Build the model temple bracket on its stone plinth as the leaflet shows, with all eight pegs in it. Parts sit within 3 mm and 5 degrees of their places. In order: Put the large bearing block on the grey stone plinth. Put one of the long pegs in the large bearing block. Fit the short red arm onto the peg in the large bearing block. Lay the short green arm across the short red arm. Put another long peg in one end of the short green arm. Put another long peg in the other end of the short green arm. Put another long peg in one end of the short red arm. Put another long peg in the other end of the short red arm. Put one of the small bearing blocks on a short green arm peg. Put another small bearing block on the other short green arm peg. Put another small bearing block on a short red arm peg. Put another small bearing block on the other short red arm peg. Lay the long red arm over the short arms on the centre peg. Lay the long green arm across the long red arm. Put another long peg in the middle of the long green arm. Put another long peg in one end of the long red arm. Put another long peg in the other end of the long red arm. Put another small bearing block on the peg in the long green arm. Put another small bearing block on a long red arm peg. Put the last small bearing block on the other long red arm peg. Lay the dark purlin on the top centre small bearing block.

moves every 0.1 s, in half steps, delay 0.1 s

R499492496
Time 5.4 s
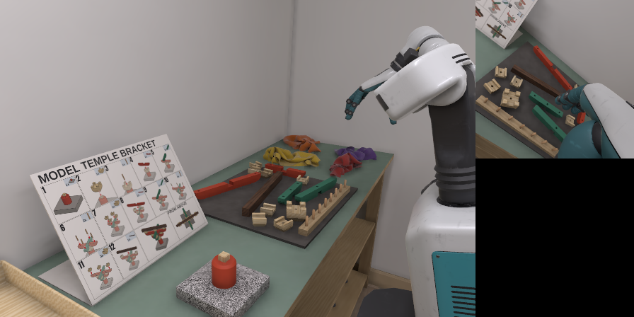C518 R591551490500600500414500550096t515488623i521606624m504606625r487607622l472604602e660566476

R499490496e496500503
R501482496e495496507
R501470494e493486509
R501460494e493474509
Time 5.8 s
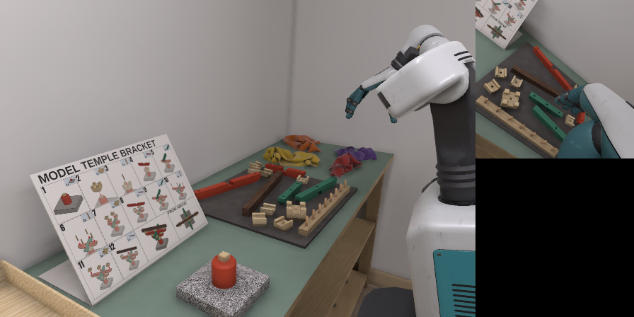C518 R591549490500600500414500550096t515488623i521606624m504606625r487607622l472604602e660566476

R499450494502500502500e493466509
R499444496e527434478
R497438496e569384428
R499438494e562386431
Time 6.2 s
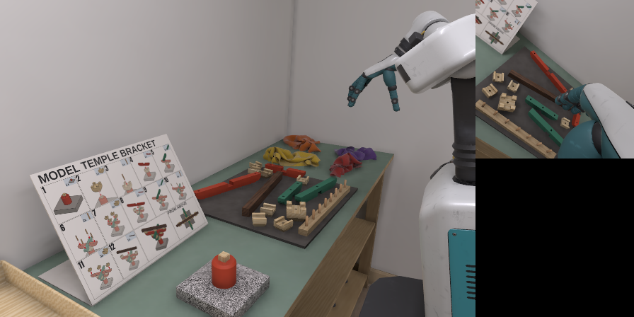C518 R592540490499600501413499550096t515488623i521606624m504606625r487607622l472604602e662557475

R499444494e523426473
R496450499e506452499
R494452501e506454501
R496452499e507448495
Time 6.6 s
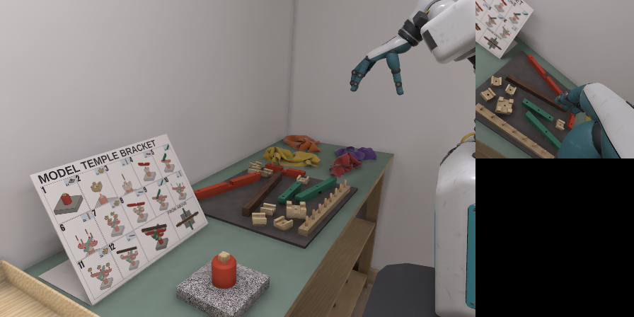C518 R592530489499600501413499550096t515488623i521606624m504606625r487607622l472604602e672537465

R497452496e506452497
R497454496e503460506
R496452499e504454499
R496454499e504454499
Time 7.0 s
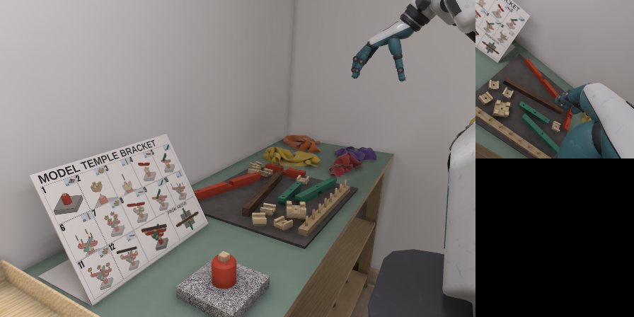C518 R592522489499600501414499550096t515488623i521606624m504606625r487607622l472604602e674525462

R496456499e504456501
R496454497500500500500e505450495
R496454499e506452497
R496454499e503460504
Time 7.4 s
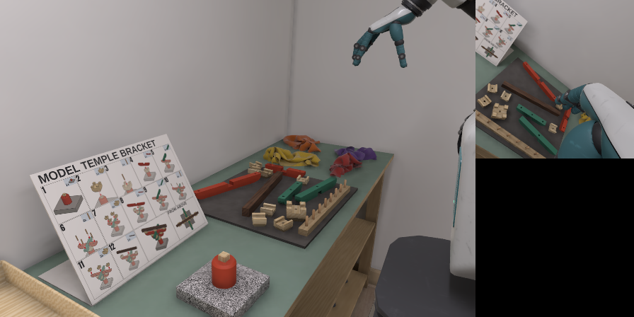C518 R592513489499600501413499550096t515488623i521606624m504606625r487607622l472604602e676513460

R496456499e501460506
R496454499e504452499
R496454499e502454500
R494456499e501458504
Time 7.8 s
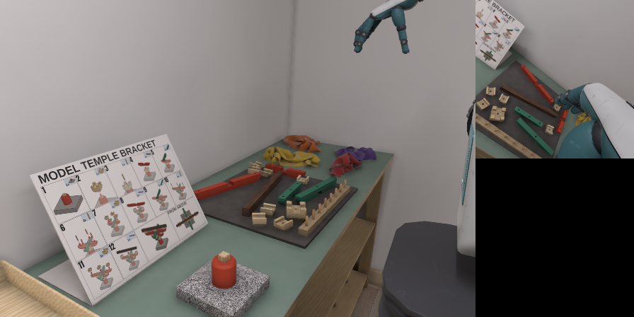C518 R592504490499600501414499550096t515488623i521606624m504606625r487607622l472604602e677502458

R494456499e501458504
R494458499e501460504
R496458499e501464506
R496460499500500498500e499464506
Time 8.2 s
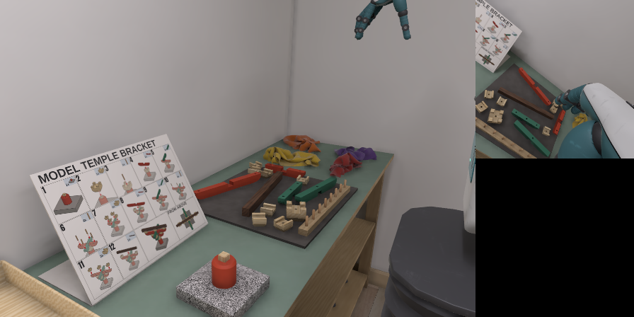C518 R592496490499600501413499550096t515488623i521606624m504606625r487607622l472604602e678492457

R496460499e498470514
R494464499e492494533
R494474499e490506534
Re494504519
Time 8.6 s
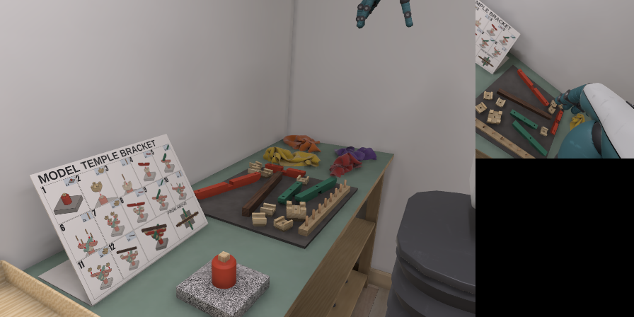C518 R592489490500600500413500550096t515488623i521606624m504606625r487607622l472604602e678485459

R494494499
hold
hold
hold
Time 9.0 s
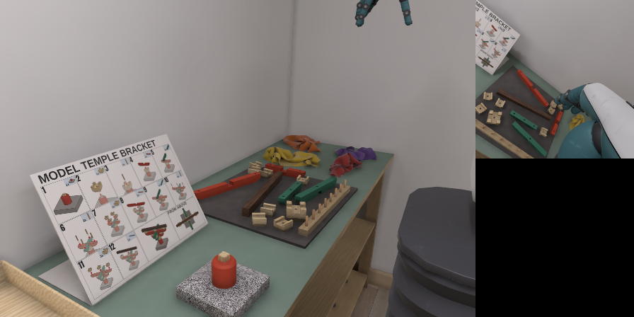C518 R591488490500600500413500550096t515488623i521606624m504606625r487607622l472604602e677484460

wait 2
Rr500499500
Ri501500500m501500500r500480501l501492504
Ri502500500m502500500r501448487l503463506
Ri502500500r502438457l507439486
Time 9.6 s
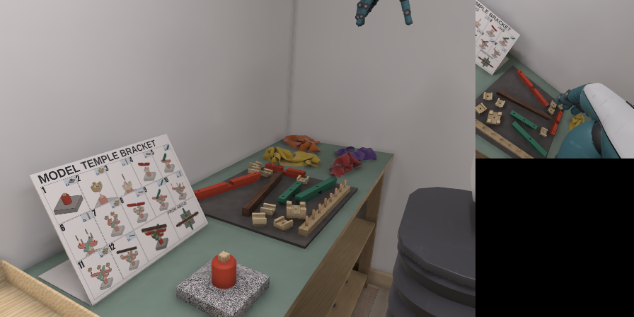C518 R592488490500600500413500550096t515488623i521606624m504606625r487601622l472603603e677484459

Rr502459447l506447460
Rl504474456
Rr501499488l500497474
Rr500500498l500500492
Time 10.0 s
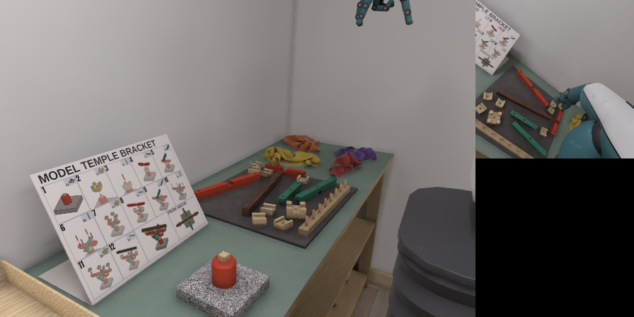C518 R592488490500600500413500550096t515488623i523606624m506606625r490540571l479538571e677483459

Rr500500498l501500498
R494496501r500500496l501500496
R489500506500498500500r500500498l500501497
R481508511500496500500r500500499l500500498
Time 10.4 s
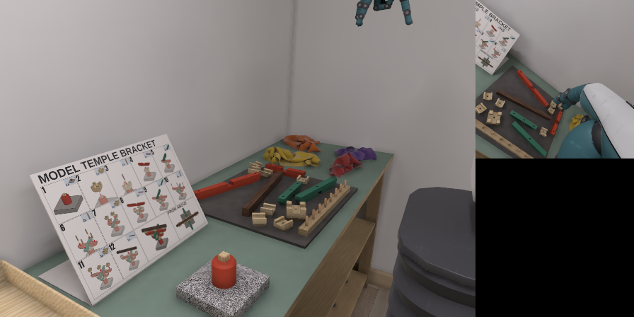C518 R591488490500600500413500550096t515488623i523606624m506606625r490540568l479538562e677483459

R474514518502494500500l500500499
R469520524502492500500
R461528527502490502500
R456536532502488502500
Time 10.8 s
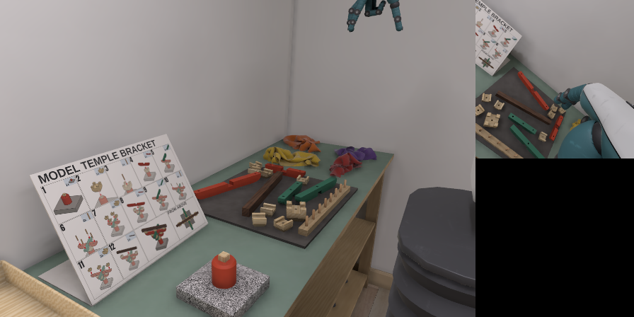C518 R587493494500600501411499546096t515488623i523606624m506606625r490540567l479539560e674486463

R448546535502486502500e458556548
R444554538502486502500e456560546
R440564538502486502500e451570545
R438574538502486502500e449578541
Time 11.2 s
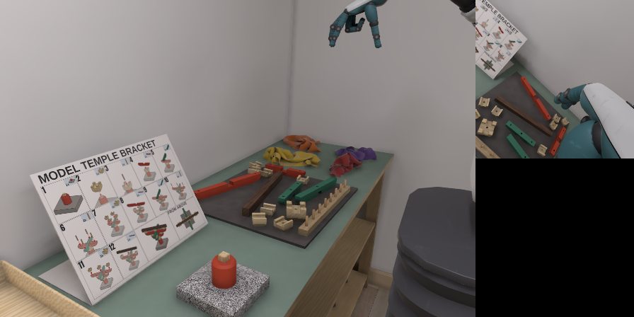C518 R577504502498600502407498537096t515488623i523606624m506606625r490540567l479539560e667497473

R438584534502486502500e448584535
R437594530502486502500e449590527
R439602526502488502500e450594519
R440608522502488502500e455598508
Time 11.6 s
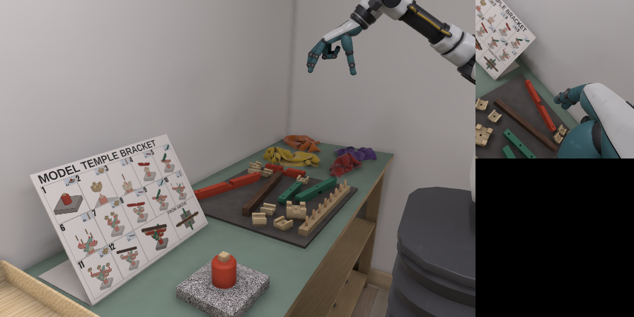C518 R565523510497600502404496527096t515488623i523606624m506606625r490540567l479539560e656514480

R444616515502488502500
R450620507500490502500
R457626498500492500500
R462624491500494500500
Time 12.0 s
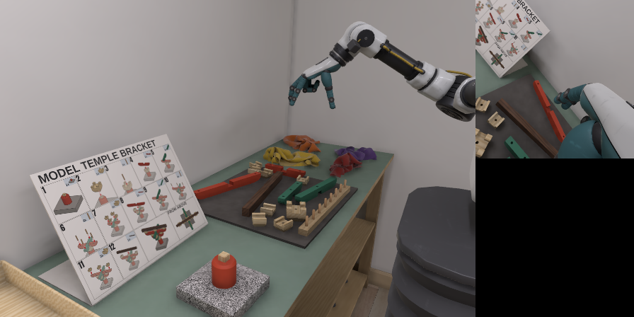C518 R555545513496600502402495520096t515488623i523606624m506606625r490540567l479539560e646535481

R468622486500494500500
R475618479500494498500
R482612474
R486604470500496498500
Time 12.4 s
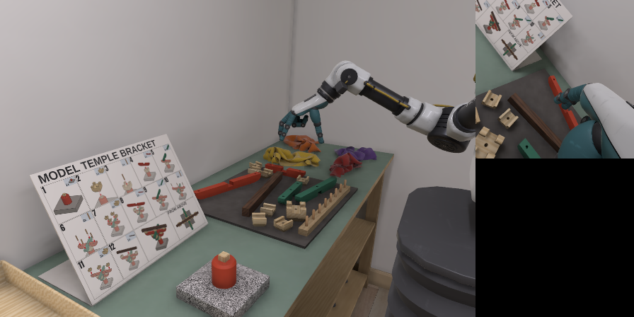C518 R548574510497600501401496515096t515488623i523606624m506606625r490540567l479539560e640555474

R490594467500496498500
R494584469499496496500
R496570470
R496558472500498498500
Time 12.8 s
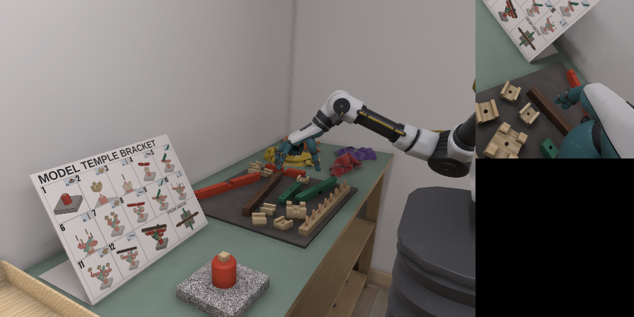C518 R546594504499600500401499513096t515488623i523606624m506606625r490540567l479539560e637568464

R499544476
R500530482500500498500
R500518488
R499506494
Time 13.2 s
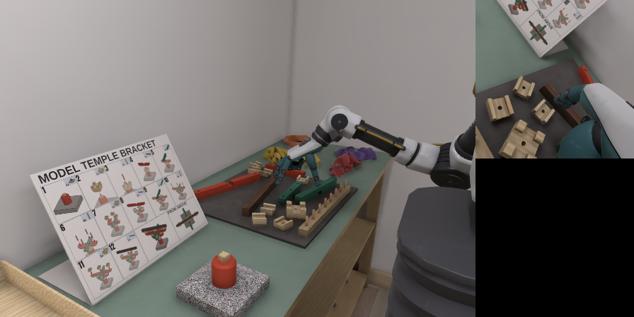C518 R546603500500600500401500512096t515488623i523606624m506606625r490540567l479539560e636575458

hold
hold
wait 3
R499492496
hold
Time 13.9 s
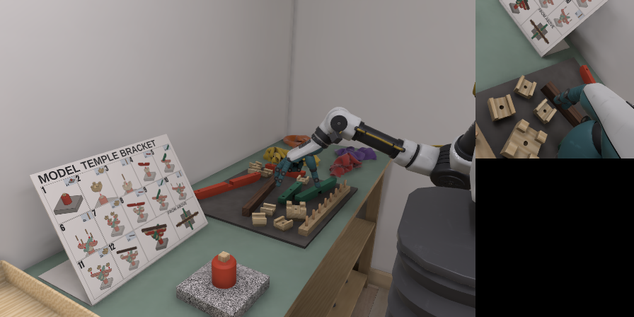C518 R546604499500600500401500512096t515488623i523606624m506606625r490540567l479539560e635575457

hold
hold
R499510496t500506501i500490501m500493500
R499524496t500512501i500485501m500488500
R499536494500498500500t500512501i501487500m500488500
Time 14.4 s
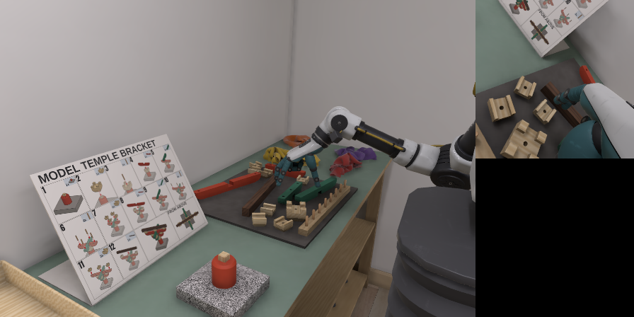C518 R546604499500600500401500512096t515489623i523603625m506605625r490540567l479539560e635575457

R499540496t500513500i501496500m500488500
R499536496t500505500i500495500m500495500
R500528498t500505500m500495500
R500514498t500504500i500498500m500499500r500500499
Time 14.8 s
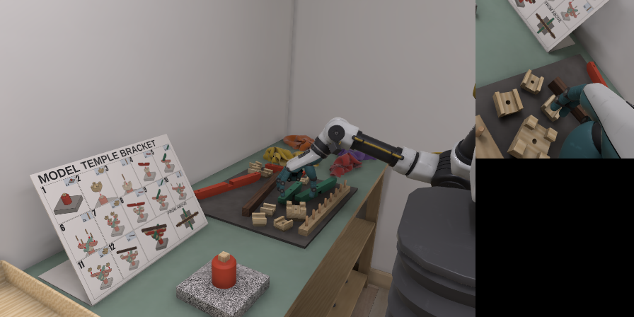C518 R546612499500600500401500511071t515504624i524590625m506590625r490540567l479539560e634578453

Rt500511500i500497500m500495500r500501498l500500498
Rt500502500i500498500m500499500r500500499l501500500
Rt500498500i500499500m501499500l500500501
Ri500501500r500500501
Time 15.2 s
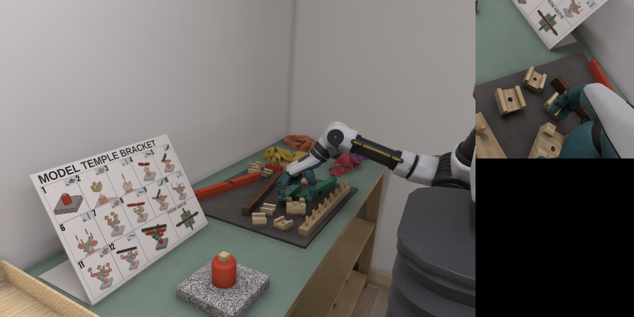C518 R546614499500600500401500511059t515512624i524585625m506586625r490540565l479539558e634579452

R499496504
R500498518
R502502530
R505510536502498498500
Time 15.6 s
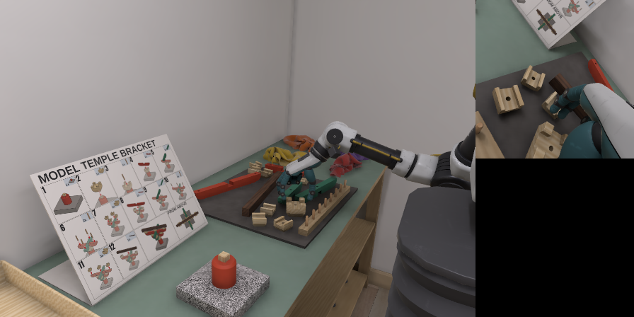C518 R546614500500600500401500512064t515507624i524586625m507587625r490540566l478539560e634579453

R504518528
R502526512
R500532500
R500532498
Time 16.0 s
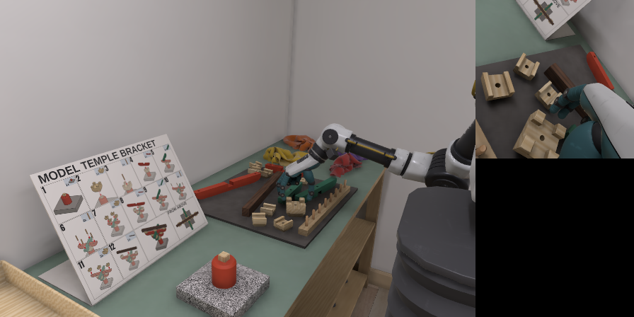C518 R547618506501600500401501511064t515507624i524586625m507587625r490540566l478539560e631578455

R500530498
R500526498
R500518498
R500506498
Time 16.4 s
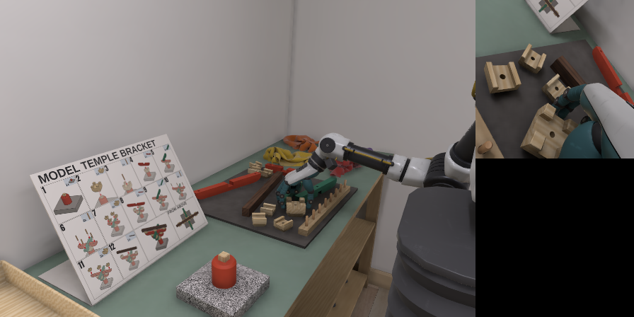C518 R547625506501600500401501511064t515507624i524586625m507587625r490540566l478539560e630580452

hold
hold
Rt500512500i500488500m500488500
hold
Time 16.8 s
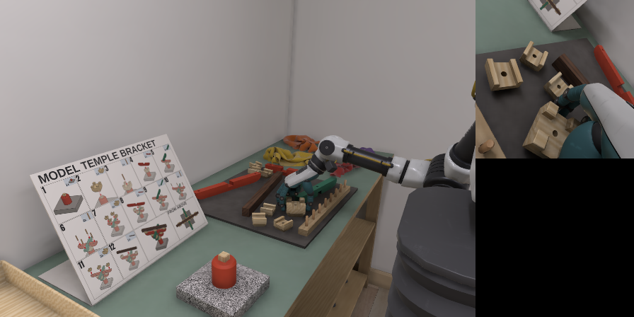C518 R547627506501600500401501511064t515507624i524586625m507587625r490540566l478539560e629580452

Rt500511500i500489500m500489500
Rt500504499i500501499m499501499l501500499
Rt501510499i499500500m499500499r500500497l501500497
Rt501515498i499498499m499498498
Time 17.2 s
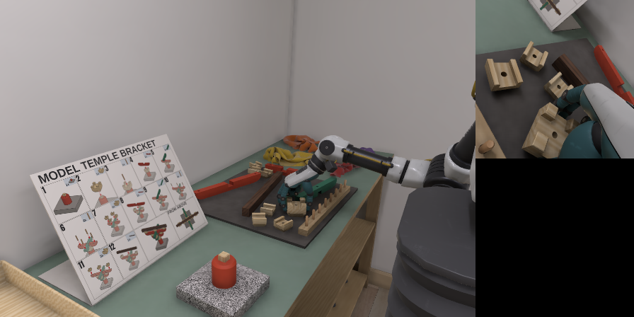C518 R547627506501600500401501511055t515511624i524581625m506581626r490540566l479539559e629580452

Rt501512499i499495500m500495499r500500497l501500497
Rt501513499i500491499m500491498r500500497l501500497
Rm500491499
Rm500492499r500500497l500500498
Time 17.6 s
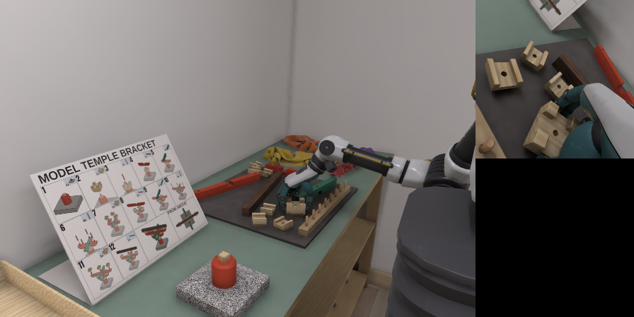C518 R547627506501600500401501511054t515513624i524581625m506581625r490540562l479539555e629580452

Rr500500497l500500498
R500494498
R500480498i499493500r500501498l500501498
R494462497500498500500
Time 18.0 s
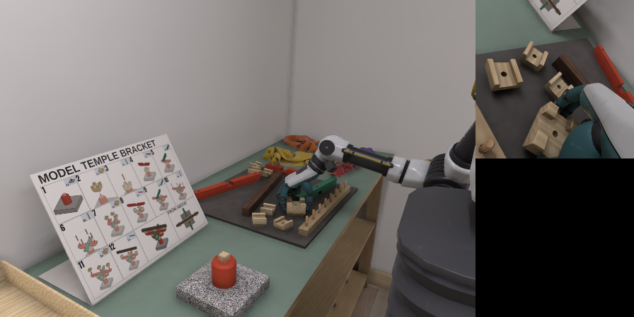C518 R547626506501600500401501511054t515512624i524580625m506581625r490540559l479539553e629580452

R471446494500492500500
R442440489500486500500r500501499l500501499
R415450485500480500500
R399458481500474500500
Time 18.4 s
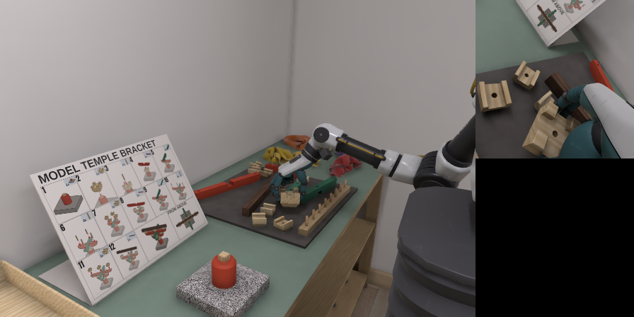C518 R541618506501600500400501505054t515512624i524580626m506581625r490541558l479540552e624579454

R392464480500472500500t500514498m500494499r499501499l500501499
R395466482500474500500
R399470481500474500500
R411478481500478502500
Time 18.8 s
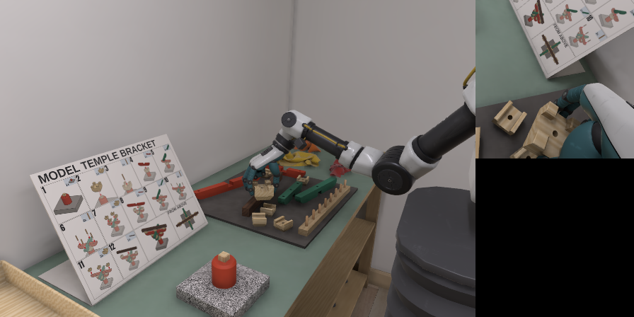C518 R519611502501600500401501487053t515512624i524581626m507581625r490542556l478542551e598575452

R444498487500486502500
R475516493
R494514497502498500500
hold
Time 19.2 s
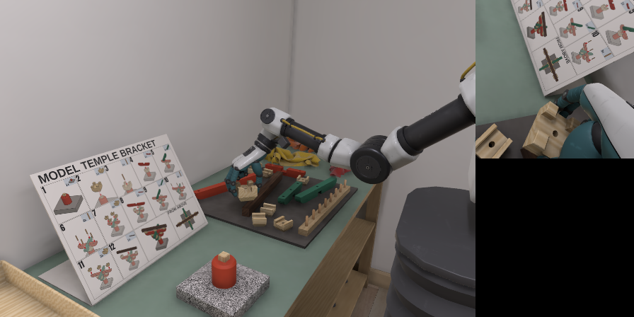C518 R506611500500600500403500476053t515512624i524581626m507581625r490542556l478542551e583568451

hold
hold
B498499504
B492497514
B483493528
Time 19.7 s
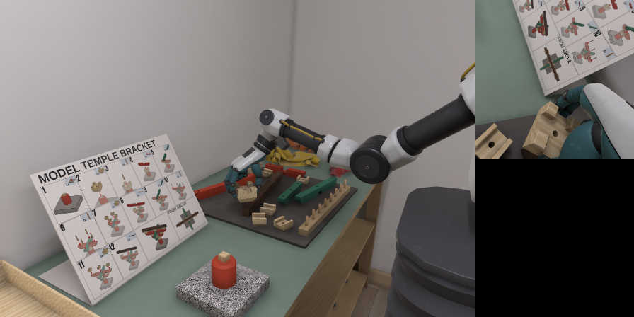C518 R505611500501600500403501475053t515512624i524581626m507581625r490542556l478542551e583568451

B474489543
B468486555
B463484564
B460482569
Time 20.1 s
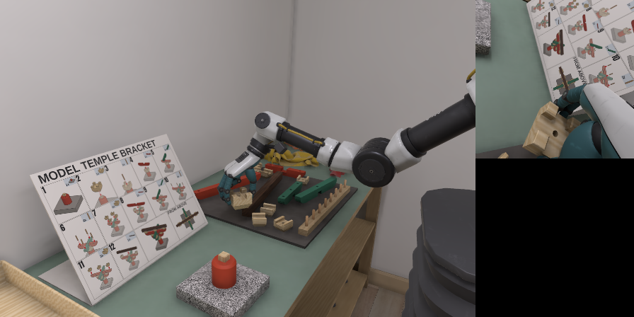C518 R501611485500600500407500463053t515512624i524581626m507581625r490542556l478542551e584569447

B459481571
B460482568
B463484563
B468486555
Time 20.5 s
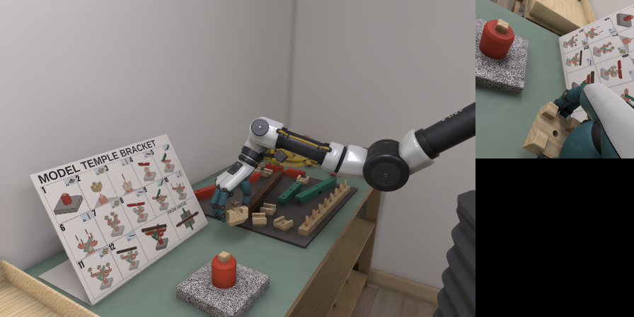C518 R497611460500600500417500444053t515512624i524581626m507581625r490542556l478542551e585568440

B475489543
B483493530
B492497515
hold
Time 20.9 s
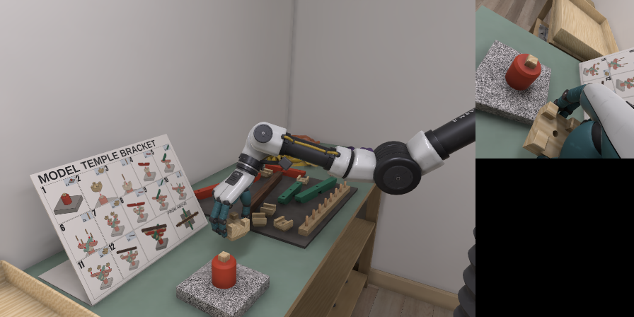C518 R498611444500600500425500434053t515512624i524581626m507581625r490542556l478542551e587568435

hold
hold
hold
hold
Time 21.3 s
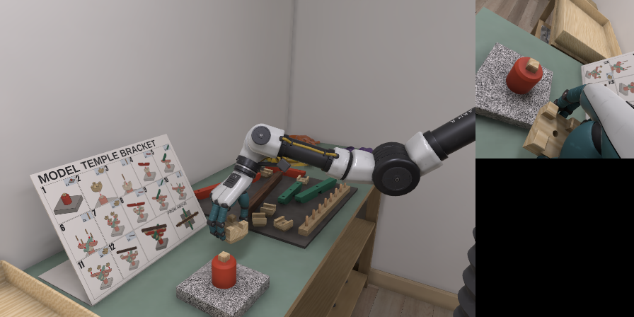C518 R496612442501600500426501433053t515512624i524581626m507581625r490542556l478542551e587568435

hold
hold
Rt502514499r500501499
hold
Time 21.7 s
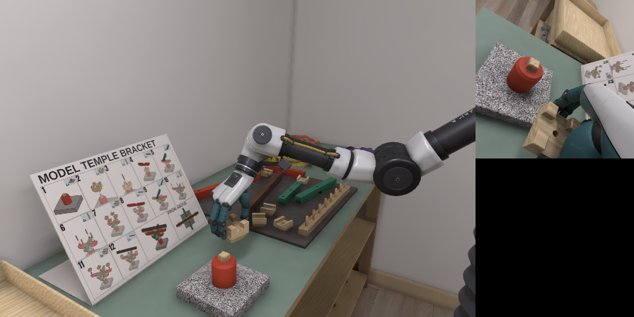C518 R497611443500600500426500433053t515512624i524581626m507581625r490542556l478542551e588568435

hold
R503480496
R503462492500498500500
R499442474500494500500
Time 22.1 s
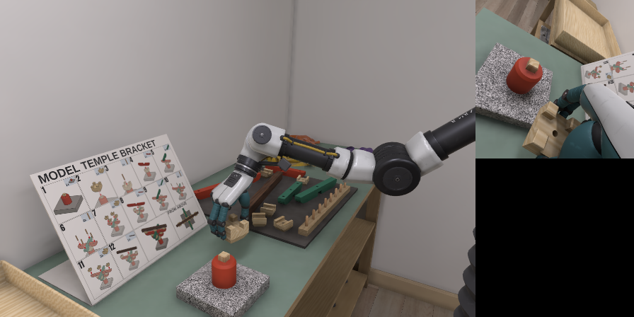C518 R497610442500600500426500433054t516512624i524581626m507581625r490543556l478542550e588568435

R492434451500488500500
R488446421500482500500
R485468403502476500500
R485490399500476500500
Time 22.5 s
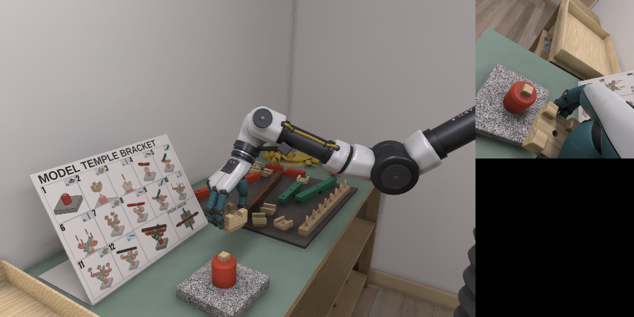C518 R495599433500600500431500427054t516512624i524581626m507581625r490543556l478542550e584566430

R486502409500478500500
R493516444500486500500
R499522474t500514499
R501516494
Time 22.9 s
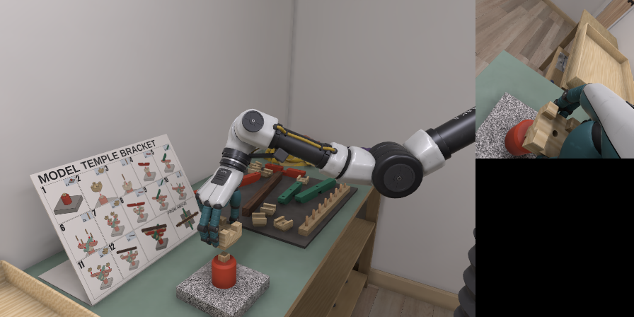C518 R492600416500600501443501418054t516512624i524581626m507581625r490543556l478542550e580563420

hold
hold
hold
R505494491500498500500
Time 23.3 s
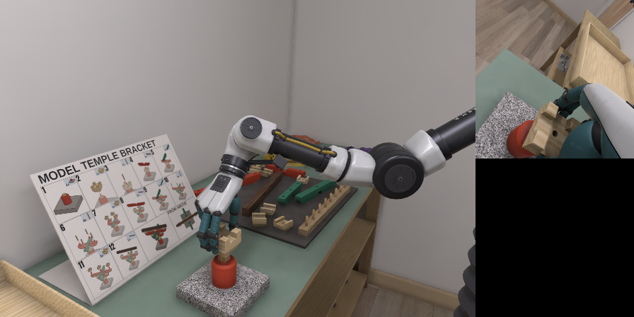C518 R492603415500600501443501418054t515512625i524581626m507581625r490543556l478542550e580564419

R508494487498496498500
R507496489
hold
R504496497
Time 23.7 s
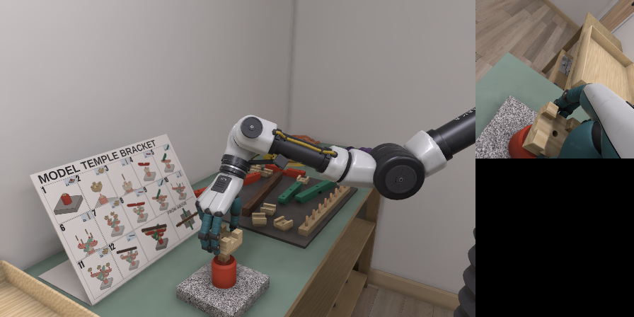C518 R493602414501600500444500417054t515512625i524581626m507581625r490543556l478542550e580564419

hold
hold
R502498498
R502502498
R502506498
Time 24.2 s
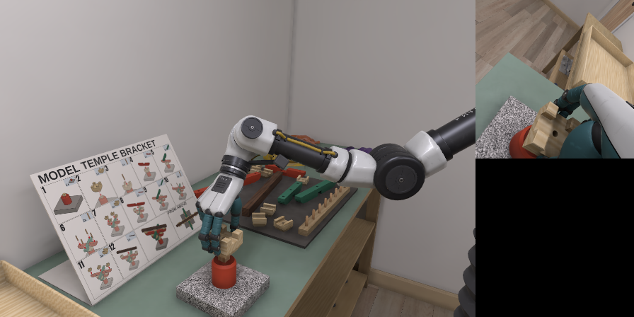C518 R493602414501600499444500417054t515512625i524581626m507581625r490543556l478542550e580564419

R504506497
R504506497
R502506498
R502508498
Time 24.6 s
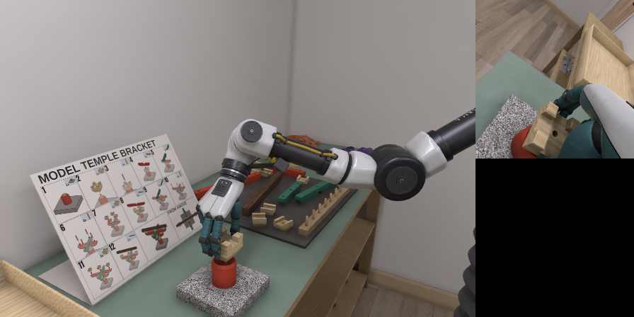C518 R493605413501600499444500417054t515512625i524581626m507581625r490543556l478542550e580564418

R502506498
R502506498
R502506498
R502504498
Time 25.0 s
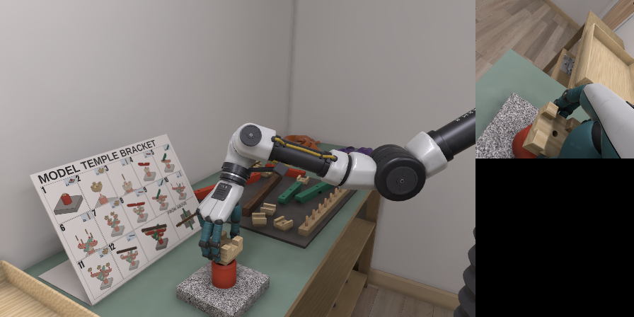C518 R493607414501600499444500417054t515512625i524581626m507581625r490543556l478542550e580564418

hold
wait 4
R504498497
hold
hold
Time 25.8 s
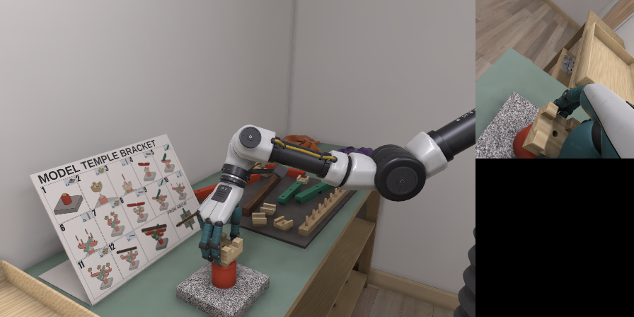C518 R493608414501600499444500417054t515512625i524581626m507581625r490543556l478542550e580565418

Rt500511499i500495499m500495499
Rt500504500i500498500m500498500
Rt500499500i500501500m500501500
Rt500497500i500503500m500503500
Rt500496500i500504500m500504500
hold
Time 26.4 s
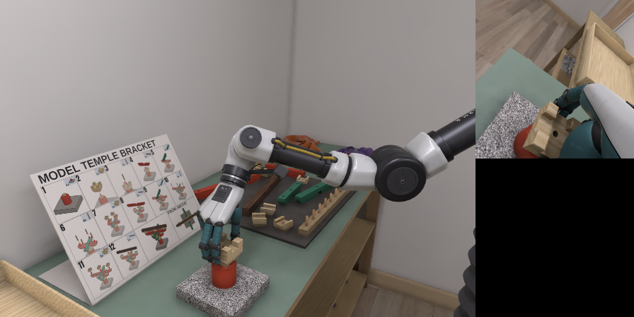C518 R493608413501600499444500417058t514510625i524583626m507583625r490543556l478542550e580565418

Rr500499502l500499501
Rt501500500r500498506l501498505
R502492500r500499504l500499504
R502480500r500497504l501498504
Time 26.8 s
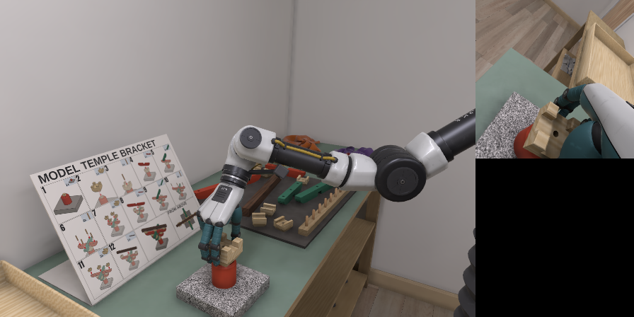C518 R493608413501600499444500417063t515508625i524585626m507585626r490541559l478540553e581565418

R502464498r500499505l501499504
R502444498l501499504
R502432498r500501503
R502438498502500498500
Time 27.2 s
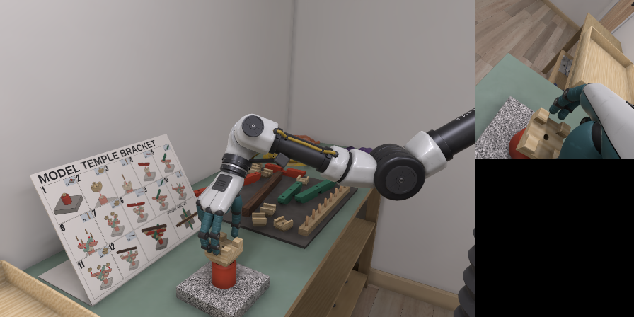C518 R493600414501600499444500417063t515508625i524585626m507585626r490540565l479539558e580564419

R504456497r500500501l500500501
R504476497
hold
hold
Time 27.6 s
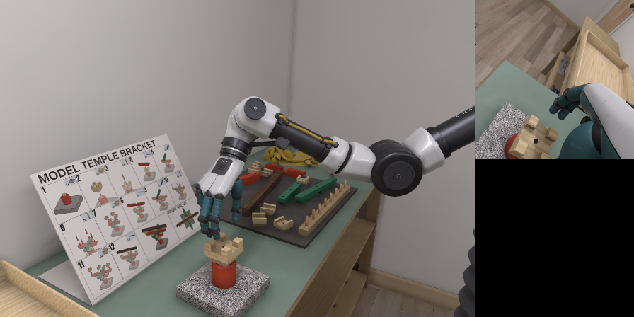C518 R493592414502600500444501417063t515508625i524585626m507585626r490540566l479539559e578562419

hold
R502496498i500501500m500499500
Rt500495501i498506501m499488496
Rt500488500i495514500m498470481
Rt500483499i494516499m499464463
Rt500485498i494513497m501474461
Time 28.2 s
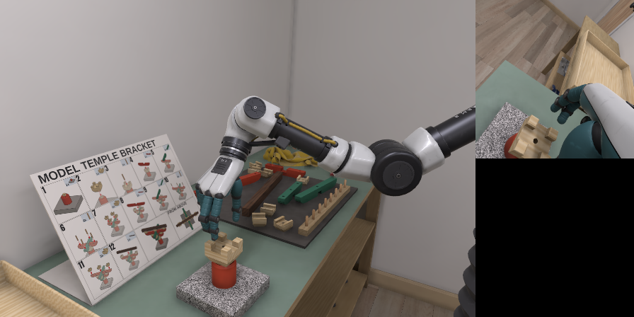C518 R493592414502600500444501417064t515502625i522593626m505570619r490540566l479539560e578562419

Rm501488473
hold
Ri499501500m500498493
Rm500500495
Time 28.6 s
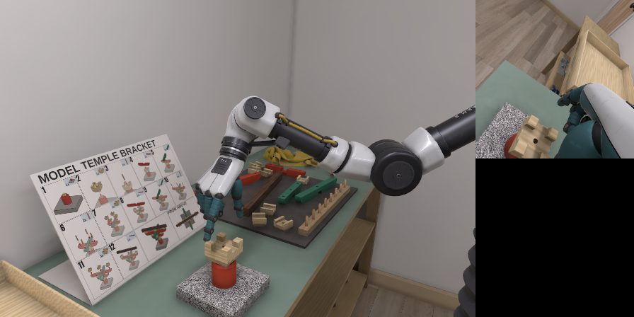C518 R493592414502600500444501417072t515488623i516606624m506543579r490540566l479539560e578562419

hold
hold
hold
R506480501500502500500t500517502i500489502
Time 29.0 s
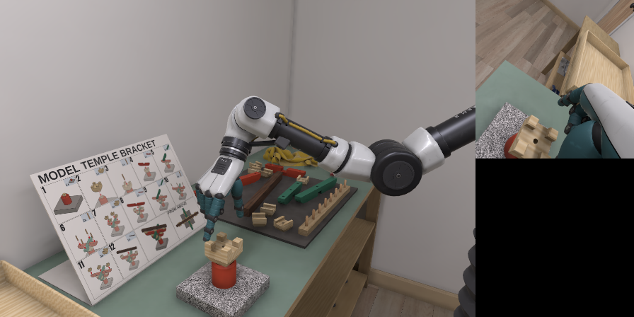C518 R493592414502600500444501417072t515488623i515606624m506543574r490540566l479539560e578562419

R511466509500506500500
R528472529500518502500t500514501i500485501
R547494548500530500500t500509500i500489500
R561510563500536500500t500510500i500489500
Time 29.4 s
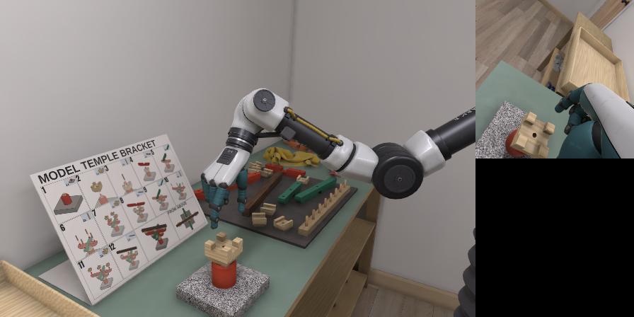C518 R497588418501600500437501422047t515505625i515591626m506543574r490540566l479539560e580564420

R563516566500538500500t500511500i500489500
R561520567500540500500t500509500i500489500
R561522567500540500500t500508500i500489500
R561520565500540500500t500508500i500487500
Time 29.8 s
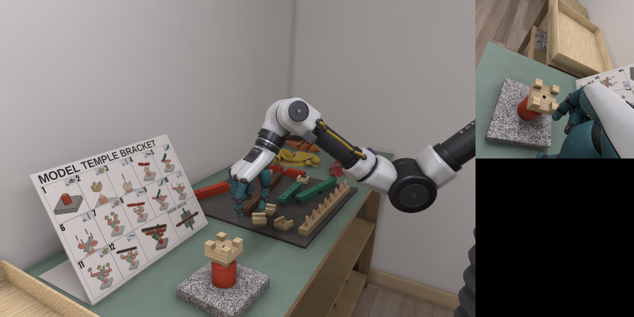C518 R508592430501600500420501440031t515516625i515578626m506543574r490540566l479539560e595576430

R563520564500540500500t500509500i500488500
R563520566502540500500t500510499i500493499
R563520566502540500500t500506499i500496499
R561520567500540500500t500501499i500498499
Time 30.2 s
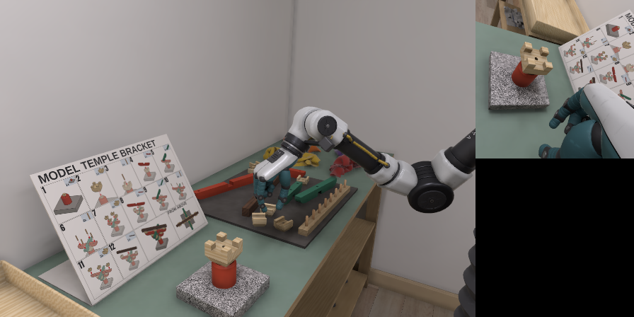C518 R522597446501600500405500469011t515528625i516564625m506543574r490540566l479539560e613582443

R561522567500540500500t500503499i500494499m500500499r500500499l500500499
R561520567500540500500t500502500i500500501m500500501r500500501l501500500
R561520567502540500500t500503500i500499500m500501500r500501500
R561520567502540500500t500500501i500502501m500500501r500500501l500500501
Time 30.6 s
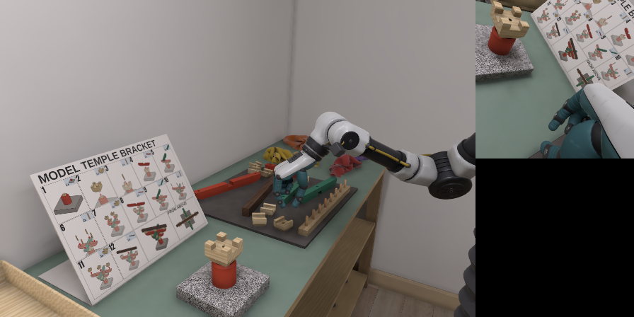C518 R535602461500600499400500497007t515530624i516562625m506543574r490540566l479539559e632581458

R561522565500540500500
R558524561500538500500
R549528554500534500500
R533532534500522500500
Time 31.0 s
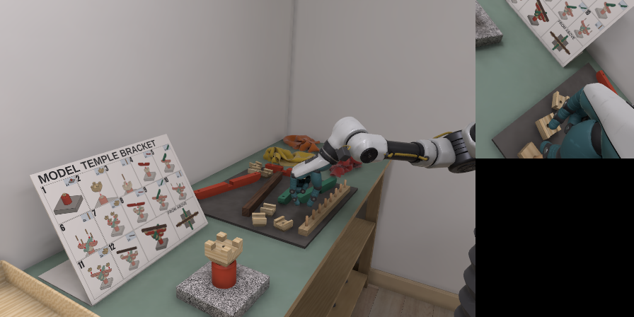C518 R547607474500600500403500525008t515530625i516563626m506543575r490540566l478539560e649569473

R514532516500510500500
R503520504
hold
R500498498
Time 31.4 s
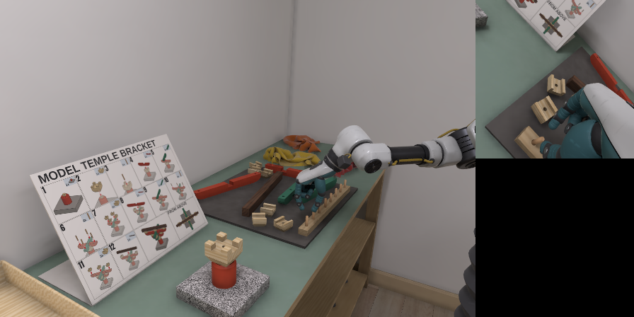C518 R550613478500600499405500532008t515530625i516563626m506543575r490540566l478539560e654567474

hold
hold
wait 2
R496498499
hold
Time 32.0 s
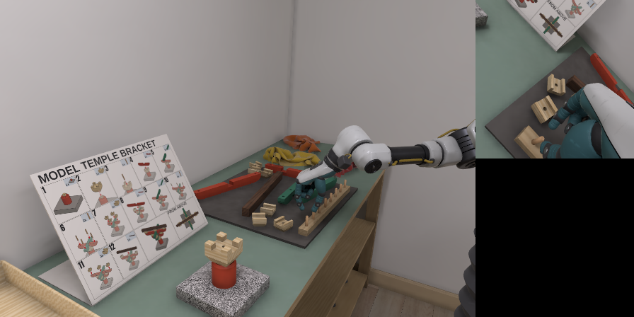C518 R550613478500600500405500532008t515530625i516563626m506543575r490540566l478539560e654567474

hold
hold
R502510498502502500500
R502524500
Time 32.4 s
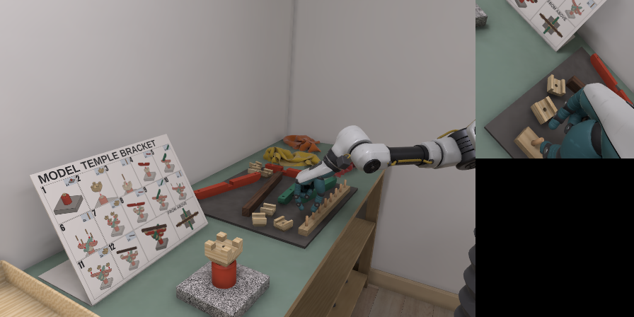C518 R550613478500600500405500532008t515530625i516563626m506543575r490540566l478539560e654567474

R502530500
R500528498500500500500
R500528498
R500524498
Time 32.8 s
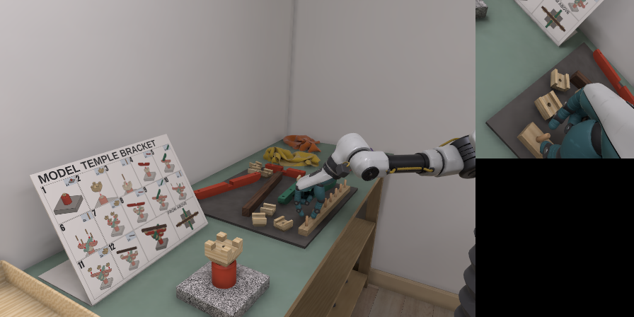C518 R550619478500600500405500532008t515530625i516563626m506543575r490540566l478539560e654572469

R500514498
hold
hold
hold
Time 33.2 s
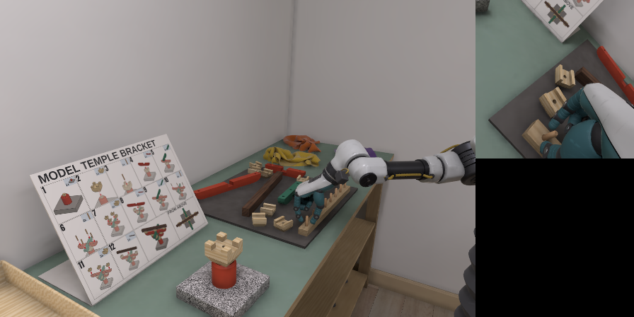C518 R550622478500600500405500532008t515530625i516563626m506543575r490540566l478539560e654575466

Rt500506500i500494500
hold
Rt500506500i501493500
Rt500506500i501493500
Rt500505499i501493499
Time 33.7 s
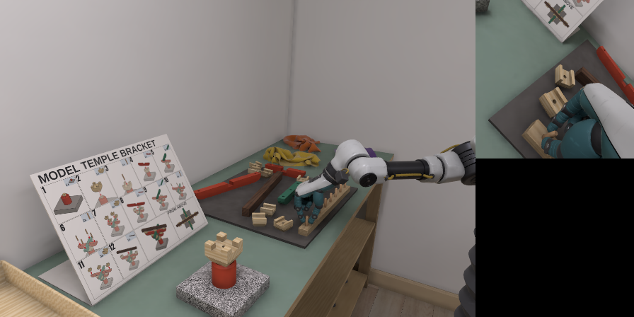C518 R550622478500600500405500532000t515536625i516557626m506543575r490540566l478539560e654575466

Rt500503498i501495498m500500499r500500499l500500499
Rt500504498m500500497r500500497l501501498
Rl501500497
Ri500496499m500500497r500500497l501500498
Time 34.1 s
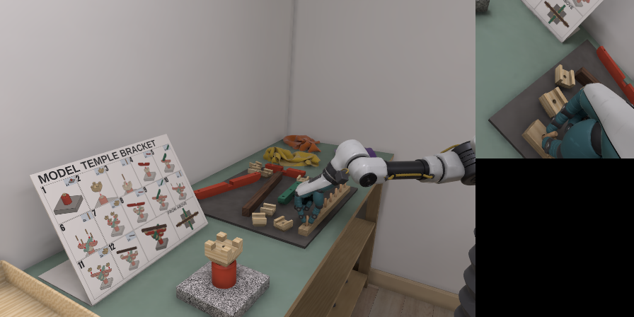C518 R550622478500600500405500532000t515536624i517555626m506543573r490540565l479539559e654575466

Rm500500497r500501498l500500498
hold
hold
R500470498
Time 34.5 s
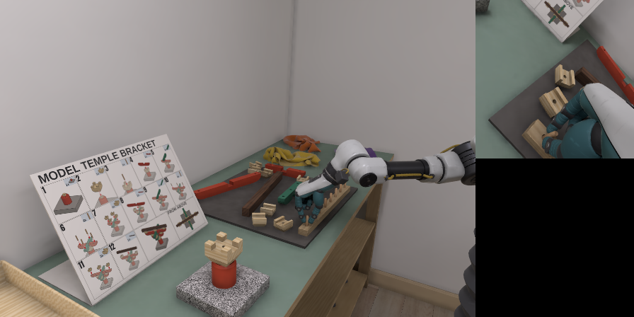C518 R550622478500600500405500532000t515536624i516555626m506543569r490541562l479539556e654575466

R498446498
R490434499500504500500
R478440499500508500500
R448450501500518500500
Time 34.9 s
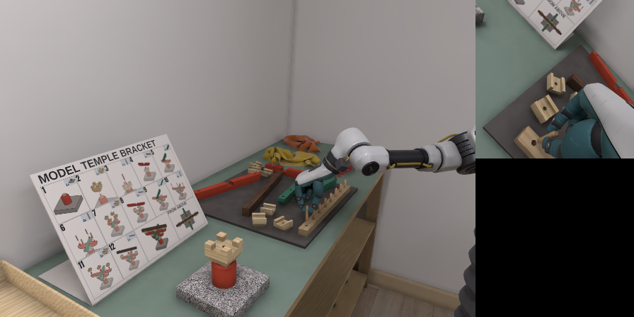C518 R549613478500600500406500534000t515536624i516555626m506543569r490541562l479539556e654569472

R418464503500528500500
R399474501500534500500
R395476500500536498500
R403484499502534498500
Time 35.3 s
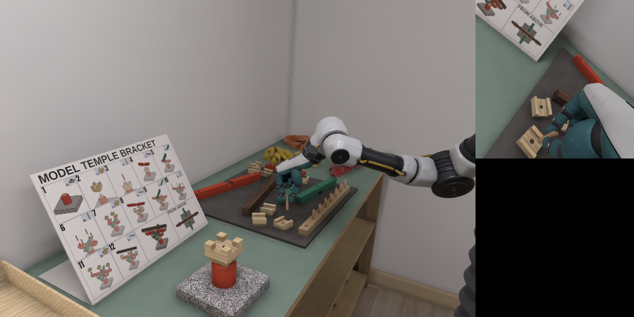C518 R532606479500600499415500552000t515536624i516555626m506543569r490541562l479539556e634580459

R415492499502528500500
R445508497502518500500
R476518499502510502500
R496516499
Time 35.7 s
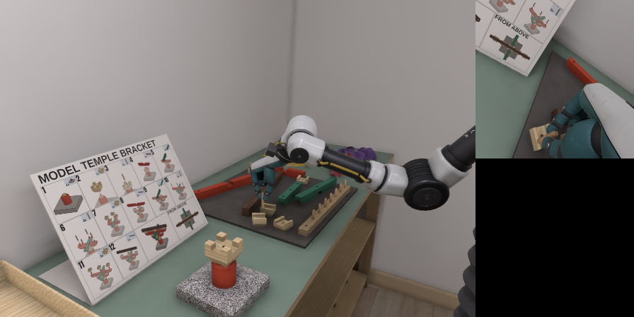C518 R517606479501600499425501566000t515536624i516555626m506543569r490541562l479539556e611581444

hold
Rt502504499r500500499
hold
hold
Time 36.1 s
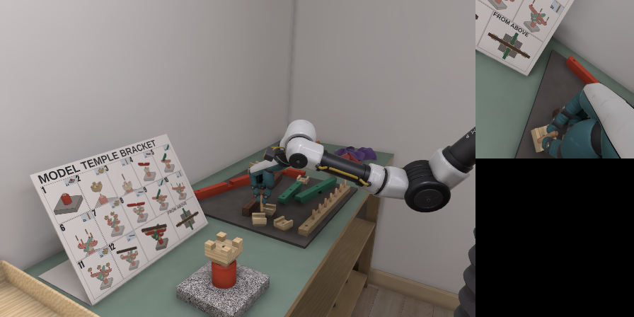C518 R517608479500600500425500567000t515536624i516555626m506543569r490541562l479539556e610582442

hold
hold
R504496499
hold
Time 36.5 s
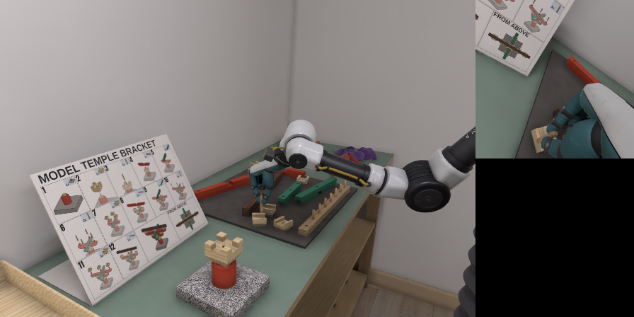C518 R517608479500600500425500567000t516536624i516555626m506543569r490541561l479539556e610582442

hold
hold
B499499503
B497497514
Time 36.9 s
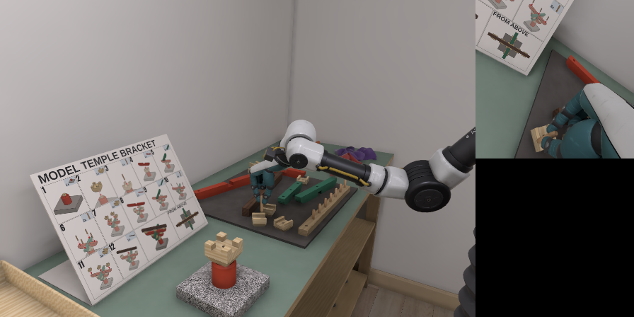C518 R517608479500600500425500567000t516536624i516555626m506543569r490541561l479539556e610582443

B495493529
B492489544
Rt500504499l500501500 B490486555
B489484563
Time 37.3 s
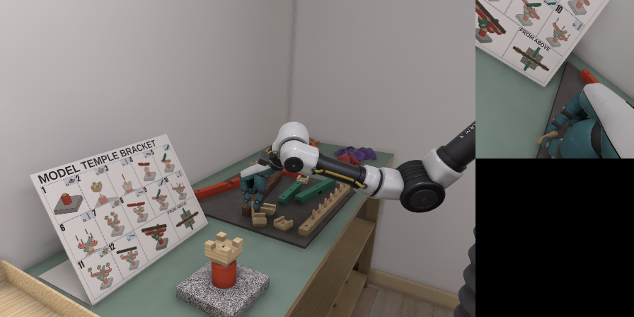C518 R510608471500600500420500560000t516536624i516555626m506543569r490541561l479539556e607582442

B488482568
B488483567
B489485562
B490487553
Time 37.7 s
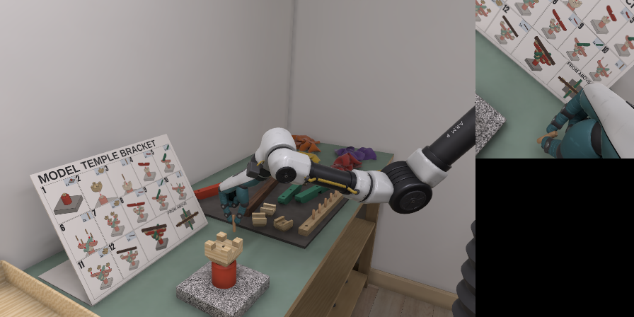C518 R496608447500600500409500541000t516536624i516555626m506543569r490541561l478540556e597582440

B493490540
B496493525
B498497510
hold
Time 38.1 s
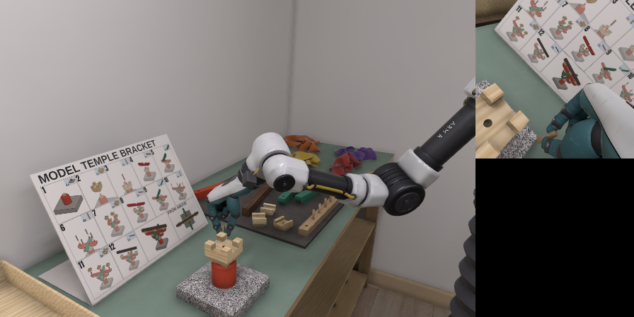C518 R492608434500600500405500531000t516536624i516555626m506543569r490541561l478540556e592582438

hold
hold
hold
R502494500
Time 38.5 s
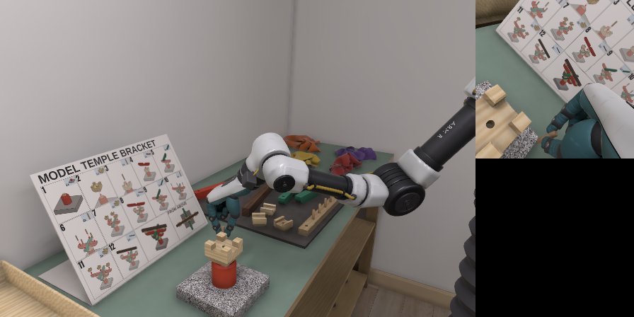C518 R492608434500600500405500531000t516536624i516555626m506543569r490541561l478540556e592582438

R502480500
R501458496
R503432490500504500500t499504499
R505416477500508500500
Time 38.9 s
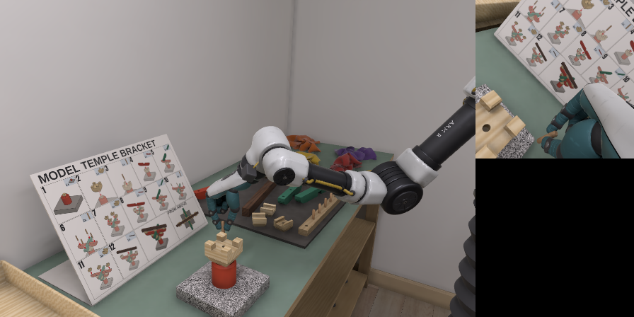C518 R491602434500600500405500531000t516536624i516555626m506543569r490541561l478540556e591581438

R506418453500518502500
R509438430500528502500
R509470416500532502500
R508498420500530500500
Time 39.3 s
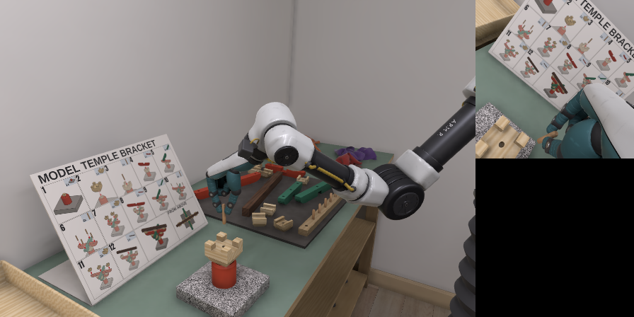C518 R492588424498600500411499545000t515536624i516555626m506543569r490541561l478540556e585579427

R507518447500522500500
R505526475
R503518494
hold
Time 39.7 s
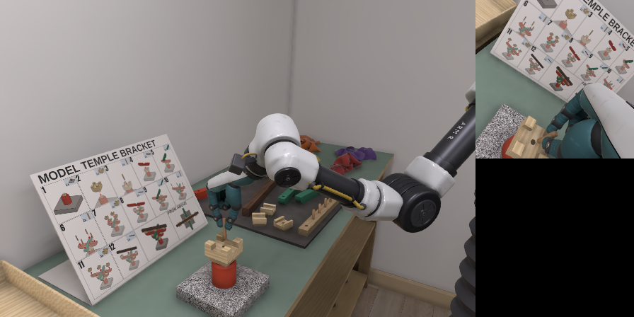C518 R493592414498600500417499556000t515536624i516555626m506543569r490541561l478540556e586578413

hold
R504496497
hold
R502500498
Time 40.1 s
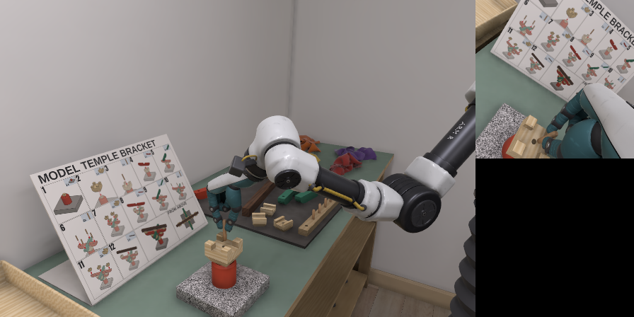C518 R493593414498600500417499556000t515536624i516555626m506543569r490541561l478540556e586579413

R502504498502502502500
R502506498
R501506496502500502500
R501506496502500502500
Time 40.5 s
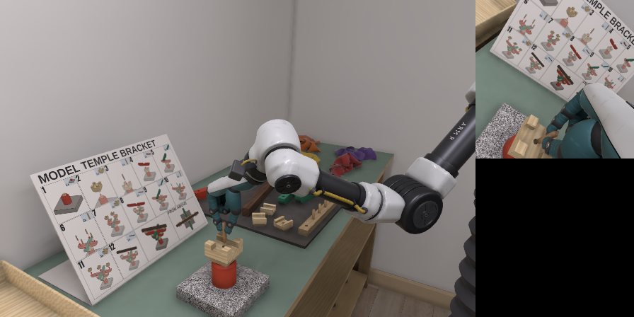C518 R493594414498600501418497557000t515536624i516555626m506543569r490541561l478540556e587579412

R502506498502500502500
R502506500
R504504499
R504502499
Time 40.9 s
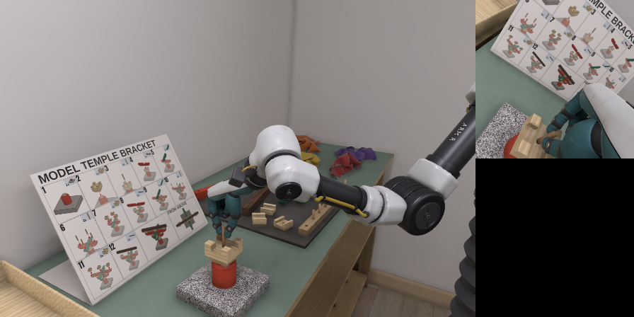C518 R493596414497600502417496556000t515536624i516555626m506543569r490541561l478540556e588580412

R502502498
R502504498
R502504500
R504506499t502504499
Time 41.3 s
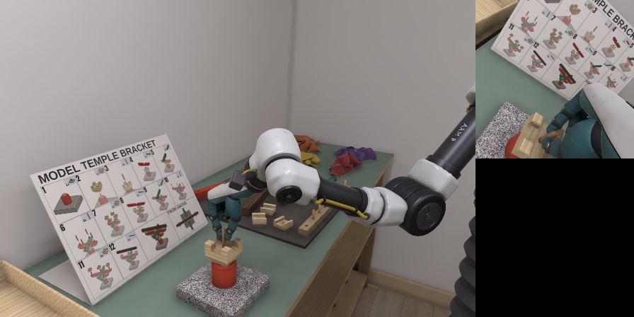C518 R493597414497600502418496556000t515536624i516555626m506543569r490541561l478540556e588580412

R504508499
hold
R502492500
hold
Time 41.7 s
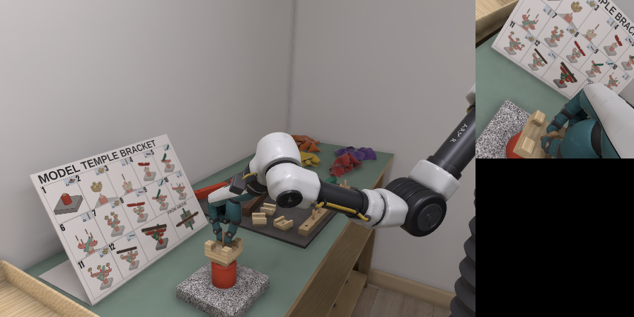C518 R493599414497600502417496556000t516536625i516555626m506543569r490541561l478540556e589580412

R502492498
hold
hold
Rt500504499
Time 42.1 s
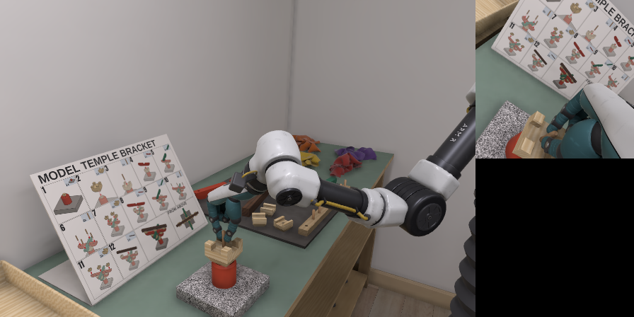C518 R493598414497600502417496556000t516536625i516555626m506543569r490541561l478540556e589580412

R502490500
R502480500
R502470500
R504468497
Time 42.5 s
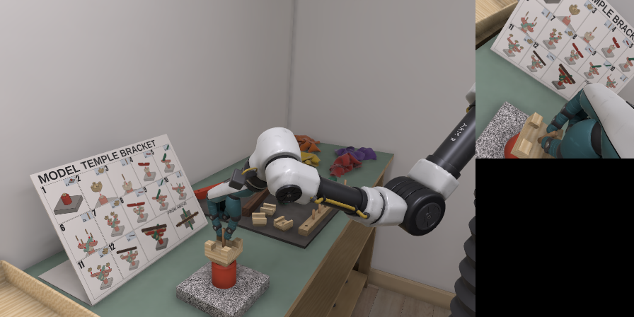C518 R493596414497600502417496556000t516536625i516555626m506543569r490541561l478540556e588580412

R504472497
hold
hold
hold
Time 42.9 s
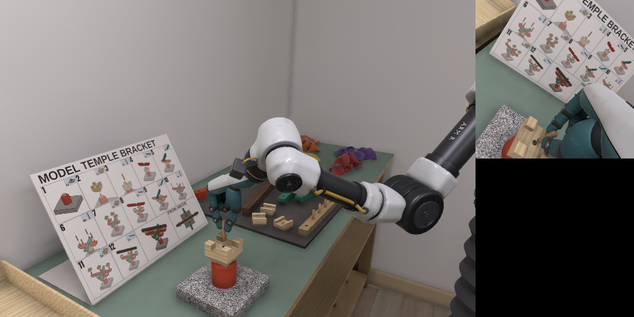C518 R493593413497600502417496556000t516536625i516555626m506543569r490541561l478540556e587579411

R502498500
R502502500
R502506500
R502508500
R502508500
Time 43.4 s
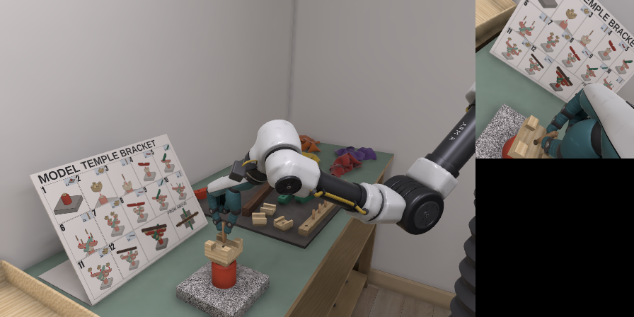C518 R493594414497600502417496556000t516536625i516555626m506543569r490541561l478540556e587579412

R502508500
R504506499
R504502499
R502502498
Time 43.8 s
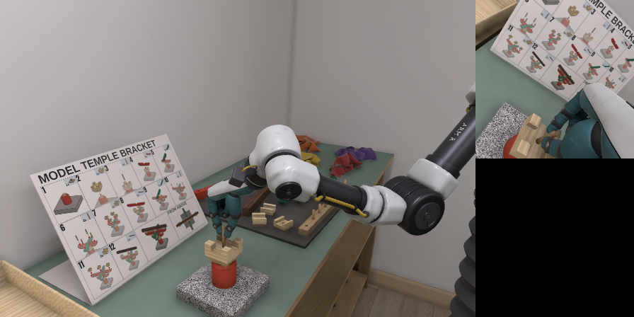C518 R493596414497600502417496556000t516536625i516555626m506543569r490541561l478540556e588580412

R502502498
R502496500
hold
Rt499504499i501495498
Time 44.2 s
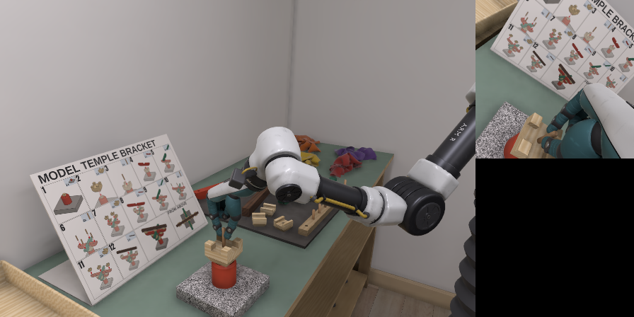C518 R493597414497600502417496556000t516536625i516555626m506543569r490541561l478540556e588580412

hold
hold
hold
hold
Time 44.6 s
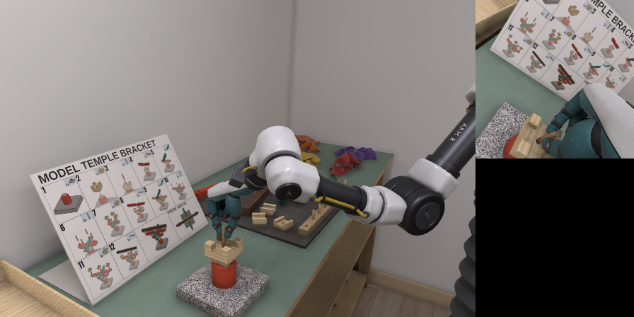C518 R493596414497600502417496556000t515536625i516555626m506543569r490541561l478540556e588580412

R504488497
R504480497
R502476498
R502480498
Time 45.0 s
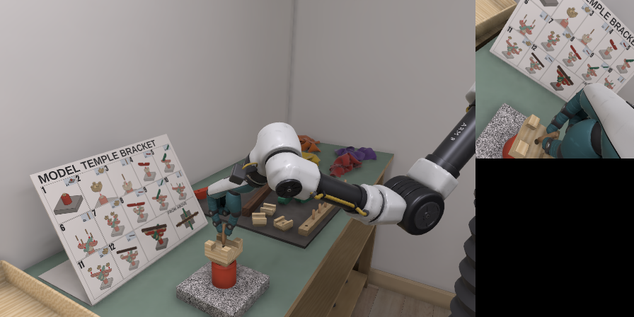C518 R493594414497600502417496556000t514536625i516555626m506543569r490541561l478540556e588579412

R502486500
hold
hold
Rt502504499i501496499
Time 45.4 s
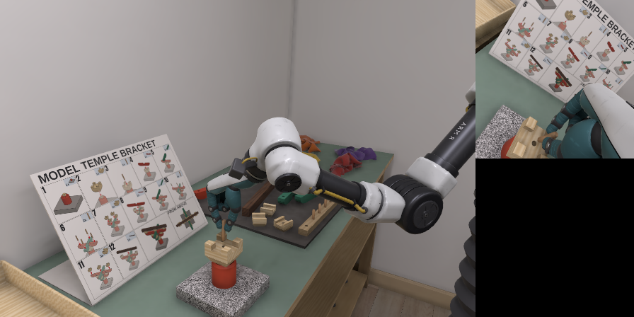C518 R493593414497600502417496556000t514536625i516555626m506543569r490541561l478540556e587579412

hold
R504498497500500498500
R502500498
R502500498499500496500
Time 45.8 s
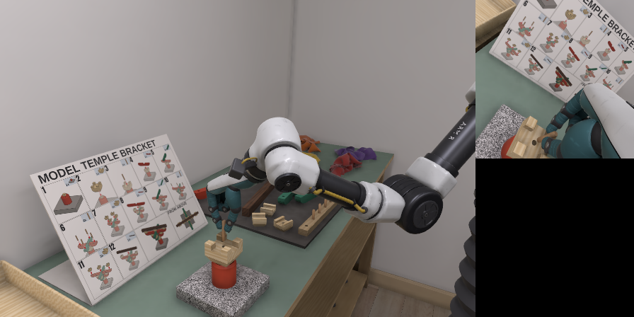C518 R493593414498600502417497556000t516536625i517555626m506543569r490541561l478540556e587579412

R502502500
R502502500497500496500
R502502498
R502500498498498498500
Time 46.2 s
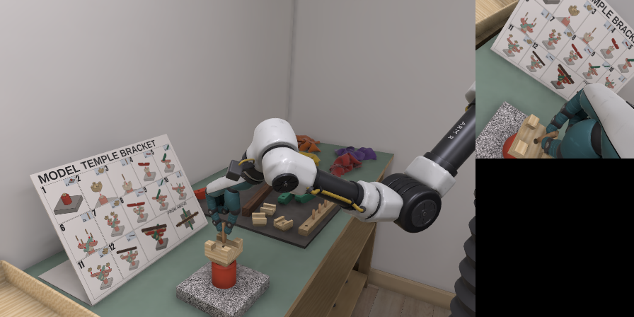C518 R493594414500600501417500556000t516536625i517555626m506543569r490541561l478540556e586578412

R502502498499498496500
R502502498
R502504498
R504504497
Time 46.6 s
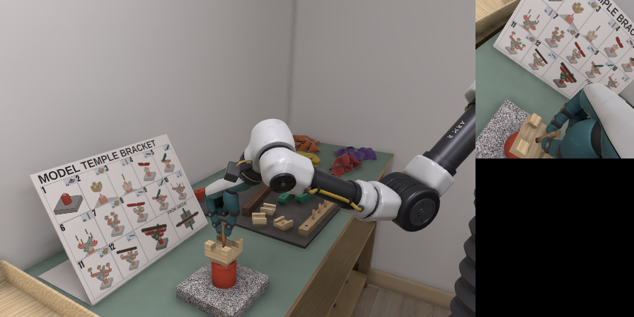C518 R493595413502600500417502556000t516536625i517555626m506543569r490541561l478540556e585578412

R504504499
R502502500
R502502500
R502504500
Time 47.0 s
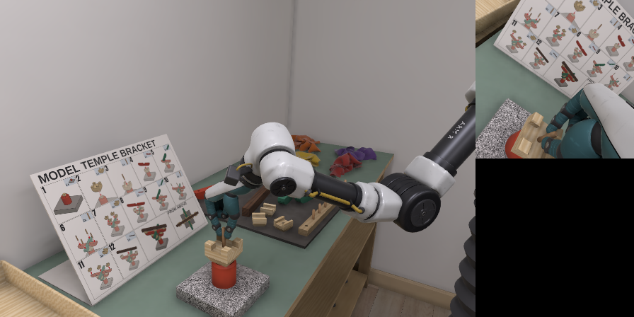C518 R493597414502600500417502556000t516536625i517555626m506543569r490541561l478540556e586578412

R504506497
R504508497
R504508499
R502504500
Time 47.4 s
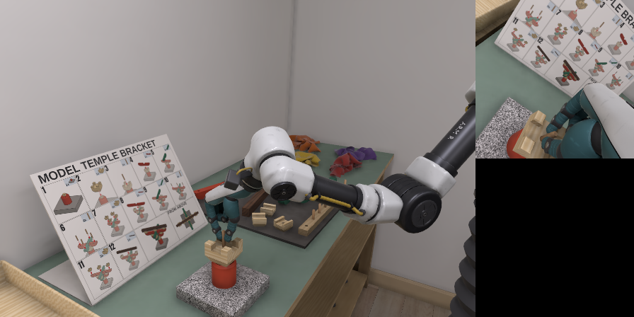C518 R493599413502600500417502556000t516536625i517555626m506543569r490541561l478540556e586578412

R502500500
hold
hold
Rt501502499i500498499
Rt499500500i500499500
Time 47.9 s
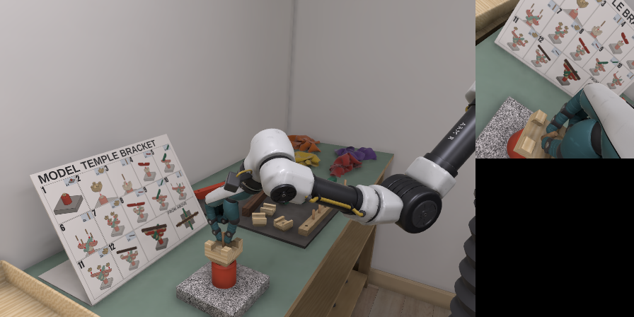C518 R493599414502600500417502556000t516536625i517555626m506543569r490541561l478540556e587579412

Rt500498500i500502500
Rt500496500i500504500
Rt500494500i499508500m500500501r500500501l500500501
Rt500496500i499507500m500500502r500500502l500500502
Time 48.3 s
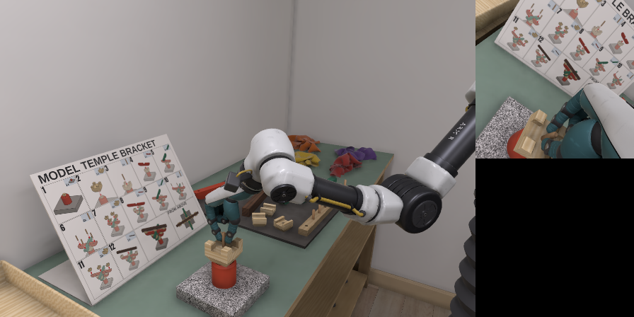C518 R493599414502600500417502556002t515534625i517557626m506543569r490541561l478540556e587579412

Rt500499500i499504500m500500502
Rm500500502r500500502
R502490500m500500502r500500502l500500501
R502478500m500500502
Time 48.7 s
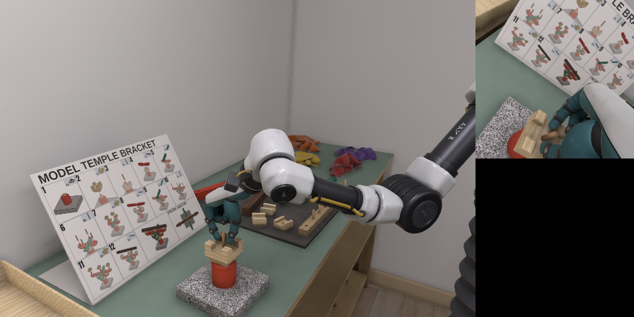C518 R493599414502600500417502556008t515530625i516563626m506543572r490541563l478540558e587579412

R502462498m500500502r500500502
R504446497r500499501l501499501
R504444497
R502456500
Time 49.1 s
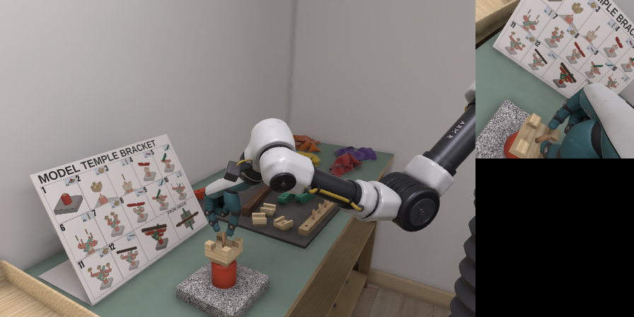C518 R493593414502600500417502556008t515531625i516563626m506543574r490541566l478540559e585577412

R502472500
hold
hold
hold
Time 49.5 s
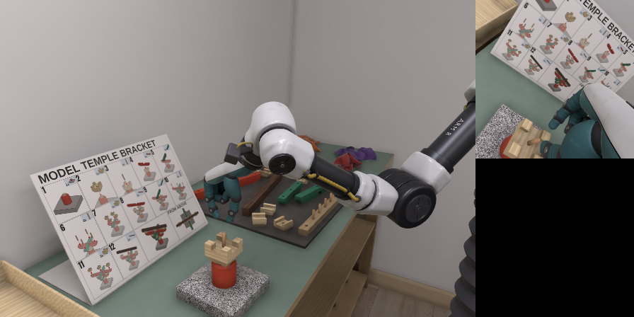C518 R493587414502600500417502556008t515531625i516563626m506543574r490540566l479539559e583575411

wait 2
Rt499496501i500506501m500500504
Rt499483502i500520502m499505523
Rt499468501i502531501m498528544
Rt500464498i506531498m497551544
Rt501474496i506523496m501555525
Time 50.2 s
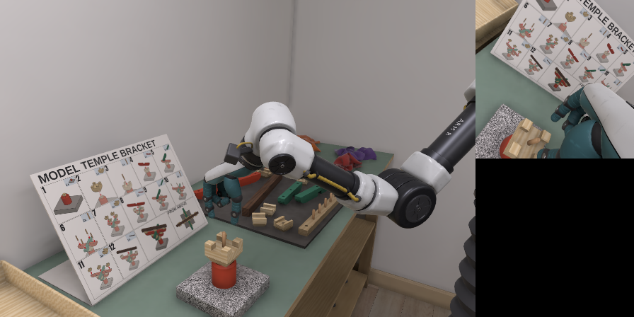C518 R493587414502600500417502556037t514514627i516583628m505549600r490540566l479539559e583575411

Ri506511497m502533506
Rm502517500
hold
Rm501504500
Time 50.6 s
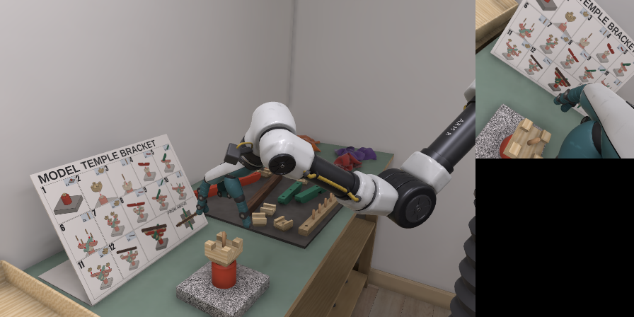C518 R493587414502600500417502556096t515489623i523605625m506603625r490540566l479539559e583575411

hold
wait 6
R506500511500506500500t500514501i500487501m500490500
R508504529500514500500t500517501i500485501m500488500
R511510553500524500500t500515501i500487500m500488500
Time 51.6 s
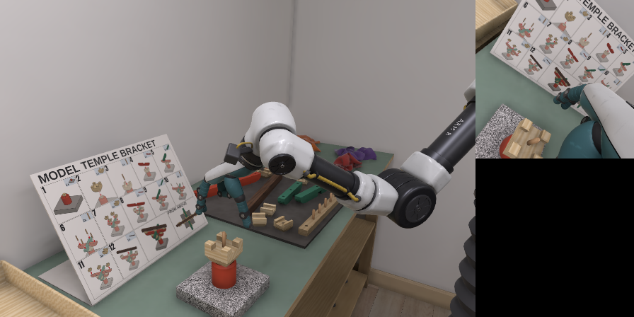C518 R493588414502600500418502557096t515491624i524602625m507604625r490540566l479539559e583575412

R513514571500532502500t500513500i500489500m500488500
R515518581500536502500t500514500i500488500m500488500
R515520587500538500500t500513500i500488500m500488500
R516520589500540500500t500511500i500488500m500488500
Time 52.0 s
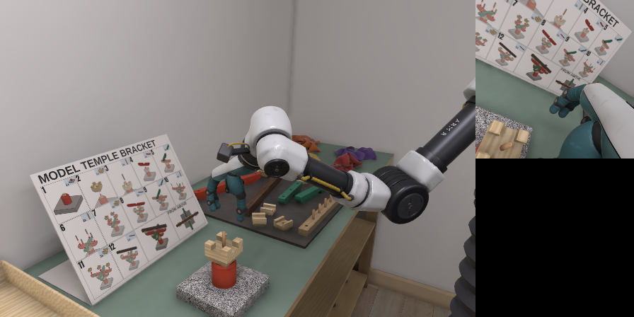C518 R495591428502600500431501573059t515512624i524583625m506587625r490540566l479539559e583577421

R517522586502540500500t500508500i500495500m500488500
R517520586502540502500t500502500i500495500m500495500
R517520586500540502500t500502500i500496500m500495500
R518520588500540500500t500502499m500498499
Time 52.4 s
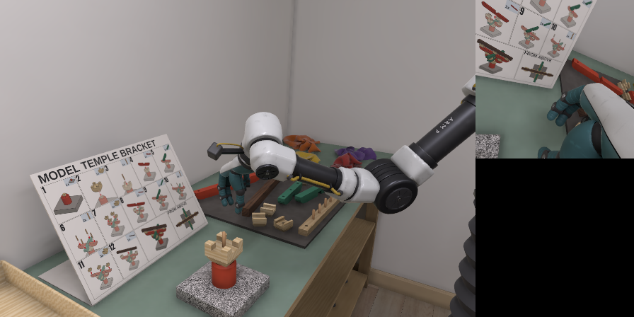C518 R498596446501600500455501589036t515522625i524573625m506573626r490540566l479539559e584577432

R515520587502540500500t500502500m500497500
R516520589502540500500t500503500i500498500m500498500r500500499l500500499
R515520587500538502500t500499500i500500499m500501500r500501500l500500501
R517518586500538502500t500499500i500501500m500499500l500500501
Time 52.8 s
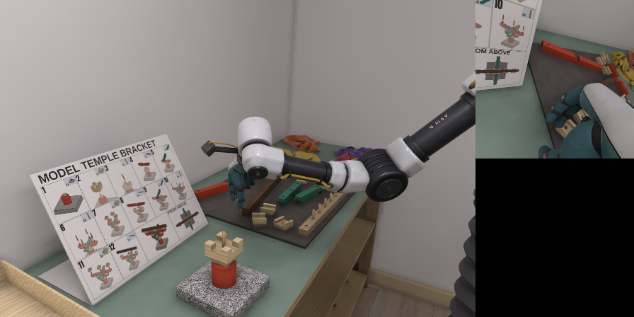C518 R501602465501600499482501598031t515524624i524569625m506571625r490540566l479539559e583574443

R517520586502540500500i500501500r500500501
R515524583502538500500m500499500
R513526571500532502500
R510530545500520502500
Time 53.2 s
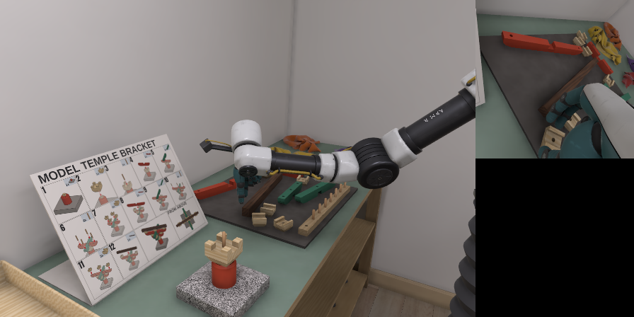C518 R504607483500600500510500599031t515524624i524570625m506570625r490540566l479539560e581569450

R507528519502510500500
R504518501
hold
hold
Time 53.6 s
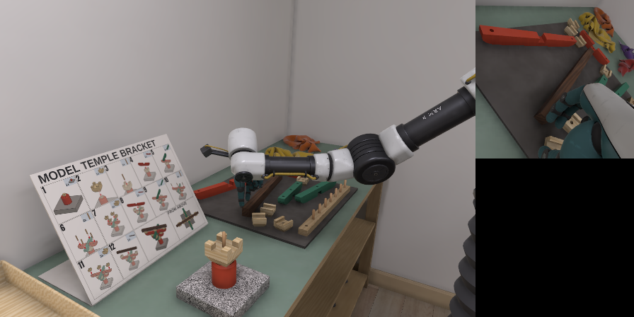C518 R505613489500600500520500598032t515524624i524570625m506570625r490540566l479539560e580568451

hold
B500498498
B499493492
B498485484
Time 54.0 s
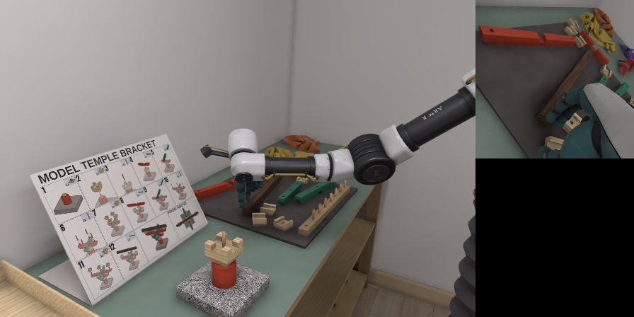C518 R505613490500600500520500598032t515524624i524570625m506570625r490540566l479539560e580568451

B497477475
B497470467
B496465461
R502496500 B495460456
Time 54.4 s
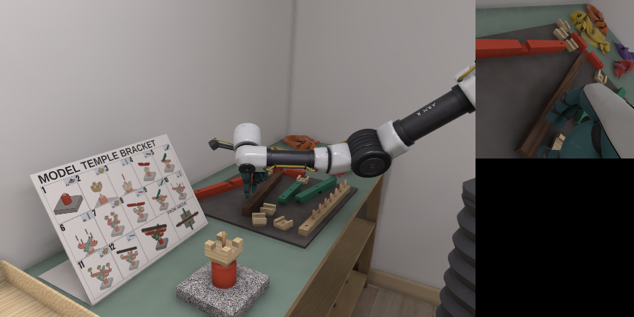C518 R510613506500600500526500597032t515524624i524570625m506570625r490540566l479539560e583568465

B494457452
B494456451
B493456451
B494457453
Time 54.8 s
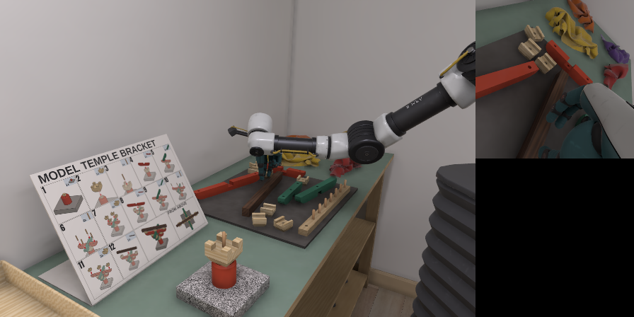C518 R526613547500600500541500591032t515524624i524570625m506570625r490540566l479539560e592568493

B495460456
B495464460
B496470466
B497477474
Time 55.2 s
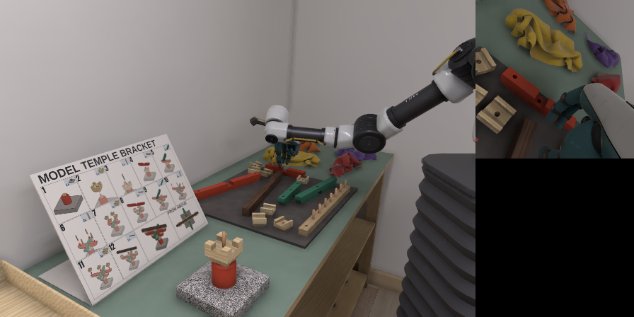C518 R546613581500600500553500585032t515524624i524570625m506570625r490540566l479539560e604568518

B498483482
B499492491
hold
hold
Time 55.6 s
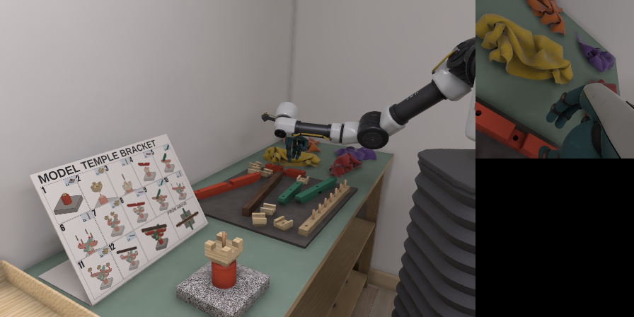C518 R557613595500600500557500582032t515524624i524570625m506570625r490540566l479539560e610568528

hold
hold
hold
hold
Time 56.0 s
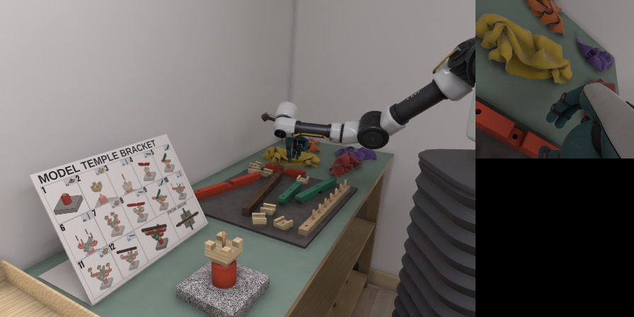C518 R556613594500600500557500582032t515524624i524570625m506570625r490540566l479539560e610568528

hold
hold
R497510494500498500500
R493526493
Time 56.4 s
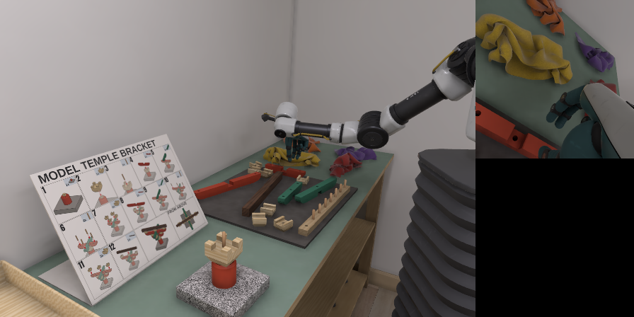C518 R556613594500600500557500582032t515524624i524570625m506570625r490540566l479539560e610568528

R491540493500498502500
R493544493500498502500
R497538494
R499526496502498500500
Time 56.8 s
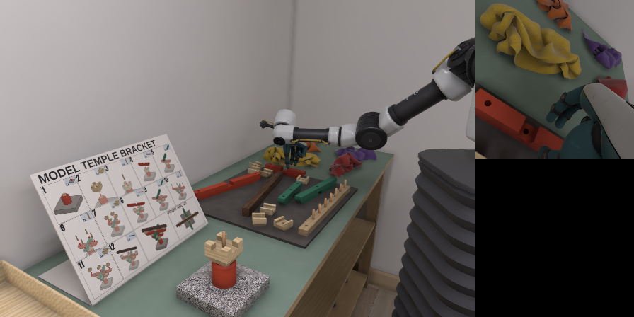C518 R555620593500600500556500583032t515524624i524570625m506570625r490540566l479539560e607568525

R502512498
hold
hold
R504496497t500505500i500496500m500495500
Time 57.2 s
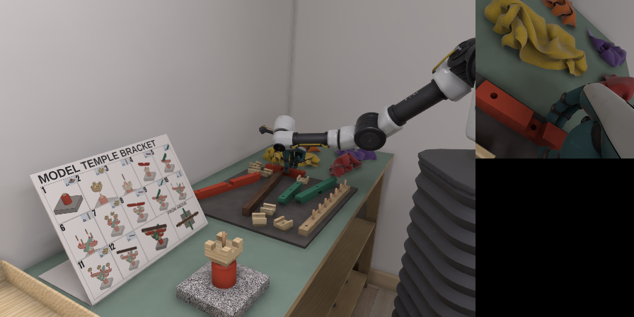C518 R554625593500600500555500583032t515524624i524570625m506570625r490540566l479539560e606568524

hold
Ri500496500m500495500
Rt500504500i500496500m500495500
Rt500501500i500495500m500498500
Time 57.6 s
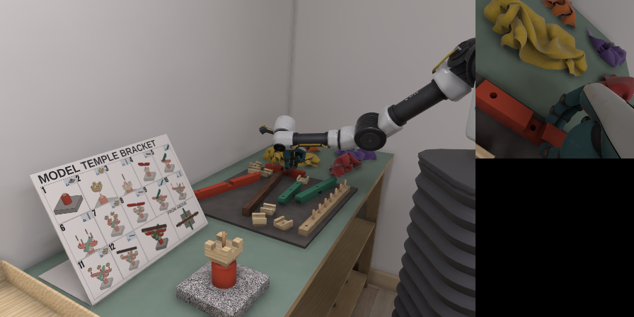C518 R554625593500600500555500583023t515528624i524566625m506565625r490540566l479539560e606569524

Rt500499500i500498500m500501500
Rt500506498m500497498r500500499l500500499
Rt501513497i499496499m500494498r500500497l500500497
Rt501517495i499494498m499492497l501500497
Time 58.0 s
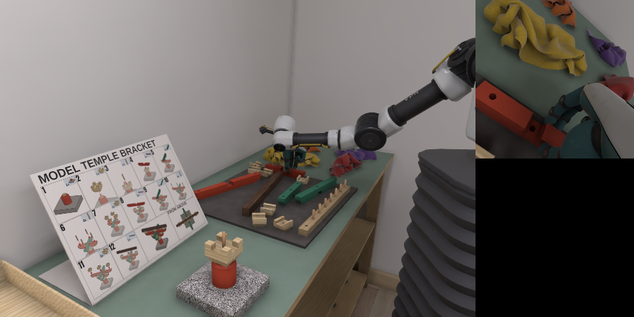C518 R554625593500600500555500583021t515528624i524564626m507564625r490540566l479539559e606569524

Ri499493498r500500497
Ri499492498m499491497r500500497l501501497
hold
Rr500500497l500500498
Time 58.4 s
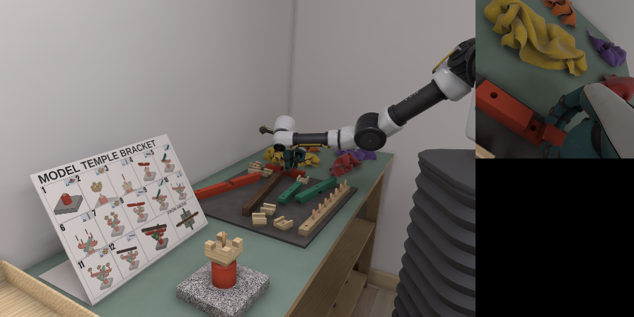C518 R554625593500600500555500583019t515530624i524564626m506564625r490540562l479539556e606569524

Rm500492497r500500497l500500498
R502486498
R502468498r500501497l500501498
R495450495500494500500
R486436488500482500500
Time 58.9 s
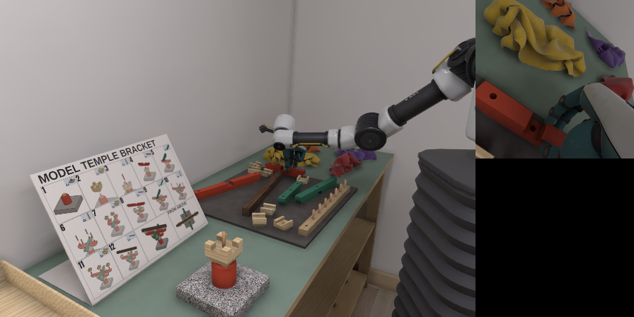C518 R554624593500600500555500583019t515529624i524564626m506563625r491540559l479540553e607569525

R480436483500470500500r499501499l500501499
R475446479500464500500
R471454478500462500500
R469456476498460500500r500502499
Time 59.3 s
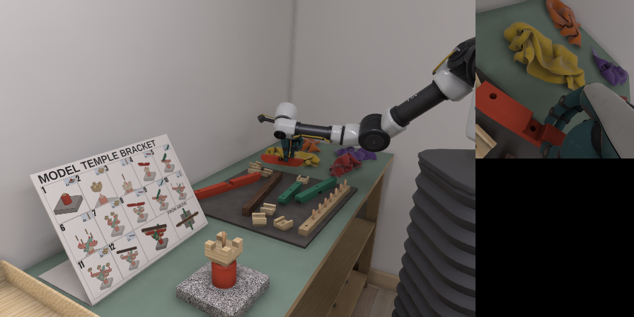C518 R550611590500600500539500592019t515529624i524564626m506563625r490541557l478541552e611570526

R469458476498460500500
R471464480500462502500
R478482483500472502500
R489508489500484500500
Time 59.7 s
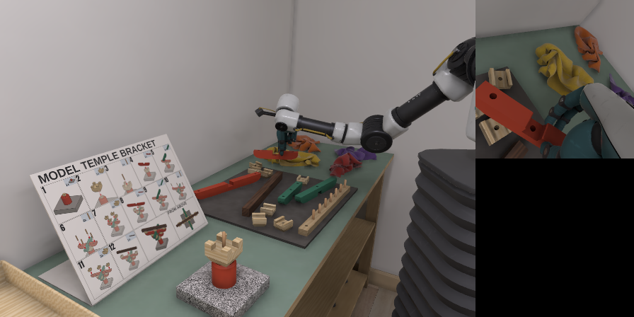C518 R543604586500600500512500599019t515529624i524564626m506563625r490543556l478542551e613571526

R495518493500492500500
hold
hold
hold
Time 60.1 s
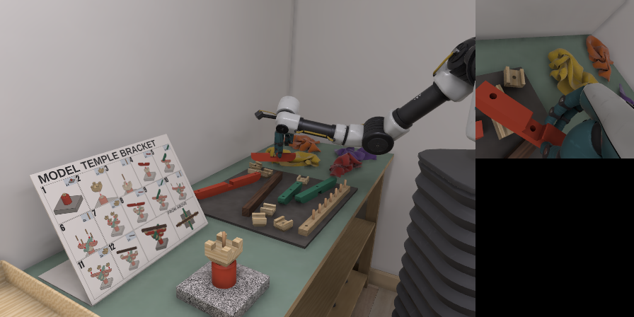C518 R541606585500600500504500600019t515529624i524564626m506563625r490543556l478542551e613572525

hold
B499503506
B498509518
B497516530
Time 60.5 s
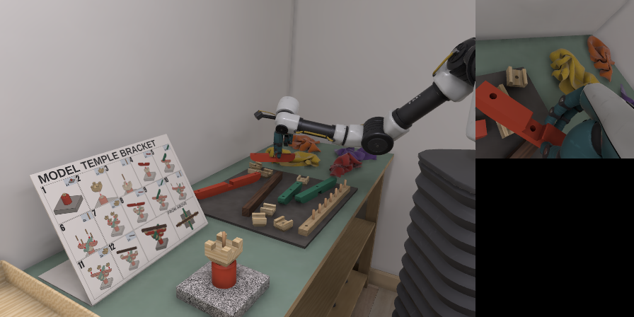C518 R540607583500600499503501600019t515529624i524564626m506563625r490543556l478542551e613572525

B496522541
B494527551
B493532560
B492536568
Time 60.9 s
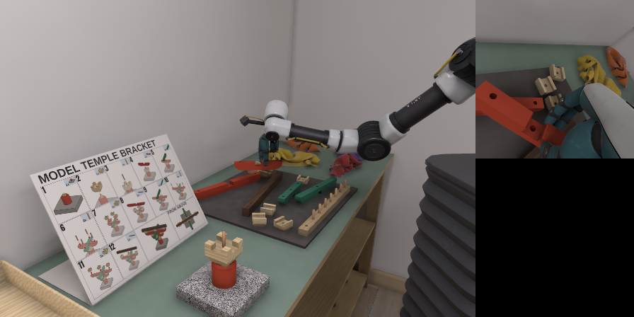C518 R522606555500600500489500599019t515529624i524564626m506563625r490543556l478542551e604572510

B491537573
B491538574
B491539574
B491538573
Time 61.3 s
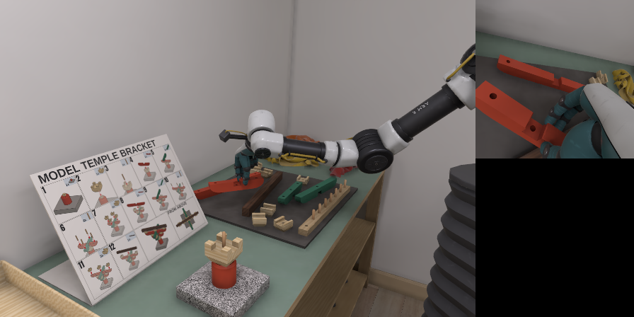C518 R503606507500600500468500595019t515529624i524564626m506563625r490543556l478542551e593572482

B491536571
B492533565
B494530556
B495525546
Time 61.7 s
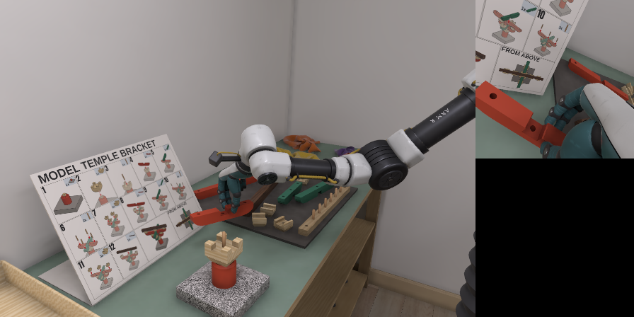C518 R495606459500600500449500586019t515529624i524564626m506563625r490543556l478542551e588572453

B496519536
B498512524
B499505511
R500498502i499492497
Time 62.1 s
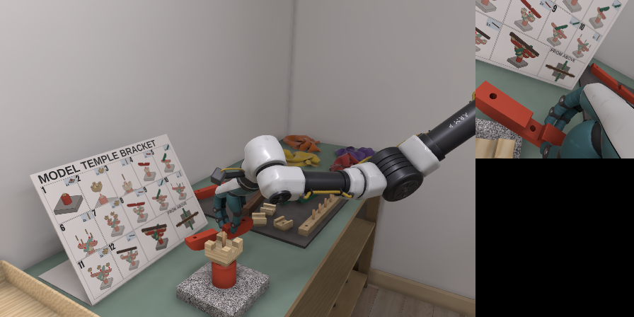C518 R495606436500600500441500580019t515529624i524564626m506563625r490543556l478542551e588572436

hold
hold
hold
hold
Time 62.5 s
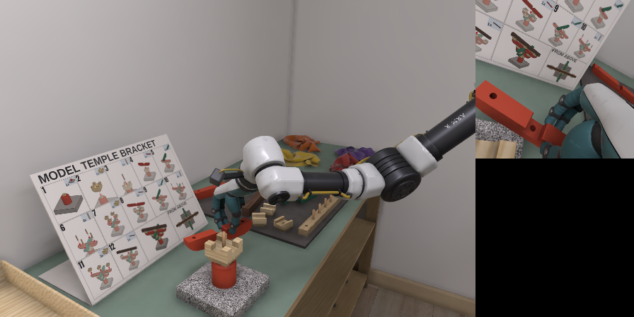C518 R495606437500600500441500580019t515529624i524563625m506563625r490543556l478542551e588572436

hold
hold
hold
hold
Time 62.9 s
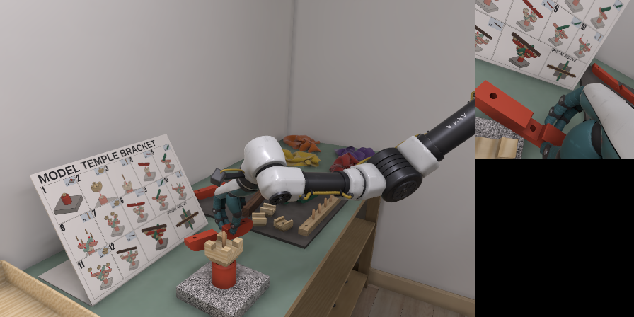C518 R495606437500600500441500580019t515529624i524563625m506563625r490543556l478542551e588572436

hold
R504478497
R503458496500498500500
R504432485500490500500
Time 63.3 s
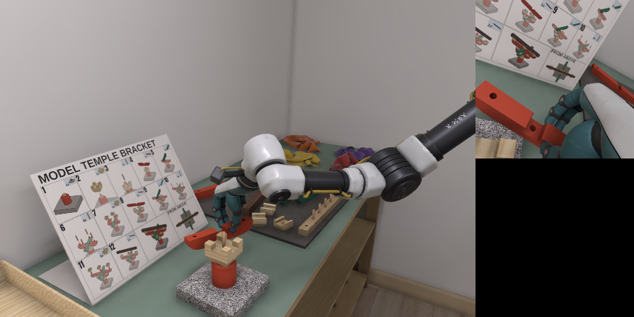C518 R495604436500600500440500580019t515529624i524563625m506563625r490543556l478542551e588572436

R506418471500484500500
R508422455500474500500
R510438440500466500500
R510456438500464500500
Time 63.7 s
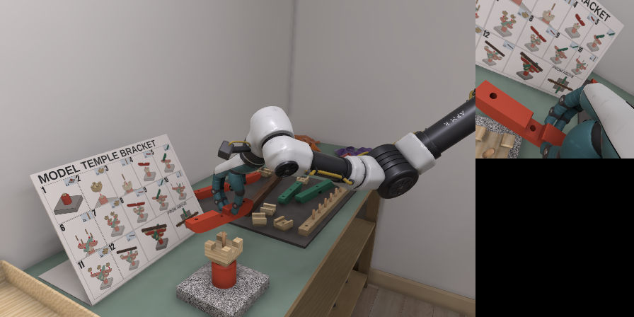C518 R496590430500600500430500571019t515529624i524563625m506563625r490543556l478542551e586570436

R509470444500468502500
R507494463500478502500
R506514481500488500500
R503514496
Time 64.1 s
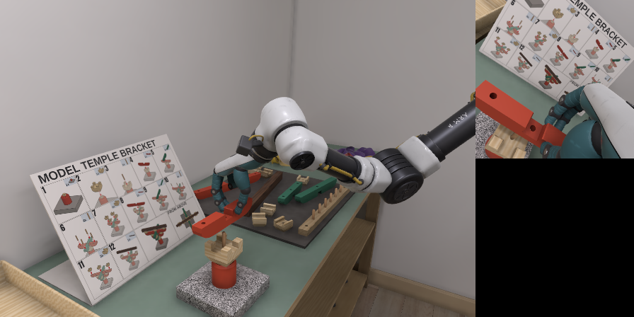C518 R497586420499600501417499556019t515529624i524563625m506563625r490543556l478542551e586571432

hold
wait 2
R502496498
R501500494502500502500
R501502494
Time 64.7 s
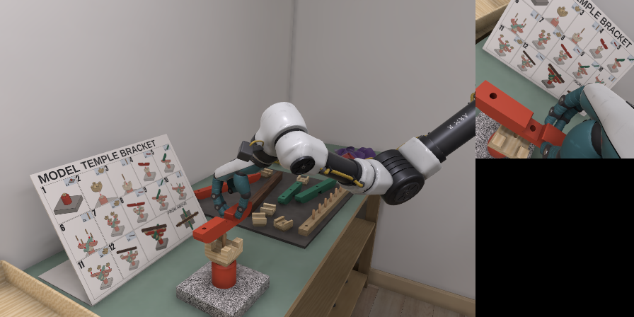C518 R497588420500600500417500555019t515529624i524563625m506563625r490543556l478542551e587572432

R501506494
R502506498
R502508500
R502508502t502515496
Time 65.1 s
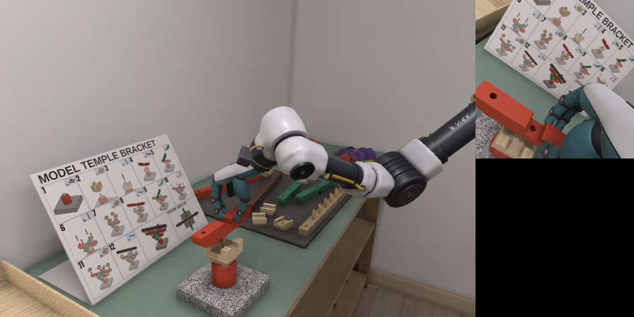C518 R496590419499600501417499555019t515529624i524563625m506563625r490543556l478542551e588573430

R502508500
R504508499
R504508499
R504508499
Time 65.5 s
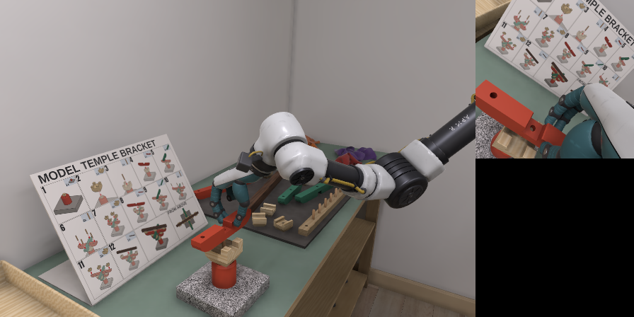C518 R496592419499600501417499555019t516529624i524563625m506563625r490543556l478542551e588574430

R502508500
R502508500
R504508499
R504508499
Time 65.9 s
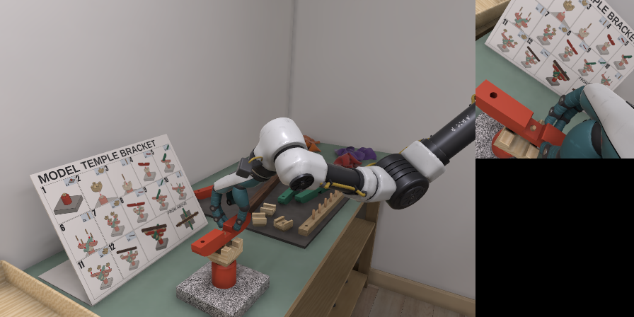C518 R496595419499600501417499555019t516529624i524563625m506563625r490543556l478542551e589574431

R504508497
R502506498
R504506499
R504504501
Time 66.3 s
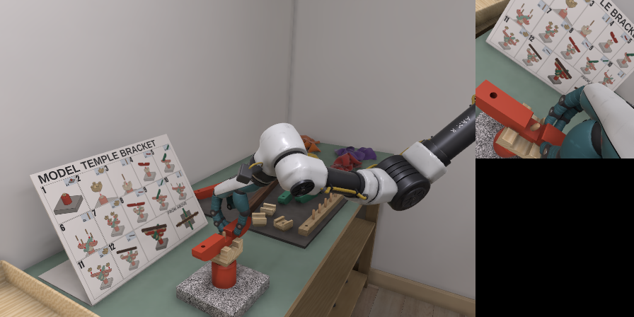C518 R496597419499600501417499555019t516529624i524563625m506563625r490543556l478542551e590575430

hold
R502498500
hold
hold
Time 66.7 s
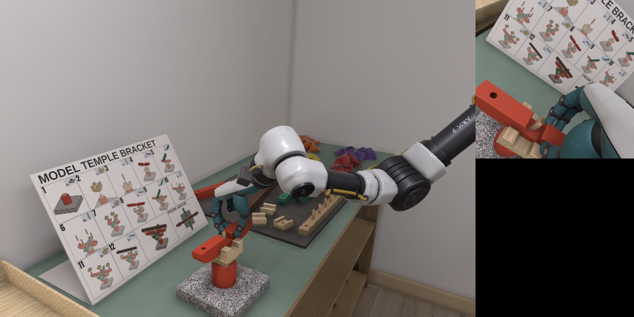C518 R496598419499600501417499555019t516529624i524563625m506563625r490543556l478542551e590575431

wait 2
Rt501508499i499496499m500496499
Rt501500500i500499500m500499500
Rt500498500i500502500m500502500
Rt500496500i500504500m500504500
hold
Rm500504500
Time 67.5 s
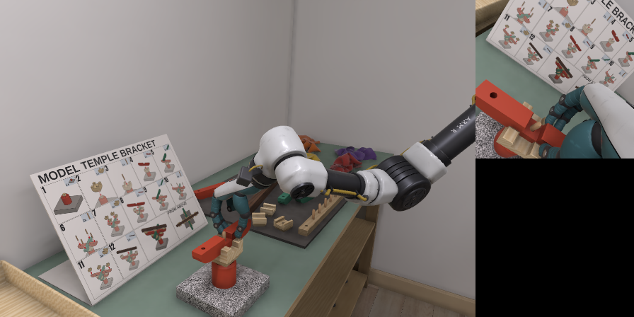C518 R496598419499600501417499555024t516526625i524565625m506565625r490543556l478542551e590575431

Ri500501500r500500503l500498504
Ri500501500r500499504l500499503
R504486499r500498507l501498504
R504470499i500501500r500499504l501499504
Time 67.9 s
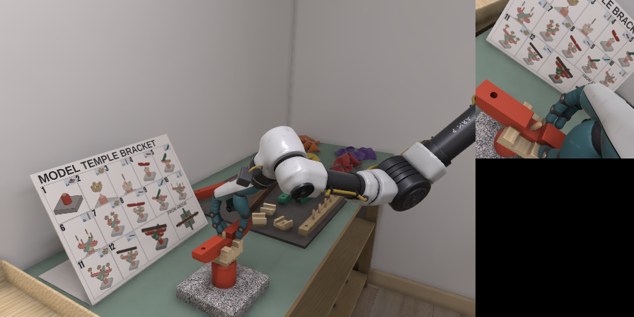C518 R496599419499600501417499555029t515524625i524568625m506569625r490543559l478540554e590575431

R501446508500498500500i500502500m500501500r500500503l501499504
R499428522500492500500r500500502l500500503
R494440549500482500500i500501500
R492482576500470500500r500499502l500500501
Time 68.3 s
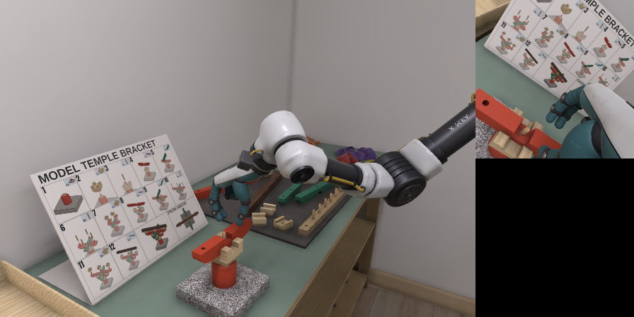C518 R496590421499600501415499553031t515524625i524570625m506570625r490542563l479539558e588573433

R490520594500464500500
R491538598498462500500
R490542596498462500500r500499501
R490544596498460500500
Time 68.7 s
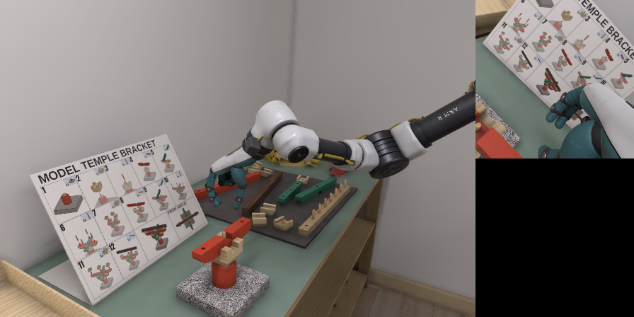C518 R494591438499600501405499532031t516524625i524570625m506570625r490541565l479539559e590565459

R490544596498460500500
R489544598498462500500
R488546594498464500500
R489548584500468500500
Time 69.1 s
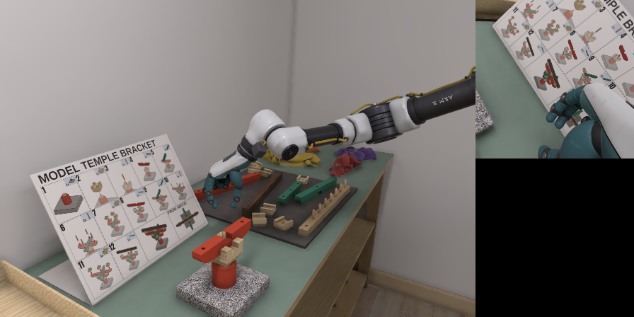C518 R491601458500600500400500504031t515524625i524570625m506570625r490540566l479539559e594550479

R492546564500476502500
R498538533500488502500
R502526512
R504510499500498500500
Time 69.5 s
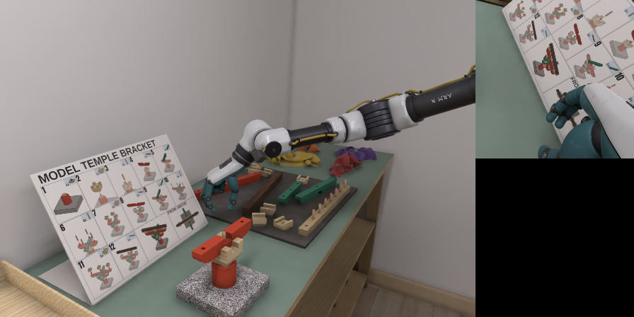C518 R489611472500600500401500486031t515524625i524570625m506570625r490540566l479539559e593550478

hold
hold
hold
hold
B502501494
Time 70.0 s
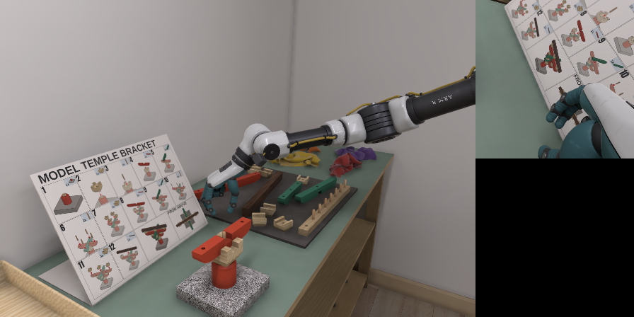C518 R489613472500600499401500485031t515524625i524570625m506570625r490540566l479539559e593551477

B506503482
B511504469
B516506458
B519507448
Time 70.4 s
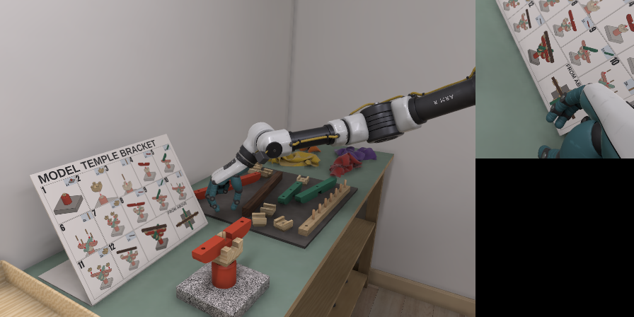C518 R493613480500600499400500491031t515524625i524570625m506570625r490540566l479539559e596551479

B522508439
B525509433
R502498500 B527510427
B528509424
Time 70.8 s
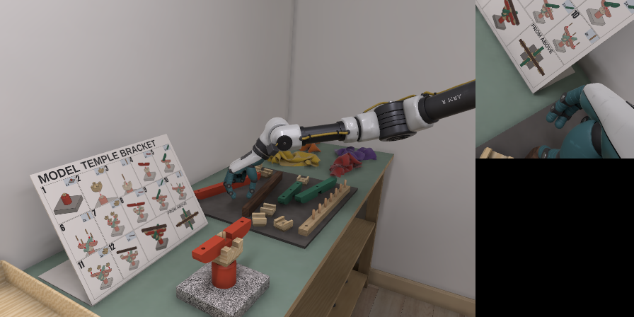C518 R505613502500600499400500509031t515524625i524570625m506570625r490540566l479539559e608551483

B528509424
B527509427
B525509431
B522508437
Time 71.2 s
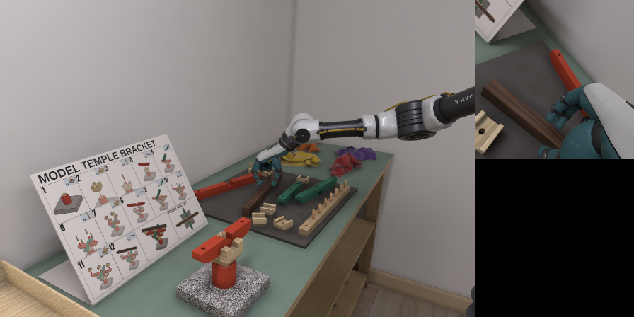C518 R528613528500600499405500531031t515524625i524570625m506570625r490540566l479539559e622551485

B519507446
B516506456
B512505467
B508503479
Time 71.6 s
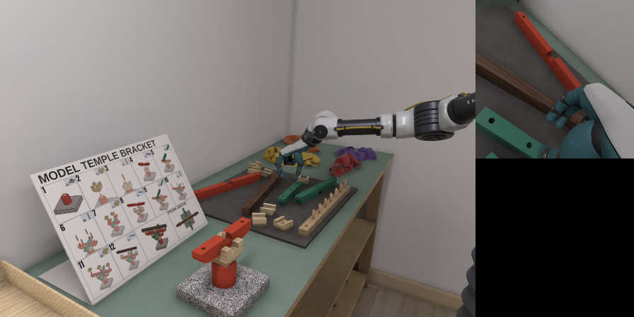C518 R546613542500600499411500545031t515524625i524570625m506570625r490540566l479539559e634551485

B503501491
hold
hold
hold
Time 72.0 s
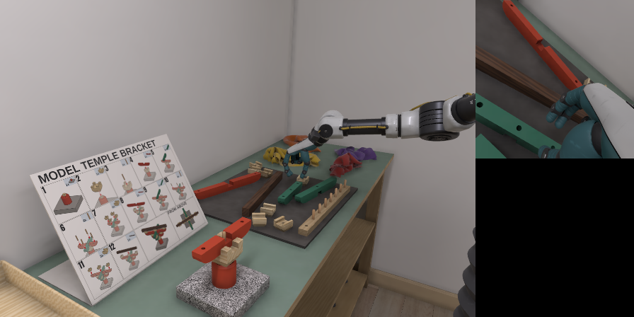C518 R552613546500600499413500550031t515524625i524570625m506570625r490540566l479539559e637551485

hold
hold
hold
hold
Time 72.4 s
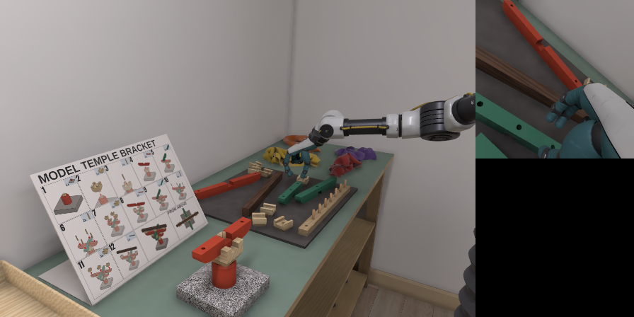C518 R553613546500600499413500550031t515524625i524570625m506570625r490540566l479539559e637551485

hold
R499512496
R495528495
R495540495
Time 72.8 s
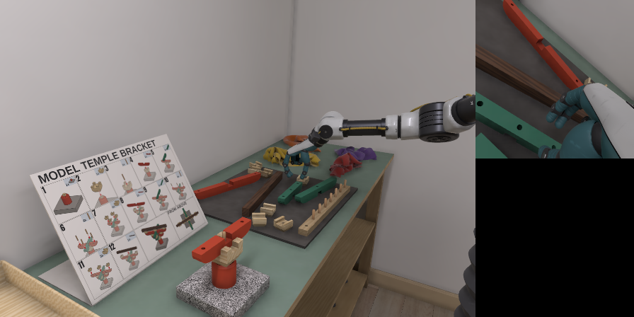C518 R552615546500600499413500550031t515524625i524570625m506570625r490540566l479539559e636552484

R496542497502498500500
R499538496
R501528496
R501512496
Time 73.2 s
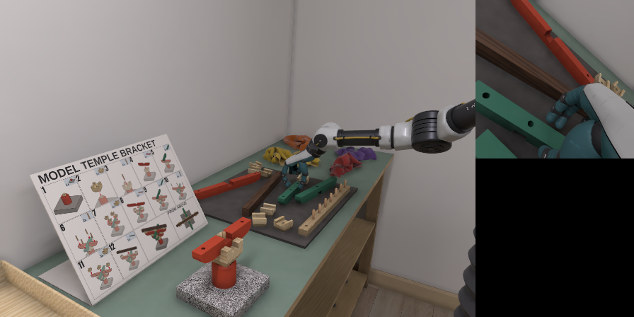C518 R551624546500600500413500549031t515524625i524570625m506570625r490540566l479539559e630558480

hold
hold
Rt500506500i500495500m500495500
hold
Rt499506500i500495500m500495500
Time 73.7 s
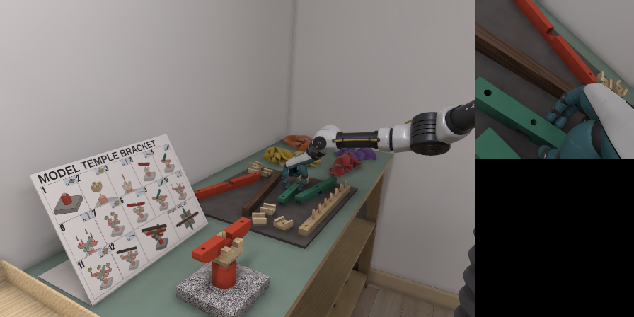C518 R551625546500600500413500549031t516524625i524570625m506570625r490540566l479539559e629559479

Rt499505500i500495500m500495500
Rt500503499i500499500m500498499
Rt501509497i499497499m500496498r500501498l500500499
Rt501515495i499494498m499494497r500500497l501500497
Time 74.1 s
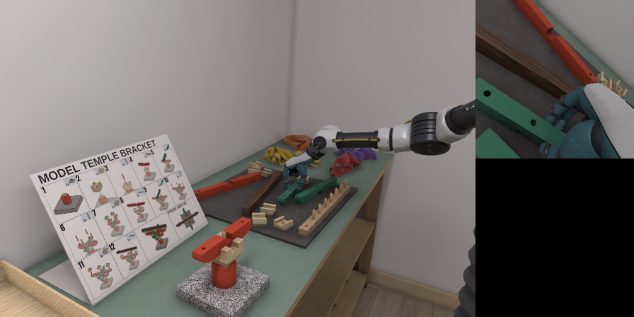C518 R551625546500600500413500549021t515529625i524565626m506565626r490540566l479539559e629559479

Rt502516495i499493498m499493497r500500497
Ri499492498m500492497r500500497l501501497
Rr500500497
Rm500492497r500500497l500500498
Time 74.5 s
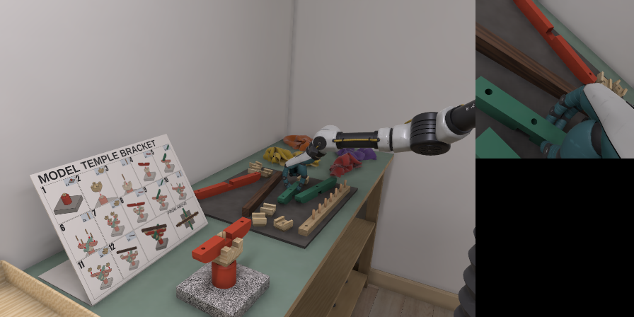C518 R551625546500600500413500549019t516531624i524565625m506565625r490540562l479540556e629559479

Rr500500497l500500498
hold
Rr500501497l500501498
hold
hold
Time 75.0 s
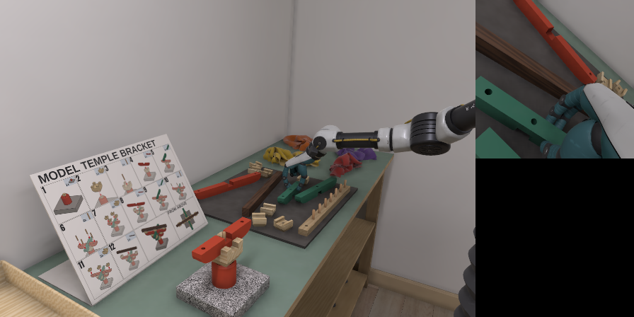C518 R551625546500600500413500549019t516530624i524565625m507565625r491540559l479540553e629559479

Rr499501499l500501499
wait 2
R501476494r500501499l500501499
R501454492
R495430480500494500500
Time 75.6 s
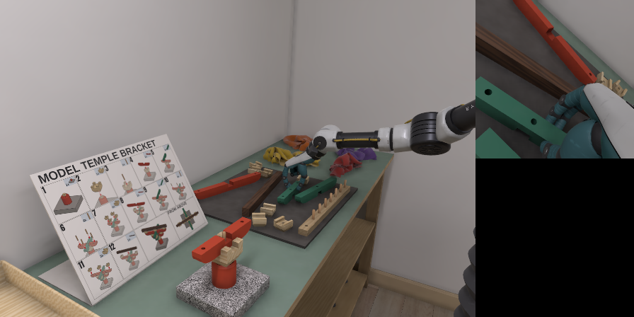C518 R551624545500600500413500549019t516530624i524565626m507565625r490542557l478542551e630559480

R485416462500488500500
R469424431500480500500
R458444409500472500500
R452460397498466500500
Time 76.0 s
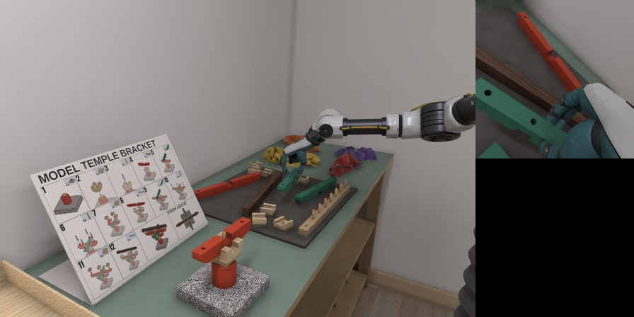C518 R548610538500600501409500542019t516530624i524565626m507565625r490542556l478542551e638551485

R450466396498466500500
R448468394498466500500
R448468396500466500500
R450470398500464500500
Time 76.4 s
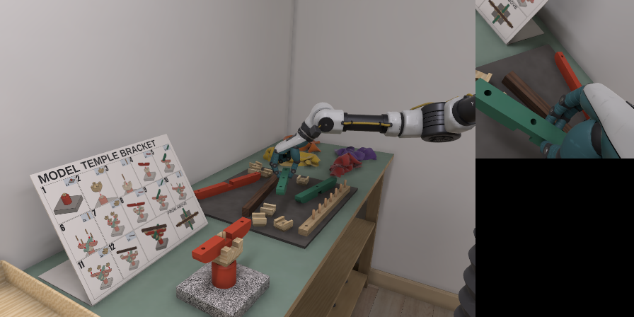C518 R537603517500600500402500520019t516530624i524565626m507565625r490542556l478542551e637553484

R450470396500464500500
R450470396498466500500
R450470396498466500500
R450470396500466500500
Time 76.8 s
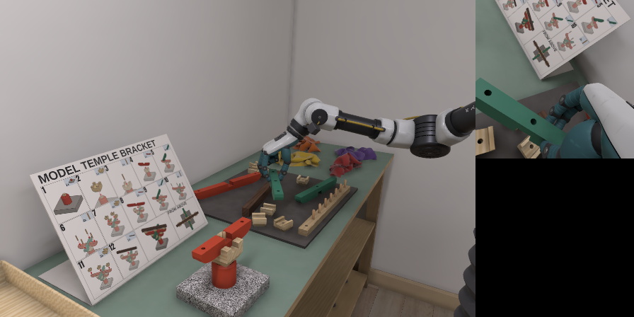C518 R528598499500600501400500497019t516530624i524565626m507565625r490542556l478542551e627562477

R448468394500466500500
R448468396500466500500
R450470398500466500500
R452470397500466500500
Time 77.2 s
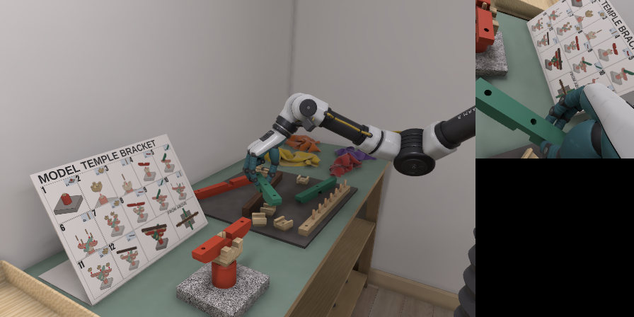C518 R517593478500600500404500473019t516530624i524565626m507565625r490542556l478542551e611568464

R452470395500466500500
R450468396500466500500
R450468396500466500500
R450468396500466500500
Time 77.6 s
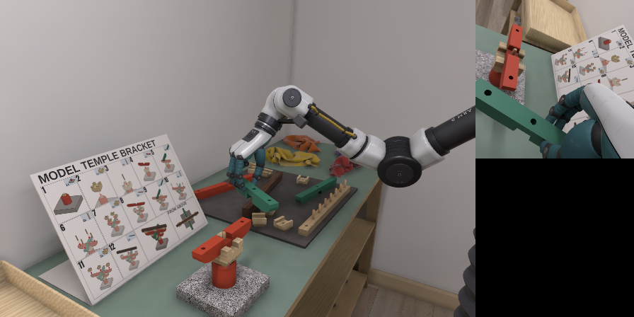C518 R505586454500600500415500448019t516530624i524565626m507565625r490542556l478542551e595569447

R452470395500466500500
R452470397500466500500
R452474399500468500500
R458498409500470500500t500515496i499491497r500501500
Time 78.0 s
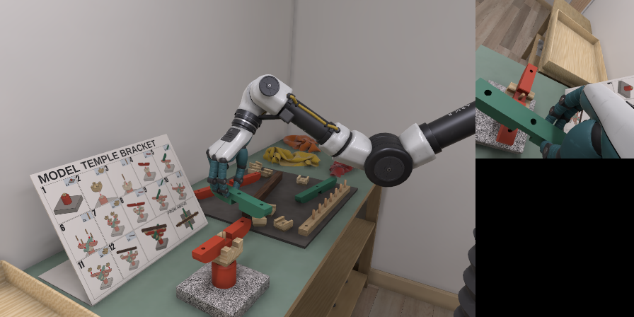C518 R494581433500600500430500428019t516531624i524565626m507565625r490542556l478542551e580561431

R466526426500476500500
R482540454498486500500
R493536481498494502500
R502520498
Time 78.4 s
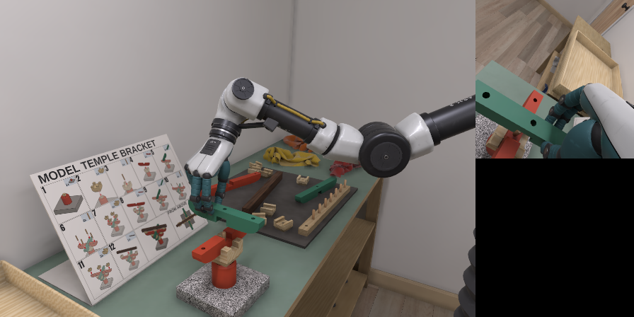C518 R487584418501600500443501418019t515530624i524564625m507564625r490543556l478542551e573553421

hold
hold
R501496496
hold
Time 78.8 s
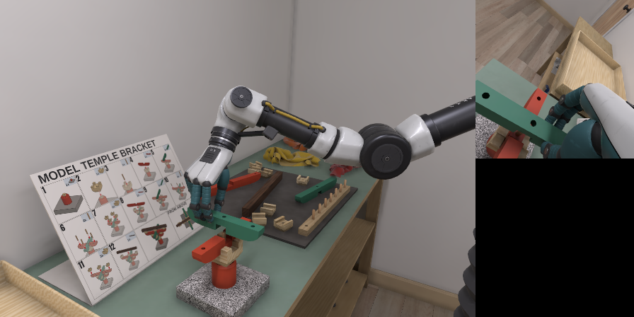C518 R487588417500600499444499417019t515530624i524564625m507564625r490543556l478542551e573554421

R502496498502502500500t503516496i499493498
hold
R502498500500504498500
R502498500
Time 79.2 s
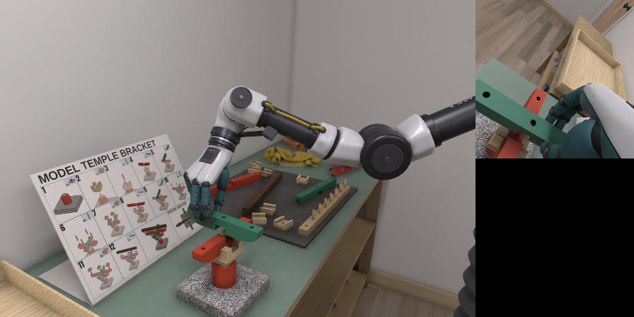C518 R486588417500600500443500417019t515530625i524564625m507564625r490543556l478542551e573554421

R502500500500504498500
R504500499500504498500
R504502499
R504504499
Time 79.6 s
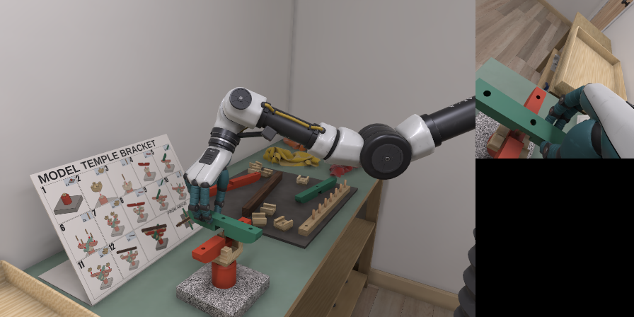C518 R486589418502600499441501419019t516530625i524564625m507564625r490543556l478542551e573554421

R502506498
R502508498
R502508498
R504508497
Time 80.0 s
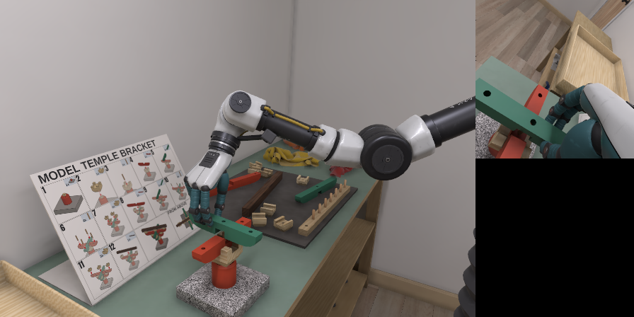C518 R486591418502600499441501419019t516530625i524564625m507564625r490543556l478542551e573554421

R504506497500500500500
R502506498
R502508498
R502508498
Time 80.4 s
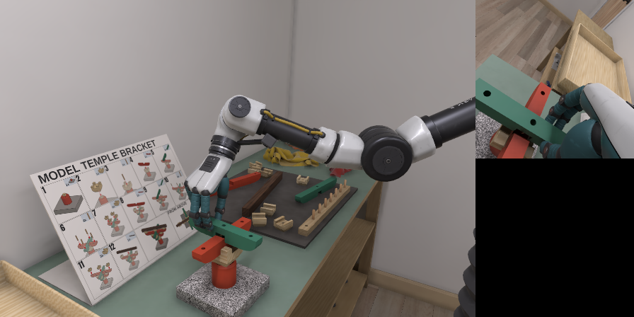C518 R487593418502600499441501419019t516530625i524564625m507564625r490543556l478542551e574555421

R504508497
R504510497
R504514497
R502496498500500500500
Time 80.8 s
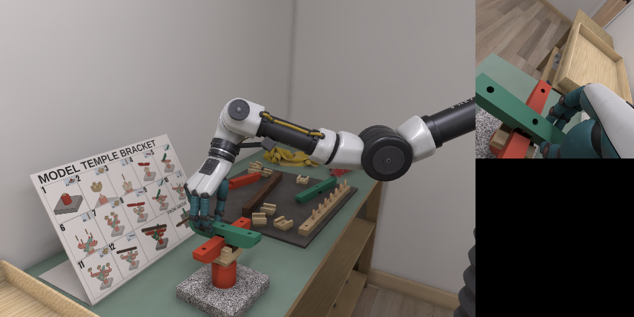C518 R486594418502600499441500419019t516530625i524564625m506564625r490543556l478542551e574555421

R505494495
hold
R504496497
hold
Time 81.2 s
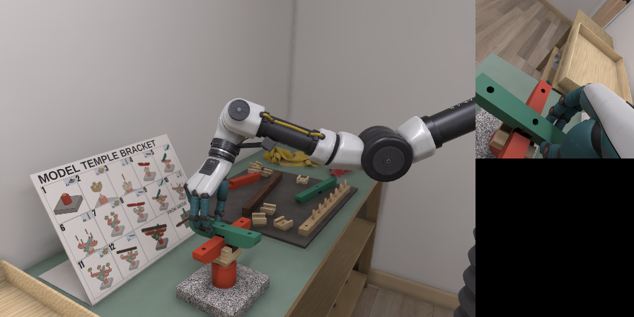C518 R486594418502600499441500419019t516530625i524564625m506564625r490543556l478542551e574555421

hold
R504492497t501516495i498492498m499494498
R504488497
hold
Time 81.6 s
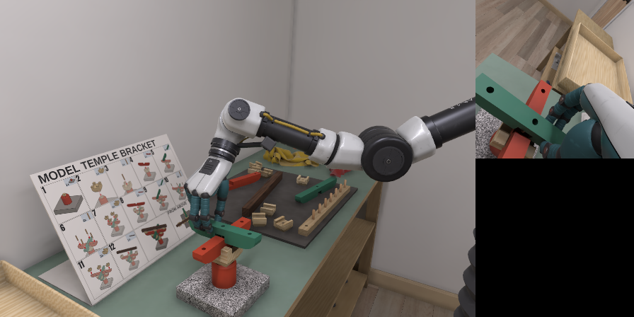C518 R486594418502600499441500419019t516530625i524564625m506564625r490543556l478542551e574555421

hold
hold
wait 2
R502496500
hold
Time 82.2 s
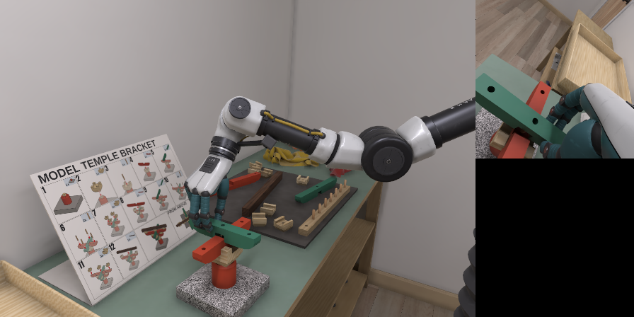C518 R487593418502600499441500419019t516530625i523565626m506564625r490543556l478542551e574555421

hold
hold
R504486497502496502500
R506476497505492505500
R506470497507490507500
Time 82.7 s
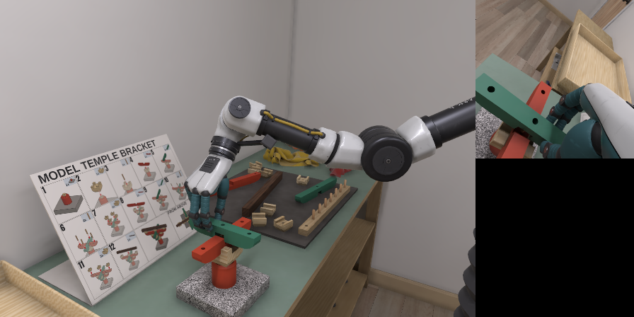C518 R487593418501600500442501419019t516530625i523565626m506564625r490543556l478542551e574555421

R506474497507490505500
R504482497504494503500
hold
hold
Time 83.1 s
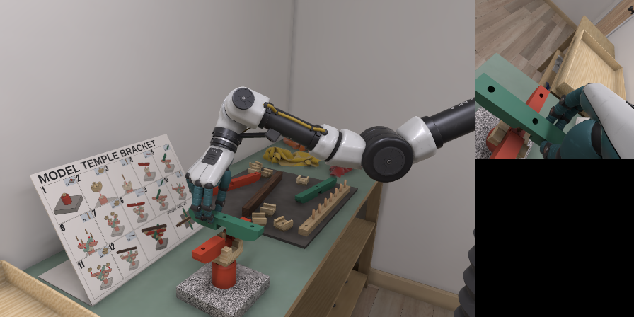C518 R487588418497600504447502415019t516530625i523565626m506564625r490543556l478542551e574555420

hold
R504498497
R502502498
R502508498500498498500t500515495i499491497
R502508498
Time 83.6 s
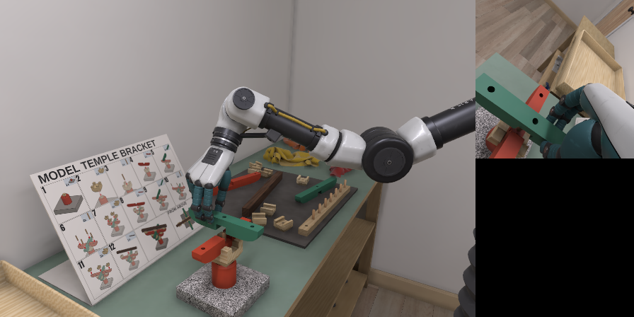C518 R487588418497600504447502415019t516530625i523565626m506564625r490543556l478542551e574555420

R502508498500500500500
R502506498
R504506497
R504506497
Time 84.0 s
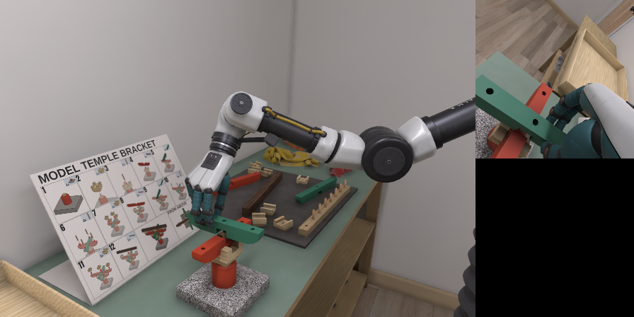C518 R487591418498600504447502415019t515530624i523564625m506564625r490543556l478542551e574555420

R504508497
R502508498
R502508498
R502508498
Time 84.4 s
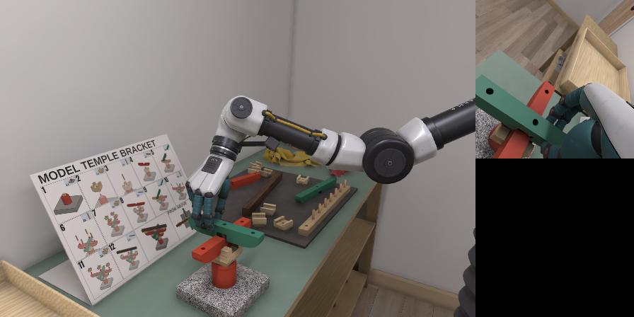C518 R487594418498600504447502415019t515530624i523564625m506564625r490543556l478542551e574556420

R504508497
R504510497
R504512497
R506514499
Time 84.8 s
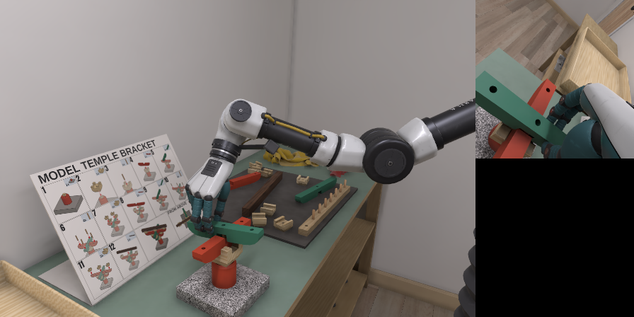C518 R487595418497600504447502415019t513530624i523564625m506565625r490543556l478542551e574556420

R502496498500500500500
R504492497t504515496
R504494497
hold
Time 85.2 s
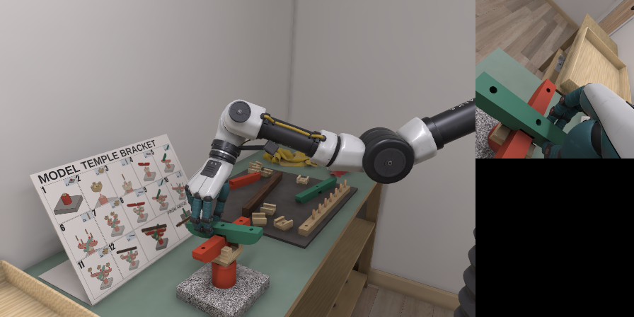C518 R486595418497600504447502415019t513531624i523564625m506565625r490543556l478542551e574556420

hold
hold
R504492497
R504488497
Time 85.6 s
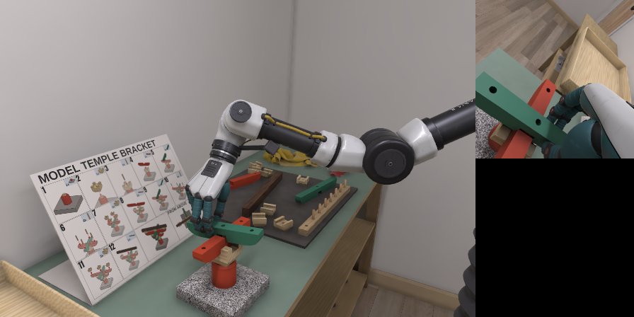C518 R487595418497600504447502415019t513530624i523564625m506565625r490543556l478542551e574556420

R504488497
hold
Rt504516496
hold
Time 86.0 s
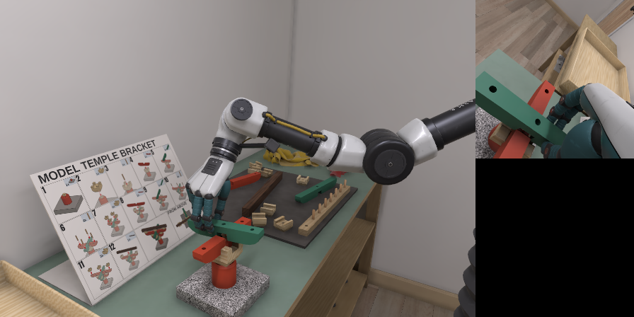C518 R487594418497600504447502415019t514530624i523564625m506565625r490543556l478542551e575556420

hold
hold
R504490497500502502500
R506484497501502506500
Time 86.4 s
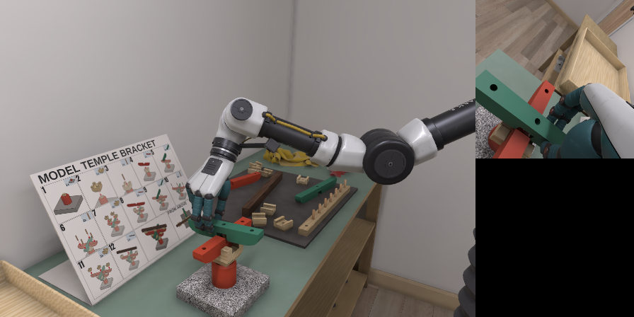C518 R487594418497600504447502415019t515530625i523564625m506564625r490543556l478542551e575556420

R506478497502504512500
R506474497502506516500
R506476497502506514500
R506482497501504508500
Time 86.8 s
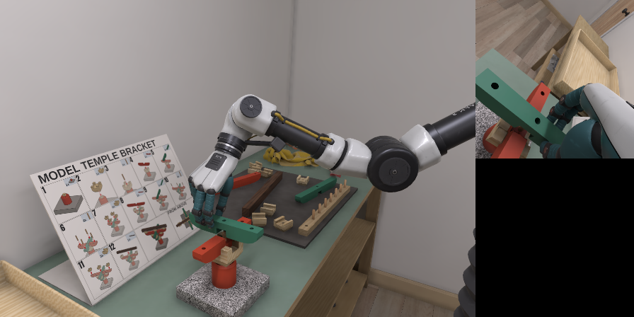C518 R487591418492600504445499416019t516530625i523564625m506564625r490543556l478542551e578561420

R504490497
R502494498
hold
Rt501516495
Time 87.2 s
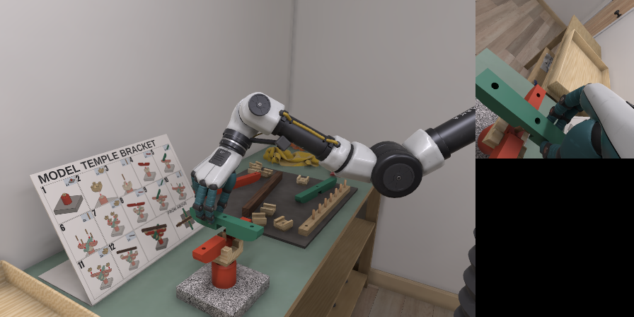C518 R487589418487599505443497418019t516530625i523564625m506564625r490543556l478542551e579563420

hold
hold
R502498498502498502500
R502498500502496502500
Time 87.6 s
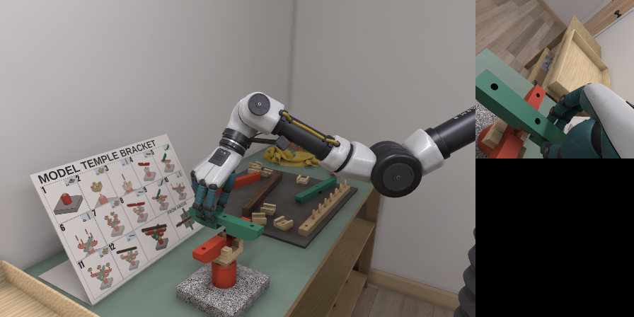C518 R487589418487599505443497418019t515530625i523564625m506564625r490543556l478542551e579563420

R502498498502496500500
R502498498502496500500
R502500498
R502504498502498500500
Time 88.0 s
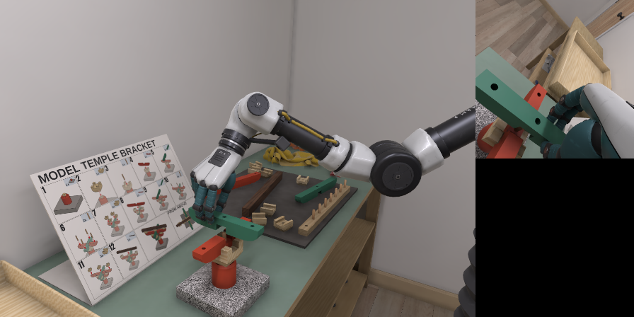C518 R487589418486599506445498416019t515530625i523564625m506564625r490543556l478542551e579562420

R502506498
R502506498
R502508498
R502508498
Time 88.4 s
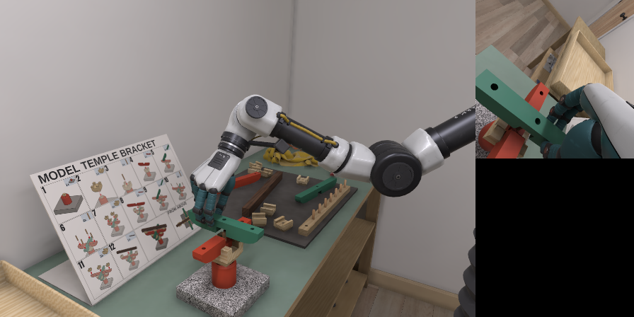C518 R487591418486599507446498416019t515530625i523564625m506564625r490543556l478542551e579563419

R502508498
R504506497
R504508497
R502508498
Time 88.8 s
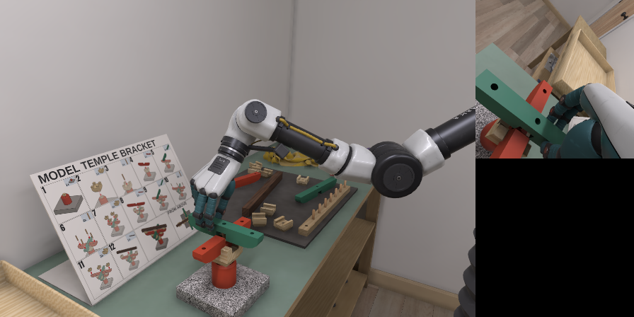C518 R487593418486599507446498416019t515530625i523564625m506564625r490543556l478542551e579563419

R502508498
R502506498
R502506498
R502508498
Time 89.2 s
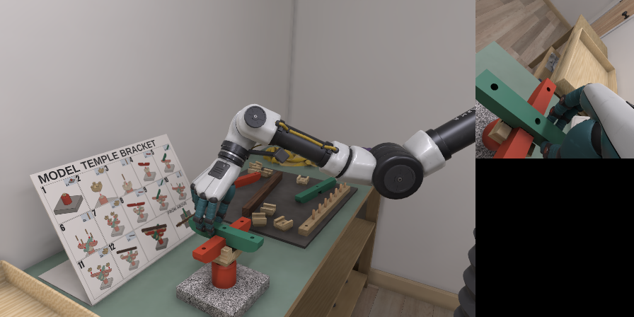C518 R487596418486599507446498416019t515530625i523564625m506564625r490543556l478542551e580564419

R504508497
R504508497
R502508498
hold
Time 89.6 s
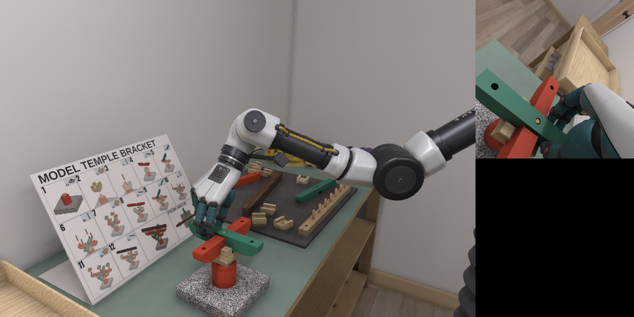C518 R487598418486599507446498416019t515530625i523564625m506564625r490543556l478542551e580564419

R502500498
hold
hold
Rt501508498i500496499m500497499
Rt501500500i500500501m500499500
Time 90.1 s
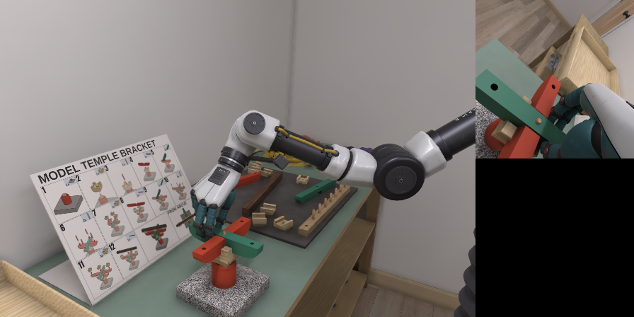C518 R487599418486599507446498416019t515530625i523564625m506564625r490543556l478542551e580564419

Rt500498500i500502500m500502500
Rt500497500i500505500m500505500
Rt500497500
Rm500502500
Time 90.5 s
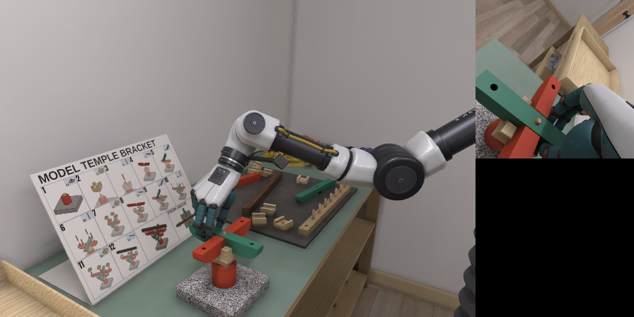C518 R487599418486599507446498416024t515527625i523565625m506566625r490543556l478542551e580564419

Ri500504501
hold
R502492498i500504501
R502482498
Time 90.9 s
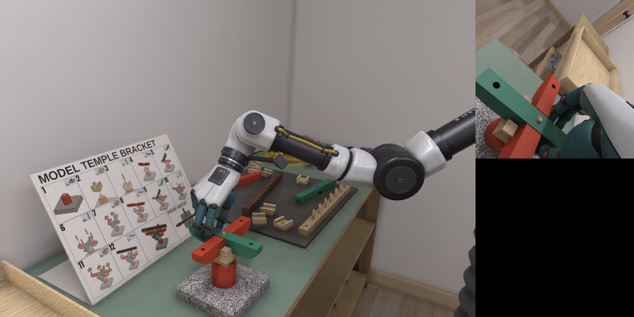C518 R487599418486599507446498416028t515525625i523567625m506569625r490543556l478542551e580564419

R502464498i500502500
R504448497t500499500i500498500r500500503l500500502
R504448499r500499504l501498505
R502458500r500496505l501497506
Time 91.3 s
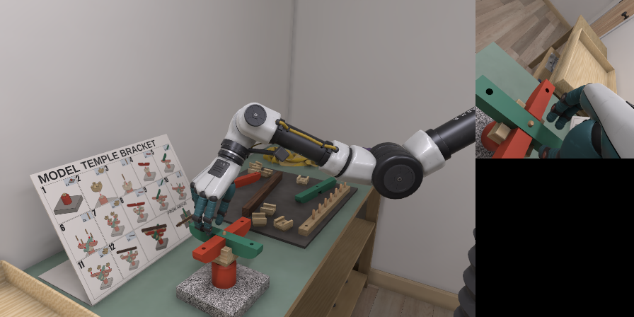C518 R487593418486599507446498416030t515525625i523570625m506569625r490543557l478542551e579563419

R502474498m501500500r500498505l500499503
R502488498r500500504l500500502
R502494498r500501503l500500502
Rt500500499r500500502
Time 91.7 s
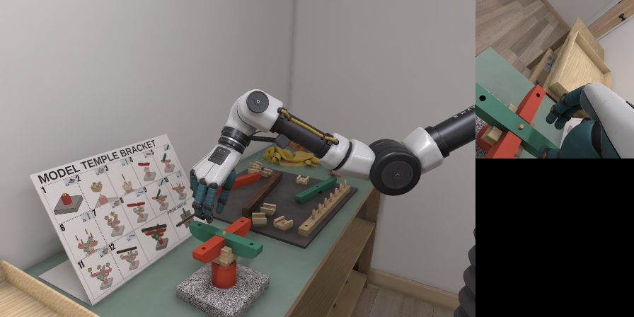C518 R487588418486599507446498416029t515524625i523568626m506568625r490540563l478540557e578562420

Rr500500502
Ri500501500r500500501l500500501
Rt500496501i500506501m499497498
Rt500485502i498518502m498484486
Rt500474501i495527500m499476469
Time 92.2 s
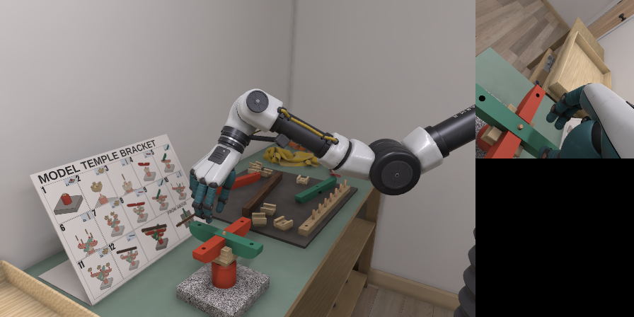C518 R487587418486599507446498416033t515522625i523572626m506566624r490541565l478540559e578562420

Rt500470498i493526498m501481459l501499500
Rt500478497i494519496m501493469
Rm501498485l501499501
Rm500499494
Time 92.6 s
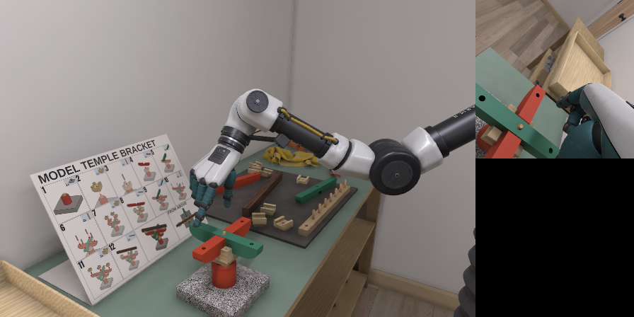C518 R487587418486599507446498416068t515490624i516603625m506544580r490541566l479539559e578562420

Rm500500495
hold
hold
R505498509498504500500t500505501i500495500
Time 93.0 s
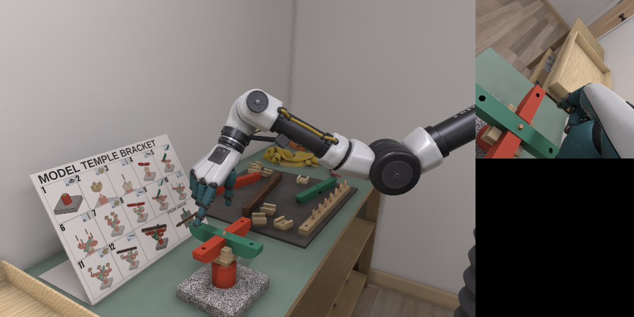C518 R487588418486599507446498416070t515488623i515602625m506544574r490541566l479539560e578562420

R509498523498510498500t500511501i500489500
R516500544497520496500t500515501
R522500560495526495500t500513500i500494498
R526502571493532493500t500512500i500491499
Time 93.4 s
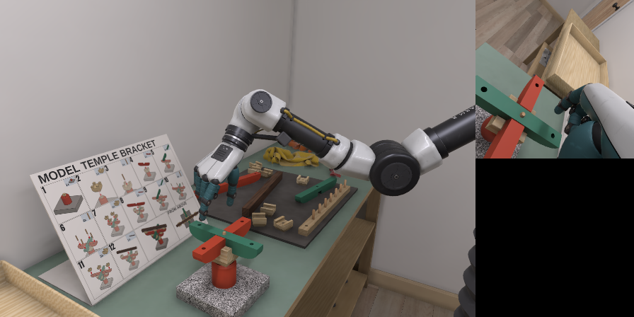C518 R489588423488599507440498420054t515499624i515591626m506544574r490541566l479539560e580563423

R526504575493534493500t500512500i500487500
R526506577493534493500t500512500i500487500
R528514577493534493500t500511500i500488500
R526536573495534493500t500509500i500488500
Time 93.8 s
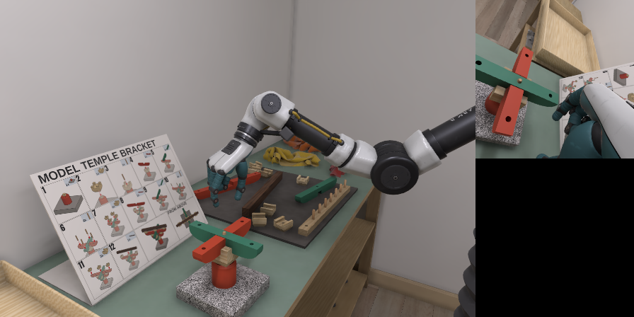C518 R494590441495600503421498439030t515516624i515576625m506544574r490541566l479539560e585567433

R523556566495530493500t500508500i500489500
R518572546497520494500t500509500i499496500
R512576527498512498500t500503500i500496500
R505560509t500504500
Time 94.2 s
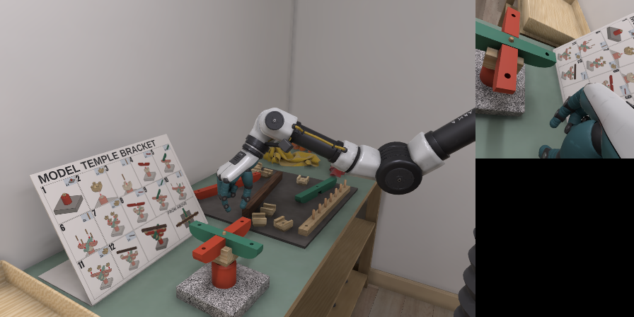C518 R499603453500600500411500454014t515526625i515566625m506544574r490541566l479539560e592570441

R504538501
R502516498t501508498i501493498m500500499r500500499l500501499
Rt500503499i500497499m500499500r500499500
Rt501507498i501494498m500500498r500500499l500500498
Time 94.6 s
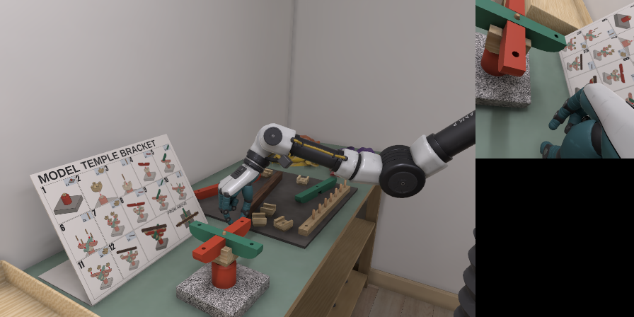C518 R499611454500600500410500455006t515531624i516560624m506544574r490541565l479539559e594572441

Rt500499500i500502500m500500501r500500501l500500501
Rt500504499i500497499m500500499r500500499l500500499
Rt500507498i500494498m500500497r500500497l500500497 B500501497
Ri501492498l501500497 B499505487
Rm500500497r500500497l501501497 B499510472
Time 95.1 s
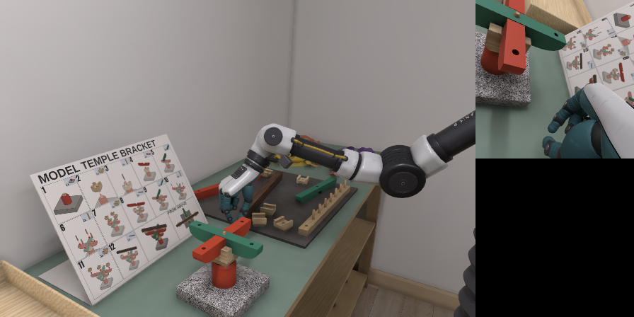C518 R500611455500600500410500456000t516538622i517555623m506544571r490540563l479539557e594572441

Rt499491503i498509503m500500502r500500502l500500502 B499516459
Rr499501503l500499503 B498520447
B498523438
Rm500500502r500500502l500500502 B498526432
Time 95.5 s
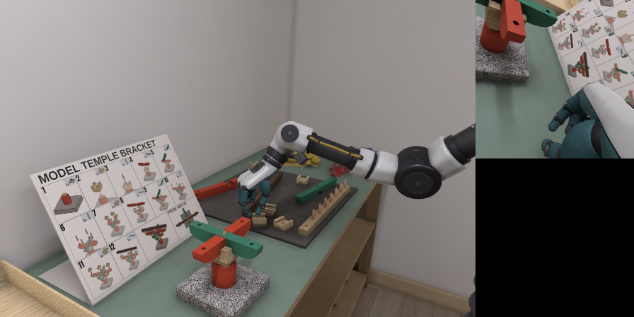C518 R511611465500600500406500467004t515533624i516560625m506544572r490540564l479539558e604572440

B498527429
B499526429
Ri500501500 B499525431
B498523438
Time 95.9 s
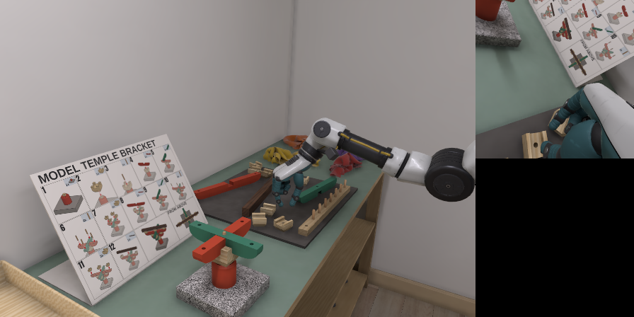C518 R538610481500600500401500490008t515530624i515562625m506544574r490540566l479539560e620572436

B498520447
B499516458
B499510472
B499505486
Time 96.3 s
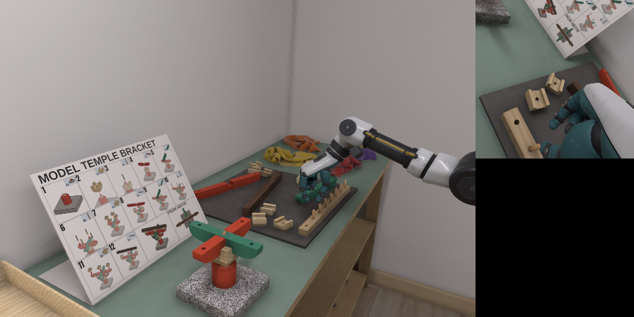C518 R556610488500600500400500505008t515530624i515563625m506544574r490540566l479539560e632572431

hold
hold
hold
hold
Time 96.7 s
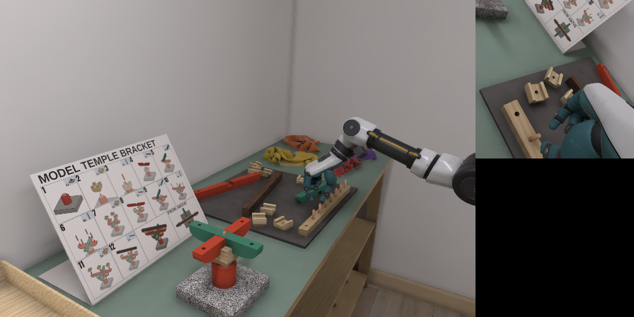C518 R558611489500600500400500506008t515530624i515563625m506544574r490540566l479539560e634572430

hold
hold
hold
hold
R498508498
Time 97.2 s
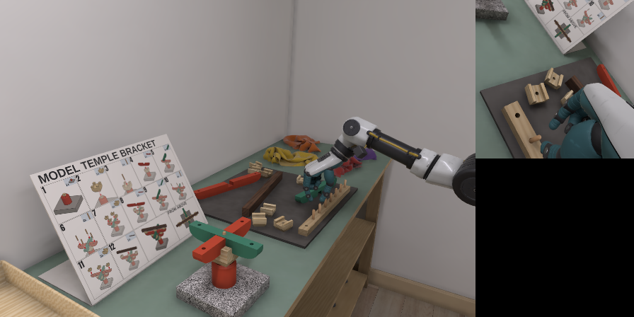C518 R558610488500600500400500506008t515530624i515563625m506544574r490540566l479539560e634572429

R496520497
R496528497
R498530498
R500528498
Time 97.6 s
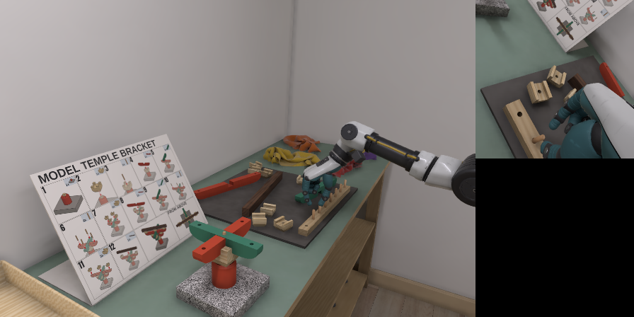C518 R558614488500600500400500506008t515530624i515563625m506544574r490540566l479539560e633572429

R499524496
R501520496
R501518496
R502510498
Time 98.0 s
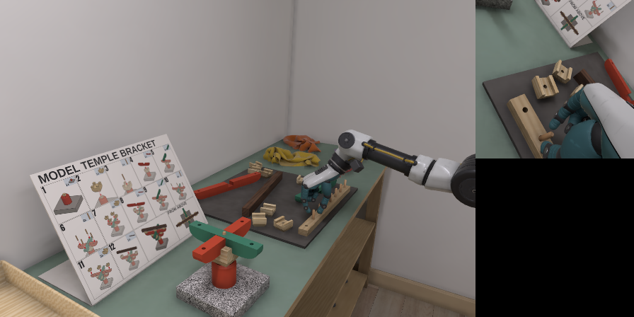C518 R557621489500600500400500506008t515530624i515563625m506544574r490540566l479539560e632572428

hold
hold
Rt500506500i500496500
hold
Ri500496500
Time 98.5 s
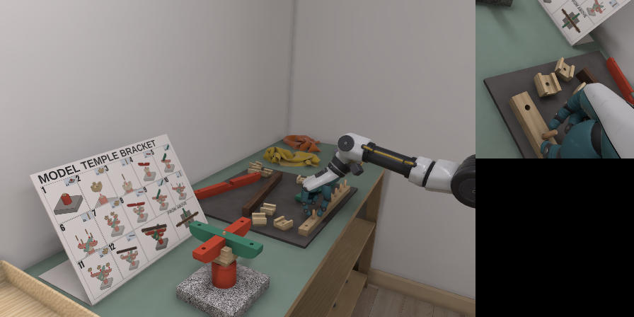C518 R557622489500600500400500506007t515531625i515562625m506544574r490540566l479539560e632572428

Rt500505500i500496500
Rt500505500i500496500
Rt500505500i500495500
Rt501503499i501497499
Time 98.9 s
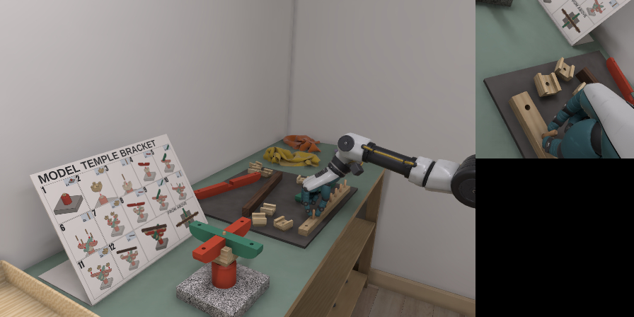C518 R557622489500600500400500506000t515537625i516558626m506544574r490540566l479539560e632572428

Ri501496498m500500498r500500498l500500498
Rm500500497r500500497
Ri500497499m500500497l501500497
Rm500500497r500500498l501501498
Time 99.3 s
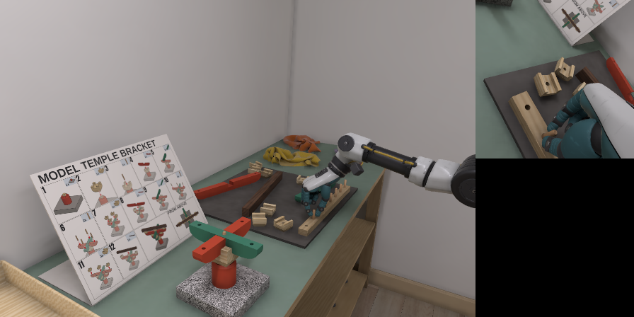C518 R557622489500600500400500506000t515537625i516557625m506544572r490540564l478539558e632572428

hold
hold
R499470496
R497444496500502500500
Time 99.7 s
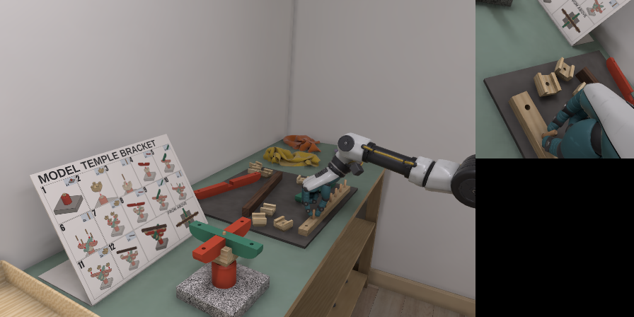C518 R557622489500600500400500506000t515537625i516557625m506544570r490540562l479540556e632572428

R492432501500504500500
R480438503500508500500
R451444512500518500500
R424456518500528498500
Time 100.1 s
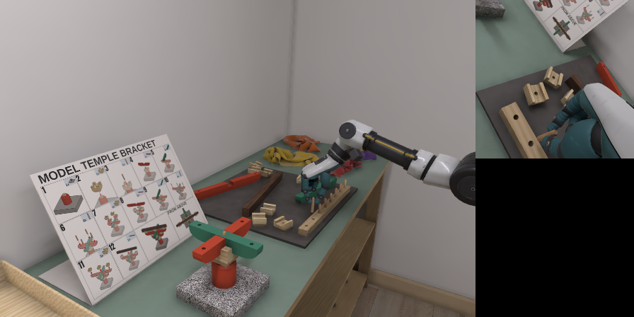C518 R555611489500600500400500509000t515537625i516557625m506544570r490540562l479540556e631571429

R414468521500532498500
R422482518502528500500
R449500513502518502500
R478514505502510500500
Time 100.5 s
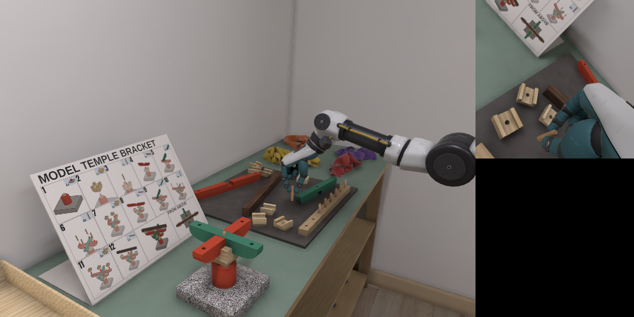C518 R541605493501600499404501527000t515537625i516557625m506544570r490540562l479540556e615559428

R498514498502504500500t499503499r500501499
hold
hold
hold
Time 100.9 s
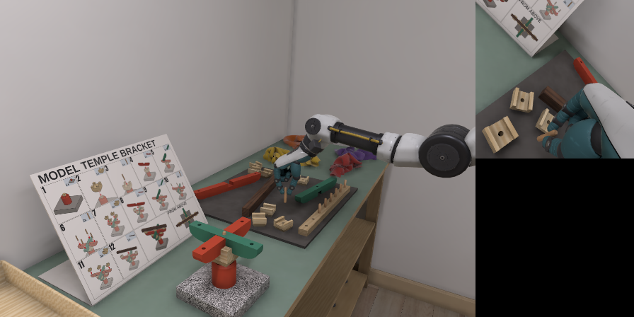C518 R536608495500600500406500533000t515537625i516557625m506544570r490541562l479540556e612556428

B500501501
B501507510
B502519526
B503531543
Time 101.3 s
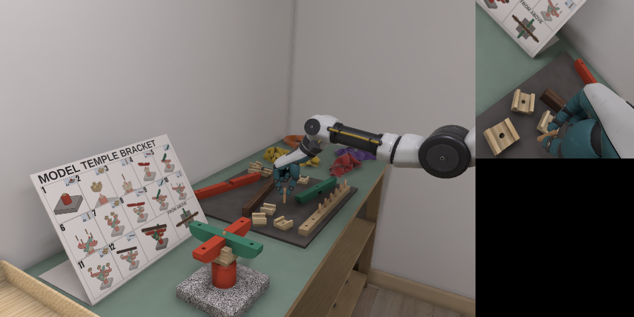C518 R534608493500600500405500532000t514537625i516557625m506544570r490541562l479540556e610556427

B504540555
B505543560
B504541557
B503534546
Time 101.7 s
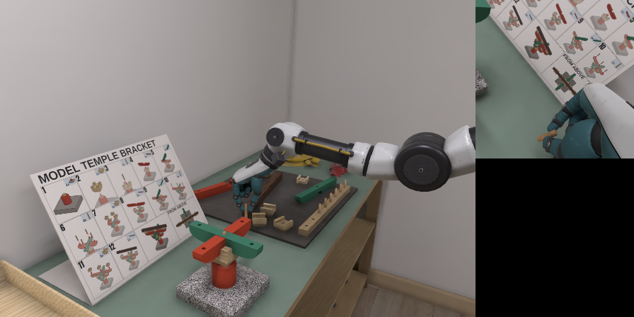C518 R501608460500600500401500517000t514537625i516557625m506544570r490541562l479540556e587556407

B502523532
Rt501504499 B501509514
hold
hold
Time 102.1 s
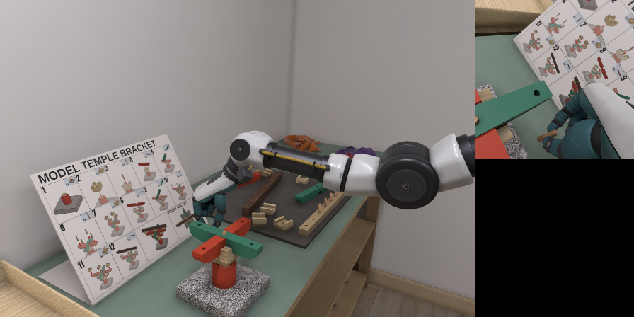C518 R484607437501600501400500507000t514537625i516557625m506544570r490541562l479540556e575556394

hold
hold
hold
hold
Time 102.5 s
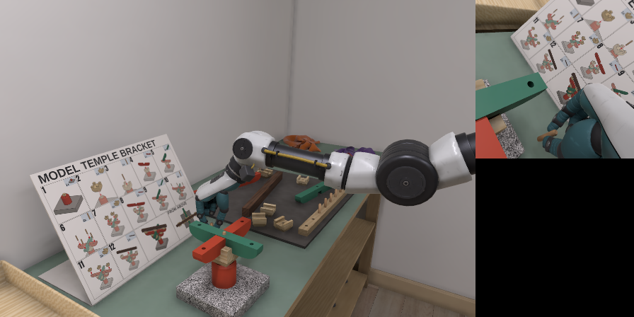C518 R485608439500600500400500507000t515538625i516557625m506544570r490541562l479540556e574556394

hold
hold
hold
R502496498
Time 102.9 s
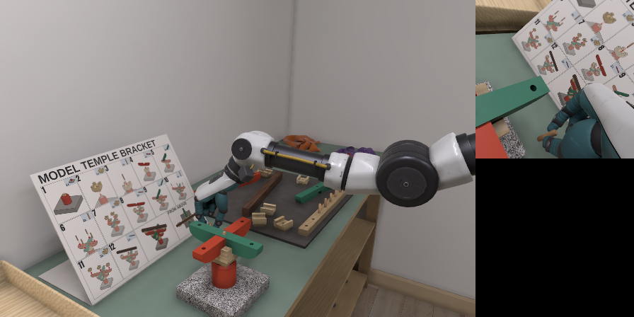C518 R484608438500600500400500507000t515538625i516557625m506544570r490541562l479540556e574556394

R501488496
R501474494
R501454490
R498432484
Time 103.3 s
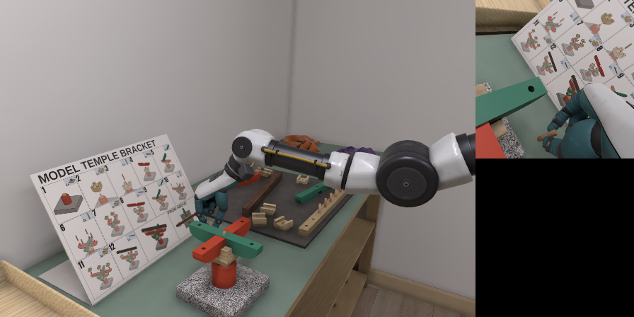C518 R484606438500600500400500507000t515538625i516557625m506544570r490541562l479540556e575556394

R492418471
R486414455
R482422442
R480438438
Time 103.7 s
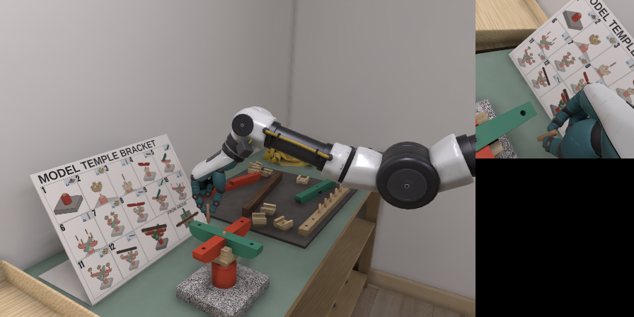C518 R483591433500600500400500507000t515538625i516557625m506544570r490541562l479540556e573556391

R483466450
R492496471
R498512488
hold
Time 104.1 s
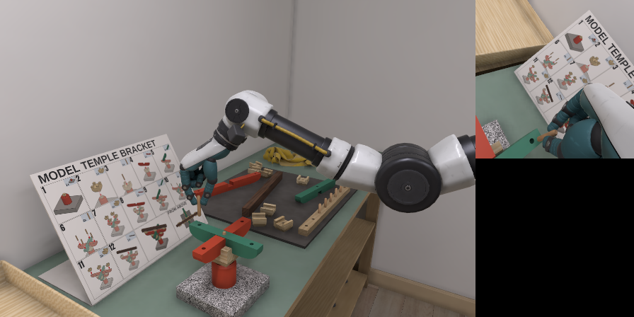C518 R479584424500600500400500507000t515538625i516557625m506544570r490541562l479540556e570555386

hold
R501496496
hold
hold
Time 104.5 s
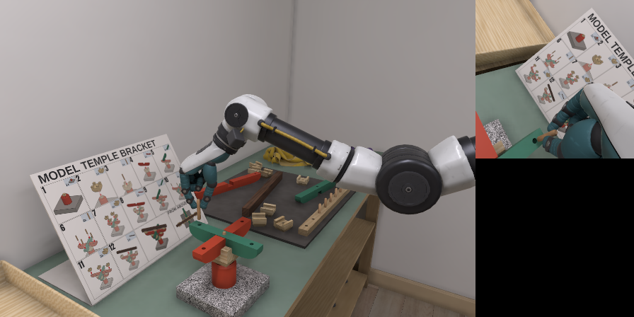C518 R479585423500600500400500507000t515538625i516557625m506544570r490541562l479540556e571555386

hold
R502498498
R504502497
R504506497498500502500
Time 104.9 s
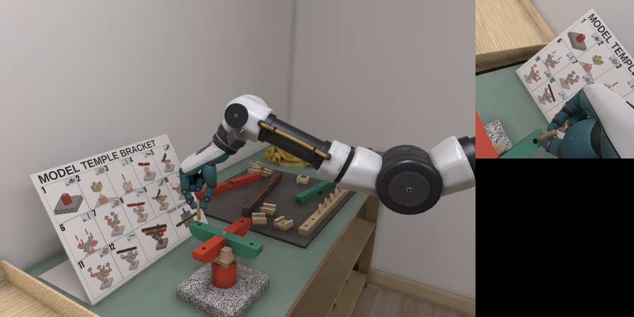C518 R479586423500600500400500507000t515538625i516557625m506544570r490541562l479540556e571555386

R504508499
R504508499
R502506498
R501504496
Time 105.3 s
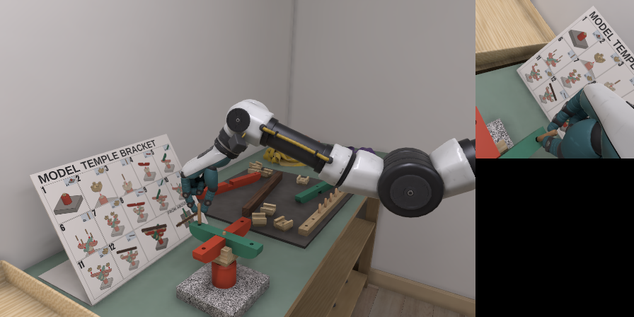C518 R479588423499600499400499507000t515538625i516557625m506544570r490541562l479540556e572557386

R501502496
R502502498
R502504498
R502504498
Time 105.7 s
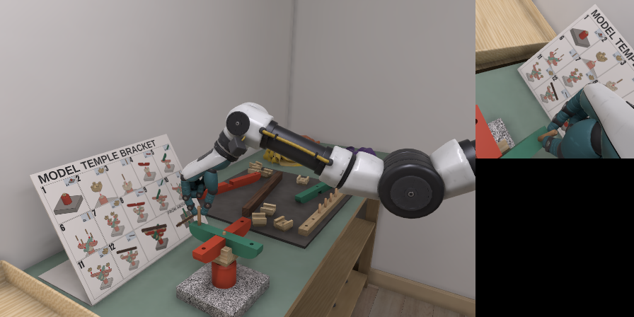C518 R479589423499600499400499507000t515538625i516557625m506544570r490541562l479540556e572557386

R502506498
R502506498
R501508496
R501506496
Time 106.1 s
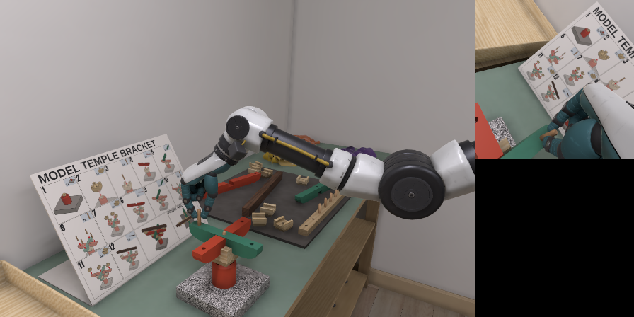C518 R479591423499600499400499507000t515538625i516557625m506544570r490541562l479540556e572558386

hold
hold
hold
Rt501502499i500499499
Rt500501500i500499500
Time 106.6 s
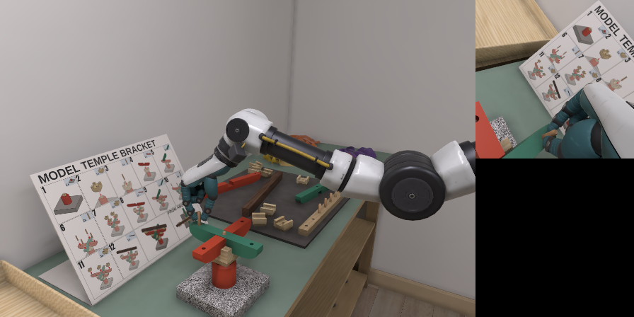C518 R479592423499600499400499507000t515538625i516557625m506544570r490541562l479540556e572558386

Rt500498500i500502500
Rt500495500i500504500
Rt500493500i499506500m500500501r500500501l500500501
Rt500495500i499504500m500500502r500500502l500500502
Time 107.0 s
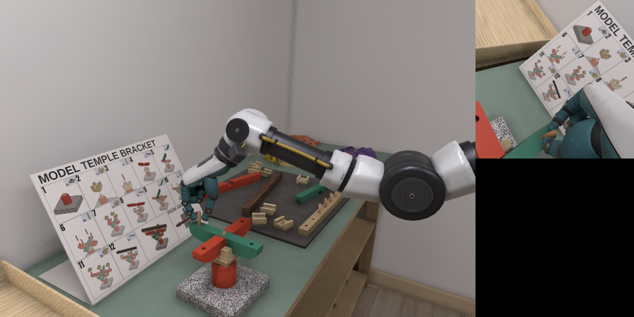C518 R479592423499600499400499507003t515534624i516560625m506544569r490541562l479540556e572558386

Rm500500502
Rm500500502r499500502l500500502
R502484498m500500502
R502460498m500500502r500499502l500499501
R509444505
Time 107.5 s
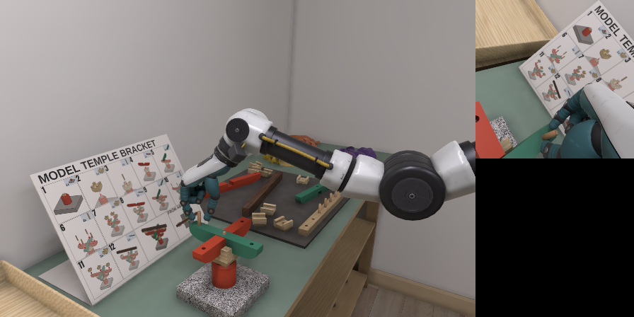C518 R479592423499600499400499507008t515531624i515563625m507544572r490541564l479540559e572558386

R522442515m500500501l500499501
R543462535500504500500
R564494554500506500500
R577516565500506500500
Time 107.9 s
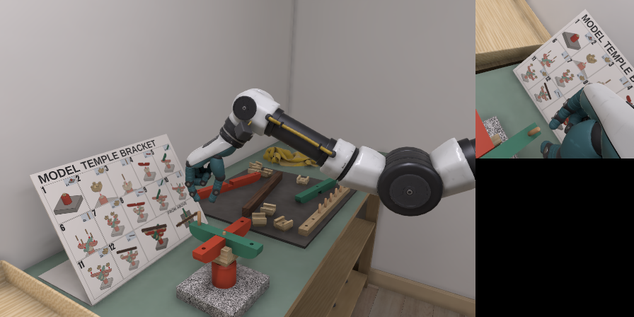C518 R483582427499600499400499508008t515531625i515563625m507544574r490540566l478539560e573558389

R580522568500506498500
R580522568500506498500
R581522566500508500500
R581522566500508500500
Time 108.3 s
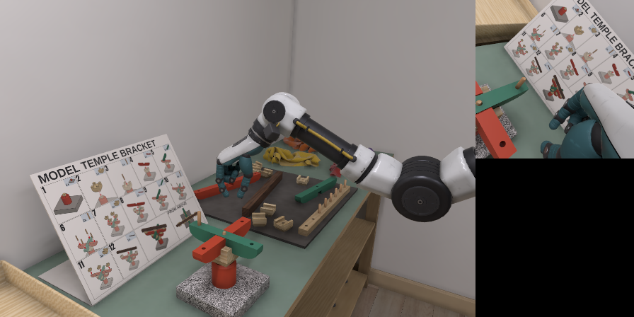C518 R499587442500600499401500513008t515531625i515563625m507544574r490540566l478539560e586565399

R582522568500506500500
R580522568500506500500
R580522568500506500500
R580522568500508500500
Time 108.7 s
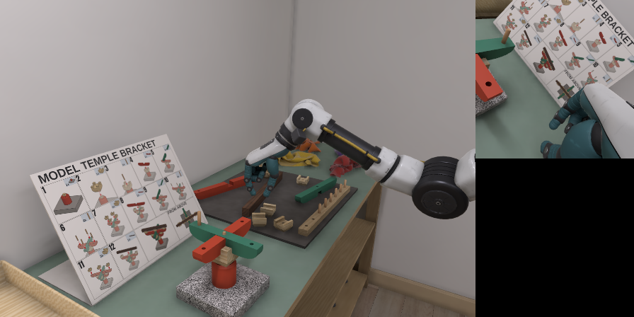C518 R516592456499600500402499518008t515531625i515563625m507544574r490540566l478539560e603569411

R580522568500508500500
R580522568500506498500
R582522568500506498500
R582522568500508500500
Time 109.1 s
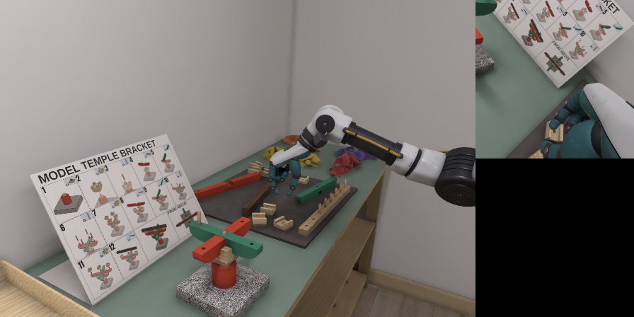C518 R532597471500600499403500523008t515531625i515563625m507544574r490540566l478539560e619566421

R582522568502508500500
R580522568502508500500
R580522568500506500500
R577524565500506500500
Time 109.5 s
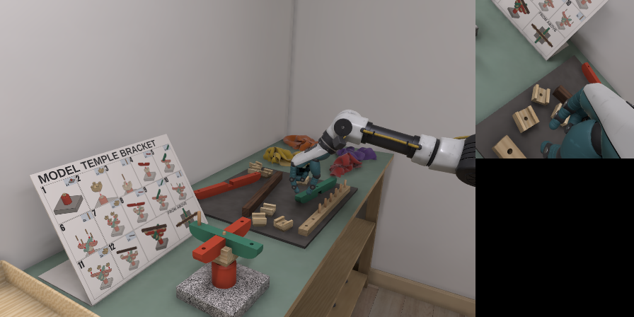C518 R549603485500600500404500528008t515531625i515563625m507544574r490540566l478539560e634560428

R568528558500506500500
R550532540
R527530521502502500500
R511522505502502500500
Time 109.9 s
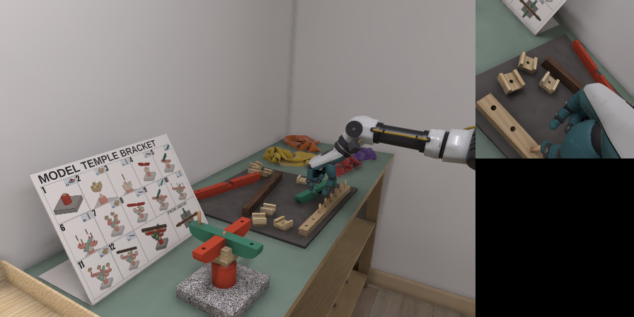C518 R562608497500600499405500531008t515531625i515563625m507544574r490540566l478539560e639555432

R502510498
hold
hold
hold
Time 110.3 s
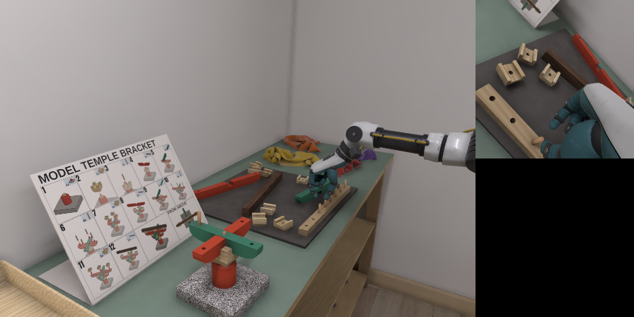C518 R564613499500600500405500532008t515531625i515563625m507544574r490540566l478539560e638556431

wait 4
R501508496
R502522498
R502528498
R502528498
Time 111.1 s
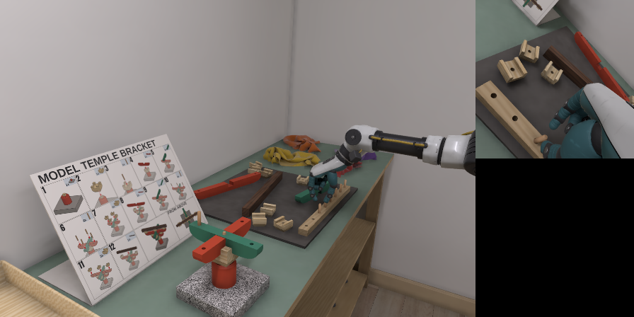C518 R564616499500600500405500532008t515531625i515563625m507544574r490540566l478539560e637557430

R501526496
R501520496
R499510496
R501502496
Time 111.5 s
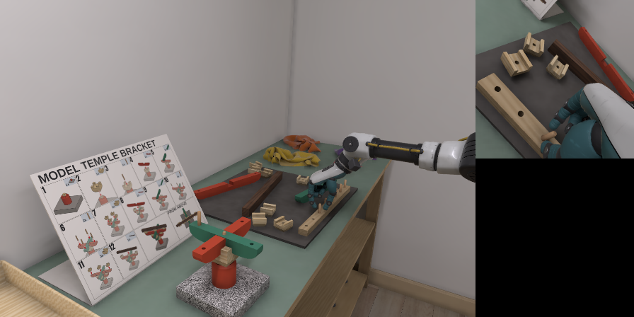C518 R564621499500600500405500532008t515531625i515563625m507544574r490540566l478539560e634560429

hold
hold
hold
R502496500
Rt500506500i501495500
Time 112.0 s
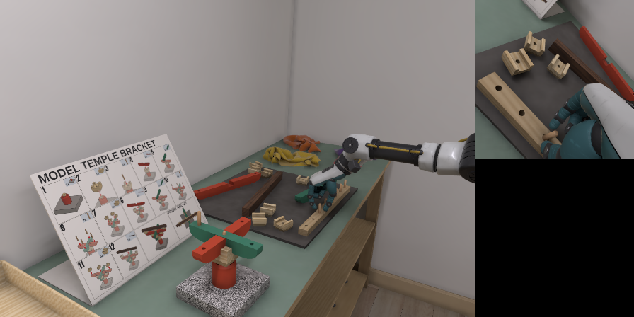C518 R564622499500600500405500532008t515531625i515563625m507544574r490540566l478539560e634560428

hold
Ri500495500
Rt500505500i500495500
Rt500505500i500495500
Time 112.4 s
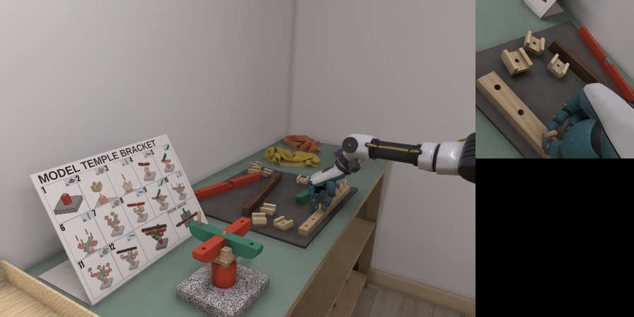C518 R564622499500600500405500532000t515536625i516558626m507544574r490540566l478539560e634560428

R502494498t500501500i500498500
Rt501503498i501496498m500500499r500500499l501500499
Rm500500497r500500497l501501498
R499496496t500507498i501494498l501500497
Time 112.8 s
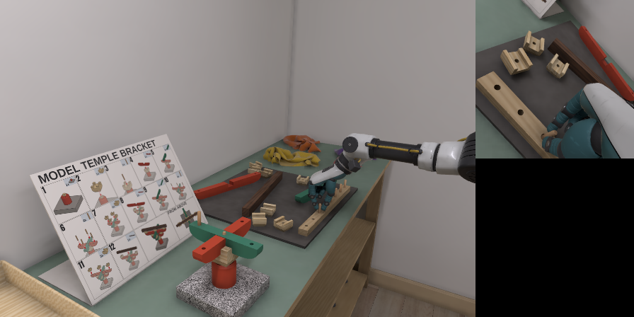C518 R564622499500600500405500532000t515537625i516557626m507544574r490540566l479539560e634560429

Ri501494499m500500497l500500498
Rr500501498l500500498
hold
hold
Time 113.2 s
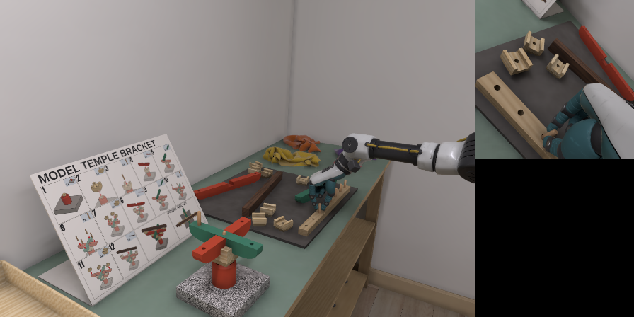C518 R564622499500600500405500532000t515538625i516556626m507544570r490540563l479539557e633560428

R501470496
R499442494
R494426485500498500500
R483428466500496500500
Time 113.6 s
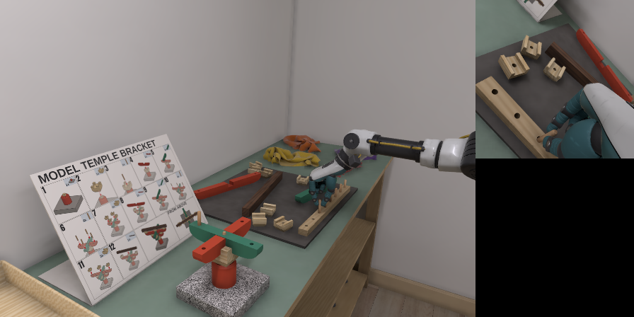C518 R564617499500600500405500532000t514538625i516556626m507544570r490541562l479539556e636558430

R465442436500490500500t502506499m500500499
R450458412500486500500
R443466401500484500500
R442468399498484500500
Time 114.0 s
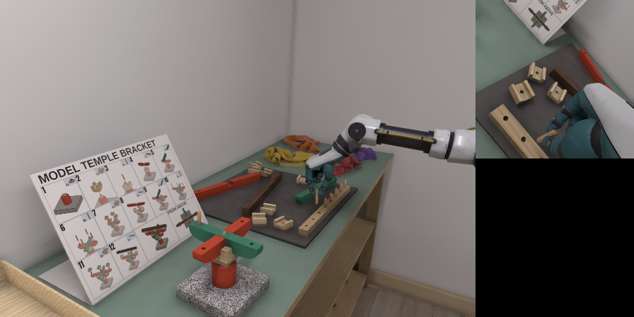C518 R557606488500600501404500526000t515538625i516556626m507544569r490541562l479539556e643556431

R440466399498484500500
R440466399498486500500
R440466399500484500500
R443468401500484500500
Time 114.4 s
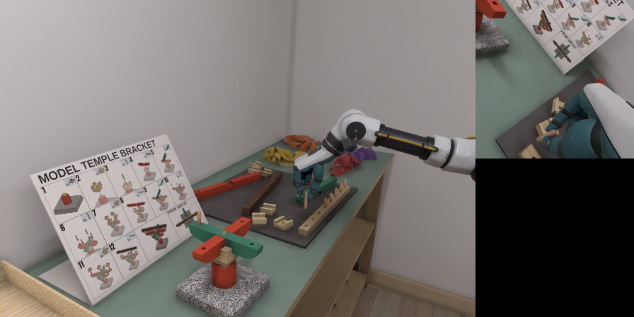C518 R545599467500600500401500516000t515538625i516556626m507544569r490541562l479539556e639562427

R443468401500484500500
R441468401500484500500
R441466401500484500500
R443468401500486500500
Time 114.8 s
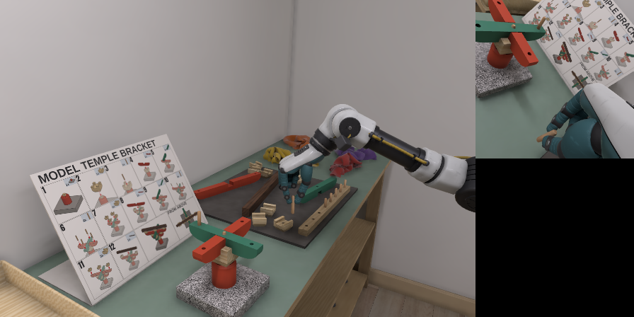C518 R533593447500600501400500504000t515538625i516556626m507544569r490541562l479539556e626572417

R443468401500486500500
R443466401500484500500
R443466401500484500500
R443468401500484498500
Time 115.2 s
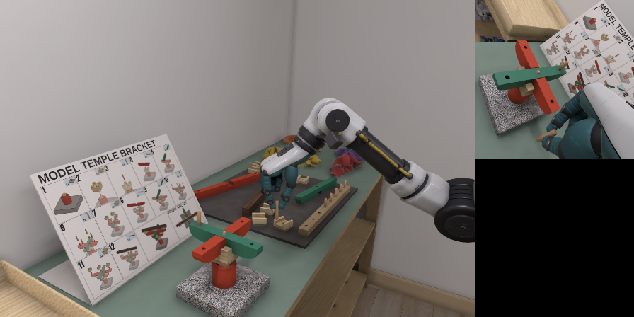C518 R521587427500600500400500494000t515538625i516556626m507544569r490541562l479539556e607578401

R445472404500486498500
R453480415500488500500
R470502441500492500500
R486518470500494500500
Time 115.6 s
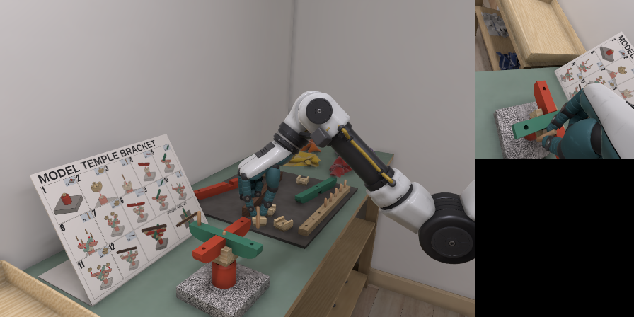C518 R509582408500600500401500484000t515538625i516556626m507544569r490541562l479539556e590577383

R497518490
hold
hold
hold
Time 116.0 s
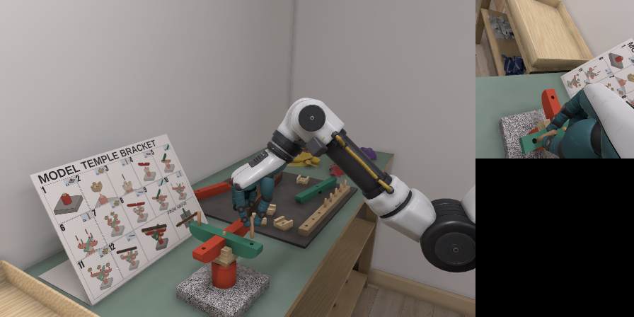C518 R507585404501600500402501481000t515538625i516556626m507544569r490541562l479539556e589578380

hold
R502500498498500502500
R502504500
R504506499496502503500
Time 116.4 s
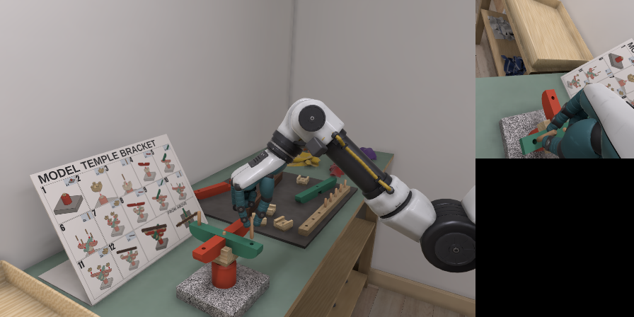C518 R507585404500600500402500481000t515538625i516556626m507544569r490541562l479539556e590578380

R502506500
R502506500498500502500
R502506498
R502506498
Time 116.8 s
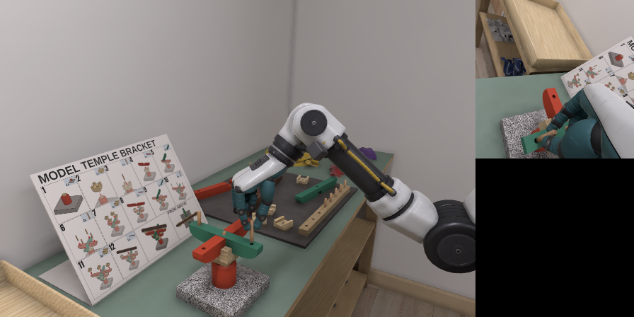C518 R507587405499600498402498482000t515538625i516556626m507544569r490541562l479539556e591579381

R502504498
R502504498
R502504498
R502506498
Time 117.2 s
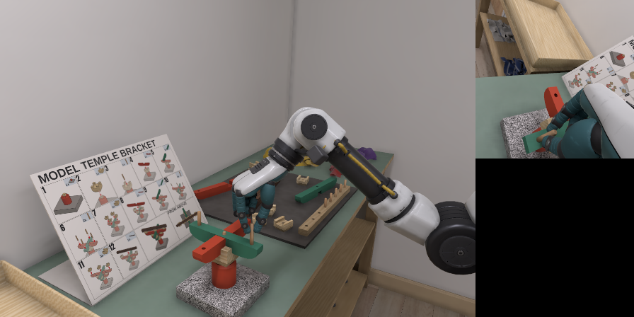C518 R507589405498600497402498481000t515538625i516556626m507544569r490541562l479539556e592580381

R502508498
R501508496
R501506496
R502504498
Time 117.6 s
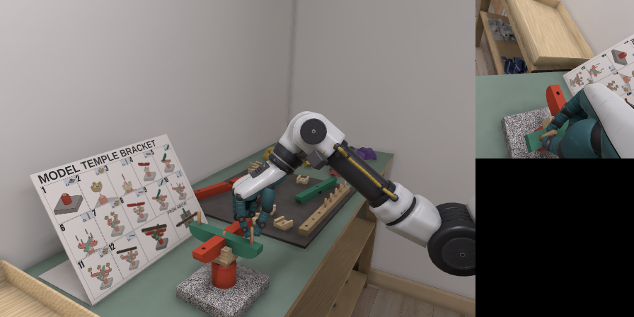C518 R507591405498600498402498481000t515538625i516556626m507544569r490541562l479539556e593580380

R502500498
hold
hold
Rt501503499i500497499
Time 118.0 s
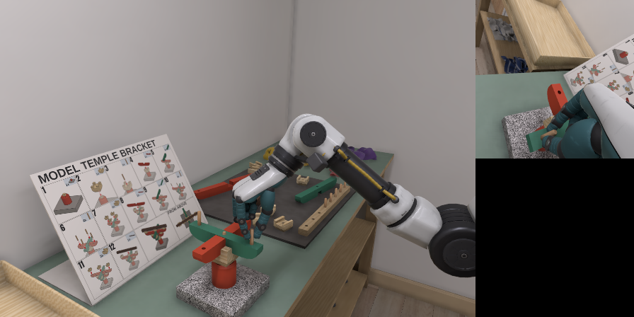C518 R507592405498600498402498481000t515538625i516556626m507544569r490541562l479539556e594581380

Rt500501500i500499500
Rt500498500i500502500
Rt500496500i500504500
Rt500492499i499508499m500500501r500500501l500500501
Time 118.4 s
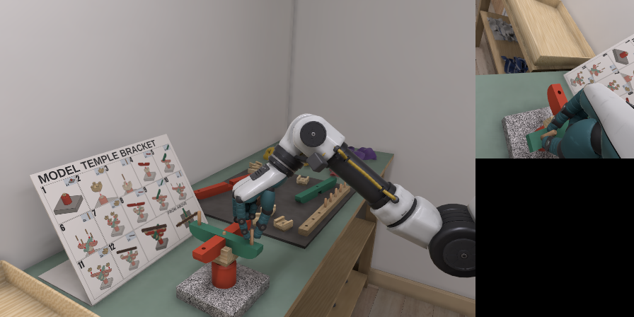C518 R507592404498600498402498481000t515537625i516557626m507544569r490541562l479539556e593581380

Ri499506499m500500502r500500502l500500502
Rt500497499i499503499
Rm500500502r500500502l500500502
R502484498t500501500i500499500m500500502r500500502
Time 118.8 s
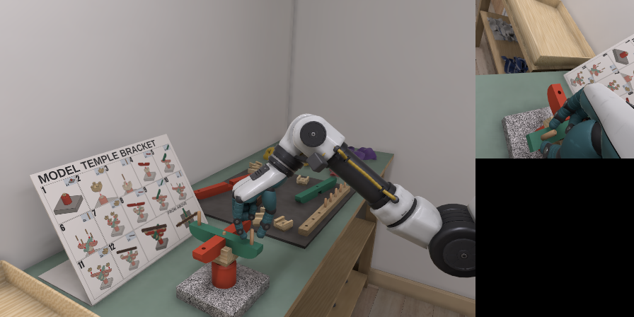C518 R507592404498600497402498481009t515530624i515564625m507544571r490541563l479539558e594581380

R502462498m499500502
R507446509500504500500t500503499i500498499r500499501
R518444528500508500500t499500500i500500501m500500502r500499501l500500501
R533462552500516500500t500499500i500501500
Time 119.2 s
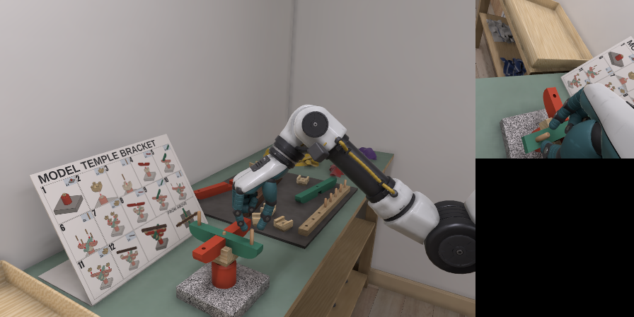C518 R508586405498600497402498482007t515531624i515563625m506544573r490541565l478539559e592579382

R548494576500522500500m500500501
R558516591502526500500
R561522595502526500500
R561522593500528498500
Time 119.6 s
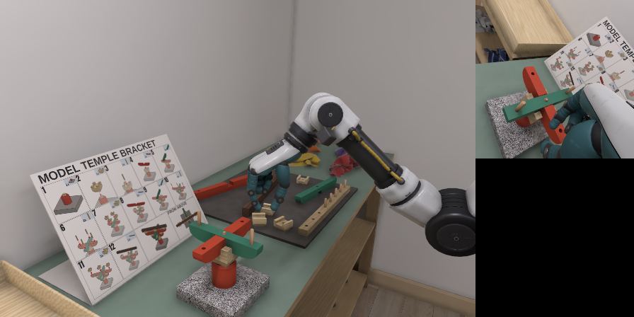C518 R517584420498600498400498497008t515530624i516563625m506544574r490540566l478539560e601579395

R561522593500528498500
R559522593500528500500
R558522591502528500500
R561522593502528500500
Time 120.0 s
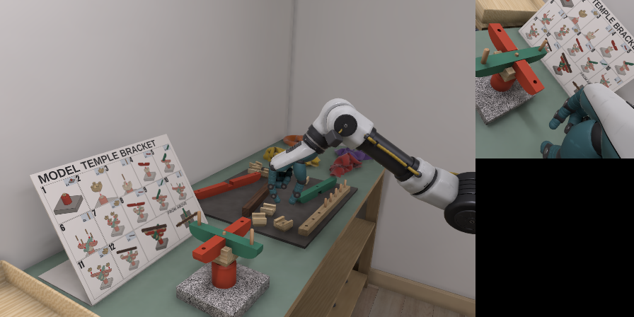C518 R529589440499600498401499516008t515530624i516563625m506544574r490540566l478539560e620576411

R561522593502528500500
R561522595500528500500
R559522593500526500500
R559522593502526500500
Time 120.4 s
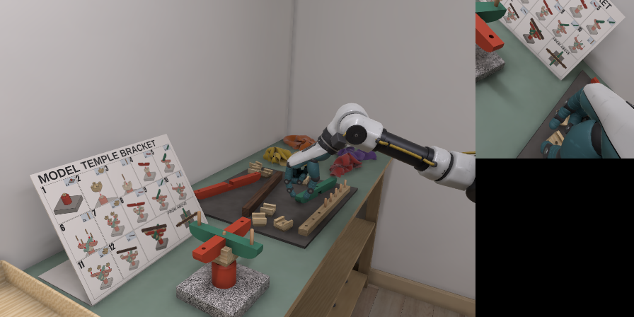C518 R541595460499600499407499536008t515530624i516563625m506544574r490540566l478539560e636568422

R559522595502528498500
R559522593502528498500
R559522593502528500500
R559524595502528500500
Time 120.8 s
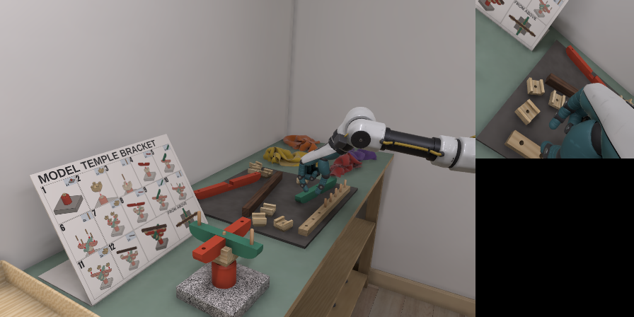C518 R553600480500600499415500553008t515530624i516563625m506544574r490540566l478539560e645559429

R559522595502528500500
R556524589502526500500
R551528582502524500500
R538532560502520498500
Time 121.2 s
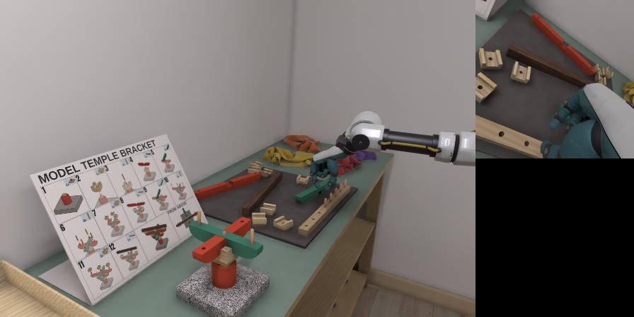C518 R566605500499600500427500569008t515530624i516563625m506544574r490540566l478539560e645556431

R520532532
R507524507502504500500
R502512498
hold
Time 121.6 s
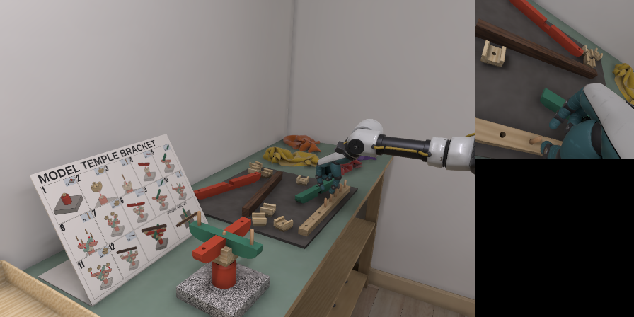C518 R571612509500600500434500575008t515530624i516563625m506544574r490540566l478539560e640558430

hold
hold
R499508496
R499522496
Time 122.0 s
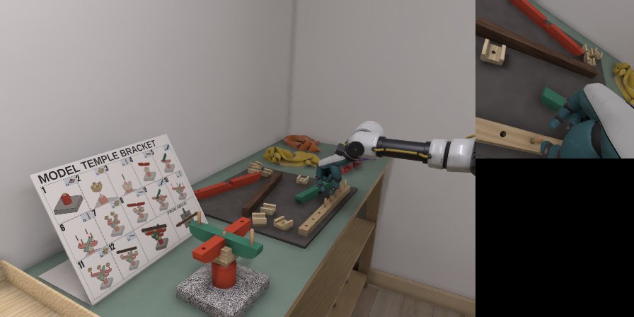C518 R571613509500600500434500575008t515530624i516563625m506544574r490540566l478539560e640559429

R499530496
R500528498500500500500
R499524496
R499520496
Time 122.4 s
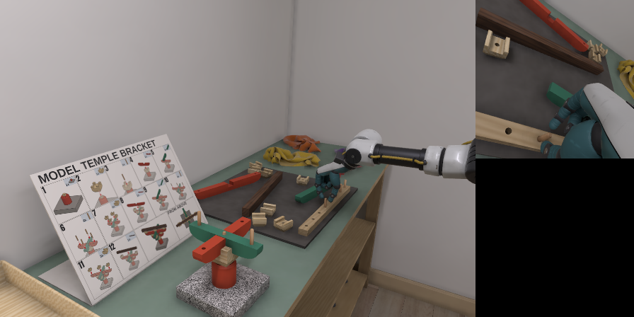C518 R571620509500600500434500575008t515530624i516563625m506544574r490540566l478539560e637561428

R499512496
hold
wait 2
R504494497
R504494499t500504500i500497500
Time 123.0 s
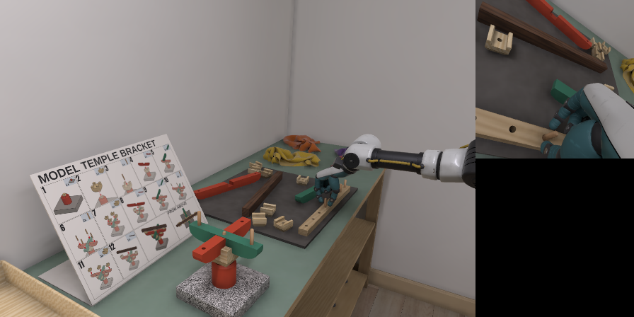C518 R571622509500600500434500575008t515530624i516563625m506544574r490540566l478539560e635563427

hold
Rt500504500
Rt500504500i500497500
Ri500497500
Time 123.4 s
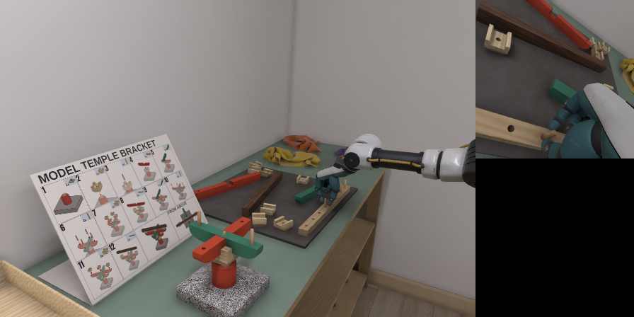C518 R571622510500600500434500575003t515534624i516561625m506544574r490540566l478539560e635562427

Rt500503500i500497500
Rt500504500i501496500
hold
Rt500501499i500499499
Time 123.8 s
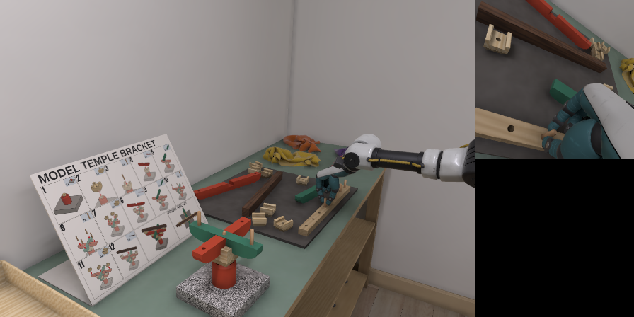C518 R571622510500600500434500575000t515537624i516558625m506544574r490540566l478539560e635562427

Rt500502499i500498499m500500498r500500498l501500498
Rt500504499i500496499m500500497r500500497
Rm500500497l501500497
Rm500500497r499501498
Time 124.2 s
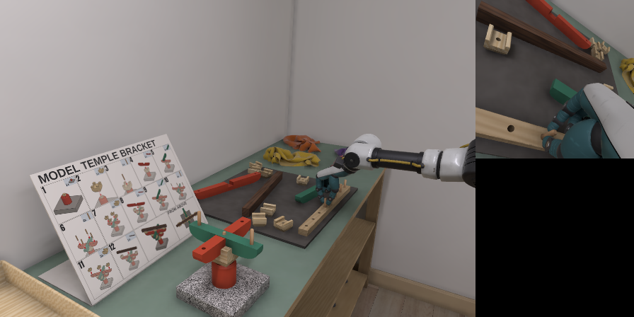C518 R571622510500600500434500575000t515537624i516557625m506544573r491540564l479539558e635562427

hold
Rr500501499
hold
R501482496
R501456496
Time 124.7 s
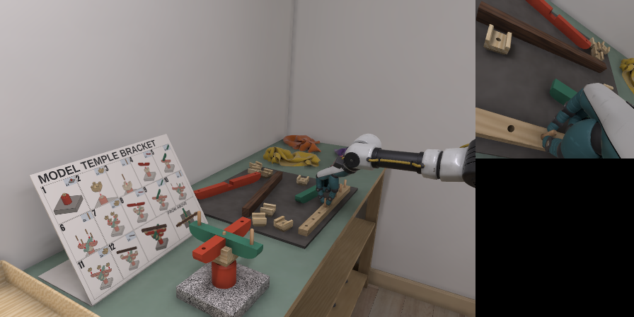C518 R571622509500600500434500575000t515538625i516557625m506544570r490541562l479539556e635562427

R497436490500498500500
R487428479
R468436460500494500500
R449450436500488500500
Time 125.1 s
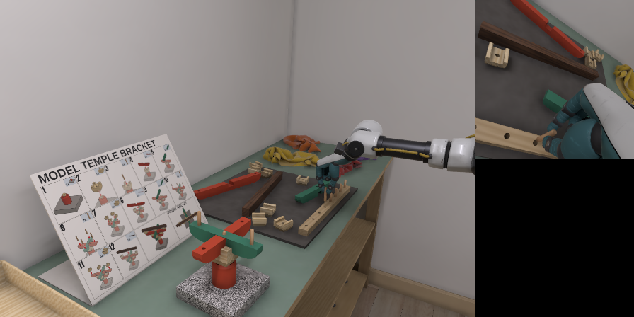C518 R569610507500600500434500575000t515538625i516557625m506544570r490541562l479539556e641558429

R435460420500484500500
R430466412498484500500
R428466413498484500500
R430468414500486500500
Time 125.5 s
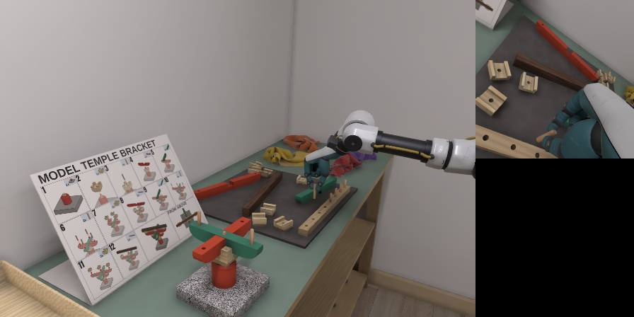C518 R556602491500600500426500567000t515538625i516557625m506544570r490541562l479539556e641560428

R430466414500486500500
R430466414500484500500
R430466414500484500500
R430468414500484500500
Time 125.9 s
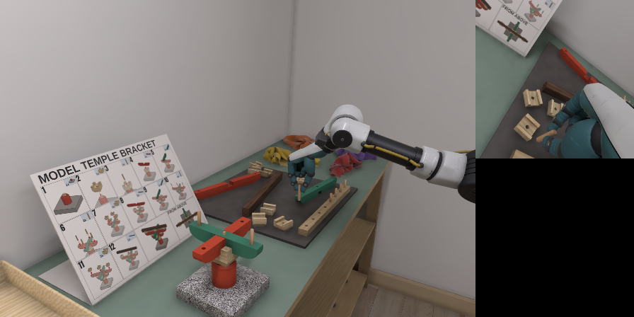C518 R541596474500600501419499559000t515538625i516557625m506544570r490541562l479539556e631568422

R430468414498484500500
R430466414498484500500
R430466414500484500500
R430466414500484500500
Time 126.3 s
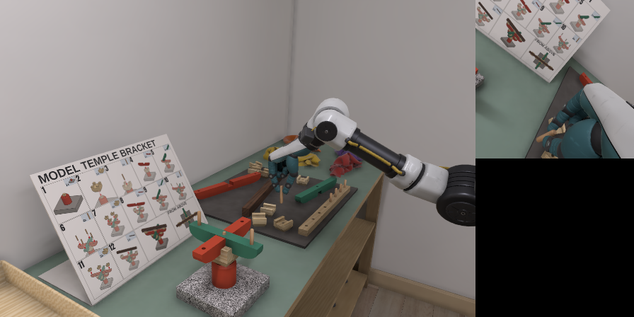C518 R527590456500600500413500549000t515538625i516557625m506544570r490541562l479539556e615574412

R432466414500484500500
R432466414500486500500
R434470416500486500500
R437476420500486500500
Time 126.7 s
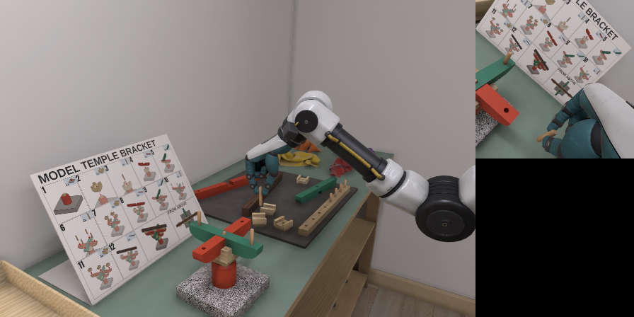C518 R512584439500600500408500540000t515538625i516557625m506544570r490541562l479539556e597575398

R451492438500488500500
R473512463
R490518485
R499510496
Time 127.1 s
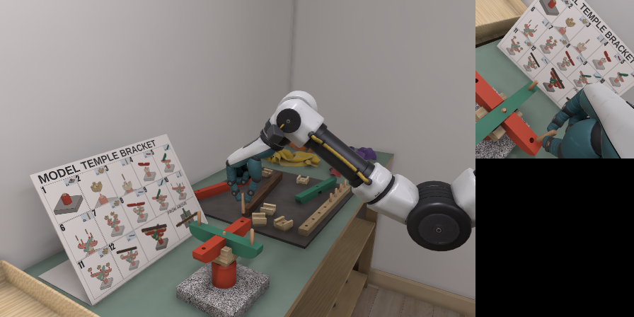C518 R503584428500600500406500533000t515538625i516557625m506544570r490541562l479539556e587573388

Rt501504499l500501499
hold
hold
hold
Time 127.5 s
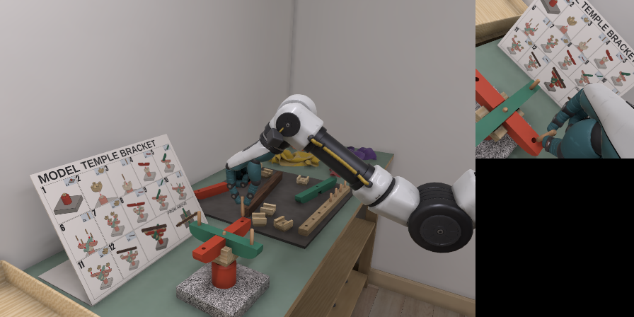C518 R503585428500600500406500533000t515538625i516557626m506544570r490541562l479540556e587574387

R502502498
R502506498500500502500
R502508498
R502506498501500504500
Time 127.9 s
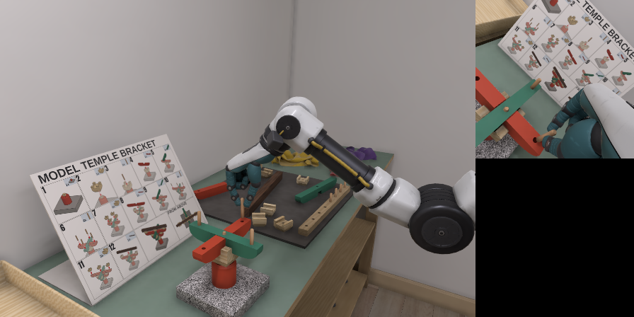C518 R503586428499600500406499533000t515538625i516557626m506544570r490541562l479540555e588574387

R502506498
R502506498
R502504498
R501502496
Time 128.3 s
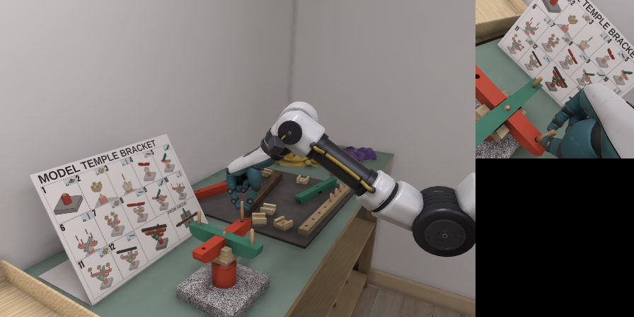C518 R503588428498600500406498533000t515538625i516557626m506544570r490541562l479540555e589575387

R501502496
R500504498
R500506498
R502508498
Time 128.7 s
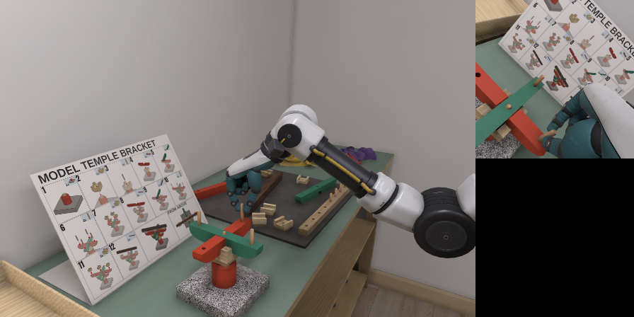C518 R503590428498600500406498533000t515538625i516557626m506544570r490541562l479540555e590576387

R501508496
R501506496
hold
R502498498
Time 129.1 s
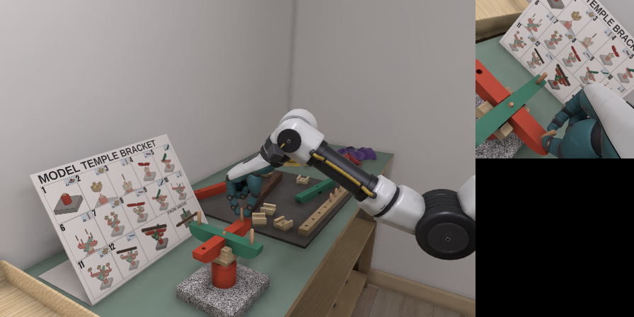C518 R503592428498600500406498533000t515538625i516557626m506544570r490541562l479540555e590576386

hold
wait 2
Rt501503499i500498499
Rt500501500i500499500
Rt500499500i500501500
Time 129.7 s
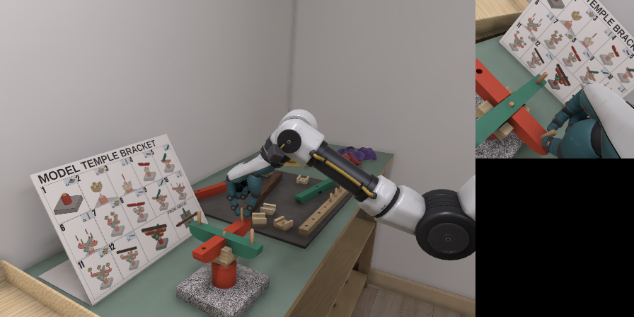C518 R503592428498600500406498533000t515538625i516557625m506544570r490541562l479540555e591576386

Rt500497500i500503500
Rt500495500i499505500
Rt500494500i499506500m500500502r500500502l500500502
Rt500496500i500503500
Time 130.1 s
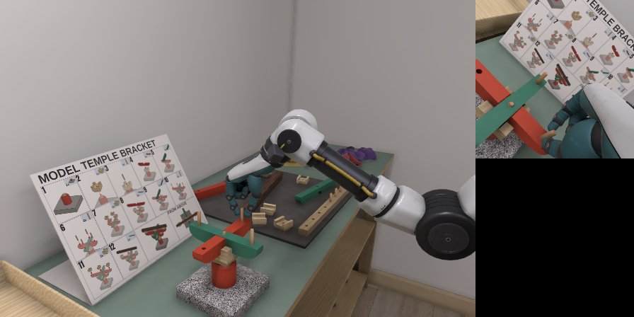C518 R503592428498600500406498533002t515535625i516560625m506544570r490541562l479540555e591576386

Ri500501500m500500502r500499503
R502494498m500500502r500500502l500500502
R502478498m500500502r500500502
R502464502500498500500
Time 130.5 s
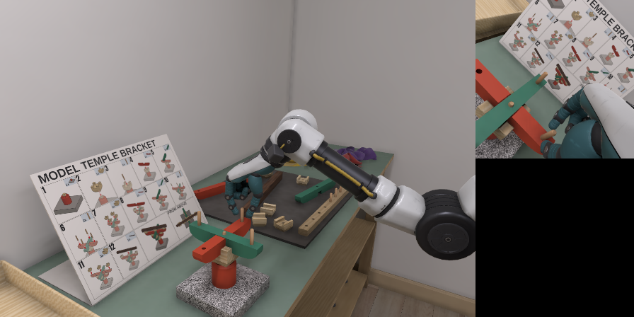C518 R503592428498600500406498533007t515531625i516563626m506544572r490540565l479540557e591576386

R505470520500494498500m500500501l500499501
R509494539500490498500r500499500
R514536557500488498500
R515570565502486498500
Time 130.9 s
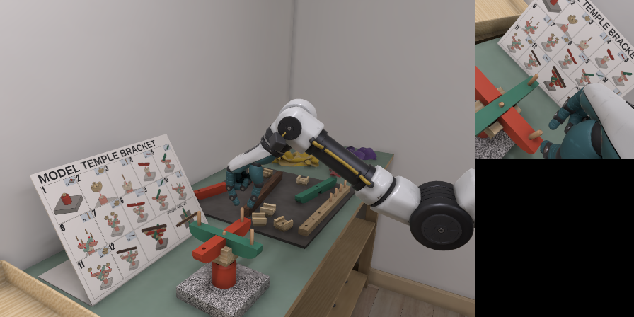C518 R504588432499600500405499530008t515531625i515563626m506544574r490541566l478539559e590574391

R516584560502486498500
R512580549500488500500
R508564529
R506544511
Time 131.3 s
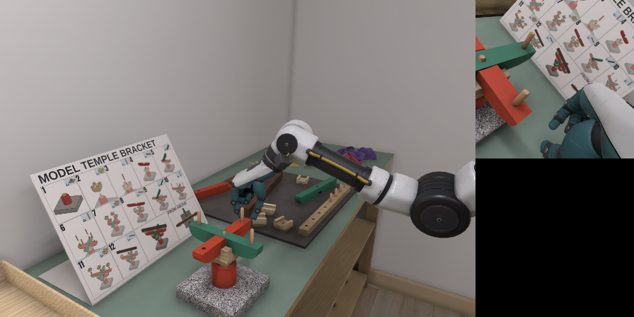C518 R506604445501600500402501520008t515531625i515563626m506544574r490540566l478539560e595573399

R502520500502498502500
hold
hold
hold
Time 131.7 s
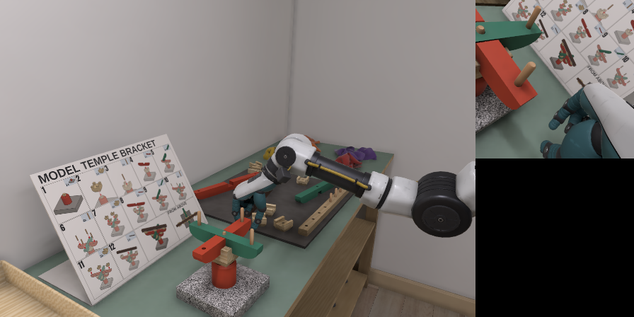C518 R507610447500600500402500519008t515531625i515563626m506544574r490540566l478539560e596573400

B501498496
B502490485
B504479469
B505469454
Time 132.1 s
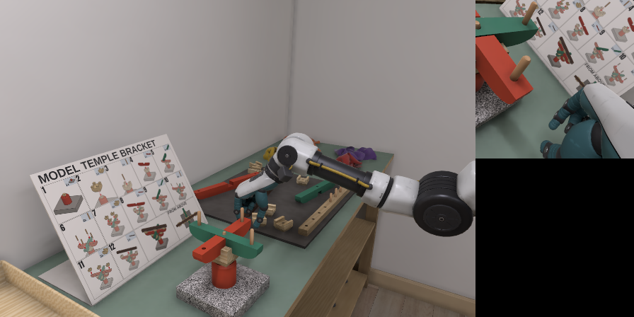C518 R509610450500600501402500520008t515531625i515563626m506544574r490540566l478539560e598573402

B506462443
B506456435
B506455432
B506456434
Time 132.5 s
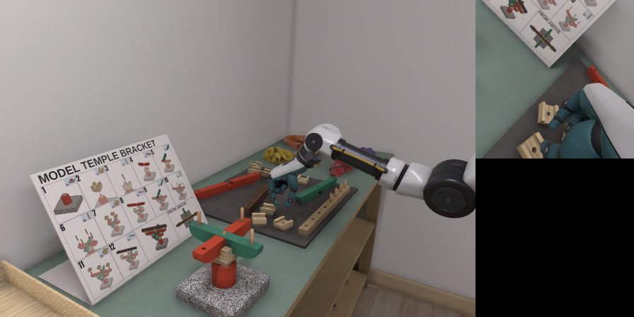C518 R536611485500600500407500537008t515531625i515563626m506544574r490540566l478539560e615573422

B506460440
B505468451
B504477464
R497494492 B502487480
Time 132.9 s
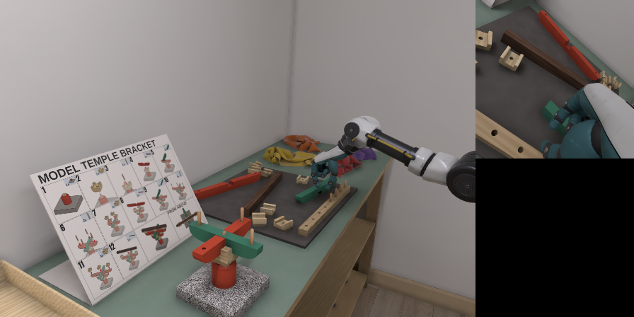C518 R572611516500600500415500553008t515531625i515563626m506544574r490540566l478539560e638573439

hold
hold
hold
hold
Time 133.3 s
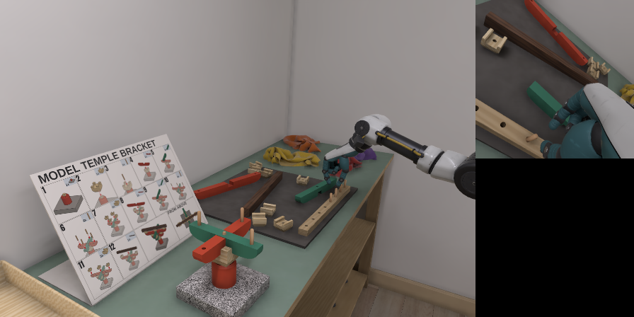C518 R579610520500600500417500556008t515531625i515563626m506544574r490540566l478539560e642574442

hold
hold
hold
hold
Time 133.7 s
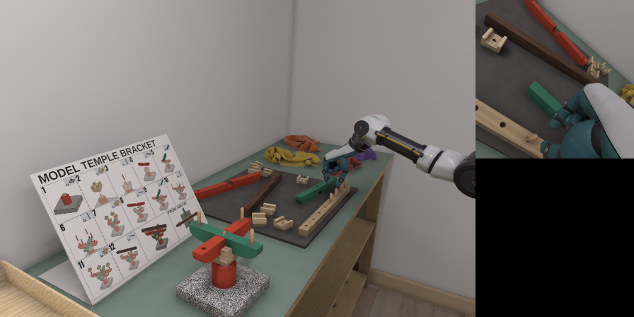C518 R579610521500600500417500556008t515531625i515563626m506544574r490540566l478539560e643573442

hold
hold
R497508494
R493522493
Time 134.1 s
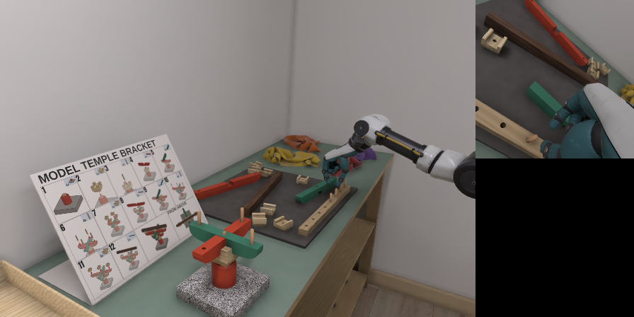C518 R579610521500600500417500556008t515531625i515563626m506544574r490540566l478539560e642573442

R493530491
R495530493
R497528496
R499526496
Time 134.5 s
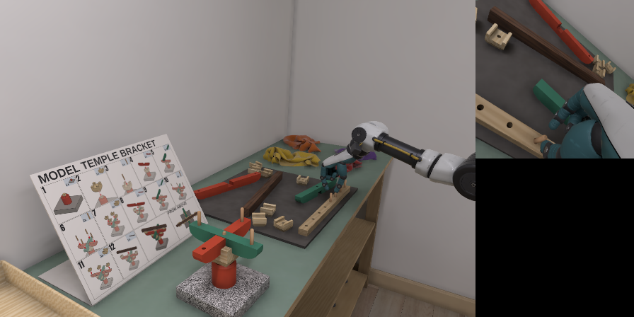C518 R578616520500600500417500556008t515531625i515563626m506544574r490540566l478539560e641574440

R500520498
R501518496
hold
R501502496
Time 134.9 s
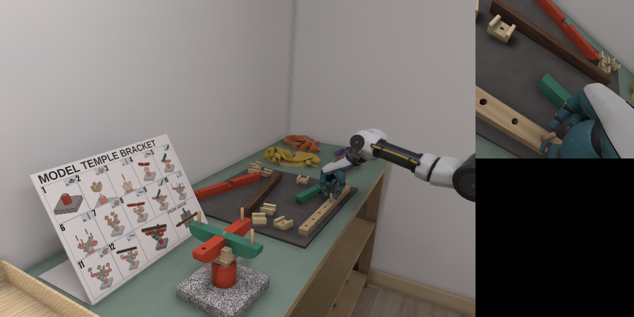C518 R578622520500600500417500556008t515531625i515563626m506544574r490540566l478539560e641574440

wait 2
R500496498
Rt500506500i501495500
hold
Rt500506500i501494500
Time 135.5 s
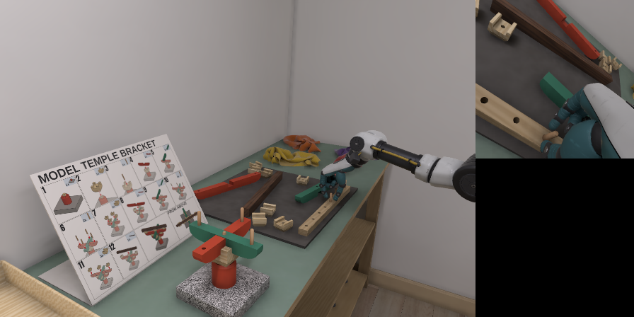C518 R578622520500600500417500556007t515531625i515563626m506544574r490540566l478539560e641574440

Rt500505500i500494500
Rt500505500i500494500
Rt500503499i500497499
Rt500504498i501496498m500500498r500501498l501500498
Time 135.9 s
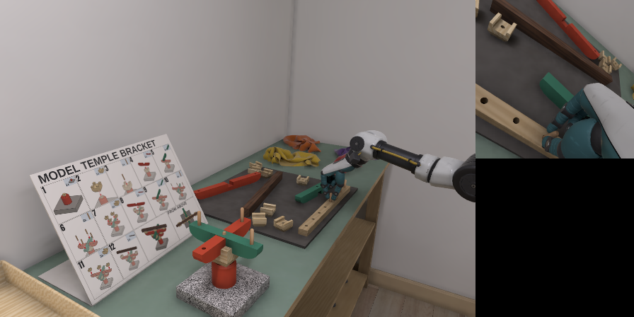C518 R578622520500600500417500556000t515537625i516556627m506544574r490540566l478539560e641574440

Rm500500497
Rm500500497r500500497l501500497
Rm500500497r499500498
hold
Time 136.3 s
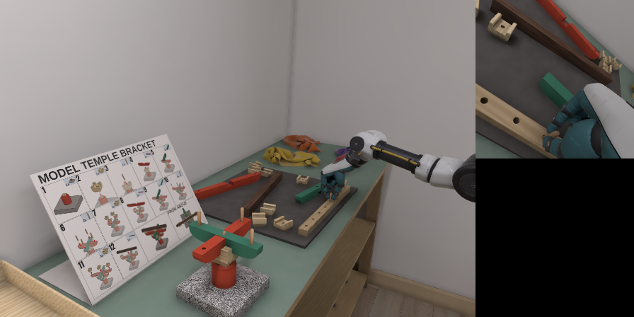C518 R578622520500600500417500556000t515538624i516556626m506544571r491541564l479539557e641574440

hold
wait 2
R502496498
hold
hold
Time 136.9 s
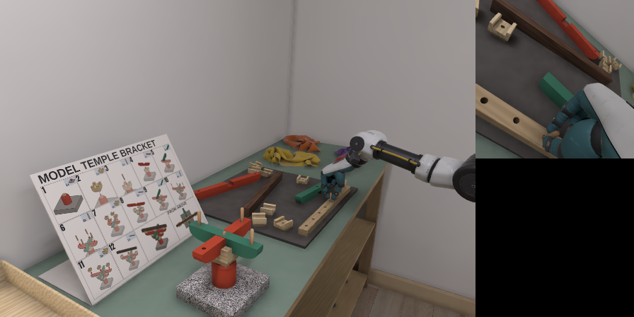C518 R578622520500600500417500556000t515538624i516556626m506544569r490540562l479539556e641574440

hold
R500470498
R500444498
R496430503
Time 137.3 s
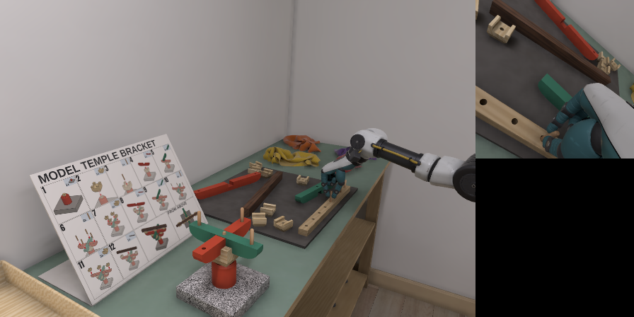C518 R578619520500600500417500556000t515538624i516556626m506544569r490540562l479539556e641574440

R491434509
R475440527
R465452541
R470482532
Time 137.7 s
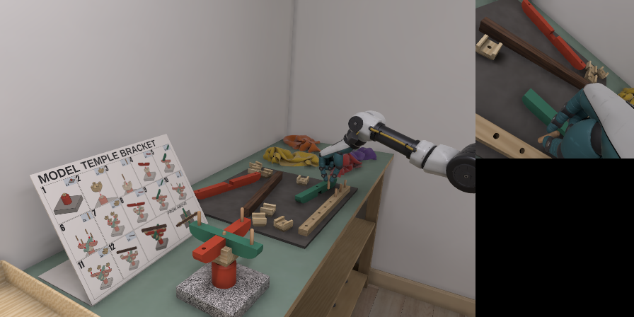C518 R574607524500600500417500556000t515538624i516556626m506544569r490540562l479539556e638570443

R484508514
R496512501500500500500
hold
R501496496
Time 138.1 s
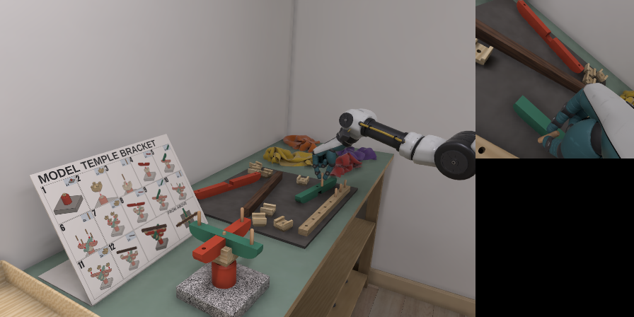C518 R571608527500600500417500556000t515538624i516556626m506544569r490540562l479539556e632564447

hold
hold
hold
Rt501503499r500501499l500501499
B500498505
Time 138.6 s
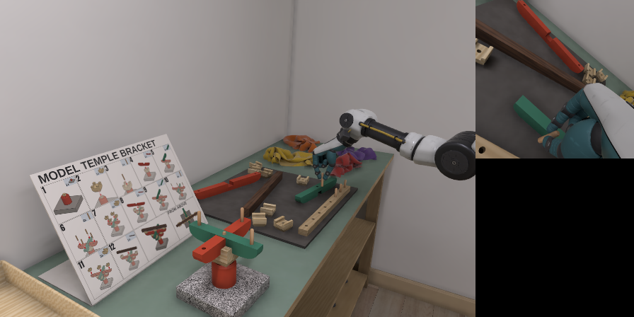C518 R571608527500600500417500556000t515538624i516556626m506544569r490540562l479539556e632564447

B500494513
B499490522
B499486531
B499482540
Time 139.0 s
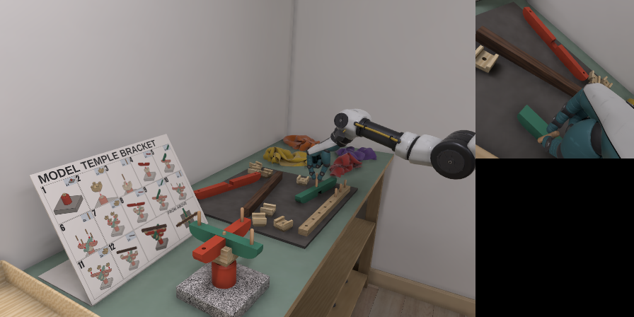C518 R566608526500600500415500553000t515537624i516556626m506544569r490541562l479540555e630564448

B499479548
B498476554
B498473561
B499470567
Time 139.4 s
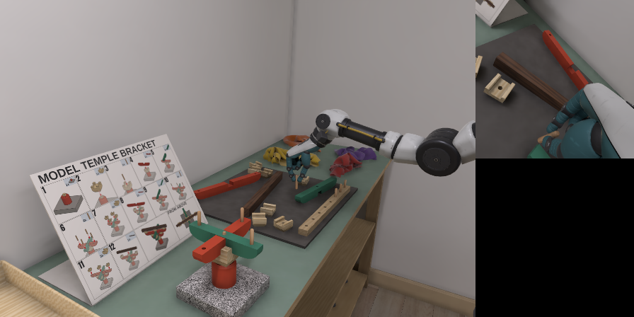C518 R549608521500600500408500540000t515537624i516556626m506544569r490541562l479540555e623563453

B499468572
B499466576
B499465578
B499465579
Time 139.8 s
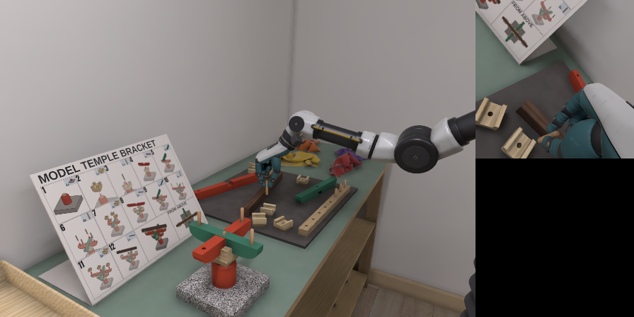C518 R520608506500600500401500516000t515537624i516556626m506544569r490541562l479540555e610563458

B499465581
B499465580
B499465577
B499466575
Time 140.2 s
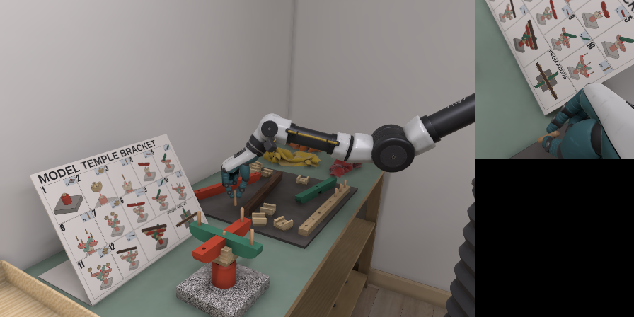C518 R496608485500600500400500492000t515537624i516556626m506544569r490541562l479540555e595563460

R502496500 B499469572
B499470568
B499473561
B499476555
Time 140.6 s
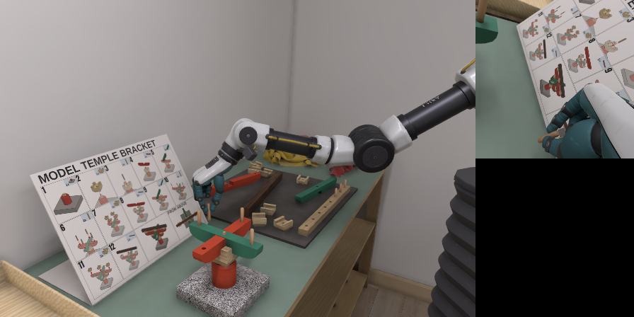C518 R479608462500600500404500470000t515537624i516556626m506544569r490541562l479540555e582563459

B499479547
B499482539
B499486531
B499490522
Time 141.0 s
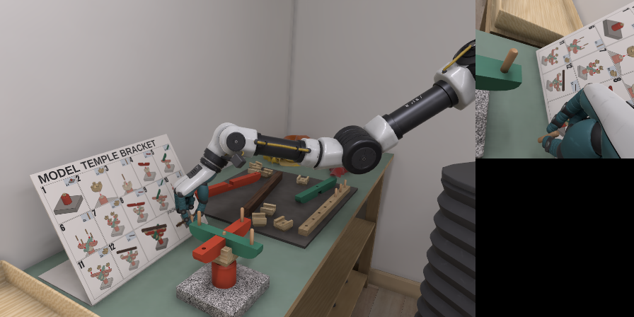C518 R472608447500600500409500459000t515537624i516556626m506544569r490541562l479540555e573564456

B500494513
hold
hold
hold
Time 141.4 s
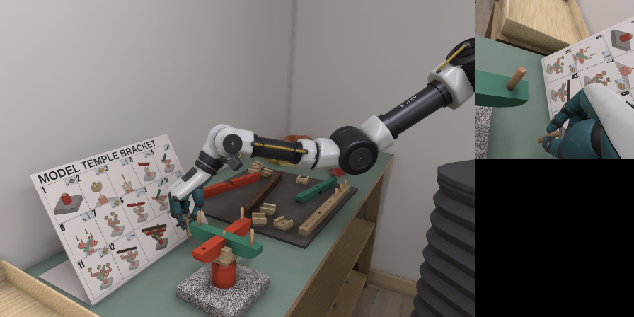C518 R470608442500600500411500455000t515537624i516556626m506544569r490541562l479540555e570564455

hold
hold
hold
hold
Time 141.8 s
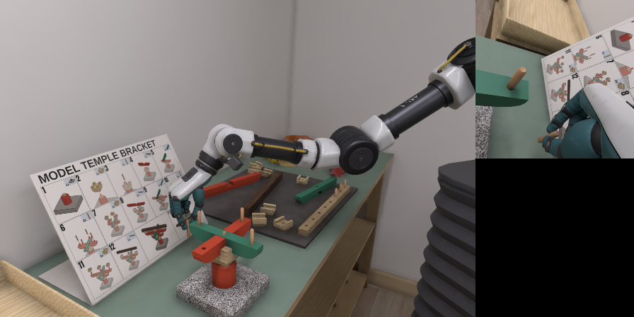C518 R470608442500600500411500455000t515537624i516556626m506544569r490541562l479540555e570564455

hold
R504478497
R504458497
R504428497
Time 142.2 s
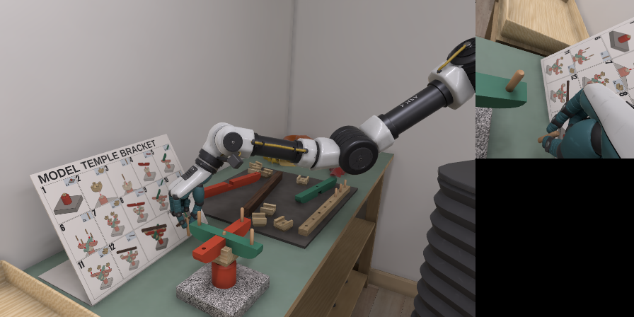C518 R470605442500600500411500455000t515537624i516556626m506544569r490541562l479540555e570564456

R505408493500498500500
R506392485500494500500
R511390474500490500500
R516394455500484500500
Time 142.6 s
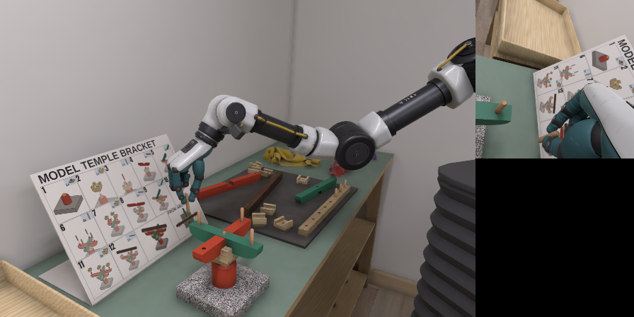C518 R471587440500600500412500452000t515537624i516556626m506544569r490541562l479540555e568561456

R524412436498478498500
R529448415498472498500
R534484403498466498500
R537512396498464498500
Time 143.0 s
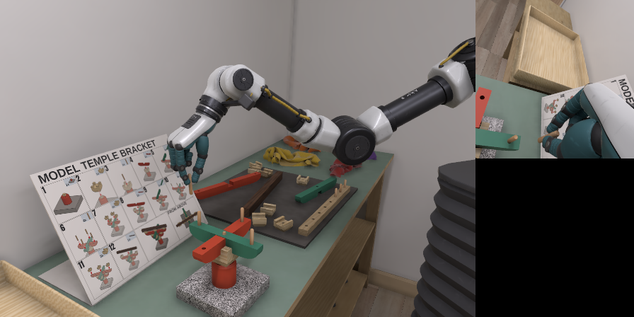C518 R475573426500600499421499438000t515537624i516556626m506544569r490541562l479540555e565556449

R535526399498466500500
R532538405496468501500
R528540420496472499500
R520538449498482498500
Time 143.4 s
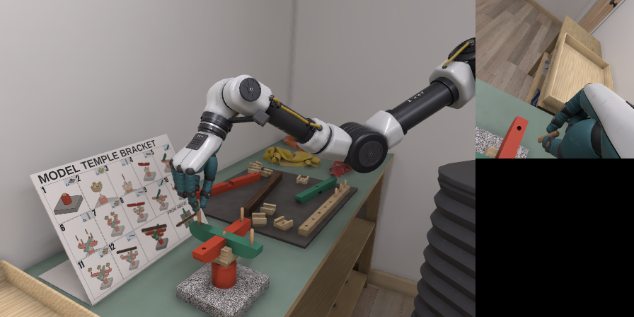C518 R481579405501600497438498421000t515537624i516556626m506544569r490541562l479540555e568557439

R511530476500492500500
R505518493
hold
hold
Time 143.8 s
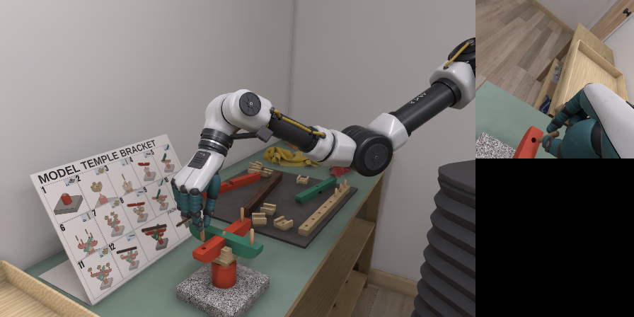C518 R483585400502600497443499418000t515537624i516556626m506544569r490541562l479540555e569558436

hold
R504498497500500502500
R504502497
R506504497501500504500
R506502497501500504500
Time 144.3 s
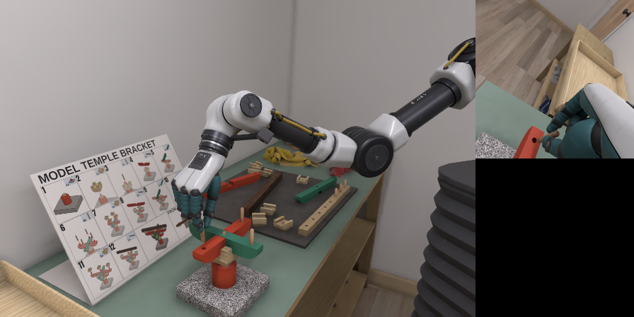C518 R483586400501600497443498418000t515537624i516556626m506544569r490541562l479540555e570559436

R505502495501500504500
R505502495501500504500
R506504497501500504500
R506504497501500504500
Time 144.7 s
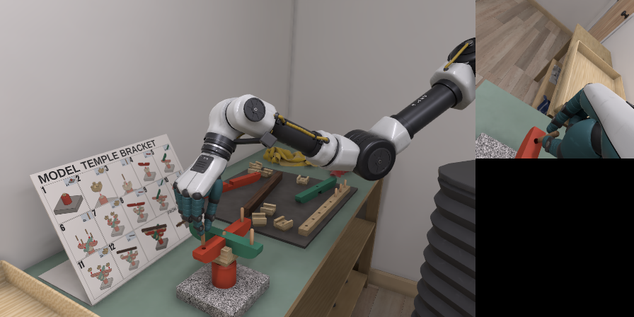C518 R484587400498600497443497418000t515537624i516556626m506544569r490541562l479540555e571561435

R504504497
R504506497
R502506498
R502504498
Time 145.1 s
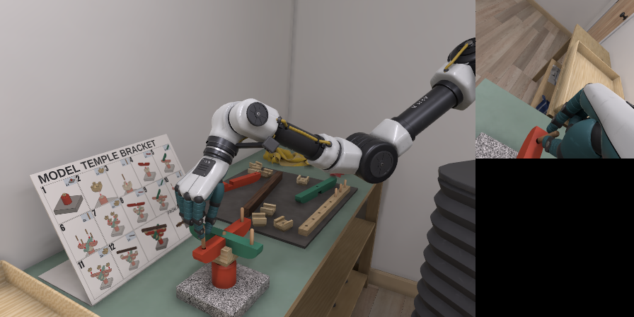C518 R484589399497600497443496418000t515537624i516556626m506544569r490541562l479540555e572562435

R502502500
R504502499
R504504499
R504506497
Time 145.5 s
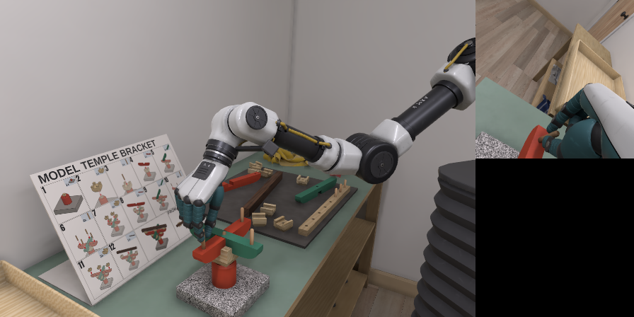C518 R484590399497600497443496418000t515537624i516556626m506544569r490541562l479540555e573562435

R502508498
R502508500
R502504500
hold
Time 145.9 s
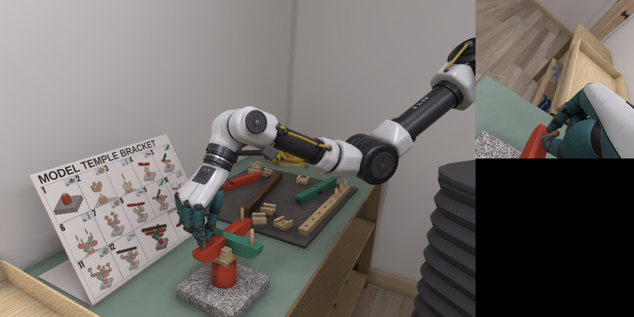C518 R484592399497600497443496418000t515537624i516556626m506544569r490541562l479540555e573563436

hold
hold
hold
Rt500502500i500498500
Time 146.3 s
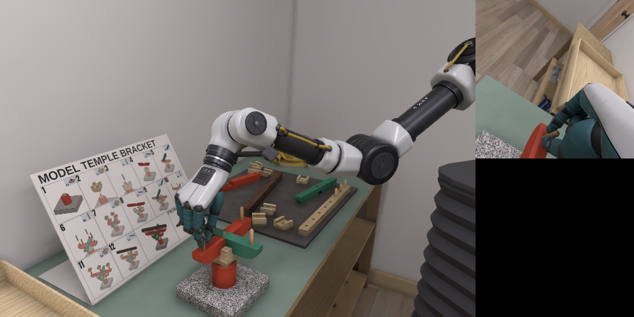C518 R484593399497600497443496418000t515537624i516556626m506544569r490541562l479540555e573563436

Rt500501500i500499500
Rt500498500i500502500
Rt500495500i500504500
Rt500493499i499507499m500500501r500500501l500500501
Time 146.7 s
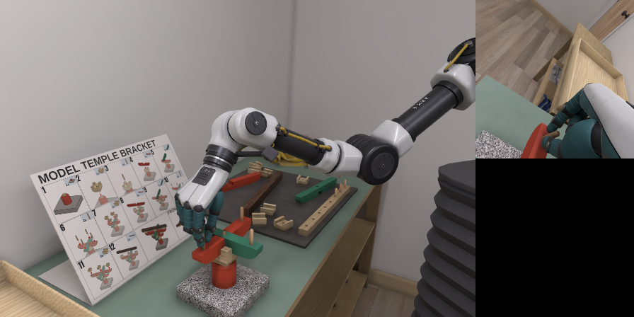C518 R484593399497600497443496418000t515536624i516557626m506544569r490541562l479540555e573563436

Rt500495500m500500502r500500502l500500502
Rt500498500i499503500m500500502
Rm500500502r500500502l500500502
R504490499m500500502r500500502
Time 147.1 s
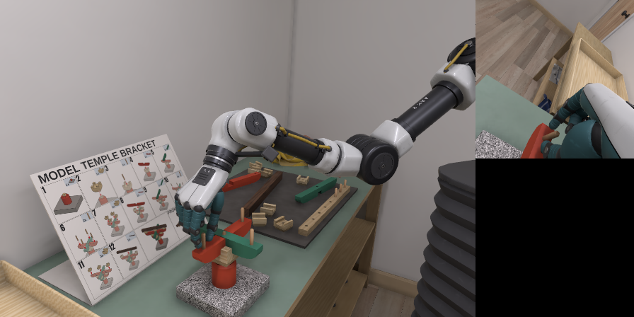C518 R484593399497600497443496418008t515531624i515563626m506544571r490541563l478540557e573563436

R504476499m500500502
R502460498m500500502r500499501l501499501
R502442498r500499501
R504442497
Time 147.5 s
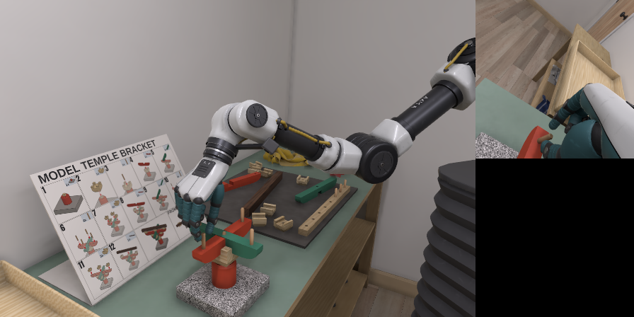C518 R484588399497600497443496418008t515531624i515563626m507544574r490540565l478540559e572562435

R504452499
R502472500
R502486500
hold
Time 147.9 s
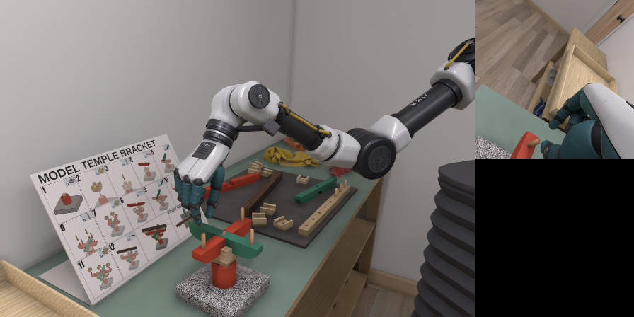C518 R484580399497600497443496418008t515531624i515563626m507544574r490540566l479539559e571559435

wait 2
Rt500495501i500506501m499500504
Rt499483503i501519503m499505523
Rt500469501i503530501m498528543
Rt500465498i506532498m498551544
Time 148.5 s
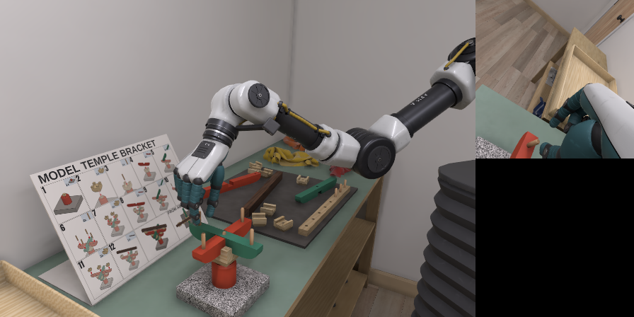C518 R484580399497600497443496418018t515525626i515571628m507544582r490540566l479539559e570559435

Rt501473496i506524496m499549527
Ri505513497m503535507
Rm503518500
Rm502509499
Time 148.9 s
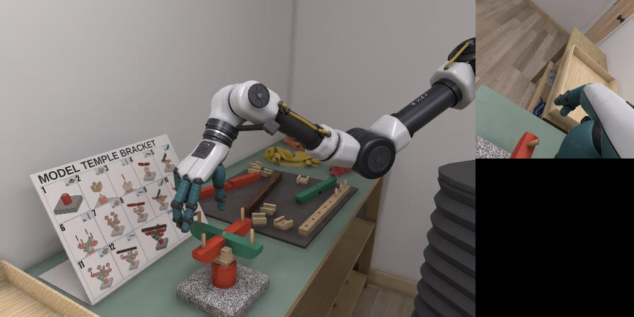C518 R484580399497600497443496418096t515489624i522604625m504598627r490540566l479539559e570559435

R504494499t500505501i501494501m501494499
R504480503t500511501i501488501m500489499
R508468513500496500500t500515501i500487501m500489500
R517472540502490500500t500513500i500489500m500488500
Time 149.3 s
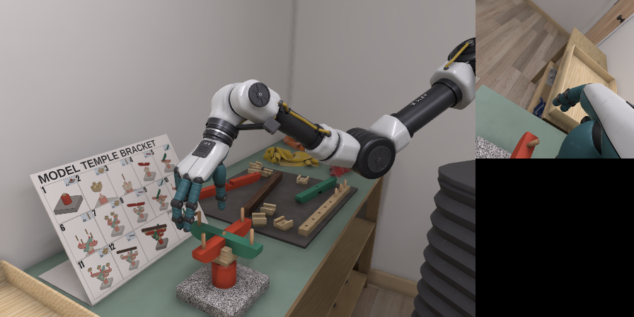C518 R484579400497600497443496418090t515493624i524598626m506598625r490540566l479539559e570559435

R529486571502484500500t499512500i500489500m500488500
R536500592500482500500t499513500i500490500m500488500
R539508600500480500500t500506500i500491500m500494500
R542514603502478498500t500504500i500496500m500495500
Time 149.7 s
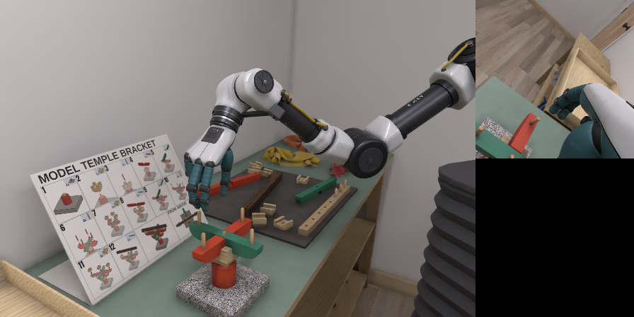C518 R489576412496600498451496413059t515510624i524584626m506584625r490540566l479539559e570562445

R542514601502478498500t500503500i500497500m500496500
R540514602502478498500m500498500r500500499
R540516602502478498500m500498500r500500501
R540514602500478498500t500503500i500497500m500498500r500500499
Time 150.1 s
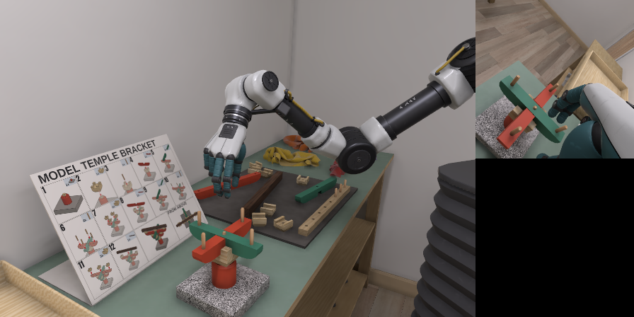C518 R496579431497600499464498407049t515515624i524579626m506579625r490540566l479539559e574567468

R542514603500478498500t501500500i500499500m500499500r500500501
R540512602500478498500
R540516602502478498500t500499500
R540522602502480498500
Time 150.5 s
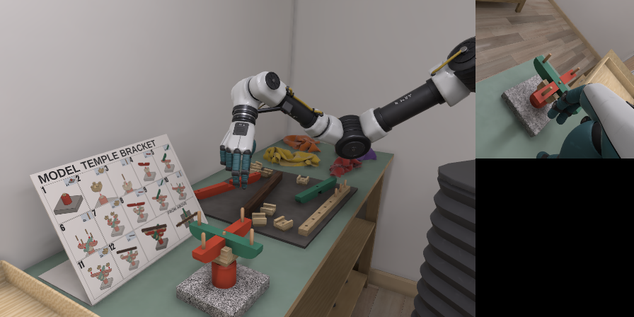C518 R504583455498600499481498402046t515516624i524577626m506577625r490540566l479539559e580563491

R539530598502480498500
R536544590500480498500
R533558580500482500500
R527576567502486500500
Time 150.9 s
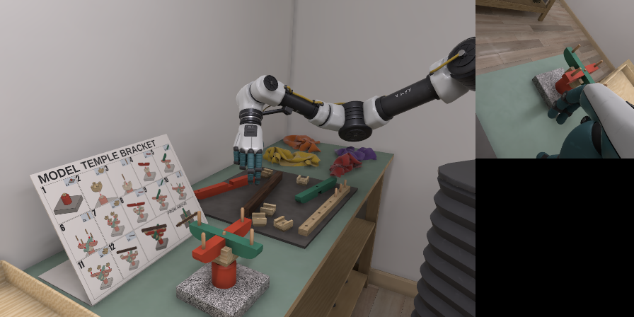C518 R512590476499600499496499400047t515516624i524577626m506577625r490540566l479539559e588556508

R521588554502490500500
R514592532500492500500
R511586519
R505564507502498500500
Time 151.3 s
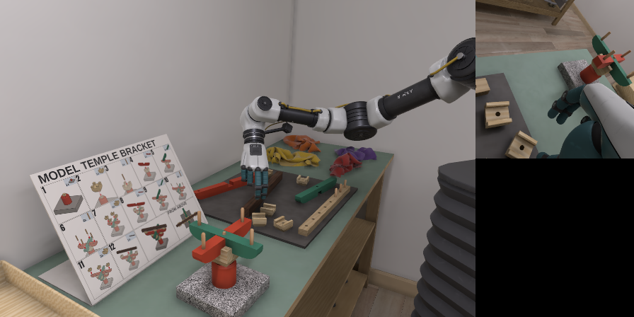C518 R516608488500600499504499400047t515516624i524577626m506577625r490540566l479539559e591558509

R504542501
R502518498
R502502500
hold
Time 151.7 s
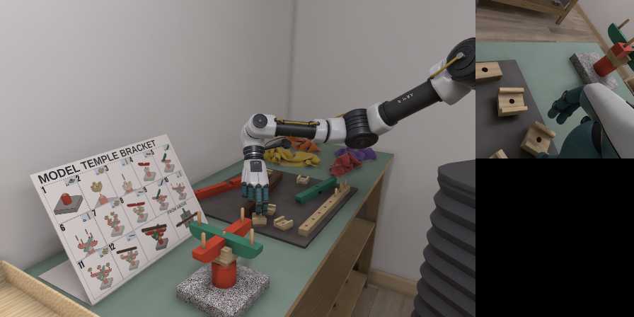C518 R517618489500600500505500400047t515516624i524577626m506577625r490540566l479539559e591562505

hold
R504510497500502500500
R504522497
R502530498500502500500
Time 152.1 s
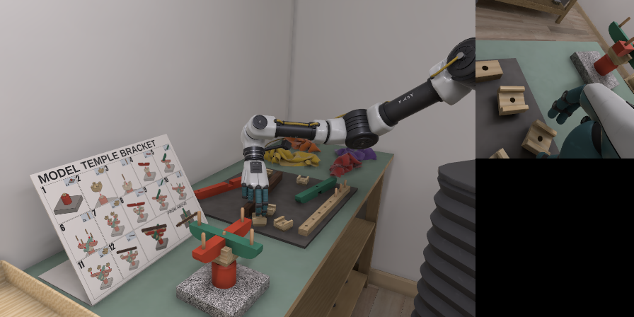C518 R517620489500600500504500400047t515516624i524577626m506577625r490540566l479539559e591562505

R500530498
R502530498
R504524497
hold
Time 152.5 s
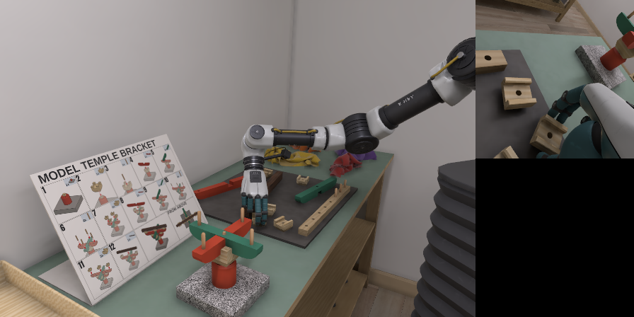C518 R517627489500600500504500400047t515516624i524577626m506577625r490540566l479539559e590565501

R504500499
R502496500
Rt500512500i500487500m500488500
hold
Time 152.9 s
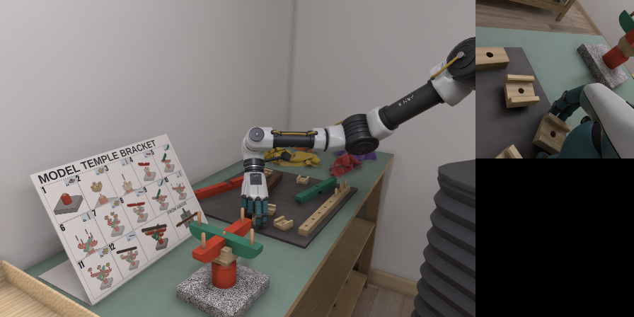C518 R517628489500600500504500400047t515516624i524577626m506577625r490540566l479539559e590565501

Rt500511500i500492499m500490500
Rt500504499i499497499m500500499r500500499
Rt501509498i499496498m500499498r500500498l500500499
Rt501512497i499495499m500497498r500500497l501500497
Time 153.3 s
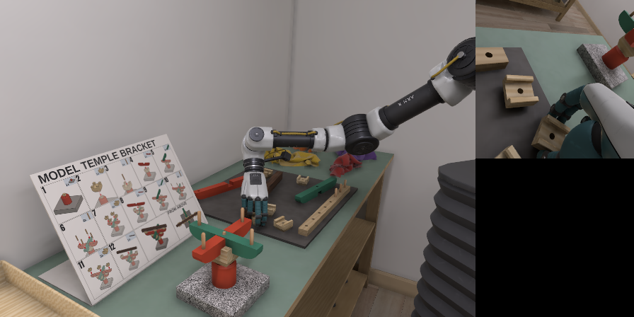C518 R517628489500600500504500400037t515519625i524570626m507571626r490540566l479539559e590565501

Rt501512498i500493499m500495499r500500497
Rr500500497l501501497
R504496497r500500497
Ri499493498r500500497l500500498
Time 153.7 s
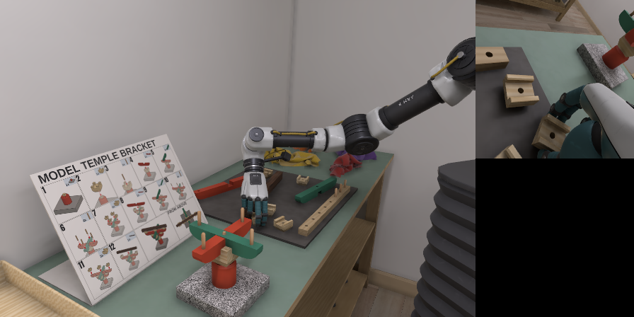C518 R517628489500600500504500400036t515520625i525570626m507571626r490540562l479540556e590565501

Rr500500497l500500498
R502494500
R502480500t502511498r500501497l500501498
R499460496
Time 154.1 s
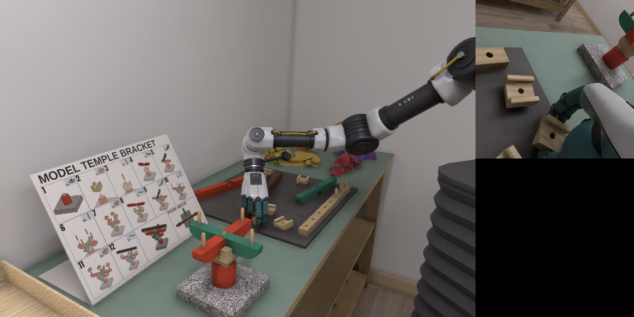C518 R517628489500600500504500400036t515520625i524570626m507571626r490540559l479540553e590565501

R496434486500504500500
R488418473500508500500r500501499l500501499
R478418453500512500500
R465426432500518500500
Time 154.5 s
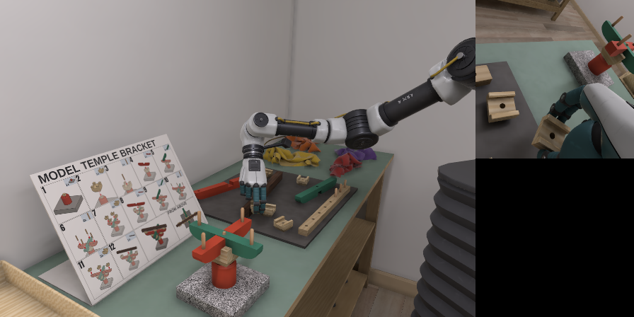C518 R515615485500600500500500400036t515520625i524570626m507571626r490541557l478541552e591562505

R457438415500522500500r499501499
R452446411500524500500
R452450410500524500500
R452450411500524500500
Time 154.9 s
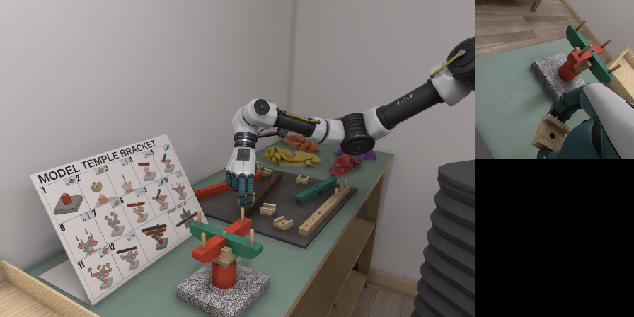C518 R505603469500600500484500401036t515520625i524570626m507571626r490542556l478542551e586564497

R452450410500524502500
R454450411500524502500
R454450411500524502500
R454450411500524500500
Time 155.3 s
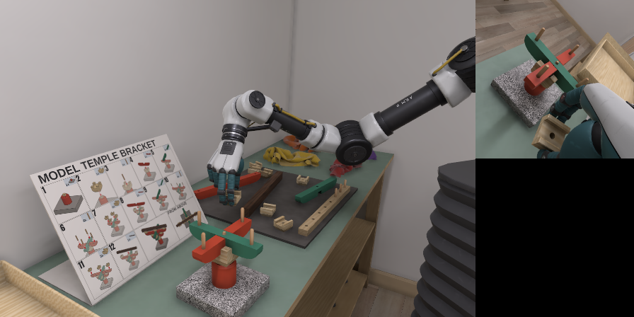C518 R495593450500600500467500406036t515520625i524570626m507571626r490542556l478542551e577566481

R452450410500524500500
R454450411500524502500
R457456417500524502500
R462466426500520502500
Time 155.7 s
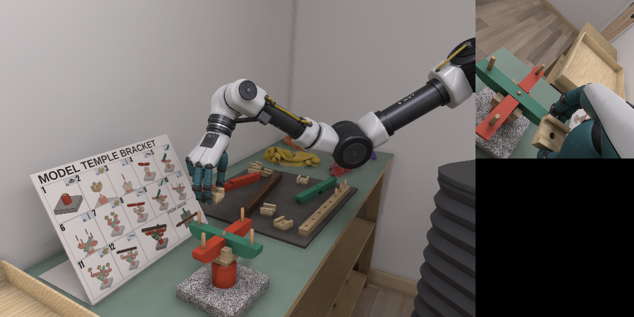C518 R484584432500600500451500413036t515520625i524570626m507571626r490542556l478542551e569562461

R475490449500514502500
R489512475
R499516492
hold
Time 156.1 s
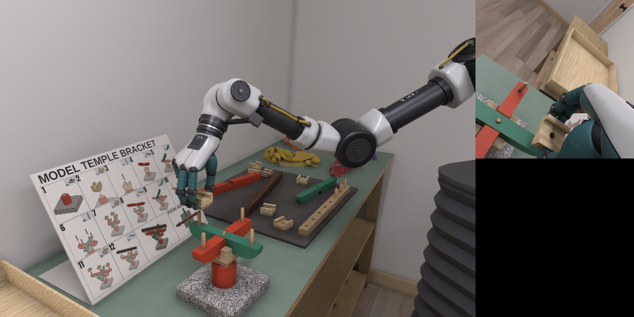C518 R479583423500600500444500417036t515520625i524570626m507571626r490542556l478542551e566558451

hold
hold
hold
hold
R502498500500502502500
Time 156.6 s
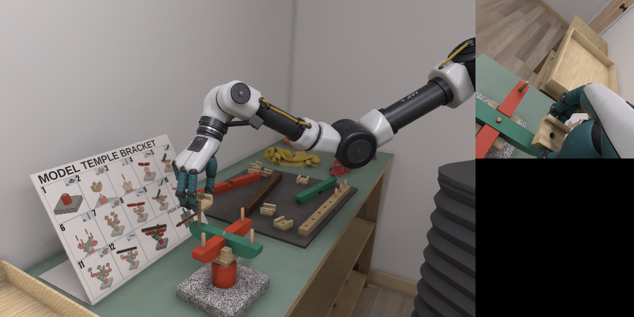C518 R479584423500600500444500417036t515520625i524570626m507571626r490542556l478542551e567558450

R500500498
R502502498500502502500
R502504498498502502500
R504506497
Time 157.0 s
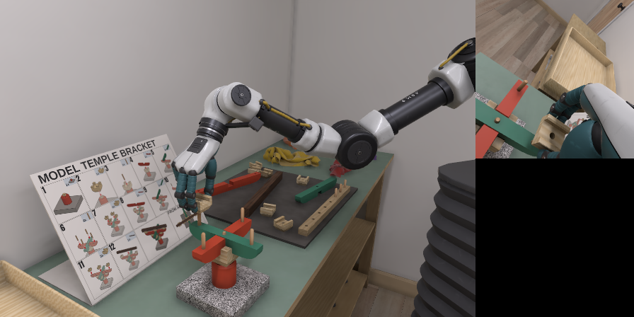C518 R479585423498600500443499418036t515520625i524570626m507571626r490542556l478542551e567559450

R504506499
R502506500
R502506500
R502506500
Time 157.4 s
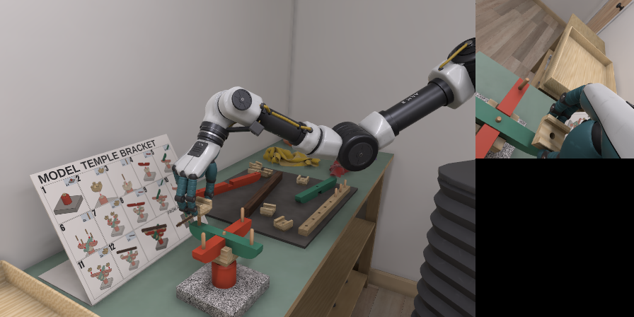C518 R479587423498600499443498418036t515520625i524570626m507571626r490542556l478542551e568560451

R504506497
R504508497
R504508497
R504508499
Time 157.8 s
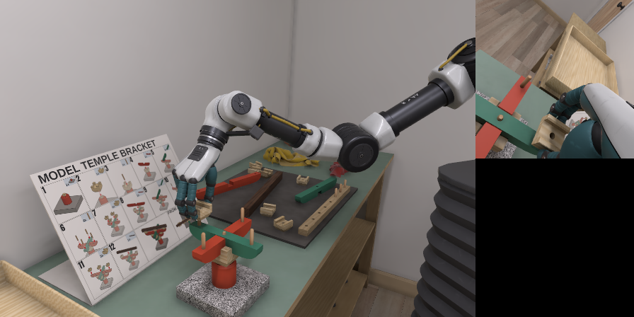C518 R479589423498600499443498418036t515520625i524570626m507571626r490542556l478542551e568560451

R504506499
R502506500
R502506500
R502508498
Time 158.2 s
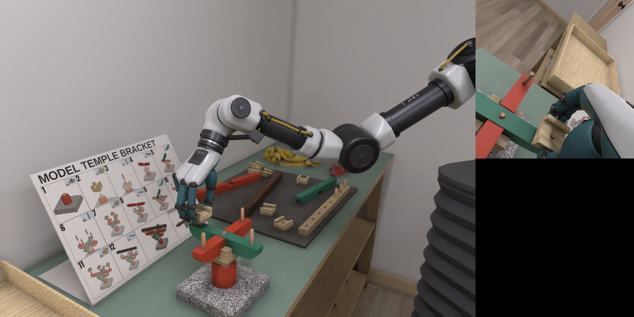C518 R479591423498600499443498418036t515520625i524570626m507571626r490542556l478542551e569561451

R504508497
R504506497
R502504498
hold
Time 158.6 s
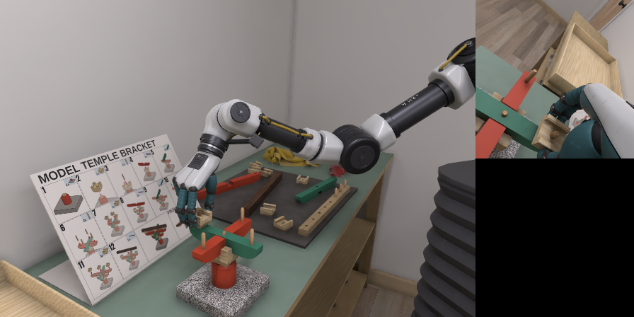C518 R479593423498600499443498418036t515520625i524570626m507571626r490542556l478542551e569562451

hold
R504496499
hold
hold
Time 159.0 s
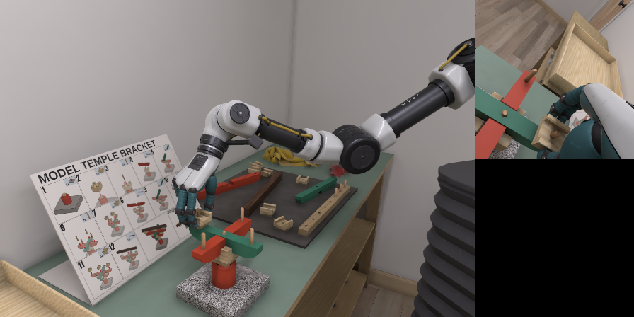C518 R479594423498600499443498418036t515520625i524570626m507571626r490542556l478542551e569562451

hold
Rt502509499i499496500r500501500
Rt501503500i500499500m500499500
Rt500499500i500501500m500501500r500499500
Rt499497500i500503500m500503500r500499500
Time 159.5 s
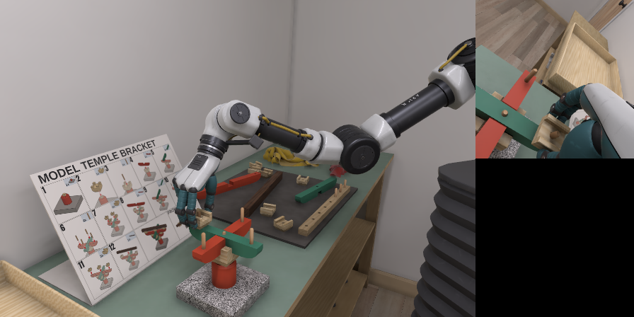C518 R479594423498600499443498418037t516519625i524571626m507571626r490543556l478542551e569562451

Rt500495500i500505500m500505500
Rt500496500i500506500m500505500r500499502l500499501
Rt500499499i500503499r500499506l501498505
Rt500502499l500499504
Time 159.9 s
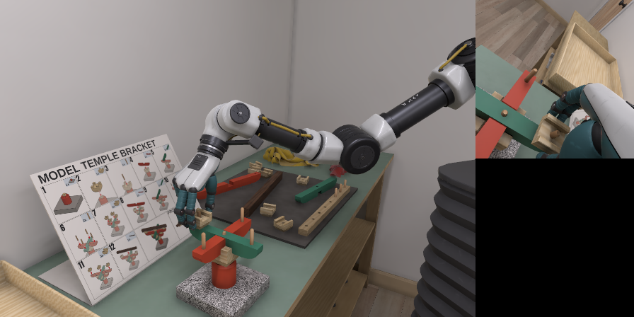C518 R479594423498600499443498418046t515515625i524576626m507576626r490541557l478541552e569562451

R502492498l500499503
R502468498m499500499r500500502l500500502
R504440499t499499500i499501500r500500502
R504426501500502500500r500500502l501500502
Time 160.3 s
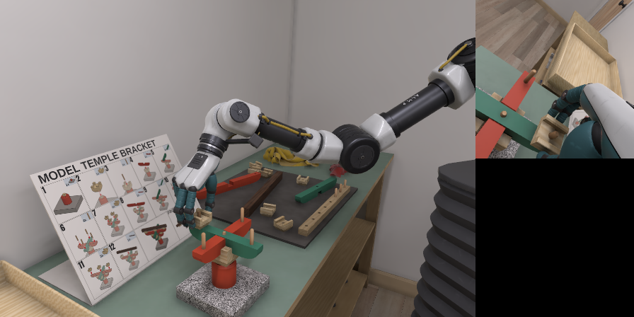C518 R479592423498600499443498418045t516517624i524577625m507577626r490540563l478540556e569561450

R509430507502506500500m500501500r500500502
R517444520502518500500r500500502l500500502
R527466533500530500500
R533492540500536498500
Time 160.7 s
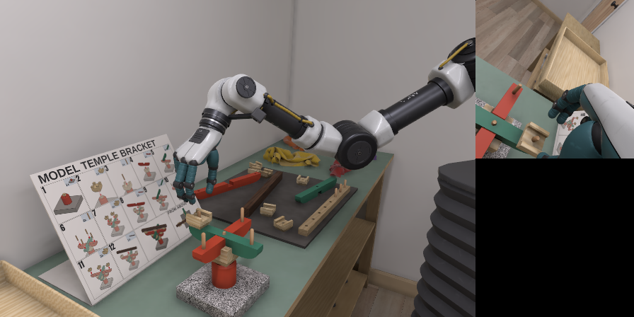C518 R480578425498600500438498421047t515516624i523577625m506578625r490540565l479540558e568560451

R533510540500538498500l501499501
R534522542500538498500
R533524540500538500500
R533522540500538500500
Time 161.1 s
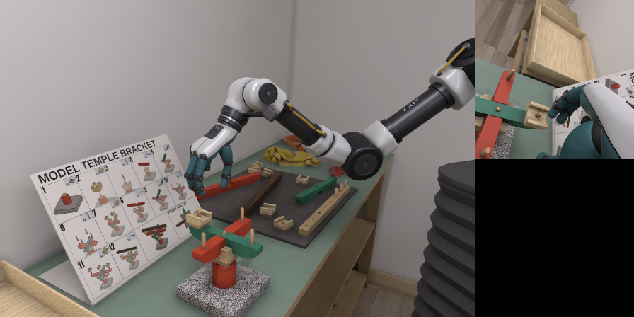C518 R486580433499600500419499441047t515516624i523577625m506578625r490540566l479539560e575569458

R533522540500538500500
R534522542500536500500
R532522542500536498500
R532522542500538498500
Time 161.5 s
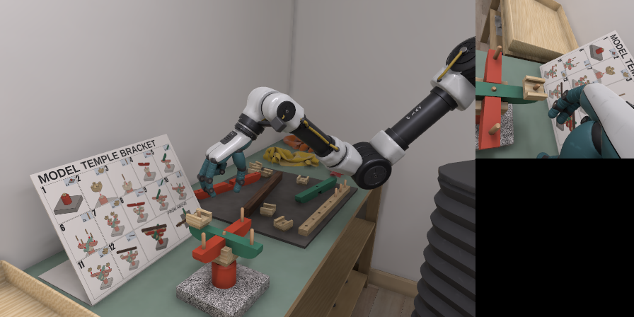C518 R493585442498600500406498465047t515516624i523577625m506578625r490540566l479539560e584577464

R532522540500538500500
R533522540502538500500
R533522540502538500500
R533522540500536498500
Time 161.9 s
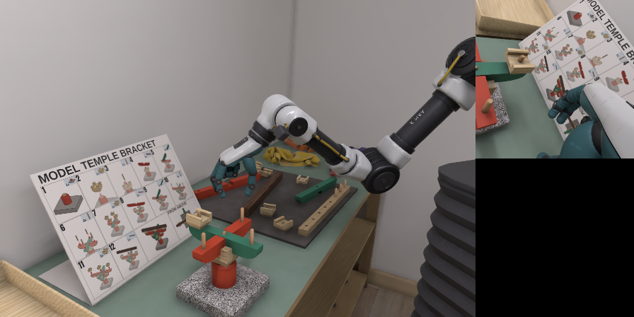C518 R499591451499600500400499492047t515516624i523577625m506578625r490540566l479539560e592582469

R534524542500536498500
R532522542500538500500
R532522542502538500500
R532522540502538500500
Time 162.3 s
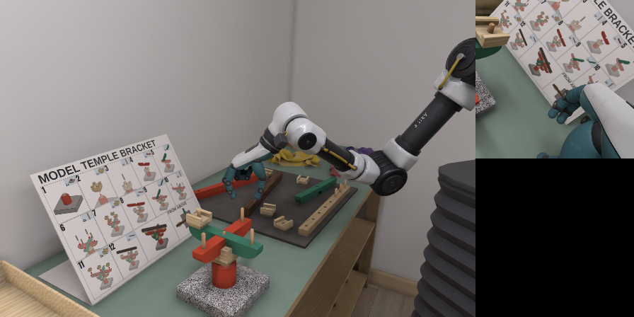C518 R506596460499600500402499519047t515516624i523577625m506578625r490540566l479539560e599585473

R533522540500538500500
R534524542500538498500
R532522542500538498500
R532522540500538498500
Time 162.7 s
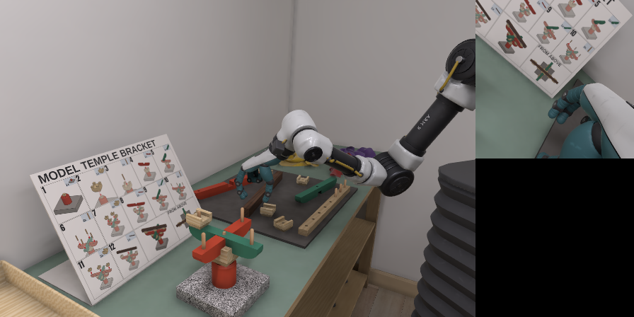C518 R512601469499600500411500545047t515516624i523577625m506578625r490540566l479539560e605587477

R532524540502538500500
R529528539502534500500
R527532533500530500500
R519532520500520498500
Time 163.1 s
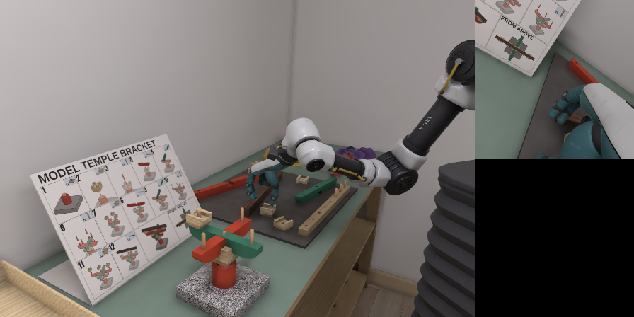C518 R518607478500600500426500567047t515516624i523577625m506578625r490540566l479539560e610588481

R509530509
R502518500500502500500
hold
hold
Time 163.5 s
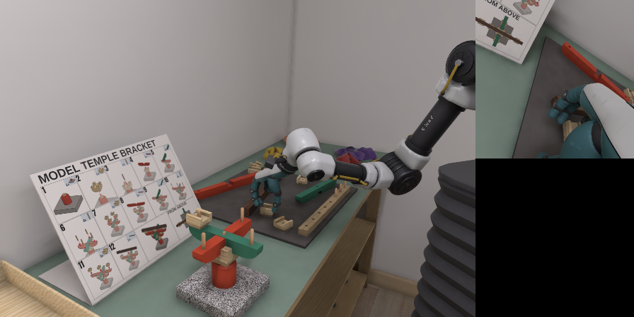C518 R521613481500600500432501573047t515516624i523577625m506578625r490540566l479539560e613588482

hold
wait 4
B496501500
B485505499
B473510498
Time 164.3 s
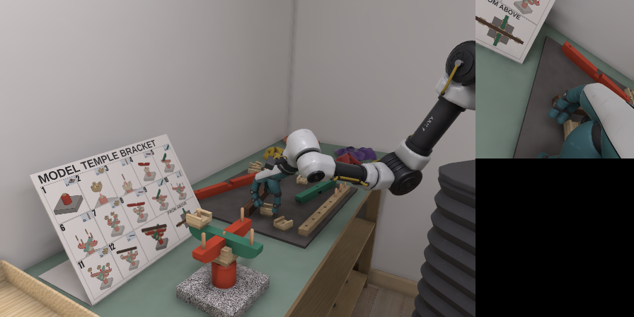C518 R521614481500600500432501573047t515516624i523577625m506578625r490540566l479539560e613588482

B469511497
B475508498
B488504499
hold
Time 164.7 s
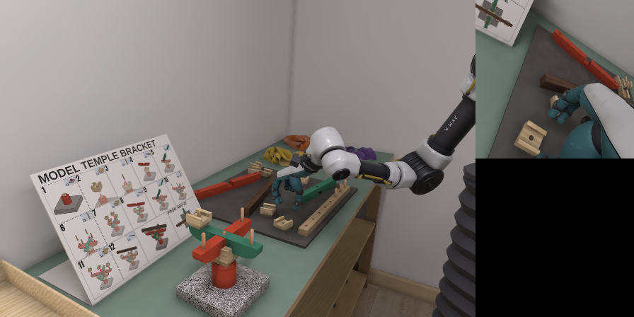C518 R537612482499600500432500574047t515516624i523577625m506578625r490540566l479539560e626588483

R479508497
hold
hold
hold
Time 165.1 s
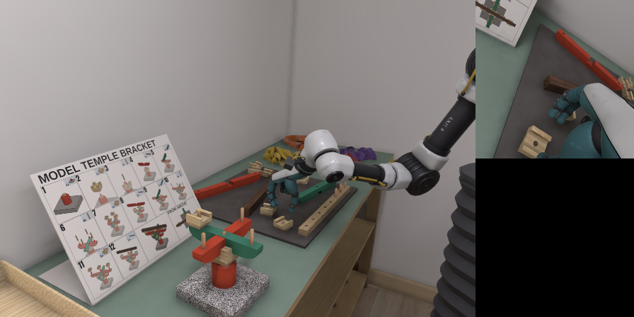C518 R533614482501600500432501574047t515516624i523577625m506578625r490540566l479539560e626588482

hold
hold
hold
R498500498
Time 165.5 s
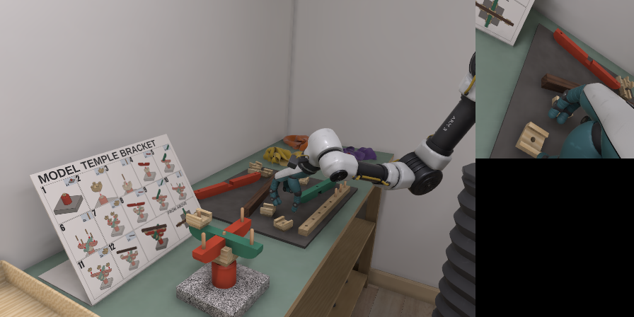C518 R535613482500600500432500574047t515516624i523577625m506578625r490540566l479539560e627588482

R500510498
R500524498
R500536498
R498542500
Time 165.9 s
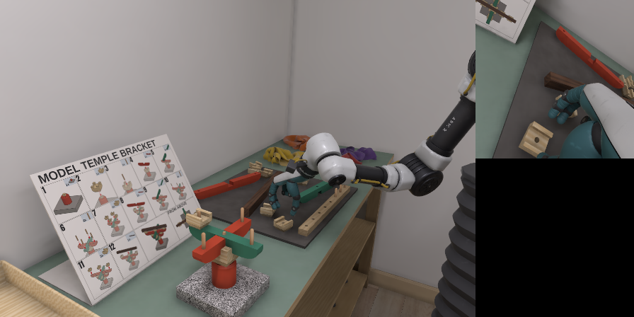C518 R534617482500600500432501574047t515516624i523577625m506578625r490540566l479539560e627589482

R500542500
R500536498
R502530498
R502522498
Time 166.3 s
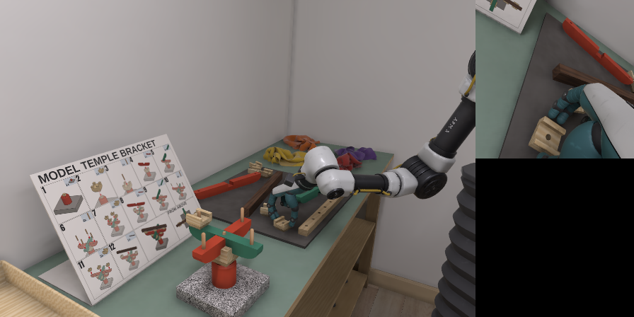C518 R534626482500600500432501574047t515516624i523577625m506578625r490540566l479539560e629590480

R502512500
hold
R502498498
Rt500506500i500495500m500495500
Rt500512500i500489500m500488500
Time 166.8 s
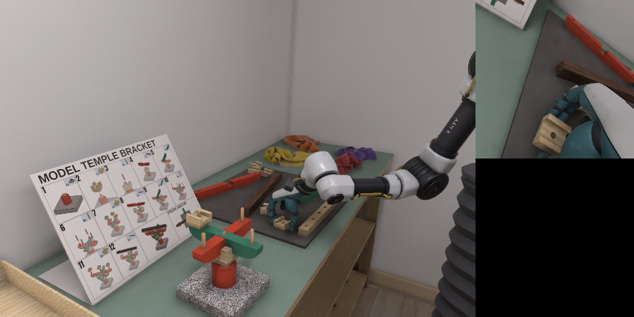C518 R534628482500600500432500574047t515516624i523577625m506578625r490540566l479539560e630590479

Ri500489500
Rt500499500i500501500m500501500
Rt501505499i500501500m500501499r500500499l500501498
Rt501509498i500500499m500499498r500500497l500500497
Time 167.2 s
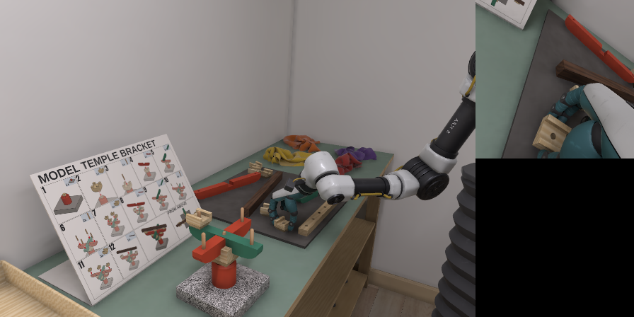C518 R534628482500600500432500574037t514519625i524571626m506571626r490540566l479539560e630590479

Rt501508499i500497499l501500497
Rt501508499i500494499m500495499r500500497l501500497
Rr500500497
Rl500500498
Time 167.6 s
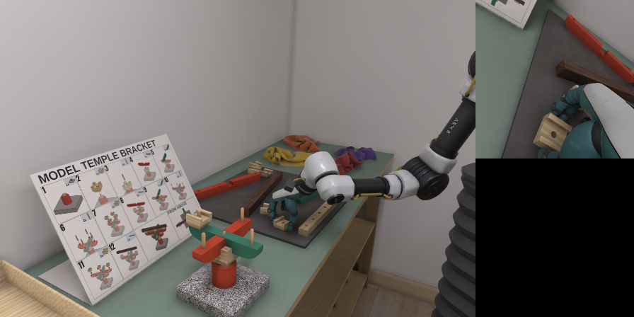C518 R534628482500600500432500574037t515521624i524573625m506573625r490540563l479539557e630590479

Rr500500497l500500498
hold
R500488500i499496499r500501497l500501498
R500472498
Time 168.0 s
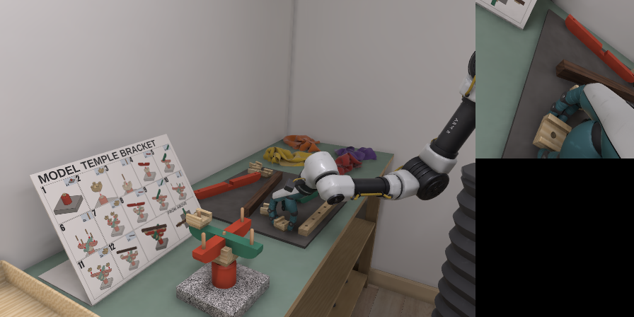C518 R534628482500600500432500574036t515521624i524572625m506572625r490540559l479539554e630590479

R497452490502494500500
R493438475502484500500t501509498r500501498l500501498
R489436459500474500500
R485444448500468500500
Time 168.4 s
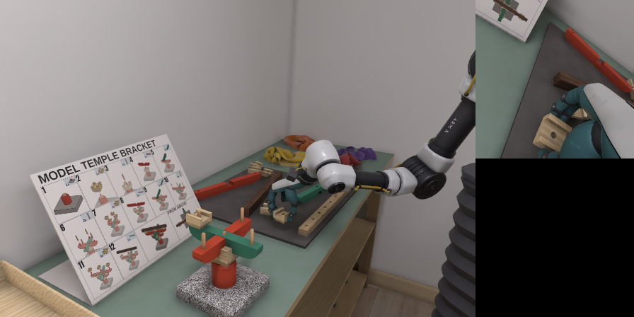C518 R533619479500600500427500569036t515521624i524572625m506572625r490541557l478541552e628590479

R482452442500464500500r499502499l500501500
R482456440500462500500
R480456440500462500500
R480458442500462500500
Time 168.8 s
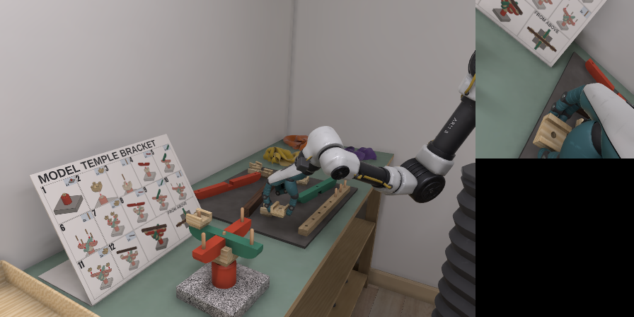C518 R529609467500600501412500548036t515521624i524572625m506572625r490543556l478542551e624590473

R482456442498462500500
R482456442498462500500
R482454440500462500500
R484456440500462500500
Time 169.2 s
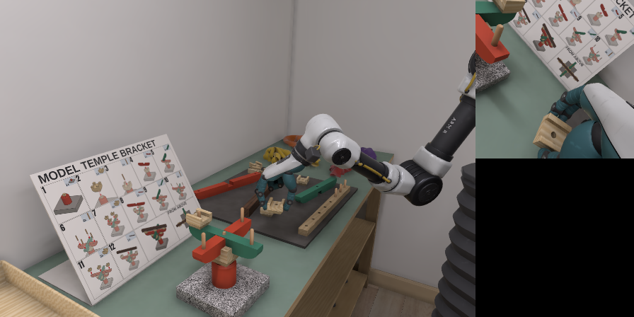C518 R524601455500600500402500522036t515521624i524572625m506572625r490543556l478542551e618589467

R482456440500462500500
R482456442500462500500
R482456442498462500500
R484456442498462500500
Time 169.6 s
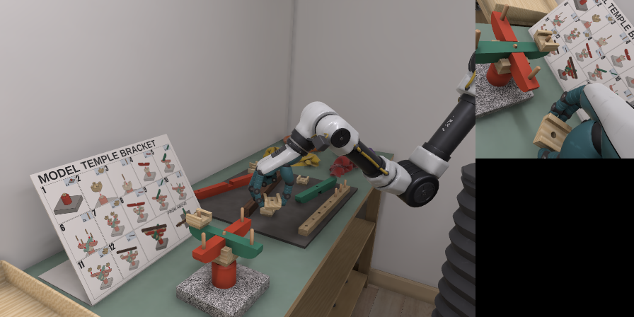C518 R521593445501600501400501498036t515521624i524572625m506572625r490543556l478542551e611586459

R484456442500462500500
R482456442500462502500
R482456442498462500500
R484454442498462500500
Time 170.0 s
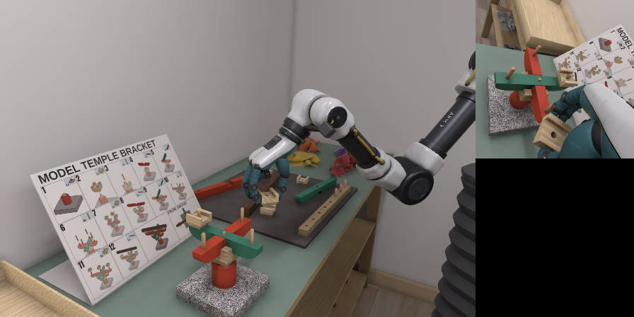C518 R517585433500600501404500470036t515521624i524572625m506572625r490543556l478542551e603582451

R484454442500462500500
R484456442500462500500
R482456442500462500500
R484456442498462500500
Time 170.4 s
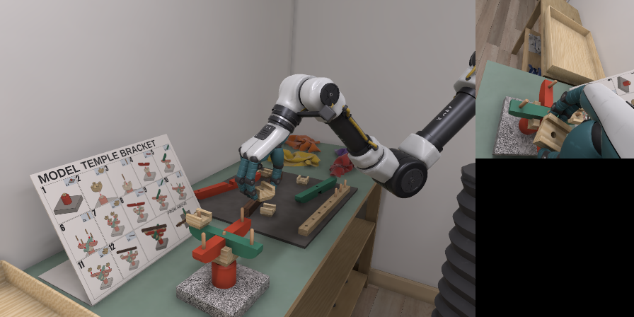C518 R512575419501600501418501443036t515521624i524572625m506572625r490543556l478542551e595574444

R484466442498462500500
R484486442500464502500
R485518449500468502500t500508499
R491554463498476500500
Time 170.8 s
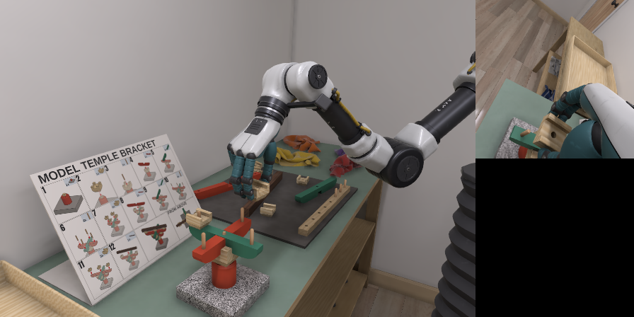C518 R508571407500600501436501423036t515521624i524572625m506572625r490543556l478542551e588565438

R495566478498486500500
R501554490
R501528496
R504512497
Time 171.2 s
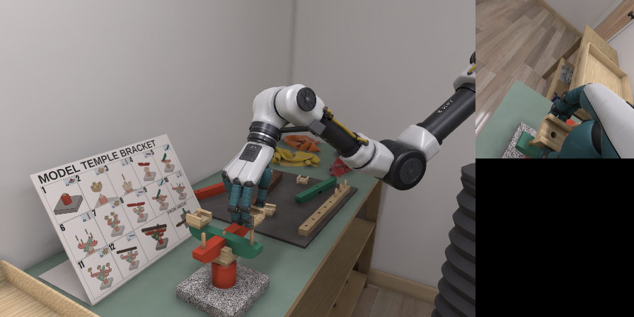C518 R507583404500600500443500418036t515521624i524572625m506572625r490543556l478542551e589566437

R504500499
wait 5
R504496499
hold
hold
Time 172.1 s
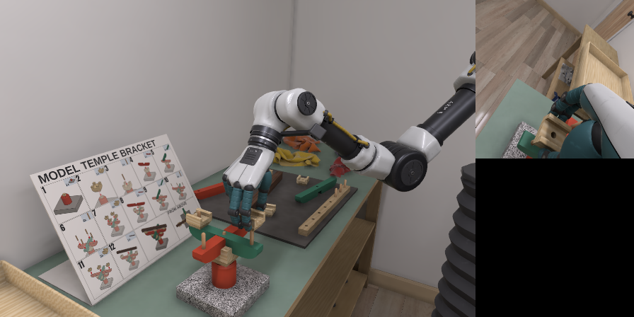C518 R507584404500600500443500418036t515521624i524572625m506572625r490543556l478542551e590567437

hold
R504496499500498500500
R504498499498498500500
R504502499
R504504501498500500500
R504506499
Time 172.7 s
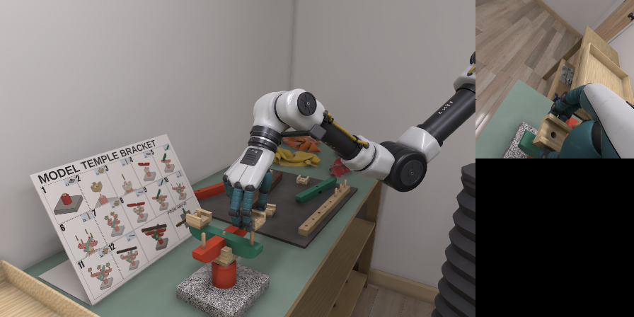C518 R507585404500600499444499417036t515521624i524572625m506572625r490543556l478542551e590568438

R504508499
R504508497
R502508500
R502508500
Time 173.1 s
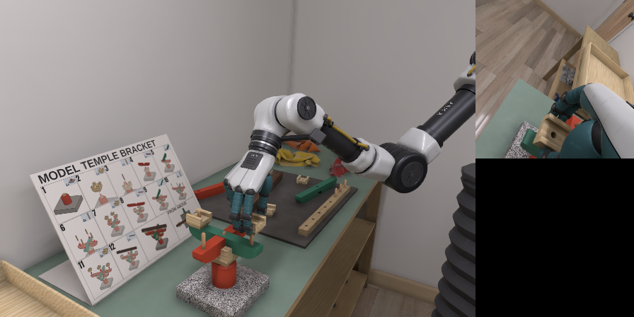C518 R507587404500600499444499417036t515521624i524572625m506572625r490543556l478542551e591569438

R502508500
R504508497
R504508497
R502508498
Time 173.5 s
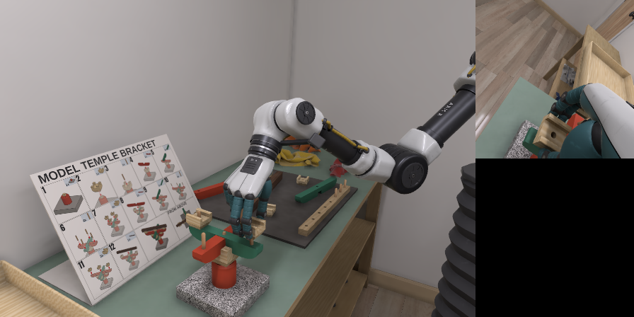C518 R507589404500600499444499417036t515521624i524572625m506572625r490543556l478542551e591569439

R502508500
R504508499
R504508499
R502508498
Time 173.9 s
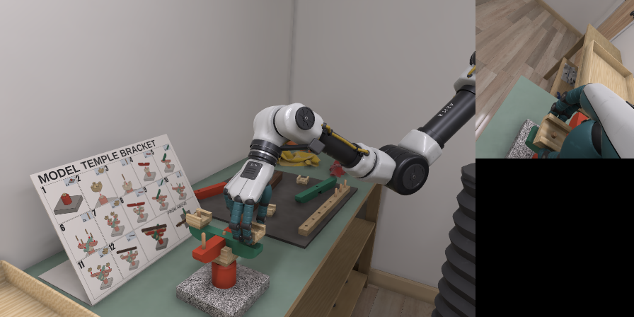C518 R507591404500600499444499417036t515521624i524572625m506572625r490543556l478542551e592570439

R502508498
R502506500
hold
hold
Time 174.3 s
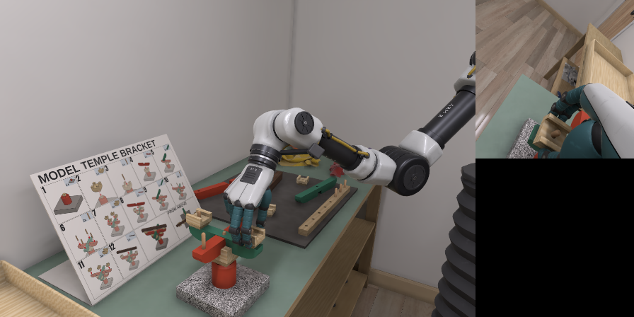C518 R507594404500600499444499417036t515521624i524572625m506572625r490543556l478542551e593571439

hold
Rt500504500i500498500m500498500
Rt501500500i500499500m500499500
Rt500498500i500502500m500502500
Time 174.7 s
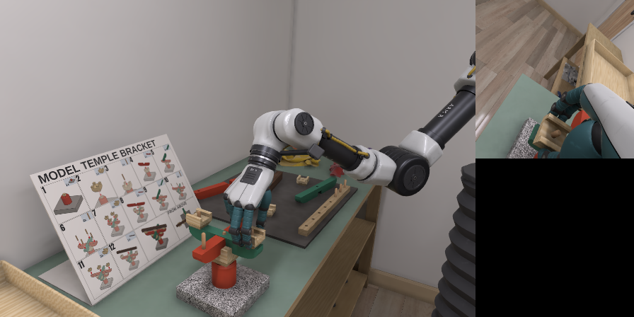C518 R507594404500600499444499417037t515521624i524572625m506572625r490543556l478542551e593571439

Rt500497500i500504500m500504500
hold
Rt500498500i500502500r500499501l500499501
Rr500499502l500500503
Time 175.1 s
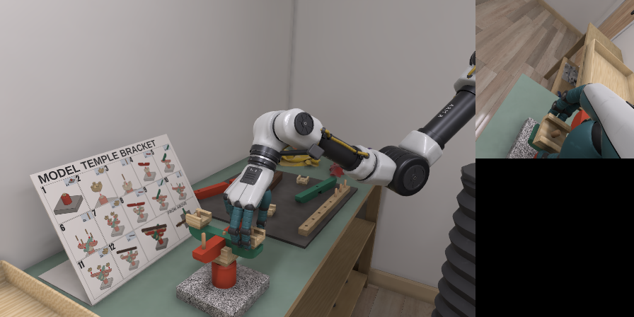C518 R507594404500600499444499417043t515518624i524576625m507576625r490543556l478542551e593571439

Rr500498506l500499504
R504480497r500499504l501498506
R504454497r500499507
R502432502t500499500i500502500m500501500l501500502
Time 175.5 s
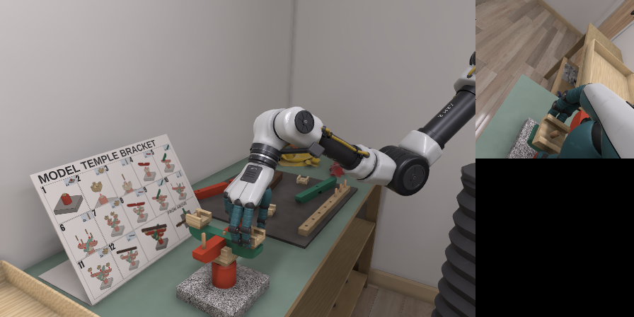C518 R507592404500600499444499417044t515517624i524576625m507576625r490541561l478540557e592570439

R503426508500498500500r500499503l500500502
R508436531i500501500r500500501
R515454565500496500500r500500501
R518478592500494500500l501499501
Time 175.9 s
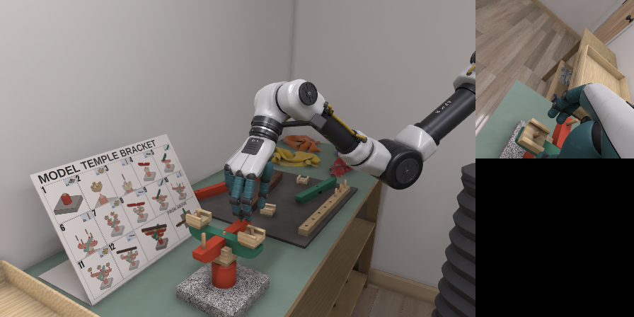C518 R508579408500600498445499417046t515516624i524578625m507577625r490540565l478540559e589567440

R520504606500494500500
R522520608500494500500
R522524606500492500500
R522522604502492498500
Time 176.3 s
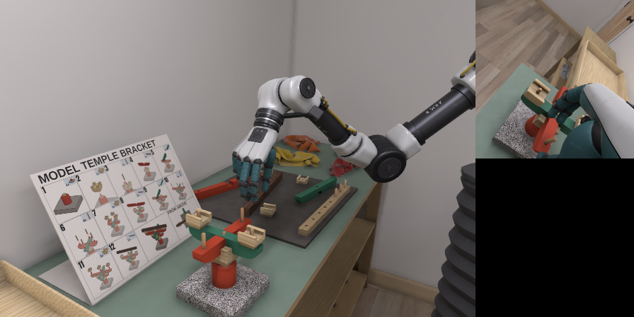C518 R511580428499600499448498415046t515516624i524578625m507577625r490540566l479539560e590571461

R520522604502494498500
R520522606500494500500
R522522606500494500500
R522522606500494500500
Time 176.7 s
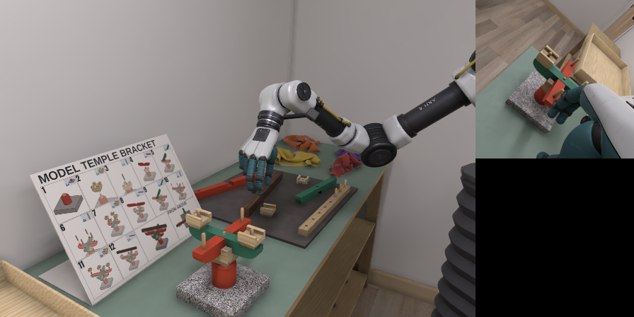C518 R516586453500600499453499412046t515516624i524578625m507577625r490540566l479539560e596569486

R520522606500494500500
R520522604500494500500
R522522606500494500500
R520524604500494500500
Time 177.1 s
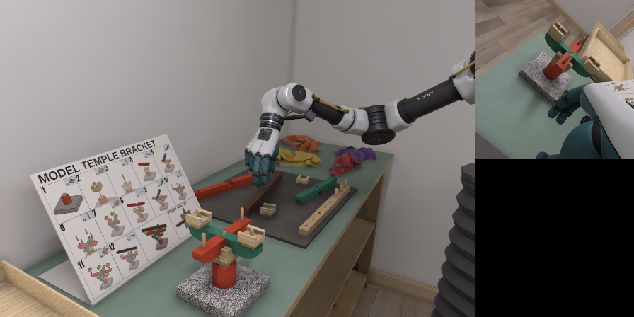C518 R520591475500600499457499410046t515516624i524578625m507577625r490540566l479539560e604560508

R520528604500494500500
R519542596502494500500
R517558586502494500500
R515574567
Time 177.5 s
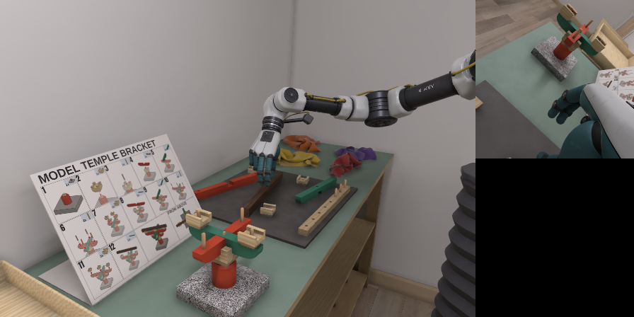C518 R523599496500600500461500408046t515516624i524578625m507577625r490540566l479539560e610550519

R510584545500498500500
R507576523
R503556508502498500500
R502528500
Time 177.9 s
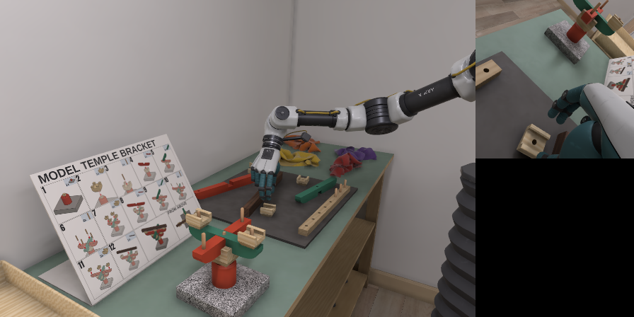C518 R525614505500600499462499407046t515516624i524578625m507577625r490540566l479539560e609554516

R504510497
hold
hold
hold
R502508498
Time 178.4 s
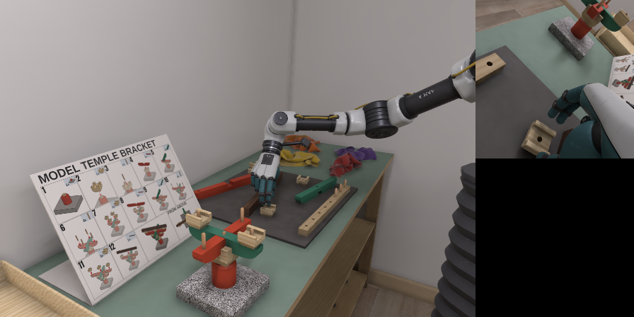C518 R525619505500600500463500407046t515516624i524578625m507577625r490540566l479539560e608557514

R500520498
R502530498
R502530498
R502528500
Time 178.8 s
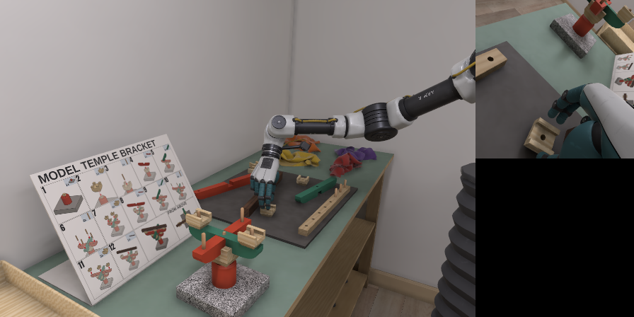C518 R525622505500600500463500407046t515516624i524578625m507577625r490540566l479539560e607559511

R502522498
R504512497
R504502497
hold
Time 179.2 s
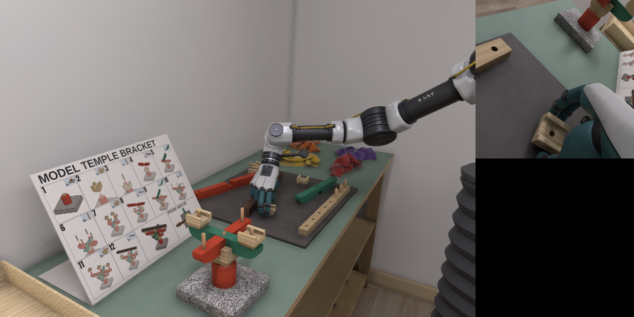C518 R525628505500600500463500407046t515516624i524578625m507577625r490540566l479539560e605561508

Rt500506500i500494500m500494500
Rt500512500i500488500m500488500
Rt500512500i500488500m500488500
Rt500502499i500500499m500500499
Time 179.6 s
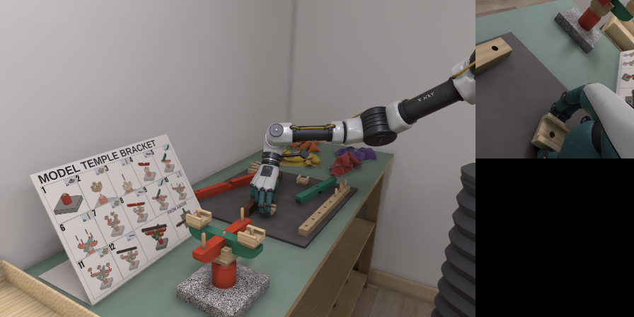C518 R525628505500600500463500407036t515520625i524571626m507571626r490540566l479539560e605561508

Rt501508498i499501499m499500498r500500497l500500498
Rt501510498i499500499m499499498l501500497
Rt501510498i499496499m500495498r500500497
Rt500508499i500494500m500494499r500500497l501501497
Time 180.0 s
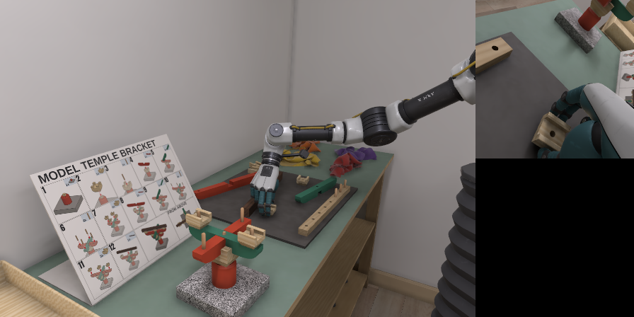C518 R525628505500600500463500407037t515522624i524573625m506573625r490540564l479539558e605561508

Rr500500497
Ri500495499r500500497l500500498
Rm500496499r500500497l500500498
hold
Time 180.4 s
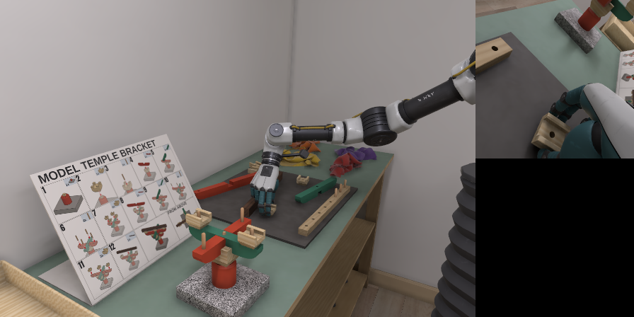C518 R525628505500600500463500407036t515521625i524572625m506572625r490540560l479539555e605561508

R502486498t501510498r500501497l500501498
R501470496
R498452488500506502500
R497442474500518502500r500501499l500501499
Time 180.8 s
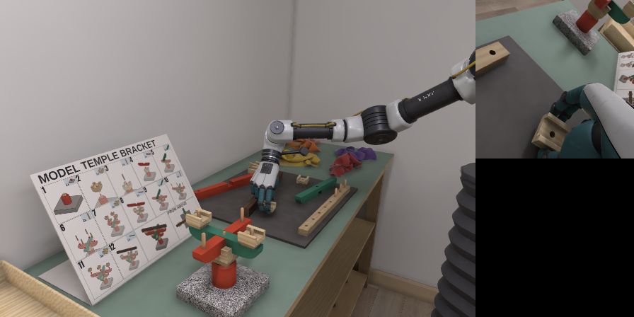C518 R525625505500600500463500407036t515521624i524572625m506572625r490541557l478540552e606560509

R492442457500528500500
R489452445500534500500
R486462441500538500500t501509499r500501499l500501499
R486466437498540500500
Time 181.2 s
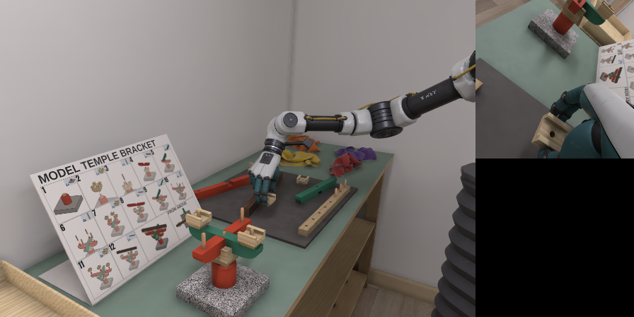C518 R523615498500600501448500415036t515521624i524572625m506572625r490542557l478541552e612557516

R486466437498540500500
R486468439500538500500
R484468442500538500500
R484466440500540500500
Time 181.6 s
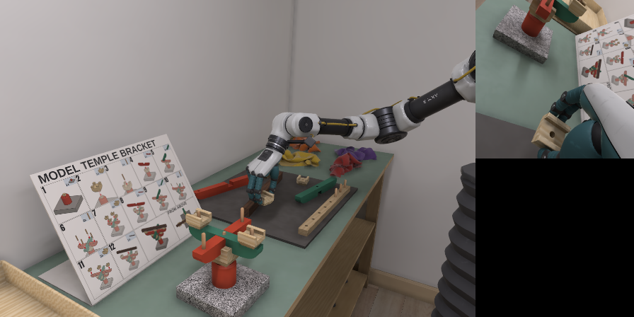C518 R519608484500600500424500435036t515521625i524572625m506572625r490542556l478542551e615561515

R484464440500540500500
R486466439500540500500
R486466439500538502500
R484466440500538500500
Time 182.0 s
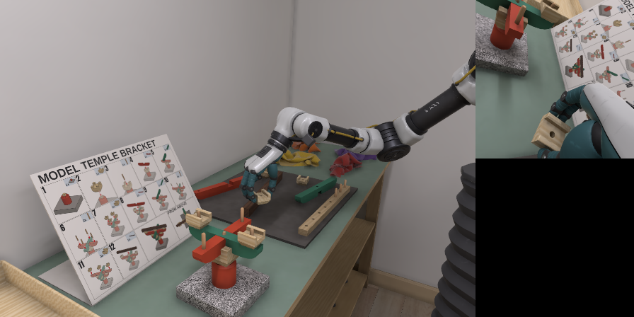C518 R515602472500600500408500460036t515521625i524572625m506572625r490542556l478542551e613571503

R484466440500538500500
R484468442502540500500
R486468441502540500500
R486466439502538500500
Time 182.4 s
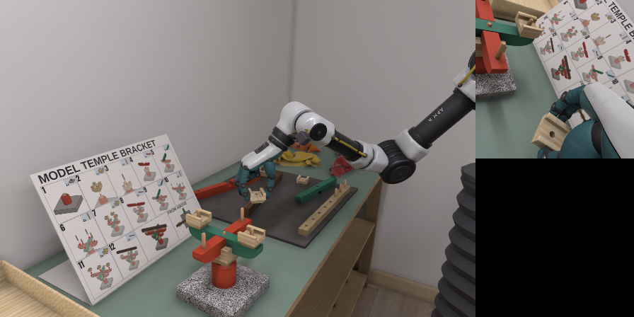C518 R512595460500600500401500487036t515521625i524572625m506572625r490542556l478542551e608580482

R486466439502538500500
R486466441502538500500
R486466441502540500500
R486466441500540500500
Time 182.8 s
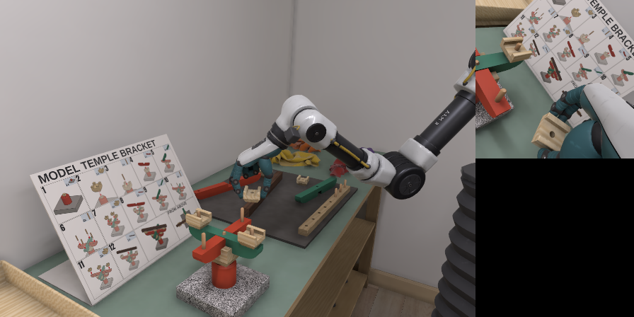C518 R509590449500600500401500511036t515521625i524572625m506572625r490542556l478542551e602581458

R486466441500538500500
R486466441502538500500
R486468443502538500500
R487474445502536502500
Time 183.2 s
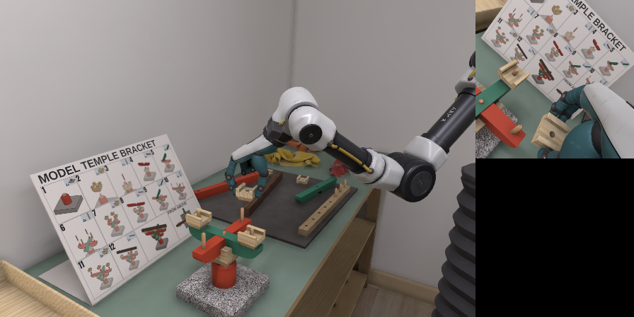C518 R505583435501600500409501542036t515521625i524572625m506572625r490542556l478542551e597574439

R490490457500528502500
R497510474500516500500
R501518490500506500500
R502510498
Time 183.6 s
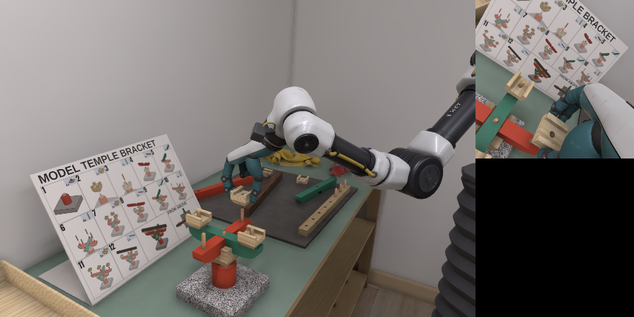C518 R503582428500600500418500557036t515521625i524572625m506572625r490542556l478542551e594568429

hold
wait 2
R502498498
hold
R502500500498498502500
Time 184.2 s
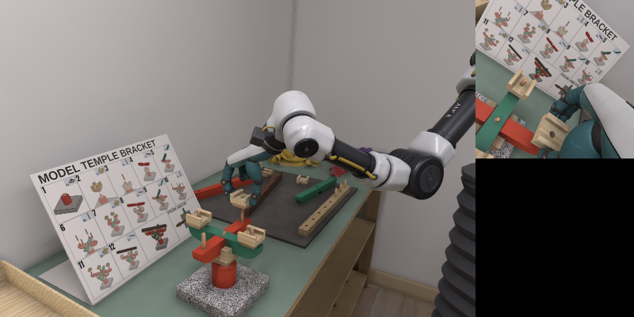C518 R503584428500600500418500557036t515521625i524572625m506572625r490542556l478542551e595569429

R500502500498496502500
R502504500
R502504500
R502506500
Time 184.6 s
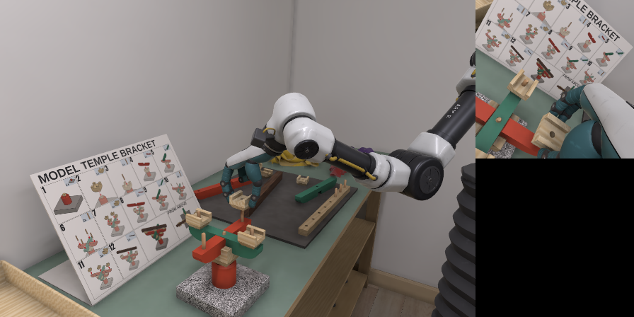C518 R503585428499600499417500555036t515521625i524572625m506572625r490542556l478542551e595569430

R502508500
R504508499
R504508499
R504506497
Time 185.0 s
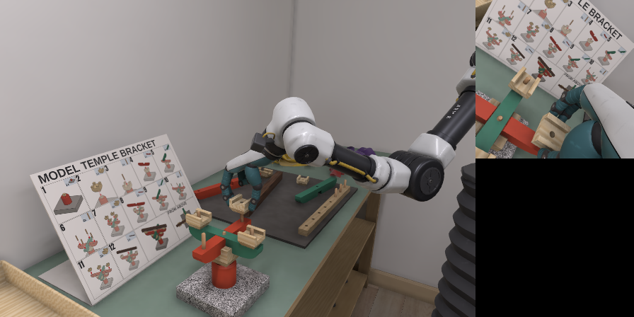C518 R502587428499600499417500555036t515521625i524572625m506572625r490542556l478542551e596570430

R502506498
R502506498
R502508500
R504508499
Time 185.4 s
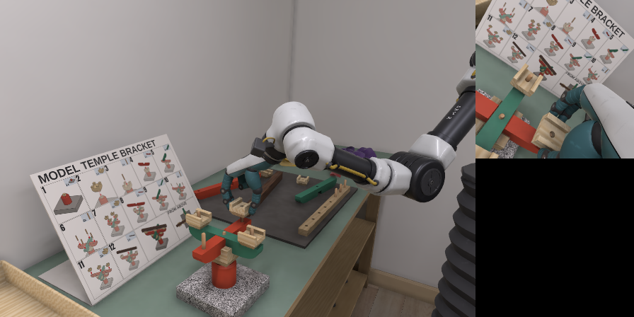C518 R502589428499600499417500555036t515521625i524572625m506572625r490542556l478542551e596571430

R504508499
R502506500
R502506498
R502508498
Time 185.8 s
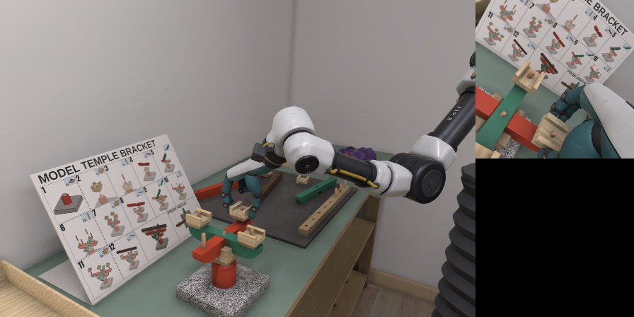C518 R503591428499600499417500555036t515521625i524572625m506572625r490542556l478542551e597572431

R504508497
R504504499
R504500499
hold
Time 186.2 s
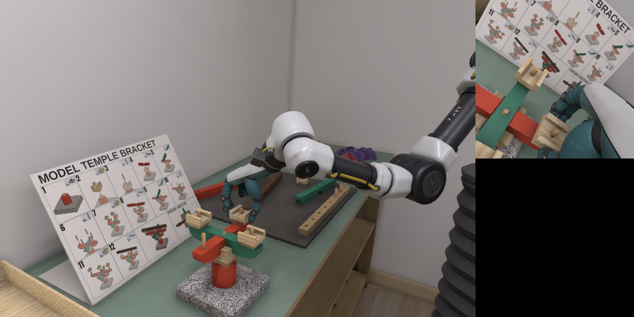C518 R503593428499600499417500555036t515521625i524572625m506572625r490542556l478542551e598572431

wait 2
Rt500505499i500498500m500498499
Rt499500500i500499500m500499500
Rt500498500i500502500m500502500
Rt500496500i500504500m500504500
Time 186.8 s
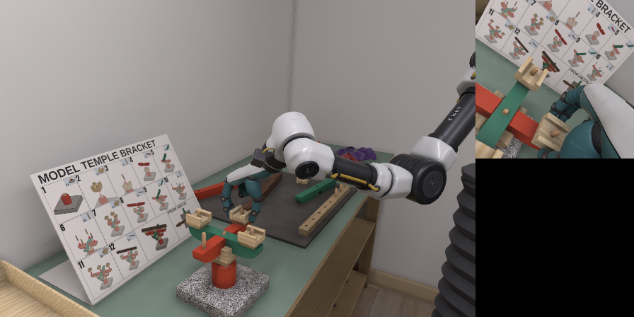C518 R503594428499600499417500555037t515521625i524573625m507573625r490542556l478542551e598572431

Ri500504500m500504500
Rt500497500i500502500r500499502l500499501
Rt500499500r500497503l500500503
Rr500499506l500499504
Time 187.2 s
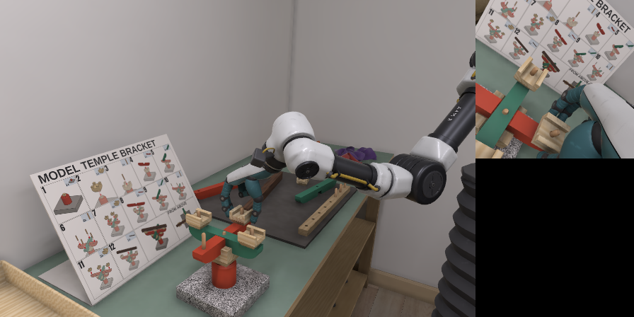C518 R503594428499600499417500555045t515517625i524576625m507577626r490542556l478542551e598572431

R502480500r500499504l501498506
R502454500r500500503
R503436506t500499500i500501500m500501500r500500502l500500502
R508440515500498500500r500500502l500500502
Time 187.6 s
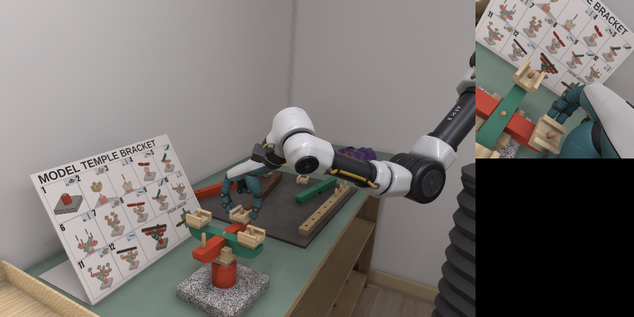C518 R502590428499600499417500555045t515516625i524576625m507577626r490540562l478540557e597571430

R511462541500492500500r500500502
R518496572500488500500r500500502l501499502
R523520596502486500500r500500502
R523528602502484500500
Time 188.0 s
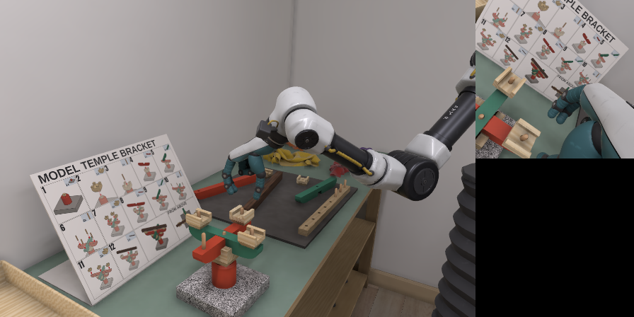C518 R504582434499600499415500552047t515516625i524577625m507578626r490540564l478540559e596573437

R523530600500484500500
R525530598500484500500
R525530598500486500500
R525528598500486500500
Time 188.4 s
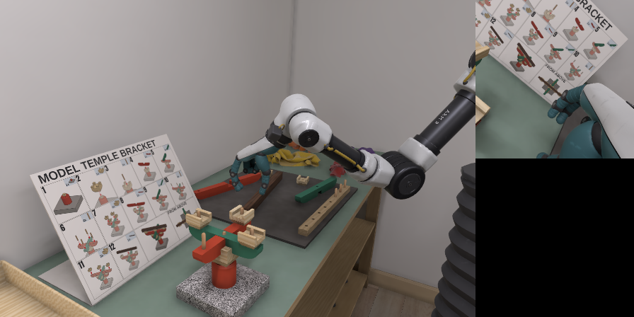C518 R509590458499600500409499541047t515516625i524577625m507578626r490540566l479539560e601580459

R523528600500484500500
R523530600500484500500
R523530600500486500500
R523530598500486500500
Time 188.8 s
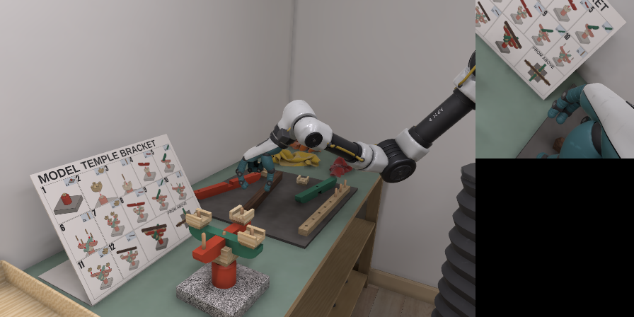C518 R513597479500600500405500531047t515516625i524577625m507578626r490540566l479539560e610579488

R523528598500484500500
R523528600500484500500
R522530594500486500500
R519534582500488500500
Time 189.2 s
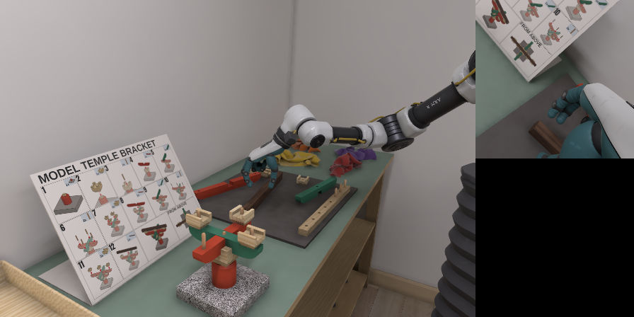C518 R517603497500600500402500521047t515516625i524577625m507578626r490540566l479539560e620564515

R514534559500492500500
R508534531
R503524510500498500500
R502510500
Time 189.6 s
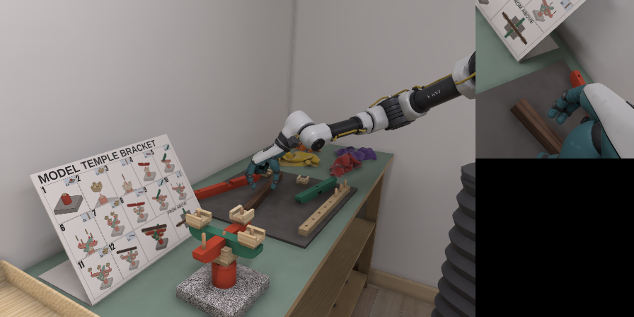C518 R521612513500600500401500514047t515516625i524577625m507578626r490540566l479539560e624554524

hold
hold
hold
B498498497
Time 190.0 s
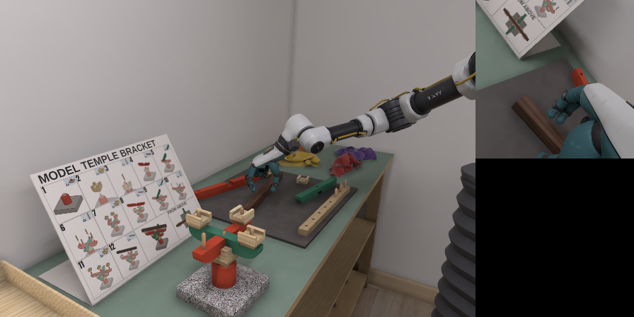C518 R521613513500600500401500513047t515516625i524577625m507578626r490540566l479539560e625555524

B494494488
B488488476
B482482466
B477477458
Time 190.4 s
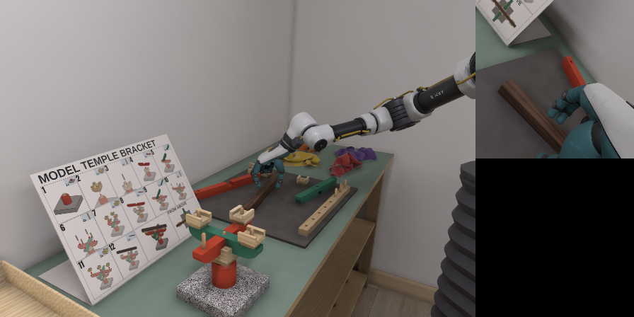C518 R528613525500600500402500519047t515516625i524577625m507578626r490540566l479539560e630555529

B475475453
B475476453
B477478456
B481481463
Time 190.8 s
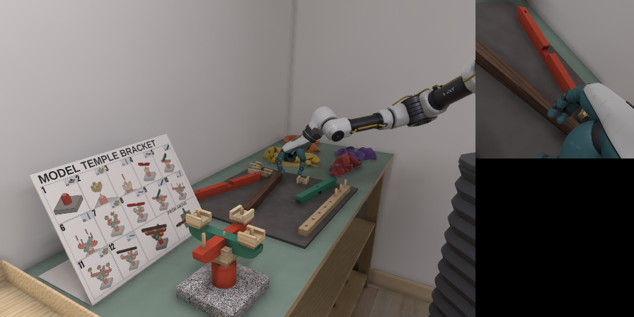C518 R552614558500600499405500532047t515516625i524577625m507578626r490540566l479539560e653555546

R497496492502500500500 B486486473
B493493486
hold
hold
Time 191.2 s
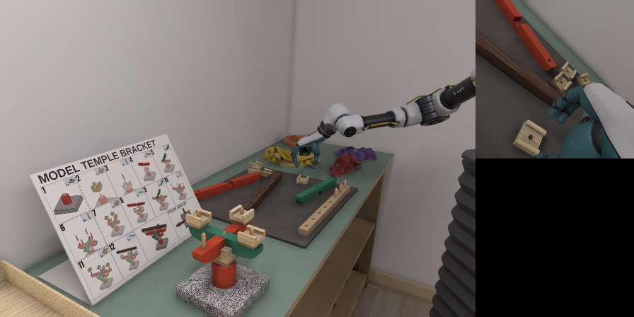C518 R565613572500600500408500539047t515516625i524577625m507578626r490540566l479539560e668555555

hold
hold
hold
hold
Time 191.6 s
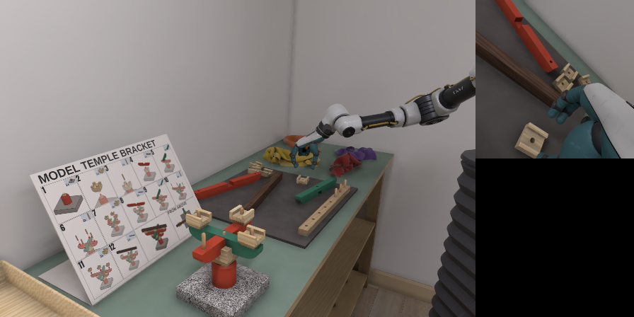C518 R564613571500600500408500538047t515516625i524577625m507578626r490540566l479539560e668555554

R502496498
hold
hold
hold
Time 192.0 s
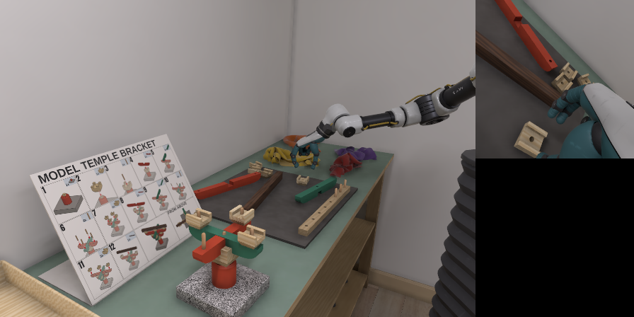C518 R565613571500600500408500538047t515516625i524577625m507578626r490540566l479539560e668555555

R499510496
R497524496
R497536494
R497542494
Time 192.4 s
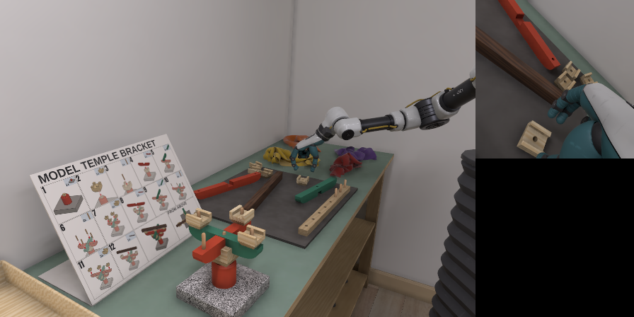C518 R564617571500600500408500538047t515516625i524577625m507578626r490540566l479539560e667559552

R499542496
R499536496
R500528498
R500522498
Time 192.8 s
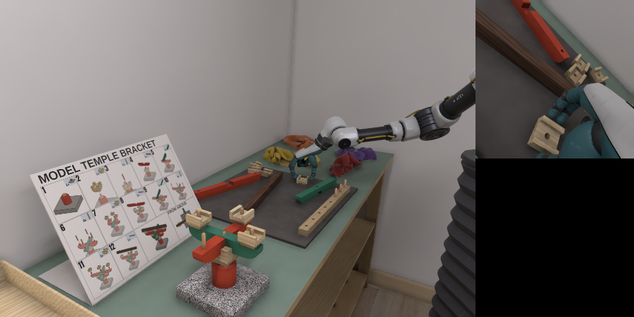C518 R564626570500600500408500538047t515516625i524577625m507578626r490540566l479539560e666566546

R502510498
hold
R502498498
Rt500507500i500494500m500494500
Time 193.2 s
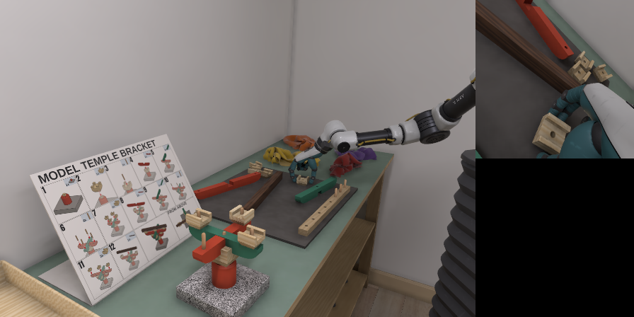C518 R564628570500600500408500538047t515516625i524577625m507578626r490540566l479539560e665569544

Rt500513500i500488500m500488500
Rt500513500i500488500m500488500
Rt501503499i499500500m500499499l500500499
Rt501508498i499500499m499499498r500500498l500500498
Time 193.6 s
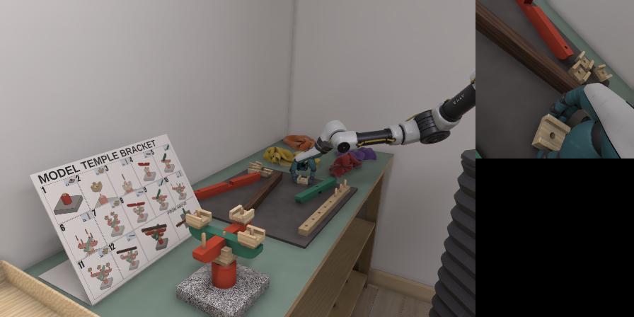C518 R564628570500600500408500538036t514520626i525571626m507571627r490540566l479539560e665569544

Rt501510497r500500497l501500497
Rt501511498i499494499m500494499
Rm500493498r500500497l501500497
Rr500500497
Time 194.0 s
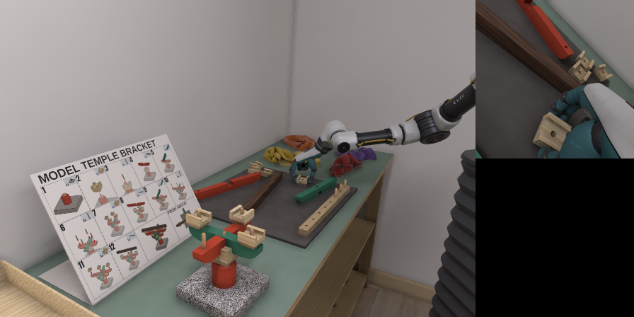C518 R564628570500600500408500538036t515522624i524573626m506573626r491540563l479539557e665569544

hold
Rt500510498m500495499r500500497l500500498
hold
Rr499501497l500500498
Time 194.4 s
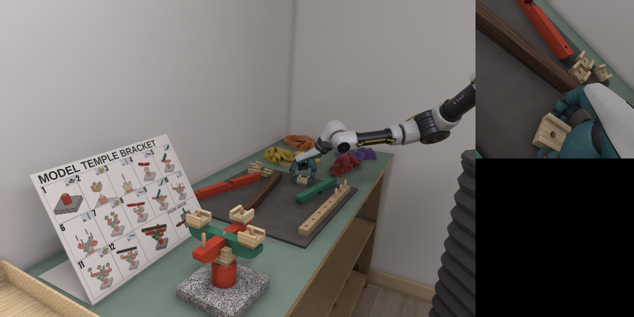C518 R564628570500600500408500538036t515521625i524572626m506572625r491540559l479539554e665569544

hold
R498496498
Ri500495499r500501499l500501499
R500496498
hold
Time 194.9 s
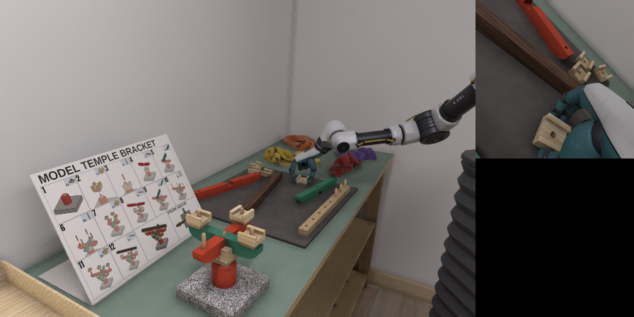C518 R563628570500600500408500538036t515521624i524572626m506572626r490541557l479540552e665569544

Rr500501499l500501499
hold
R500488498
R500472498r499502499l500501500
R493450491500504500500
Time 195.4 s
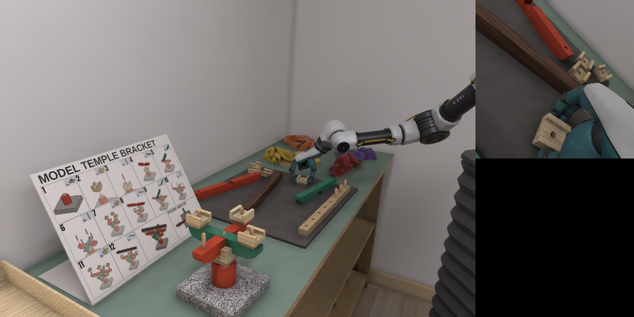C518 R563628570500600500408500538036t515521624i524572626m507572626r490542556l478541551e665569544

R479430479500512500500
R461422467500522500500
R450432456500528500500
R454460460500526500500
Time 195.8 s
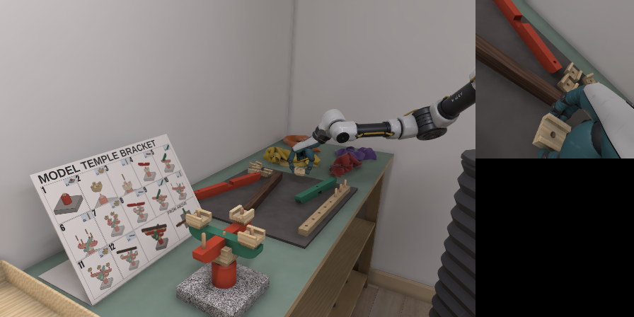C518 R559616567500600500411500546036t515521624i524572626m507572626r489543556l478542551e662567545

R472494473500516500500
R490512487500508500500
hold
R502500498
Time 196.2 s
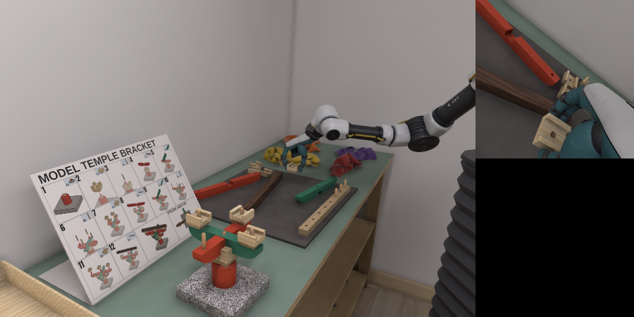C518 R553612561500600500418500557036t515521624i524572626m507572626r489543556l478542551e653573536

hold
hold
R500496498 B500500501
B504503507
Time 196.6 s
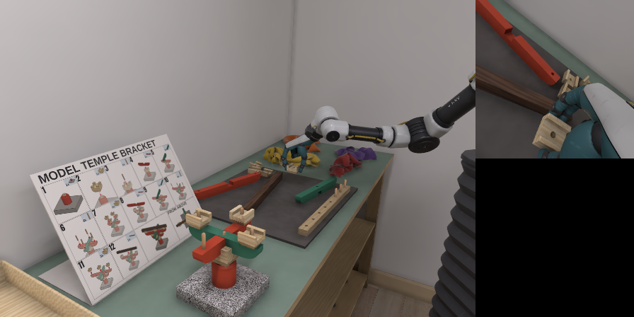C518 R553613561500600500418500558036t515521624i524572626m507572626r489543556l478542551e653574536

B510507520
B516512534
B522517547
B526522557
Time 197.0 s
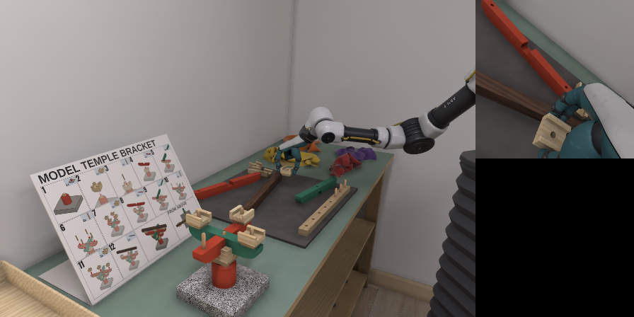C518 R543613551499600500415500552036t515521624i524572626m507572626r489543556l478542551e644574530

B530525566
B532526570
B532527572
B532527571
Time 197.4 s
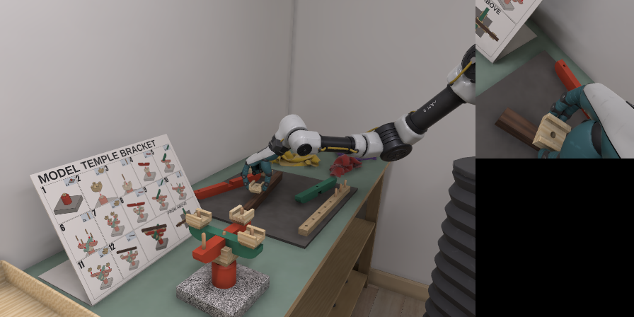C518 R512613509500600500406500535036t515521624i524572626m507572626r489543556l478542551e616574509

B530525566
B527522559
B522518549
B516513537
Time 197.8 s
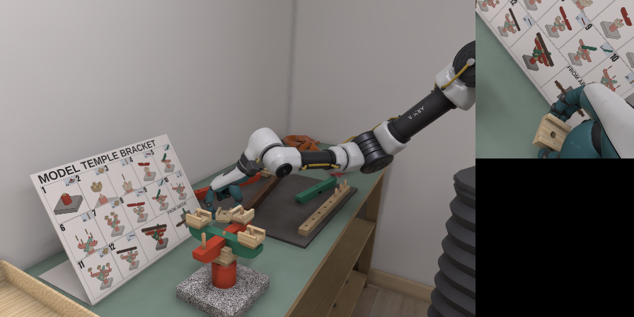C518 R491613466500600500402500518036t515521624i524572626m507572626r489543556l478542551e591574482

B510508522
B504503509
hold
hold
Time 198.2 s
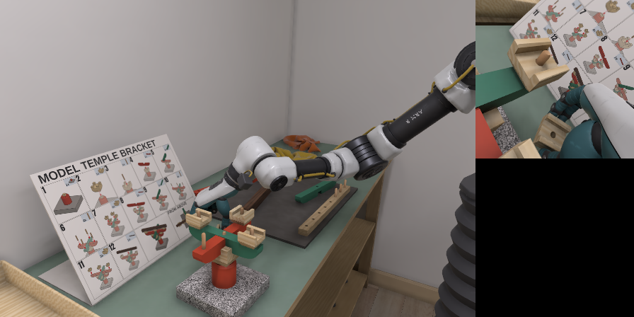C518 R484613441500600500400500508036t515521624i524572626m507572626r489543556l478542551e584573471

hold
hold
hold
hold
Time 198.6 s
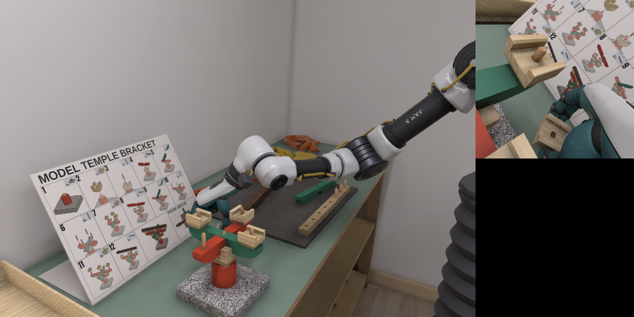C518 R484613442500600500400500508036t515521624i524572626m507572626r489543556l478542551e584574471

hold
R502494500
R502478500
R502458498
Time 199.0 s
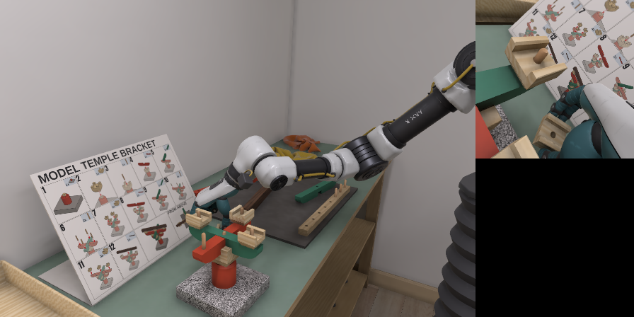C518 R484613442500600500400500508036t515521624i524572626m507572626r489543556l478542551e584574471

R501430496
R503408492500502500500
R502394484500506500500
R501388476500508500500
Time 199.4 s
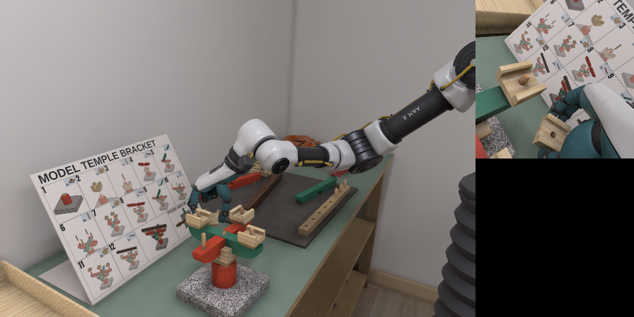C518 R484600441499600500400500509036t515521624i524572626m507572626r489543556l478542551e581569474

R501392460500514500500
R501402443500520498500
R499432419502528498500
R499464401502534500500
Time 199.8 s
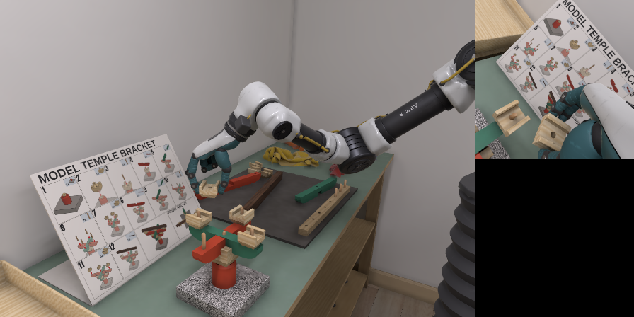C518 R484579434499600499402500519036t515521624i524572626m507572626r489543556l478542551e572568463

R502494389502538500500
R502512389502540498500
R503524397502536498500
R502528411502530500500
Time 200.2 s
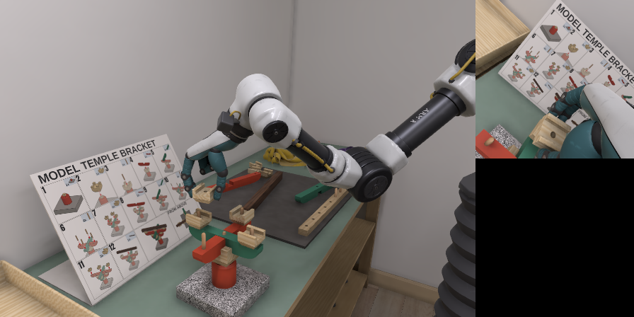C518 R483576413500600500410501543036t515521624i524572626m507572626r489543556l478542551e569570428

R503530443500520502500
R503530473500510502500
R503518494
hold
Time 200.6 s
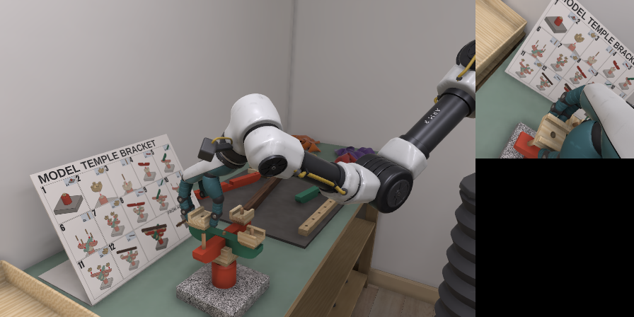C518 R483583400500600500418500557036t515521624i524572626m507572626r489543556l478542551e572568413

R502496500
hold
hold
hold
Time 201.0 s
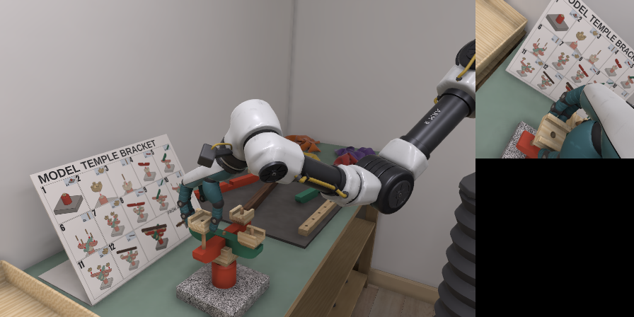C518 R483584400500600500418500557036t515521624i524572626m507572626r489543556l478542551e572569413

R504496499
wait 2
R504496499
R506498497498500502500
hold
R506500497499500504500
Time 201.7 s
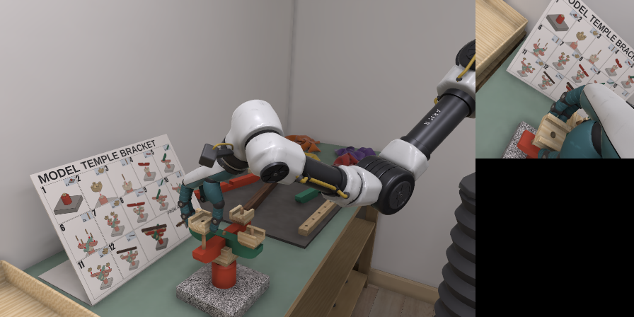C518 R484584400499600499418500557036t515521624i524572626m507572626r489543556l478542551e572569413

R504502499
R504506499
R502506500
R504508499
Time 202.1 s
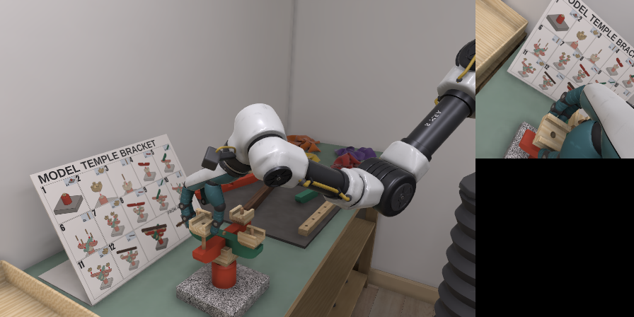C518 R484585400498600499418499557036t515521624i524572626m507572626r489543556l478542551e573570414

R504508499
R504506499
R502506500
R502508500
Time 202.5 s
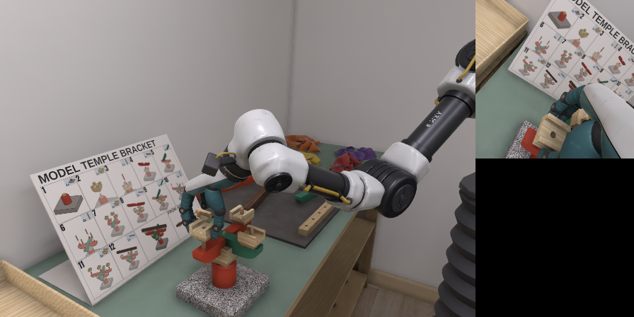C518 R484588400498600499418499557036t515521624i524572626m507572626r489543556l478542551e574571414

R502508500
R504508499
R504506499
R504506499
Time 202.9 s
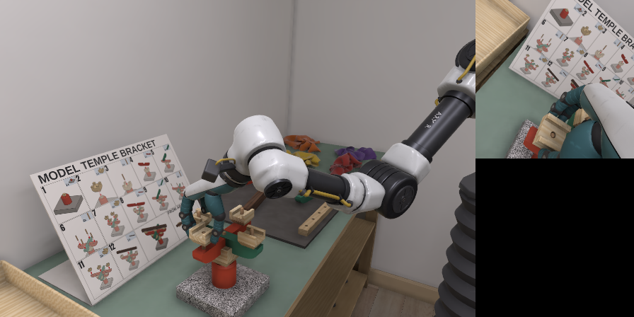C518 R484590400498600499418499557036t515521624i524572626m507572626r489543556l478542551e575572414

R502506500
R502508500
R502508500
R502508500
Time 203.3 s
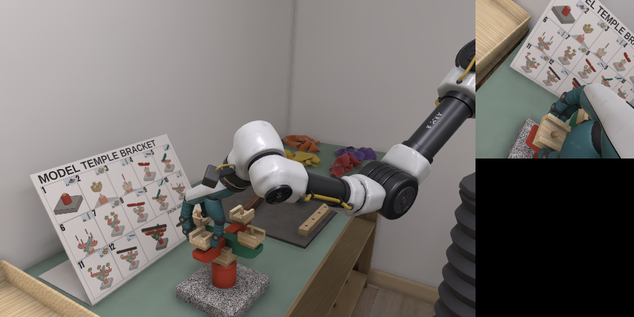C518 R484592400498600499418499557036t515521624i524572626m507572626r489543556l478542551e575572415

R504504499
R504500499
hold
hold
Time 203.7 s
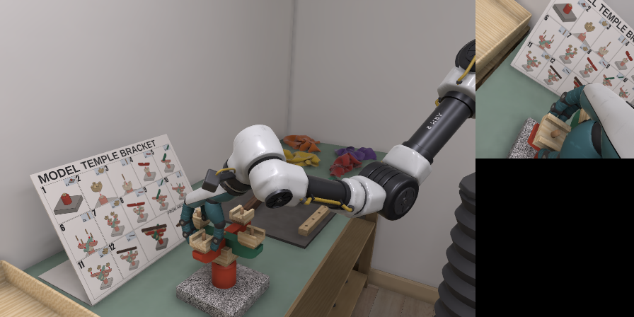C518 R484594400498600499418499557036t515521624i524572626m507572626r489543556l478542551e576573415

Rt501505499i500497499m500497499
Rt499500500i500499500m500499500
Rt500498500i500502500m500502500
Rt500496500i500505500m500505500
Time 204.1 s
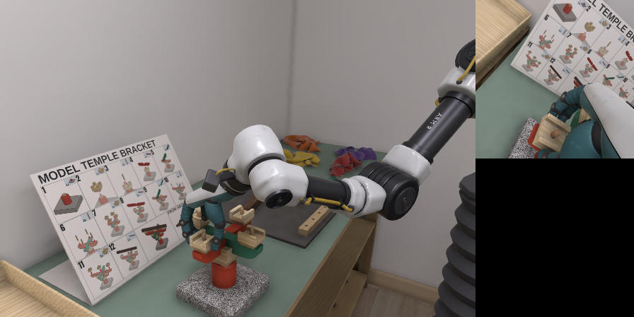C518 R484594400498600499418499557038t514520625i524572625m507572626r489543556l478542551e576573415

hold
Rm500503500r500499501l500499501
Rl500500503
Rr500498506l500499504
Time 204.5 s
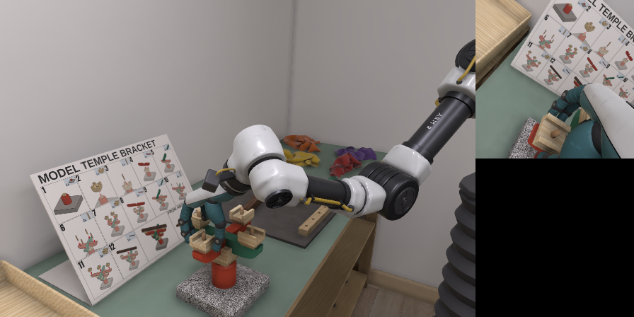C518 R484594400498600499418499557046t515516624i524577625m507577626r490543556l478541552e576573415

R502490500t500501500r500499504l501498506
R502478500i499500500r500499507
R502460500l501500502
R504444499r500499504l501500502
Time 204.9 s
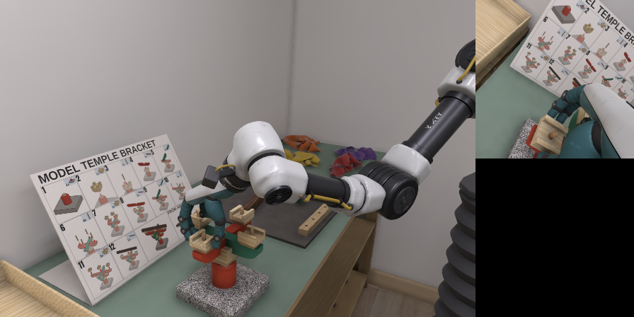C518 R484591400498600499418499557045t515517624i524577625m507577626r490541563l478540558e575572415

R504442499t500505500i500495500m500494500l501499502
R504454499
R502472500t500505500i500495500m500494500
R502486500i500499500m500498499
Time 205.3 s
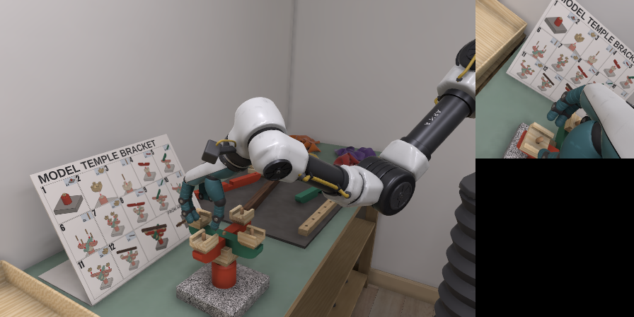C518 R484582400498600499418499557036t515521624i524572625m507572626r490540566l479539560e573569413

Rt501507499i500497500m500496499r500501498l500501498
Rt500501500i500499500m500499500r501500500l500501500
Rt500505499i500497499m500497499r500500499l500500499
Rt500498500i501500500m500501500r500500501l500500501 B500499499
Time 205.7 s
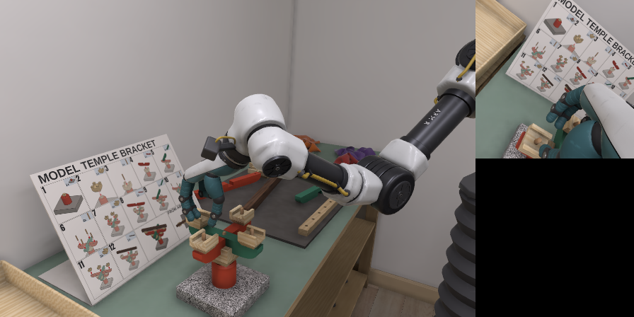C518 R484581400498600499418499557029t515525624i523570625m507569625r490540565l479540559e572569413

Ri500501500 B499495492
Rr500500501 B496486478
B493477463
R501498510498500500500 B491469450
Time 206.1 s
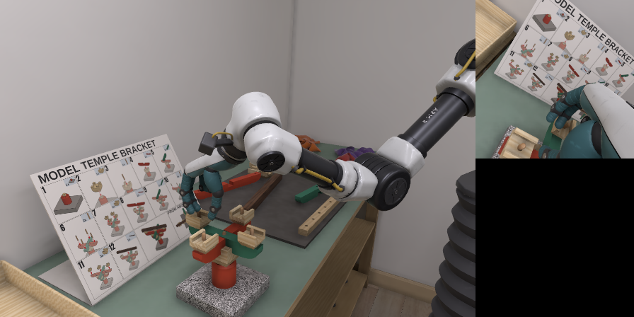C518 R483581410498600500421498561031t515524624i524570625m507569625r490540566l478539560e572569419

B489463441
B488460436
B487460435
B488462438
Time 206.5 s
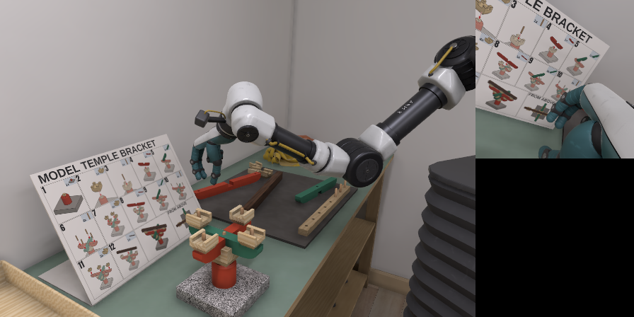C518 R482582460498600499433499574031t515524624i523570625m507569625r490540566l478539560e571569449

B490467446
B492473456
B494482470
B497491486
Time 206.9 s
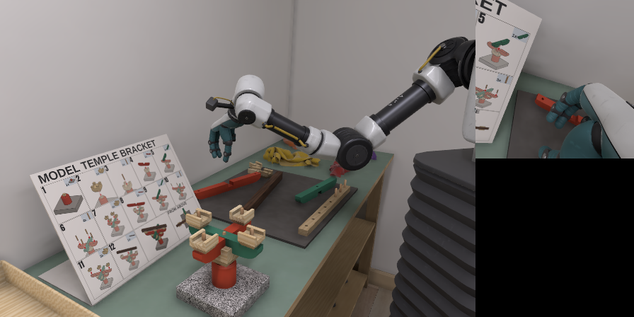C518 R489581500497600499445499583031t515524624i523570625m507569625r490540566l478539560e575569476

hold
hold
hold
hold
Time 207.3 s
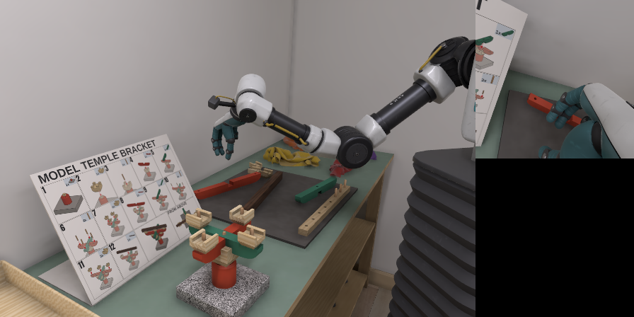C518 R490581502497600500446499584031t515524624i523570625m507569625r490540566l478539560e577569480

hold
hold
hold
hold
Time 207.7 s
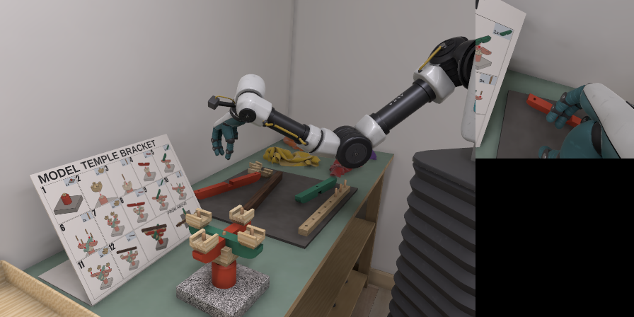C518 R490581503497600500446499584031t515524624i523570625m507569625r490540566l478539560e577569481

hold
hold
R504504514
R506512531500498500500
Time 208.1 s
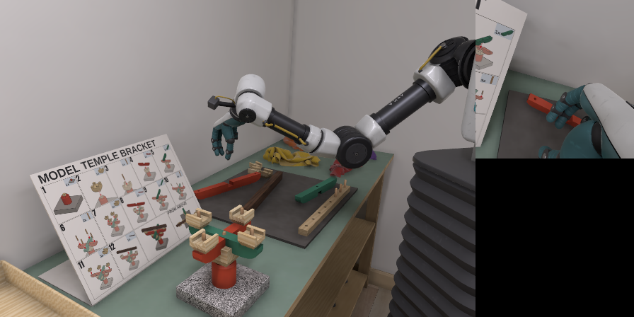C518 R490581502497600500446499584031t515524624i523570625m507569625r490540566l478539560e577569481

R511526553500496500500
R511536569500494500500
R513542583500494500500
R514542589500494500500
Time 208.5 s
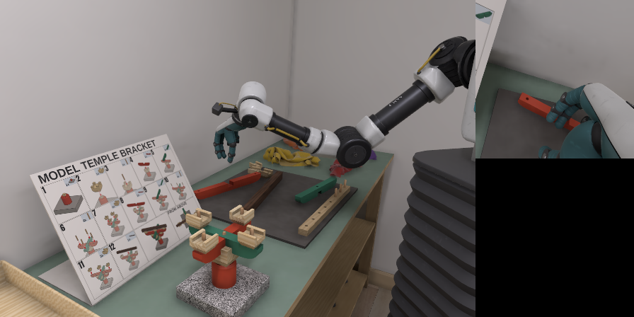C518 R491588515498600500443499582031t515524624i523570625m507569625r490540566l478539560e580572490

R514546593502494500500
R514546591502494500500
R514546591500494500500
R514546591500492500500
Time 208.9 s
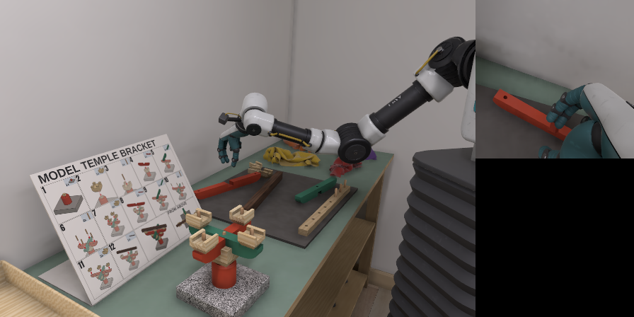C518 R493597532499600500440499580031t515524624i523570625m507569625r490540566l478539560e586573505

R514546593500492500500
R514546591500494500500
R513546583502496500500
R513548565502496500500
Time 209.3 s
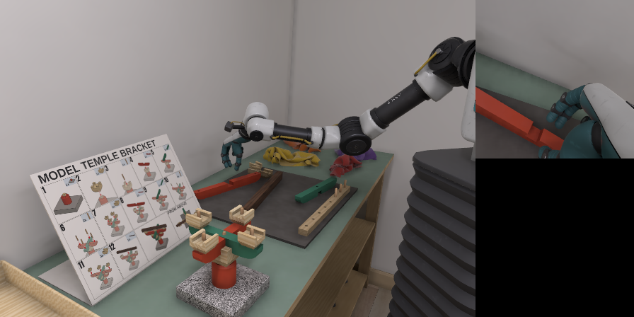C518 R496608551500600499436500577031t515524624i523570625m507569625r490540566l478539560e591571518

R509540539
R504530516
R502514502
hold
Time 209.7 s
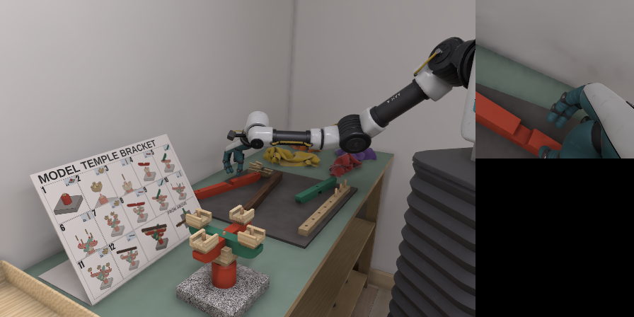C518 R497618561500600500435500576031t515524624i523570625m507569625r490540566l478539560e592570520

hold
hold
R501508494
R501520490500498500500
R501528490
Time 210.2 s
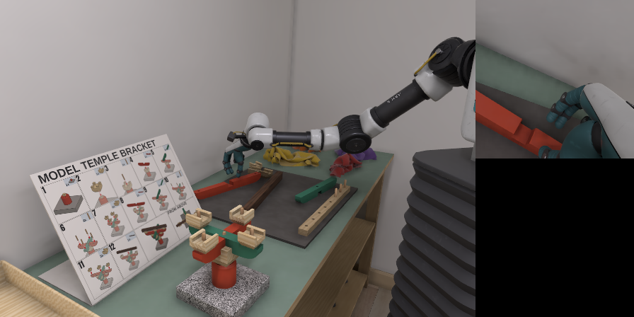C518 R497618561500600500435500576031t515524624i523570625m507569625r490540566l478539560e592570520

R501528496
R504526499
R504522497
R504512497
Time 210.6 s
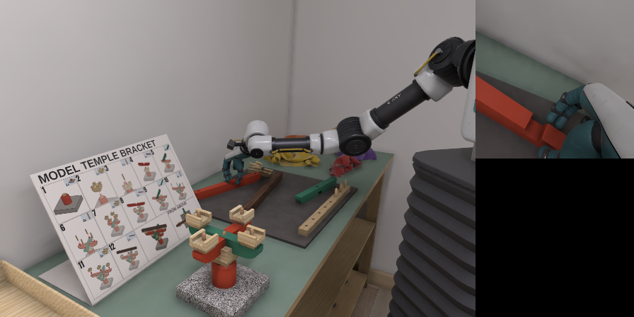C518 R497625560500600500434500575031t515524624i523570625m507569625r490540566l478539560e591571517

hold
hold
Rt500504500i500496500m500496500
hold
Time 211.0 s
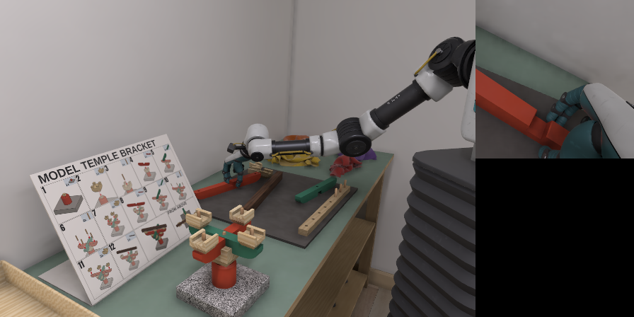C518 R497628560500600500434500575031t515524624i523570625m507569625r490540566l478539560e590571516

Rt500504500i500496500m500496500
Rt500503500i500496500m500496500
Rt500503500i500496500m500495500
Rt500499500i500496500m500501500
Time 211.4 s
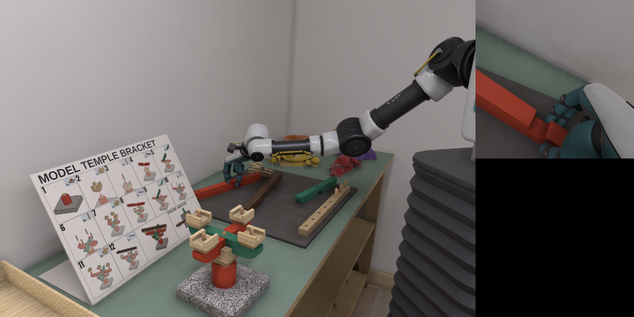C518 R497628560500600500434500575022t515528624i524565625m507565625r490540566l478539560e591571516

Rt500503499i500499499m500499499
Rt501511497i499497499m499496498r500500498l501500498
Rt501518495i499494498m499492497r500500497
Rt501518495i499492498m499491497l501500497
Rr500500497
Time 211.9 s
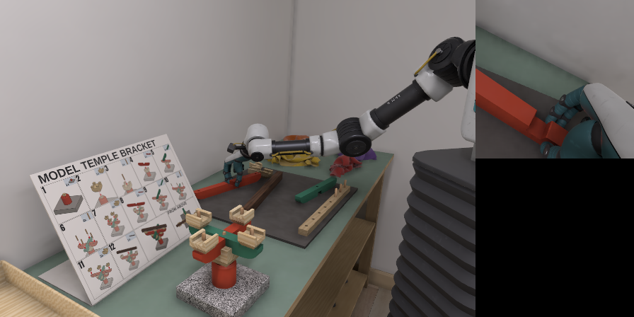C518 R497628560500600500434500575020t515530624i523564625m506564625r490540564l479539558e591571516

Ri499491498r500500497l501500498
Rr500500497l500500498
Rr500500497l500500498
hold
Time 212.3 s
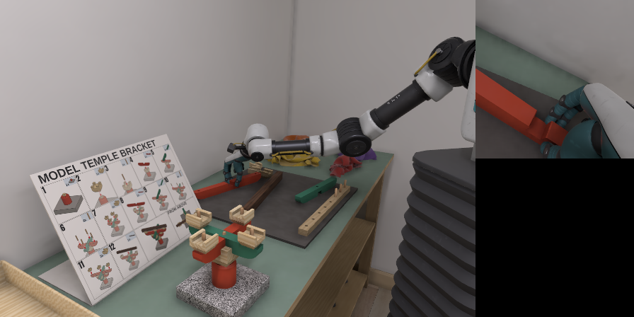C518 R497628560500600500434500575019t515530624i523564625m506564625r490540560l479540555e591571516

Ri499492497r500501497l500501498
R502488498
R502472498
R503446492500502500500r500501499l500501498
R503424479
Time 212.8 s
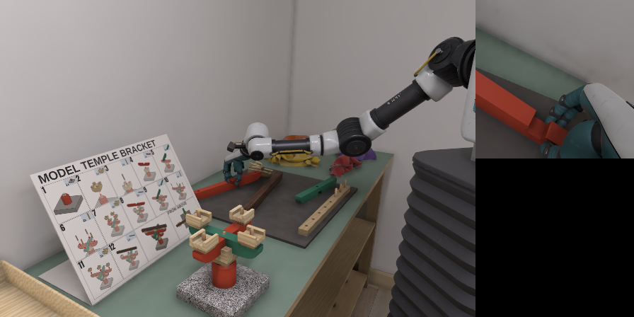C518 R497626560500600500434500575019t515530624i523564625m506564625r490541557l478541553e591571517

R503408461500504500500
R503404447500506500500r499501499
R504406437500506500500
R503406433500506500500
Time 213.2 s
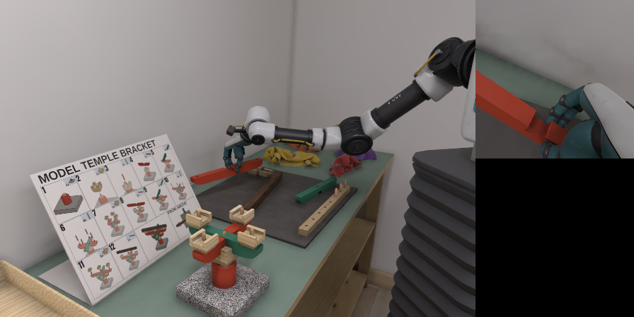C518 R497609553500600500436499577019t515530624i523564625m506564625r490542557l478541551e593571519

R503404433500508500500
R503404433498508498500
R504408437498506498500
R504414441500506500500
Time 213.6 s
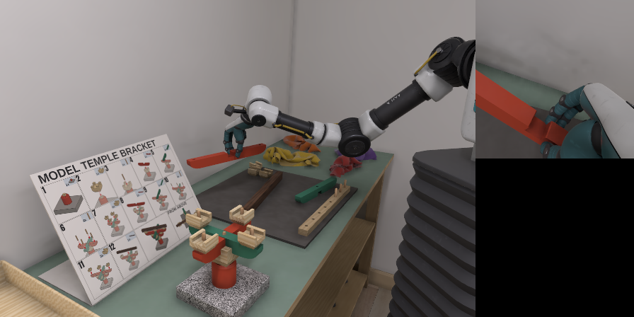C518 R497590540500600500441499580019t515530624i523564625m506564625r490542556l478541551e588571514

R504428451
R503446463500504500500
R501468480
R501484490
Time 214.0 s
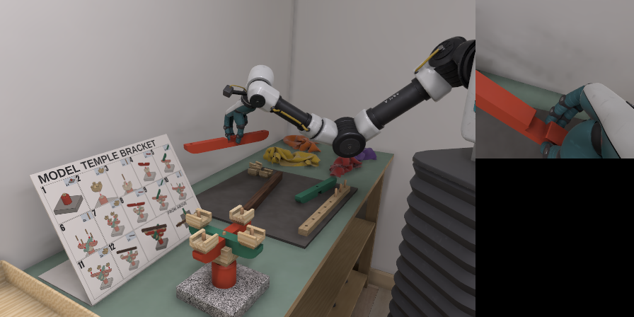C518 R498576530499600501443499582019t515530624i523564625m506564625r490542556l478541551e582569506

hold
hold
hold
B500503503
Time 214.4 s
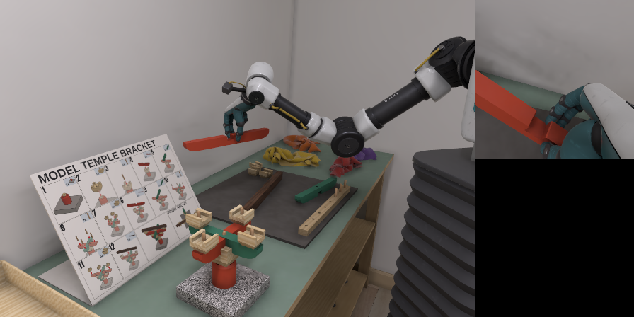C518 R498575529500600500444500583019t515530624i523564625m506564625r490542556l478541551e581568505

B500513513
B499526527
R504492487 B498539541
B497550551
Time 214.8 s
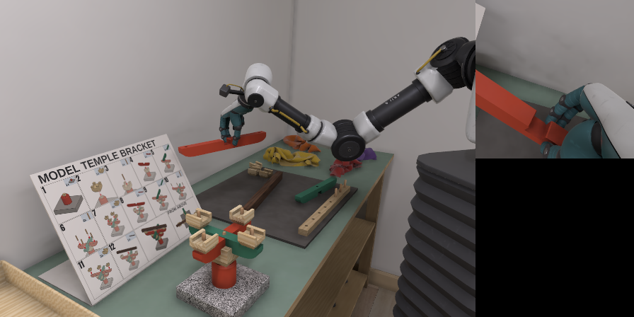C518 R494576514500600500439500579019t515530624i523564625m506564625r490542556l478541551e579568496

B497557558
B496559561
B496559561
B496555557
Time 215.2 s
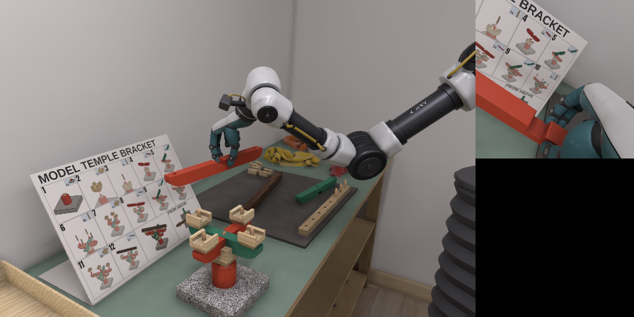C518 R492575458500600500426499567019t515530624i523564625m506564625r490542556l478541551e578569461

B497548550
B498536538
B499524526
B499511511
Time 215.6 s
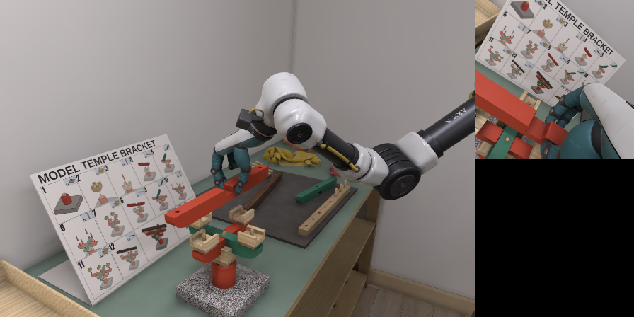C518 R497575419499600501417499556019t515530624i523564625m506564625r490542556l478541551e582568431

hold
hold
hold
hold
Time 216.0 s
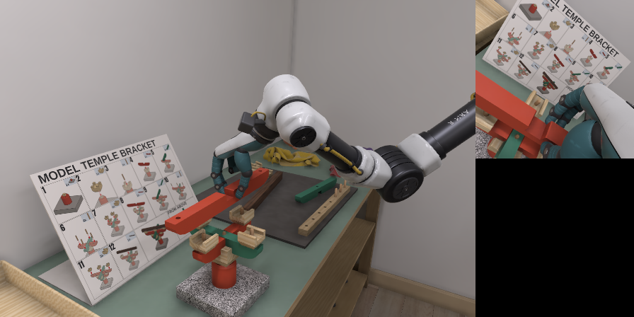C518 R497575417500600500417500556019t515530624i523564625m506564625r490542556l478541551e583568427

hold
R504508499498500502500
R501526508498498502500
R501534510498498502500
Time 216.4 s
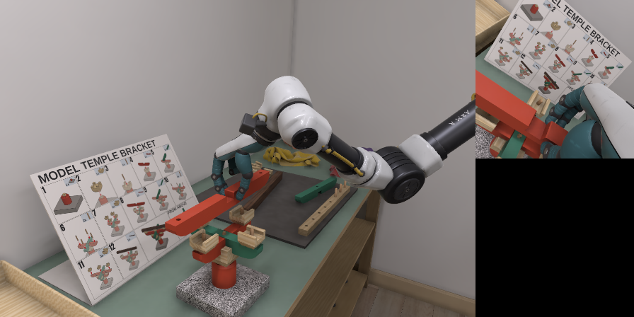C518 R497577417499600500417499555019t515530624i523564625m506564625r490542556l478541551e584569426

R501528506
R502516502
R504502497
hold
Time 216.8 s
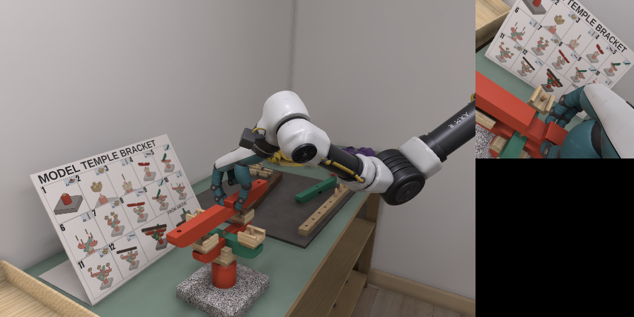C518 R497583418498600499416499555019t515530624i523564625m506564625r490542556l478541551e586571429

hold
hold
R502498502
R501502504498500500500
R501504506
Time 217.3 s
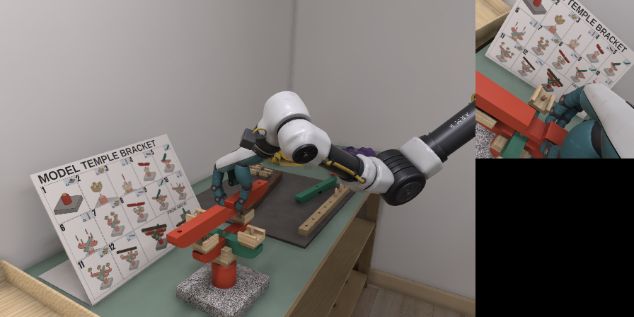C518 R497583418498600499416499555019t515530624i523564625m506564625r490542556l478541551e586571429

R501504504
R502506502
R502508500
R502508500
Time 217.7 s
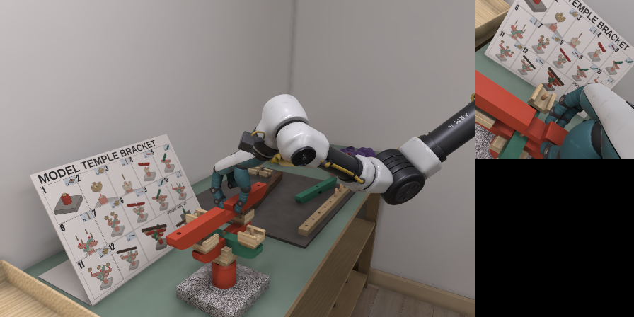C518 R497585419498600498416500555019t515530624i523564625m506564625r490542556l478541551e587572431

R502506500
R504506499
R504508499
R502506500
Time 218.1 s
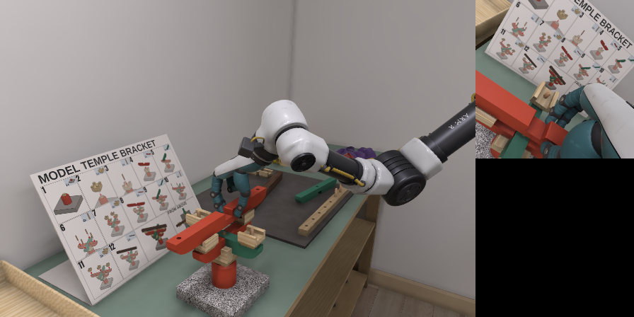C518 R496587419498600498416500555019t515530624i523564625m506564625r490542556l478541551e588572431

R502500498
hold
R504496499500502500500
Rt500516495m500491496r500501500
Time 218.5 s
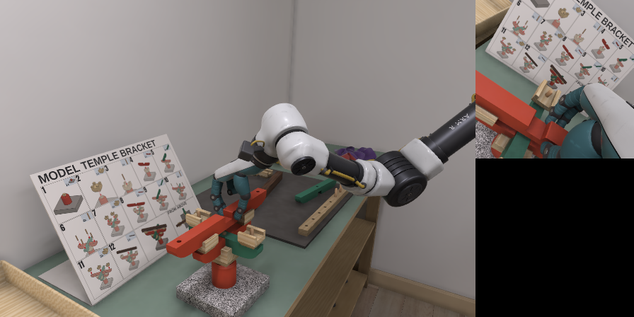C518 R496588419498600498416500555019t515530624i523564625m506564625r490542556l478541551e588573431

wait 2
Rt500512497i499494499m500494498
Rt500504499i500498499m500498499
Rt500499500i500501500m500501500
Rt500497500i500503500m500503500
Rt500497500i500503500m500503500
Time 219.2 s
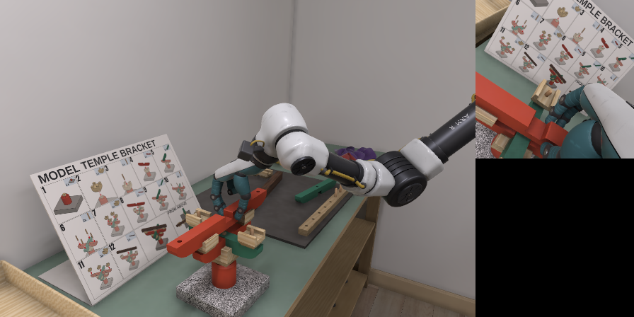C518 R497588419498600498417500556021t515528624i524565625m506564625r490543556l478541551e588573431

hold
Rm500502500r500499502l500499501
Rt500499500i500501500r500500504l501497503
R502492500r500499504l501498505
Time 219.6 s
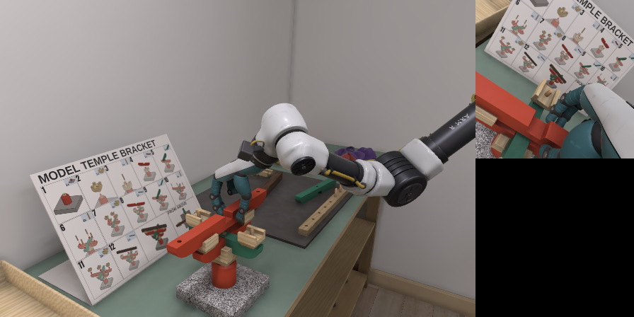C518 R497588419498600498417500555027t515526624i524567625m506568625r490542557l478541552e588573431

R502470498i500501500
R502444500t500498500i500502500m500502500r500497504l500500502
R503426504500498500500r500498504l500500502
R504422514500496500500r500499505
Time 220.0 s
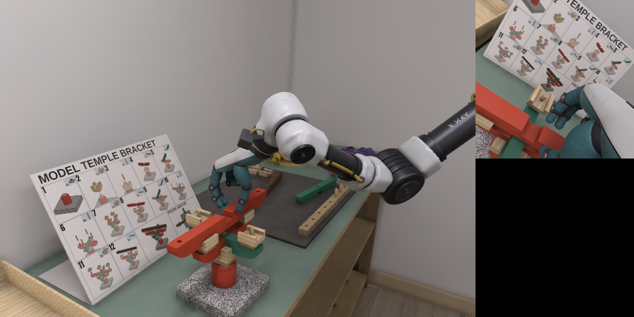C518 R496583419498600498417500556029t515525624i524569625m506569625r490541561l479539556e586571430

R502432544500488500500r500500502l501500502
R502454576502478500500r500501502
R503496596502472500500l500500502
R503532600500472500500
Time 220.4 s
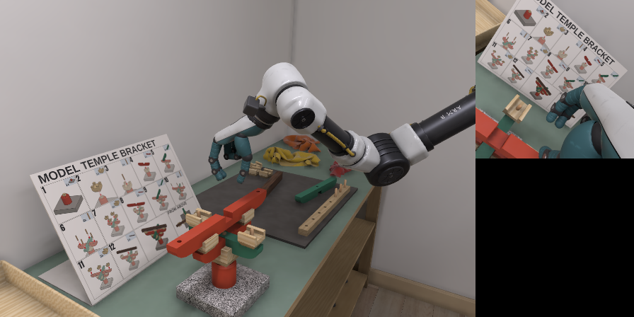C518 R496571430499600499411499546032t515524624i524570625m506570625r490540566l479539558e583565441

R503550596500472500500l500500501
R502554591500474500500
R502552578500476500500
R503550568500478500500
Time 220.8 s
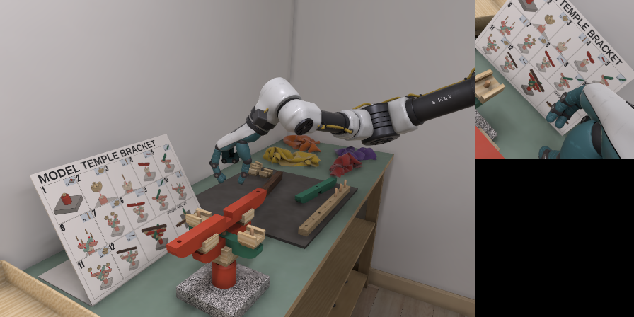C518 R496580448499600500405499530032t515524624i524570625m506570625r490541567l478539559e592552475

R500554563500480500500
R500570561500482500500
R499586557498486500500
R502594544498490500500
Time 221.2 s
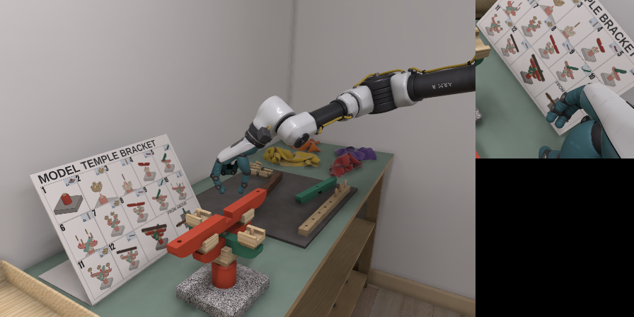C518 R496595463500600500401500514032t515524624i524570625m506570625r490541567l478539559e596534488

R503588526500492500500
R503566510
R502540500
R502516498
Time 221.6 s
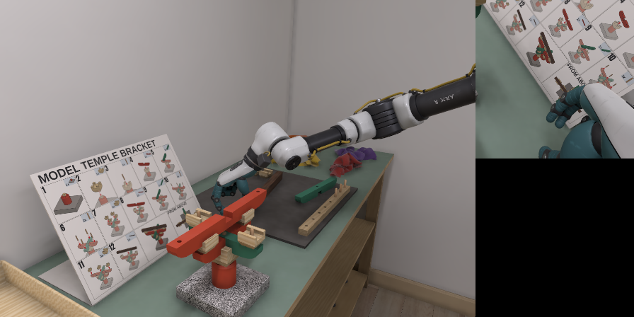C518 R496612468501600499400501509032t515524624i524570625m506570625r490541567l478539559e599550483

hold
hold
hold
B501500496
B503502486
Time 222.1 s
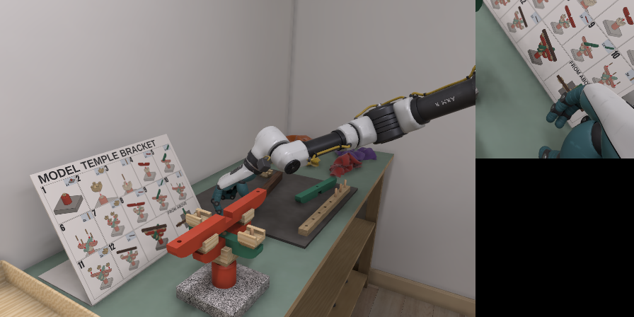C518 R496613468500600500400500509032t515524624i524570625m506570625r490541567l478539559e600553482

B506505474
B509507462
R503494496 B512508450
B514509441
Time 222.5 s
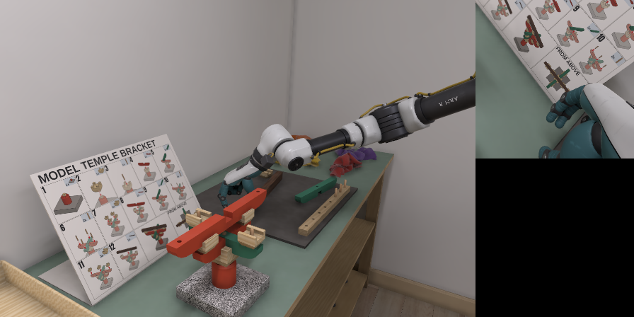C518 R501613479500600499401500517032t515524624i524570625m506570625r490541567l478539559e606553484

B515510434
B517511429
B518511426
B518511424
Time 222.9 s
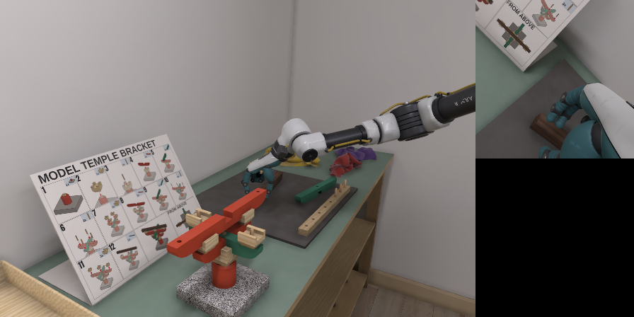C518 R519613503500600500407500536032t515524624i524570625m506570625r490541567l478539559e622552489

B517511426
B516511430
B515510436
B514509443
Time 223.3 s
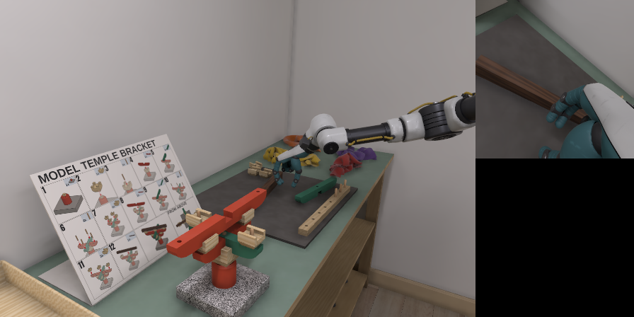C518 R545613527500600499417500556032t515524624i524570625m506570625r490541567l478539559e642552489

B511508452
B508506464
B506504476
B503502488
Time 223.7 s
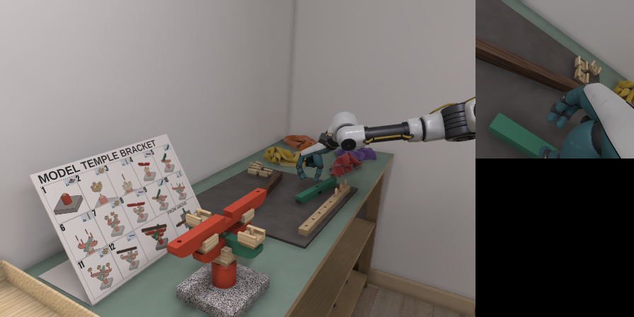C518 R564613539500600499426500568032t515524624i524570625m506570625r490541567l478539559e655552487

hold
hold
hold
hold
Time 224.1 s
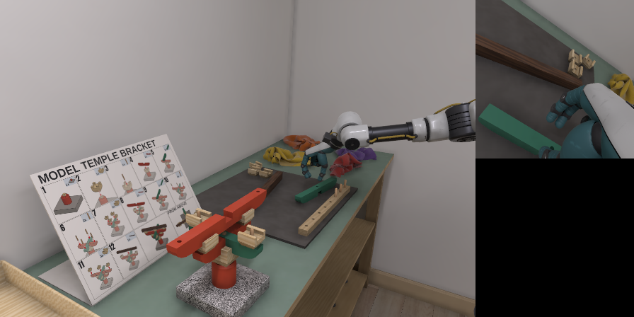C518 R567613541500600499428500569032t515524624i524570625m506570625r490541567l478539559e657553487

R499508496
R500522498
R500536498500498500500
R500540498502498500500
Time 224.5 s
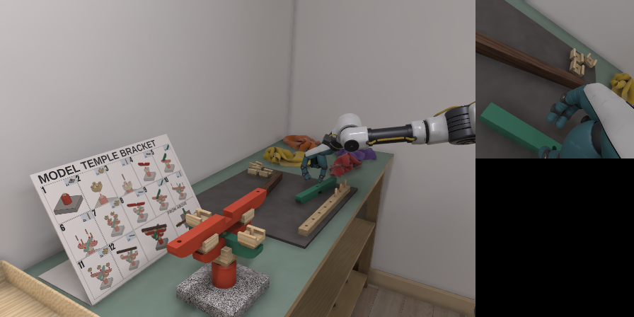C518 R567616540500600499428500569032t515524624i524570625m506570625r490541567l478539559e656555485

R499538496
R501534496
R502528498
R502520498
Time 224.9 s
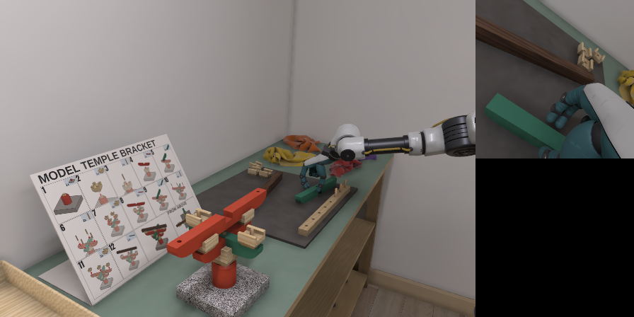C518 R567624540500600500427500568032t515524624i524570625m506570625r490541567l478539559e653561481

R502510498
hold
hold
Rt500504500i500496500m500496500
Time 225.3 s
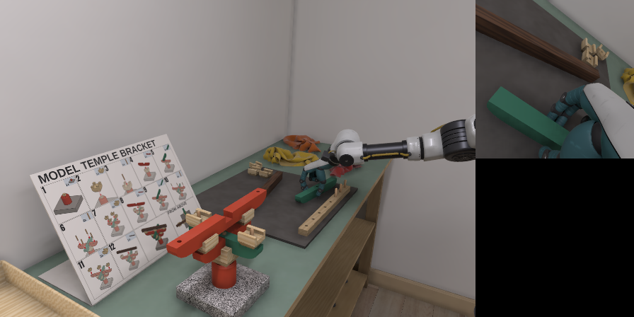C518 R567628541500600500427500568032t515524624i524570625m506570625r490541567l478539559e651564479

hold
Rt500504500i500496500m500496500
Rt500503500i500496500m500496500
Rt500503500i500496500m500496500
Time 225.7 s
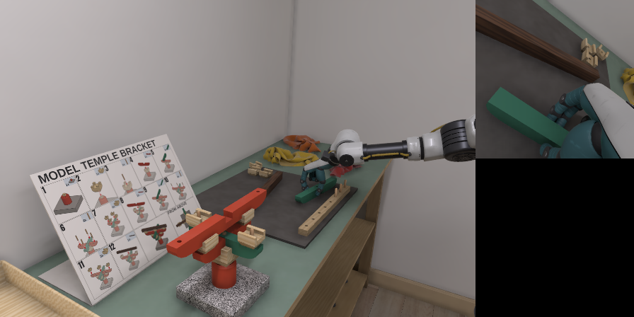C518 R567628540500600500427500568024t515527624i524566625m506567625r490541567l478539559e651564479

Rt500499500i500496500m500495500
Rt501505499i500499499m500498499r500500499
Rt501513497i499496499m499496498r500500497l501501498
Rt502520494i499494498m499494497
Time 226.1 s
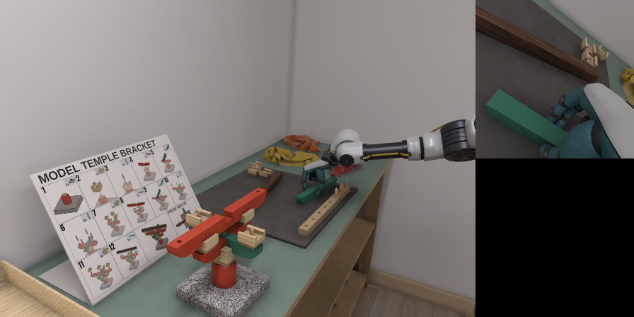C518 R567627541500600500427500568021t515527624i524564625m507564625r490541566l479539559e651564479

R499496496i499493498r500500497l501500497
Ri499491498m500491497r500500497l500500498
Ri499490497r500500497l500500498
Rr500500497l500500498
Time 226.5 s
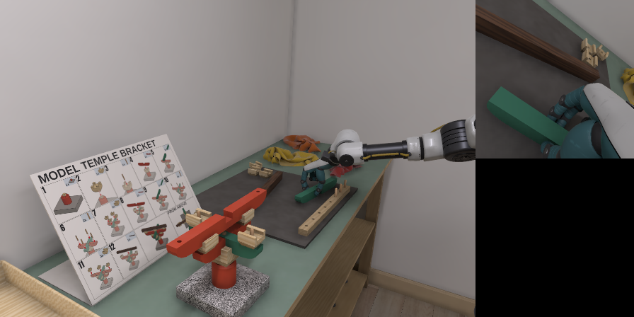C518 R567628540500600500427500568019t515530624i524564625m506564625r490541562l479540556e651564479

Rr500500497l501501498
R502486498
R502470498r500501497l500501498
R497448492500496500500
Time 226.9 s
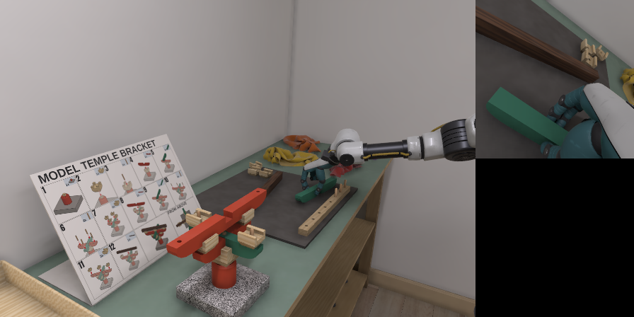C518 R567626540500600500427500568019t515530624i524563625m506564625r490541559l479541554e652563480

R491426481500492500500
R482416458500486500500r500501498l500501498
R471424433500476500500
R461440416500470500500
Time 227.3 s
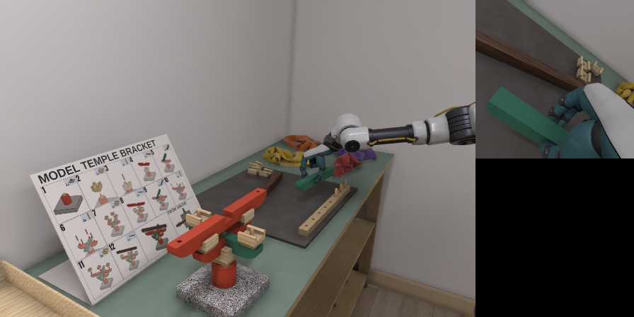C518 R564612535500600500422500563019t515530624i524563625m506564625r490542557l478541551e657554486

R456452409500466500500
R453456405498466500500
R453458405498464498500
R453458405500464498500
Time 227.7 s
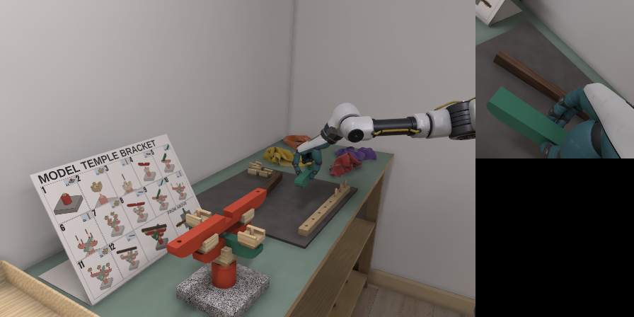C518 R555603516500600500409500543019t515530624i524563625m506564625r490542556l478542551e657551488

R453458405500464500500
R453458405500466500500
R453460405500466500500
R451458404500464500500
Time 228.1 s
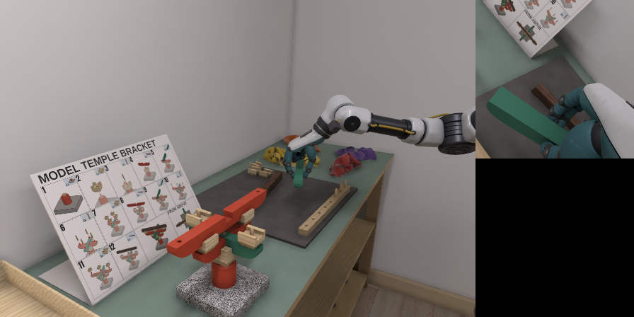C518 R545595497500600500402500518019t515530624i524563625m506564625r490542556l478542551e649560482

R453458405500464500500
R453458405500464500500
R453460405498466500500
R453458405498466500500
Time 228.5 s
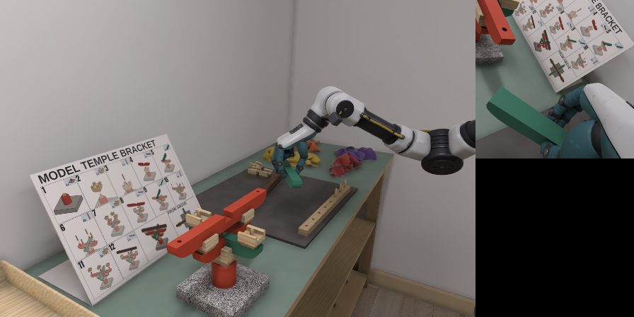C518 R536588480500600501400500496019t515530624i524563625m506564625r490542556l478542551e634569470

R456458407500464500500
R455458405500464500500
R455458405500466500500
R453458405500466502500
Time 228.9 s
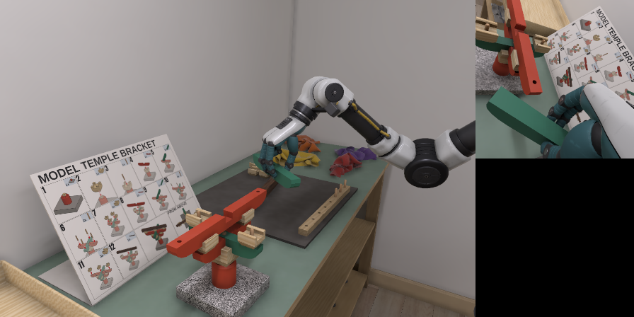C518 R525579458500600500405500468019t515530624i524563625m506564625r490542556l478542551e616572455

R455458405500466502500
R455456403500464500500
R455456405500464500500
R455458405500464500500t502517495m499490495r499501500
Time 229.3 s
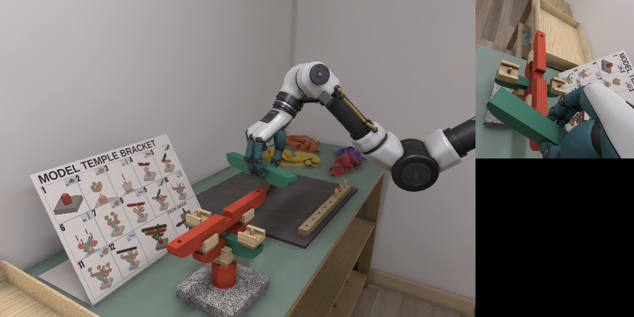C518 R515571439500600500417500445019t515530624i524563625m506564625r490542556l478542551e599567439

R456460407500466502500
R455472403500466502500
R455492405500466502500
R463522418500470500500m500492497
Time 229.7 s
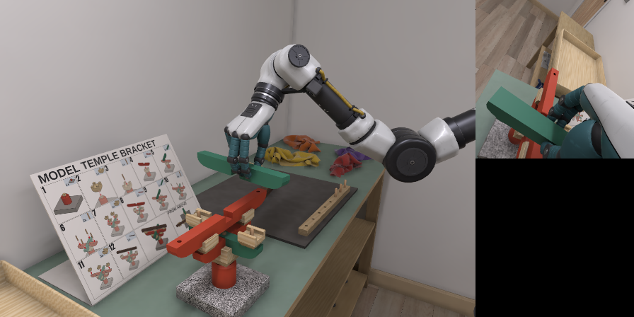C518 R505565420500600500433500426019t515529624i524563625m506563625r490543556l478542551e587557424

R474554443500478500500
R486564470500488502500
R496552486
R501530496
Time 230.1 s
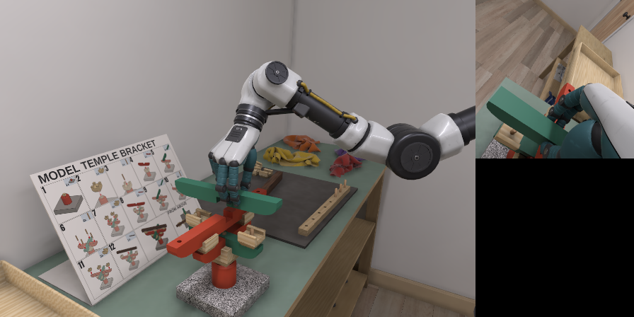C518 R500576409500600500444500417019t515529624i524563625m506564625r490543556l478542551e584552417

R504510497
hold
hold
R502496498
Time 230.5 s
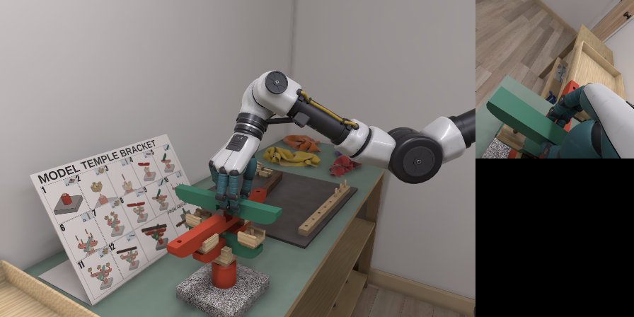C518 R500579409499600500444500417019t515529624i524563625m506564625r490543556l478542551e585554416

hold
R502498498502500502500
R502498498503500504500
R503498496503500506500
hold
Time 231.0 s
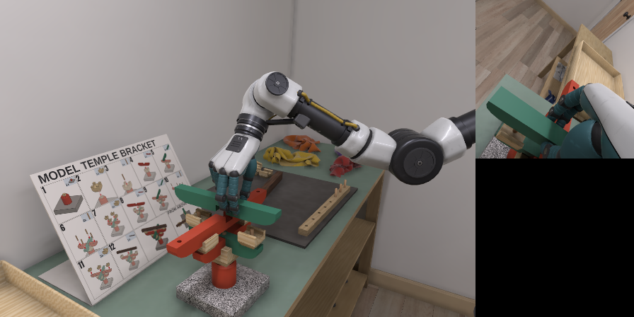C518 R500579409498600501444499417019t515529624i524563625m506564625r490543556l478542551e585555416

R503500496503500504500
R501502496
R502506498
R502508498
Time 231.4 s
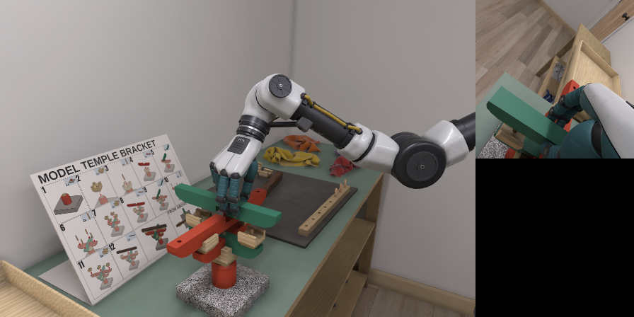C518 R500580409496600502444499417019t515529624i524563625m506564625r490543556l478542551e586556415

R502508498
R502508498
R502508498
R504508497
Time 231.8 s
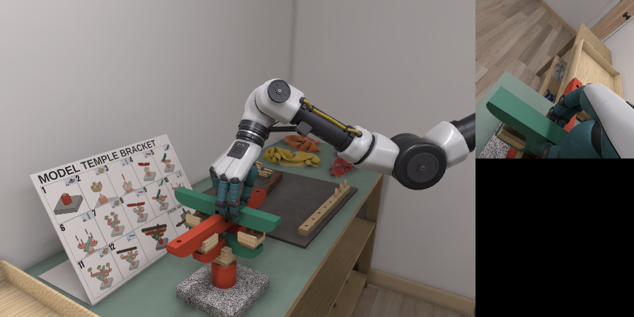C518 R500583409496600502444499417019t515529624i524563625m506564625r490543556l478542551e587557415

R502508498
R502508498
R502508498
R504508497
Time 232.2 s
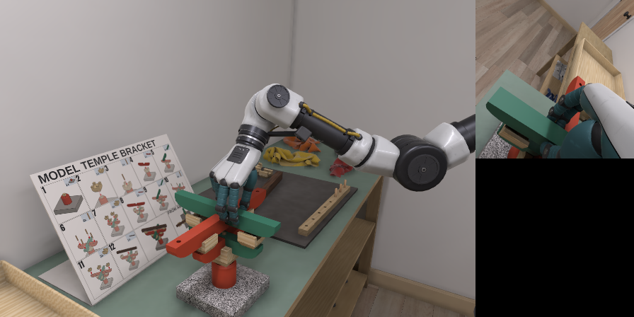C518 R500585409496600502444499417019t515529624i524563625m506563625r490543556l478542551e587558415

R504510497
R502508498
R502506498
R502502498t500517495i498491497m500491496
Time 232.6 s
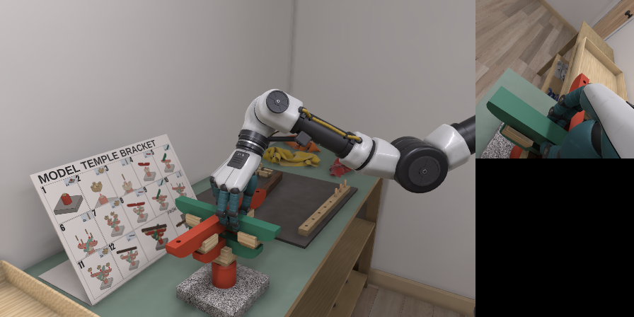C518 R500588409496600502444499417019t515529624i524563625m506564625r490543556l478542551e588559415

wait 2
Rt501513496i499494498m499493497
Rt500505499i500498499m500498499
Rt500499500i500501500m500501500
Rt500497500i500503500m500503500
Rt500497500i500504500m500503500
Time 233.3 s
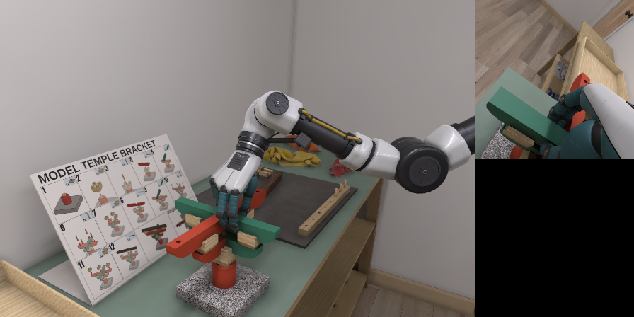C518 R500588409496600502444499417021t515528624i524564625m507564625r490543556l478542551e588559415

hold
Rm500502500r500499502l500499501
Rr500500504l500498504
R502494498r500499504l500499503
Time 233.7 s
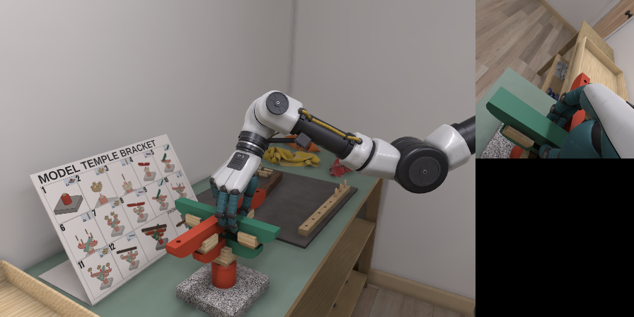C518 R500588409496600502444499417027t515526624i524568625m507567625r490542556l478542551e588559415

R502484498i500501500r500498506l501499505
R502470498500502500500
R504452497r500499505l500500503
R504442497r500500502l500500502
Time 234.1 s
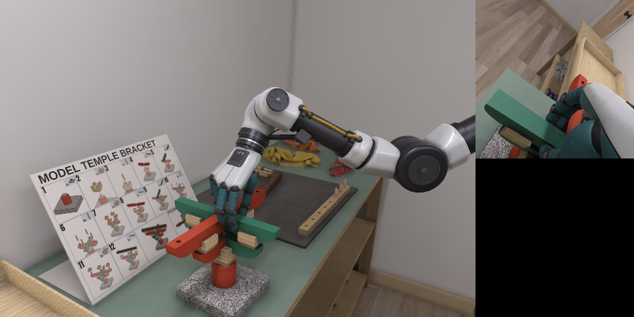C518 R500585409496600502443499418028t515525624i524569625m507568625r490540563l478540556e587558415

R502446498r500500502l500500502
R502460498
hold
R502492498l501499501
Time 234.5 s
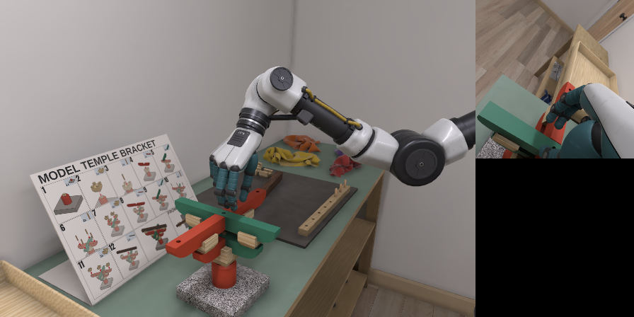C518 R500576409496600502443499418028t515525624i524569625m507568625r490540566l478540559e585555415

R502496498
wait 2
Rt501498500i500502501
Rt500491502i498511503m499493496
Rt500478502i497524502m498481478
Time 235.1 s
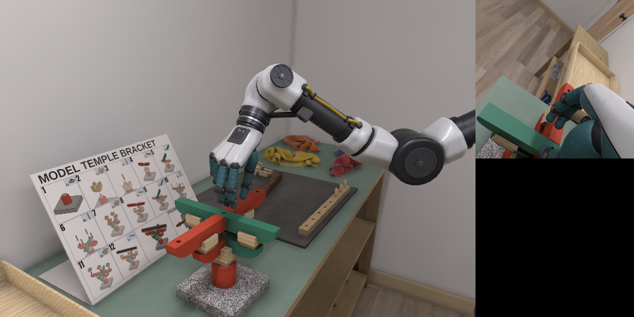C518 R500575409496600502443499418030t515524624i524571626m507568625r490540566l479539560e585555415

Rt500471500i495527499m499476460
Rt501472497i495524496m501485459
Ri494514496m501495474
Rt500492498
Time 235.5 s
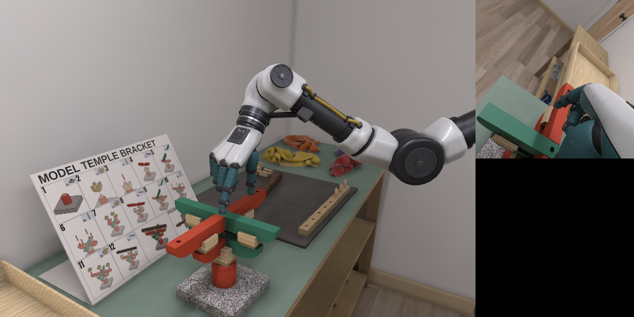C518 R500575409496600502443499418066t515492624i518602625m506543581r490540566l479539560e585555415

Rm500500496
hold
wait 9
R504478501t500506501i500488502
R510464513500504500500t500511501i500481502
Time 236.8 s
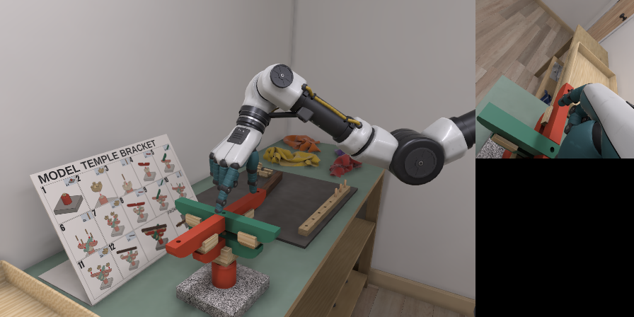C518 R500575409496600502443499418072t515488623i515606623m506543574r490540566l479539560e585555415

R524468543500512500500t500515501
R540488573500520498500t500513500i500488500
R551500594500526498500t500512500i500488500
R553508600500528498500t500513500i500488500
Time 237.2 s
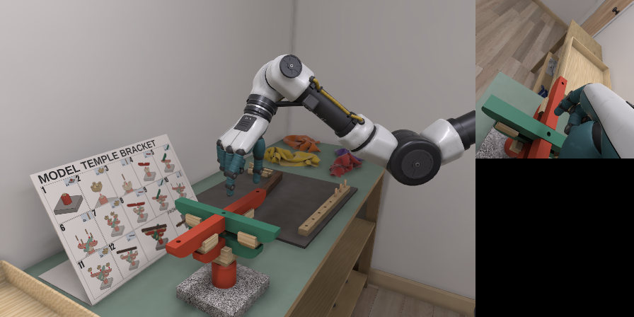C518 R503571415496600502439499421049t515501624i515587625m506543574r490540566l479539560e587557421

R554512602498528498500t500513500i500488500
R554512602498528498500t500511500i500488500
R554510602500530498500t500509500i500489500
R553510600500530498500t500509500i500494500
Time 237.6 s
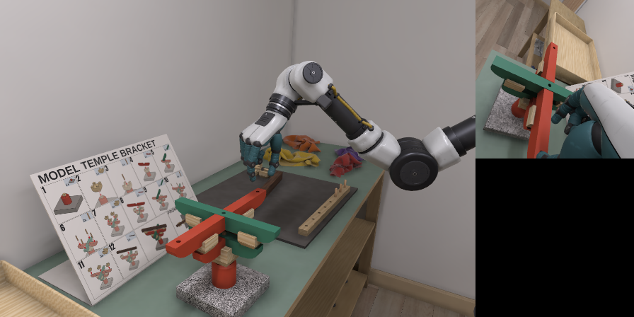C518 R515573439497600502422499437024t515518624i515571626m506543574r490540566l479539560e598566438

R554510602500528498500t500510500i500496500
R554512602498528500500t500502499i501494499
R553516600498528500500t500503500i500498500
R553522598498528498500t500504499i500496499
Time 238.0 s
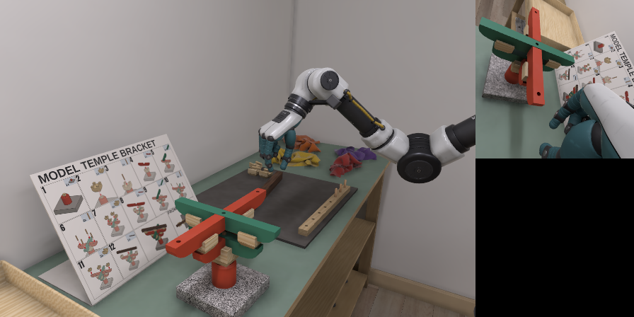C518 R526576461499600501411499455010t515528624i515563625m506543574r490540566l479539560e613568458

R551536594500526498500t501511498i501491497m500500497r500500497l500501498
R546552587500524498500t500501500i500499500m500501500r500501500l500501500
R538572574500522500500t499498501i499505501m500500501r500500501
R530586559500518500500r500500501l500500501
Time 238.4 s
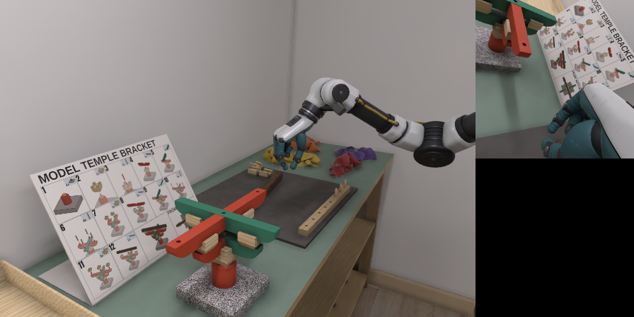C518 R536584481500600500404500472001t516534623i516556624m506544573r490540565l479539559e632564474

R521596538500512500500
R513594522
R507574509500502500500
R504548503
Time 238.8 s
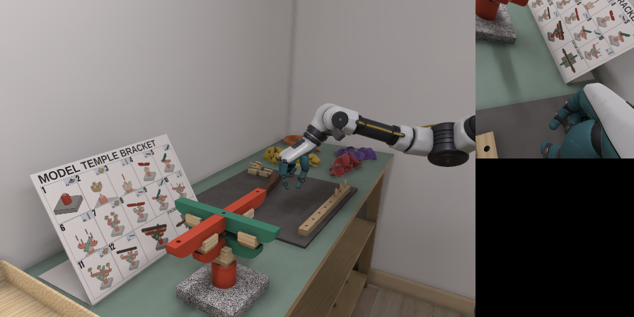C518 R540601490500600500402500481008t515530624i515563625m506544575r490540566l478540560e640566475

R502522500
hold
hold
hold
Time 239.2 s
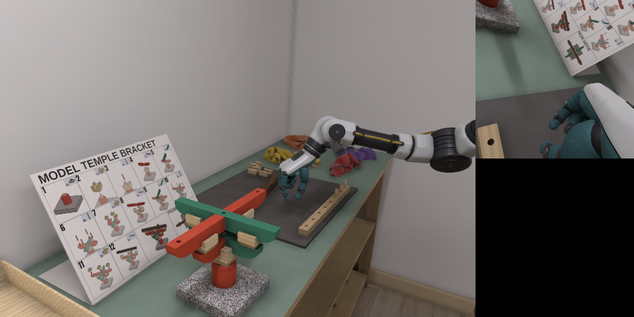C518 R541610491500600500402500482008t515530624i515563625m506544575r490540566l478540560e640568473

B499498495
B496492481
B491484464
B487477450
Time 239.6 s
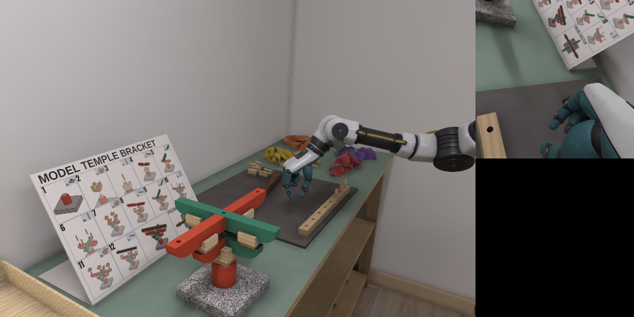C518 R546610497501600500401501485008t515530624i515563625m506544575r490540566l478540560e644569475

B485473442
B485474443
B487478451
B491485465
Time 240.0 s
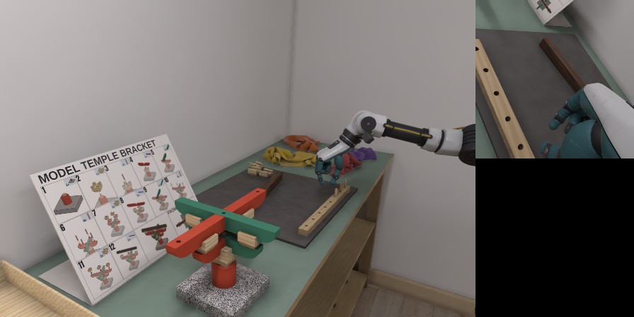C518 R578611526500600499400500502008t515530624i515563625m506544575r490540566l478540560e669568486

B496493483
hold
hold
hold
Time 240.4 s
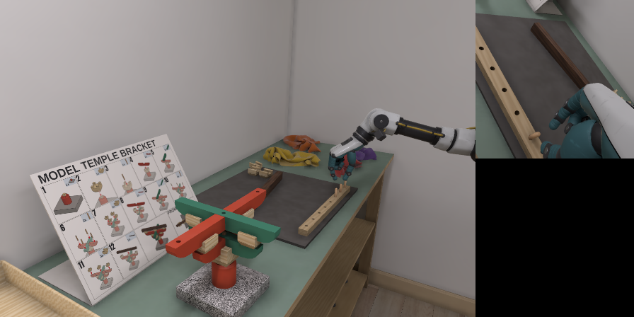C518 R587610530500600500400500507008t515530624i515563625m506544575r490540566l478540560e678569489

hold
hold
hold
hold
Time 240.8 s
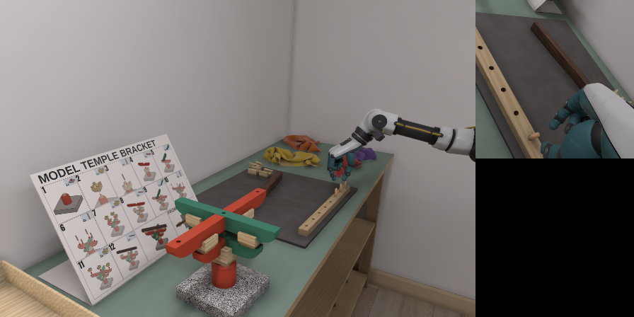C518 R586610531500600500400500507008t515530624i515563625m506544575r490540566l478540560e678568489

hold
hold
hold
R497508496
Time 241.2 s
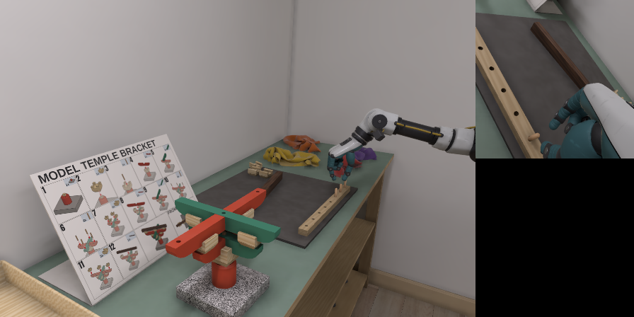C518 R586610531500600500400500507008t515530624i515563625m506544575r490540566l478540560e678568489

R493522493
R493530493
R495530495
R497526496
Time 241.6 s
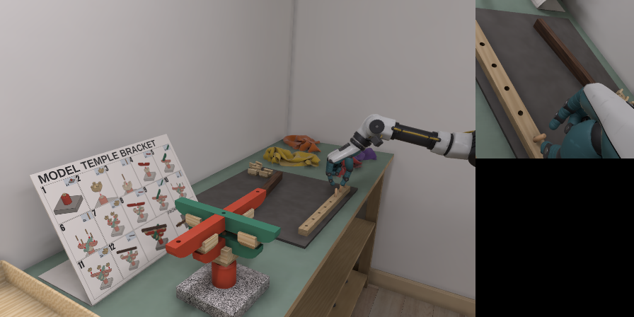C518 R585616530500600500400500507008t515530624i515563625m506544575r490540566l478540560e676571487

R500524498
R500522498
R500518498
R500510498
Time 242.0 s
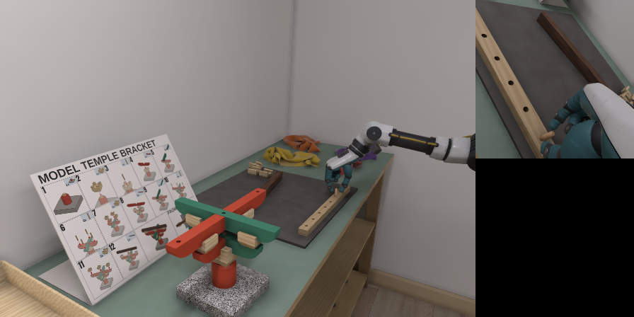C518 R585621530500600500400500507008t515530624i515563625m506544575r490540566l478540560e674573485

hold
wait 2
Rt500506500i500496500
hold
Rt500506500i500495500
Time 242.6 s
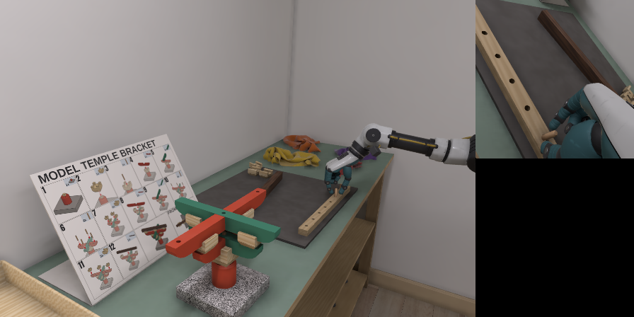C518 R585622530500600500400500507007t515531624i515562625m506544575r490540566l478540560e674573484

Rt500505500i500495500
Rt500505500i500495500
Rt500501500i500499500
Rt501503498i501496498m500500498r500500499l501500499
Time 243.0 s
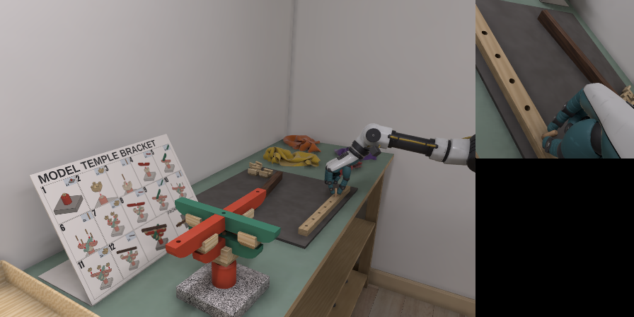C518 R585622530500600500400500507000t515537625i516557626m506543575r490540566l478540560e674573484

Rm500500497r500500497l501500498
Rt501506499i501494499m500500497l500500497
Rm500500497
Rt500506499r500501498
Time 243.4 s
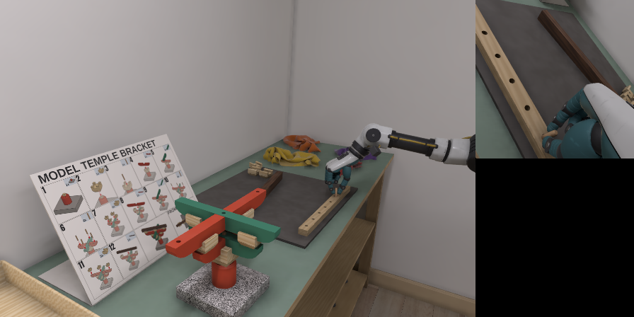C518 R585622530500600500400500507000t515537624i516557625m506544572r490540564l479540557e674573484

hold
hold
hold
hold
hold
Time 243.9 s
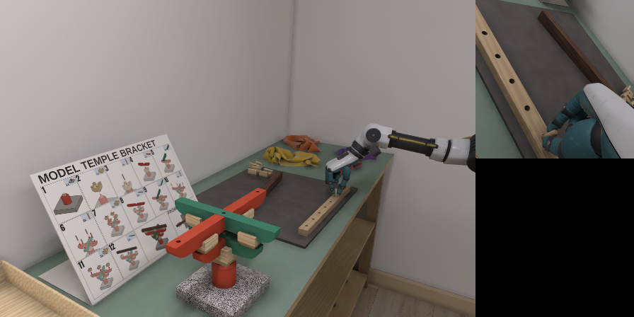C518 R585622530500600500400500507000t515538625i516557626m506544570r490541562l478540556e674573484

hold
R502472498
R500446500
R497430510
R491434523
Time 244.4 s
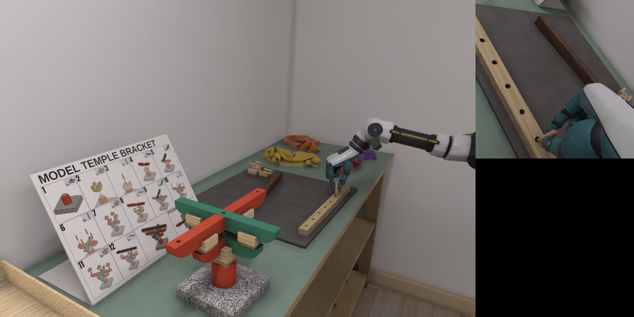C518 R585617530500600500400500507000t515538625i516557626m506544570r490541562l478540556e675572486

R483444553
R474456582500502500500
R472470592
R472484582
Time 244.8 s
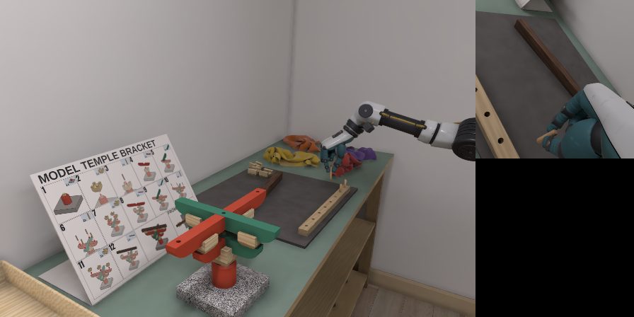C518 R581606544500600500400500508000t515538625i516557626m506544570r490541562l478540556e667565490

R482502551
R492516519
R500514502
hold
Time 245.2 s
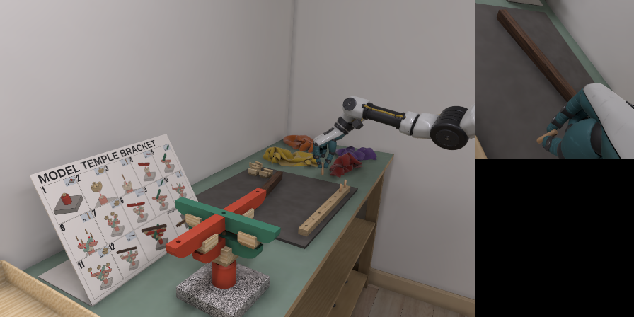C518 R577607554500600499400500507000t515538625i516557626m506544570r490541562l478540556e652557492

hold
hold
hold
R502496498 B501502503
B504506513
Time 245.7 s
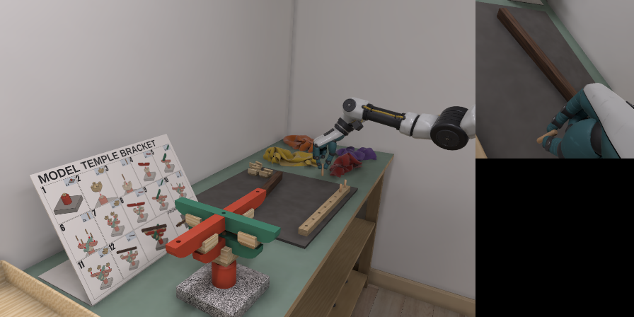C518 R577608553500600500400500507000t515538625i516557626m506544570r490541562l478540556e651558491

B508513527
R497496492502500500500 B511520541
B514526552
B517531561
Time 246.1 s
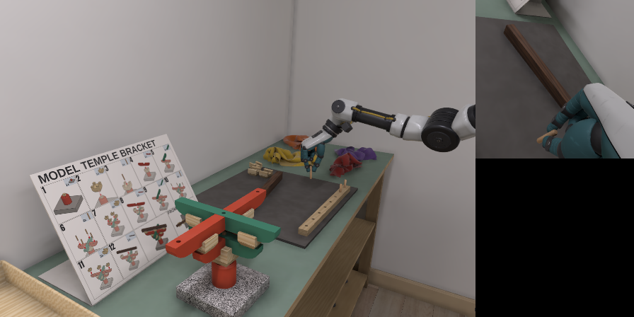C518 R561608542500600500400500500000t515538625i516557626m506544570r490541562l478540556e639558485

B519535568
B519536572
B519537573
B518535571
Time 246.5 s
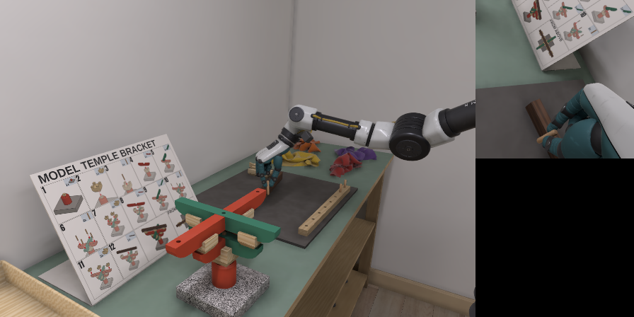C518 R524608510500600500402500483000t515538625i516557626m506544570r490541562l478540556e608558465

B517533566
B516529558
B513523546
B509516534
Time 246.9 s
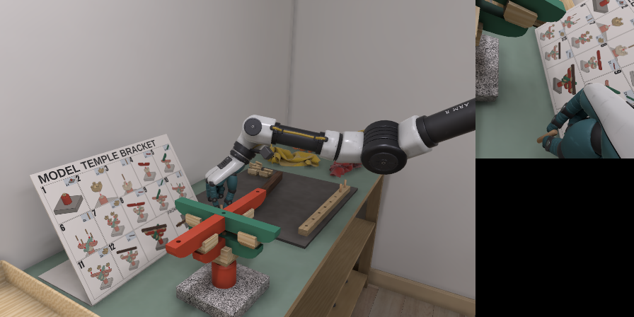C518 R487608460500600500408500461000t515538625i516557626m506544570r490541562l478540556e582558439

B506510521
hold
hold
hold
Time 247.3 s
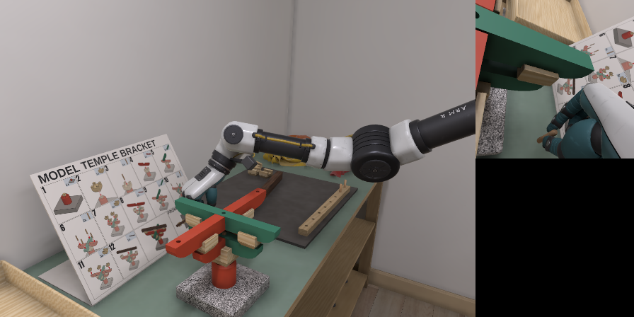C518 R478608443500600501411500454000t515538625i516557626m506544570r490541562l478540556e574558429

hold
hold
R501494494
hold
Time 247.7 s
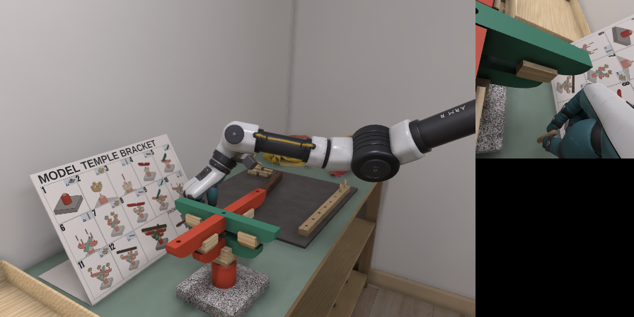C518 R478608444500600500411500454000t515538625i516557626m506544570r490541562l478540556e574558429

hold
R504478499
R503456496
R507424491
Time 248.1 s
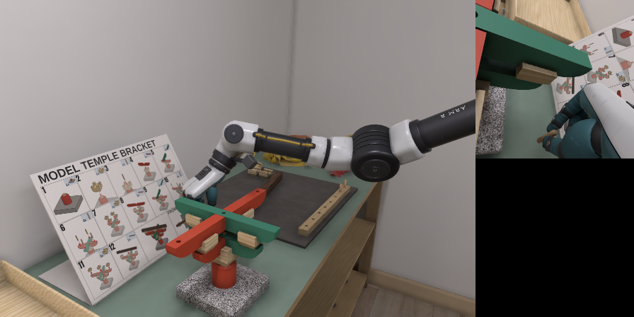C518 R478607444500600500411500454000t515538625i516557626m506544570r490541562l478540556e574558430

R510402487
R514388480
R520390467
R528396452
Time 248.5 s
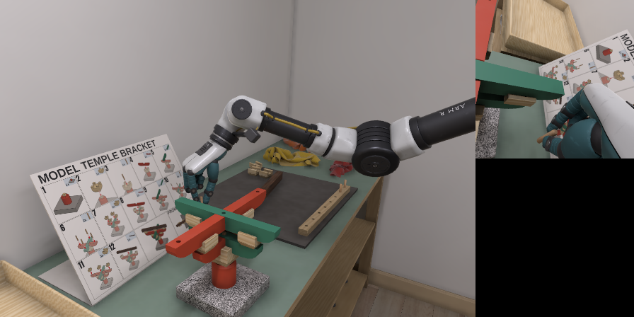C518 R479589441500600501411500455000t515538625i516557626m506544570r490541562l478540556e576556434

R536408437498502498500
R544422422
R549440411500502498500
R547476413500502498500
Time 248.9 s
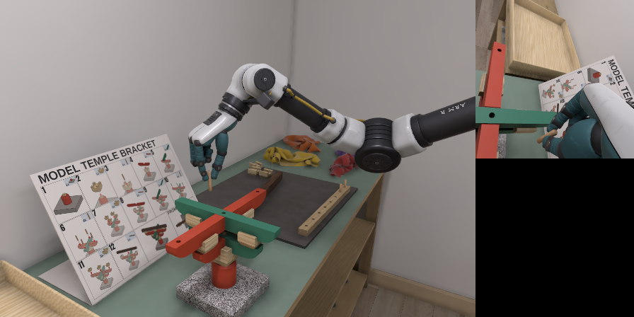C518 R486570429500600500410500456000t515538625i516557626m506544570r490541562l478540556e578556437

R540508424
R526528452
R512532480498500498500
R503520496
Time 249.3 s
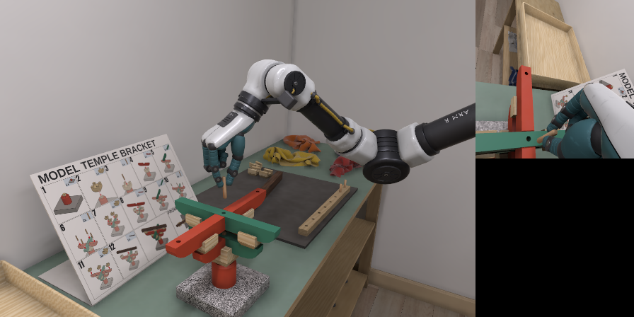C518 R493569415500600500410500456000t515538625i516557626m506544570r490541562l478540556e582562435

R502506498
hold
hold
hold
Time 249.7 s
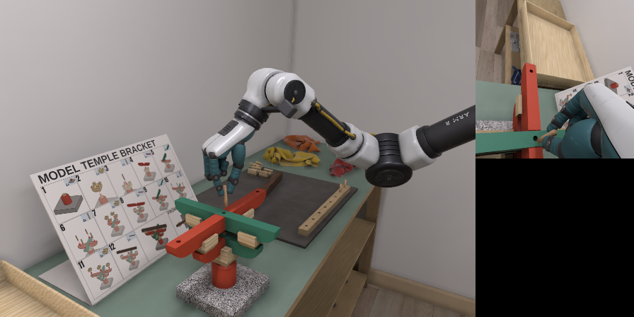C518 R494573414501600499410501457000t515538625i516557626m506544570r490541562l478540556e583563435

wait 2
R502498500
R502500500498500502500
R502502498496500503500
R502500498496500503500
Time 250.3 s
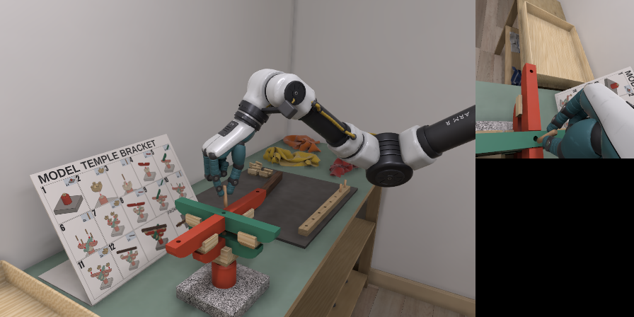C518 R494573414501600499410500456000t515538625i516557626m506544570r490541562l478540556e584563435

R502500498496500503500
R502500498499500504500
R502500498499500504500
R502500498496500503500
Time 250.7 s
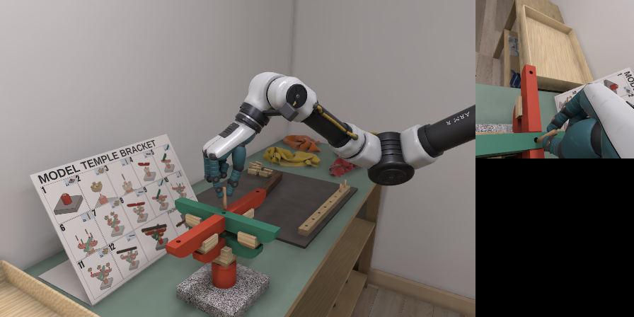C518 R493574414498600497410497456000t515538625i516557626m506544570r490541562l478540556e585563437

R502502498496500503500
R502504498
R502504498
R502504498
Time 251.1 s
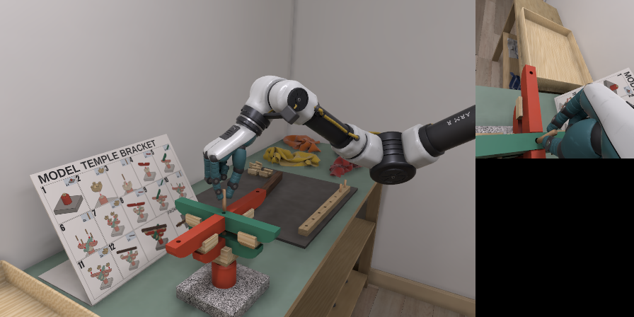C518 R493575414497600495410495457000t515538625i516557626m506544570r490541562l478540556e587563438

R502504498
R502504498
R502504500
R502504500
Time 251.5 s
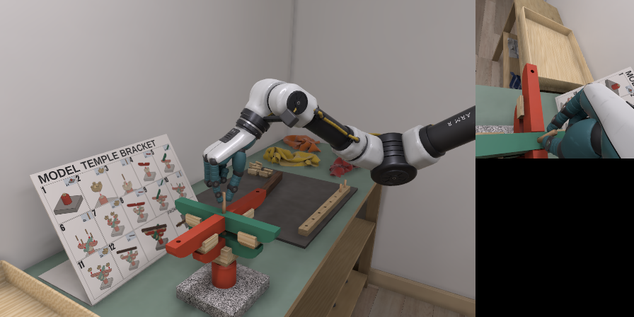C518 R493577414497600495410495457000t515538625i516557626m506544570r490541562l478540556e587564438

R502506498
R504508497
R504508497
R502506498
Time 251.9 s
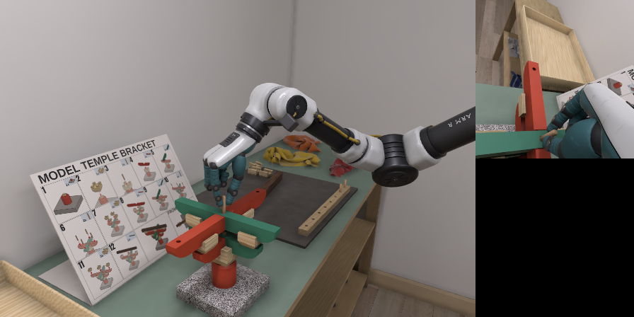C518 R493579414497600495410495457000t515538625i516557626m506544570r490541562l478540556e588565438

R502502498
hold
hold
hold
hold
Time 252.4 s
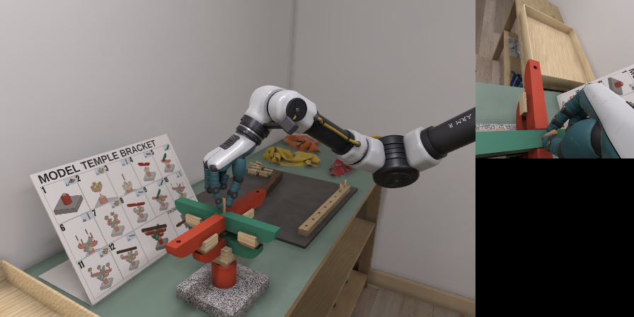C518 R493580414497600495410495457000t515538625i516557626m506544570r490541562l478540556e588565438

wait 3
Rt500502499i500497499
Rt500501500i500499500
Rt500498500i500502500
Rt500496500i500504500
R504496497t500493499i499508499m500500501r500500501l500500501
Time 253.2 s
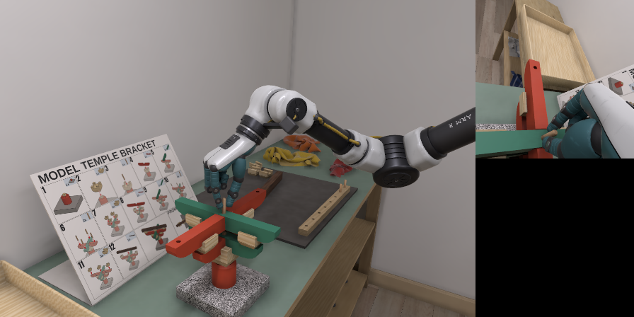C518 R493580414497600495410495457000t515536625i516558627m506544570r490541562l478540556e588565438

Ri499506499m500500502r500500502l500500502
Rt500497500i499503500m500500502
R502496498m500500502r500500502
R502484498t500501500i500499500m500500502r500500502l501500501
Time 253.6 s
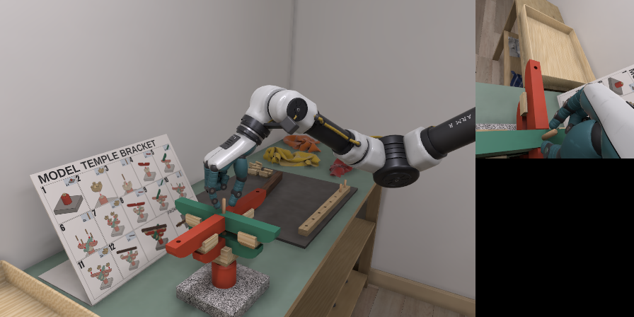C518 R493580414497600495410495457009t515530624i515564626m506544572r490541564l478539558e588565438

R502462498m500500502
R504446512500504500500t501500500r500499501
R506446533500512500500l500500501
R510468561502522498500
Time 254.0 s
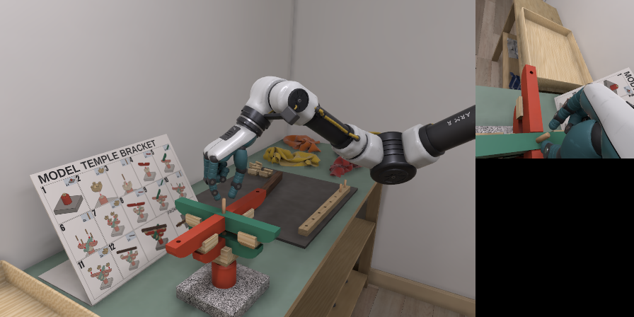C518 R493574415497600495410495457008t515531624i515563626m506543574r490541565l479539559e587563439

R512498589502530498500
R514522605504534497500
R514532609504536497500
R513544601504534497500
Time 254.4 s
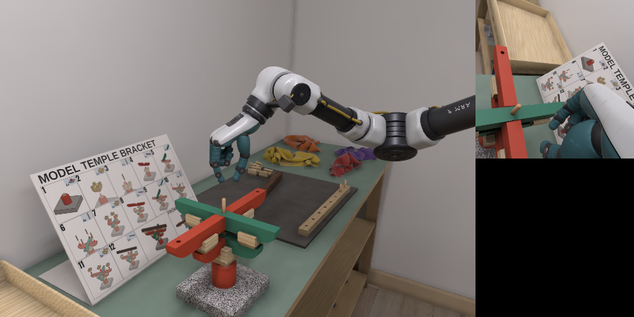C518 R495573432498600497403497475008t516531624i515563626m506543574r490540566l479539560e594553452

R512558589504530497500
R510576575502526498500
R508590558502520498500
R507600541502514500500
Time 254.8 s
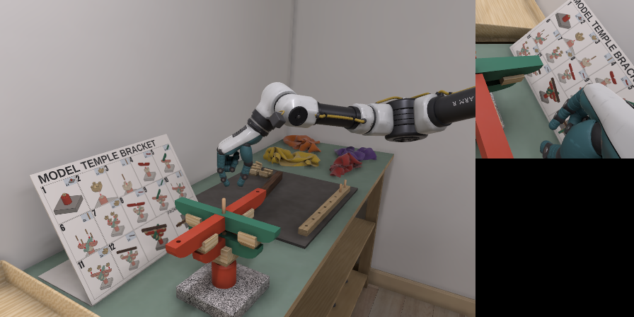C518 R498585451499600499400499497008t516531624i515563626m506543574r490540566l479539560e602546460

R505602524502508500500
R504584512502504500500
R502558502
R502532500
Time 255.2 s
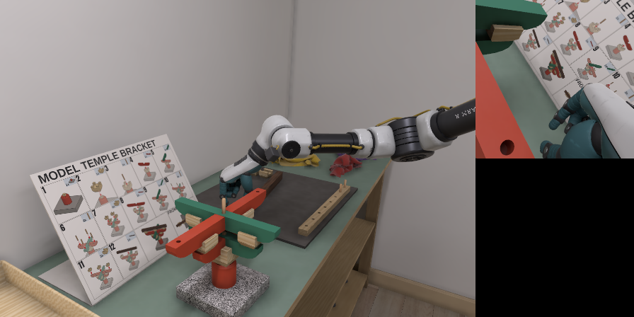C518 R498606458500600499400500504008t516531624i515563626m506543574r490540566l479539560e604558454

R502512498
hold
hold
hold
B499498493
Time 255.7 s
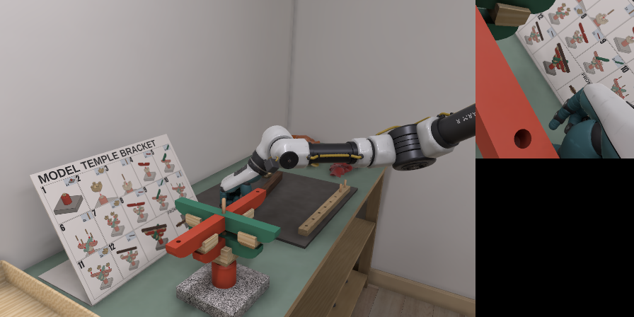C518 R499610458500600500400500505008t516531624i515563626m506543574r490540566l479539560e604561451

B496494480
B493489466
B490485453
B488483442
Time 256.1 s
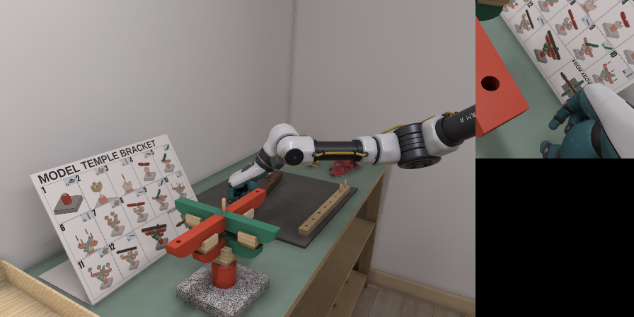C518 R506610468500600500401500510008t516531624i515563626m506543574r490540566l479539560e611561457

B486481434
B485479430
B484478428
B484479429
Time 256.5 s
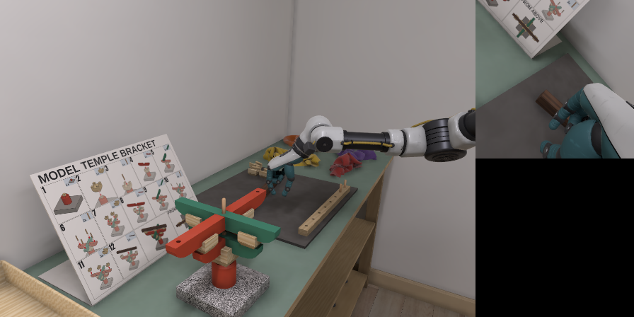C518 R532610499500600500404500527008t516531624i515563626m506543574r490540566l479539560e637561471

B486480433
B488482440
B490485450
B492488461
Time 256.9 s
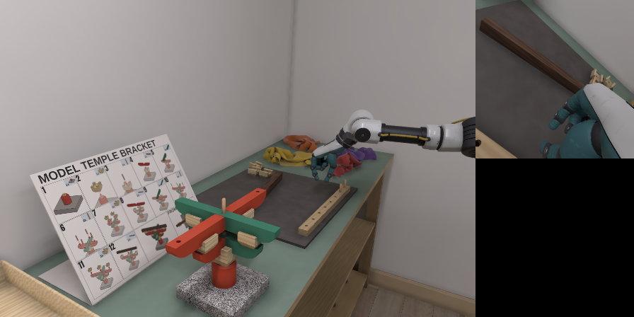C518 R571610530500600500411500547008t516530624i515563626m506543574r490540566l479539560e667561480

B495492475
B498497489
hold
hold
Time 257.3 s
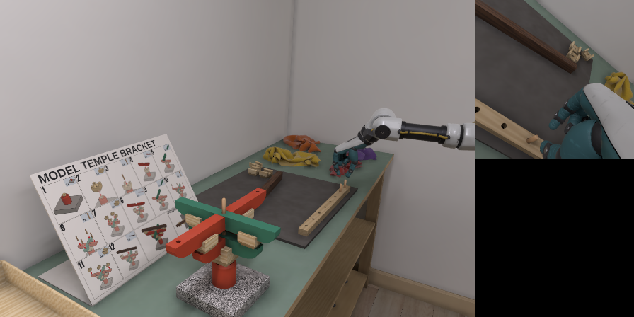C518 R593610541499600500417500555008t516530624i515563626m506543574r490540566l479539560e679561481

hold
hold
hold
hold
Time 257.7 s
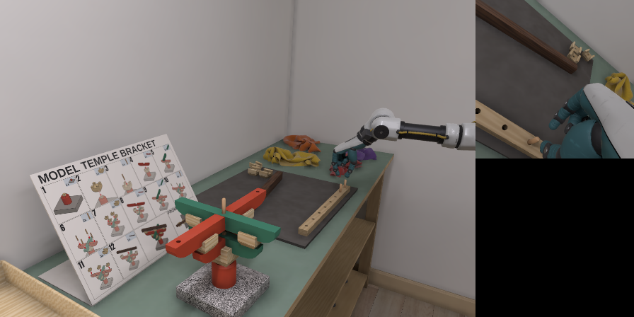C518 R592610541500600500417500555008t516530624i515563626m506543574r490540566l479539560e679561481

hold
hold
R499510496
R497522494
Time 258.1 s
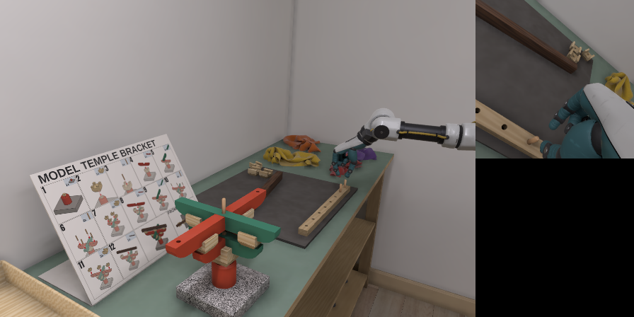C518 R592610541500600500417500555008t516530624i515563626m506543574r490540566l479539560e679561481

R497530494
R497530496
R500528498
R500524498
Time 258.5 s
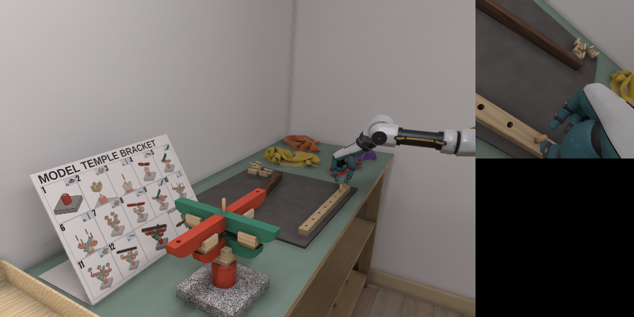C518 R592616540500600500417500555008t516530624i515563626m506543574r490540566l479539560e676565479

R502522498
R501518496
R501510496
R500500498
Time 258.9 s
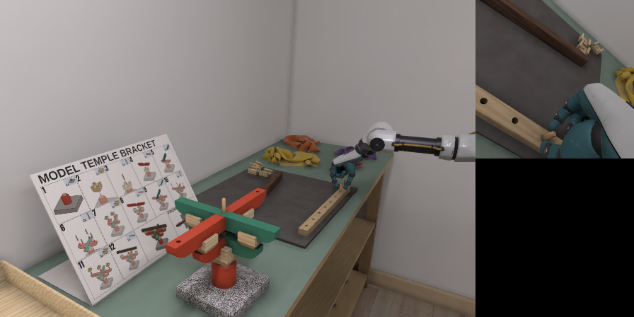C518 R592622540500600500417500555008t516530624i515563626m506543574r490540566l479539560e675567477

hold
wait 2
Rt500505500i501495500
hold
Rt499505500i500494500
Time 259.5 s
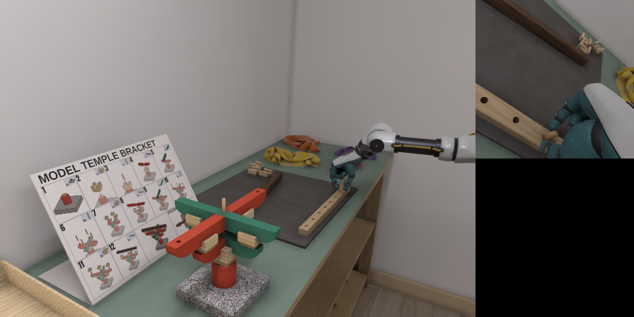C518 R592622540500600500417500555007t516531625i516562626m506543574r490540566l479539560e674568476

Rt499505500i500494500
Rt499505500i500494500
Rt500501499i500496499
Rt501503499i501495498m500500499r500500499l500500499
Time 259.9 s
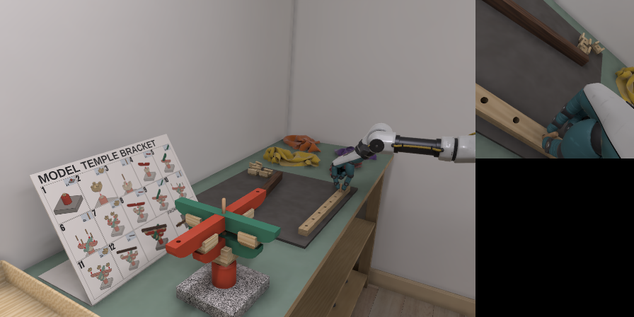C518 R592622540500600500417500555000t515537625i516556627m506544574r490540566l479539560e674568476

Rt501504498i501496498m500500497r500501498l500500498
Rr500500497l500500497
Ri500497499m500500497r500500497
hold
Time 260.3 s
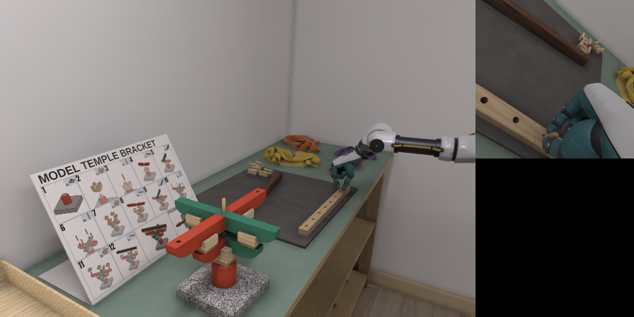C518 R592622540500600500417500555000t515536624i516555626m506544572r490540564l478539558e674568476

hold
R500470498
R499444496
R492428489500496500500
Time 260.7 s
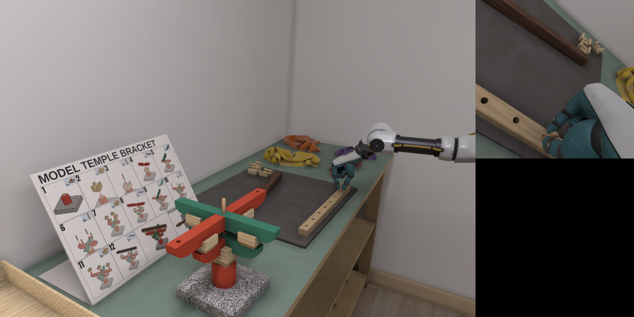C518 R592621540500600500417500555000t515537624i516556626m506544570r490540562l478539557e675567477

R482432472500490500500
R461440449500478500500
R444452427500468500500
R432458416500462500500
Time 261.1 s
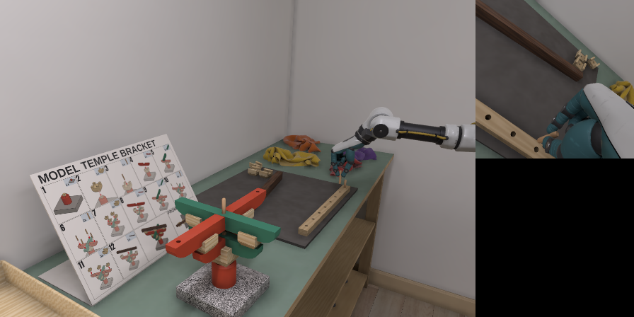C518 R589609537500600500414500551000t515537624i516556626m506544570r490540562l478539557e677562480

R432462414500462500500
R432462412500462500500
R432462412500460500500
R432460414500462500500
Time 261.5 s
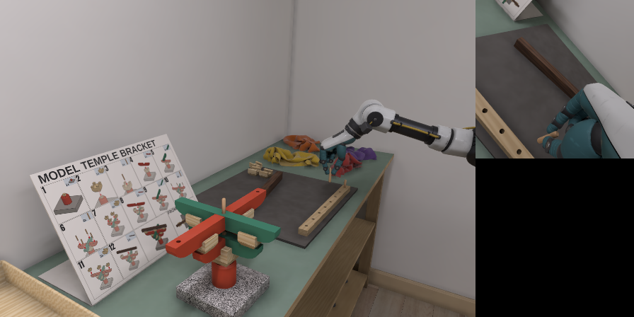C518 R574600518500600501403500524000t515537624i516556626m506544570r490540562l478539557e667568476

R434460414498462500500
R434462414498462500500
R434462414500462500500
R432462414500462500500
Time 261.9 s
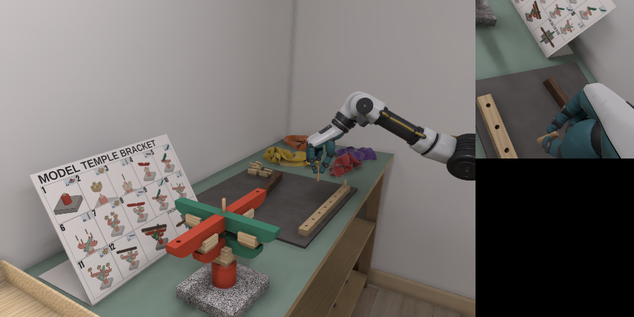C518 R560592500500600500400500496000t515537624i516556626m506544570r490540562l478539557e650572468

R432460414500462500500
R434460414500462500500
R436460414500462500500
R434462414500462500500
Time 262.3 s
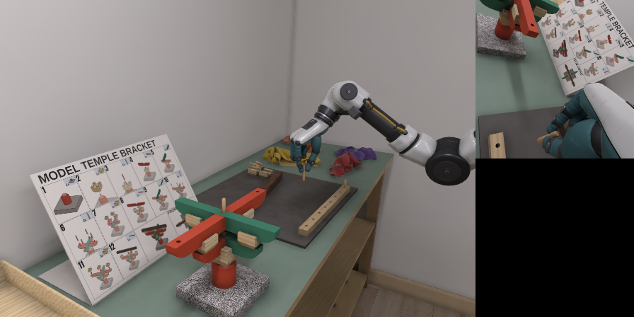C518 R545585483500600500405500469000t515537624i516556626m506544570r490540562l478539557e630571457

R434462416500462500500
R434460412500462500500
R436460414500462500500
R434460414500462500500
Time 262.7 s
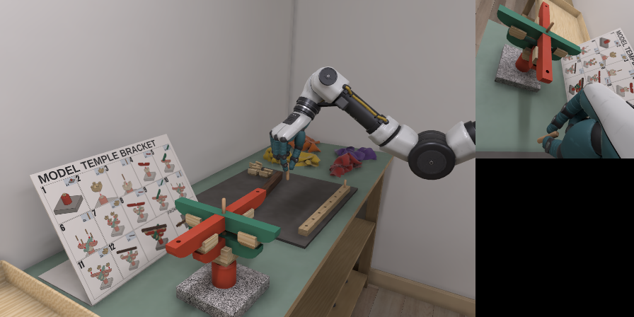C518 R531578466500600500417500444000t515537624i516556626m506544570r490540562l478539557e612562446

R436462416500462500500
R439466417500464502500
R446476426500470502500
R465498450500480502500
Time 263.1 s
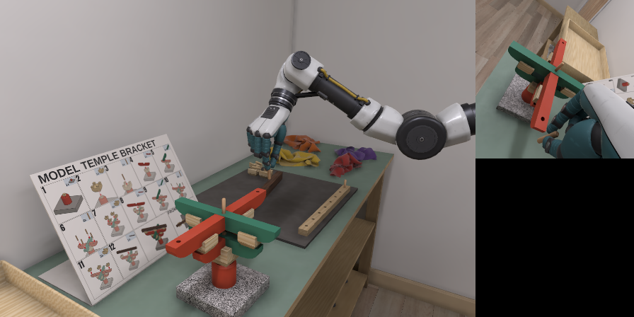C518 R517571448500600500436500423000t515537624i516556626m506544570r490540562l478539557e598547436

R485516476500490502500
R497516492t502503500m500500499r500501499l501501499
hold
R502498498500500500500
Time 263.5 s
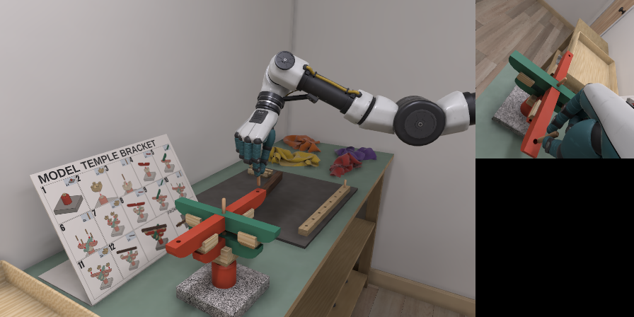C518 R512573442500600500443500417000t515537624i516556626m506544570r490540562l478540556e594540433

hold
R501496496
hold
Rt500503499
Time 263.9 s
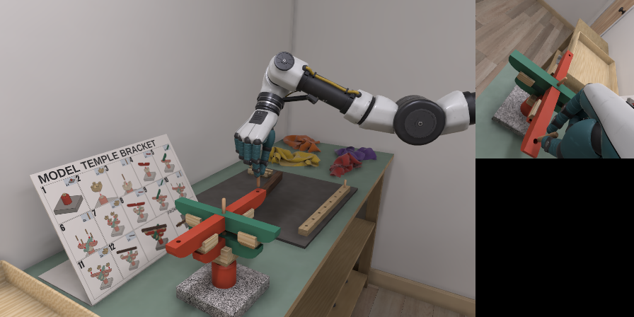C518 R512573442500600500444500417000t516536625i516555626m506544569r490541561l479540556e594540433

R502500498502500502500
R501504496504500501500
R501506496504500501500
R501504496504500501500
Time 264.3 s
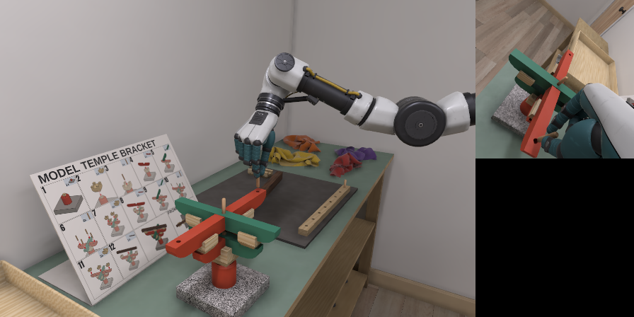C518 R512573442499600501444500417000t516536625i516555626m506544569r490541561l479540556e594541433

R501504496
R501506496502500500500
R502506498502500500500
R504504497
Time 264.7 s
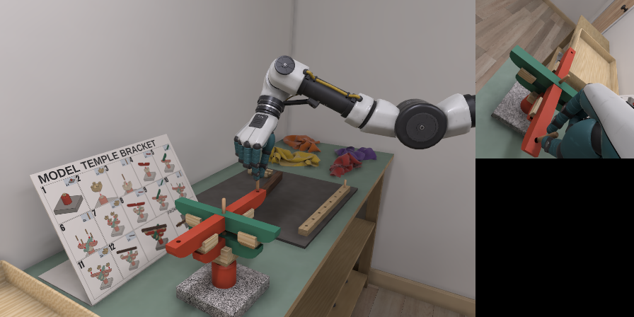C518 R512575442499600503444502417000t516536625i516555626m506544569r490541561l479540556e595542432

R503502496
R501504496
R502504498
R502504498t499503499
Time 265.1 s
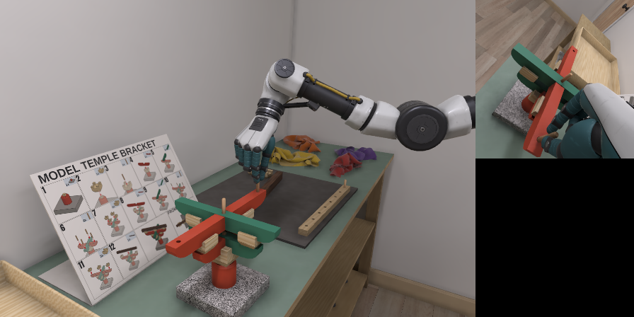C518 R512577442499600503444502417000t516536625i516555626m506544569r490541561l479540556e595543432

R504506497
R503508496
R502508498
R502504498
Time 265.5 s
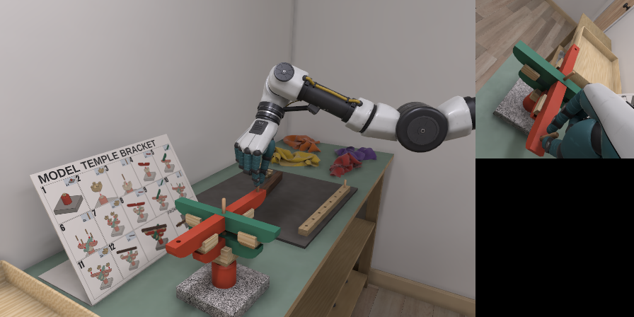C518 R512579442499600503444502417000t515536625i516555626m506544569r490541561l479540556e595544432

hold
hold
hold
hold
hold
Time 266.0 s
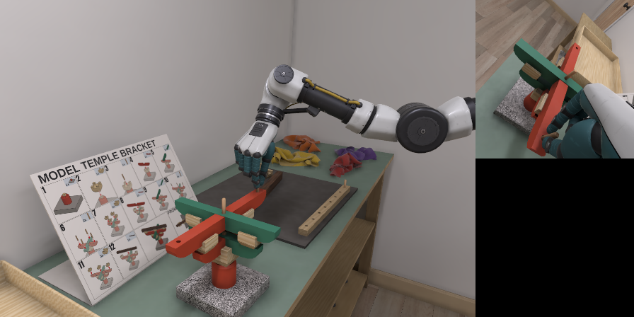C518 R512580442499600503444502417000t515536625i516555626m506544569r490541561l479540556e595544432

hold
R504498497
hold
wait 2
Rt500502499i500498499
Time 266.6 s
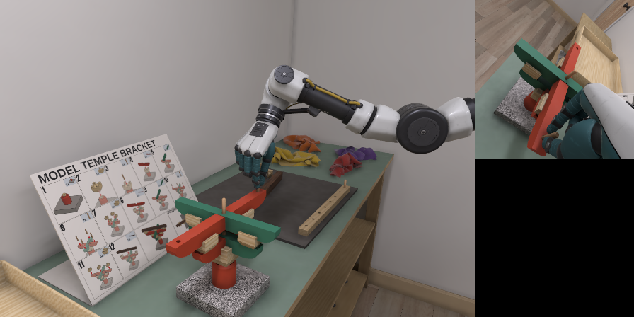C518 R512580442499600503444502417000t515536625i516555626m506544569r490541561l479540556e595544432

Rt501500500i500499500
Rt500498500i500502500
Rt500496500i500504500
Rt500493500i499508500m500500501r500500501l500500501
Rt500496500i499507500m500500502r500500502l500500502
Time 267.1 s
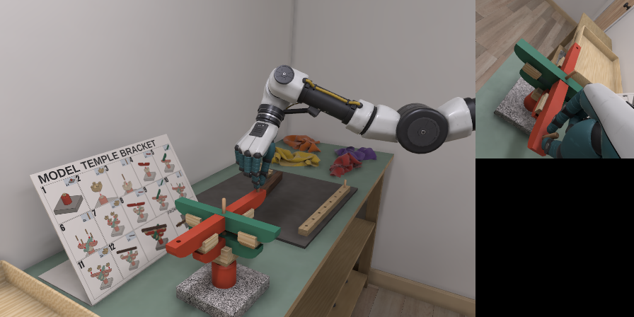C518 R512580442499600503444502417001t515534624i516557626m506544569r490541561l479540556e595544432

Ri499504500m500499503r500499503l500499503
Rt500501500i500501500m500500502r500500502
R501484496m500500502r500500502
R501460496m500500502r500500502l500500501
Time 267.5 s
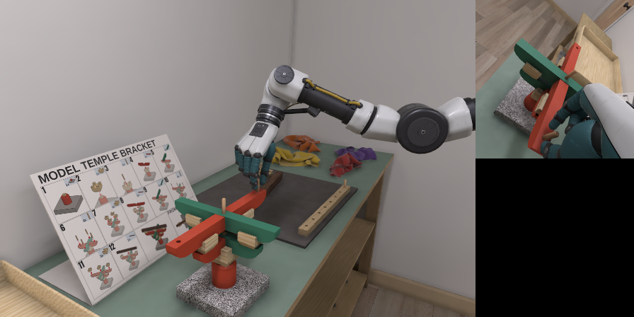C518 R512580442499600503444502417008t515530625i515563626m506543572r490540564l479540558e595544432

R509446505500502500500t500499500
R523446523500508500500t500499500
R540468545500516500500
R555498567500524500500
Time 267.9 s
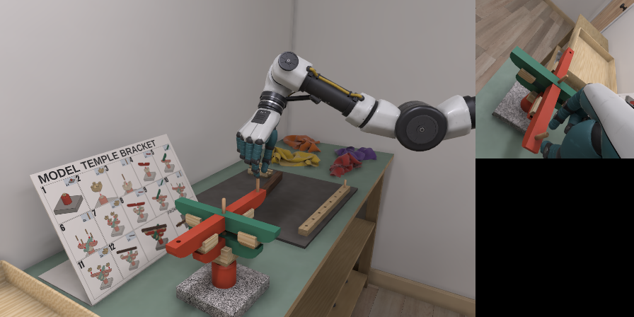C518 R514571444499600503442502419008t515530625i516563626m506543574r490540566l479540559e596544433

R567522580498528500500
R569528584498528500500
R569528584500528500500
R567528582500530498500
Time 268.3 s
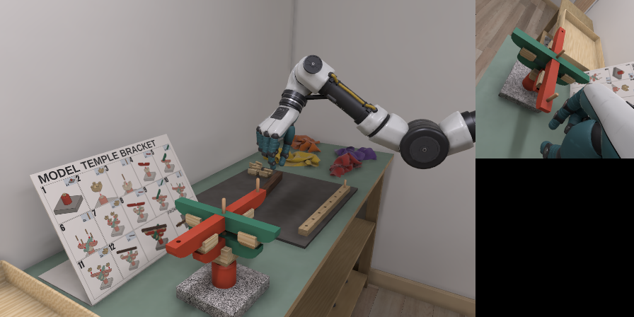C518 R526574460499600503428501431008t515530625i516563626m506543574r490540566l479540559e606557442

R569528582498530498500
R569528582498528500500
R569528584500528500500
R568528584500530500500
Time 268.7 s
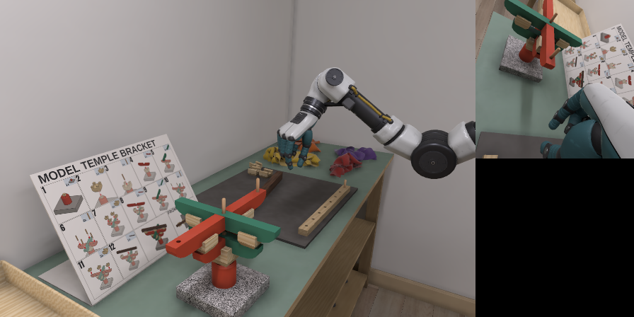C518 R540581477500600502415501448008t515530625i516563626m506543574r490540566l479540559e621566455

R567528582500530500500
R567528582500528500500
R569528584500528500500
R569528582500530500500
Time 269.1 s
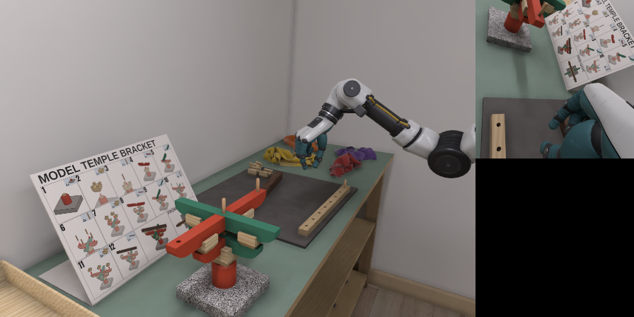C518 R554587495500600502406501467008t515530625i516563626m506543574r490540566l479540559e639569467

R569528582500530500500
R567528582500530500500
R568528584500528502500
R568528584500528502500
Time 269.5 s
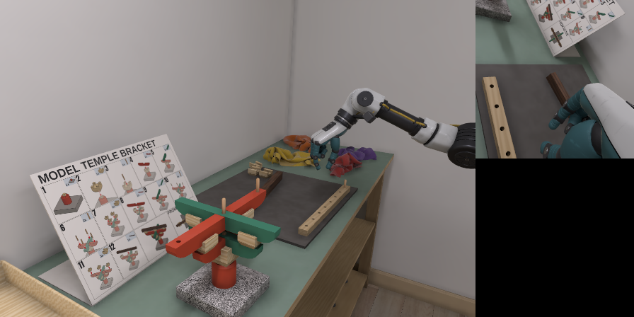C518 R567593510501600502401501485008t515530625i516563626m506543574r490540566l479540559e658565477

R569528584500530500500
R569526582500530500500
R567526582500530500500
R567528582500528500500
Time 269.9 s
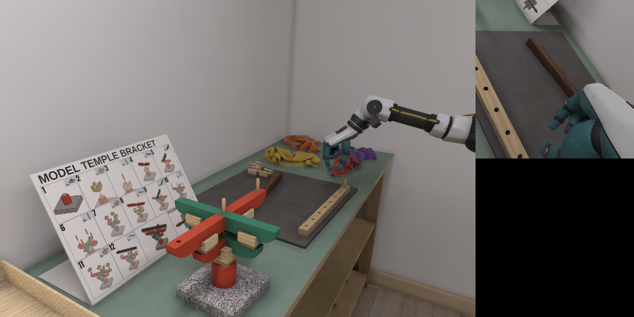C518 R583600530500600501400500508008t515530625i516563626m506543574r490540566l479540559e672558484

R565530578500528500500
R558532571500526500500
R545534553500520500500
R524532527
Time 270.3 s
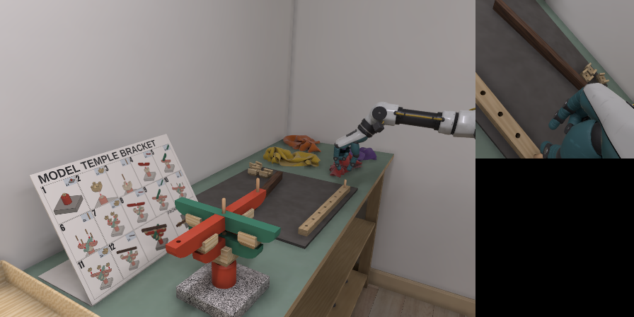C518 R596607547500600500404500528008t515530625i516563626m506543574r490540566l479540559e677554486

R509526507502504500500
hold
hold
hold
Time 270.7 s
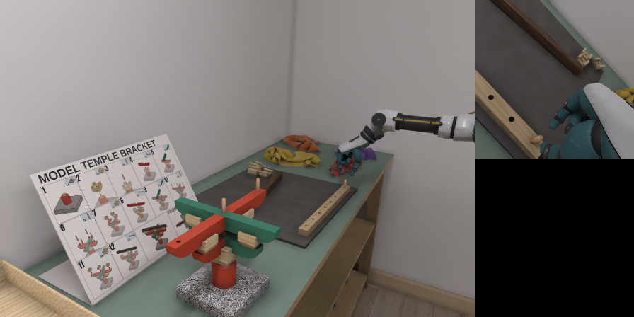C518 R599613551500600500406500533008t515530625i516563626m506543574r490540566l479540559e676555485

hold
R502510498
R501522496
R499530496
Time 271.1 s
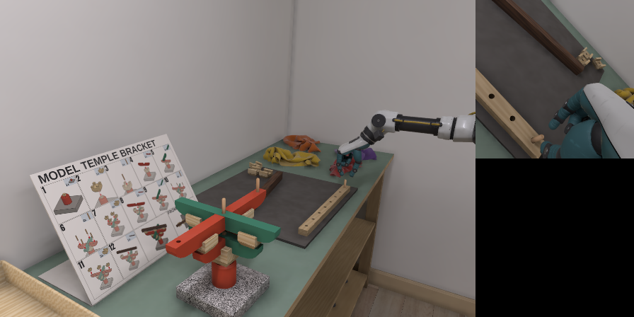C518 R599615551500600500405500533008t515530625i516563626m506543574r490540566l479540559e675556485

R499528496
R499526496
R502520498
R501512496
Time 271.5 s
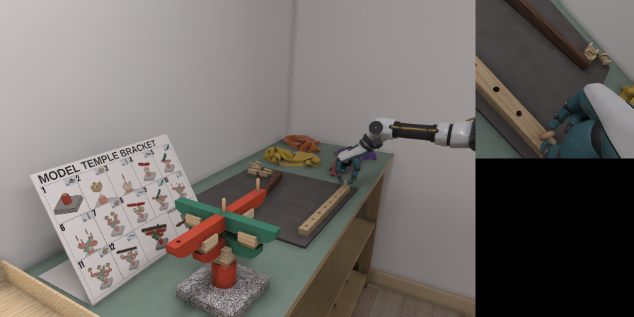C518 R599621551500600500405500533008t515530625i516563626m506543574r490540566l479540559e672559483

hold
hold
R500494498
hold
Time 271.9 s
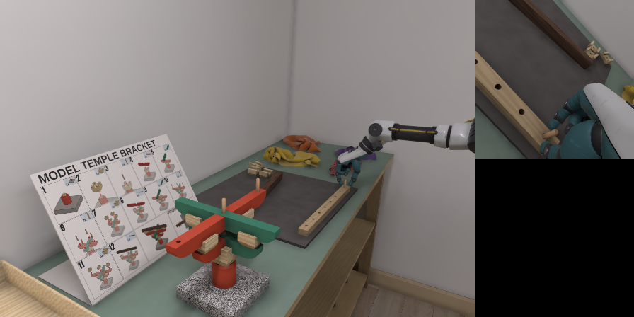C518 R599623551500600500405500533008t515530625i516563626m506543574r490540566l479540559e672560482

hold
Rt500506500i500494500
hold
Rt500506500i501493500
Rt500505500i501493500
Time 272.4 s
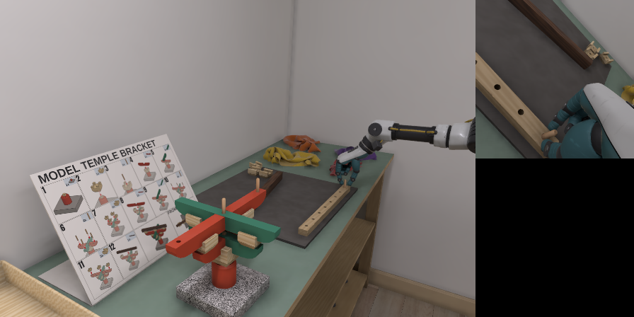C518 R599622551500600500405500533002t515534625i516559626m506543574r490540566l479540559e671560482

Rt500505500i501493500
Rt500503499i500495498
Rt501504498i501496498m500500498r500500498l500500498
Rm500500497r500500497
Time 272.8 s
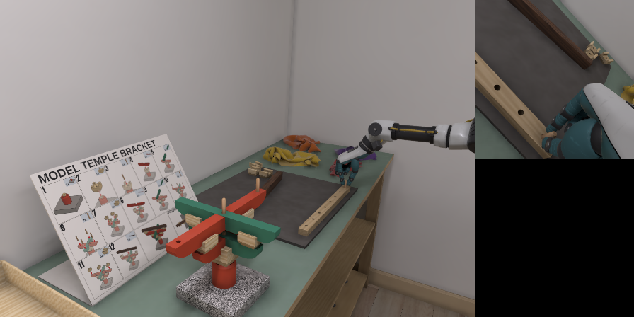C518 R599622551500600500405500533000t515536625i516555626m506543574r490540566l479540559e671560482

Rl500500498
Rm500500497r500501498l501500498
hold
hold
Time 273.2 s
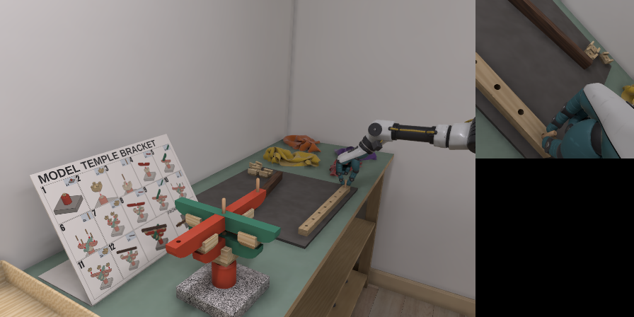C518 R599622551500600500405500533000t515536624i517556626m506543570r490541563l479540556e671560482

R501470496
R501444496
R500428498
R495428495
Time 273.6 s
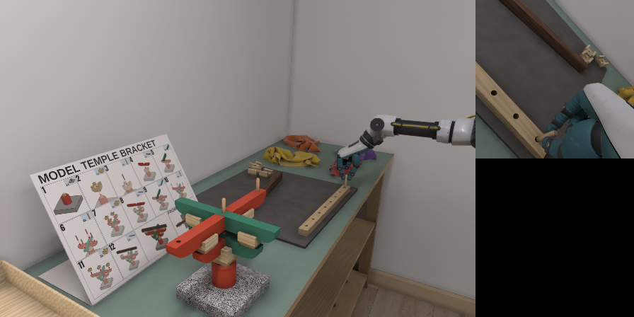C518 R599617551500600501405500533000t515536624i517556626m507543569r491541562l479540556e674558484

R487416490
R476406483
R461400477
R450406472
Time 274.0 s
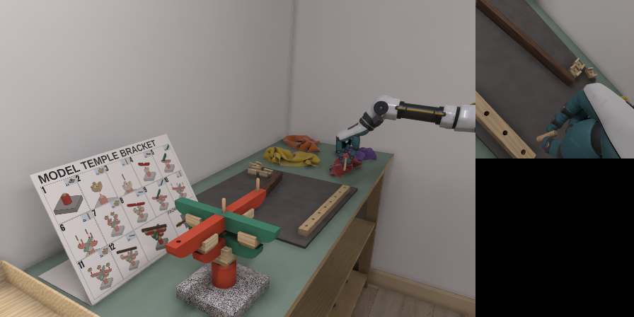C518 R595598549500600501406500533000t515536624i517556626m507543569r491541562l479540556e678550488

R445410469
R445412467500498498500
R448418471
R454426474
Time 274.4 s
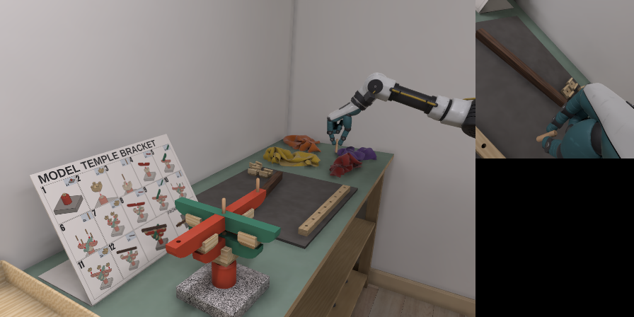C518 R584580543501600501405501532000t515537624i517556626m507543569r491541562l479540556e670550488

R465444478
R478464485
R491480491
hold
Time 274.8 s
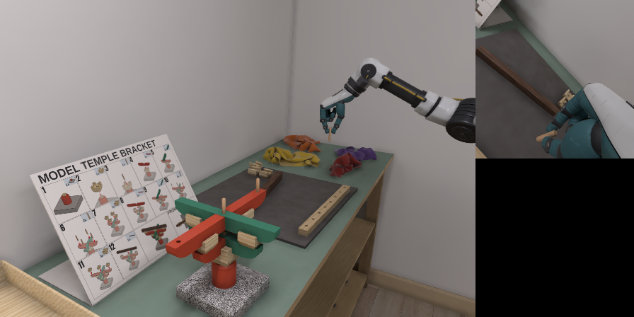C518 R577571540501600500405501532000t515537624i517556626m507543569r491541562l479540556e659551487

hold
hold
B500500502
B499498507
B498496514
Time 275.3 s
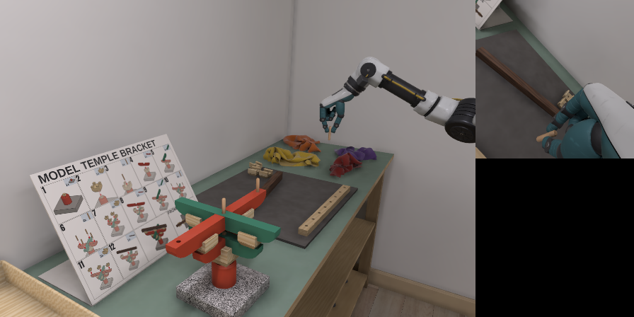C518 R577570540501600500405501532000t515537624i517556626m507543569r491541562l479540556e658551487

B498494522
B498491530
B497489538
B496488544
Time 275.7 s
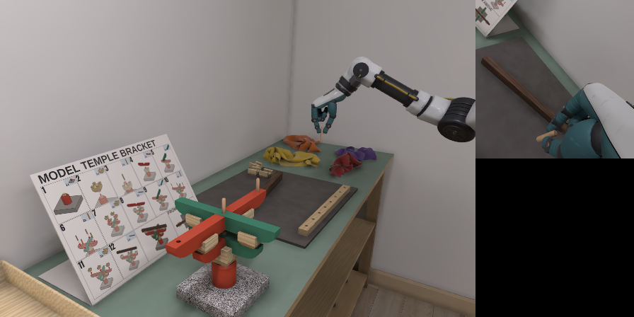C518 R570570537501600500404501527000t515537624i517556626m507543569r491541562l479540556e652551489

B495486550
B495484557
B495483562
B495482566
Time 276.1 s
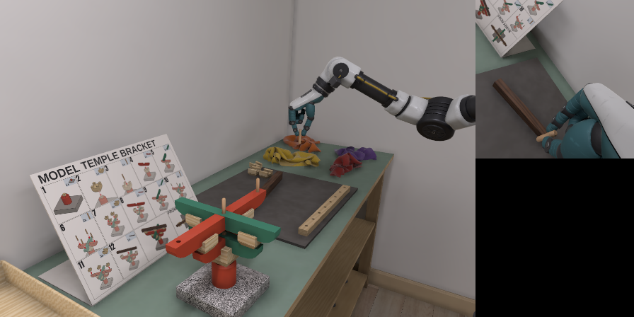C518 R547570525501600501401501510000t515537624i517556626m507543569r491541562l479540556e638551491

B494481570
B494479576
B494478578
B494478579
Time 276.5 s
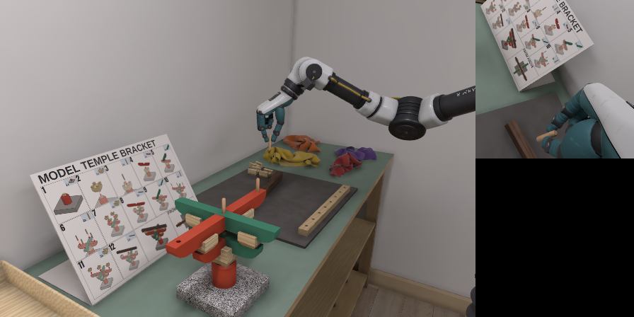C518 R521570505501600501401501489000t515537624i517556626m507543569r491541562l479540556e616551491

B493477581
B493477583
B494477583
B494477581
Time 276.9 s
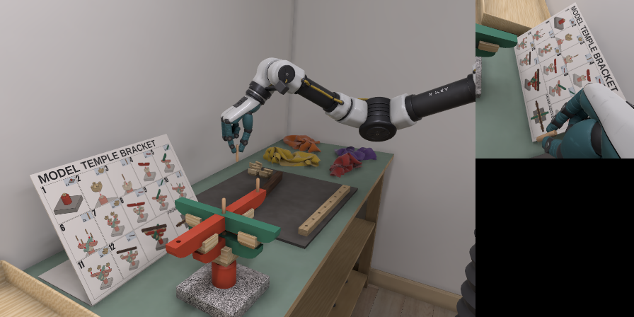C518 R499570479501600501405501468000t515537624i517556626m507543569r491541562l479540556e593551486

B494478579
B494478578
B494479574
B494480571
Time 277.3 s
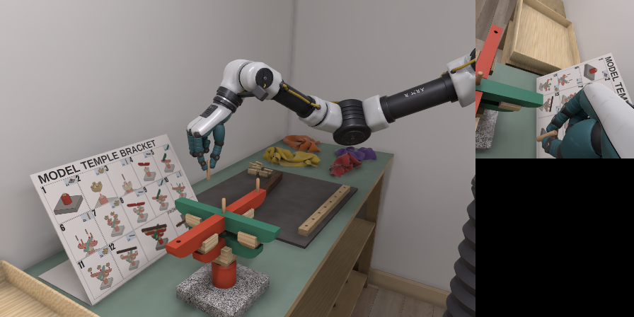C518 R481570441500600501418501443000t515537624i517556626m507543569r491541562l479540556e572551475

B494482568
B495483562
B496484556
B496486551
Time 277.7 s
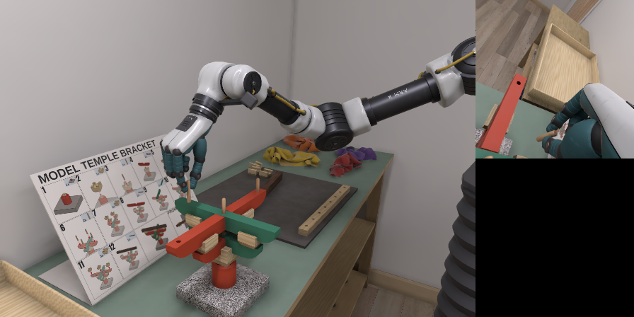C518 R475571413500600501430501429000t515537624i517556626m507543569r491541562l479540556e556551461

B496488543
B496490537
B497492530
B498494523
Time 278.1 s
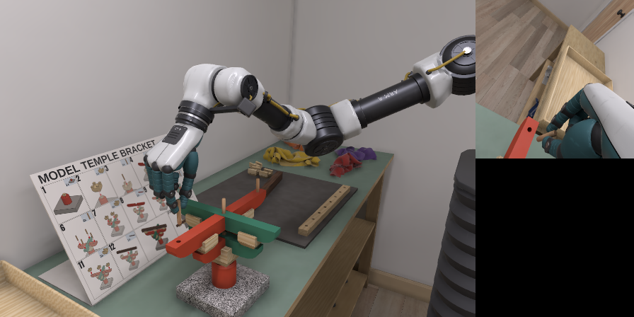C518 R474571388500600501442501418000t515537624i517556626m507543569r491541562l479540556e548551451

B499496515
B499498507
hold
hold
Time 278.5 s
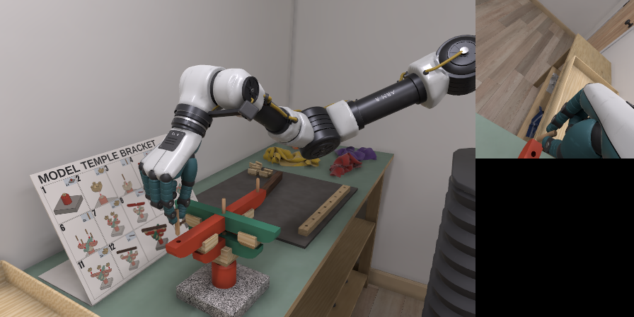C518 R474571381500600501446501416000t515537624i517556626m507543569r491541562l479540556e545551447

hold
hold
hold
R500496514499502504500
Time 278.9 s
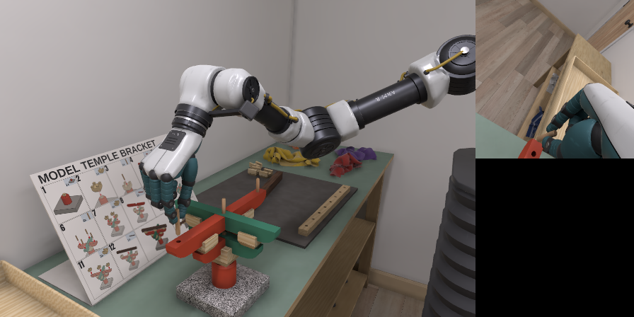C518 R474570381500600501446501416000t515537624i517556626m507543569r491541562l479540556e545551447

R499498526497504508500
R502506528497504508500
R504512518
R505510507
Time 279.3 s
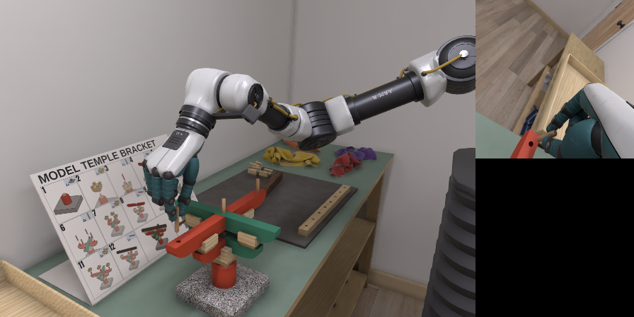C518 R474571385496600500445497417000t515537624i517556626m507543569r491541562l479540556e545549456

hold
hold
hold
R502496500
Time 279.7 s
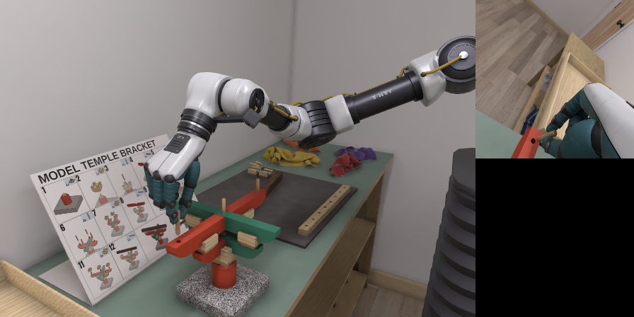C518 R474573386495600500445497417000t515537624i517556626m507543569r491541562l479540556e546549458

R502498500
R502500500
R502502500502500498500
R502502500501500496500
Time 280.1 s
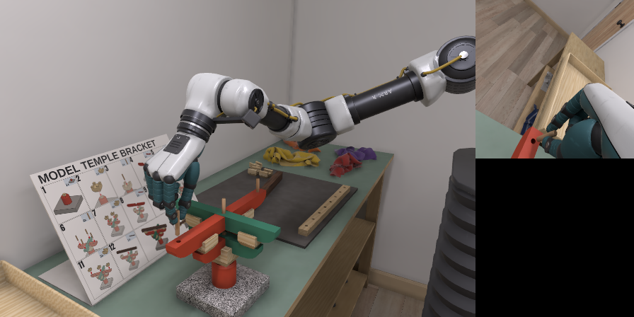C518 R474573386495600500445497417000t515537624i517556626m507543569r491541562l479540556e546549458

R502502500
R502500500499500496500
R502502502
R504504501500500498500
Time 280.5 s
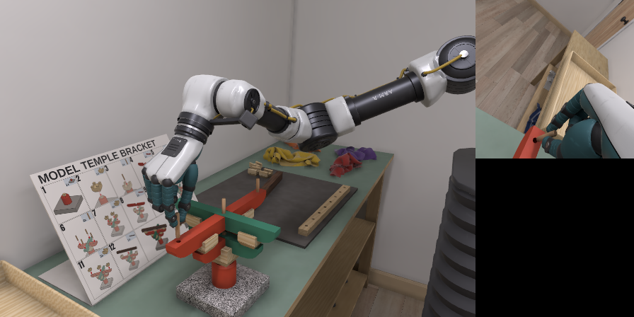C518 R474575386499600500445499417000t515537624i517556626m507543569r491541562l479540556e546550456

R504504499
R504504499
R502502500
R502502502
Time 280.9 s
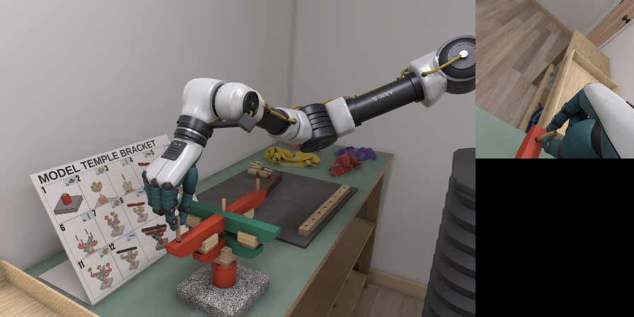C518 R474576386499600500445500417000t515537624i517556626m507543569r491541562l479540556e546550455

R502502500
R504504499
R504504499
R504506501
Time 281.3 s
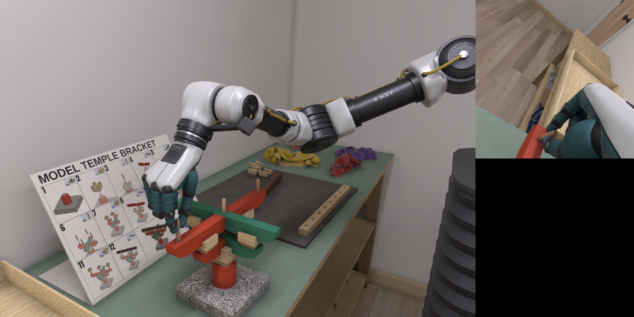C518 R474578386499600500445500417000t515537624i517556626m507543569r491541562l479540556e546551455

R502506502
R502506502
R502504500
hold
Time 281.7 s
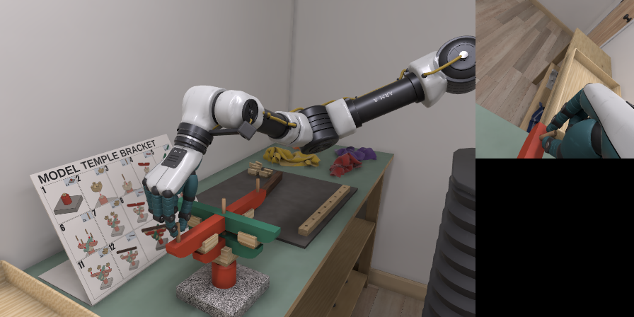C518 R474580386499600500445500417000t515537624i517556626m507543569r491541562l479540556e547552456

hold
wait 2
Rt501502500i500497499r500500499
Rt500501500i500499500r500500499
Rt500499500i500501500r500500501
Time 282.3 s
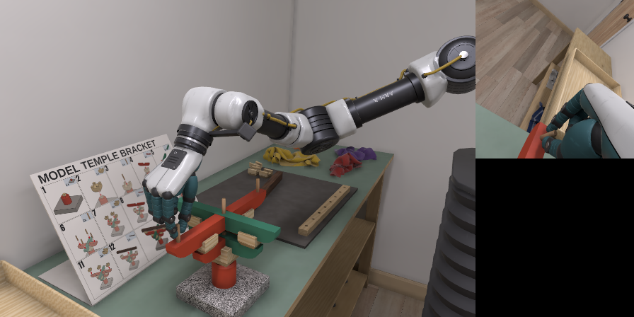C518 R474580386499600500445500417000t515536624i517556626m507543569r491541562l479540556e547552455

Rt500497500i500503500r500500501
Rt500495500i500505500
Rt500494500i499507500m500500502r500500502l500500502
Rt500498500i499504500
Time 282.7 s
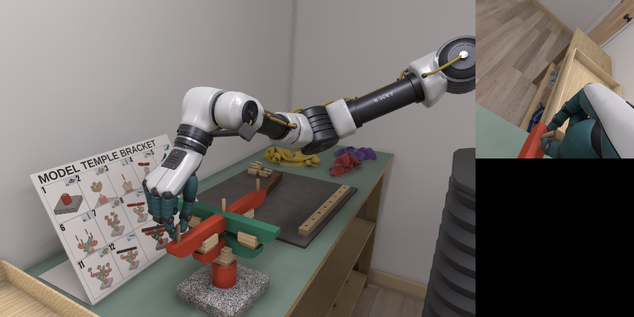C518 R474580386499600500445500417003t515533625i516559626m507543569r491541563l479540556e547552455

Rm500500502r499500502
Rm500500502l500500502
R504484501m500500502r500499501
R504470501m500500502r500499501
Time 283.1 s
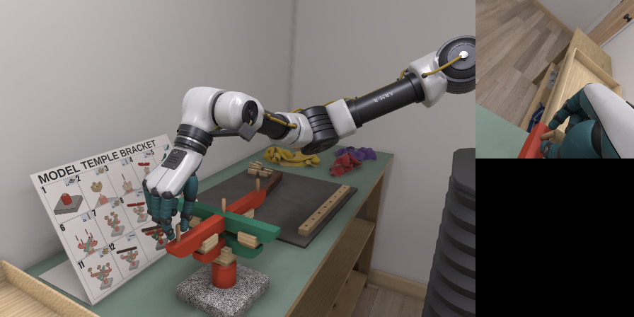C518 R474580386499600500445500417007t515531625i516563626m507543572r490541565l479540558e547552455

R504452499
R504444499
R502450500
R502464500
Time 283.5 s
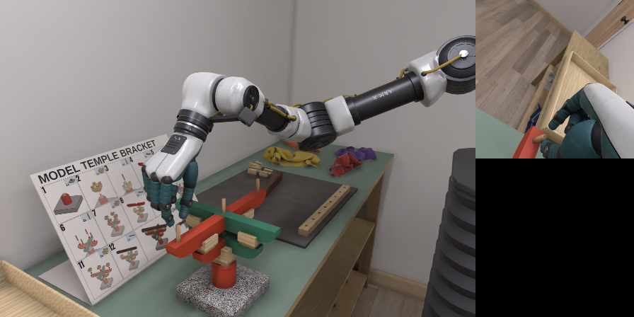C518 R474572386499600500445499417007t515531625i516563626m507543574r490540566l479539559e545549455

R502480502
hold
hold
R504496499
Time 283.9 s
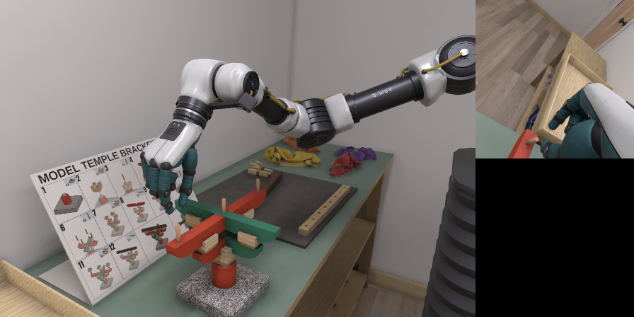C518 R474568386499600500445499417007t515531625i516563626m507543574r490540566l479539559e544547455

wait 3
R504496499
R504496497
hold
hold
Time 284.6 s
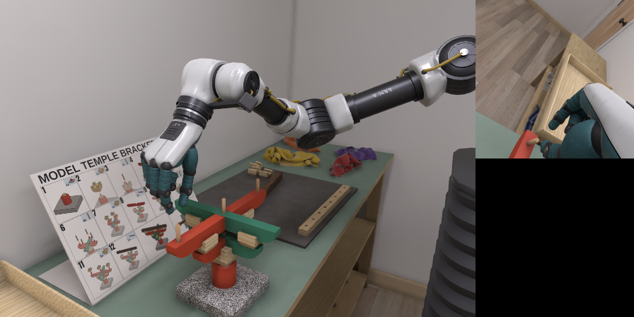C518 R474568385499600500445499417007t515531625i516563626m507543574r490540566l479539559e544548454

hold
Rt500499500i500502500m500500501
Rt499490502i500513502m499501510
Rt499475502i500526502m498513534
Rt500464499i503531500m497541547
Rt501467496i507527497m500560537
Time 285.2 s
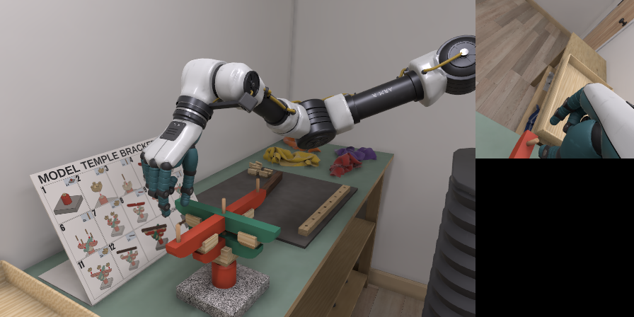C518 R474568385499600500445500417017t515525626i515571627m506543581r490540566l479539559e544548454

Ri506518496m502542517
Rt500491498i505509497m502524501
Rm501510499
hold
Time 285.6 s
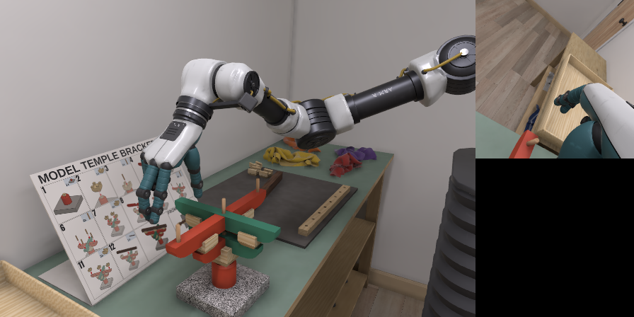C518 R474568385499600500445500417096t515488623i522603625m506600626r490540566l479539559e544548454

hold
hold
R502486502t500511501i501491499m500487500
R502476502
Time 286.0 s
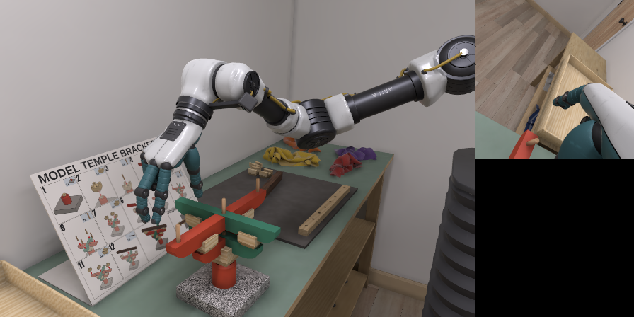C518 R474568385499600500445500417096t515488623i523601626m506606625r490540566l479539559e544548454

R504472501t500514501i500491499m500488500
R504474499t500512500i500489500m500488500
R504482499t500513500i500486500m500488500
Rt500512500m500488500
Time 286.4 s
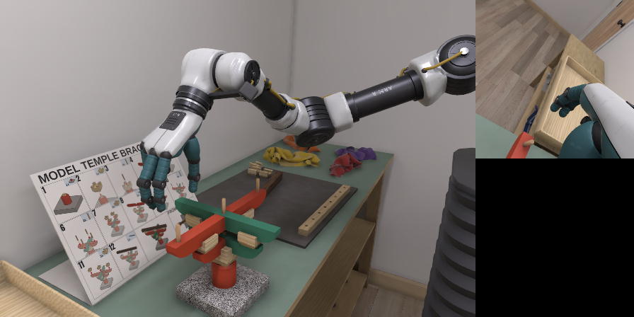C518 R474563385499600500445499417067t515506624i524586625m506588625r490540566l479539559e544546453

Rt500504500i500499500m500499500
R502496500t500504500i500501500m500499500r500501498l500500498
Rt500499500i500499500r500500501l500499500
Rt500502500i500496500m500497500r500500499l500500499
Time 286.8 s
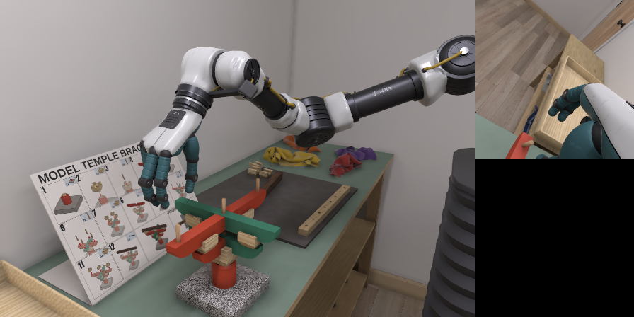C518 R474563385499600500445500417053t515514624i524581625m506582625r490540565l479539558e543546453

Rt500502500i500498500m500496500r500500501l500500501
Rt500504500m500498500r500500499l501500500
Rt500502500i500499500r500500501l501500501 B499499497
Rt500503500i500498500m500499500r500500499l500500499 B494497489
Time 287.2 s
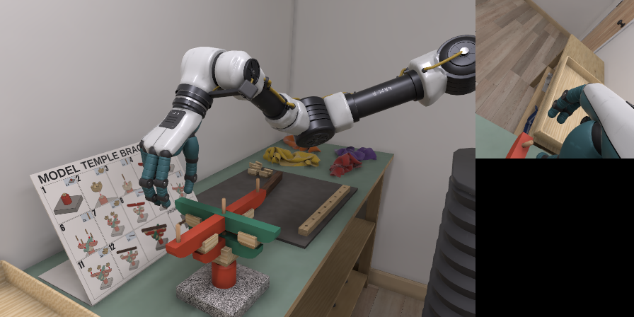C518 R474563386499600500444500417047t515516624i524578625m506579625r490540565l479539559e543546453

Rt500499500i499500500r500500501l500500501 B488495477
R505494509500500500500t500499500i500501500 B483493465
Ri500501500 B477490453
B472488444
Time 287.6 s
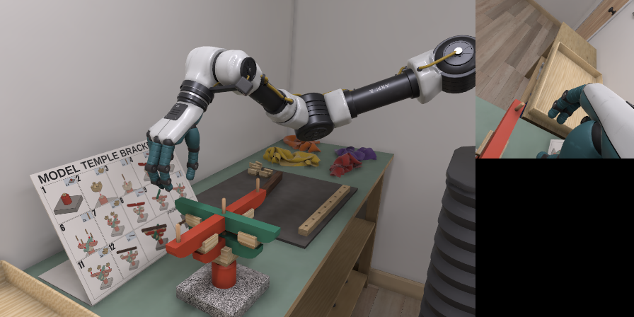C518 R472563407499600501438500422047t515516624i524578625m506578625r490540566l479539560e546546466

B468487436
B465487430
B462486426
B462485425
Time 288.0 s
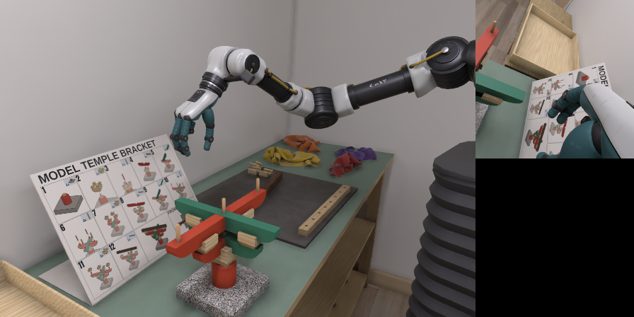C518 R475563454500600501425500434047t515516624i524578625m506578625r490540566l479539560e560546501

B462485425
B464486427
B466487431
B469488437
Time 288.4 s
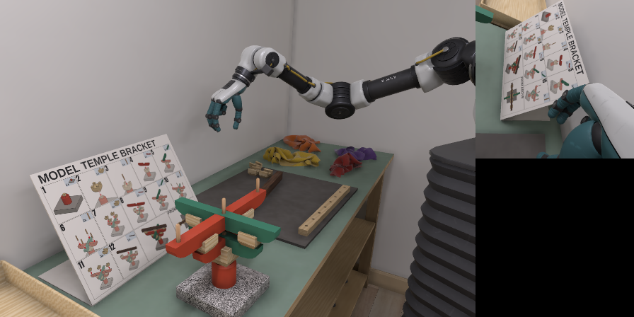C518 R494563519500600500411500455047t515516624i524578625m506578625r490540566l479539560e584546538

B474490447
B479491457
B484493467
B490496480
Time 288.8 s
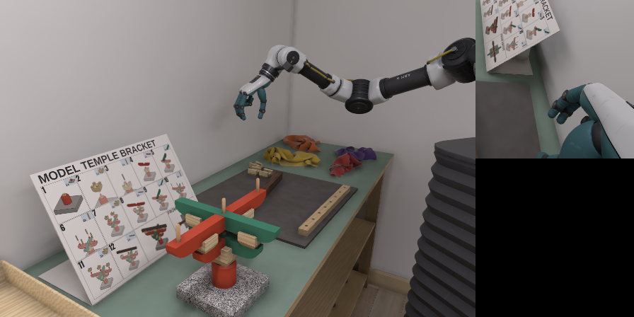C518 R514562554499600500405500469047t515516624i524578625m506578625r490540566l479539560e607546562

hold
hold
hold
hold
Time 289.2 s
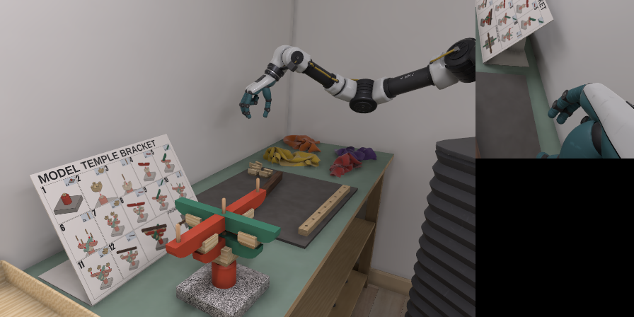C518 R517563559499600501404500471047t515516624i524578625m506578625r490540566l479539560e613546566

hold
hold
hold
R502496498
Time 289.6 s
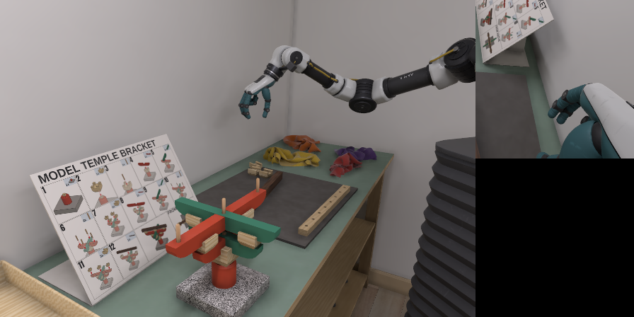C518 R516563559500600501404500471047t515516624i524578625m506578625r490540566l479539560e613546566

hold
hold
hold
R507508505502496502500
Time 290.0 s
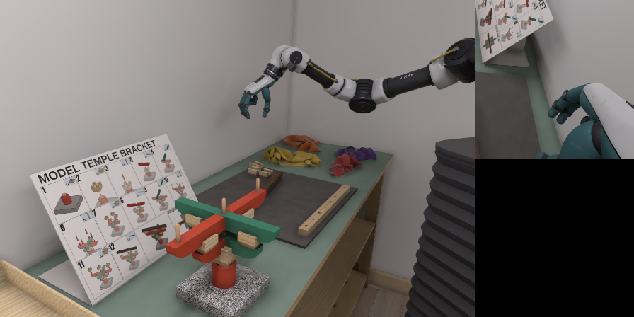C518 R516563559500600501404500471047t515516624i524578625m506578625r490540566l479539560e612546566

R512520515504490503500
R518540528507482505500
R521554538509476507500
R526568545511472509500
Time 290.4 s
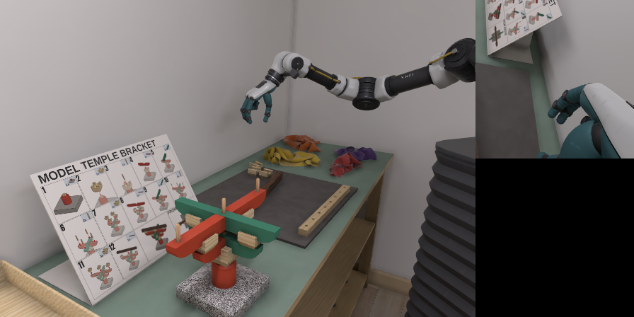C518 R518569563497600504407499462047t515516624i524578625m506578625r490540566l479539560e617545571

R527574549513470510500
R529574549513468510500
R529574549513468508500
R529576551513468508500
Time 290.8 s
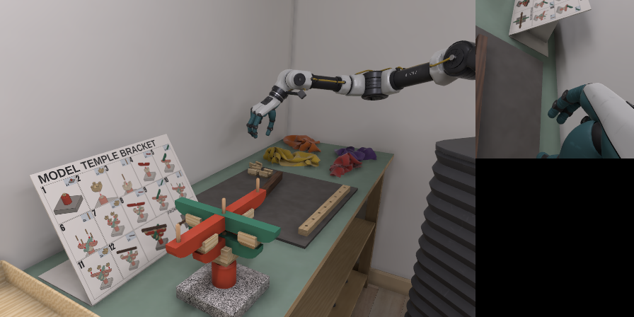C518 R523585574489599512418498443047t515516624i524578625m506578625r490540566l479539560e626538579

R527576549513470510500
R526580547511470511500
R526584541511472509500
R520582530509480505500
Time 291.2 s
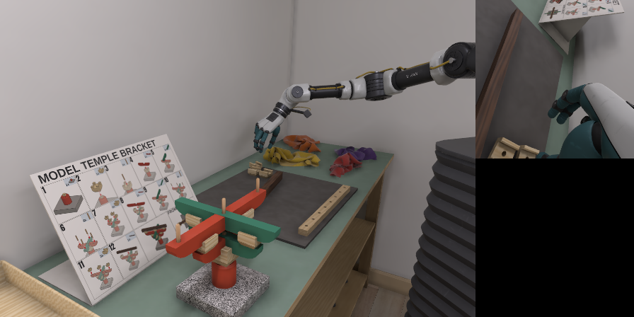C518 R527602585479596517432498426047t515516624i524578625m506578625r490540566l479539560e629539581

R512576517506488503500
R507556505504494501500
R504536499
R504514497
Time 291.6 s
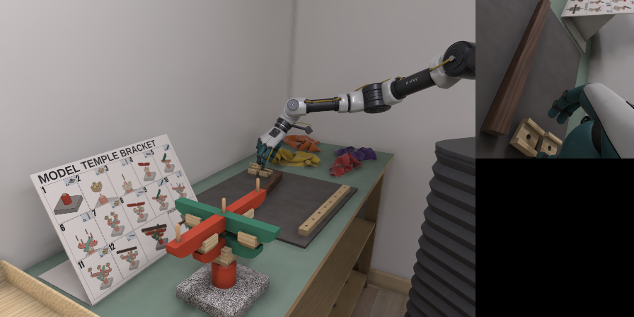C518 R529617588475595519439500421047t515516624i524578625m506578625r490540566l479539560e627549575

R504502497
hold
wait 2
R504508497
R506520499
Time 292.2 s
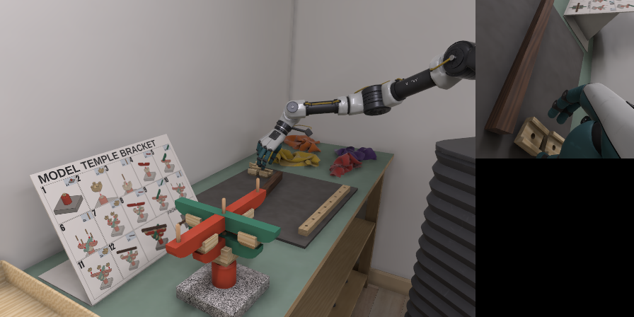C518 R529619589476595519439500421047t515516624i524578625m506578625r490540566l479539560e627551574

R508530497
R506530497
R504528497
R502522498
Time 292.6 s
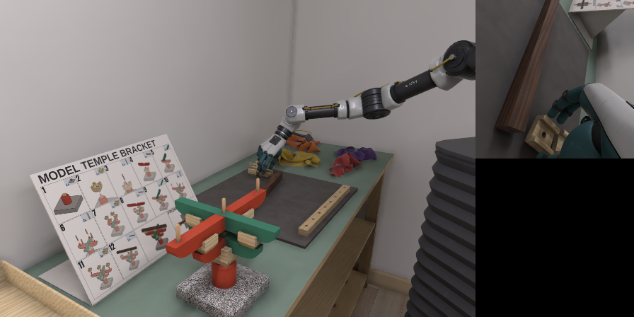C518 R530625589476595519439500421047t515516624i524578625m506578625r490540566l479539560e625554571

R501512496
hold
hold
R504494497t500506500i500494500m500494500
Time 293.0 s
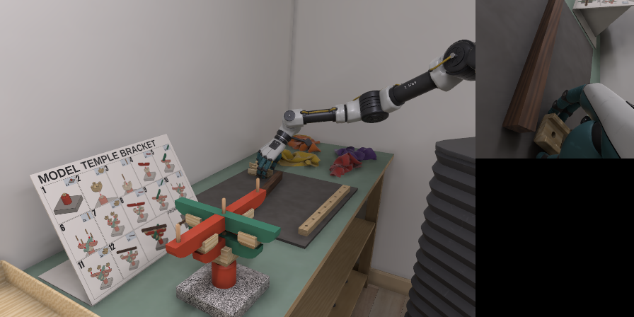C518 R530628589476595519439500421047t515516624i524578625m506578625r490540566l479539560e623556568

Rt500512500i500488500m500488500
Rt500512500i500488500m500488500
Rt500502499i500500499m500500499
Rt501508498i499501499m500500498r500500498l500500498
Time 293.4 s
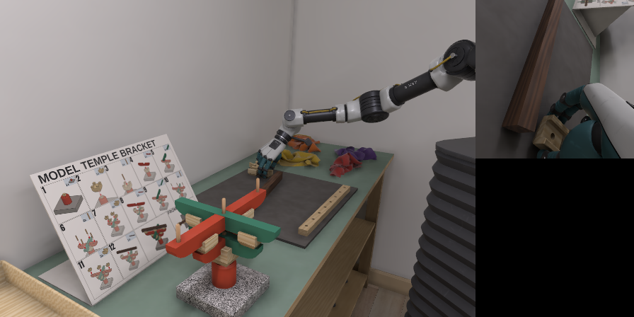C518 R530628589476595519439500421036t515519625i524570626m506571626r490540566l479539560e623556568

Rt501510497i499500499r500500497l501500497
Rt501510498i499496499m500496499r500500497
Rt500507499i500494499m500494499r500500497l501501497
Rr500500497
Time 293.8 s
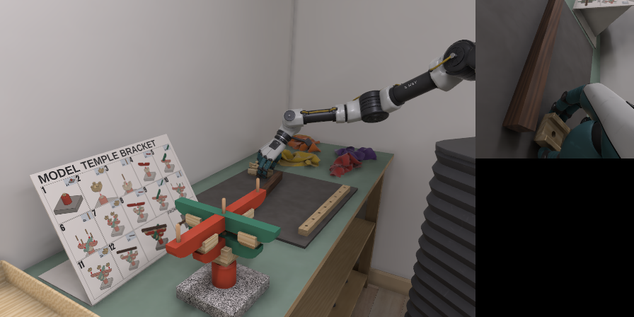C518 R530628589476595519439500421036t515522624i523573625m506573625r490540564l479539557e623556568

Rm500495499r500500497l500500498
Rt501509499i499496500m500496499r500500497l500500498
hold
R504488497r500501497l500501498
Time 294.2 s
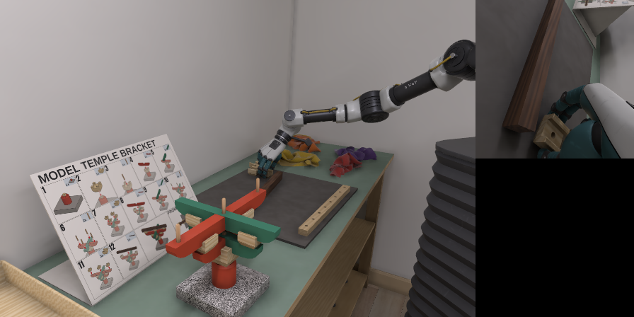C518 R530628589476595519439500421036t515521624i524572625m506572625r490540560l479540554e623556568

R504478497
R502460500
R504440499t500509498r500501499l500501498
R504430497
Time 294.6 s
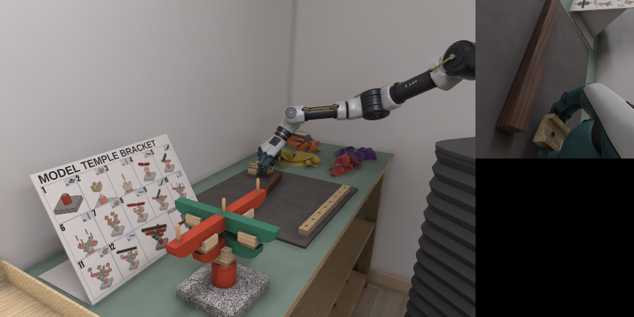C518 R530623589476595519439500421036t516521625i523572626m506572625r490541557l479541552e625554571

R503428496
R503440496r499501499
R502454498
R502472498
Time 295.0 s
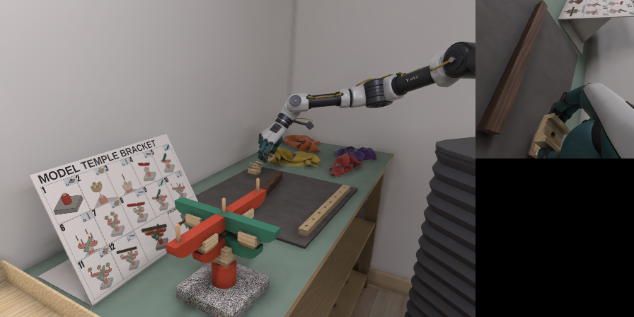C518 R530610589476595519439500421036t515521624i523572626m506572625r490542556l478542551e629545578

hold
hold
hold
B501501504
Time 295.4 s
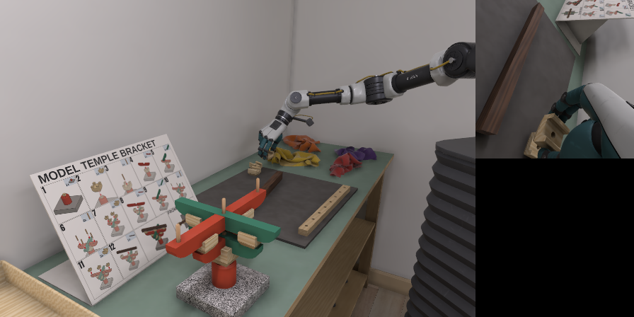C518 R530608589476595519439500421036t515521624i523572626m506572625r490542556l478542551e630543580

R504496497 B506503515
B512506530
B518509545
B522512557
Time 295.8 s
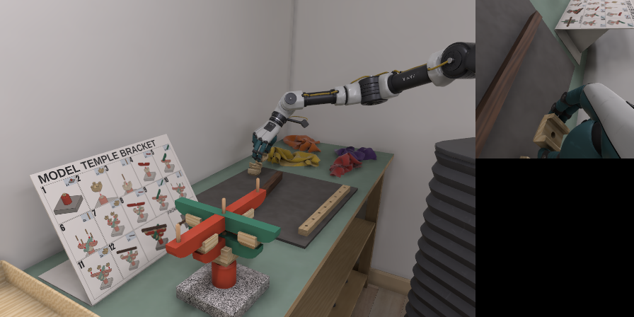C518 R521608576474595517444499417036t515521624i523572626m506572625r490542556l478542551e623542575

B525514564
B526516569
B525515568
B523513562
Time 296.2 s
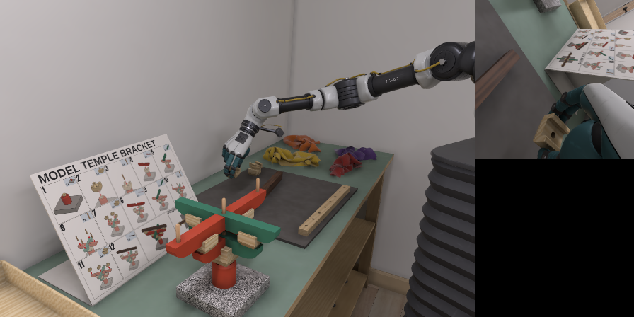C518 R494609531472595512461500408036t515521624i523572626m506572625r490542556l478542551e596542552

B520512553
B516509541
B510505526
hold
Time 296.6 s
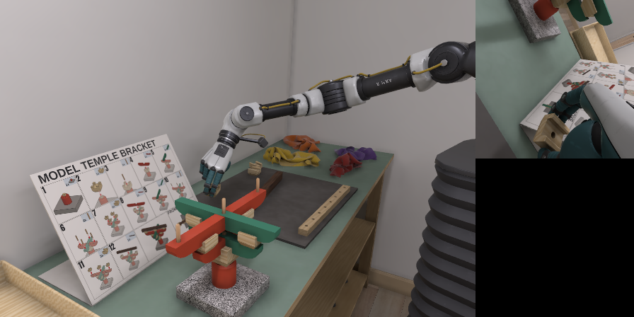C518 R481609496470595508475500403036t515521624i523572626m506572625r490542556l478542551e577542529

hold
hold
hold
hold
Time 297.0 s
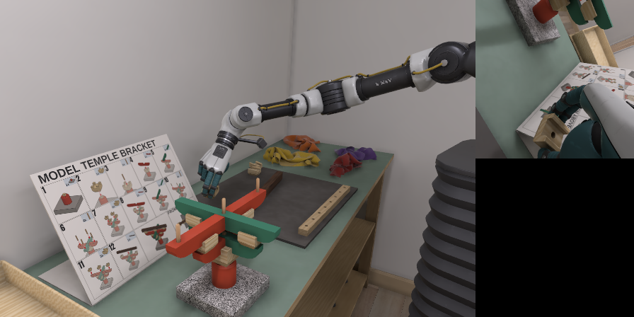C518 R480608495470595507476500403036t515521624i523572626m506572625r490542556l478542551e575542527

hold
R505490489500506500500
R507484479500514500500
R509474464502524500500
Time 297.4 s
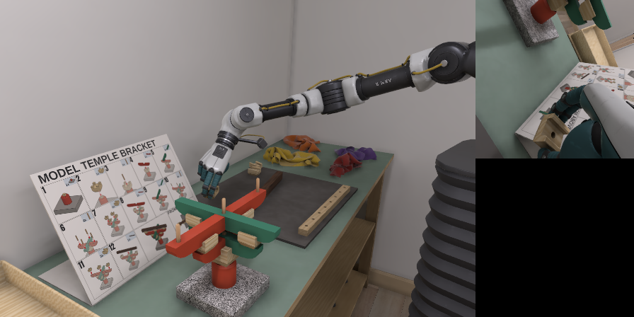C518 R481608493470595508473500404036t515521624i523572626m506572625r490542556l478542551e575542527

R512468450500532500500
R512462440500538500500
R512462436500540500500
R511462434500540500500
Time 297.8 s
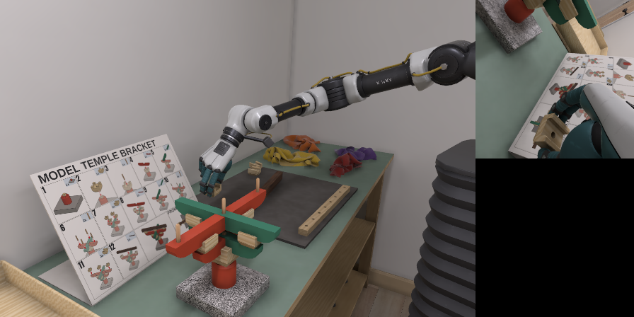C518 R482602484474595515452501412036t515521624i523572626m506572625r490542556l478542551e577540530

R510462436498540502500t499508499i500496499r500501500
R508462438500542502500
R510460438500542502500
R510460438500540500500
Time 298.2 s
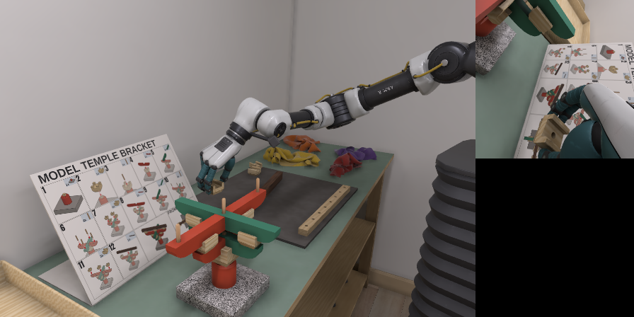C518 R484595472478595521431500427036t514521624i524572625m506572625r490543556l478542551e578552523

R508462438500540500500
R508462436502540500500
R510462436502540500500t501509498
R510462438502540500500
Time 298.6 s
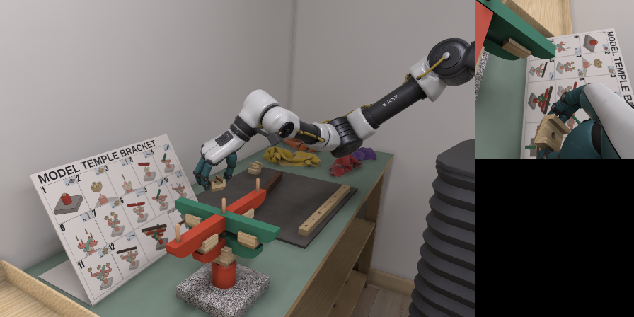C518 R486587458486595527411500453036t514521624i524572625m506572625r490543556l478542551e577567501

R510462440502542500500
R510464440502540500500
R510464438502540500500
R510462440502540500500
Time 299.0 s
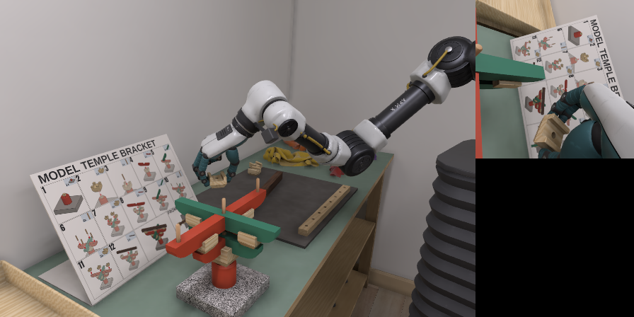C518 R488580446494595530402500481036t514521624i524572625m506572625r490543556l478542551e576571474

R510462440502540500500t502508499
R510462440502540500500
R510462440500540500500
R511460442500540500500
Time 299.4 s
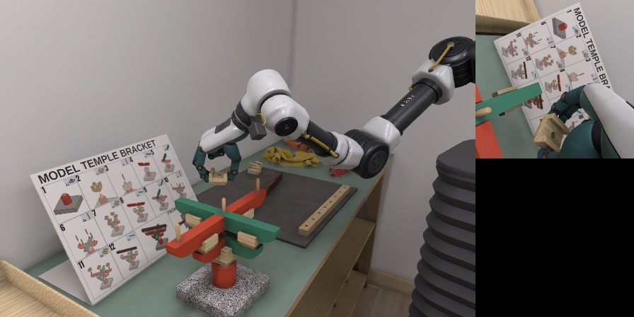C518 R490572433504595530401500511036t516521624i524572625m506572625r490543556l478542551e575565451

R510460440500540500500
R510462440502540500500
R511466442502538502500
R511490448500534502500
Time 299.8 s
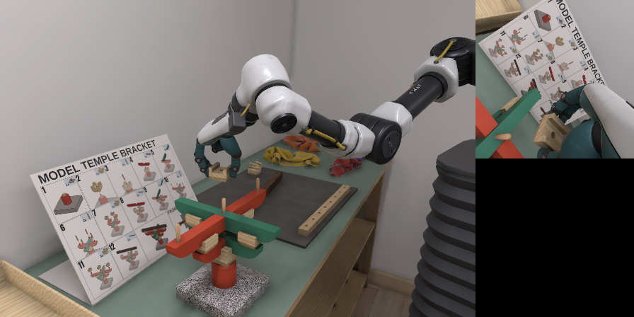C518 R491566422512595529407501536036t516521624i524572625m506572625r490543556l478542551e573551435

R510518456500530500500
R509536473500520500500
R505534489
R504522499
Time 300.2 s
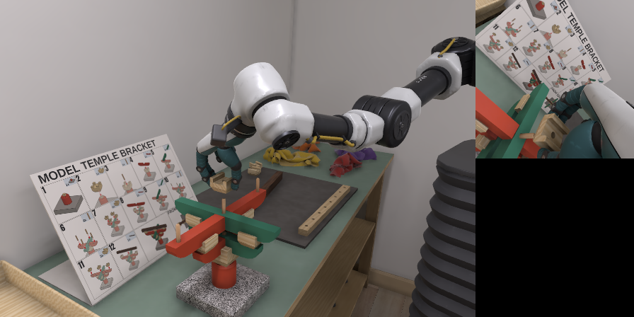C518 R493569413517595526416500555036t516521624i524572625m506572625r490543556l478542551e573540427

hold
hold
hold
hold
hold
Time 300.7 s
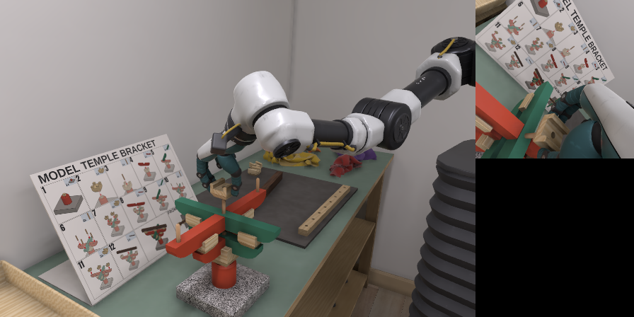C518 R493572413517595526416500555036t516521624i524572625m506572625r490543556l478542551e574541427

R502496502
R502498502502500502500
R502500502
R502500502502500502500t499508499i500496499m499496499
R502502502502500502500
R504506501
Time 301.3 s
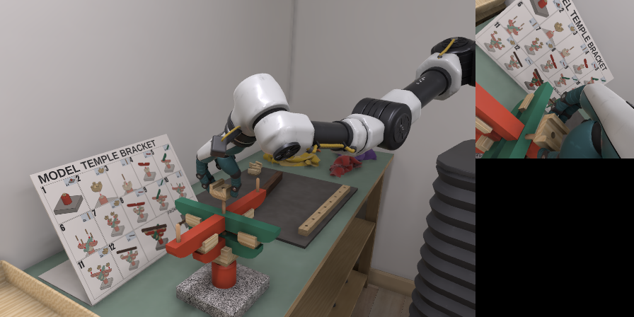C518 R493572413516595527416499555036t515521624i524572625m506572625r490543556l478542551e574541427

R504508499
R504508499
R504506499
R504506501
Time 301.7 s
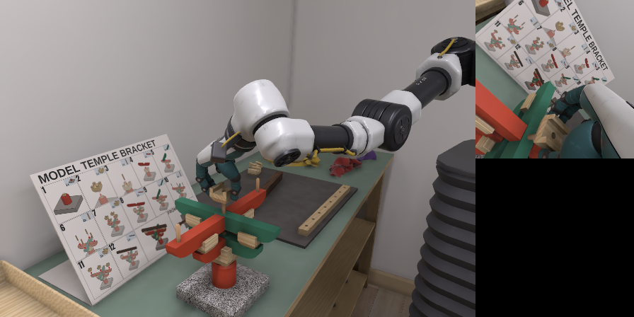C518 R492574413516595528416498555036t514521624i524572625m505572625r490543556l478542551e574542427

R504506501
R504508501t501509499
R504508499
R504506499
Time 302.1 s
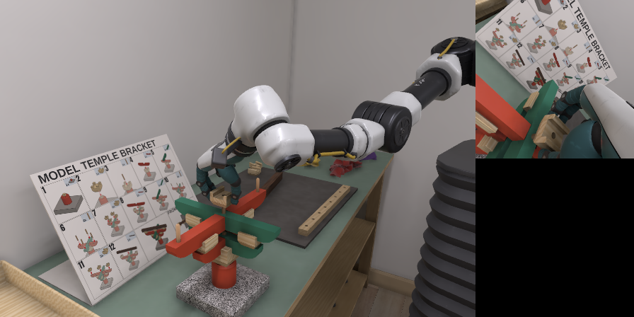C518 R493577413516595528416498555036t514521624i524572625m505572625r490543556l478542551e574543428

R504506499
R504508501
R504508501
R502506502
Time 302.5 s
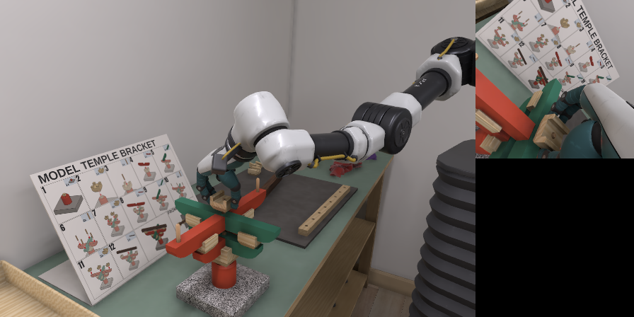C518 R493579413516595528416498555036t515521625i524572625m505572625r490543556l478542551e575543428

R504506499
R504506499
hold
hold
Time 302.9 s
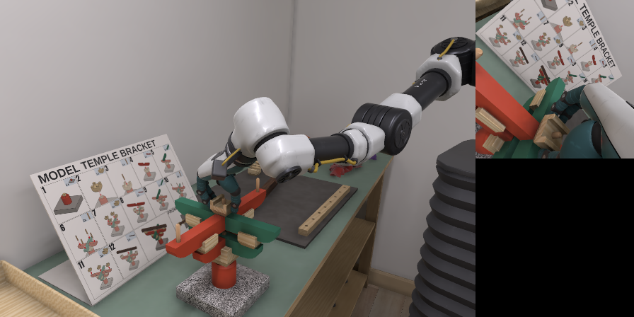C518 R493581413516595528416498555036t515521625i524572625m505572625r490543556l478542551e575544428

hold
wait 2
R504496503
hold
hold
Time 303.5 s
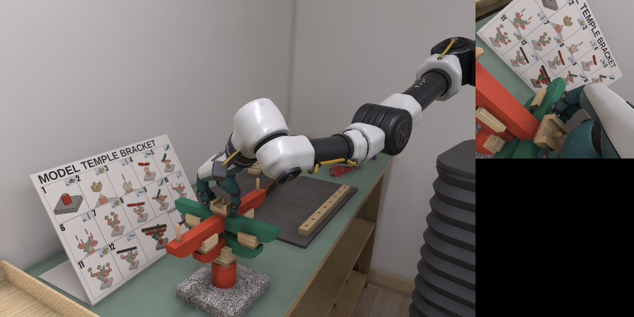C518 R493581413516595528416498555036t515521625i524572625m505572625r490543556l478542551e575544428

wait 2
Rt501504500i500498500m500498500
Rt500499500i500499500m500499500
Rt500498500i500502500m500502500
Rt500496500i500504500m500504500
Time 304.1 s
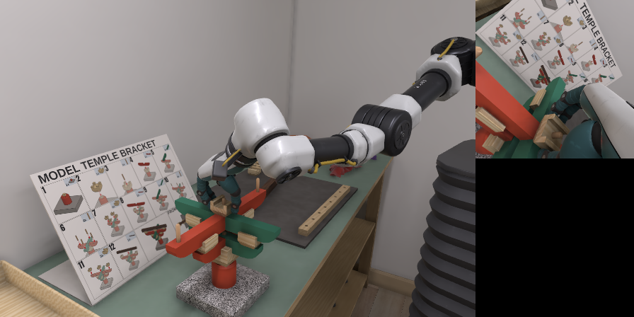C518 R493581413516595528416498555037t515520625i524572625m506573626r490543556l478542551e575544428

Ri500504500
Rt500497500i500502500r500499501l500499501
Rt500499500r500500503
Rr500498506l500499504
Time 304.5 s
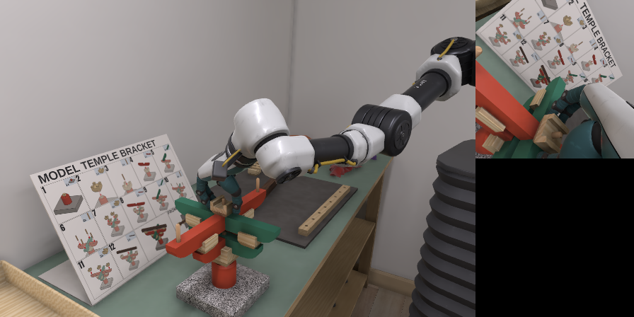C518 R493581414516595528416498555044t515517625i524576625m506576626r490543556l478542551e575544428

R504490499m501500500r500499504
R504478499r500497504l501499506
R504460499t500501499r500498503
R504446501r500499503l501499504
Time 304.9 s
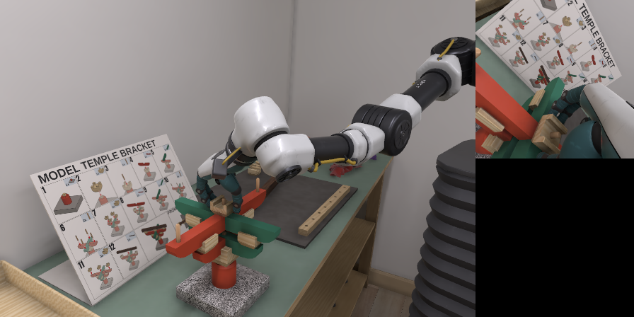C518 R493581413516595528416498555045t515516625i524576625m506576626r490541561l478540555e575544428

R502444502t500499500i500502500m500501500
R502454502r500501501
R504470499r500501501
hold
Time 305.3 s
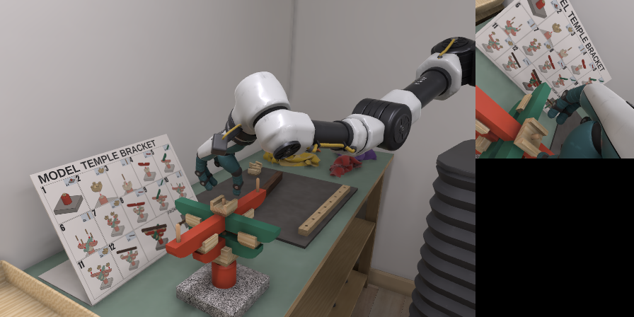C518 R493570414516595528416498555047t515516624i524577625m507577626r490540565l479539559e574541427

Rr500500501
hold
hold
B498499498
B491495491
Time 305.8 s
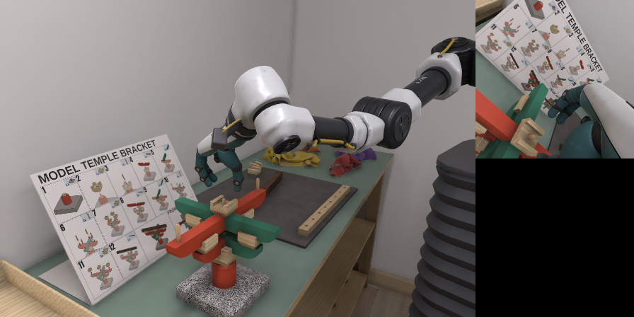C518 R493569413516595528416498555047t515515625i524578625m507577626r490540566l479539560e574540427

B482489482
R506494511 B474484473
B466481465
B461478460
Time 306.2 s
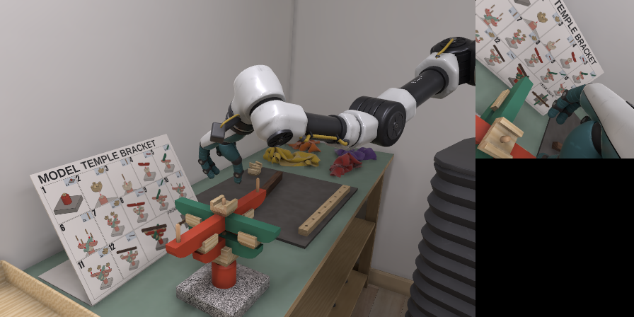C518 R493569429517595527419498559047t515515625i524578625m507577626r490540566l479539560e575541440

B459477458
B458477457
B460478459
B465480464
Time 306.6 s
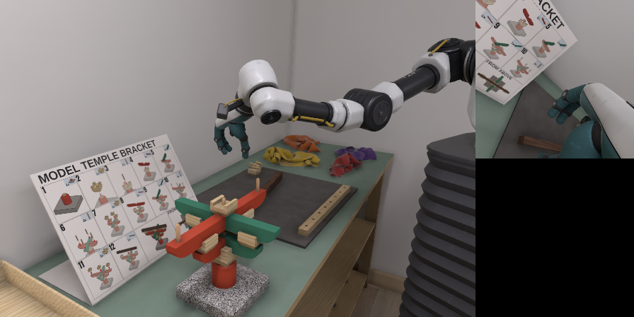C518 R500569473520595524427498569047t515515625i524578625m507577626r490540566l479539560e582541471

B471483470
B478487477
B488492487
hold
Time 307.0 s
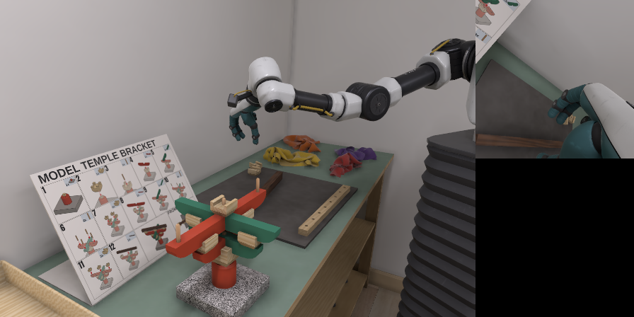C518 R508569503522595522434498575047t515515625i524578625m507577626r490540566l479539560e589540493

hold
hold
hold
hold
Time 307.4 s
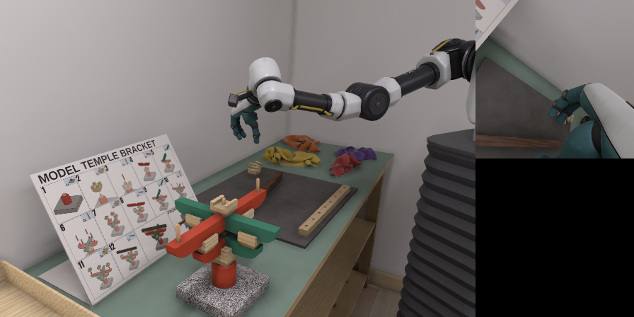C518 R508569504523595523435498576047t515515625i524578625m507577626r490540566l479539560e589540495

hold
hold
hold
hold
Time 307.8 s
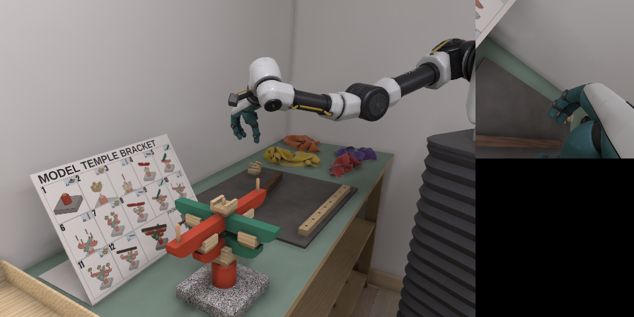C518 R508569505523595522435498576047t515515625i524578625m507577626r490540566l479539560e589540496

R506504513
R508512533498498502500
R512524559495494505500
R514530575493492505500
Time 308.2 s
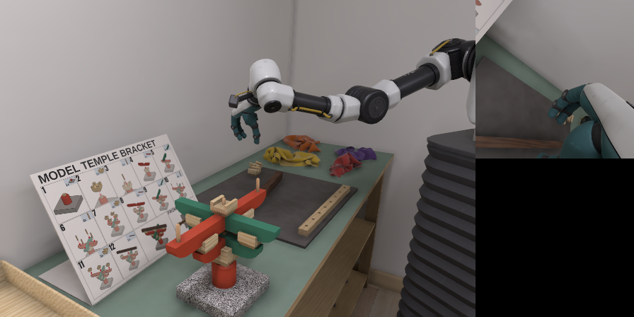C518 R508571508522595522434498575047t515515625i524578625m507577626r490540566l479539560e590544498

R516538589493492505500
R514542595493492505500
R515544597493490507500
R514542595493490507500
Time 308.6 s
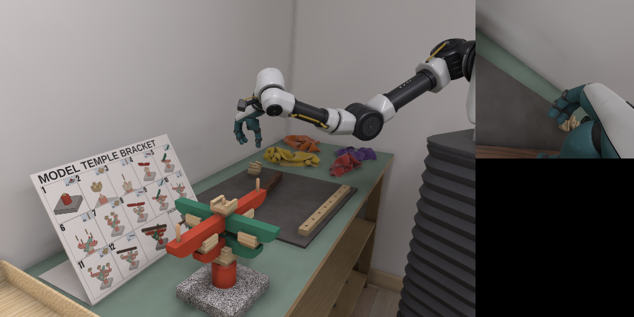C518 R510579525518597518430499571047t515515625i524578625m507577626r490540566l479539560e594559513

R516542595493492507500
R517542597493492505500
R516542595493492505500
R515542597493490507500
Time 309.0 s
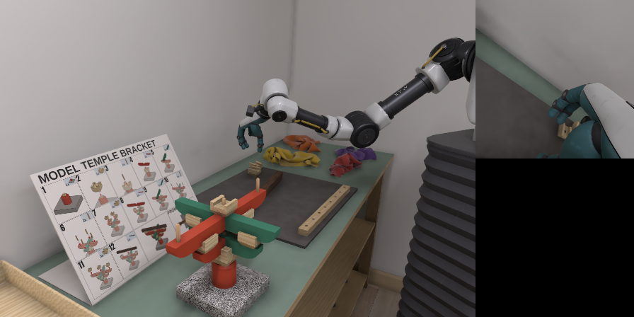C518 R513589545512598514425500567047t515515625i524578625m507577626r490540566l479539560e601569533

R515542597491490507500
R515540597491492507500
R517542597491492507500
R516542595493492507500
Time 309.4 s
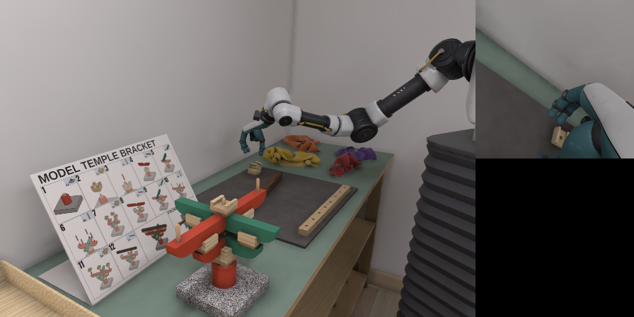C518 R515599565507599508421500562047t515515625i524578625m506577626r490540566l479539560e610570557

R514542595493492505500
R514542593493492505500
R513544585493492507500
R512544573493492507500
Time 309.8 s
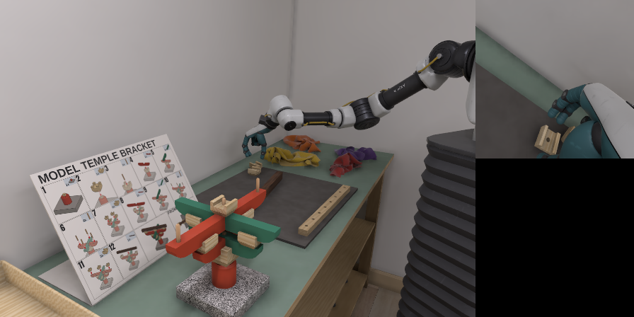C518 R518608585503600503417501556047t515515625i524578625m506577626r490540566l479539560e618563577

R508540543
R504530518
R502518502
hold
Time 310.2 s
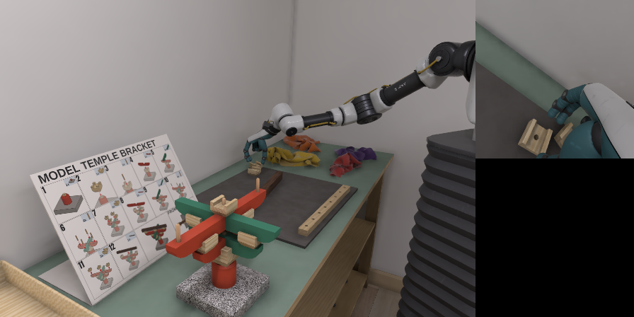C518 R519618596500600500415500553047t515515625i524578625m506577626r490540566l479539560e621561581

hold
hold
R499508496
R497520494
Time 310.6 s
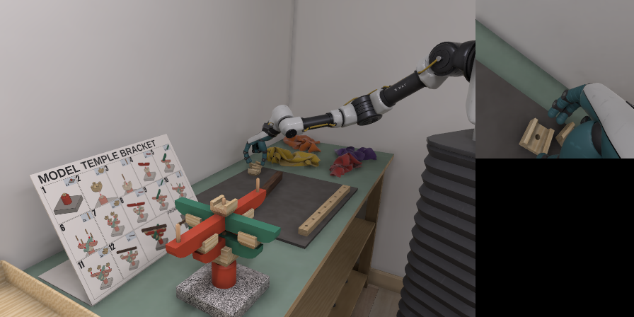C518 R519618596500600500416500554047t515515625i524578625m506577626r490540566l479539560e621561580

R497530494
R499532496
R502530498
R502524498
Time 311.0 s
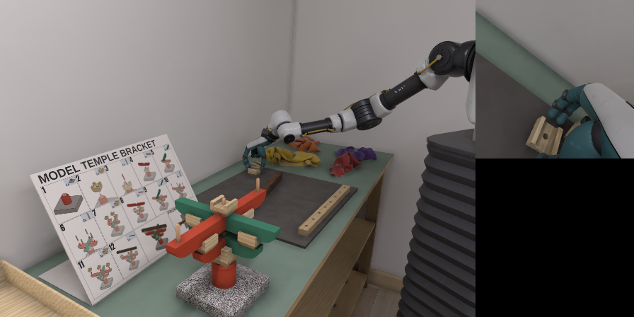C518 R518625595500600500416500554047t515515625i524578625m506577626r490540566l479539560e620565576

R502512498
hold
hold
Rt500507500i500494500m500494500
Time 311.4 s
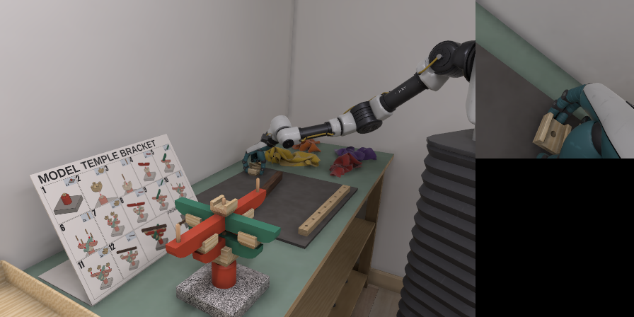C518 R518628595500600500416500554047t515515625i524578625m506577626r490540566l479539560e619567573

Rt500513500i500488500m500488500
Rt500512500i500488500m500488500
Rt501503499i499500500m500499499
Rt501508498i499501499m499499498r500501498l500500498
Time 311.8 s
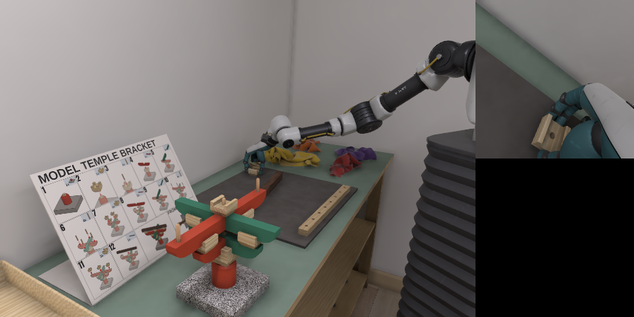C518 R518628595500600500416500554036t514519626i525570626m507570627r490540566l479539560e619567573

Rt502511497i499500499m499498498r500500497l501500497
Rt501511498i500495499m500494498r500500497
Rt500509498r500500497l501501497
Ri499494499r500500497
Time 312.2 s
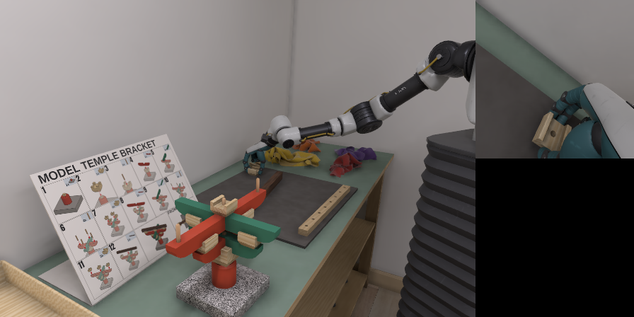C518 R518628595500600500416500554036t515522624i524573625m506572625r490540563l479539557e619567573

Rr500500497l500500498
Rr500500497l500500498
hold
R502486498r500501497l500501498
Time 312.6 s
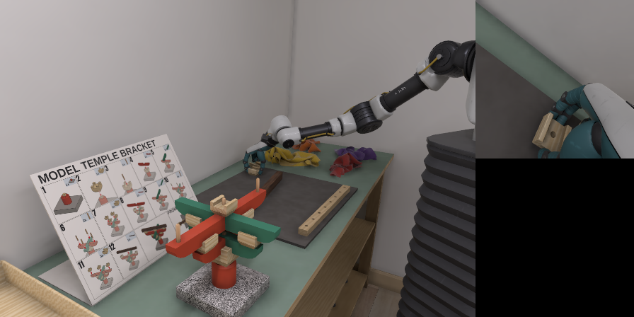C518 R518628595500600500416500554036t515521624i523572625m507572625r490540559l479540554e619567573

R502470498
R502452482500496500500
R502440455500488500500r500501499l500501499
R501438427500478500500
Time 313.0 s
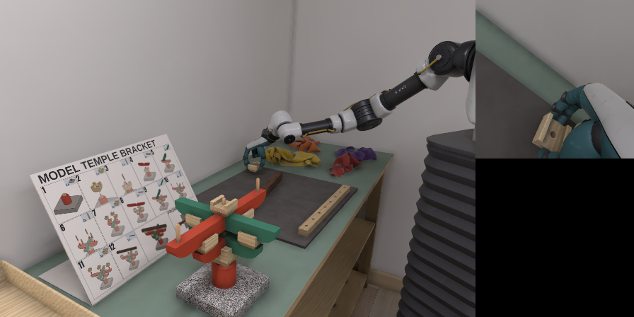C518 R518622593500600500414500552036t515521624i523572625m507572625r490541557l479541552e620565576

R499446403500472500500
R498456391500470500500r499501499l500501499
R498460389500468498500
R496460390500468498500
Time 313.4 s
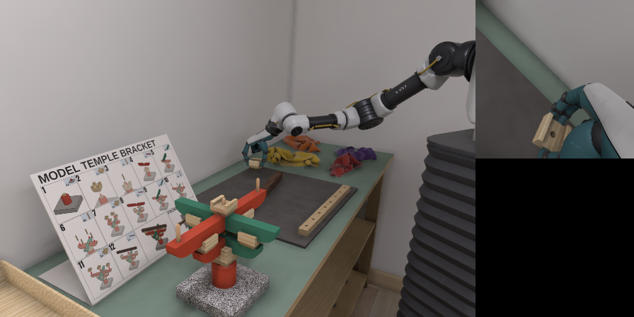C518 R517612573500600500406499534036t515521624i523572625m507572625r490542556l478542551e622565578

R496460392500468500500
R498460391498470500500
R498458391498468500500
R498460391500468500500
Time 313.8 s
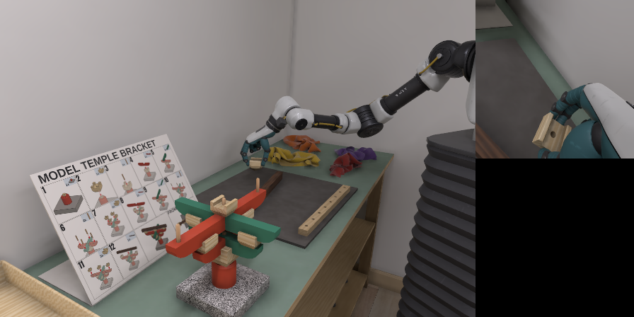C518 R516604551500600500401500512036t515521624i523572625m507572625r490542556l478542551e619570569

R498460389500468500500
R498460391500470500500
R498458391500470500500
R498458391498468498500
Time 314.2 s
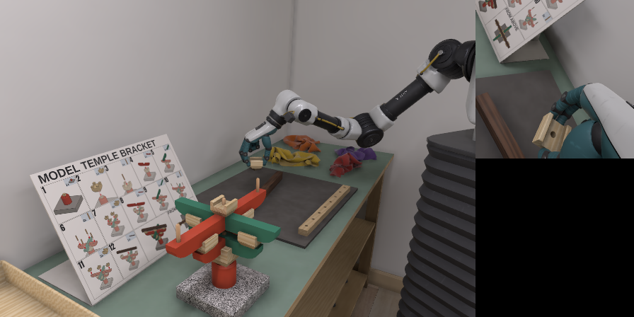C518 R515597528500600500401500490036t515521624i523572625m507572625r490542556l478542551e614575554

R498458391498468500500
R498460393500470500500
R498460391500470500500
R498458391500468500500
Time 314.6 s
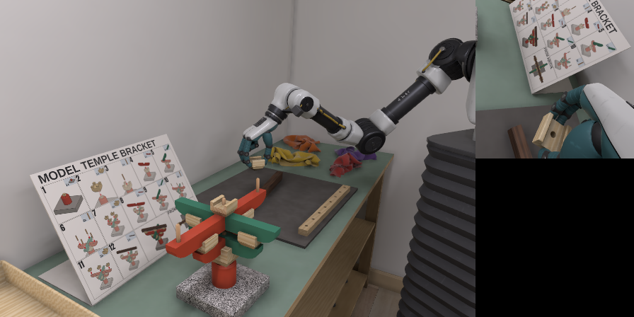C518 R515589506500600500405500468036t515521624i523572625m507572625r490542556l478542551e607575535

R500458391500468500500t499510499i500496500r500501500
R500458391500470500500
R500458391500470500500
R498458391498468502500
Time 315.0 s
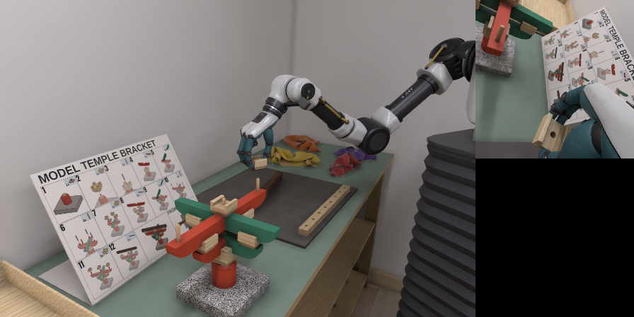C518 R514581483501600500415501447036t514521625i524572626m507572625r490543556l478542551e602570516

R498458391498468502500
R500460391500470500500
R500458391500470500500
R499462397500470500500
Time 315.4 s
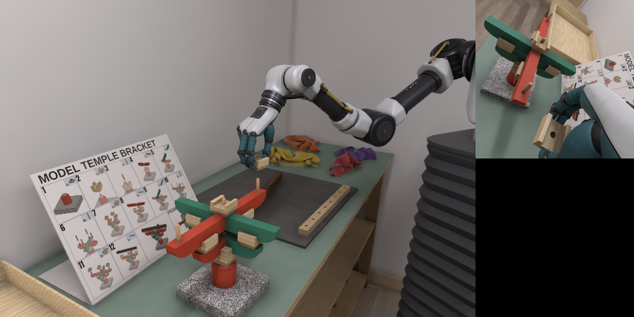C518 R513574463500600500427500431036t513521625i524572626m507572625r490543556l478542551e598559500

R499468401498472502500
R500484423498478502500
R502506455498486502500t502510498i500496499
R502516484
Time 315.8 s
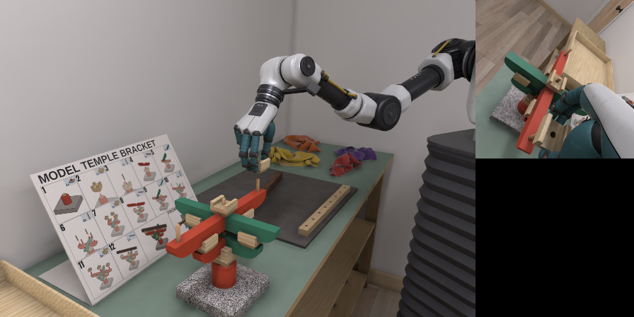C518 R512569443500600500443500418036t514521625i524572626m507572625r490543556l478542551e595546489

R503510496
hold
R504496499500500500500
hold
hold
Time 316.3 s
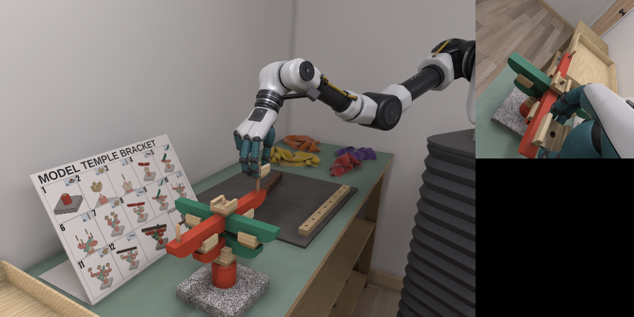C518 R512571441500600500444500417036t515521625i524572625m507572625r490543556l478542551e595545488

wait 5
R502498502
R502498502500500498500
R502498502499498496500
R504496499497498496500
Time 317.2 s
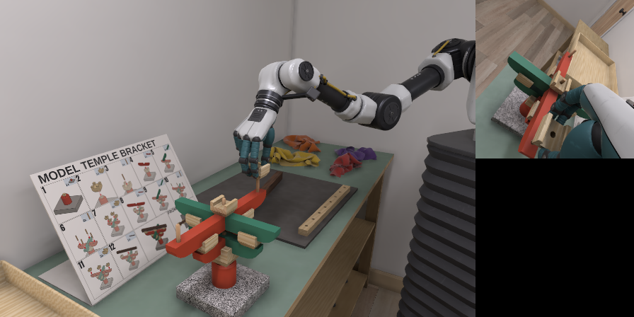C518 R512572442501600500444500417036t515521625i524572625m507572625r490543556l478542551e595545488

R504498499
R504500499498500498500
R504502501500498498500
R502504502500498498500
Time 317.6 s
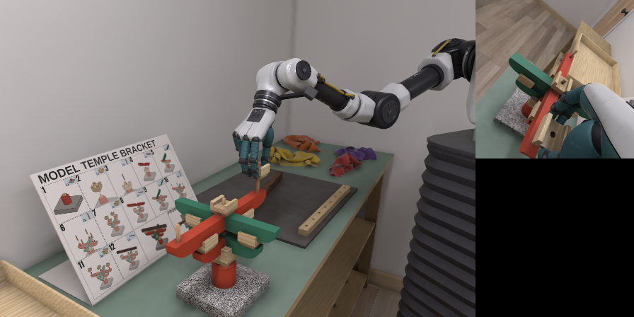C518 R512572442503600498445500416036t515521625i524572625m507572625r490543556l478542551e594544489

R502504500
R504506499
R504508499
R504508499
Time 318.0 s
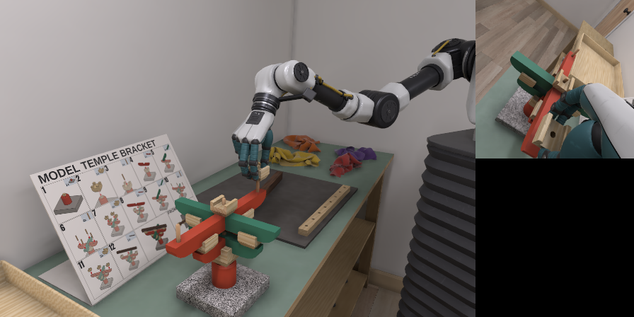C518 R512574442504600498446500416036t515521625i524572625m507572625r490543556l478542551e594544489

R504508499
R504508499
R502508500
R502508498
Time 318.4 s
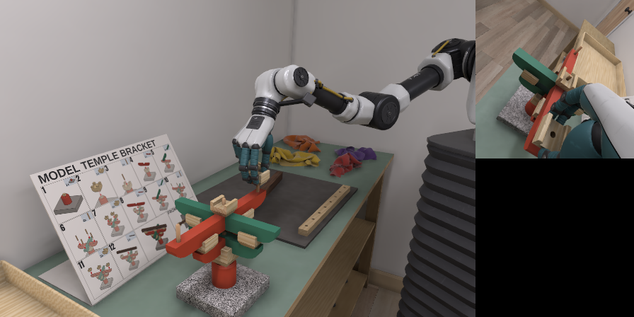C518 R512576442504600498446501416036t515521625i524572625m507572625r490543556l478542551e594545489

R504508499
R504506499
R504508499
R504508499
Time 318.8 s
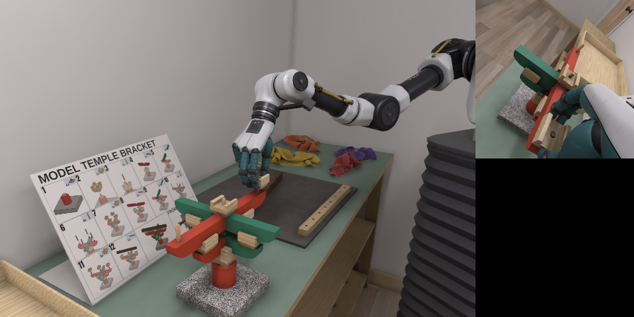C518 R512579442504600498446500416036t515521625i524572625m507572625r490543556l478542551e595546490

R504508499
R504508499
R504506499
Ri499495499m499495499
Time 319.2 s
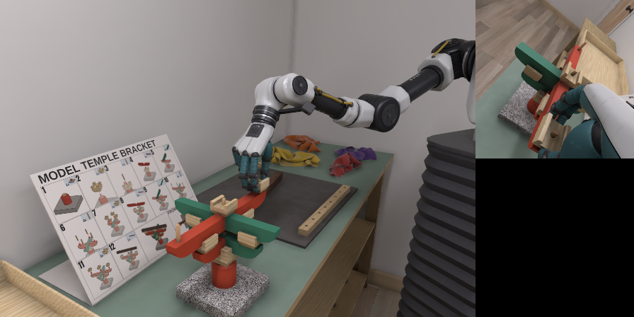C518 R512581442504600498446500416036t515521625i524572625m507572625r490543556l478542551e595547490

hold
hold
Rt501505499i500498499m500498499
Rt501500500i501500500m501500500
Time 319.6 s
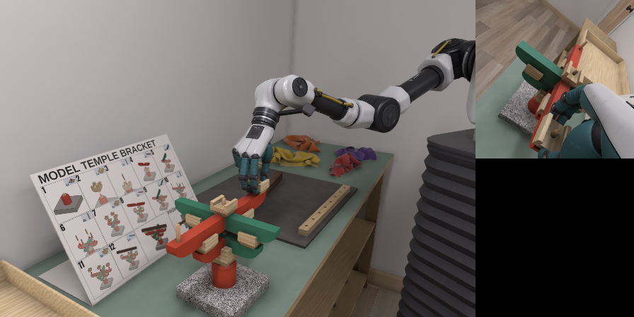C518 R512582442504600498446500416036t515521625i524572625m506572625r490543556l478542551e595547490

Rt500498500i500502500m501502500
Rt500496500i500504500m500504500
Ri500504500m500504500
Rt500497500r500499501l500499501
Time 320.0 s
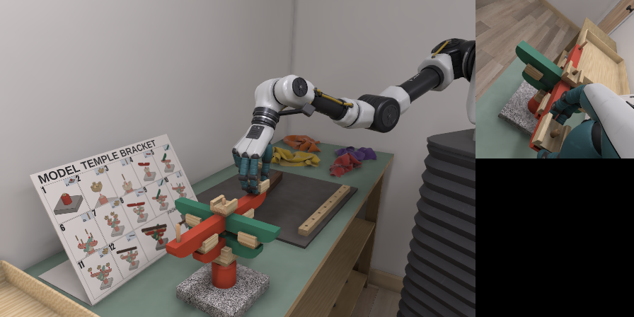C518 R512582442504600498446500416041t515519625i524574625m507574625r490543556l478542551e595547490

Rt500499500i500501500m500501500r500500503l501497503
Rr500499504l500499504
R504482497r500499503l501498504
R504458497r500497504l501499505
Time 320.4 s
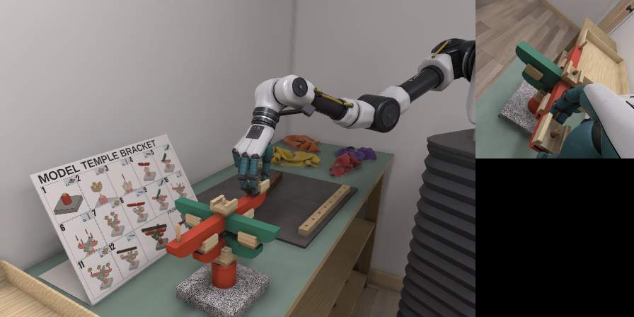C518 R512582442504600498446500416046t515516625i524577625m507577625r490542559l478540553e595547490

R504434503i499501500m500501500r500498504
R504424512500502500500r500498503
R505436538502504502500r500500502l500500502
R507464572503504504500r500500502
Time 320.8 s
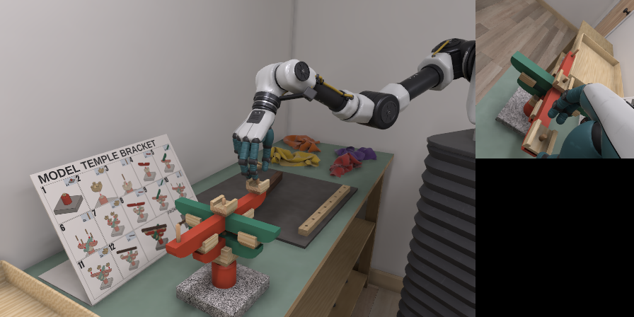C518 R512571443504600498445500416046t515516625i523578625m507577626r490540564l479539558e594544490

R509494600504506503500
R508514608504508503500
R508526608504508503500r500501501
R510530608504508503500
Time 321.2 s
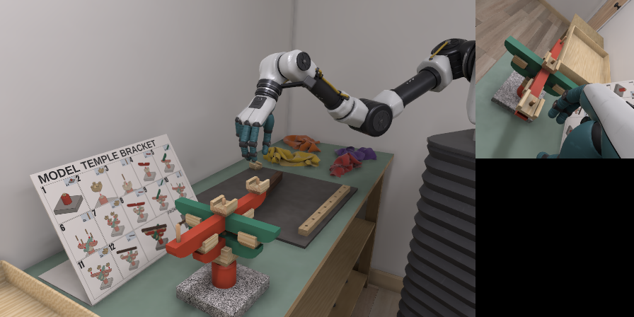C518 R513568461501600500442501419047t515516625i523578625m507578626r490540565l479539560e594553500

R510530606506506503500
R510530606506506503500
R508530608505508505500
R508528608505508505500
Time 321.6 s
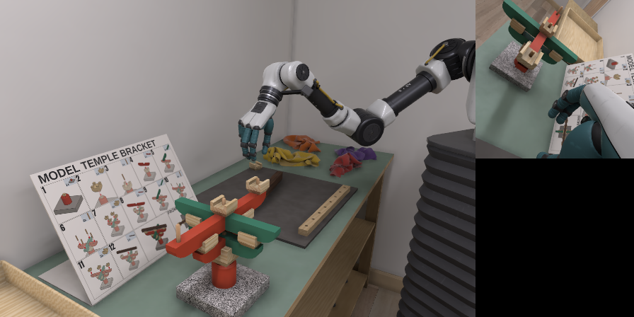C518 R514575484498600504438502422047t515516625i523578625m507578626r490540566l479539560e596564517

R508528608504508503500
R508528606504508503500
R508530606505508505500
R510530606505506505500
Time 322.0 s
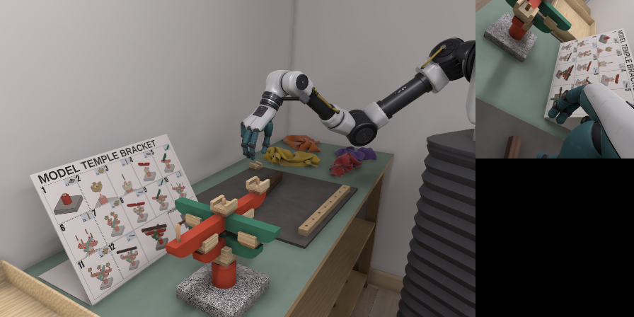C518 R515582506495600507433502426047t515516625i523578625m507578626r490540566l479539560e601568539

R510528606504508503500
R508528608504508503500
R508528606505508505500
R508528606505508505500
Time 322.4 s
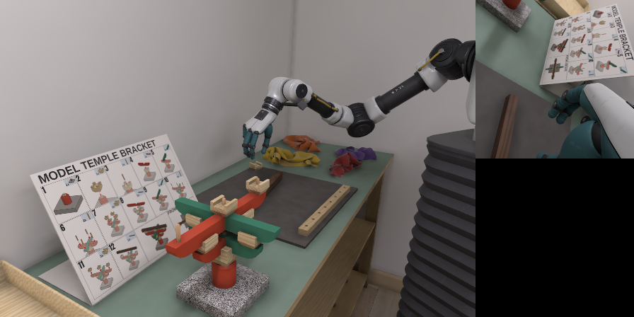C518 R516588529492599511429502430047t515516625i523578625m507578626r490540566l479539560e608566562

R508528606505508505500
R508528606505506505500
R508530608505508505500
R508530608505508505500
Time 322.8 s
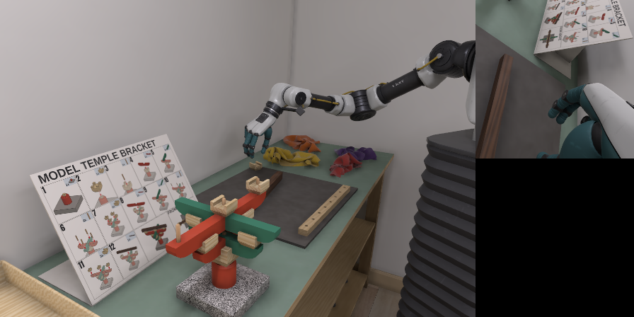C518 R517595551489598515425502434047t515516625i523578625m507578626r490540566l479539560e617555582

R508528606505508505500
R508528604505508505500
R508530606505508505500
R508530606505508505500
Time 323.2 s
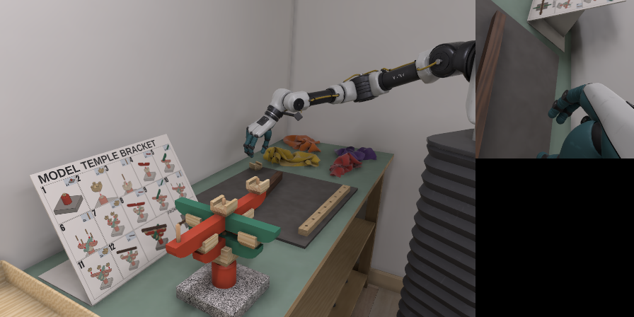C518 R519602574486597519422501438047t515516625i523578625m507578626r490540566l479539560e621541593

R508528606506508503500
R508528606506508503500
R509530602505506505500
R510534591505506505500
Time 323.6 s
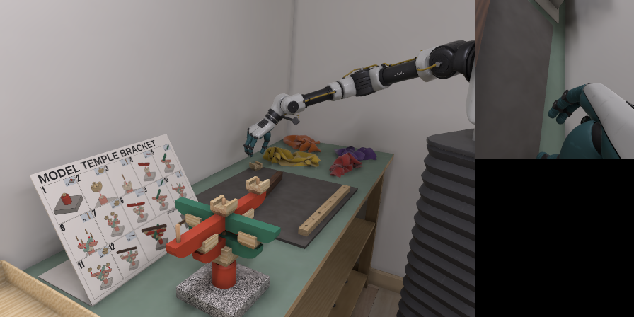C518 R519609597485596523418501442047t515516625i523578625m507578626r490540566l479539560e622537595

R507534568504506503500
R506534533
R503524510
R504510499
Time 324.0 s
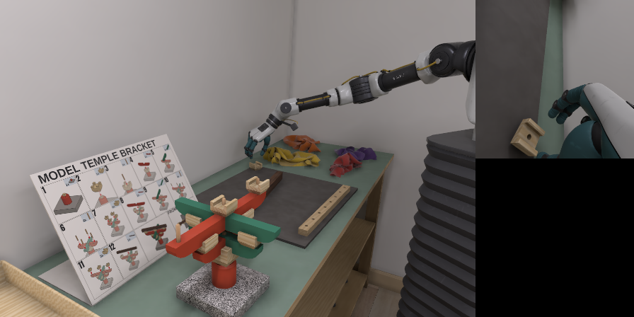C518 R520617612483595525416500445047t515516625i523578625m507578626r490540566l479539560e621544591

hold
hold
hold
hold
hold
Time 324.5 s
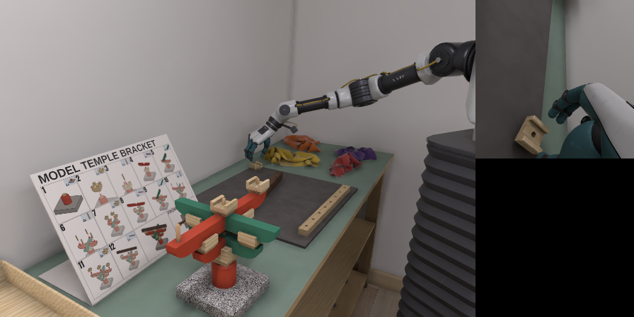C518 R520618612483595526416500445047t515516625i523578625m507578626r490540566l479539560e620546590

R503494494
hold
hold
R503494496
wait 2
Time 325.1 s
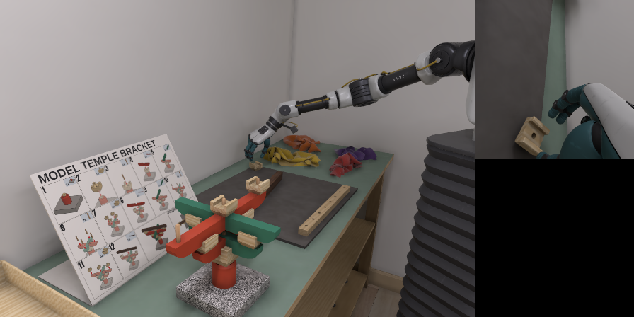C518 R520618612483595526416500445047t515516625i523578625m507578626r490540566l479539560e620546590

R503508496
R503522496
R505530495
R504530497
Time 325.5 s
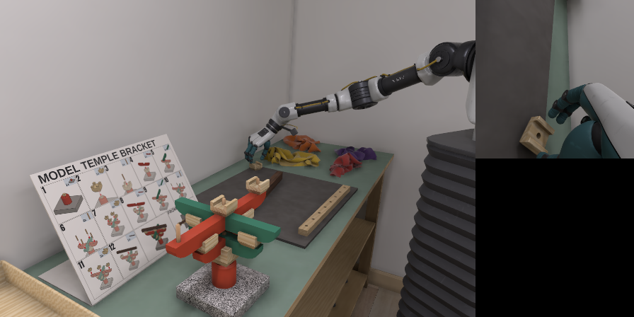C518 R520622612483595526416500445047t515516625i523578625m507578626r490540566l479539560e620548588

R504528497
R503522496
R503510496
hold
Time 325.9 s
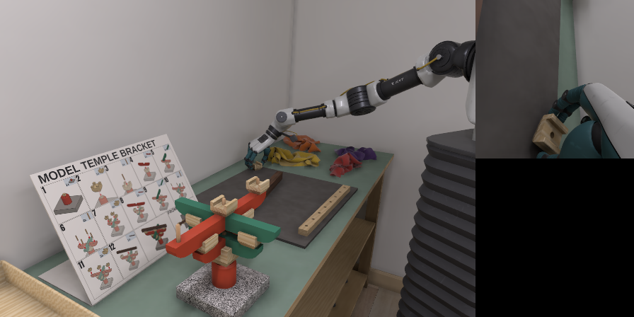C518 R520628612483595525416500445047t515516625i523578625m507578626r490540566l479539560e617553584

hold
Rt500506500i500494500m500494500
Rt500512500i500488500m500488500
Rt500512500i500488500m500488500
Rt500502499i500501500m500500499
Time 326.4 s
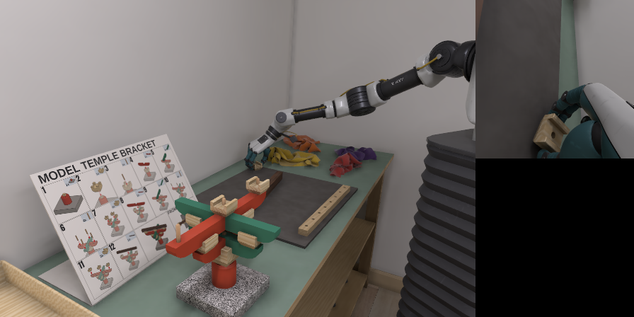C518 R520628612483595526416500445037t515520625i523573625m507573626r490540566l479539560e616553583

Rt501508498i500501499m499500498r500500498l500501498
Rt502510497m499499498r500500497l501500497
Rt501510498i500495499m500494498r500500497l501500497
Rr500500497l501501497
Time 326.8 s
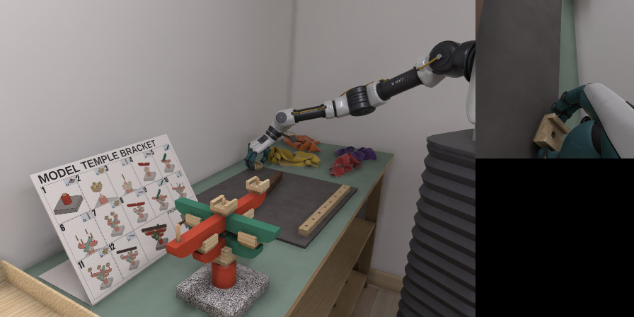C518 R520628612483595526416500445037t515522624i524574625m506573625r490540564l479539558e616553583

Rt500508499i499493499r500500497l501500498
Ri499495499r500500497l500500498
Rr500500497l500500498
hold
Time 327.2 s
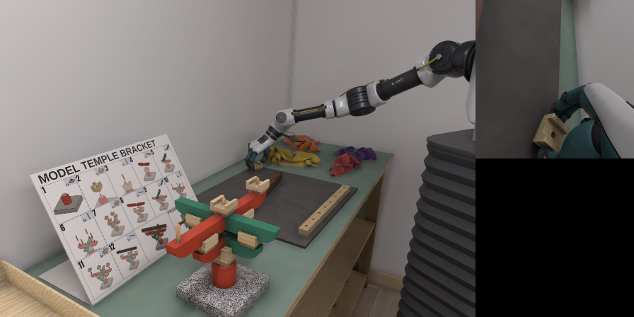C518 R520628612483595526416500445036t515521624i524572625m507572625r490540561l479539555e616553583

R503484496t500510498r500501497l500501498
R503468496
R502450486502506500500
R502442466500514500500m499495499r500501499l500501499
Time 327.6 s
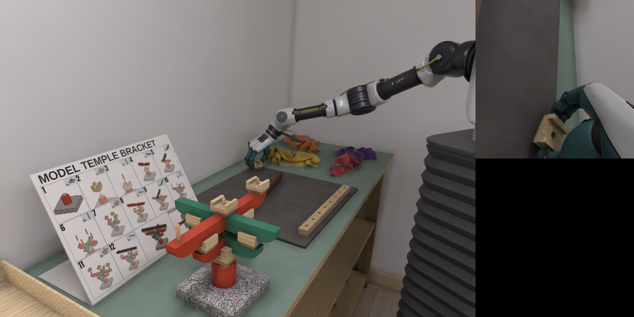C518 R520626611483595526416500445036t515521624i523572625m507572625r490541558l479540552e618552585

R499440444500520500500
R497446430500524500500
R494454424498526500500m500495499r499501499
R493460418498528500500
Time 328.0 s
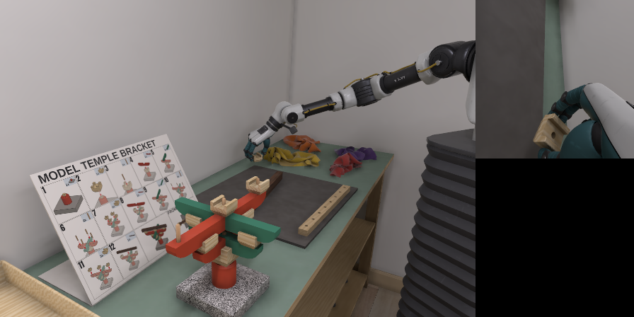C518 R520615602487595528410501456036t515521624i523572625m506572625r490542557l478541551e624546593

R490454407500534500500
R489448399500540502500
R488444395500542502500
R488446395500540500500
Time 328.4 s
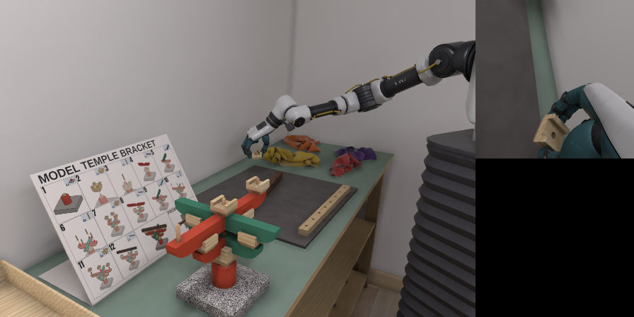C518 R518608586493595530403500475036t515521624i523572625m506572625r490542556l478542551e624553588

R486444391500540500500
R486446391500540500500
R488446393502540498500
R488446393502540498500
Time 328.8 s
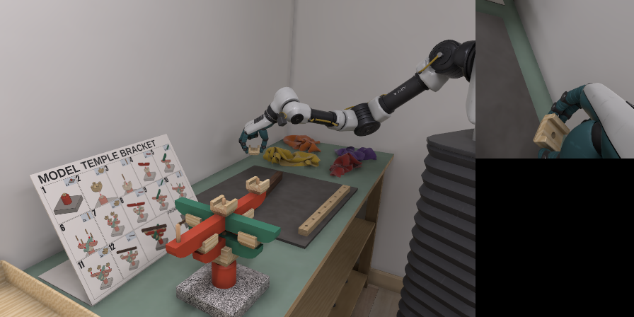C518 R515595562501595530400499508036t515521624i523572625m506572625r490542556l478542551e614569564

R488446393502540498500
R490448392502540498500
R490448394502540500500
R490446394500538500500
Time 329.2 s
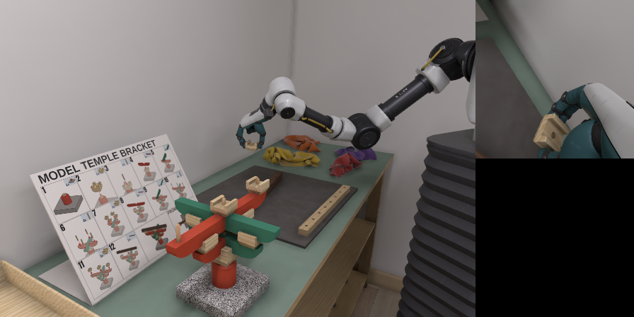C518 R513586543510595529406500533036t515521624i523572625m506572625r490542556l478542551e602570532

R490446396500538500500
R491446398502538500500
R491448400502538500500
R492452410500534500500
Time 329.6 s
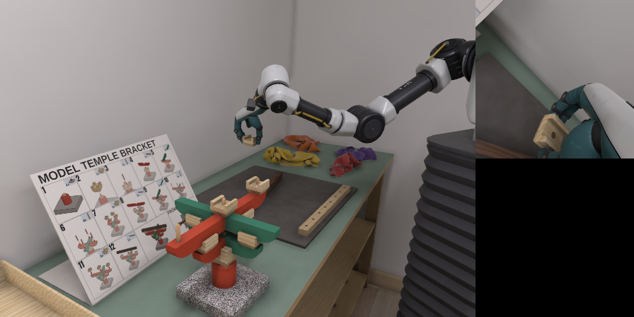C518 R510574518519595524421500561036t515521624i523572625m506572625r490542556l478542551e594557507

R495462434500526500500
R499474460500516500500
R502488482
hold
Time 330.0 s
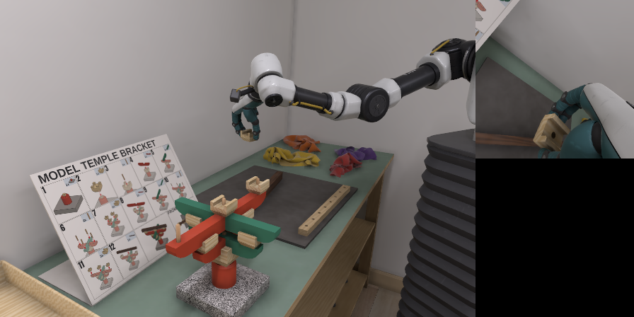C518 R508567504523595521434500575036t515521624i523572625m506572625r490542556l478542551e589540495

hold
hold
R504496497
hold
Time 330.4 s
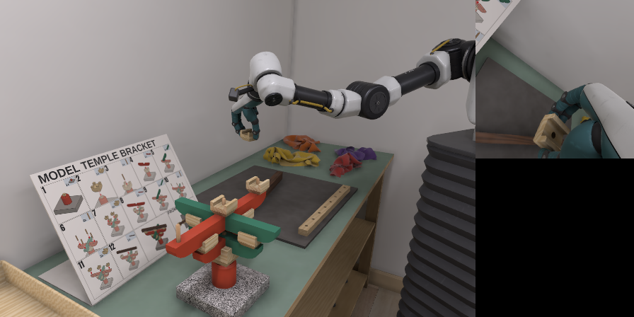C518 R508566503523595520434500576036t515521624i523572625m506572625r490542556l478542551e589539495

B502501501
B506503503
B512506506
B518510510
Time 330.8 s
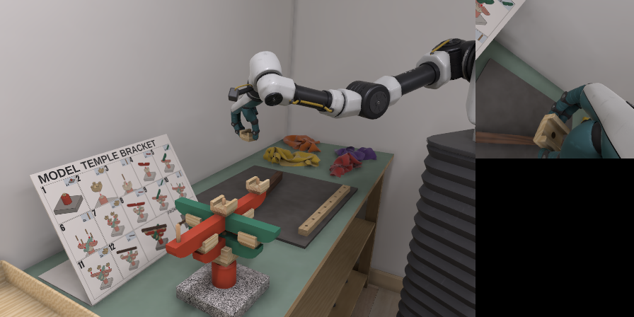C518 R508566501523595520434500575036t515521624i523572625m506572625r490542556l478542551e588539493

B524513513
B530516516
B534518519
B537520521
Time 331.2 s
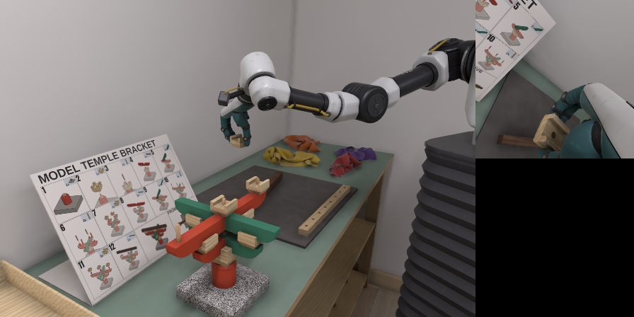C518 R500566482522595521431500572036t515521624i523572625m506572625r490542556l478542551e582539480

B540522522
B543524523
B544524524
B545525525
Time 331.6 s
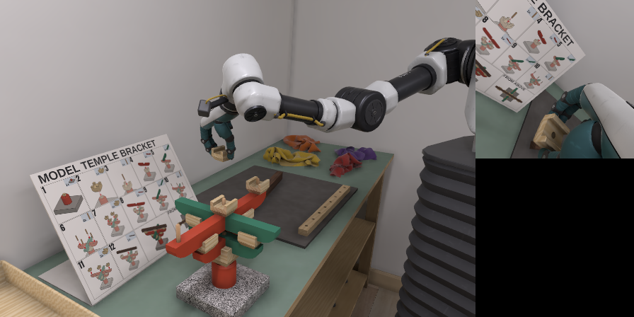C518 R489566452521595523426500567036t515521624i523572625m506572625r490542556l478542551e572539456

B544524525
B544524524
B542523523
B539521521
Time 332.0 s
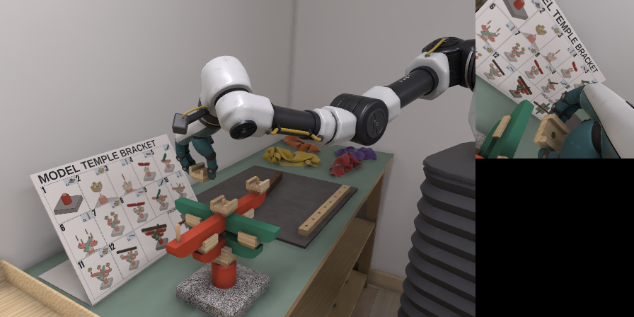C518 R480566418519595524421500561036t515521624i523572625m506572625r490542556l478542551e562539429

B534518519
B530516517
B526514514
B521511511
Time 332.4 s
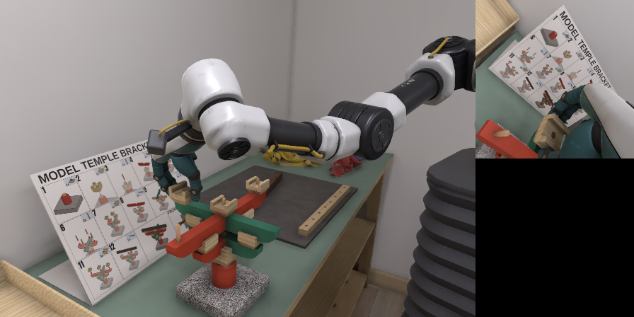C518 R475566393518595525418500557036t515521624i523572625m506572625r490542556l478542551e556539407

B515508508
B508505505
hold
hold
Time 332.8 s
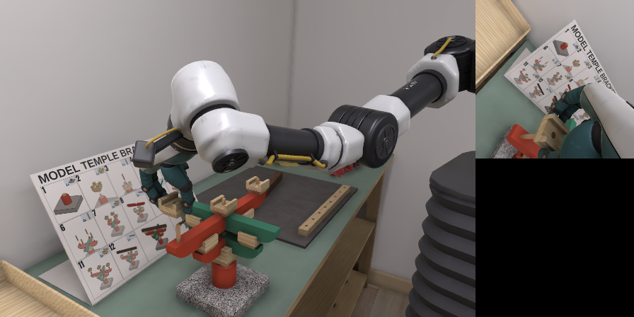C518 R474566383517595526417500555036t515521624i523572625m506572625r490542556l478542551e554539398

hold
hold
hold
hold
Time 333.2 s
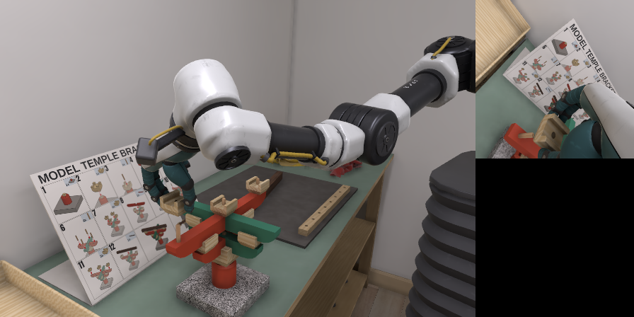C518 R474566384517595526417500555036t515521624i523572625m506572625r490542556l478542551e554539397

hold
hold
hold
R503506508502500502500
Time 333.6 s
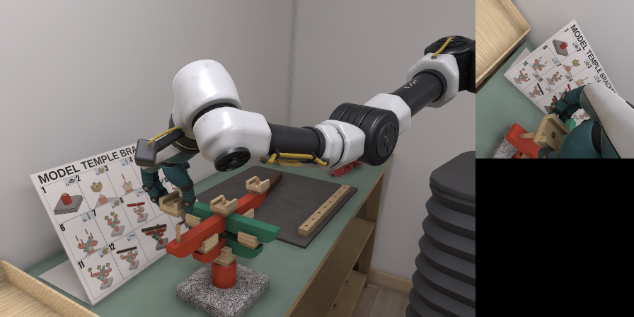C518 R474566383517595526417500555036t515521624i523572625m506572625r490542556l478542551e554539397

R504514512504500503500
R504520512
R503518506
R503512504
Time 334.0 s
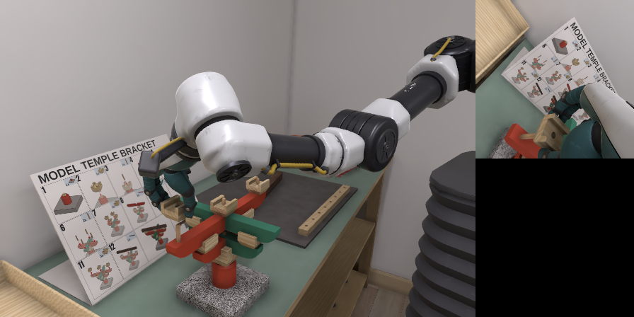C518 R474570385516595528417498555036t515521624i523572625m506572625r490542556l478542551e555542398

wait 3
R504496499
hold
R504500497500500502500
R504504497
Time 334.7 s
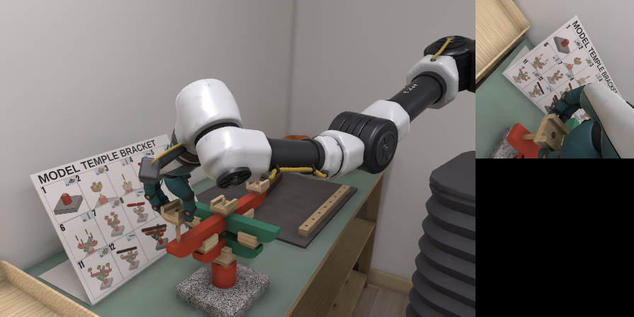C518 R474571385516595528417498555036t515521624i523572625m506572625r490542556l478542551e555543399

R504506497
R504506499
R504508499
R504508499
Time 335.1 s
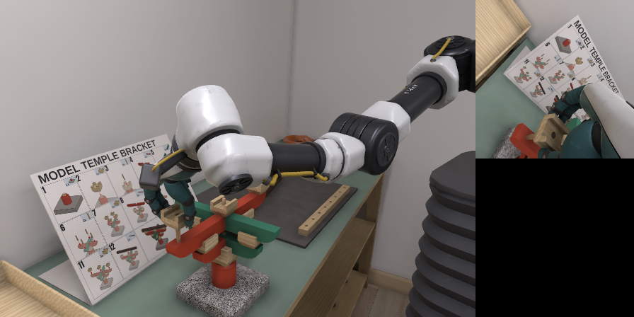C518 R474573385515595528417497555036t515521624i523572625m506572625r490542556l478542551e555544399

R504506499
R504506501
R504508501
R502508500
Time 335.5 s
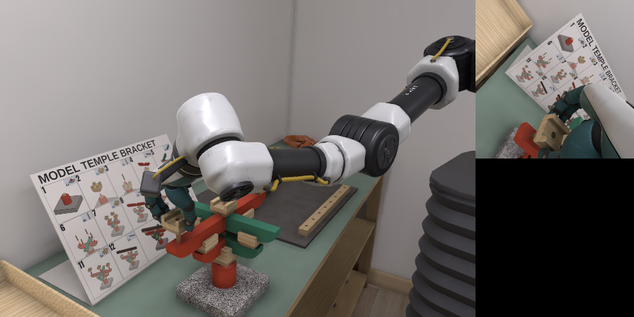C518 R474576385515595528417497555036t515521624i523572625m506572625r490542556l478542551e555545399

R502506500
R504506499
R504506501
R504506501
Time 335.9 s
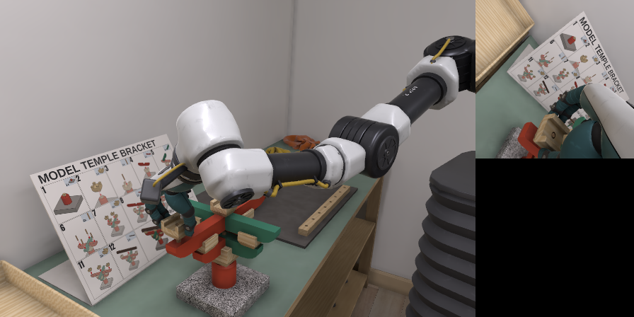C518 R474578385515595528417497555036t515521624i523572625m506572625r490542556l478542551e556545399

R504506501
R504508501
R502508500
R502506500
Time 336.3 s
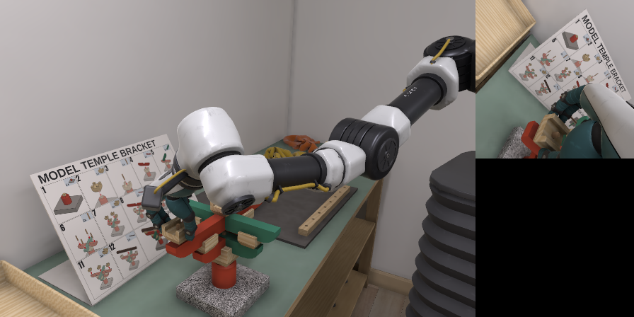C518 R474580385515595528417497555036t515521624i523572625m506572625r490542556l478542551e556546399

hold
R504498501
hold
hold
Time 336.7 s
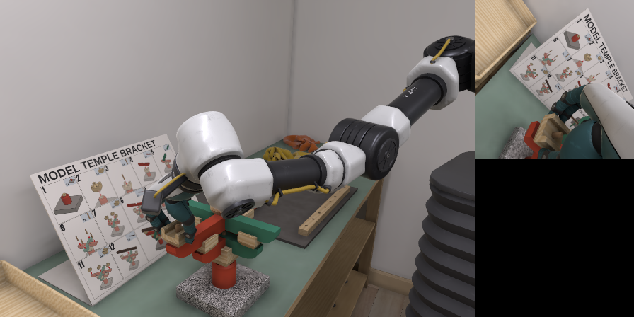C518 R474581385515595528417497555036t515521624i523572625m506572625r490542556l478542551e556546399

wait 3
R502498502
hold
hold
R504496501t499509499
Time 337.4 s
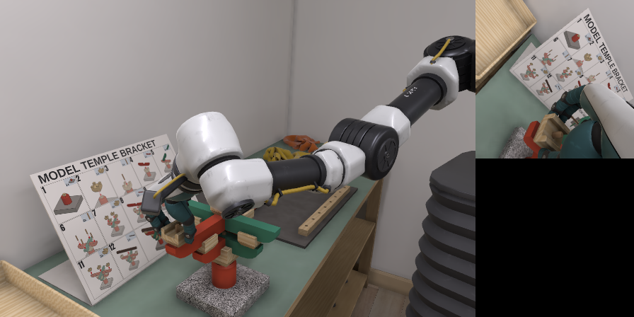C518 R474582385515595528417497555036t515521624i523572625m506572625r490542556l478542551e556546399

hold
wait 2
Rt500505499i500498499m500497499
Rt501500500i500500501m500499500
Rt500498500i500502500m500502500
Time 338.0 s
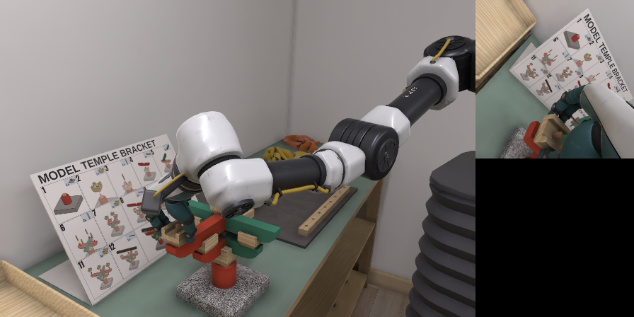C518 R474581385515595528417497555036t514521625i523572625m506572625r490542556l478542551e556546400

Rt500496500i500504500m500504500
Rm500504500
Rt500497500i500502500r500500501l500500501
Rr500499502
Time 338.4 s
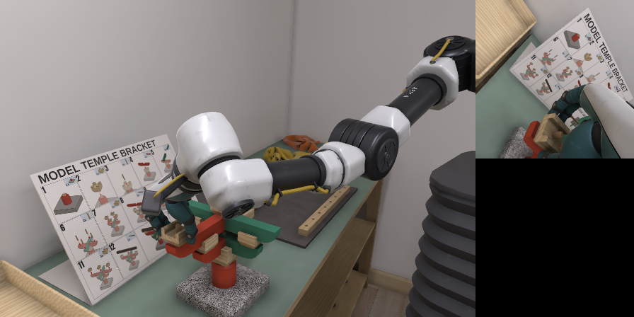C518 R474582386515595528417497555044t514518625i523576625m506576626r490542556l478542551e556547400

Rt501500500r500498506l501498505
R504488499r500500504l500499504
R504476499r500500503
R504460501r500500502l500500502
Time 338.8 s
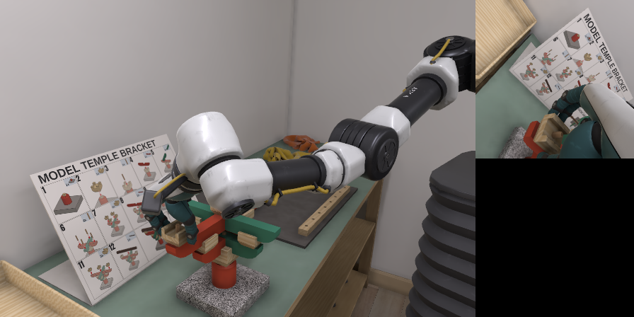C518 R474581385515595528417497555045t515516625i524576625m506577626r490541561l478540555e556546400

R502446502r500500502
R502444502t500505500i500496500m500494500r500499504l501499503
R504454499
R504474499t500505500i500496500m500494500
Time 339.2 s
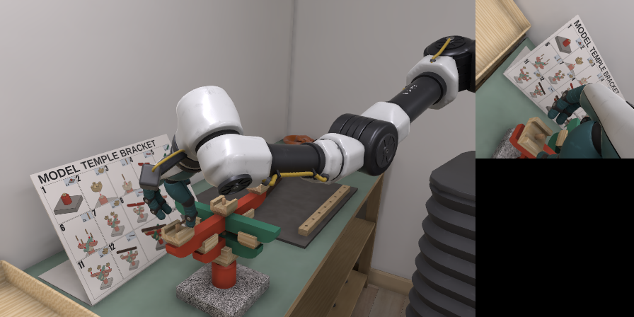C518 R474572386515595528417497555043t515518625i523575625m506576626r490541564l478540558e555544399

R504486499t500502499i500499500m500499499
Rt500506499i500497500m500497499r500500499l500500499
Rt500502500i500499500m500499500r501500500l501500500
Rt500505500i500498500m500497500r500500499l501500499
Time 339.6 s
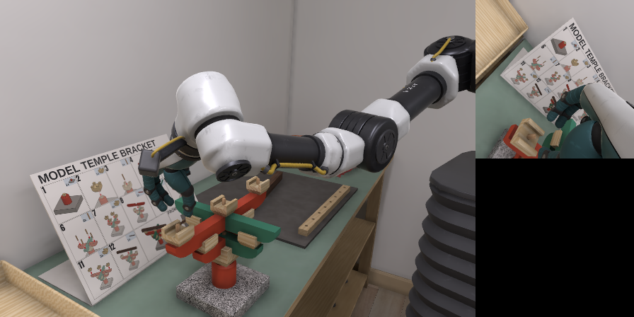C518 R474569386515595528417497555033t515523624i523572625m506570625r490540566l478539559e555542399

Rt500499500i500501500m500501500r500500501l500500501 B499500499
Ri500499500m500501500 B495499491
Rl500500501 B486496477
Ri500499500 B476494462
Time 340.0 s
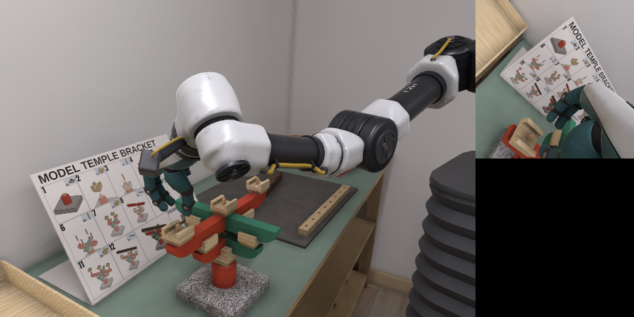C518 R474569386515595528417497555029t515525624i523571625m506569625r490540566l479539559e555542400

B468492448
B462491438
B459490434
B458490433
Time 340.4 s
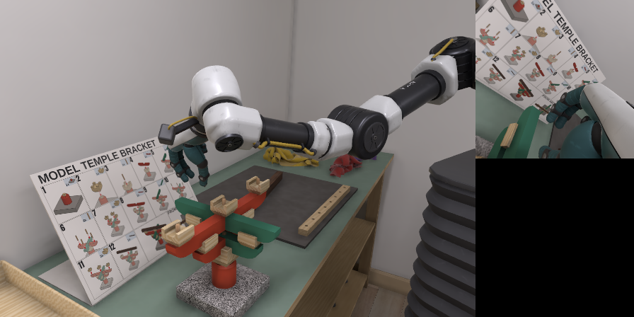C518 R479569426519595525427497568031t515524624i523570625m506570625r490540566l479539560e562544426

B461491438
B467493446
B474494457
B483496472
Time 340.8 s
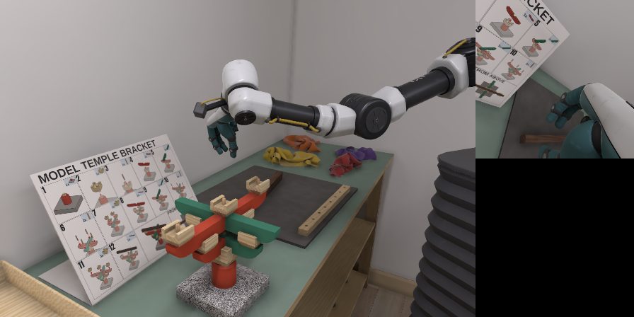C518 R495569472523595521440497580031t515524624i523570625m506570625r490540566l479539560e575542456

B493498488
hold
hold
hold
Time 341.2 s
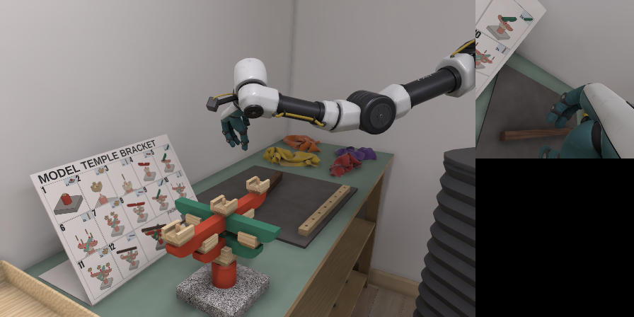C518 R501569484524595519445497583031t515524624i523570625m506570625r490540566l479539560e579542463

hold
hold
hold
hold
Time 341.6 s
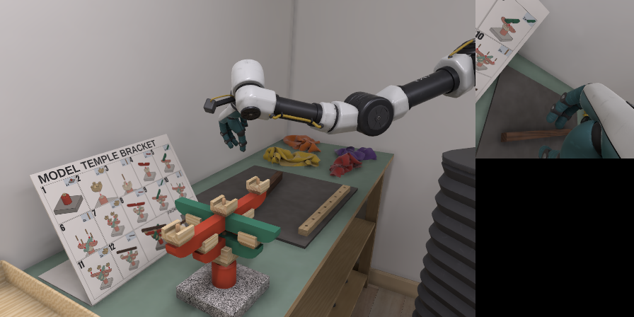C518 R500569483525595520445497583031t515524624i523570625m506570625r490540566l479539560e579543463

hold
R507506509498496502500
R516516526496492503500
R525532549494488503500
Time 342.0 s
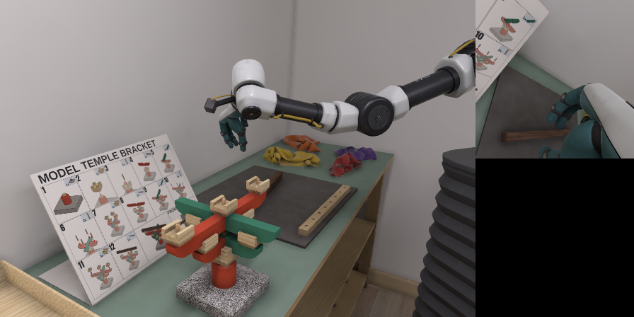C518 R500570483524595519444497583031t515524624i523570625m506570625r490540566l479539560e580544464

R531540565493484505500
R536550574491480507500
R537554580491478507500
R537556582489476508500
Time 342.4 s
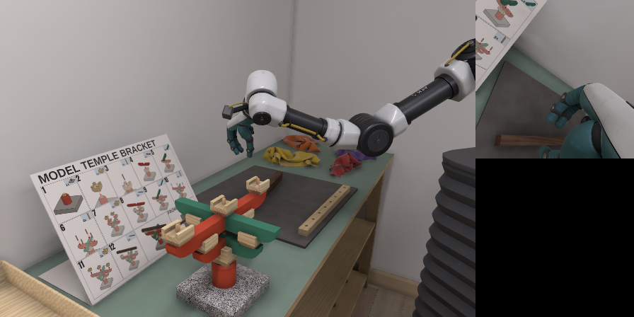C518 R505579496519597517435499576031t515524624i523570625m506570625r490540566l479539560e587561476

R537556582489476508500
R537556580489478508500
R537556580491478507500
R537556582491478507500
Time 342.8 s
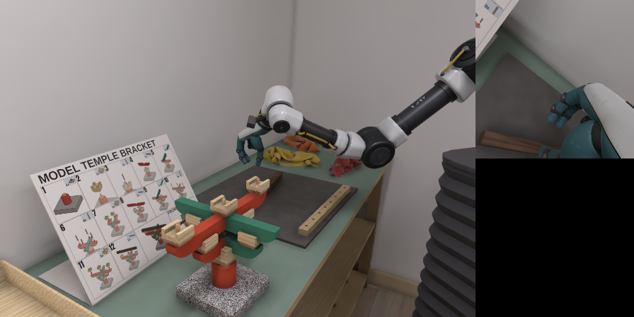C518 R511590511512599512424501565031t515524624i523570625m506570625r490540566l479539560e600574498

R537554582489478508500
R537556582489476508500
R537556580489478508500
R533556570489482508500
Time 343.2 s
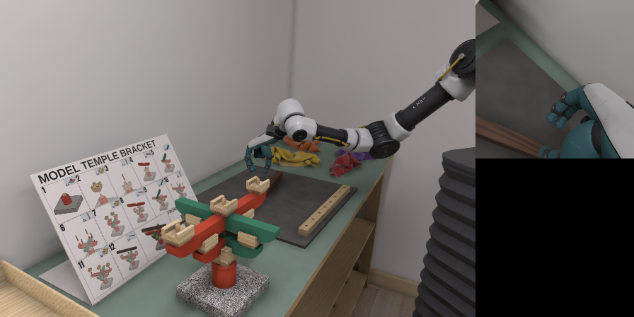C518 R519604530505600506413501550031t515524624i523570625m506570625r490540566l479539560e617574526

R526552557491484507500
R517544534495490505500
R508534515
R503518504
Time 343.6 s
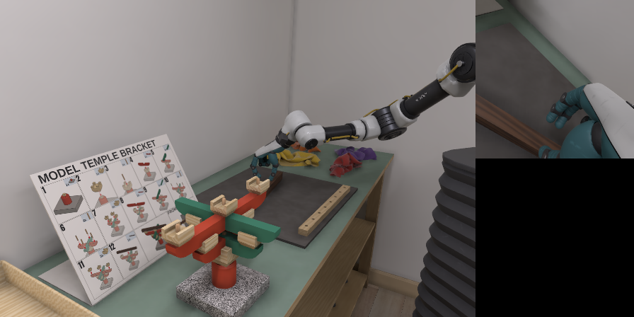C518 R524615542500600500408500540031t515524624i523570625m506570625r490540566l479539560e628565543

R500506500500500500500
R500498498
hold
hold
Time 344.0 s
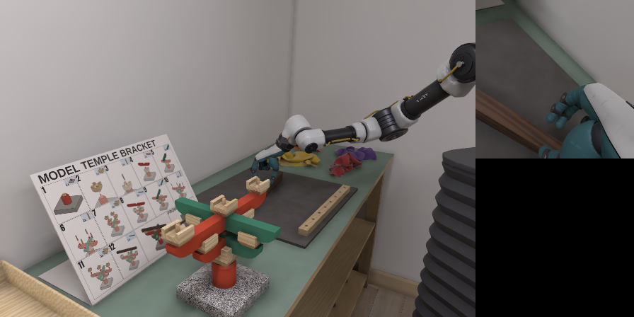C518 R524618542500600500408500540031t515524624i523570625m506570625r490540566l479539560e628566542

hold
hold
R500496498
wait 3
R504506503
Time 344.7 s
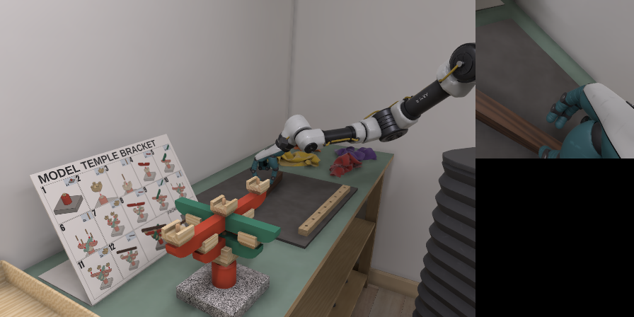C518 R524618542500600500408500540031t515524624i523570625m506570625r490540566l479539560e628567542

R507516505
R506524503
R502526500
R502524500
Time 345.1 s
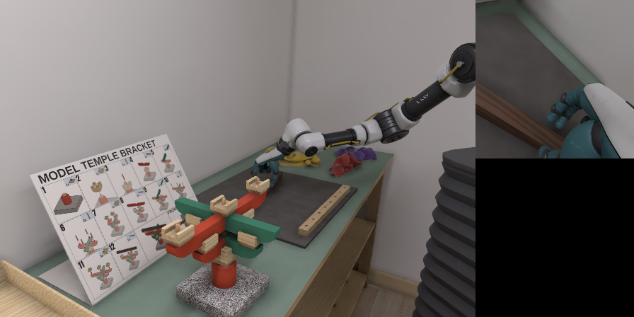C518 R525621543500600500408500540031t515524624i523570625m506570625r490540566l479539560e629568541

R502518498
R502508498
R502502498
hold
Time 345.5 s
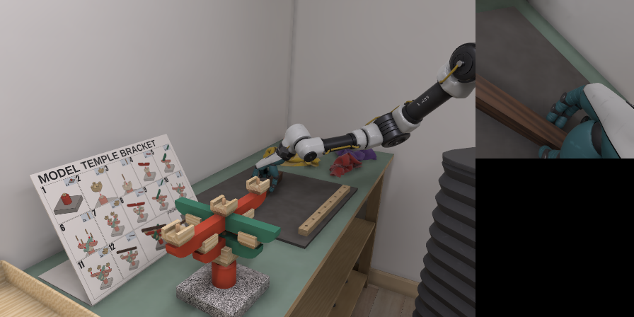C518 R525626543500600500408500540031t515524624i523570625m506570625r490540566l479539560e629570539

Rt500504500i500496500m500495500
hold
Ri500496500m500495500
Rt500503500i500496500m500495500
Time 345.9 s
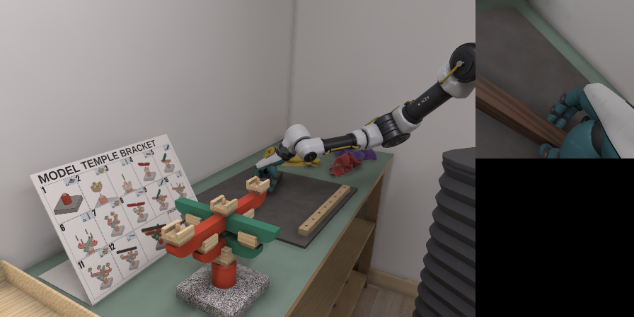C518 R525626543500600500408500540025t515527624i523567625m506566625r490540566l479539560e629570538

Rt500503500i500496500m500501500
Rt500498500i500495500m500501500
Rt500504499i500499499m500497499r500500499
Rt501512497i499495498m500492498r500500497l500500498
Rt502520494i499493497m499490496
Ri499492497r500500497l501500497
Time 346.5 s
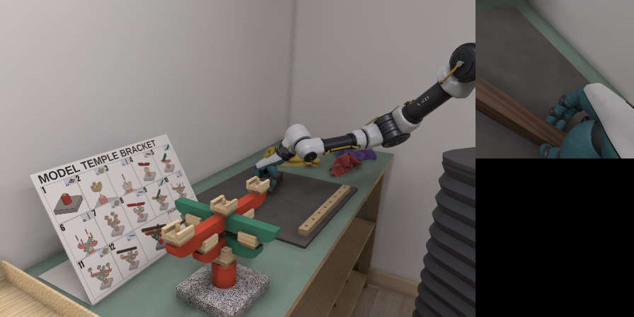C518 R525626544500600500408500540021t515528624i524564625m507563625r490540565l479539559e629570539

Rt502519494i499491497m499490496r500500497
Rr500500497l501501497
Ri499492498r500500497
Rr500500497l500500498
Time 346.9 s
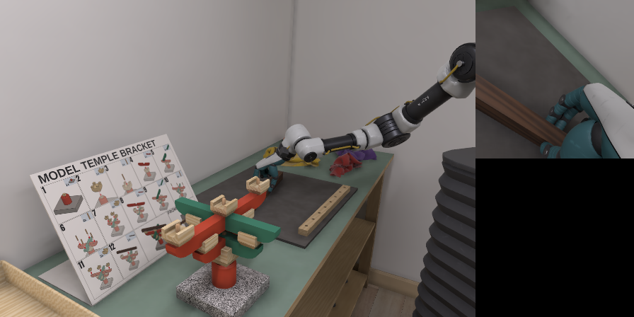C518 R525626543500600500408500540019t515529624i524563625m506563625r490540561l479540555e629570539

Rr500501497l500500498
hold
R500486498r500501498l500501498
R500470498
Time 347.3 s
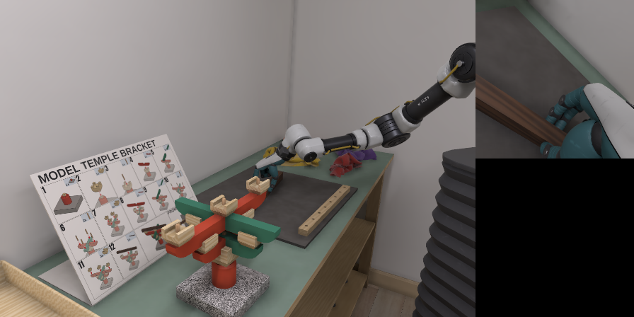C518 R525626543500600500408500540019t515529624i524563625m506563625r490541558l479540553e629570539

R493446493500504500500
R484424484500510500500t501519494r499501499l500501499
R468408472500516500500
R455406464500522500500
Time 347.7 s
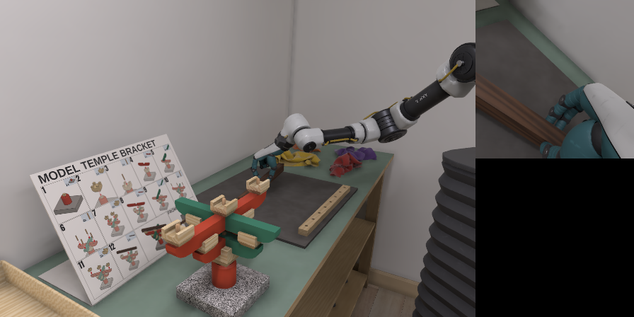C518 R523615542500600500410500544019t515529624i524563625m506563625r490542557l478541551e627567541

R446406457500528500500r500502499
R446406457500528500500
R446406457500528500500
R446406457502528500500
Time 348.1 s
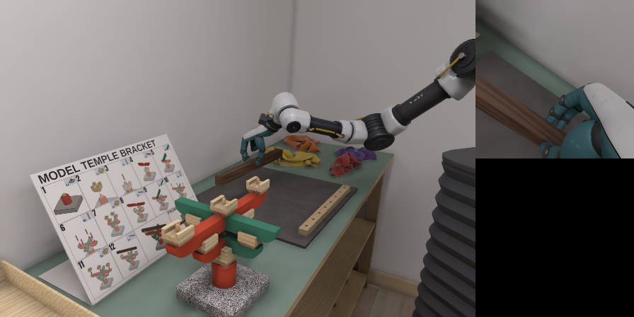C518 R512596534499600499420500560019t515529624i524563625m506563625r490543556l478542551e612570528

R446406457502530500500
R446406457502528500500
R450410458500528500500
R455414462500526500500
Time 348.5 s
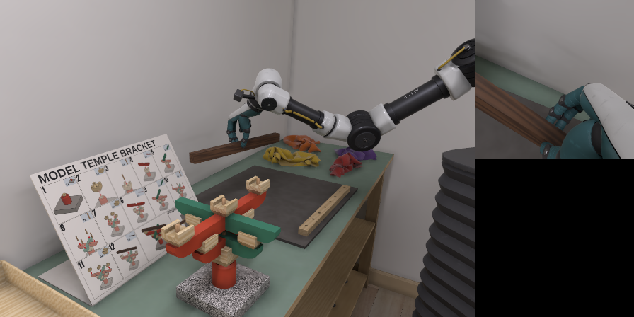C518 R500577525500600500434500575019t515529624i524563625m506563625r490543556l478542551e592564507

R464428468500520500500
R473446477502514500500
R486468486502508502500
R497484494500504502500
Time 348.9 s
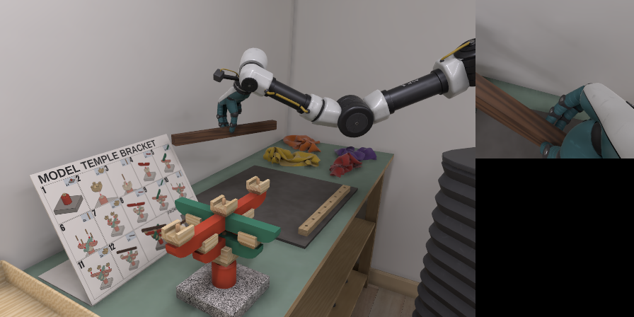C518 R493566520501600500444501583019t515529624i524563625m506563625r490543556l478542551e580550493

hold
hold
hold
hold
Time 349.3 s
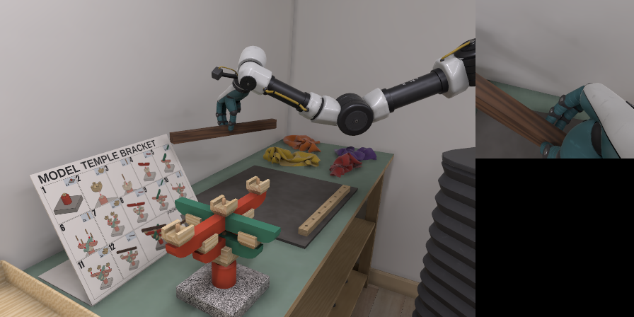C518 R492565519500600500446500584019t515529624i524563625m506563625r490543556l478542551e579548492

R504494497
hold
hold
B500501501
B500505509
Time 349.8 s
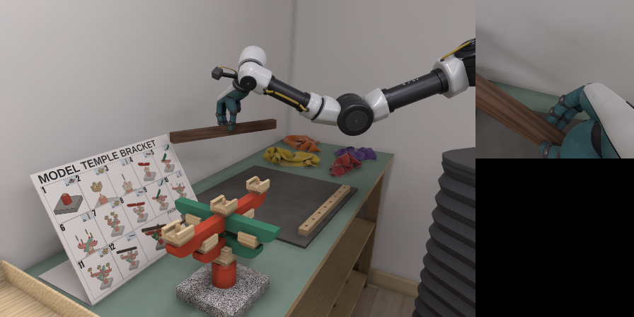C518 R492564519500600500446500584019t515529624i524563625m506563625r490543556l478542551e580549492

B500514523
B501524539
B501532552
B500538562
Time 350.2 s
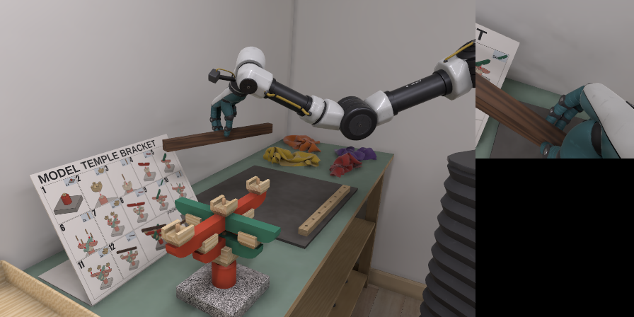C518 R488565497500600499438501579019t515529624i524563625m506563625r490543556l478542551e578549480

B499541566
B500541567
B500538563
B500532555
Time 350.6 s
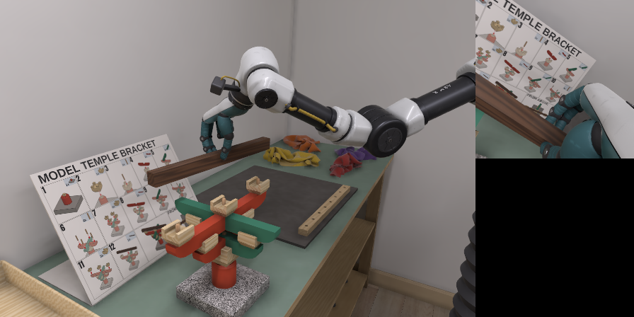C518 R488564447500600500425500567019t515529624i524563625m506563625r490543556l478542551e580549444

B500525543
B500516527
B500507512
hold
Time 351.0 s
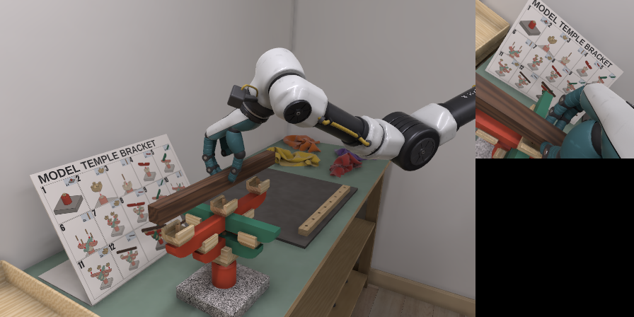C518 R494564411500600500417500556019t515529624i524563625m506563625r490543556l478542551e584548422

hold
hold
hold
R509492493
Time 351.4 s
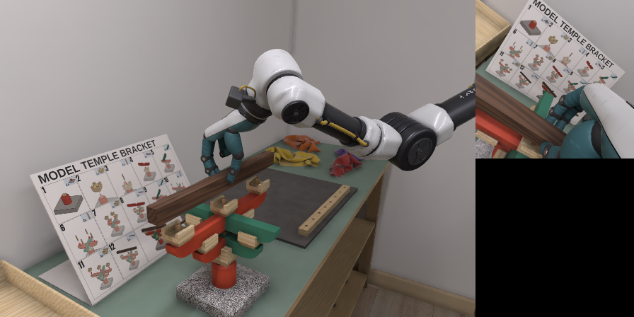C518 R493565413500600500417500556019t515529624i524563625m506563625r490543556l478542551e584548421

hold
Rt500518494i498491497m500491496
hold
hold
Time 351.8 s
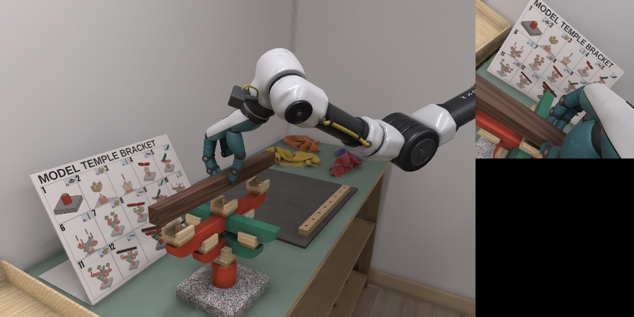C518 R493564412500600500417500556019t515529624i523563625m506563625r490543556l478542551e585549421

hold
R503502508
R504510514500500502500
R504518514
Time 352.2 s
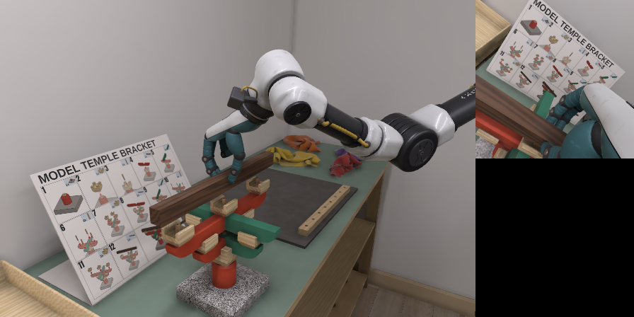C518 R493565412500600500417500556019t515529624i523563625m506563625r490543556l478542551e585549421

R503518508
R503510504
hold
R504496499
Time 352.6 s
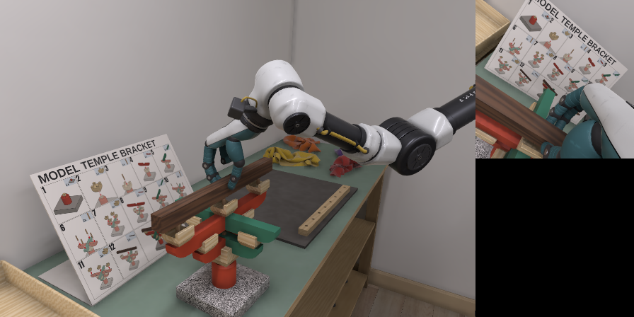C518 R493569414499600500417500556019t515529624i523563625m506563625r490543556l478542551e585552424

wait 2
R504496499
R504500499
R504504499500502502500
R504506499
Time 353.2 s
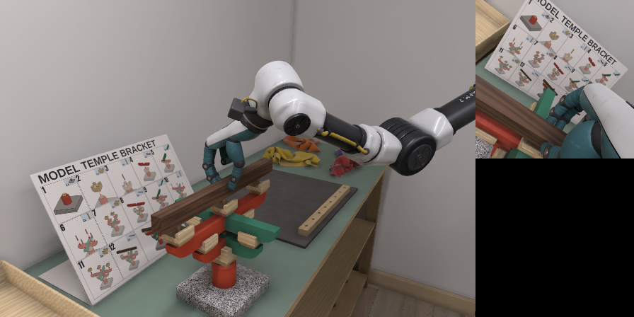C518 R493570414499600500417500556019t515529624i523563625m506563625r490543556l478542551e585552424

R504506499
R504504501
R504506501
R504504499
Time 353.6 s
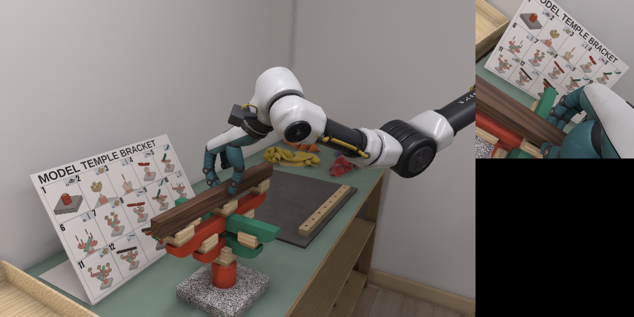C518 R493572414499600500418499557019t515529624i523563625m506563625r490543556l478542551e586553424

R504506499
R504506499
hold
R502498500
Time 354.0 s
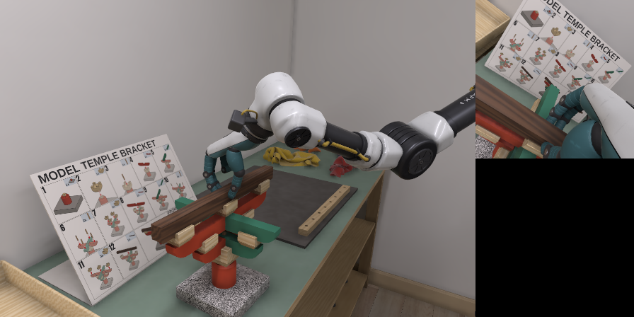C518 R493574414499600500418499557019t515529624i523563625m506563625r490543556l478542551e587554424

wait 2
R504496499t501514496i499493498m500493497
Rt500505499i500498499m500497499
Rt500499500i500501500m500501500
Rt500497500i500503500m500503500
Rt500497500i500503500m500503500
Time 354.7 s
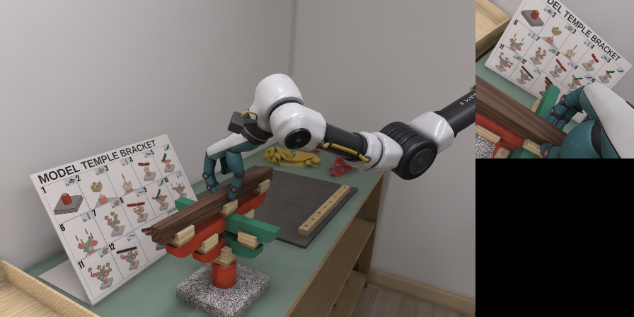C518 R493575414499600500418499557022t514528624i523564625m506565625r490543556l478542551e587554424

hold
R504494499m500502500r500499502l500499501
R504482501i500501500m500502500r500496504l500500503
R504466501i500502500r500499505l500499503
R502442502r500499503l501498506
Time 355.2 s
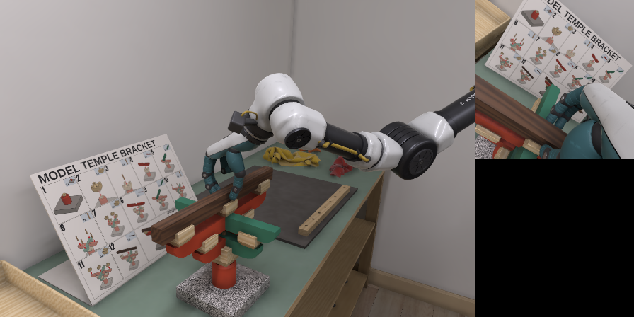C518 R493574414499600500418499557027t514525624i523567625m506568625r490542558l478541552e586554424

R504426499r500501504
R504418499l500500503
R504422499r500501503l500500502
R504438499r500500502
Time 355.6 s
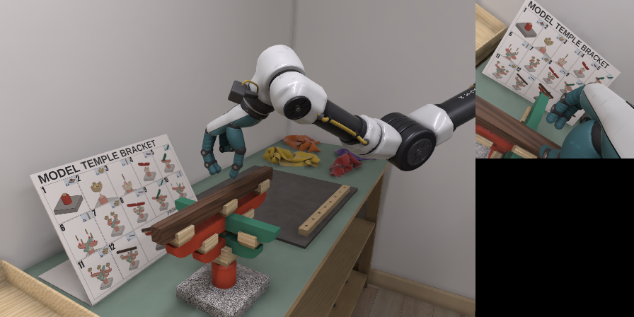C518 R493561414499600500418499557029t514525624i523569625m506569625r490541563l478539558e584548422

R504458499
R504478499r500499501
Rr500499501
hold
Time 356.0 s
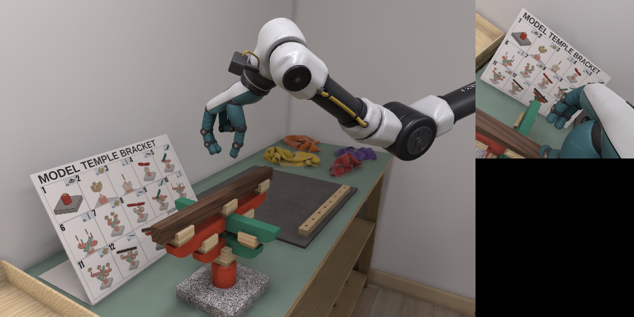C518 R493552414499600500418499557029t514525624i523569625m506569625r490541565l478539559e582543420

hold
Rr500500501
hold
hold
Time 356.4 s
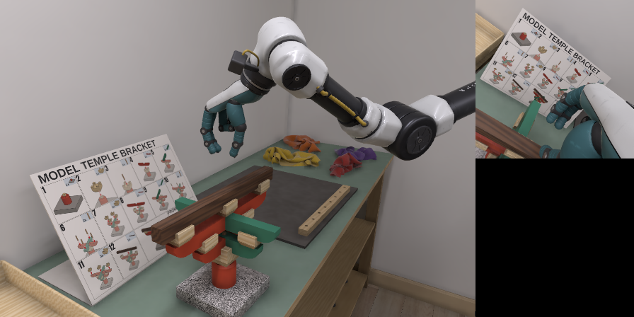C518 R493552414499600500418499557029t514525624i523569625m506569625r490540566l478539559e582543420

hold
hold
hold
hold
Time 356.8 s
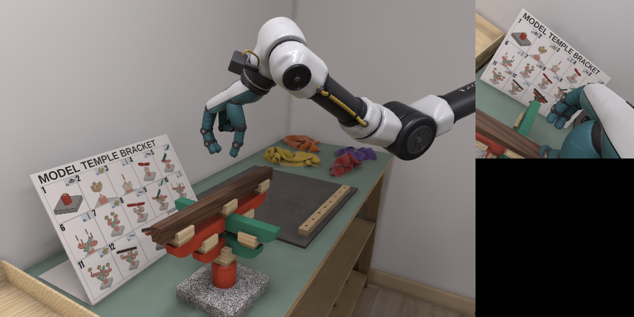C518 R493552414499600500418499557029t514525624i523569625m506569625r490540566l478539559e582543420

done
